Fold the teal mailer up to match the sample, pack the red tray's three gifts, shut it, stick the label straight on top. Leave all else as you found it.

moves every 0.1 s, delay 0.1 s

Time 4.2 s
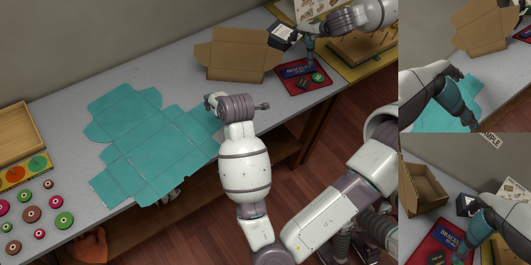C557 R603758515500600500464500593119t521486652i530630654m506630655e720711533 L518753425500600501537501407119t521513652i530370654m506370654e548764311

hold
R500498500e500505500 L500498500
R500493500e498514499 L500493500e500497502
R500487500e497517497 L500487500e500494504
R500481500e497513495 L500482500e500488503
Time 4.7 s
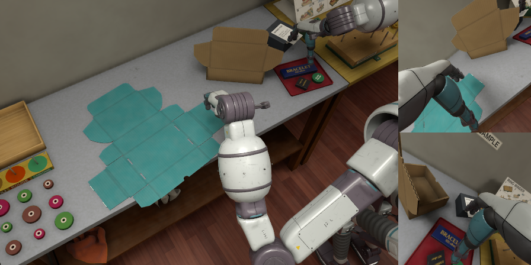C557 R603755515500600500464500593119t521486652i530630654m506630655e720714533 L518751425500600501537501407119t521513652i530370654m506370654e548764311

R500477500501500500500e497506494 L500478500e499482502
R500473500e496502494 L501473500e497480503
R500472500e495501494 L500471500e496479504
R500474500e495497494 L500473500500500500500e497480503
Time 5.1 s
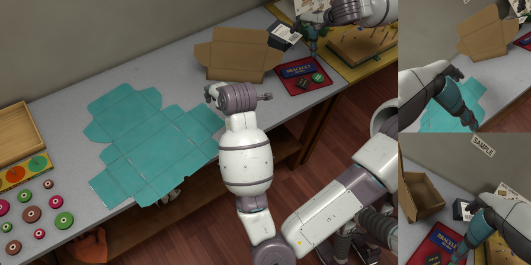C557 R603744515500600500463500593119t521486652i530630654m506630655e718717530 L518740425500600501537501407119t521513652i530370654m506370654e547756313

R500477500e497494494 L500477500e499481502
R500479500e498492494 L500479500e499482501
R500479500e498492494 L500479500e499482501
R500479500e497492494 L500479500e499482502
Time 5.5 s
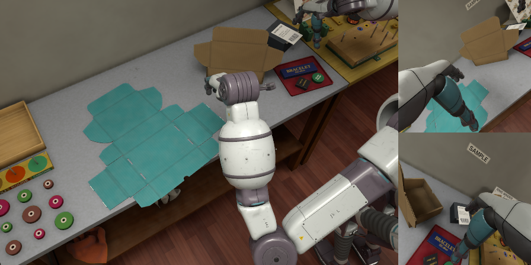C557 R604734515500600500463500593119t521486652i530630654m506630655e717714528 L518730425500600501537501407119t521513652i530370654m506370654e546748314

R499479500e497491494 L500479501e499482502
R499478500e497491494 L500478501e499481502
R500478500e498491493 L500478500e500481501
R501478500e498492492 L500477499e500481501
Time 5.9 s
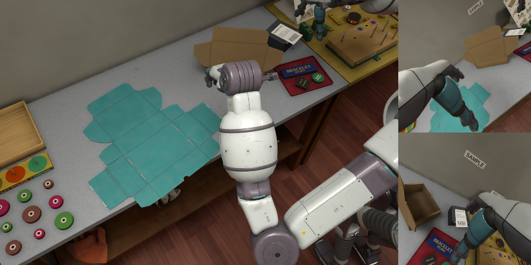C557 R603723515500600500463500593119t521486652i530630654m506630655e715710524 L518719425500600501537501407119t521513652i530370654m506370654e546737316

R500478500e497493491 L500478500e500481501
R500480499e496495490 L500480500e501482501
R500485500e497497489 L500484500e502484501
R500491500e499501488 L500489500e504487500
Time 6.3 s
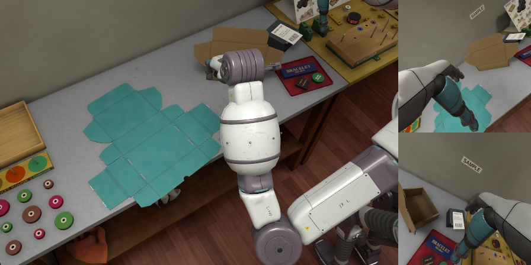C557 R603715515500600500463500593119t521486652i530630654m506630655e714707521 L518711425500600501537501407119t521513652i530370654m506370654e546731316

R500498500499500500500e497510489 Le503494500
Re496512493 L500500500
hold
R499497500
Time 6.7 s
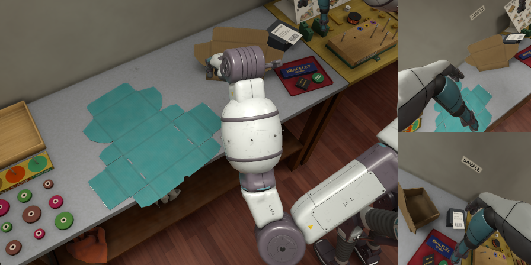C557 R604714515500600499463501593119t521486652i530630654m506630655e713711517 L518710425500600501537501407119t521513652i530370654m506370654e547728316

hold
hold
R506501500501495500500e514492506 L510503505500504500500t500497501i500503501m500504500
R516505500501488501500e536484513 L526509513500510500500t500493501i500507501m500507500
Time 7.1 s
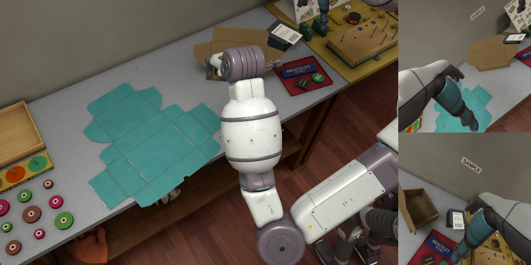C557 R603714515500600500462500593119t521486652i530630654m506630655e713711517 L519709425500600501537501407119t521513652i530370654m506370654e547728316

R523507501500483501500e551480515 L538512518500514500500t500490501i500510501m500510500
R526508501500481501500e552488510 L541512519500515500500t500489500i500510500m500511500
R525507500500481502500e548500504 L539512519500515500500t500490500i500509500m500511500
R524509499499481502500 L538514518500515500500t500490500i500510500m500511500
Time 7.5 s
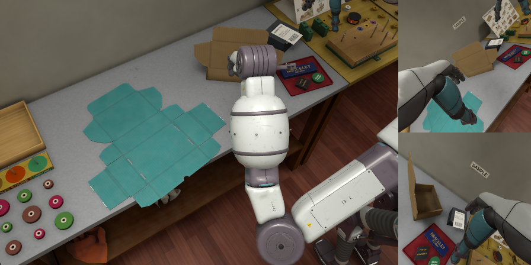C557 R613717515499600501440498580119t521486652i530630654m506630655e731704521 L535715433499600501517501401098t522501653i530383655m506382654e547729317

R523508499499481501500 L537513518500514499500t500490500i500510500m500510500
R523508500499481501500e539515493 L538512519500514499500t500494500i500509500m500505500
R524509500499481501500e539516491 L538512520500515499500t500496500i500503500m500505500
R524509500500481501500e540510492 L538512521500515499500t500499500i500499500m500501500
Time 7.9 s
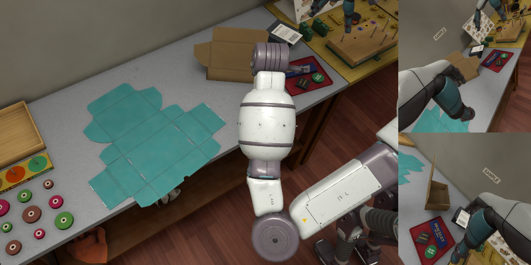C557 R623721514497600500420498560119t521486652i530630654m506630655e749709520 L552721440499600500495500400077t522491653i530395655m506393654e545727319

R524508500500481502500e539504493 L537511523501515499500t500491500i500504500m500504500
R524508500500481501500 L536511524501515500500t500499500i500501500m500502500
R523508500500481501500 L536510525500515499500t500496500i500502500m500502500
R523508500499482501500 L535509526500515499500t500502500
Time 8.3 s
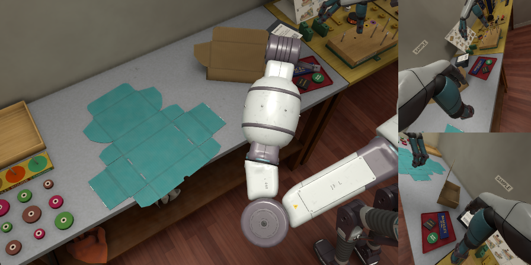C557 R634725513495600501405495531119t521486652i530630654m506630655e769711515 L570726451499600500469499405070t522487653i530397655m506396655e536716327

R521508501499484501500 L529508524501514499500e482476523
R516506501499487501500 L523506520501511499500e485476520
R513505500500489501500 L518504517501508499500e488482519
R513505499500490500500 L517504516501508499500m500499500e496510526
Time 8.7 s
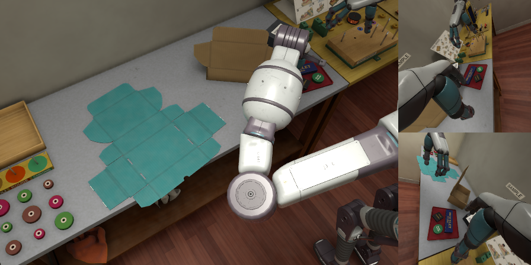C557 R641728513494600499401494513119t521486652i530630654m506630655e777711512 L581729459499600499454499411070t522487653i530397655m506397655e530707334

R515505499499488500500 L521505519501510499500e504540539
R517506501499486501500 L524505523500511500500e505543546
R519508502500485501500 L527506527500512500500
R522508501500483501500 L530505530500514500500
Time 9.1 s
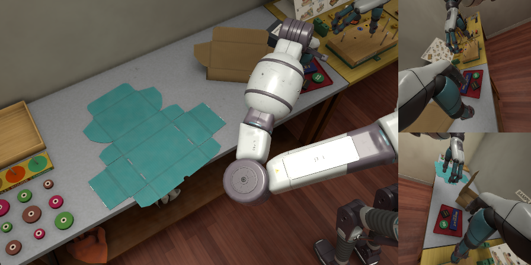C557 R648730513493600498400493493119t521486652i530630654m506630655e784712509 L590731467500600500441500419071t522488653i530397655m506396654e530718350

R523508500500482501500 L532506531500515500500
R523508500500482501500 L531506532500515500500
R523508500500481500500 L531506532500515500500
R523509500500481500500 L532506532500514500500
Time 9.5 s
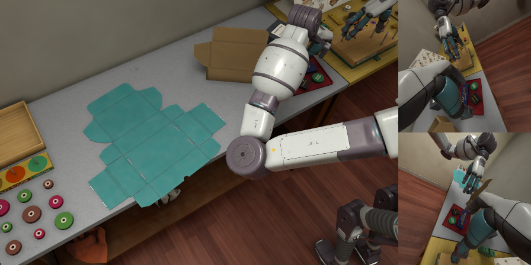C557 R658733513492600497406491466119t521486652i530630654m506630655e791712506 L604734481500600500424500435071t522488653i530397655m506396654e535730375

R518507500499485500500 L526505525500511500500
R509504500499493500500 L513502512500506500500
R502500499500498500500 L502500502
hold
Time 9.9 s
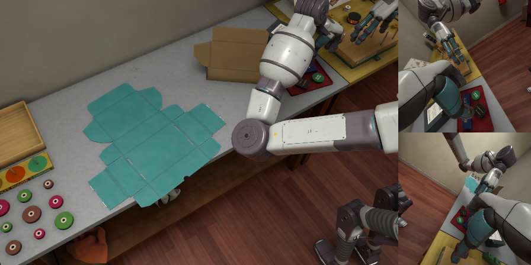C557 R664736513491600495414490451119t521486652i530630654m506630655e793713504 L613736489499600499416499446071t522488653i530397655m506396654e541735393

hold
hold
hold
R501501502 L500500501
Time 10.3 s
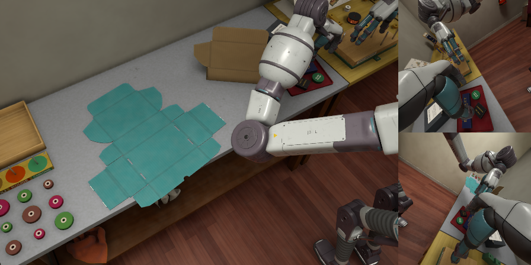C557 R664736512492600496414491450119t521486652i530630654m506630655e793713504 L613736489499600499416499445071t522488653i530397655m506396654e541735392

L500500501
hold
hold
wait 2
B500502500
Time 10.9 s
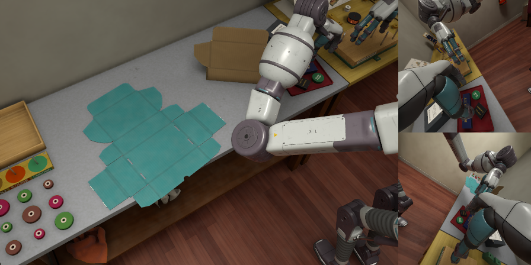C557 R664736513492600496414491450119t521486652i530630654m506630655e794713504 L613736489499600499416499445071t522488653i530397655m506396654e541735393

B499504501
B498507501
B498510502
B498512502
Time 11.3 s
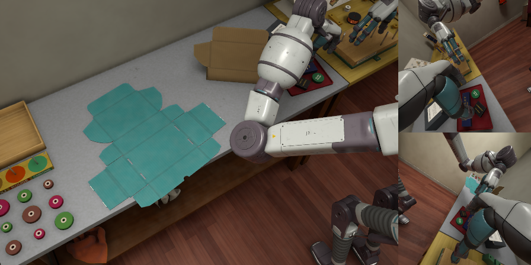C557 R662736512492600496414490450119t521486652i530630654m506630655e792713503 L611736488499600499416499445071t522488653i530397655m506396654e540735392

B498514503
B497516503
B496518503
B496520504
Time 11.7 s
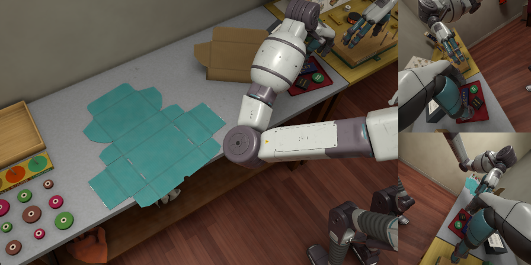C557 R654736507492600495414490449119t521486652i530630654m506630655e784713500 L603736483499600499417499444071t522488653i530397655m506396654e533735386

B496522504
B495524505
B495526505
B494528505
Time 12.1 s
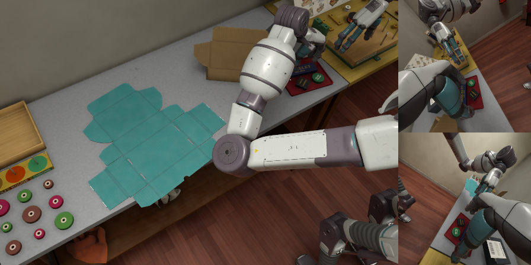C557 R645736502492600495415490448119t521486652i530630654m506630655e776713496 L594736477499600499418499443071t522488653i530397655m506396654e526735380

B494530505
B494531506
B494533506
B493534506
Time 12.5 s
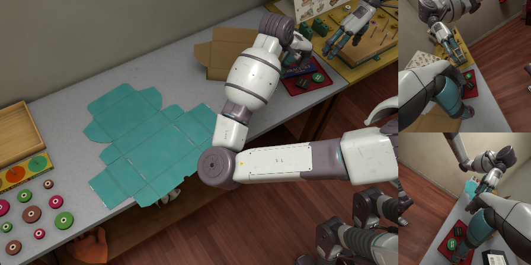C557 R630736492492600495416491447119t521486652i530630654m506630655e759713489 L579736466499600499419499442071t522488653i530397655m506396654e512735367

B493535507
B493536507
B493537507
B492538507
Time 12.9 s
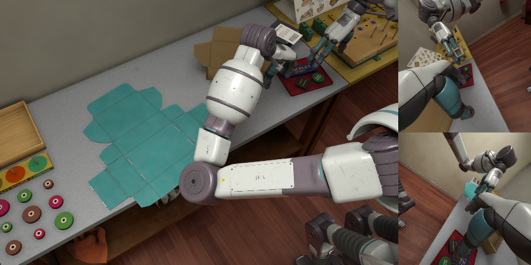C557 R614736482492600495417491445119t521486652i530630654m506630655e743713481 L564736455499600499420499440071t522488653i530397655m506396654e498735354

B492539507
B492539507
B492540508
B492540508
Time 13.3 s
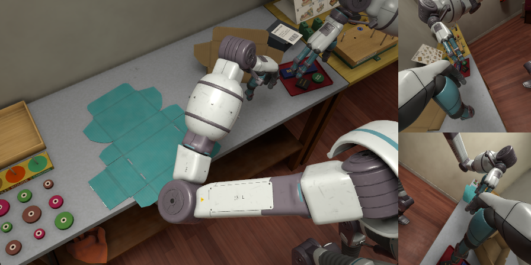C557 R596736471492600495418491443119t521486652i530630654m506630655e726713473 L547736442499600499421499438071t522488653i530397655m506396654e484735340

B492540507
B492540507
B492539507
B492539508
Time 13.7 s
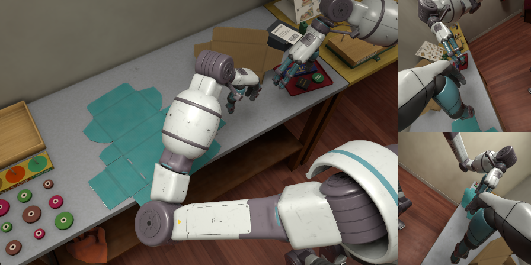C557 R581736460492600495419491441119t521486652i530630654m506630655e713713466 L533736431500600499423499437071t522488653i530397655m506396654e473735329

B492539508
B493538507
B493537507
B493537507
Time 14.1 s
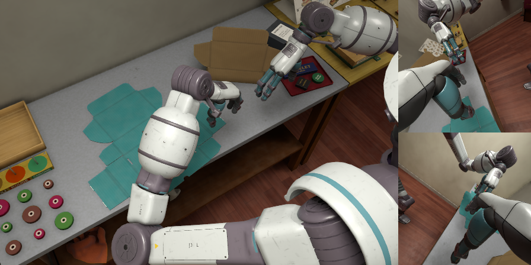C557 R565736448492600495421491440119t521486652i530630654m506630655e696713457 L517736418500600500424499435071t522488653i530397655m506396654e460735315

B493536506
B493535506
B493533506
B494531506
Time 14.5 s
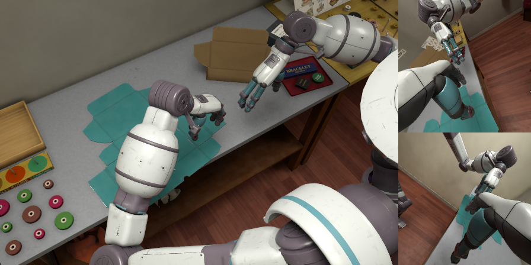C557 R548736435493600494422491438119t521486652i530630654m506630655e677713446 L501736404500600499425499433071t522488653i530397655m506396654e445735298

B494530506
B494529506
B495527505
B495525504
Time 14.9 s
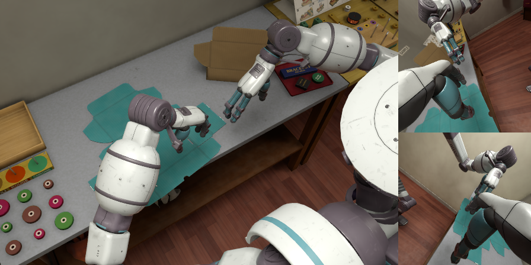C557 R538736427493600494423491437119t521486652i530630654m506630655e668713440 L491736395500600499427499432071t522488653i530397655m506396654e437735289

B495523504
B496521504
B497519504
B497517503
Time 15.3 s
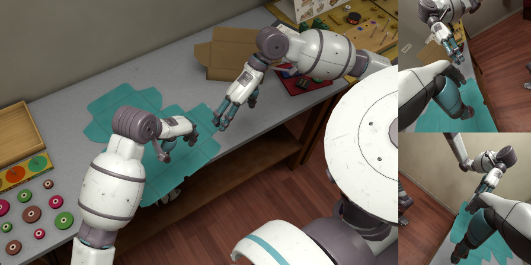C557 R529736419493600494424491436119t521486652i530630654m506630655e658713434 L482736387500600500427499431071t522488653i530397655m506396654e430735280

B497514503
B497512502
B498510502
B499508501
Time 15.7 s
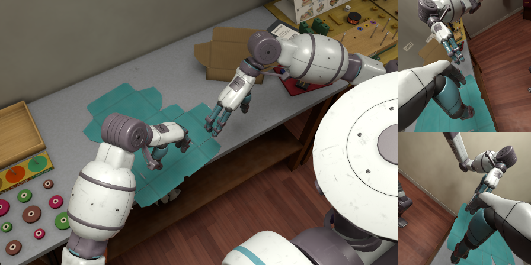C557 R523736415493600494424491435119t521486652i530630654m506630655e652713430 L477736382500600499428499431071t522488653i530397655m506396654e425735274

B499505501
B499503501
hold
hold
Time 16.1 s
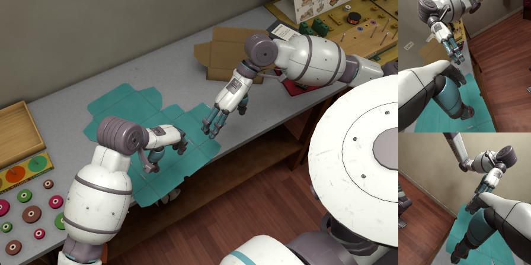C557 R521736413493600494425491435119t521486652i530630654m506630655e650713429 L475736380500600499428499430071t522488653i530397655m506396654e423735272

hold
hold
hold
hold
hold
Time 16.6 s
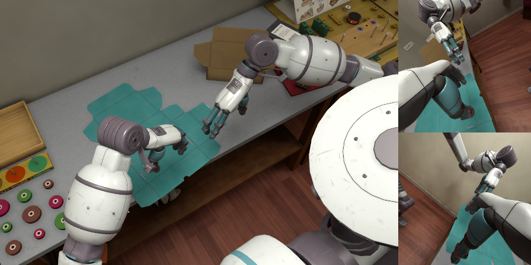C557 R521736413493600494425491435119t521486652i530630654m506630655e650713429 L475736380500600499428499430071t522488653i530397655m506396654e423735272

hold
Ri499500500m500494500
Ri496500500m500465495
Ri494500499m501435470
Ri493500499m502438449
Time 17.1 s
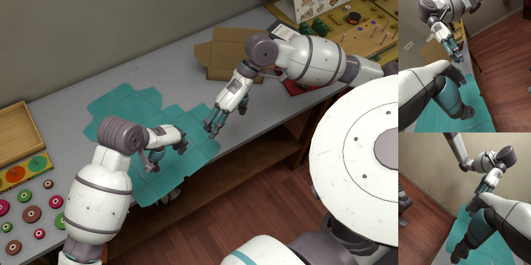C557 R521736413493600494425491435111t521486652i527629653m506605652e650713429 L475736380500600499428499430071t522488653i530397655m506396654e423735272

Rm503465448
Rm502489469
hold
Rm500499496
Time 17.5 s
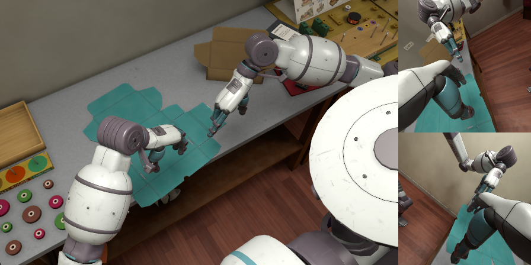C557 R521736413493600494425491435086t521486652i522630653m509555595e650713429 L475736380500600499428499430071t522488653i530397655m506396654e423735272

hold
hold
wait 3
R496510504t500501500i500492502 L494510511m500501500
R492520508t500505501i500488502 L489521522
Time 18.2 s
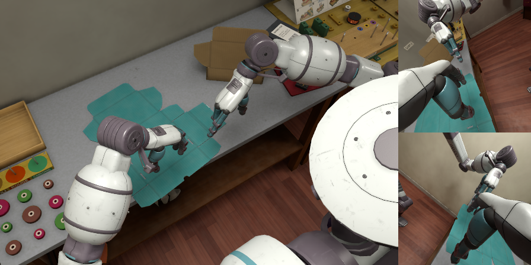C557 R521736413493600494425491435085t521486652i521629653m508555593e650713429 L475736381499600500428499430071t522488653i530397655m506396654e423735272

R489525511t500508501i500487501 L487526527500501500500
R489524511t500509501i500489500 L486524528
R490523509t500510500i500490500 L487524527
R491523508501501500500t500510500i500490499 L487524525
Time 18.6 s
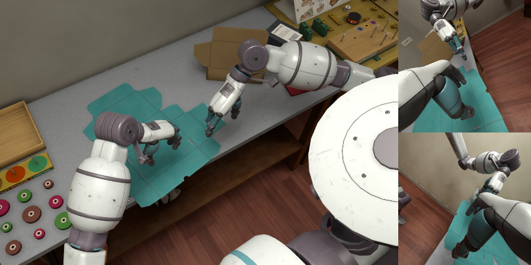C557 R516747418493600494425490435067t522496653i522613654m508555593e646717428 L469747393500600499427499431071t522488653i530397655m506397655e426738278

R492523508t500511500i500489494 L487524525
R493524508t499511500i501489488 L487525525501501500500
R494526506500500500500t500510497i502491484e496507498 L490528521
R495527504t501510491i501497492 L493532515
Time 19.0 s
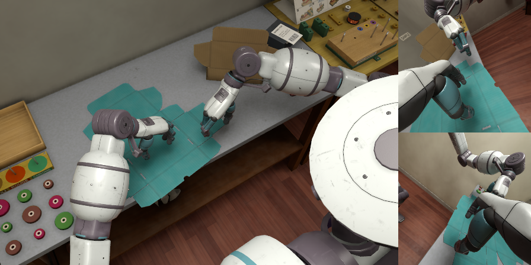C557 R513757422493600494424491436046t521509653i522597645m508555593e643722427 L464758404501600499427500432071t522488653i530397655m506397655e429741285

R497526503t502511483i501497493 L497535507
R499525501t502509483i501497496 L498536501
R500526500t501504491 L500535499
R500527500t500501500i500499500 L501531499
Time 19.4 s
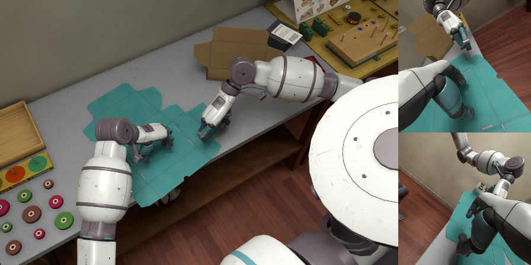C557 R512769423493600494424491436030t524523635i524592635m508555593e642726425 L463773407501600499427500432071t522488653i530397655m506397655e432746285

R500527500t500505501i501495499m500500498 L501525500
R499525500t500502498i500501500m500500501 L500517500
R500516500i500501500m500500501 L500511499
hold
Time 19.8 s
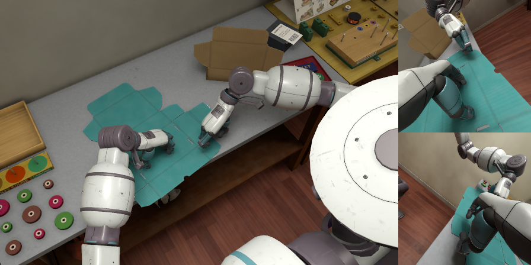C557 R512780422493600494424491435026t524526635i525590635m508555593e642731423 L463780407501600501427501432070t521487653i530397655m506397654e435749283

Rt500499499
Lm500499500
hold
R499500501 Li500499500
R498500501 Lm500499501
Lt500499500
R498500501 Li501499500
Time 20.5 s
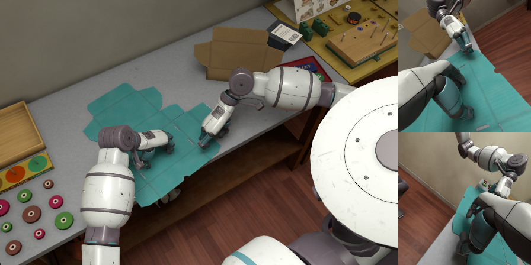C557 R512780423493600494424491436027t524525633i525591635m508555593e642731422 L463780407501600501427501432070t521487653i530397654m506397654e435749283

hold
Lm500498501
hold
R499504502 L500508499
R500510503 L500505500
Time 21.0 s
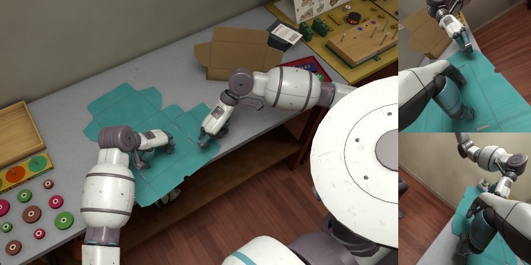C557 R512780423493600494424491436027t524525633i525591635m508555593e641731422 L463780407501600501427501432070t521487653i530397654m506397654e435749283

R501515503 L501503500
R501517502e500502498
R500513502 Lm499498501
hold
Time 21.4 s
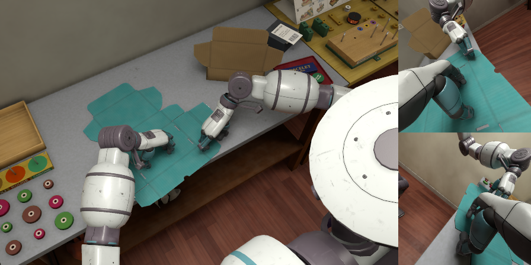C557 R512787424493600494424491436027t524525633i525591635m508555593e641733422 L463780407501600501427501432070t521487653i530397654m506397654e435749283

R500502500 Lt500501500
hold
Li499500500
R498501498
R494501495i500501500 Li499500501
R492501492500502500500t501499501 L497503501499502501500
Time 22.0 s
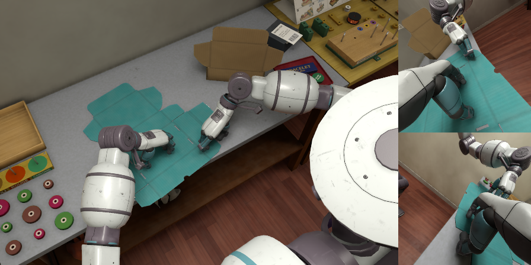C557 R512787424493600495424491436027t524525633i525591635m508555593e641733421 L463780407501600501427501432070t521487653i530396654m505397654e435749283

R493501490500506500500 L493503503499506501500m500497501
R493502488500510500500 L491504505499509500500
R492502486499512500500 L488504507499512500500m501498501
R490502484499513501500 L486503508498514501500
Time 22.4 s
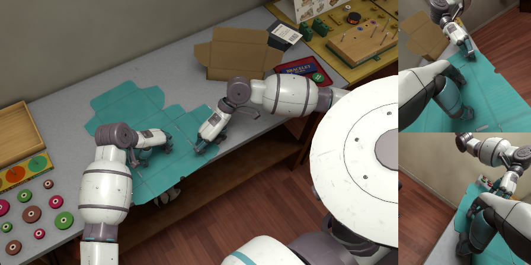C557 R509787420493600495419492442029t524524633i525592635m508555593e641734421 L461780408501600501422502438070t521487653i529397655m505396655e434748285

R489502483500514501500t500501500 L485503508498514501500i501499499
R489502484500513501500 L487504507499512501500
R489501487500511501500 L489504506499511501500m500499500
R492501491500508501500 L492503504499508501500
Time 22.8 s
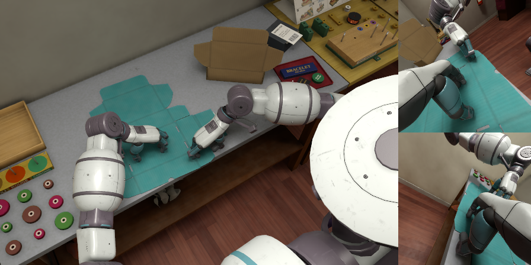C557 R505787413493600497409492459029t524524633i525592635m508555593e642736419 L455780412501600501411502454071t521488653i530397655m506397655e434744294

L496503503
R499501499 L499503501
L500503500499500501500t500499500m499498501
hold
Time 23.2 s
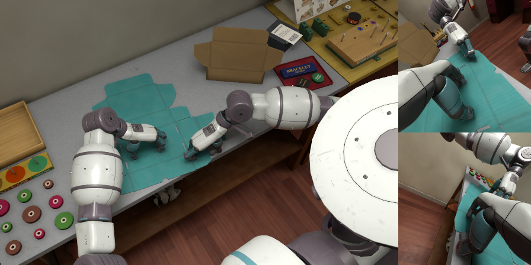C557 R502787411492600497407491466028t524525633i525592635m508555593e642738418 L453780413501600501408501461071t521488653i530396654m506397654e434743297

L500505500
L500509500
L500514500i499500500
L500518500
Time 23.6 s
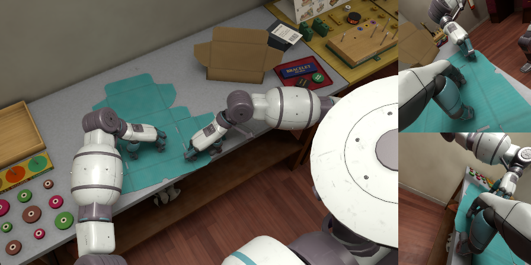C557 R503787410492600497407491465028t524525633i525592635m508555593e642738418 L453780413501600501408501461071t521488653i530397654m506397654e434743297

L499520500m499498501
R498502502 L499520500
Li500500501
hold
Lt500498501m499497502
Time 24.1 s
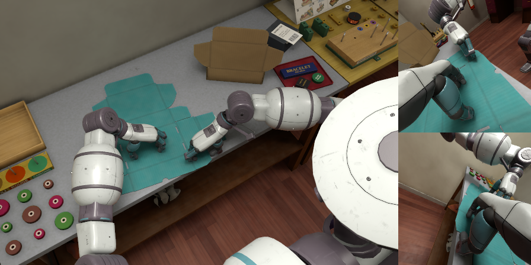C557 R503787410492600497407491465028t524525633i525592635m508555593e642738418 L454780413501600501408501461071t521488653i530397654m506398654e434743298

R497502502
R494502501t499500500 Lm499496502
R492502500 Li499499501
R491502499t499501499e494499503 Lt500497500
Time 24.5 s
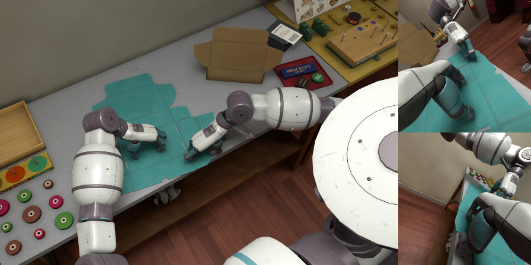C557 R502787410492600497407491466029t525523634i525592635m508555593e642738418 L454780413501600501408501461070t521489654i530398655m506398654e434743298

R492502500 Li500497500m500494501
R494503500 Lm500494501
Rt498504498 Lt502496500i500496500m500494501
Lt502495500m500494501
Li500496500m500493501
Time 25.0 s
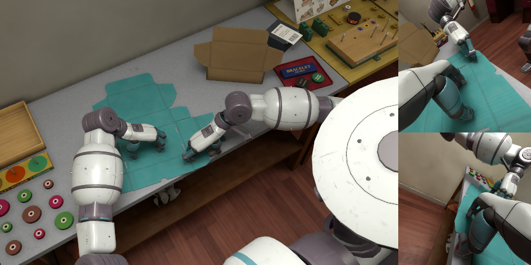C557 R501787410492600498406492466031t525522634i525592635m508555593e640737419 L453780413501600501408501461070t520489653i530399654m505398654e434743298

R494502500t498505498 Lt503495500
R493502500 Li500495501
R492502500t497506497 Lt503494500m500493502
hold
Lt504494501i500494501
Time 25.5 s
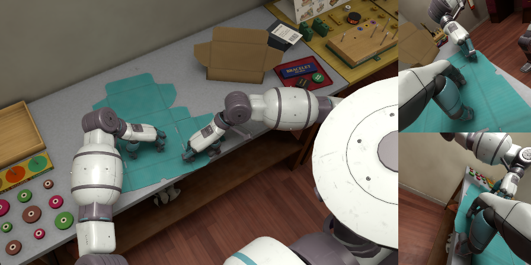C557 R501787409492600498406492466030t525523634i525592635m508555593e640738419 L453780413501600501408501461071t520489653i530399655m506396654e434743298

Rt497506497 Lt504493501i500493501
hold
R494500500t496507496 Lt505493500i500492500
R493495500
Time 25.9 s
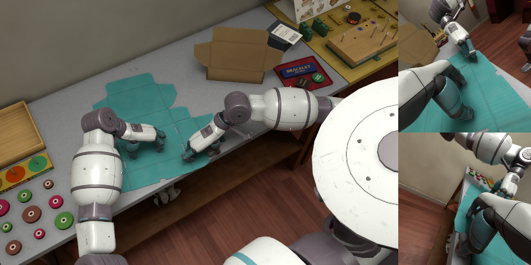C557 R501787409492600498406492466030t525523634i525592635m508555593e640738419 L453780413501600501408502461071t520489654i530399655m506396655e434743298

R492490500499499500500 Li501491500m500496501
R492488500t497507496 Lt506492500
R491488499 Li501490500
R489486498 Li500489500m500496501
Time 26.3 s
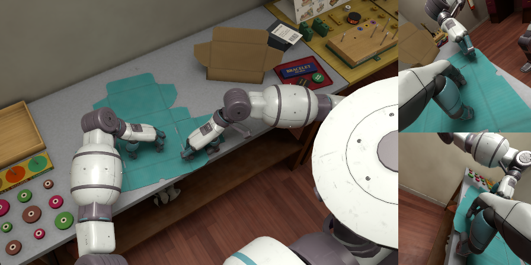C557 R500782409492600497407492465028t524525633i525592635m508555593e639737420 L453780413501600502408501461070t521488653i530399655m506396655e434743298

R486485497
R484487496 Li500488499
R482489495t498504499
R481492495t499502501 Lt504495500i501489499m500497501
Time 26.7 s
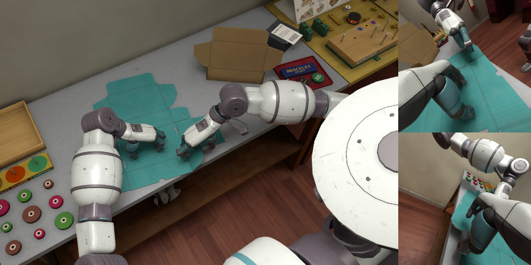C557 R495774407492600497407491465024t522529629i525592635m508555593e633735422 L453780413500600501408501461073t522487653i530392654m506396654e434743298

R481495495t499500502 Li501496500
R480497495t500499503 Li500498500
R480499495t500498503 Li500501500
R480502495t500497503 Lt502496501i500500501m500497502
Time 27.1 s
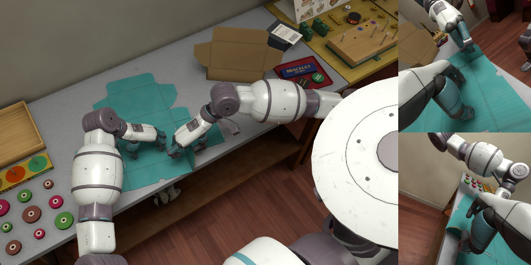C557 R488771405492600497407491465023t522529631i525592635m508555593e627735423 L453780413500600502408500461074t522487653i530389654m506396654e434743298

R480505494t501496503 Lt500494500i500505501m500500501
R480508494t501496503 Lt500490500i500508501m500502501
R481511494t502495503 Lt500485499i500511500m500503500
R483514495 Lt501482499i500512500m500504500
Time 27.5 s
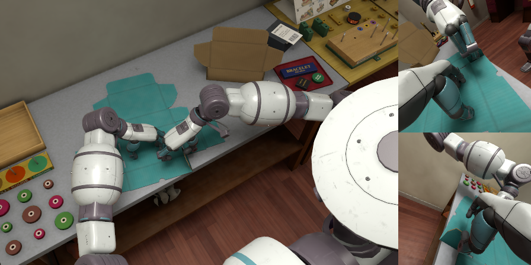C557 R480771402492600497407492465024t522528632i525592635m508555593e619737423 L453780413500600501408501461074t521488653i530391654m506398654e434743298

R487520497t503494503
R492523500t502497501 Lt501486499
R495526500 Lt501491499i500509500m500502500
R496528500e502508494 Lt500496500i500507500m500500501
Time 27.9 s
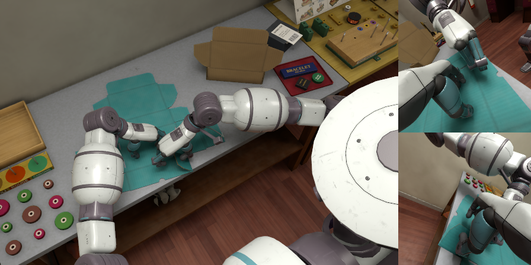C557 R476779400492600497407492465030t525523635i525592635m508555593e614740421 L454780414500600501408501461066t521483653i530392654m506400654e434743298

R496523500e501505496 Lt500499500
R497512502t500501500 Lt500501501i500505501m500498501
Rt500501499 Lt500502501
Li500504501
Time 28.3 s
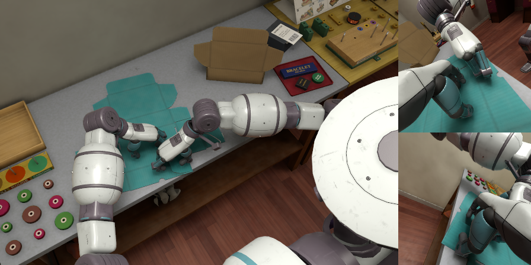C557 R475785400492600497407491465030t525523634i525592635m508555593e614742419 L454780414500600501408501461065t521482653i530393654m506400654e434743298

Lt500503500i500503500
R499497502500501500500t499501500 Lm500497500
R500486502500503500500 Lt500504500
R504479504500504500500
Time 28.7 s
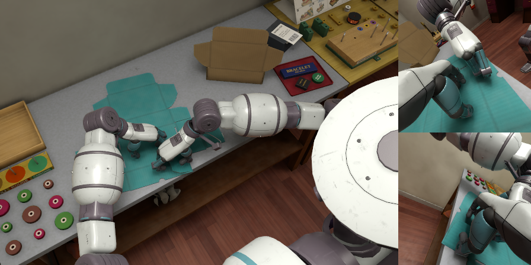C557 R475784400492600497406492466029t525524633i525592635m508555593e615742419 L454780414501600501408501461066t521482653i530393654m506400654e434743298

R510479507t500501500
R514484508
R516489508 Li500503501
R516494508
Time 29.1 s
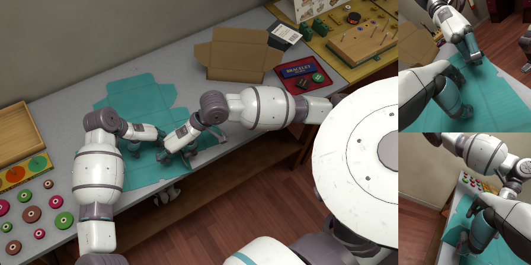C557 R482774402491600498405491469028t524525633i525592635m508555593e621738421 L454780414501600501408501461066t521483652i530393654m506399654e434743298

R516498509
R513501517
R508502534
R503502546
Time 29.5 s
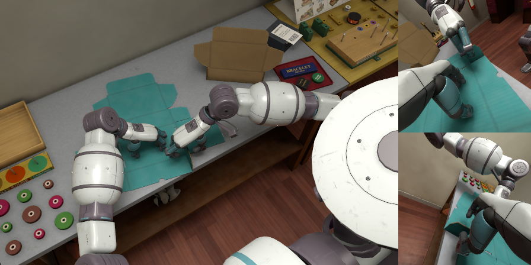C557 R488773408491600498405491469028t524525633i525592635m508555593e627737422 L454780414501600501408501461067t521483652i529393655m506398654e434743298

R499504551
R497508551
R495512551
R494513550e489494505
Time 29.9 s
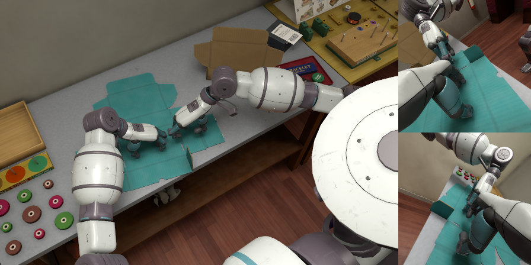C557 R489774429491600497405491469028t524525633i525592635m508555593e627733424 L454780414501600501408501461067t521483652i529393655m506398654e434743298

R494514550
R494515550
R494515549
R494519540
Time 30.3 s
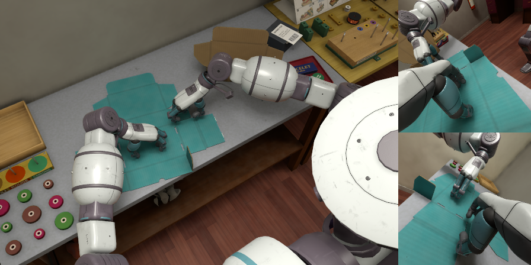C557 R488779450491600497405491469028t524525633i525592635m508555593e621732426 L454780414501600501408501461067t521483652i529393655m506398654e434743298

R494524525
R494522511
R493512503
R492504500
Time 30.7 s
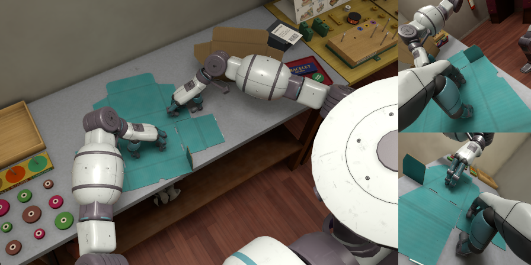C557 R486787459491600497405491469028t525525633i525592635m508555593e615733425 L454780414501600501408501461067t521483652i529393655m506398654e434743298

R491503498
R491503498
R491503499t499499500
R492503499
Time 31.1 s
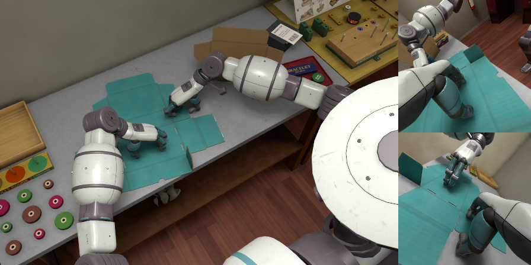C557 R484787459492600498405491469029t524524634i525592635m508555593e613733425 L454780414501600501408501461067t521484652i529394655m506398654e434743298

R494503499
Rt500502499
hold
hold
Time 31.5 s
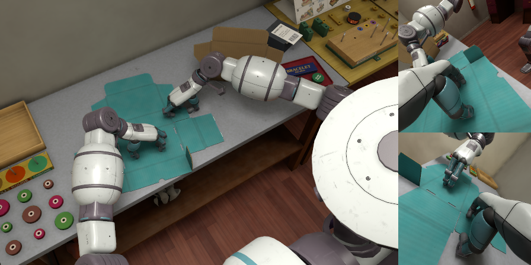C557 R483787458492600498405491469030t523523634i525592635m508555593e611733425 L454780414501600501408501461068t522485653i529395655m506398654e434743298

R495503499
R494503499t501503499
hold
hold
hold
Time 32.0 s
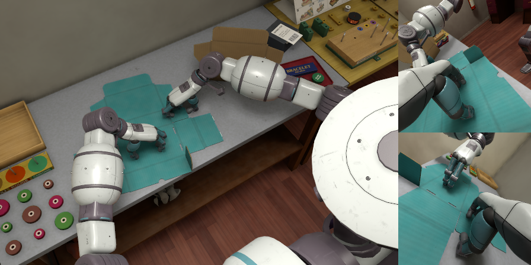C557 R482787458492600498405491469029t523524634i525592635m508555593e611733425 L454780413501600501408501460069t523486653i529396655m506398654e434743298

R495503499t502502499
R493503499
hold
hold
Rt502503498
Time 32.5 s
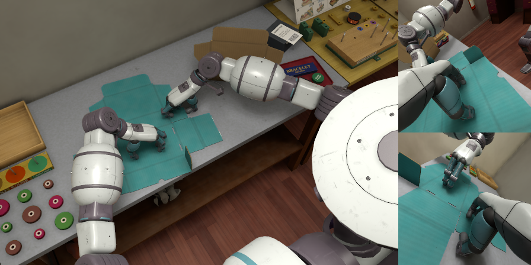C557 R481787458492600498405491469029t524524634i525592635m508555593e610733425 L453780413501600501408502460069t523487653i529398655m506398654e434743298

hold
R496503499
R495503498
R494503498
Rt500502499
hold
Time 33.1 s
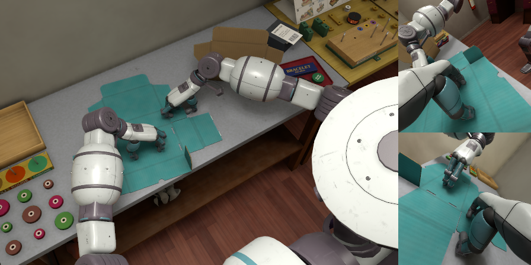C557 R481787458492600498405491469028t525525633i525592635m508555593e610734425 L453780413501600501408502460070t524488653i529398654m506398654e434743298

hold
R494498499499498500500
R493493498499495500500e493493504
R493490499t500502499
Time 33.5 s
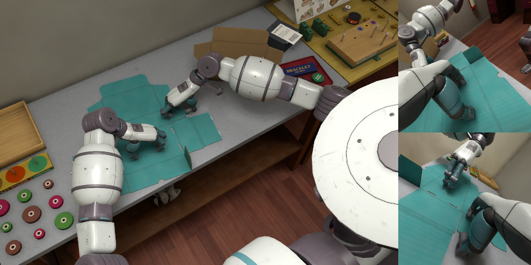C557 R480785458491600497406491466028t525525633i525592635m508555593e609732426 L453780413501600501408502460070t525489653i529399654m506398654e434743298

R493490498
R492488497t499502498
R489485497
R487485496
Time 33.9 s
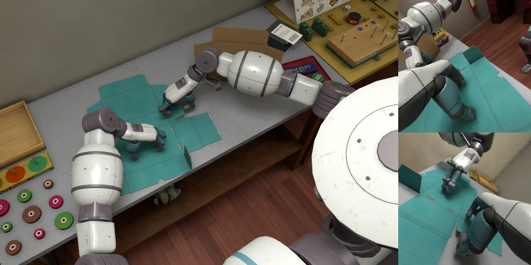C557 R479780457491600497407491465028t524525633i525592635m508555593e608730427 L453780413501600501408502460070t525489653i529400654m506398654e434743298

R485487495
R483490495t500501500
R481493494
R480496494t500500501
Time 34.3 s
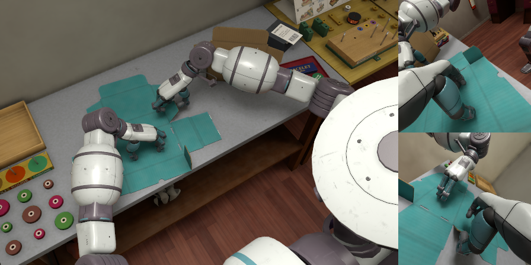C557 R472772454491600497407491465027t524526632i525592635m508555593e603727428 L453780413501600501408502460070t525489653i529399654m506397654e434743298

R479499493
R479502493t499499502
R480505494
R480508494e484499497
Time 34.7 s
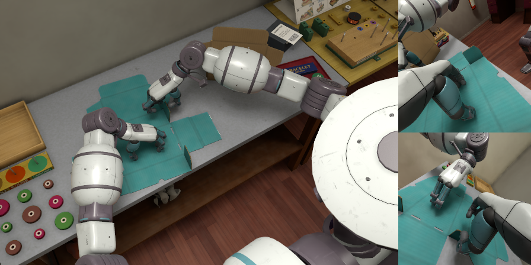C557 R465770451492600497407491465026t524527631i525592635m508555593e597727428 L453780413501600501408502460070t525489653i529399654m506397654e434743298

R480511495t500498503e485499497
R482515495t500497503
R484519496t499495503
R485523497
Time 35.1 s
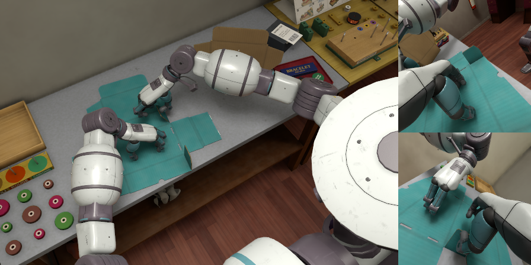C557 R457773449492600497407492465027t524526634i525592635m508555593e590726426 L453780413501600501408502460070t525489653i529399654m506397654e434743298

R487523497
R491527498t500499500
R494527500
R497519501t501500500
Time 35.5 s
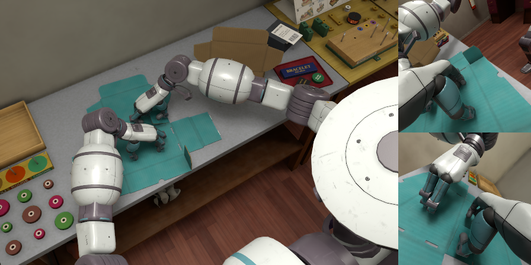C557 R453783447492600497407491465030t523523634i525592635m508555593e585730423 L453780413501600501408502460070t525489653i529399654m506397654e434743298

Rt501501500
Rt501501500
hold
R499504501500499500500
R502494503
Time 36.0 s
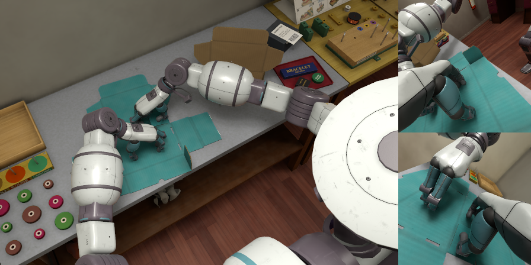C557 R453785447492600497407491465029t524524633i525592635m508555593e584731422 L453780413501600501408502460070t525489653i529399654m506397654e434743298

R507483505499499500500t501500500
R512478508499499500500
R516482510
R518487510e518492509
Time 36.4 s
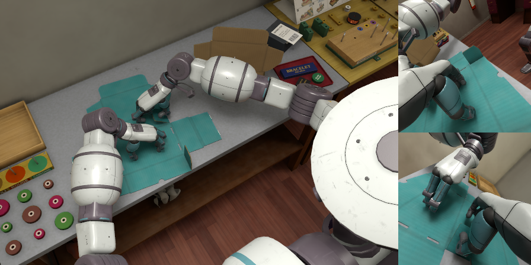C557 R456778448492600497407491463029t525524633i525592635m508555593e588729424 L453780413501600501408502460070t525489653i529399654m506397654e434743298

R518492510 L500517499
R517496509 L500500499
R517500506 L498481497
R517495497500501499500 L488469490500501500500t499500500i501500499
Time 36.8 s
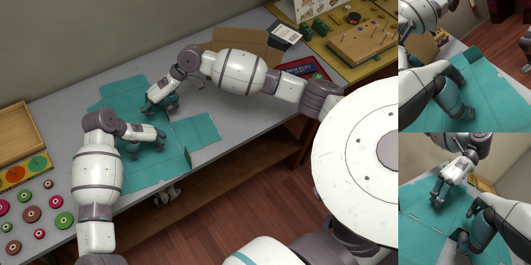C557 R465773452492600497407491463029t525524633i525592635m508555593e596727427 L453780413501600500408501460070t522487653i529397655m506397654e434743297

R518490486501502498500 L477469478501500499500i500501499
R518490480501503498500 L471479469501499498500
R515491479500503498500 L467486467501499497500
R510494477500503498500 L466490468501500496500
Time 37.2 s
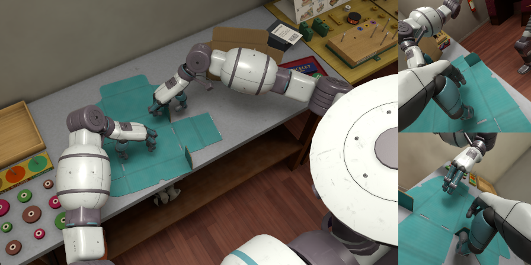C557 R472769447493600498406493466029t525524633i525592635m508555593e606727428 L445768405502600501408502460070t521487653i530397654m506397654e428739290

R505497473500503498500e510499502 L468491470501500497500
R500499469500503498500 L480494481
R496499467500503498500
R495500466500503498500
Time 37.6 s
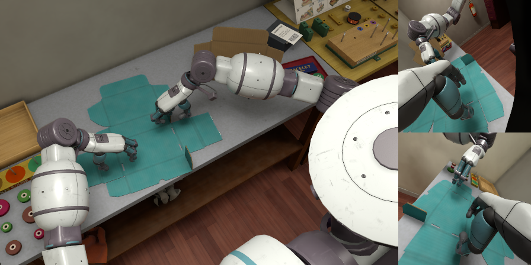C557 R475767436496600499405496471029t525524633i525592635m508555593e611727429 L432764393506600504409507460070t521487653i529397654m506397654e424736279

R495501469500503498500
R496501481
hold
hold
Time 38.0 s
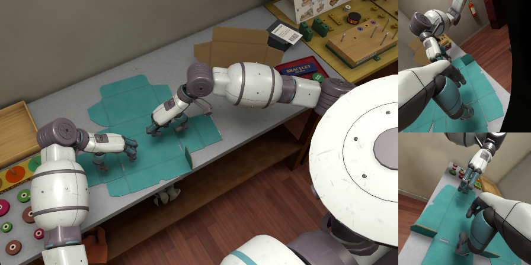C557 R472767424499600500403499474029t525524633i525592635m508555593e609729428 L432764394506600503409507460070t521487653i529397654m506397654e424736280

hold
hold
hold
R501501499 L500502499
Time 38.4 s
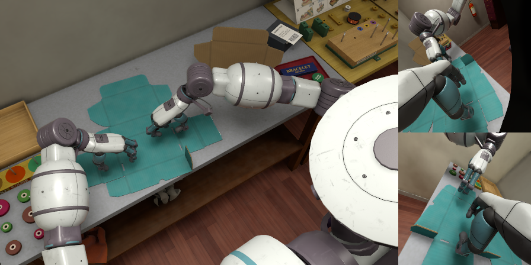C557 R472767424499600500403499474029t525524633i525592635m508555593e609729428 L432764394506600503409506460070t521487653i529397654m506397654e424736280

hold
L500501499
R500501500
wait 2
Rt500500501i500501502
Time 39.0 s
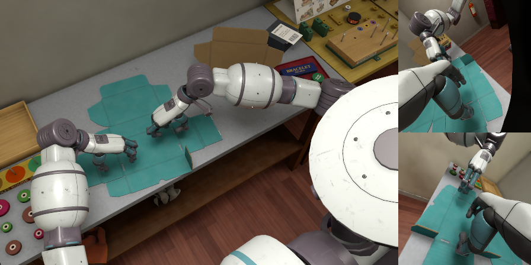C557 R473767423499600500403499474029t525524633i525592635m508555593e609729428 L432764393506600503409506460070t521487653i529397654m506397654e424736279

Rt500495510i499509512m499501514
Rt499481518i501523519m498514539
Rt501471517i503529515m498550556
Rt498470508i505522506m498565545
Rt498482501i505510500m499552519
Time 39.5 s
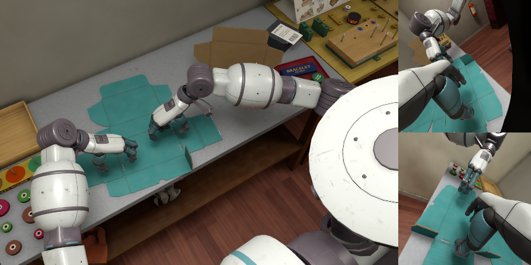C557 R473767423499600500403499474067t524506651i525617654m506570635e609729428 L432764393506600503409506460070t521487653i529397654m506397654e424736279

Rt497493499i503506499m500526502
Rt498497499m500515499
hold
Rm500505500
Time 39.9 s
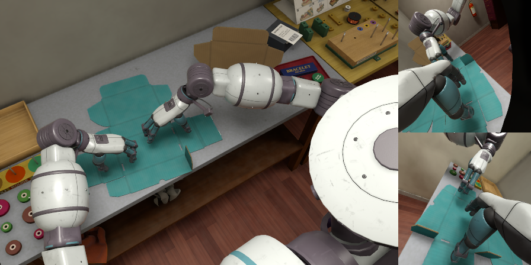C557 R473767423499600500403499474119t522487652i530630654m505628655e609729428 L432764393506600503409506460070t521487653i529397654m506397654e424736279

hold
hold
Lt500502501i500497501m500503499
Lt500509502i498489502m501522490
Lt500518501i495484501m502541469
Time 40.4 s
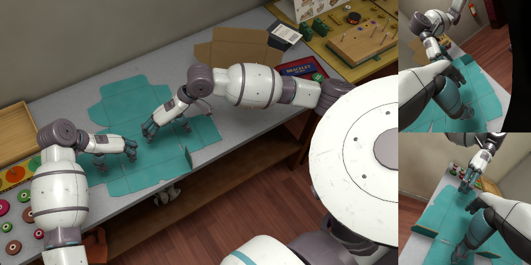C557 R473767423499600500403499474119t521487652i530630653m505630655e609729428 L432764393506600503409506460072t521491654i529392655m506405651e424736279

Lt500522498i493480498m502541449
Lt500517497i495488498m499524453
Li495488497m500509476
Li497496498m502503491
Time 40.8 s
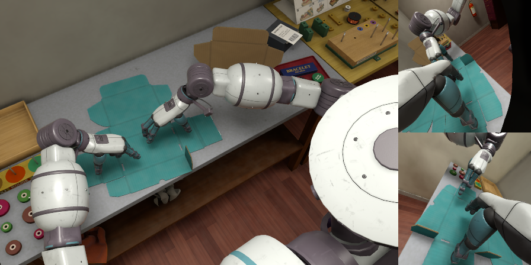C557 R473767423499600500403499474119t521487652i530630653m505630655e609729428 L432764393506600503409506460082t521512652i523374654m508445599e424736279

Lm501500496
hold
Li500496499
hold
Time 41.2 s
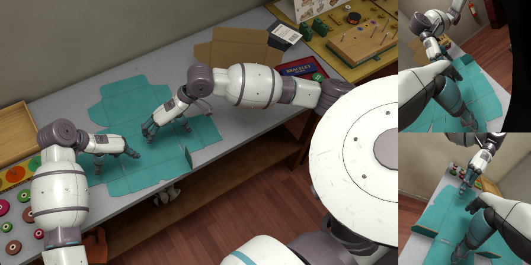C557 R473767423499600500403499474119t521487652i530630653m505630655e609729428 L432764393506600503409506460083t521514652i521375654m509445593e424736279

hold
hold
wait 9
R498502498t500507501i500493501m500497500 L499503498t501497501i500503501
R495504497t500511501i500490501m500493500 L497506495500500499500t500493501i499507501
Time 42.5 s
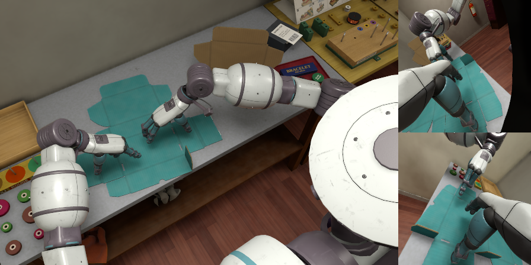C557 R472767423498600500403498474119t521488652i530628654m505629655e609729428 L432765393506600503409506460084t521513652i522373654m509445593e424736279

R494505496500499500500t500513501i500488501m500490500 L497507494500501499500t500490501i500510501
R494505496t500511500i500490500m500490500 L497507495t500490500i500510500
R494505496500499500500t500511500i500490500m500490500 L497506495t500490500i500509500
R494505497t500511500i500490500m500489500 L497506495t500490500i500510500
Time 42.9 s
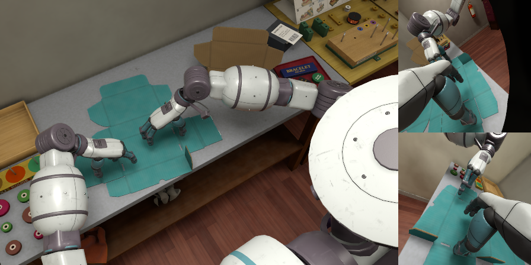C557 R470769422499600500404499473093t522503653i530614655m506618655e607730427 L431767391507600503408507461067t522502653i522385655m509445593e424736278

R494504497500499500500t500506500i500495500m500489500 L497506495t500489500i500510499e499498494
R494504496t500505500i500495500m500490500 L497507494500501500500t500490499i500511493
R494504496500499500500i500496500m500495500 L497507494t500490494i501510488
R494506496500499499500i500498500m500499500 L497508494500500499500t502489486i503509484
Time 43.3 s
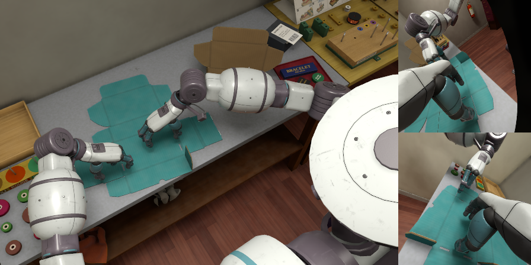C557 R467771420499600500404499472074t522511653i530606655m506605655e604730426 L429770388507600503408507461046t522489652i522400650m509445593e424736275

R494505497500499500500t500511500i500493500m500497500 L497506495t503489482i502503492
R494504497500499500500t500501500i500499500m500499500 L497506495500501500500t501496489i501503493
R494504496500499500500t500498500 L497506495t500496493i500501498
R494504496500499500500 L497507494t500494497i500504501m500500498
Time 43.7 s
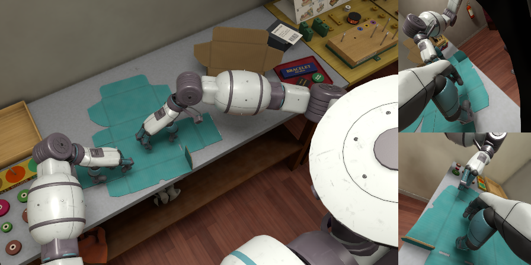C557 R465773419499600500405499470065t522516653i530601655m506603655e601731425 L428773386507600503408508462031t524477636i524407637m509445593e424737273

R494505496500499500500 L497507494t500500499i500501499m500501500
R494506497500499500500 L497507495t500501502i500502499
R497513498 L497506495500501499500t500496502i501506497m500500497
R499521499 L497506495t500500499i500499499m500499500
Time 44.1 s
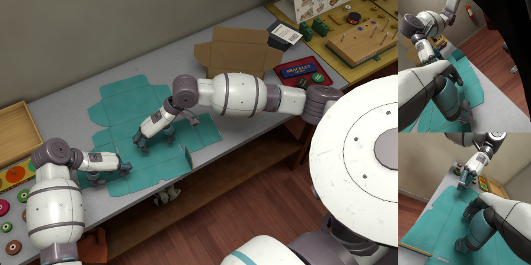C557 R462777417499600499405499469070t521513653i530603655m506603655e598733424 L426776383508600503408508463026t524474635i525410636m509446592e424737271

R500522500e501506497 L497507495i500498499m500500501
R500517501 L497507495
R501517501 L497506494
R501523500 L497507495500501500500
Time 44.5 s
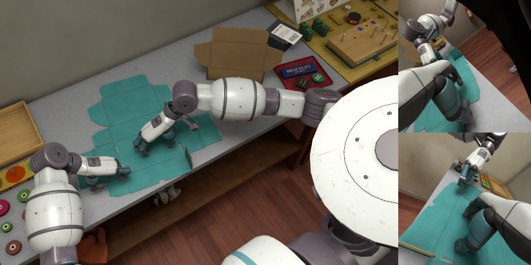C557 R462782417499600500405499469071t522512653i530603655m506603654e598734423 L425779381508600503408509463028t524475633i525409635m509446593e425738269

R502524501
R502524501t500502500
hold
hold
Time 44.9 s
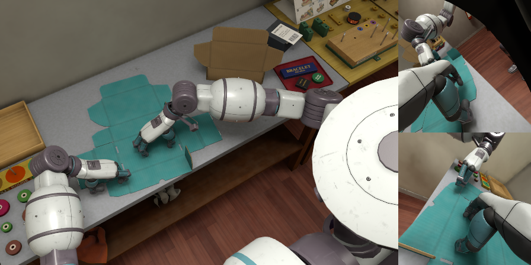C557 R462782417499600500405499469071t521511653i529602654m506602654e597734423 L425780380508600503407509464028t524475633i525409635m509446593e425738268

Rt500503501i501502501m500502501 L498501502
R502524501
Rt500504501 L496502503
Ri501502500m500503501 L495502504
L496501504
Rt499504501i501502500
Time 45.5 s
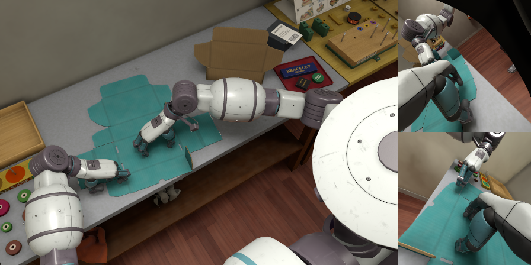C557 R462782417499600500405499469071t522512653i530603655m506603654e597735423 L425780380508600503407509464028t524475633i525409635m509446593e425738269

hold
Rm500503501
Ri501502500 L498503502
L498506502
L498509503
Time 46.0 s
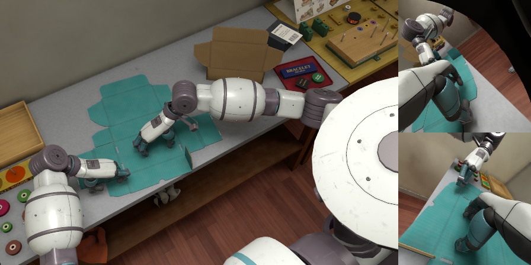C557 R462782417500600500405500469070t522512654i530603654m506603654e597734423 L425780380508600503407509464028t524475633i525409635m509446593e425738269

Rt499504500 L498510503
L498511503
L498511502
R502524500499499500500i500502501 L498510502
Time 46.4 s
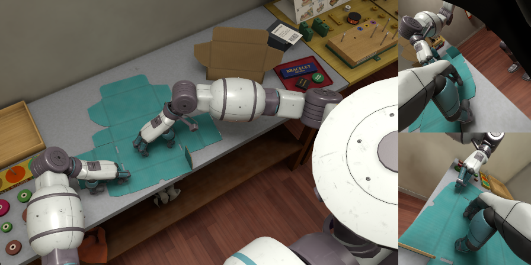C557 R462782417500600500405500469070t522512653i530603654m506603654e597734423 L425783381508600503407509464028t524475633i525409635m509446593e425739269

L500507504
L504504505
L505502505
R501525500 L504502505
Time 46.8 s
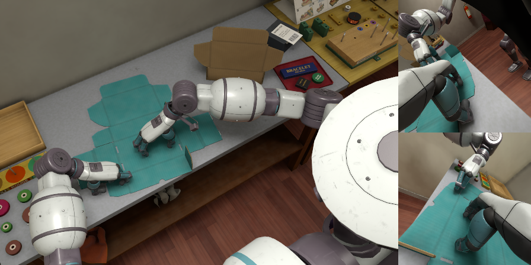C557 R462782417500600500405500469070t522513653i530603655m506603654e597734423 L426786381508600503407509464028t524475633i525409635m509446593e426740269

L504502505
Ri501502500 L505502505
L505503504
Rt499505500m500504502
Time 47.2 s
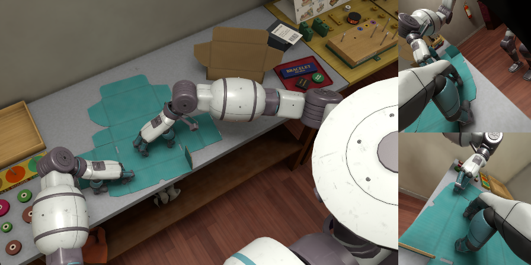C557 R462782417500600500405500469070t521512653i530602655m506603654e597734423 L428785382508600503407508464030t525478634i525409635m509446593e426741270

Rt499506500 Lt499496498
Ri501504501
L501503504t499495497
Rt499507500m500505502 L502498504t498495497
Ri501505500 L503494505t498495497
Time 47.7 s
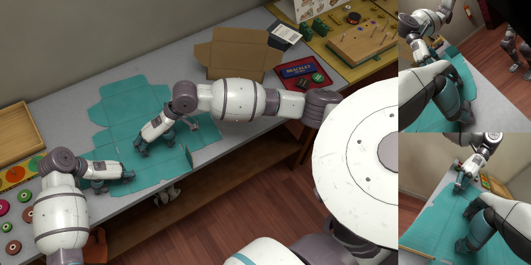C557 R462782417499600500405499469070t521511653i530602655m506602655e598735423 L428785382508600503407508463030t525477634i525409635m509446593e427741269

Rt500508500m500506501 L503491505t498495497
Ri500506500 L504490506t497494497
Rm499506501 L506488507
Rt500508500i500506500 L508486508
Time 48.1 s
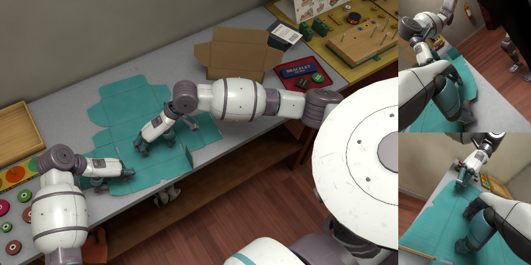C557 R462782417499600500405499469071t521511653i530602655m506602654e598735423 L429780382507600503407508463029t526476634i525409635m509446593e426740270

Rt501509500m499506501 L510487509
L512489509t496496498
Ri501506500 L514492510e499498505
L514494511
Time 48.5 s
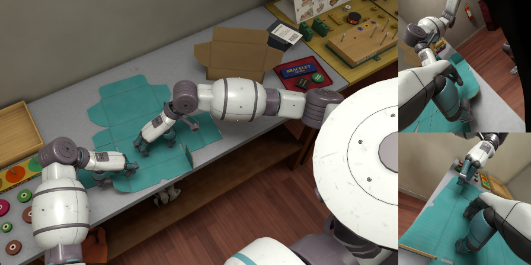C557 R462782417500600500405500469071t520512653i530603654m506603654e598734423 L433773384507600503407508463026t525473631i525409635m509446593e425738271

Rm500504502 L514495510t500502501
L515496509t502503502
Rt501506501i500503501 L515499509500500499500t502503502
Rm499503502 L515501510
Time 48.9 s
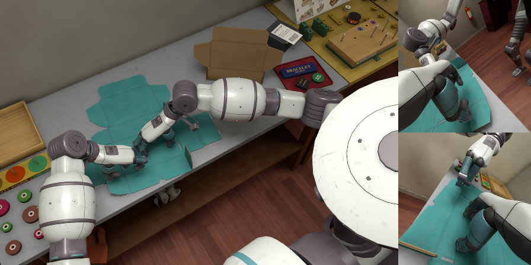C557 R462782417500600500405500469071t521514653i530605654m506605654e597734423 L441770387508600503407508464026t523473632i525409635m509446593e425739273

Ri500502500m499502502 L516504510t501501501
L515507510
Rt502505500 L513511509
Ri500501500 L512514508
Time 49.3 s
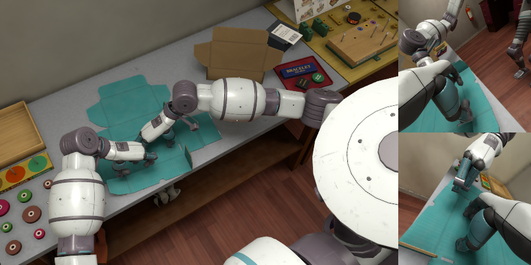C557 R462782417500600500405500469071t521514653i530605655m506604655e597734423 L448770390508600503407509464027t524475633i525409635m509446593e427741276

Rt502505500m500502502 L509519506
Ri501500500 L505524505
L502528503
Ri500499500 L501528502
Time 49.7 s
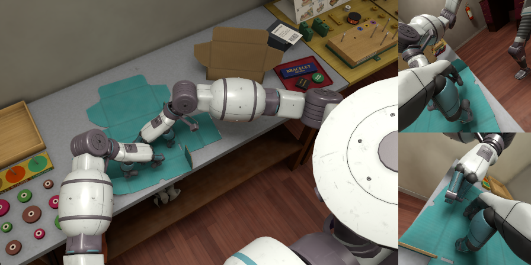C557 R462782417499600500405500468071t521513653i530605655m506604654e597734423 L453777392508600503407509464027t524475633i525409635m509446593e430744277

L500518503
Rt502506500
Ri500499500
Ri500498500 L498503501
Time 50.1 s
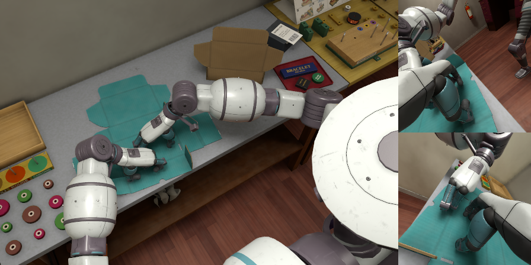C557 R462782417499600500405500469071t521512653i530605655m506604654e597734423 L454784392508600503407509464027t524475633i525409635m509446593e432747276

hold
hold
L498503502
Rt503506501i499497500 L498504502
hold
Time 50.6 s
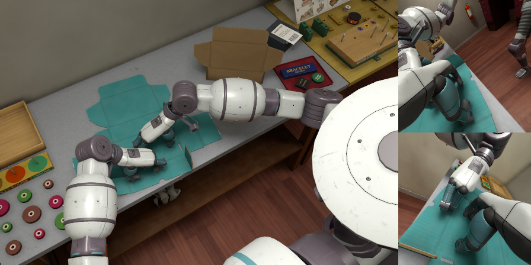C557 R462782417499600500405499469071t521512653i530605655m506603654e597734423 L454784392508600503407509464027t524475633i525409635m509446593e432747276

hold
hold
Rt503507500 L491482499500499498500
L482464494501499496500
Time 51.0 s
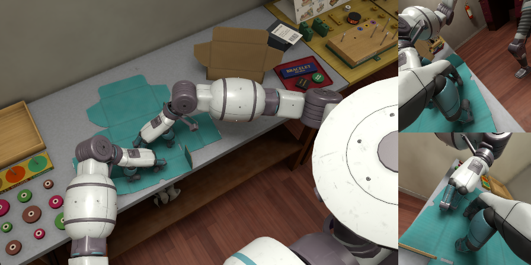C557 R462782417500600500405500468071t521512653i530604655m506603655e597734423 L454784392509600503407509464027t524475633i525409635m509446593e432747276

Ri500497500 L469468489502499495500
Rm499503501 L459485484502499494500
L452494482502499493500
L451499481502500493500
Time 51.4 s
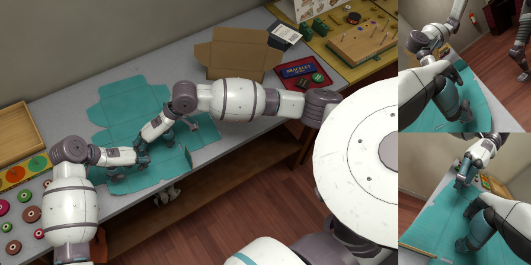C557 R462782417499600500405500468070t521513653i529603654m506604654e597734423 L440771386516599507409517462028t524475633i525408635m509446593e428742272

L459513484502500495500e495494490
L469526488501500497500
L483532494
Rm500502502 L495530501
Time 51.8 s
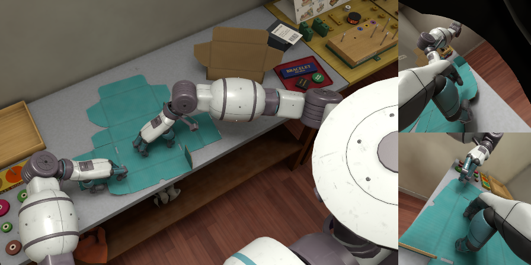C557 R462782417500600500405500468070t521513653i529603654m506604654e597734423 L425777379523597510410525463028t524475633i525409635m509446593e426740267

Ri501498501 L506520506499500501500
L511508508499500502500
Rt503507501 L513502508499500502500
Ri501498500 L513500508498500503500
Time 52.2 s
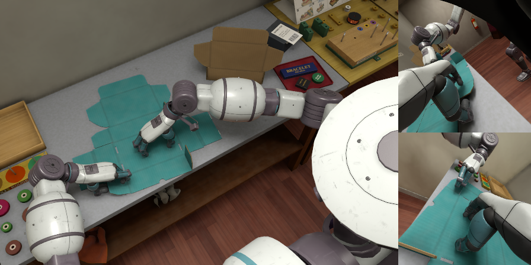C557 R462782417499600500405499468070t521513653i530603655m506603655e597734423 L428783381521597509410523463028t524475633i525408635m509446593e428742268

Rm499502501 L512494508497500505500
L511488508497500507500
Rt503507500 L512485508497500507500
L513486509497500506500
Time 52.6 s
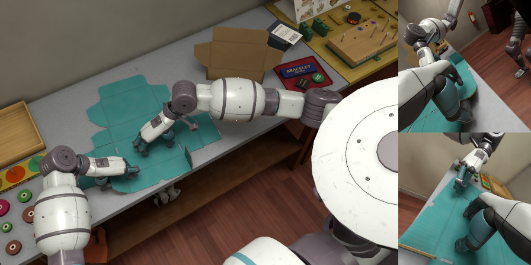C557 R461782417500600500405500469070t521512654i530603655m506603655e597734423 L434779383513599506408514462028t524475634i525408635m509446593e427741268

L515488510498500503500
L516490510
L517493510
Ri501498500 L517497511
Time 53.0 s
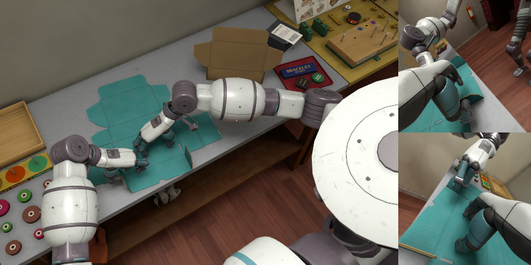C557 R462782417500600500405500468070t521513653i530603655m506603655e597734423 L441773386508600503408509462028t524475634i525408635m509446593e426740271

L518502512t499500499
L518508511
Rm498502501 L516516510
Rt503507500 L514523510
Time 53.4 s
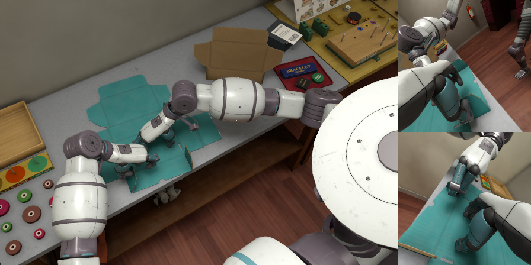C557 R462782417500600500405500468070t521513653i530603655m506604654e597734423 L450773390508600503408509462028t524475633i525408635m509446593e428743274

L509529507e506508502
L504529504
L499519502500500500500
L498509502t501500501
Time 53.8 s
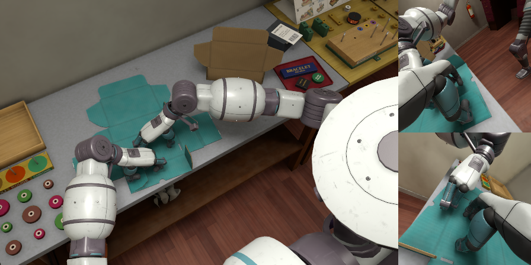C557 R462782417500600500405500468070t521513653i530603655m505604654e597734423 L454784392508600503408509462028t523475632i525408635m509446593e431746275

hold
hold
Rm500501502 L495496498504498502500t500499501i500501500
L492488493508496505500t500496501i500505500
L490484490510494506500t500495500
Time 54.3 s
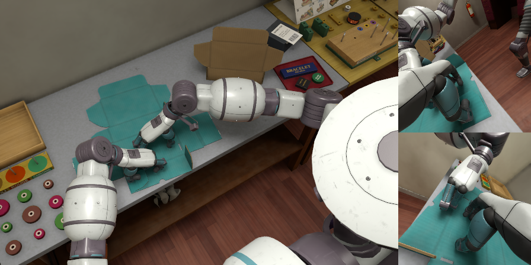C557 R462782417500600500405500468071t522513653i530603655m505604654e597734423 L453782391505600508408508461026t524474633i525409635m509446593e430746270

Rt503507500i500498500 L490486490511494507500i500505500
L489488492512494507500t500497500i500505500
L488491492512494507500i500505500
L484496491511495506500t500498500i501505500
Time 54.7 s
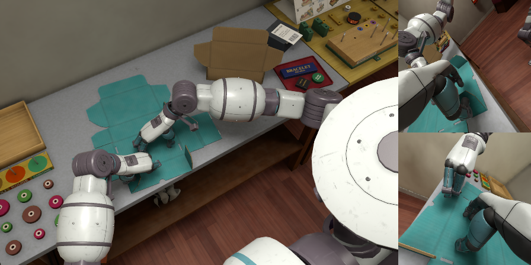C557 R462782417499600500405499468071t522512653i530603655m505604654e597734423 L449775387493597525412506453018t524469633i525416635m509446593e429743254

Rm500501501 L480500492510496506500t500497500i500505500
L478502493508496505500t500497500i500505500
L480503494507496504500t500497500i501505500
L487504496504497503500t500497500i501505500
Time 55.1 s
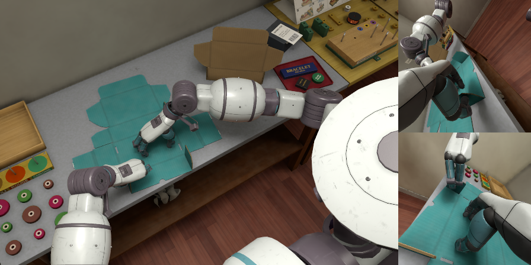C557 R462782417499600500405499468071t522512653i530603655m505604654e597734423 L442773384484592536414505449012t524466633i526421635m509446593e429741245

Rt503508500 Lt500496500i501505500
L498503502500500500500t500496500i500505501
Lt500496500i500505501
Ri499498500 Lt500496500i500505500
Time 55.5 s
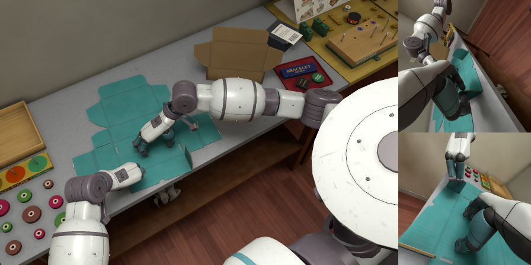C557 R462782417499600500405499468071t522512653i530603654m506604654e597734423 L438774383481590540416505447005t524462634i527428635m509446593e429740241

Rt502508501m501501502 Lt500496500i501506500
Lt500495500
Lt500495500
Lt500495499
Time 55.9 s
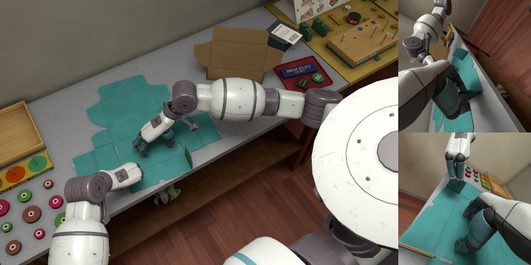C557 R462782417500600500405500469070t522513653i530603654m506604654e597734423 L438774383481590540416505447000t524457634i528434636m509446593e430740241

Ri500499500 Lt500497498i500504498m500500499
Rm501500501 Lt501492495i502510494m500500497
Lt502486492i503516490m500501496
Lt503484491i504517488m500500496
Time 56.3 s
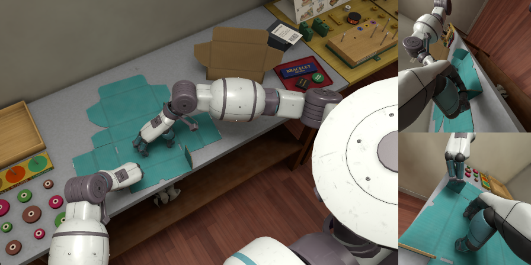C557 R462782417500600500405500469070t522513654i530603654m506604654e597734423 L439774383481590540415505447000t524455633i528435636m509446592e430740241

Lt502483491i503518488m500500496
Rm500500502 Lm500500496
Rt502507500 L494498507497500496500m500500496
L490492514494501492500m500500496
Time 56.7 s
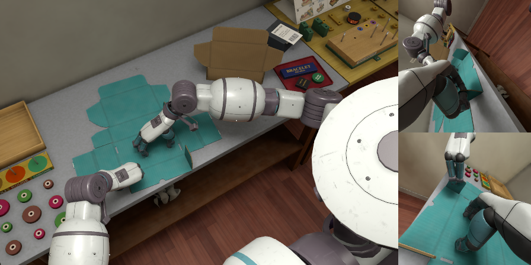C557 R462782417500600500405500469070t522513654i530603654m506604654e597734423 L439774383481590540415506447000t524454633i528436636m509446587e430741241

Ri500499501 L488490520491502489500
L487492523490502488500m500500496
R503525500m501499502 L487496524490502488500
Rt501507500m501499501 L488501525491502488500
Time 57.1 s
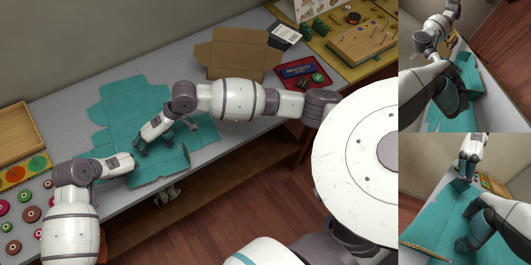C557 R461782417499600500405499469070t522513653i529603655m505604655e597734423 L436771389496595529415512449000t523454633i528436636m509446582e427741255

Rt500506500 L488506525491503488500i504517487m500499498
Ri500499500m501498501 L488511525490503488500
L488515526490503488500
L489517525490504487500
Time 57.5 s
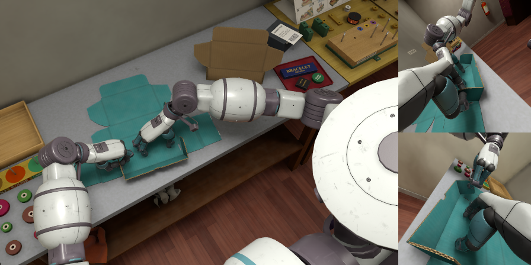C557 R461782417499600500405499469070t522514653i529603655m505605655e597734423 L432771398517598513415521451000t523454632i528436636m509445579e428741280

Ri501499499m502497500 L491519522492504489500
Rt500505499 L491521519495503491500
Rt500505500 L493517512498502494500
Rt499504500m502496501 L496511506
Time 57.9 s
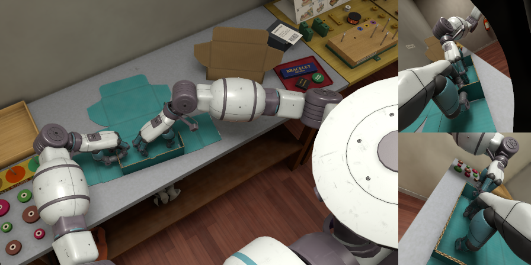C557 R461782418499600500405500469070t522514653i530603654m505605654e597734423 L430776405531595502416528453000t525454633i528436636m509445579e430740294

hold
hold
Rm501496501 L499503501500501500500t502485493i504516489m500499500
Rt499504501m501496501 L500500500500501501500t501493497i502508496
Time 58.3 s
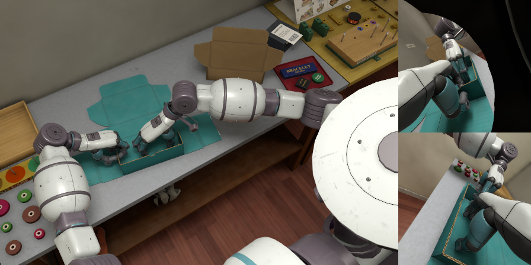C557 R461782417499600500405500469070t522513653i530603654m506604654e597735423 L430777406532595502416529453000t525454633i528436636m509445579e431740296

Ri500499501 L501498499501501501500t501500500i500501500m500501500
Rm501496501 L501497499502500502500t500501500i500499500m500501500
L501496500502500504500
L499493502502501506500t500501500i500499500
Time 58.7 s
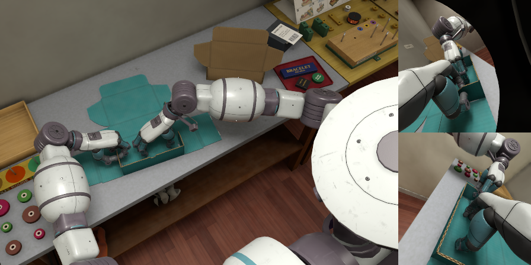C557 R461782417499600500405500469069t522513653i530602655m506603654e597734423 L431775405527596503415526454000t525456633i528435636m509445579e429740292

Ri501500500 L494489508501503508500t500502500i499498500
L488486514500504510500t500506500i499493500m500500502
Rt499504500i501501500m500497501 L479488512500505510500t499509500i498488499m500500507
L471492504499505508500t499511500i498487499m500500507
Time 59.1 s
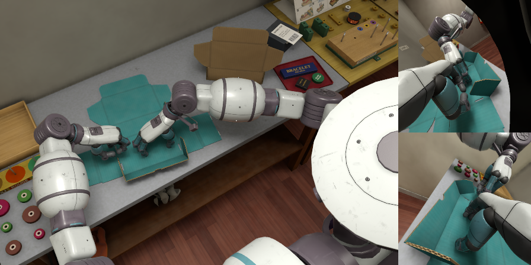C557 R461782417500600500405500469069t522513653i530602655m506603654e597734423 L428770407516599504411516458000t525458633i527432636m509445579e427736295

Rt499503500 L461497494499503505500t500510500i499488499m500500508e490481505
L454503488500502502500t500511500i499489500m500500507e490483501
Rt499503501 L452511485500502500500t499511505i499489500m500500506e493487501
L455518485t499507504
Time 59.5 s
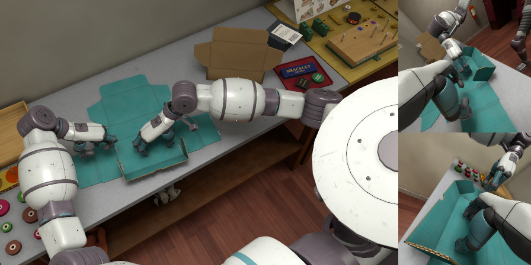C557 R461782417499600500405499469069t522513653i530603655m506603654e597734423 L413767406508600504408509463020t524471633i526416635m509446589e424728298

L461527487t500503501
Rt499503500i500501500 L469536489t501499497
L481538494t501498497
Ri500502500 L492533499t500498498
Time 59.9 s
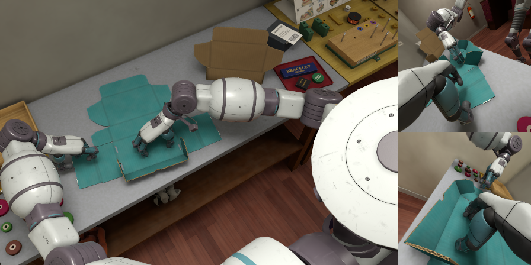C557 R461782417500600500405500469069t521513653i530603655m506603654e597734423 L395779399509600504407510464030t524477635i525408635m509446592e424726301

L500520503
Rt499503500 L503508504
L505503505
Rm500498501 L506504505
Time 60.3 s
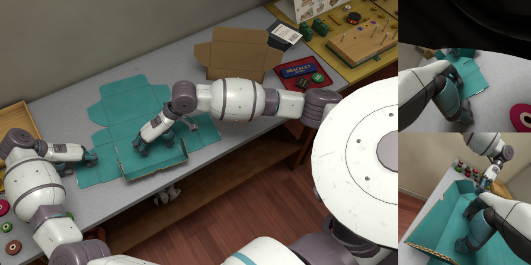C557 R461782417499600500405500469069t521513653i530603654m506603654e597734423 L396785399509600503407509464028t524475633i525408635m509446592e425728302

L505503505
L505503505
L504503504
Rt499503501i501503501 Lt500497499
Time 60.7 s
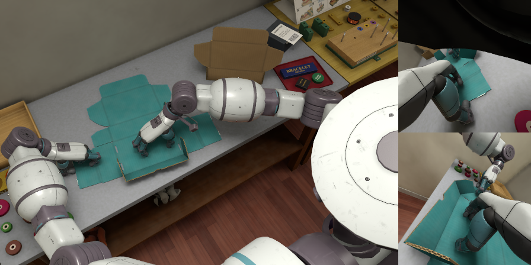C557 R461782417499600500405500469070t521512653i530602654m506602654e597734423 L397785400508600503407509463030t524477634i525408635m509446592e425729301

Lt500497498
Ri501504501m501500501 Lt500496498
hold
Rt499504500i501505500 L503503504t500496497
Rm500501501 L504503505t500495497
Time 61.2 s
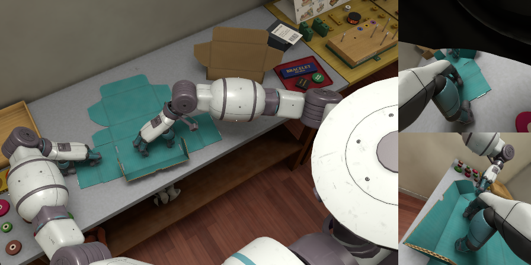C557 R462782417500600500405500469069t522512654i530601655m506602655e597734423 L398785400508600503407509463030t524477634i525408635m509446592e425729301

Ri500506500
Rm500502501 Lt500495497
Ri500507500m500503501
Rt499506500i500508500 Lt500495497
Rm500504501 L503502504
Ri500508500 L504498505500501500500t500494496
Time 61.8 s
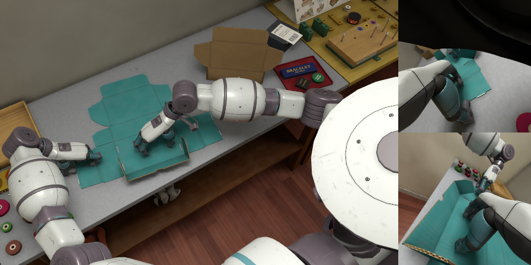C557 R462782417500600500405500469069t522511653i530601654m506601654e597734423 L398786400508600503407509463029t525476634i525408635m509446592e425729301

Ri500509500m500504501 L504493505
L506490506501500500500
Rt498507499m500505501 L508489506t499494496
Ri500510500 L510488507502500500500e497499493
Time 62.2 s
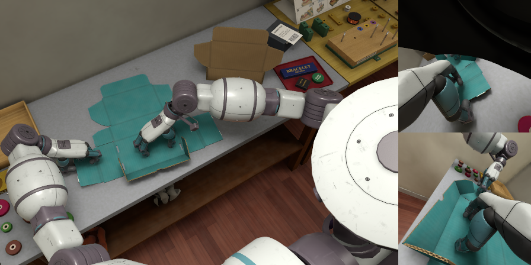C557 R462782417500600500405500469069t522511653i530601654m506601654e597734423 L399781400507600504407508463029t525476633i525408635m509446592e424729299

Rm500506501 L513487509
Ri500511500 L515489510502501498500
Rt499508500 L517492511503501497500t500496499
Rt499507501m500506502 L517496511503500496500t499498500
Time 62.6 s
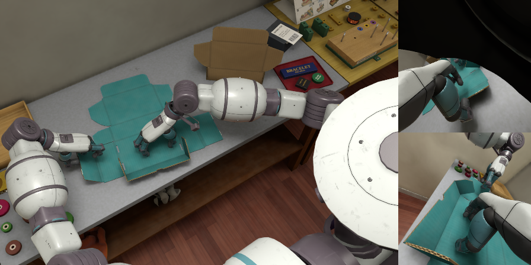C557 R462782417499600500405499469070t521512652i530603654m506603654e598734423 L403772402507599508407509464025t524472630i525408635m509446592e423728297

L517498511503500495500t499500501
L517501511504500495500t499501502
L517502511504500494500t499502503
Ri500501501 L517504511503500494500t499503504
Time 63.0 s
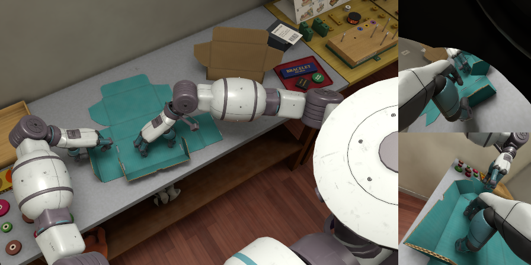C557 R462782417500600500405500469073t521512653i530609654m506602654e597734423 L412769405512598513408516464024t524471629i525408635m509446592e424731295

Ri500500501 L517507511503500494500t499504505
Rt499506500i500502500m500504501 L517511510502500494500
Rt500507500i500496500m500499500 L515515509502500495500t499505504
Rt501513500i500492500m500497500 L508520507t499507504
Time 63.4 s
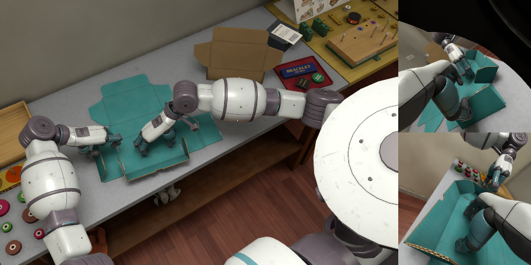C557 R462782417500600500405500469073t521513653i530610655m505603654e597734423 L420769409519597516409524465025t524472633i525408635m509446592e427735295

Rt501519499i500488500m500495500 L501520504t499504502
Rt501519499 L498514502
Rt501518499i500490500 Lt500501500
Rt501516499i500492500m500498500 Lt501500499
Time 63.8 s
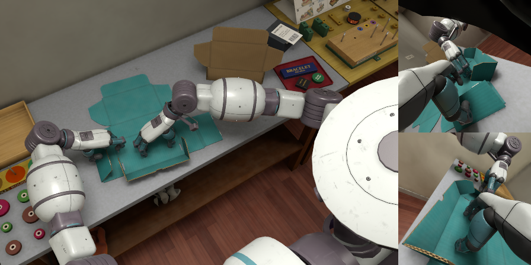C557 R462782417500600500405500469072t521511653i530608655m505600654e597734423 L421775409520596518410525465030t522478635i525408635m509446592e429738295

Rt501514499i500493500m500499500
Rt501512499i500494500m501500500 L497503502499500499500t501500500i500502500
Rt500510500i500495500m500501500 L492496500498496501500i500505500
Rt500509500i500496500 L485490498496493504500t501499500e490491489
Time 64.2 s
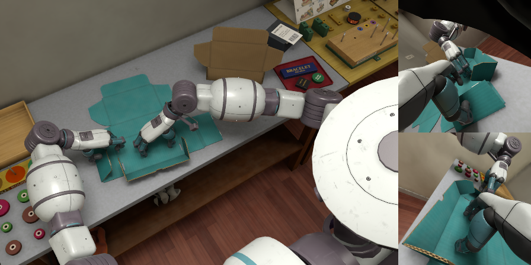C557 R462782417500600499405500469073t521511653i530608654m506600654e597734423 L421774409520596517410525464030t523478635i525409635m509446592e429738295

Rt500507501m500502501 L480494495494492508500i501505500e488488488
Rt500506501i500497501 L479502493493493511500i500505500
Rt500505501 L478509492492493511500i500505500
Rt500507500 L480512493492494510500i500505500
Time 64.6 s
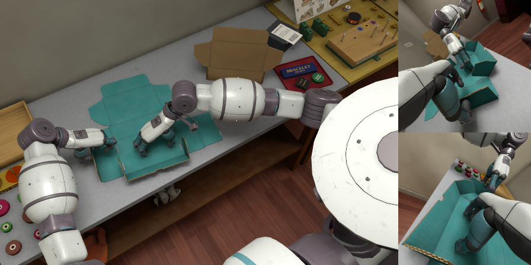C557 R462782417500600500405500469073t521511653i529608654m506600654e597734423 L412773405503600509413507451025t524477635i526417635m509446592e424732290

Rt501510499i500495500m500501500 L487510496495497506500i501505500
Rt501513499i500493500m500499500 Li501505500
L498504502i501505500
Rt501511500i500494500m500500501 Li500505500
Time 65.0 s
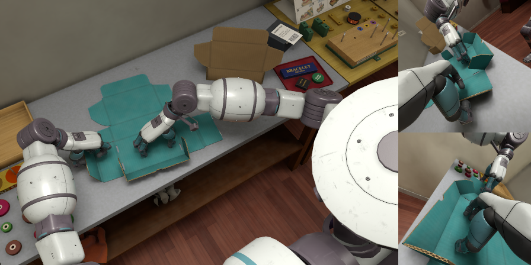C557 R462782417500600499405500469073t521511653i529608654m506600654e597735423 L408774404498600505414500449022t524477635i527423635m509446592e423731289

Rt500509501i500495501m500501501 Li500505500
Rt500508501i500496501 Li500505500
Rt500507501i500497501m500502501 Li501505500
Rt500508500 Li501505500
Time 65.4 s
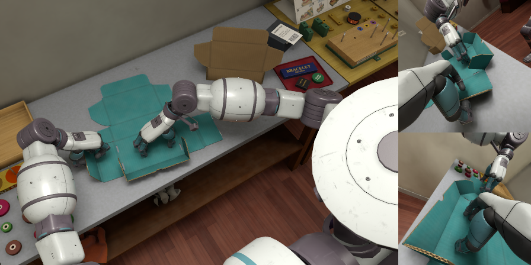C557 R462782417500600500405500469073t521511653i529608655m505600654e597734423 L408774404498600505414500449020t524477635i527428635m509446592e423731289

Rt501511500i500494500m500501500 Li501505500
Rt501513500i500493500m501500500 Li499500500
Lt500496498i500502499m500500499
Lt501491497i501505497m500500496
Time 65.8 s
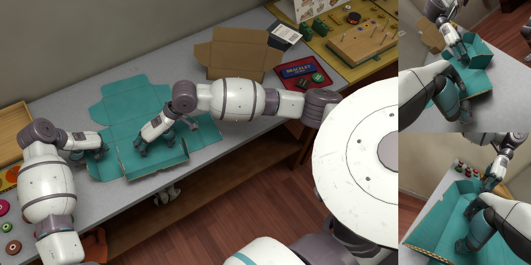C557 R462782417500600499405500469073t521511653i529608654m506600654e597734423 L408774404498600505414500449017t524477635i527432635m509446592e423731289

Rt501512499 Lt501488496i502509495
Ri500494500 Lm500500496
Rt501511500 Lt500491498i501508497m500500496
Rt500510500i500495500m500501500 Lt500492499i501507498m500500496
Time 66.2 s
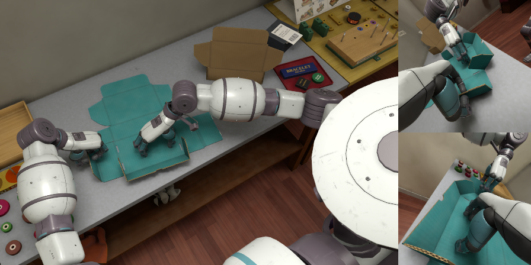C557 R462782417500600499405500469073t521511653i529608654m506600654e597735423 L408774404498600505414500449001t525465631i529441631m509445588e423732289

Rt500509501 Lt500492499i501507498m500500496
Rt500508501i500496501m500502501 Lt500492497m500500496
Rt500507501i500497501 Lt501491497i502508495m500500496
Ri500496501 Lm500500496
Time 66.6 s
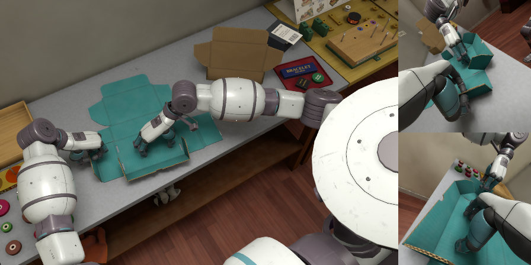C557 R462782417500600500405500469073t521511653i529608654m506600654e597734423 L409774404498600505414501449000t525461632i529441633m509445582e423732289

Rt501510499i500494500m500501500 Lm500499497
Rt501514499i500492500m500499500
Rt501515499i500491500
Rt501513500i500493500
Rt501511500i500494500m500500501
Rt501509500i501495500 L498500503
Rt501508501i501496501m500501501 L500490504
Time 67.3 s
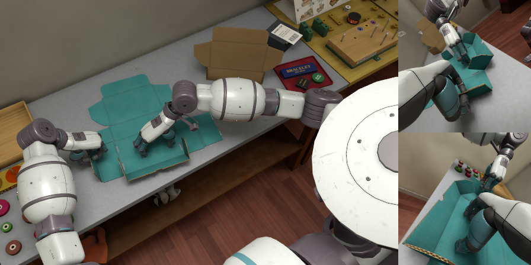C557 R462782417500600500405500469073t521511653i529608654m506600654e597734423 L409774404498600505414501449000t525461633i529441633m509444579e423732289

Rt500507501m500502501 L502482505
Rt500506501i500497501 L505479506
Rt500508500i500496500 L507480507
Rt501511500i500494500m499500500 L510481508499499501500
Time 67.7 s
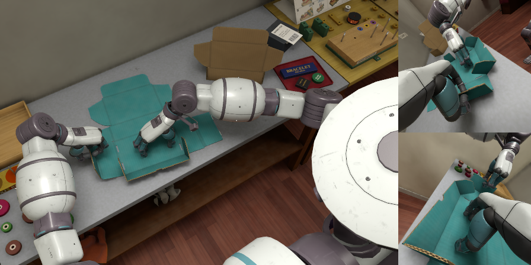C557 R462782417500600500405500469073t521511653i529608655m506600654e597734423 L411767404498600505414500449000t525461633i529441633m509444579e422730290

Rt501514499i500492500m500499500 L512484509498500502500
L515486510497500504500
Rt501513499i501493500 L518487512496500505500i502509493
Rt501511500i501494500m500501500 L520490512495500506500
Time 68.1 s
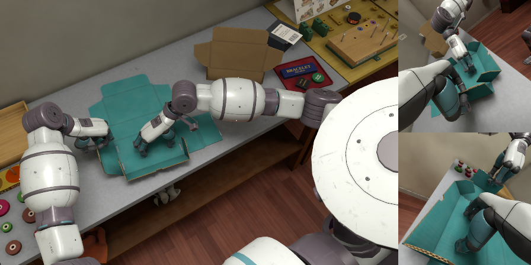C557 R462782417500600500405500469073t521511653i529608654m506600654e597734423 L418759407493600502414495449000t525460632i529441634m509444579e422728293

Rt500509500i501495500 L521493513495500507500e499492513
Rt500507501i500496501m500501501 L522496513495500508500
Rt500506501i500497501m500502501 L515498510496500506500
L498500503499500500500
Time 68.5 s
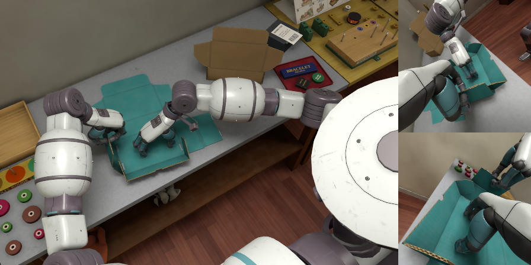C557 R462782417500600500405500469073t521511653i529608654m506600654e597734423 L427756411482598495416482450000t525460632i529441633m509444579e422725298

Rt500507500i501496500 L484501497503500495500
Rt500511499i501493500m500500501 L478503493504500493500
Rt500513499i501492500m500499500 L478505493504500493500
Rt501513500 L478507494504499493500
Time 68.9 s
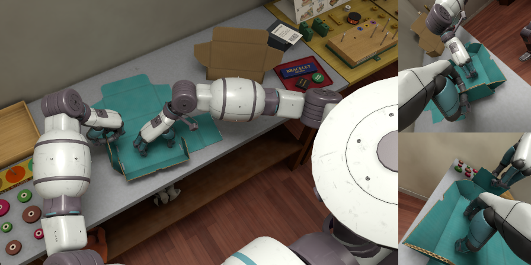C557 R462782417500600500405500469073t521511653i529608654m506600654e597734423 L423756409487599498415488449000t525460633i529441633m509444579e422726295

Rt500511500i500494500m500501500 L482507495503499495500
Rt500508501i500495501 L489505498501500497500
Rt500507501i500496501m500501501
Ri501497501m500502501
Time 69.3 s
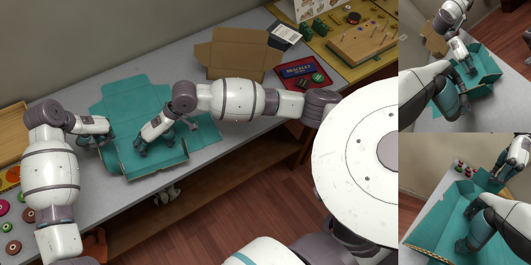C557 R462782417500600500405500469073t521511653i529608654m506600654e597734423 L417758407495600503414498449000t525461633i529441634m509444579e421727292

Rt500508500i501496500m500501500
Rt501512499i501493500m500499500 L497503502t500495498i501506496
Rt501515499i500491500m500498500 L495505501500500500500t500499500i500501500
Rt501514499 L494506500501501499500t500501500i500499500
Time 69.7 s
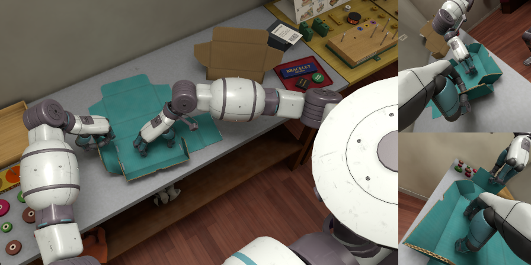C557 R462782417500600500405500469073t521511653i529608654m506601654e597734423 L417758407495600503414497449000t525461633i529441634m509444579e421727292

Rt501512500i500493501m500499501 L493506500501501498500
Rt500510500i501494500m500500501 L493506500500501498500t500501499i500499500
Rt500509500i501495500 L494506501500501498500t500502500
Rt500508500i501496500m500501500 L494506501500501498500t500504500i499496501
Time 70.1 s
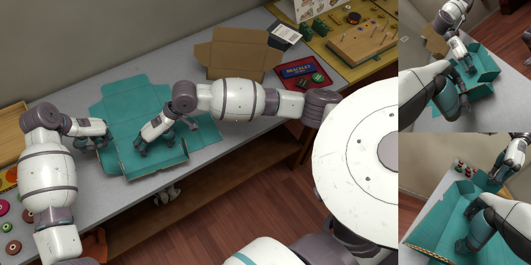C557 R462782417500600500405500469073t521511653i529608654m506600654e597734423 L415760406497600504414500450000t525462633i529440634m509444579e421728291

Rt500507501 L494507500500501498500t500506500i498489501m500501506
Rt500506501i501497501m500502501 L493505501501502498500t500508500i498482501m500502509
L492499502500504497500t500509501i498482501m500502509
Rt500507500i501496501m500501501 L490491505499506496500t499509503i498485500m500500507
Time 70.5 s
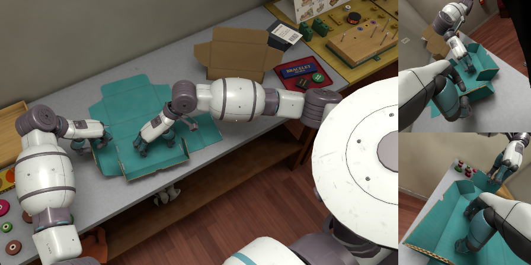C557 R462782417500600500405500469073t521511653i529608654m506600654e597734423 L413761406500600506413503452011t525469633i527429635m509446584e422728291

Rt501511499i500494500m499500500 L490483510499507495500t497509509i498488500m500499505
Rt501514499i500492500m500499500 L489481520498507495500t497506507i498491499
Rt501513500 L489486536498506497500t499503503i499495500
Rt501511500i501493500 L489497548498505499500t499500499m499500501
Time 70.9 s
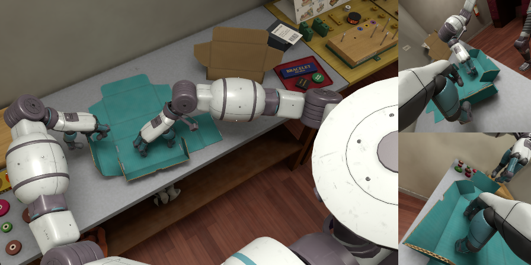C557 R462782417500600500405500469073t521511653i529608654m506600654e597735423 L410754409507600505409509461031t522479640i525411635m509446592e422722302

Rt501510500i501495500m500500501 L487510549t501499497i500499500
Rt501508501i501496501m500501501 L486522542t502498496m500500501
Rt500507501 L489537527t502498496
Rt500506501i501497501m500502501 L493550513t501498496
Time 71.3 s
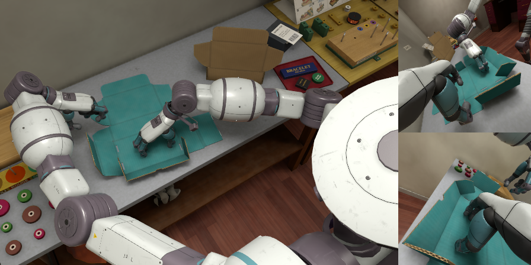C557 R462782417500600500405500469073t521511653i529608654m506600654e597734423 L406756428510599502407510465031t523479638i525408635m508446593e430711328

Rt500508500i500496500m500501500 L495557505t501497497
Rt501511499i500493500m500499500 L497556502
Rt501515499i500491500 L499548501
Rt501514499 L500538502
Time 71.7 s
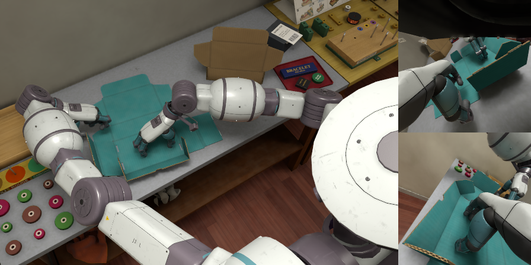C557 R462782417500600500405500469073t521511653i529608654m506600654e597734423 L405777431510600503407510465028t524475634i525408635m509446593e437711338

Rt501513500i501493500 L502521504500500501500
Rt501510500i501494500 L505508505
Rt500509500i501495500m500500501 L504504504
Rt500507501i500496501m500501501 L505504504500500500500
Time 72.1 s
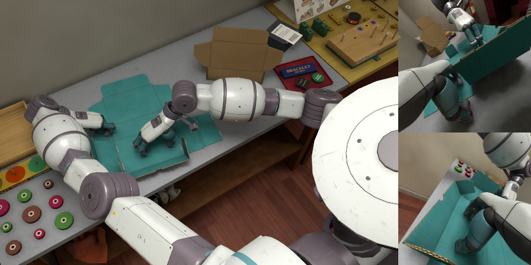C557 R462782417500600500405500469073t521511653i529608654m506600654e597734423 L407786432508600503407509465028t524475633i525408635m509446593e440713340

Rt500506501i501497501 L506504505
Rm500502501 L505504505e498502496
Rt500507500i501497500 L504504505
Rt500512499i500495500m500501500
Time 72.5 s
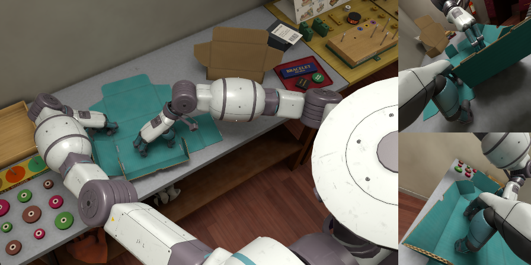C557 R462782417500600500405500469073t522510653i529607654m506600654e597734423 L409786433508600503407508465029t524477634i525408635m509446593e439715337

Rt500514499i500494500m499500500
Lt500498498
Rt500511500i501495500m500501500
Rt500509501i501497501m500502501 L502505503t500497498
Rt500508501 L503504504
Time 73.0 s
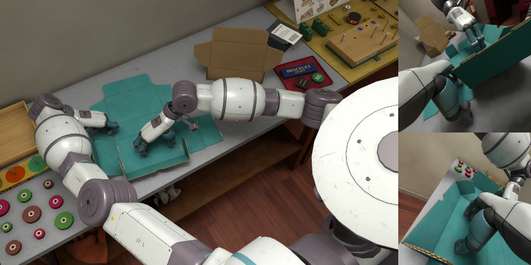C557 R462782417500600499405500469073t522510653i529607654m506600653e597734423 L410786433508600503407508465030t524477634i525408635m509446593e439715338

Rt499507500i501498501 L503504504
Rt499509500 Lt501496498
Rt499513499i501496500m500501500
Rt499514500i501495500 Lt502496498
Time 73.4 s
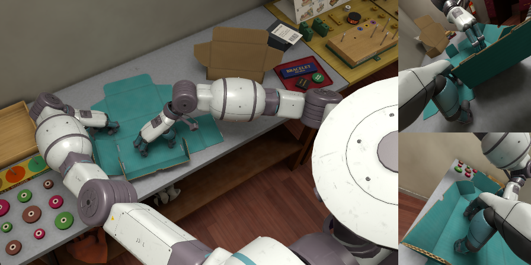C557 R462782417500600499405500469073t523509653i529606654m506599654e597734423 L410786433508600503407508465029t523476634i525408635m509446593e439716338

Rt499513500 L502503503
Rt498512500i500497501 L503499503
Rt498511500m500502501 L504493503t502496498
Rt498510500i500498501 L504489504
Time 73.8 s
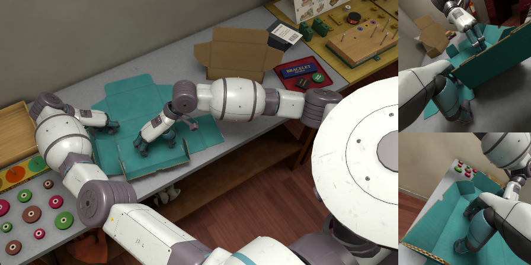C557 R462782417500600499405500469074t524508653i529606654m506599653e597734423 L410785433508600503407508465029t524476634i525408635m509446593e439716337

L505488505
Rt498510500i501498500 L504487505t500501501
Rt498511500i501497500 L506487506t499503501
L509487507t499503501
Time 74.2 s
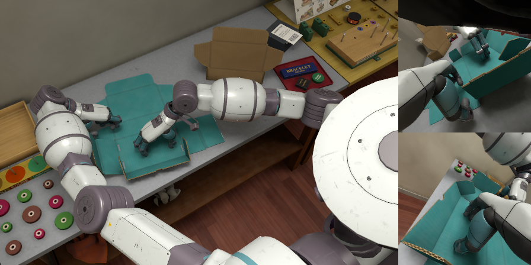C557 R462782417500600499405499469074t524509653i529606654m506600654e597735423 L414778434508600503407508465026t525473632i525408635m509446593e437717334

L512489508
Rt498511500 L514492509
Rt498510500i501498500 L515495509
L516498510
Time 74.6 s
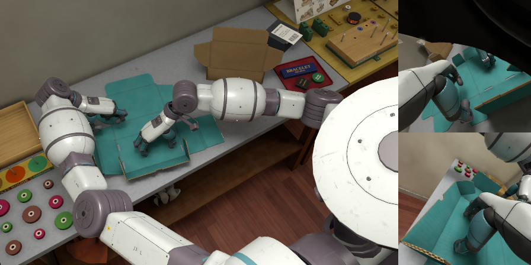C557 R462782417500600499405500469074t524509653i529606654m506600654e597734423 L420772437508600503407508465028t524475633i525408635m509446593e436719332

L517500510
Rt498509500 L518503510
Ri501499501m500502501 L518506510
L516511510
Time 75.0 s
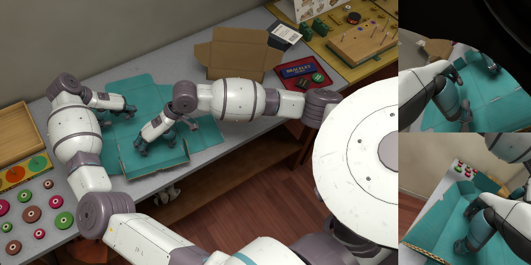C557 R462782417500600500405500469074t524508653i529606654m506600653e597734423 L428771440508600503407508465028t524475633i525408635m509446593e438721332

L514515509
Rt498508501 L508521506
L503526504
Rt498509500 L501530503e505506501
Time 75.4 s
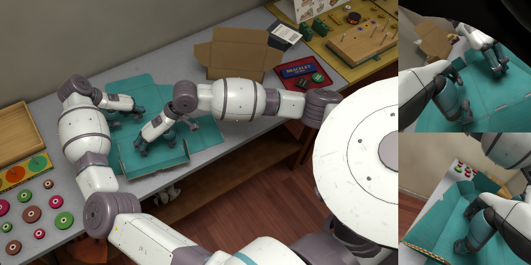C557 R462782417500600499405500469074t524509653i529606654m506600654e597734423 L434777442508600503407509465028t524475633i525408635m509446593e441725333

Rt498512500i501497501m500501501 L500529502
Rt498516499i501495500m500500501 L499518502
L499508502
Rt498515500 L498503502
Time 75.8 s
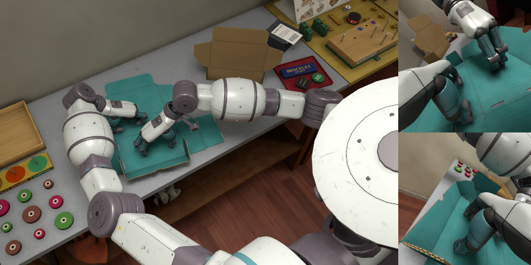C557 R462782417500600499405499469074t524509653i529606654m506600654e597735423 L435785443508600503407509465028t524475633i525408635m509446593e443727334

Rt498514500i501496500
R501522500t498512500i501497500m500501500 L496500502
R501513500t498511500i501498501 L493488502500502500500
R500505499t498510500m500502501 L488477500
R500504499500497500500i501498501 L483476496
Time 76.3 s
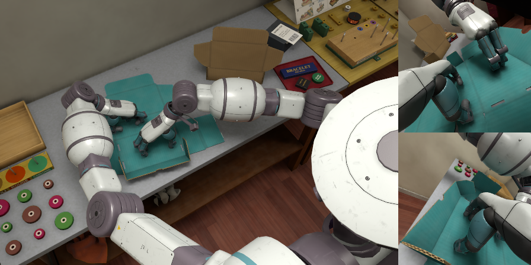C557 R462782417500600499405500469073t524510653i529606654m506600654e597735423 L434783443508600503406509466028t524475633i525408635m509446593e442726334

R501504498500495500500t499503500 L480482489
R502504497500494500500t499501500m500501500 L477490484500498499500
R502504497500494500500t499499500i500499500m500501500 L474500481500497499500
R501504498500494500500 L472505480499496500500
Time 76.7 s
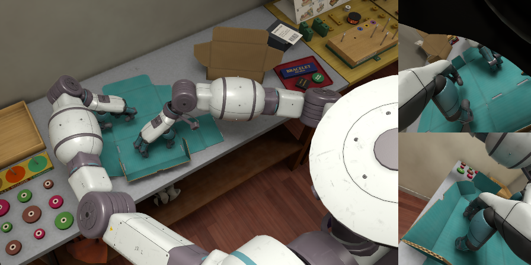C557 R462782417500600499407500464067t523516653i530605655m506601654e597734423 L426774439508600503407509465028t524475633i525408635m509446593e437722331

R501506499500495500500t499498500i500501500m500501500 L473504480499496500500
R501511500 L473504480500496500500e489497484
R502516500 L474508481500496500500e490498486
R502522500 L477517485
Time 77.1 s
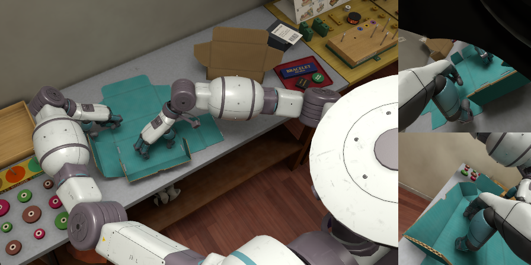C557 R462782416500600499409499458067t523516653i529605655m506602654e596734423 L414775430508600504409509460028t524475633i525408635m509446593e433722324

R502527501 L483525490
R502527501 L490518497
Rt499498501
hold
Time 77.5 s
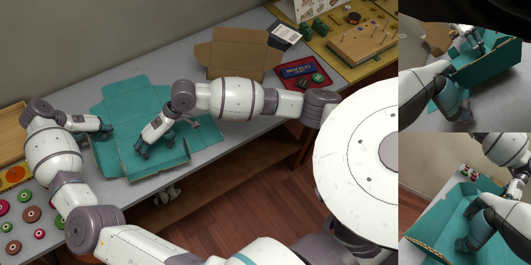C557 R462782416500600499409499458068t522515653i529605655m506602654e596734423 L406781425508600504410509458028t524475633i525408635m509446593e432722323

hold
L497506506500501500500
L498510509500502500500
L499512511499503500500
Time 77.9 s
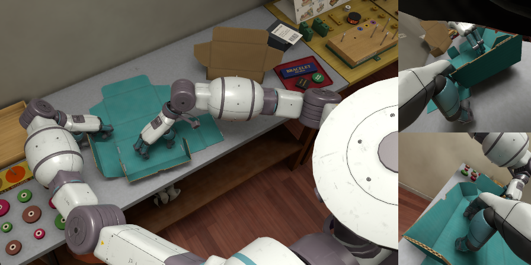C557 R462782416500600499409500458068t522515653i529604655m506602654e596734423 L406782426508600504409509458028t524475633i525408635m509446593e432722324

L498511510499503500500
L498511510500503500500
L499511509500503500500
L502507508
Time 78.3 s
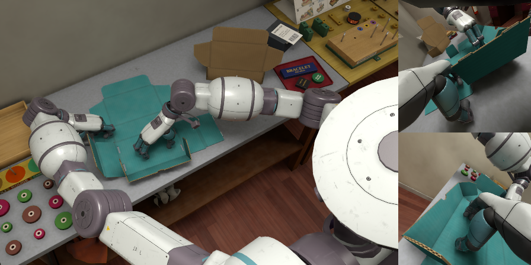C557 R462782416500600499409500458068t522515653i529604655m506602654e596734423 L407786429509600504408509463028t524475633i525408635m509446593e436718333

L504505507
L505505506
L505505505t500500501
L505504505
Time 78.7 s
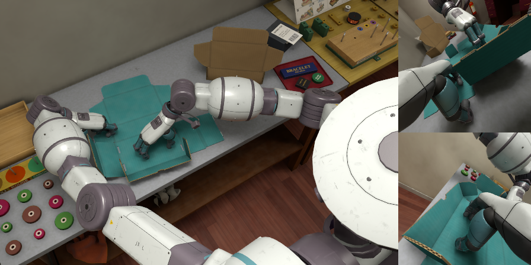C557 R462782416500600499409500458068t522515653i529604655m506602654e596734423 L409786431508600503407509464028t524475633i525409635m509446593e438717335

L506505506
Lt500499500
L503506504
Lt500498499
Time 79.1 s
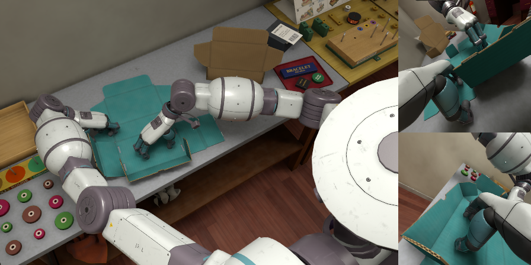C557 R462782416500600499409500458068t523514653i529603655m506602654e596734423 L410786432508600503407509464030t524477634i525408635m509446593e438718334

Lt500497499
hold
L503506504
L504506504t501497499
L504506504
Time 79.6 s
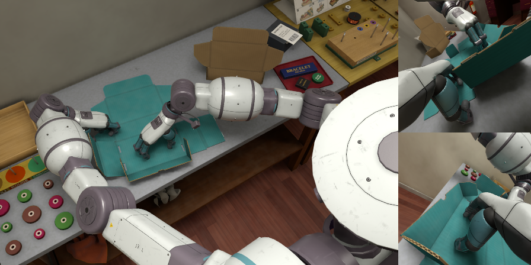C557 R462782416500600499409500459069t524513653i529603654m506601654e596734423 L411786432508600503407509464029t523477634i525408635m509446593e438719334

Lt502496498
hold
hold
L503501504t503496498
L505495505
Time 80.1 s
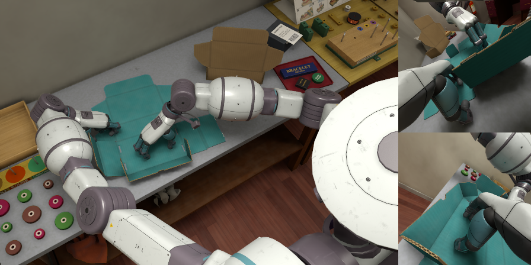C557 R462782416500600499409500459069t525512653i529602654m506601654e596734423 L411786432508600503407509464029t523476634i525408635m509446593e438719334

L505491505t502496498
L505490505
L504488505t499500500
L505486505t499502501
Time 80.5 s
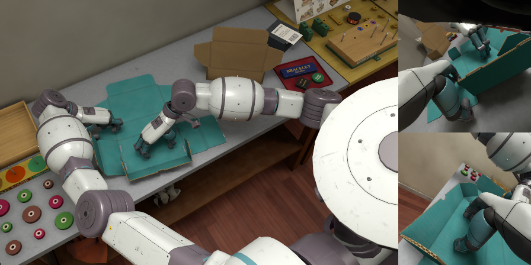C557 R463782416500600499409500459069t525512653i529602654m506602654e596734423 L414781433508600503407509464025t526473632i525408635m509446593e437720332

L509487507t499503501
L511489508t499502501
L513492509e498500497
L515494510
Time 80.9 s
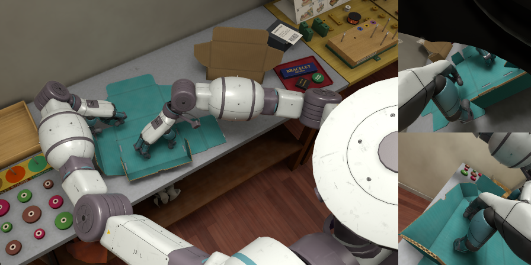C557 R463782416500600499409500459069t525512653i529601654m506602654e596734423 L419773435508600503407509464028t524475633i525408635m509446593e436721330

L516497510
L517500510
L516503510
L516505511
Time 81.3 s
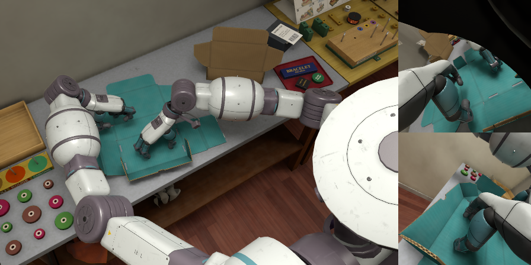C557 R463782416500600499409500459069t525512653i529601654m506602654e596734423 L428771439508600503407509464028t524475633i525408635m509446593e437723330

L516509510
L515513510
L511520508
L507526506
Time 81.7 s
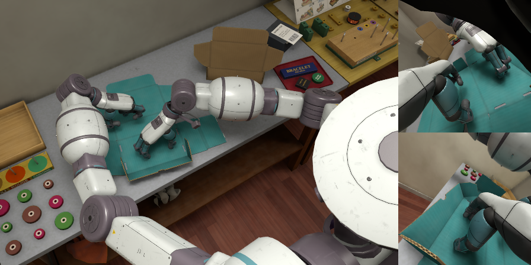C557 R463782416500600499409500459069t525512653i529601654m506602654e596734423 L436775442508600503407509464028t524475633i525408635m509446593e440726331

L503530504
L501529503
L499520502
L498510502
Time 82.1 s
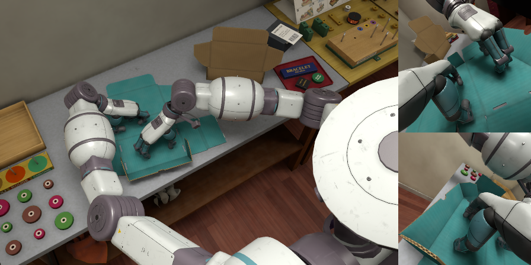C557 R463782416500600499409500459069t525512653i529601654m506602654e596734423 L437784442509600503407509464028t524475633i525408635m509446593e443728332

hold
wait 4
L497504502
hold
L498504503
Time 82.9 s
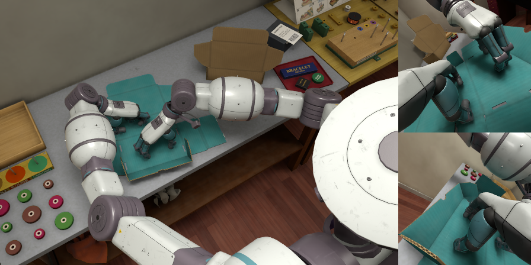C557 R463782416500600499409500459069t525512653i529601654m506601654e596734423 L437785442508600503407509464028t524475633i525408635m509446593e443729332

hold
L498504502
R501519501 L495496501499501500500
R501503501 L490483500499503500500
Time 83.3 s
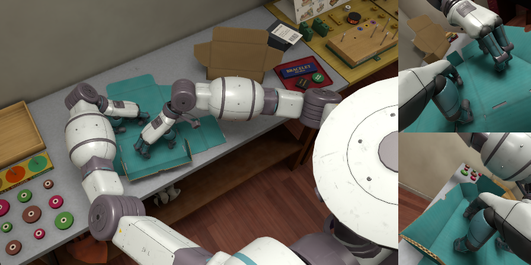C557 R463782416500600499409500459069t525512653i529601654m506601654e596734423 L437785442508600503407509464028t524475633i525408635m509446593e443729332

R499493510501500500500 L483476497500503500500
R494489526501502501500e496488506 L476481492500502500500
R492491534500506501500i500498500 L471489488
R493501532500512500500 L469498487
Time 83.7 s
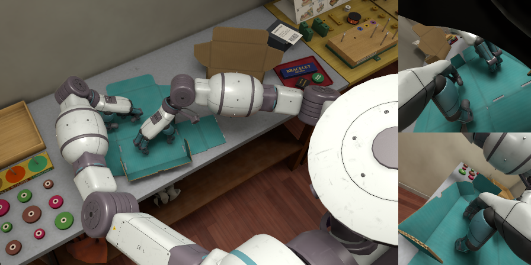C557 R462779422500600500408500460071t522513654i530606655m506603654e596732425 L430777441508600503406509467028t524475633i525408635m509446593e440724332

R495510523500512500500 L467504488
R498517510 L466506487
R499521501 L470510488
R500521499 L475519490
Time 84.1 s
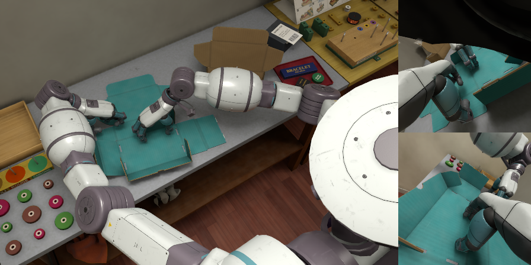C557 R460782432500600499404499473071t522512653i530603655m506603654e594732424 L414777435509600503406509468028t524475633i525408635m509446593e438716335

R502525500m500501501 L483521494
R502526501t500503500m500501500 L492514500
L497507503
Rt500504500i501502500
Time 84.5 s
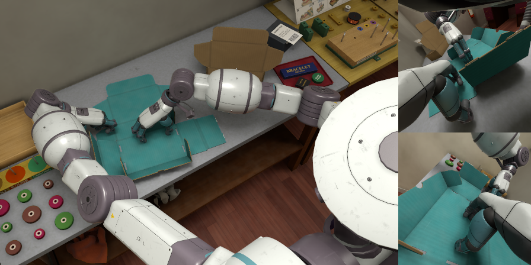C557 R459782431499600500404499473072t521510653i529602655m506602654e594732424 L409782432509600503406509468028t524475633i525408635m509446593e439713339

Rt500505500
Rm499502501 L498505502
Rt500506500 L497508503
Ri501502500 L497509503
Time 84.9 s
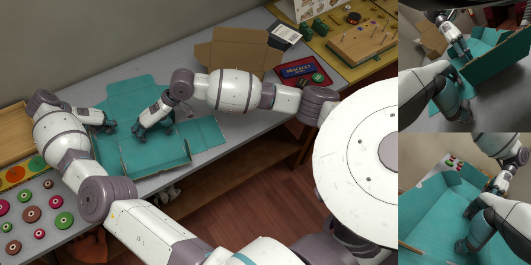C557 R459782431500600500404499473072t521510653i529602654m506603654e594732424 L409782433508600503406509468028t524475633i525408635m509446593e439713339

Rt500507501 L498509503
Ri501503501 L497511502
Rt500507501 L496511502
Rt500508501 L499508503
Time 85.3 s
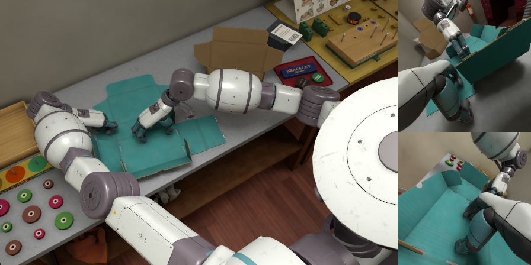C557 R459782431500600500404500473072t521511653i529603654m506603654e594732424 L409785433508600503406509468028t524475633i525408635m509446593e441712342

L503505504
R502526500t500508500m499502501 L504504505
Ri502502500 L504504505
Rt500508500 L505504505
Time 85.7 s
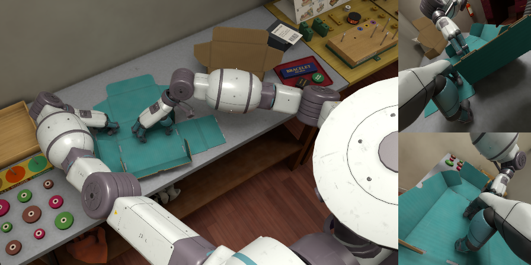C557 R459782431500600500404500473072t521511653i529603655m506604654e594732424 L410786433508600503406508468028t524475633i525408635m509446593e441714341

L505504505
L504504505
Rt500509500 Lt500498499
Ri501502501m500502502
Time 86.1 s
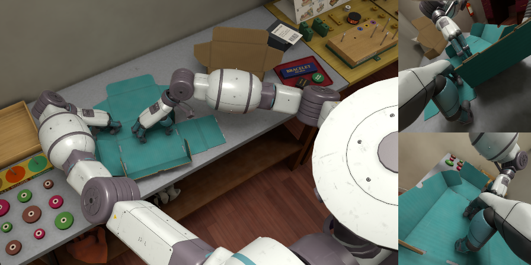C557 R459782431500600500404500473072t521511653i530603654m506603654e594732424 L412786434508600503406508467030t524478635i525408635m509446593e441716339

Rt500510500 Lt500497498
Lt500496498
Ri500502500 L502502504
Rt500511500 L502497504t501495497
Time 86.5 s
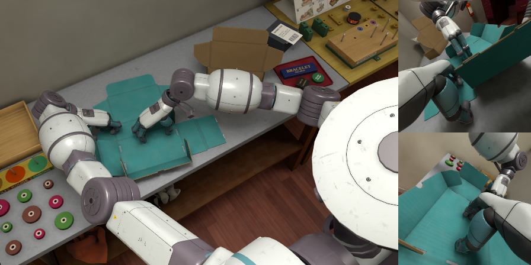C557 R459782431499600500404499473072t521511653i530603655m506603655e594732424 L412786434508600503406508467030t524477634i525408635m509446593e441716339

L503493505e495499495
L505490506e494499494
Rt500512499 L508488506
L511487507t500495496
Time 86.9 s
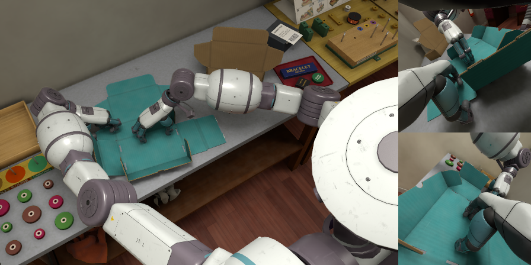C557 R459782431499600500404499473072t522511653i530603655m506603655e594732424 L412782434508600503406508467030t524477634i525408635m509446593e439715337

Rt500513499 L513488508t501495497
L516491509t501496498
Rt500513500i500502500m500502501 L516493510
Rt500513500 L517497510
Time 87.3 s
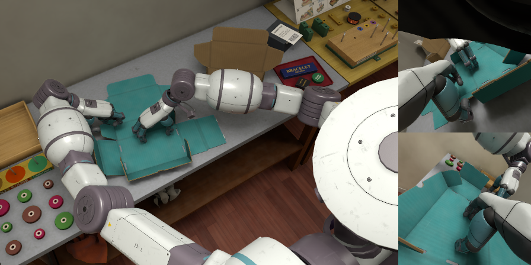C557 R460782431499600500404499473072t522511653i530604655m506604654e595732424 L417774436507600503406508467026t524473631i525408635m509446593e437717334

Rt499513500 L518500510t500500501
Rt499513500 L518501510t499501502
L517501510t499502502
Rt499514500i499500500 L517504510t499502502
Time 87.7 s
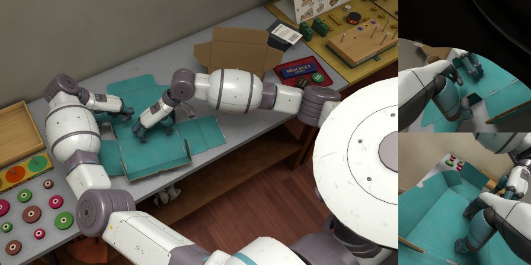C557 R460782431499600500404499473072t522512653i530604655m506604654e594732424 L426771439507600503406508468025t525472631i525408635m509446593e438720333

L517508510t499502501
L517511510t499502501
Rm500500502 L514516509
Ri500499501 L509523506
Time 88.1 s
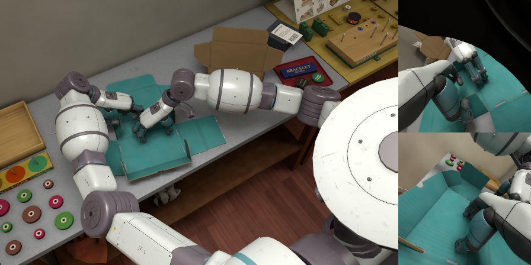C557 R460782431500600500404500473072t521512653i530604654m505604654e594732424 L434772442508600503406508467028t524475633i525408635m509446593e440724333

L504529504
Ri500499500m501500501 L501532504
Rt499515500m501500501 L500526503t501500500
L499514503
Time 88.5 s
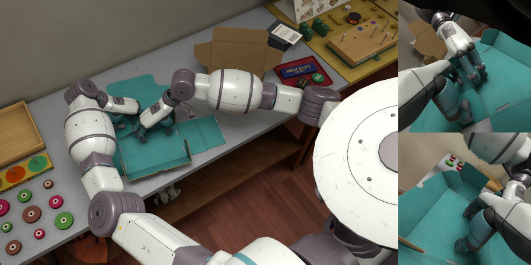C557 R460782431499600500404499473072t521512653i530604655m505604655e594732424 L438782443508600503406509467028t523475634i525408635m509446593e443727334

hold
Rt499515499
Ri500498500 Lt501501501
R501518500
R501503500
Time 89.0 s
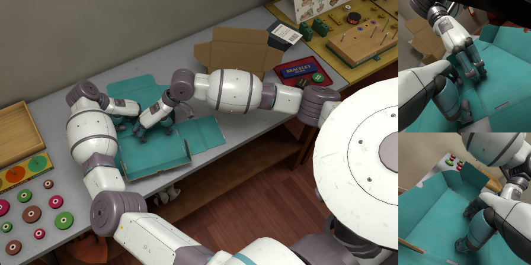C557 R460782431500600501404500473072t521512654i530604655m506604654e594732424 L438784443508600503406508467028t524475633i525408635m509446593e444728335

R503493492m501499501 Lt501501502
R508489478t501499500e512497504
R511491472t501490500i500501500m500499499 Lt499503503e499497500
R508498482t501488500 Lt499504503
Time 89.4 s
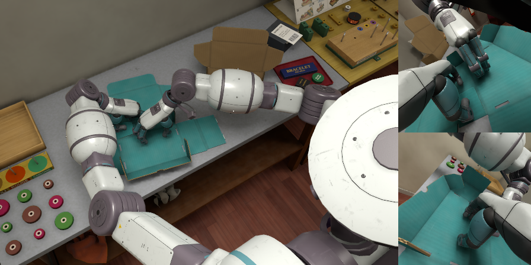C557 R461779427500600500404500473057t521525653i530602655m506604656e597732425 L437784444508600503406508467026t525473632i525408635m509446593e444728334

Rt500491500 Lt499504503
Lt500504503
R499501501500500500500 L499502501500500500500
hold
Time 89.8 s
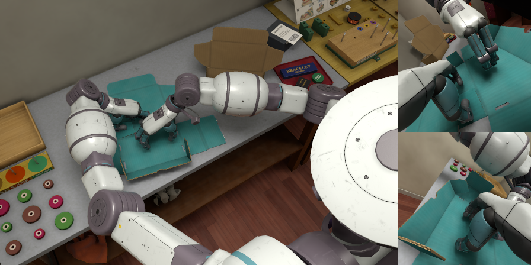C557 R463778422499600500404499473069t521513653i530603655m506603655e600732425 L438784444507600503406508467027t524474633i525408635m509446593e443727334

Lt500504502
R500502500
hold
R500503499 Lt500502501
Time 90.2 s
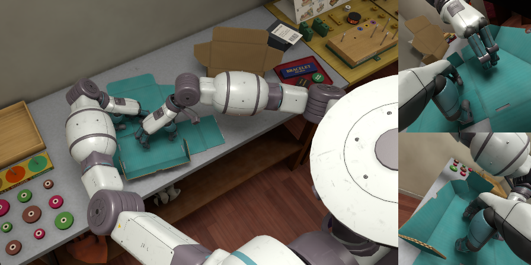C557 R463778422499600500404499473069t521513653i530603655m506603655e600732425 L438783444507600503406508467029t524476634i525408635m509446593e443727334

R501507495 L500506498
R503512490 L500507497
R505515488499500499500 L501508496499500498500t501502501
R505515489 L501509496t502502501
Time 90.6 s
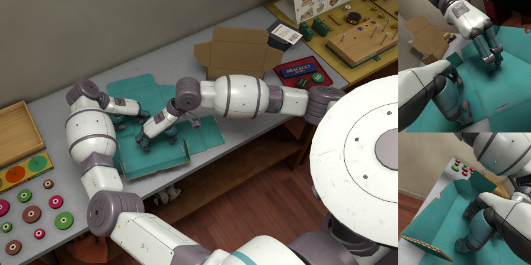C557 R464781419499600500404500473069t521513653i530603655m506603655e600733424 L438784444507600503406508468029t523476633i525408635m509446593e443727334

R503516493 L501509497
R502522497500500499500m500501500 L500509498t502502502
R501524499t501500501
hold
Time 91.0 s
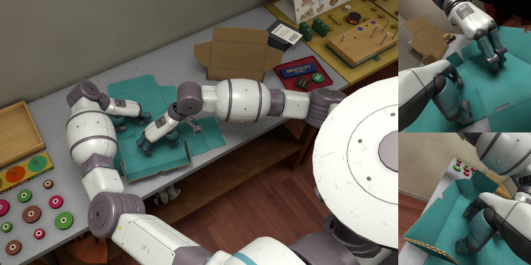C557 R465782417499600500404499473070t520512652i529603654m506602654e601735423 L439784442508600503406508468029t523476633i525408635m509446593e443727333

Rt502501501m500502501
Lt504502503
Rt503501501i501502501 L498507501t503501502i500501500
Rm500503501 L495499502500498499500t502496501i501505500
L490490502499496499500t501496501
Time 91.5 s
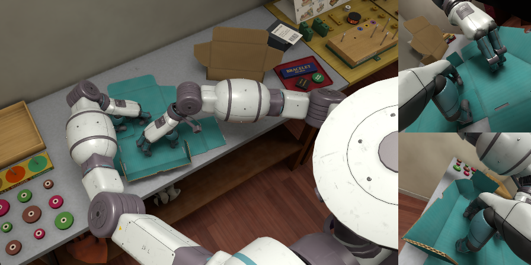C557 R465782417500600500404500473070t520512653i529602654m506602654e601735423 L438784442508600503406508468028t523475633i525409635m509446593e443727334

Rt503501501 L484483502499495500500t500495500i500505501
Rt504501501 L481481502500494501500i500504501
Rt504502501i501503501m499504501 L479488499500494501500t500497500i500505500
Rt504502500 L477495496499494500500i501505500
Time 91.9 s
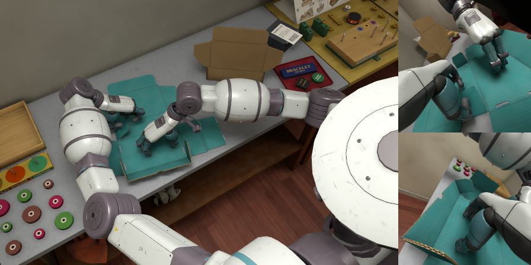C557 R465782417500600500404500473070t520512654i530602655m506602654e601735423 L432776442506600503409507460019t524470634i525415636m509446593e439725331

L475500494499495500500t500497500i501505500
Ri501504500 L475503493500496501500t500497500i501505500
L483503496t500497500i501505500
L493504499t500497500i501505500
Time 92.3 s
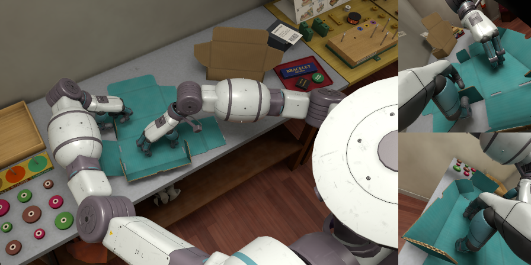C557 R465782417499600500404499473070t521512653i530602655m506604655e601735423 L423775440505600503411506454013t524467634i526421636m509446593e437723329

Rt504502501 Lt499496500i500505500
Ri501504500 Lt500496500i500505500
Lt500496500i500505500
Rm500502501 Lt500496500i501505500
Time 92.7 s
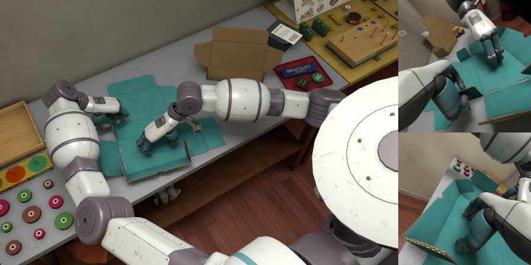C557 R465782417500600500404500473070t521513653i530603655m506604654e601735423 L422775439505600503412506454005t524462634i527428636m509446592e437723329

Rt505502500 L498505501t500496500i501505500
Lt500495500i501504500
Lt500499500i500503500
Lt500497498i500503498m500500499
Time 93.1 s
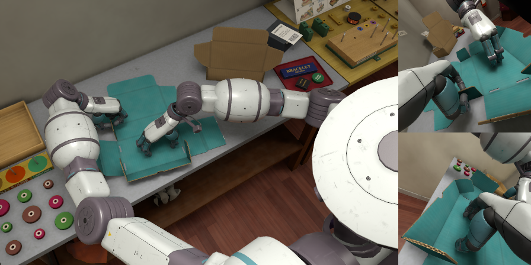C557 R465782417499600500404500473070t521513653i530603654m506604654e601735423 L422775439505600503412506454000t524458634i528434636m509445592e437723329

Lt501491495i501507495m500500497
Rt505502501 Lt502485492i503512492m500500496
Ri500504500 L499503501t502483491i502512492m500500496
L501499496503499501500t503482491i503513492m500500496
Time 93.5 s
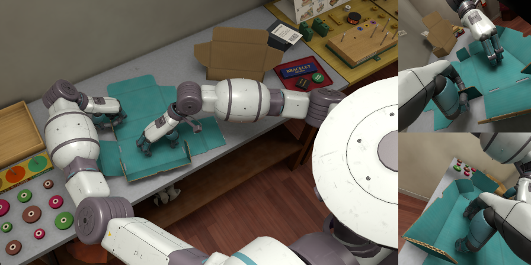C557 R465782417499600500404499473071t521512653i530603654m506604654e601735423 L422775439505600502412505454000t524457633i528437633m509445590e437723329

L502494488507498502500i503514492m500500496
Rm499501501 L504492482511498503500t503482491i503515491m500500496e485521450
L505494480512498503500m500500496e487522447
Rm498500502 L506499479512498503500e491522448
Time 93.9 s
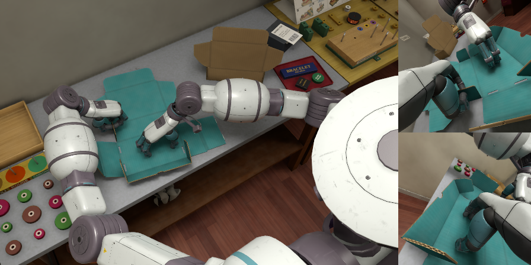C557 R464782417500600500404500472071t521513653i531604654m506604654e600734423 L423773435501599512412507453000t523455633i528437635m509445585e432729316

Ri499503501 L508504479512498503500i504516489m500500496
Rt504503501 L508508479510498502500
Ri499501501 L508513480507498501500
Rt502504501 L507517481504499499500
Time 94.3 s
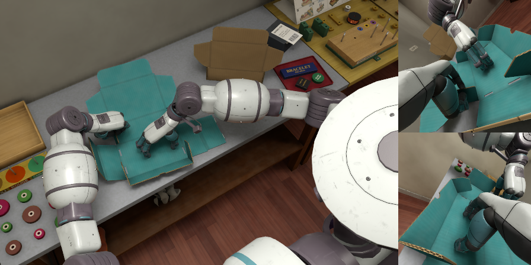C557 R465782416499600500404499472073t523511653i531606655m506604655e601735423 L426771426495596529414511451000t522454633i528436635m509444580e429738295

Ri498500500 L505519482502500497500
Rt500505500i498499499 L504521484501500497500
Rt499506500i499498499 L504524487500499497500
Rt498506500i500497499 L502522493
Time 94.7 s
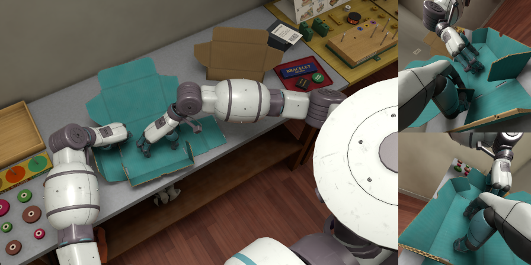C557 R465782416500600500404500473074t525510654i529606655m505604655e601735423 L429774417496594534415515450000t521454633i528437635m509444577e430743281

Rt498507500
Rt498507500m501500501 L498517502
Rt497508499
L498517502498500498500
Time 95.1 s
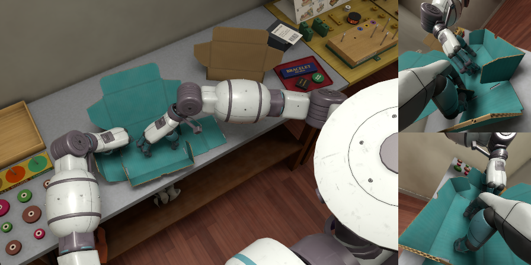C557 R465782416500600500404500473073t524511654i529603654m505604654e601735423 L429775415496593535415516449000t520454633i528437635m509443576e430744280

Rt496508500i501500501 L498519500498498499500
Rt496509500 L498522497497495499500
Rt495509500m501499502 L498524496497495498500
Rt495509500 L497526496
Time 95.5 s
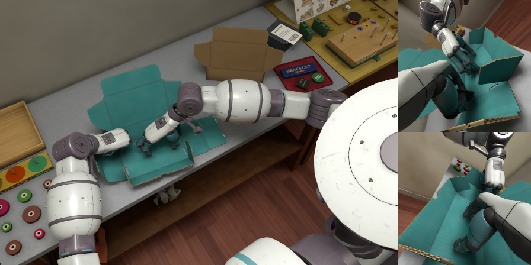C557 R465782416499600500404499474073t524511653i529604655m505605654e601735423 L430776414493593535417515446000t519455633i528438635m509444575e430744276

Rt494509500i501499500m501498501
Rm501497501 L496522502497499497500
Rt494510500
Ri501499500
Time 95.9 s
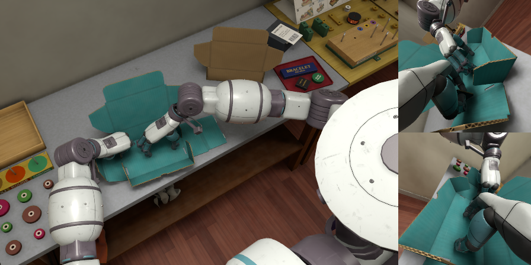C557 R465782416499600500403499474073t523511653i530604655m505605655e601735423 L430777412492593536418515445000t518455633i528438635m509444574e430745274

Rt493511499m501497501
L496521501
R500522502m501496501 L498521499
R501505502 L499519498
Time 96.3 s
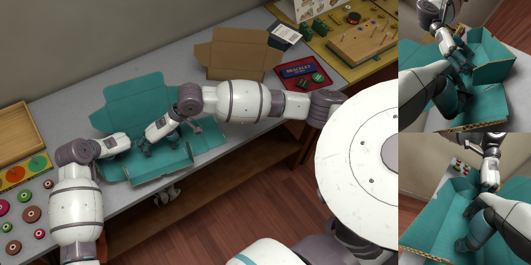C557 R465782416499600500403500474070t521513653i530604655m506604655e601735423 L430778412492593536418515445000t518455633i528438635m509444574e430745274

R503483501 L499515497
R502461500t502498501i499499500e501481511 L499513498497500497500
R502449499t504493501i499500500m500501500e499475513
R506451497t504492501m500502499
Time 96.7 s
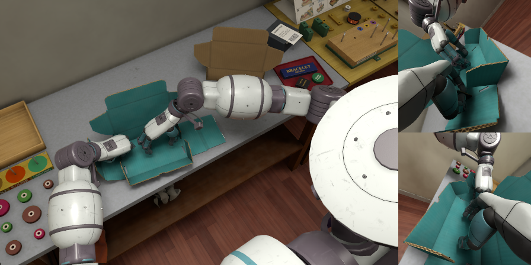C557 R466773416500600500404500473061t517521653i531603655m506601655e602731426 L430779411493593536418515445000t518455634i528439635m509444574e430746271

R512456497500500501500
R526471495500499504500m499501499
R542488493500497506500
R551499491501496507500
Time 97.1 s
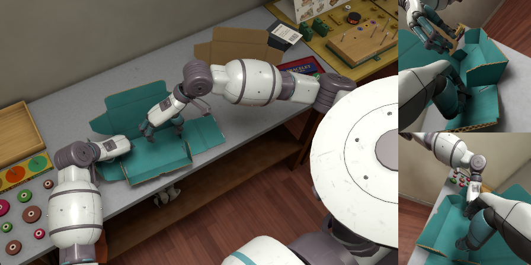C557 R475753413495600501404496472069t521513654i530603655m506603654e614725429 L430779411494593536418516445000t518455634i528438635m509444575e430745272

R550501491501497508500
R532503494500498505500
hold
hold
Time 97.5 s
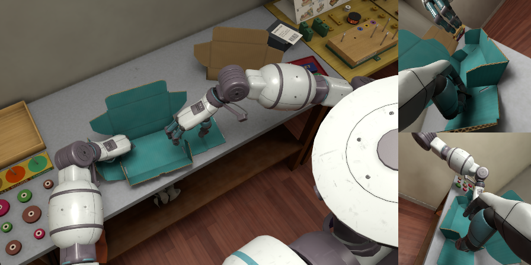C557 R491752410486599503406487468069t521513654i530603655m505603654e632727427 L431779411494593536418516445000t518455634i528439635m509444575e430746272

hold
hold
R500502501
R500503502
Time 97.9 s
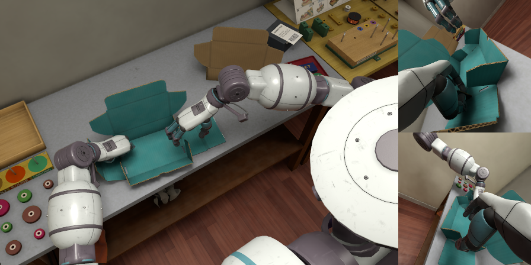C557 R491753410486599503406488468069t521513654i530603655m505603654e632727427 L430779410494593536418516445000t518455634i528438635m509444575e430745272

hold
hold
hold
Rt501500500i500501500
Rt516508501i501511499m500504501
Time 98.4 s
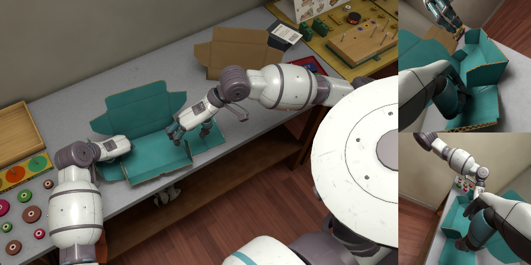C557 R491753410486599503406488468069t521513654i530603655m505603654e632727427 L430779410494593536418516445000t518455634i528438635m509444575e430745272

Rt551534493i502533494m500519501
Rt567562474i505554481m500549497
Rt549582453i506554472m501567482
Rt501584444m501556476
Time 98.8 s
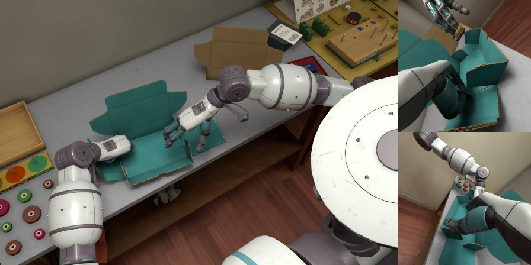C557 R491753410486599503406488468066t584557640i533648643m505640655e632727427 L430779410494593536418516445000t518455634i528438635m509444575e430745272

Rt480557460i503515488m501530481
Rt486523483i501508493m500511491
Rt496501501i500483512m500495504
Rt502486514i497426521m500450523
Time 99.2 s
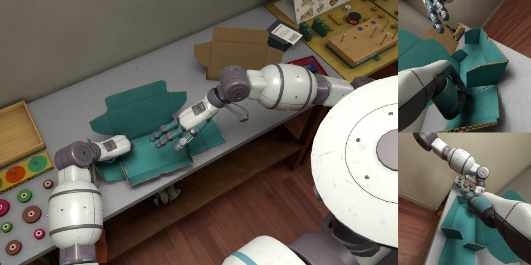C557 R491753410486599503406488468032t578626592i537673624m506683633e632727427 L430779410494593536418516444000t518455634i528438635m509444575e430745272

Rt493474525i494387487m501387504
Rt477464527i494407440m501381447
Rt471469520i497456441m501427426
Rt478481511
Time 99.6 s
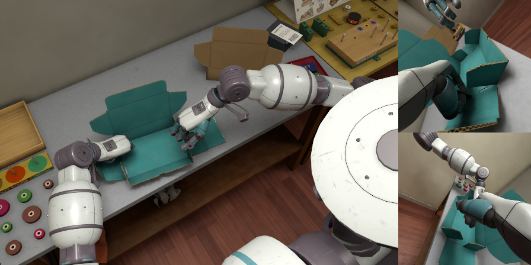C557 R491753410486599503406488468000t563594621i531552598m507554614e632727427 L430779410494593536418516445000t518455634i528438635m509444575e430745272

Rt490492502i499499492
Rt497496500i500501494m500500495
Rt502497504i500500498
Rt503477517
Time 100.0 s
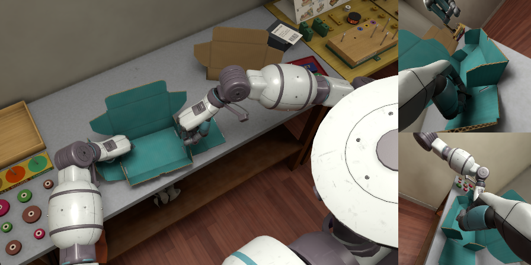C557 R491753410486599503406488468000t548581627i530551581m508550581e632727427 L430779410494593536418516444000t518455634i528438635m509444575e430745272

Rt497477516
Rt493474515
Rt490477510
Rt490480507
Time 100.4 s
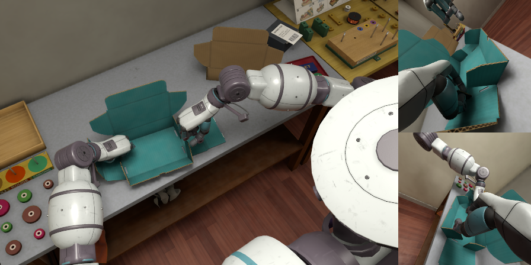C557 R491753410486599503406488468000t545554646i530551582m508550580e632727427 L430779410494593536418516444000t518455634i528438635m509444575e430745272

Rt490483504
Rt490486502
Rt490488501
Rt491489500
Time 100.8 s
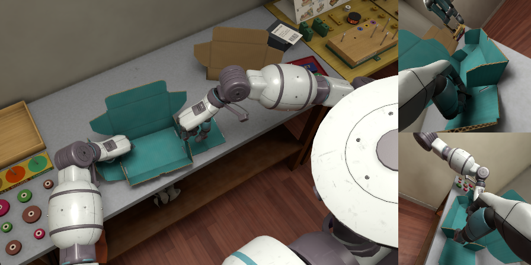C557 R491753410486599503406488468000t532532652i530551582m508550580e632727427 L430779410494593536418516444000t518455634i528438635m509444575e430745272

Rt492490500
Rt495490499
Rt497491499
hold
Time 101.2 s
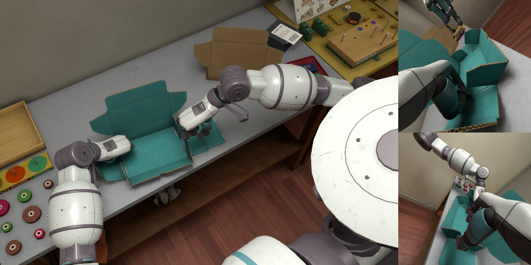C557 R491753410486599503406488468010t523520651i530551582m508550580e632727427 L430779410494593536418516444000t518455634i528438635m509444575e430745272

Rt499498500
R498501501
R497501501t499500500
hold
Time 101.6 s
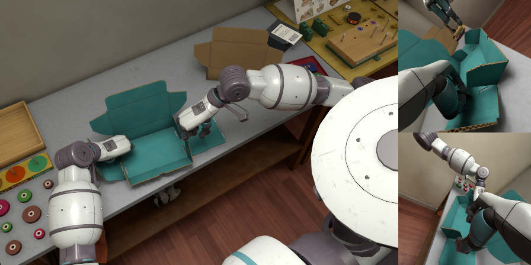C557 R491753410486599502406488468014t522516651i530551582m508550580e632727427 L430779410494593536418516444000t518455634i528438635m509444575e430745272

Rt500499500
hold
Rt500499501
R499509502
R499524503t500499501e504506497
R499535503t500499501e505510494
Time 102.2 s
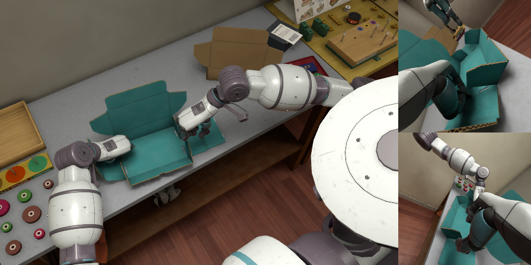C557 R491754410486599503406488468015t522515652i530551582m508550580e632727427 L430779410494593536418516445000t518455634i528438635m509444575e430745272

R499535504t500498500e505512493
R499529503t500498500e504510493
R499524501t500498500
R499516501
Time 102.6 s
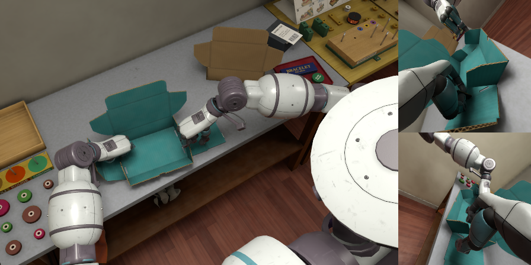C557 R491768411487599502406488468017t522513652i530551582m508550580e633732424 L430779410494593536418516444000t518455634i528438635m509444575e430746272

R499508501
R499503501
hold
Rt500499501
R498503503
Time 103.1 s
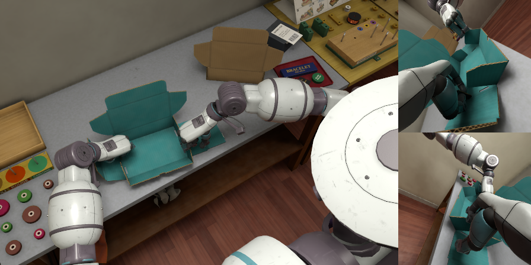C557 R491772411486599503406488468018t522512652i530551582m508550580e634733423 L430779410494593536418516444000t518455634i528438635m509444575e430745272

R497507508
R495509512
R493507515
R492507515
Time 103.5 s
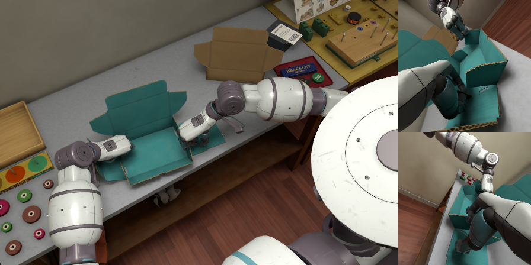C557 R491774414486599502406488468019t522511653i530551581m508550580e633733423 L430779410494593535418516444000t518455634i528439635m509444575e430745272

R491508515
R492509514
R492511514t499497500
R492512514
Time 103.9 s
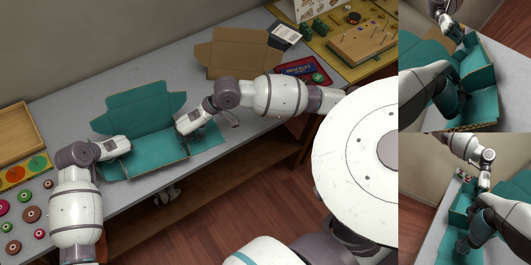C557 R488775420486599502406487468019t522511653i530551581m508550580e630733424 L430779410494593535418515444000t518455634i528439635m509444575e430745272

R492514513
R493515512t500499500
R494515509t500501500
R495513506
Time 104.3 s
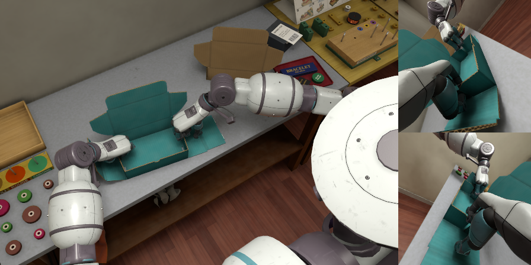C557 R485778426486599502406488468022t521508653i530551581m508550580e627734423 L430779410494593535418515444000t518455634i528439635m509444575e430745272

Rt501502500
Rt501500500
Rt500497500
hold
R499510502t499498500 L500510500t505490495i502508495m500500502
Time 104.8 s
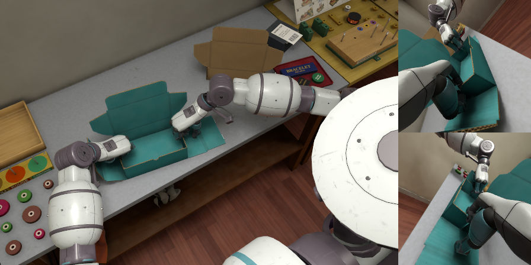C557 R484780427486599502406487468022t521508654i530551581m508550579e626735423 L430779410494593535418515444000t518455634i528439635m509444575e430745272

R499512502500500500500 L500505500t500499500i500501500m500500501
R499514502499500501500t500501500 L499503500t500501500i500499500
Rt503496500 L499502501i500499500
Rt503495499 L499495501t501501499i500499500
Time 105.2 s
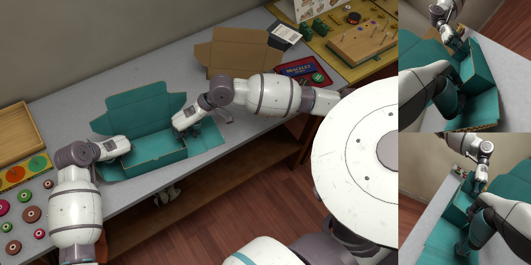C557 R484780427484599502406486468024t521506653i530551581m508550579e627735423 L430779410494594534418515444000t517457634i528438635m509443575e430745272

L500481501i500499500
R501514501t503495499 L498467500t501504499i499495500m500501502
R502514501 L496461499498502499500t504507500i498488500m500502508
L491461498495505497500t505508501i498486500m500503509
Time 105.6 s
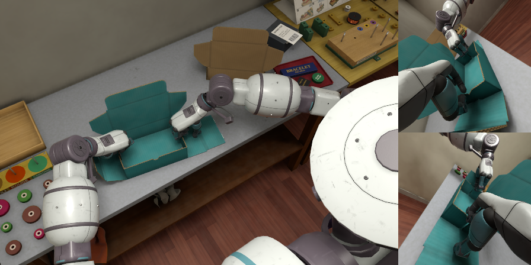C557 R483780427484599502406486468027t522503653i530551581m508550579e626735423 L430767409495594533418515445002t519461633i527432635m509445579e427741273

L482461496492509495500t504504500m500502509
L476461494490512494500t502500500m499500508
Rt507496500 L474461494488514494500i500499500m499499507
Rt508495500 L479469496490512495500t501498500
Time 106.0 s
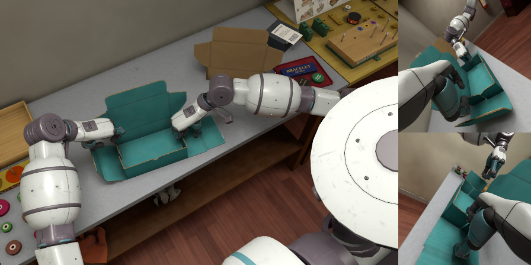C557 R483780427484599502406486468027t522502652i530551581m508550578e626735423 L423751406505597522412515455010t523464634i526422635m509447589e422733281

Rt508494499 L489484499494506497500t501497500
Rt506494499 Lm500499501
hold
Rt504498500
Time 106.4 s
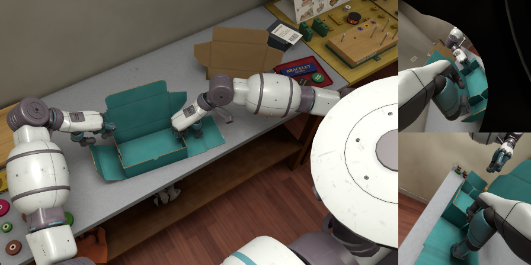C557 R483780427484599502406486468032t528498652i530551581m508550578e626735423 L419745404510598515409515462007t524461634i526422636m508446592e420726290

hold
hold
L500501502
hold
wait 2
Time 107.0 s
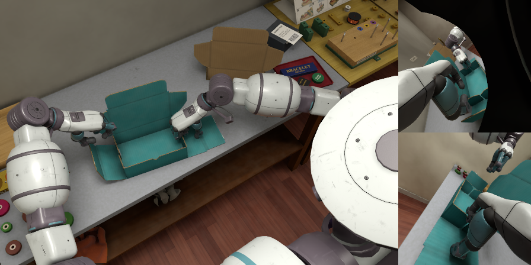C557 R483780427485599502406486468032t529498652i530551581m508550578e626735423 L420745404510598515409514461007t524461634i526422636m508445592e420726290

hold
Lt500501500i500500501m500500501
Lt501506506i499491510m500500508
Lt500521517i497473518m499492532
Lt500540519i501458516m498462555
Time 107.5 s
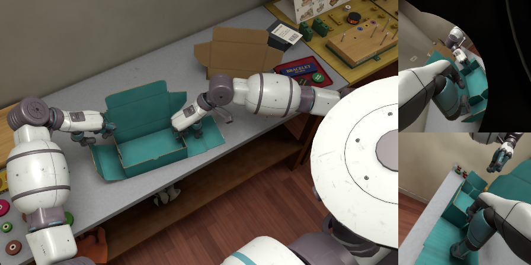C557 R483780427485599502406486468032t529498652i530551581m508550578e626735423 L420745404510598515409514461010t524463635i526419639m508446595e420726290

Lt498540511i503465507m498436549
Lt499530501i503481500m499442526
Lt498515498i504491498m499467505
Lm500481500
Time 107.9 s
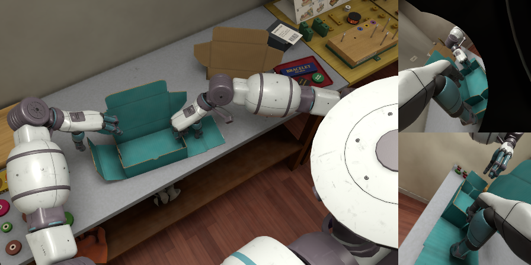C557 R483780427485599502406486468032t529498652i530551581m508550578e626735423 L420745404510598515409514461105t523507653i527375655m506388654e420726290

hold
hold
hold
hold
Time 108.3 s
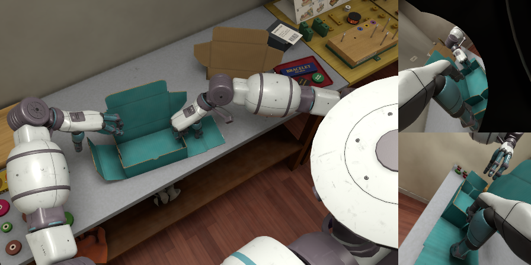C557 R483780427485599502406486468032t529498652i530551581m508550578e626735423 L420745404510598515409514461119t522514652i530374655m506370654e420726290

hold
hold
hold
hold
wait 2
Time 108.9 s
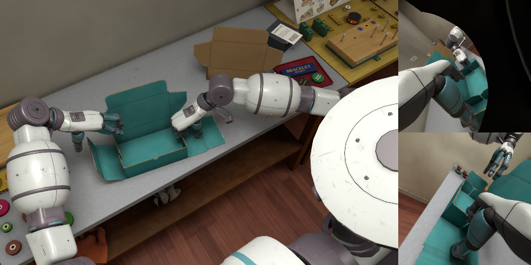C557 R483780427485599502406486468032t529498652i530551581m508550578e626735423 L420745404510598515409514461119t522514652i530374655m506370654e420726290

hold
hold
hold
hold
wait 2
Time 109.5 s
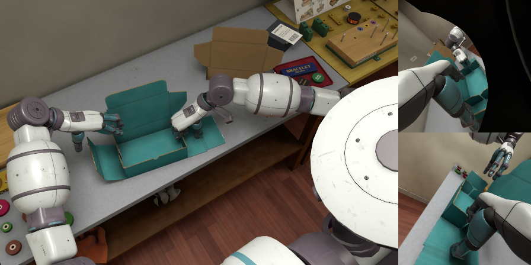C557 R483780427485599502406486468032t529498652i530551581m508550578e626735423 L420745404510598515409514461119t522514652i530374655m506370654e420726290

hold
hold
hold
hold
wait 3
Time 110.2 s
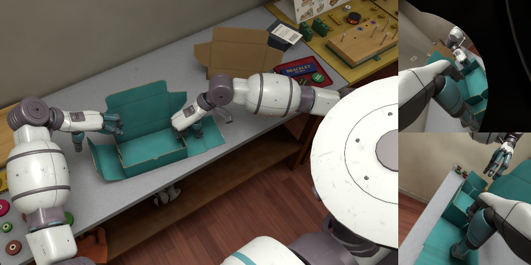C557 R483780427485599502406486468032t529498652i530551581m508550578e626735423 L420745404510598515409514461119t522514652i530374655m506370654e420726290

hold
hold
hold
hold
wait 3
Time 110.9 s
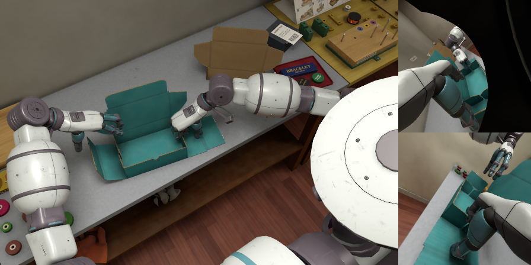C557 R483780427485599502406486468032t529498652i530551581m508550578e626735423 L420745404510598515409514461119t522514652i530374655m506370654e420726290

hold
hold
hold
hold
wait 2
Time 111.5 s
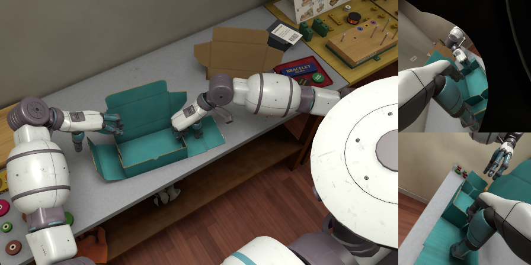C557 R483780427485599502406486468032t529497652i530551581m508550578e626735423 L420745404510598515409514461119t522514652i530374655m506370654e420726290

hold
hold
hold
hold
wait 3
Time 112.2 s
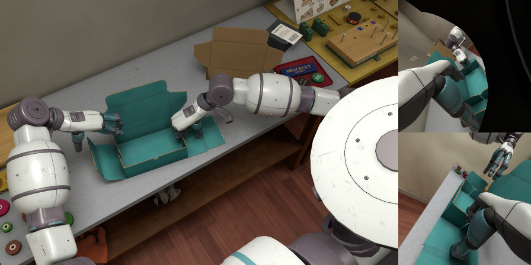C557 R483780427485599502406486468032t529498652i530551581m508550578e626735423 L420745404510598515409514461119t522514652i530374655m506370654e420726290

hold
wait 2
Rt498499500
Rt493498500
Rt491497499
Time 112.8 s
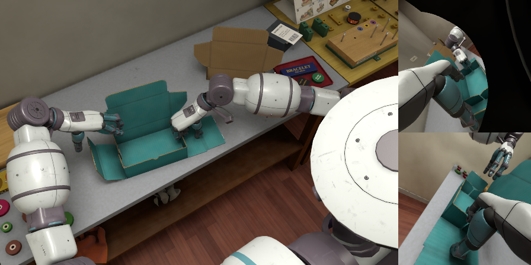C557 R483780427485599502406486468032t529498652i530551581m508550578e626735423 L420745404510598515409514461119t522514652i530374655m506370654e420726290

Rt490496499
Rt493498499
Rt498499500
hold
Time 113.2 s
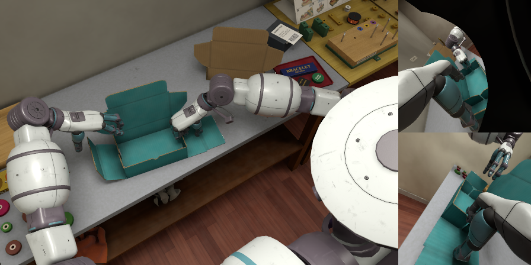C557 R484780427484599502406485469035t520494652i530551580m508550578e627735423 L420745404510598515409514461119t522514652i530374655m506370654e420726290

hold
Rt510496500
Rt509496500
Rt508498500
Rt507500500
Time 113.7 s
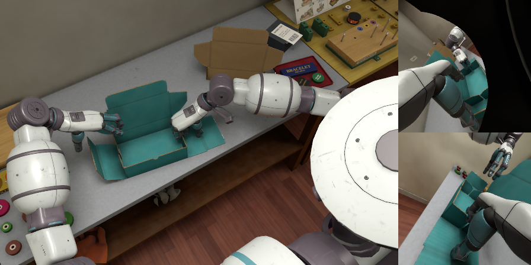C557 R483780427484599502406486468038t525492652i530551581m508550578e627735423 L420745404510598515409514461119t522514652i530374655m506370654e420726290

Rt504499500
Rt501499500
hold
hold
hold
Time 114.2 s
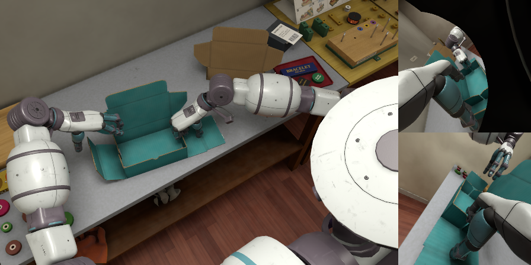C557 R483780427484599502406486468038t527492652i530551580m508550578e626735423 L420745404510598515409514461119t522514652i530374655m506370654e420726290

hold
hold
Rt499499500
Rt495497499
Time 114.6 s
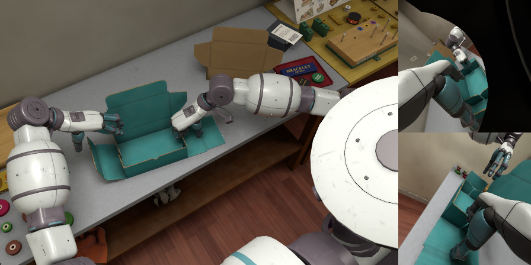C557 R483780427484599502406486468038t527492652i530551581m508550578e626735423 L420745404510598515409514461119t522514652i530374655m506370654e420726290

Rt493496499
Rt492497499
Rt495499500
hold
Rt501501500
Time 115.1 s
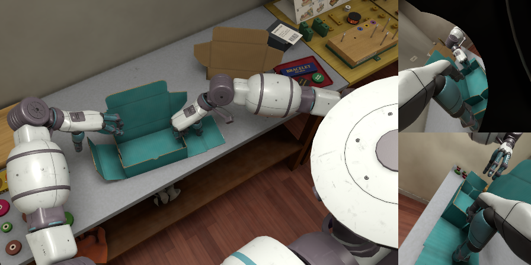C557 R484780427484599502406485469041t519489652i530551580m508550578e627735423 L420745404510598515409514461119t522514652i530374655m506370654e420726290

Rt504501500
Rt507500500
Rt507499500
Rt504498500
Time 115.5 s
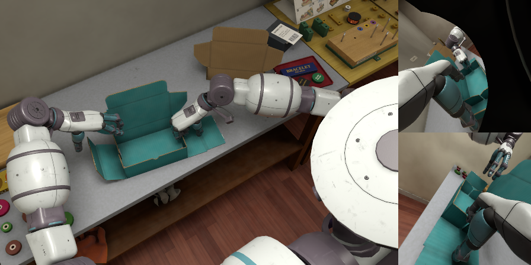C557 R484780427484599502406485468041t522489652i530551580m508550578e627735423 L420745404510598515409514461119t522514652i530374655m506370654e420726290

Rt503498500
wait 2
Rt498499500
Rt494498499
Rt491499499
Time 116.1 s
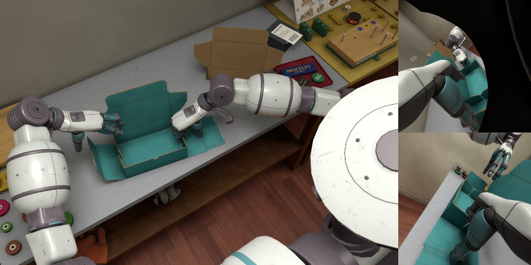C557 R483780427484599502406485468043t525486652i530551580m508550578e627735423 L420745404510598515409514461119t522514652i530374655m506370654e420726290

Rt490501499
Rt495501500
Rt499501500
Rt502500500
hold
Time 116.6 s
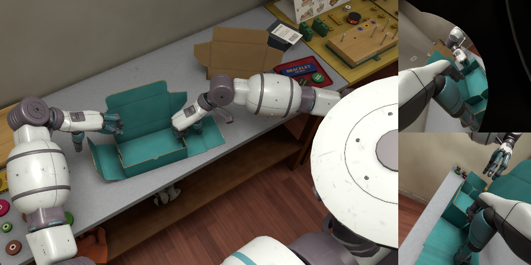C557 R483780427483599502406485468043t517487651i530551580m508550578e627735423 L420745404510598515409514461119t522514652i530374655m506370654e420726290

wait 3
L491506498503500493500t500493502i500500499m500503500
L483511494505501487500t500489502i500504500m500506500
L478514492505501484500t500487501i500506499m500509500e503507498
L479513493506500484500t499489500i500505499m500510500e503505501
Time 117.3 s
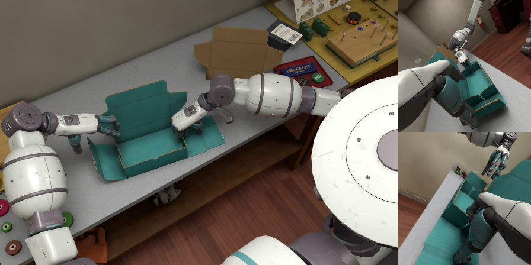C557 R484780427483599502406485469043t517487651i530551580m508550578e627735423 L416747403522596519411528463108t522505654i530381657m506374654e421728289

L480513494506500484500t499491499m500511500e505506505
L481513494505500485500t500491500i500505499m500511500
L482514494505500485500t500490500i500507499m500511500
L481514494505501485500t500489500i500509499m500510500
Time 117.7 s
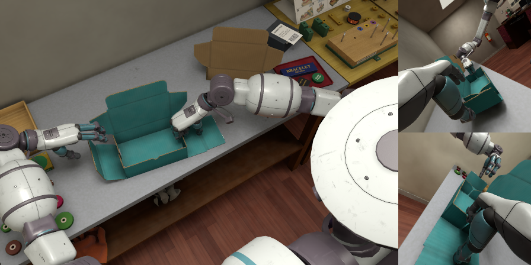C557 R484780427483599502406485468043t517487651i530551580m508550578e627735423 L409751400542587526419549467088t521494653i530385655m506386654e423730291

L479520493504501487500t500490500i500510500m500510500
L479526493503500491500t500491500i500510500m500511500
L489528498501500495500t500491500i500511500m500511500
L500527502t500492500i500511500m500511500
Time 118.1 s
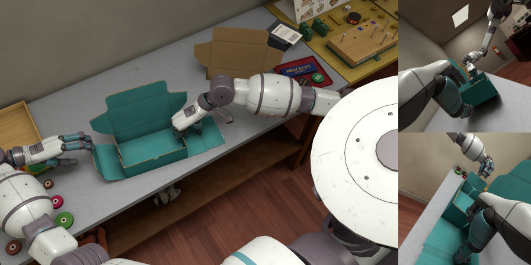C557 R483780427483599502406485468043t517487651i530551580m508550578e627735423 L401758397559575531431566471063t521482653i530398654m506400654e425730299

L510521506499501500500t500492500i500511500m500510500
L514514507500500499500t500498500i500506500m500505500
L518508509501500498500t500498500i500504500m500504500
L521505511502500497500t500501500i501500500m499500500
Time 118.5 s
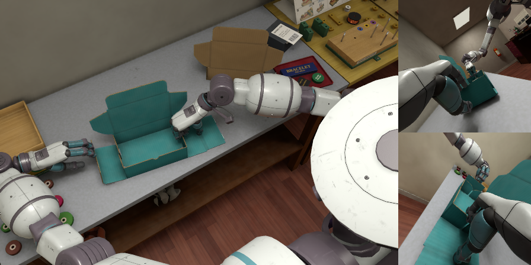C557 R484780427483599502406485468043t517487651i530551580m508550578e627735423 L404766398561573531433569472042t521473653i529410654m506412654e428732302

L521507511501500497500t501493498i500505499m500503499
L518511510500500498500t501482496i500512498m500506498e506511497
L514510509t502475493i500517496m500509497e504507498
L511505508t501482495i500512497m500507498
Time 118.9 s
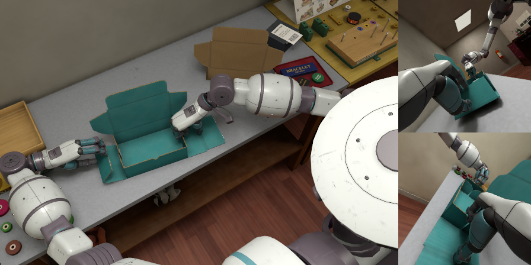C557 R484780427483599502406485468043t517487651i530551580m508550578e627735423 L413769402564570532435571473030t522466652i530415654m506416653e431738300

L510498508t499513503i500492502m500495502
L511494507t498520506i500486504m500491504
L513492507t498522506i500489503m500493503
L514494508t499514502i500498500m500498500
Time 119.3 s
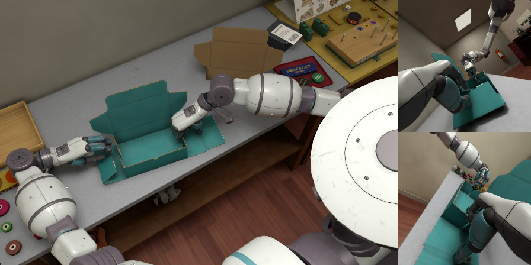C557 R484780427483599502406485468043t517487651i530551580m508550578e627735423 L419767405564570532435571473032t522466652i530413655m506414655e433741298

L515496509t499510501
L516498508
L516500508t499502500
L515501508501500499500t500499500
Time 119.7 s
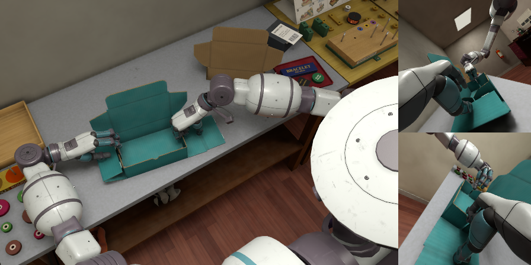C557 R484780427483599502406485468043t517487651i530551580m508550578e627735423 L426765407564570532435571473043t521477654i530414654m506414654e434744297

L509503506t500498500
Lt500497500
Lt500497500
Lt500497500
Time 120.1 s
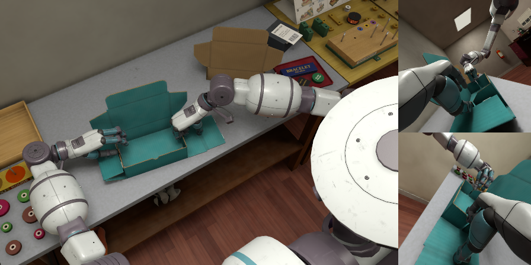C557 R484780427483599502406485468043t517487651i530551580m508550578e627735423 L430765409564570533436572473040t521474654i530414654m506414654e436746297

Lt500497500
hold
L500501501
Lt500499499
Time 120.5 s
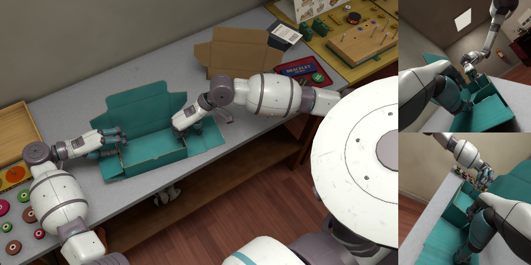C557 R484780427483599502406485468043t517487651i530551580m508550578e627735423 L430765409564569533436572473037t521470654i530414654m506414654e436746297

hold
hold
Lt500501500
hold
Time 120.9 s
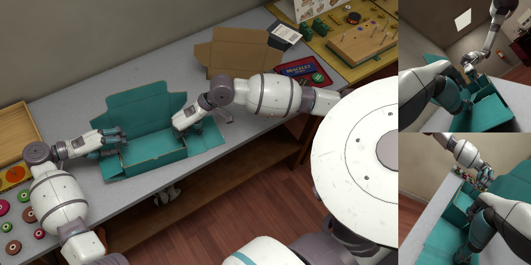C557 R484780427483599502406485468043t517487651i530551580m508550578e627735423 L430765409564569533436572473035t521469653i530414654m506414654e436746297

L499503502499500503500
L501505502497499508500t500502501e493495492
L502505503495499512500e491493489
L502505503494500514500t500503501
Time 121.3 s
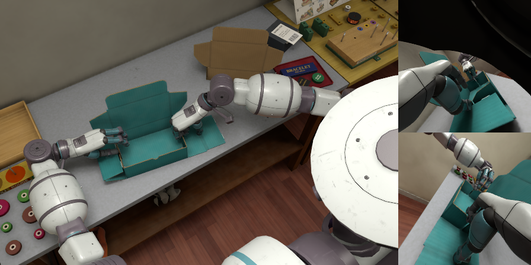C557 R484780427483599502406485468043t517487651i530551580m508550578e627735423 L430766409558575531430566471035t521469653i530414654m506414654e435745295

L503505503494500514500
L503506503494500514500
L503508503494500514500
L503510503494500514500
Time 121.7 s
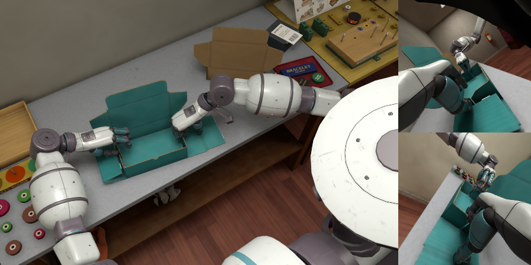C557 R484780427483599502406485468043t517487651i530551580m508550578e627735423 L431768410540589524418546466036t522470653i530414654m506414654e431742292

L503512503494500514500
L502514502494500512500t500503500
L501512502496500508500
L499507501498500504500
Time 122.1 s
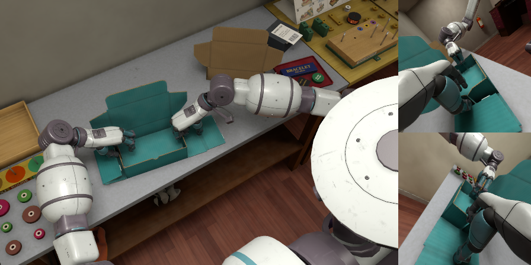C557 R484780427483599502406485468043t517487651i530551580m508550578e627735423 L433773410521596516411526463036t521469653i530414654m506414654e429740292

hold
hold
Lt500504500
L499504501t500498500i500502500m500503500
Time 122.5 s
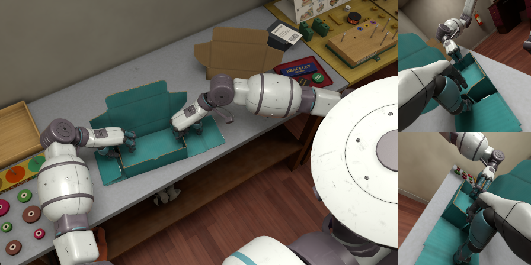C557 R484780427483599502406485468043t517487651i530551580m508550578e627735423 L432774410519597516410524463036t521470653i530414654m506414654e429739291

L498505500500500501500t500496500i500504500m500505500
L497506500
L496507500500500501500t500498500i500504500m500505500
L496507500500500501500t500498500i500504500m500505500
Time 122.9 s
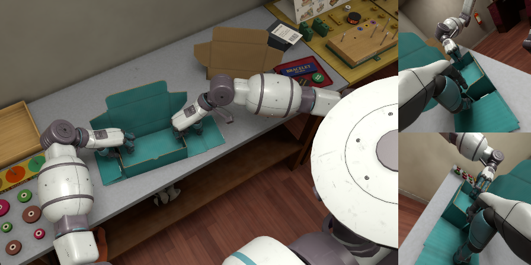C557 R484780427483599502406485468043t517487651i530551580m508550578e627735423 L432775410518597516410523463026t521464653i530417654m506418654e429739291

L496507500500500502500t500499501i500504500m500505500
L496506500i500504500m500505500
L496505500500500501500t500500501i500504500m500505500
L496505501499500501500t500500501i500504500m500505500
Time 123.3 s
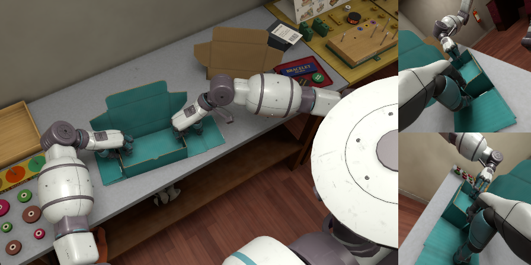C557 R484780427483599502406485468043t517487651i530551580m508550578e627735423 L431777409516597516410521463014t522458652i530422654m506425654e429739290

L497505501499500501500t499500501i500504500m500505500
L497504501t499500501i500504500m500505500
L497504501500500501500t499500501i500504500m500505500
L497504501t499500501i500505500m500505500
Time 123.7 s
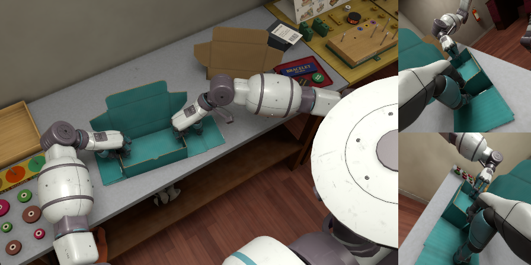C557 R484780427483599502406485468043t517487651i530551580m508550578e627735423 L430778409514598515409519462004t522453652i530427654m506431655e429739291

L497504501499500501500t499505501i500505500m500500499
L497504501499500501500t499505501i500505500m500500499
Lt499504501i500501500m500502499
Lt500493498i500506497m500506498
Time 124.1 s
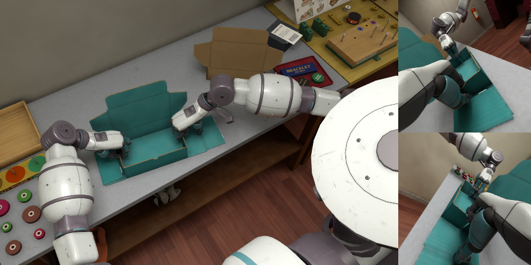C557 R484780427483599502406485469043t517487651i530551580m508550578e627735423 L429778409513598515409517462000t522452652i530432655m506431654e429739291

L497503501t501482494i499513494m501509497
Lt503474489i499518492m501511495
hold
Lm500512494
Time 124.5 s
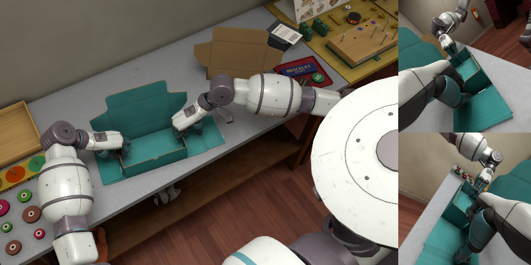C557 R484780427483599502406485468043t517487651i530551580m508550578e627735423 L429778409513598515409517463000t522450652i529433654m506432655e429739291

hold
Lt502481492i500515494m501510495
Lt501493498i500506498m501504499
L499501501t500501500i499500500m501500500
L499500501i499499500m500499500
Lt500501500
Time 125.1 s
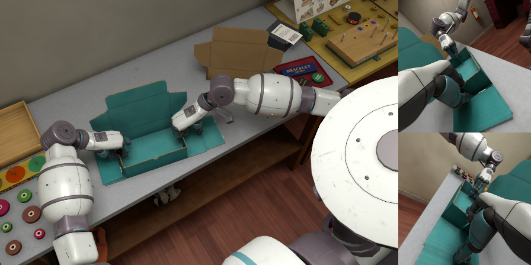C557 R484780427483599502406485468043t517487651i530551580m508550578e627735423 L429778409513598515409517463000t522451652i529431655m506431655e429739291

L498500501t500501500i500500499m500499499
L499499501t500503500i500498499m500498499
L499494500t500509500i500494499m500492499
L498489500t500516501i500489500m500489500
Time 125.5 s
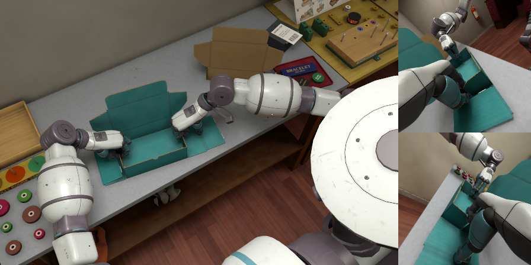C557 R484780427483599502406485468043t517487651i530551580m508550578e627735423 L429776409513598515409517462005t522452651i530428654m506427654e428739290

L497487500t500522502i500488501m500488500
L497487500t499525502i500490501m500491500
Rt501500500 L497486500500500499500t499521501e494492499
Rt506500501 L496484500500500498500t499518501
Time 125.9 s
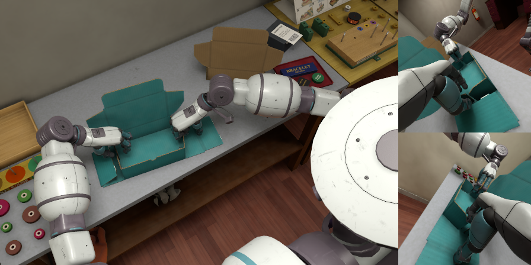C557 R484780427485599502406486468043t516487651i530551580m508550579e627735423 L429770408513598515409517462034t522469652i530415655m506415654e427737290

Rt505501501 L494482499500500497500
Rt505501501 L493481499501500495500t499509501
Rt506501501 L491478499502501493500t499504501
L490475498502501492500t500494501
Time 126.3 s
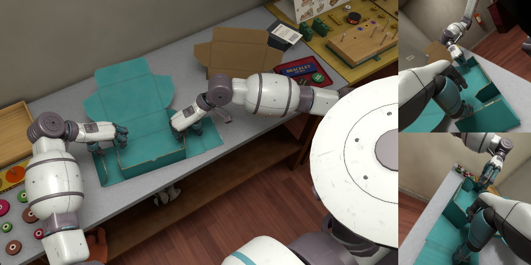C557 R484781428487599502406488468043t518486651i530551581m508550580e626735423 L427762408518597516410523463050t521484653i530414655m506414654e425734290

Rt505502501 L487472497503500489500t500489500
L484474495503500487500t500488500
L478478492505500486500
L474484491506500486500
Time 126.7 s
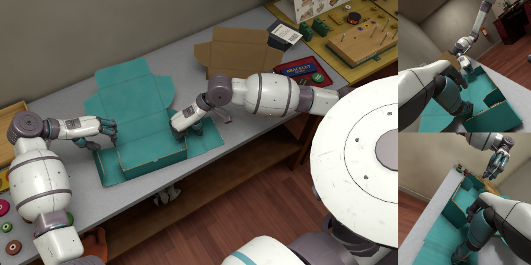C557 R484781428487599503406489468044t520485651i530551581m508550580e625735423 L421749406534592520415539465039t521473654i530414655m506414654e424732292

L481493494504500491500
L493499499
hold
hold
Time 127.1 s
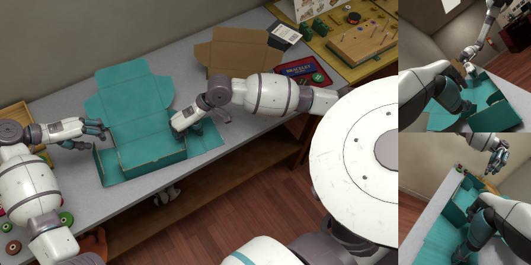C557 R484781428487599503406489468045t520485651i530551581m508550580e625735423 L415746403544586525420550467037t521471654i530414655m506414654e424731293

hold
hold
R501500497 L500503500497499505500
R502490495 L500505498494497510500
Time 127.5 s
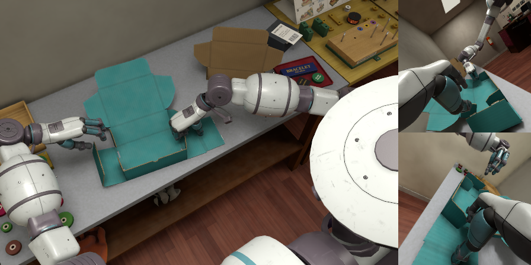C557 R484781428488599503406489468045t521485651i530551581m508550580e625735423 L415746403543587524420549467037t521471654i530414655m506414654e424731293

R502480495t499500500e508493503 L500504497493496512500e492492486
R503473494 L500504496493496512500
R503464493t497498499 L500504497494496512500
R499459492 L500506497494496512500
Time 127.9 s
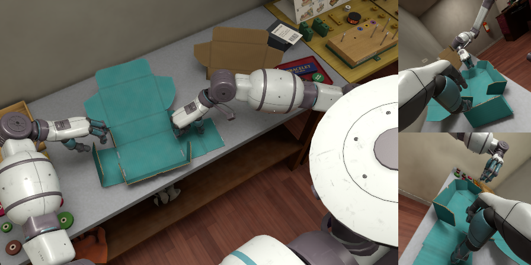C557 R485769425485599502406486468044t521486651i530551582m508550580e628731425 L414748402523596516414527457037t521471654i530414655m506414654e420727287

R487461489499500497500 L500506497494496512500
R474468483498500494500 L500506497494496512500
R463475479498500492500 L499506497494496512500
R461481479499499491500e444484506 L499505497494496511500
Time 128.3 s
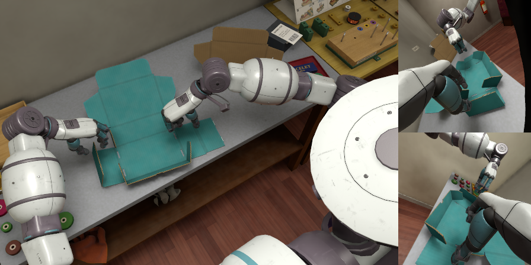C557 R478755419490599500406490469045t520485651i530551582m508550580e620726429 L414751401506599509414509450037t521471654i530414655m506414654e419725285

R475490487499499494500 L499503498496498506500
R492497496
R501501500 L502500500500500500500
hold
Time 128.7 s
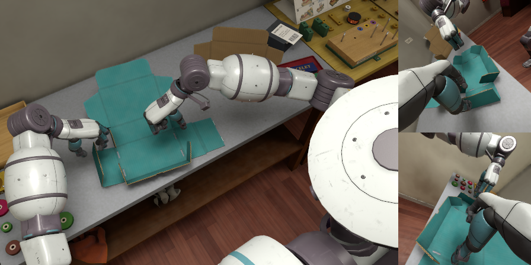C557 R469751415497600499405497468045t520485651i530551582m508550580e604722431 L413752400498600504415500448037t521471654i530414655m506414654e418724284

hold
hold
L499501499
R500501499 L500501498
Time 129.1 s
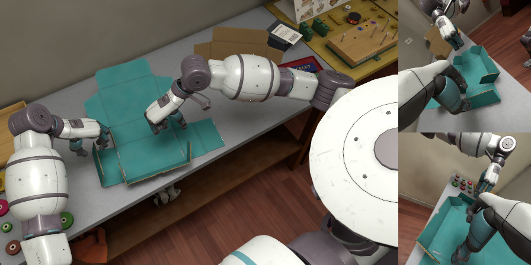C557 R469751415497600499405497468045t520485651i530551582m508550580e604722431 L413752399497600504415500448037t521471654i530414655m506414654e418724284

hold
L500500500
R500500500
hold
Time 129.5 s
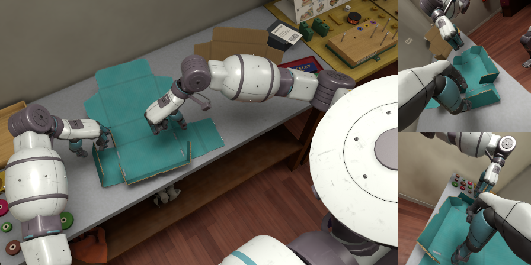C557 R469751414497600499405497468045t520485651i530551582m508550580e604722430 L413752399497600505415500448037t521471654i530414655m506414654e418724283

Ri500498504
Ri500495528m500498512
Rt501501501i501516561m500510546
Ri501562566m499544567
Ri500584538m501571556
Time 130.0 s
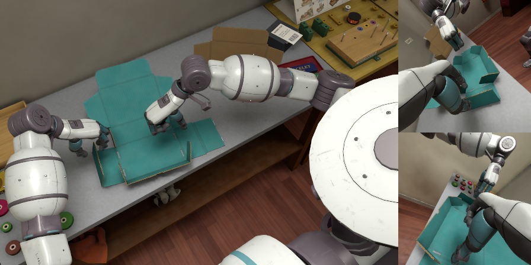C557 R469751414497600499405497468041t520485651i530546616m505547598e604722431 L413752399497600504415500448037t521471654i530414655m506414654e418724283

Ri500557509m500567527
Ri499525496m497539505
Ri500507498m499518500
hold
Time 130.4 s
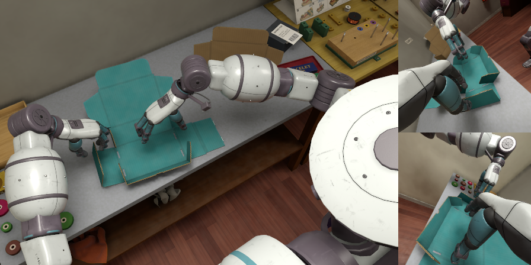C557 R469752414497600499405497468118t521486652i530626655m507623655e604722431 L413752399498600504415500448037t521471654i530414655m506414654e418724283

Li500498500
Lt500509501i499488502m500510494
Lt500524502i496474502m501523476
Lt500534500i493464499m502530454
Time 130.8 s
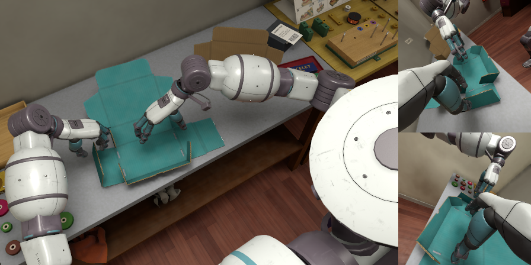C557 R469752414497600499405497468119t521486652i530630653m506630655e604722430 L413752399498600504415500448042t521476654i529406656m506420650e418724283

Lt501532497i494474497m502520454
Lt501521496i496484496m501507466
Lm501502487
Lt500504499m500500494
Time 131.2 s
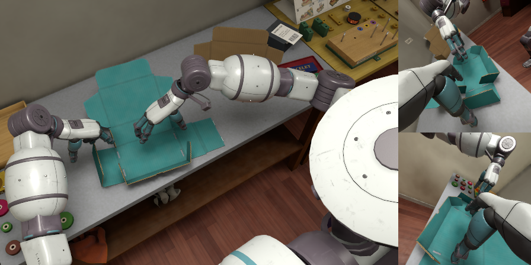C557 R469752414497600499405497468119t521486652i530630653m506630655e604722430 L413752399498600504415500448079t522510653i522376655m508446600e418724283

Lm500500497
hold
Rt500506502i500498501m500498500 Lt500493502i500502501
R499501499t500510501i500494501m500494499 L500502500t500490502i500506502
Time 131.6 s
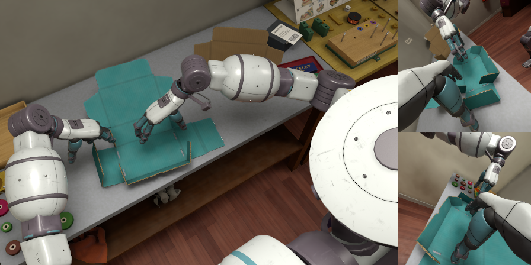C557 R469752414497600499405497468119t521486652i530630653m506630655e604722430 L413752399498600504415500448085t522514652i522371653m508446593e418724283

R498502498500501499500t500512501i500492501m500491500 L500503500500500501500t500489501i500508501
R497503498t500511500i500491500m500490500 L500504500t500490500i500510501
R497503498t500510500i500491500m500490500 L500503500t500491500i500510500
R497503498t500511500i500490500m500489500 L500504500499500500500t499490500i499510500
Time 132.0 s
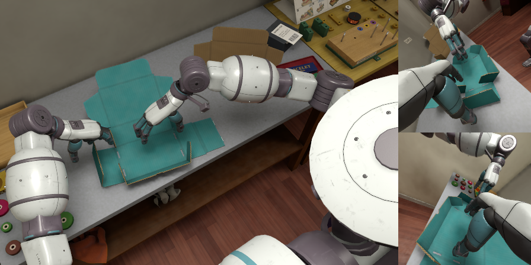C557 R468752414498600499405497469098t522501653i530619655m506620655e603723430 L413753399497600504415499448065t522500654i522382655m508446593e418724283

R498503499501500500500t500506500i500490500m499489500 L500504500499500501500t500490500i500510500
R498503499t500505500i500489500m499489500 L501503500t500491497i500510497
R497503498500501499500t500504500i500495500m500495500 L501503499t501491491i501510491
R497502498t500499500i499500500m501500500 L500504500t502491486i502510486
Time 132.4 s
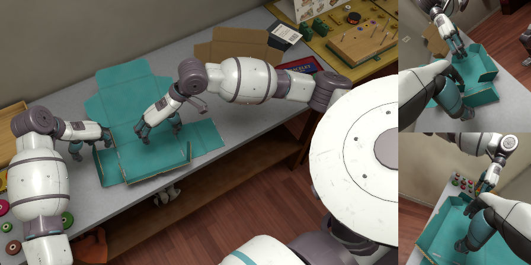C557 R467754413498600499405498469076t521509653i530606655m505606654e601723430 L413754399496600504415498448046t522487652i522397653m508446593e418725283

R497502498t500508500i500496500m500498500 L500504500500501501500t502491483i502509484
R497503498t499500500i500498500m500498500 L500504500t501493488i502509489
R497503499501500499500t500504500i500497500 L500503500499500500500t500492494i501509495
R497502499t500498500i500501500 L500503500499500500500t500491498i501509499
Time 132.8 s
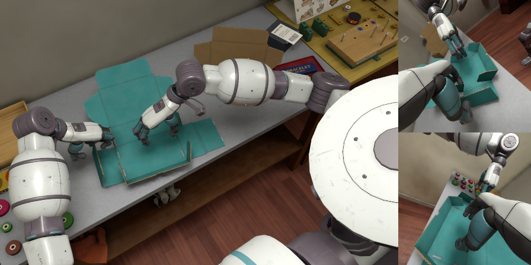C557 R466755412499600499405499469070t521514653i530603655m506604654e600723430 L413756399495600504414497449029t524477635i524409636m508446593e418725283

R497502498 L500503500t500492499i500505500
R498504497 L500504500500500501500t500503501i500501500
R498508498 L501504500t501497498i501508497m500500497
R499524499 L501503500t500501500i500501500m500499500
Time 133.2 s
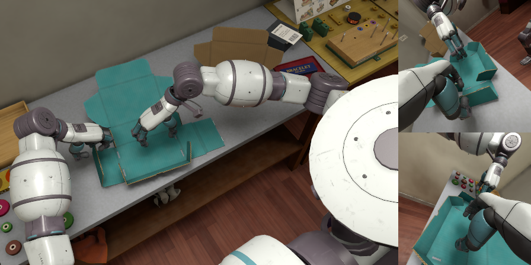C557 R464756411500600500405500469071t521512653i530604655m506604654e599724429 L413758399494600503414496449019t524471634i525416635m508446593e419725283

R500540500 L500504500t500496500m500500501
R500548500 L500504500499500501500t500497499i500502500m500500501
R500546500500501500500e504516491 L500504500t501491497i502509497m500500496
R500537500 L500503500t500501500i500499500m500500501
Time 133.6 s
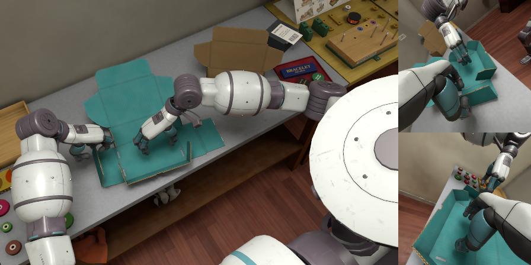C557 R464771411500600500405500470071t521512653i530604655m506604654e600730426 L413759399493600502414496449015t524467633i526419635m508446593e419726283

R500526500 L500503499t500502501m500500502
R500522499 L501504499
R501520500 L501504500500501501500
R501521500t500501500
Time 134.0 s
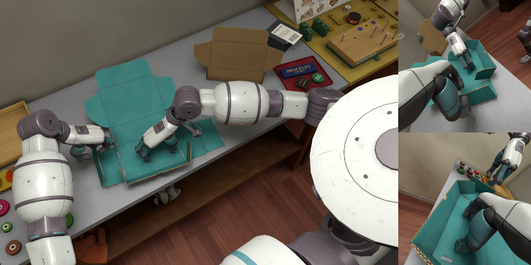C557 R464782411500600500404500470071t521511653i530603655m506603654e600734423 L414760399493600502414495449014t525466633i526418635m508446593e419726283

hold
Rt501502500
R502521501t501503500m500502500
Rm500503501
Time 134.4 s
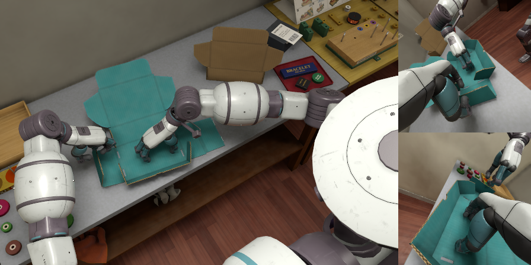C557 R464782411500600500404500470072t521510653i530603654m506602654e600734423 L414761399492600502414494449015t524467633i526418635m508446593e419726283

hold
Rt501504501i501502501 L497501503
Rm500503501 L497500504
Rt501504501
Rt501504501 L498501503
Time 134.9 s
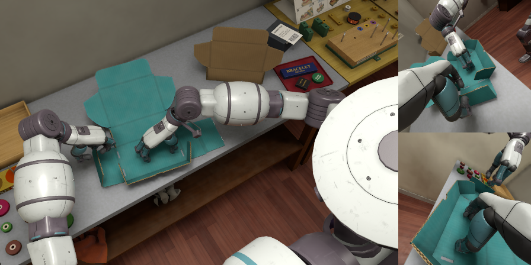C557 R464782411500600500404499470072t521511653i530603655m506603654e600734423 L414760399492600502414494449015t524467633i526418635m508446593e419726283

Rm499503501
hold
Rt501504500i500502500 L498506502499500500500
L501517503498500501500
Rt501505500i501503500 L502526504498500502500
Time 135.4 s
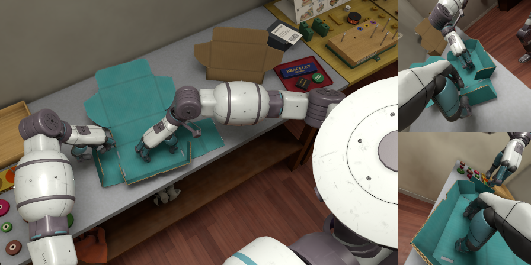C557 R464782411500600500404500470072t521511653i530603655m506603654e600734423 L414762399492600501414494449015t524467633i526418635m508446593e419726284

Rm500503501 L498527503499500502500
L494521501
L495512500
Rm499503501 L497505501
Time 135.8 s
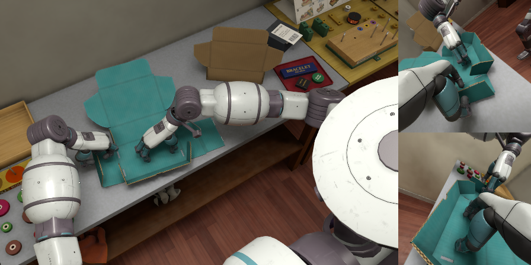C557 R464782412500600500404500470072t521512653i530604655m506604654e600734423 L414771399490599500414491449015t524467633i526418635m508446593e421729284

hold
Rt501505500
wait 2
Rt501506501 L498503502
L498504502
Rm499503502
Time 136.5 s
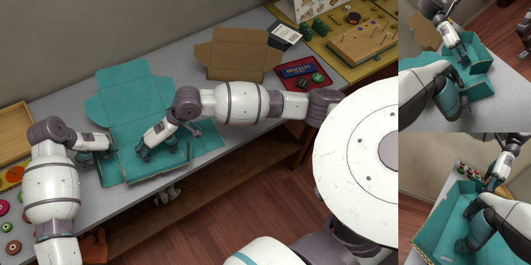C557 R464782412500600500405500470072t521512653i530604654m506604654e600734423 L414771399489599500414491449015t524467633i526418635m508446593e421729284

hold
hold
Rt501506500 Lt500498500i500502500
Ri500502501 Lt499496501i500504501
L498502502t500496500
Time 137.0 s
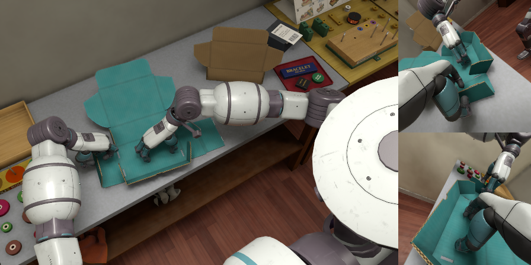C557 R464782411500600500405500470072t521512654i530604655m506604654e600734423 L414772399489599500414491449013t524466633i526419635m508446593e421730284

Ri500502500 Lt500497500i501505500
Lt500498500i501505500
Rt501506500 Lt500498500i501505500
Lt500498500i500505500
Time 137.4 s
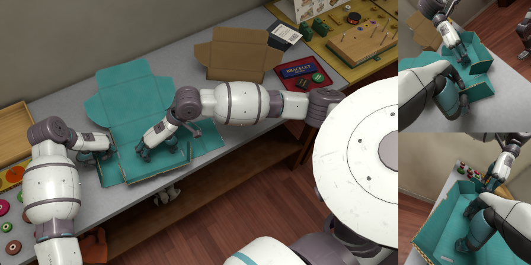C557 R464782411499600500405500470072t521512653i530604655m506604655e600734423 L414771399489599500414491449006t524462633i527425636m508446593e421730284

Lt500497500i500505500
Rm499504501 Lt500496500i500505500
Lt500496500i501505500
Lt500500499i500503500
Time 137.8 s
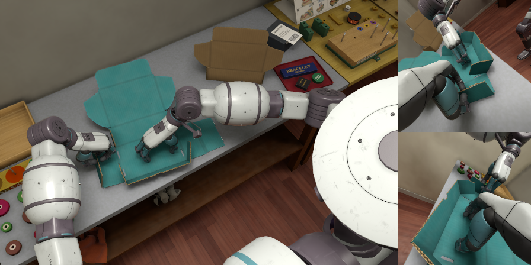C557 R464782411500600500405500470072t521512653i530604655m506604654e600734423 L414771399489599500414491449000t524458634i527431636m508446593e421730284

Ri500501500 Lt500498498i500502498m500500499
Lt501494497i501505496m500500496
Rm500503501 Lt501487495i502511494
Lm500500496
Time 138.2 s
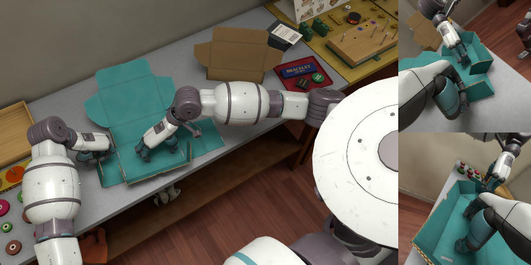C557 R464782411500600500405500470072t521512653i530604654m506604654e600734423 L414771399489599500414491449000t524455632i528435633m508446590e421730284

Lt501489496i502509496m500500496
Li502510495m500500496
Rt501507500 Lt502488495m500500496
Rm500503502 Li501511494m500500496
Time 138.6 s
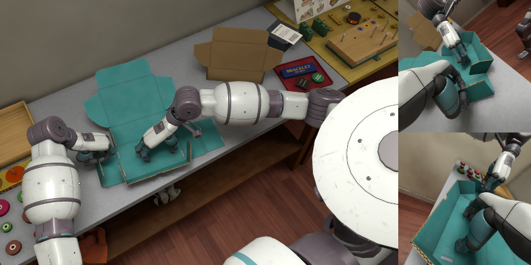C557 R464782411500600500405500470072t521512653i530604654m506604654e600734423 L414771399489599500414491449000t524454633i529436634m508446585e421729284

Ri500500501
Lm500500496
hold
hold
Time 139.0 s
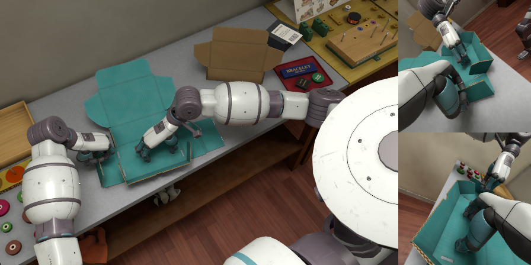C557 R464782411499600500405499470072t521512653i530604655m506604655e600735423 L414771399489599500414491450000t524454633i528436635m508445580e421729284

Lt502488494m500499498
L498500502
Ri500500499 L500491503501499498500
L503483505502499497500e496494499
L507481506501500498500
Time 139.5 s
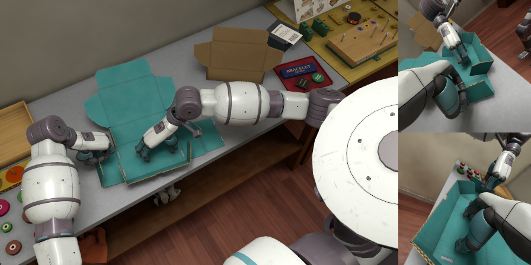C557 R464782411499600500405499470072t521512653i530604655m506604655e600735423 L414769399490600501414492449000t524454633i528436635m508444578e421729284

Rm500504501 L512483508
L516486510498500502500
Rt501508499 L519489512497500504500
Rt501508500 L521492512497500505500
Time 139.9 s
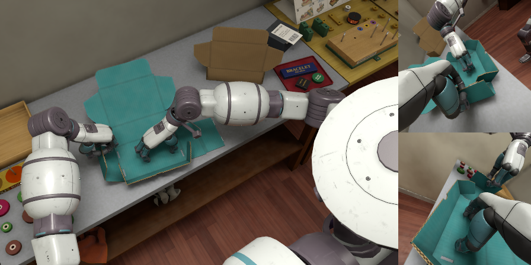C557 R464782411500600501404500470072t521511653i530604654m506604654e600734423 L420761401490599501414491449000t524455633i528436635m508444578e420727285

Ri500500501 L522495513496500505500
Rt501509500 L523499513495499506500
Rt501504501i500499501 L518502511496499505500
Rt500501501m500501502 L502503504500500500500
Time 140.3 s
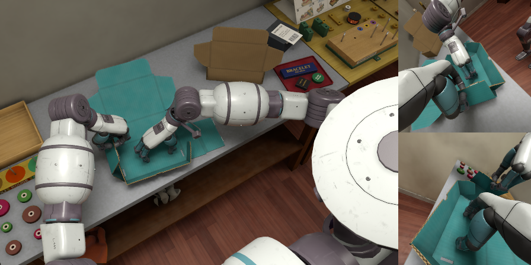C557 R463782411499600500405500470067t522518653i530605655m506606654e600735423 L429757405481598495416481450000t523455633i528435636m508444578e420725292

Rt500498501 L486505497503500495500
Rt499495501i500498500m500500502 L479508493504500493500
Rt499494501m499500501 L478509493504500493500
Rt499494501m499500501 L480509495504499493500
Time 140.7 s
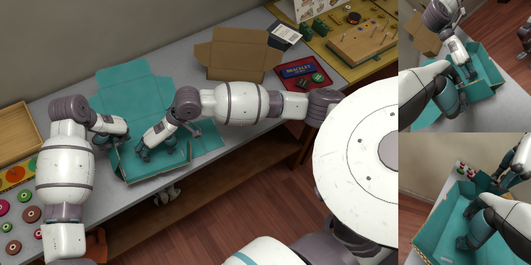C557 R464782411499600500405499470066t522518653i530604655m506605655e600735423 L427758404484599497415484450000t523455633i528436635m508444578e420726290

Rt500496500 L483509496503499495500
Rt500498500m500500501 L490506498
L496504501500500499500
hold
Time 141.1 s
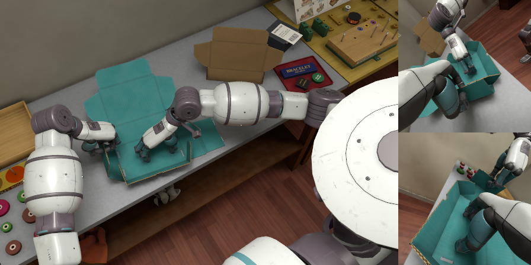C557 R464782411499600500405499470073t521510653i530603655m505604655e600735423 L421760402490600501414492449000t523454633i528436635m508444578e420727286

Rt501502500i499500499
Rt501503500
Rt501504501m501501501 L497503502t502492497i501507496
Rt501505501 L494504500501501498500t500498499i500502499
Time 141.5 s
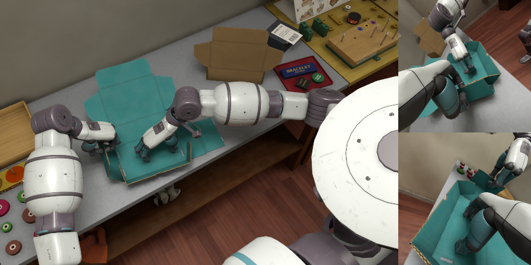C557 R464782411499600500405499470074t521509653i529603654m505604654e600735423 L421760402491600501414493449000t523454633i528436635m508444578e420727286

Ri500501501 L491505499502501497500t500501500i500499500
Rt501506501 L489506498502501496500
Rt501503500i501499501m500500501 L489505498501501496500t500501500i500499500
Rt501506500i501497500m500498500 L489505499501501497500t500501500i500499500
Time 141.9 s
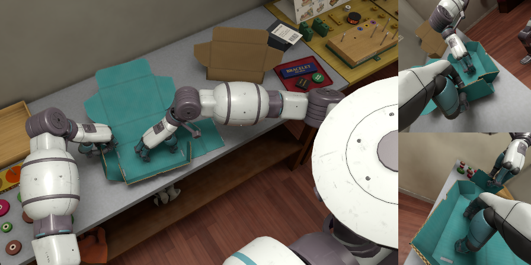C557 R464782411500600501404500470074t521510653i529603654m506604654e600734423 L418761401494600503413497450000t523456633i528435636m508444578e420728285

Rt501511500i500493500m500496500 L490505499501501498500t500504500i500496500
Rt501515500i500491500m500495500 L492504499501501498500t501508500i499489500m500501505
Rt501513500i500493500m500496500 L493501501500501498500t501510502i498487500m500501507
Rt501512500 L494494504499503497500t501508500i498489499m500499509
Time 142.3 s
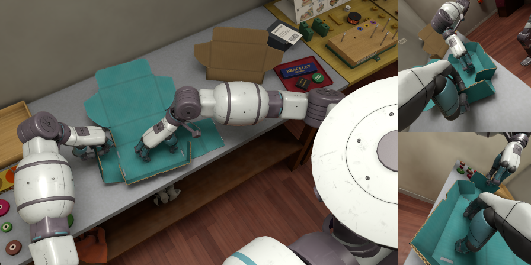C557 R464782411500600500404500470073t521509653i529603654m506603654e600735423 L414762400499600506412502452005t523461633i527427636m508445581e420728285

Rt501511500i501495500m500498500 L494486508499504496500t500504500m500500508
Rt501509500i501496500m500499500 L495482513500504495500t501500499i500498500m500500507e497489518
Rt501507500i501497500m500501500 L500483520502502496500t500498500e499491518
Rt501506500i501498500 L511491531506497501500
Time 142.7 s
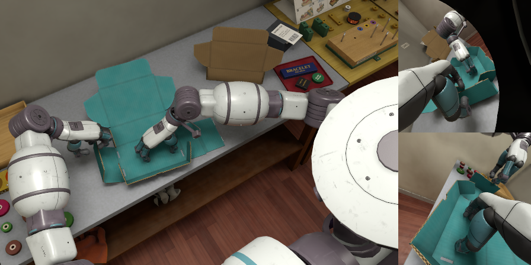C557 R464782411500600500404500471072t521510653i529603654m506602654e600735423 L413756402504600505410506456014t524467633i526419635m508445590e420725290

Rt501505500 L520499541510493505500m500500501
Rt500504500i500499500 L524504544512491506500t500499500
L520503539511492506500
Rt500503501m500501501 L510503523507496504500
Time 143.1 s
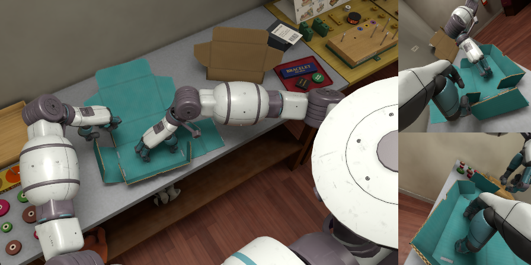C557 R464782411500600500404500471073t521510653i529604654m506602654e600735423 L421753418499598518414508450013t524465633i526419635m508445592e423728295

Ri501499501 L502503508503499501500
hold
hold
Rt501506500i501497500m500501500 L499503502
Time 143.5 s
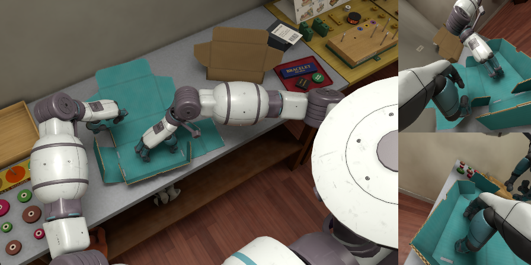C557 R464782411500600500404500471072t521510653i529603654m506602654e600735423 L424753423495597524415509447012t524465633i526419635m508445592e424730296

Rt501509500i500496500m500499500
L499503503
Rt501508500 L499504503
Rt501507500i501497500m500500501
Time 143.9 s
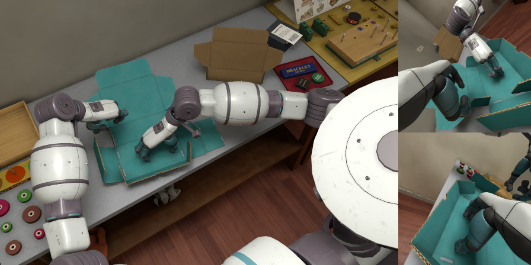C557 R464782411500600500404500471072t521510653i529603654m506602654e600735423 L424753424495597524415509447012t524465633i526419635m508445592e424730296

Rt501506500
Rt501505500i501498500
Rt500504500m500501500 Li500501500
Ri500499501 L501508500499499501500
Rt500503501 L505516497499499503500t500497499i500504499m500500499
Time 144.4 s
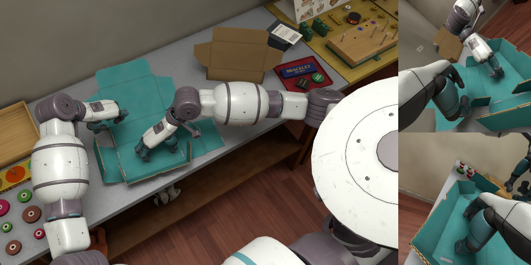C557 R464782411500600500404500471073t521509653i529603654m506602654e600735423 L425754423495597524416508447012t524464633i526420635m508445592e424730295

L507520496499499504500t500499500i500502500m500500501
Ri501500500 L505520497498499503500t500498499i500503499m500501500
Rt501504500i501499500 L502518499499500502500t500502500i500499500m500500501
Rt501508500i501496500m500499500 L498516500t500501500i500501500
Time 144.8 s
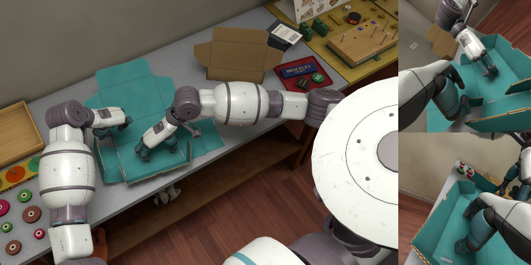C557 R464782411500600500404500471073t521510653i529603654m506603654e600735423 L427761421490597522416503446008t524463633i526422635m508446593e425732292

Rt501509500 L494513501t500499501i500499501
Rt501508500 L491512501
Rt501507500i501497500 L491513502t500499500
Rt501506500 L494515504
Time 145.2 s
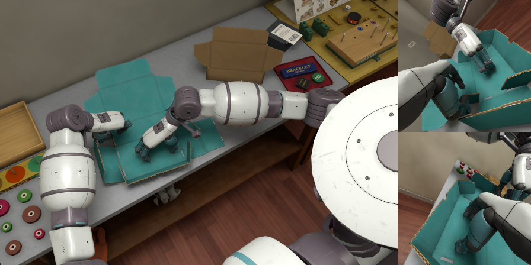C557 R464782411500600500404500471073t521510653i529603654m506602654e600735423 L425765421489597522416503446009t524462634i526421636m508446593e425734292

Rt501505501i501498501m500500501 L497516506
Rt501504501 L497516506
Ri500499501m499501501 L497511504
hold
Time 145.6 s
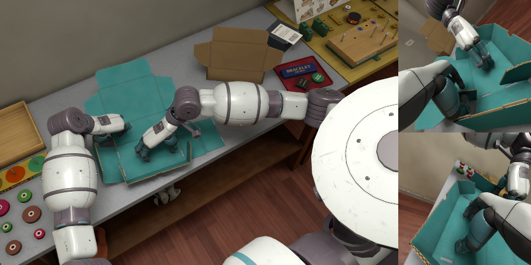C557 R464782411500600500404500471073t521510653i529603654m506602654e600735423 L424771423490597522416503446009t524462633i526421636m508446593e427736293

Rt501507500i500497500m499500500 L498503502
Rt501509500i501496500m500499500
hold
Rt501507500i501497500 Li500501500
Lt500496500i500505500
Rt501506500m500500501
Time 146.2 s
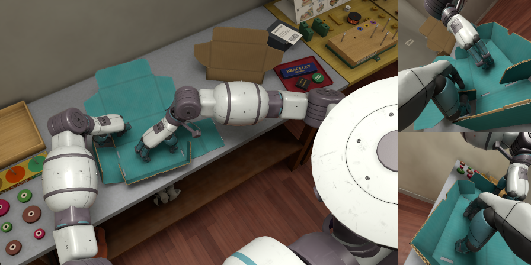C557 R464782411500600500404500471073t521510653i529603654m506602654e600735423 L424771423489597522416503446009t524462633i526421636m508446593e427736293

Rt501505500i501498500 Lt500496500i501506500
Rt501504500 L499502502t500502500i501506500
Ri501499500m500501500 Lt500502500i501506500
Li500506500
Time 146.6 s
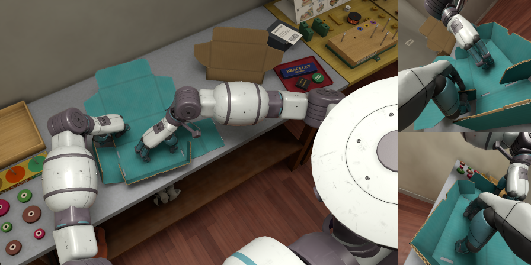C557 R464782411500600500404500471073t521509653i529603654m506602654e600735423 L424771423489597522416503446002t524460633i527429636m508445593e427736293

Rt500503501 Lt500498499i500501499
Ri500499501 Lt501492498i501505497m500500497
Lt500497500i500502500m500500499
Lm500500501
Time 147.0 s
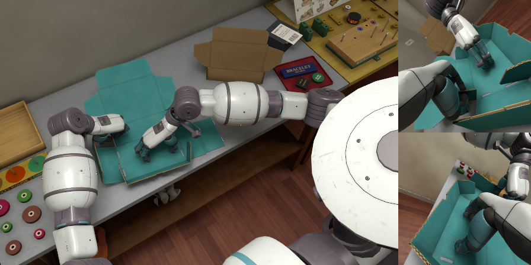C557 R464782411500600500404500471073t521509653i529603654m506602654e600735423 L424771423489597522416503446000t524457632i528435634m509445592e427736293

Rt501506500i501498501 Lt500496498i500503498m500500499
Rt501508500i501496500m500499500 Lt501490496i502508495m500500496
Rt501509500 Lt501491497i501507496
Rt501508500 Lt501493498m500500496
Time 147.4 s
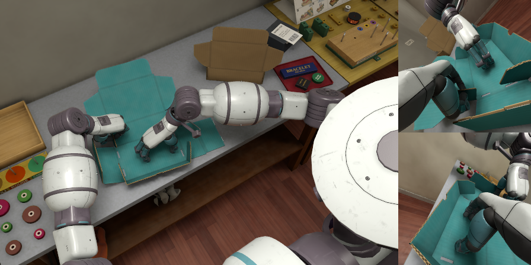C557 R464782411500600500404500471073t521510653i529603654m506603654e600735423 L424771423489597522416503446000t524455632i528436634m509445590e427736293

Rt501506500i500497500 Lm500500496
Rt501505501i500498501m500500501 Lt501493497i501507496m500500496
Rt501504501 Lt501492497i502509496m500500496
Ri501499501 Lm500500496
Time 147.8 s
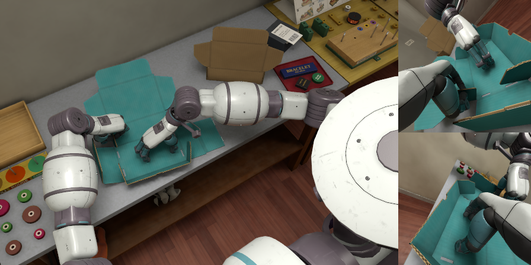C557 R464782411500600500404500471073t521510653i529603654m506602654e600735423 L424771423489597523416503446000t524454632i528435635m509445585e427736293

Lt501491496i502509495m500500496
Rt501507500i501497500 L498503501t501490495i501510494
Rt501509500i500496500m500499500 L500505496503500498500t502489495i501511493m500499498
L502508489507500497500
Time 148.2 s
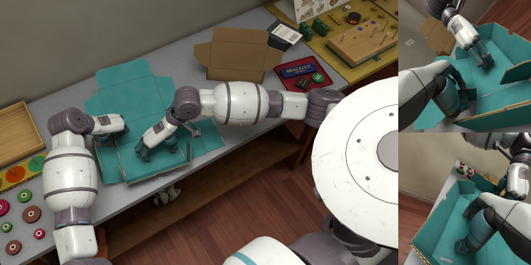C557 R464782411500600500404500471073t521510653i529603654m506602654e600735423 L424771423490597523416504446000t524454633i530436635m509445580e427737291

Rt500508500 L503510484508500497500t502487494i501513492m500499499
R502521500t501507500i500497500 L503512484505499498500t503485493i503514491e501508472
Rt501506500 L503514486502498498500t504484492i503516490
Rt501505500m500500501 L504514488501499498500t504483491i502517489
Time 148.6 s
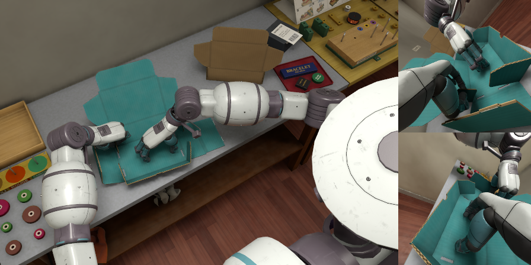C557 R464782411500600500404500471073t521510653i529603654m506602654e600735423 L426772417492595532416511446000t523453633i529436635m509444579e427740282

Ri501498500 L503516487501499498500t505483491i503517489
Rt501504500i501499500 L502516488501499498500
Rt501503500m500501500 L501513493i503517488
L500509498
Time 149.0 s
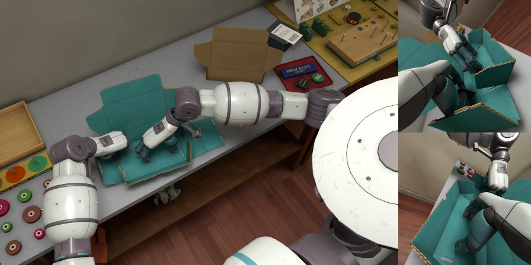C557 R464782411500600500405500470072t520510653i530603654m506602654e600735423 L428776411494594534418514445000t523453633i528436636m509444578e428742274

hold
Rt501502501i500500501
hold
R503506501 L498509501499499499500
R504485500 L499511501
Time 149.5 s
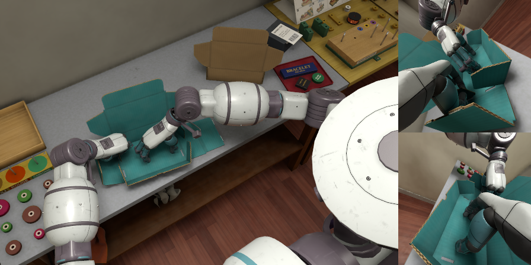C557 R464782411500600500405500470072t520510653i530603654m506603654e600735423 L428777410494594534418515445000t522453633i528436636m509444578e428742273

R502465499 L499512501499499499500
R501450500m500501501e498477513 L500509500
R505452498e500477513
R508454499500500500500e504480511
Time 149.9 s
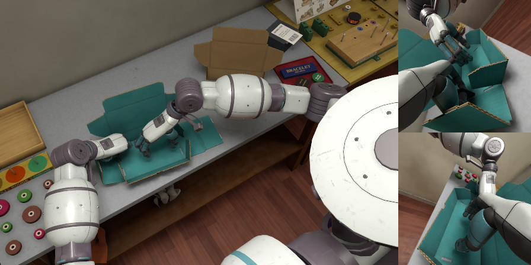C557 R465769411500600500405500470071t521512653i530603655m506603654e601729427 L428778411493593535418515444000t522453633i528436636m509443577e428743272

R520466502500499503500e521488508
R536481504500499506500e544497505
R547494506501499508500
R550499507501499508500
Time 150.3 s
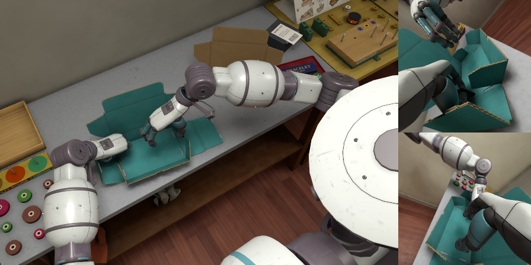C557 R474753411495600501405495470071t521512653i530603655m506604655e611724430 L428778411493593535418515444000t522453633i528436636m509443577e428743272

R535502505500500505500
R514503502500500502500
hold
hold
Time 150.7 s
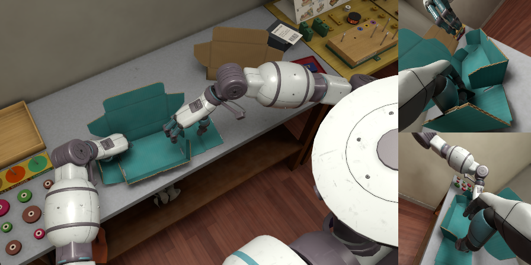C557 R489752412486599503406487469071t521512653i530603655m506604655e630725428 L428778411493594535418515444000t522453633i528436636m509443577e428743272

Lt506483491
hold
hold
R500502502
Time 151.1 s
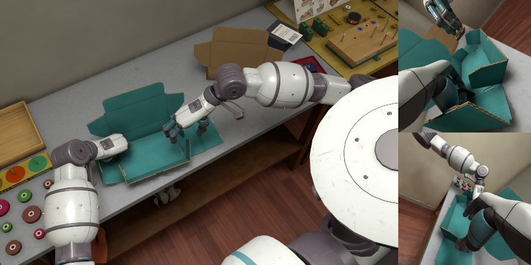C557 R489753412486599503406488469071t521512653i530603655m506604655e630725428 L428778411493594535418515444000t522453633i528436636m509443577e428743272

hold
hold
hold
Rt511505501i500508499m500502500
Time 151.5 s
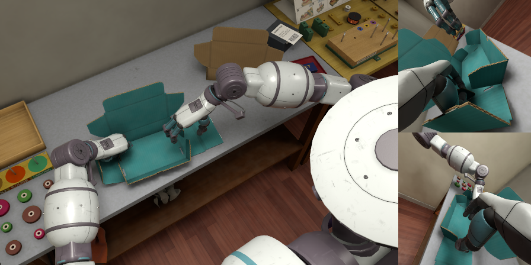C557 R489753412486599503406488469071t521512653i530603655m506604655e630725428 L428778411493594535418515444000t522453633i528436636m509443577e428743272

Rt545528497i502523497m499515501
Rt566557479i505555481m499544499
Rt555580457i506556475m500568483
Rt511586444i505540475m501564471
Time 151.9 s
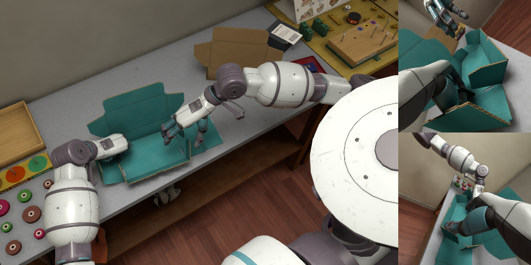C557 R489753412486599503406488469067t590565635i534655639m505650653e630725428 L428778411493594535418515444000t522453633i528436636m509443577e428743272

Rt482563457i503517485
Rt490526478 Lt507483491
Rt495505496i500488509m500499500
Rt505487513i497437523m500456525
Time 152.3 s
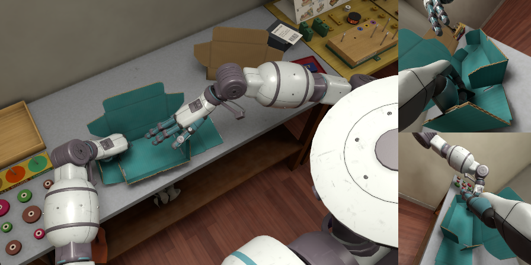C557 R489753412486599503406488469035t581624593i537672625m506687629e630725428 L428778411493594535418515444000t523453633i528436636m509443577e428743272

Rt492477523i494392495m500391515
Rt478467527i494403448m501373461
Rt469468521i495449435m502416427
Rt475480511
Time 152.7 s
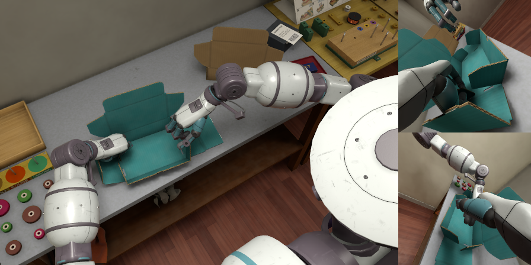C557 R489753412486599503406488469000t566596620i530555605m507558622e630725428 L428778411493594535418515444000t523453633i528436636m509443577e428743272

Rt487492503m500499477
Rt496496500i500500496m500501493
Rt501497502
Rt502477517
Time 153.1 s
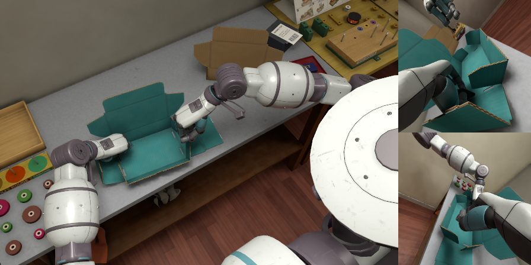C557 R489753412486599503406488469000t549580627i530552581m508550580e630725428 L428778411493594535418515444000t523453633i528436636m509443577e428743272

Rt495477517
Rt492474516
Rt490477510
Rt490480507
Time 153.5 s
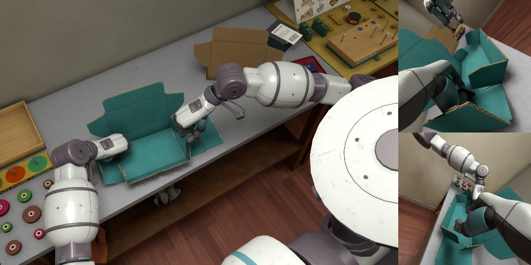C557 R489753412486599503406488469000t544554646i530552580m508550580e630725428 L428778411493594535418515444000t523453633i528436636m509443577e428743272

Rt490483505
Rt490485502
Rt491488501
Rt491490500 Lt508483491
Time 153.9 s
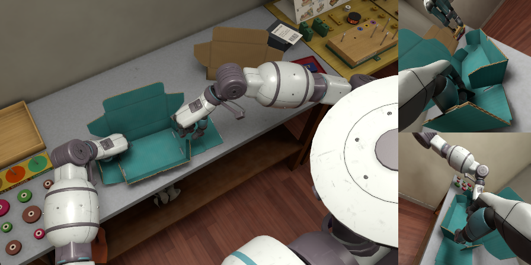C557 R489753412486599503406488469000t530530652i530552580m508550580e630725428 L428778411493594535418515444000t523453633i528436636m509443577e428743272

Rt493490500
Rt495489500
Rt497490499
Rt499492499
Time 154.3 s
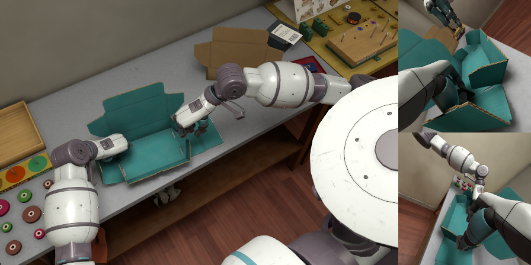C557 R489753412486599503406488469011t523520652i530552580m508550580e630725428 L428778411493594535418515444000t523453633i528436636m509443577e428743272

hold
Rt500499500
R498500500
Rt500501500
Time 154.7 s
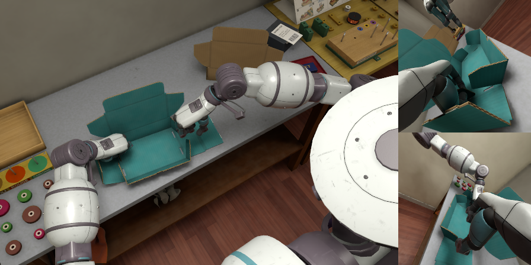C557 R489753412486599503406488469017t522514651i530552580m508550580e630725428 L428778411493594535418515444000t523453633i528436636m509443577e428743272

hold
hold
R490506517503500501500t500500501
R480512533506499502500t500499501
R475515539506499502500
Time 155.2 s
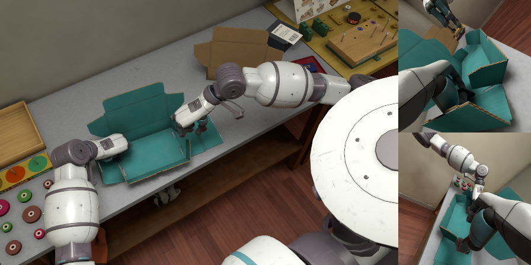C557 R487753415486599505406488469016t522515651i530552580m508550580e629725428 L428778411493594535418515444000t523453633i528436636m509443577e428743272

R477517538507500503500t500499500
R483522528506500502500t500498500e490503499
R489527517504500501500
R492527505502500501500
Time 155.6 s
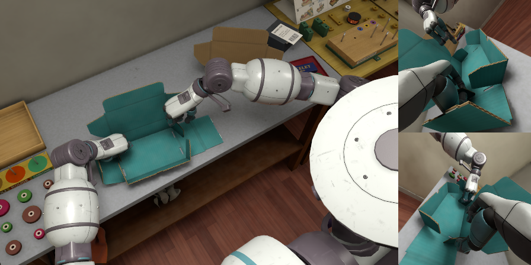C557 R479761431483598513407488467017t522514652i530552580m508550580e622726429 L428778411493594535418515444000t523453633i528436636m509443577e428743272

R492524496t500499501
R490514491
R487506488
R485502486t499499500
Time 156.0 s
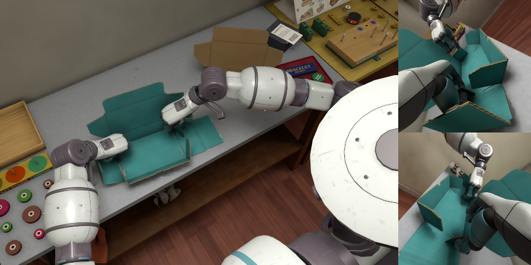C557 R474770430482597515407488466019t522512653i530552580m508550580e618731426 L428778411493594535418515444000t523453633i528436636m509443577e428743272

R487501487t500499500
R497499496t503498500
R506494504t503497500
R511479506t503496500
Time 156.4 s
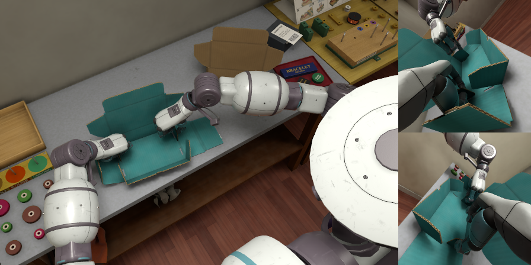C557 R471770426482597515407488466022t522509653i530552580m508550580e615732426 L428778411493594535418515444000t523453633i528436636m509443577e428743272

R513467503498500500500t498497500
R523472492495500498500t497499500e519485507 Lt509482491
R534485480493499497500t497501500
R539498477492498496500t498502500
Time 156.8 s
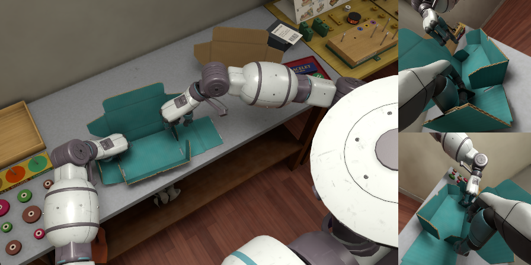C557 R480758424483598511406488467025t522506653i530552580m508550580e625726428 L428778411493594535418515444000t523454633i528436636m509443577e428743272

R535509480492499497500t499502500
R520523488495500498500t500502500
R506533496
R499532499499499499500t500498500
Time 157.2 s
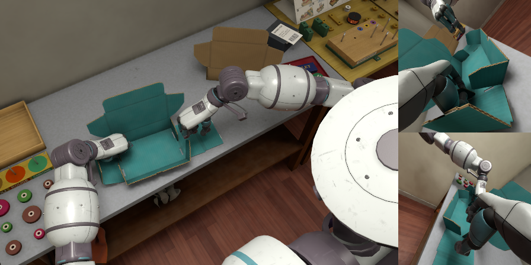C557 R492762416486599503406487467023t521508653i530552580m508550580e634728426 L428778411493594535418515444000t524454633i528436636m509443577e428743272

R499524501
R499513501t500499500
hold
Rt500502500
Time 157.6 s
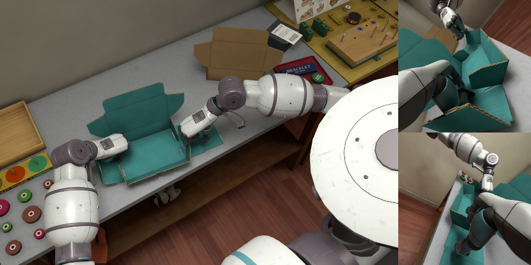C557 R492772416486599502407488466024t521507653i530552580m508550580e634732424 L428778411493594535418515444000t524454633i528436636m509443577e428743272

Rt500502500
R499502501t500502500
R498507504t500501500
R495511508t500498500
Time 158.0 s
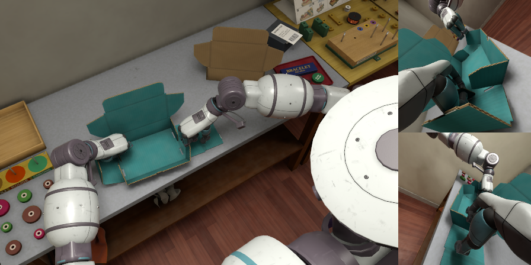C557 R492772416486599502407488466022t521509653i530552580m508550580e634732424 L428778411493594535418515444000t524454633i528436636m509443577e428743272

R492510510500501500500
R489507511t500499500
R488509511e488500502
R487510511t500501500
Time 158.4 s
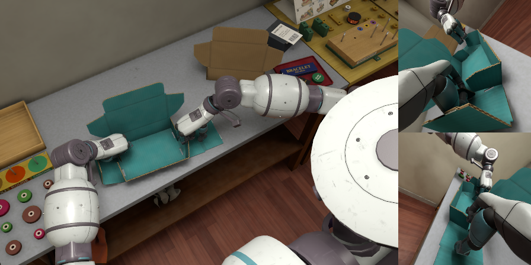C557 R488775420486599502406488467023t521508653i530552579m508550580e632733423 L428778411493594535418515444000t524454633i528436636m509443577e428743272

R487511511t500502500
R488511510500500500500t500502500
R490512507t500501500
R492512506t500498500
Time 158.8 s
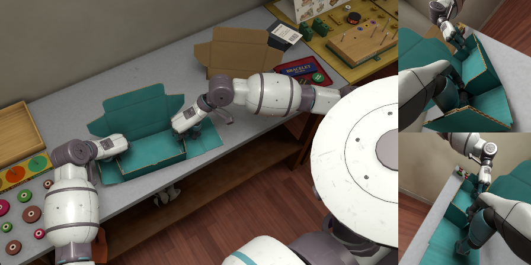C557 R484779425486599502406488467021t521510653i530552579m508550580e626733424 L428778411493594535418515444000t524454633i528436636m509443577e428743272

R495509504
hold
hold
R497511501t500501500
R495513502t500502500
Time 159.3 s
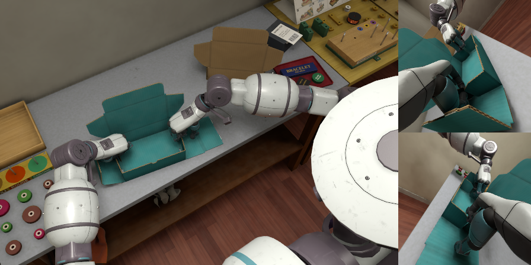C557 R482780426485599502407487467023t521508653i530552578m508550579e625734424 L428778410493594535418515444000t524454633i528436636m509443577e428743272

R496513502t500503500
Rt500499500
Rt502492499
hold
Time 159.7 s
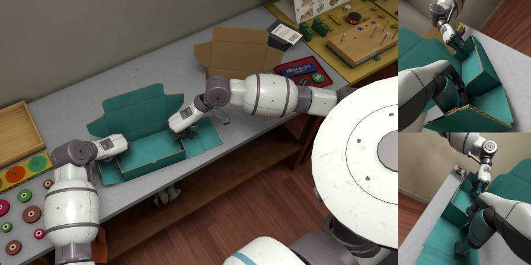C557 R481780426485599503407486467022t521509653i530552578m508550577e624735424 L428778410493594535418515444000t524454633i528436636m509443577e428743272

Rt502494499 L500508501t506486493i502513491
Rt502498500 L500505502t502495498i500505497m500500501
Rt499503501 L500501503t500501500i499500500
Rt498506501 L500500503499500499500i500499500
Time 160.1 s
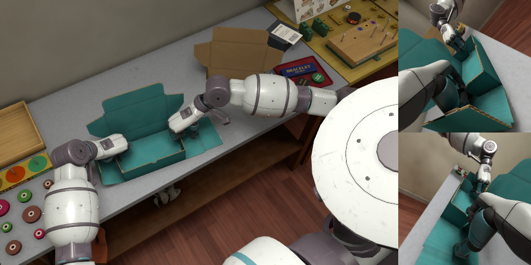C557 R481780426485599503407486467029t524501652i530552578m508550577e624735424 L428778410493594534418515444000t524454633i528436636m509443577e428743272

Rt502502501 L499498502t500501500
Rt504498500 L499488501t500501500i500499500
Rt503497500 L500475500t500503500i499497500
Rt503498500 L500468500t501507500i499491499m500501505
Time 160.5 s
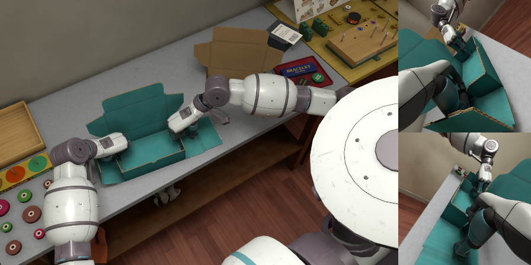C557 R481780426485599503407487467027t525504653i530552578m508550578e623734424 L428774411494594534419515444000t524456634i528434637m509443578e427741273

Rt502499500 L499468500t500509500i498487499m500501507
L496467498499501499500t500506499i499491499m500500507
L491464496497502498500t500501500m500500507
Rt505499500 L486468493494506495500m500500506
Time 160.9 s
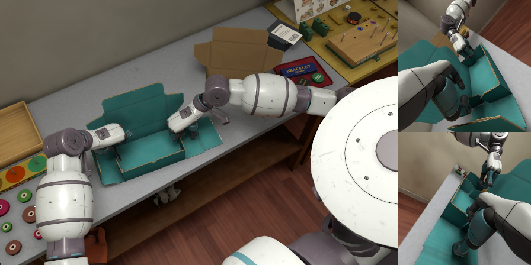C557 R481780426485599503407487467028t525503653i530552578m508550578e623734424 L428760410494594534418515444010t524464633i526422635m509444584e424737273

Rt507499500 L482474492491511493500t500498500m500501506
Rt508499500 L481479492490513492500t500498500m500501504
Rt507499500 L483481493490512492500
Rt505500500 L489489496493508495500
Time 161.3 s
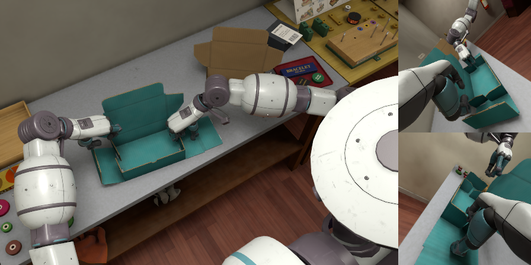C557 R481780426485599503407487466029t530502654i530552578m508550578e623734424 L422748405506597523412516454009t524462633i526422635m509445592e420729282

Rt501500500 Lm500500501
hold
hold
Rt493501500
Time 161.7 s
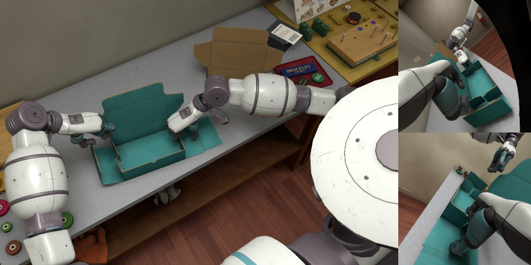C557 R481780426486599503407487466029t532502654i530552579m508550578e623734424 L420745403511598517410517460008t524461633i526422635m509445593e419726287

Rt491501500
Rt488502500 L499501501
Rt492501500
Rt497500500
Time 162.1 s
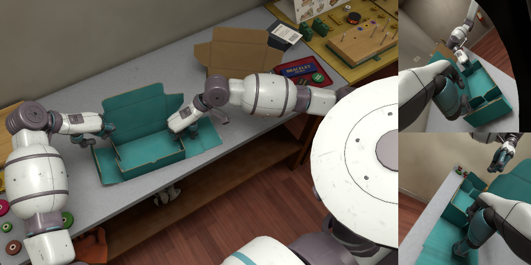C557 R481780426485599503407487467028t522503654i530552578m508550578e623734424 L420744403511598517410517460008t524461633i526422635m509445593e419725287

Rt502500500
Rt505499500
Rt509499500
Rt510499501 Lt500501501i500499503m500500501
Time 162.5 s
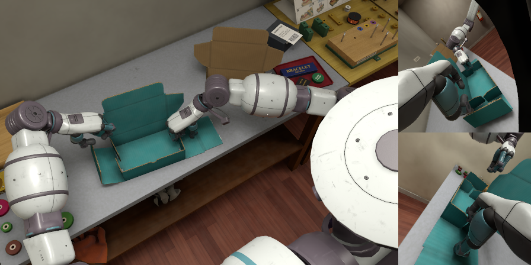C557 R481780426485599503407487467028t522503654i530552578m508550578e623734424 L420744403511598517410517460008t524461633i526422635m509445593e419725287

Rt509500500 Lt500508510i499488513m499499514
Rt508499500 Lt500527519i500469519m498486539
Rt508499500 Lt498543517i502457514m497450555
Rt504500500 L499501501t500541507i505465504m498435544
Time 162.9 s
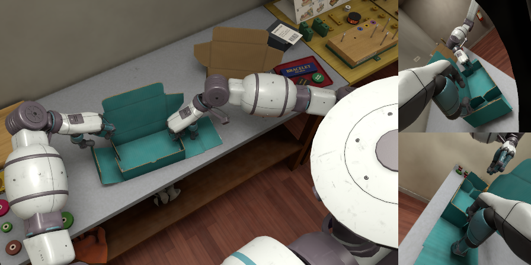C557 R481780426486599503407488466029t530502654i530552579m508550578e623734424 L419744403511598517410517460041t524479649i525398653m507439623e419725287

Lt498524500i504484499m499448519
Rt492501500 Li502494498m500474502
Rt490502500 Lt498504499m500485499
Rt487502500 Lm500491500
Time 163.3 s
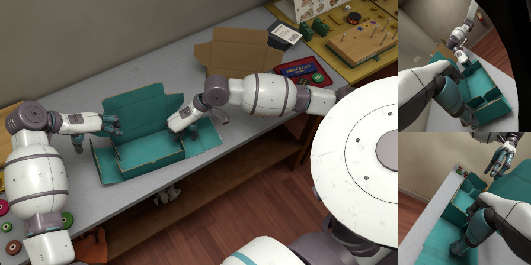C557 R481780426486599503407488466029t528502654i530552579m508550578e623734424 L420744403511598517410517460117t522512652i530374655m506377654e419725287

Rt491502499
Rt498500500
Rt504500500
Rt506499501
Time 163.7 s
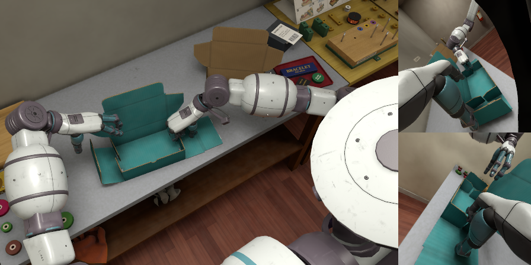C557 R480780426485599503407487467027t518503654i530552579m508550578e623734424 L419744403511598517410517460119t522514652i530374655m505370654e419725287

Rt509499501
Rt508499500
Rt509499500
Rt510499500
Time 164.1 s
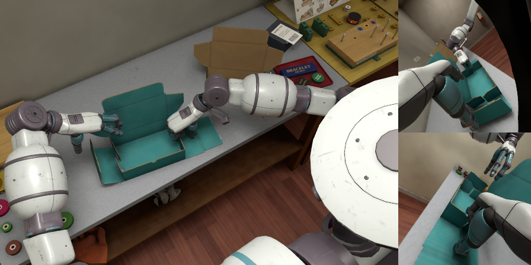C557 R480780426485599503407487466028t523503655i530552579m508550578e623734424 L419744403511598517410517460119t522514652i530374655m505370654e419725287

Rt510499500
hold
hold
hold
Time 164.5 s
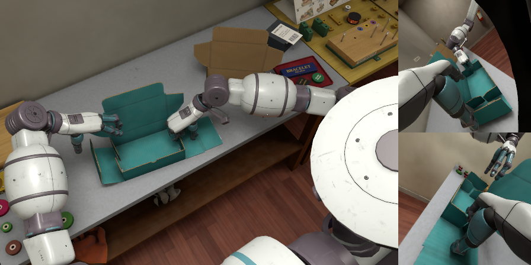C557 R481780426486599503407488466029t530502655i530552579m508550578e623734424 L419744403511598517410517460119t522514652i530374655m505370654e419725287

hold
hold
hold
hold
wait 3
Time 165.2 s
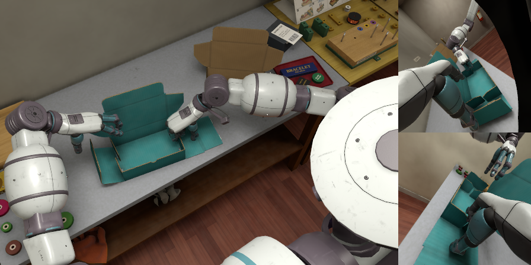C557 R481780426486599503407488466029t532502654i530552579m508550578e623734424 L419744403511598517410517460119t522514652i530374655m505370654e419725287

hold
hold
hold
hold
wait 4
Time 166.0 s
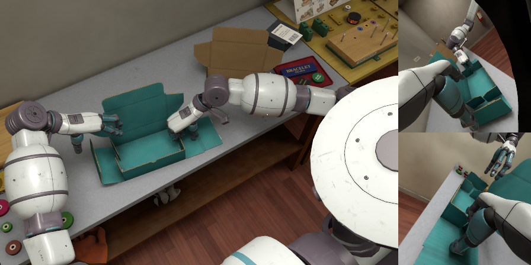C557 R481780426486599503407488466029t532502654i530552579m508550578e623734424 L419744403511598517410517460119t522514652i530374655m505370654e419725287

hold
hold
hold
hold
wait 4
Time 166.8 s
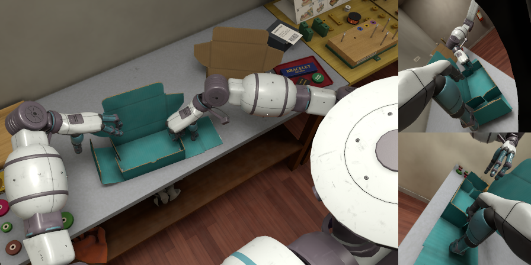C557 R481780426486599503407488466029t532502654i530552579m508550578e623734424 L419744403511598517410517460119t522514652i530374655m505370654e419725287

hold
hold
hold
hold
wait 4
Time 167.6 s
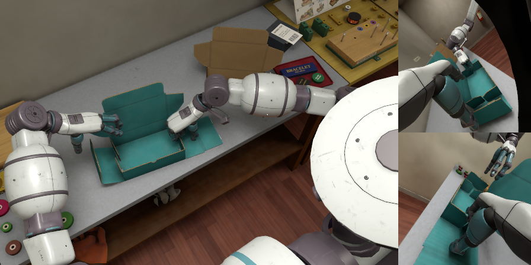C557 R481780426486599503407488466029t532502654i530552579m508550578e623734424 L419744403511598517410517460119t522514652i530374655m505370654e419725287

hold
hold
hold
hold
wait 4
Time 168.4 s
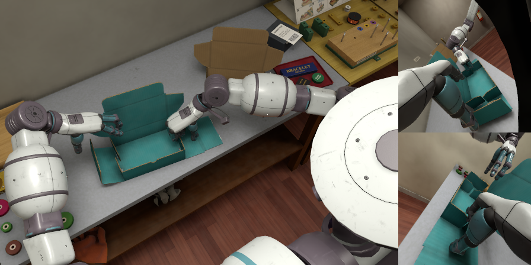C557 R481780426486599503407488466029t532501654i530552579m508550578e623734424 L419744403511598517410517460119t522514652i530374655m505370654e419725287

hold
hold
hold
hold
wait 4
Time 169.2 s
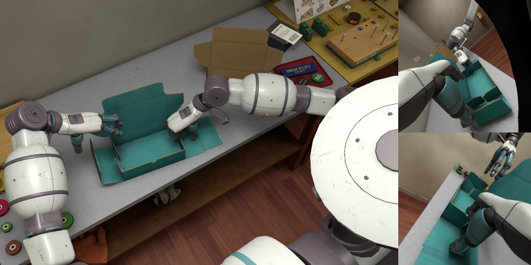C557 R481780426486599503407488466030t532501654i530552579m508550578e623734424 L419744403511598517410517460119t522514652i530374655m505370654e419725287

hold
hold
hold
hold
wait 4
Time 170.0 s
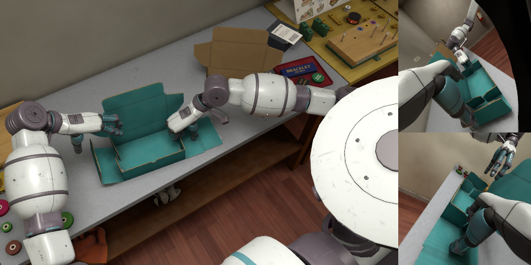C557 R481780426486599503407488466029t532501654i530552579m508550578e623734424 L419744403511598517410517460119t522514652i530374655m505370654e419725287

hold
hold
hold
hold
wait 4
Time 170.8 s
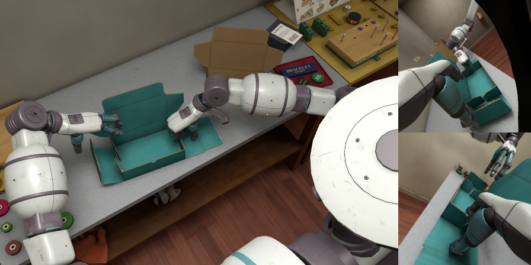C557 R481780426486599503407488466029t532501654i530552579m508550578e623734424 L419744403511598517410517460119t522514652i530374655m505370654e419725287

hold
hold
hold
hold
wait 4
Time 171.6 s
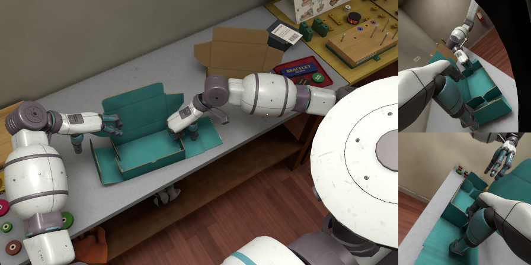C557 R481780426486599503407488466030t532501654i530552579m508550578e623734424 L419744403511598517410517460119t522514652i530374655m505370654e419725287

L495505500501500497500t500493502i500499500m500502500
L491507498502500493500t500490502i500503500m500505500e500502497
L489509497503500492500t500488501i500506500m500508500
L489508497503500492500t500489500i500509500m500510500
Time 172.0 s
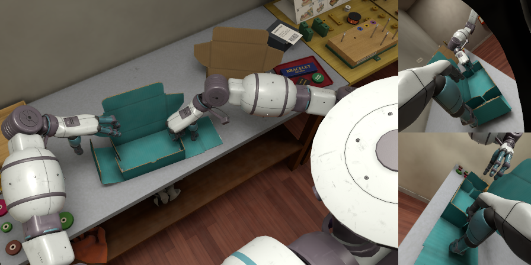C557 R481780426486599503407488466029t532502654i530552579m508550578e623734424 L417746402517597519411524460111t522506654i530377655m505373654e419726286

L490509497502501492500t500490499i500509499m500511500
L490509497502501493500t499490500i500510500m500511500
L490509497503500493500t499490500i500510500m500511500
L490508497503500492500t500489500i500510500m500510500
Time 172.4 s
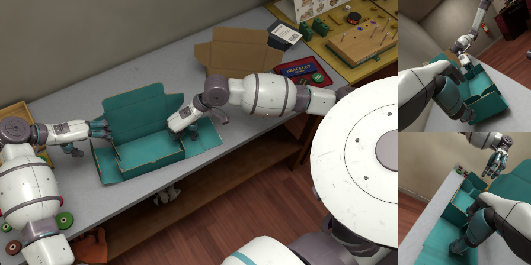C557 R481780426486599503407488466029t532502654i530552579m508550578e623734424 L414749401529593522414535462084t521493653i529389655m506387654e421728286

L490508498502500492500t500489500i500511500m500510500
L491509498502501493500t500490500i500511500m500511500
L491509497503501493500t500491500i500511500m500511500
L490509497503500492500t500492500i500511500m500511500
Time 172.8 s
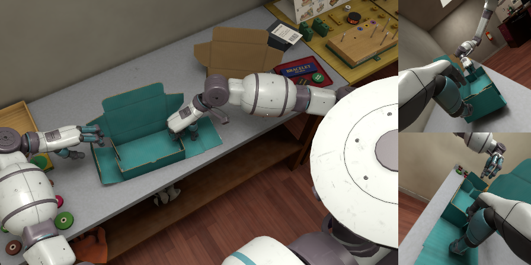C557 R481780426486599503407488466029t532501654i530552579m508550578e623734424 L410751399540588526419547465058t521480653i529403655m506401654e422730287

L491509498502500492500t500492500i500505500m500511500
L491509498502500493500t500498500i500505500m500505500
L490508498502501493500t500498500m500504500
L490509497502501493500t500499500i500503500m500501500
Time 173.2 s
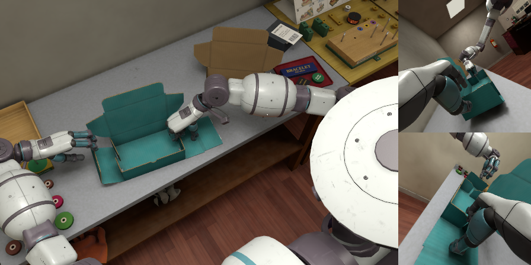C557 R481780426486599503407488466029t532501654i530552579m508550578e623734424 L407754398550582529425558467041t521473653i529412655m506412654e424732290

L491509498502500492500t501489498i500508498m500504499
L492508498502500493500t500498500i501501500m500501500
L494505499501500496500
hold
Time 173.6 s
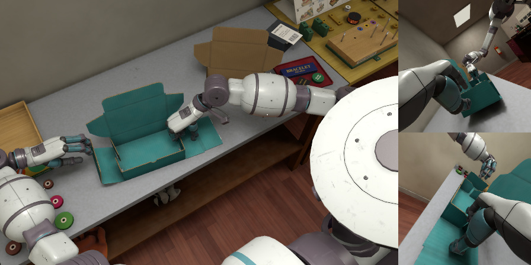C557 R481780426486599503407488466030t533501654i530552579m508550578e623734424 L403757396559574532432567470032t522467653i530416654m506414654e425732295

hold
hold
L496509500
L493517499
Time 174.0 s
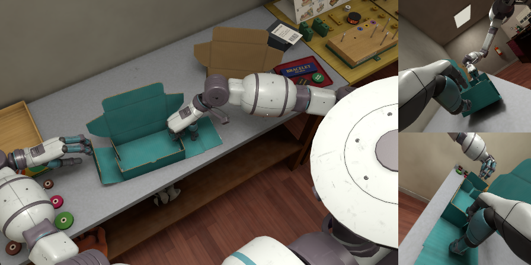C557 R481780426486599503407488466029t533501654i530552579m508550578e623734424 L403757396559574531432567470035t521470653i530414655m506414654e425732295

L494522500
L498523501
L505519503501501499500
L511513506501500498500e504506501
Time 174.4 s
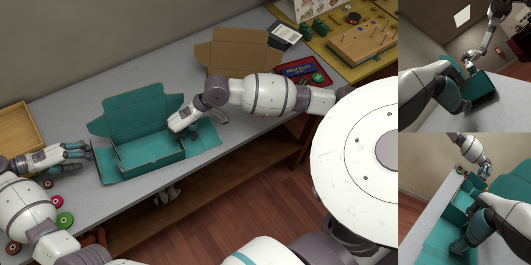C557 R481780426486599503407488466030t533501654i530552579m508550578e623734424 L402766396559574532432567470035t521470653i530414655m506414654e426732298

L516508509501500496500e506509498
L518506510502500495500e507512498
L516511510e508512500
L511512508i499499500
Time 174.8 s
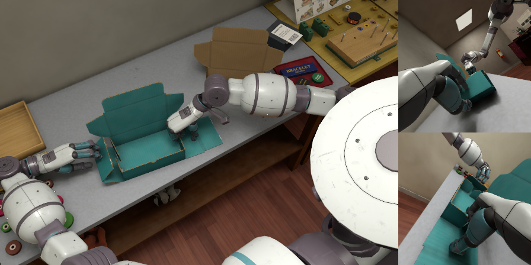C557 R481780426486599503407488466030t533501654i530552579m508550578e623734424 L410770399564570533436572472036t521470653i530414655m506414654e429737298

L509507507
L510500507
L511494507
L511492507
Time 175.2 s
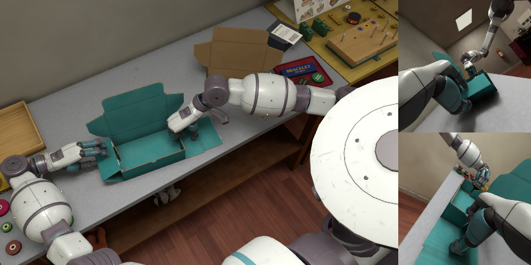C557 R481780426486599503407488466030t533501654i530552579m508550578e623734424 L414770402564570533436572472036t521470653i529414655m506414654e431739298

L506495505
hold
L499501501
hold
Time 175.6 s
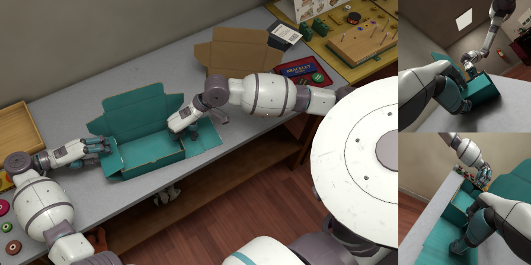C557 R481780426486599503407488466030t533501654i530552579m508550578e623734424 L417768403564570533436572472037t521471653i529413655m506414654e431740297

hold
L506498504
L512495507
L516495509
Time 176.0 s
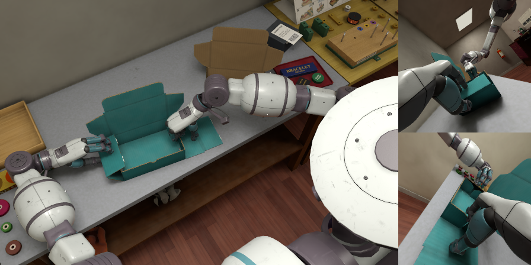C557 R481780426486599503407488466030t533501654i530552579m508550578e623734424 L418767403564570533436572472037t521471653i529413655m506414654e432741296

L516497509t501499499
L516499509
L516501508
L510502506t501498500e502503498
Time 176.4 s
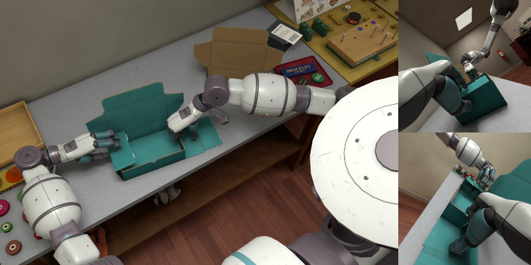C557 R480780426486599503407488466030t533501654i530552579m508550578e623734424 L425765406563570533436571472037t521471653i529413655m506414654e433744294

Rt488502500 Le499499499
Rt485503500
Lt500498500
Rt493502499 L501502501500500500500t500498500
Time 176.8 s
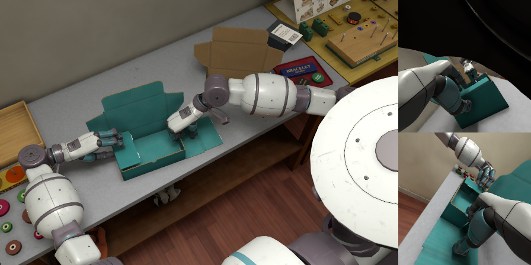C557 R480780426485599503407487467028t520503654i530552579m508550578e623734424 L427765407563570533436572472037t522471653i529413655m506414654e433744294

Rt496501500 L503504501498499505500
L504506502496499511500
Rt499500500 L504505502495500513500t501498501
Rt498501500 L504505503494500514500
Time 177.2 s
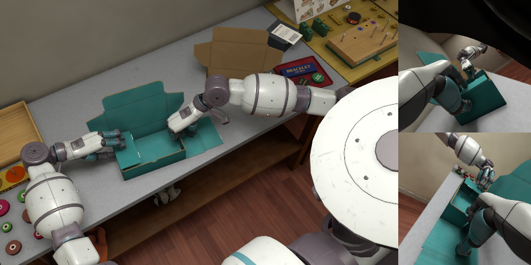C557 R480780426485599503407487467027t516504654i530552579m508550578e623734424 L428766407555578531429563469036t521470653i529413655m506414654e432744291

L504506504493500514500
Rt498500500 L504507503493500514500
L503509503494500513500i501501500
L503511503494500513500t501499499
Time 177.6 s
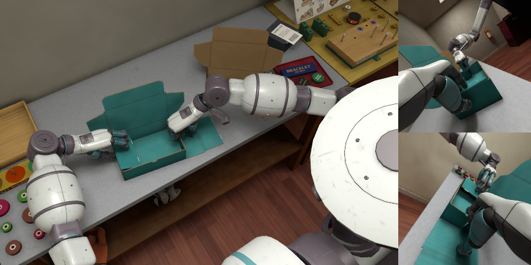C557 R481780426485599503407487467027t514504654i530552579m508550578e623734424 L429769407536590523417543464036t521470654i529413655m506414654e429741289

L503513503494500513500
L502514503495500511500
L501510502497500506500t500499500
hold
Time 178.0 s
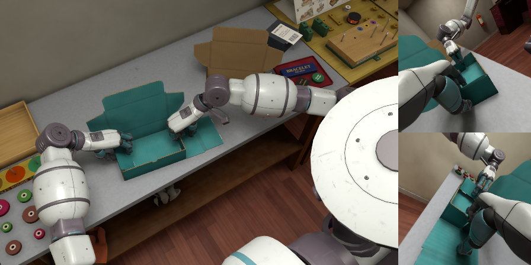C557 R481780426485599503407487467026t514505654i530552579m508550578e623734424 L430774408520597516411525461036t522470653i530414655m506414654e428739289

hold
L498504501500500500500t500495499i499504499m500502500
L497506500500500501500t501484496i499511497m500505498
L497507500500500502500t502474492i499517495m500509497
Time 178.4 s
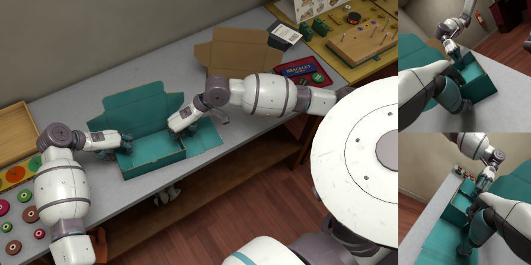C557 R481780426485599503407487467026t514504654i530552579m508550578e623734424 L430775408519597516411524461032t522468653i530416654m506415654e428738289

L497506500t503473491i500517495m501508497
L497506500500500501500i500516495m501507498
L497505500500500502500t502481494i500516495m500507498
L498504500i500515495m500507498
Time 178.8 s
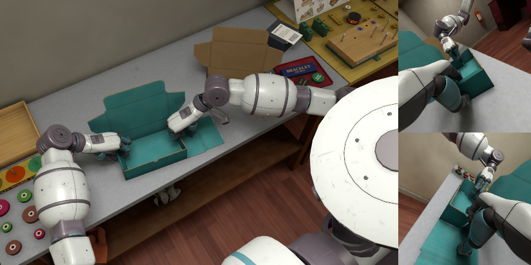C557 R480780426485599503407487467027t514504654i530552578m508550578e623734424 L428777407516597516411521461010t522453649i530424653m506422652e428739288

L498503501499500501500t502487497i500514496m500507499e497497499
L498503501i500514496m500506499e497496500
Rt498501500 L498504501t501488497i499515495m500508498
L498505501499500501500t501487496i499517494m500509497
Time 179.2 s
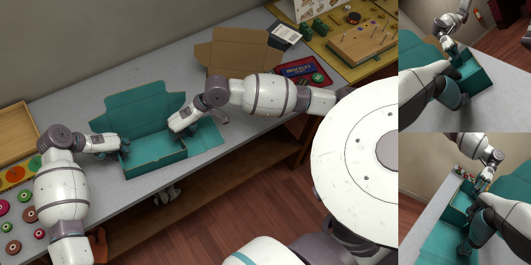C557 R481780426485599503407487467026t514504654i530552578m508550578e623735424 L428777407514598515410519461004t522449649i530426653m506424653e427738287

L497506501t501486496m500510497
L496507500499500501500t502486495
L496508500
hold
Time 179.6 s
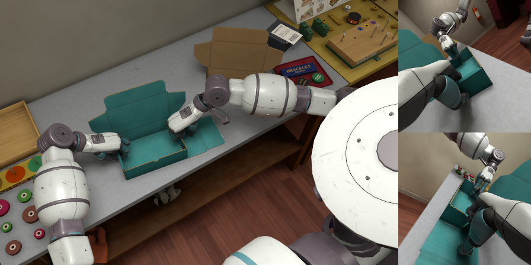C557 R481780426485599502407487467026t512505654i530552578m508550578e623734424 L428777407513598515410518461003t522449649i530426653m505425653e426737288

hold
R501491498i500500501m500500501 L498506501t501490497i499516494m501509496
R502469495 L499504502t501493498i500514495
R499451493500502500500e501481511 L500503501t501494498m501508496
R498452490499505500500e499482510 Lt501493498i500512496m500506497
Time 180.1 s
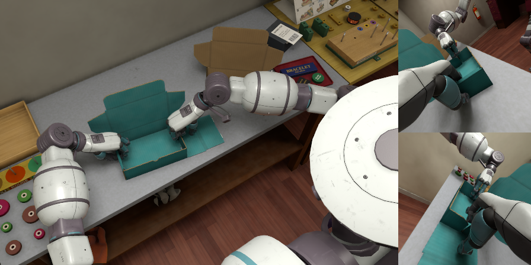C557 R481771425486599502406488467026t511505654i530552579m508550579e624730426 L427777407513598515410518461004t522451650i530427653m506426653e426737288

R493467485499511501500 Lt501493498i499510497m500505498
R488484481499516503500 Li499509497
R485494479498518503500 Lt501491498i500510497m501506498
R484497480498518503500
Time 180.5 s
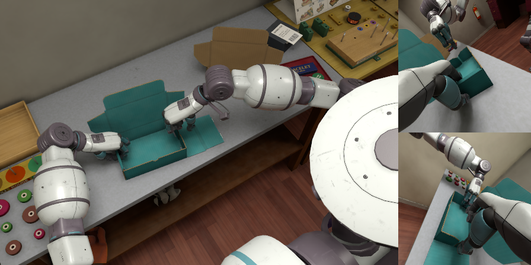C557 R478759419485599503403485482026t512505654i530552579m508550579e623729427 L428777407513598514410518461005t522452651i530428653m506426652e426737288

R484497481499518504500
R485499481499518503500
R484498481499518503500
R483499481499519503500
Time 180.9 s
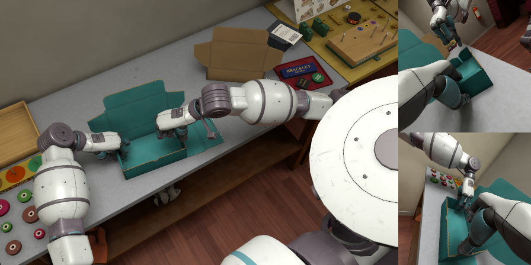C557 R471757411481598505402481509026t512505654i530552579m508550579e616737422 L428777407513598514410517461005t522452651i530428654m506427653e426737288

R482499482500519503500
R481500482500518503500
R480501483500518502500e466519479
R479502484501519502500e463516479
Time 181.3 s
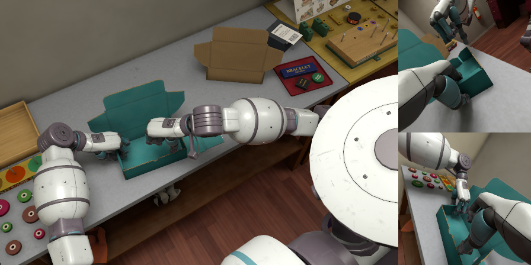C557 R463756403479597509410477536026t511505654i530552579m508550579e605748414 L428777407513598514410517461005t522452651i530428654m506427653e426737288

R478502484501519501500
R478503485501519501500
R476503486501519501500
R475504486502519500500
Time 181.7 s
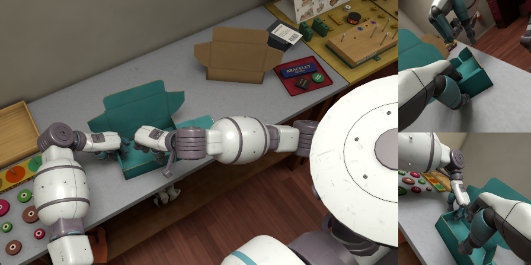C557 R454756397479597515424475560026t512505654i530552579m508550579e588754405 L428777407513598514410517461005t522452651i530428654m506427653e426737288

R475505487502518500500e456503474
R474505488502518500500e457500474
R474505488502519500500e457499472
R474508488502518500500e458491480
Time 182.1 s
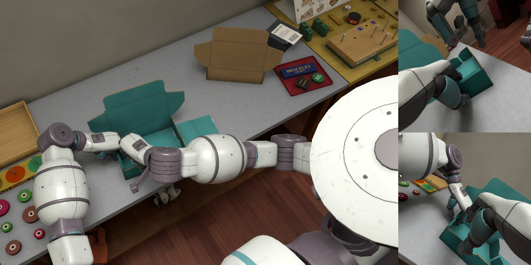C557 R442758391484596522447473580026t512505654i530552579m508550579e564757390 L428777407513598514410517461005t522453651i530429654m506427653e426737288

R477519494501515500500e469483496
R481528503501510500500e480480507
R487534509501505500500e492482514
R493534509e500490512
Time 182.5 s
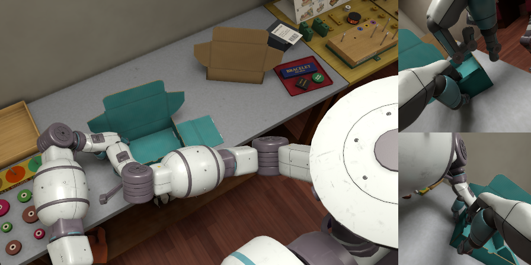C557 R434765390488596527463471588026t512505654i530552579m508550579e555751390 L428777407513598514410518461005t522453651i530429654m506427653e426737288

R498528506499500500500e505500504
R499520502e505505499
R500510500
R500506500
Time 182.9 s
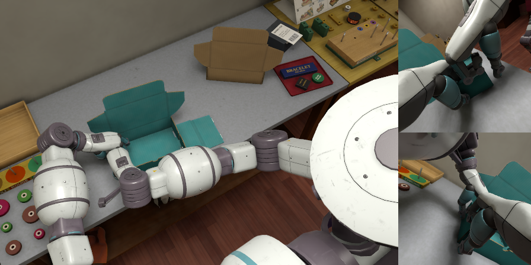C557 R432776393489596527465471589026t512505654i530552579m508550579e555749393 L428777407513598514410517461005t522453652i530429653m506427653e426737288

hold
hold
R500508501
R500512501
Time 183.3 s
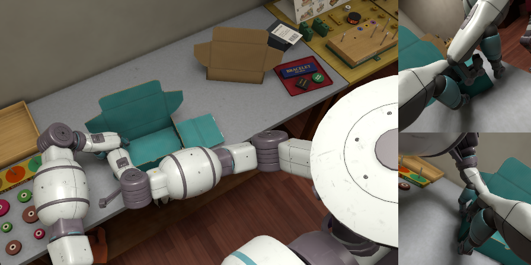C557 R432777393488596527465471589026t512505654i530552579m508550579e556750393 L428777407513598514410517461005t522453652i530429653m506427653e426737287

R500515501
R499519500 L500504501500500500500t502490497i499507497m500506497
R499522500
R499525500
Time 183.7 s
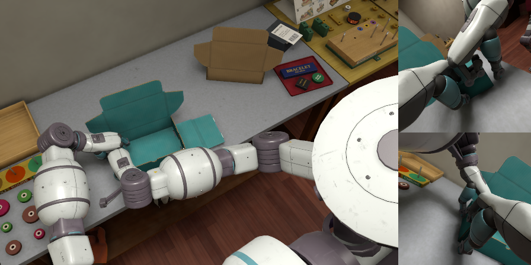C557 R432778393488596527465471589027t511505654i530553577m508551576e556750392 L428777407512598514410517461005t522454652i530430653m506428652e426737288

R500525500i500499502
hold
Rm500500502
Rt500499500
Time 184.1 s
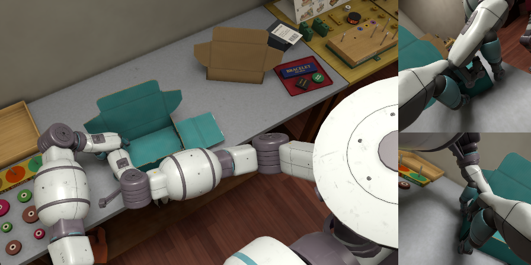C557 R432779393488596525466472590026t511506654i531555575m508551577e556750391 L428777407512598514410517461005t522454652i530430653m506429652e426737287

hold
R502525502i499499502
R504526503
Rm500500501
hold
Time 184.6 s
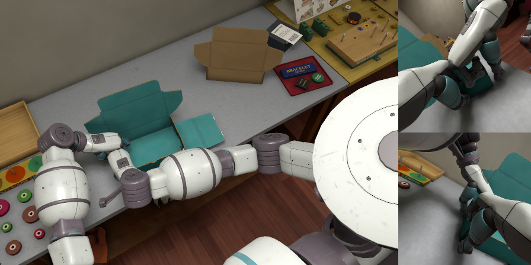C557 R432779393488596525466472590026t513507655i531556575m508551577e556751391 L428777407512598515410517461005t522454652i530430653m506428652e426737287

R502526502
Ri500499502
R502524502 Lt502492498i500505499m500503499
R502513502e504500503 Lt500497499i500502499m500501499
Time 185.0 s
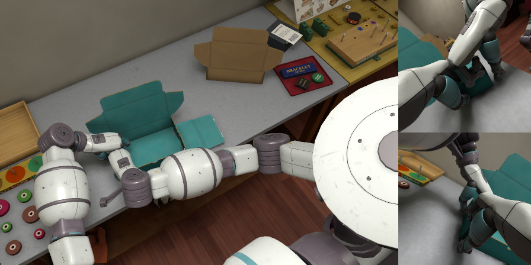C557 R432779393488596525466473590026t514507655i531556575m508551576e557751392 L428777407512598514410517461005t522454652i530430653m506428652e426737287

R502498502e501496506 Lt500501500i500500499m500499500
R501481497e496493505 Li500499500
R501463490e492489504 Li500499500m500499500
R506454485501498500500e492487506 Lt500501500i500499500m500499500
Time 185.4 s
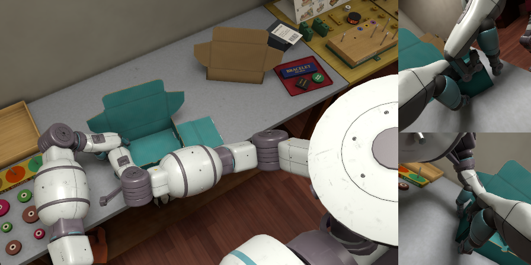C557 R433771391488596526465472589027t511506654i531555577m508551577e555748394 L427778407513598514410517461009t522457652i530428653m506427652e426737288

R513457487501496499500e499488510 Lt500502500i500497500m500497500
R524471497500490499500e519494521 Lt500508500i500492501m500492501
R533485509498484498500e540498531 L500498500t500513500i500486501m500486501
R539495516498482498500e552500534 L502482499499500501500t500518499i500482500m500484501
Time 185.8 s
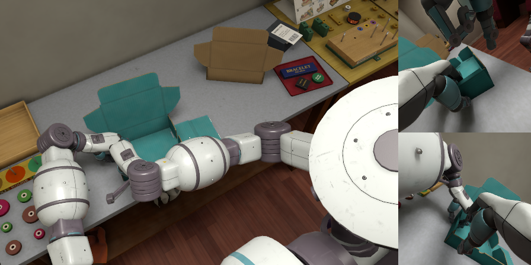C557 R440757388486596525455471585027t511505654i531555577m508551577e557745399 L427778407513598515410518461022t521463653i530421654m506420653e426737287

R540495516498482498500e556497533 L504462498499500502500t500514500i500481500
R539496515498481498500e558494530 L510459497498499503500t500506501i500486500m500495501
R538497515498481498500e559492528 L519467499496498503500i500499501m500500501
R537500517497481498500e559489526 L532483504494496502500t500498500i500506500
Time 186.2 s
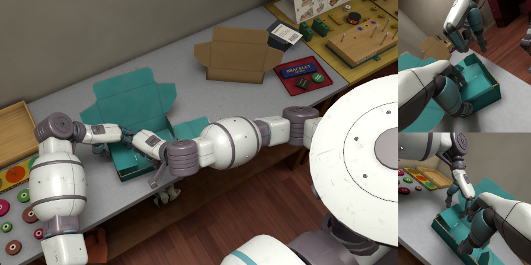C557 R457755394483597519433474569028t511505654i531555577m508551577e581743412 L431763406509599512410513459054t521478653i530400654m506407654e423733286

R536501519497481497500e560486524 L541497508492495502500t500498500i500507500
R535502521498481497500e559483521 L539515508493495502500i500504500
R534503522498481498500e559480519 L529529506494496503500i500500501
R532507522498481498500e557478516 L517548502495498503500t501495500i500502500m500502500
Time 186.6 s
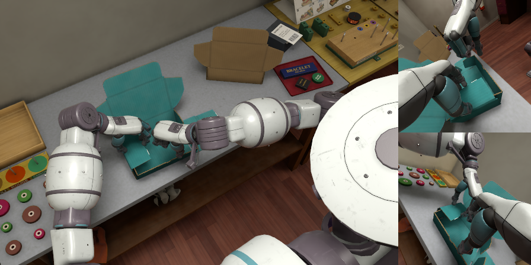C557 R474755402482598511414479545027t511506654i531555577m508551577e612735424 L447761408501600502413502451050t517477653i530407655m506407655e424733290

R529510525498481497500e554476513 L507565500497500501500t504491499i500504499m500504499
R493503502500502500500e495502499 L496504503500500499500t506490500i500506499m500507498
Re474513494 L494502504501501496500
Lt507486500
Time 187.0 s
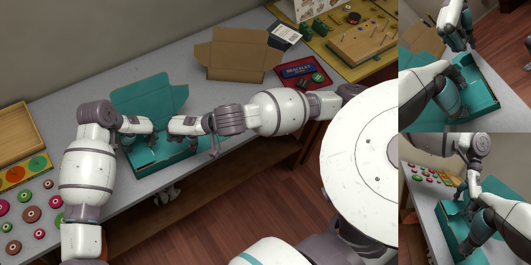C557 R478756403482598510411479540027t512506654i530555577m508551577e617733425 L449763409492600498414492450047t516477652i530412654m506407655e424732292

R497499503500500499500
hold
hold
R499501501 L499506500
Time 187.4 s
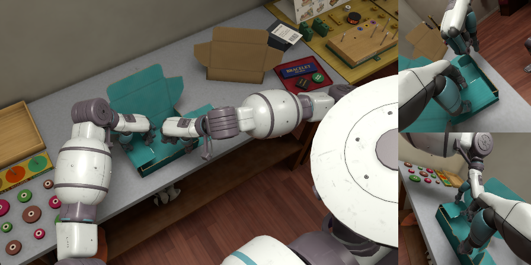C557 R477755404482598510411480540028t511505654i530555577m508551577e617733425 L448762410495600500413496450039t521470652i530412654m506409654e424732292

hold
L498505500
L499504500
L500503500t501497500
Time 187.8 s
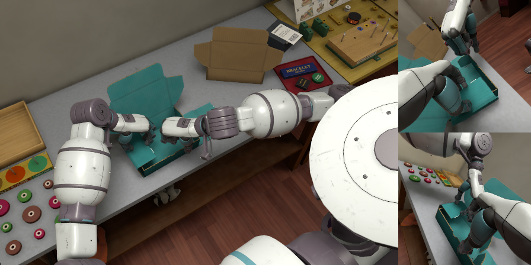C557 R477755404482598510411480540027t511506654i530555577m508551577e617733425 L448762410496600501413497450038t521469652i530412654m506410654e424732292

Lt501500500i500498500m500501500
Lt500502500i500497500
R500501502500499500500 L498505499t500504500i500496500m500499500
R506502508500492499500 L498507499t500504501i500499500m500498500
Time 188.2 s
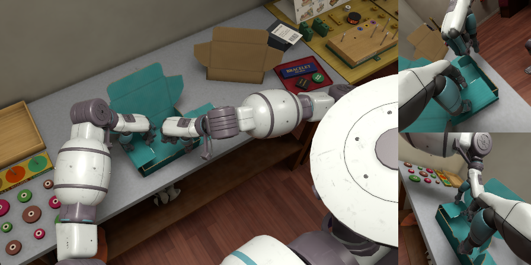C557 R477755404482598510411480540027t511505654i530555577m508551577e617733425 L448762410497600501413498450039t522470652i530410654m506411654e424732292

R513503516500486498500 L499511500
R516504520500483498500 L499514500t500503501
R515505521499482498500 L499517500i500499501
R513505522499481498500 Lt500504501i500498501m500499501
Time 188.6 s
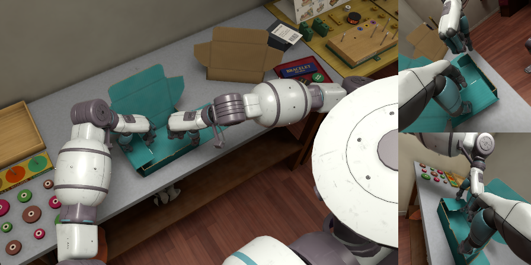C557 R484756411483598507403482518028t511505654i530555577m508551577e629724429 L448762409496600501413496450046t521475652i530409654m506409654e425732292

R511504522499481498500 L498515500
R509504523500482498500
R508505523500482498500
R506505523500482499500 Lt500495501
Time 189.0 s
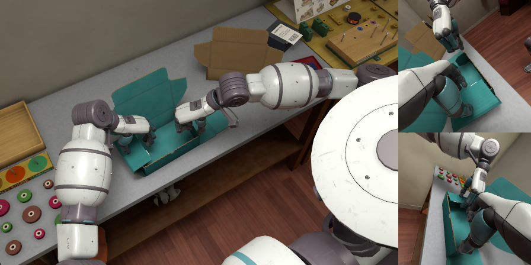C557 R488758419484599504401485494027t511506654i530555577m508551577e634716431 L448764409495600500414496450052t521480653i530408655m506408655e425732292

R504504524501482499500
R503505523501482499500 Lt500498500
R502506522501483499500e489494504
R500512522501483499500 Lt500500499
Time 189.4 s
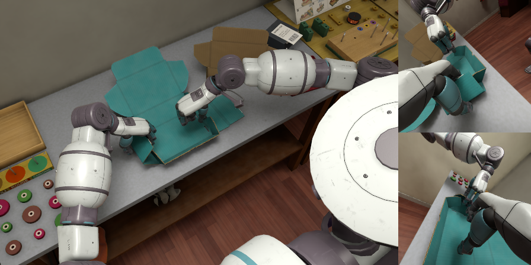C557 R490760429485599501406486467027t511505654i530555577m508551577e634712433 L448766409497600501413498450048t522476654i530408655m506408655e425733291

R499520521501484499500
R498530516501490499500
R497535509
R498524503
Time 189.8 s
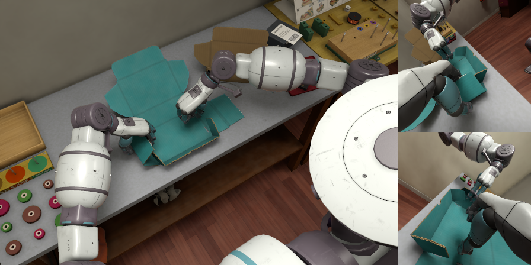C557 R490770437486599499414487451028t511505654i530555577m508551577e628714433 L448766410497600501413498450048t522476653i530408655m506408655e425734291

R500508501
hold
hold
hold
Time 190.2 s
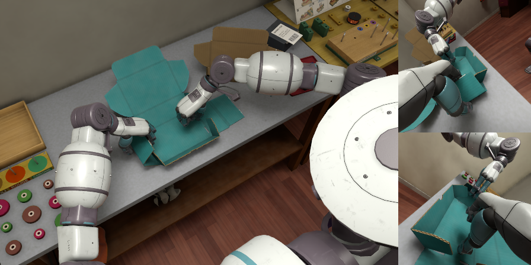C557 R489773438486599500414488451027t511506654i530555577m508551577e627717432 L448766409497600501413498450048t522476653i530408655m506408655e425734291

hold
L500500499
hold
L500499499
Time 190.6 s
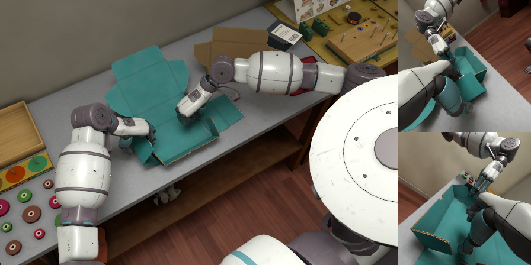C557 R489773438486599500414488451027t511505654i530555577m508551577e627717432 L448766409497600501413498450048t522476653i530408655m506408655e425734291

hold
hold
hold
R493494497500500492500
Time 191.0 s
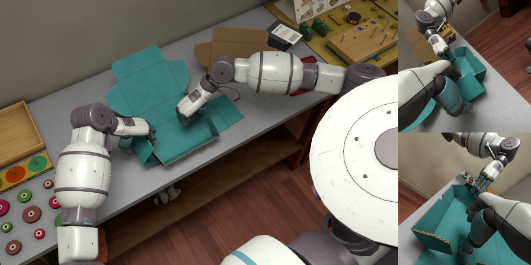C557 R489773438486599500414488451028t511505654i530555577m508551577e627717432 L448766409497600501413498450048t522476653i530408655m506408655e425734290

R487488495500500485500
R488489496501500489500e472482508
hold
hold
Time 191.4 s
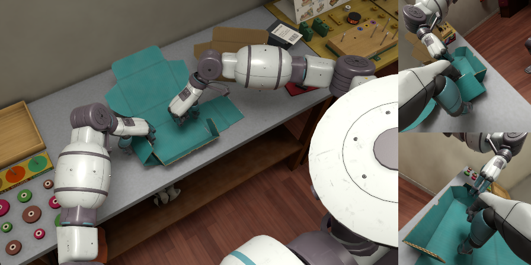C557 R486770436500600500413500451027t511506654i530555577m508551577e618712435 L447766409498600501413498450048t522476653i530408655m506408655e425733290

hold
L501500500
hold
R498501499
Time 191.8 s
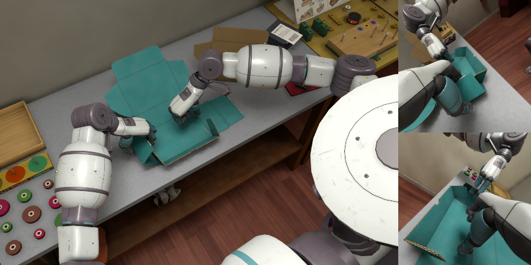C557 R487770436500600500413500451027t511505654i530555577m508551577e618711435 L448766409497600501413498450048t522476653i530408655m506408655e425734290

hold
hold
hold
Ri500497504m500500501
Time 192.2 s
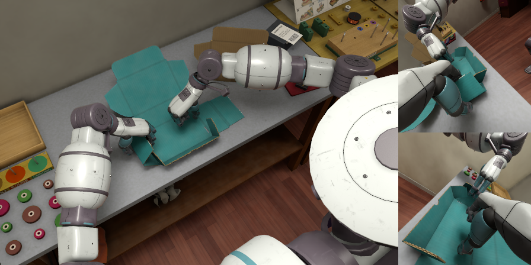C557 R486770436500600500413500451027t511505654i530555577m508551577e617711435 L448766409497600501413498450048t522476653i530408655m506408655e425734290

Rt502496500i499490530m500496514
Rt506489499i500510563m499511550
Rt508484498i500556571m498548570
Rt508485498i500578544m498577557
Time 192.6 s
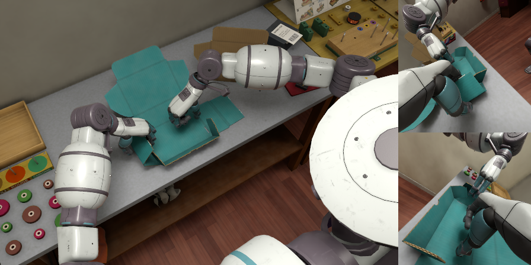C557 R486770436500600500413500451033t515498654i530552628m508551613e617711435 L448766409497600501413498450048t522476653i530408655m506408655e425734290

Ri499560511m499566525
Ri499527497m500535504
Ri500511497m500513499
hold
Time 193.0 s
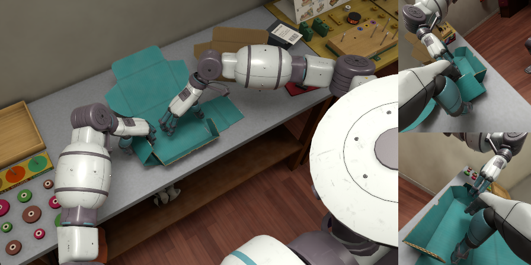C557 R486770436500600500413500451117t522487652i529622656m506627655e617711435 L448766409497600501413498450048t522476653i530408655m506408655e425734290

R500501499t500505501i500500499m500495499
R500504499t500509502i500493501m500490500
R500506499t500511501i500490500m500488500
R500506500t500512500i500490500m500489500
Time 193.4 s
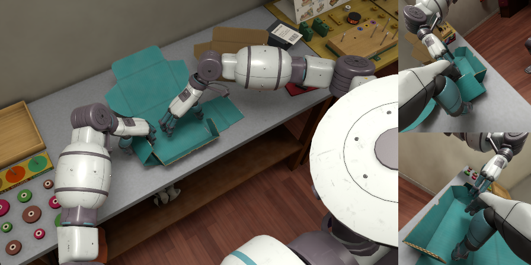C557 R486771436500600500413500451109t522493653i529622655m506621654e617712435 L448766409497600501413498450048t522476653i530408655m506408655e425734290

R500505500500501500500t499511500i500490500m500490500
R501505499t499511500i500490500m500490500
R501506499t500506500i500490500m500495500
R501506499t500505500i500496500m500495500
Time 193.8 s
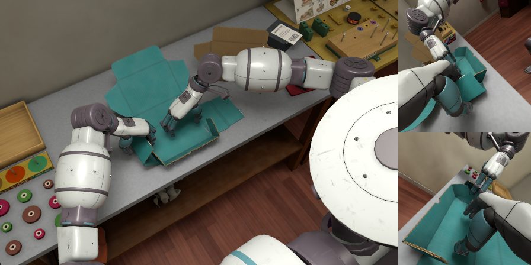C557 R486774436500600500412500452081t521507653i529609655m506608654e618713435 L448766409497600501413498450048t522476653i530408655m506408655e425734290

R500506499t500504500i500496500m500496500
R500506500t500501500i500499500m500500501
R501506500t500508500i500494500m500498500
R501505499499501499500t500501500i500499500
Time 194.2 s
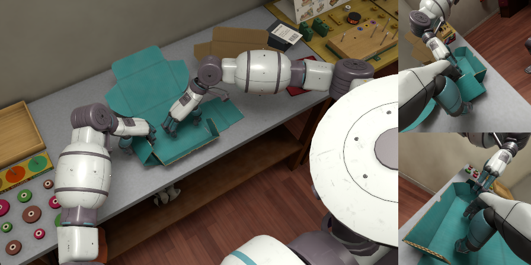C557 R486776436500600500412500452074t521511653i529604655m506606655e618714434 L448766409497600501413498450048t522476653i530408655m506408655e425734290

R500507499t500504500i500497500
R500512500500500500500t500498500i501501500
R500516500t500499500
R500516500
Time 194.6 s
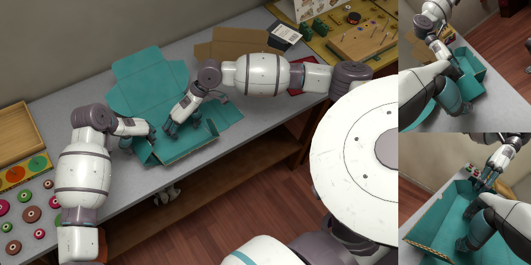C557 R487780435501600499412500452069t521514653i530602655m506604654e617716434 L448766409497600501413498450048t522476653i530408655m506408655e425734290

R500512500i500501500e499502499
R501512500
hold
Ri500503500m500501501
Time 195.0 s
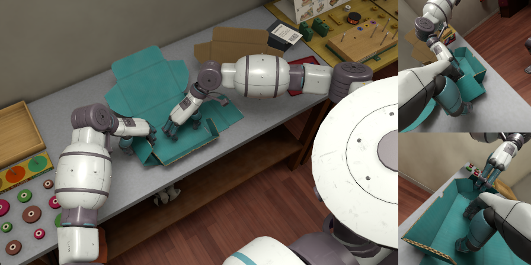C557 R486782435500600499412500452069t521513653i530602654m506603654e617716433 L448765409497600501413498450048t522476653i530408655m506408655e425734290

hold
Ri499503500 L498499502t500497500i500505500m500504500
Ri499504500 L497498502t500495500i500506500m500506500
L496497503501499500500i500507500m500506500
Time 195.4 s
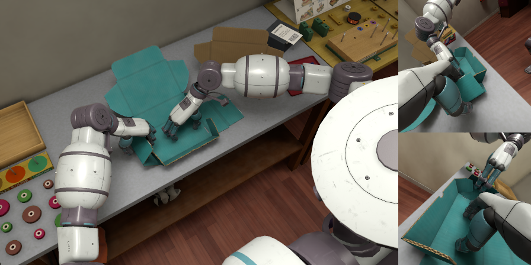C557 R486782435500600499412500452069t521513653i530602654m506603654e617716433 L448765409497600501413498450044t522475653i530411655m506410655e425734290

L496497503t500496500i500507500m500506500
L496497502501499500500t500496500i500507500m500506500
Ri500503501m500502502 L495496502t500496500i500507500m500506500
Ri500503501 L495497503501499500500t500496500i500507500m500506500
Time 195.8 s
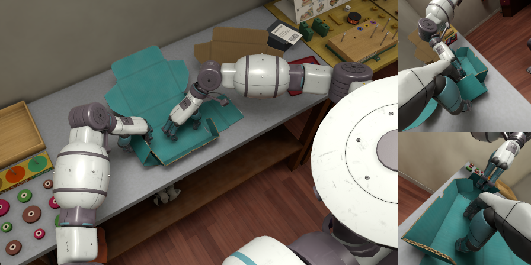C557 R486782435500600500412500452070t521513653i529603654m506603654e617716433 L447763409497600503414499449031t522470653i530419655m506418655e425733290

L496497503t500496500i500507500m500506500
Ri500504500m499502501 L496498502t499495500i500507499m500506499
L495498502t499495500i500507499m500506499
Rm499503501 L495498501500499500500t500495500i500502500m500506500
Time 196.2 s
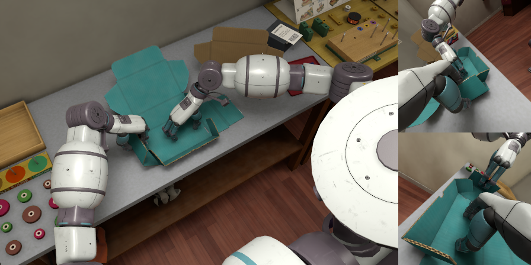C557 R486781435499600499412499452070t521513653i529604655m506603655e617716433 L445762410497600504414499448018t521465653i530428655m506425654e424732290

L495498501t500495500
Ri501502500 L495499500t500495500i500499500m500505500
L495499500t500495500m500501500
L495499500t500495500
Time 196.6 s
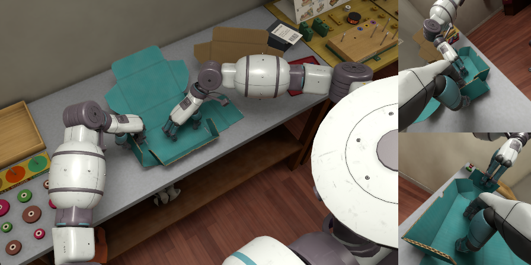C557 R486781435500600499412499452070t521513653i530605655m506603654e617716433 L443761410497600504415499448008t521458653i530429655m506431655e424732290

L495499501t500495500
R501510500t501500501i500501500 L495499501t500495500
R500507500m500504501 L495499500t500495500
R497505498i501500500 L494499498i500501500m500502499
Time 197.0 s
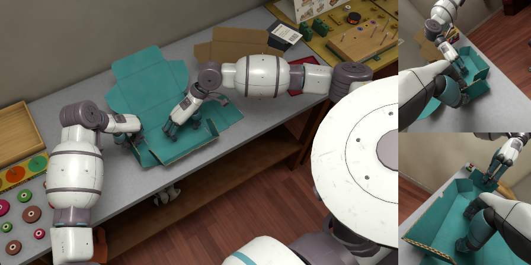C557 R486781435500600500412500452071t521513653i530605655m506603654e617716433 L441760409497600504415499448003t522453653i530428655m506430655e423731290

R493505494i500499500 L491499495t500496498i500504498m500503498
R490505491t500502500m500500501 L488500492t501490495i500508497m500506497
R488505488t500507499i499495500m500498500 L486500489t502483493i500512496m501508497
R486505487t500513499i500492500m500495500 L485501487i500510497
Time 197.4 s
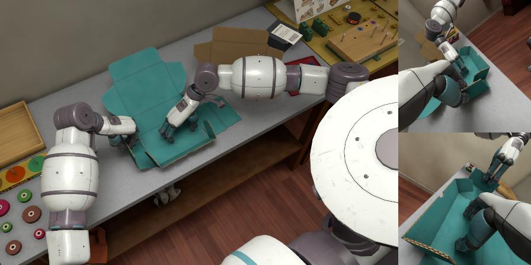C557 R482781432500600499412500452069t522514654i530603655m506603654e613717433 L437759406497600504415499448000t522450652i530431654m506431654e422730286

R485505486t500513498i500492499m500495499 L484501486
R485505486t500506500i500495500m500498500 L484501486m500506497
R485505486t500499500i500499500m500501500e486500499 L484500487
R487504487t500495500i500501500m500502500 L486500488500500500500
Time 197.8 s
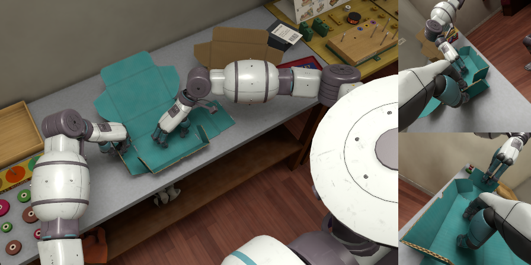C557 R476781427500600499412500452054t522524653i530598654m506599654e609718433 L431760401497600504415500448000t522450652i530432654m506431654e421729282

R489505490t500493500i500503500m500503500 L488500490
R492504493 L492501493
R497504497t500495500i500503500 L496501497
Rt500496500
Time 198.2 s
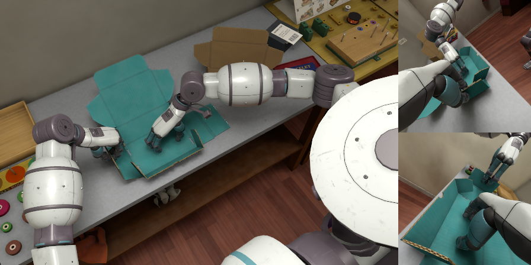C557 R471782423500600499412500452062t521518653i530600654m506602654e604718432 L426760397497600504415500448000t522450652i530432654m506431654e420728278

hold
Rt500497501
R501506500t500497501m500501501 Lt501492497i499505498m500503498
R500511500i500502501 L500500501t500501500i500501500m500501500
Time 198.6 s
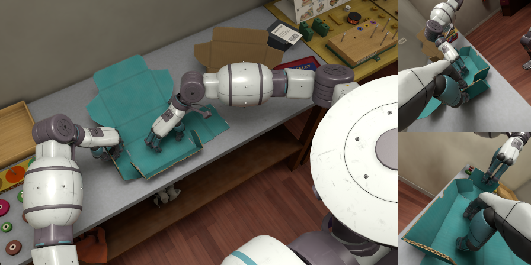C557 R471782423500600499412500452064t521517653i530601654m506602654e604718432 L426760397497600504415500448000t522450652i530432654m506431654e420728278

R500515500t500497500 L501500502i500499500m500499500
R501520500t500497500 L501501503
R501522500i500503500 L500502503t500500499i500499500m500499500
L500502503t500501500i500499500m500499500
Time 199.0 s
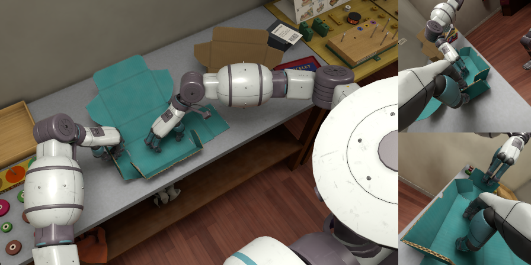C557 R471782423500600499412499452064t521515653i530599654m506601654e603718432 L427759397497600504415499448002t522452652i530430654m506430655e420728278

L500501504t500505500i500495500m500494500
R502522501 Lt500510501i500491500m500491500
L499495505t500511501i500489501m500490500
L498485507i500493500m500494500
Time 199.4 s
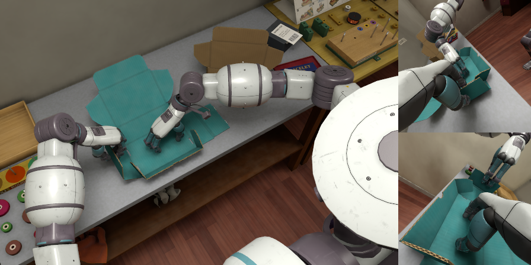C557 R471782422500600499412500452065t521515653i530599654m506601654e603718432 L428758398497600504415499448019t522461653i530422654m506421655e420728279

L498478512501499499500t500504500
L497477517503497499500
L497480522505494500500e498494507
L496482527508492500500
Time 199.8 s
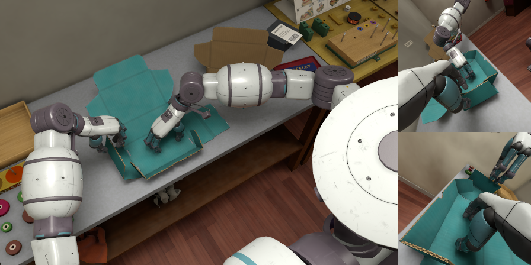C557 R471782422500600499412500452065t521515653i530599654m506601654e603718432 L428749403498600507416502445026t522465653i530419654m506419655e419726283

L497489523507494500500
L497497512504497500500
hold
hold
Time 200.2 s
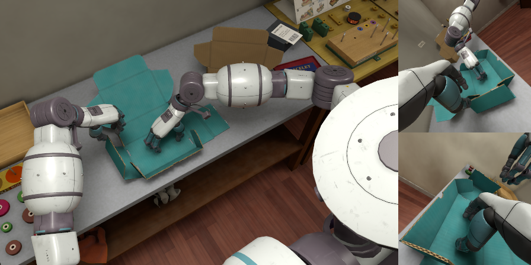C557 R471782422500600499412500452065t521515653i530599654m506601654e603718432 L427744410497599515421506439026t522465653i530419654m506419655e419726285

hold
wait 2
L498503504
L497504505
hold
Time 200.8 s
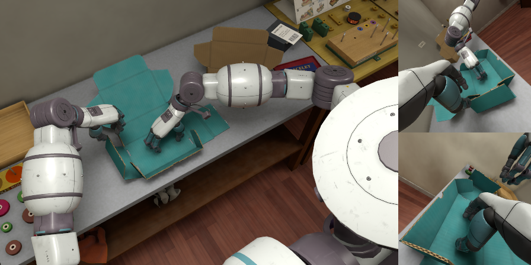C557 R471782422500600499412500452065t521515653i530599654m506601654e603718432 L427745410497599515421507439026t522465653i530419654m506419655e419726285

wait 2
Lt500501500i500498501
Lt499510502i498488503m500507496
Lt499526503i495471503m501522474
Lt500538501i494464500m502526454
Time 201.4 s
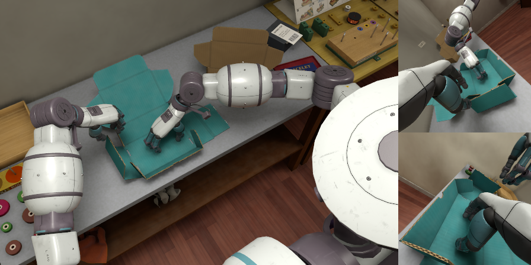C557 R471782422500600499412500452065t521515653i530599654m506601654e603718432 L427745410497599515421507439034t521471654i529410657m505424651e419726285

Lt501537497i494470496m503515450
Lt501524496i496481495m501502469
Lt500512497m500500486
Lm500501495
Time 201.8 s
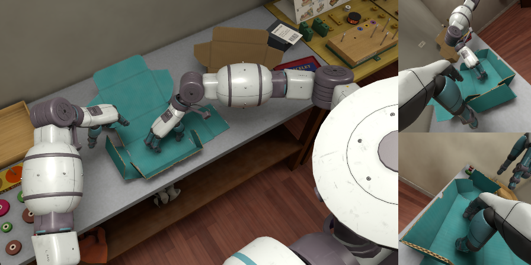C557 R471782422500600499412500452065t521515653i530599654m506601654e603718432 L427745410497599515421507439081t522511653i522377655m508444597e419726285

hold
hold
L500504504500499500500t500498501i499503501
L502505506t500494501i499506500
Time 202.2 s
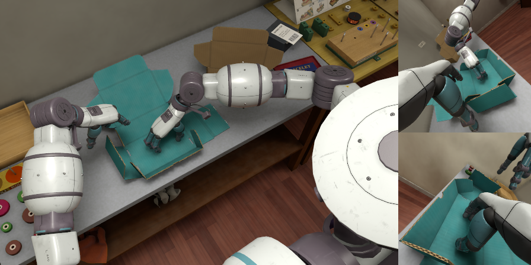C557 R471782422500600499412500452065t521515653i530599654m506601654e603718432 L427745411497599515421507439083t521514652i522376655m508446593e420726285

L504506507501499500500t500491501i499509500
L504506507501499500500t500489501i500508499
L503506507501498500500t500489501
L503506507i500505499
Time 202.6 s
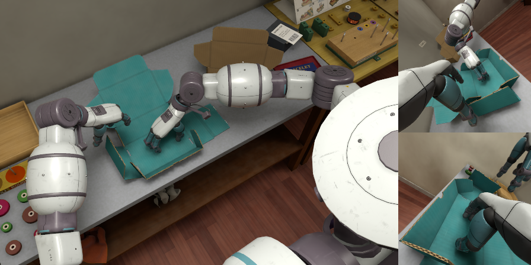C557 R471782422500600499412500452065t521515653i530599654m506601654e603718432 L430746413496599517422507437063t522500655i521388655m508446593e420727286

L503506507501499501500t500496499i500507500
L503506507501499501500t500494499i500510496
L503506507501499500500t500491500i501511490
L503506507501498500500t500491498i502510485
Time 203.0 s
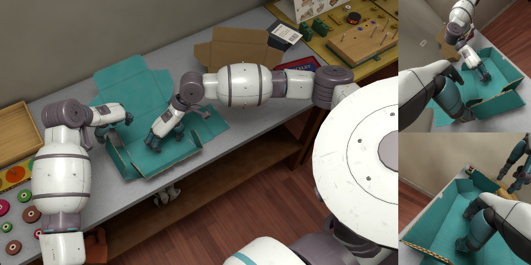C557 R471782422500600499412500452065t521515653i530599654m506601654e603718432 L432748415495598518423507436052t522494653i521398652m508446593e421728286

L503506507501498500500t501491492i503509485
L504506507501499500500t502489485i503508491
L504506507501499501500t502490482i502509496
L503506507501499501500t501491487
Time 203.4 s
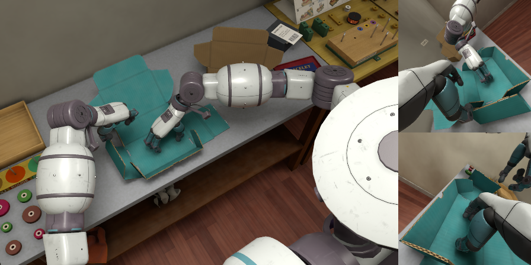C557 R471782422500600499412500452065t521515653i530599654m506601654e603718432 L434749417493598520425508435029t524478639i525412635m508446593e422730286

L503506507501499500500t500492494i500505500
L503506507501498500500t500491498i500503500
L503506507t500493500
L503506506501499500500t501500499i501505498m500500499
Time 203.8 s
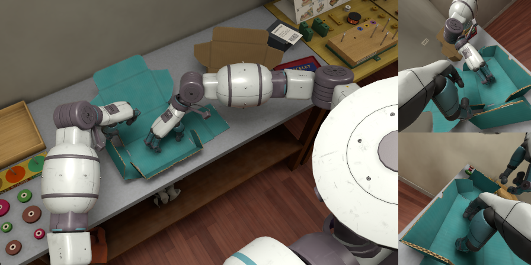C557 R471782422500600499412500452065t521515653i530599654m506601654e603718432 L436751419493597521426509433017t524468633i526417635m508446593e423732287

L503506506501499500500t500503500i500501500
L503508506501499501500t500499500
L502516506
L500525504t500498500i500501500
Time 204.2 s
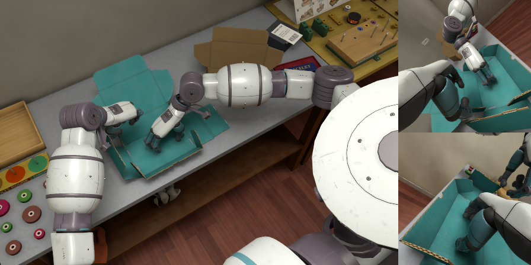C557 R471782422500600499412500452065t521515653i530599654m506601654e603718432 L438753421491597523427509432016t524469633i526418635m508446592e424733287

L498530502t500494498i501506498m500500498
L496528501t500499500i500499500m500500501
L490522499m500500501
L485516498
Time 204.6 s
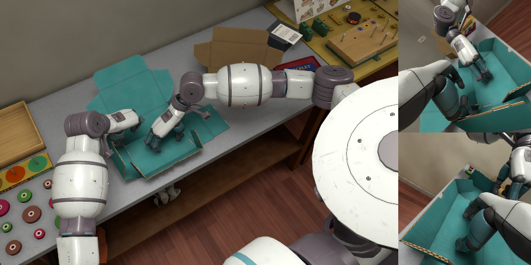C557 R471782422500600499412500452065t521515653i530599654m506601654e603718432 L438763421491597522427509432012t524465632i526420634m508446592e426737286

L483513500
L485514504
L488514509
L490514511
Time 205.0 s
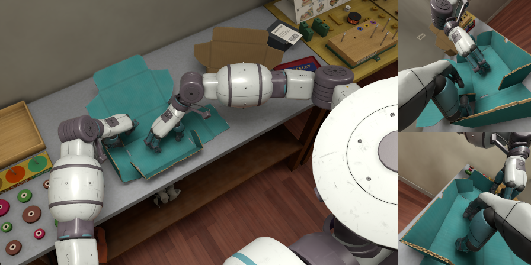C557 R471782422500600499412500452065t521515653i530599654m506601654e603718432 L431769421492597523427509432014t524466633i526418635m508446593e427738286

L493510507
hold
hold
L499503502
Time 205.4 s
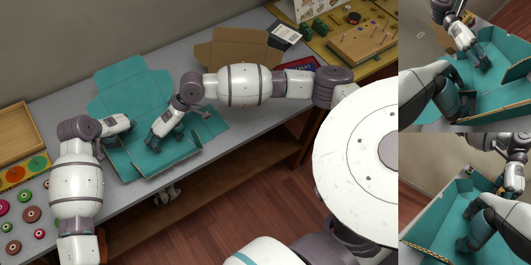C557 R471782422500600499412500452065t522515653i530599654m506601654e603718432 L430771423491597523427509432014t524466633i526418635m508446593e428738287

hold
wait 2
Lt500497500i500503500
L498502502t500495500i500505500
hold
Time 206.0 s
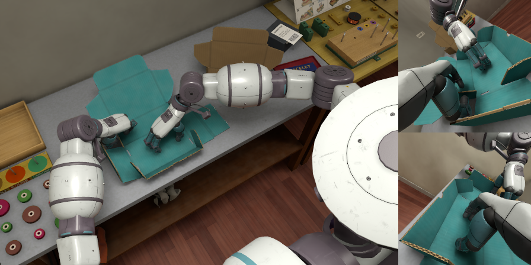C557 R471782422500600499412500452065t522515653i530599654m506601654e603718432 L430771423491597523427509432010t524463633i526420635m508446593e428738287

Li501505500
Li501505500
Lt500499500i501505500
Lt500498500i500505500
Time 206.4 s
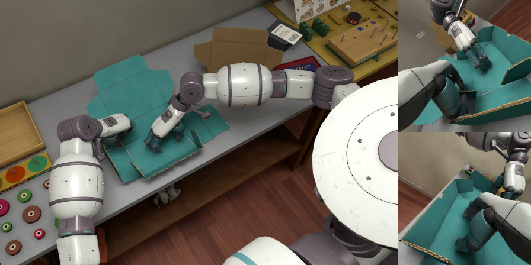C557 R471782422500600499412500452065t522515653i530599654m506601654e603718432 L430771423491597523427509432005t524461633i527425635m508446593e428738287

Lt500497500i500505500
Lt500496500i501505500
Lt500496500i501505500
Lt500501500i500501500
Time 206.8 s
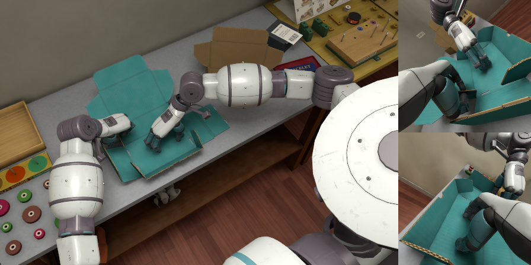C557 R471782422500600499412500452065t522515653i530599654m506601654e603718432 L430771423491597523427509432000t524458633i528431635m508446593e428738287

Lt500497498i500503498m500500499
Lt501491495i501507495m501500496
Lt502483492i503515491
Li503513493m500500496
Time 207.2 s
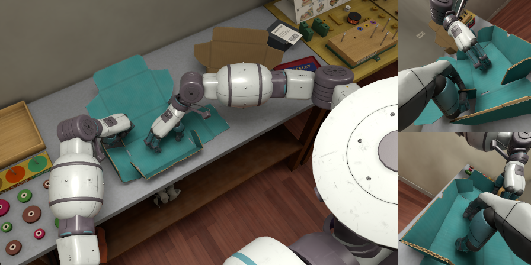C557 R471782422500600499412500452065t522515653i530599654m506601654e603718432 L430771423491597523427509432000t524455632i528434634m509446590e428738287

Lt501489495i502511494m500500496
Lt502488494i503513493m500500496
Lt502486493i503514491m500500496
Li503515491m500500496
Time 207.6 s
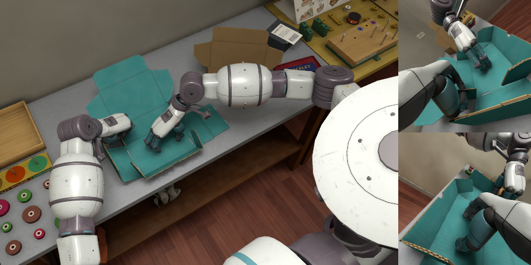C557 R471782422500600500412500452065t522515653i530599654m506601654e603718432 L430771423491597523427509432000t524454632i528434634m509445585e428738287

Lm500500496
L500505498501499501500t502486492m500500496
L504508492504498503500i503515490m500499497
L507510487506498503500
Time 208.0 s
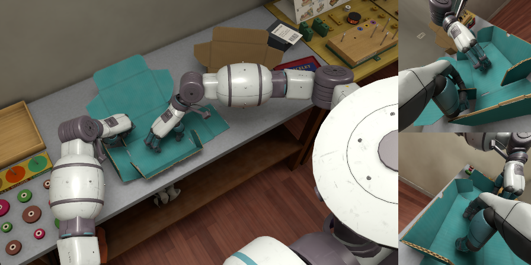C557 R471782423500600499412500452065t521515653i530599654m506601654e603718432 L431771422489596526427510432000t523453632i528434635m509445580e428739284

L508512486505498501500
L508514488
L507514489501499499500
L507515490501499499500
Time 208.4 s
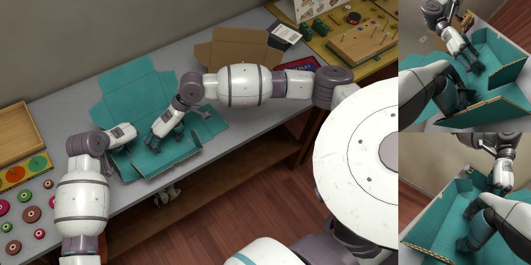C557 R471782422500600500412500452065t521515653i530600654m506602654e603718432 L435774416488594531429513431000t523453632i528434634m509444579e428742274

L507516490501499498500e502504482
L505513493501499498500
L502510497
hold
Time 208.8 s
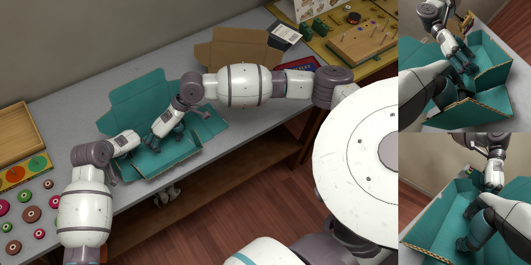C557 R471782422500600500412500452065t521515653i530600654m506602654e603718432 L438777412489594533430516431000t521453632i528435635m509444578e429743269

hold
R503501501 L500511500499499499500
R505480501e507488506 L501514499499498499500
R503460500e506479509 L500514499498498499500
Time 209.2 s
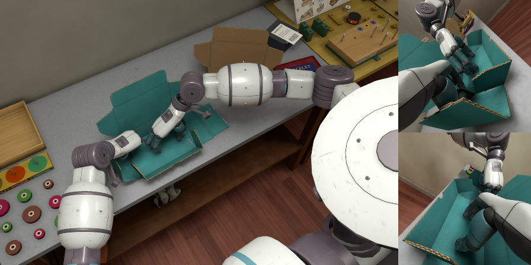C557 R472778422501600499412500452069t521514653i530602654m506603655e604717433 L438778412488594533431516430000t521454632i528436634m509443576e429744267

R503450500t500499500i500501500e505475509
R505452499500500500500e506478508
R509457501500500501500e512481507
R524471504499499504500e531490505
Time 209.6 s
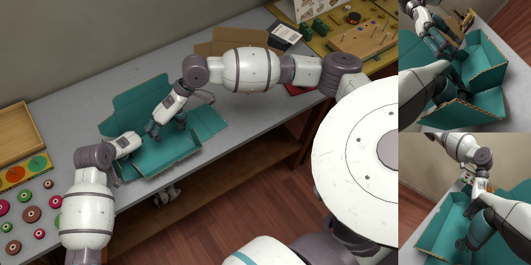C557 R474759422500600500412500452070t521513653i530603654m506603655e606709436 L438778412487594533431515429000t520454632i528436634m509443576e429744267

R540485508499499507500e551498502
R549497510499499508500e561504497
R546499510499499508500e559504493 Lt506485492i503513492
R528502506499499505500
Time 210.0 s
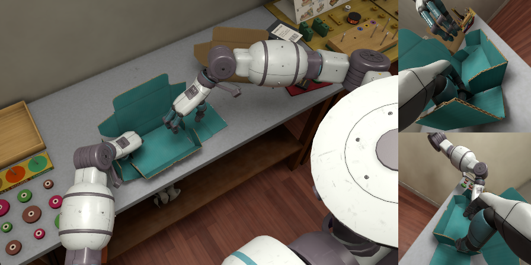C557 R491752424489599500413491451070t521513653i530603654m506603655e626706436 L438778412487594533431515429000t520454632i528436634m509443576e429744267

hold
R498503500
hold
hold
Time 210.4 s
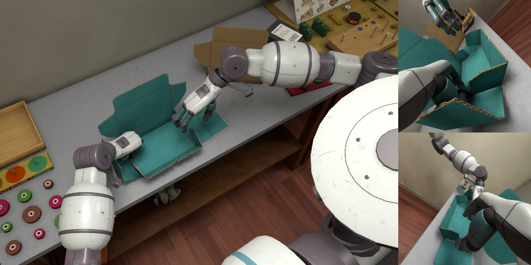C557 R495752425486599500414488450070t521513653i530603654m506603655e635707435 L438778412487594533431515429000t520454632i528436635m509444576e429744267

hold
R500502502
R500503502
R499503502
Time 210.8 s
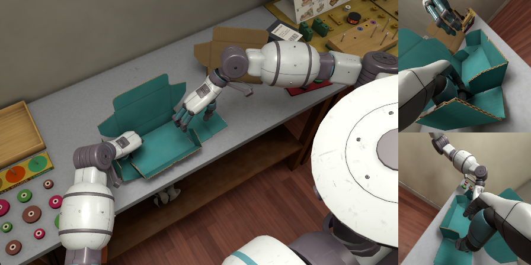C557 R496752425486599500414488450070t521513653i530603654m506603655e635707435 L438778412487594533431515429000t520454632i528436635m509444576e429744267

hold
hold
hold
Rt512507501i501509500m500503500
Rt546529496i502524497m500518502
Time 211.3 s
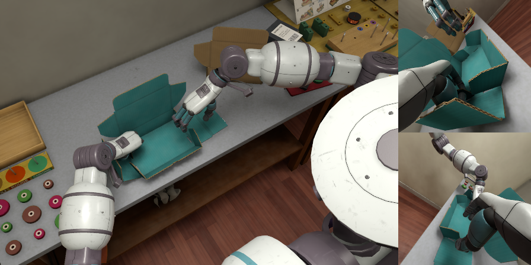C557 R496753425486599500414488450070t522513653i530603655m506603655e635707434 L438778412487594533431515429000t520454632i528436635m509444576e429744267

Rt566558478i505551483m500550496
Rt553580456i506560469m500572478
Rt509585444i505541475m501556476
Rt482561457m501528482
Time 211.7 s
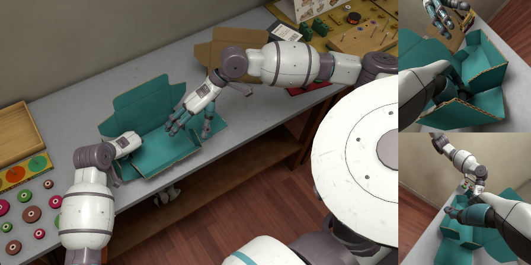C557 R496753425486599500414488451063t595583623i535664633m506668644e635707434 L438778412487594533431515429000t520454632i528436635m509444576e429744267

Rt486526482i501507492m501510491
Rt492506498i500487510m500501500
Rt500489512i497429522m500459522
Rt493476523i494386490m500392512
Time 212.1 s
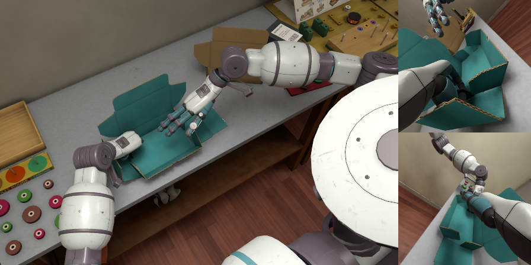C557 R496753425486599500414488450029t578624595i537664632m506682634e635707434 L438778412487594533431515429000t520454632i528436635m509444576e429744267

Rt479464527i494403443m501375457
Rt471469520m501418425
Rt479480510m501475441
Rt490490502i499499492
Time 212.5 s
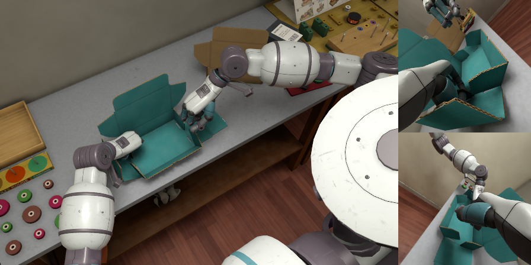C557 R496753425486599500414488450000t553587625i530551587m507549592e635707434 L438778412487594533431515429000t520454632i528436635m509444576e429744268

Rt497495502i500501495m500500494 Lt507484491
Rt502498503i500500498
Rt503478517
Rt497477516
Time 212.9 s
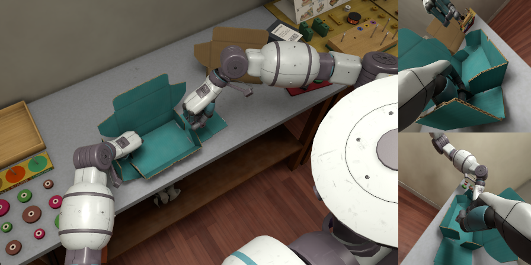C557 R496753425486599500414488450000t550579629i530551582m507550580e635707434 L438778412487594533431515429000t520454632i528436635m509444576e429744267

Rt493475515
Rt490477510
Rt490479508
Rt490482505
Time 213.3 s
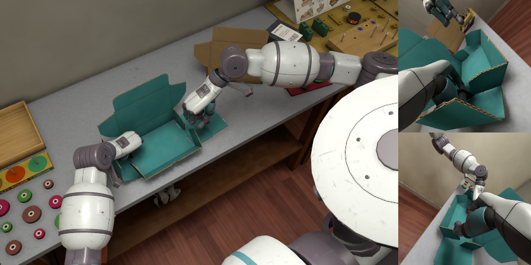C557 R496753425486599500414488450000t542548648i530551582m507549580e635707434 L438778412487594533431515429000t520454632i528436635m509444576e429744267

Rt490485503
Rt490488501
Rt491490500
Rt492490500
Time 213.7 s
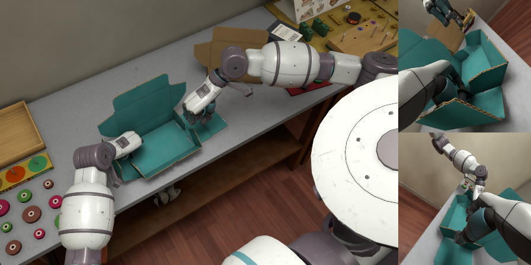C557 R496753425486599500414488450002t528528652i530551582m507549580e635707434 L438778412487594533431515429000t520454632i528436635m509444576e429744267

Rt494490500
Rt496489499
Rt498491499
hold
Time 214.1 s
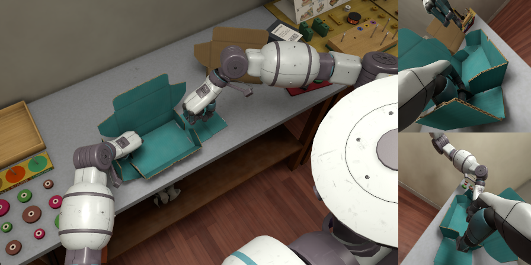C557 R496753425486599500414488450013t522517652i530551582m507549580e635707434 L438778412487594533431515429000t520454632i528436635m509444576e429744267

hold
R499500501
Rt500501500
hold
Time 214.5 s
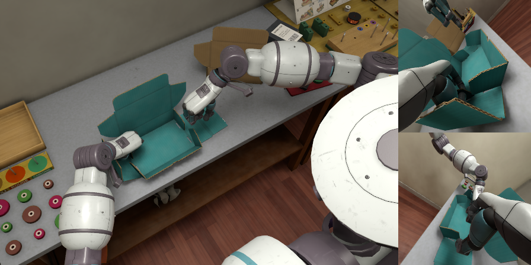C557 R496752425486599500414488450017t522513651i530551582m507549580e635707434 L438778412487594533431515429000t520454632i528436635m509444576e429744267

Rt500502500
hold
R499507501t500500501
R499523503
R499535504t500499501
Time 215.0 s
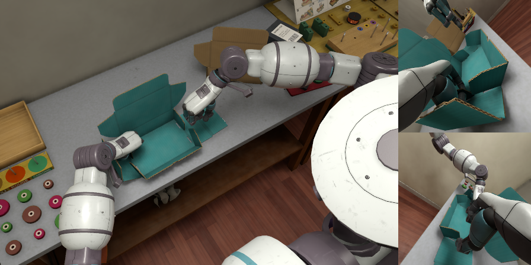C557 R496754426486599500414488450015t522514652i530551582m507549580e635708434 L438778412487594533431515429000t520454632i528436635m509444576e429744268

R499536503t500498500
R499531502t500498500e500510496 Lt506485492i503513491
R499525502
R499517501
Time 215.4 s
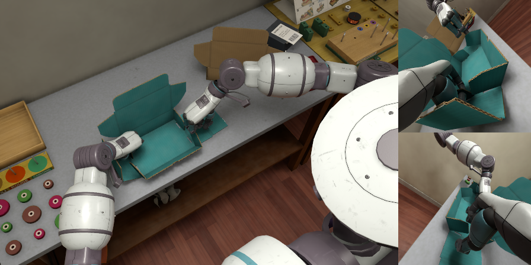C557 R496769427486599500414488450017t522512652i530551582m507549580e635714432 L438778412487594533431515429000t520454632i528436635m509444576e429744267

R500509501
Rt500499501
hold
hold
R497506505t500499500
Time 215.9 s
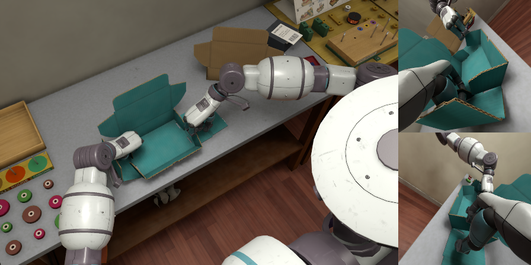C557 R496772427486599500414488450019t522511653i530551582m507549580e635715431 L438778412487594533431515429000t520454632i528436635m509444576e429744267

R495511509
R493511512
R491509513
R489510511
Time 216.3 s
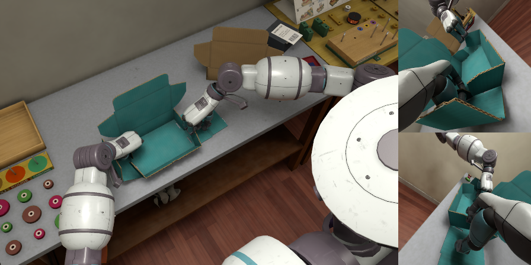C557 R494774430486599500414488451019t521510653i530551581m507549580e633717431 L438778412487594533431515429000t520454632i528436635m509444576e429744268

R489512511t500499500
R490513511t500498500
R491514510t500499500
R492514509
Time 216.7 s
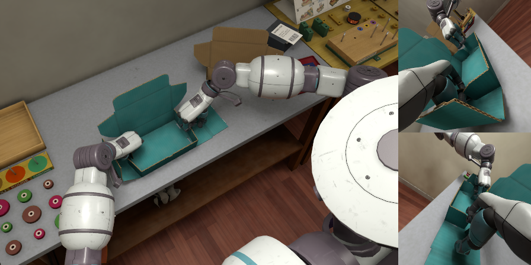C557 R490777435486599499414487451020t522509653i530551581m507549580e628719431 L438778412487594533431515429000t520454632i528436635m509444576e429744267

R493514507t500501500e492502500
R496510504t500501500
R499509502t500501500
hold
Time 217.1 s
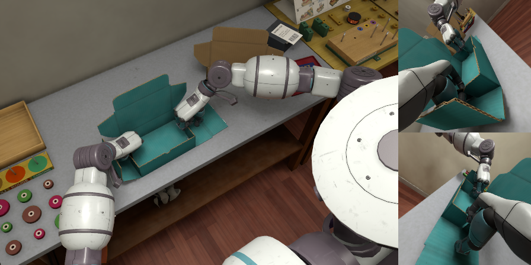C557 R488779438486599499414487450020t522510653i530551581m507549579e625719431 L438778412487594533431515429000t520454632i528436635m509444576e429744268

hold
R499511501499500500500
R499514501499500501500
L499507502
Rt500494499 L498505503
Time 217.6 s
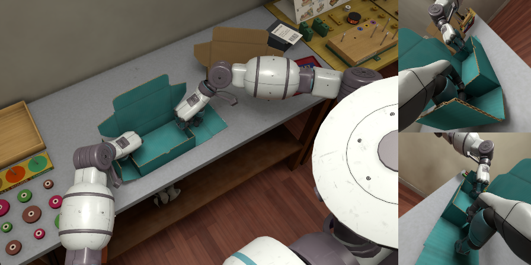C557 R487780438483599499414485451020t522510653i530551581m507549578e625720431 L438778412487594533431515429000t520454632i528436635m509444576e429744268

R500514501t502492499
L498505502
Rt502497500
Rt502499500
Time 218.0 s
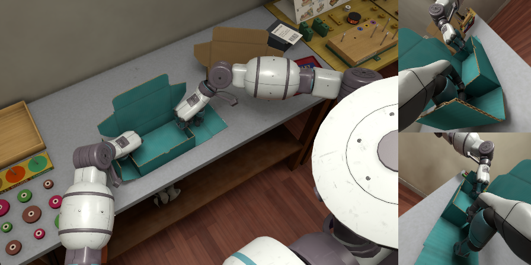C557 R487780438483599499414485451026t523504652i530551581m507549578e625720431 L438778412488594532431515429000t520454632i528436635m509444576e429744268

Rt503500500 Lt504488494i502510493m500500502
Lt502496498i501503498m500500501
L498504502t500501500i500499500
Rt506499500
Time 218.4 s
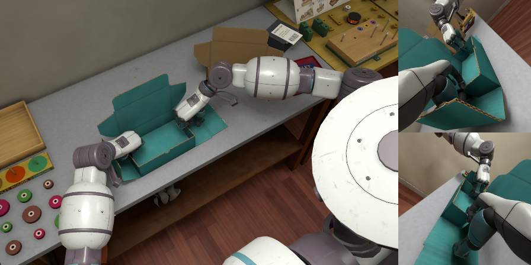C557 R487780438483599500414485450026t525503652i530551581m507549578e625720431 L438778412488594532431515429000t521454632i530436634m509443576e429744268

Rt506497500 Lt500501500i499499500
Rt508495499 Lt500501500i499499500
Rt507495499 Lt500503500i499496500
Rt506496499 Lt502507500i498491500m500502506
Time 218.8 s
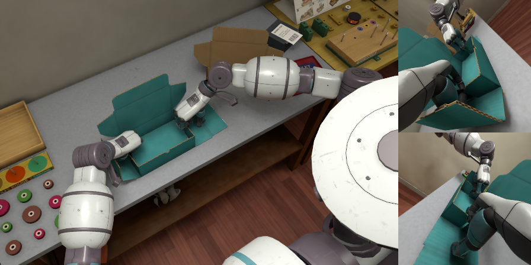C557 R487780438484599500414486450029t530501652i530551581m507549578e625720431 L438778412488594532431515429000t520456633i528434635m509443577e429744269

Rt501499500 Lt503512501i498488500m500504509
L499505501t504512502m500502510
Lt504509500m499500514
Rt496499500 Lt503504500m499499514
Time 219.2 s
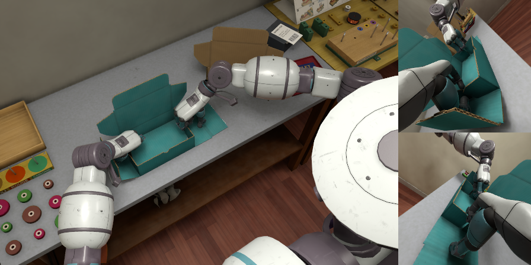C557 R487780438484599499414486451030t533500652i530551581m507549578e625720431 L438777412488594532431515429013t524468634i526422635m509447584e429744268

Rt493499500 Lt501499499m499498514
Rt490499500 Lt499496500m499497511
Rt491500500 Lt498496500
Rt496500500 Lt499499500m500499502
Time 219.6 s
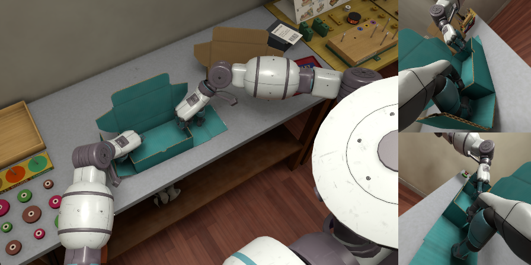C557 R487780438484599499414485451031t525499652i530551581m507550578e625720431 L438777412488594532431516429014t525467633i526421635m508445597e429744268

Lt499497500m501500497
Rt503499500 Lt500497499i500502499m501501496
Rt506499500 Lt501491497i502508497m500501496
Rt505499500 Lt501486494i502513494m500500496
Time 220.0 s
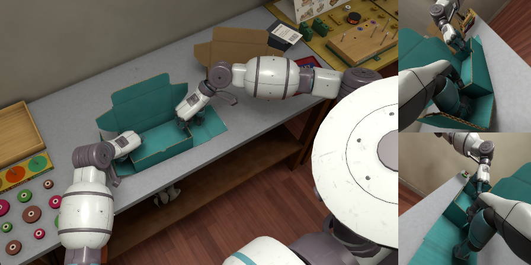C557 R487780438484599499414485451031t523499652i530551581m507550578e625720431 L438778412488594532431516429010t524464633i526422634m509445593e429744268

Rt504500500 Lt501488496i502511496m500500496
Lt499504503i498492504m500500502
Lt499509504i498488505
Lt499510504i498488504m500499504
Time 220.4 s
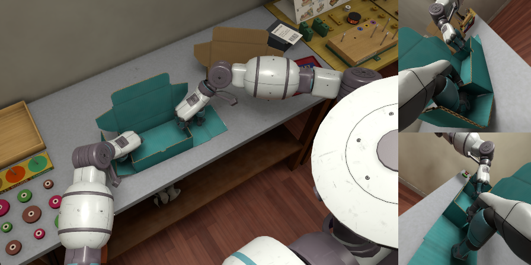C557 R487780438484599500414486450031t526498652i530551581m507550578e625720431 L438778412488594532431515429000t524457631i527427634m509446590e429744268

L499502502t500507503i500497501m500500504
L499496502
L499488501t500502501
L499476501t500499500m499500500
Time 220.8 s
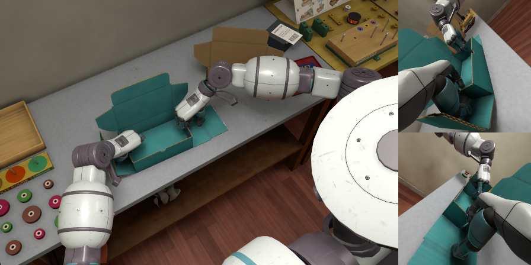C557 R487780438484599499414485450031t527499652i530551581m507550578e625720431 L438777412488594532431515429012t524466635i526421636m509446594e429744269

L499467500t500498499m500500499
L498461499499501499500t500497499
L496462498498502498500t500498499m500500499
L490464494495507496500m500500499
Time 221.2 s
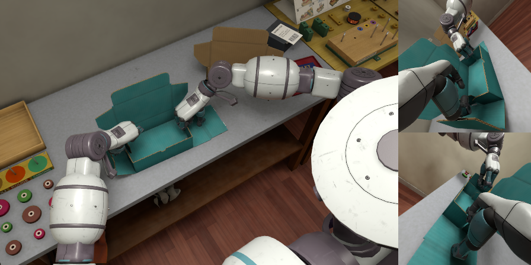C557 R487780438484599500414486450031t527499652i530551581m507550578e625720431 L438761411489594531431515429010t524464634i526421636m509446594e426739270

L483466488491511493500t500499499
L478468486489513491500
L478472486490513491500
L486483492493509495500
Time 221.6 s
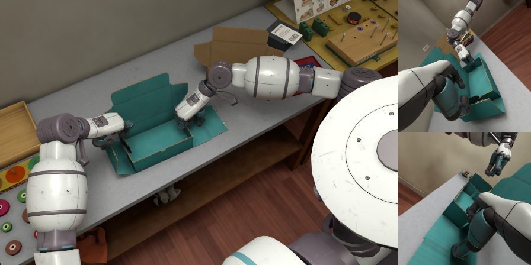C557 R487780438484599499414485450031t527499652i530551581m507550578e625720431 L431746405502598520421514440009t524462633i526421636m508446593e420730275

hold
Rt501499500
Rt499497500
Rt499496499
Rt500496499
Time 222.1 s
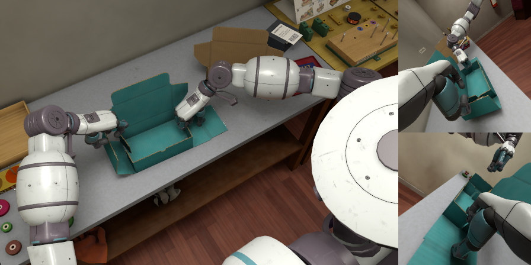C557 R487780438484599499414486451031t527499652i530551581m507550578e625720431 L429743403505599516418514444009t524462633i526421636m508446593e419726279

Rt502497500
Rt500500501 L499501501
Rt497500500
Rt498499500
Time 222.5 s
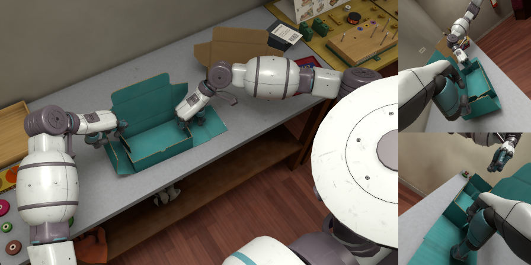C557 R487780438484599499414486451034t527496652i530551581m507550578e625720431 L429743403505599516418513444009t524462633i526421636m508446593e419726279

Rt499499500 L499502501500500499500
Rt501500500
Rt504500500 L499502502t500501502i499499502m500500501
Rt505500500 Lt500507509i498489512m499499514
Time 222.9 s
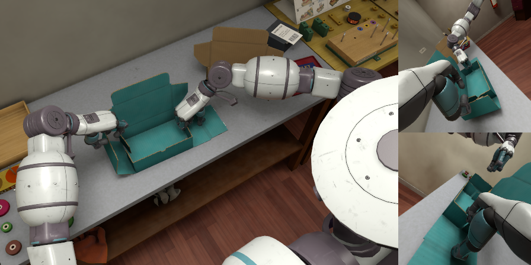C557 R487780438484599499414486451034t526495652i530551581m507550578e625720431 L429743403506599516419514444009t524462633i526421636m508446593e419727279

Lt500526519i500470519m498486538
Lt501538518i503462515m497451555
Lt500537509i505464504m498435545
Lt498526500m499448520
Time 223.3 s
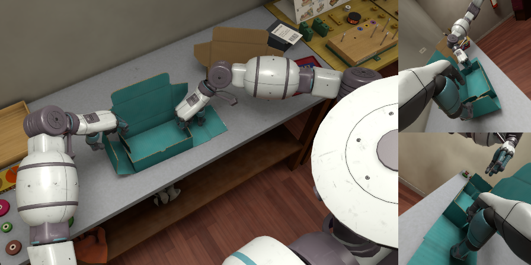C557 R487780438484599500414486450034t528495652i530551581m507550578e625720431 L429743403506599516419514444057t524487652i526390655m506430635e419727279

Lt497513498i502492498m501473502
Rt499500500 Lt498506499m500485499
Rt494499500 Lt499502499
Rt492497499
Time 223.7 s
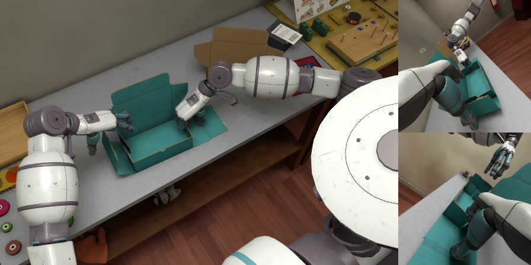C557 R487780438484599500414486450034t528495652i530551581m507550578e625720431 L429743403506599516419514444119t522513652i530371654m506375654e419727279

Rt492497499
Rt496499500
Rt499499500
Rt499500500
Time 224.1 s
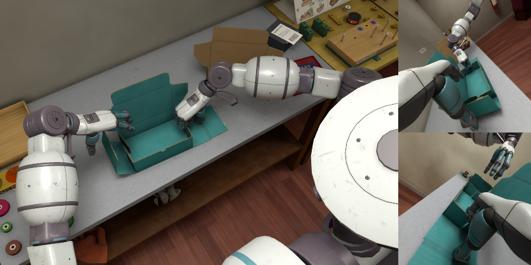C557 R487780438483599499414485451037t520493651i530551580m507550578e625720431 L429743403506599516419514444119t522513652i530370653m505370655e419727279

Rt503499500
Rt505499500
Rt504499500
Rt505500500
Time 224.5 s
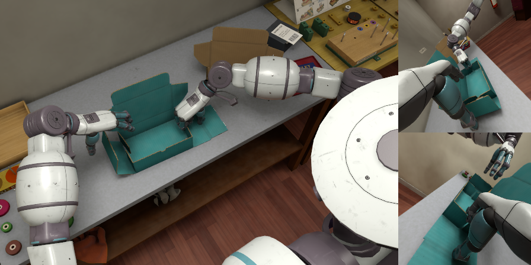C557 R487780438483599499414485451037t521492652i530551581m507550578e625720431 L429743403506599516419514444119t522513652i530370653m505370655e419727279

Rt506499500
Rt504499500
hold
Rt503499500
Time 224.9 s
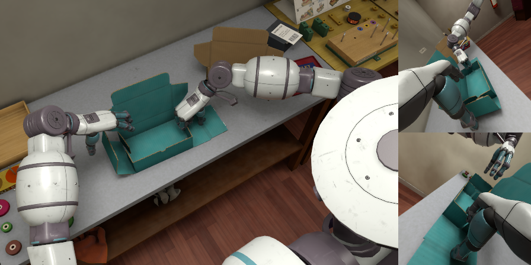C557 R487780438484599499414485450038t526491652i530551580m507550578e625720431 L429743403506599516419514444119t522513652i530370653m505370655e419727279

Rt503500500
Rt501500500
Rt498500500
Rt492499499
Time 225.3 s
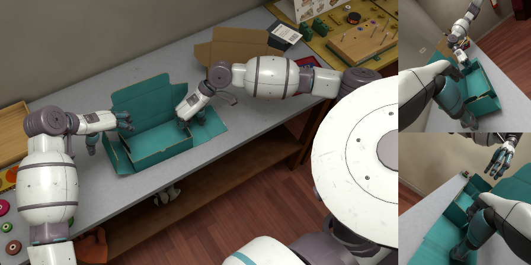C557 R487780438484599499414486450039t527491652i530551580m507550578e625720431 L429743403506599516419514444119t522513652i530370653m505370655e419727279

Rt490498499
Rt492497499
Rt498497499
Rt501498500
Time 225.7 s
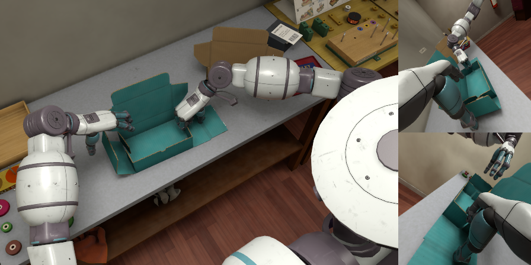C557 R487780438483599499414485451042t519487651i530551580m507550578e625720431 L429743403506599516419514444119t522513652i530370653m505370655e419727279

Rt502499500
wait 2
Lt500498501i500502501
L496504501502501497500t500490502i500508501m500504500
L492506500504501494500t500487501i500511501m500507500
L490507500504501492500t500486500i500511500m500510500
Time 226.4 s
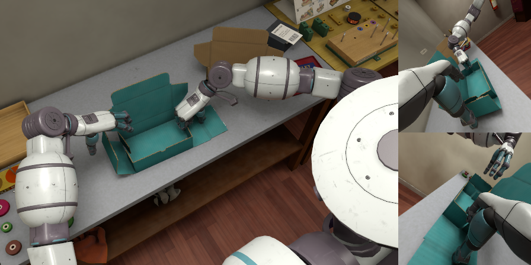C557 R487780438483599499414485451043t520487651i530551580m507550578e625720431 L428744403509598518419518445113t522507653i530377655m505372654e419727279

L491507500504502492500t499490500i500510500m500510500
L492508500504502493500t499490500i500510500m500511500
L491507500504502493500t500490500i500510500m500511500
L491507500504501492500t500489500i500510500m500511500
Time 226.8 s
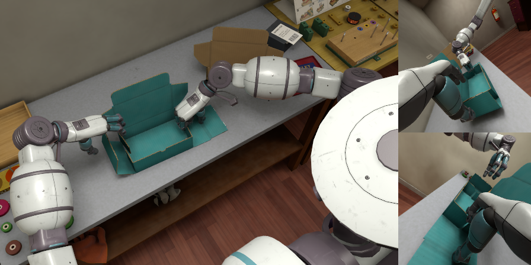C557 R487780438483599499414485451042t520487651i530551580m507550578e625720431 L425746403521595524420530448084t521493653i530390655m506386654e421731278

L491508501504501492500t500489500i500511500m500511500
L491508501504502493500t500490500i500511500m500511500
L492507501503502493500t500491500i500511500m500511500
L492507501503502493500t500492500i500511500m500510500
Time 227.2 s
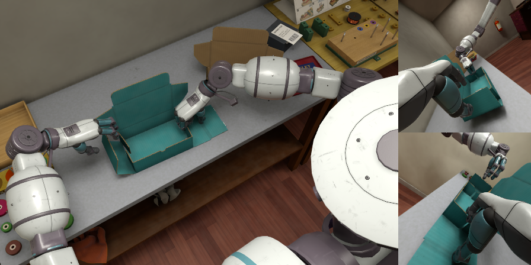C557 R487780438483599499414485451042t520487651i530551580m507549578e625720431 L422748403533590529423543453057t521480653i529404655m506400655e423734279

L492507501504501492500t500492500i500505500m500510500
L492508501504501492500t500498500i500504500m500505500e503504504
L492508501504502493500t500498500m500505500
L491507501504502493500t500498500i500503500m500501500
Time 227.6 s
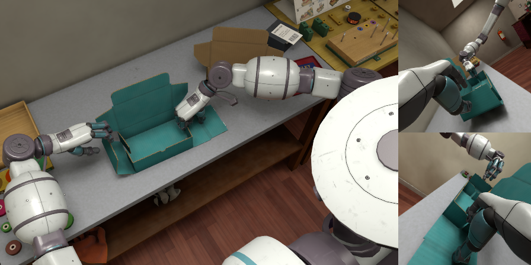C557 R487780438483599499414485451042t520488651i530551580m507549578e625720431 L419750403544584533428555458041t521473653i529412655m506410655e425736281

L492508501503502493500t501489498i500508498m500504499
L493508501503502493500t500498500i501500500m500502500
L493507501504501493500
L495505501i500496501
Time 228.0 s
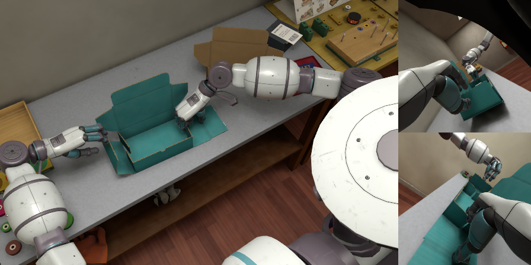C557 R487780438483599499414485451042t520487651i530551580m507549578e625720431 L417753403554576536433565463032t522467653i530416654m506414654e427738286

hold
hold
hold
L495510500
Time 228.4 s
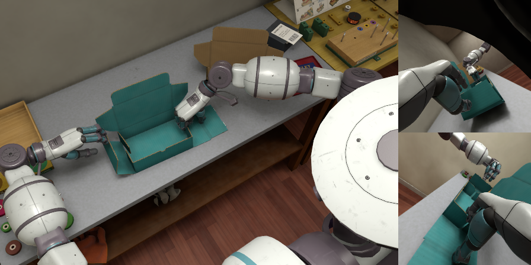C557 R487780438483599499414485451043t520487651i530551580m507550578e625720431 L416753403555574537435567464036t521470653i530414655m506414655e428739287

L492518499
L493523499499501499500
L497523500
L504519504501500498500
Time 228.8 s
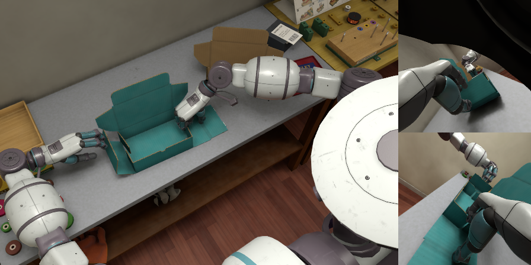C557 R487780438483599499414485451042t520487651i530551580m507549577e625720431 L414760402556574537435567464036t521470653i530414655m506414655e429739288

L511513508502500497500
L516510511502500496500
L517508512502500497500
L513510510501500498500e505506501
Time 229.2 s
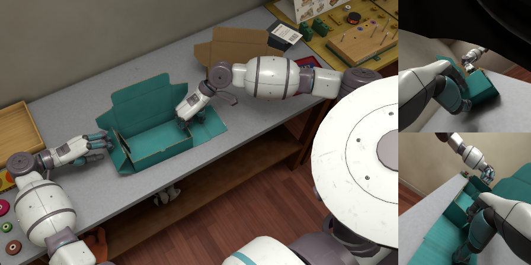C557 R487780438483599499414485451042t520487651i530551580m507549577e625720431 L420765405560570539438571466036t521470653i530414655m506414655e432743290

L509509509
L509504508
L511497509
L507497506
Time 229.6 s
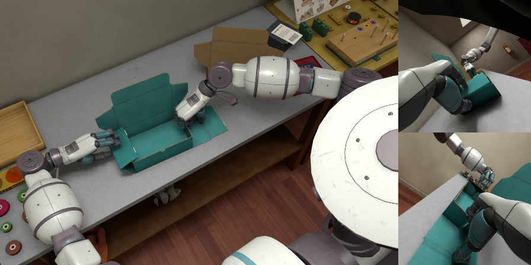C557 R487780438483599499414485451042t520488651i530551580m507549577e625720431 L425767408560569539439572467036t521470653i530414655m506414655e434745291

hold
hold
hold
L504500504
L510498507
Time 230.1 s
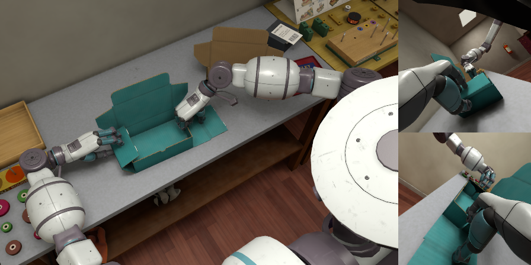C557 R487780438483599499414485451042t520487651i530551580m507549577e625720431 L426766409560569539439572467036t521470653i530414655m506414655e434746291

L513499509
L512500509
L512502508
L511503508
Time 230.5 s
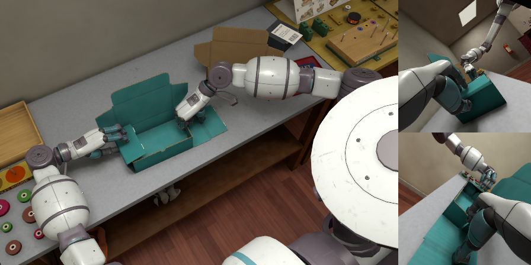C557 R487780438483599499414485451042t520487651i530551580m507549577e625720431 L431765412560570539439572467037t521471653i530414655m506414655e436748291

L507503506t501499500
hold
hold
L500503501
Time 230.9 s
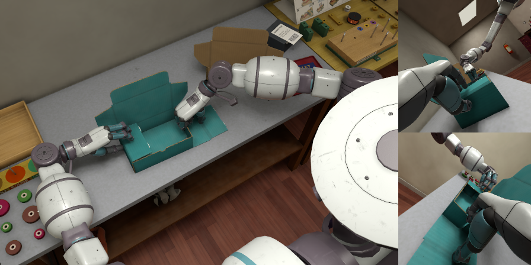C557 R487780438483599499414485451042t520487651i530551581m507550577e625720431 L434765413560570539439572467037t521471653i530414655m506414655e437749292

L501503501500500501500
L503504502498499505500
L505506503495499510500t501498499
L505506503493499512500e490491492
L504506504492500513500e489488494
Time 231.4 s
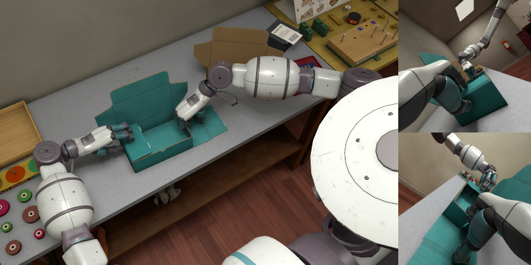C557 R487780438483599499414485451043t519487651i530551581m507550577e625720431 L435766413554576537434565464037t521471653i530414655m506414655e436748290

L504507504492500513500
L504507504492500513500
L503509503492500514500t501499501
L503511504492500513500
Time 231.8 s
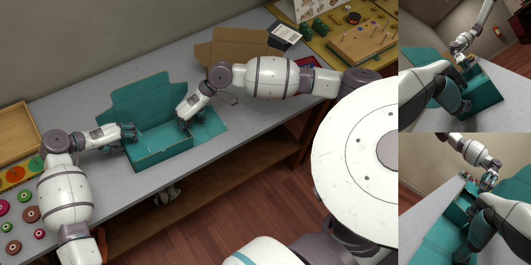C557 R487780438483599499414485451042t520487651i530551580m507550577e625720431 L437768414537589528422546457037t521471653i530414655m506414655e431743288

L503513504493500512500
L502514503494500510500t500498500
L501510502496500506500
Li500501500
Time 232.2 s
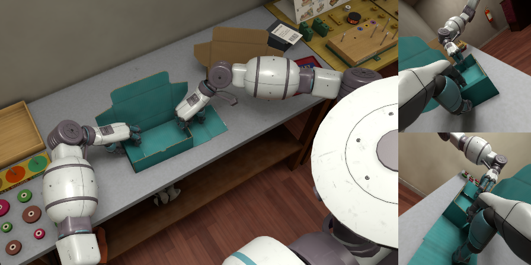C557 R487780438483599499414485451042t520487651i530551580m507550577e625720431 L438774415519596518416526453037t522471654i530413655m506414655e429740290

hold
hold
hold
L498504501500500501500t500488497i500507498m500504499
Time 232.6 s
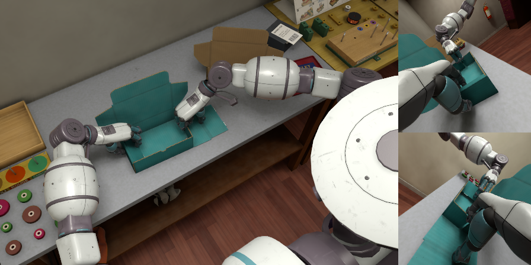C557 R487780438483599499414485451042t520488651i530551580m507550577e625720431 L438774415518597517415524453037t522471654i530414655m506414655e429740290

L497506500t501477494i500515496m500507498
L496507499500500501500t502469490i500519494m500510496
L497507500500500502500t503475492m500507498
L497505501t502483495i500511497m500506499
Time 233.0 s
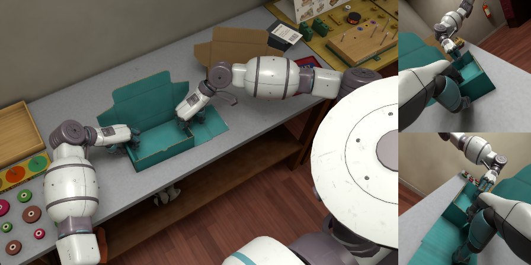C557 R487780438483599499414485451042t520487651i530551580m507550577e625720431 L436776414516597518415523453012t522455650i530425652m506421652e429740289

L497504500500500501500i500511497
L497505500499500501500t502486496i499513497m501505499
L497506500499500502500t502486495i499515496m501507498
Lt502485495i499516495m500508498
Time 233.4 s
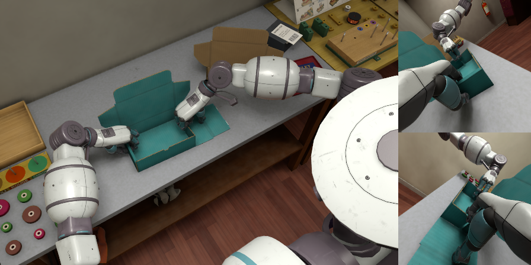C557 R487780438483599499414485451043t519487651i530551580m507550578e625720431 L436777414514597517414521453005t522450649i530426652m506424652e429740289

L496507500499500501500i500517494
L495508500499500501500m500508497
L495509500499500501500m501509497
L495510500499500501500
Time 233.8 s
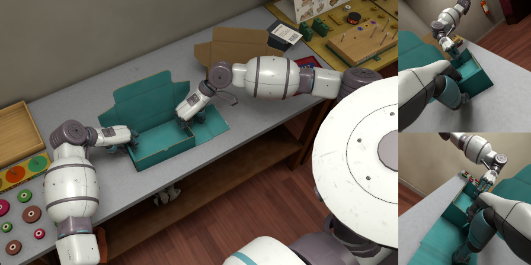C557 R487780438484599499414485451042t520487651i530551580m507550578e625720431 L435777414512598517414519453004t522450650i530427653m505425653e429739289

L495510500498500501500
hold
hold
R499507500 L499509501
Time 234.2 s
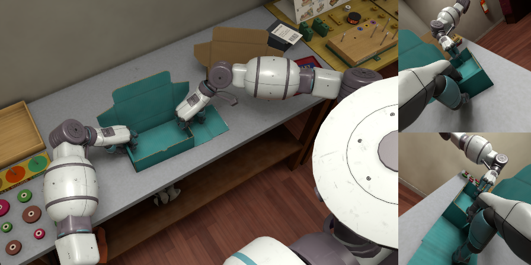C557 R487780438483599499414485451042t520487651i530551580m507550578e625720431 L435777413511598516414518453004t523450650i530427653m506425653e428739289

R499498500 L499508502t501488496i499515495m500508496
R499478499m500500501 Lt501488496i499514495
R500458497e504479508 Lt501489496i499513495
R499450493e503476509 Li500512496
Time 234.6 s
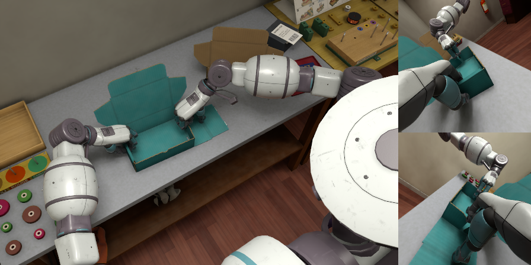C557 R487776438484599499414486451042t520488651i530551582m507550579e625719432 L434777414511598516414518453004t522451650i530428653m506426652e428739289

R494454487499500501500e499481507 L501508499t501489496
R483470476498501502500 Li500511496
R473485465498501504500 Lt501489497
R468497460498501504500 L500508500500500500500
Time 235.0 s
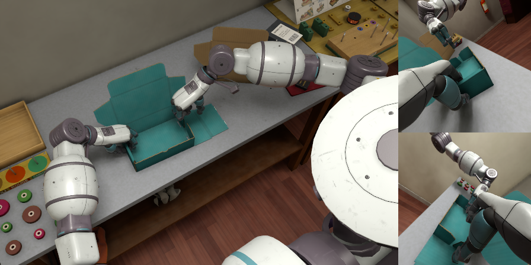C557 R484756431483598498414484451042t520487651i530551582m507550579e625711435 L435776414511598516414517453004t522452651i530428653m506426652e428739290

R466501462498501504500e475508498
R464506466498499504500e471509497
R463512471499499504500e468513494
R461517475499499503500e466516491
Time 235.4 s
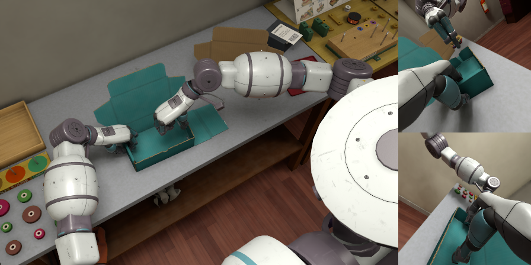C557 R469756415477597496415478452043t519487651i530551582m507550579e614714434 L435777414511598516414517453004t522452651i530428653m506427652e428739289

R461519478498498503500e464516490
R462521479498498502500
R465523481499498502500
R474524489
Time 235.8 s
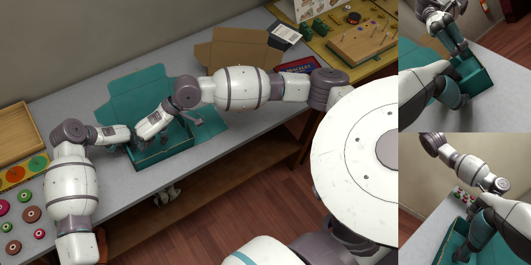C557 R452764405474596493417474451042t520487651i530551582m507550579e598721430 L435777414511598516414517453004t522452651i530428653m506427652e428739289

R485524497 Lt502489496i500509497
R493515501500500501500
R498507501
hold
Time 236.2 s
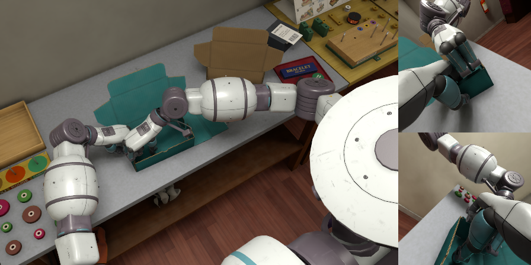C557 R444772402473596492418473450042t520487651i530551582m507550579e590727426 L435777414511598516414517453005t522452651i530428653m506427652e428739289

hold
R499504501
R498508501 Lt501490497m500507496
R498511501
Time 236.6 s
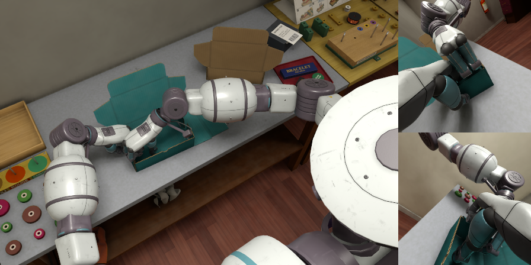C557 R444773402472596493418472450042t520488651i530551582m507550579e590727426 L435777414511598516414517453004t522452651i530428653m506427652e428739289

R498510501
R499506501
hold
Lt502489497i499510497m501508497
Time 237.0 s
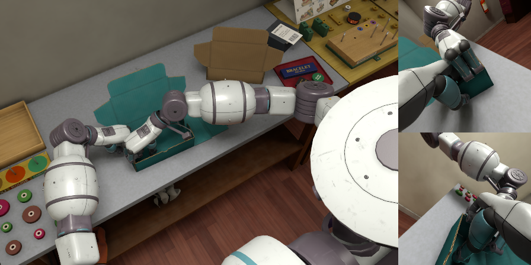C557 R443775402472596493418472450042t520487651i530551582m507550579e590728425 L435777414511598516414517453005t522453651i530429653m505427651e428739290

hold
R499505501
R499509501e498499499 L499507499
R498513501
R497518501
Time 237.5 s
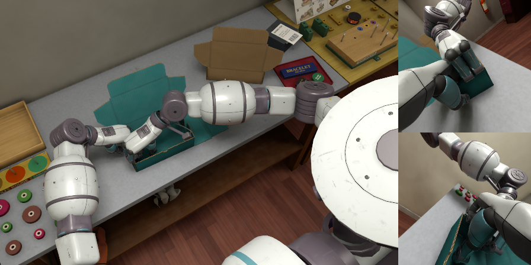C557 R443776402471596493418472450043t520487651i530551582m507550578e590728425 L435777414511598516414517453005t522453651i529429653m506427652e428739289

R497521500 Lt502487496m500509496
R499521501
hold
R500521502
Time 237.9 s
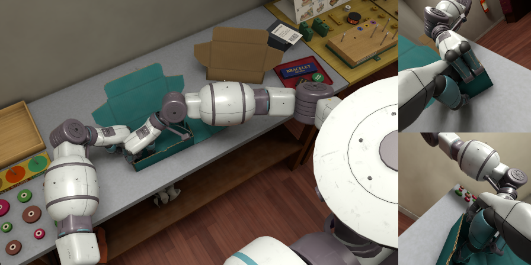C557 R442776402470595493419471450043t520487651i530551581m507550577e589729424 L435777414511598516414517453004t521453652i529429653m505428652e429739289

hold
Rm500500501
hold
hold
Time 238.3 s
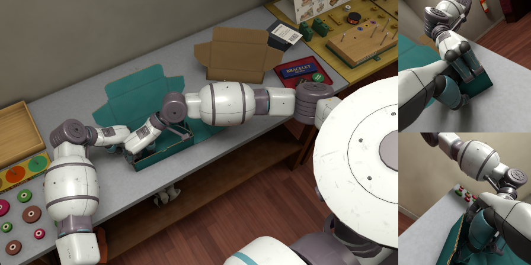C557 R442776402470595493419471449043t519487651i530551581m507550577e589729424 L435777414511598516414517453005t521453652i529429653m505428652e429739289

R497524501
R495527500
Rt503500500i500500501 Lt504486496m501508496
R497528501t505500500
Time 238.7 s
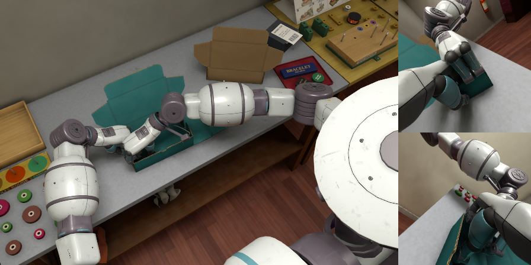C557 R441776401470595493419471450043t520486651i530551580m507550576e588729424 L435777414510598516414517453005t520454652i529430653m505428652e429739289

hold
Rt506500500i500500501
R499527502t507500500
R501527503m500500502
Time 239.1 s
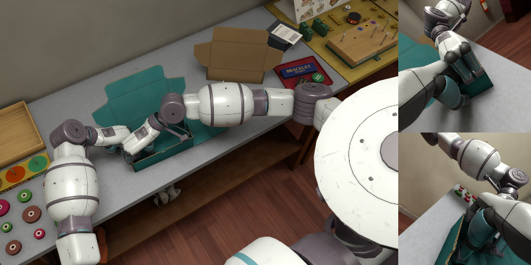C557 R441776401470595493419471449044t523486650i530551579m507550575e588729424 L435777414510598516414517453005t520454652i529430653m506428651e428739289

R503527504 Lt505485495
R504527505t499500500
R505527505
hold
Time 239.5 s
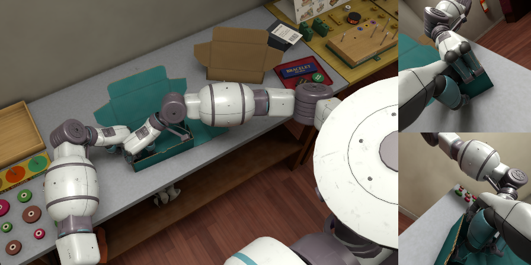C557 R442776402470595493419470449044t528486651i530551580m507550575e589729424 L435777414510598516414517453005t521454652i529430653m506428652e429739289

R502527504m500500501
hold
hold
R502517503m500499501 L499504501
R503507503 L499503501
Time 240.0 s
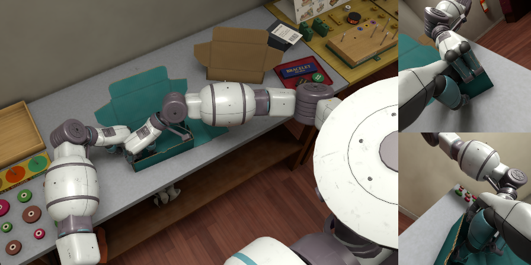C557 R442776402470595493419471449044t526486651i530551580m507551576e589729424 L435777414510598516414517453005t521454652i529430653m506428652e429739290

R502496502
R501488500e499490506 L499503501
R500488499
hold
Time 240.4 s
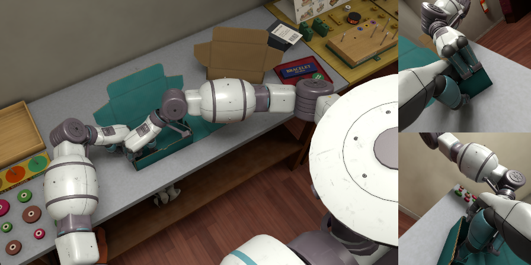C557 R443772402472596493418472450044t526486651i530551581m507550577e590726427 L435777414511598516414517453005t522454652i529429653m506429651e428739290

hold
hold
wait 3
R501502499
hold
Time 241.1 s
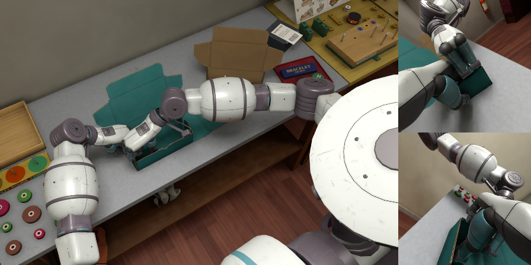C557 R443772402472596493418472450044t526486651i530551581m507550577e590726426 L435777414511598516414517453004t522454652i529429653m506429651e428739290

hold
hold
R501480502
R503460505
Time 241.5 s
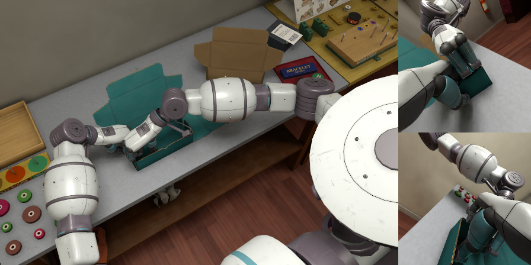C557 R443769402472596492418472450044t526486651i530551581m507550577e590725427 L435777414511598516414517453004t522454652i529429653m506429651e428739290

R510455508500500499500
R520465510500501498500e517477514
R532480513500503497500
R541493516500505496500 L500503499
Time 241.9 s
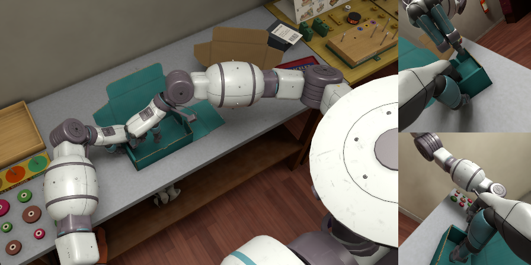C557 R450754405473596494417474451044t526486651i530551581m507550577e594717431 L434777414511598516414517453004t522454652i529429653m506429651e428739290

R546502517500505495500 L498503497500501500500
R546502517500505495500e543491506 L496502494500502500500
R545504517500505495500e543490505 L493502491500504500500
R544505518500504496500e542493502 L492502490500505500500
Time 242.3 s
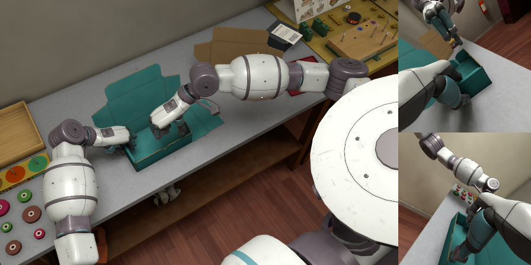C557 R470754412479598496412479458044t526486651i530551581m507550577e613713435 L433777413511598516413517455004t523454652i529429653m506429651e428738289

R543509520500503496500e539494500 L492502490500505499500
R541511522500503495500 L492502489499505499500
R539516524500502495500 L492502490499505500500
R537519526499501496500 L492502490500504500500
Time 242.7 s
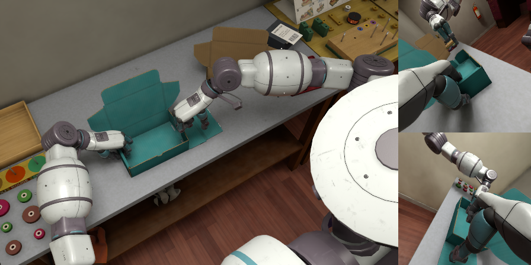C557 R489757421485599497409485462044t526486651i530551581m507550577e631710434 L430777408512598515409517461004t523454652i529429653m506429651e427737288

R534521527499500496500 L493502491500504500500
R532523528500500496500e523498496 L494502493
R531524529500500496500e521497496 L497502496500502500500t501486496
R530522527500500497500e519499495
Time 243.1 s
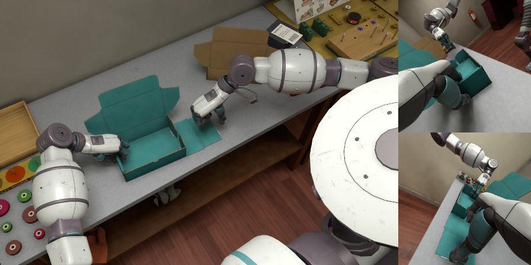C557 R505767432490599497408489463044t526486651i530551581m507550577e643710432 L427777405513598514408517466004t523453652i529428653m506429651e426736287

R519514516
hold
hold
hold
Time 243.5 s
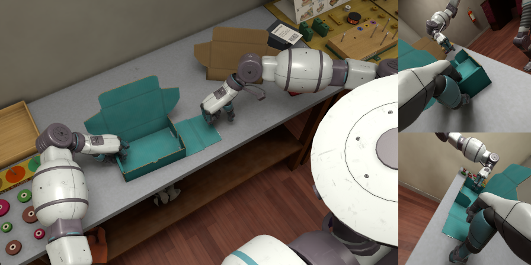C557 R512772438492600496408491463044t526486651i530551581m507550577e648710430 L427777405513598514407517466004t522453652i529428653m506429651e426736287

R499500500500500499500
hold
Ri500498504
Rt499500501i500495532m500501502
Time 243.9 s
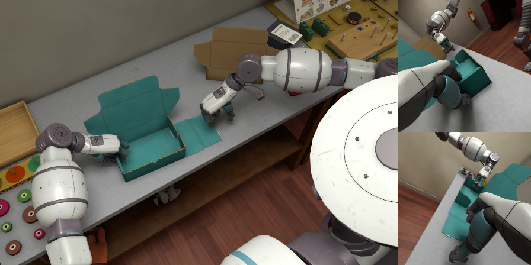C557 R512771438492600496408492463044t526486651i530551581m507550577e648710430 L427777405513598514407517466004t522453652i529428653m506429651e426736287

Rt498500501i500518563m501501506
Rt497500501i496565566m501502511
Rt497500501i495576539m501504513
Ri493556507
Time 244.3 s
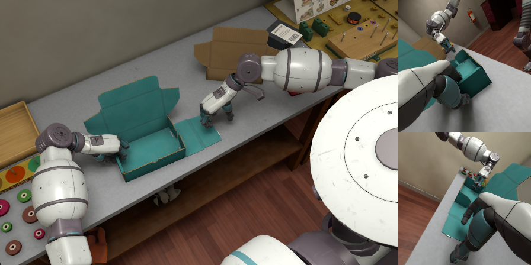C557 R512771438492600496408492463064t523486652i528589655m508551586e648710430 L427777405513598514407517466004t522453652i529428653m506429651e426736287

Ri495522497m500502505
Ri497510497
hold
hold
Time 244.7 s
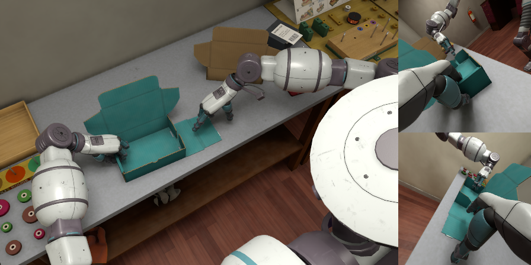C557 R512771438492600496408492463084t522486652i522627653m509554593e648710430 L427777405513598514407517466004t522453652i529428653m506429651e426736287

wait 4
Rt500508502i500491502 Lt500492497i500506498m500504498
Rt500512502i500487502 Lt500499500i500501500m500501500
Rt500514501i500486501 Lt500501500i500499500m500499500
Rt499512500i499489500
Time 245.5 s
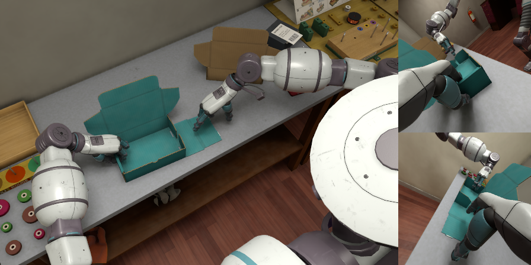C557 R512771438492600496408492463070t522496654i522618655m509554593e648710430 L427777405513598514407517466006t522454652i529427654m506429652e426736287

Rt499510500i499490500 Lt500501500i500499500m500499500
Rt500509500i500490497 Li500499500m500499500
Rt501509498i501489492 Lt500504500i500496500m500496500
Rt501510491i502490486 Lt500511500i500490500m500490501
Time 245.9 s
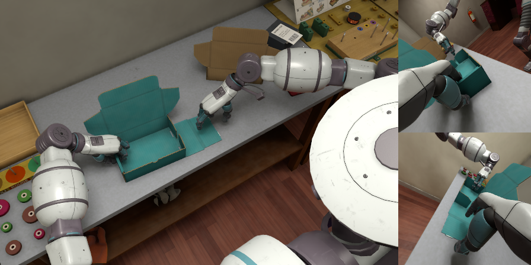C557 R512771438492600496408492463052t521507654i521606654m509554593e648710430 L427778405513598514407517466009t522456652i529426654m506427652e426736287

Rt502510486i503491484 Lt500511500m500490502
Rt502509483i501497492 Lt499507501i500495501
Rt501505490i501497495 Lm500498502
Rt500502497i500500499
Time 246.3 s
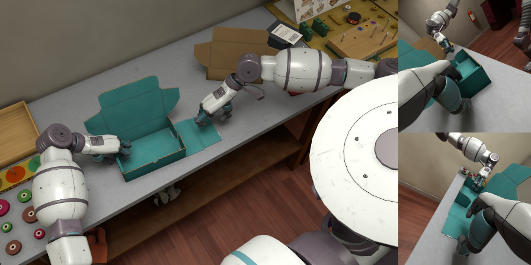C557 R512771438492600496408492463032t524521640i524593637m509554593e648710430 L427778405513598514407517466029t522466653i529417654m506417653e426736287

Rt500505500i501495499m500500498
Rt500501497i500500499m500501500
Rt500502500i500497499m500500499
Rt500499498i500502499m500500501
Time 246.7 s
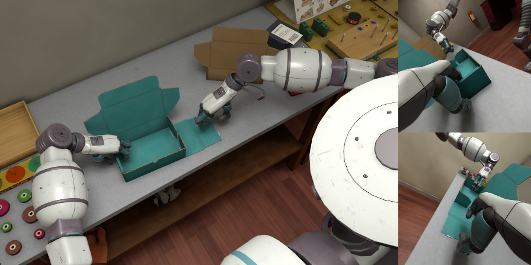C557 R512771438492600496408492463027t524525634i525590635m509555592e648710430 L427778405513598514407517466030t521467653i529417655m506417655e426736287

Ri500501500
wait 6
R500499501 L501499499
hold
L500499499
hold
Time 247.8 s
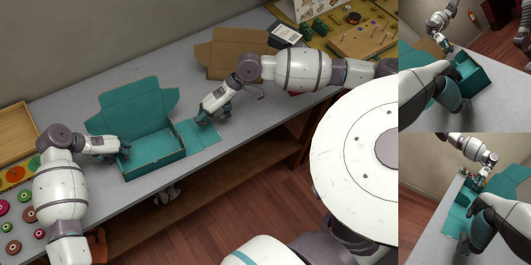C557 R512771438492600496408492463028t524525633i525591635m509554593e648710430 L427777404513598514407517466030t521467653i529417655m506417655e426736287

hold
R500502500 L502480498499496501500t500501500e493492492
R500505500500499500500 L505460497498492502500t500504500i500496500m500496500e489486485
R500505499 L511456499498490503500t500508500i500493500m500492500
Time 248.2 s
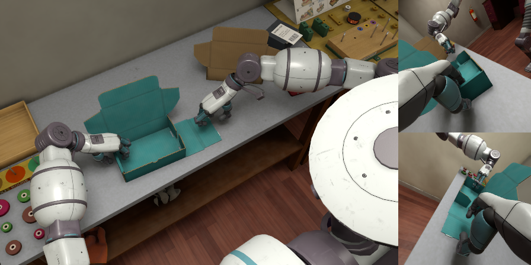C557 R512772438492600496408492462028t524525633i525591635m509554593e648710430 L428769404510599514409515461032t521468653i529416655m506416655e423733283

R500505499500499500500 L520467502496491502500t500508500i500492500m500492500
R499506500 L532482508494493502500
R499506500500499500500 L540497513493495502500
R499506500500499500500 L535518512493497502500
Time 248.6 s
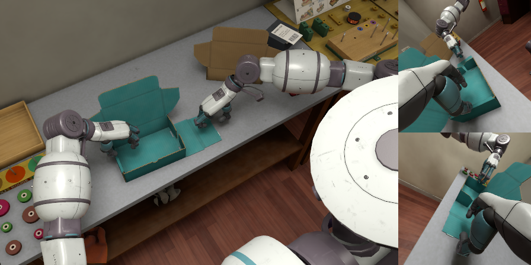C557 R511774438492600496408492461028t524525633i525591635m509554593e647711430 L439760405505600508413509451047t521475653i529408655m506408655e422731283

R499505500500499500500 L523532508495499503500
R499505500500499500500 L512541503496499503500
R499505500 L505543501498500503500
R500505500500499500500 L501536500e505509498
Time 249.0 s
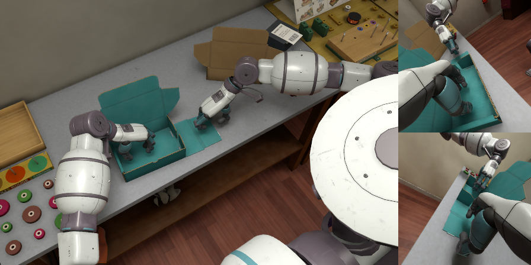C557 R511777438492600496409491460028t524525633i525591635m509554593e646712430 L447774407501600500415500448047t521476653i529408655m506408655e426736288

R500506500 L500525499
R500505500500499501500 L500514496
R499506500 L500517492i500499500m500499500
R498506501500499500500 L501521490
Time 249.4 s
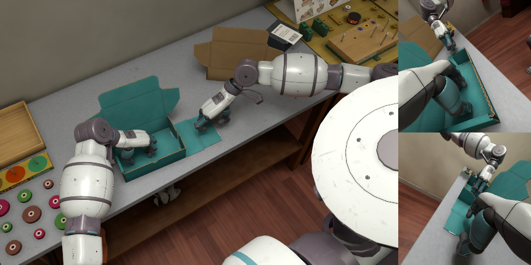C557 R511779437492600496409491459028t524525633i525591635m509554593e646714430 L448780407500600501414501448047t520476653i529409654m506408654e427738287

R497506501 L500524489t502501500i501499501
hold
L499524494498500500500t504501500
R498501502 Lt504501501i502499501
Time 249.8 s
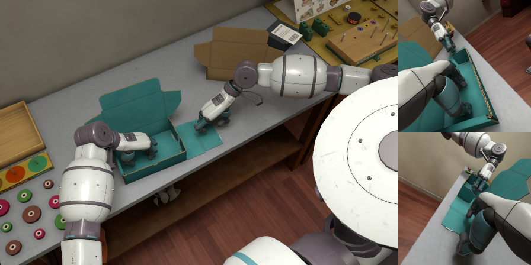C557 R511780437492600496410491458028t524525633i525591635m509554593e645715429 L448780405501600501415501448048t519476652i529408654m506407654e427738284

Lt505501501
Lt504501501i501499501
Lt503497500i500502500m500501500
R497500503 Lt503493500i500504500m500502500
R496501504 Lt503492500i500505500m500503500
R496501503
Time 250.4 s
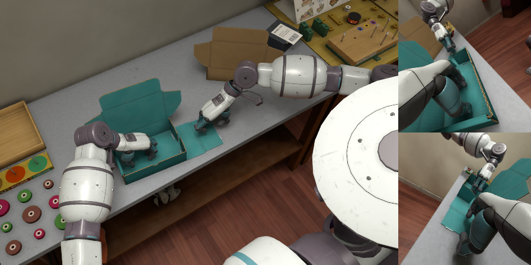C557 R511780437492600496410491458028t524525633i525591635m509554593e645715429 L448780405500600501415501448047t519475652i529408654m506408654e427738284

hold
R497501502 Lt503494500i501505500
Lt503496500i501504500m500499500
R498502502 Lt503498500i501503500
R498506501 Lt503499500i501502500
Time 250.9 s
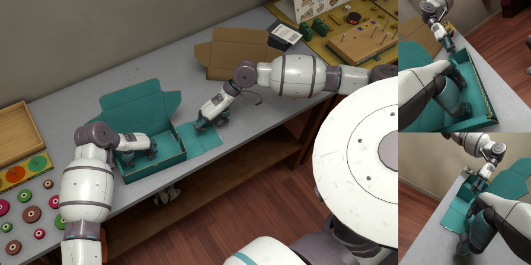C557 R511780438492600496410491458028t524525633i525591635m509554593e645715429 L448780405500600501415501448046t519475653i529408654m506410654e427738284

R499510501
R499512501 Lt503500501
R499512501500501500500 Lt503498501
R499511500 Lt503497501i501503501
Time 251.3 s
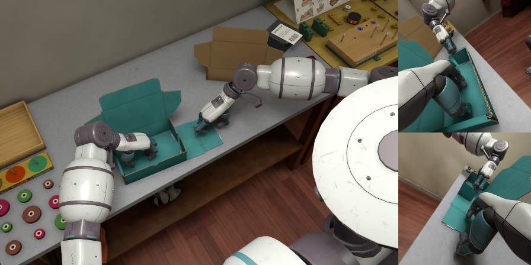C557 R511784437492600496410491458028t524525633i525591635m509554593e645717429 L448780405500600501415501448046t519475652i529407654m506410654e427738284

R498510500500501499500e500499500 Lt503497500
R494507499
R490503498 Lt503498500
R489502497500500500500 Lt503499500i501502500
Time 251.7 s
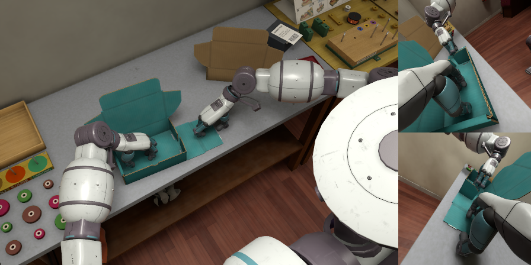C557 R510787436492600496409491459028t524525633i525591635m509554593e643717429 L448780405500600501415501448046t519475652i529408654m506409654e427738284

R489502498 Lm500499500
R492502498
Rt500502499 Lt502494500i500502501m500499500
R495503500t500503499 Lt502490500i500504501m500500501
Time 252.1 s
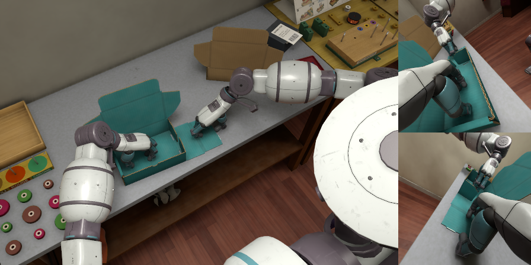C557 R508787436492600497409491459030t524523634i525591635m509554593e642718429 L448780404500600500415500448047t519478652i530410653m506410653e427738284

Lt503487499i500505500m500501500
Li500504500
R494503499t500503498 Lt502490499i500502500
R493503499 Lt502492500i500501501m500499501
Lt502493500i500500501
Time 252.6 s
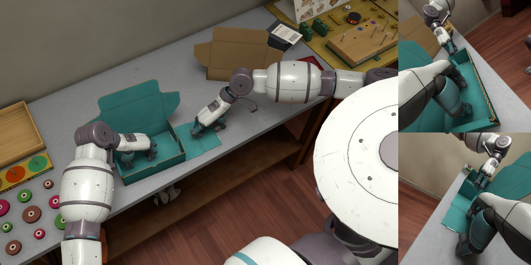C557 R508787435492600497409491459029t525524634i525591635m509554593e641718429 L448780404500600500415500448047t519479653i529411653m506411653e427738284

Rt499504498 Lt502494500i500499501m500498501
Lt502494500i500497501m500497501
hold
R494501499 Lt502495500
R493497499500500500500 Lm500496501
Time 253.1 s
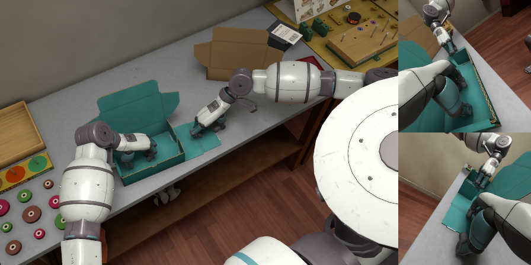C557 R507787435492600497409491459028t524524633i525591635m509554593e641718429 L448780404499600500415499448047t519480653i529412653m506412653e427738284

R492492499t499504498 Lt502495500
R491488498501500501500 Li501496502
R491487497 Lt502493500m500497501
R489486496501500500500 Lt502492500
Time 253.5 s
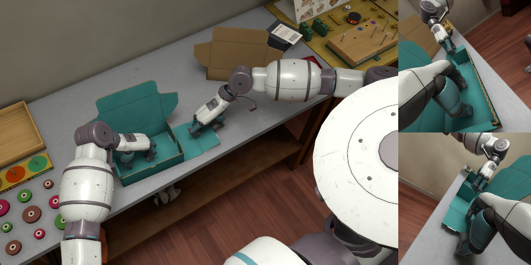C557 R506781435491600498409491459028t524525633i525591635m509554593e641716430 L448781404499600500415499448049t520482653i530415653m506412653e426738284

R487485495501500501500 Lt501491499i500495501
R484485494501500502500e494493504
R482488493501500503500
R480490492500500504500 Lt502490500i500496502
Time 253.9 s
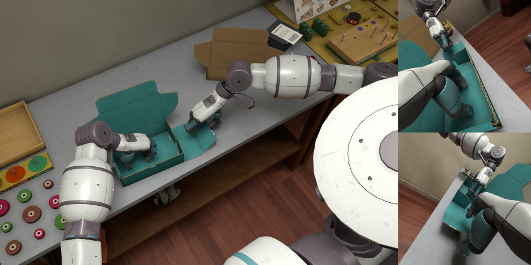C557 R502774433489599500409490459027t524526632i525591635m509554593e640714431 L448781404499600500415499448049t520482653i530415652m506411653e427738284

R480494492499500505500t500502500 Lt502486499i500498502m500499501
R480497493499500506500 Lt502485499i500499501
R479500493499501506500t501500501
R479501493498501506500t501499501 Lt502487499i500498501
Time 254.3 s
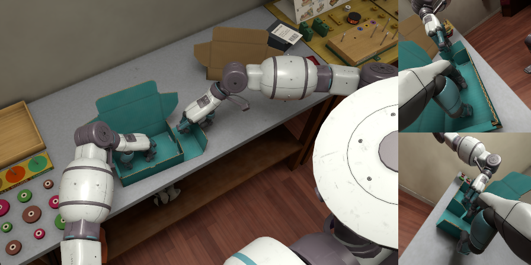C557 R494770429482598500410483460025t524528632i525591635m509554593e637715431 L448781404499600500415499448049t520482653i529414653m506411653e427738284

R479503493498500506500 Lt502488499i500497501
R480507493498500505500t500498501 Lt502489499m500498501
R482511494498500504500e490509498
R489516498 Li500496502
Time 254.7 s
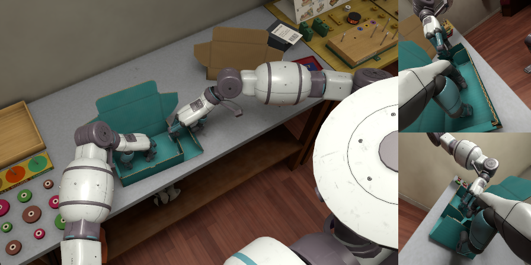C557 R485772425473596498412475461027t524525633i525591635m509554593e632720430 L448781404499600500415499448049t520482653i529414653m506411653e427738284

R497518501t500499501 Li500497502
R499512502 Lt502488499m500499501
hold
Lt502489499
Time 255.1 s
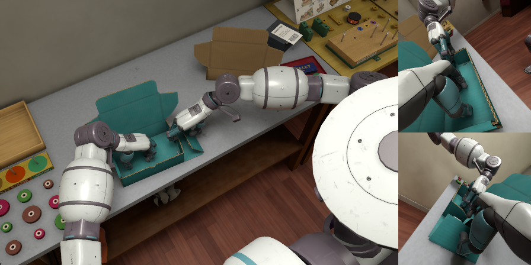C557 R484776425473596498412474461028t524525634i525591635m509554593e632722429 L448781404499600500415500448048t520481653i529415653m506411653e426738284

Lt501492500i500495501m500498501
R499502503500501499500i500498500 Lt501494500m500497501
R502495505500504496500t500501500i501495500 Lt501496500i500494501
R506490507501506493500 Lm500497501
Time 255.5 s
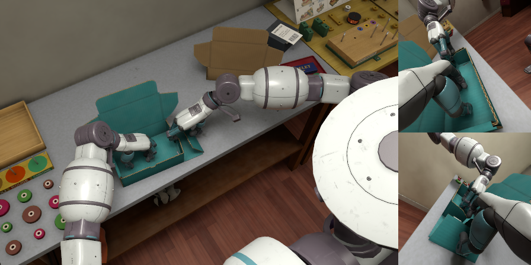C557 R485775425474597498411475462027t524524634i525590635m509554593e632722429 L448781404499600500415499448045t520478653i529415653m506412653e427738284

R510495511502506490500i501495500
R513504513503506487500i500495500 Lt501497500i500494502
R514510515503506486500i500495500
R512510515503506488500i500495500e496487505
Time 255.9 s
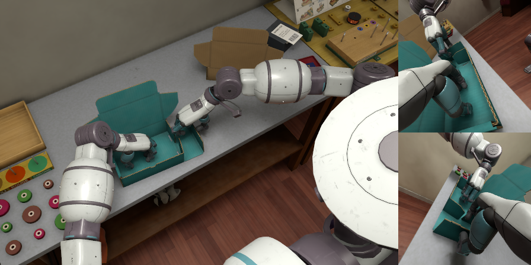C557 R491773429490599503405491470023t524525634i526583635m509554593e632715432 L448781404499600500415499448045t520478653i529415652m506411653e427738284

R506508510501503493500i501495500
Ri501495500
R499504501500500499500i501495500
Ri500495500
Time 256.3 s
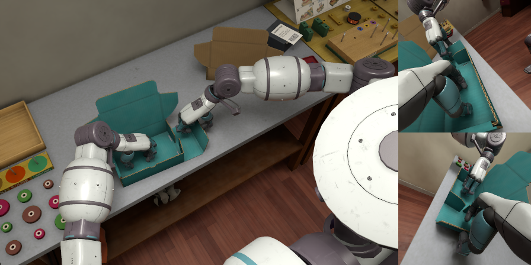C557 R495775432498600505404499474020t524525634i527577635m509554593e631712433 L448781404499600500415499448045t521478653i529415653m506411653e427738284

R498503502i500495500 Li500493502
Ri500495500
Ri501495500
Ri501495500
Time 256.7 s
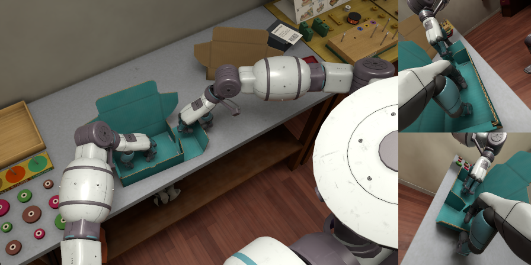C557 R495775432498600505403500474017t524525634i527570635m509554593e631712433 L448781404499600500415499448045t521478653i529415653m506411653e427738284

Ri501495500
Rt500504499i500499499
Rt500509498i500495497m500500497
Rt500512497i501492495m500499496
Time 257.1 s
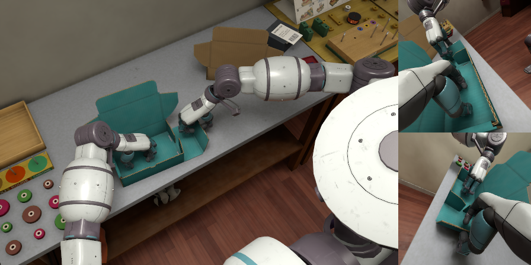C557 R495776432498600505403500474010t524529633i528566634m509554592e632712433 L448781404499600500415499448045t521478653i529415653m506411653e427738284

Rt501510497m500500496
Rt500509497i501492497m500500496
R498504502t500509498i501493498m500500496
R498505502t500508498i501492497m500500496
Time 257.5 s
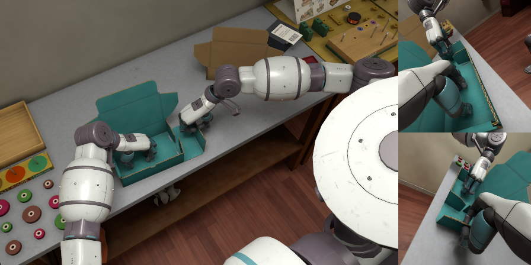C557 R495775432498600505403500474000t525539631i529560632m509554587e632712433 L448781404499600500415499448045t521478653i529415653m506411653e427738284

Rt501510497m500500496
Ri501492495m500500496
Rt501510496m500500496
Rm500501497
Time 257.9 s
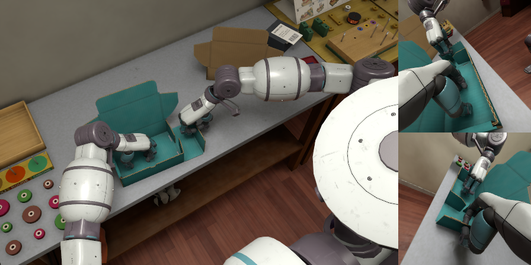C557 R495776432498600505403500474000t525539632i529559633m509554581e631712433 L448781404499600500415499448045t521478653i529415653m506411653e427738284

R497498502
R495489501
R493481500
R491479499
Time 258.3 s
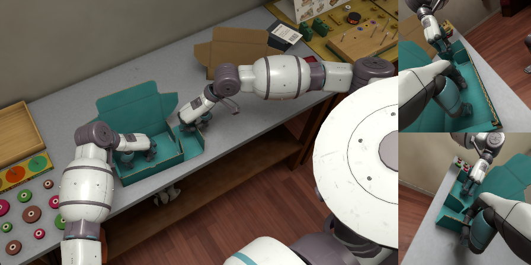C557 R494772431498600505403500474000t525540632i529559633m509555579e631712434 L448781404499600500415499448045t521478653i529415653m506411653e427738284

R488480497
R485481496500500498500
R483484495500500496500e478488506
R480486494501500494500
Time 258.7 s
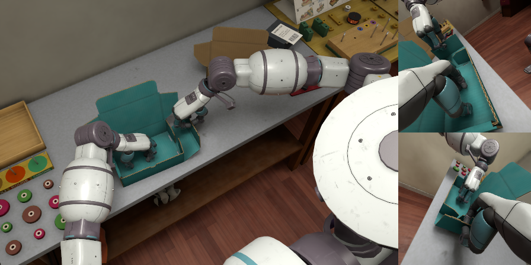C557 R489763429500600505404501474000t525540632i529559633m509555579e627709435 L448781404499600500415499448045t521478653i529415653m506411653e427738284

R478488493502500493500 L500523499
R476490491503500492500
R475494491503500491500
R474497491502500491500
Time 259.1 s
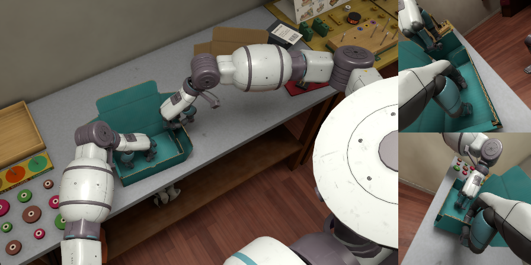C557 R481758425510599509404512474000t525541632i529559633m509555579e613704438 L448781404499600500415499448045t521478653i529415653m506411653e427738284

R484499495501500494500
R501501504500500501500
R514503510498501506500 Li500494502
R519505512497501507500e535506501 Lt501497501i500495502
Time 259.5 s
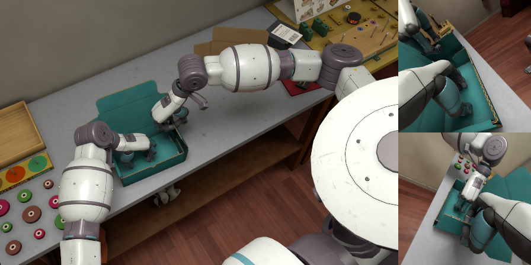C557 R479757424513599509404515474000t525540632i529559633m509555579e608703438 L448781404500600500415500448045t521477652i529414653m506411653e427738284

R518507512497500507500e534506500
R516508511498500507500t501509497i502491493m500501499e533508498
R511507509498500505500e525506498
R505504506
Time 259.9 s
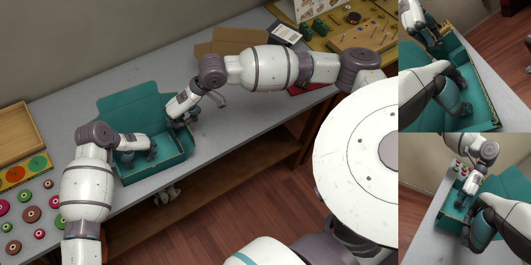C557 R486760428503600507403505474000t524540632i529560634m509556579e619705437 L448780404499600500415499448045t521477653i529414653m506410653e427738284

R500502503499500500500 Lt501498500
hold
Lm500498501
hold
R499504503500500500500t501504498i501495496
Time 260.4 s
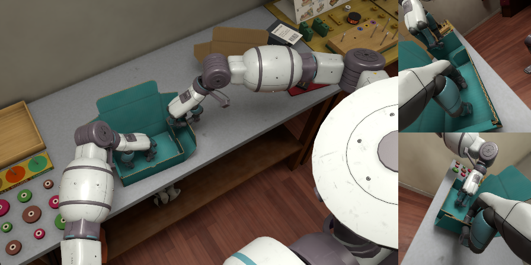C557 R487760428502600506404503474000t524541633i529560634m509556579e622706437 L448780404499600500415499448045t521477653i529414653m506410653e427738284

R501505504t501500500i500499500
R502505505499499501500t500499500i500501500
R502505505t500499500
R502506505499499501500t500499500i500501500
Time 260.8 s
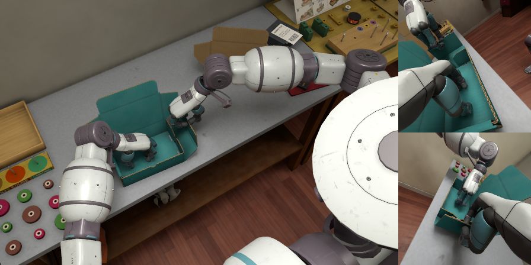C557 R488761429500600506404502473000t525539633i529560634m509556579e624707436 L448780404499600500415500448045t521477653i529414653m506410653e427738284

R502505504499499502500t500499500i500502501
R502505504t500495500i499505501m500500501
R502505504499499501500t500493500i498512501m500499506
R502506504499499501500t500491502i498517501m500500507
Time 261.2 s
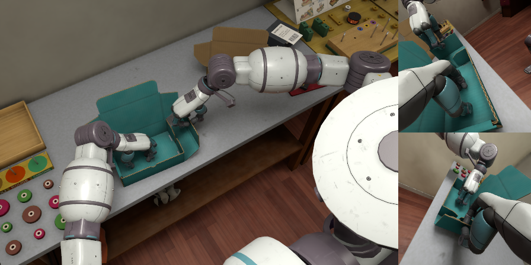C557 R490762430498600505404499472004t524536633i528564635m509556579e627708436 L448780404499600500415500448045t521477653i529414653m506410653e427738284

R503506505499499502500t500491502i498517500m500500507
R502500507498497502500t499491502i498514500m500500507
R501489510496494502500t497490507i498512500m500499506
R498482510495493504500t498494506i499508500m500499505
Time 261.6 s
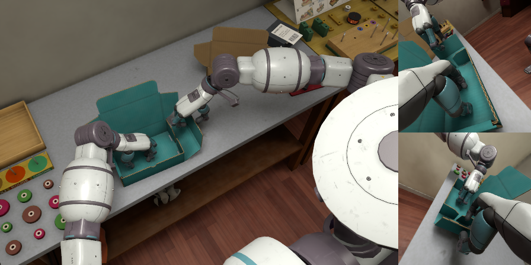C557 R491762431495600503405496469023t524526635i526583635m509555588e630709435 L448780404499600500415499448045t521477653i529414653m506410653e427738284

R494483507494494509500t498497503
R492490502494496513500t500501499i500502500
R490497497495498516500t502502496e514517492
R491502496496500513500t502502496
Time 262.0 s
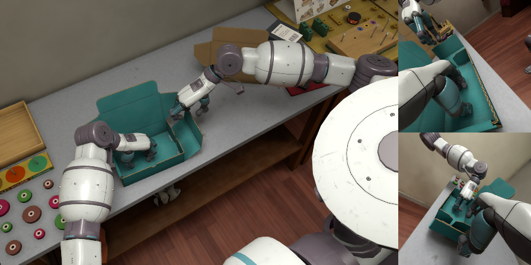C557 R489754432482598495409481462032t522520640i525591635m509554593e632711434 L448780404499600500415500448045t521477653i529414653m506410653e427738284

R494503499498501507500t502502496
Rt501502496
Rt500502497
R498503502
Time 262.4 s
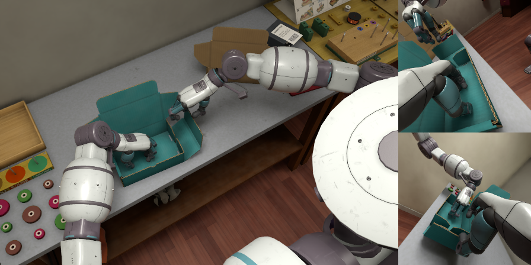C557 R487754431469595493413469463029t524523634i525591635m509554593e636715432 L448780404499600500415500448045t521477653i529414653m506410653e427738284

Rt500500501i500501502m500500501
Rt501495510i499509512m499501514
Rt502481518i501523518m498513538
Rt500470517i503530515m497548556
Rt497472509i505523506m498571544
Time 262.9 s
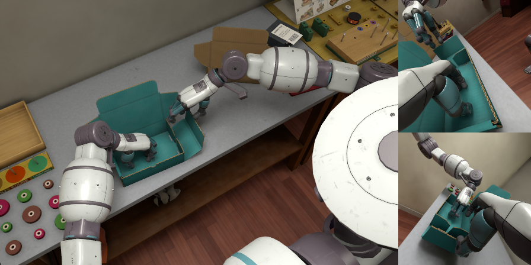C557 R487754431469595493413469463053t525512648i524610652m507560622e636715432 L448780404499600500415500448045t521477653i529414653m506410653e427738284

Rt497482501i505510500m499560520
Rt498493499i503505499m500529503
Rt499496499m500510499
hold
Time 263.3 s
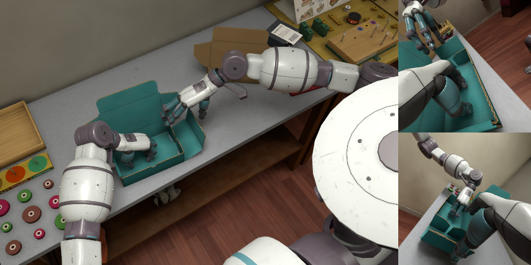C557 R487754431469595493413469463118t522488652i530626655m505627655e636715432 L448780404499600500415500448045t521477653i529414653m506410653e427738284

hold
R502504504499500502500t500503501i500497500m500496500
R506505506497500504500t500507501i500493500m500492500
R509505506497500505500t500510501i500491500m500490500
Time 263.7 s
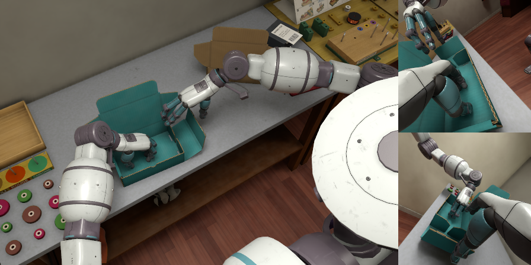C557 R489754431466594492414465463114t522490653i530623656m505625654e638716431 L448780404500600500415500448045t521477653i529414653m506410653e427738284

R509505506497499505500t499511500i500493499m500490500
R508505506497499505500t499510500i500493499m500490500
R507506507497500505500t500510500i500492500m500489500
R507505507497500506500t500510500i500490500m500489500
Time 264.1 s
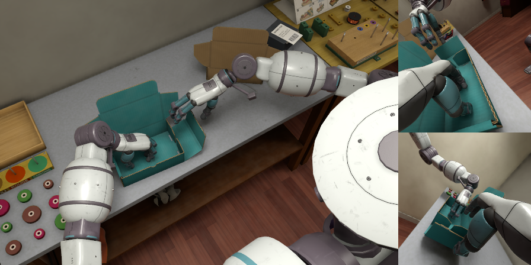C557 R493755433459591488417458464091t521502653i530613655m506614654e643719428 L448780404500600500415500448045t521477653i529414653m506410653e427738284

R508505506497500506500t500511500i500490500m500489500
R508506506497500505500t500511500i500489500m500489500
R508506506497500505500t500510500i500489500m500489500
R508505506497500505500t500510500i500489500m500489500e511507492
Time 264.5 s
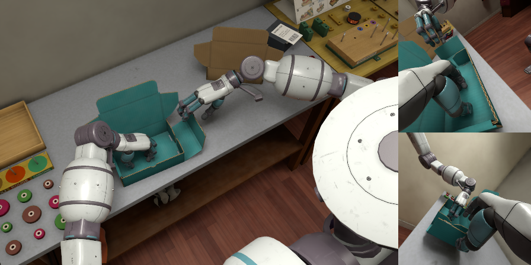C557 R497756435450586485421448466061t521517653i530598655m506598654e650725423 L448780404500600500415500448045t521477653i529414653m506410653e427738284

R508505506497500505500t500509500i500489500m500489500
R507505507497500505500t500509500i500495500m500495500
R507507506497500505500t500503500i500495500m500495500
R507505506497500505500t500503500
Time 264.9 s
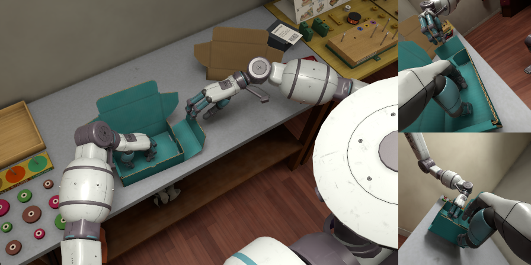C557 R501757436444581482426441468041t521527653i530589655m506588654e654729419 L448780404500600500415500448045t521477653i529414653m506410653e427738284

R508505506497500505500m500499500
R508505506497500505500t501511498i500493499m500497499
R507505506497500505500t500502500i500499500m501500500
R503504505m500501500
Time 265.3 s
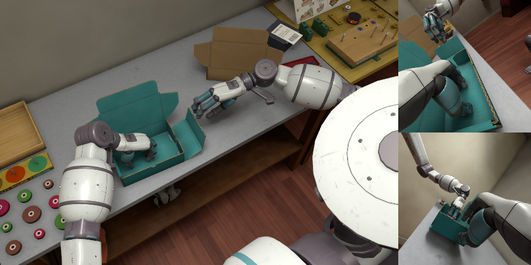C557 R505757437438576479431435470032t522532653i529583654m506585654e656733415 L448780404500600500415500448045t521477653i529414653m506410653e427738284

Rm500501501
hold
Ri500501500
R498504502
R501511504
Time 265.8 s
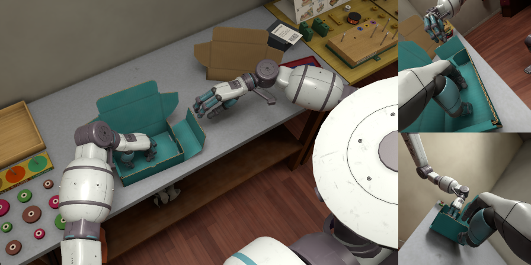C557 R506758438437574479432433470036t521530653i530586655m506586655e657735414 L448780404500600500415500448045t521477653i529414653m506410653e427738284

R503519505e501505496
R500524503e499507496
R495525501e495510496
R490522498499500500500e492511496
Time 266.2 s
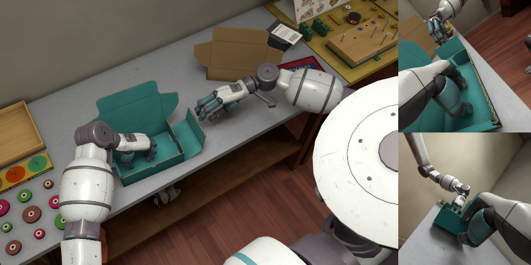C557 R507764439437574479432433470036t521530653i530586655m506586655e657737413 L448780404499600500415500448045t521477653i529414653m506410653e427738284

R487516497499500501500e490510496
R483508495499500502500e489509497
R479502492499500503500
R478502491498500503500
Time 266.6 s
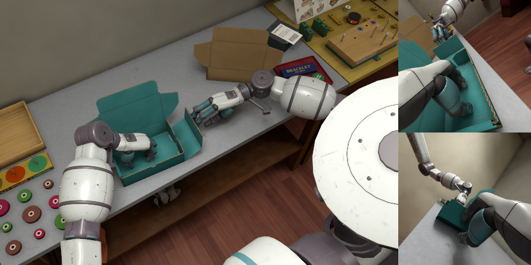C557 R502770436435573478433431471036t521530653i530586655m506586655e653741411 L448780404499600500415500448045t521477653i529414653m506410653e427738284

R478504492498500503500m500500499
R481510495
R484514497
R486509498
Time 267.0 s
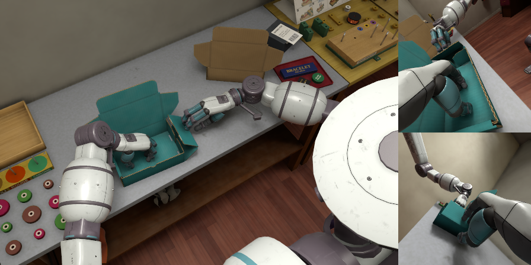C557 R494770432432569476436428472036t521530653i530586655m506586654e646747409 L448780404499600500415500448045t521477653i529414653m506410653e427738284

R486502498e493499503
R486497497m500501502e493496506
R486494497e494496505
R490496499e496498503
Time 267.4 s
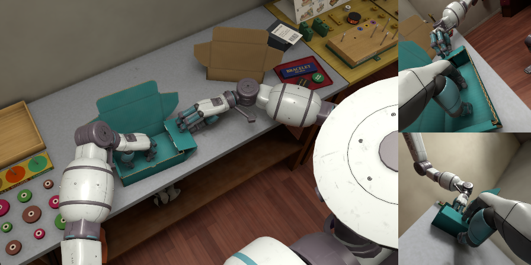C557 R489770431432569476436428472036t521530653i530586655m506586654e642747410 L448780404499600500415500448045t521477653i529414653m506410653e427738284

Re499499502
hold
hold
R492499498
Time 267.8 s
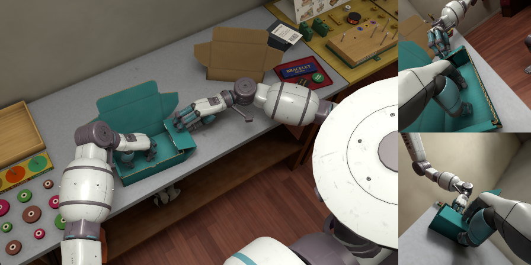C557 R487769430432569477436428472037t521530653i530586655m506587655e641747411 L448780404499600500415500448045t521477653i529414653m506410653e427738284

R485496495
R482496494
R482498495m500500499
R482500494t500501500
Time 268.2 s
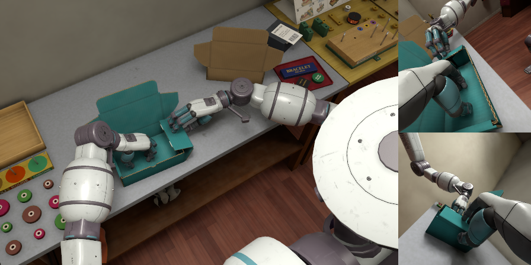C557 R482766427432570476436428472038t521529653i530586655m506587655e637747412 L448780404500600500415500448045t521477653i529414653m506410653e427738284

R482502494m500499499e488500502
R487503497e492499502
Rt500502500
Rt500502499
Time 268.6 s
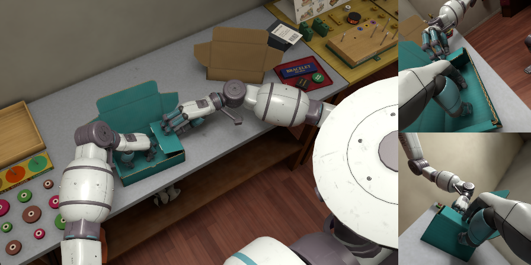C557 R476766425432570476436428472037t521529654i530586655m506587654e634746413 L448780404500600500415500448045t521477653i529414653m506410653e427738284

hold
L500523498500500499500
L498519498504500495500
R497503502500500499500i500499500 L497515497507500490500
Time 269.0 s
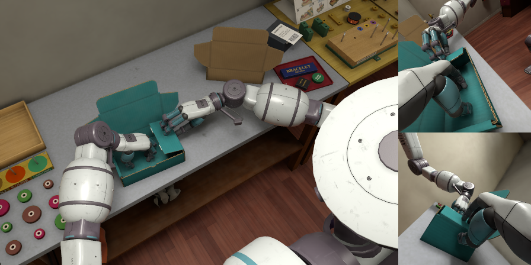C557 R476766425432570476436428472037t521529653i530586655m506587654e634746413 L448780404500600501415501448045t521477653i529414654m506410654e427738284

R495504500503501495500t500505500i500497500m500499500 L497511497509500486500i500497500
R494506499506501490500i500496499 L497509497510500486500t501500501i500498500m500499500
R493506498507501487500 L498511498507500490500
R493507497506500486500 L500512500
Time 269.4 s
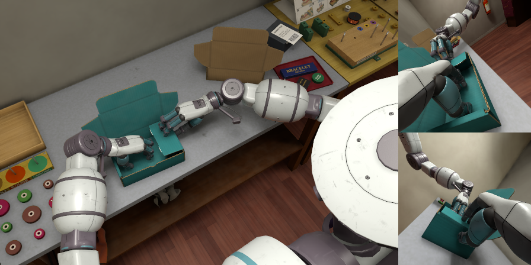C557 R476767425439577481429437469033t521531653i530584654m506586654e634741417 L447779403514598511416518449048t521476653i529408655m506408654e428741279

R493509498506500485500t501503499e487462525 L501513501502501496500
R493511498506500485500t502502499i500500501e484463523
R493511498507500485500t501501500i500501501e481468519
R494514497506500485500t501500500i500501500m500501500e479473515
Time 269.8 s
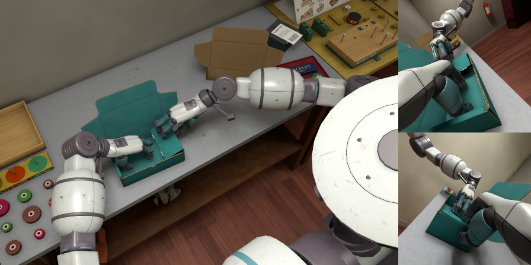C557 R474770425457590489417456465033t521531652i530584654m506586654e629725428 L446778403515598512416519449049t522477653i529408655m506408654e428741278

R494515498506500487500t501499500e479478511
R495516500505500489500t501500500i500501500e480485508
R497513500503500493500t501503500i500499500
Rt501506500i500497500m500499500 Lt500500501
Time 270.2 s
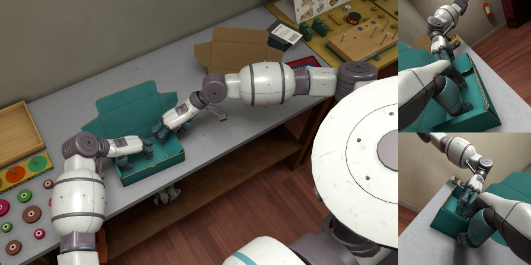C557 R473775424474596496411475462037t521529653i530586654m506587654e621716433 L446779403515598512416519449048t521476653i529408655m506408654e428741278

Rt501507499
Rt501508499i500496499m500498500
Ri500495499m500497500
R498502501t500505499i500497499m500498500
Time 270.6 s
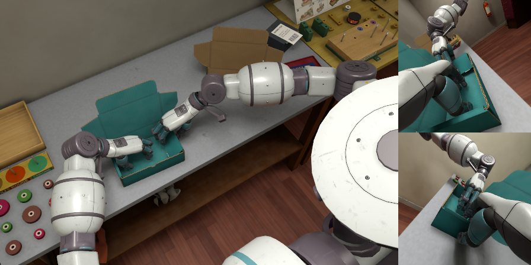C557 R473775424475597497411476462034t522530653i530584654m506585654e620715434 L446778403515598512416519449048t522476653i529408655m506408654e428741278

Rt500504499i500499500
Rt500503499m500501500
R498503501500500499500t501509498i500497499m500499499 Lt500501501
R499505502t501514497i500493498m500497499
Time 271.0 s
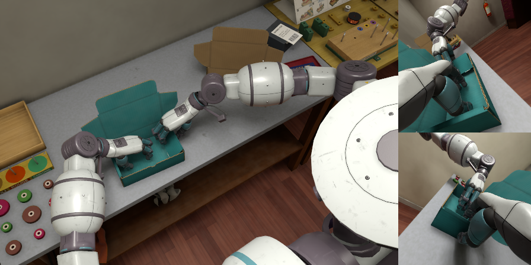C557 R473775424475597497411476462034t521530653i530583654m506585654e620715434 L446778403515598512416519449048t522476653i529408655m506408654e428741278

R500506503501499499500t501515497
R501507503501499499500i500494499m500497499
R500507502501499499500t501512498i500494499m500497500 Lt500501500
R500508502501500499500t501511497i500492498m500497499
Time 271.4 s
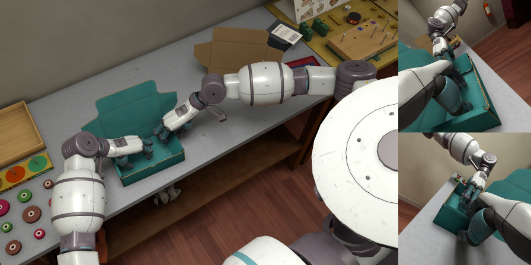C557 R475777425477597498411478461023t522538652i530580653m506582653e620715434 L446778403515598512416519449048t521476654i529408655m506408654e428741278

R500509502501500499500t501511497i500491498m500496499
Rt501512497i500491498m500496499
R499507502500500498500i500491498m500496499 Lt500502500
R499507502t501512497i500491498m500496499
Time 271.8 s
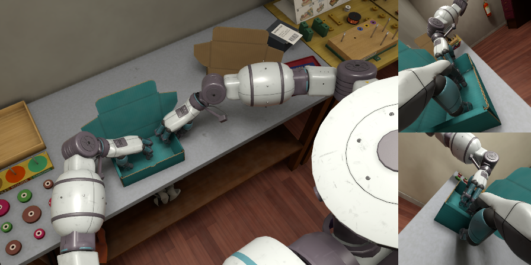C557 R476778426479598500410480461014t522543650i530576653m506578653e620715434 L446778403515598512416519449048t521476653i529408655m506408654e428741278

R499507502t501512497i500491498m500496499
R499507502501500499500t501513497i500491497m500496499
R499507502t501513497i499491497m500496499
R498506501500499499500t501513496i499491497m500496499 Lt501500501
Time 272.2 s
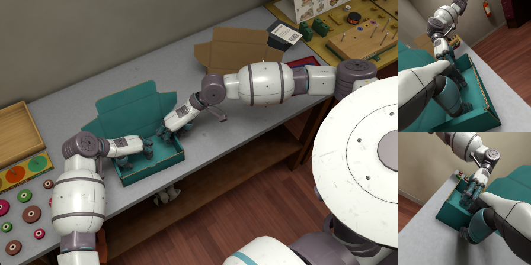C557 R476779426480598501410482461006t522547650i530572652m506575652e620714434 L447779403515598512416519449049t521477653i529408655m506408654e428741278

R498506501t501513496i500490497m500495499
R498506501500500499500t502514496i500489497
Rt502515495i500488496m500495498
Rt502517494i499487496m501493498
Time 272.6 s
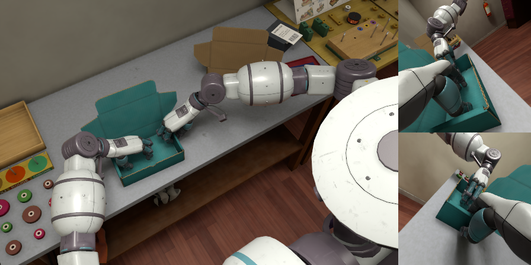C557 R476779426481598501410483460004t522548650i530571653m506573652e619714434 L446778403515598512416519449048t521476653i529408655m506408654e428741278

Rt502519493i499486495
Rt502518494 L505506500
Rt502517494i500488495 L512489500
Rt502516495i500489496 L516471499
R500507500t502515495 L516456496t501499500
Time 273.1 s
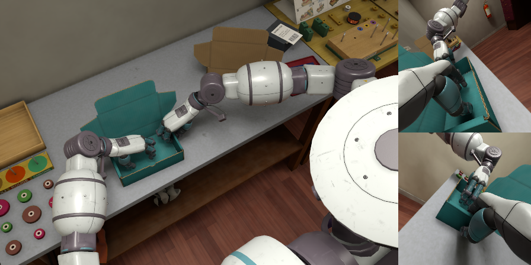C557 R475779427481598501410483460004t521548651i529571653m507573653e619714434 L451773403517598512416521450049t522477654i529408655m506408654e427741277

Rt502514495i500489496 L522459495502502498500t500499500e493490496
Rm500494497 L533471498503505498500
L541484503504508498500
L547495507505510498500
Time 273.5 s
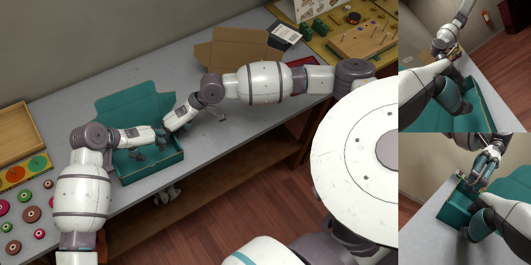C557 R476779426481598501410483460004t521548651i529571653m506573653e619714434 L464759401519597516413524457048t522476654i529408655m506408654e426739278

Rt502513496 L539501507505509498500
L520502504
hold
Ri500489496
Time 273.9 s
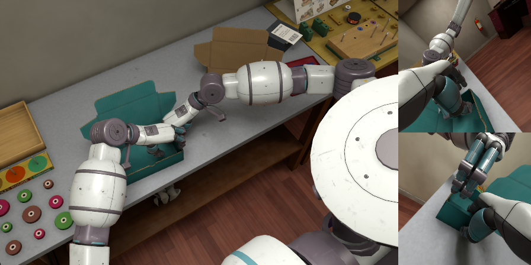C557 R476779426481598501410483460004t521548651i529571653m506573653e619714434 L475758403522596518410527465048t522476654i529408655m506408654e429742281

hold
hold
hold
L499503501
hold
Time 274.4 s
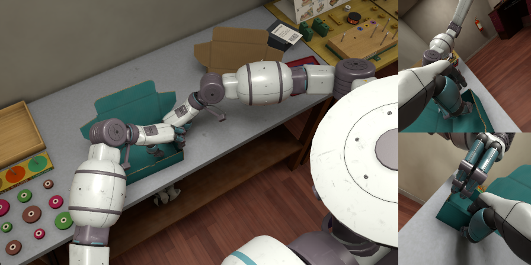C557 R476779426481598501410483460004t521548651i529571653m506573653e619714434 L475759403522596518411528465048t522476654i529408655m506408654e429743281

hold
hold
Lt503498500i501496500
Lt531485499i502477499m500487503
Lt558458485i504450491m500461503
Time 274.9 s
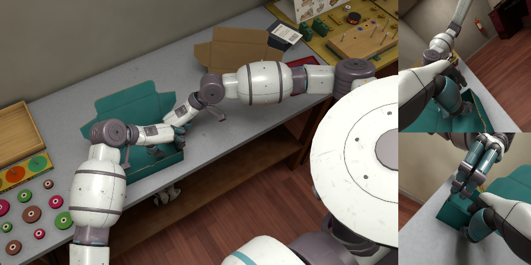C557 R476779426481598501410483460004t521548651i529571653m506573653e619714434 L475759403522596518411528465049t524475654i530405655m506407655e429743281

Lt560434464i506431473m500431491
Lt530423448i505448473m500424472
Lt493435451i503472481m501447471
Lt483462471i502489490
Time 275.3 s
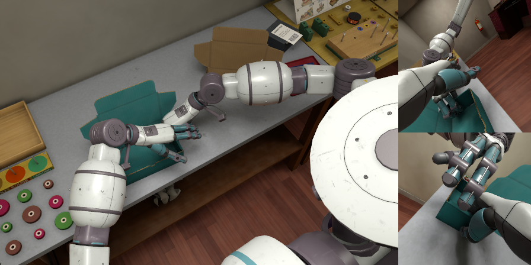C557 R476779426481598501410483460004t521548651i529571653m506573653e619714434 L475759403522596518411528465049t592399611i536333630m506326640e429743281

Lt491487490i501499498m501500500
Lt498503505i499545521m500525517
Lt497519519i495602506m500592522
Lt486532527i493610457m501626475
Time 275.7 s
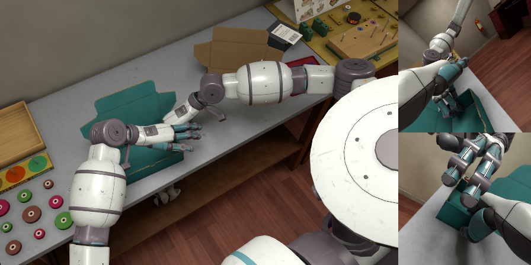C557 R476779426481598501410483460004t521548651i529571653m506573653e619714434 L475759403522596518411528465013t577378597i536357642m507333644e429743281

Lt472535524i494567434m501599433
Lt476525514
Lt483513506
Lt493506502i500500496m500500492
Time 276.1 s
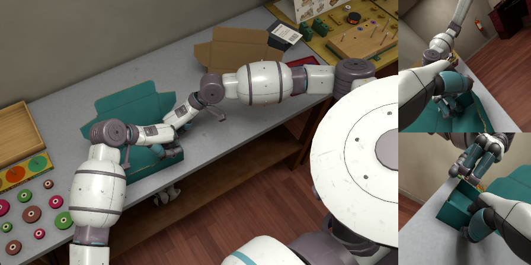C557 R476779426481598501410483460004t521548651i529571653m506573653e619714434 L475759403522596518411528465000t549416626i530448581m508451586e429743281

Lt498504501m500499494
Rt502512496m500493496 Lt503515513
Lt502518514
Lt498519514
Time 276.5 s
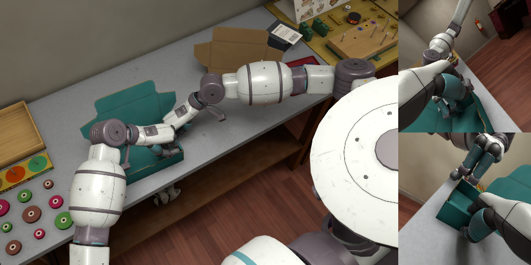C557 R476779426481598501410483460004t521548651i529571653m506573652e619714434 L475759403522596518411528465000t549426634i530448580m508450581e429743281

Lt494521512
Lt493522511
Lt492523509
Lt492522506
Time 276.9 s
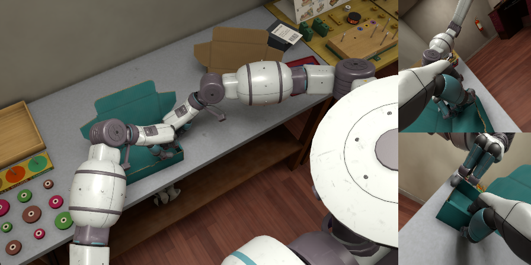C557 R476779426481598501410483460004t521548651i529571653m506573652e619714434 L475759403522596518411528465000t543452649i530448580m508450580e429743281

Lt492518504
Lt492515502
Lt492512501
Lt493509500
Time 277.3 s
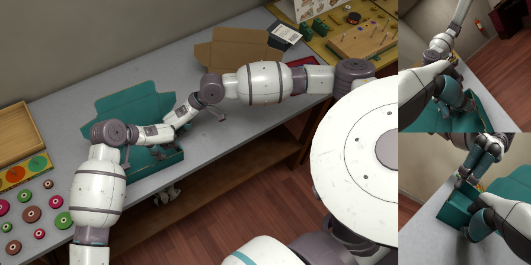C557 R476779426481598501410483460004t521548651i529571653m506573652e619714434 L475759403522596518411528465008t531477655i530448580m508450580e429743281

Lt493508500
Lt494508499
L503504505t496508499
L509512513501500501500t498509499
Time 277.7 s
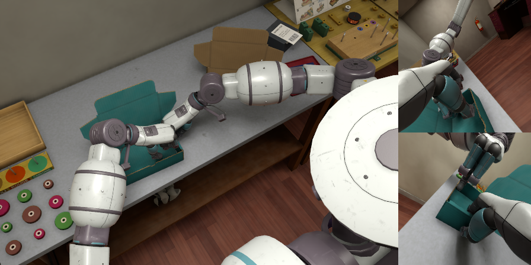C557 R476779426481598501410483460004t521548651i529571653m506573652e619714434 L475759403522596518411528465016t524486654i530448580m508450580e429743281

L513518518502500501500t498509499
L511520516t499508499
L508520512t499506499
L504520508t500504500
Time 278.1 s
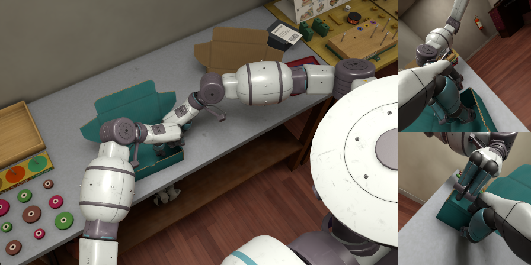C557 R476779426481598501410483460004t521548651i529571653m506573652e619714434 L480768410522596520410528465027t522497653i530448580m508450580e434747286

L503516504t500503500
L501508502
Lt499501500
L499500501t499502500
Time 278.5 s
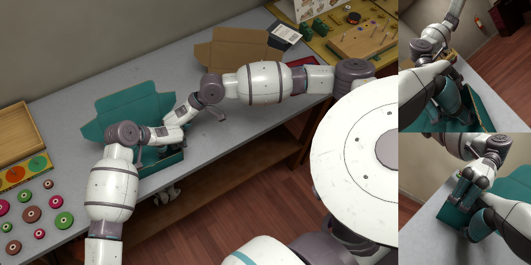C557 R476779426481598501410483460004t521548651i529571653m506573652e619714434 L481772411522596520410528465031t522500653i530448580m508450580e435749287

hold
Lt500501500
hold
L499500500
hold
Rt501511496m500492496 Lt499504499
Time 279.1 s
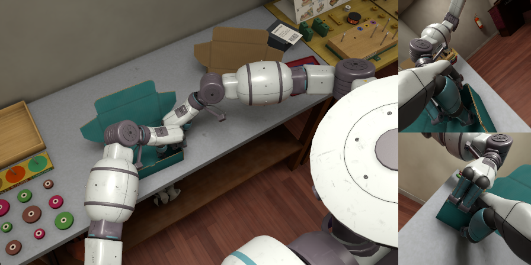C557 R476779426481598501410483460004t521548651i529571653m506573652e619714434 L481771411522596520410528465032t522502653i530448580m508450580e435749286

Lt499503500
Lt500501500
hold
L499504501t500501500
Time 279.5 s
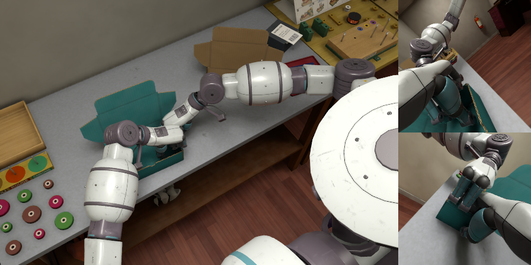C557 R475779426481598501410483460004t521547651i529571653m505573652e619714434 L481771411522596520410528465034t521504653i530448580m508450580e435749286

L499508501t499504499
L500511501t499503500
L500511501500499501500t500501500
Lt501497501
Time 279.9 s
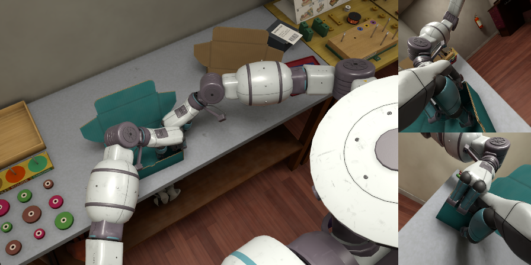C557 R476779426481598501410483460004t521547651i529571653m505573652e619714434 L481774411521596521411527465038t520507653i530448580m508450579e436749286

L499508500
Lt500499500
Lt499506499
Lt499505499
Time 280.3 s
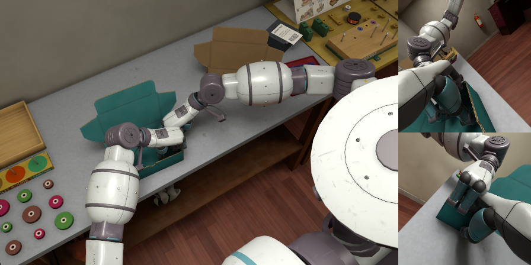C557 R476779426481598501410483460004t521547651i529571653m505573652e619714434 L481774411521596521411527465035t521504653i530448580m508450579e436749286

Lt500501500
Lt501497500
Lt501495500
Lt500499500
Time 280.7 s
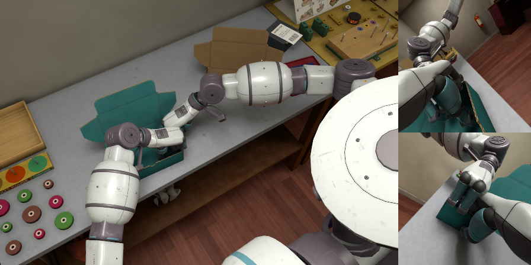C557 R476779426481598501410483460004t521547651i529571653m505573652e619714434 L481774411521596521411527465038t521507653i530448580m508450579e436749286

Lt499505499
L499512501t499504499
L499517501t500501500
Rt502511497 L499521501t500496501
L500525501t501495501
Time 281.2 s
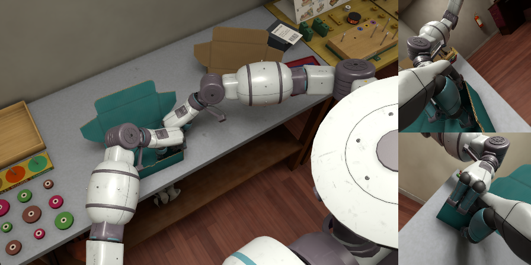C557 R476779426481598501410483460004t520547650i529571653m505573652e619714434 L481775411521595521411527465039t521508652i530448579m508450579e436750286

L499525501t500498500
L499525501t499506499i500500501
Lt499505499
Lt500501500
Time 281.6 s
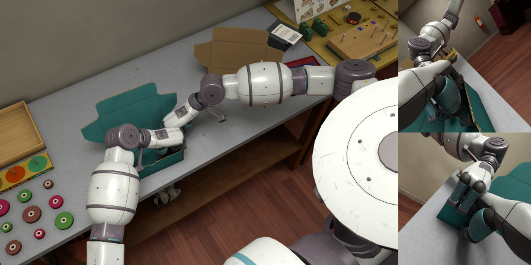C557 R476779426481598501410483460004t520547651i529571653m505573652e619714434 L481775412521595522411528465038t521506653i530448579m508450579e436750286

L499523501t501496500m500500501
L499504502t501495501e497496502
L499481503t500498500e492489505
L498458504t499505499e489484509
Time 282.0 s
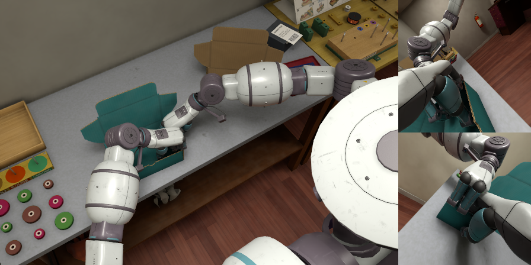C557 R476779426481598501410483460004t521547651i529571653m505573652e619714434 L481774412521596520411527464037t521505653i530448579m508449579e436749286

L496447500t499505499e487481509
L482460492t500501500e487482499
L465476486499499499500t501496501e486484487
L454490481498498498500t501495501
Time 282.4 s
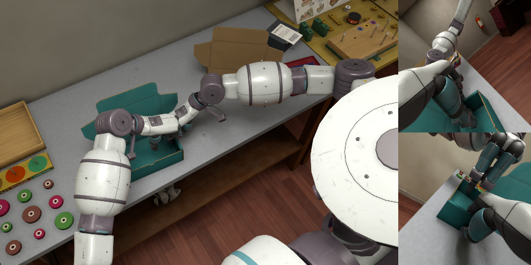C557 R476779426481598501410483460004t521547651i529571653m505572652e619714434 L475755410520596520410526464040t520508652i530448580m508450579e430742288

L450499479497498499500t500498500
L450501479497498499500t499506499
L450500479498498500500t499505499
L450500480498498500500t500501500
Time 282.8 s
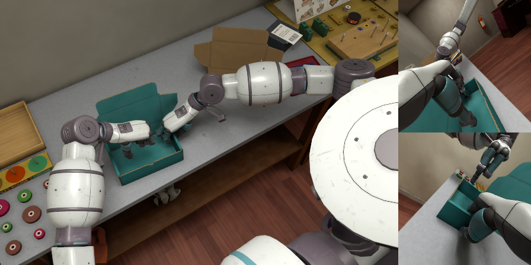C557 R476779426481598501410483460004t521547651i529571653m505572652e619714434 L454753401521596518412527460040t520509653i530448580m508450579e425737279

L450500480497497500500t501496500
L449500481t501495501e491485488
L449500483498498500500t500498500e491485491
L448500484498498499500t499505499e492487496
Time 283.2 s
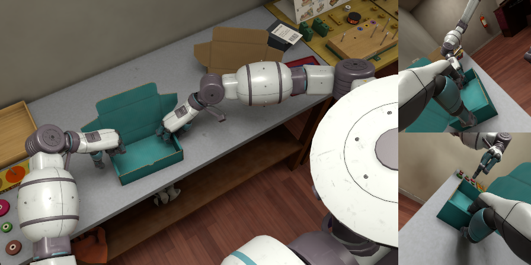C557 R476779426481598501410483460004t521547651i529571653m505572652e619714434 L428753392521596516414526456036t521505653i530448580m508450579e420730272

L449501484498498499500t499505499e493488499
Rt503512497i500488496m501491497 L448500485498498500500t500501500
L448500486497498500500t501496501
L448501486497498500500t501495501
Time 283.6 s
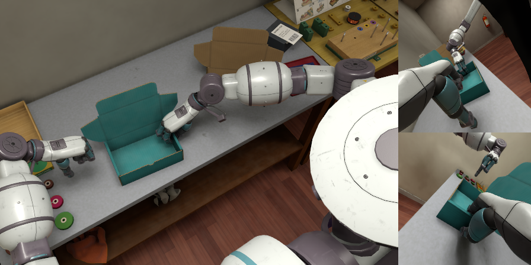C557 R475779426481598501410483460004t521546651i530570653m506572652e619714434 L408753387522596515416527454040t520509652i530448580m508450579e418726272

L450500487498498500500t501495500
L468500492t500499500
L489501498t499506499
Lt499505499
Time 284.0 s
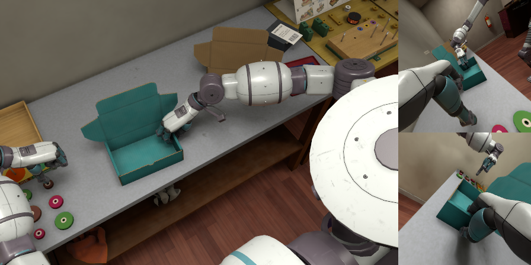C557 R475779426481598501410483460004t521546652i530570653m506571652e619714434 L391752383523596514417527451036t521505653i530448580m508450579e416721276

Lt500501499
Lt500497500
Lt500498500
Lt500500501i500502503
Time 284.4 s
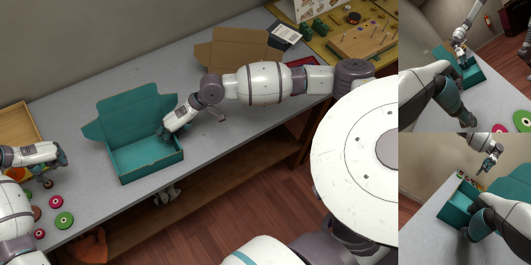C557 R475779426481598501410483460004t521546652i530570653m506571652e619714434 L391752383522597513417526451038t521507652i530448580m508450579e416721277

Lt500502500i500507527m500502512
Lt500504500i501488561m500491546
Lt501505499i501443569m499457567
Lt501505499i500422543m496429557
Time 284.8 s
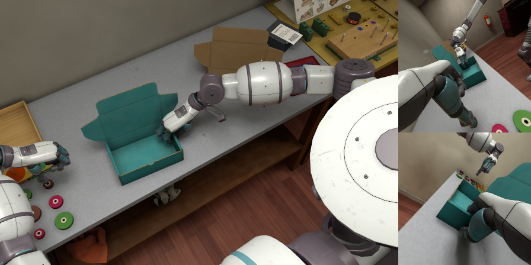C557 R475779426481598501410483460004t521546652i530570653m506571652e619714434 L391752383522597513417526451041t521510653i530448629m510449612e416721276

Li499440512m496437529
Li499473498m502461506
Li500489497m501482499
hold
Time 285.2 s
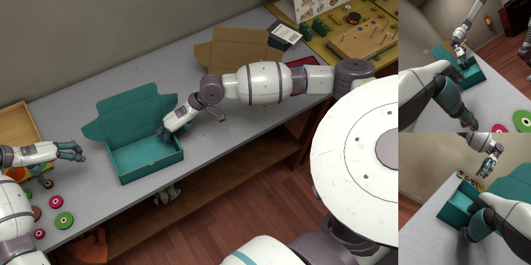C557 R476779426481598501410483460004t521546652i530570653m506571652e619714434 L391752383522597513417526451118t522513652i530374655m505376655e416721276

Li500497499
hold
Lm500499500
hold
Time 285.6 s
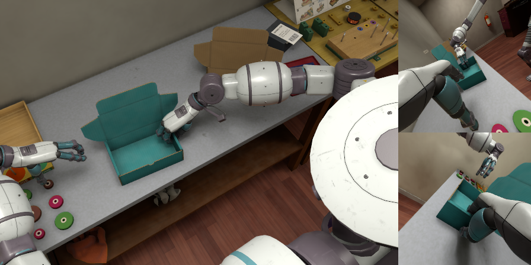C557 R476779426481598501410483460004t521546652i530570653m506571652e619714434 L391752383522597513417526451119t522513652i530371654m506370654e416721276

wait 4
R499504501t501510497i500493497m500495497 Lt500493501i500502500m500503500
R498503502t500503499i500498499m500498499 Lt500489501i500506501m500506500
R498503502t500499500i500501500m500501500 Lt500488501i500508500m500509500
Lt500489500i500507499m500510500
Rt500499500i500501500m500501500 Lt500489500m500511500
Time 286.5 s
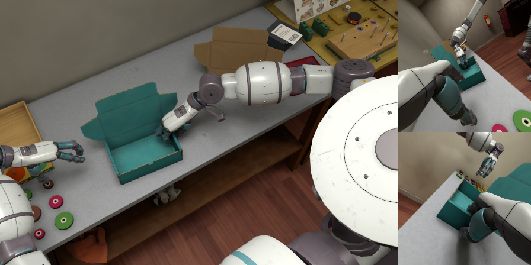C557 R475779427481598501410483460006t521545652i530571653m506572652e618714434 L391753383522597513417526451105t522503653i530379656m506376654e416721276

Rm500501500 Lt500489500i500506499m500511500
Rt500497500i500503500m500504500 Li500508500m500511500
Rt500491500i500509500m500508500 Lt500495500i500510500m500505500
Rt500487501i500513501m500510502 Li500505500m500505500
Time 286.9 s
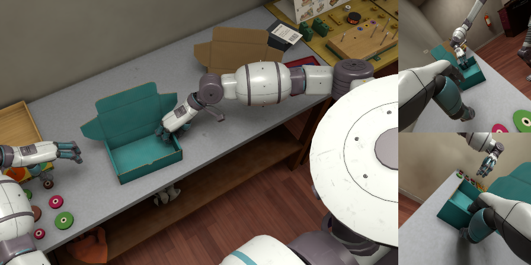C557 R475780427481598501410483460010t521543652i530573654m506574653e618714434 L391753383522597513417526451081t522490653i530388654m506390654e416721276

Rt500490501i500509501 Li500505500m500505500
R500499500t500495501m500504501 Lt500497500i500502500m500502500
R501498499i500501500m500502500 L500500499t499500500i500501500
R502498498 Lt500499500i500501500m500501500
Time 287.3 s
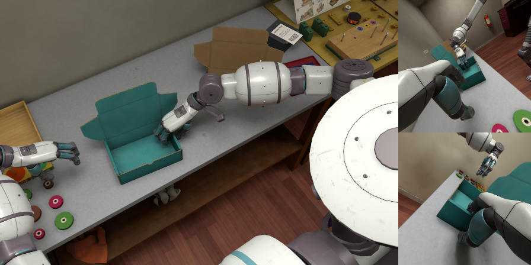C557 R475780427481598501410483460033t521531653i530584655m506584654e619714434 L391753383522597513417526451071t522487653i530395655m506395654e416721276

Lt500501500
hold
Li500501500
hold
R500485499500500499500t500496500i500504500m500504500
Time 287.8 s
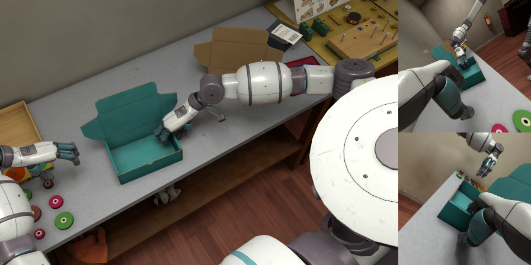C557 R475779426481598501410483460034t521531653i530585654m506585654e619714434 L391752383522597513417526451071t521487653i529396655m506396654e416721276

R501465497501501498500t500493500i500508500m500508500e501478508
R497456492501502497500t500490500i500510500m500510500e496472510
R491461487500503496500t501489500i500511500m500511500e487477507
R479476480498504494500t501489500i500511500m500511500e473485504 L500501500
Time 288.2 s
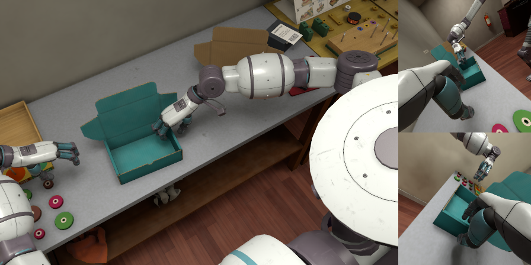C557 R475765424484599502409486462051t521523653i530594654m506594654e617705437 L392752383522597513417526451071t521488653i529397655m506396654e416721276

R467490474497505493500t500492500e458491501
R464508472498505493500e454499497
R468518476499505493500t500498500e458504494
R480530485499504494500e470511492
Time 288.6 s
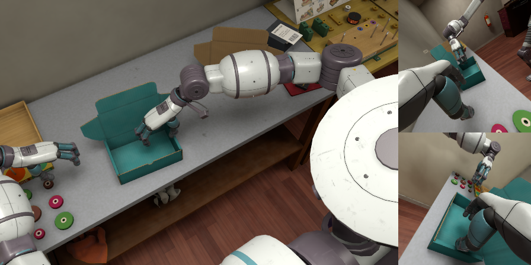C557 R463762415493600499405493468069t521514653i530603654m506603654e603703438 L391753383522597513417526451071t521488653i529397655m506396654e416721276

R492542493500501496500e483517492
R499542499501500498500e492517493
R501534500e497515494
R500525500
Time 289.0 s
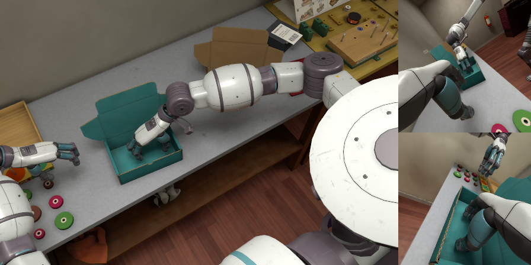C557 R458780411501600499404500471070t521513653i530603654m506603654e593710434 L392753383522597513417526451071t521488653i529397655m506396654e416721276

R500522499
R501523500
R502523500t500503500
Rm500502501
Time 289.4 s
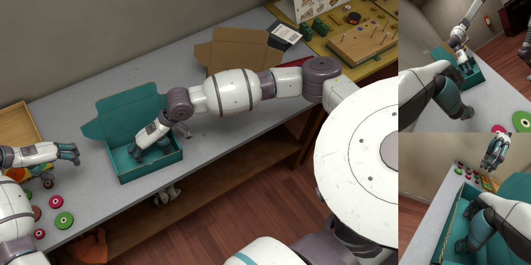C557 R457782411500600500404500472071t521510653i530602654m506602654e592711433 L392752382522597513417526451071t521488653i529397655m506396654e416721276

Rt501504500i500502501
Rt501505501i500503501m500503502
Rt501506501
Rt501506501m501504502
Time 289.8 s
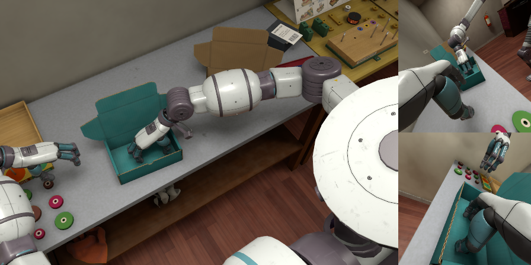C557 R457782411500600499404499472071t521510653i530602654m506602654e592711433 L392752382522597513417526451071t521488653i529397655m506396654e416721276

Rt501506500 L496502503
Rt501507500i500504500 L495502504
Rm500504501
Rt501508500m500505501
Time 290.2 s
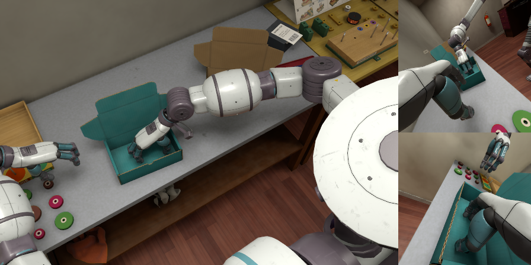C557 R457782411499600499404499472071t521510653i530602655m506602654e592711433 L392752382522597513417526451071t521488653i529397655m506396654e416721277

Ri500504501
hold
Rt501507501
hold
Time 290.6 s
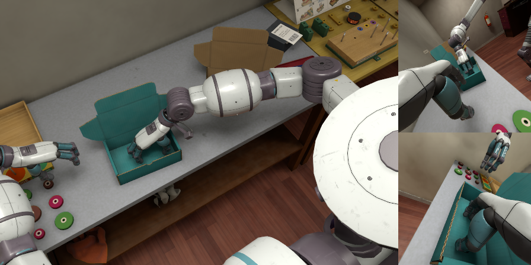C557 R457782411499600499404499472071t521513653i530605655m506605654e592711433 L391752382522597513417526451071t521488653i529397655m506396654e416721277

Ri500501500
Rt500504501i500502500m500501501 L496503505
Rt500505500i500499500m500498500 L489504521501500501500
Rt500509500i500496500m500497500 L481505538502500502500
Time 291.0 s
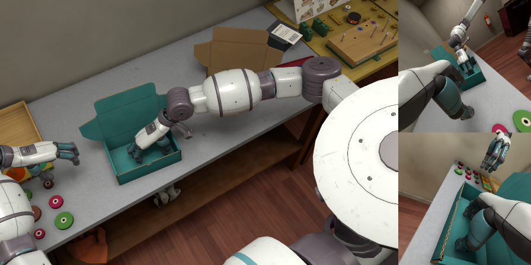C557 R457782410500600500404500472071t521514654i530605655m506605654e592711433 L391752384522597513417526451071t522488653i529397655m506396654e416720281

Rt501513499i500493500m500496500 L477505547502501502500
Rt501513499i500494500 L479505547502501502500e504478556
Rt501512499i500495500 L493504543503500503500
Rt500510500 L508503537503499503500
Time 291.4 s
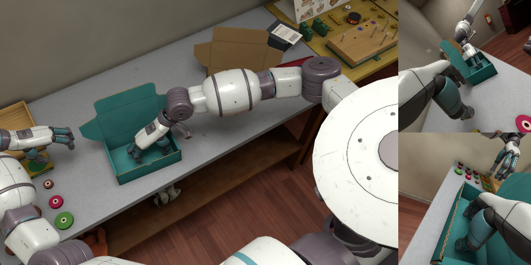C557 R457782410500600499404500471071t521513653i530604655m506605654e592711433 L384754401521596517416527453071t522488653i529397655m506396654e418715300

Rt500508500i500496500m500497500 L523503526504499503500
Rt500506500i500498500m500498500 L530503512504499503500
Rt500505500 L526504492506498503500
Rt500504500i500499500m500499500 L519503476508498504500
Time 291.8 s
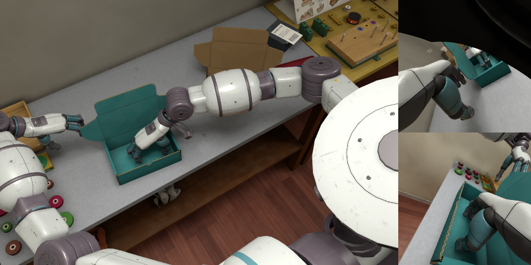C557 R457782410500600499404500471071t521513653i530604655m506604654e592711433 L393754411517596522415525453071t522488653i529397655m506396654e420719301

L518504469508498504500e498519437
Rt500504500 L520503471508498503500i501500500
Ri500501500 L524503475507499502500
Rt501503500 L528503481505500501500
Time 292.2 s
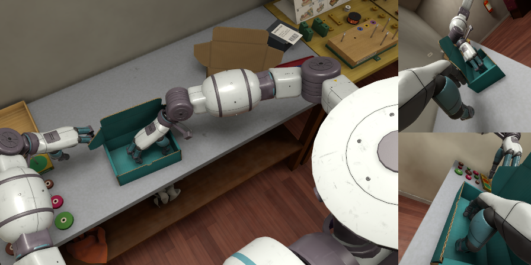C557 R457782410500600499404500471071t521512653i530604654m506604654e592711433 L401754400509594533415525453070t522488653i529397655m506396654e419727276

L531503491503500501500
L531504502502500500500
Rt501502501 L528504515
L522503525
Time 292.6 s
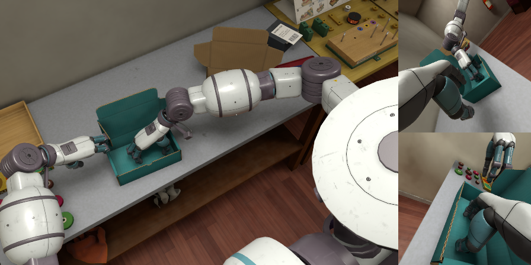C557 R457782410500600499404500471072t521512652i530604654m506604654e592711433 L415754394506592538416525453070t522488653i530397655m505398654e421732262

L512502529
L503503528499501499500m500498500e499499526
Rt501504501i500500501 L496502527498501499500e499496528
Rt501504500i500499500 L494502524498501499500m500497501
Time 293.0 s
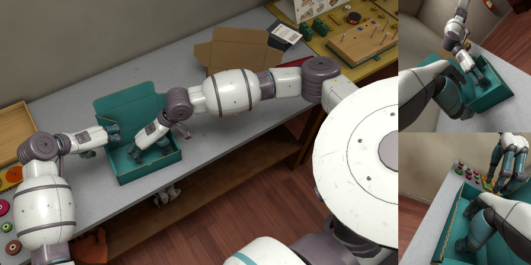C557 R457782410500600499404500471071t521512653i530604654m506604654e592711433 L421754406508592538415526454070t522488653i530397655m506397654e422733275

Rt501505500 L496502516
Rt501506500i500498500m500498500
Rt500505501m500498501 L498503502
Rt500504501i500499501m500499501
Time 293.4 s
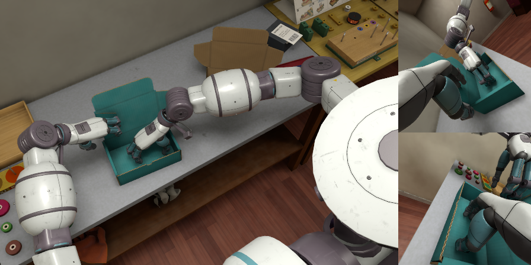C557 R457782410500600499404500471071t521513653i530605654m506604654e592711433 L421754410509593536415526454071t522488653i530397655m506396655e422733279

Lm500499500
R504523502500500500500
Rt501505500i500499500m500499500 L498504503
Rt501506500i500498500m500498500 L498505503
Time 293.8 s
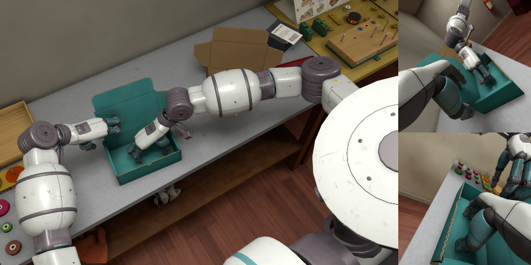C557 R457782410500600500404500471071t521513653i530604655m506604654e592711433 L421754410509593537415526454071t522488653i530397655m506396655e422733279

Rt501507500i500497500 L498505503m499500500
Rt500506500
Ri500498500 L498503503499499500500
Rt500505500
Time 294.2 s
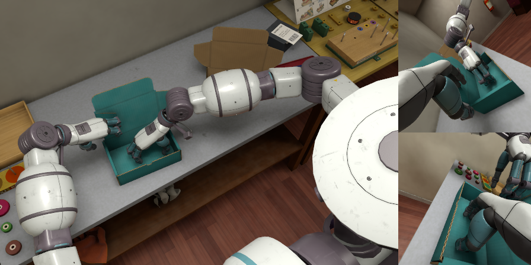C557 R457782410500600500404500471071t521513653i530605654m506605654e592711433 L421754410509593537415526454071t522488653i530397655m506396655e423733279

Rt500504500i500499500 L500503497
L505503478497499499500
Rt500503500m500499500 L509502461494498499500m500501500
L506500453491497498500
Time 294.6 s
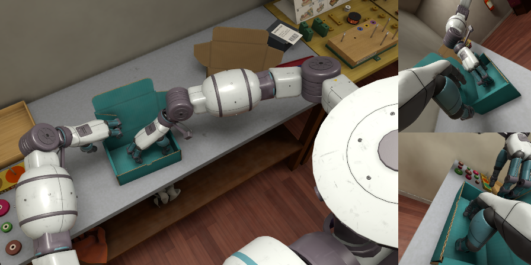C557 R457782410500600500404500471071t521513653i530605654m506604654e592711433 L422754406508593535416525452071t522488653i530397655m505396655e422733274

R503516501i500500501m500499501 L500499455490496498500
R503495502t500502501 L490500463492493499500
R503472502e505483507 L486501473494492500500e494484470
R500450501t500498500i500498500e502472509 L491499486
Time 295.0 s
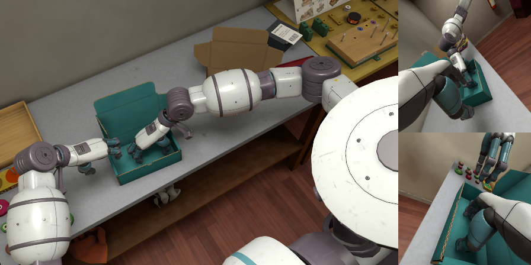C557 R458781410500600499404500471070t521514653i530605655m506604654e593711434 L422754386507597524420519444071t522488653i530397655m506397655e419728256

R505446500e506472509
R519458505500499503500e523481509
R533471512499498505500
R545482516499498507500 L501501501499500501500
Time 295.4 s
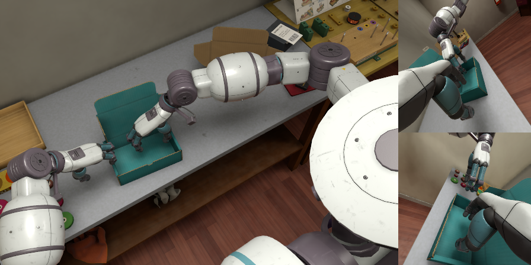C557 R461760411498600500404498471070t521513653i530603655m506603655e598700438 L420754383506597522422518440070t522488653i530397655m506397655e418725252

R552490517499498508500 L501501500
R555493517498498509500e569502498 L501501499500500500500
R548495514499498508500e561498496
R526498508e533500496
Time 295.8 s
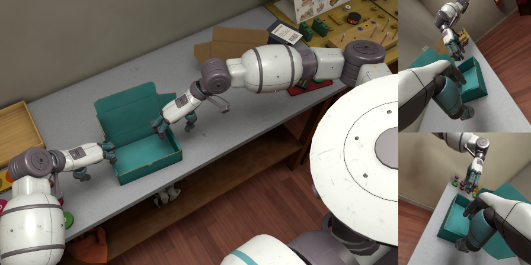C557 R482753418486599499406486468070t521513653i530603655m506603655e625700438 L420754383505598521422517440070t522488653i530397655m506397655e418725252

R507501503e509501498
R499502500499500499500
R499503500
L500501500
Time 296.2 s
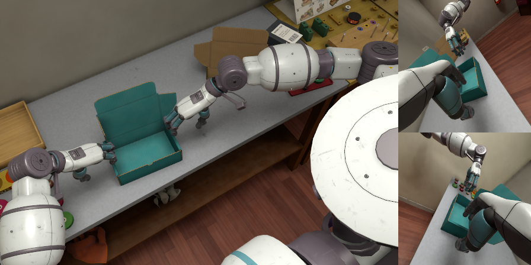C557 R488753420482598499407483467070t521512653i530603655m506603655e634699437 L420754383505598521422517440070t522488653i530397655m506397655e418725252

hold
L501499499
R500501500 L502499498
L502499498
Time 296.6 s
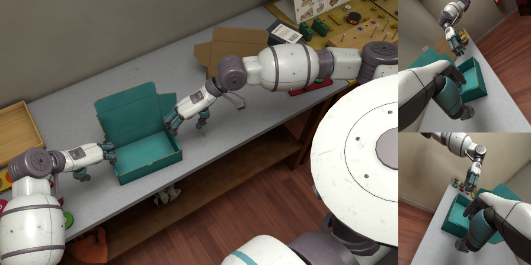C557 R489753420482598499407483468070t521512653i530603655m506603655e634700437 L420753383505598521422517440070t522488653i530397655m506397655e418725252

hold
R501501500
hold
hold
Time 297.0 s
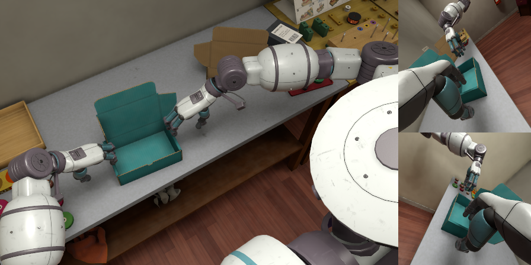C557 R489753420482598499407483467070t521512653i530603655m506603655e634700437 L420753382505598521422517440070t522488653i530397655m506397655e418725252

R505500506499499501500 L517503512498498501500
R511501512 L534505525497496501500
R514502516498500501500 L541506531496495502500
R514501516498500501500 L540505531496495502500
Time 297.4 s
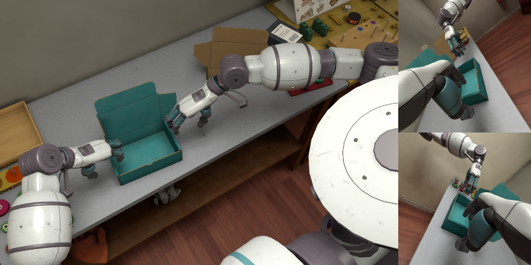C557 R491753422481598498407482467070t521512653i530603655m506603655e637700436 L427754387504598519424515437071t522488653i530397655m506397655e419727256

R513500516498499501500 L538507531496495502500
R513501515 L536510531496495501500
R513501514499499501500 L531518529495495501500
R513501515499499501500e512499498 L525527525495495502500
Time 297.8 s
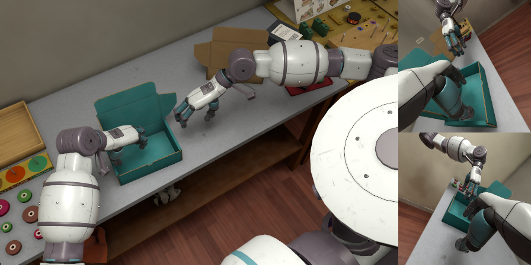C557 R497753429480598495408479466070t521512653i530603655m506603655e643701435 L444757400500599512428509431071t522488653i530397655m506397655e421732269

R513501515498499501500e511499498 L515537515496497503500
R513501514498499501500e511501497 L506544505497499503500
R513500514 L500540500
R512500514499500501500 L500534499499500501500
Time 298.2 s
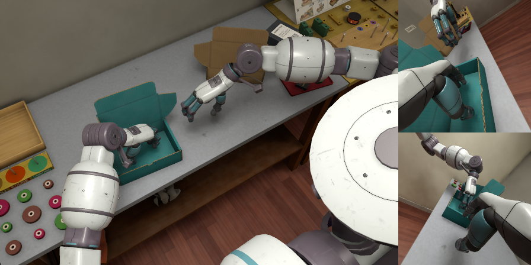C557 R503753435478597493409477466070t521512653i530603655m506603655e648701433 L452772407496600505432501427071t522488653i530397655m506397655e426738278

R512500515498499501500 L500526499e504505497
R513502514498499501500 L500521499
R507502510 L499522498
Li500498501
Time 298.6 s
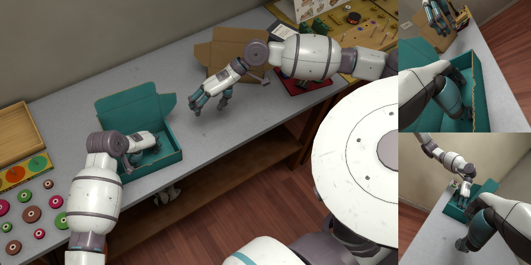C557 R509753440476597491410474465070t521512653i530603655m506603655e652702432 L452780407496600506432502427070t521488653i530398654m506397655e427740277

Lt501499501i500497501
Lt501498501i500496501
R498501502
L499522499
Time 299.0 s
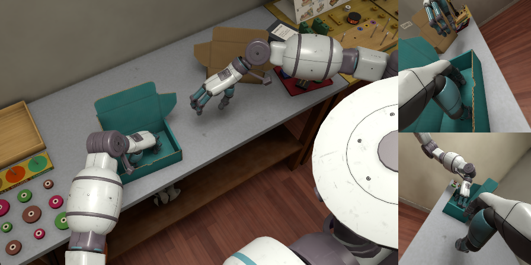C557 R510753441476597491410474465070t521512653i530603655m506603655e652702431 L452780407496600506432502427070t521488653i529399654m506397655e427740277

R497501503 Li501495501
R495501504
R495502504
Lt502498500i501494502
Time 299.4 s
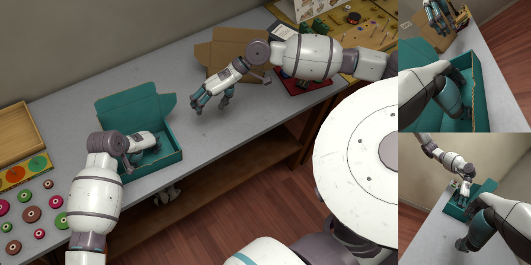C557 R509753441476597491410474465070t521512653i530603655m506603655e652702432 L452780407496600506432501427070t521488653i529399654m506397655e427740277

R498501503
Li501493501
R497501504
R489503518501501500500 Li501492500
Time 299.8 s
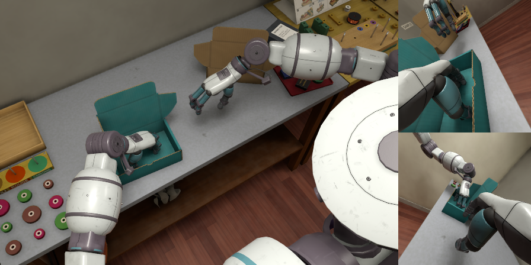C557 R509753441476597491410474465070t521512653i530603655m506603655e652702432 L452780407497600506432503427069t521487653i530399655m506397655e427741277

R478505536503501501500e477503506
R470506543504501501500e468503508
R466506540504501501500e464504507 Li502493501
R462504521504501502500e466503506
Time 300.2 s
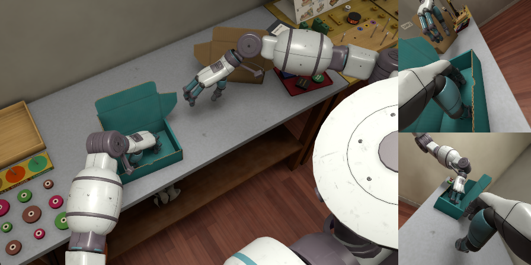C557 R500754456475597495410474465070t521512653i530603655m506603655e639704435 L452780407497600506432502427069t521486653i530397655m506397655e427741277

R460502499504501502500 Lt501501501
R471502480506502502500 Li501493500
R488502471507503503500
R503502467508503504500 Lt500502500i500494500
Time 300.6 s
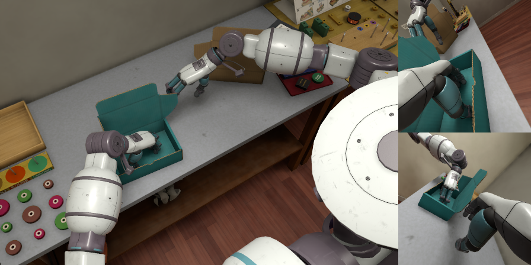C557 R487755455473596501410474465070t521512653i530603655m506603655e631705436 L452780407497600506432502427068t522485653i531397655m506397655e427741277

R510503465509502504500e526491498 Lt500503500
R508502463508501503500
R503502462506501503500 Lt501503500
R493502464505501502500i501502500 Lt501503500i500493500
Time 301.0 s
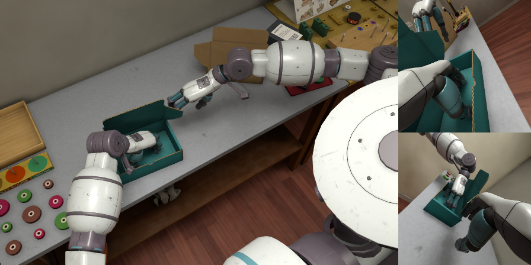C557 R490755440468594514410475466070t521512653i529602655m506603655e641701435 L452780407497600506432502427069t521486653i530397655m506397655e427741277

R484503467503500501500
R473502477502499501500
R465503489e467506504
R465502502499500499500m500503500e467500505 Lt501504501
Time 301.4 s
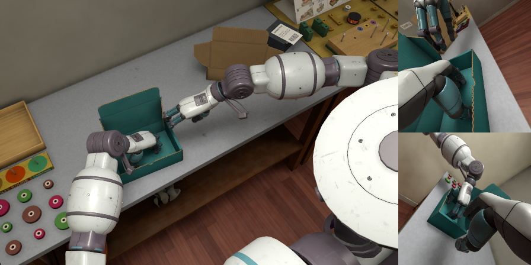C557 R484755427466592520410474465070t521513653i530604655m506602655e637705435 L452780407496600506432502427069t521486653i530397654m506397655e427741277

R470502512
R476503518498499499500
R480503520498499499500m500502500 Lt501505500
R486502515 Lt501506500
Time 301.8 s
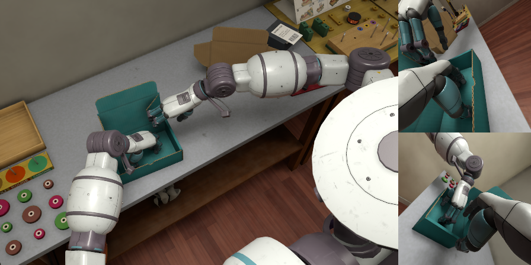C557 R472755430467593518410474465071t521513653i530604655m506603654e625705437 L452780407496600506432501427069t521486654i530397654m506397655e427741277

R493502507499500499500
hold
hold
Lt501506500i499493501
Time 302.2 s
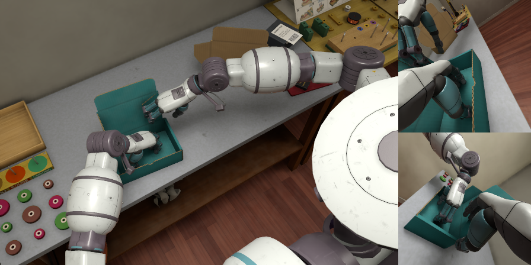C557 R469754433467593516410475465071t521513653i530604655m506604654e621704437 L452780407496600506432502427069t521486653i530397654m506397655e427741277

Lt502507500
R498504503
R497505503m499501500
Lt502507500
hold
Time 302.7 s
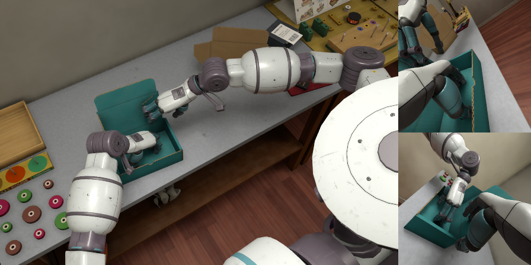C557 R469755433467593517410474465071t521513653i530604655m506604654e621704437 L452780407497600506431502427069t521486653i530397655m506397655e427741277

Li500492500
Lt502507500
R502503498t500503500i500498500m500498500
R515502483498502498500t500505500i500495500m500495500
R528501470495503495500t500505500e523497499 Lt502508501i500492500
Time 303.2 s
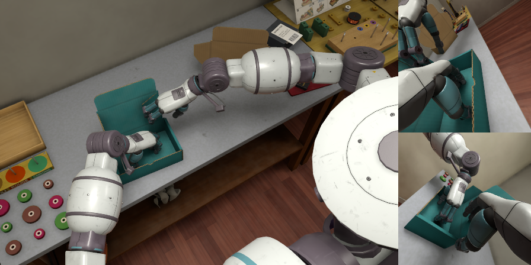C557 R470755432467593517410474465070t521513653i530603655m506604654e622704437 L452780407497600506431502427069t521487653i530397655m506397655e427741277

R536500467493503493500t501500500i500499500m500499500e527494499
R538499475492505493500t501508500i500495500m500498500e530493498
R541501491494507494500t501518498i500489499m500495499
R542501507497509495500t500499500i500499500m500500501 Lt502509500i500491500
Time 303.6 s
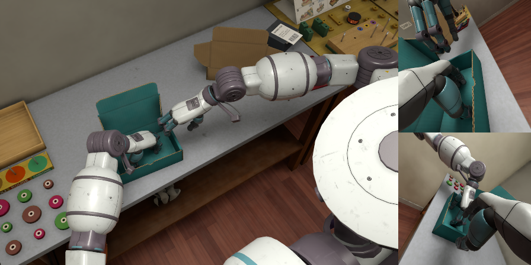C557 R485754418475596510406479473061t522518653i530599655m506600654e634703436 L452780407496600506431501427069t521486654i530397655m506397655e427740277

R543502520498511497500t499496500i500501500m500498500
R544503527498512499500t499491501i500505500m500501500 L498521499
R544504530498512500500e550490486 L500514499
R543504530499513501500e548488484 L503509501t502510499
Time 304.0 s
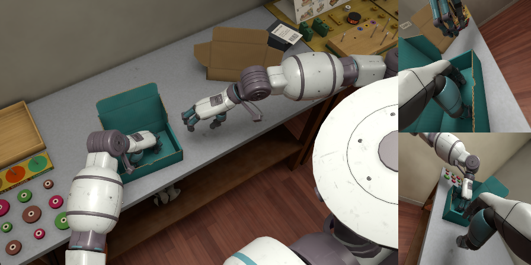C557 R505754424480597511402481489056t521520653i530596655m506597654e653701431 L452780407496600505431501427069t521486654i530397654m506397655e427740277

R543504529499514501500e548490481 L507508506499499502500t500501500i500499501
R545504528498514501500e545489479 L510508511499498502500t499487499i500509500m500503499
R547504527498514501500e543487478 L514508515498497502500t500474499i500519499m500507499
R547505527499515501500e541486477 L516508518498497502500t501468496i500521498m500509498
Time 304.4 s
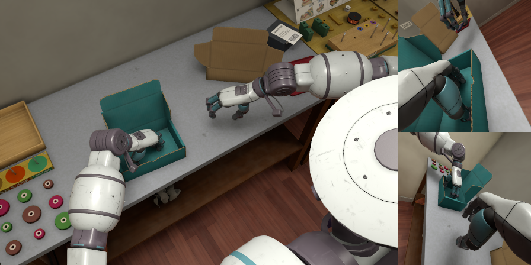C557 R525755436480597512403479509058t521519653i530597654m506598654e674696423 L455780410496600506433502426074t522491653i529396655m506398654e428741279

R546506526499515502500 L516508519t501478497i500510499m500505499
R545505526499515502500 L516508519499498501500t500496499i500498500m500499500
R546505525499515502500 L517506519500497501500t499510502i500488502m500496501
R547506524499516502500 L516506517500497501500t499515503i500485503m500495501
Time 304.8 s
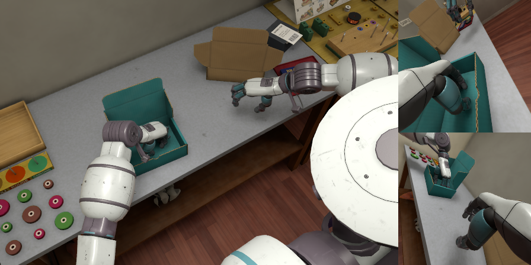C557 R546757447480597515408476531058t521519653i530597654m506598654e691689412 L462781417495600504435500424032t523463650i529418652m506405653e431743287

R547506525500516502500 L514506515499498501500t499515502i500485503m500496501
R546506526500515502500 L510501511499498501500t500512501i501487502m500497500
R546505527500515502500 L505482506t500505500i501492501m500501500
R545505527499515502500 L501461502500500500500t500503500m500503500
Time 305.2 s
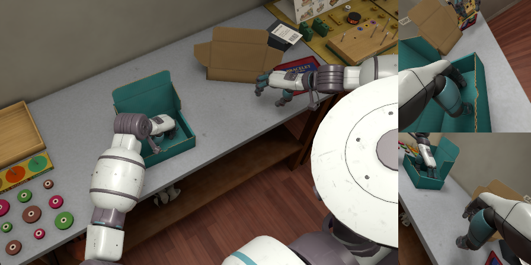C557 R570759459481596520421473555058t521519653i530597654m506598654e706679398 L468779424495600504438500421059t521480653i530402654m506399654e434744295

R545504528499515501500 L499448500t500505500i500497500m500499500
R543504530499515501500 L498453493501500500500t500506500i500495500m500496500
R540503534499515501500 L494464478505501498500t500505500i500496500
R536504538499515499500 L487477464508503496500
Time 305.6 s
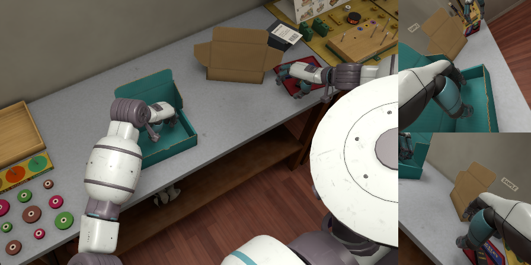C557 R589760471483596522436472571058t521519653i530597654m506598654e711672392 L468758422495600506438502422067t521485653i530398654m506398654e429738293

R531502541498514498500 L478486458508504496500
R526501544496514498500 L471492460507505496500
R523501549495514497500 L462498469504505495500
R519503552494514497500 L454501478500505495500
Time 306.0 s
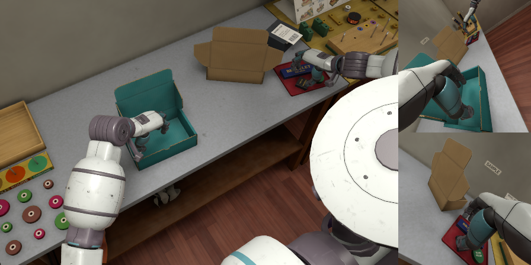C557 R604760489489597520452477585058t521519653i530597654m506598654e709675394 L457752406501598518434514427070t521487653i530397654m506397654e424736271

R513503554493514497500 L451501482499506496500
R510509550493512496500e476519525 L451501481499506497500
R506523537495509497500 L451501480499505497500
R503531523498506498500 L451500480499505496500
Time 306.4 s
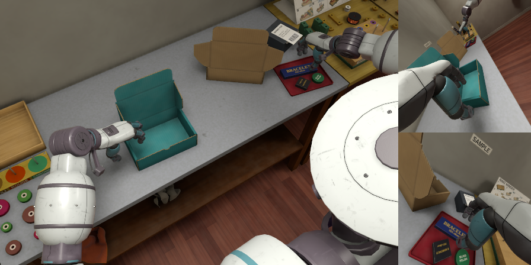C557 R610762508494599512467487594058t521519653i530597654m506598654e703681401 L439752399507598518429518432070t521487653i530397654m506397654e421732267

R501524509 L452500481499506496500
L459500483499505498500
L477500490
R499500499500500500500 L493500497499501500500
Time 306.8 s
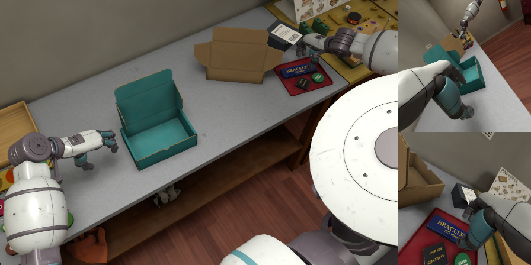C557 R612771515496599510472490595058t521519653i530597654m506598654e698686406 L419752391514598517425521438070t521487653i530397654m506397654e419729265

hold
L501501501
R500501500
hold
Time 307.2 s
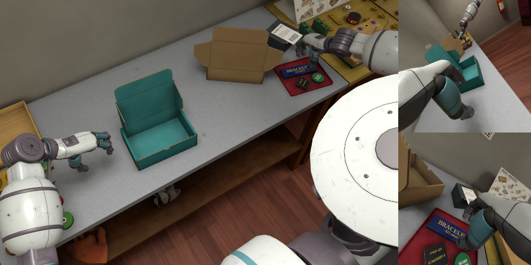C557 R611771515496599510472490596058t521519653i530597654m506598654e698686406 L417752391514598516424521438070t521487653i530397654m506397654e419728266

R501499498
R501498498 L500501500
R502498498
L500501500
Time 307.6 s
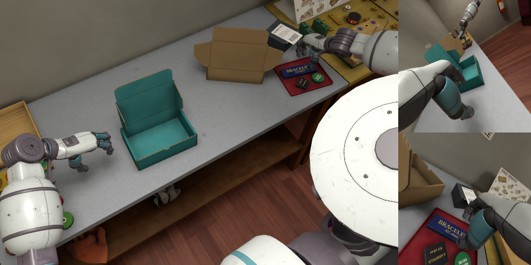C557 R612770514496599510472490595058t521519653i530597654m506598654e699685406 L417752390514598516424521438070t521487653i530397654m506397654e419728266

hold
hold
R498513495
R496525492
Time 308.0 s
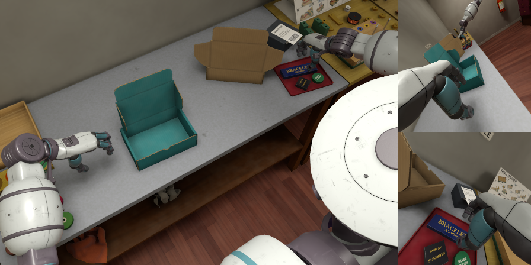C557 R612770514496599510472490595058t521519653i530597654m506598654e699685405 L417752390514598516424521438070t521487653i530397654m506397654e419728266

R497527494
R499520498
R500511499
hold
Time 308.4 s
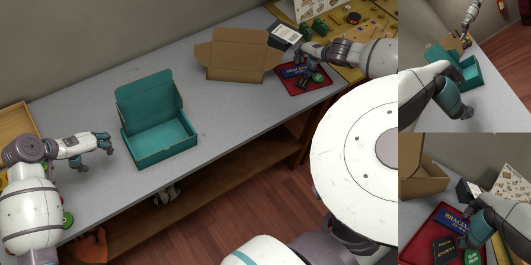C557 R611780512497599510472490596058t521519653i530597654m506598654e698688406 L417752390514598516424521438070t521487653i530397654m506397654e419728266

hold
Rt501499500
Rt501502500i500499500m500499500
R500502500t501506500i500495500m500495500
R500501500t500510500i500492500m500492500
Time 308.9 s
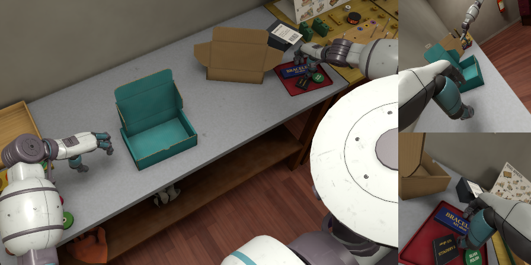C557 R611780511497600509472490596057t521520653i530597654m506598654e698688406 L417752390514598516424521438070t521487653i530397654m506397654e419728266

Rt500511500i500490500m500490500
Rt500510500i500489500m500490500
Rt501500500i500499500m500501500
R500499500t501505498i500499499m500502499
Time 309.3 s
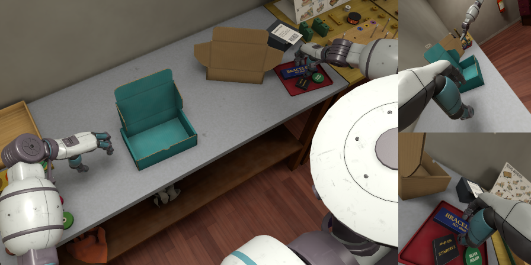C557 R611780511497599510472490596042t521526654i530589655m506588655e698688406 L417752390514598516424521438070t521487653i530397654m506397654e419728266

R500492500t501510497i500496498m500500499
R500482501
R500468500t501510499i499492499m500496500
R500461500
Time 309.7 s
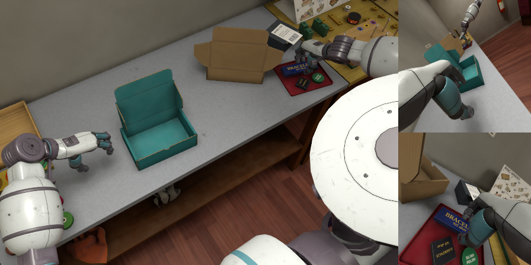C557 R611775512496599510472490595042t521528652i530590654m506591654e698687405 L417752391514598516424521438070t521487653i530397654m506397654e419728266

R500472500m500496499
R500490500
hold
hold
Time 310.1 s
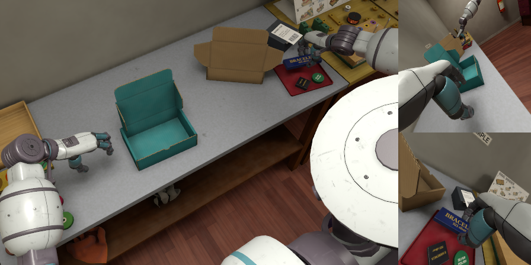C557 R611765511497599510472490595041t521528653i529589655m505589654e700683404 L417752390514598516424521438070t521487653i530397654m506397654e419728266

hold
hold
R495496478501500500500
R489493456502499501500
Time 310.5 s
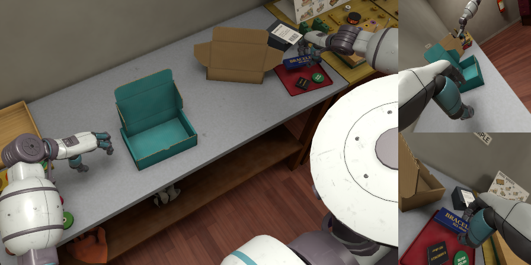C557 R610765511496599510472490596041t521528653i529589655m505589654e700683404 L417752390514598516424521438070t521487653i530397654m506397654e419728266

R486490447503498501500t500511498 L500500499
R484490448503498501500
R480491451503498501500
R476491454502498501500
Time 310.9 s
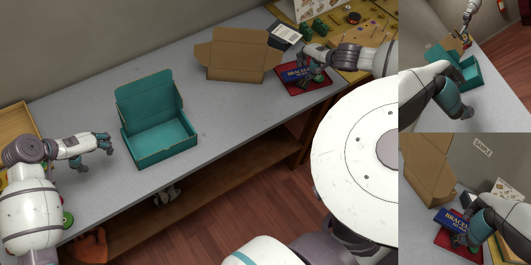C557 R603761489495599515470484594041t521528653i529589655m505590654e707677397 L417752390514598516424521438070t521487653i530397654m506397654e419728266

R471491457501499501500
R466490460502499501500
R461490464502498501500
R459490468501498501500e485515516
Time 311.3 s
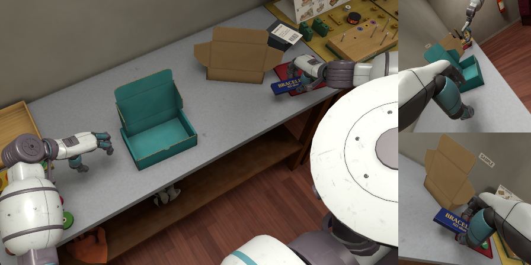C557 R587756469493598519468480593041t521528653i529589655m505590654e706679398 L417752390514598516424521438070t521487653i530397654m506397654e419728266

R457491472e478518521 Le498497498
R454490475501499500500
R454491475501498500500
R453491476
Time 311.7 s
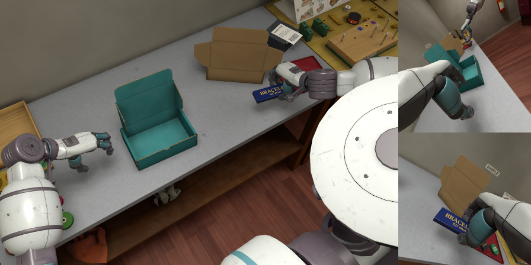C557 R570752459492598520467478592041t521528653i529589655m505590654e698686406 L417752390514598515424521438070t521487653i530397654m506397654e419727265

R454491476500498501500e463524525
R453491476500497501500e459524524
R454492475501497500500e456523524
R454493474501497500500e453522522
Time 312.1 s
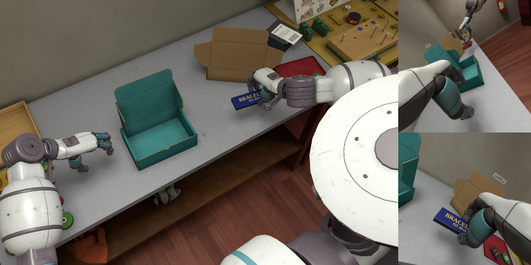C557 R549748449491597520464478591041t521528653i529589655m505590654e682697417 L417752390514598516424521438070t521487653i530397654m506397654e419727265

R455493473500497500500e451521520
R455493472500497500500e449520518
R456496472500497500500e447520516
R456495472501497500500e446518513
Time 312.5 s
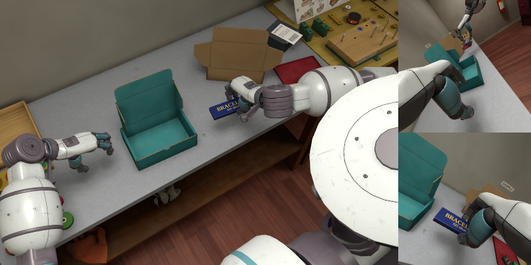C557 R529746437490597520460477589041t521528653i529589655m505590654e661706427 L417752390514598515424521438070t521487653i530397654m506397654e419727265

R456498471500497500500e445517510
R455499471500497501500e445516507
R455503473501497500500e444516504
R454504475501497500500e444514501
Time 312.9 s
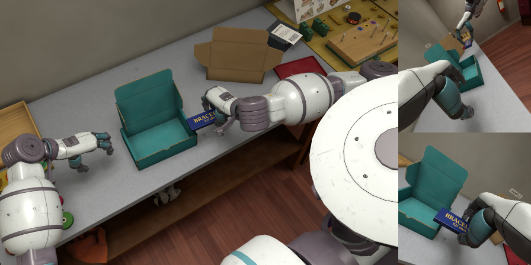C557 R509745425489597520456477587041t521528653i529589655m505590654e637714432 L417752390514598515424521438070t521487653i530397654m506397654e419727265

R453508479e446513498
R452512484500499501500e449513495
R451517492e453512493
R452520500e457511492
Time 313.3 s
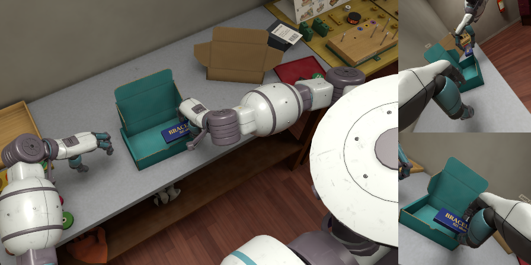C557 R485750418488597521454476586041t521528653i529589655m505590654e608721431 L417752390514598515424521438070t521487653i530397654m506397654e419727265

R454522507500501500500e462510491
R458522511500502500500e467508490
R474514509e481504494
hold
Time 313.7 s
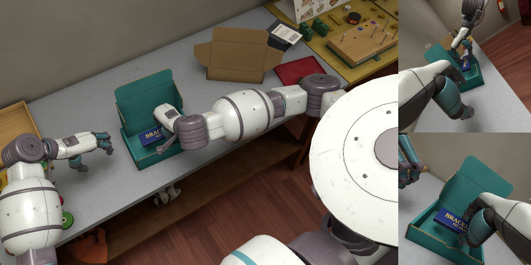C557 R468758421490597521456477587041t521528653i529589655m505590654e595724428 L417752390514598516424521438070t521487653i530397654m506397654e418727265

hold
hold
R500500500500500501500
hold
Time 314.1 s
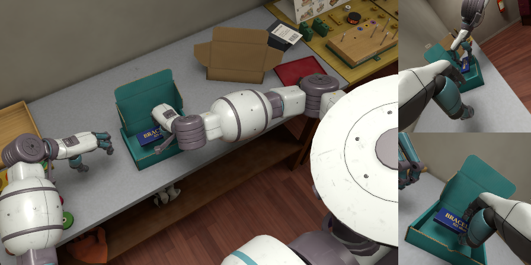C557 R468759422489597521456476587041t521528653i529589655m505590654e594724428 L417752390514598516424521438070t521487653i530397654m506397654e419728265

R498508504502500501500
R497521510504500502500
R495532514507500504500e506512495
R493534517509500505500e505512494
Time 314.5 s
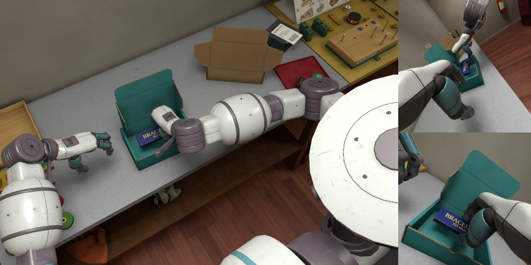C557 R466767425486595527457470585041t521528653i529589655m505590654e595728426 L417752390514598516424521438070t521487653i530397654m506397654e418728265

R492530516509500505500e503512494
R493527512506500504500e502511494
R496520507503500502500
R498508504
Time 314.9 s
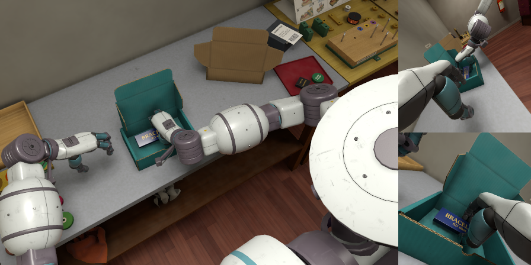C557 R464777431482592535458461582041t521528653i529589655m505590654e596732424 L417752390514598516424521438070t521487653i530397654m506397654e418728265

hold
hold
Rt500508499i500494499
Rt500503500i500498500m500499500
Rt500499500i500501500m500501500
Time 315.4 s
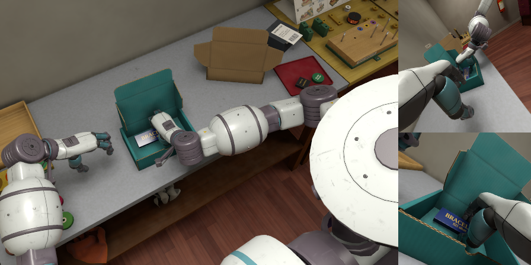C557 R463778432482592536458460582042t521527653i529589655m505590654e596732424 L417752390514598516424521438070t521487653i530397654m506397654e419728265

hold
Ri500501500m500501500
Rt500499500i500501500m500501500
Rt500494500i500505500m500505500
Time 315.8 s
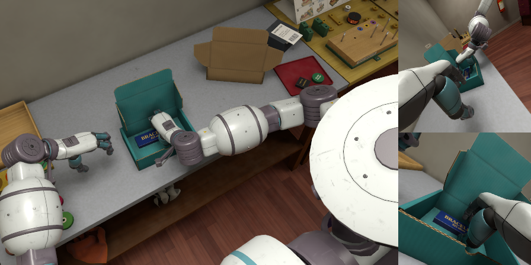C557 R463778432482592536458460582044t521527653i530590655m505591654e596732424 L417752390514598516424521438070t521487653i530397654m506397654e418728265

Rt501493500i500506500m500507500
Rt501494500
Rt501494500m500505500
hold
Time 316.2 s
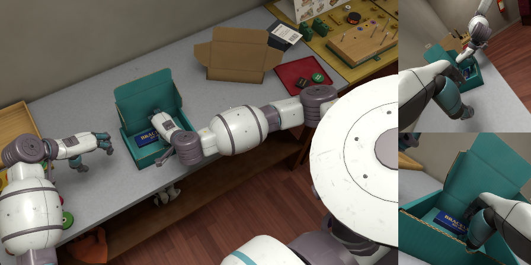C557 R463778432482592536458460582054t521522653i530596655m505596654e596732424 L417752390514598516424521438070t521487653i530397654m506397654e418728265

Rt500495500m501503500
Rt500495501m501503501
Rt500494501
R501498499
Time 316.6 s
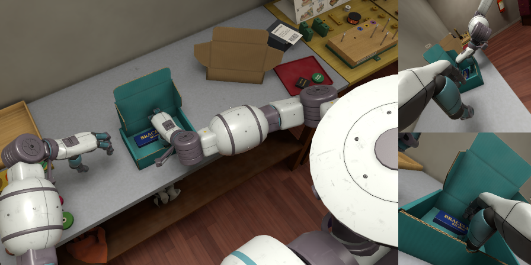C557 R463778432482592535459460582055t522521653i530596655m506598654e596732424 L417752390514598516424521438070t521487653i530397654m506397654e418728265

R505483491496500498500t500494500
R509465483492500496500t500496500m499501500e499485508
R512454480491500495500t500501500m499498500e497479511
R515454481491498494500t500503500m500497500e500480511
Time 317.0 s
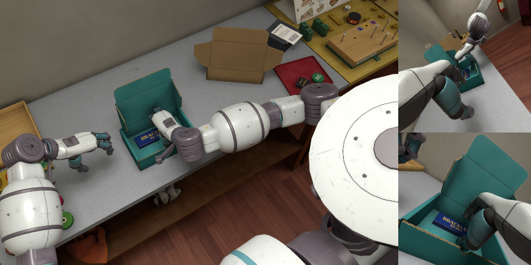C557 R465771428484594530458466584062t521516653i530597655m506600655e596730425 L417752391514598516424521438070t521487653i530397654m506397654e419728265

R526462484494492495500e520481513
R537468489498486497500t500502500e542479516
R544474493500482498500e555478515
R545477497500481498500e560476513
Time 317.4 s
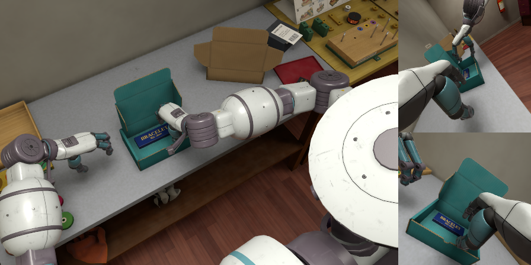C557 R476754420487597521446476581058t522518654i530597655m506597655e605721431 L417752390514598516424521438070t521487653i530397654m506397654e419727265

R545480501499482498500e564474509
R544484505499482497500e567473505
R543488510499481497500e568471500
R544492515499481497500e569469495
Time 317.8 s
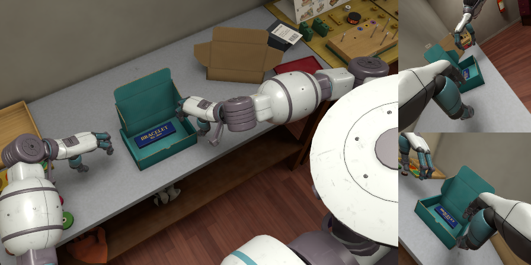C557 R495746419485597517425477563058t522519654i530597655m506597655e631710434 L417752390514598516424521438070t521487653i530397654m506397654e419728265

R544495519499482498500e568469490
R544498523500482498500e565469486
R543502526500481497500e559470483
R543504528499481497500e553471481
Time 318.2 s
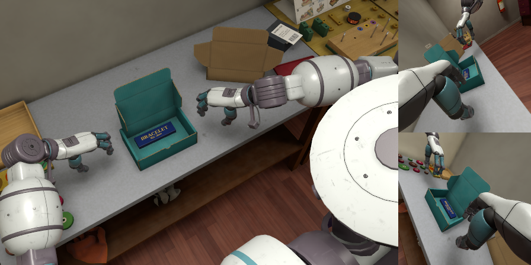C557 R517744427485598513409481536058t522519654i530597655m506597655e666695428 L417752390514598516424521438070t521487653i530397654m506397654e419728265

R543505531499482498500e545472481
R542507532499482498500e538478482
R540507531500483499500
R539507530500483499500
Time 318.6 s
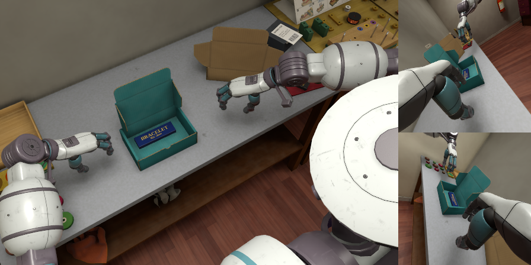C557 R533746438485598509402484513058t522519654i530597655m506597655e680687421 L417752390514598516424521438070t521487653i530397654m506397654e419728265

R539508530500483499500
R538508531499484499500
R539509531499483498500
R541509532500482499500
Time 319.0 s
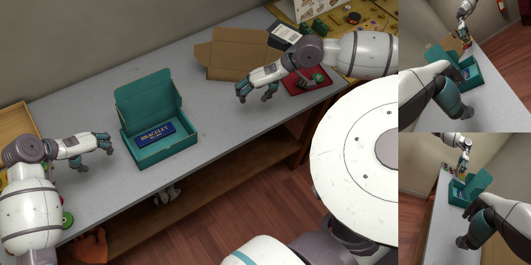C557 R552750451484599505402485485058t522519654i530597655m506597655e689684414 L417752390514598516424521438070t521487653i530397654m506397654e419728265

R542509532500482499500
R542509531500482498500e497501502
R541508531500482498500e494500505
R541508532499482498500
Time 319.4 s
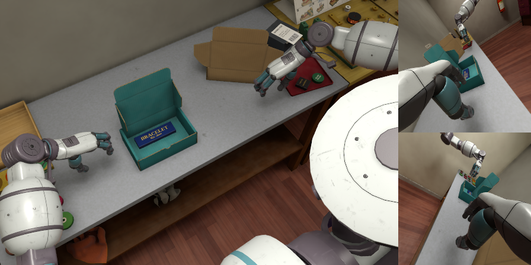C557 R571753464484599501410486459058t522519654i530597655m506597655e690684414 L417752390514598516424521438070t521487653i530397654m506397654e419728265

R541509532499482497500
R541507532500482497500
R541507532501482497500
R541508533501482497500e479503514
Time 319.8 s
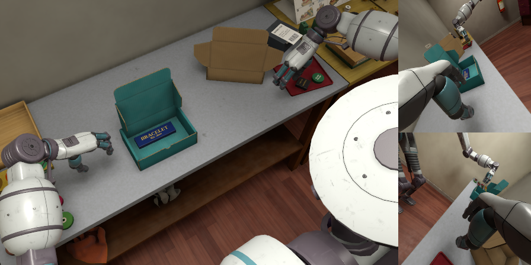C557 R587756475485599497422487439058t522519654i530597655m506597655e686687417 L417752390514598516424521438070t521487653i530397654m506397654e418728265

R540509533501482496500
R539510533501482496500
R530521526501486496500
R520534518501491497500
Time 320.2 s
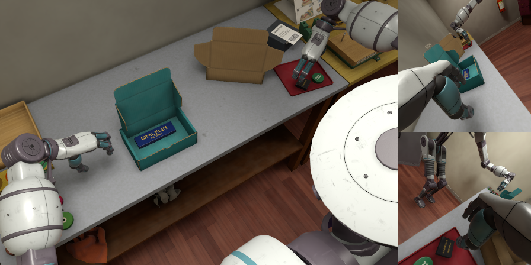C557 R605760489488599495441489420058t522519654i530597655m506597655e677689423 L417752390514598516424521438070t521487653i530397654m506397654e419727265

R511530509501495497500
R504513503
hold
R500500499
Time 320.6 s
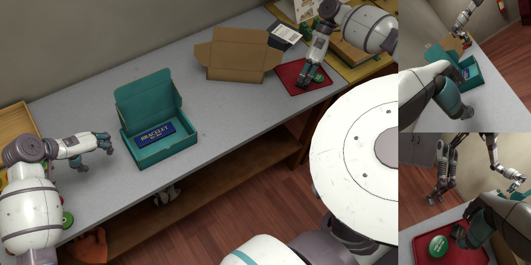C557 R610770494491599495448491415058t522519654i530597655m506597655e670694425 L417752391514598516424521438070t521487653i530397654m506397654e418727265

Ri500501500m500501500
R499510502t500498500i500502500m500502500e495500503
R498522505500499500500
R498525504
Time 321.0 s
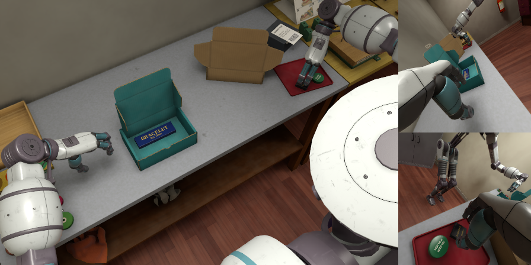C557 R610772494492600495448492415059t522518654i530597655m506598655e670693426 L417752390514598516424521438070t521487653i530397654m506397654e419727265

R499521502
R502512504
R505505508
R507505511501500499500
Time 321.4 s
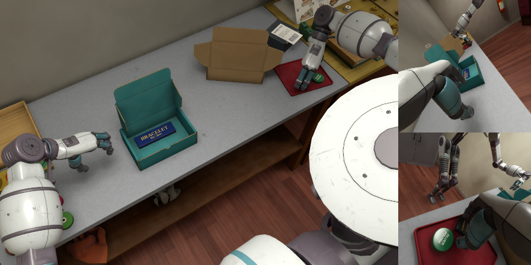C557 R610780496491600495449492414059t522520653i530598655m506599655e664697428 L417752390514598516424521438070t521487653i530397654m506397654e419727265

R507506513502500499500
R504506508t500495500
R501506501498500501500t499492500
R500506498t499491500
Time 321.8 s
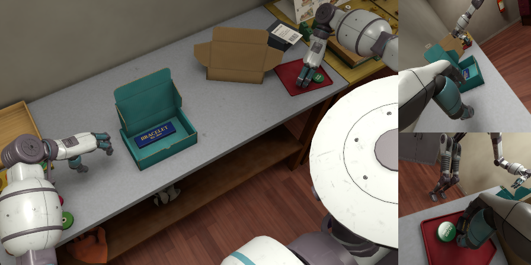C557 R612780499493600498449494414055t522523653i530598655m506599655e663698428 L417752390514598516424521438070t521487653i530397654m506397654e419727265

Rt499491501
R500506501t500492501
Rt500491501
hold
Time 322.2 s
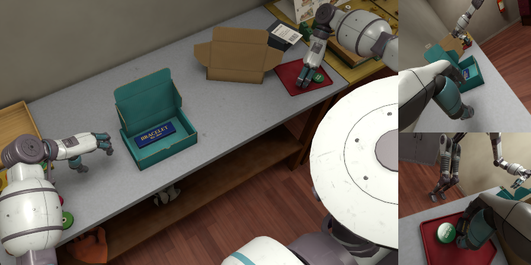C557 R612780499492600497449493414059t521520653i530598655m506599655e663698428 L417752390514598516424521438070t521487653i530397654m506397654e419728265

R502506503
R503506505t499490501
hold
Rt500490500
Rt500490500
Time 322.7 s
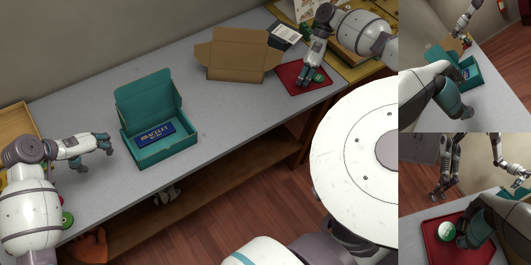C557 R612780499492600497449493414060t521518653i530598655m506599655e662698429 L417752390514598516424521438070t521487653i530397654m506397654e419727265

hold
hold
Rt501494500
Rt501495500
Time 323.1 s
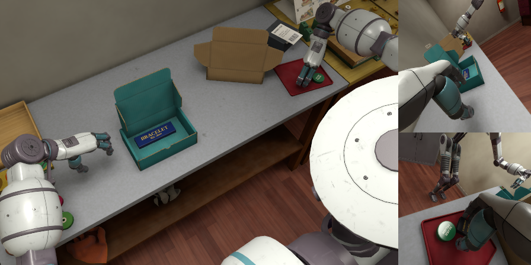C557 R612780500492600497449494414064t521514653i530598655m506599655e662698429 L417752390514598516424521438070t521487653i530397654m506397654e419727265

R501505501t500502500i500496500m500496499
R501502501t500507500i500493500m500492499
R501501501t500510500i500490500m500489500
Rt501512500i500490500m500489500
Rt501511500i500495500m500496500
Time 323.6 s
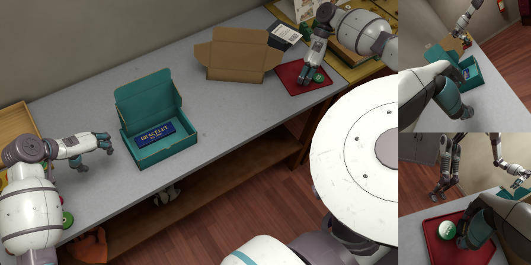C557 R613780500492600496449493414049t520520653i530590655m506590655e662698429 L417752391514598516424521438070t521487653i530397654m506397654e419728265

Rt501500500i500499500
R500497500t501504499i500497499m500499499
R500489500t501508499i500494499m500496499
R500475500t501511498i500493498e506487501
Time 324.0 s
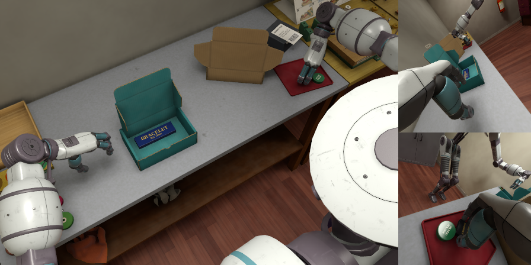C557 R613779500492600496449492414045t521522653i530587655m506588654e662698429 L417752390514598516424521438070t521487653i530397654m506397654e419727265

R500462500e509482500
R500464500t500513499i500492499m500494499e508486500
R500483499t500512499
hold
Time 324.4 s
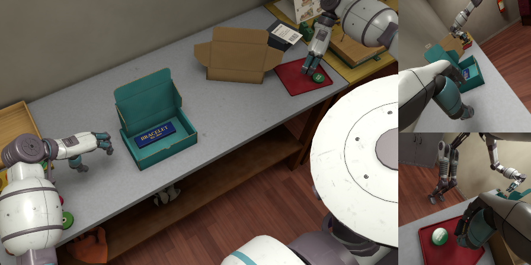C557 R613765500492600496449492414044t521523653i530586655m506587655e666692428 L417752390514598516424521438070t521487653i530397654m506397654e419727265

hold
hold
hold
R484494485500504500500
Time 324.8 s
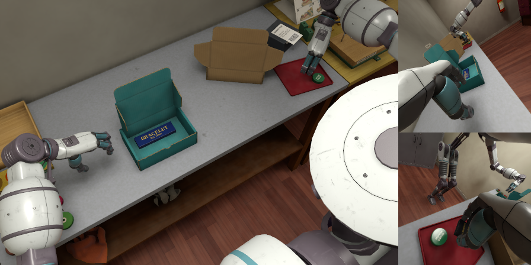C557 R613766500491600495449492414044t521522653i530586655m506587655e666692428 L417752391514598516424521438070t521487653i530397654m506397654e419727265

R467489470500508500500
R460488465500509501500e524493489
R459490466500509502500e518493492
R457493468499509502500
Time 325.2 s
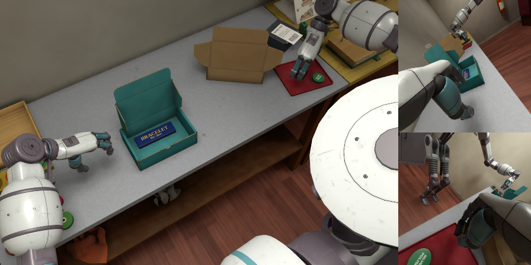C557 R599762489491600497440492420044t521522653i530586655m506586655e673690425 L417752390514598516424521438070t521487653i530397654m506397654e418728265

R455494470499509502500
R455496470500508502500
R454495471500507502500e500499500
R454495471500507502500e495500503
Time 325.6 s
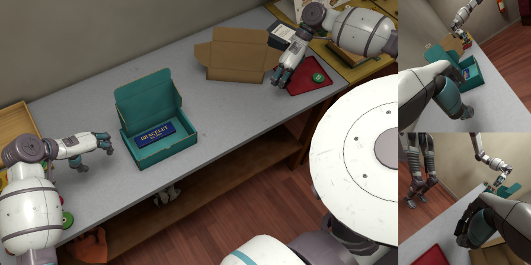C557 R579759476490599498431492429044t521522653i530586655m506586655e676690423 L417752390514598516424521438070t521487653i530397654m506397654e418728265

R453494472500506502500e493501504
R454494473500506502500e491501505
R454492473500505501500
R454488473500505502500
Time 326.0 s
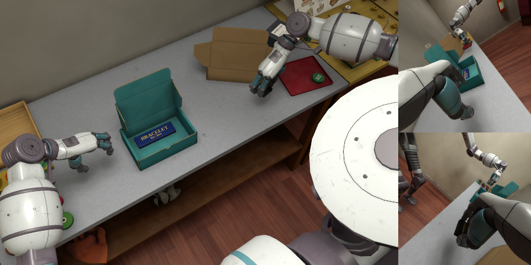C557 R556756463489599499424491436044t521522653i530586655m506586655e672690425 L417752390514598516424521438070t521487653i530397654m506397654e419727265

R454488473500505502500
R455487473500504502500t499513498e482500509
R455487473500503502500e479498510
R455488473500503502500e477500510
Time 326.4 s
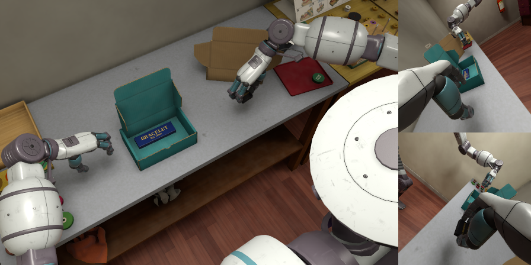C557 R538751454488599500420490440044t520522653i530586655m506587655e666691428 L417752390514598516424521438070t521487653i530397654m506397654e419728265

R454490472500503502500e475502510
R455494472500503502500e472503510
R455497472500503502500e469502510
R455500472500503501500
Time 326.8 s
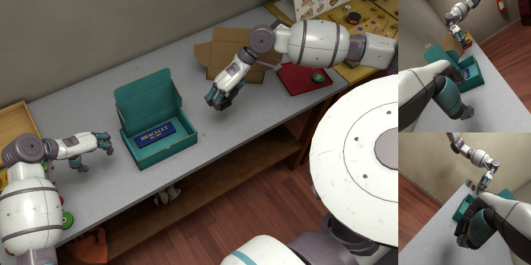C557 R518748442486599501418489444043t520522653i530586655m506587655e655691433 L417752390514598516424521438070t521487653i530397654m506397654e419728265

R454503473500503501500
R454506474500503502500e463506507
R454508474500503502500e462505506
R454508474e460505505
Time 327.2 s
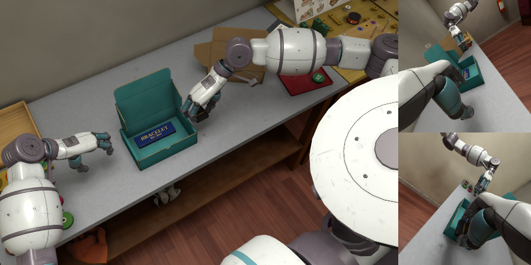C557 R497749431485599501416488448043t520522653i530586655m506587655e639693437 L417752390514598516424521438070t521487653i530397654m506397654e419727265

R455512474500502501500e458507504
R454512475500503501500e458507502
R455514475500504501500e457507500
R454513476501504501500e457507498
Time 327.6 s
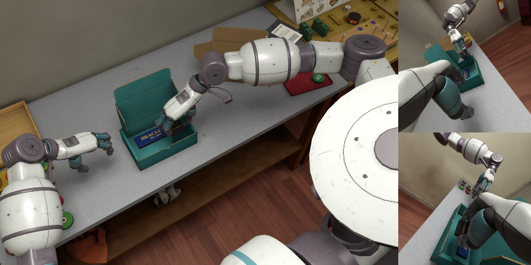C557 R477754420485599501414487451043t520522653i530586655m506587655e620695440 L417752390514598515424521438070t521487653i530397654m506397654e419728265

R458513477501503501500e459508496
R474508486e475505497
R492503496e493501499
R501501501t501512498
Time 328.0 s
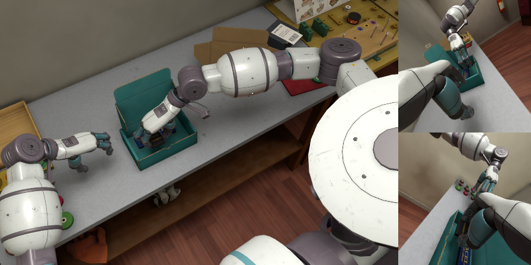C557 R462759412484599502412487454043t520522653i530586655m506587655e604698439 L417753390514598516424521438070t521487653i530397654m506397654e418728265

R502499501500500501500
hold
hold
R499501501
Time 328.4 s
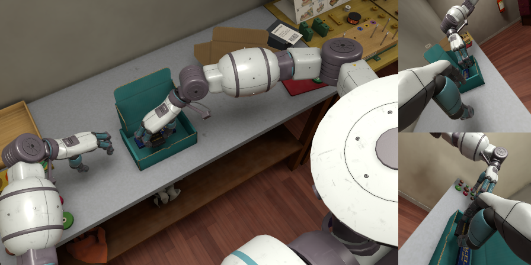C557 R463758413483599502412486454044t520522653i530586655m506587655e604698439 L417752390514598516424521438070t521487653i530397654m506397654e419727265

hold
hold
hold
R498513503
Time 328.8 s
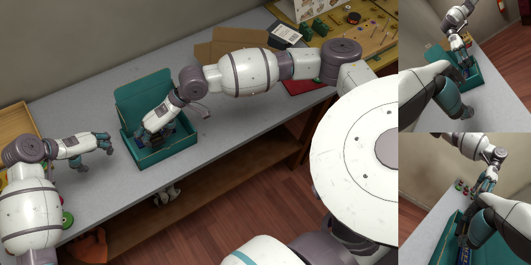C557 R462759413483599502412486454044t520522653i530586655m506587655e604698439 L417752390514598516424521438070t521487653i530397654m506397654e419727265

R496525505
R497531504
R497528504500500501500e498514496
R498527503499500502500e499514496
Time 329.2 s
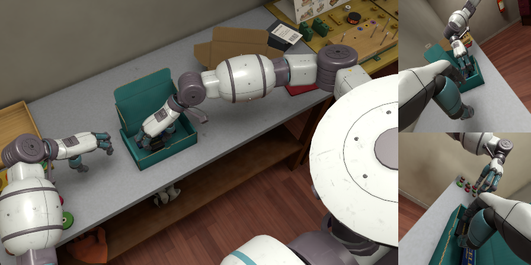C557 R461769415484599502412486454044t520522653i530586655m506587655e603703437 L417752390514598516424521438070t521487653i530397654m506397654e419728265

R499524503
R498520504501500501500
R496515505503500502500
R498508504
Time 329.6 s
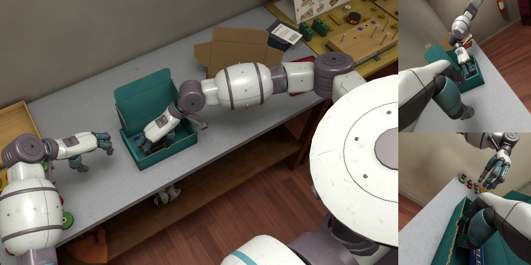C557 R460779417481598503413485454044t520522653i530586655m506587655e602709436 L417752390514598516424521438070t521487653i530397654m506397654e418728265

R500503501
hold
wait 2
Rt501509499i500494499m500496499
Rt500503500i500498500m500499500
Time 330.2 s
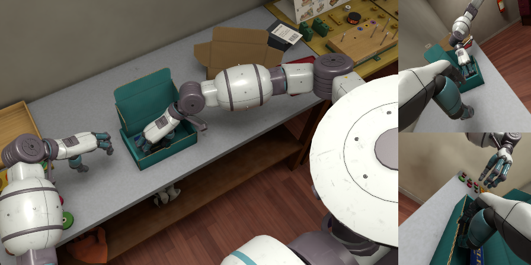C557 R460780417481598504413485454044t520522653i530586655m506587655e602710435 L417752390514598516424521438070t521487653i530397654m506397654e418728265

Rt500499500i500501500m500501500
hold
Rt500499500i500501500m500501500
Rt500499500
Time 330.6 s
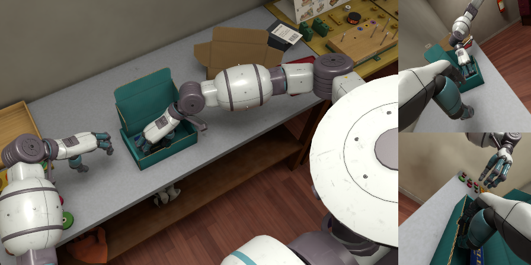C557 R460780417481598504413485454047t520521653i530588655m506589655e602710435 L417752390514598516424521438070t521487653i530397654m506397654e418728265

Rt500497500i500503500m500503500
Rt501493500i500509499m500508499
Rt502490500i500511499m500510499
Rt502490500i500507500
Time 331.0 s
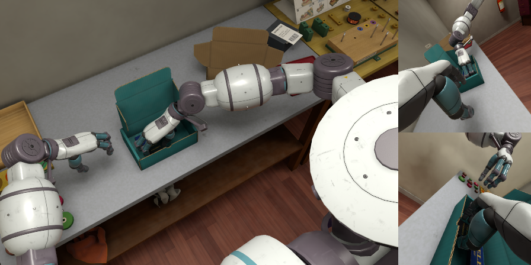C557 R460780417481598504413485454059t520517653i530596655m506596655e602710435 L417752390514598516424521438070t521487653i530397654m506397654e418728265

Rt502493500m500503500
Rt502494500
hold
hold
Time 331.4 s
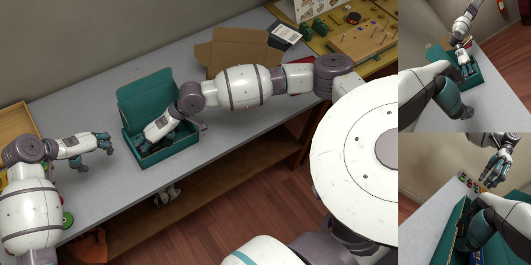C557 R460780417481598504413485454064t521514653i530599655m506598654e602710435 L417752390514598516424521438070t521487653i530397654m506397654e418728265

R501498500
R503481496499500498500t501500501
R505461492498500497500t500504501i500498500m500499500e503477507
R508451493t499510500i500496500m500498500e507471509
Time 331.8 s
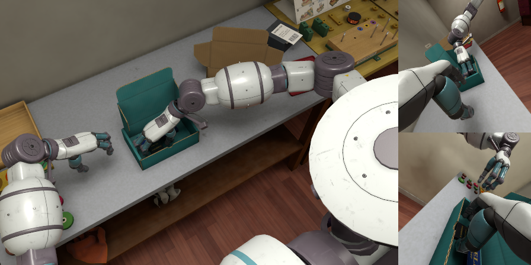C557 R461774416482598503412486454067t522511653i530598655m506598655e602708436 L417752391514598516424521438070t521487653i530397654m506397654e418728265

R514454496t499502500i500500499m499500500e513474508
R527468506500501499500t499502500i500502500m500501500e527482507
R539480518500502499500e539487505
R545489523499502499500i500501500e545490503
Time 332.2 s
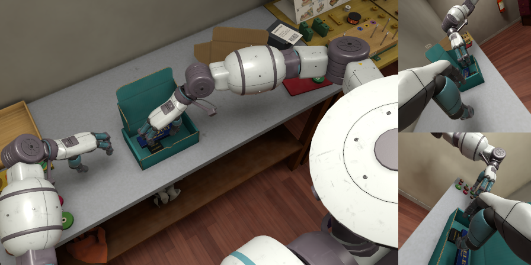C557 R470757416484599503412487455061t521516654i530598655m506598655e609697439 L417752390514598516424521438070t521487653i530397654m506397654e419727265

R545487524499502499500
R545489523499502498500
R545490523499502498500
R545492524500503499500e545490494
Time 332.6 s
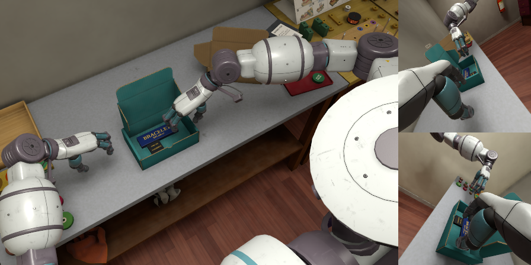C557 R490752426485599503410488458061t521517654i530598655m506598655e630693439 L417752390514598516424521438070t521487653i530397654m506397654e419728265

R545493524500504499500e543488493
R545494525499504498500e542491491
R545497525499504498500e540494489
R544498526500504498500e539493488
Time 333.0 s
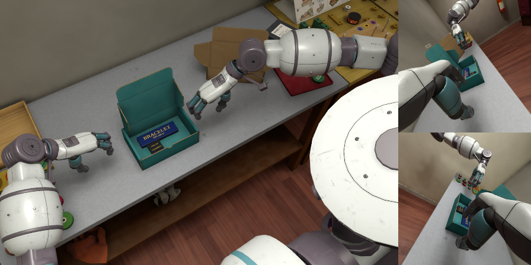C557 R510749436486599503408489463061t521517654i530598655m506598655e649689435 L417752390514598516424521438070t521487653i530397654m506397654e419728265

R544502526500504498500e537494487
R544504526499504498500e536495486
R544505526499505499500e534495485
R544507526499505499500e532496484
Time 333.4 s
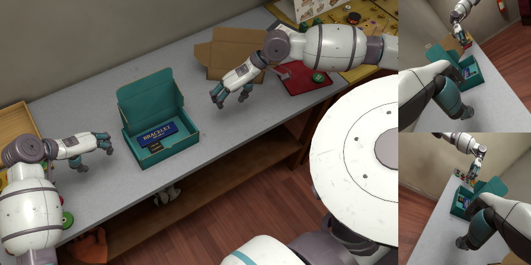C557 R530750447488599504405490469061t521517654i530598655m506598655e666687429 L417752390514598516424521438070t521487653i530397654m506397654e419728265

R544508526499504499500e530496484
R544509524499503499500
R545511522499503499500
R546508523
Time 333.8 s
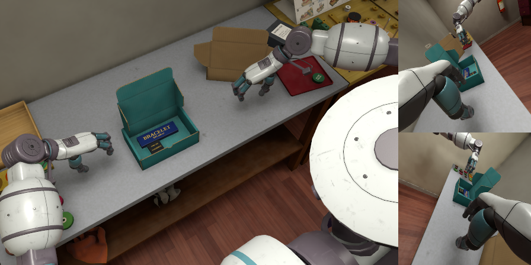C557 R550753457489599503404490475061t521517654i530598655m506598655e680685422 L417752390514598516424521438070t521487653i530397654m506397654e419728265

R547507522499502499500
R546504521e521491485
R546502522499502499500
R546500523500503499500
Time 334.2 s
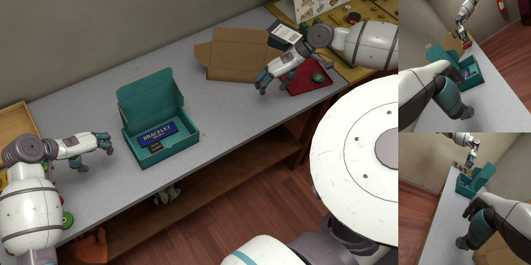C557 R571755466489599502403490478061t521517654i530598655m506598655e690683414 L417752390514598516424521438070t521487653i530397654m506397654e418728265

R546502523500504498500
R545500525500505498500
R543501527500507498500
R542503528500508497500
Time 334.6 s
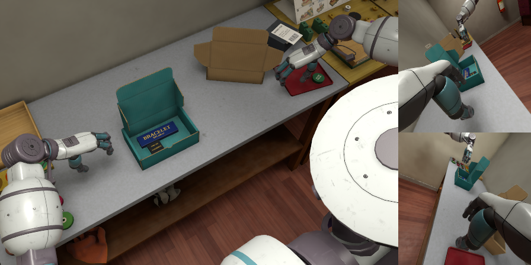C557 R593756478492600503401492486061t521517654i530598655m506598655e699680406 L417752390514598516424521438070t521487653i530397654m506397654e419728265

R541503529500510497500
R540505531500511497500
R539506532500512496500
R538509533500513496500
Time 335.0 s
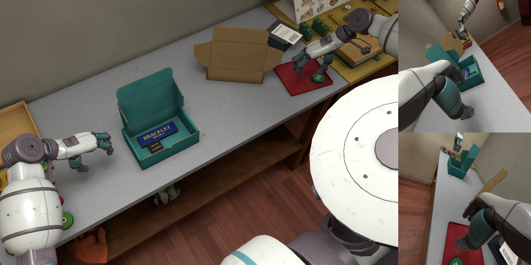C557 R610757489495600503400495500061t521517654i530598655m506598655e701679404 L417752390514598516424521438070t521487653i530397654m506397654e419728265

R535513532500513497500e500498500
R526526524500510497500
R515535515501506498500
R506527506
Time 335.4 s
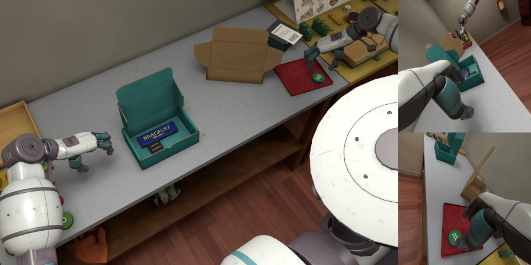C557 R624766500500600502401500517061t521517654i530598655m506598655e701679404 L417752390514598516424521438070t521487653i530397654m506397654e419728265

hold
hold
R500499499
hold
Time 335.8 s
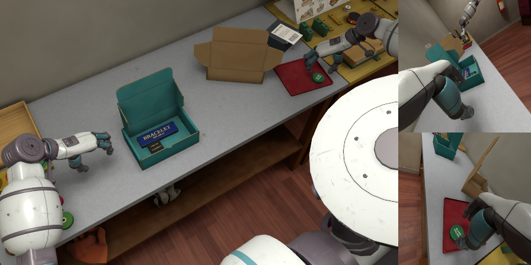C557 R625770501500600503402500518061t521517654i530598655m506598655e700681405 L417752390514598516424521438070t521487653i530397654m506397654e419728265

hold
R499515500t500499500i500502500m500502500
R499527499500501500500
R499528499
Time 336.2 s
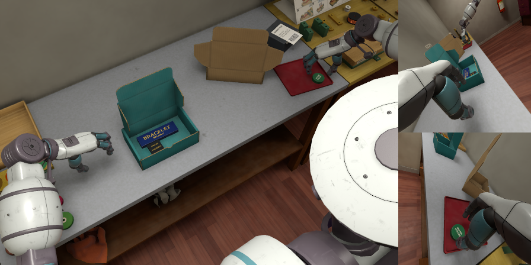C557 R624775501500600503402500518062t521517654i530599655m506599655e699681406 L417752390514598516424521438070t521487653i530397654m506397654e419727265

R500519500
R499510500
R500503500
hold
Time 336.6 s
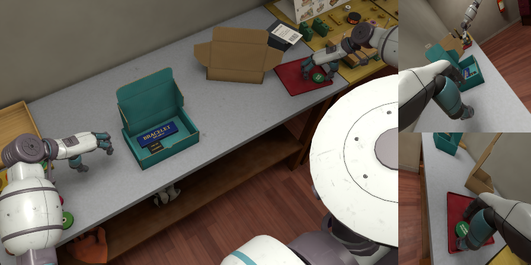C557 R624781501500600503402500519063t521516654i530600654m506600655e697684407 L417752390514598516424521438070t521487653i530397654m506397654e419727265

hold
R501502500t501502499i500499500m500498500
R501501500t500506500i500495500m500495500
Rt500509500i500491500m500491500
Rt500510500i500488500m500490500
Rt500506500i500493500m500498500
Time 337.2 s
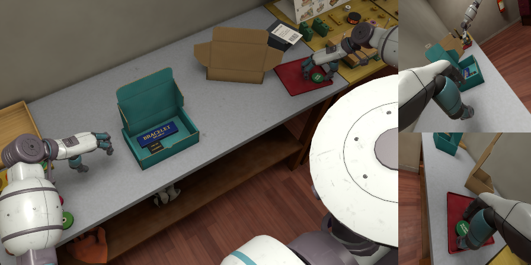C557 R624781501500600503402500519055t521521653i530596654m506595655e697684407 L417752390514598516424521438070t521487653i530397654m506397654e419728265

R500500500i500498500m500499500
R500493500t501508498i500496499m500498499
R500483501t501511498i500494499m500496499
R500468501
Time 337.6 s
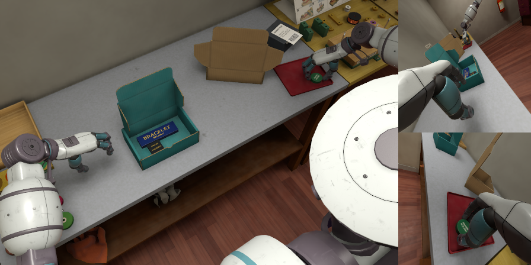C557 R624780501500600503402500519044t521526653i530591655m506590654e698684407 L417752390514598516424521438070t521487653i530397654m506397654e419728265

R500460499t500510498i500492498m500496499
R500471500
Ri500492499
R500501501
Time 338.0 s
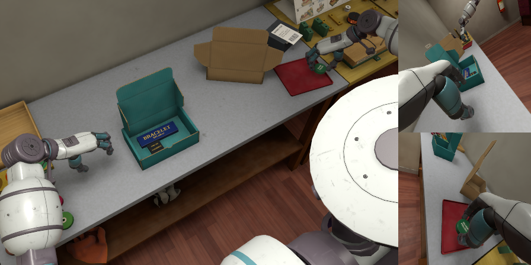C557 R624766501501600503402500519042t521528653i530590654m506589654e701680404 L417752390514598516424521438070t521487653i530397654m506397654e419727265

hold
R500500500
hold
R500499499
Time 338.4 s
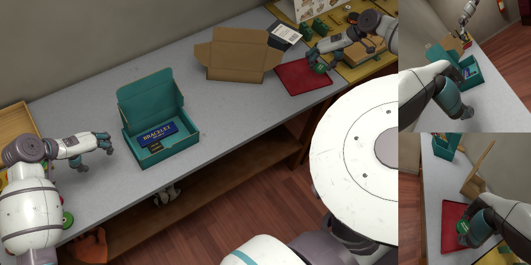C557 R624766501500600503402500519041t521528653i530590654m506589654e701680404 L417752391514598516424521438070t521487653i530397654m506397654e419728265

R500499499
hold
hold
R485497484500494500500
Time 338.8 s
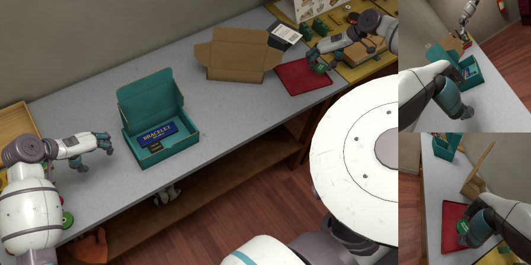C557 R624766501500600503402500519041t521528653i530590654m506589654e701680404 L417752390514598516424521438070t521487653i530397654m506397654e419728265

R470493469500487499500
R463492464501485499500t502510499e500496500
R462493466501487500500e496497505
R460495468500488499500
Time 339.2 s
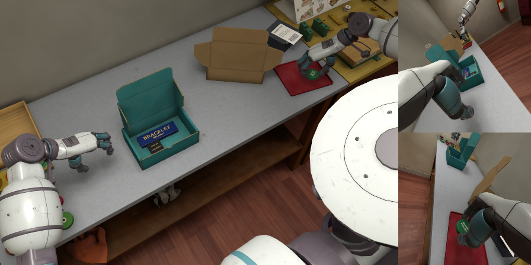C557 R609763487501600505400501499042t521527653i530590654m506589654e701679404 L417752390514598516424521438070t521487653i530397654m506397654e419727265

R459496470500489499500
R457495473500491499500
R456496474500493499500
R455495475500494499500
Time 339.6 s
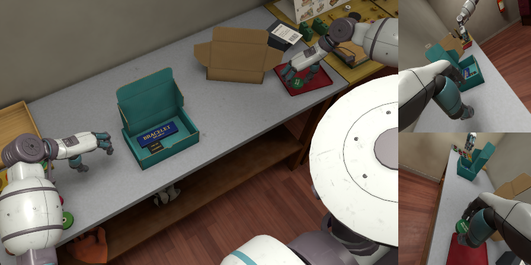C557 R590761475502600505401503485042t522527653i530590654m506589654e696681409 L417752390514598516424521438070t521487653i530397654m506397654e418728265

R455494476500495500500e482503515
R455492477500496500500
R455490477501497500500
R457489476501497501500
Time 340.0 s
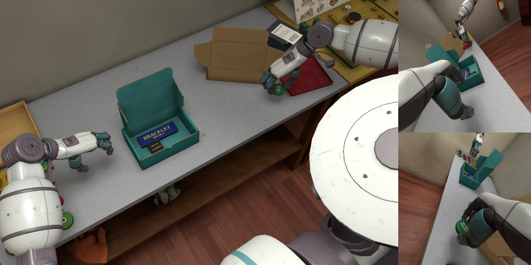C557 R573758467503600506402504479041t522527653i530590655m506589654e690682414 L417752390514598516424521438070t521487653i530397654m506397654e418727265

R457487476
R457486476500498501500e478501515
R458487475500497501500e477500515
R458488475500497502500e475502515
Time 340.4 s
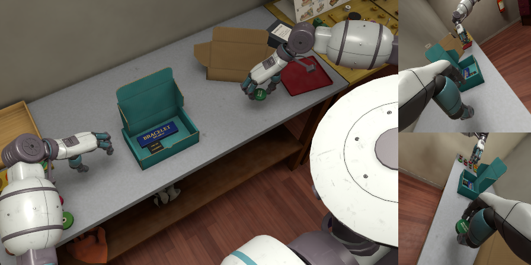C557 R553753457502600507403504476041t522527653i530590655m506589654e681684421 L417752390514598516424521438070t521487653i530397654m506397654e419728265

R457491475500497502500e473504515
R456494475500497501500e469505516
R456495475500497501500e466505516
R456499475500496501500e463506515
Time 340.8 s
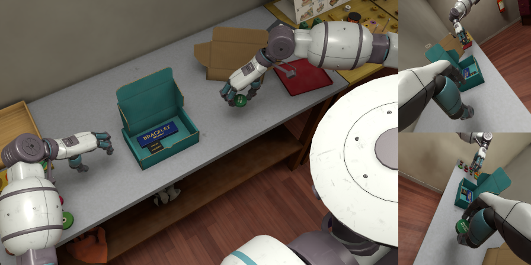C557 R532749445500600507404502471041t522527653i530590655m506589654e665686430 L417752390514598515424521438070t521487653i530397654m506397654e418728265

R455501477501496501500e459505515
R455504478501496500500
R455507478500496500500
R454507479500496500500
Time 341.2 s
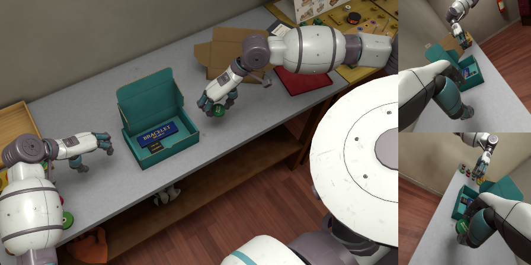C557 R511751436500600508406503465041t522527653i530590655m506589654e646689436 L417752390514598516424521438070t521487653i530397654m506397654e419728265

R455509479501496500500e453506509
R455511479501496500500
R455511480501496500500
R454512481501496500500
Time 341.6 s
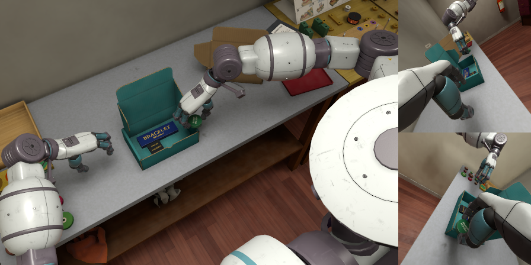C557 R494755428501600508408504460041t522527653i530590655m506589654e631691439 L417752390514598515424521438070t521487653i530397654m506397654e418728265

R457511482501496499500e453506500
R474507488e471501499
hold
hold
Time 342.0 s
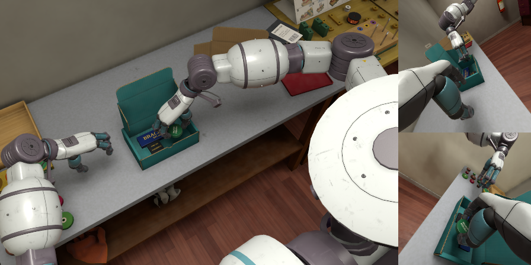C557 R479759422502600509410506456041t522527653i530590655m506589654e612694440 L416752390514598516424521438070t521487653i530397654m506397654e418727265

R502500501
R500502501
R498514502500500499500
R497526503500499497500
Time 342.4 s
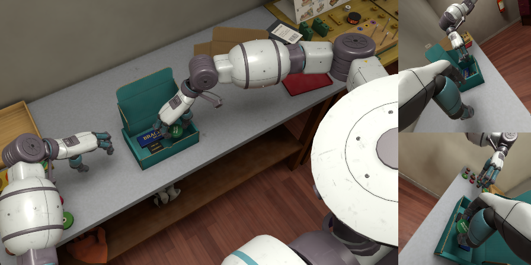C557 R479760423502600509410506456041t522527653i530590655m506589654e612694440 L417752390514598516424521438070t521487653i530397654m506397654e419727265

R498531503500500496500
R498530503500500497500e490510497
R499528501e494510497
R500524501499500500500e498511497
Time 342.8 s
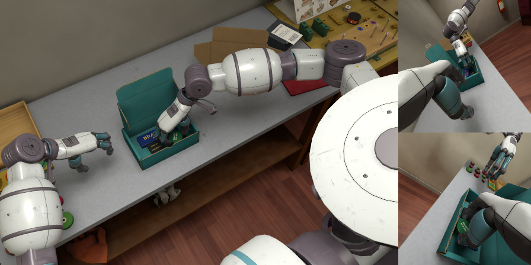C557 R478773424506599509411510456041t522527653i530590655m506589654e608699439 L417752390514598516424521438070t521487653i530397654m506397654e419727265

R498519501498500504500
R495516503497500507500
R497509503498500506500
R499503501
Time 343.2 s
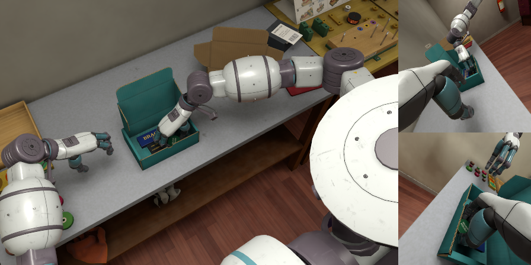C557 R477781425500600506410503456041t522527653i530590655m506588654e609706437 L417752390514598516424521438070t521487653i530397654m506397654e419727265

hold
hold
hold
hold
Rt500505499i499496499m500499500 Lt500503500i500497500m500497500
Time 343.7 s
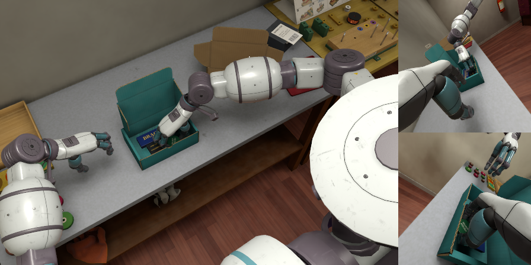C557 R477781425499600506410501455041t522527653i530590655m506588654e610707437 L417752390514598516424521438070t521487653i530397654m506397654e419727265

Rt500499500i500499500m500499500 Lt500506500i500494500m500494500
Ri500501500m500501500 Lt500509500i500491500m500491500
R500500500 Lt500511500i500490500m500490500
Rt501500500i500502500m500502500 Lt500510500i500491500m500491500
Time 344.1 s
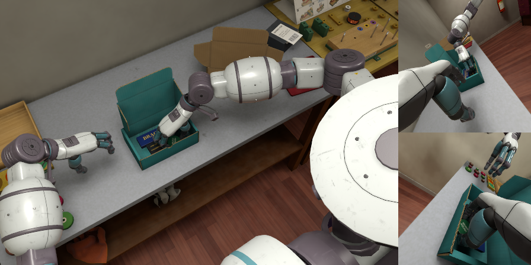C557 R477781425499600506410502455044t521525653i530591655m506589654e610707437 L417752390514598516424521438085t521494653i530389655m505389654e419727265

Rt500499500m500502500
Rt500495500i500505500m500506500
Rt500494500i500505500m500508500
Ri500503500
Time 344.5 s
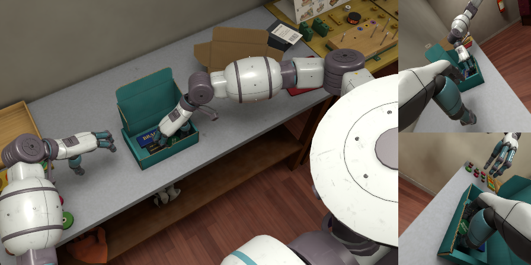C557 R477781425499600506410502455051t522523653i530595655m506593654e610707437 L417752390514598516424521438100t521503653i530382655m505382654e419727265

Rt500498500m500502501
Rm500499501
R500501500
R502490499501500498500m500499500
R504469497503500494500
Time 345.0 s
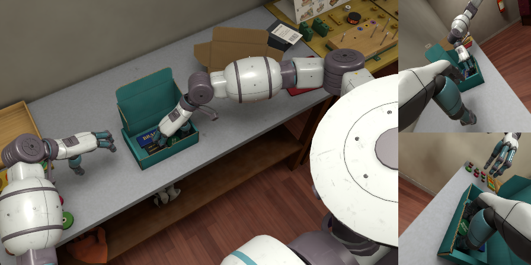C557 R477781425499600506410502455057t522519653i530596655m506597655e609707437 L417752390514598516424521438100t521503653i530382655m505382654e419727265

R505452495504501495500e498468509 L494502510498498500500
R505448494502501500500e508471508 L484506527496494499500
R503451497500504505500e515478506 L478509541494492498500
R499452500500511507500 L476509546493492498500
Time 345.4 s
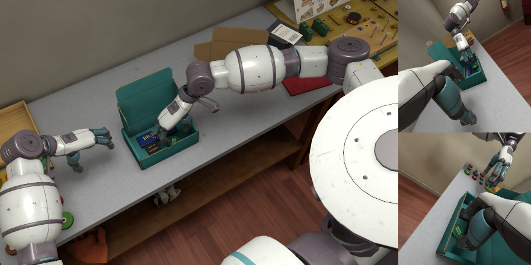C557 R479763423503599510410507457057t522519653i530596655m506596655e610696440 L414754395514598513427520435100t521503653i530382655m505382654e419728272

R498455500500515507500 L479509546493492498500
R496457498500517507500 L484509545494493499500
R496462498500517507500e510486502 L498510542495496499500
R496465498500517507500 L516510540496500499500
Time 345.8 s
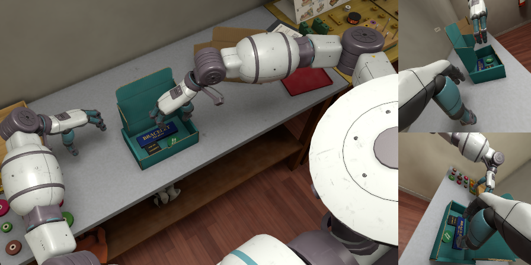C557 R478744423495599511403498476057t522519653i530596655m506596655e617689441 L406758415518598505435515425100t521503653i530382655m505382654e421725296

R497470499500517507500 L530510538497502498500
R497473499500517507500 L536509537497503498500e515498535
R497475499500517507500 L536509535497504498500e516496535
R496476498500517507500 L535508534498504498500e518496537
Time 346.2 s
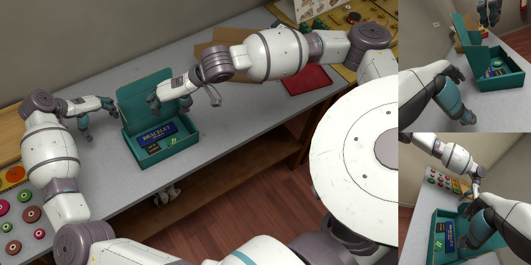C557 R476730422488598513401488502057t522519653i530596655m506596655e619685441 L417762432522598498434513426100t521503653i530382655m505382654e428723314

R496479498500517507500 L537510532498505497500e520498537
R496479499500517507500 L539509530498508497500
R496481499500517506500 L538511519498511498500
R496480499501517506500 L534509505499514499500
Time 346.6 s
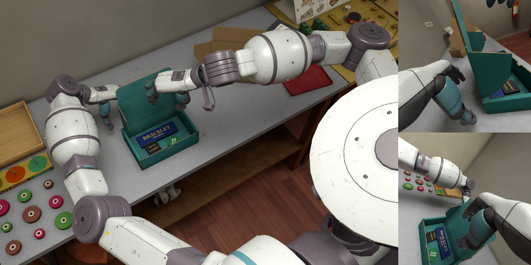C557 R474720422482597517406478527057t522519653i530596655m506596655e618686441 L434766445526596492428514432100t521503653i530382655m505382654e437721331

R496481497501517507500e485499500 L524507496500513500500
R495480497501517507500 L510503496
R495480497501517506500
R495480498501517506500
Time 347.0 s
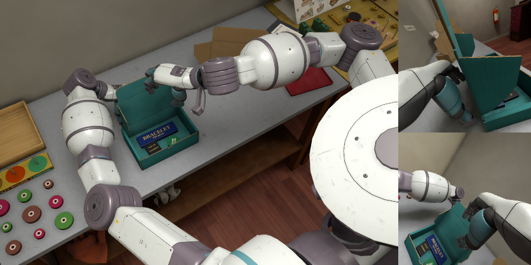C557 R472711422477595523419468550057t522519653i530596655m506596655e611686441 L444769445524596488418513444100t521503653i530382655m505382654e442722336

R494480501500517506500
R491481506500517505500e472493498
R484488517499516503500e471492497
R475500530498513499500e472496496
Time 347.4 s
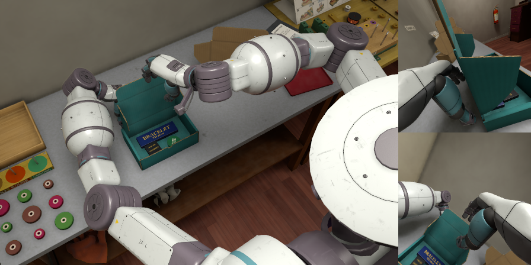C557 R469702423475592529438462569057t522519653i530596655m506596655e601685441 L444769445524596488418514444100t521503653i530382655m505382654e442722336

R470509539497511497500e473500495
R469514543496509497500e475501494
R477511533497506498500
R490505515
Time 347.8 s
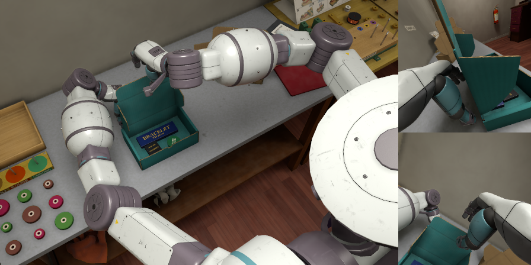C557 R457704440483595527452468581056t522519653i530596655m506596655e587684439 L444769445524596488418514444100t521503653i530382655m505382654e442722336

hold
R501500499501500500500
hold
hold
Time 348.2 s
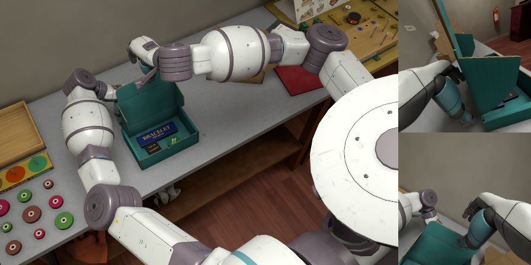C557 R456705442483595527453468582056t522519653i530596655m506596655e587684439 L444769445524596488418514444100t521503653i530382655m505382654e442722336

hold
hold
R500501501
hold
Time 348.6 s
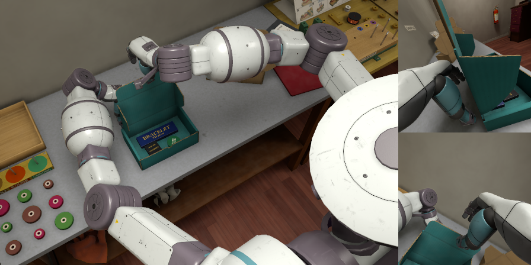C557 R456705442483595528452468582056t522519653i530596655m506596655e587684439 L444769445525596488418514444100t521503653i530382655m505382654e442722336

hold
hold
R500512500t500504500i500497500m500496500 L503500495500501500500
R501525500t500505500i500495500m500495500 L506500490
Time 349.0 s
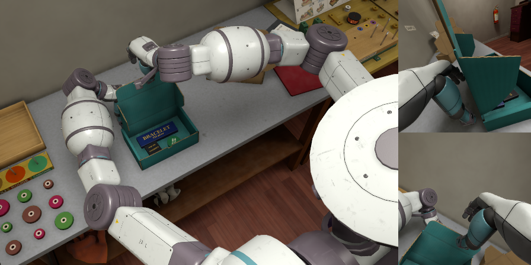C557 R456706443483595528452468582056t522520653i530596655m506596655e587685439 L444769445524596488418514444100t521503653i530382655m505382654e442722336

R501531500t500505500i500495500m500495500e504515499 L504501492
R500527500t500505500i500495500m500495500e503511499
R500517501i500495500m500495500
Rt500504500i500495500m500495500
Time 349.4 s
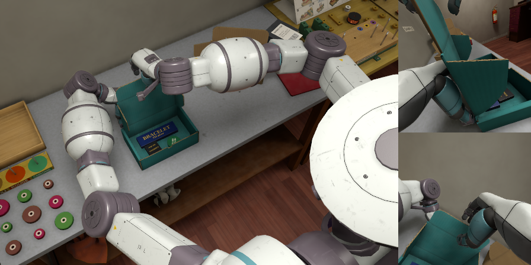C557 R456718443483595528452468582042t522526653i530589655m506589655e588691438 L445769442524596487418513445100t521503653i530382655m505382654e441724333

Rt499504500i500495500m500495500
Rt499505500i500495500m500495500
Rt500505500i500495500m500495500
Rt500505500i500495500m500495500
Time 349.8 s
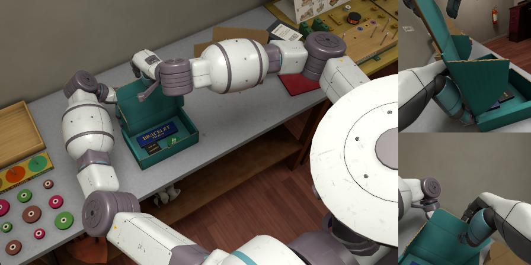C557 R456718443483595528452468582032t521531654i530583655m506583655e588691438 L445769442524596487418514445100t521503653i530382655m505382654e441724333

Rt500505500i500495500m500494500
R501500499t500505500i500495500m500494500
R502500496506500504500t500505500i500495500m500494500
R504501494513500508500t500505500i500495500m500494500
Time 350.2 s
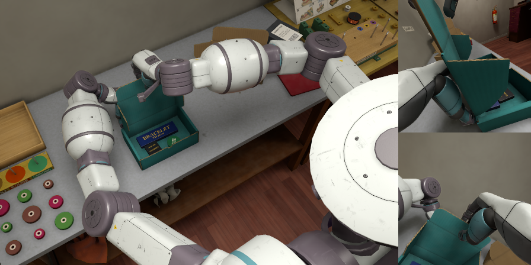C557 R456718443483594529453466582019t521537654i530577655m506576655e588691438 L445769443524596487418514445100t521503653i530382655m505382654e441724333

R505503492516500510500t500506500i500495500m500494500
R505503492516500510500t500506500i500494500m500494500e507509500
R505505491516500510500t500506500i500494500m500494500e505509499
R505505490517500510500t500506500i500494500m500495500e504512498
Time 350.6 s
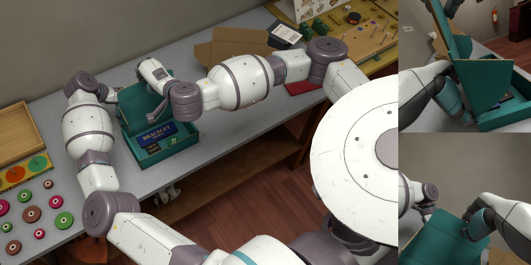C557 R458719440471582550459442571006t522543654i530570655m506569655e592695438 L446769443524596487418514445100t521503653i530382655m505382654e441724333

R506506489516500510500t500502499i500498499m500498499e502514497
R506507490516500510500t501512496i499492497m500496497e501516496
R506509491517500510500t502522491i499485493m501492495e500515496
R505509491517500510500t504529488i499480491m501489494e499513496
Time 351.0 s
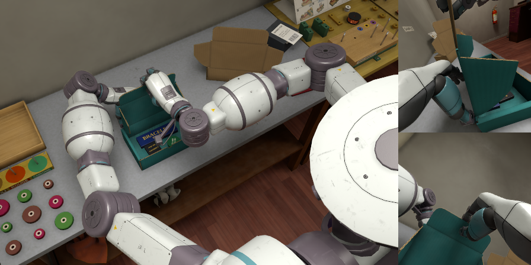C557 R460720436460562567469422554002t521546653i530569655m506568655e593701437 L445769442524596487418514445100t521503653i530382655m505382654e441725333

R505509491516500510500i499482492e497514495
R504510492516500510500e496514495
R504511493517500510500e494514494
R503511494517500510500e493514493
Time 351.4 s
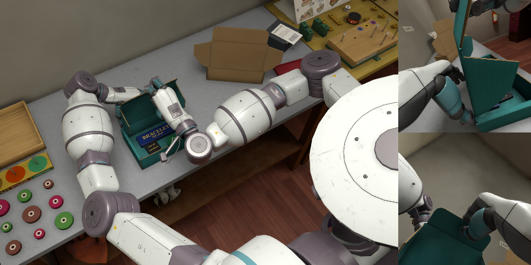C557 R462722433453538580481408533000t521547652i529567654m506567655e593706435 L445769442524596487418514445100t521503653i530382655m505382654e441725333

R502512495517500510500e492514493
R502512496516500510500e494520491
R501508497510500507500e498517493 Lt501499500
hold
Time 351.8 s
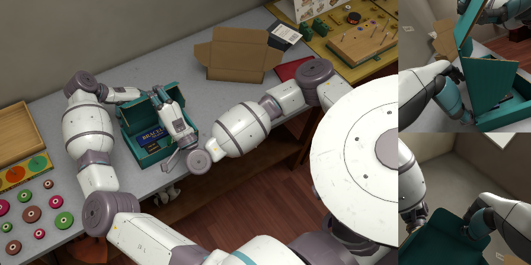C557 R463726431450512586494401510000t521548652i528567654m506567655e590715432 L445769443524596487418514445100t521503653i530382655m505382654e441724333

hold
R499501501501500500500 Lt501500501
Rt503520493i500487495m500491496
Rt501507498i500495499m500497499
Rt500499500i500501500m501500500
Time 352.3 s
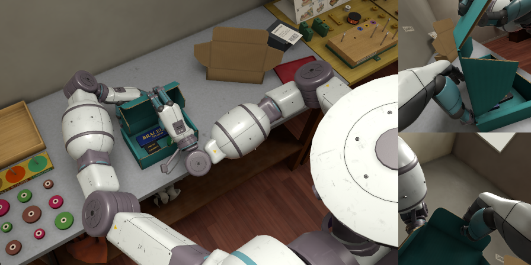C557 R463726431450511586494401509000t521548652i528568654m506567655e590715432 L445769443524596487418514445100t521502654i530382655m505382654e441724333

R500500501m501501500
Rt500499500i500500499 Li500499500
Rt500499500i500499499m500500499
Rt500497500i500501499m500502499 Lt501500499
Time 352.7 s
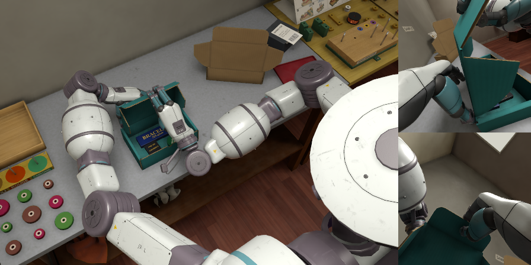C557 R463725431450511586494401509004t521546652i528571655m506570656e590715432 L445769442524596487418513445100t521502654i530382655m505382654e441724333

Rt500492500i500505499m499508499 Lt501501499
Rt501487500i501510500m499511499 Lt500497500i500504500m500501500
Rt501487501i501513500m500513500 Lt500492502i500506501m500502501
Rt500488501i502515500m500511500 Lt500494501i500504501
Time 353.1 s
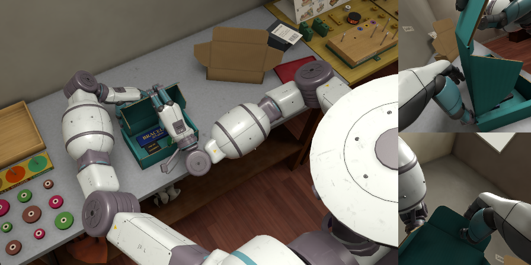C557 R463726431450511586494401509018t521539653i529578654m506577654e590715432 L445769442524596487418514445099t522502653i530382655m505382654e441724333

Rt500490500i502516499m500510500 Lt500503499i500497499m500499500
Rt500490500i501511500m500509500 Li500496499m500498500
Rt500489500i500507501m500510500
Rt500490500i499504501m500510500 Lt500502500
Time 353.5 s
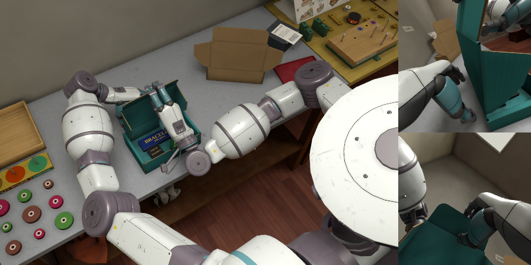C557 R463726431450511586494401509051t521523653i531597654m506593655e590715432 L445769442524596487418514445098t522501653i530383654m505382655e441724333

Rt500494500
Rm500503500
hold
hold
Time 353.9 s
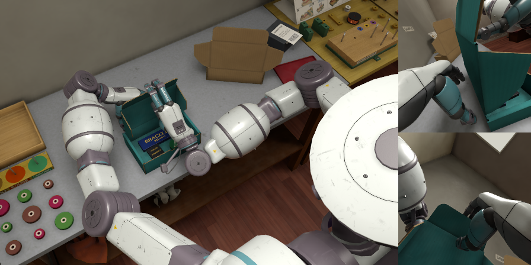C557 R463726431450511586494401509065t521515653i530600655m506601654e590715432 L445769443524596487418514445100t521502653i530382654m505382655e441724333

hold
R500501500
hold
R501497498
R506484489498501499500
R511471483495501497500e512504501
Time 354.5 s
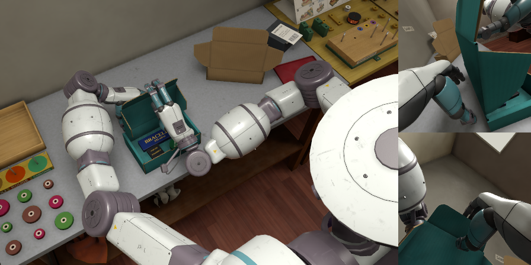C557 R464723429450512586494401510065t521515653i530600655m506601654e591714432 L445769443524596487418514445100t521502653i530382654m505382655e441724333

R506472492490500494500e514502502
R498480506486500492500e509493505
R493484513485500490500e504487506
R491488514484500490500e502486506
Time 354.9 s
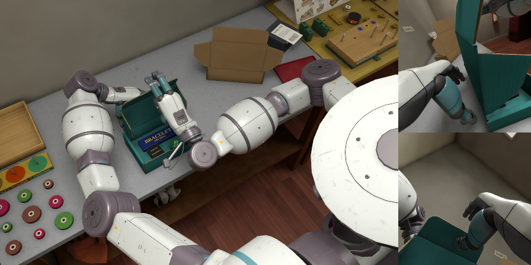C557 R465714428452530583485405526065t521515653i530600655m506601654e594714433 L446769442524596488418514445100t522502653i530382654m505382655e441724333

R491489514484499490500e500485506
R492488515484499490500e500484506
R492489515484500490500e498485505
R492488515484500490500e496484504
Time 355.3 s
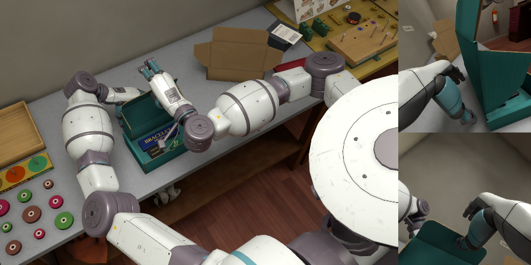C557 R461711435458556572471417548065t521515653i530600655m506601654e595708435 L445769442524596487418514445100t522502653i530382654m505382655e441725333

R492491514484500490500e495484503
R492491514484500490500e494484503
R491492514484500490500e492484503
R491493514484500490500e491485502
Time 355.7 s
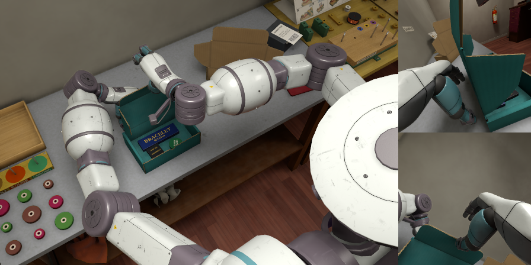C557 R458708440468577555461437567065t521515653i530600655m506601654e592700437 L445769443524596487418514445100t522502653i530382654m505382655e441724333

R491492514484500491500e490485501
R492492514483500491500
R493494514483500490500
R493494512485499491500
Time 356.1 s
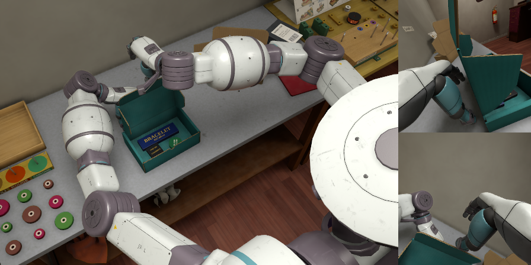C557 R455705446482594530453465581065t521515653i530600655m506601654e586693437 L445769442524596487418513445100t522502653i530382654m505382655e441724333

R495496507491499494500
hold
hold
hold
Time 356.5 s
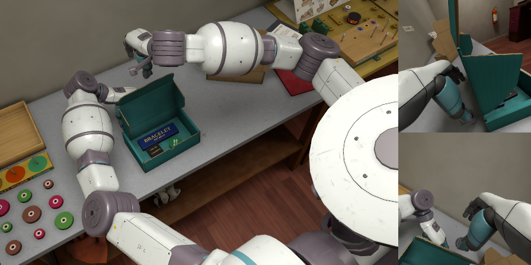C557 R454704447487597522451475583065t521515653i530600655m506601654e583691437 L445769442524596487418514445100t522502653i530382654m505382655e441724333

hold
R501509496500498500500 L502500494500497500500
R501516492500496500500 L503500489500495500500
R500516494e506507501 L502501491
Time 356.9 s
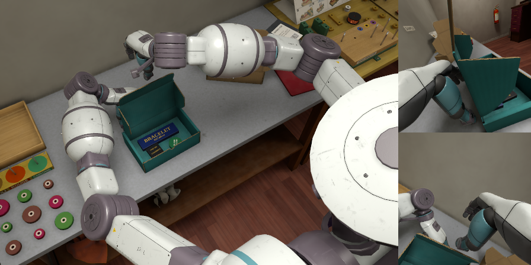C557 R454707446487597521449475582065t521515653i530600655m506601654e584692437 L446769441524596488419513442100t522502653i530382654m505382655e440725331

R500511497 L501499497500499499500
R504511496
R507512492
R509512489
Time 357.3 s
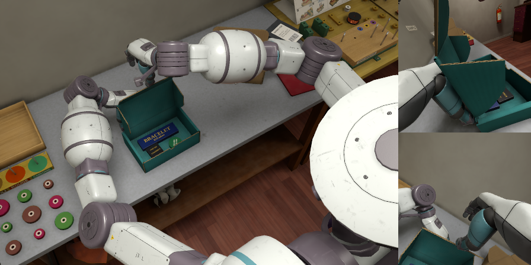C557 R455711443486597521448475581065t521516653i530600655m506601654e585694437 L446769439525596488421514441100t521502653i529382654m505382655e438728327

R509512488t501499500 Li501499500
R509511488
R508511488
R508511488e507503501
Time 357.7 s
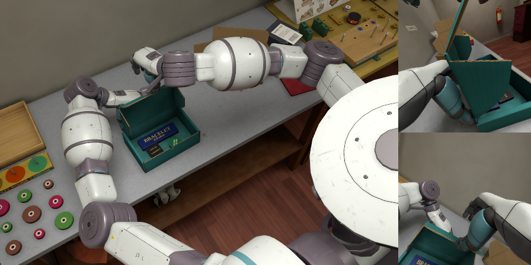C557 R459715437486597521448475581065t521515653i530600655m506601654e588698437 L446769439525596488421514441100t521502653i530382654m505382655e439728327

R508512488e506505500
R509513488e507508499 Li501499501
R509517488e507511499
R509518488t501500501e507511499
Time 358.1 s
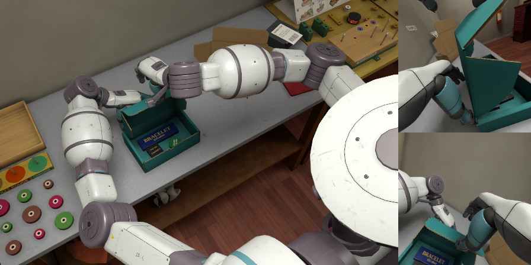C557 R463719431486597521448475581065t521515653i530600655m506601654e591700436 L446769439525596488421514441101t521502653i530381655m505382655e439728327

R509522488e507511499 Li500501500
R508522488
R507524489
R507526489 Li500500499
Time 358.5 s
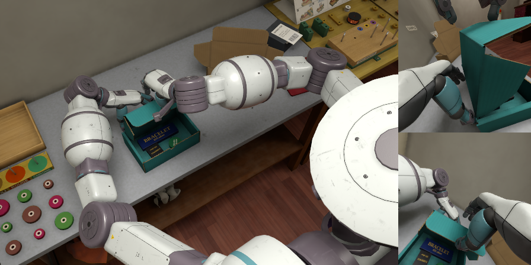C557 R466728426486597521448475581065t522515654i530600655m506601654e593706435 L446769439525596488421514441100t521502653i530382655m505382655e439728327

R506528490
R505527492
R505526493e507512497
R503518496t500500499e505506499
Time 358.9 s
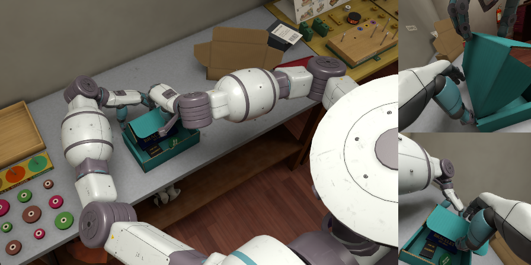C557 R469737423486597521448475581065t522515654i530600655m506601654e595711434 L446769439525596488421514441100t521502653i530382654m505382655e439728327

R501508499500500501500
hold
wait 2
Li499500501
R499506500
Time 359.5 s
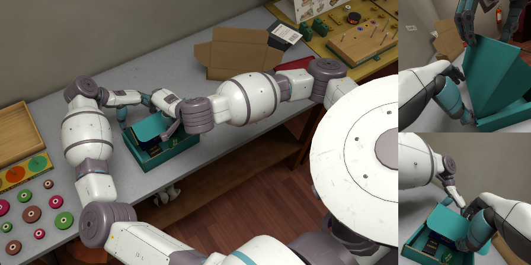C557 R469740422485597521448474581065t521515653i530600655m506601654e596713434 L446769439525596488421514441100t521502653i530382654m505382655e439728327

R499516499500499500500t500501501
R500524498
R500527499t501501501e504511496
R499528500e503511496
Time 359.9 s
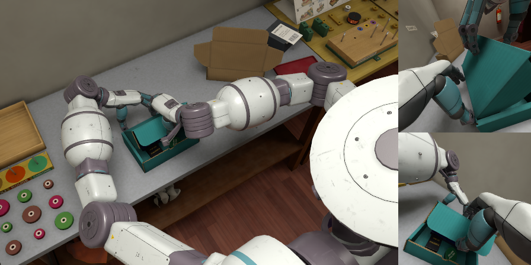C557 R469749421486597521447475581066t521514654i530600655m506601654e598717432 L446769439525596488421514441100t521503653i529382655m505382655e439728327

R498527499e502511495 Li501500499
R498525499498500498500
R498522500492500494500t501502500i500499500 Lt501499500
R499518500491500494500t501508499i500495500m500497500
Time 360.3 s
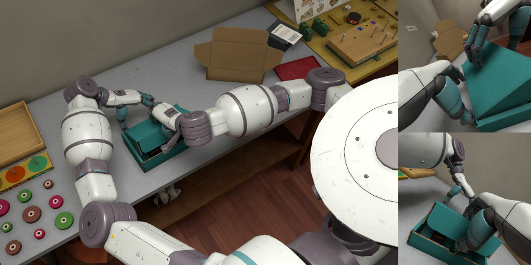C557 R469758421488598518446478582070t521512654i530601655m506602654e598719431 L446769439525596488421514441100t521503653i529382654m505382655e439728327

R499510500495500497500 Lt502499500
Li501500500
R500504501498500499500
Rt500508500
hold
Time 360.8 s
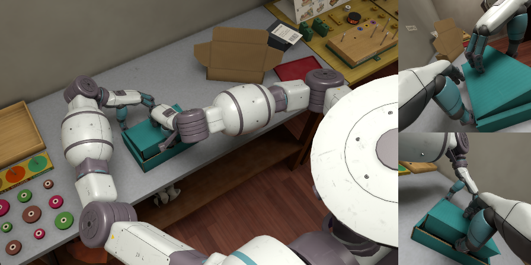C557 R469760420491599513446484583068t521512653i530599655m506602654e597720430 L446769439525596488421514441100t521502653i530382654m505382655e439728327

R501505498495500497500t500507500i500499500m500498500
R504506493490500493500t500503500i500503500m500501501
R504507492486500491500t500498500i500507500m500504501e493497500 Lt502500501i501500501
R502510496483500489500t500497500i500507500m500503500e491497500
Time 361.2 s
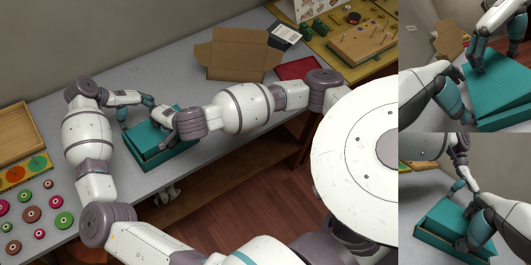C557 R470761418497600505445494584073t521511653i530602655m505606655e595720430 L447769439525596488421514441100t522502653i530382654m505382655e439728327

R500509499486500491500t500496500 L499500500t499500500i499500500
R500504500493500496500t500498500m501502500
hold
hold
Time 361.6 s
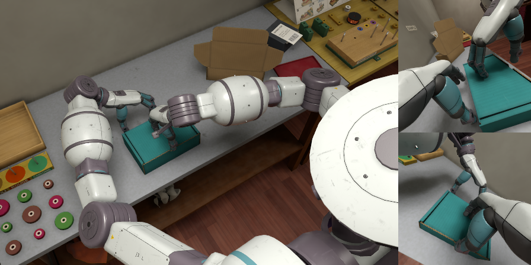C557 R470763417505599490446511583080t521508653i530607655m505608654e593719430 L446769439525596488421514441100t522502654i530382655m505382655e438728327

R500504500
R501492501499500498500t500503500i500497500m500497500 Lt500497500i500504500m500503500
R504471503498499498500t500507500i500493500m500493500 Lt500494500i500507500m500507500
R514461511497497498500t500510500i500490500m500490500e510479511 Lt500491500i500510500m500510500
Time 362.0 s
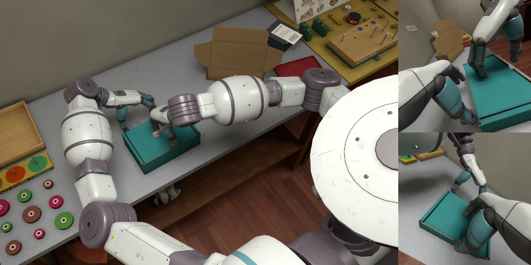C557 R471760417506599490446512583077t521509653i530606655m506607654e593717431 L446769439525596488421514441096t522500653i530384654m505384655e438728327

R530472521495495496500t500511500i500489500m500489500e528480513 Lt500490500i500510500m500510500
R541487527493494495500t500510500i500489500m500489500e541487511 Lt500489500i500511500m500510500
R546496529493494496500t500509500i500489500m500489500e547491508 Lt500490500i500511500m500511500
R547500528493494496500t500509500i500495500m500494500e549493505 L498490503t500490500i500511500m500511500
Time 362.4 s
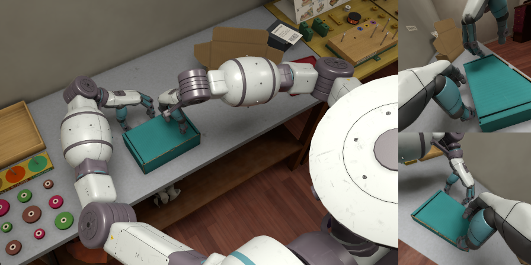C557 R485749425512598483440521577050t521522653i530593655m506593654e609711435 L446769439525596488421514441070t522488653i529398654m506397655e438728327

R548503526494495496500t500507500i500495500m500495500e549494502 L493471508t500490500i500511500m500511500
R548503523496497497500t500503500m500496500e549494500 L493455507500500501500t500491500i500511500m500511500
R550505521497498498500m500499500e550494498 L498451500t500491500i500510500m500511500
R551505520498498499500t501510497i500492498m500497499e551494495 L507457495502500504500t500490500i500505500m500506500
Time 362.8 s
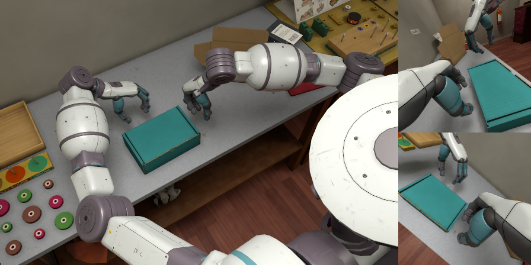C557 R504750434517596477437529572037t521529653i530587655m506587654e625709436 L444758442525596489421514441047t522477653i529410655m506409655e437722330

R551505518t500502500i500499500m499500500e552493492 L518466494505499510500t500501500i500501500m500501500
R551506516499500500500t500507499i500496499m500497500e552492490 L527479494507499514500t500494499i500506499m500504499
R552505516t499496501i500503501m500500501e553490487 L531490495507500515500t500499500i500501500m500502500e491504481
R552506516501501501500e554488484 L525497498506500511500t500498500m500501500
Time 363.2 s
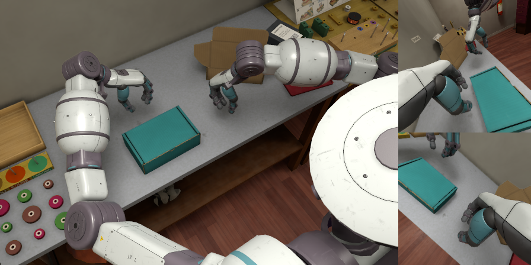C557 R526752442518595476435530570030t522534653i530583654m506585654e649706432 L451743439512599495420507441036t522472653i529416654m506416655e432721323

R552506516502501502500e555485481 L512499500503500505500t500490498i500505499m500503499
R552508515502501503500 Lt500498500i501500500m500499500
R551506516503502504500 Lm500499500
R552505515504502504500 Li500497501
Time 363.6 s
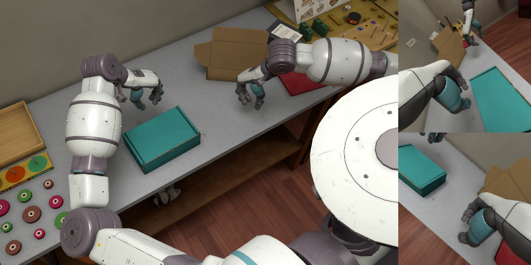C557 R549755448514596478435526572033t521531653i530585655m506585655e673700423 L457742439501600501420501441024t522464652i530420654m506419654e430722320

R553505516505501505500
R552503517506501506500
R551503519507501506500
R550503522509501507500
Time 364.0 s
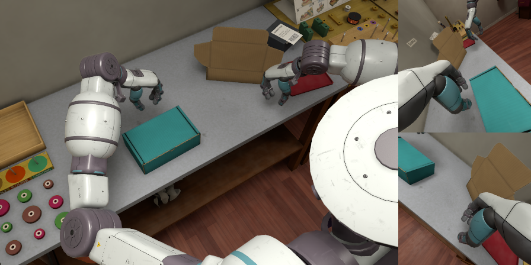C557 R572757455507599486435515575033t521531653i530585655m506585655e695689408 L457742439501600501419502441030t522467653i530417655m506417654e430722320

R548502525510500509500
R546500528510499510500
R544500531511498510500
R540500536512498511500
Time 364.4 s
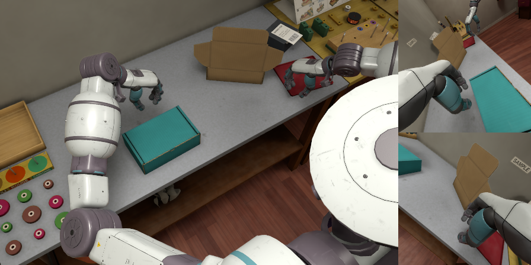C557 R593757466494600500435496576034t521531653i530585655m506585655e710673393 L457742439501600501419502441030t522467653i530417655m506417654e430722320

R536500540513497512500
R528500533511497510500e507493490
R515500520507499506500
R505499511504500504500
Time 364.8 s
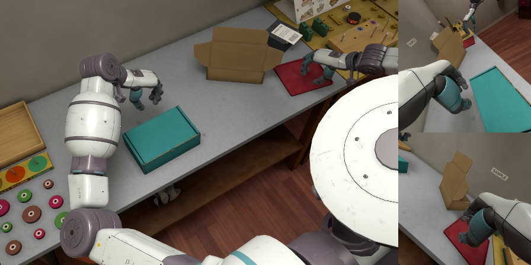C557 R609757482479596518434473570034t521531653i530585655m506585655e715665386 L457742439501600501419501441030t522467653i530417655m506417654e430722320

R503501506
R503499507502499502500
R503500507502499502500
R504501507502500502500
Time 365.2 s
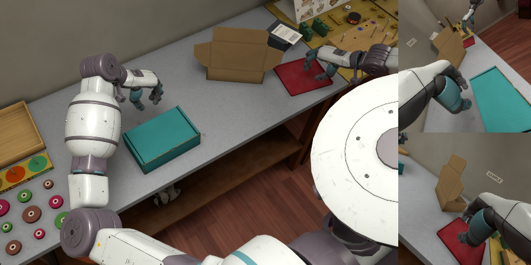C557 R610757486475594522435467568034t521531653i530585655m506585655e715665386 L457742439501600501419501441030t522467653i530417655m506417654e431721320

R504500507502500502500
R504500506502499502500e497494503 Le499500500
R505500506502499502500e496491505 Le498500500
R505500508502500502500e495490505 Le498500500
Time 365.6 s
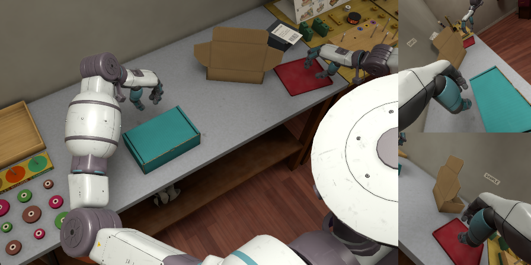C557 R612757489472593525435462566034t521531653i530585655m506585655e714663387 L457742439501600501419501441030t522467653i530417655m506417654e430721320

R505499509502500502500e494490505
R505500508502500502500e495490506
R504500509503499502500e495491506
R508500521506499506500
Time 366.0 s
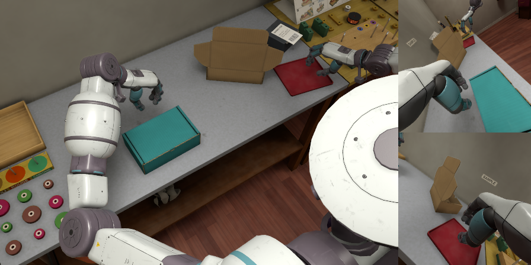C557 R614757492469591528436458565034t521531653i530585655m506585655e712658390 L457742439501600501419501441030t522467653i530417655m506417654e430721320

R514502536510498510500
R517504545512497513500
R517506549513497514500
R514508551513498514500
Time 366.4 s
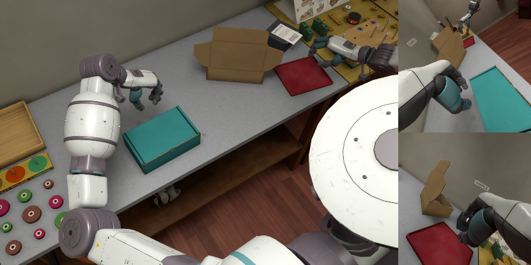C557 R619756506457582538440443556034t521531653i530585655m506585655e710667393 L457742439501600501419501441030t522467653i530417655m506417654e430721320

R508510552513499514500
R494517547510500510500
R479525540506500505500
R477519526
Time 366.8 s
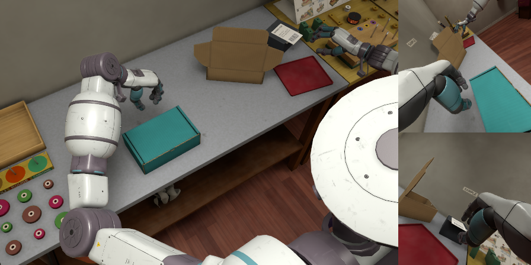C557 R623761527442565549451424543034t521531653i530585655m506585655e704700396 L457742439501600501419501441030t522467653i530417655m506417654e430721320

R487508511
hold
L501498498
R500500500
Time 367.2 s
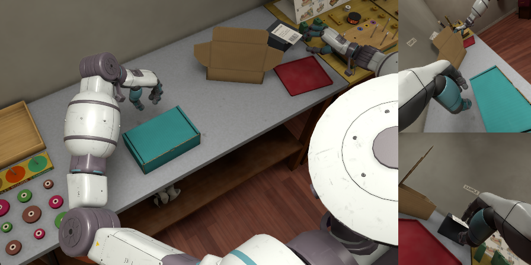C557 R617766534441563550452423541034t521531653i530585655m506585655e696710400 L456742439501600501419501441030t522467653i530417655m506417654e430721320

hold
hold
R499500501 L499501501
L499500501
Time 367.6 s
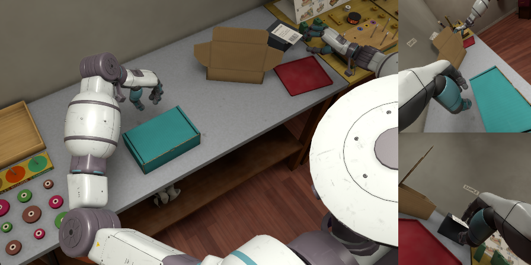C557 R617766534442563551452423541034t521531653i530585655m506585655e696710400 L457742439501600501419501441030t522467653i530417655m506417654e430721320

hold
hold
R489500510
R478500519
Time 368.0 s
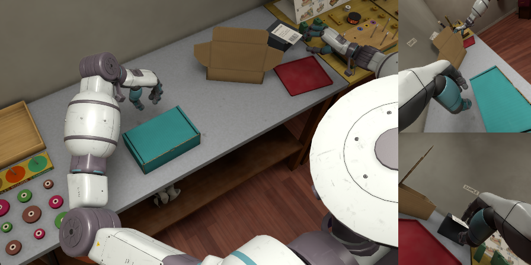C557 R617766534442563551452423541034t521531653i530585655m506585655e696710400 L456742439501600501419501441030t522467653i530417655m506417654e430721320

R476501520
R482500515
R490499508
hold
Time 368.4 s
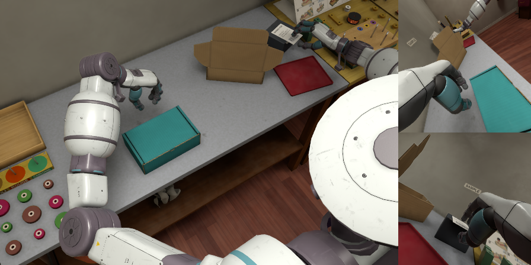C557 R608766542441563550452423541034t521531653i530585655m506585655e687715406 L456742439501600501419501441030t522467653i530417655m506417654e430721320

hold
hold
hold
hold
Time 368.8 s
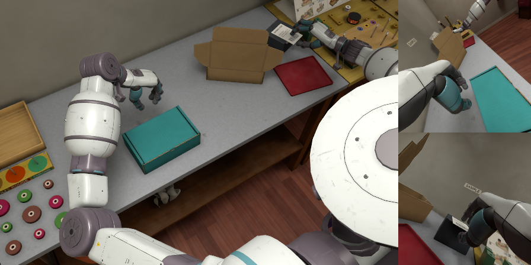C557 R607766542442563551452423541034t521531653i530585655m506585655e686715407 L457742439501600501419501441030t522467653i530417655m506417654e430721320

hold
R501499499
hold
hold
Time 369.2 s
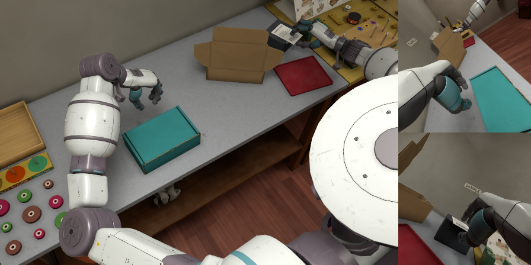C557 R607766542442563551452423541034t521531653i530585655m506585655e686715407 L456742439501600501419501441030t522467653i530417655m506417654e430721320

hold
Rt500502500i500498500m500498500
Rt500505500i500495500m500494500
Ri500495500
Rt500504500i500494500m500494500
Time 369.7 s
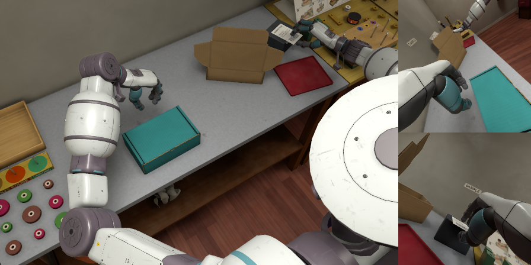C557 R607765542442563551452423541025t521535653i530581655m506580655e687715407 L456742439501600501419501441030t522467653i530417655m506417654e430721320

Rt500504500i500494500m500494500
Ri500494500m500494500
Rt500504500i500494500m500494500
Rt500504500i500494500m500494500
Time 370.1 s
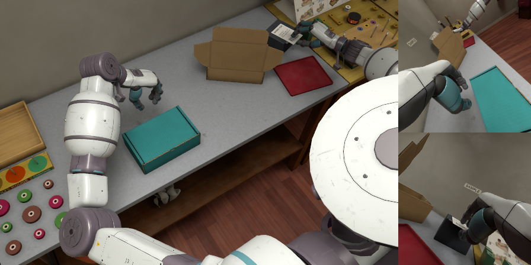C557 R607765542442563551452423541014t521539653i530573655m506573655e687715407 L456742439501600501419501441030t522467653i530417655m506417654e430721320

Rt500504500i500494500m500494500
Rt500504500i500494499m500494499
Rt500504500i500494499m500495499
Rt500501500i500499500m500499499
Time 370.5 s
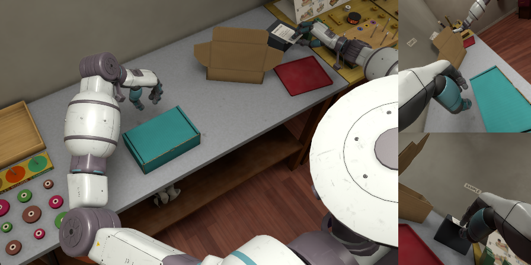C557 R607765542442563551452423541005t521542653i530567655m506568655e687715407 L456742439501600501419501441030t522467653i530417655m506417654e430721320

R500500500t501506498i500496499m500497498
Rt501513496i500493497m500495498
Rt502516495i499490496m500494498
Rt501513496
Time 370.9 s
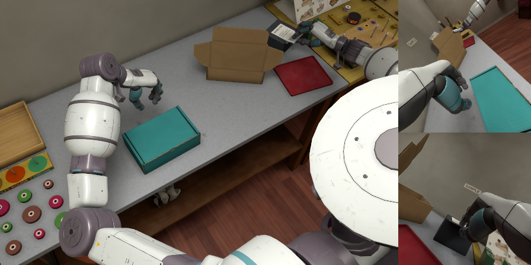C557 R607765542441563551452422541000t521547652i530566654m505567655e687715407 L456742439501600501419501441030t522467653i530417655m506417654e430721320

R500503500t501512496i499489496m501492497
hold
hold
hold
R501502500499500500500
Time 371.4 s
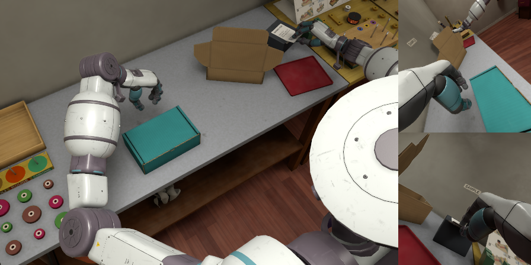C557 R607764542441563551452422541000t521547652i529565654m506566655e687715407 L456742439501600501419501441030t522467653i530417655m506417654e430721320

R502492499
R504480497
R513468490
R522462482
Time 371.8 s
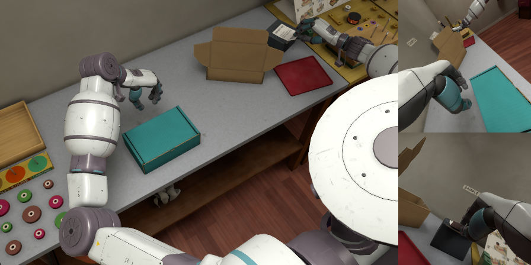C557 R608759542441563551453422541000t521548652i529563654m506564654e689712406 L456742439501600501419501441030t522467653i530417655m506417654e430721320

R528462478
R530467476499500499500
R526474470498498498500
R518481462497497497500
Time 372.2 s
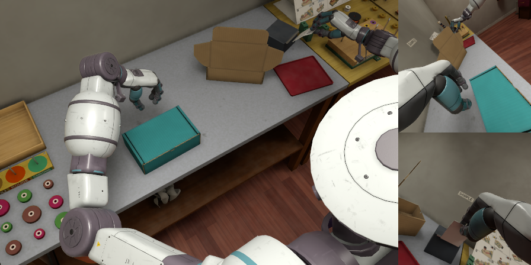C557 R620743531442564551452423542000t521548652i529564654m506564654e703696398 L457742439501600501419502441030t522467653i530417655m506417654e430721320

R504489456496496496500
R490496452496495495500e508442492 Le500500499
R482500451496495495500e505453492
R481500452496496496500
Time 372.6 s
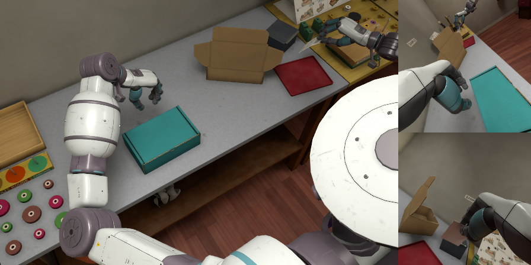C557 R620740512444570544444429543000t521548652i529563654m506564654e710669393 L456742439501600501420502441030t522467653i530417655m506417654e430721320

R480500452497497496500
R480499452497498497500
R480499451
R480498451499500499500
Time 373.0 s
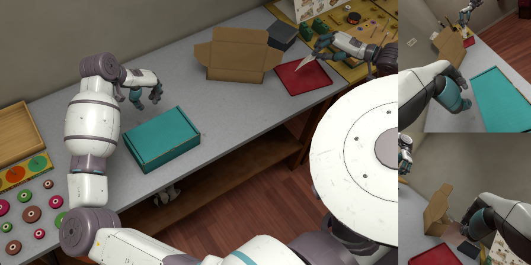C557 R609740488447575539440434545000t522548652i529563654m506564654e712651387 L456742439501600501419501441030t522467653i530417655m506417654e430721320

R480498451
R479497452499501500500
R474497455500501501500
R469498459501501502500
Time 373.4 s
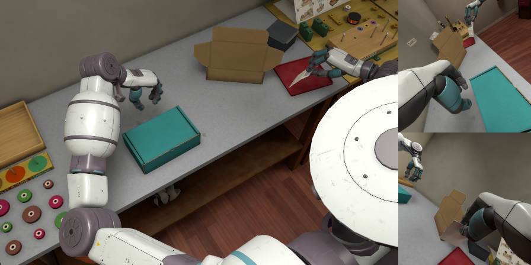C557 R601739470448575540440434546000t522548652i529563654m506564654e714646383 L456742439501600501419502441030t522467653i530417655m506417654e430721320

R464499464501501502500
R459498469501500503500
R455499475502499503500
R453500480503499504500
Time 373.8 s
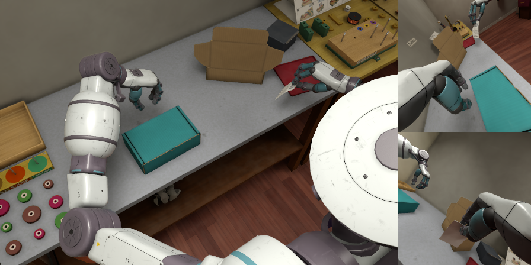C557 R584738455446573542443432546000t522548652i529563654m506564654e714650384 L456742439501600501419501441030t522467653i530417655m506417654e430721320

R452500484503499504500
R451499488503499504500
R450499490503499504500
R449500490503499504500
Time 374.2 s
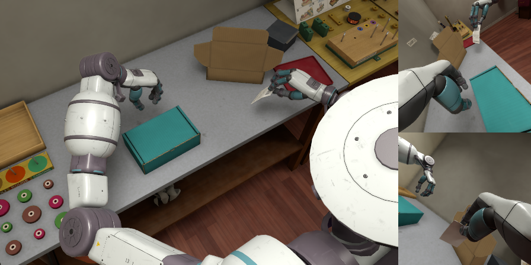C557 R562738449442568545446427542000t522548652i529563654m506564654e711671392 L456742439501600501419501441030t522467653i530417655m506417654e430721320

R449500490503500504500
R449500490504501505500
R450500489504502504500
R450501486503502504500e459555515
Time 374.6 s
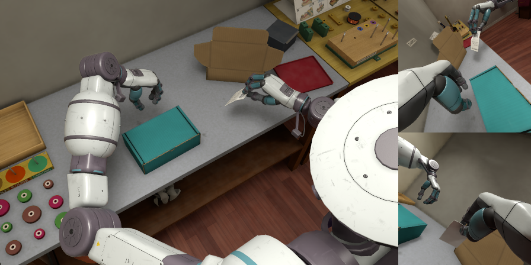C557 R539738446438562548451422538000t522548652i529563654m506564654e701701399 L456742439501600501419501441030t522467653i530417655m506417654e430721320

R450500484503503504500e454553514
R451500483503504503500t499510496m500496497
R451502482503505503500
R451500481503506503500
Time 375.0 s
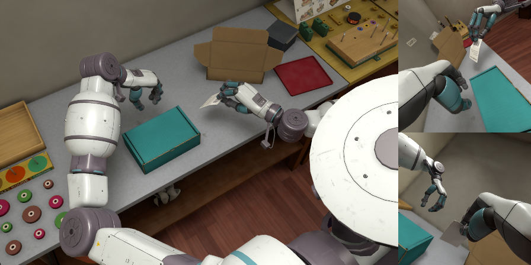C557 R517738439438557554457418537000t522548652i529563654m506564654e681725406 L456742439501600501419501441030t522467653i530417655m506417654e430721320

R452501478503507503500
R453501477503508503500
R453501476502509502500
R453501475502509502500
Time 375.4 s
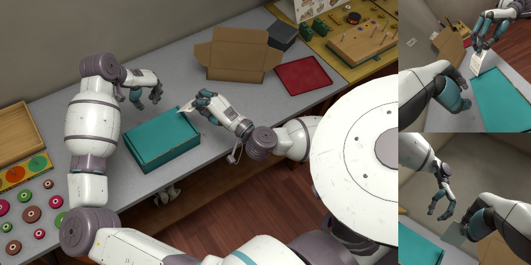C557 R496739431442552563464415538000t522548652i529563654m506564653e654747406 L456742439501600501419501441030t522467653i530417655m506417654e430721320

R452501475502509503500
R454504477502509502500
R460514482502508502500
R469523487502506502500e462516481
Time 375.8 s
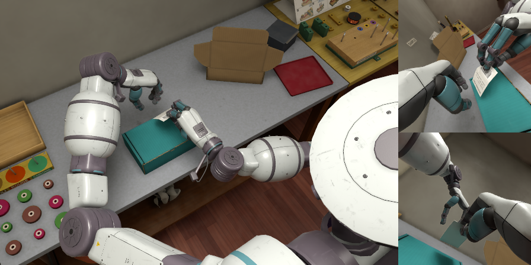C557 R476740422450549572472413540000t522548652i529563654m506564653e624763398 L456742439501600501419501441030t522467653i530417655m506417654e430721320

R483518493e481508490
hold
hold
hold
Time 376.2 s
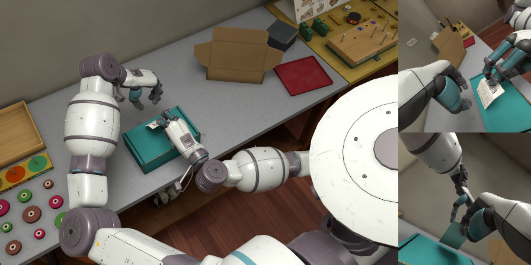C557 R469746419452547574475412540000t522548652i529563654m506564653e613768393 L456742439501600501419501441030t522467653i530417655m506417654e430721320

hold
Rt499511497i500491497m500496499
R501507499
R504520497499501502500
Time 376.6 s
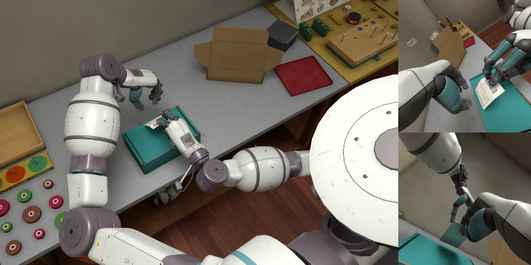C557 R469746419452547574475412540000t521547652i530563654m506564654e613768393 L456742439501600501419501441030t522467653i530417655m506417654e430721320

R506527494497501501500t499512496i500491496m501495498
R507525491495500498500
R506521491491500495500
R503517495487500492500t499510497i499493497e499501498
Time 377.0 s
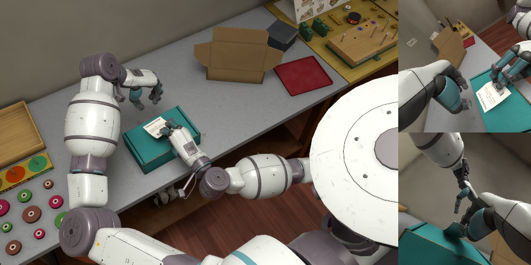C557 R472757416453552571474415545000t521547652i530562654m506564655e616771389 L456742439501600501419501441030t522467653i530417655m506417654e430721320

R501510498489500492500t498509498i499494498
R500504499494500495500t499510497i499493497
Rt499509497
Rt499508497i499493497
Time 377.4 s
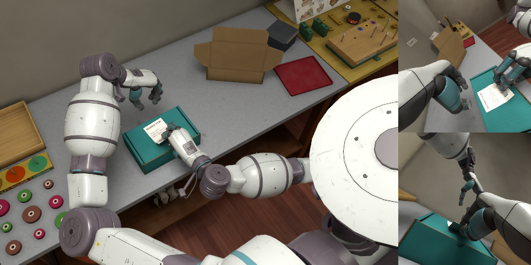C557 R473761415458565564467424556000t521547653i530563654m506564655e616771388 L456742439501600501419501441030t522467653i530417655m506417654e430721320

Rm500496498
R500498500504500503500i500494498
R500495500510500507500
R499490502512501508500t499509497i500493497
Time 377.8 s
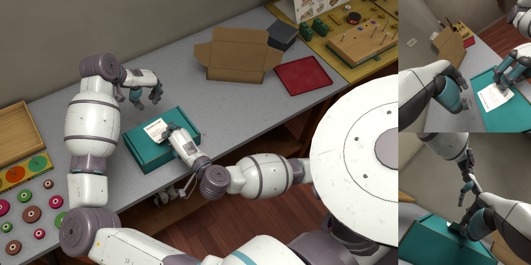C557 R472760415456560567470420552000t521547652i530563654m506564655e616771388 L456742439501600501419501441030t522467653i530417655m506417654e430721320

R496483505510501507500
R494477507507502505500t499508498i499494498
R493475509503505502500
R495484506501506500500
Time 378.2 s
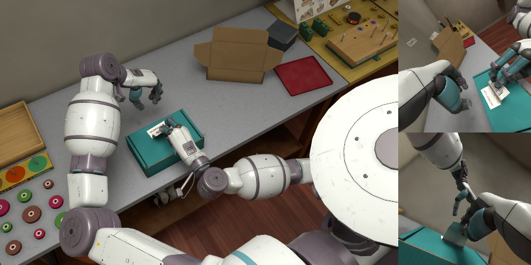C557 R471752418454547575478412542000t521547653i530563654m506564655e615771388 L456742439501600501419501441030t522467653i530417655m506417654e430721320

R498504499500505500500t499510497i500492497m500495498e489503494
R502519493499504499500t500512496i500491496m500495497e498506491
R505522490496502497500t500514495i500490496e502507490
R505520491491500495500e503506491
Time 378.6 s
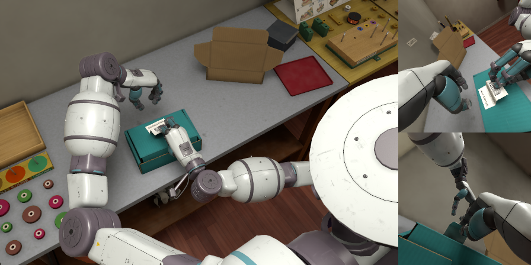C557 R471754417460549577480413545000t521547653i530563654m505564654e610772386 L456742439501600501419501441030t522467653i530417655m506417654e430721320

R503516496486500493500t503515495m501494498e499504493
R501510499488500493500
R500505499494500496500m501493497
R500502499498500499500
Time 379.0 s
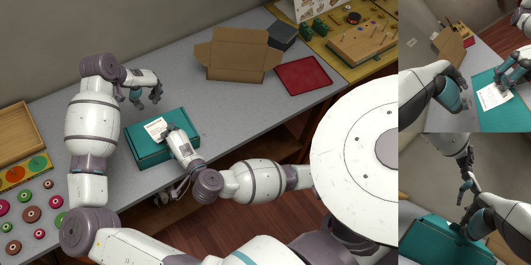C557 R472761415464564568473423558000t521547653i530562654m505564655e610774383 L456742439501600501419501441030t522467653i530417655m506417654e430721320

hold
hold
hold
L490509486501497494500t500497500i500503500m500502500
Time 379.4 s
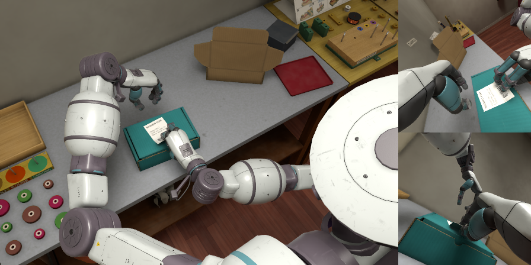C557 R472761414464564568473424558000t521547653i530562654m505564655e610774383 L456742439501600501419501441030t522467653i530417655m506417654e430721320

L479518472502494487500t500494500i500506500m500505500
L473524465503493484500i500506500
R498500499 L475523468503493485500t500495500i500506500m500505500
L483528476502495489500t500496500i500506500m500505500
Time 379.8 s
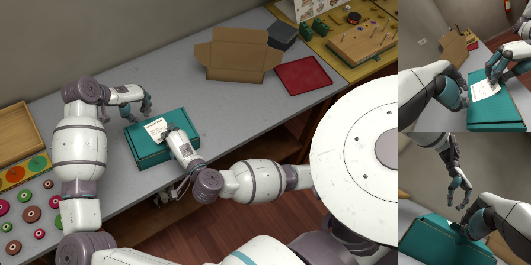C557 R472761414464564568473424558000t521547653i530562654m505564655e610774383 L448749428519598505426517435020t522462653i530423655m506421654e428729307

L491531485501497494500t500496500i500506500m500505500
L497527492t499496500i500506500m500505500
L499519497t499495500i500506500m500505500
L500515499t500495500i500507500m500505500
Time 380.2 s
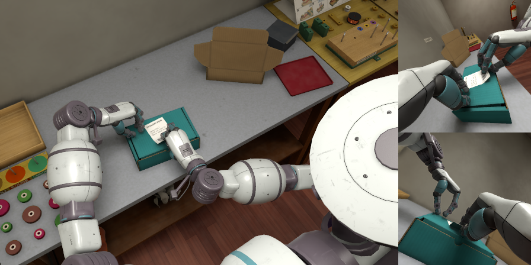C557 R472761415464564568473424558000t521547653i530562654m505564655e610774383 L445760422527596507431524432004t522454653i530431655m506428655e429737296

L501518500t500497500m500505500
L501517500t500500501i500503499m500505500
Lt499502502m500504500
L502516501
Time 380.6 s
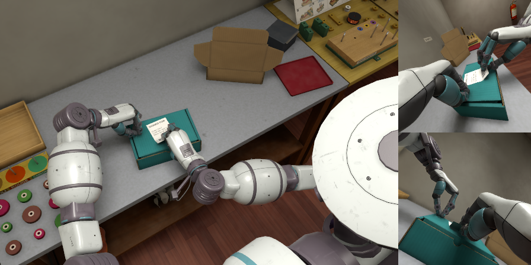C557 R473761414465564568473423558000t521547653i530562654m505563654e610774383 L444761422526596507431524432000t522446651i530432656m506433655e429737296

Lt500503501i500507498m500502499
L502513501t500498499i500510497m501504498
L502500502498498499500t500506500i500502498m500497499
L503485502497496499500t500521502i500487500m500487500
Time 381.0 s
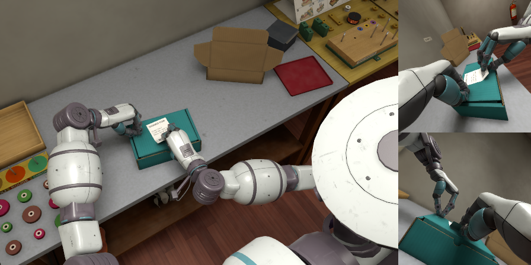C557 R472761414465564568473424559000t521547653i530562654m505563654e610774383 L444761422527596506431523431000t521447652i530433655m506435654e429737296

L502482502496490500500t500528502i501475499m500473501
L501486500495485500500t500524501i500477500m500479500
L501495499494482500500i499486499m500485500
L501497500493482500500
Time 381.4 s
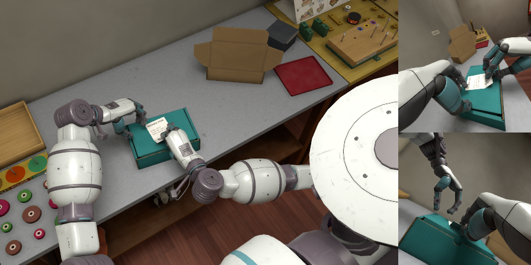C557 R472761414464564568473424559000t521547653i530562654m505563654e610774383 L445756422526596504444518419043t521474653i531410655m506411654e427736294

L501499501493482500500
L500500501493482500500
L501500501493482500500
L501499503493483500500
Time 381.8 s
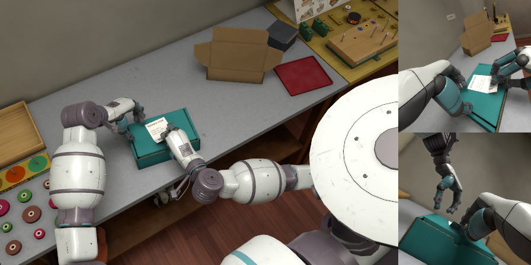C557 R472761415464564568473424559000t521547653i530562654m505563654e610774383 L445755422526597500468508406050t522477653i530407654m506406654e426735290

L501500504493483500500
L501500504493482500500e497495500
L501501504493482500500
L500502504494483500500
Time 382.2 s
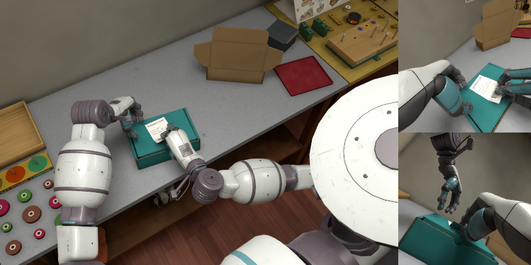C557 R472761414464564568473424559000t521547653i530562654m505563654e610774383 L446755424526596496495497400050t522477653i530407654m506406654e425733290

L501510505494485500500
L502514506495488501500
L502510505498493501500
hold
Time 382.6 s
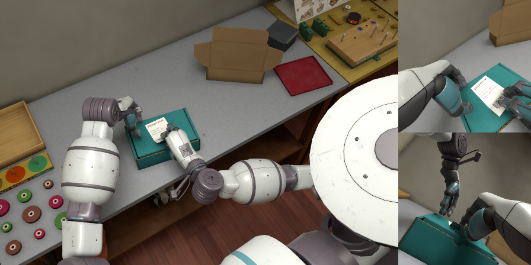C557 R472761414464564568473424559000t521547653i530562654m505563654e610774383 L447759426527596494515489402050t522477653i530407654m506406654e426734293

L500501500500500500500
hold
hold
L499502502500499500500
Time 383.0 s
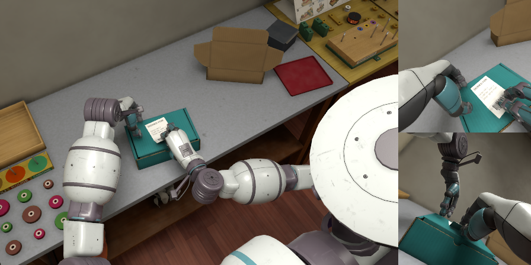C557 R472761414464564568473424559000t521547653i530562654m505563654e610774383 L447759426528596494516489402050t522477653i530407654m506406654e426734293

L498504503
L499507502
L499509500
L499509499
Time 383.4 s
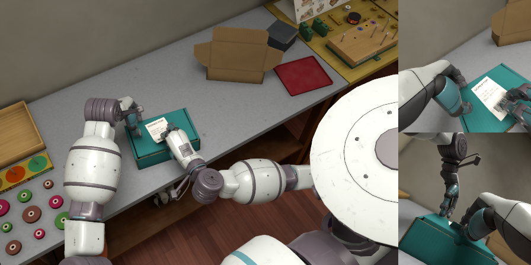C557 R472761414464564568473424559000t521547653i530562654m505563654e610774383 L446760427527596495517490402049t522477653i530407654m506409653e427735294

R499500501
R498495504 Lm499496502
R497490507 Lm499495503
R496488509
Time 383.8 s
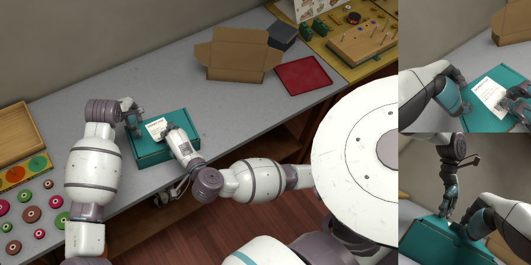C557 R472759415464564568473423558000t521547653i530562654m505563654e609774383 L446761427527596496517491402048t521477653i530407654m506410652e427735293

R496488509 L500507499m499494504
R496487509
R496488509 Lm499493504
R496488509t501510497i499493498m501496498
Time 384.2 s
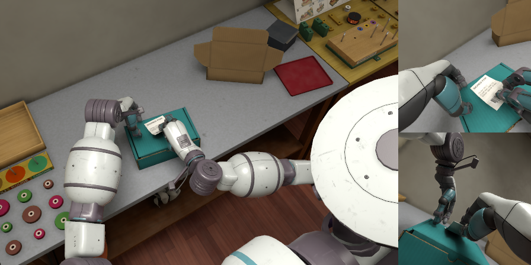C557 R470753419464565568473424559000t521547653i531562654m505563654e606772386 L446760427527596496517491402049t521477653i530407654m506410654e427735293

R496488509 Lm500492503
R497487508i499493497 Lm500491503
R499485505e495494508
R501482501 Lm499490503
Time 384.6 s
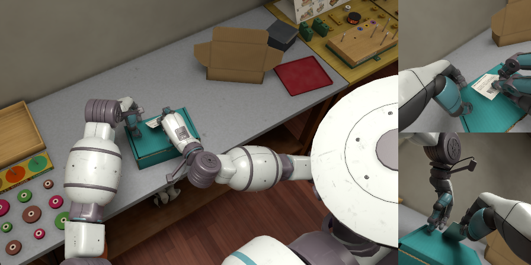C557 R469748422464565568473424559000t521547653i530562655m506563654e605771388 L446760427527596496517491402049t521477653i530407654m506409654e427735293

R502482498 Lm499490504
R501489498 Lm499489504
R500497500
Lm499489503
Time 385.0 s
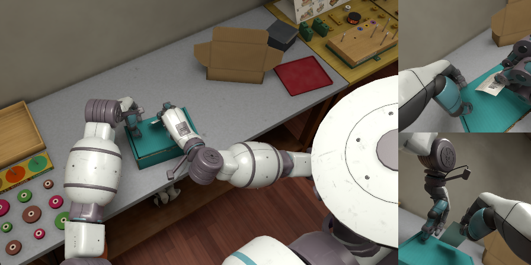C557 R470742421464564568473424559000t521547653i530562654m506563654e603769390 L446760427527596496517491402049t521477653i530407654m506409654e427735293

Lm499488503
hold
hold
hold
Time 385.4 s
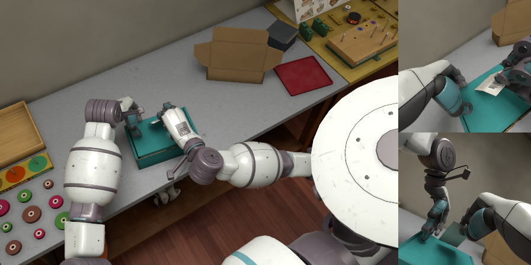C557 R470742421464564568473424559000t521547653i530562654m506563654e603769390 L446760427527596496517491402050t521477653i530407654m506407654e427735293

R498502502 Lm500489503
hold
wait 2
L501506499503500501500
L501503498509500503500
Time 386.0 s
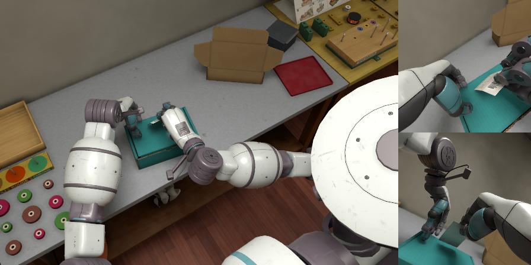C557 R470742421464564568473424559000t521547653i530562654m506563654e603769390 L446760427526596496517491402050t522477653i530407654m506406654e427735293

L501504497511500504500
L501505497511500504500m499498501
L502506497512500504500t500499500m500500499
L502509497512501504500t500493499i500504499m500506497
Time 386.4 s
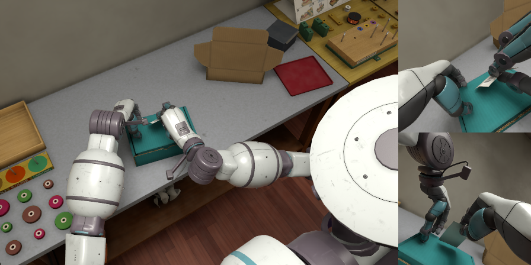C557 R470742421464564568473424559000t521547653i530562654m506563654e603769390 L446760427521597512518508402055t522477653i530407654m506397657e427738285

L501511498508501503500t500487498i500508499m501509497
Lt500484497i500511498m500509497
Lt498511502i500496501m500504500
L500507501t497520504
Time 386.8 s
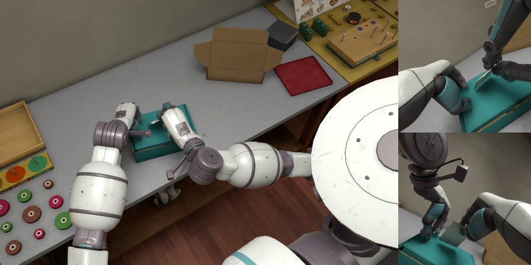C557 R470742421464564568473424559000t521547653i530562654m506563654e603769390 L446760426517596522517519403030t523461650i530415653m506406654e428741278

Lt497526505m500500501
Lt497524503
Lt497522502
Lt497519501
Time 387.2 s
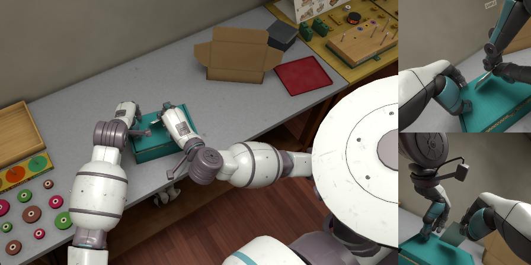C557 R470742421464564568473423559000t521547653i530562654m506563654e603769390 L446759426517596523517520403045t523472653i530407654m506407654e428741279

Lt497518501
R500501501 L500512499t496518500
R513499506 L500503499
R531498513 L501491500
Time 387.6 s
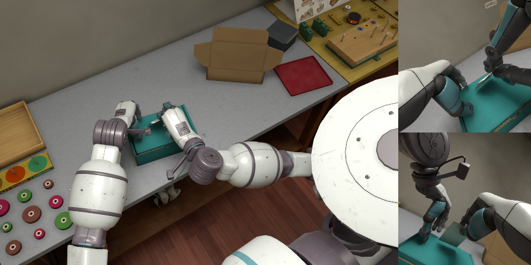C557 R470742421464564568473424559000t521547653i530562654m506563654e603769390 L446759426517596522517519403053t522480654i530407654m506407654e428740279

R541497517 L511488504497497502500t498506500
R544495516e545491512 L523491507491494504500t501493500
R544495516e546489511 L530499508488493506500t502487500
R542497516e547488508 L530503508487493506500t502487500
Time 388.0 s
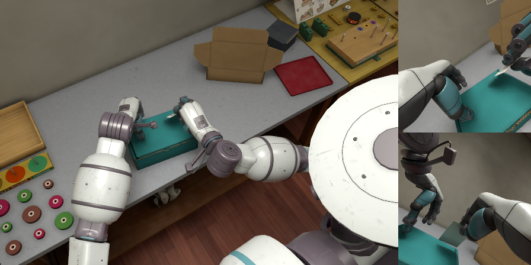C557 R486740427464564568473424559000t521547653i530562654m506563654e620767394 L451755427514598516521513403063t519490653i530407654m506407654e428740285

R541498516e547486507 L530504508486492506500
R542497516e548484506 L529505508486492506500
R543497515e549481505 L521503506491495505500
R541496515 L509500502
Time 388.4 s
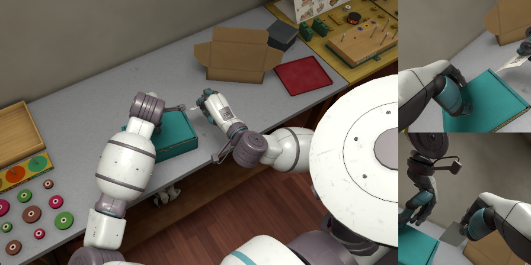C557 R505739434464564568473424559000t521547653i530562654m506563654e641761396 L463757429504600498532496405051t521478653i530407654m506407654e433739302

R527498510 L501500499
R509499503
R500501500
hold
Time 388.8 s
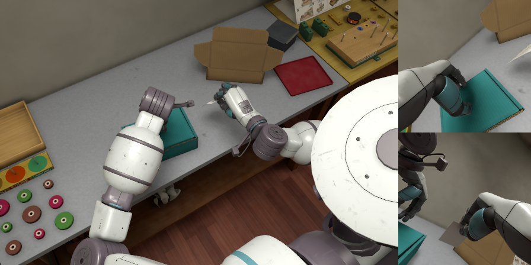C557 R517737437464564568473423559000t521547653i530562654m506563654e655754397 L465757430502600495533495406050t521478653i530407654m506407654e434739305

hold
hold
R501500499 L501500499
R501499499 L502500499499500500500
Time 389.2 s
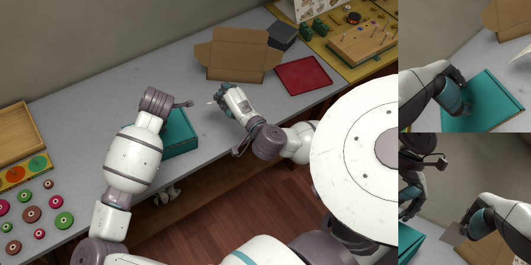C557 R517738438464564568473424559000t521547653i530562654m506563654e655755397 L465757430502600495533495406050t521478653i530407654m506407654e434739305

hold
R501500500
hold
hold
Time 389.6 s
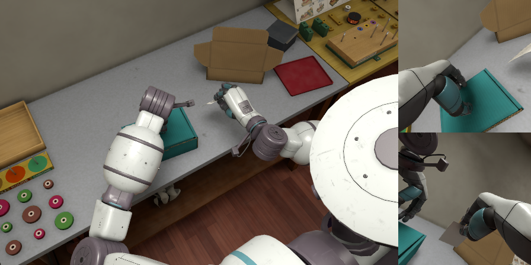C557 R517738437464564568473424559000t521547653i530562654m506563654e655754397 L466757430502600494533494406050t521478653i530407654m506407654e434739306

Li500499500
Lt500509501i500487499m500494500
Lt497531499i500467495m500475498
Lt498551489i500448484m500454489
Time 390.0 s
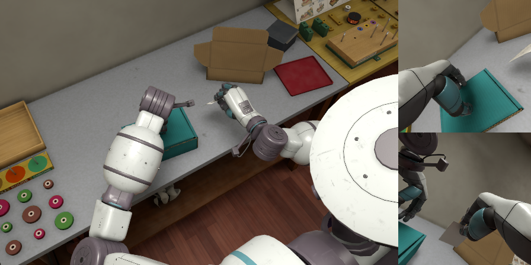C557 R517737437464564568473424559000t521547653i530562654m506563654e655754397 L466757429502600494533494406062t521483654i530399654m506403655e434739306

Lt501553478i500453481m500448481
Lt500535479
Lt500517487i500484489
Lt502508492m500490493
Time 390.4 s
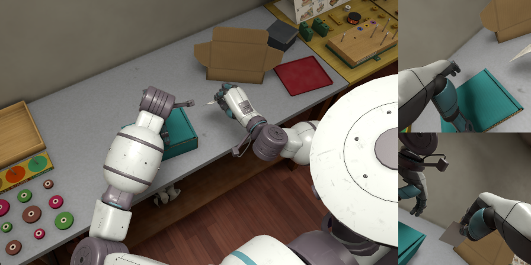C557 R517737437464564568473424559000t521547653i530562654m506563654e655754397 L466757429502600494533494406119t519540636i530346635m506348637e434739306

Lt502503496
hold
L500501498t500495503i500502502m500502502
L499505493500496499500i500505505m500505505
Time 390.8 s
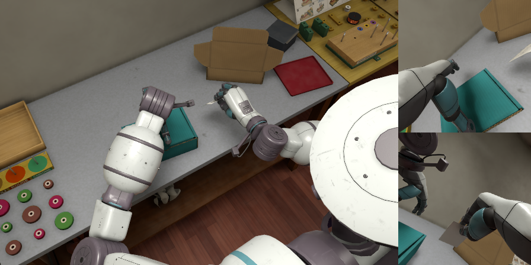C557 R517738437464564568473424559000t521547653i530562654m506563654e655754397 L466757429502600494533494406119t521544630i530340630m506340632e434739306

L497510489499494499500t500495504i500505505
L498516491499496500500t500496505i500505505m500504505
L500519497t500498502i500502501m500501500e501504493
L501520500t500491505i500506503m500504501
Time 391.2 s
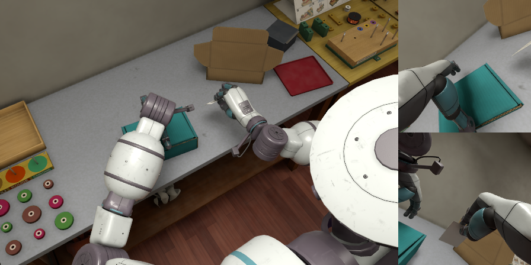C557 R517737437464564568473424559000t521547653i530562654m506563654e655754397 L465763426503600493539493408119t521538636i530346636m506346638e434741302

L500517500t500499501i500502501m500502501
L500511500t500496502i500503502
Lt500492505i500506504m500503502
L500500500t500502500i500498500m500499500
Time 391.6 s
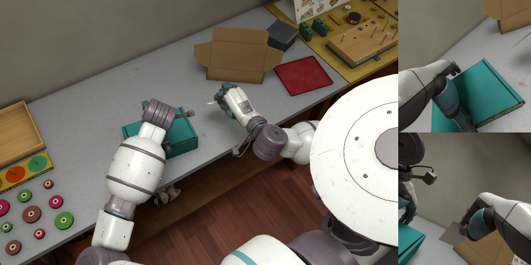C557 R517737437464564568473424559000t521547653i530562654m506563654e656754397 L465768426503600493538493408119t521532639i529351639m506349639e435743301

Lt500501500i500498499m500499500
Lt500507497i500496498
hold
L499500500
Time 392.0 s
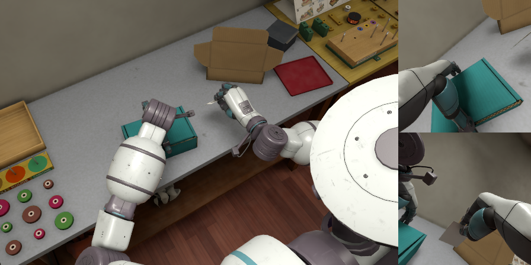C557 R517738437464564568473424559000t521547653i530562654m506563654e655754397 L465768426503600493538493408119t521535639i530349638m506348639e435743300

hold
hold
Li500501500
L499500500501500500500t500495502i500504503m500503503
Lt500494503i500505504m500505504
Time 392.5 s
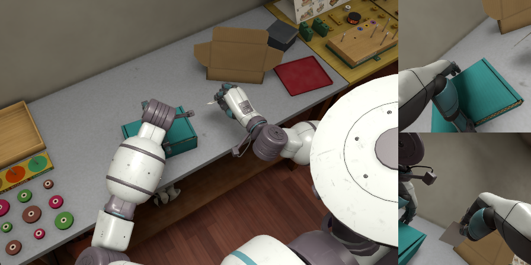C557 R517738437464564568473424559000t521547653i530562654m506563654e655754397 L465768426503600494538493408119t521537638i530349638m506348639e435743300

L500500500501500501500m500505504
L500500500502500501500i500504504m500505504
Li500504504m500504504
L500501499501501500500t500503499i500505504m500505504
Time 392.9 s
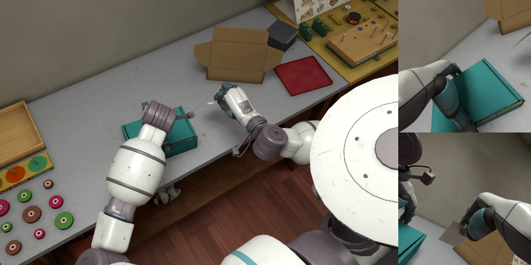C557 R517738437464564568473424559000t521547653i530562654m506563654e655754397 L465768426502600496539495408119t521532641i529354643m506354644e435743299

Lt500505497i500507504m500505503
Li500507504m500506503
Li501500500m500505503
Lm500504503
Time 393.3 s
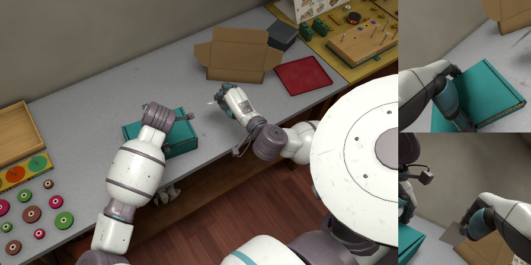C557 R517738437464564568473424559000t521547653i530562654m506563654e656754397 L465769426502600496538496407119t521536638i529361648m506361649e435743299

Lm500504503
Lm500505503
Lt500498501i500502501m500500499
Lt500495503i499505502m500500499
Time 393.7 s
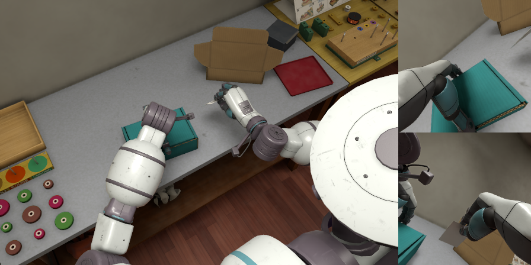C557 R517738437464564568473424559000t521547653i530562654m506563654e655754397 L465769426502600496538496407119t521537638i530359647m506364652e435743299

Lm500500499
Lt500497502m500502500
hold
Lt500499501
Li500501501
L499499501499500500500m500503501
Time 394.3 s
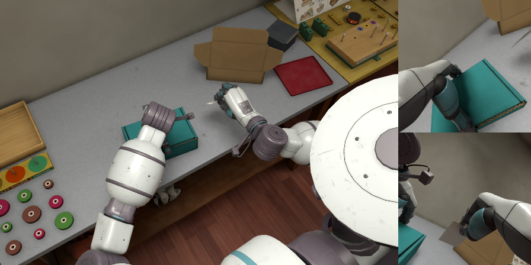C557 R517738437464564568473424559000t521547653i530562654m506563654e655754397 L465769426502600496538496407119t521534639i530362648m506363651e435743299

L499498501497500499500t499498501i500502501
L500497501496499498500t499497502i500504502m500504502
L500497501496499498500m500504502
Lt500497501i500503501
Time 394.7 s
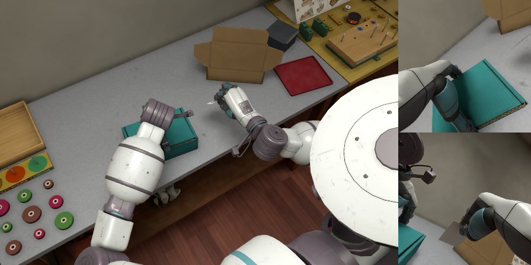C557 R517738437464564568473424559000t521547653i530562654m506563654e655754397 L464768426504600493538492408119t521532641i529364650m506365651e435742301

Lt500497501i500504502m500505502
L500500500
hold
Lt499500500i501498499m500495499
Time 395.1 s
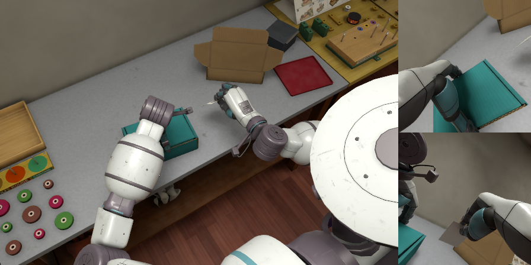C557 R517737437464564568473424559000t521547653i530562654m506563654e655754397 L464767426504599491538490408119t521530642i530365651m506366653e435742302

Lt499500500i502498499
Li503498499m501495499
Li503498499m501495499
Lt501500500m500495499
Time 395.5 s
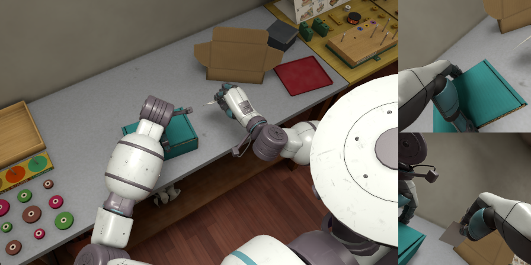C557 R517738437464564568473424559000t521547653i530562654m506563654e655754397 L464767426504599490538489408119t521530642i532363650m506361652e435742302

Li499498499m500495499
Lm499495498
Li499498499m500495498
Lm500495498
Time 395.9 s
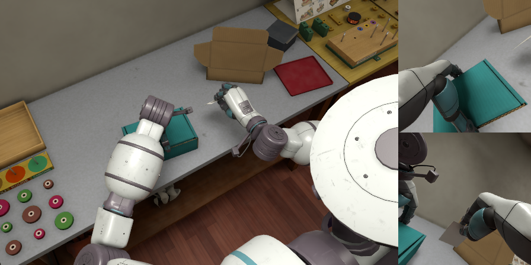C557 R517738437464564568473424559000t521547653i530562654m506563654e655754397 L464767426504599490538489408119t521530642i532361648m506353650e435742302

Li500498499m500495498
Li500498499m500496498
Lm500497499
Li500498499
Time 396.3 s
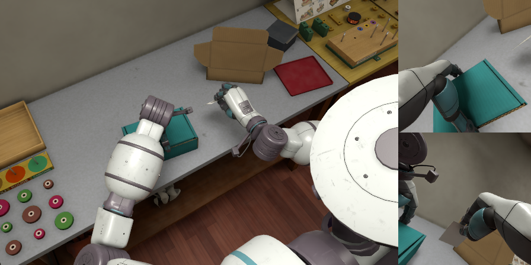C557 R517738437464564568473424559000t521547653i530562654m506563654e655754397 L464767426504599490538489408119t521530642i532358647m506348648e435742302

Li500496497m500497500
L501500497
L502500495i500495497m500497500
Li501492496m500498500
Li501496498m500498500
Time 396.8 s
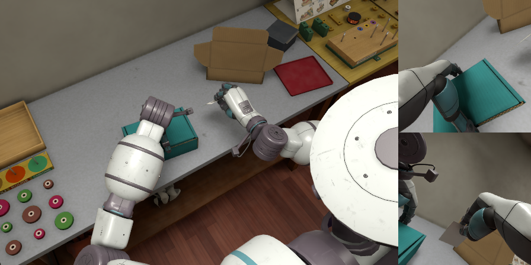C557 R517738437464564568473424559000t521547653i530562654m506563654e656754397 L465767425504599491538490408119t522530642i532354644m506345648e435742301

Li501500500m500498500
Li500502502
Li500503502m500498500
hold
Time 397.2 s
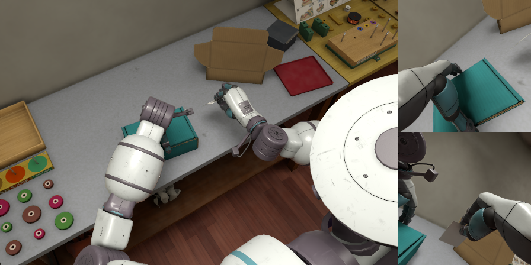C557 R517738437464564568473424559000t521547653i530562654m506563654e656754397 L465767425504599490538490408119t522531642i533351643m506341647e435742301

Li500499500m500499500
Li500499500
Li500499500
Li500498499
hold
Li500497498
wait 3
L501500500i500500501
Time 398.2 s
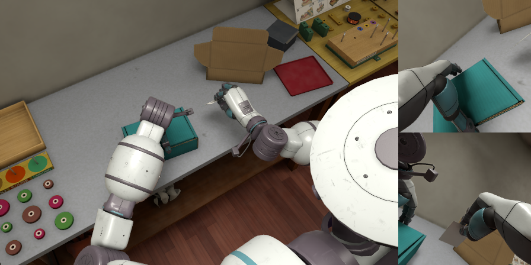C557 R517738437464564568473424559000t521547653i530562654m506563654e655754397 L465767425504599490538490408119t522531642i533347642m506340647e435742301

hold
Li500499500
hold
Li500499499
Li500498498
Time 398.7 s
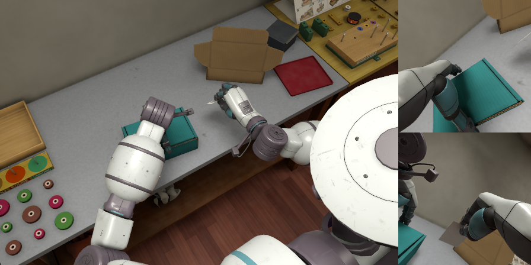C557 R517738437464564568473424559000t521547653i530562654m506563654e655754397 L465767425504599490538490408119t522531642i533346642m506340647e435742301

Li500496498
Lt496503499i500496497m500506502
Lt496496503
Lt497489506i500501500
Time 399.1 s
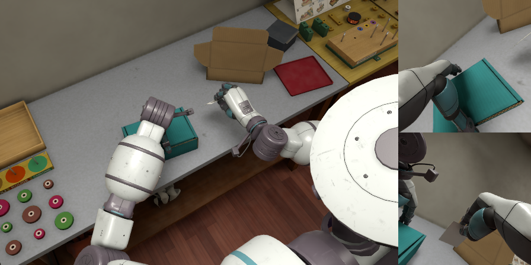C557 R517738437464564568473424559000t521547653i530562654m506563654e655754397 L465767425504599490538490408119t521531642i533345641m506342648e435742301

Lt496491505i500501501
Lt495488505i500502502
Lt494489504i500501501
Lt493490503i501500500
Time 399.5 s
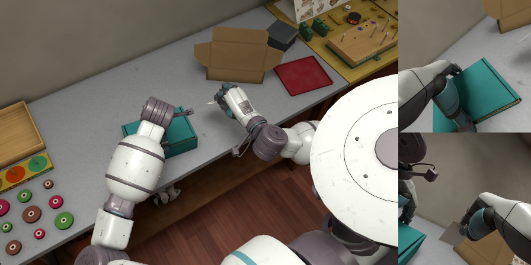C557 R517738437464564568473424559000t521547653i530562654m506563654e655754397 L465767425504599490538489408119t514519648i533346641m506346649e435742301

Lt493493501i501497498
Lt492496500
Lt492499498i500497497
Lt494501498i500497498m500502502
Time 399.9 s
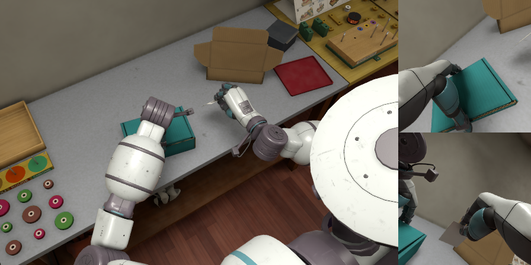C557 R517738437464564568473424559000t521547653i530562654m506563654e655754397 L465767425504599490538490408119t505514649i534343640m506345649e435742301

Lt495501498i500498499m500503502
Lt499502499i500496498m500503503
Lt500502499i499501501m500503502
L500498501498500500500i499503502m499503501
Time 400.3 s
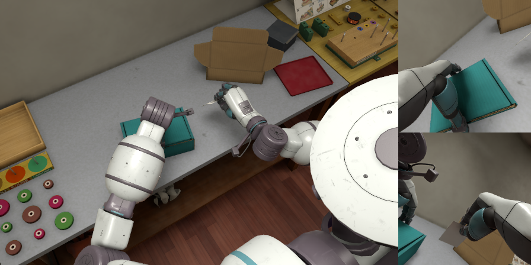C557 R517738437464564568473424559000t521547653i530562654m506563654e655754397 L465767425504599491538490408119t499515647i534341638m506346651e435742301

L500497501496500499500t501500500m499500499
L500496502495500498500t502498501i500502501m499497497
L500496502495500498500t503496502i500501501m500496497
Lt503495503m501498499
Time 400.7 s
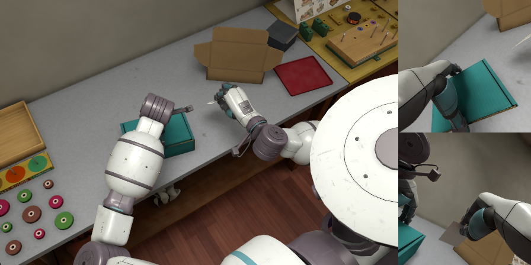C557 R517738437464564568473424559000t521547653i530562654m506563654e655754397 L465767425506599486538485409119t501516646i533345640m505347650e435741304

Lm501500500
Lt500497501m500501501
Lt498497500i500499499m500501501
hold
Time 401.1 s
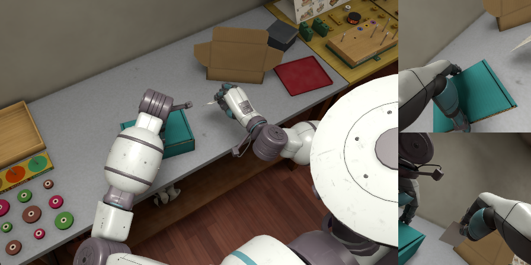C557 R517737437464564568473424559000t521547653i530562654m506563654e655754397 L465766425506598483538482409119t503513649i533345641m506345649e435740306

Li501498498
hold
L499501500t500498501
hold
L500501500
hold
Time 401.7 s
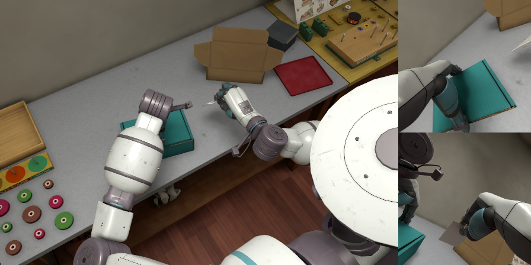C557 R517738437464564568473424559000t521547653i530562654m506563654e655754397 L465766425506598483538482409119t501511649i533347642m506346650e435740306

hold
L500492500
L500484500
L500479501i500496498
L500480501
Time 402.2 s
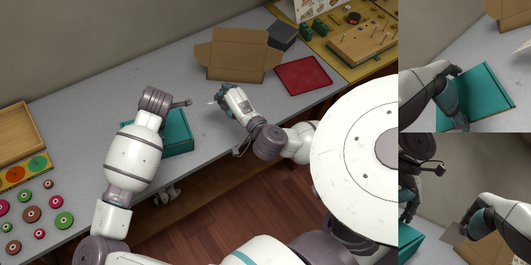C557 R517738437464564568473424559000t521547653i530562654m506563654e655754397 L465761425506598483538482409119t501510649i533348643m506346650e435739307

L500488501
Li500501500
L500500500
Li500501501
Li500502502
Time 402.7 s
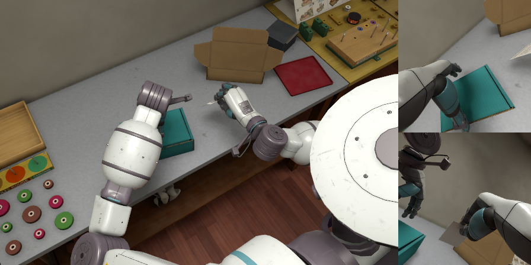C557 R517738437464564568473424559000t521547653i530562654m506563654e655754397 L465757426506598483538482409119t502510649i533346641m506346650e434737308

Li500501501
Li499500500
L500499500i500499499
hold
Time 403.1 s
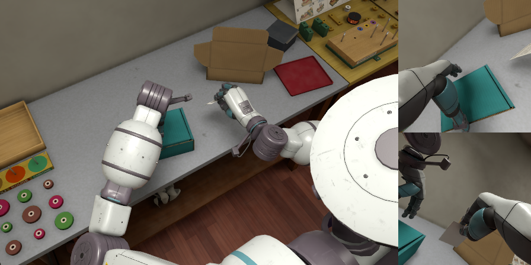C557 R517738437464564568473424559000t521547653i530562654m506563654e655754397 L465757425506598483538482409119t501510649i533346641m506346650e434737308

hold
hold
Lt504508498i501493495m500491495
Lt505498502i502495497
Lt504504500i502496497m501491495
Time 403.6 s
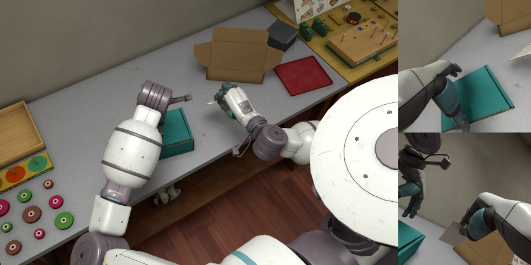C557 R517738437464564568473424559000t521547653i530562654m506563654e655754397 L465757425506598483538482409119t504513649i534342638m506341647e434737308

Lt504503500i502497497m501491495
Lt505503500m500491495
Lt505501500i500496497m500493495
Lm500494496
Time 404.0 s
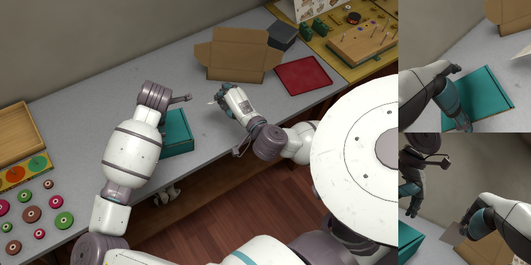C557 R517738437464564568473424559000t521547653i530562654m506563654e655754397 L465757425506598483538482409119t509515649i535342639m506331642e434737308

Lt502500500
Lt502501500i501497497
Lt502502500i501497497m500497498
Rt502510497i499494498m500496498
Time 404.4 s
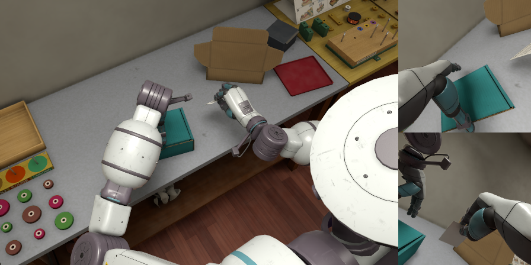C557 R517738437464564568473424559000t521547653i530562654m506563654e655754397 L465757425506598483538482409119t512516649i535339636m506325638e434737308

Lt502502500i500497497
L499501499t505496502i500494495m500496498
L492502494501503500500t507496502e493497489
L485503488502505500500t508496502m500497498
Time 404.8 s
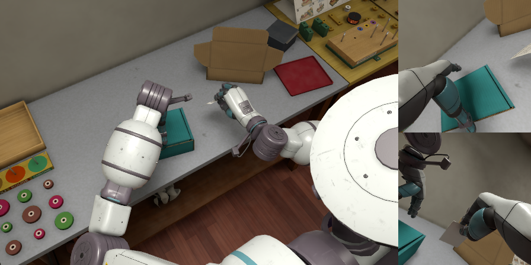C557 R517738437464564568473424559000t521547653i529563655m506563654e655754397 L465757425506598483538482409119t516517650i535340637m506321636e434737308

L481503485503506500500i501495495
L482504486502506500500t505500501i501495495
L488502492t503500500i501495495
L496500498501501500500t502499500i500494495
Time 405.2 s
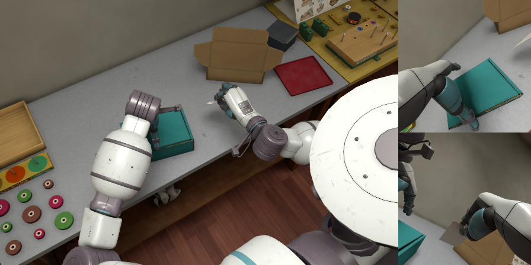C557 R517737437464564568473424559000t521547653i529563655m506563654e656754397 L458758420504599486530485406119t524513652i536336633m506318634e429736299

hold
Lt500501500i500495495
Lt501503500i501495495m500508507
Lt501500500i501495494
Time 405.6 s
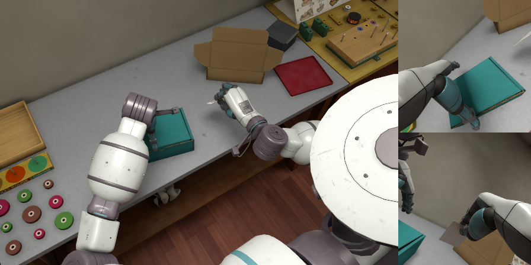C557 R517738437464564568473424559000t521547653i529563655m506563654e656754397 L457758420504599487529486405119t526513652i536330628m506318634e429736297

Li501495494m500507505
Li501495495m500504502
Li501495494
Li501496494
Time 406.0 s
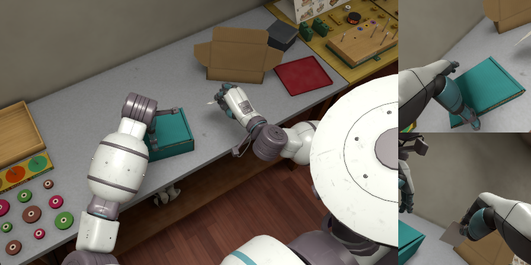C557 R517738437464564568473424559000t521547653i529563655m506563654e655754397 L457758420504599487529486405119t527513652i537325623m506328641e429736297

Li500500499
hold
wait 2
Lt499499501m500491494
Rt501509497i500493497
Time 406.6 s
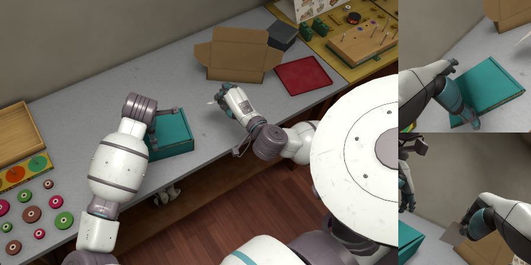C557 R517738437464564568473424559000t521547653i529563655m506563654e655754397 L457758420504599487529486405119t527513652i538323619m506328641e429736297

Lm500493494
Lt500498500
Lt501497500
Lt500498500
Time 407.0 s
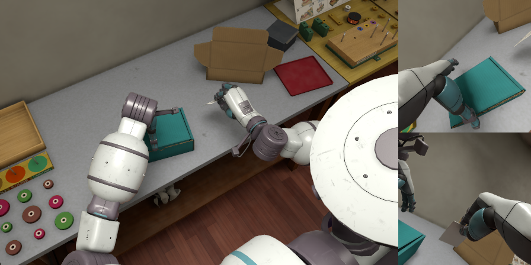C557 R517738437464564568473424559000t521547653i530562654m506563654e655754397 L457758420504599487529486405119t526511653i538323619m506319634e429736297

Lt500502500
hold
Lt500501500
Lt500498500
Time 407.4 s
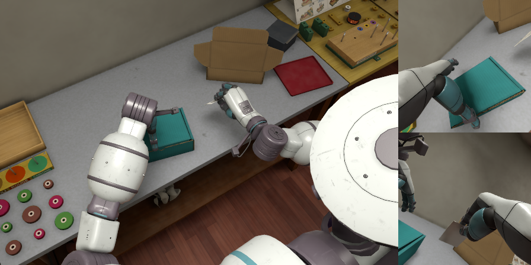C557 R517738437464564568473424559000t521547653i530562654m506563654e655754397 L457758420504599487529486405119t526511653i538323619m506319634e429736297

Lt500497500
Lt500499500
L501501499t500502500
L504507494502503501500
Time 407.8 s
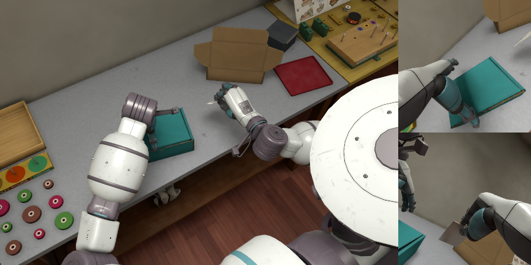C557 R517738437464564568473424559000t521547653i530562654m506563654e655754397 L457758420504599487529486405119t526509653i538323619m506319634e429736297

L506513490505506501500t500501500
L506516489506506501500t500498500
L505516492505505501500t500497500
L502517496t500498500
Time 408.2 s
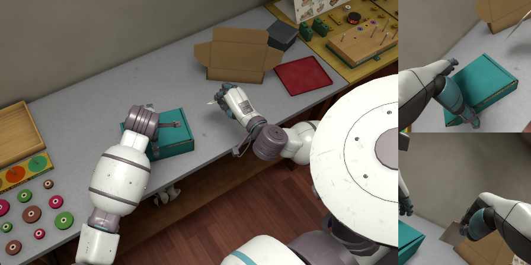C557 R517737437464564568473424559000t521547653i530562654m506563654e656754397 L459764416502600493522493403119t526510653i538323619m506319634e429739290

L501515499t500502499
L500509500500500500500
hold
Lt501502500
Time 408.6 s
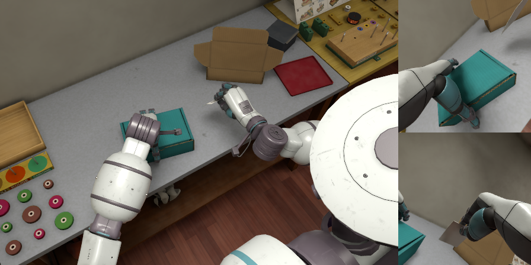C557 R517738437464564568473424559000t521547653i530562654m506563654e655754397 L459769416501600494521494402119t526511652i538323619m506319634e430741286

hold
Lt499501500
Lt497494501
Lt496480504
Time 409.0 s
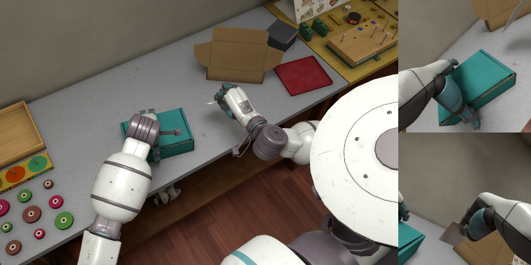C557 R517738437464564568473424559000t521547653i530562654m506563654e655754397 L459769415501600495521494402119t526512652i538323619m506319634e430741286

hold
Lt499488502
Lt501497501
Lt502504500
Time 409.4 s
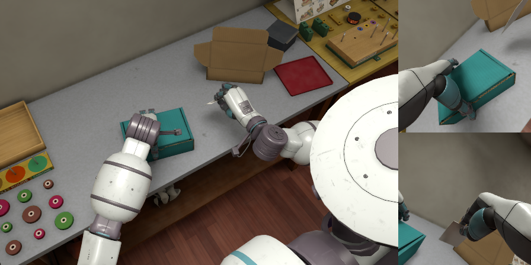C557 R517738437464564568473424559000t521547653i530562654m506563654e655754397 L459769415501600495521494402119t523494656i538323619m506319633e430741286

Lt503505500m500500501
Lt504504499
Lt499501500
Lt496500499
hold
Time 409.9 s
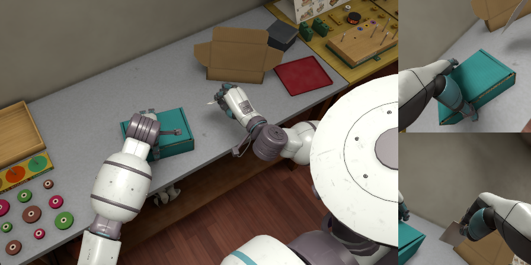C557 R517738437464564568473424559000t521547653i530562654m506563654e655754397 L459769416501600495521494402119t527499656i538323619m506318634e430741286

hold
Rt500509497 L500499501499500500500m500501500
L500497502497500499500m500500499
L499496504496500498500m500500499
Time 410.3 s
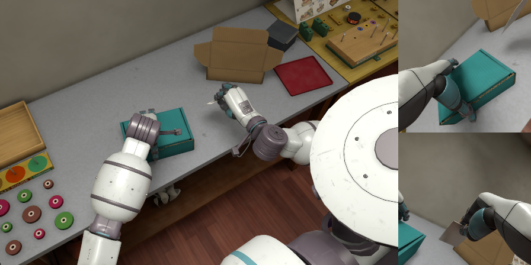C557 R517738437464564568473424559000t521547653i530562654m506563654e655754397 L459769416501600494521494402119t522498655i538323619m506319634e430741287

L498495504495500498500
L498494504494500499500
L499495504495500499500m500500501
L499497503497500499500
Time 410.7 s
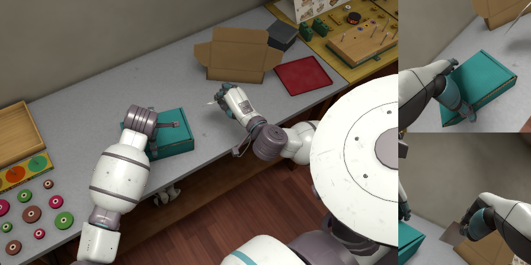C557 R517738437464564568473424559000t521547653i530562654m506563654e655754397 L459767417504599487521486403119t522498655i538323619m506319633e429739292

hold
hold
hold
L501503499502500501500
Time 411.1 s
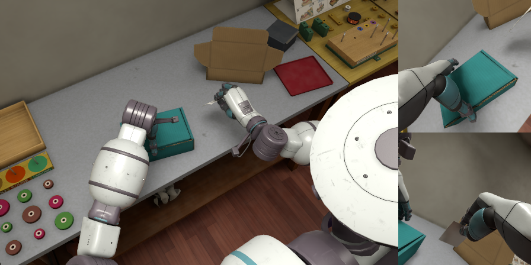C557 R517738437464564568473424559000t521547653i530562654m506563654e655754397 L459766417504599484520483404119t522498655i538323619m506319634e430738295

L502507497504500501500
L502508496506500502500
L501507497506500502500
L501505498t502501501
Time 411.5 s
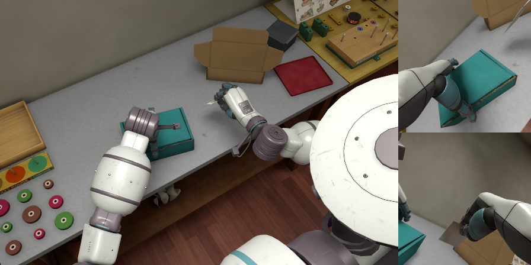C557 R517738437464564568473424559000t521547653i530562654m506563654e656754397 L459768417502600491521490403119t522499655i538323619m506319634e430740290

hold
Lt505502500
Lt501502500
Lt497504498m500507505
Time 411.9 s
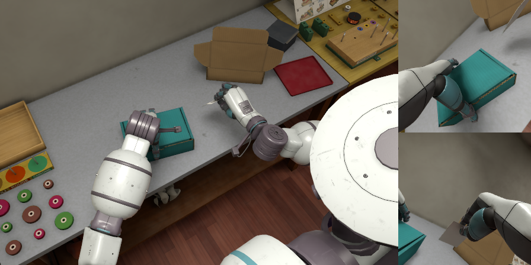C557 R517738437464564568473424559000t521547653i530562654m506563654e656754397 L459769417502600492521492403119t526500656i538323619m506318634e430741288

Lm499514511
Lt498485501m500505504
Lt502489502m500511507
Lt502505499m500515510
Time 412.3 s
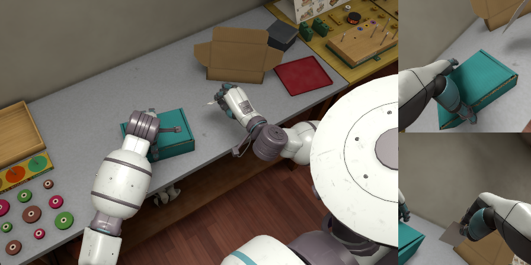C557 R517737437464564568473424559000t521547653i530562654m506563654e655754397 L459769416502600492521492403119t523499655i538323619m506324638e430741288

Lt501509498
Lt503505499m500512508
Lt503496501m501504503
Lt503493502m501502501
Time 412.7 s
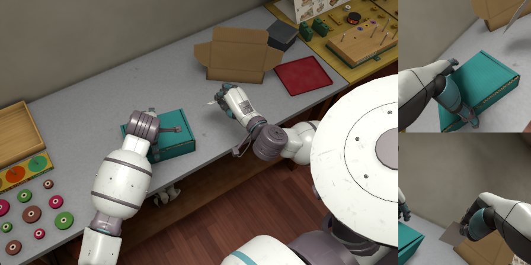C557 R517738437464564568473424559000t521547653i530562654m506563654e655754397 L459768417502600493521493402119t526510652i538323619m505334645e430741288

Lt502494502m501503502
Lt500497501
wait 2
L500500501498500499500
L499499502496500499500e497494510
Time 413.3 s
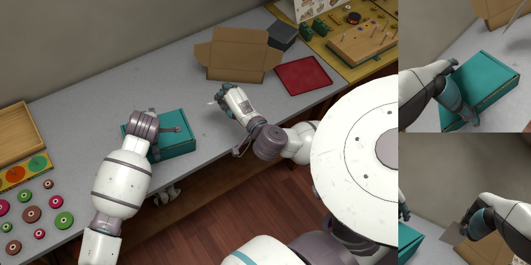C557 R517738437464564568473424559000t521547653i530562654m506563654e655754397 L459769416502600492521492402119t528508653i538323619m506332644e430741289

L498497504494500498500t506499501m500505503
L498496505493500497500t507501500m500507504
L498495506493500497500t507502500m500508505
L499495505493500498500t500502500m500509505
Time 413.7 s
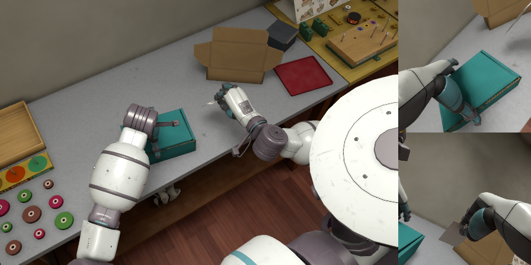C557 R517737437464564568473424559000t521547653i530562654m506563654e655755397 L459767418505599484520483403119t533508653i538323619m506337647e429738295

L499496503t492501500m500508504
Lt489500500m500508504
Lt486499499m500508503
L500500500t485498499m500508504
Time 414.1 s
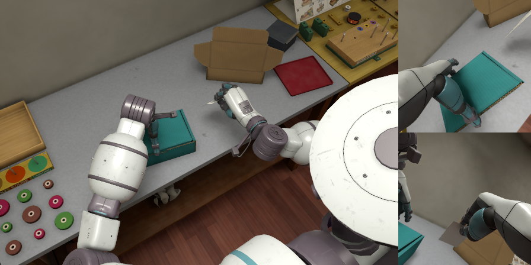C557 R517738437464564568473424559000t521547653i530562654m506563654e655755397 L458766419506598479520478404119t528510653i538323619m506345651e430737298

Lt492499499m500506502
Lt506499501m500500501
Lt510499502m500497499
Lt509499501i500499499m500496498
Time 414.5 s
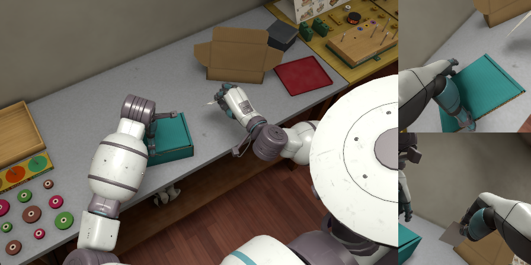C557 R517738437464564568473424559000t521547653i530562654m506563654e655755397 L458766419506598479520478404119t520513652i538323619m506347653e429737298

Lt503500500i500499498
Lt501501500i500498497m500498498
Lt499504498i497504503m500502498
Lt498510495i496507506m500504496
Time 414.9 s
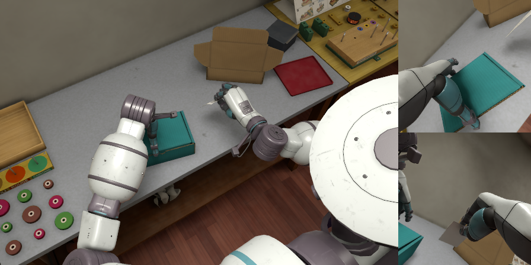C557 R517738437464564568473424559000t521547653i530562654m506563654e655755397 L458766419506598479520478404119t526513652i538322618m506344651e430737298

Lt497514492i495511507m500503495
Lt497517490i496507505m500502494
Lt496515491i497509505m500498492
Lt499512490i498507505m500498493
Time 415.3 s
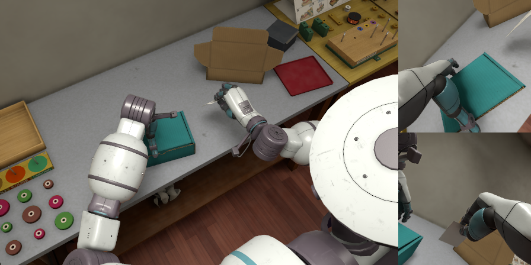C557 R517738437464564568473424559000t521547653i530562654m506563654e655755397 L458766419506598479520478404119t522530643i532333626m506349644e430737298

Lt500509491m500495493
Lt501508493m500494493
Lt500505495m500493493
Li500501500
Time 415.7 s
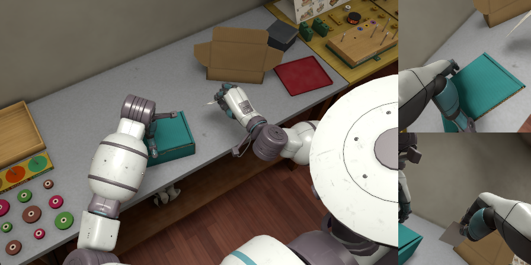C557 R517738437464564568473424559000t521547653i530562654m506563654e655755397 L458766419506598479520479404119t522541633i530339630m506344636e430737298

hold
L504502498502498501500
L513506493507494503500
L516507493509492504500
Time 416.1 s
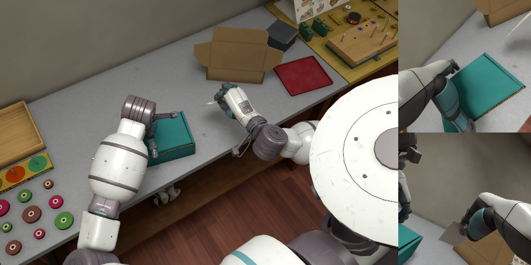C557 R517738437464565568473424559000t521547653i530562654m506563654e655755397 L460766418505598482523481404119t522544630i530340630m506340631e430739295

L508504504506495503500
L498501518
L492501530
L489501536
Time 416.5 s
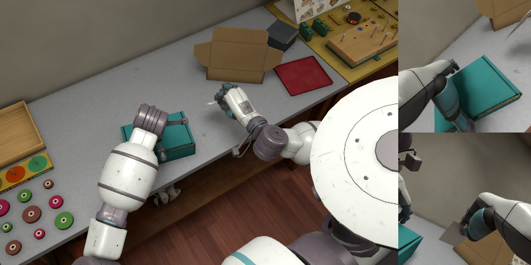C557 R517737437464564568473424559000t521547653i530562654m506563654e655755397 L462768420503599490529489405119t522544630i530340630m506340631e432741296

L487500536
L487499535e506491528
L488499536e506490528
L489499534
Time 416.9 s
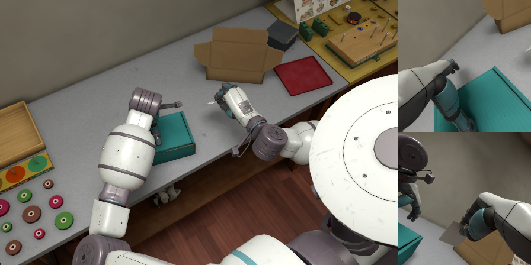C557 R517738437464564568473424559000t521547653i530562654m506563654e655755397 L458768436504599489529488405119t522544630i530340630m506340631e435739309

L491501528
L493500520
L496500509
hold
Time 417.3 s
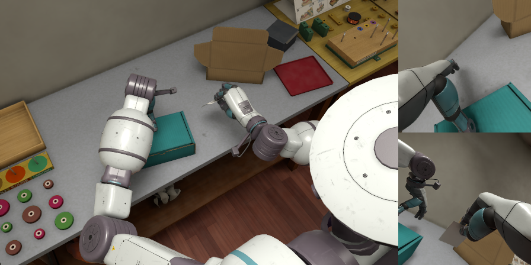C557 R517738437464565568473424559000t521547653i530562654m506563654e655755397 L454768449504599489529488405119t522544630i530340630m506340631e439735319

L500500499
hold
L500495500502500501500
L500482500506499502500
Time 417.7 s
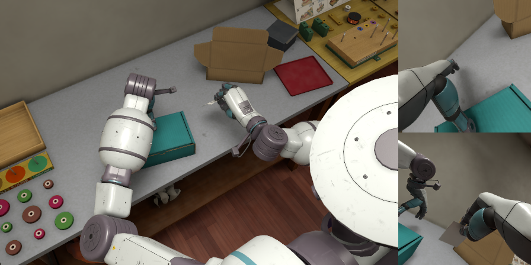C557 R517737437464564568473424559000t521547653i530562654m506563654e655755397 L454768449503599489529489405119t522544630i530340630m506340631e439736319

L500474499510498504500
L500478498513497506500
L500485498515496507500
L500488498516496507500
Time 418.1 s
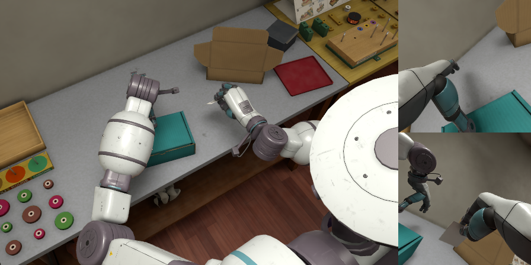C557 R517737437464564568473424559000t521547653i530562654m506563654e655754397 L453759450498600503532504405119t522544630i530340630m506340631e437737314

L501489497517497507500
L501489496517497507500
L501489495517497507500e503515477
L502490495517497507500e505516478
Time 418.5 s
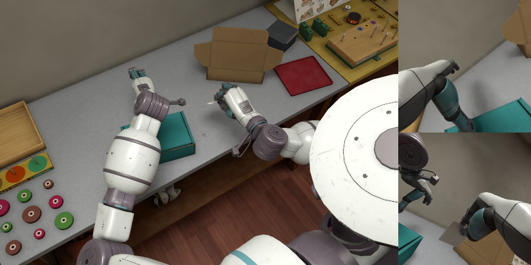C557 R517738437464565568473424559000t521547653i530562654m506563654e656754397 L453753449488595528536530412119t522544630i530340630m506339631e437743304

L502491495517496508500e509519479
L503492494517496508500
L503493495514497506500
Rt499509498 L502497497507499504500
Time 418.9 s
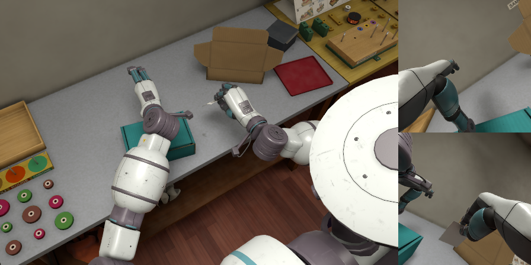C557 R517738437464564568473424559000t521547653i530562654m506563654e655755397 L453748447475582552536558427119t522544630i530340630m506339631e441753293

hold
L500501501
hold
hold
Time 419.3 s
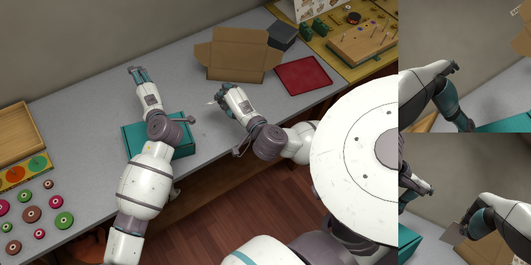C557 R517738437464564568473424559000t521547653i530562654m506563655e655755397 L453747447473579555535561429119t522544630i530340630m506339631e442754293

hold
Lt500499502i500502504m500501501
Lt501492508i500510512m500507507
Lt502483515i500518517m500511512
Lt496475517i500527518m500522516
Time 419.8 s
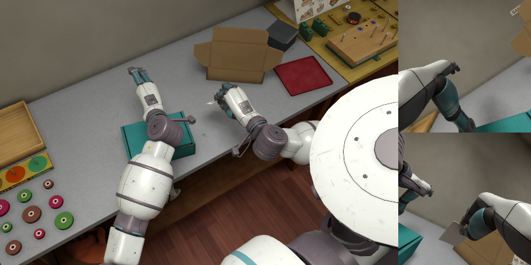C557 R517738437464564568473424559000t521547653i530562654m506563655e655755397 L453747447473579555535561429119t523536639i530349641m506345638e442754293

Lt499479513i500517511m500523516
Lt502488506i500509505m500516510
Lt502494502i500506502m500509505
Li500504502
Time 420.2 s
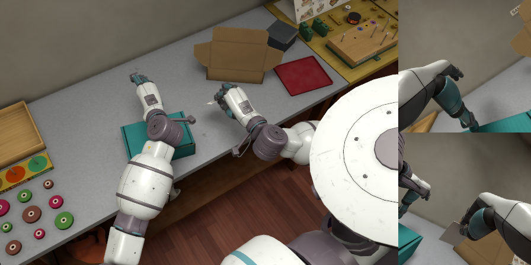C557 R517738437464564568473424559000t521547653i530562654m506563655e655755397 L453747447473579555535561429119t522516651i530366652m506367653e442754293

hold
hold
hold
hold
hold
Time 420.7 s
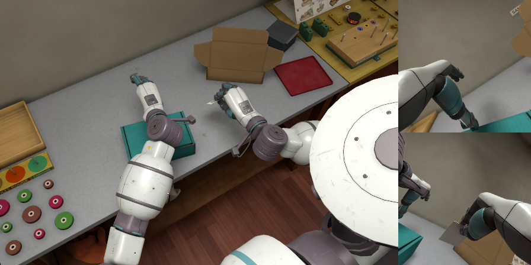C557 R517738437464564568473424559000t521547653i530562654m506563655e655755397 L453747447473579555535561429119t522514651i530370653m506370654e442754293

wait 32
L500509499
L499516499
L500516499
L499509501
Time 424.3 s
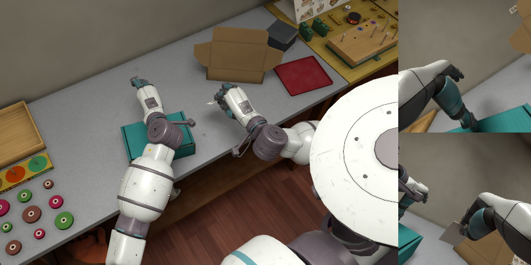C557 R517738437464564568473424559000t521547653i530562654m506563655e655755397 L453751447473579555535561429119t522513652i530370653m506370654e443755291

L495509506t500500501
L489508514501500500500
L481508523t500503499e500496513
L475507530t500506498e499493519
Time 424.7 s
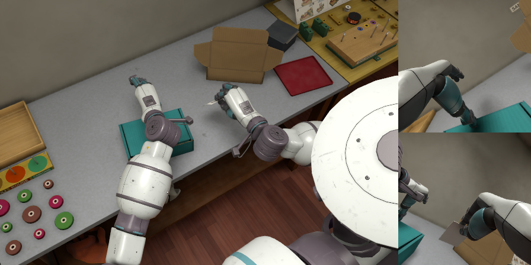C557 R518737437464564568473424559000t521547653i530562654m506563655e655755397 L451752450474580554536560428118t521508653i530370653m506370654e443755293

L473507533t500508497e501493522
L474507534e503493523
L474507534t500507498e504493523
L473507534t500507498e504493524
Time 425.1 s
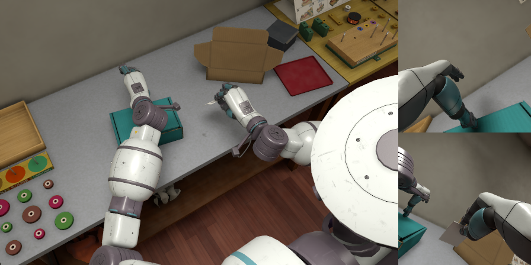C557 R518737437464564568473424559000t521547653i530562654m506563655e655754397 L439752466474580554536559428119t521511652i530370653m506370654e442748306

L473508533t500507497e505492525
L473508533t501505498e506492525
L473508533t502504498e507491526
L473508532t502500500e508491526
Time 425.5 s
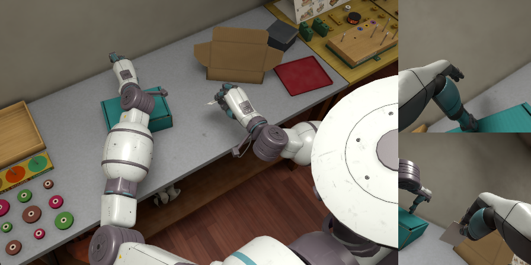C557 R518737437464564568473424559000t521547653i530562654m506563655e655754397 L430752478474581553536559428119t522513651i530370653m506370654e443743315

L477507528t502499501e509493523
L483507521t501497501e508495517
L490506512t499497501e506500509
Le505504502
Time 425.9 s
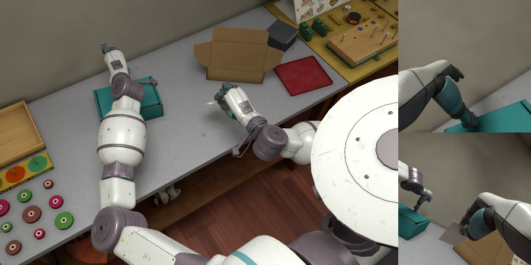C557 R518737437464564568473424559000t521547653i530562654m506563655e655754397 L422752489474580554536559428117t525507652i530370653m506370654e444737325

L499505501t498499501
hold
Lt498501500
Lt498502500
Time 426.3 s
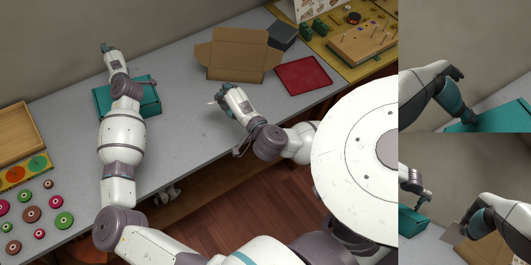C557 R517737437464564568473424559000t521547653i530562654m506563655e655754397 L422752489474580554536560429113t524503654i530370653m506370654e445737326

Lt498503499
hold
Lt498504499
Lt498505498
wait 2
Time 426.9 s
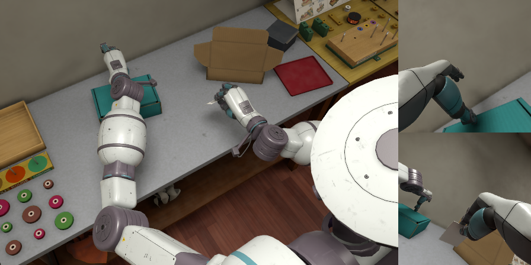C557 R517737437464564568473424559000t521547653i530562654m506563655e656754397 L422752490474580555536561429113t523503653i530370653m506370654e445737326

hold
Lt499504500
Lt499500501
Lt499504499
Rt500509497i500494498 Lt499503500
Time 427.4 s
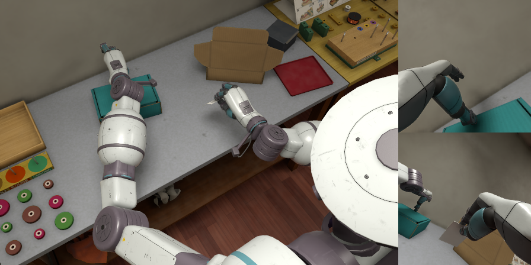C557 R517737437464564568473424559000t521547653i530562654m506563655e655754397 L422752490474580555536561429113t522503654i530370653m506370654e445737326

Lt499505499
Lt499502500
Lt499503499
Lt499505499
hold
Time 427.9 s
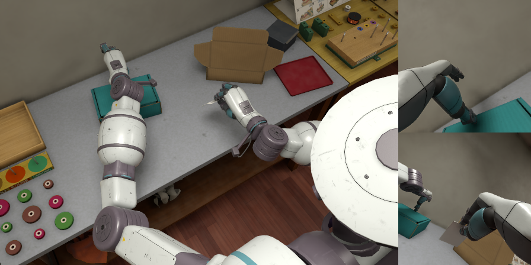C557 R517737437464564568473424559000t521547653i530563655m506563655e655754397 L422752490474580555536561429112t522502653i530370653m506370654e445737326

hold
Lt500505499
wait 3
L497504501500494501500t499496501i500506501m500503500
L495504502500489501500t499494500i500510501m500507500
L496504503501487501500t499491500i500512501m500510500
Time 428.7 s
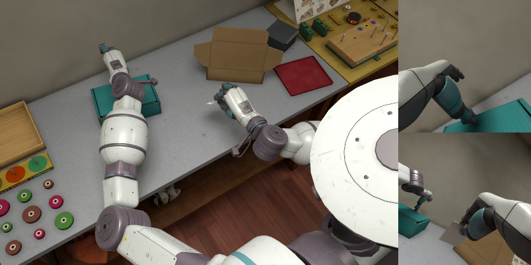C557 R517737437464564568473424559000t521547653i530563655m506563655e655754397 L421753490471580553539560431107t522500654i530374654m506371654e447738327

L496500502501488501500t499494499i500510500m500511500
L499487499500492501500t499498499i500510500m500510500
L503475494500497501500t500499500i500505500m500510500e495496499
L511478484501501501500i500505500m500505500e489501486
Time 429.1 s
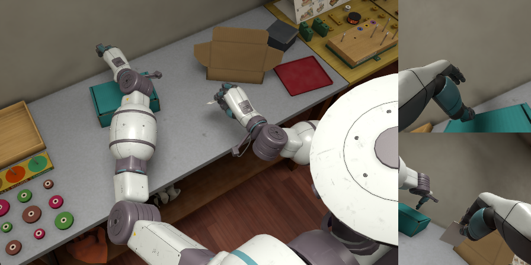C557 R517738438464564568473424559000t521547653i530563655m506563655e655754397 L419749490463579549548561437086t521493653i530388655m506385654e453741331

L516489474t500499500m500505500e489510475
L520497470500503500500t500495500i500503500m500501500
L522502469500504500500t499500500i500501500m500501500
L523503468501504500500t500501500m500502500
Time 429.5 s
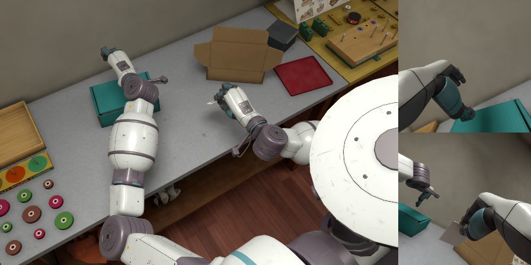C557 R517737437464564568473424559000t521547653i530563655m506563655e655755397 L426745478464579551546562436079t522491653i530392655m506390654e448744323

L523503468501503500500e494514468
L522503467500503501500m500501500e494511468
L523504467500504501500e495510468
L522506469500504500500e497510469
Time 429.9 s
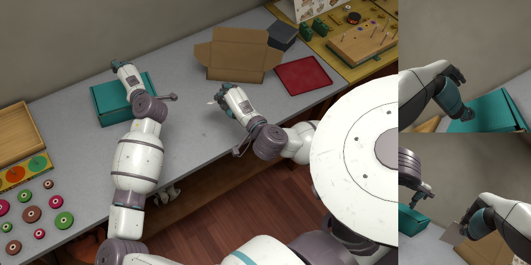C557 R517737437464564568473424559000t521547653i530563655m506563655e656754397 L436746464466577554542564435080t521492653i530392655m506392654e446751309

L520510471500503500500e498511472
L514518480e502511478
L508526490e506511485
L503529495
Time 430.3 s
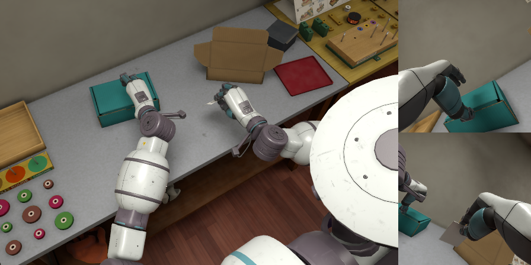C557 R517737437464564568473424559000t521547653i530563655m506563655e655754397 L443753453467577555539564434080t521492653i530392655m506392654e446756295

L502530496
L501517498
L501505499
hold
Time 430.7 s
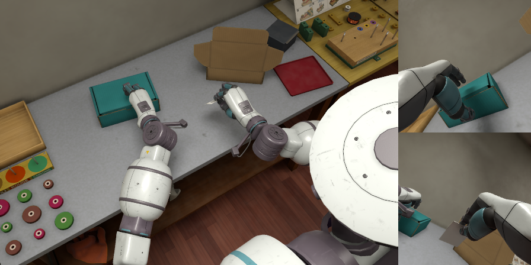C557 R517737437464564568473424559000t521547653i530563655m506563655e655754397 L443761452467577555539564434080t521492653i530392655m506392654e448759293

Rt501509497 L501501500500501500500
hold
hold
L492502511
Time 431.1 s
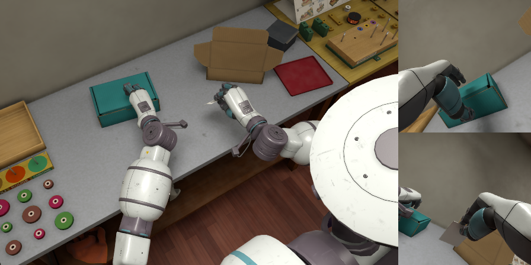C557 R517738437464564568473424559000t521547653i530563655m506563655e655754397 L444761452468577555539564434080t521492653i530392655m506392654e448759292

L485504522e500494518
L485503523e499493519
L488502519e500494516
L487500521e501494518
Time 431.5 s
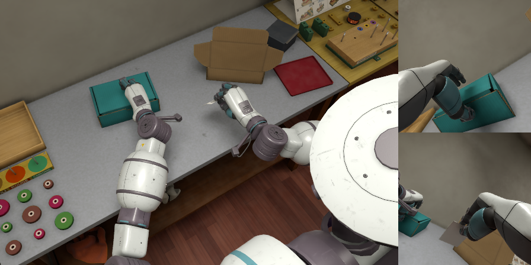C557 R517738437464565568473424559000t521547653i530563655m506563655e655754397 L439762460468577555539564433081t521493653i530392655m506392654e448757298

L484499525e501491523
L481500529e501489526
L480500531e502488528
L481500531e503488529
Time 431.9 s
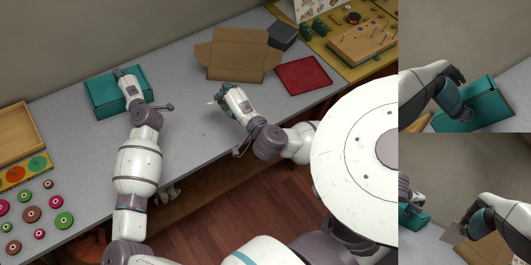C557 R517737437464564568473424559000t521547653i530563655m506563655e655754397 L432762472468577555539564433081t521493653i530392655m506392654e449754308

L481500530e504487528
L483500526e504488525
L486499521e504490521
L489500516e504492516
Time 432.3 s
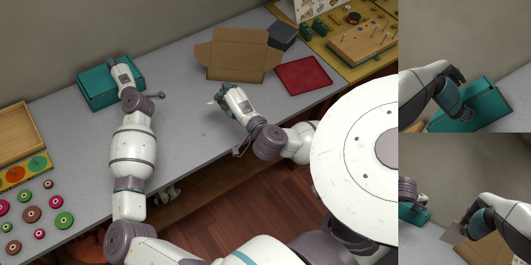C557 R517738437464564568473424559000t521547653i530563655m506563655e655754397 L424762484468577555539564433081t521493653i530392655m506392654e450748320

L492499513e503493513
L496500507e502496507
Le501499502
hold
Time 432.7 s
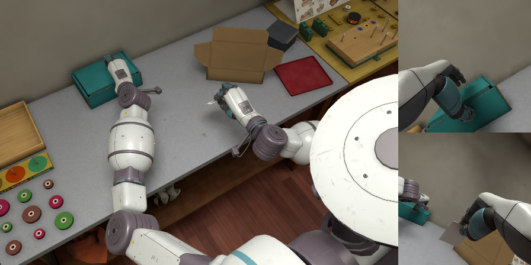C557 R517738437464564568473424559000t521547653i530563655m506563655e655754397 L422762489468577555539564433081t521493653i530392655m506392654e452745326

hold
L497496493
L493492487
L488489487
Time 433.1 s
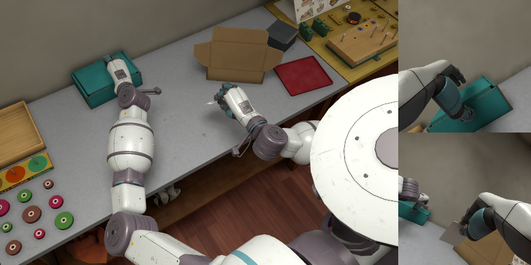C557 R517738437464565568473424559000t521547653i530563655m506563655e656754397 L421761487468577555539564434081t521493653i530392655m506392654e451745325

L486489492
L488493500
L492498507
L494501510
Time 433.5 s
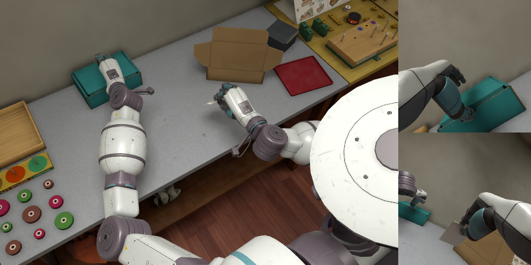C557 R517737437464564568473424559000t521547653i530563655m506563655e656754397 L415757485468577555539564434081t521493653i530392655m506392654e447743322

L495500509
L496496505500499500500e498495506
L498493502e496495502
L499492501t500498500
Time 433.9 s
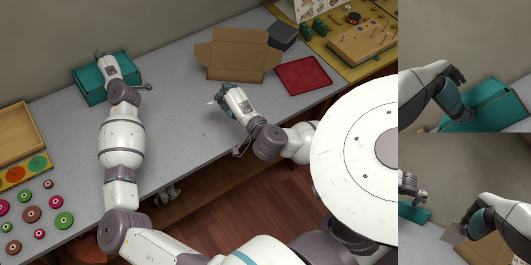C557 R517738437464565568473424559000t521547653i530563655m506563655e655755397 L414756488468577555539564434082t521494653i530392655m506392654e447741326

L499492501
L499492501t500497500
L499493501
L499495501t500497500
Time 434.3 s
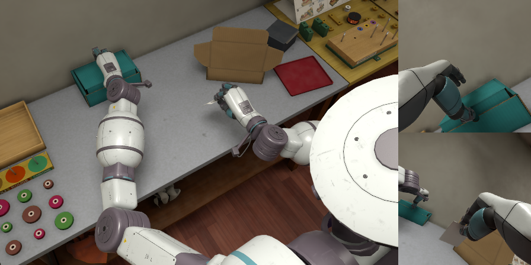C557 R517737437464564568473424559000t521547653i530563655m506563655e655755397 L414753489468577555539564434082t522494653i530392655m506392654e446739326

hold
Lt499497500
hold
L501501499
L508503493
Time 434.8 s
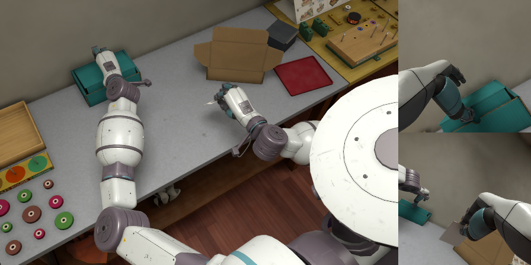C557 R517738437464564568473424559000t521547653i530563655m506563655e655755397 L414752489468577555539564434081t521493653i530392655m506392654e446739326

L515507489t500497500
L517515495t501500500
L514520504t500501500
L509518509t500502500
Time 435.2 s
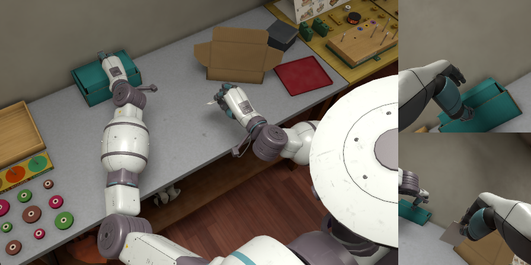C557 R517737437464564568473424559000t521547653i530563655m506563655e655755397 L420757486468577555539564434079t521491653i530392655m506392654e449744324

L503513510
L498506510
L495500508
L497493505e496492505
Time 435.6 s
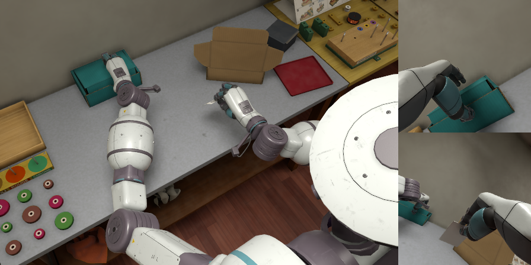C557 R517738437464564568473424559000t521547653i530563655m506563655e655755397 L420761490468577555539564434080t521492653i530392655m506392654e452744327

L499488502e494492501
L499483501
L500483500t501497500
L499490500t501496500
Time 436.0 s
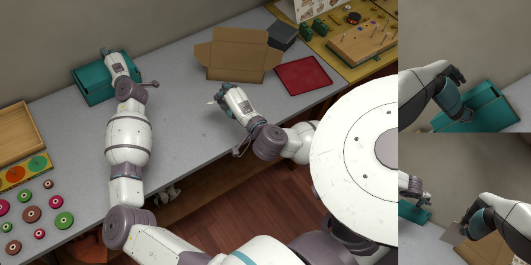C557 R517737437464564568473424559000t521547653i530563655m506563655e655755397 L420755491468577555539564434082t521494653i530392655m506392654e450741328

Lt500499500
hold
L500500500
L501501499
L502507496
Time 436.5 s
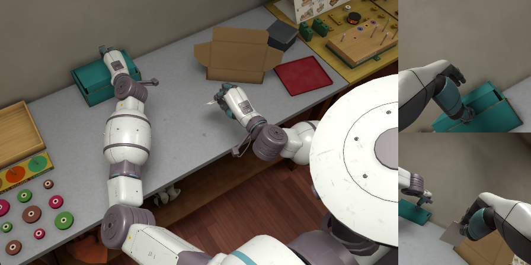C557 R517738437464564568473424559000t521547653i530563655m506563655e655755397 L419754491468577555539564434080t521492653i530392655m506392654e449740328

L502514493
L501517495
L500516499
L500516501
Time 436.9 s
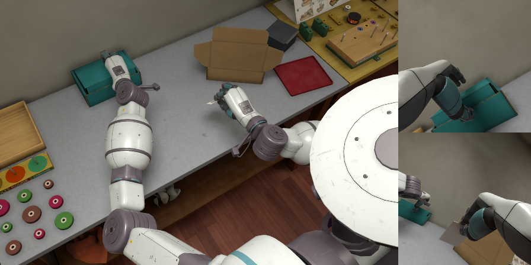C557 R517738437464564568473424559000t521547653i530563655m506563655e655755397 L420759489468577555539564434080t521492653i530392655m506392654e451744326

L500516501
L498510503
L497504506e500495506
L496500506e499494506
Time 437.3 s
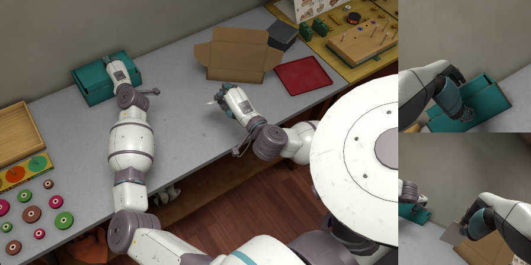C557 R517738437464565568473424559000t521547653i530563655m506563655e655755397 L420765490468577555539564434080t521492653i530392655m506392654e453745327

L497501505
L497502505
L496501505t501496501
R499501501 L496502504t502494501
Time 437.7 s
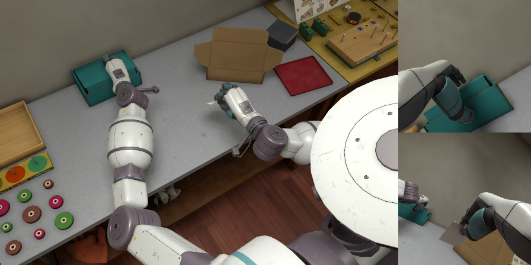C557 R517737437464564568473424559000t521547653i530563655m506563655e655755397 L419764492468577555539563433084t520496652i530392655m506392654e453743329

Lt502492501
Lt502490501
Lt502489501
Lt502488501
L497500502t502487501
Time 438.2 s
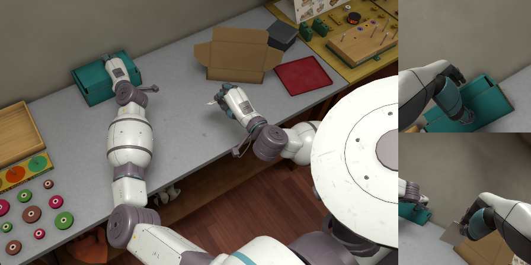C557 R517737437464564568473424559000t521547653i530563655m506563655e655755397 L419764492468578554540563433086t520498653i530392655m506392654e453743330

L497498502t503486501
L498494502
L499489501t502485501
L499486501t502483501
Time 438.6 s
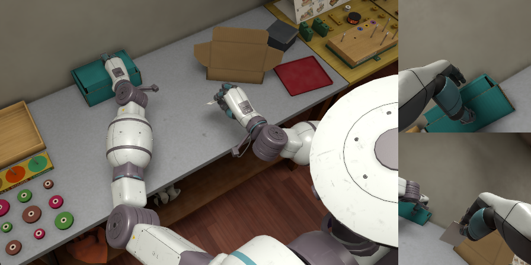C557 R517738437464564568473424559000t521547653i530563655m506563655e655755397 L419763492468578554540563433086t521498653i530392655m506392654e452743329

L499487501t502482501
L499488501t502481501
L498489502t502481500
L498489503
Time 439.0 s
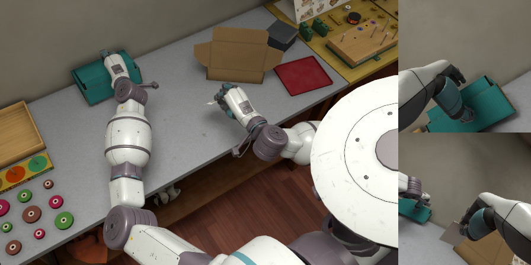C557 R517737437464564568473424559000t521547653i530563655m506563655e655755397 L419758491468578554540563433083t522495653i530392655m506392654e451742328

L498489503t501481500
L497489504
L496491504t502482500e497495502
L497495504t502481500
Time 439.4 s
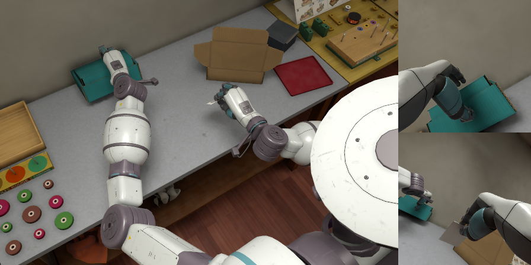C557 R517737437464564568473424559000t521547653i530563655m506563655e655755397 L419753491468578554540563433081t521493653i530392655m506392654e449740329

hold
hold
hold
L496498504t502484499
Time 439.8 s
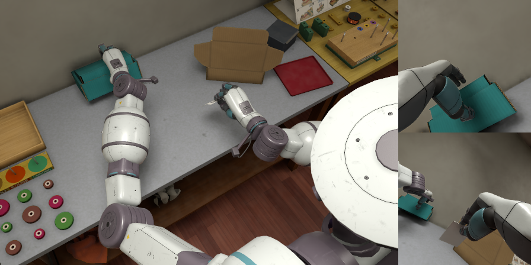C557 R517737437464564568473424559000t521547653i530563655m506563655e655755397 L419752491469578554540562433080t521492654i530392655m506392654e448739329

L496494504
L496492505
L496494505
L495494506t502487500
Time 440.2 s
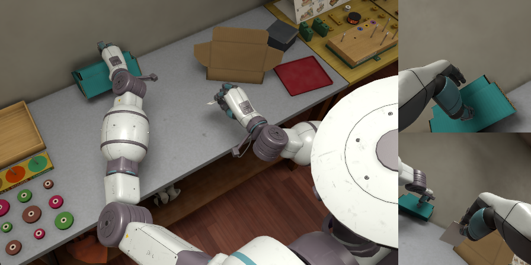C557 R517737437464564568473423559000t521547653i530563655m506563655e655755397 L419748491469578554540562433077t522489653i530392655m506392654e447737329

L495495506t501489500
L495495506
L496497505t501490500
L496498505t501491500
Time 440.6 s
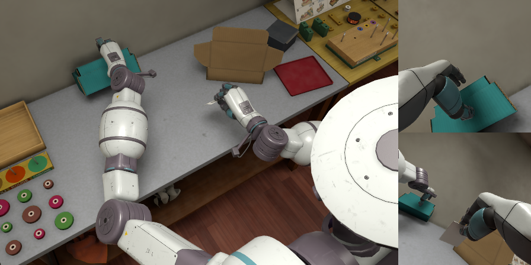C557 R517737437464564568473424559000t521547653i530563655m506563655e655755397 L418745492469578554540562433076t522488653i530392655m506392654e447736331

L496499505t500493500
Ri499493497 L496498506t500494500
L496499505t500495500
L496501504t500496500
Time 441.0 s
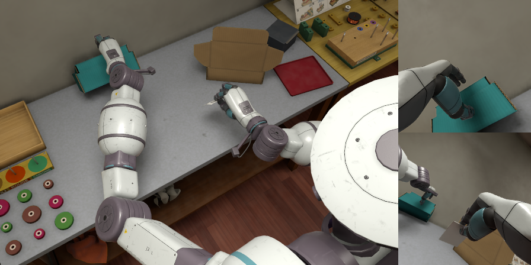C557 R517737437464564568473424559000t521547653i530562654m506563655e655755397 L418743494469578554540563433075t522487653i530392655m506392654e447734332

Lt500497500
L497503502t500497500
Lt500498500
Lt500499500
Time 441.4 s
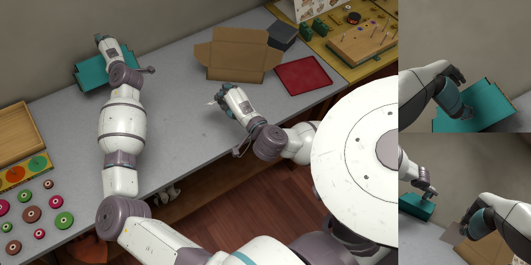C557 R517737437464564568473424559000t521547653i530562654m506563655e655755397 L418742494469578554540563433076t522488653i530392655m506392654e447734332

L499506501t500499500
L499508499t500499500
L500511498t500499500
L500512498t500499500
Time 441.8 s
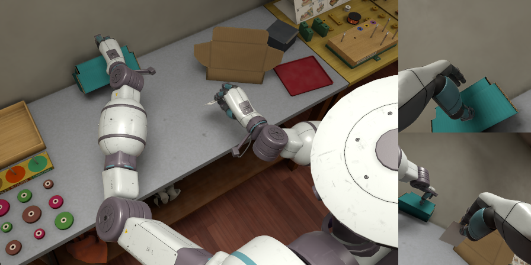C557 R517737437464564568473424559000t521547653i530562654m506563655e655755397 L418743493468578554540563433079t522491653i530392655m506392654e447734332

L500514498t500499500e502507495
L500515498e502507495
L500515498e503508495
L501516499t500495501e505508496
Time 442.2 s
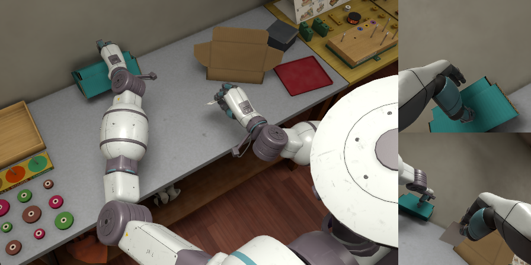C557 R517737437464564568473424559000t521547653i530562654m506563655e655755397 L419749492468578554540563433083t521495653i530392655m506392654e448738329

L500516500
L499517500t500493501
L499517501t500491501
L498514501t500490500
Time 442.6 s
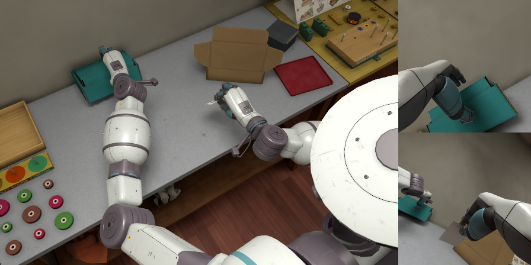C557 R517737437464564568473424559000t521547653i530562654m506563655e655755397 L419755491468578554540563433085t521497653i530392655m506392654e449740329

L498512502t501489500
L498512502t501487500
L498511503
L497510503t501486501
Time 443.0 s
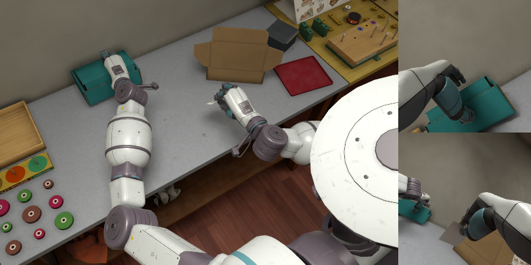C557 R517737437464564568473424559000t521547653i530562654m506563655e655755397 L419760491468578554540563433084t521496653i530392655m506392654e451742329

L497507503t501486501
L498505503t501485500
L498504503t501484500
L498504503t501483500
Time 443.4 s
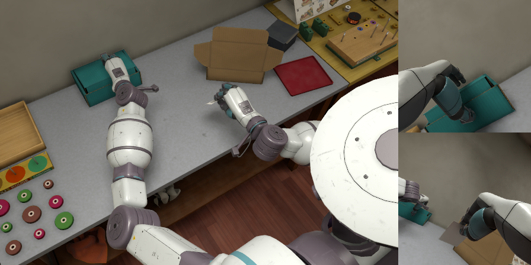C557 R517737437464564568473424559000t521547653i530562654m506563655e655755397 L419764491468578554540563433084t521496653i530392655m506392654e453743329

L499503501t501483500
L500503498t502483500
L503500494
L504494492
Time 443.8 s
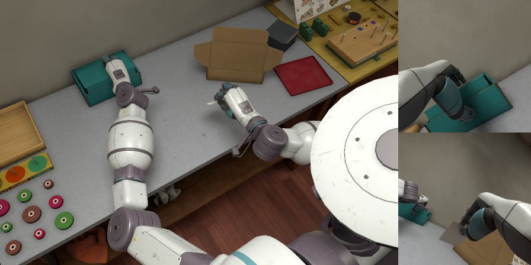C557 R517738437464564568473424559000t521547653i530562654m506563655e655755397 L420764490468578554540563433076t521488653i530392655m506392654e453745327

L503483492t501490500e490498490
L500472493t501495500e486491492
L494465496t499505500e485486496
L490465500t499511500e486483501
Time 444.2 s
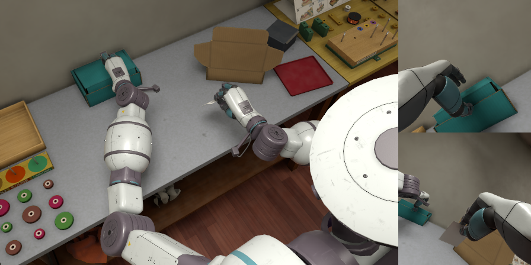C557 R517737437464564568473424559000t521547653i530562654m506563655e655755397 L420756487468577555539564434067t523479653i530392655m506392654e449743324

L485472506t499511500
L483480511t499507500
L485491514t500504500
L487500514
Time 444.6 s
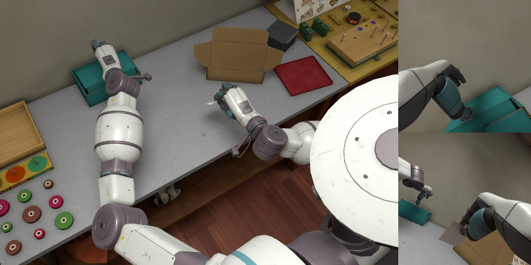C557 R517738437464564568473424559000t521547653i530562654m506563655e655754397 L413745491468577555539564434079t521491653i530392655m506392654e445735329

L491508511
L495512507
L499513502
L500512499
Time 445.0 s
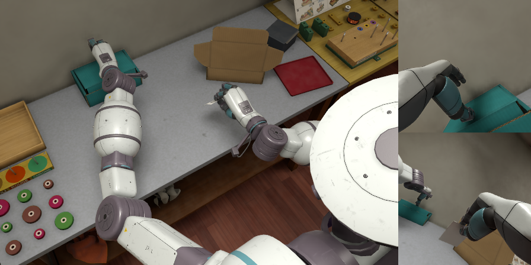C557 R517738437464564568473424559000t521547653i530562654m506563655e655755397 L410749495468577555539564433080t521492653i530392655m506392654e447734332

L500512499
L500510500
L501509500
L501508500
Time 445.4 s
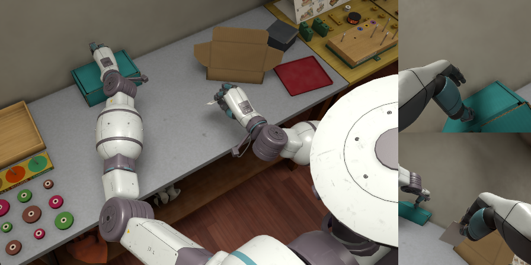C557 R517738437464564568473424559000t521547653i530562654m506563655e655754397 L410753494468577555539564434080t522492653i530392655m506392654e449736332

hold
L500501500
hold
hold
L501502499e497499498
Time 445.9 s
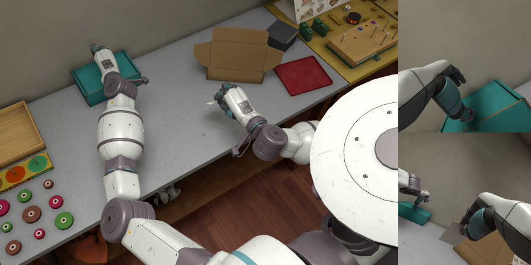C557 R517738437464564568473424559000t521547653i530562654m506563655e655754397 L411755494468577555539564434080t521492653i530392655m506392654e450737332

L501504499
L500505498
L501506498
L501505498
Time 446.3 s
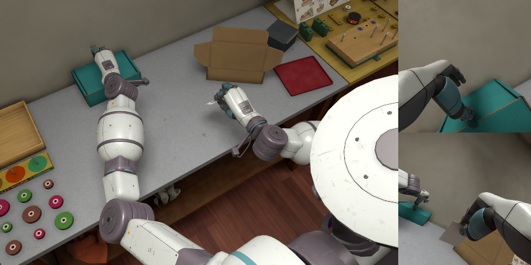C557 R517737437464564568473424559000t521547653i530562654m506563655e655755397 L411756493468577555539564434076t521488653i530392655m506392654e449737331

L502504497t500506500
L504504494t500507500
L506504490t500508500
L510504486t500509500
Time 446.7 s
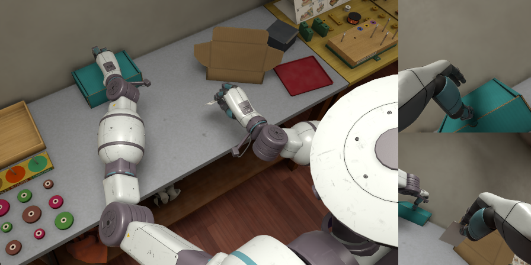C557 R517738437464564568473424559000t521547653i530562654m506563655e655755397 L413756492468577555539564434076t521488653i530392655m506392654e448738330

L513504482t500510500
L517505478
L519506475t501510499e497516473
L523506471e496516471
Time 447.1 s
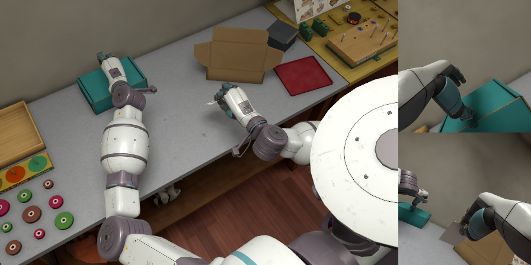C557 R517738437464564568473424559000t521547653i530562654m506563655e655755397 L419755483468577555539564434077t521489653i530392655m506392654e447744322

L525506469t501511499e498517469
L526506467e500517468
L527506465t500511500e500517467
L528506465t500511500e501516468
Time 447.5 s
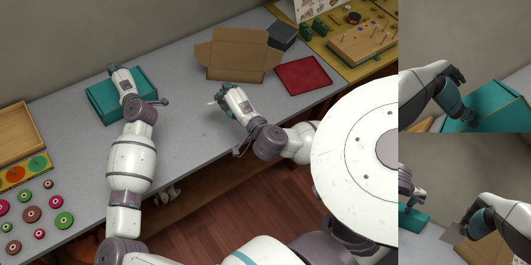C557 R517737437464564568473424559000t521547653i530562654m506563655e656754397 L430755469468577555539564434079t522491653i530392655m506392654e445750309

L528506465t499511499e502515468
L528507465t500512499e503514469
L527507465
L527507466t500512499
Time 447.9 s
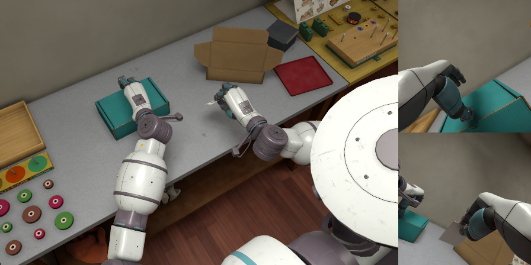C557 R517738437464564568473424559000t521547653i530562654m506563655e655754397 L442755453468577555539564434079t522491653i530392655m506392654e445756296

L526507467
L524507469t499513499e504509474
L522506471e503507475
L520506474e504507478
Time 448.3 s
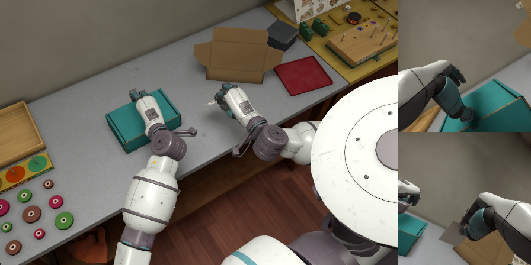C557 R517737437464564568473424559000t521547653i530562654m506563655e655754397 L452755438468577555539564434079t522491653i530392655m506392654e447760285

L517507478
L513507483
L510507488
L506507493t500512499
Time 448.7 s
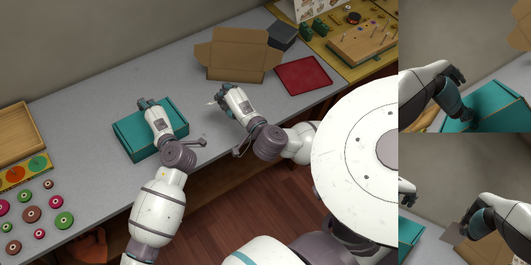C557 R517737437464564568473424559000t521547653i530562654m506563655e655754397 L459755429468577555539564434080t521492653i530392655m506392654e448762277

L503507496
hold
Lt501512499
hold
Lt501511499
L499506500t501507499i500502500m500502500
L499502500t500499500i500505500m500505500
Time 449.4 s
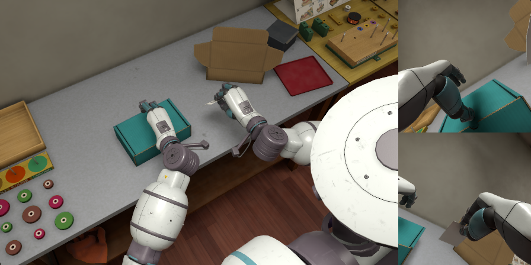C557 R517737437464564568473424559000t521547653i530562654m506563655e655755397 L460755428468577555540564434079t521491653i530392655m506392654e449763276

L499495500t500495500i500508500m500508500
L497479500500502501500t500491500i500510500m500510500e488490504
L495466500499504501500t500489500i500511500m500511500e479480507
L493470502496509500500t500489500i500511500m500511500
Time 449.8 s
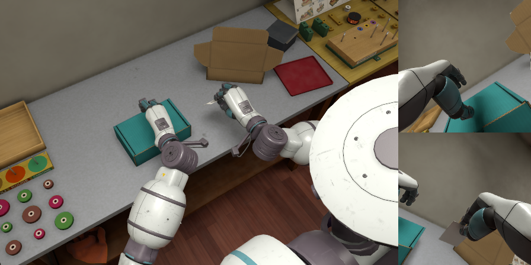C557 R517738437464564568473424559000t521547653i530562654m506563655e655755397 L460749428468577555538564433063t522485653i530402655m506401654e446762276

L492482505493514500500t500490500i500511500m500511500
L492492508491516501500t500491500i500505500m500505500
L492496508491517501500t500491500i500505500m500505500
L493498508491517501500t500499500m500501500
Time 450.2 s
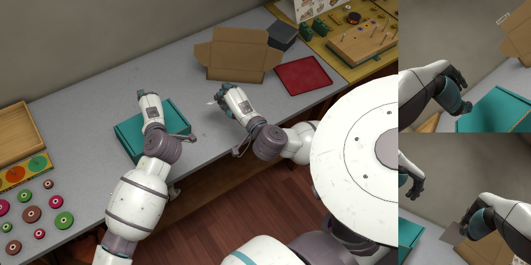C557 R517738437464564568473424559000t521547653i530562654m506563655e655754397 L457742430477582552521556420040t522473653i530413655m506413654e434748278

L493498508491517500500t500491498i500510498m500506499
L493499508491517500500t499500500i500501500m500502500
L492500508491516500500t500499500i500501500m499500500
L493500509491516500500t501490498i500505499m500503499
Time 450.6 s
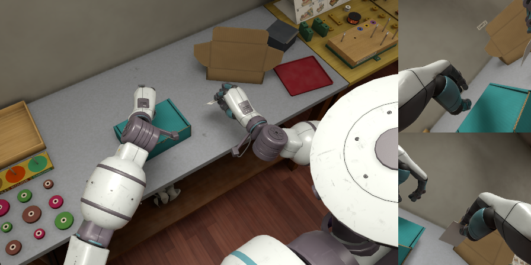C557 R517737437464564568473424559000t521547653i530562654m506563655e655754397 L455742433487588545499545411030t521468653i530419654m506417654e423733280

L493499509491517500500t500501500i500498500m500500501
L493499509491517500500t500499500i500499500m500501500
R497500499 L493500509491517501500t499505502i500495501m500498501
R481501496502500501500 L493500510491516501500m500499500
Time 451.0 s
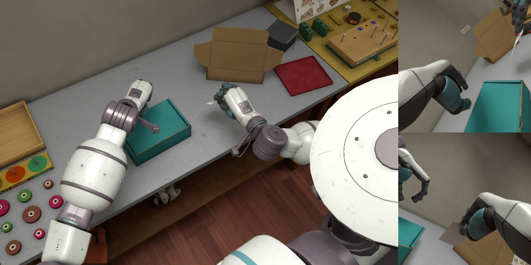C557 R517738437464564568473424559000t521547653i530562654m506563655e655755397 L453742437495594535475533409028t522466652i530418654m506417654e416718286

R463501493504500502500 L494499510491516500500
R454502490504499502500 L494500510491516500500
R453501490504499503500 L493501510491516501500e502486528
R454501490504499503500 L495499510492517501500
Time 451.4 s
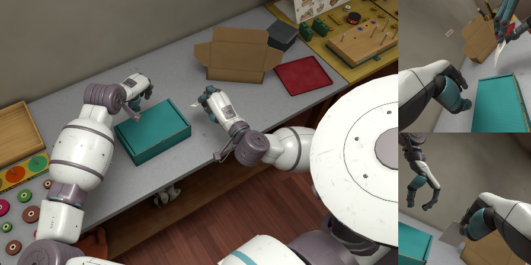C557 R501738434463560571475420554000t521547653i530562654m506563655e641761396 L451742441500597523453520414032t521468654i530416654m506416654e415710296

R455500490505499503500t501511497i499492497m500495497 L496498510491517501500
R455501489505499502500t501513496i499491496m500494497 L496499510491516501500
R454501490504499502500i499490496e456506495 L495500510491516501500
R454502490504499503500t501511497i500492497m501496498e457503495 L495500509491516502500
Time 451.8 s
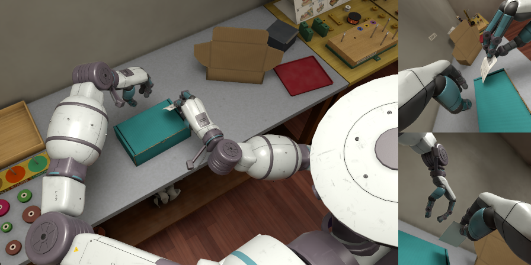C557 R481738431460553575477416549000t521547653i530562654m505563654e621767394 L449742445503599510432509428032t521468654i530416654m506416654e418706310

R455504491504499503500t501512496i500491496m501495497e461503493 L496500509492515502500
R463515494503499502500t501511497i500492497m501496498e471504491 L498499506495509501500
R473524497502499502500t501512496i499491496m501494497e482504492
R486517498502499501500t501513495
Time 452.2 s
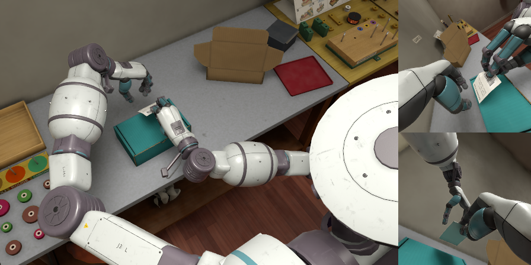C557 R463742428458548577480412544000t521547653i530562654m506563654e603769391 L448742448502600501420502440032t521468654i530416654m506416654e424702324

R496505499
Rt501510497i499492497m500495497
Rt500508498i500494498
Rm500496498
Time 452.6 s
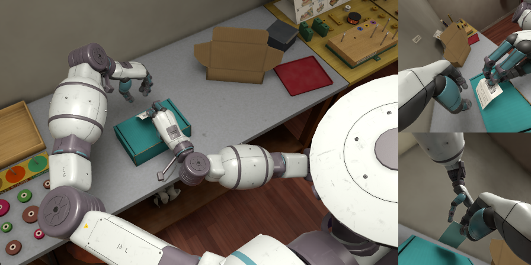C557 R461745428457547577480412543000t521547653i530562654m506563654e601769390 L448742447502600501420502440032t521468654i530416654m506416654e424702324

hold
L499501500
R500500500 L499501500
hold
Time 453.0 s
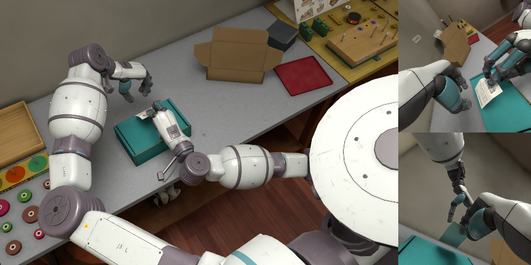C557 R460745428457547577480412543000t521547653i530562654m505563654e602769390 L448742447502600501420502440032t521468654i530416654m506416654e424702324

hold
R501506500499500502500
R503512500498500504500
R503516499
R502516498
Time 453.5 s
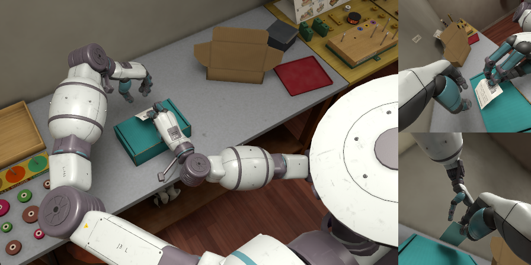C557 R461748428456547577483412544000t521547653i530562654m505563654e603771388 L448742447502600501420502440032t521468654i530416654m506416654e424702324

R503516495
R504515493
R503509495
hold
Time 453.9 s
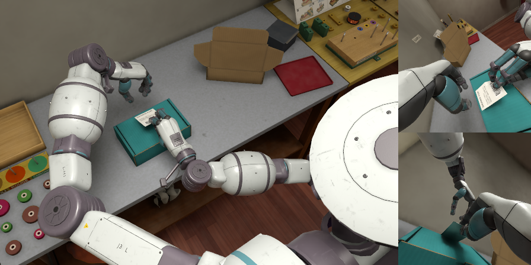C557 R462754426456547576483412544000t521547653i530562654m505563654e605772386 L448742447502600501420502440032t521468654i530416654m506416654e424702324

R500500500
hold
R500501500499500500500
R502506497496500498500
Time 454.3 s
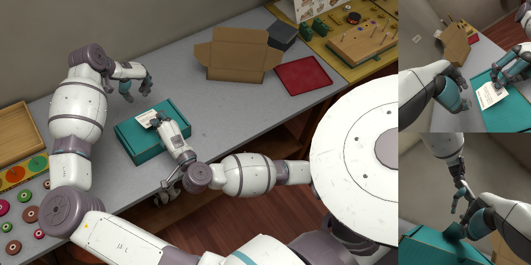C557 R463755426456547577483412544000t521547653i530562654m505563654e605772385 L448742447502600501420502440032t521468654i530416654m506416654e424702324

R504511495492500495500e501501497
R503513495489500493500e499501498
R502512497488500492500t500510497i499493497
R501508498491500495500t501511496i499492497
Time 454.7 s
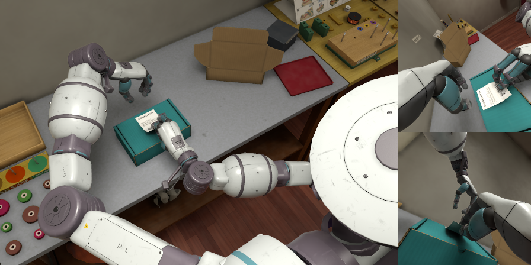C557 R464759424459557571478418553000t521547653i530562654m505563654e605773384 L448742447502600501420502440032t521468654i530416654m506416654e424702324

Rt501513496i499491497m501495498
Rt500509497i499494497m501496498
hold
L501503498
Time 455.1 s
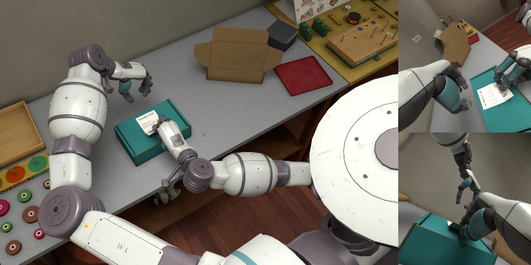C557 R464762423461564566475424559000t521547653i530562654m506563655e605773384 L448742447502600501420502440032t521468654i530416654m506416654e424702324

Ri500493498 L507514489
L514527480
L516534477
L514534479e496516478
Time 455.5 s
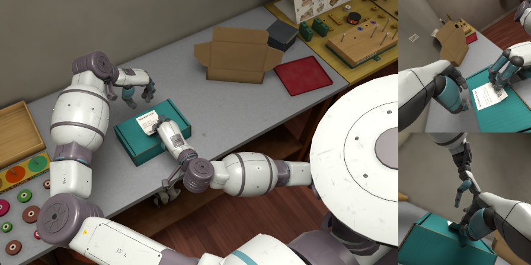C557 R464762423461564566475424560000t521547653i530562654m506563655e605773384 L451748443501600501420501440032t521468654i530416654m506416654e423706319

L510531486e498512485
L505526492
R500501500500500499500 L503522497
L501515500
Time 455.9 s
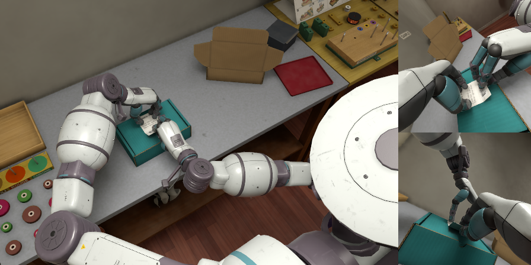C557 R464762423461564566475424560000t521546653i530562655m506563654e605773384 L455762436501600501420501440032t521468654i530416654m506416654e422712312

Rt501511497m500495498 L500515499
Rt501513496i499492497
R499500501t501515495i499491496m500494497 L499515500
hold
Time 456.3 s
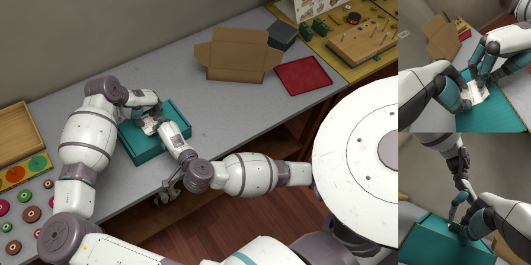C557 R464762423462564566474424559000t521546653i530562654m506563655e605773384 L455762436501600501420501440032t521468653i530417654m506416654e422713312

Rt501512496i500493497m500495497 Lt500499499
R499499501t500504499i500498499m500498499
Rt500499500i500501500m500501500 Lt500499500i500499501
R499497501
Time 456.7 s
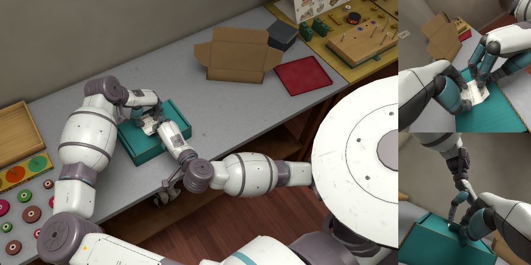C557 R464762423462564566474424559000t521546653i530562654m505563655e605773384 L455762436501600501420502440032t521469653i530417654m506417654e422713312

R499496501t500499500i500501500m501501500 Lt500494500i500502500m500501500
R499496501i500502500m500502500 Lt501489498i500506499m500503499
R499495500t500498499i500504500m500504500 Lt501488497
R500492500t500495499i500509500m500509500 Lt501491498i500505499
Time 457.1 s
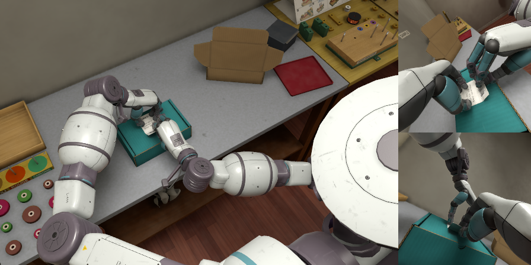C557 R464761423462564566474424559002t521542654i530564654m506565655e604773384 L455762436502600501420502440028t521466653i530417654m506418654e422713312

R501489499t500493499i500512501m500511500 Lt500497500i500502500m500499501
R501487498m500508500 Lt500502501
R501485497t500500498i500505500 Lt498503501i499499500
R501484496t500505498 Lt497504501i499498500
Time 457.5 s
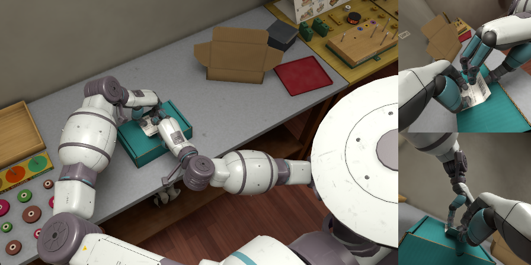C557 R465757423462564566474424559027t522529654i530576655m506576654e604773385 L456762436502600501420502440020t525461652i530421654m506419654e422713312

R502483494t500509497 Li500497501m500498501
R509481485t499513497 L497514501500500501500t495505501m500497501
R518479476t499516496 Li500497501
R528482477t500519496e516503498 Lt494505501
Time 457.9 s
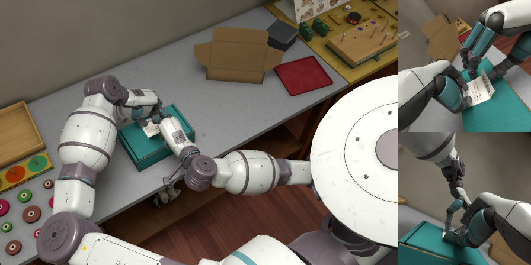C557 R468751418462564567474423559030t522526654i530576654m505576654e605773384 L456761436502600500420502440022t528461651i530421653m506417654e422712312

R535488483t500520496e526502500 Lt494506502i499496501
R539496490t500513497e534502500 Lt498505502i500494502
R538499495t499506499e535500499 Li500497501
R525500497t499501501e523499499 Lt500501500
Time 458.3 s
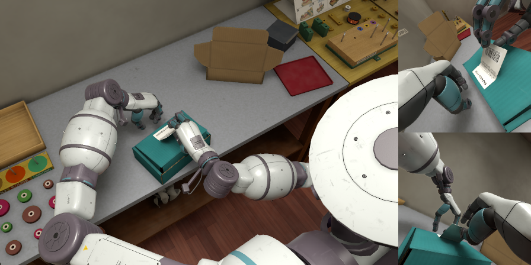C557 R482748413461564566474424559011t522545650i530576654m505576654e614774384 L455766436502600500420502440031t522467653i530416655m506417654e422715312

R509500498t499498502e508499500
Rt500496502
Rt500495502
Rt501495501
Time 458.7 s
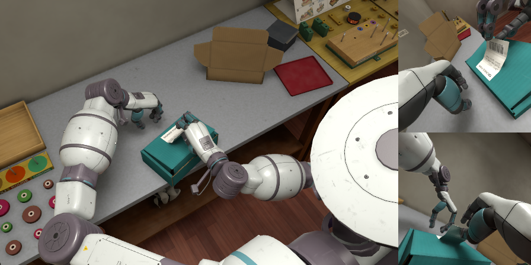C557 R486748412462564566474424559013t521543652i530576654m505576654e620774383 L455766436501600501420501440031t522468653i530416655m506417654e422714312

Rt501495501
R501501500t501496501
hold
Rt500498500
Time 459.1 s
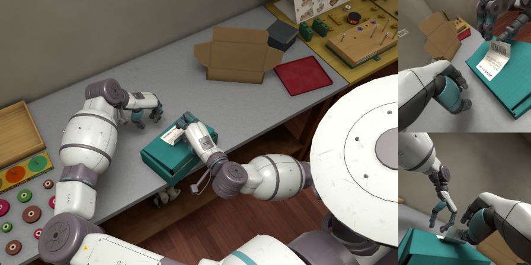C557 R486748412462564566474424559019t521537653i530576654m505576654e620774383 L455766436501600501420501440031t522468653i530416655m506417654e422714312

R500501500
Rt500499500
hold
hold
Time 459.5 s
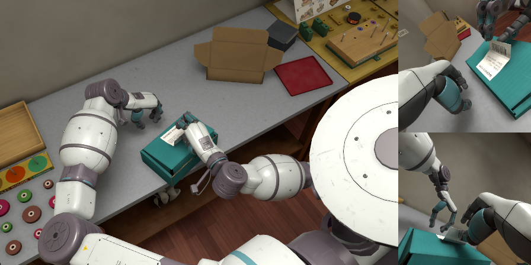C557 R486748412462564566474424559020t521535653i530576654m505576654e621774383 L455766436501600501420501440031t522468653i530416655m506417654e422714312

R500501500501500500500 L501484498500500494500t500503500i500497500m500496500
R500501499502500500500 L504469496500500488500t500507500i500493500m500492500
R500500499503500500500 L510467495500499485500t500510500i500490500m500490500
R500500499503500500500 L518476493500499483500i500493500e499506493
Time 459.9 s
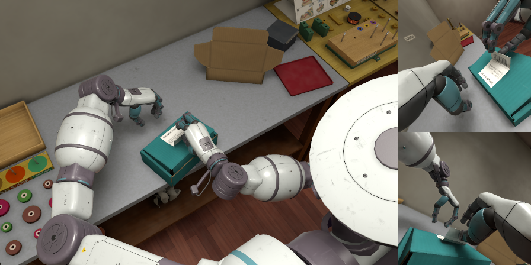C557 R486748412462563567474423558021t521535653i530576654m505576654e621774383 L457757435512599501421510440041t522472653i530411655m506411654e422714311

R500501499503499500500 L526485492500499482500e501511491
R500501499502499500500t501501500 L532491492500499483500
R500500499502500500500 L534493492501500483500
R500501499503500500500 L533495490501500484500
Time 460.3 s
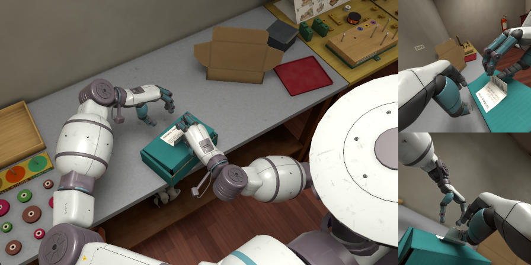C557 R486748412461561570474420555020t522536653i530576654m505576654e622773384 L470750431536593501426529439052t522478653i530406655m506406654e422718307

R500501499503499500500 L528498488500499488500
R500500499503499500500 L523501487500500493500
L520503486e499506487
R500502500502500500500t499500500 L517506486
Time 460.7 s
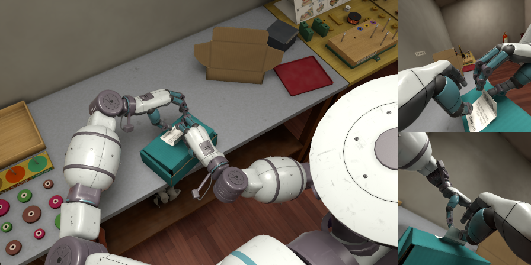C557 R486748411461557572473418551020t522536653i530576654m505576654e623773384 L482749425550587501431540439052t522478653i530406655m506406654e424726301

R500503500 L510508490
R501505499 L506511494
R501507499 L504511497500500499500
R501508499 L503510498
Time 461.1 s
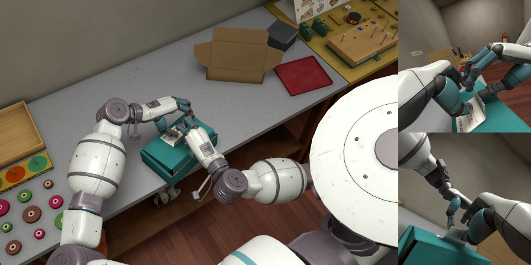C557 R486750411461556573473417550020t521536653i530576654m505576654e624773384 L486753421550587501432540439052t522478653i530406655m506406654e424728298

R501508499 L502509498
R501508499t500499500 L502509498
R501509500 L501509499
R500510500 L501509499
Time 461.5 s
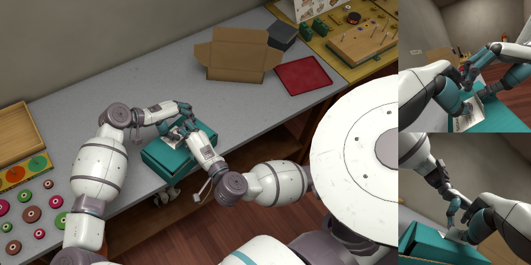C557 R487754411461556573473417550021t521535653i530576654m505576654e625774382 L486757421550586501432540439051t522478653i530406655m506406654e425730296

R500509500 L501509499
R500507499 L501508499t499501500
L501507500
R500502500 L501508500t499503501
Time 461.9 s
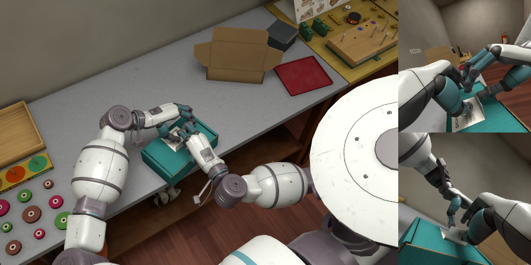C557 R487756410461556573473417549019t520537653i530576654m505576654e626774382 L487759420550587501432540439050t522476653i530406655m506406654e425731296

Lt498504501
hold
Rt502499501 Lt497507501
Rt502498501
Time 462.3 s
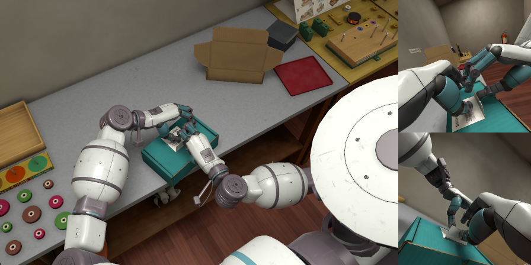C557 R487757410461556573473417549019t520537653i530576654m505576654e626774381 L487759420550587501432540439048t523474653i530406655m506406654e425731296

Lt496508501
L501508500t496509501
R499499501 L501510500500500499500
R499497501t502497500 Lt496510501
R499496501 Lt495511501
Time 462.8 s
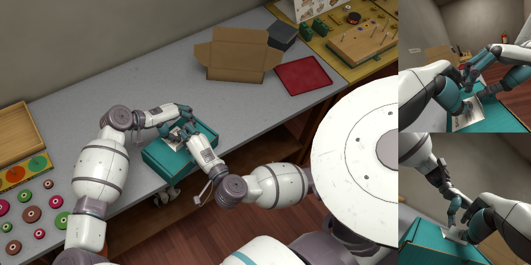C557 R487756410461556573473417549020t521536654i530576654m505576654e626774382 L487759420549587501432539439048t523474653i530406655m506406654e425731296

R499495501 Lt495512501
R499494500 Lt495513501
R500494500t502504500 Lt494514500
R500495501t499504500
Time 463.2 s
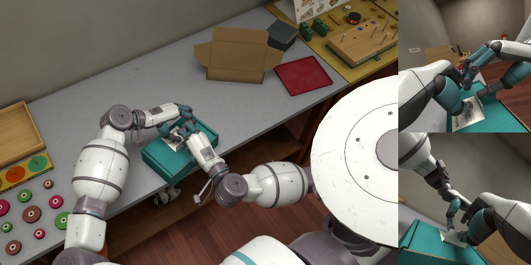C557 R487754410461556573473417549023t522533654i530576654m505576654e626774382 L487759420549587500431539439048t523474653i530406655m506406654e425731297

R499495502t499504500 Lt494515500
R499495502t499504499 Lt494516501
R499496501t500503499e499498504
R500496501t500502500e499498504 Lt494516501
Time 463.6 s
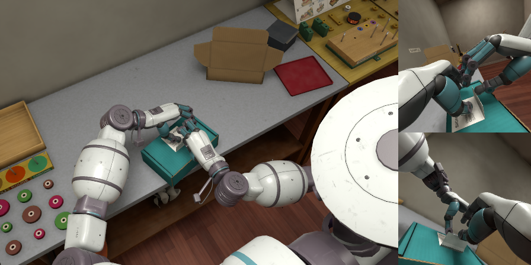C557 R487752410461556573473417550019t522537653i530576654m505576654e625774382 L487759420549587500431539439049t522475653i530406655m506406654e425731297

Re499499502 Lt494517500
hold
Lt493518500
hold
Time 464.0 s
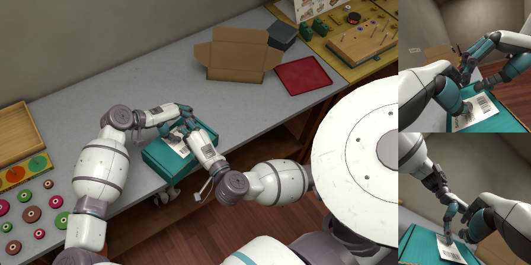C557 R487750410461556573473417550017t522539653i530576654m505576654e625773383 L487759420549587500432539439050t522476653i530406655m506406654e425731297

Lt493518500
Lt493519500
R497501502
hold
Lt493520500
hold
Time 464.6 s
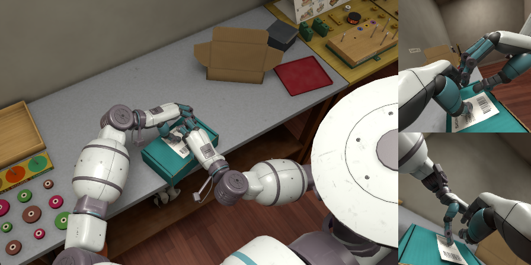C557 R487750410461556573473417549017t522539653i530576654m505576654e624773383 L487759420550587501432539439050t522476653i530406655m506406654e425731297

hold
R502497498t500497500i500504500m500504500 L498509500t493521500
R506493495t500493500i500507500m500507500 L497508501
R509491494t500490500i500510500m500510500 L495509504t493520500e501501501
R512491497t500491500i500508500m500508500 L493510507
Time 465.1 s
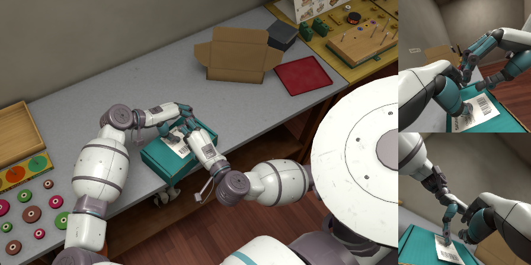C557 R488749409461556573473417549023t522536653i530580654m505580654e625774383 L487758421549587500432539439053t521479653i530406655m506406654e425731297

R519490507499501500500 L488510512
R525489517498502499500 L484511516t493515499
R528488523498502499500 L480511521t492513499
R529489524498502499500e528485515 L478511524t492512499
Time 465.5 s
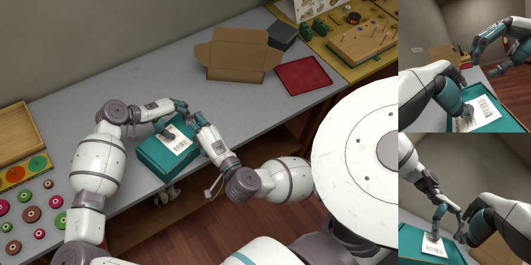C557 R497744411462557573473418551039t522528653i530588654m505588654e631772385 L482758425549587500432539438057t522483654i530406655m506406654e426729301

R529489525498502499500 L476511525t492511499
R529488526498502499500 L477511525t491510499e509497524
R529489525498502499500 L479511523t491509499e508496522
R527490523498502499500 L481511519t491509500
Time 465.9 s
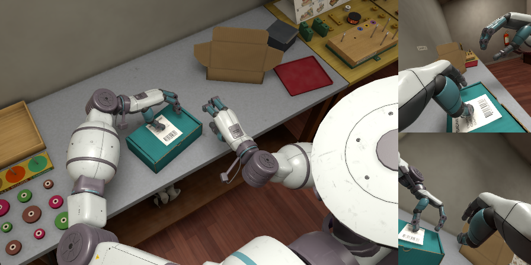C557 R510738421464560572474420554040t522528653i530588654m505588654e644764391 L473758436550587500432539438056t522483654i530406655m506406654e429727312

R516494515 L485511515t492508500
R504498506500501499500 L488510511
L492510507t493509500
L495510504
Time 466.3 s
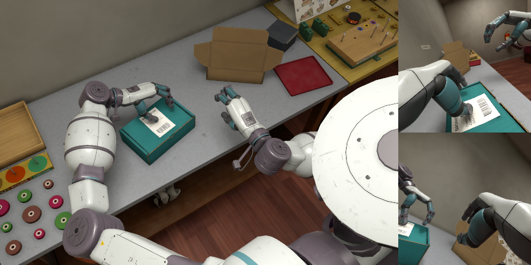C557 R519735427466561571474421556040t522528653i530588654m505588654e652759393 L467758443550587500432539439053t521480654i530406655m506406654e431724320

hold
Lt494510500
hold
Lt495510499
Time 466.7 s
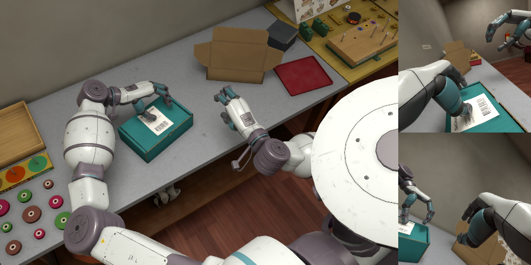C557 R518735426467561572474421556040t522528653i530588654m505588654e652759393 L466758444550587500432539439053t520479654i530406655m506406654e432724321

L500509500
L500503500t496509500
L500496499501500499500t496509500
L504492495502498502500t498507500
L510491489503496505500t501501500
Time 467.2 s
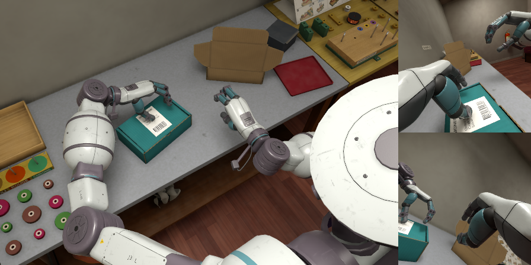C557 R518735427467562571474421556040t522528653i530588654m505588654e652760393 L466757444549587501432539438060t516486653i530406655m506406654e431724320

L512493487504494508500t504493500
L511498489504493510500t505492500e485495472
L510501491504492511500
L509503492505493510500t502497500
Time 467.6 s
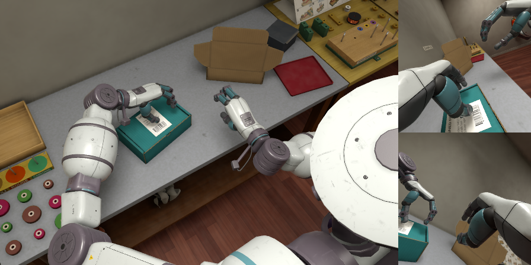C557 R518735427467561572474421556040t522528653i530588654m505588654e652759393 L470755439536593510433533434054t520480653i530406655m506406654e425723309

L507507494504495507500
L505511496502497504500
L502513498
L501513499
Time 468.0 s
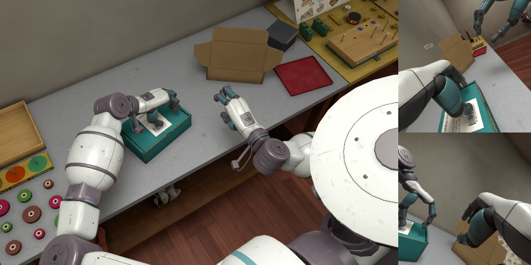C557 R518735427467561572474421556040t522528653i530588654m505588654e652760393 L472759437526595517435530431053t521479653i530406655m506406654e422723301

L500509500
L500507500500500500500
hold
Lt499503501
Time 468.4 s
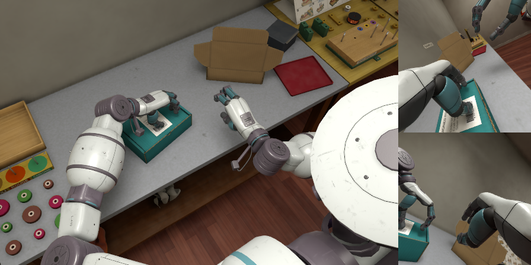C557 R518735427467561572474421556040t522528653i530588654m505588654e652759393 L472760437526595517434530431049t522476653i530406655m506406654e422723301

Lt499504501
Lt499505501
L500505500t499502501i500502500m500501500
L500498501t499497501i500506500m500505501
L499492500500500500500t500497500m500508500
L497491497498500504500t500495500i500506500m500505500
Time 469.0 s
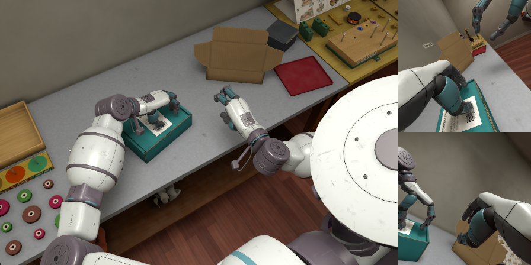C557 R518735427467562572474421556040t522528653i530588654m505588654e652760393 L472759437526595516434530431045t521475654i530410655m506409655e422723301

L494496492495499508500t500495500i500506500m500506500e491480500
L494500490492499510500t500496500e491478502
L493500489492499511500t500499500i500502500m500501500
L494501490492500511500t500493499i500505499m500502499
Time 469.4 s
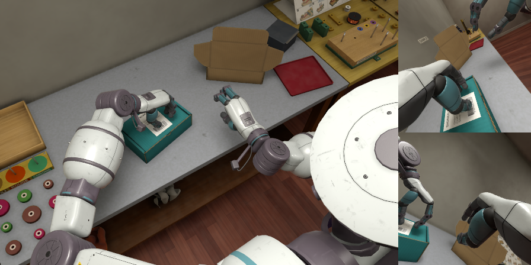C557 R518735427467561572474421556040t522528653i530588654m505588654e652759393 L469758433513599509432516428033t522469653i530416655m506416655e419716302

L494502491493500510500t500499500i500501500m500501500
L497507494495500506500t500497499i500502499m500502499
L499513498t500501500i500498500m499500500
L500514500
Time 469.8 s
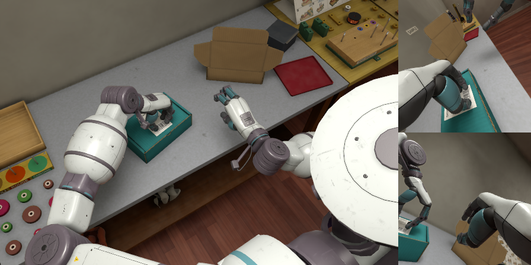C557 R518735427467561572474421556040t522528653i530588654m505588654e652760393 L467760430501600501432501427028t522466653i530419654m506417654e418711304

L499512500
L499507500
L500506500
L500498500500500500500t499502501m501500501
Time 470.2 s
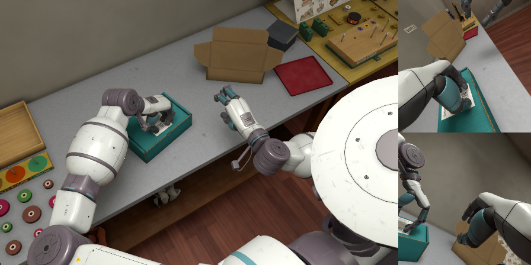C557 R518735426467561572474421556040t522528653i530588654m505588654e652759393 L467763430501600501432501427029t522466653i530417654m505417654e419713304

L497489502
L486488513
L478494522e504493518
L484504517t500499499
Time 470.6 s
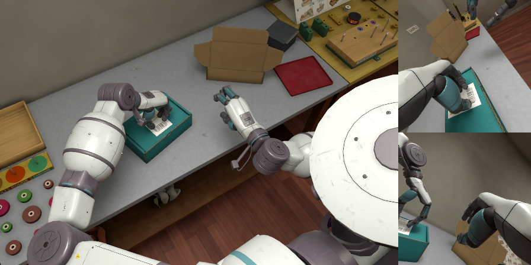C557 R518735427467561572474421556040t522528653i530588654m505588654e652760393 L463759434501600501432501427031t521468654i530417654m506417655e419712306

L494509507
L499512500
L500510499
L500508499
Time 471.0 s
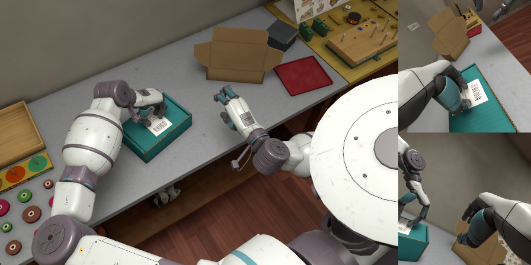C557 R518735427467561572474421556040t522528653i530588654m505588654e652760393 L460762437502600501432502427030t521467653i530417654m506417654e420712309

L500506499
L500498499t500501501m499499500
L498490502
L488488513
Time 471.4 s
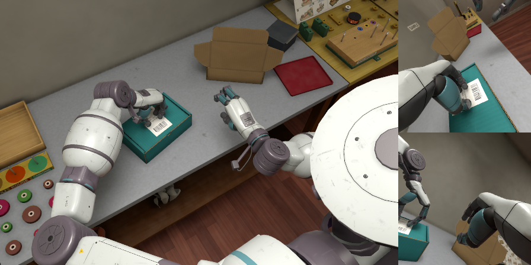C557 R518736427467562571474421556040t522528653i530588654m505588654e652760393 L460762437501600501432501427030t521468653i530417654m506417654e420712309

L479494521
L484503517t500499500m501500500
L494509507
L499512500
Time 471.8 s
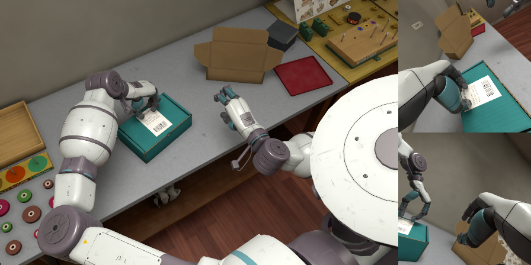C557 R518735427467562572474421556040t522528653i530588654m505588654e652760393 L454760444502600500432502427031t521467654i530417654m506416654e422711315

L500511498e500501498
L500508499
L500509500
Lt501502500
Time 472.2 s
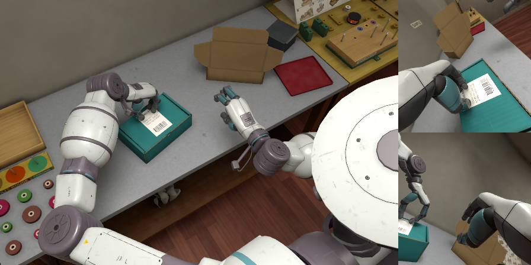C557 R518735426467561572474421556040t522528653i530588654m505588654e652759393 L454762443501600501432501427029t521466653i530417654m506416654e423711315

Lm499500500
hold
hold
Rt500499500i500501500m500501500 L500497499t501504501i500497501m500497501
Rt500496500i500505500m500505500 L499484499t501508501i500492501m500493501
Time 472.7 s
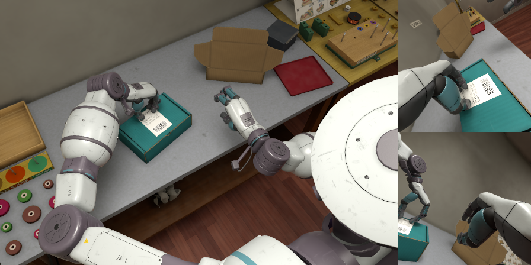C557 R518735427467561572474421556040t522528653i530588654m505588654e652759393 L454762444501600501432501427030t521467653i530417654m505417654e423711315

Rt500495500 L495469496t500511500i500490500m500490500
L491462489t500510500i500490500m500490500
L484469479t500508500i500492500m500491500
L477479470i500495500e485488472
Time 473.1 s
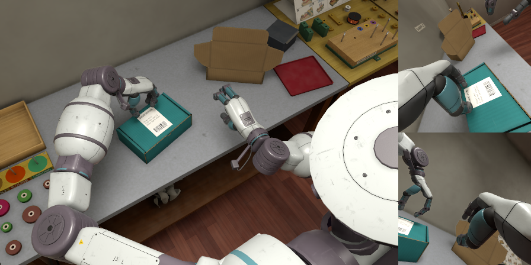C557 R518735427467561572474421556049t521523653i530593654m505593654e652759393 L451749440501600501432502427053t521479653i530405655m505405655e418705311

L473485467e485489468
L472485467e487491468
L473485467e489492468
L475486469e491492471
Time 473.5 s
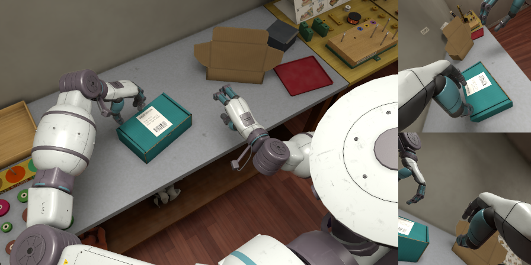C557 R518735427467561571474421556049t521523653i530593654m505593654e652759393 L441743428501600501432502427060t522482654i530402655m505402655e413702300

L485491481
L495498494
hold
hold
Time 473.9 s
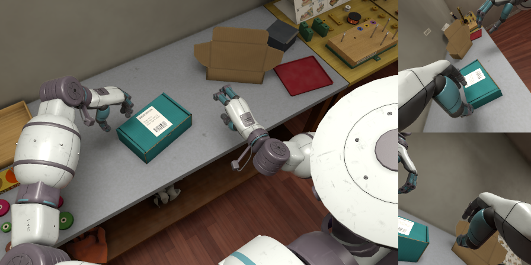C557 R518735426467561572474421556049t521523653i530593654m505593654e652759393 L433739419501600501432502427060t522482654i530402655m505402655e411700291

hold
hold
R501500499
R501500499 L501500499
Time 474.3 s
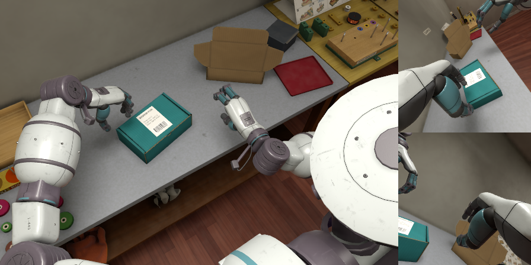C557 R518735427467561572474421556049t521523653i530593654m505593654e652759393 L433739420501600501431501427060t522482654i530402655m505402655e411700292

R501500499
hold
hold
hold
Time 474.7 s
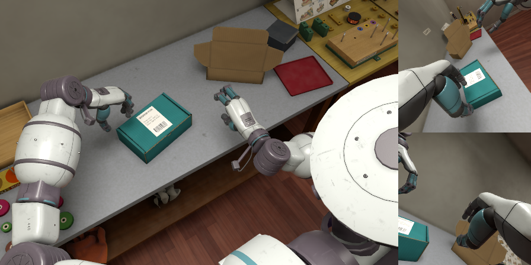C557 R518735426467561572474421556049t521523653i530593654m505593654e652759393 L434739419501600501431501427060t522482654i530402655m505402655e411700292

hold
hold
hold
hold
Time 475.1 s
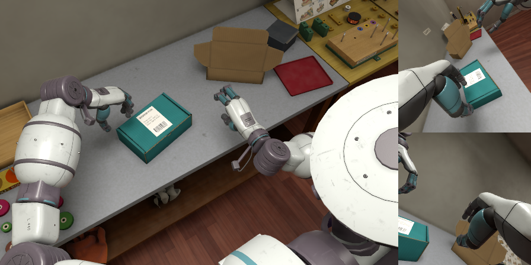C557 R518735426467561572474421556049t521523653i530593654m505593654e652759393 L434739419501600501432501427060t522482654i530402655m505402655e411700292

hold
hold
hold
hold
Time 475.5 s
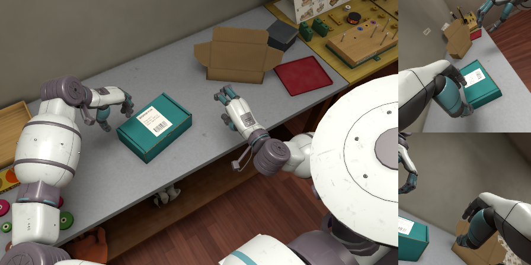C557 R518735426467561572474421556049t521523653i530593654m505593654e652759393 L434739419501600501432501427060t522482654i530402655m505402655e411700292

done
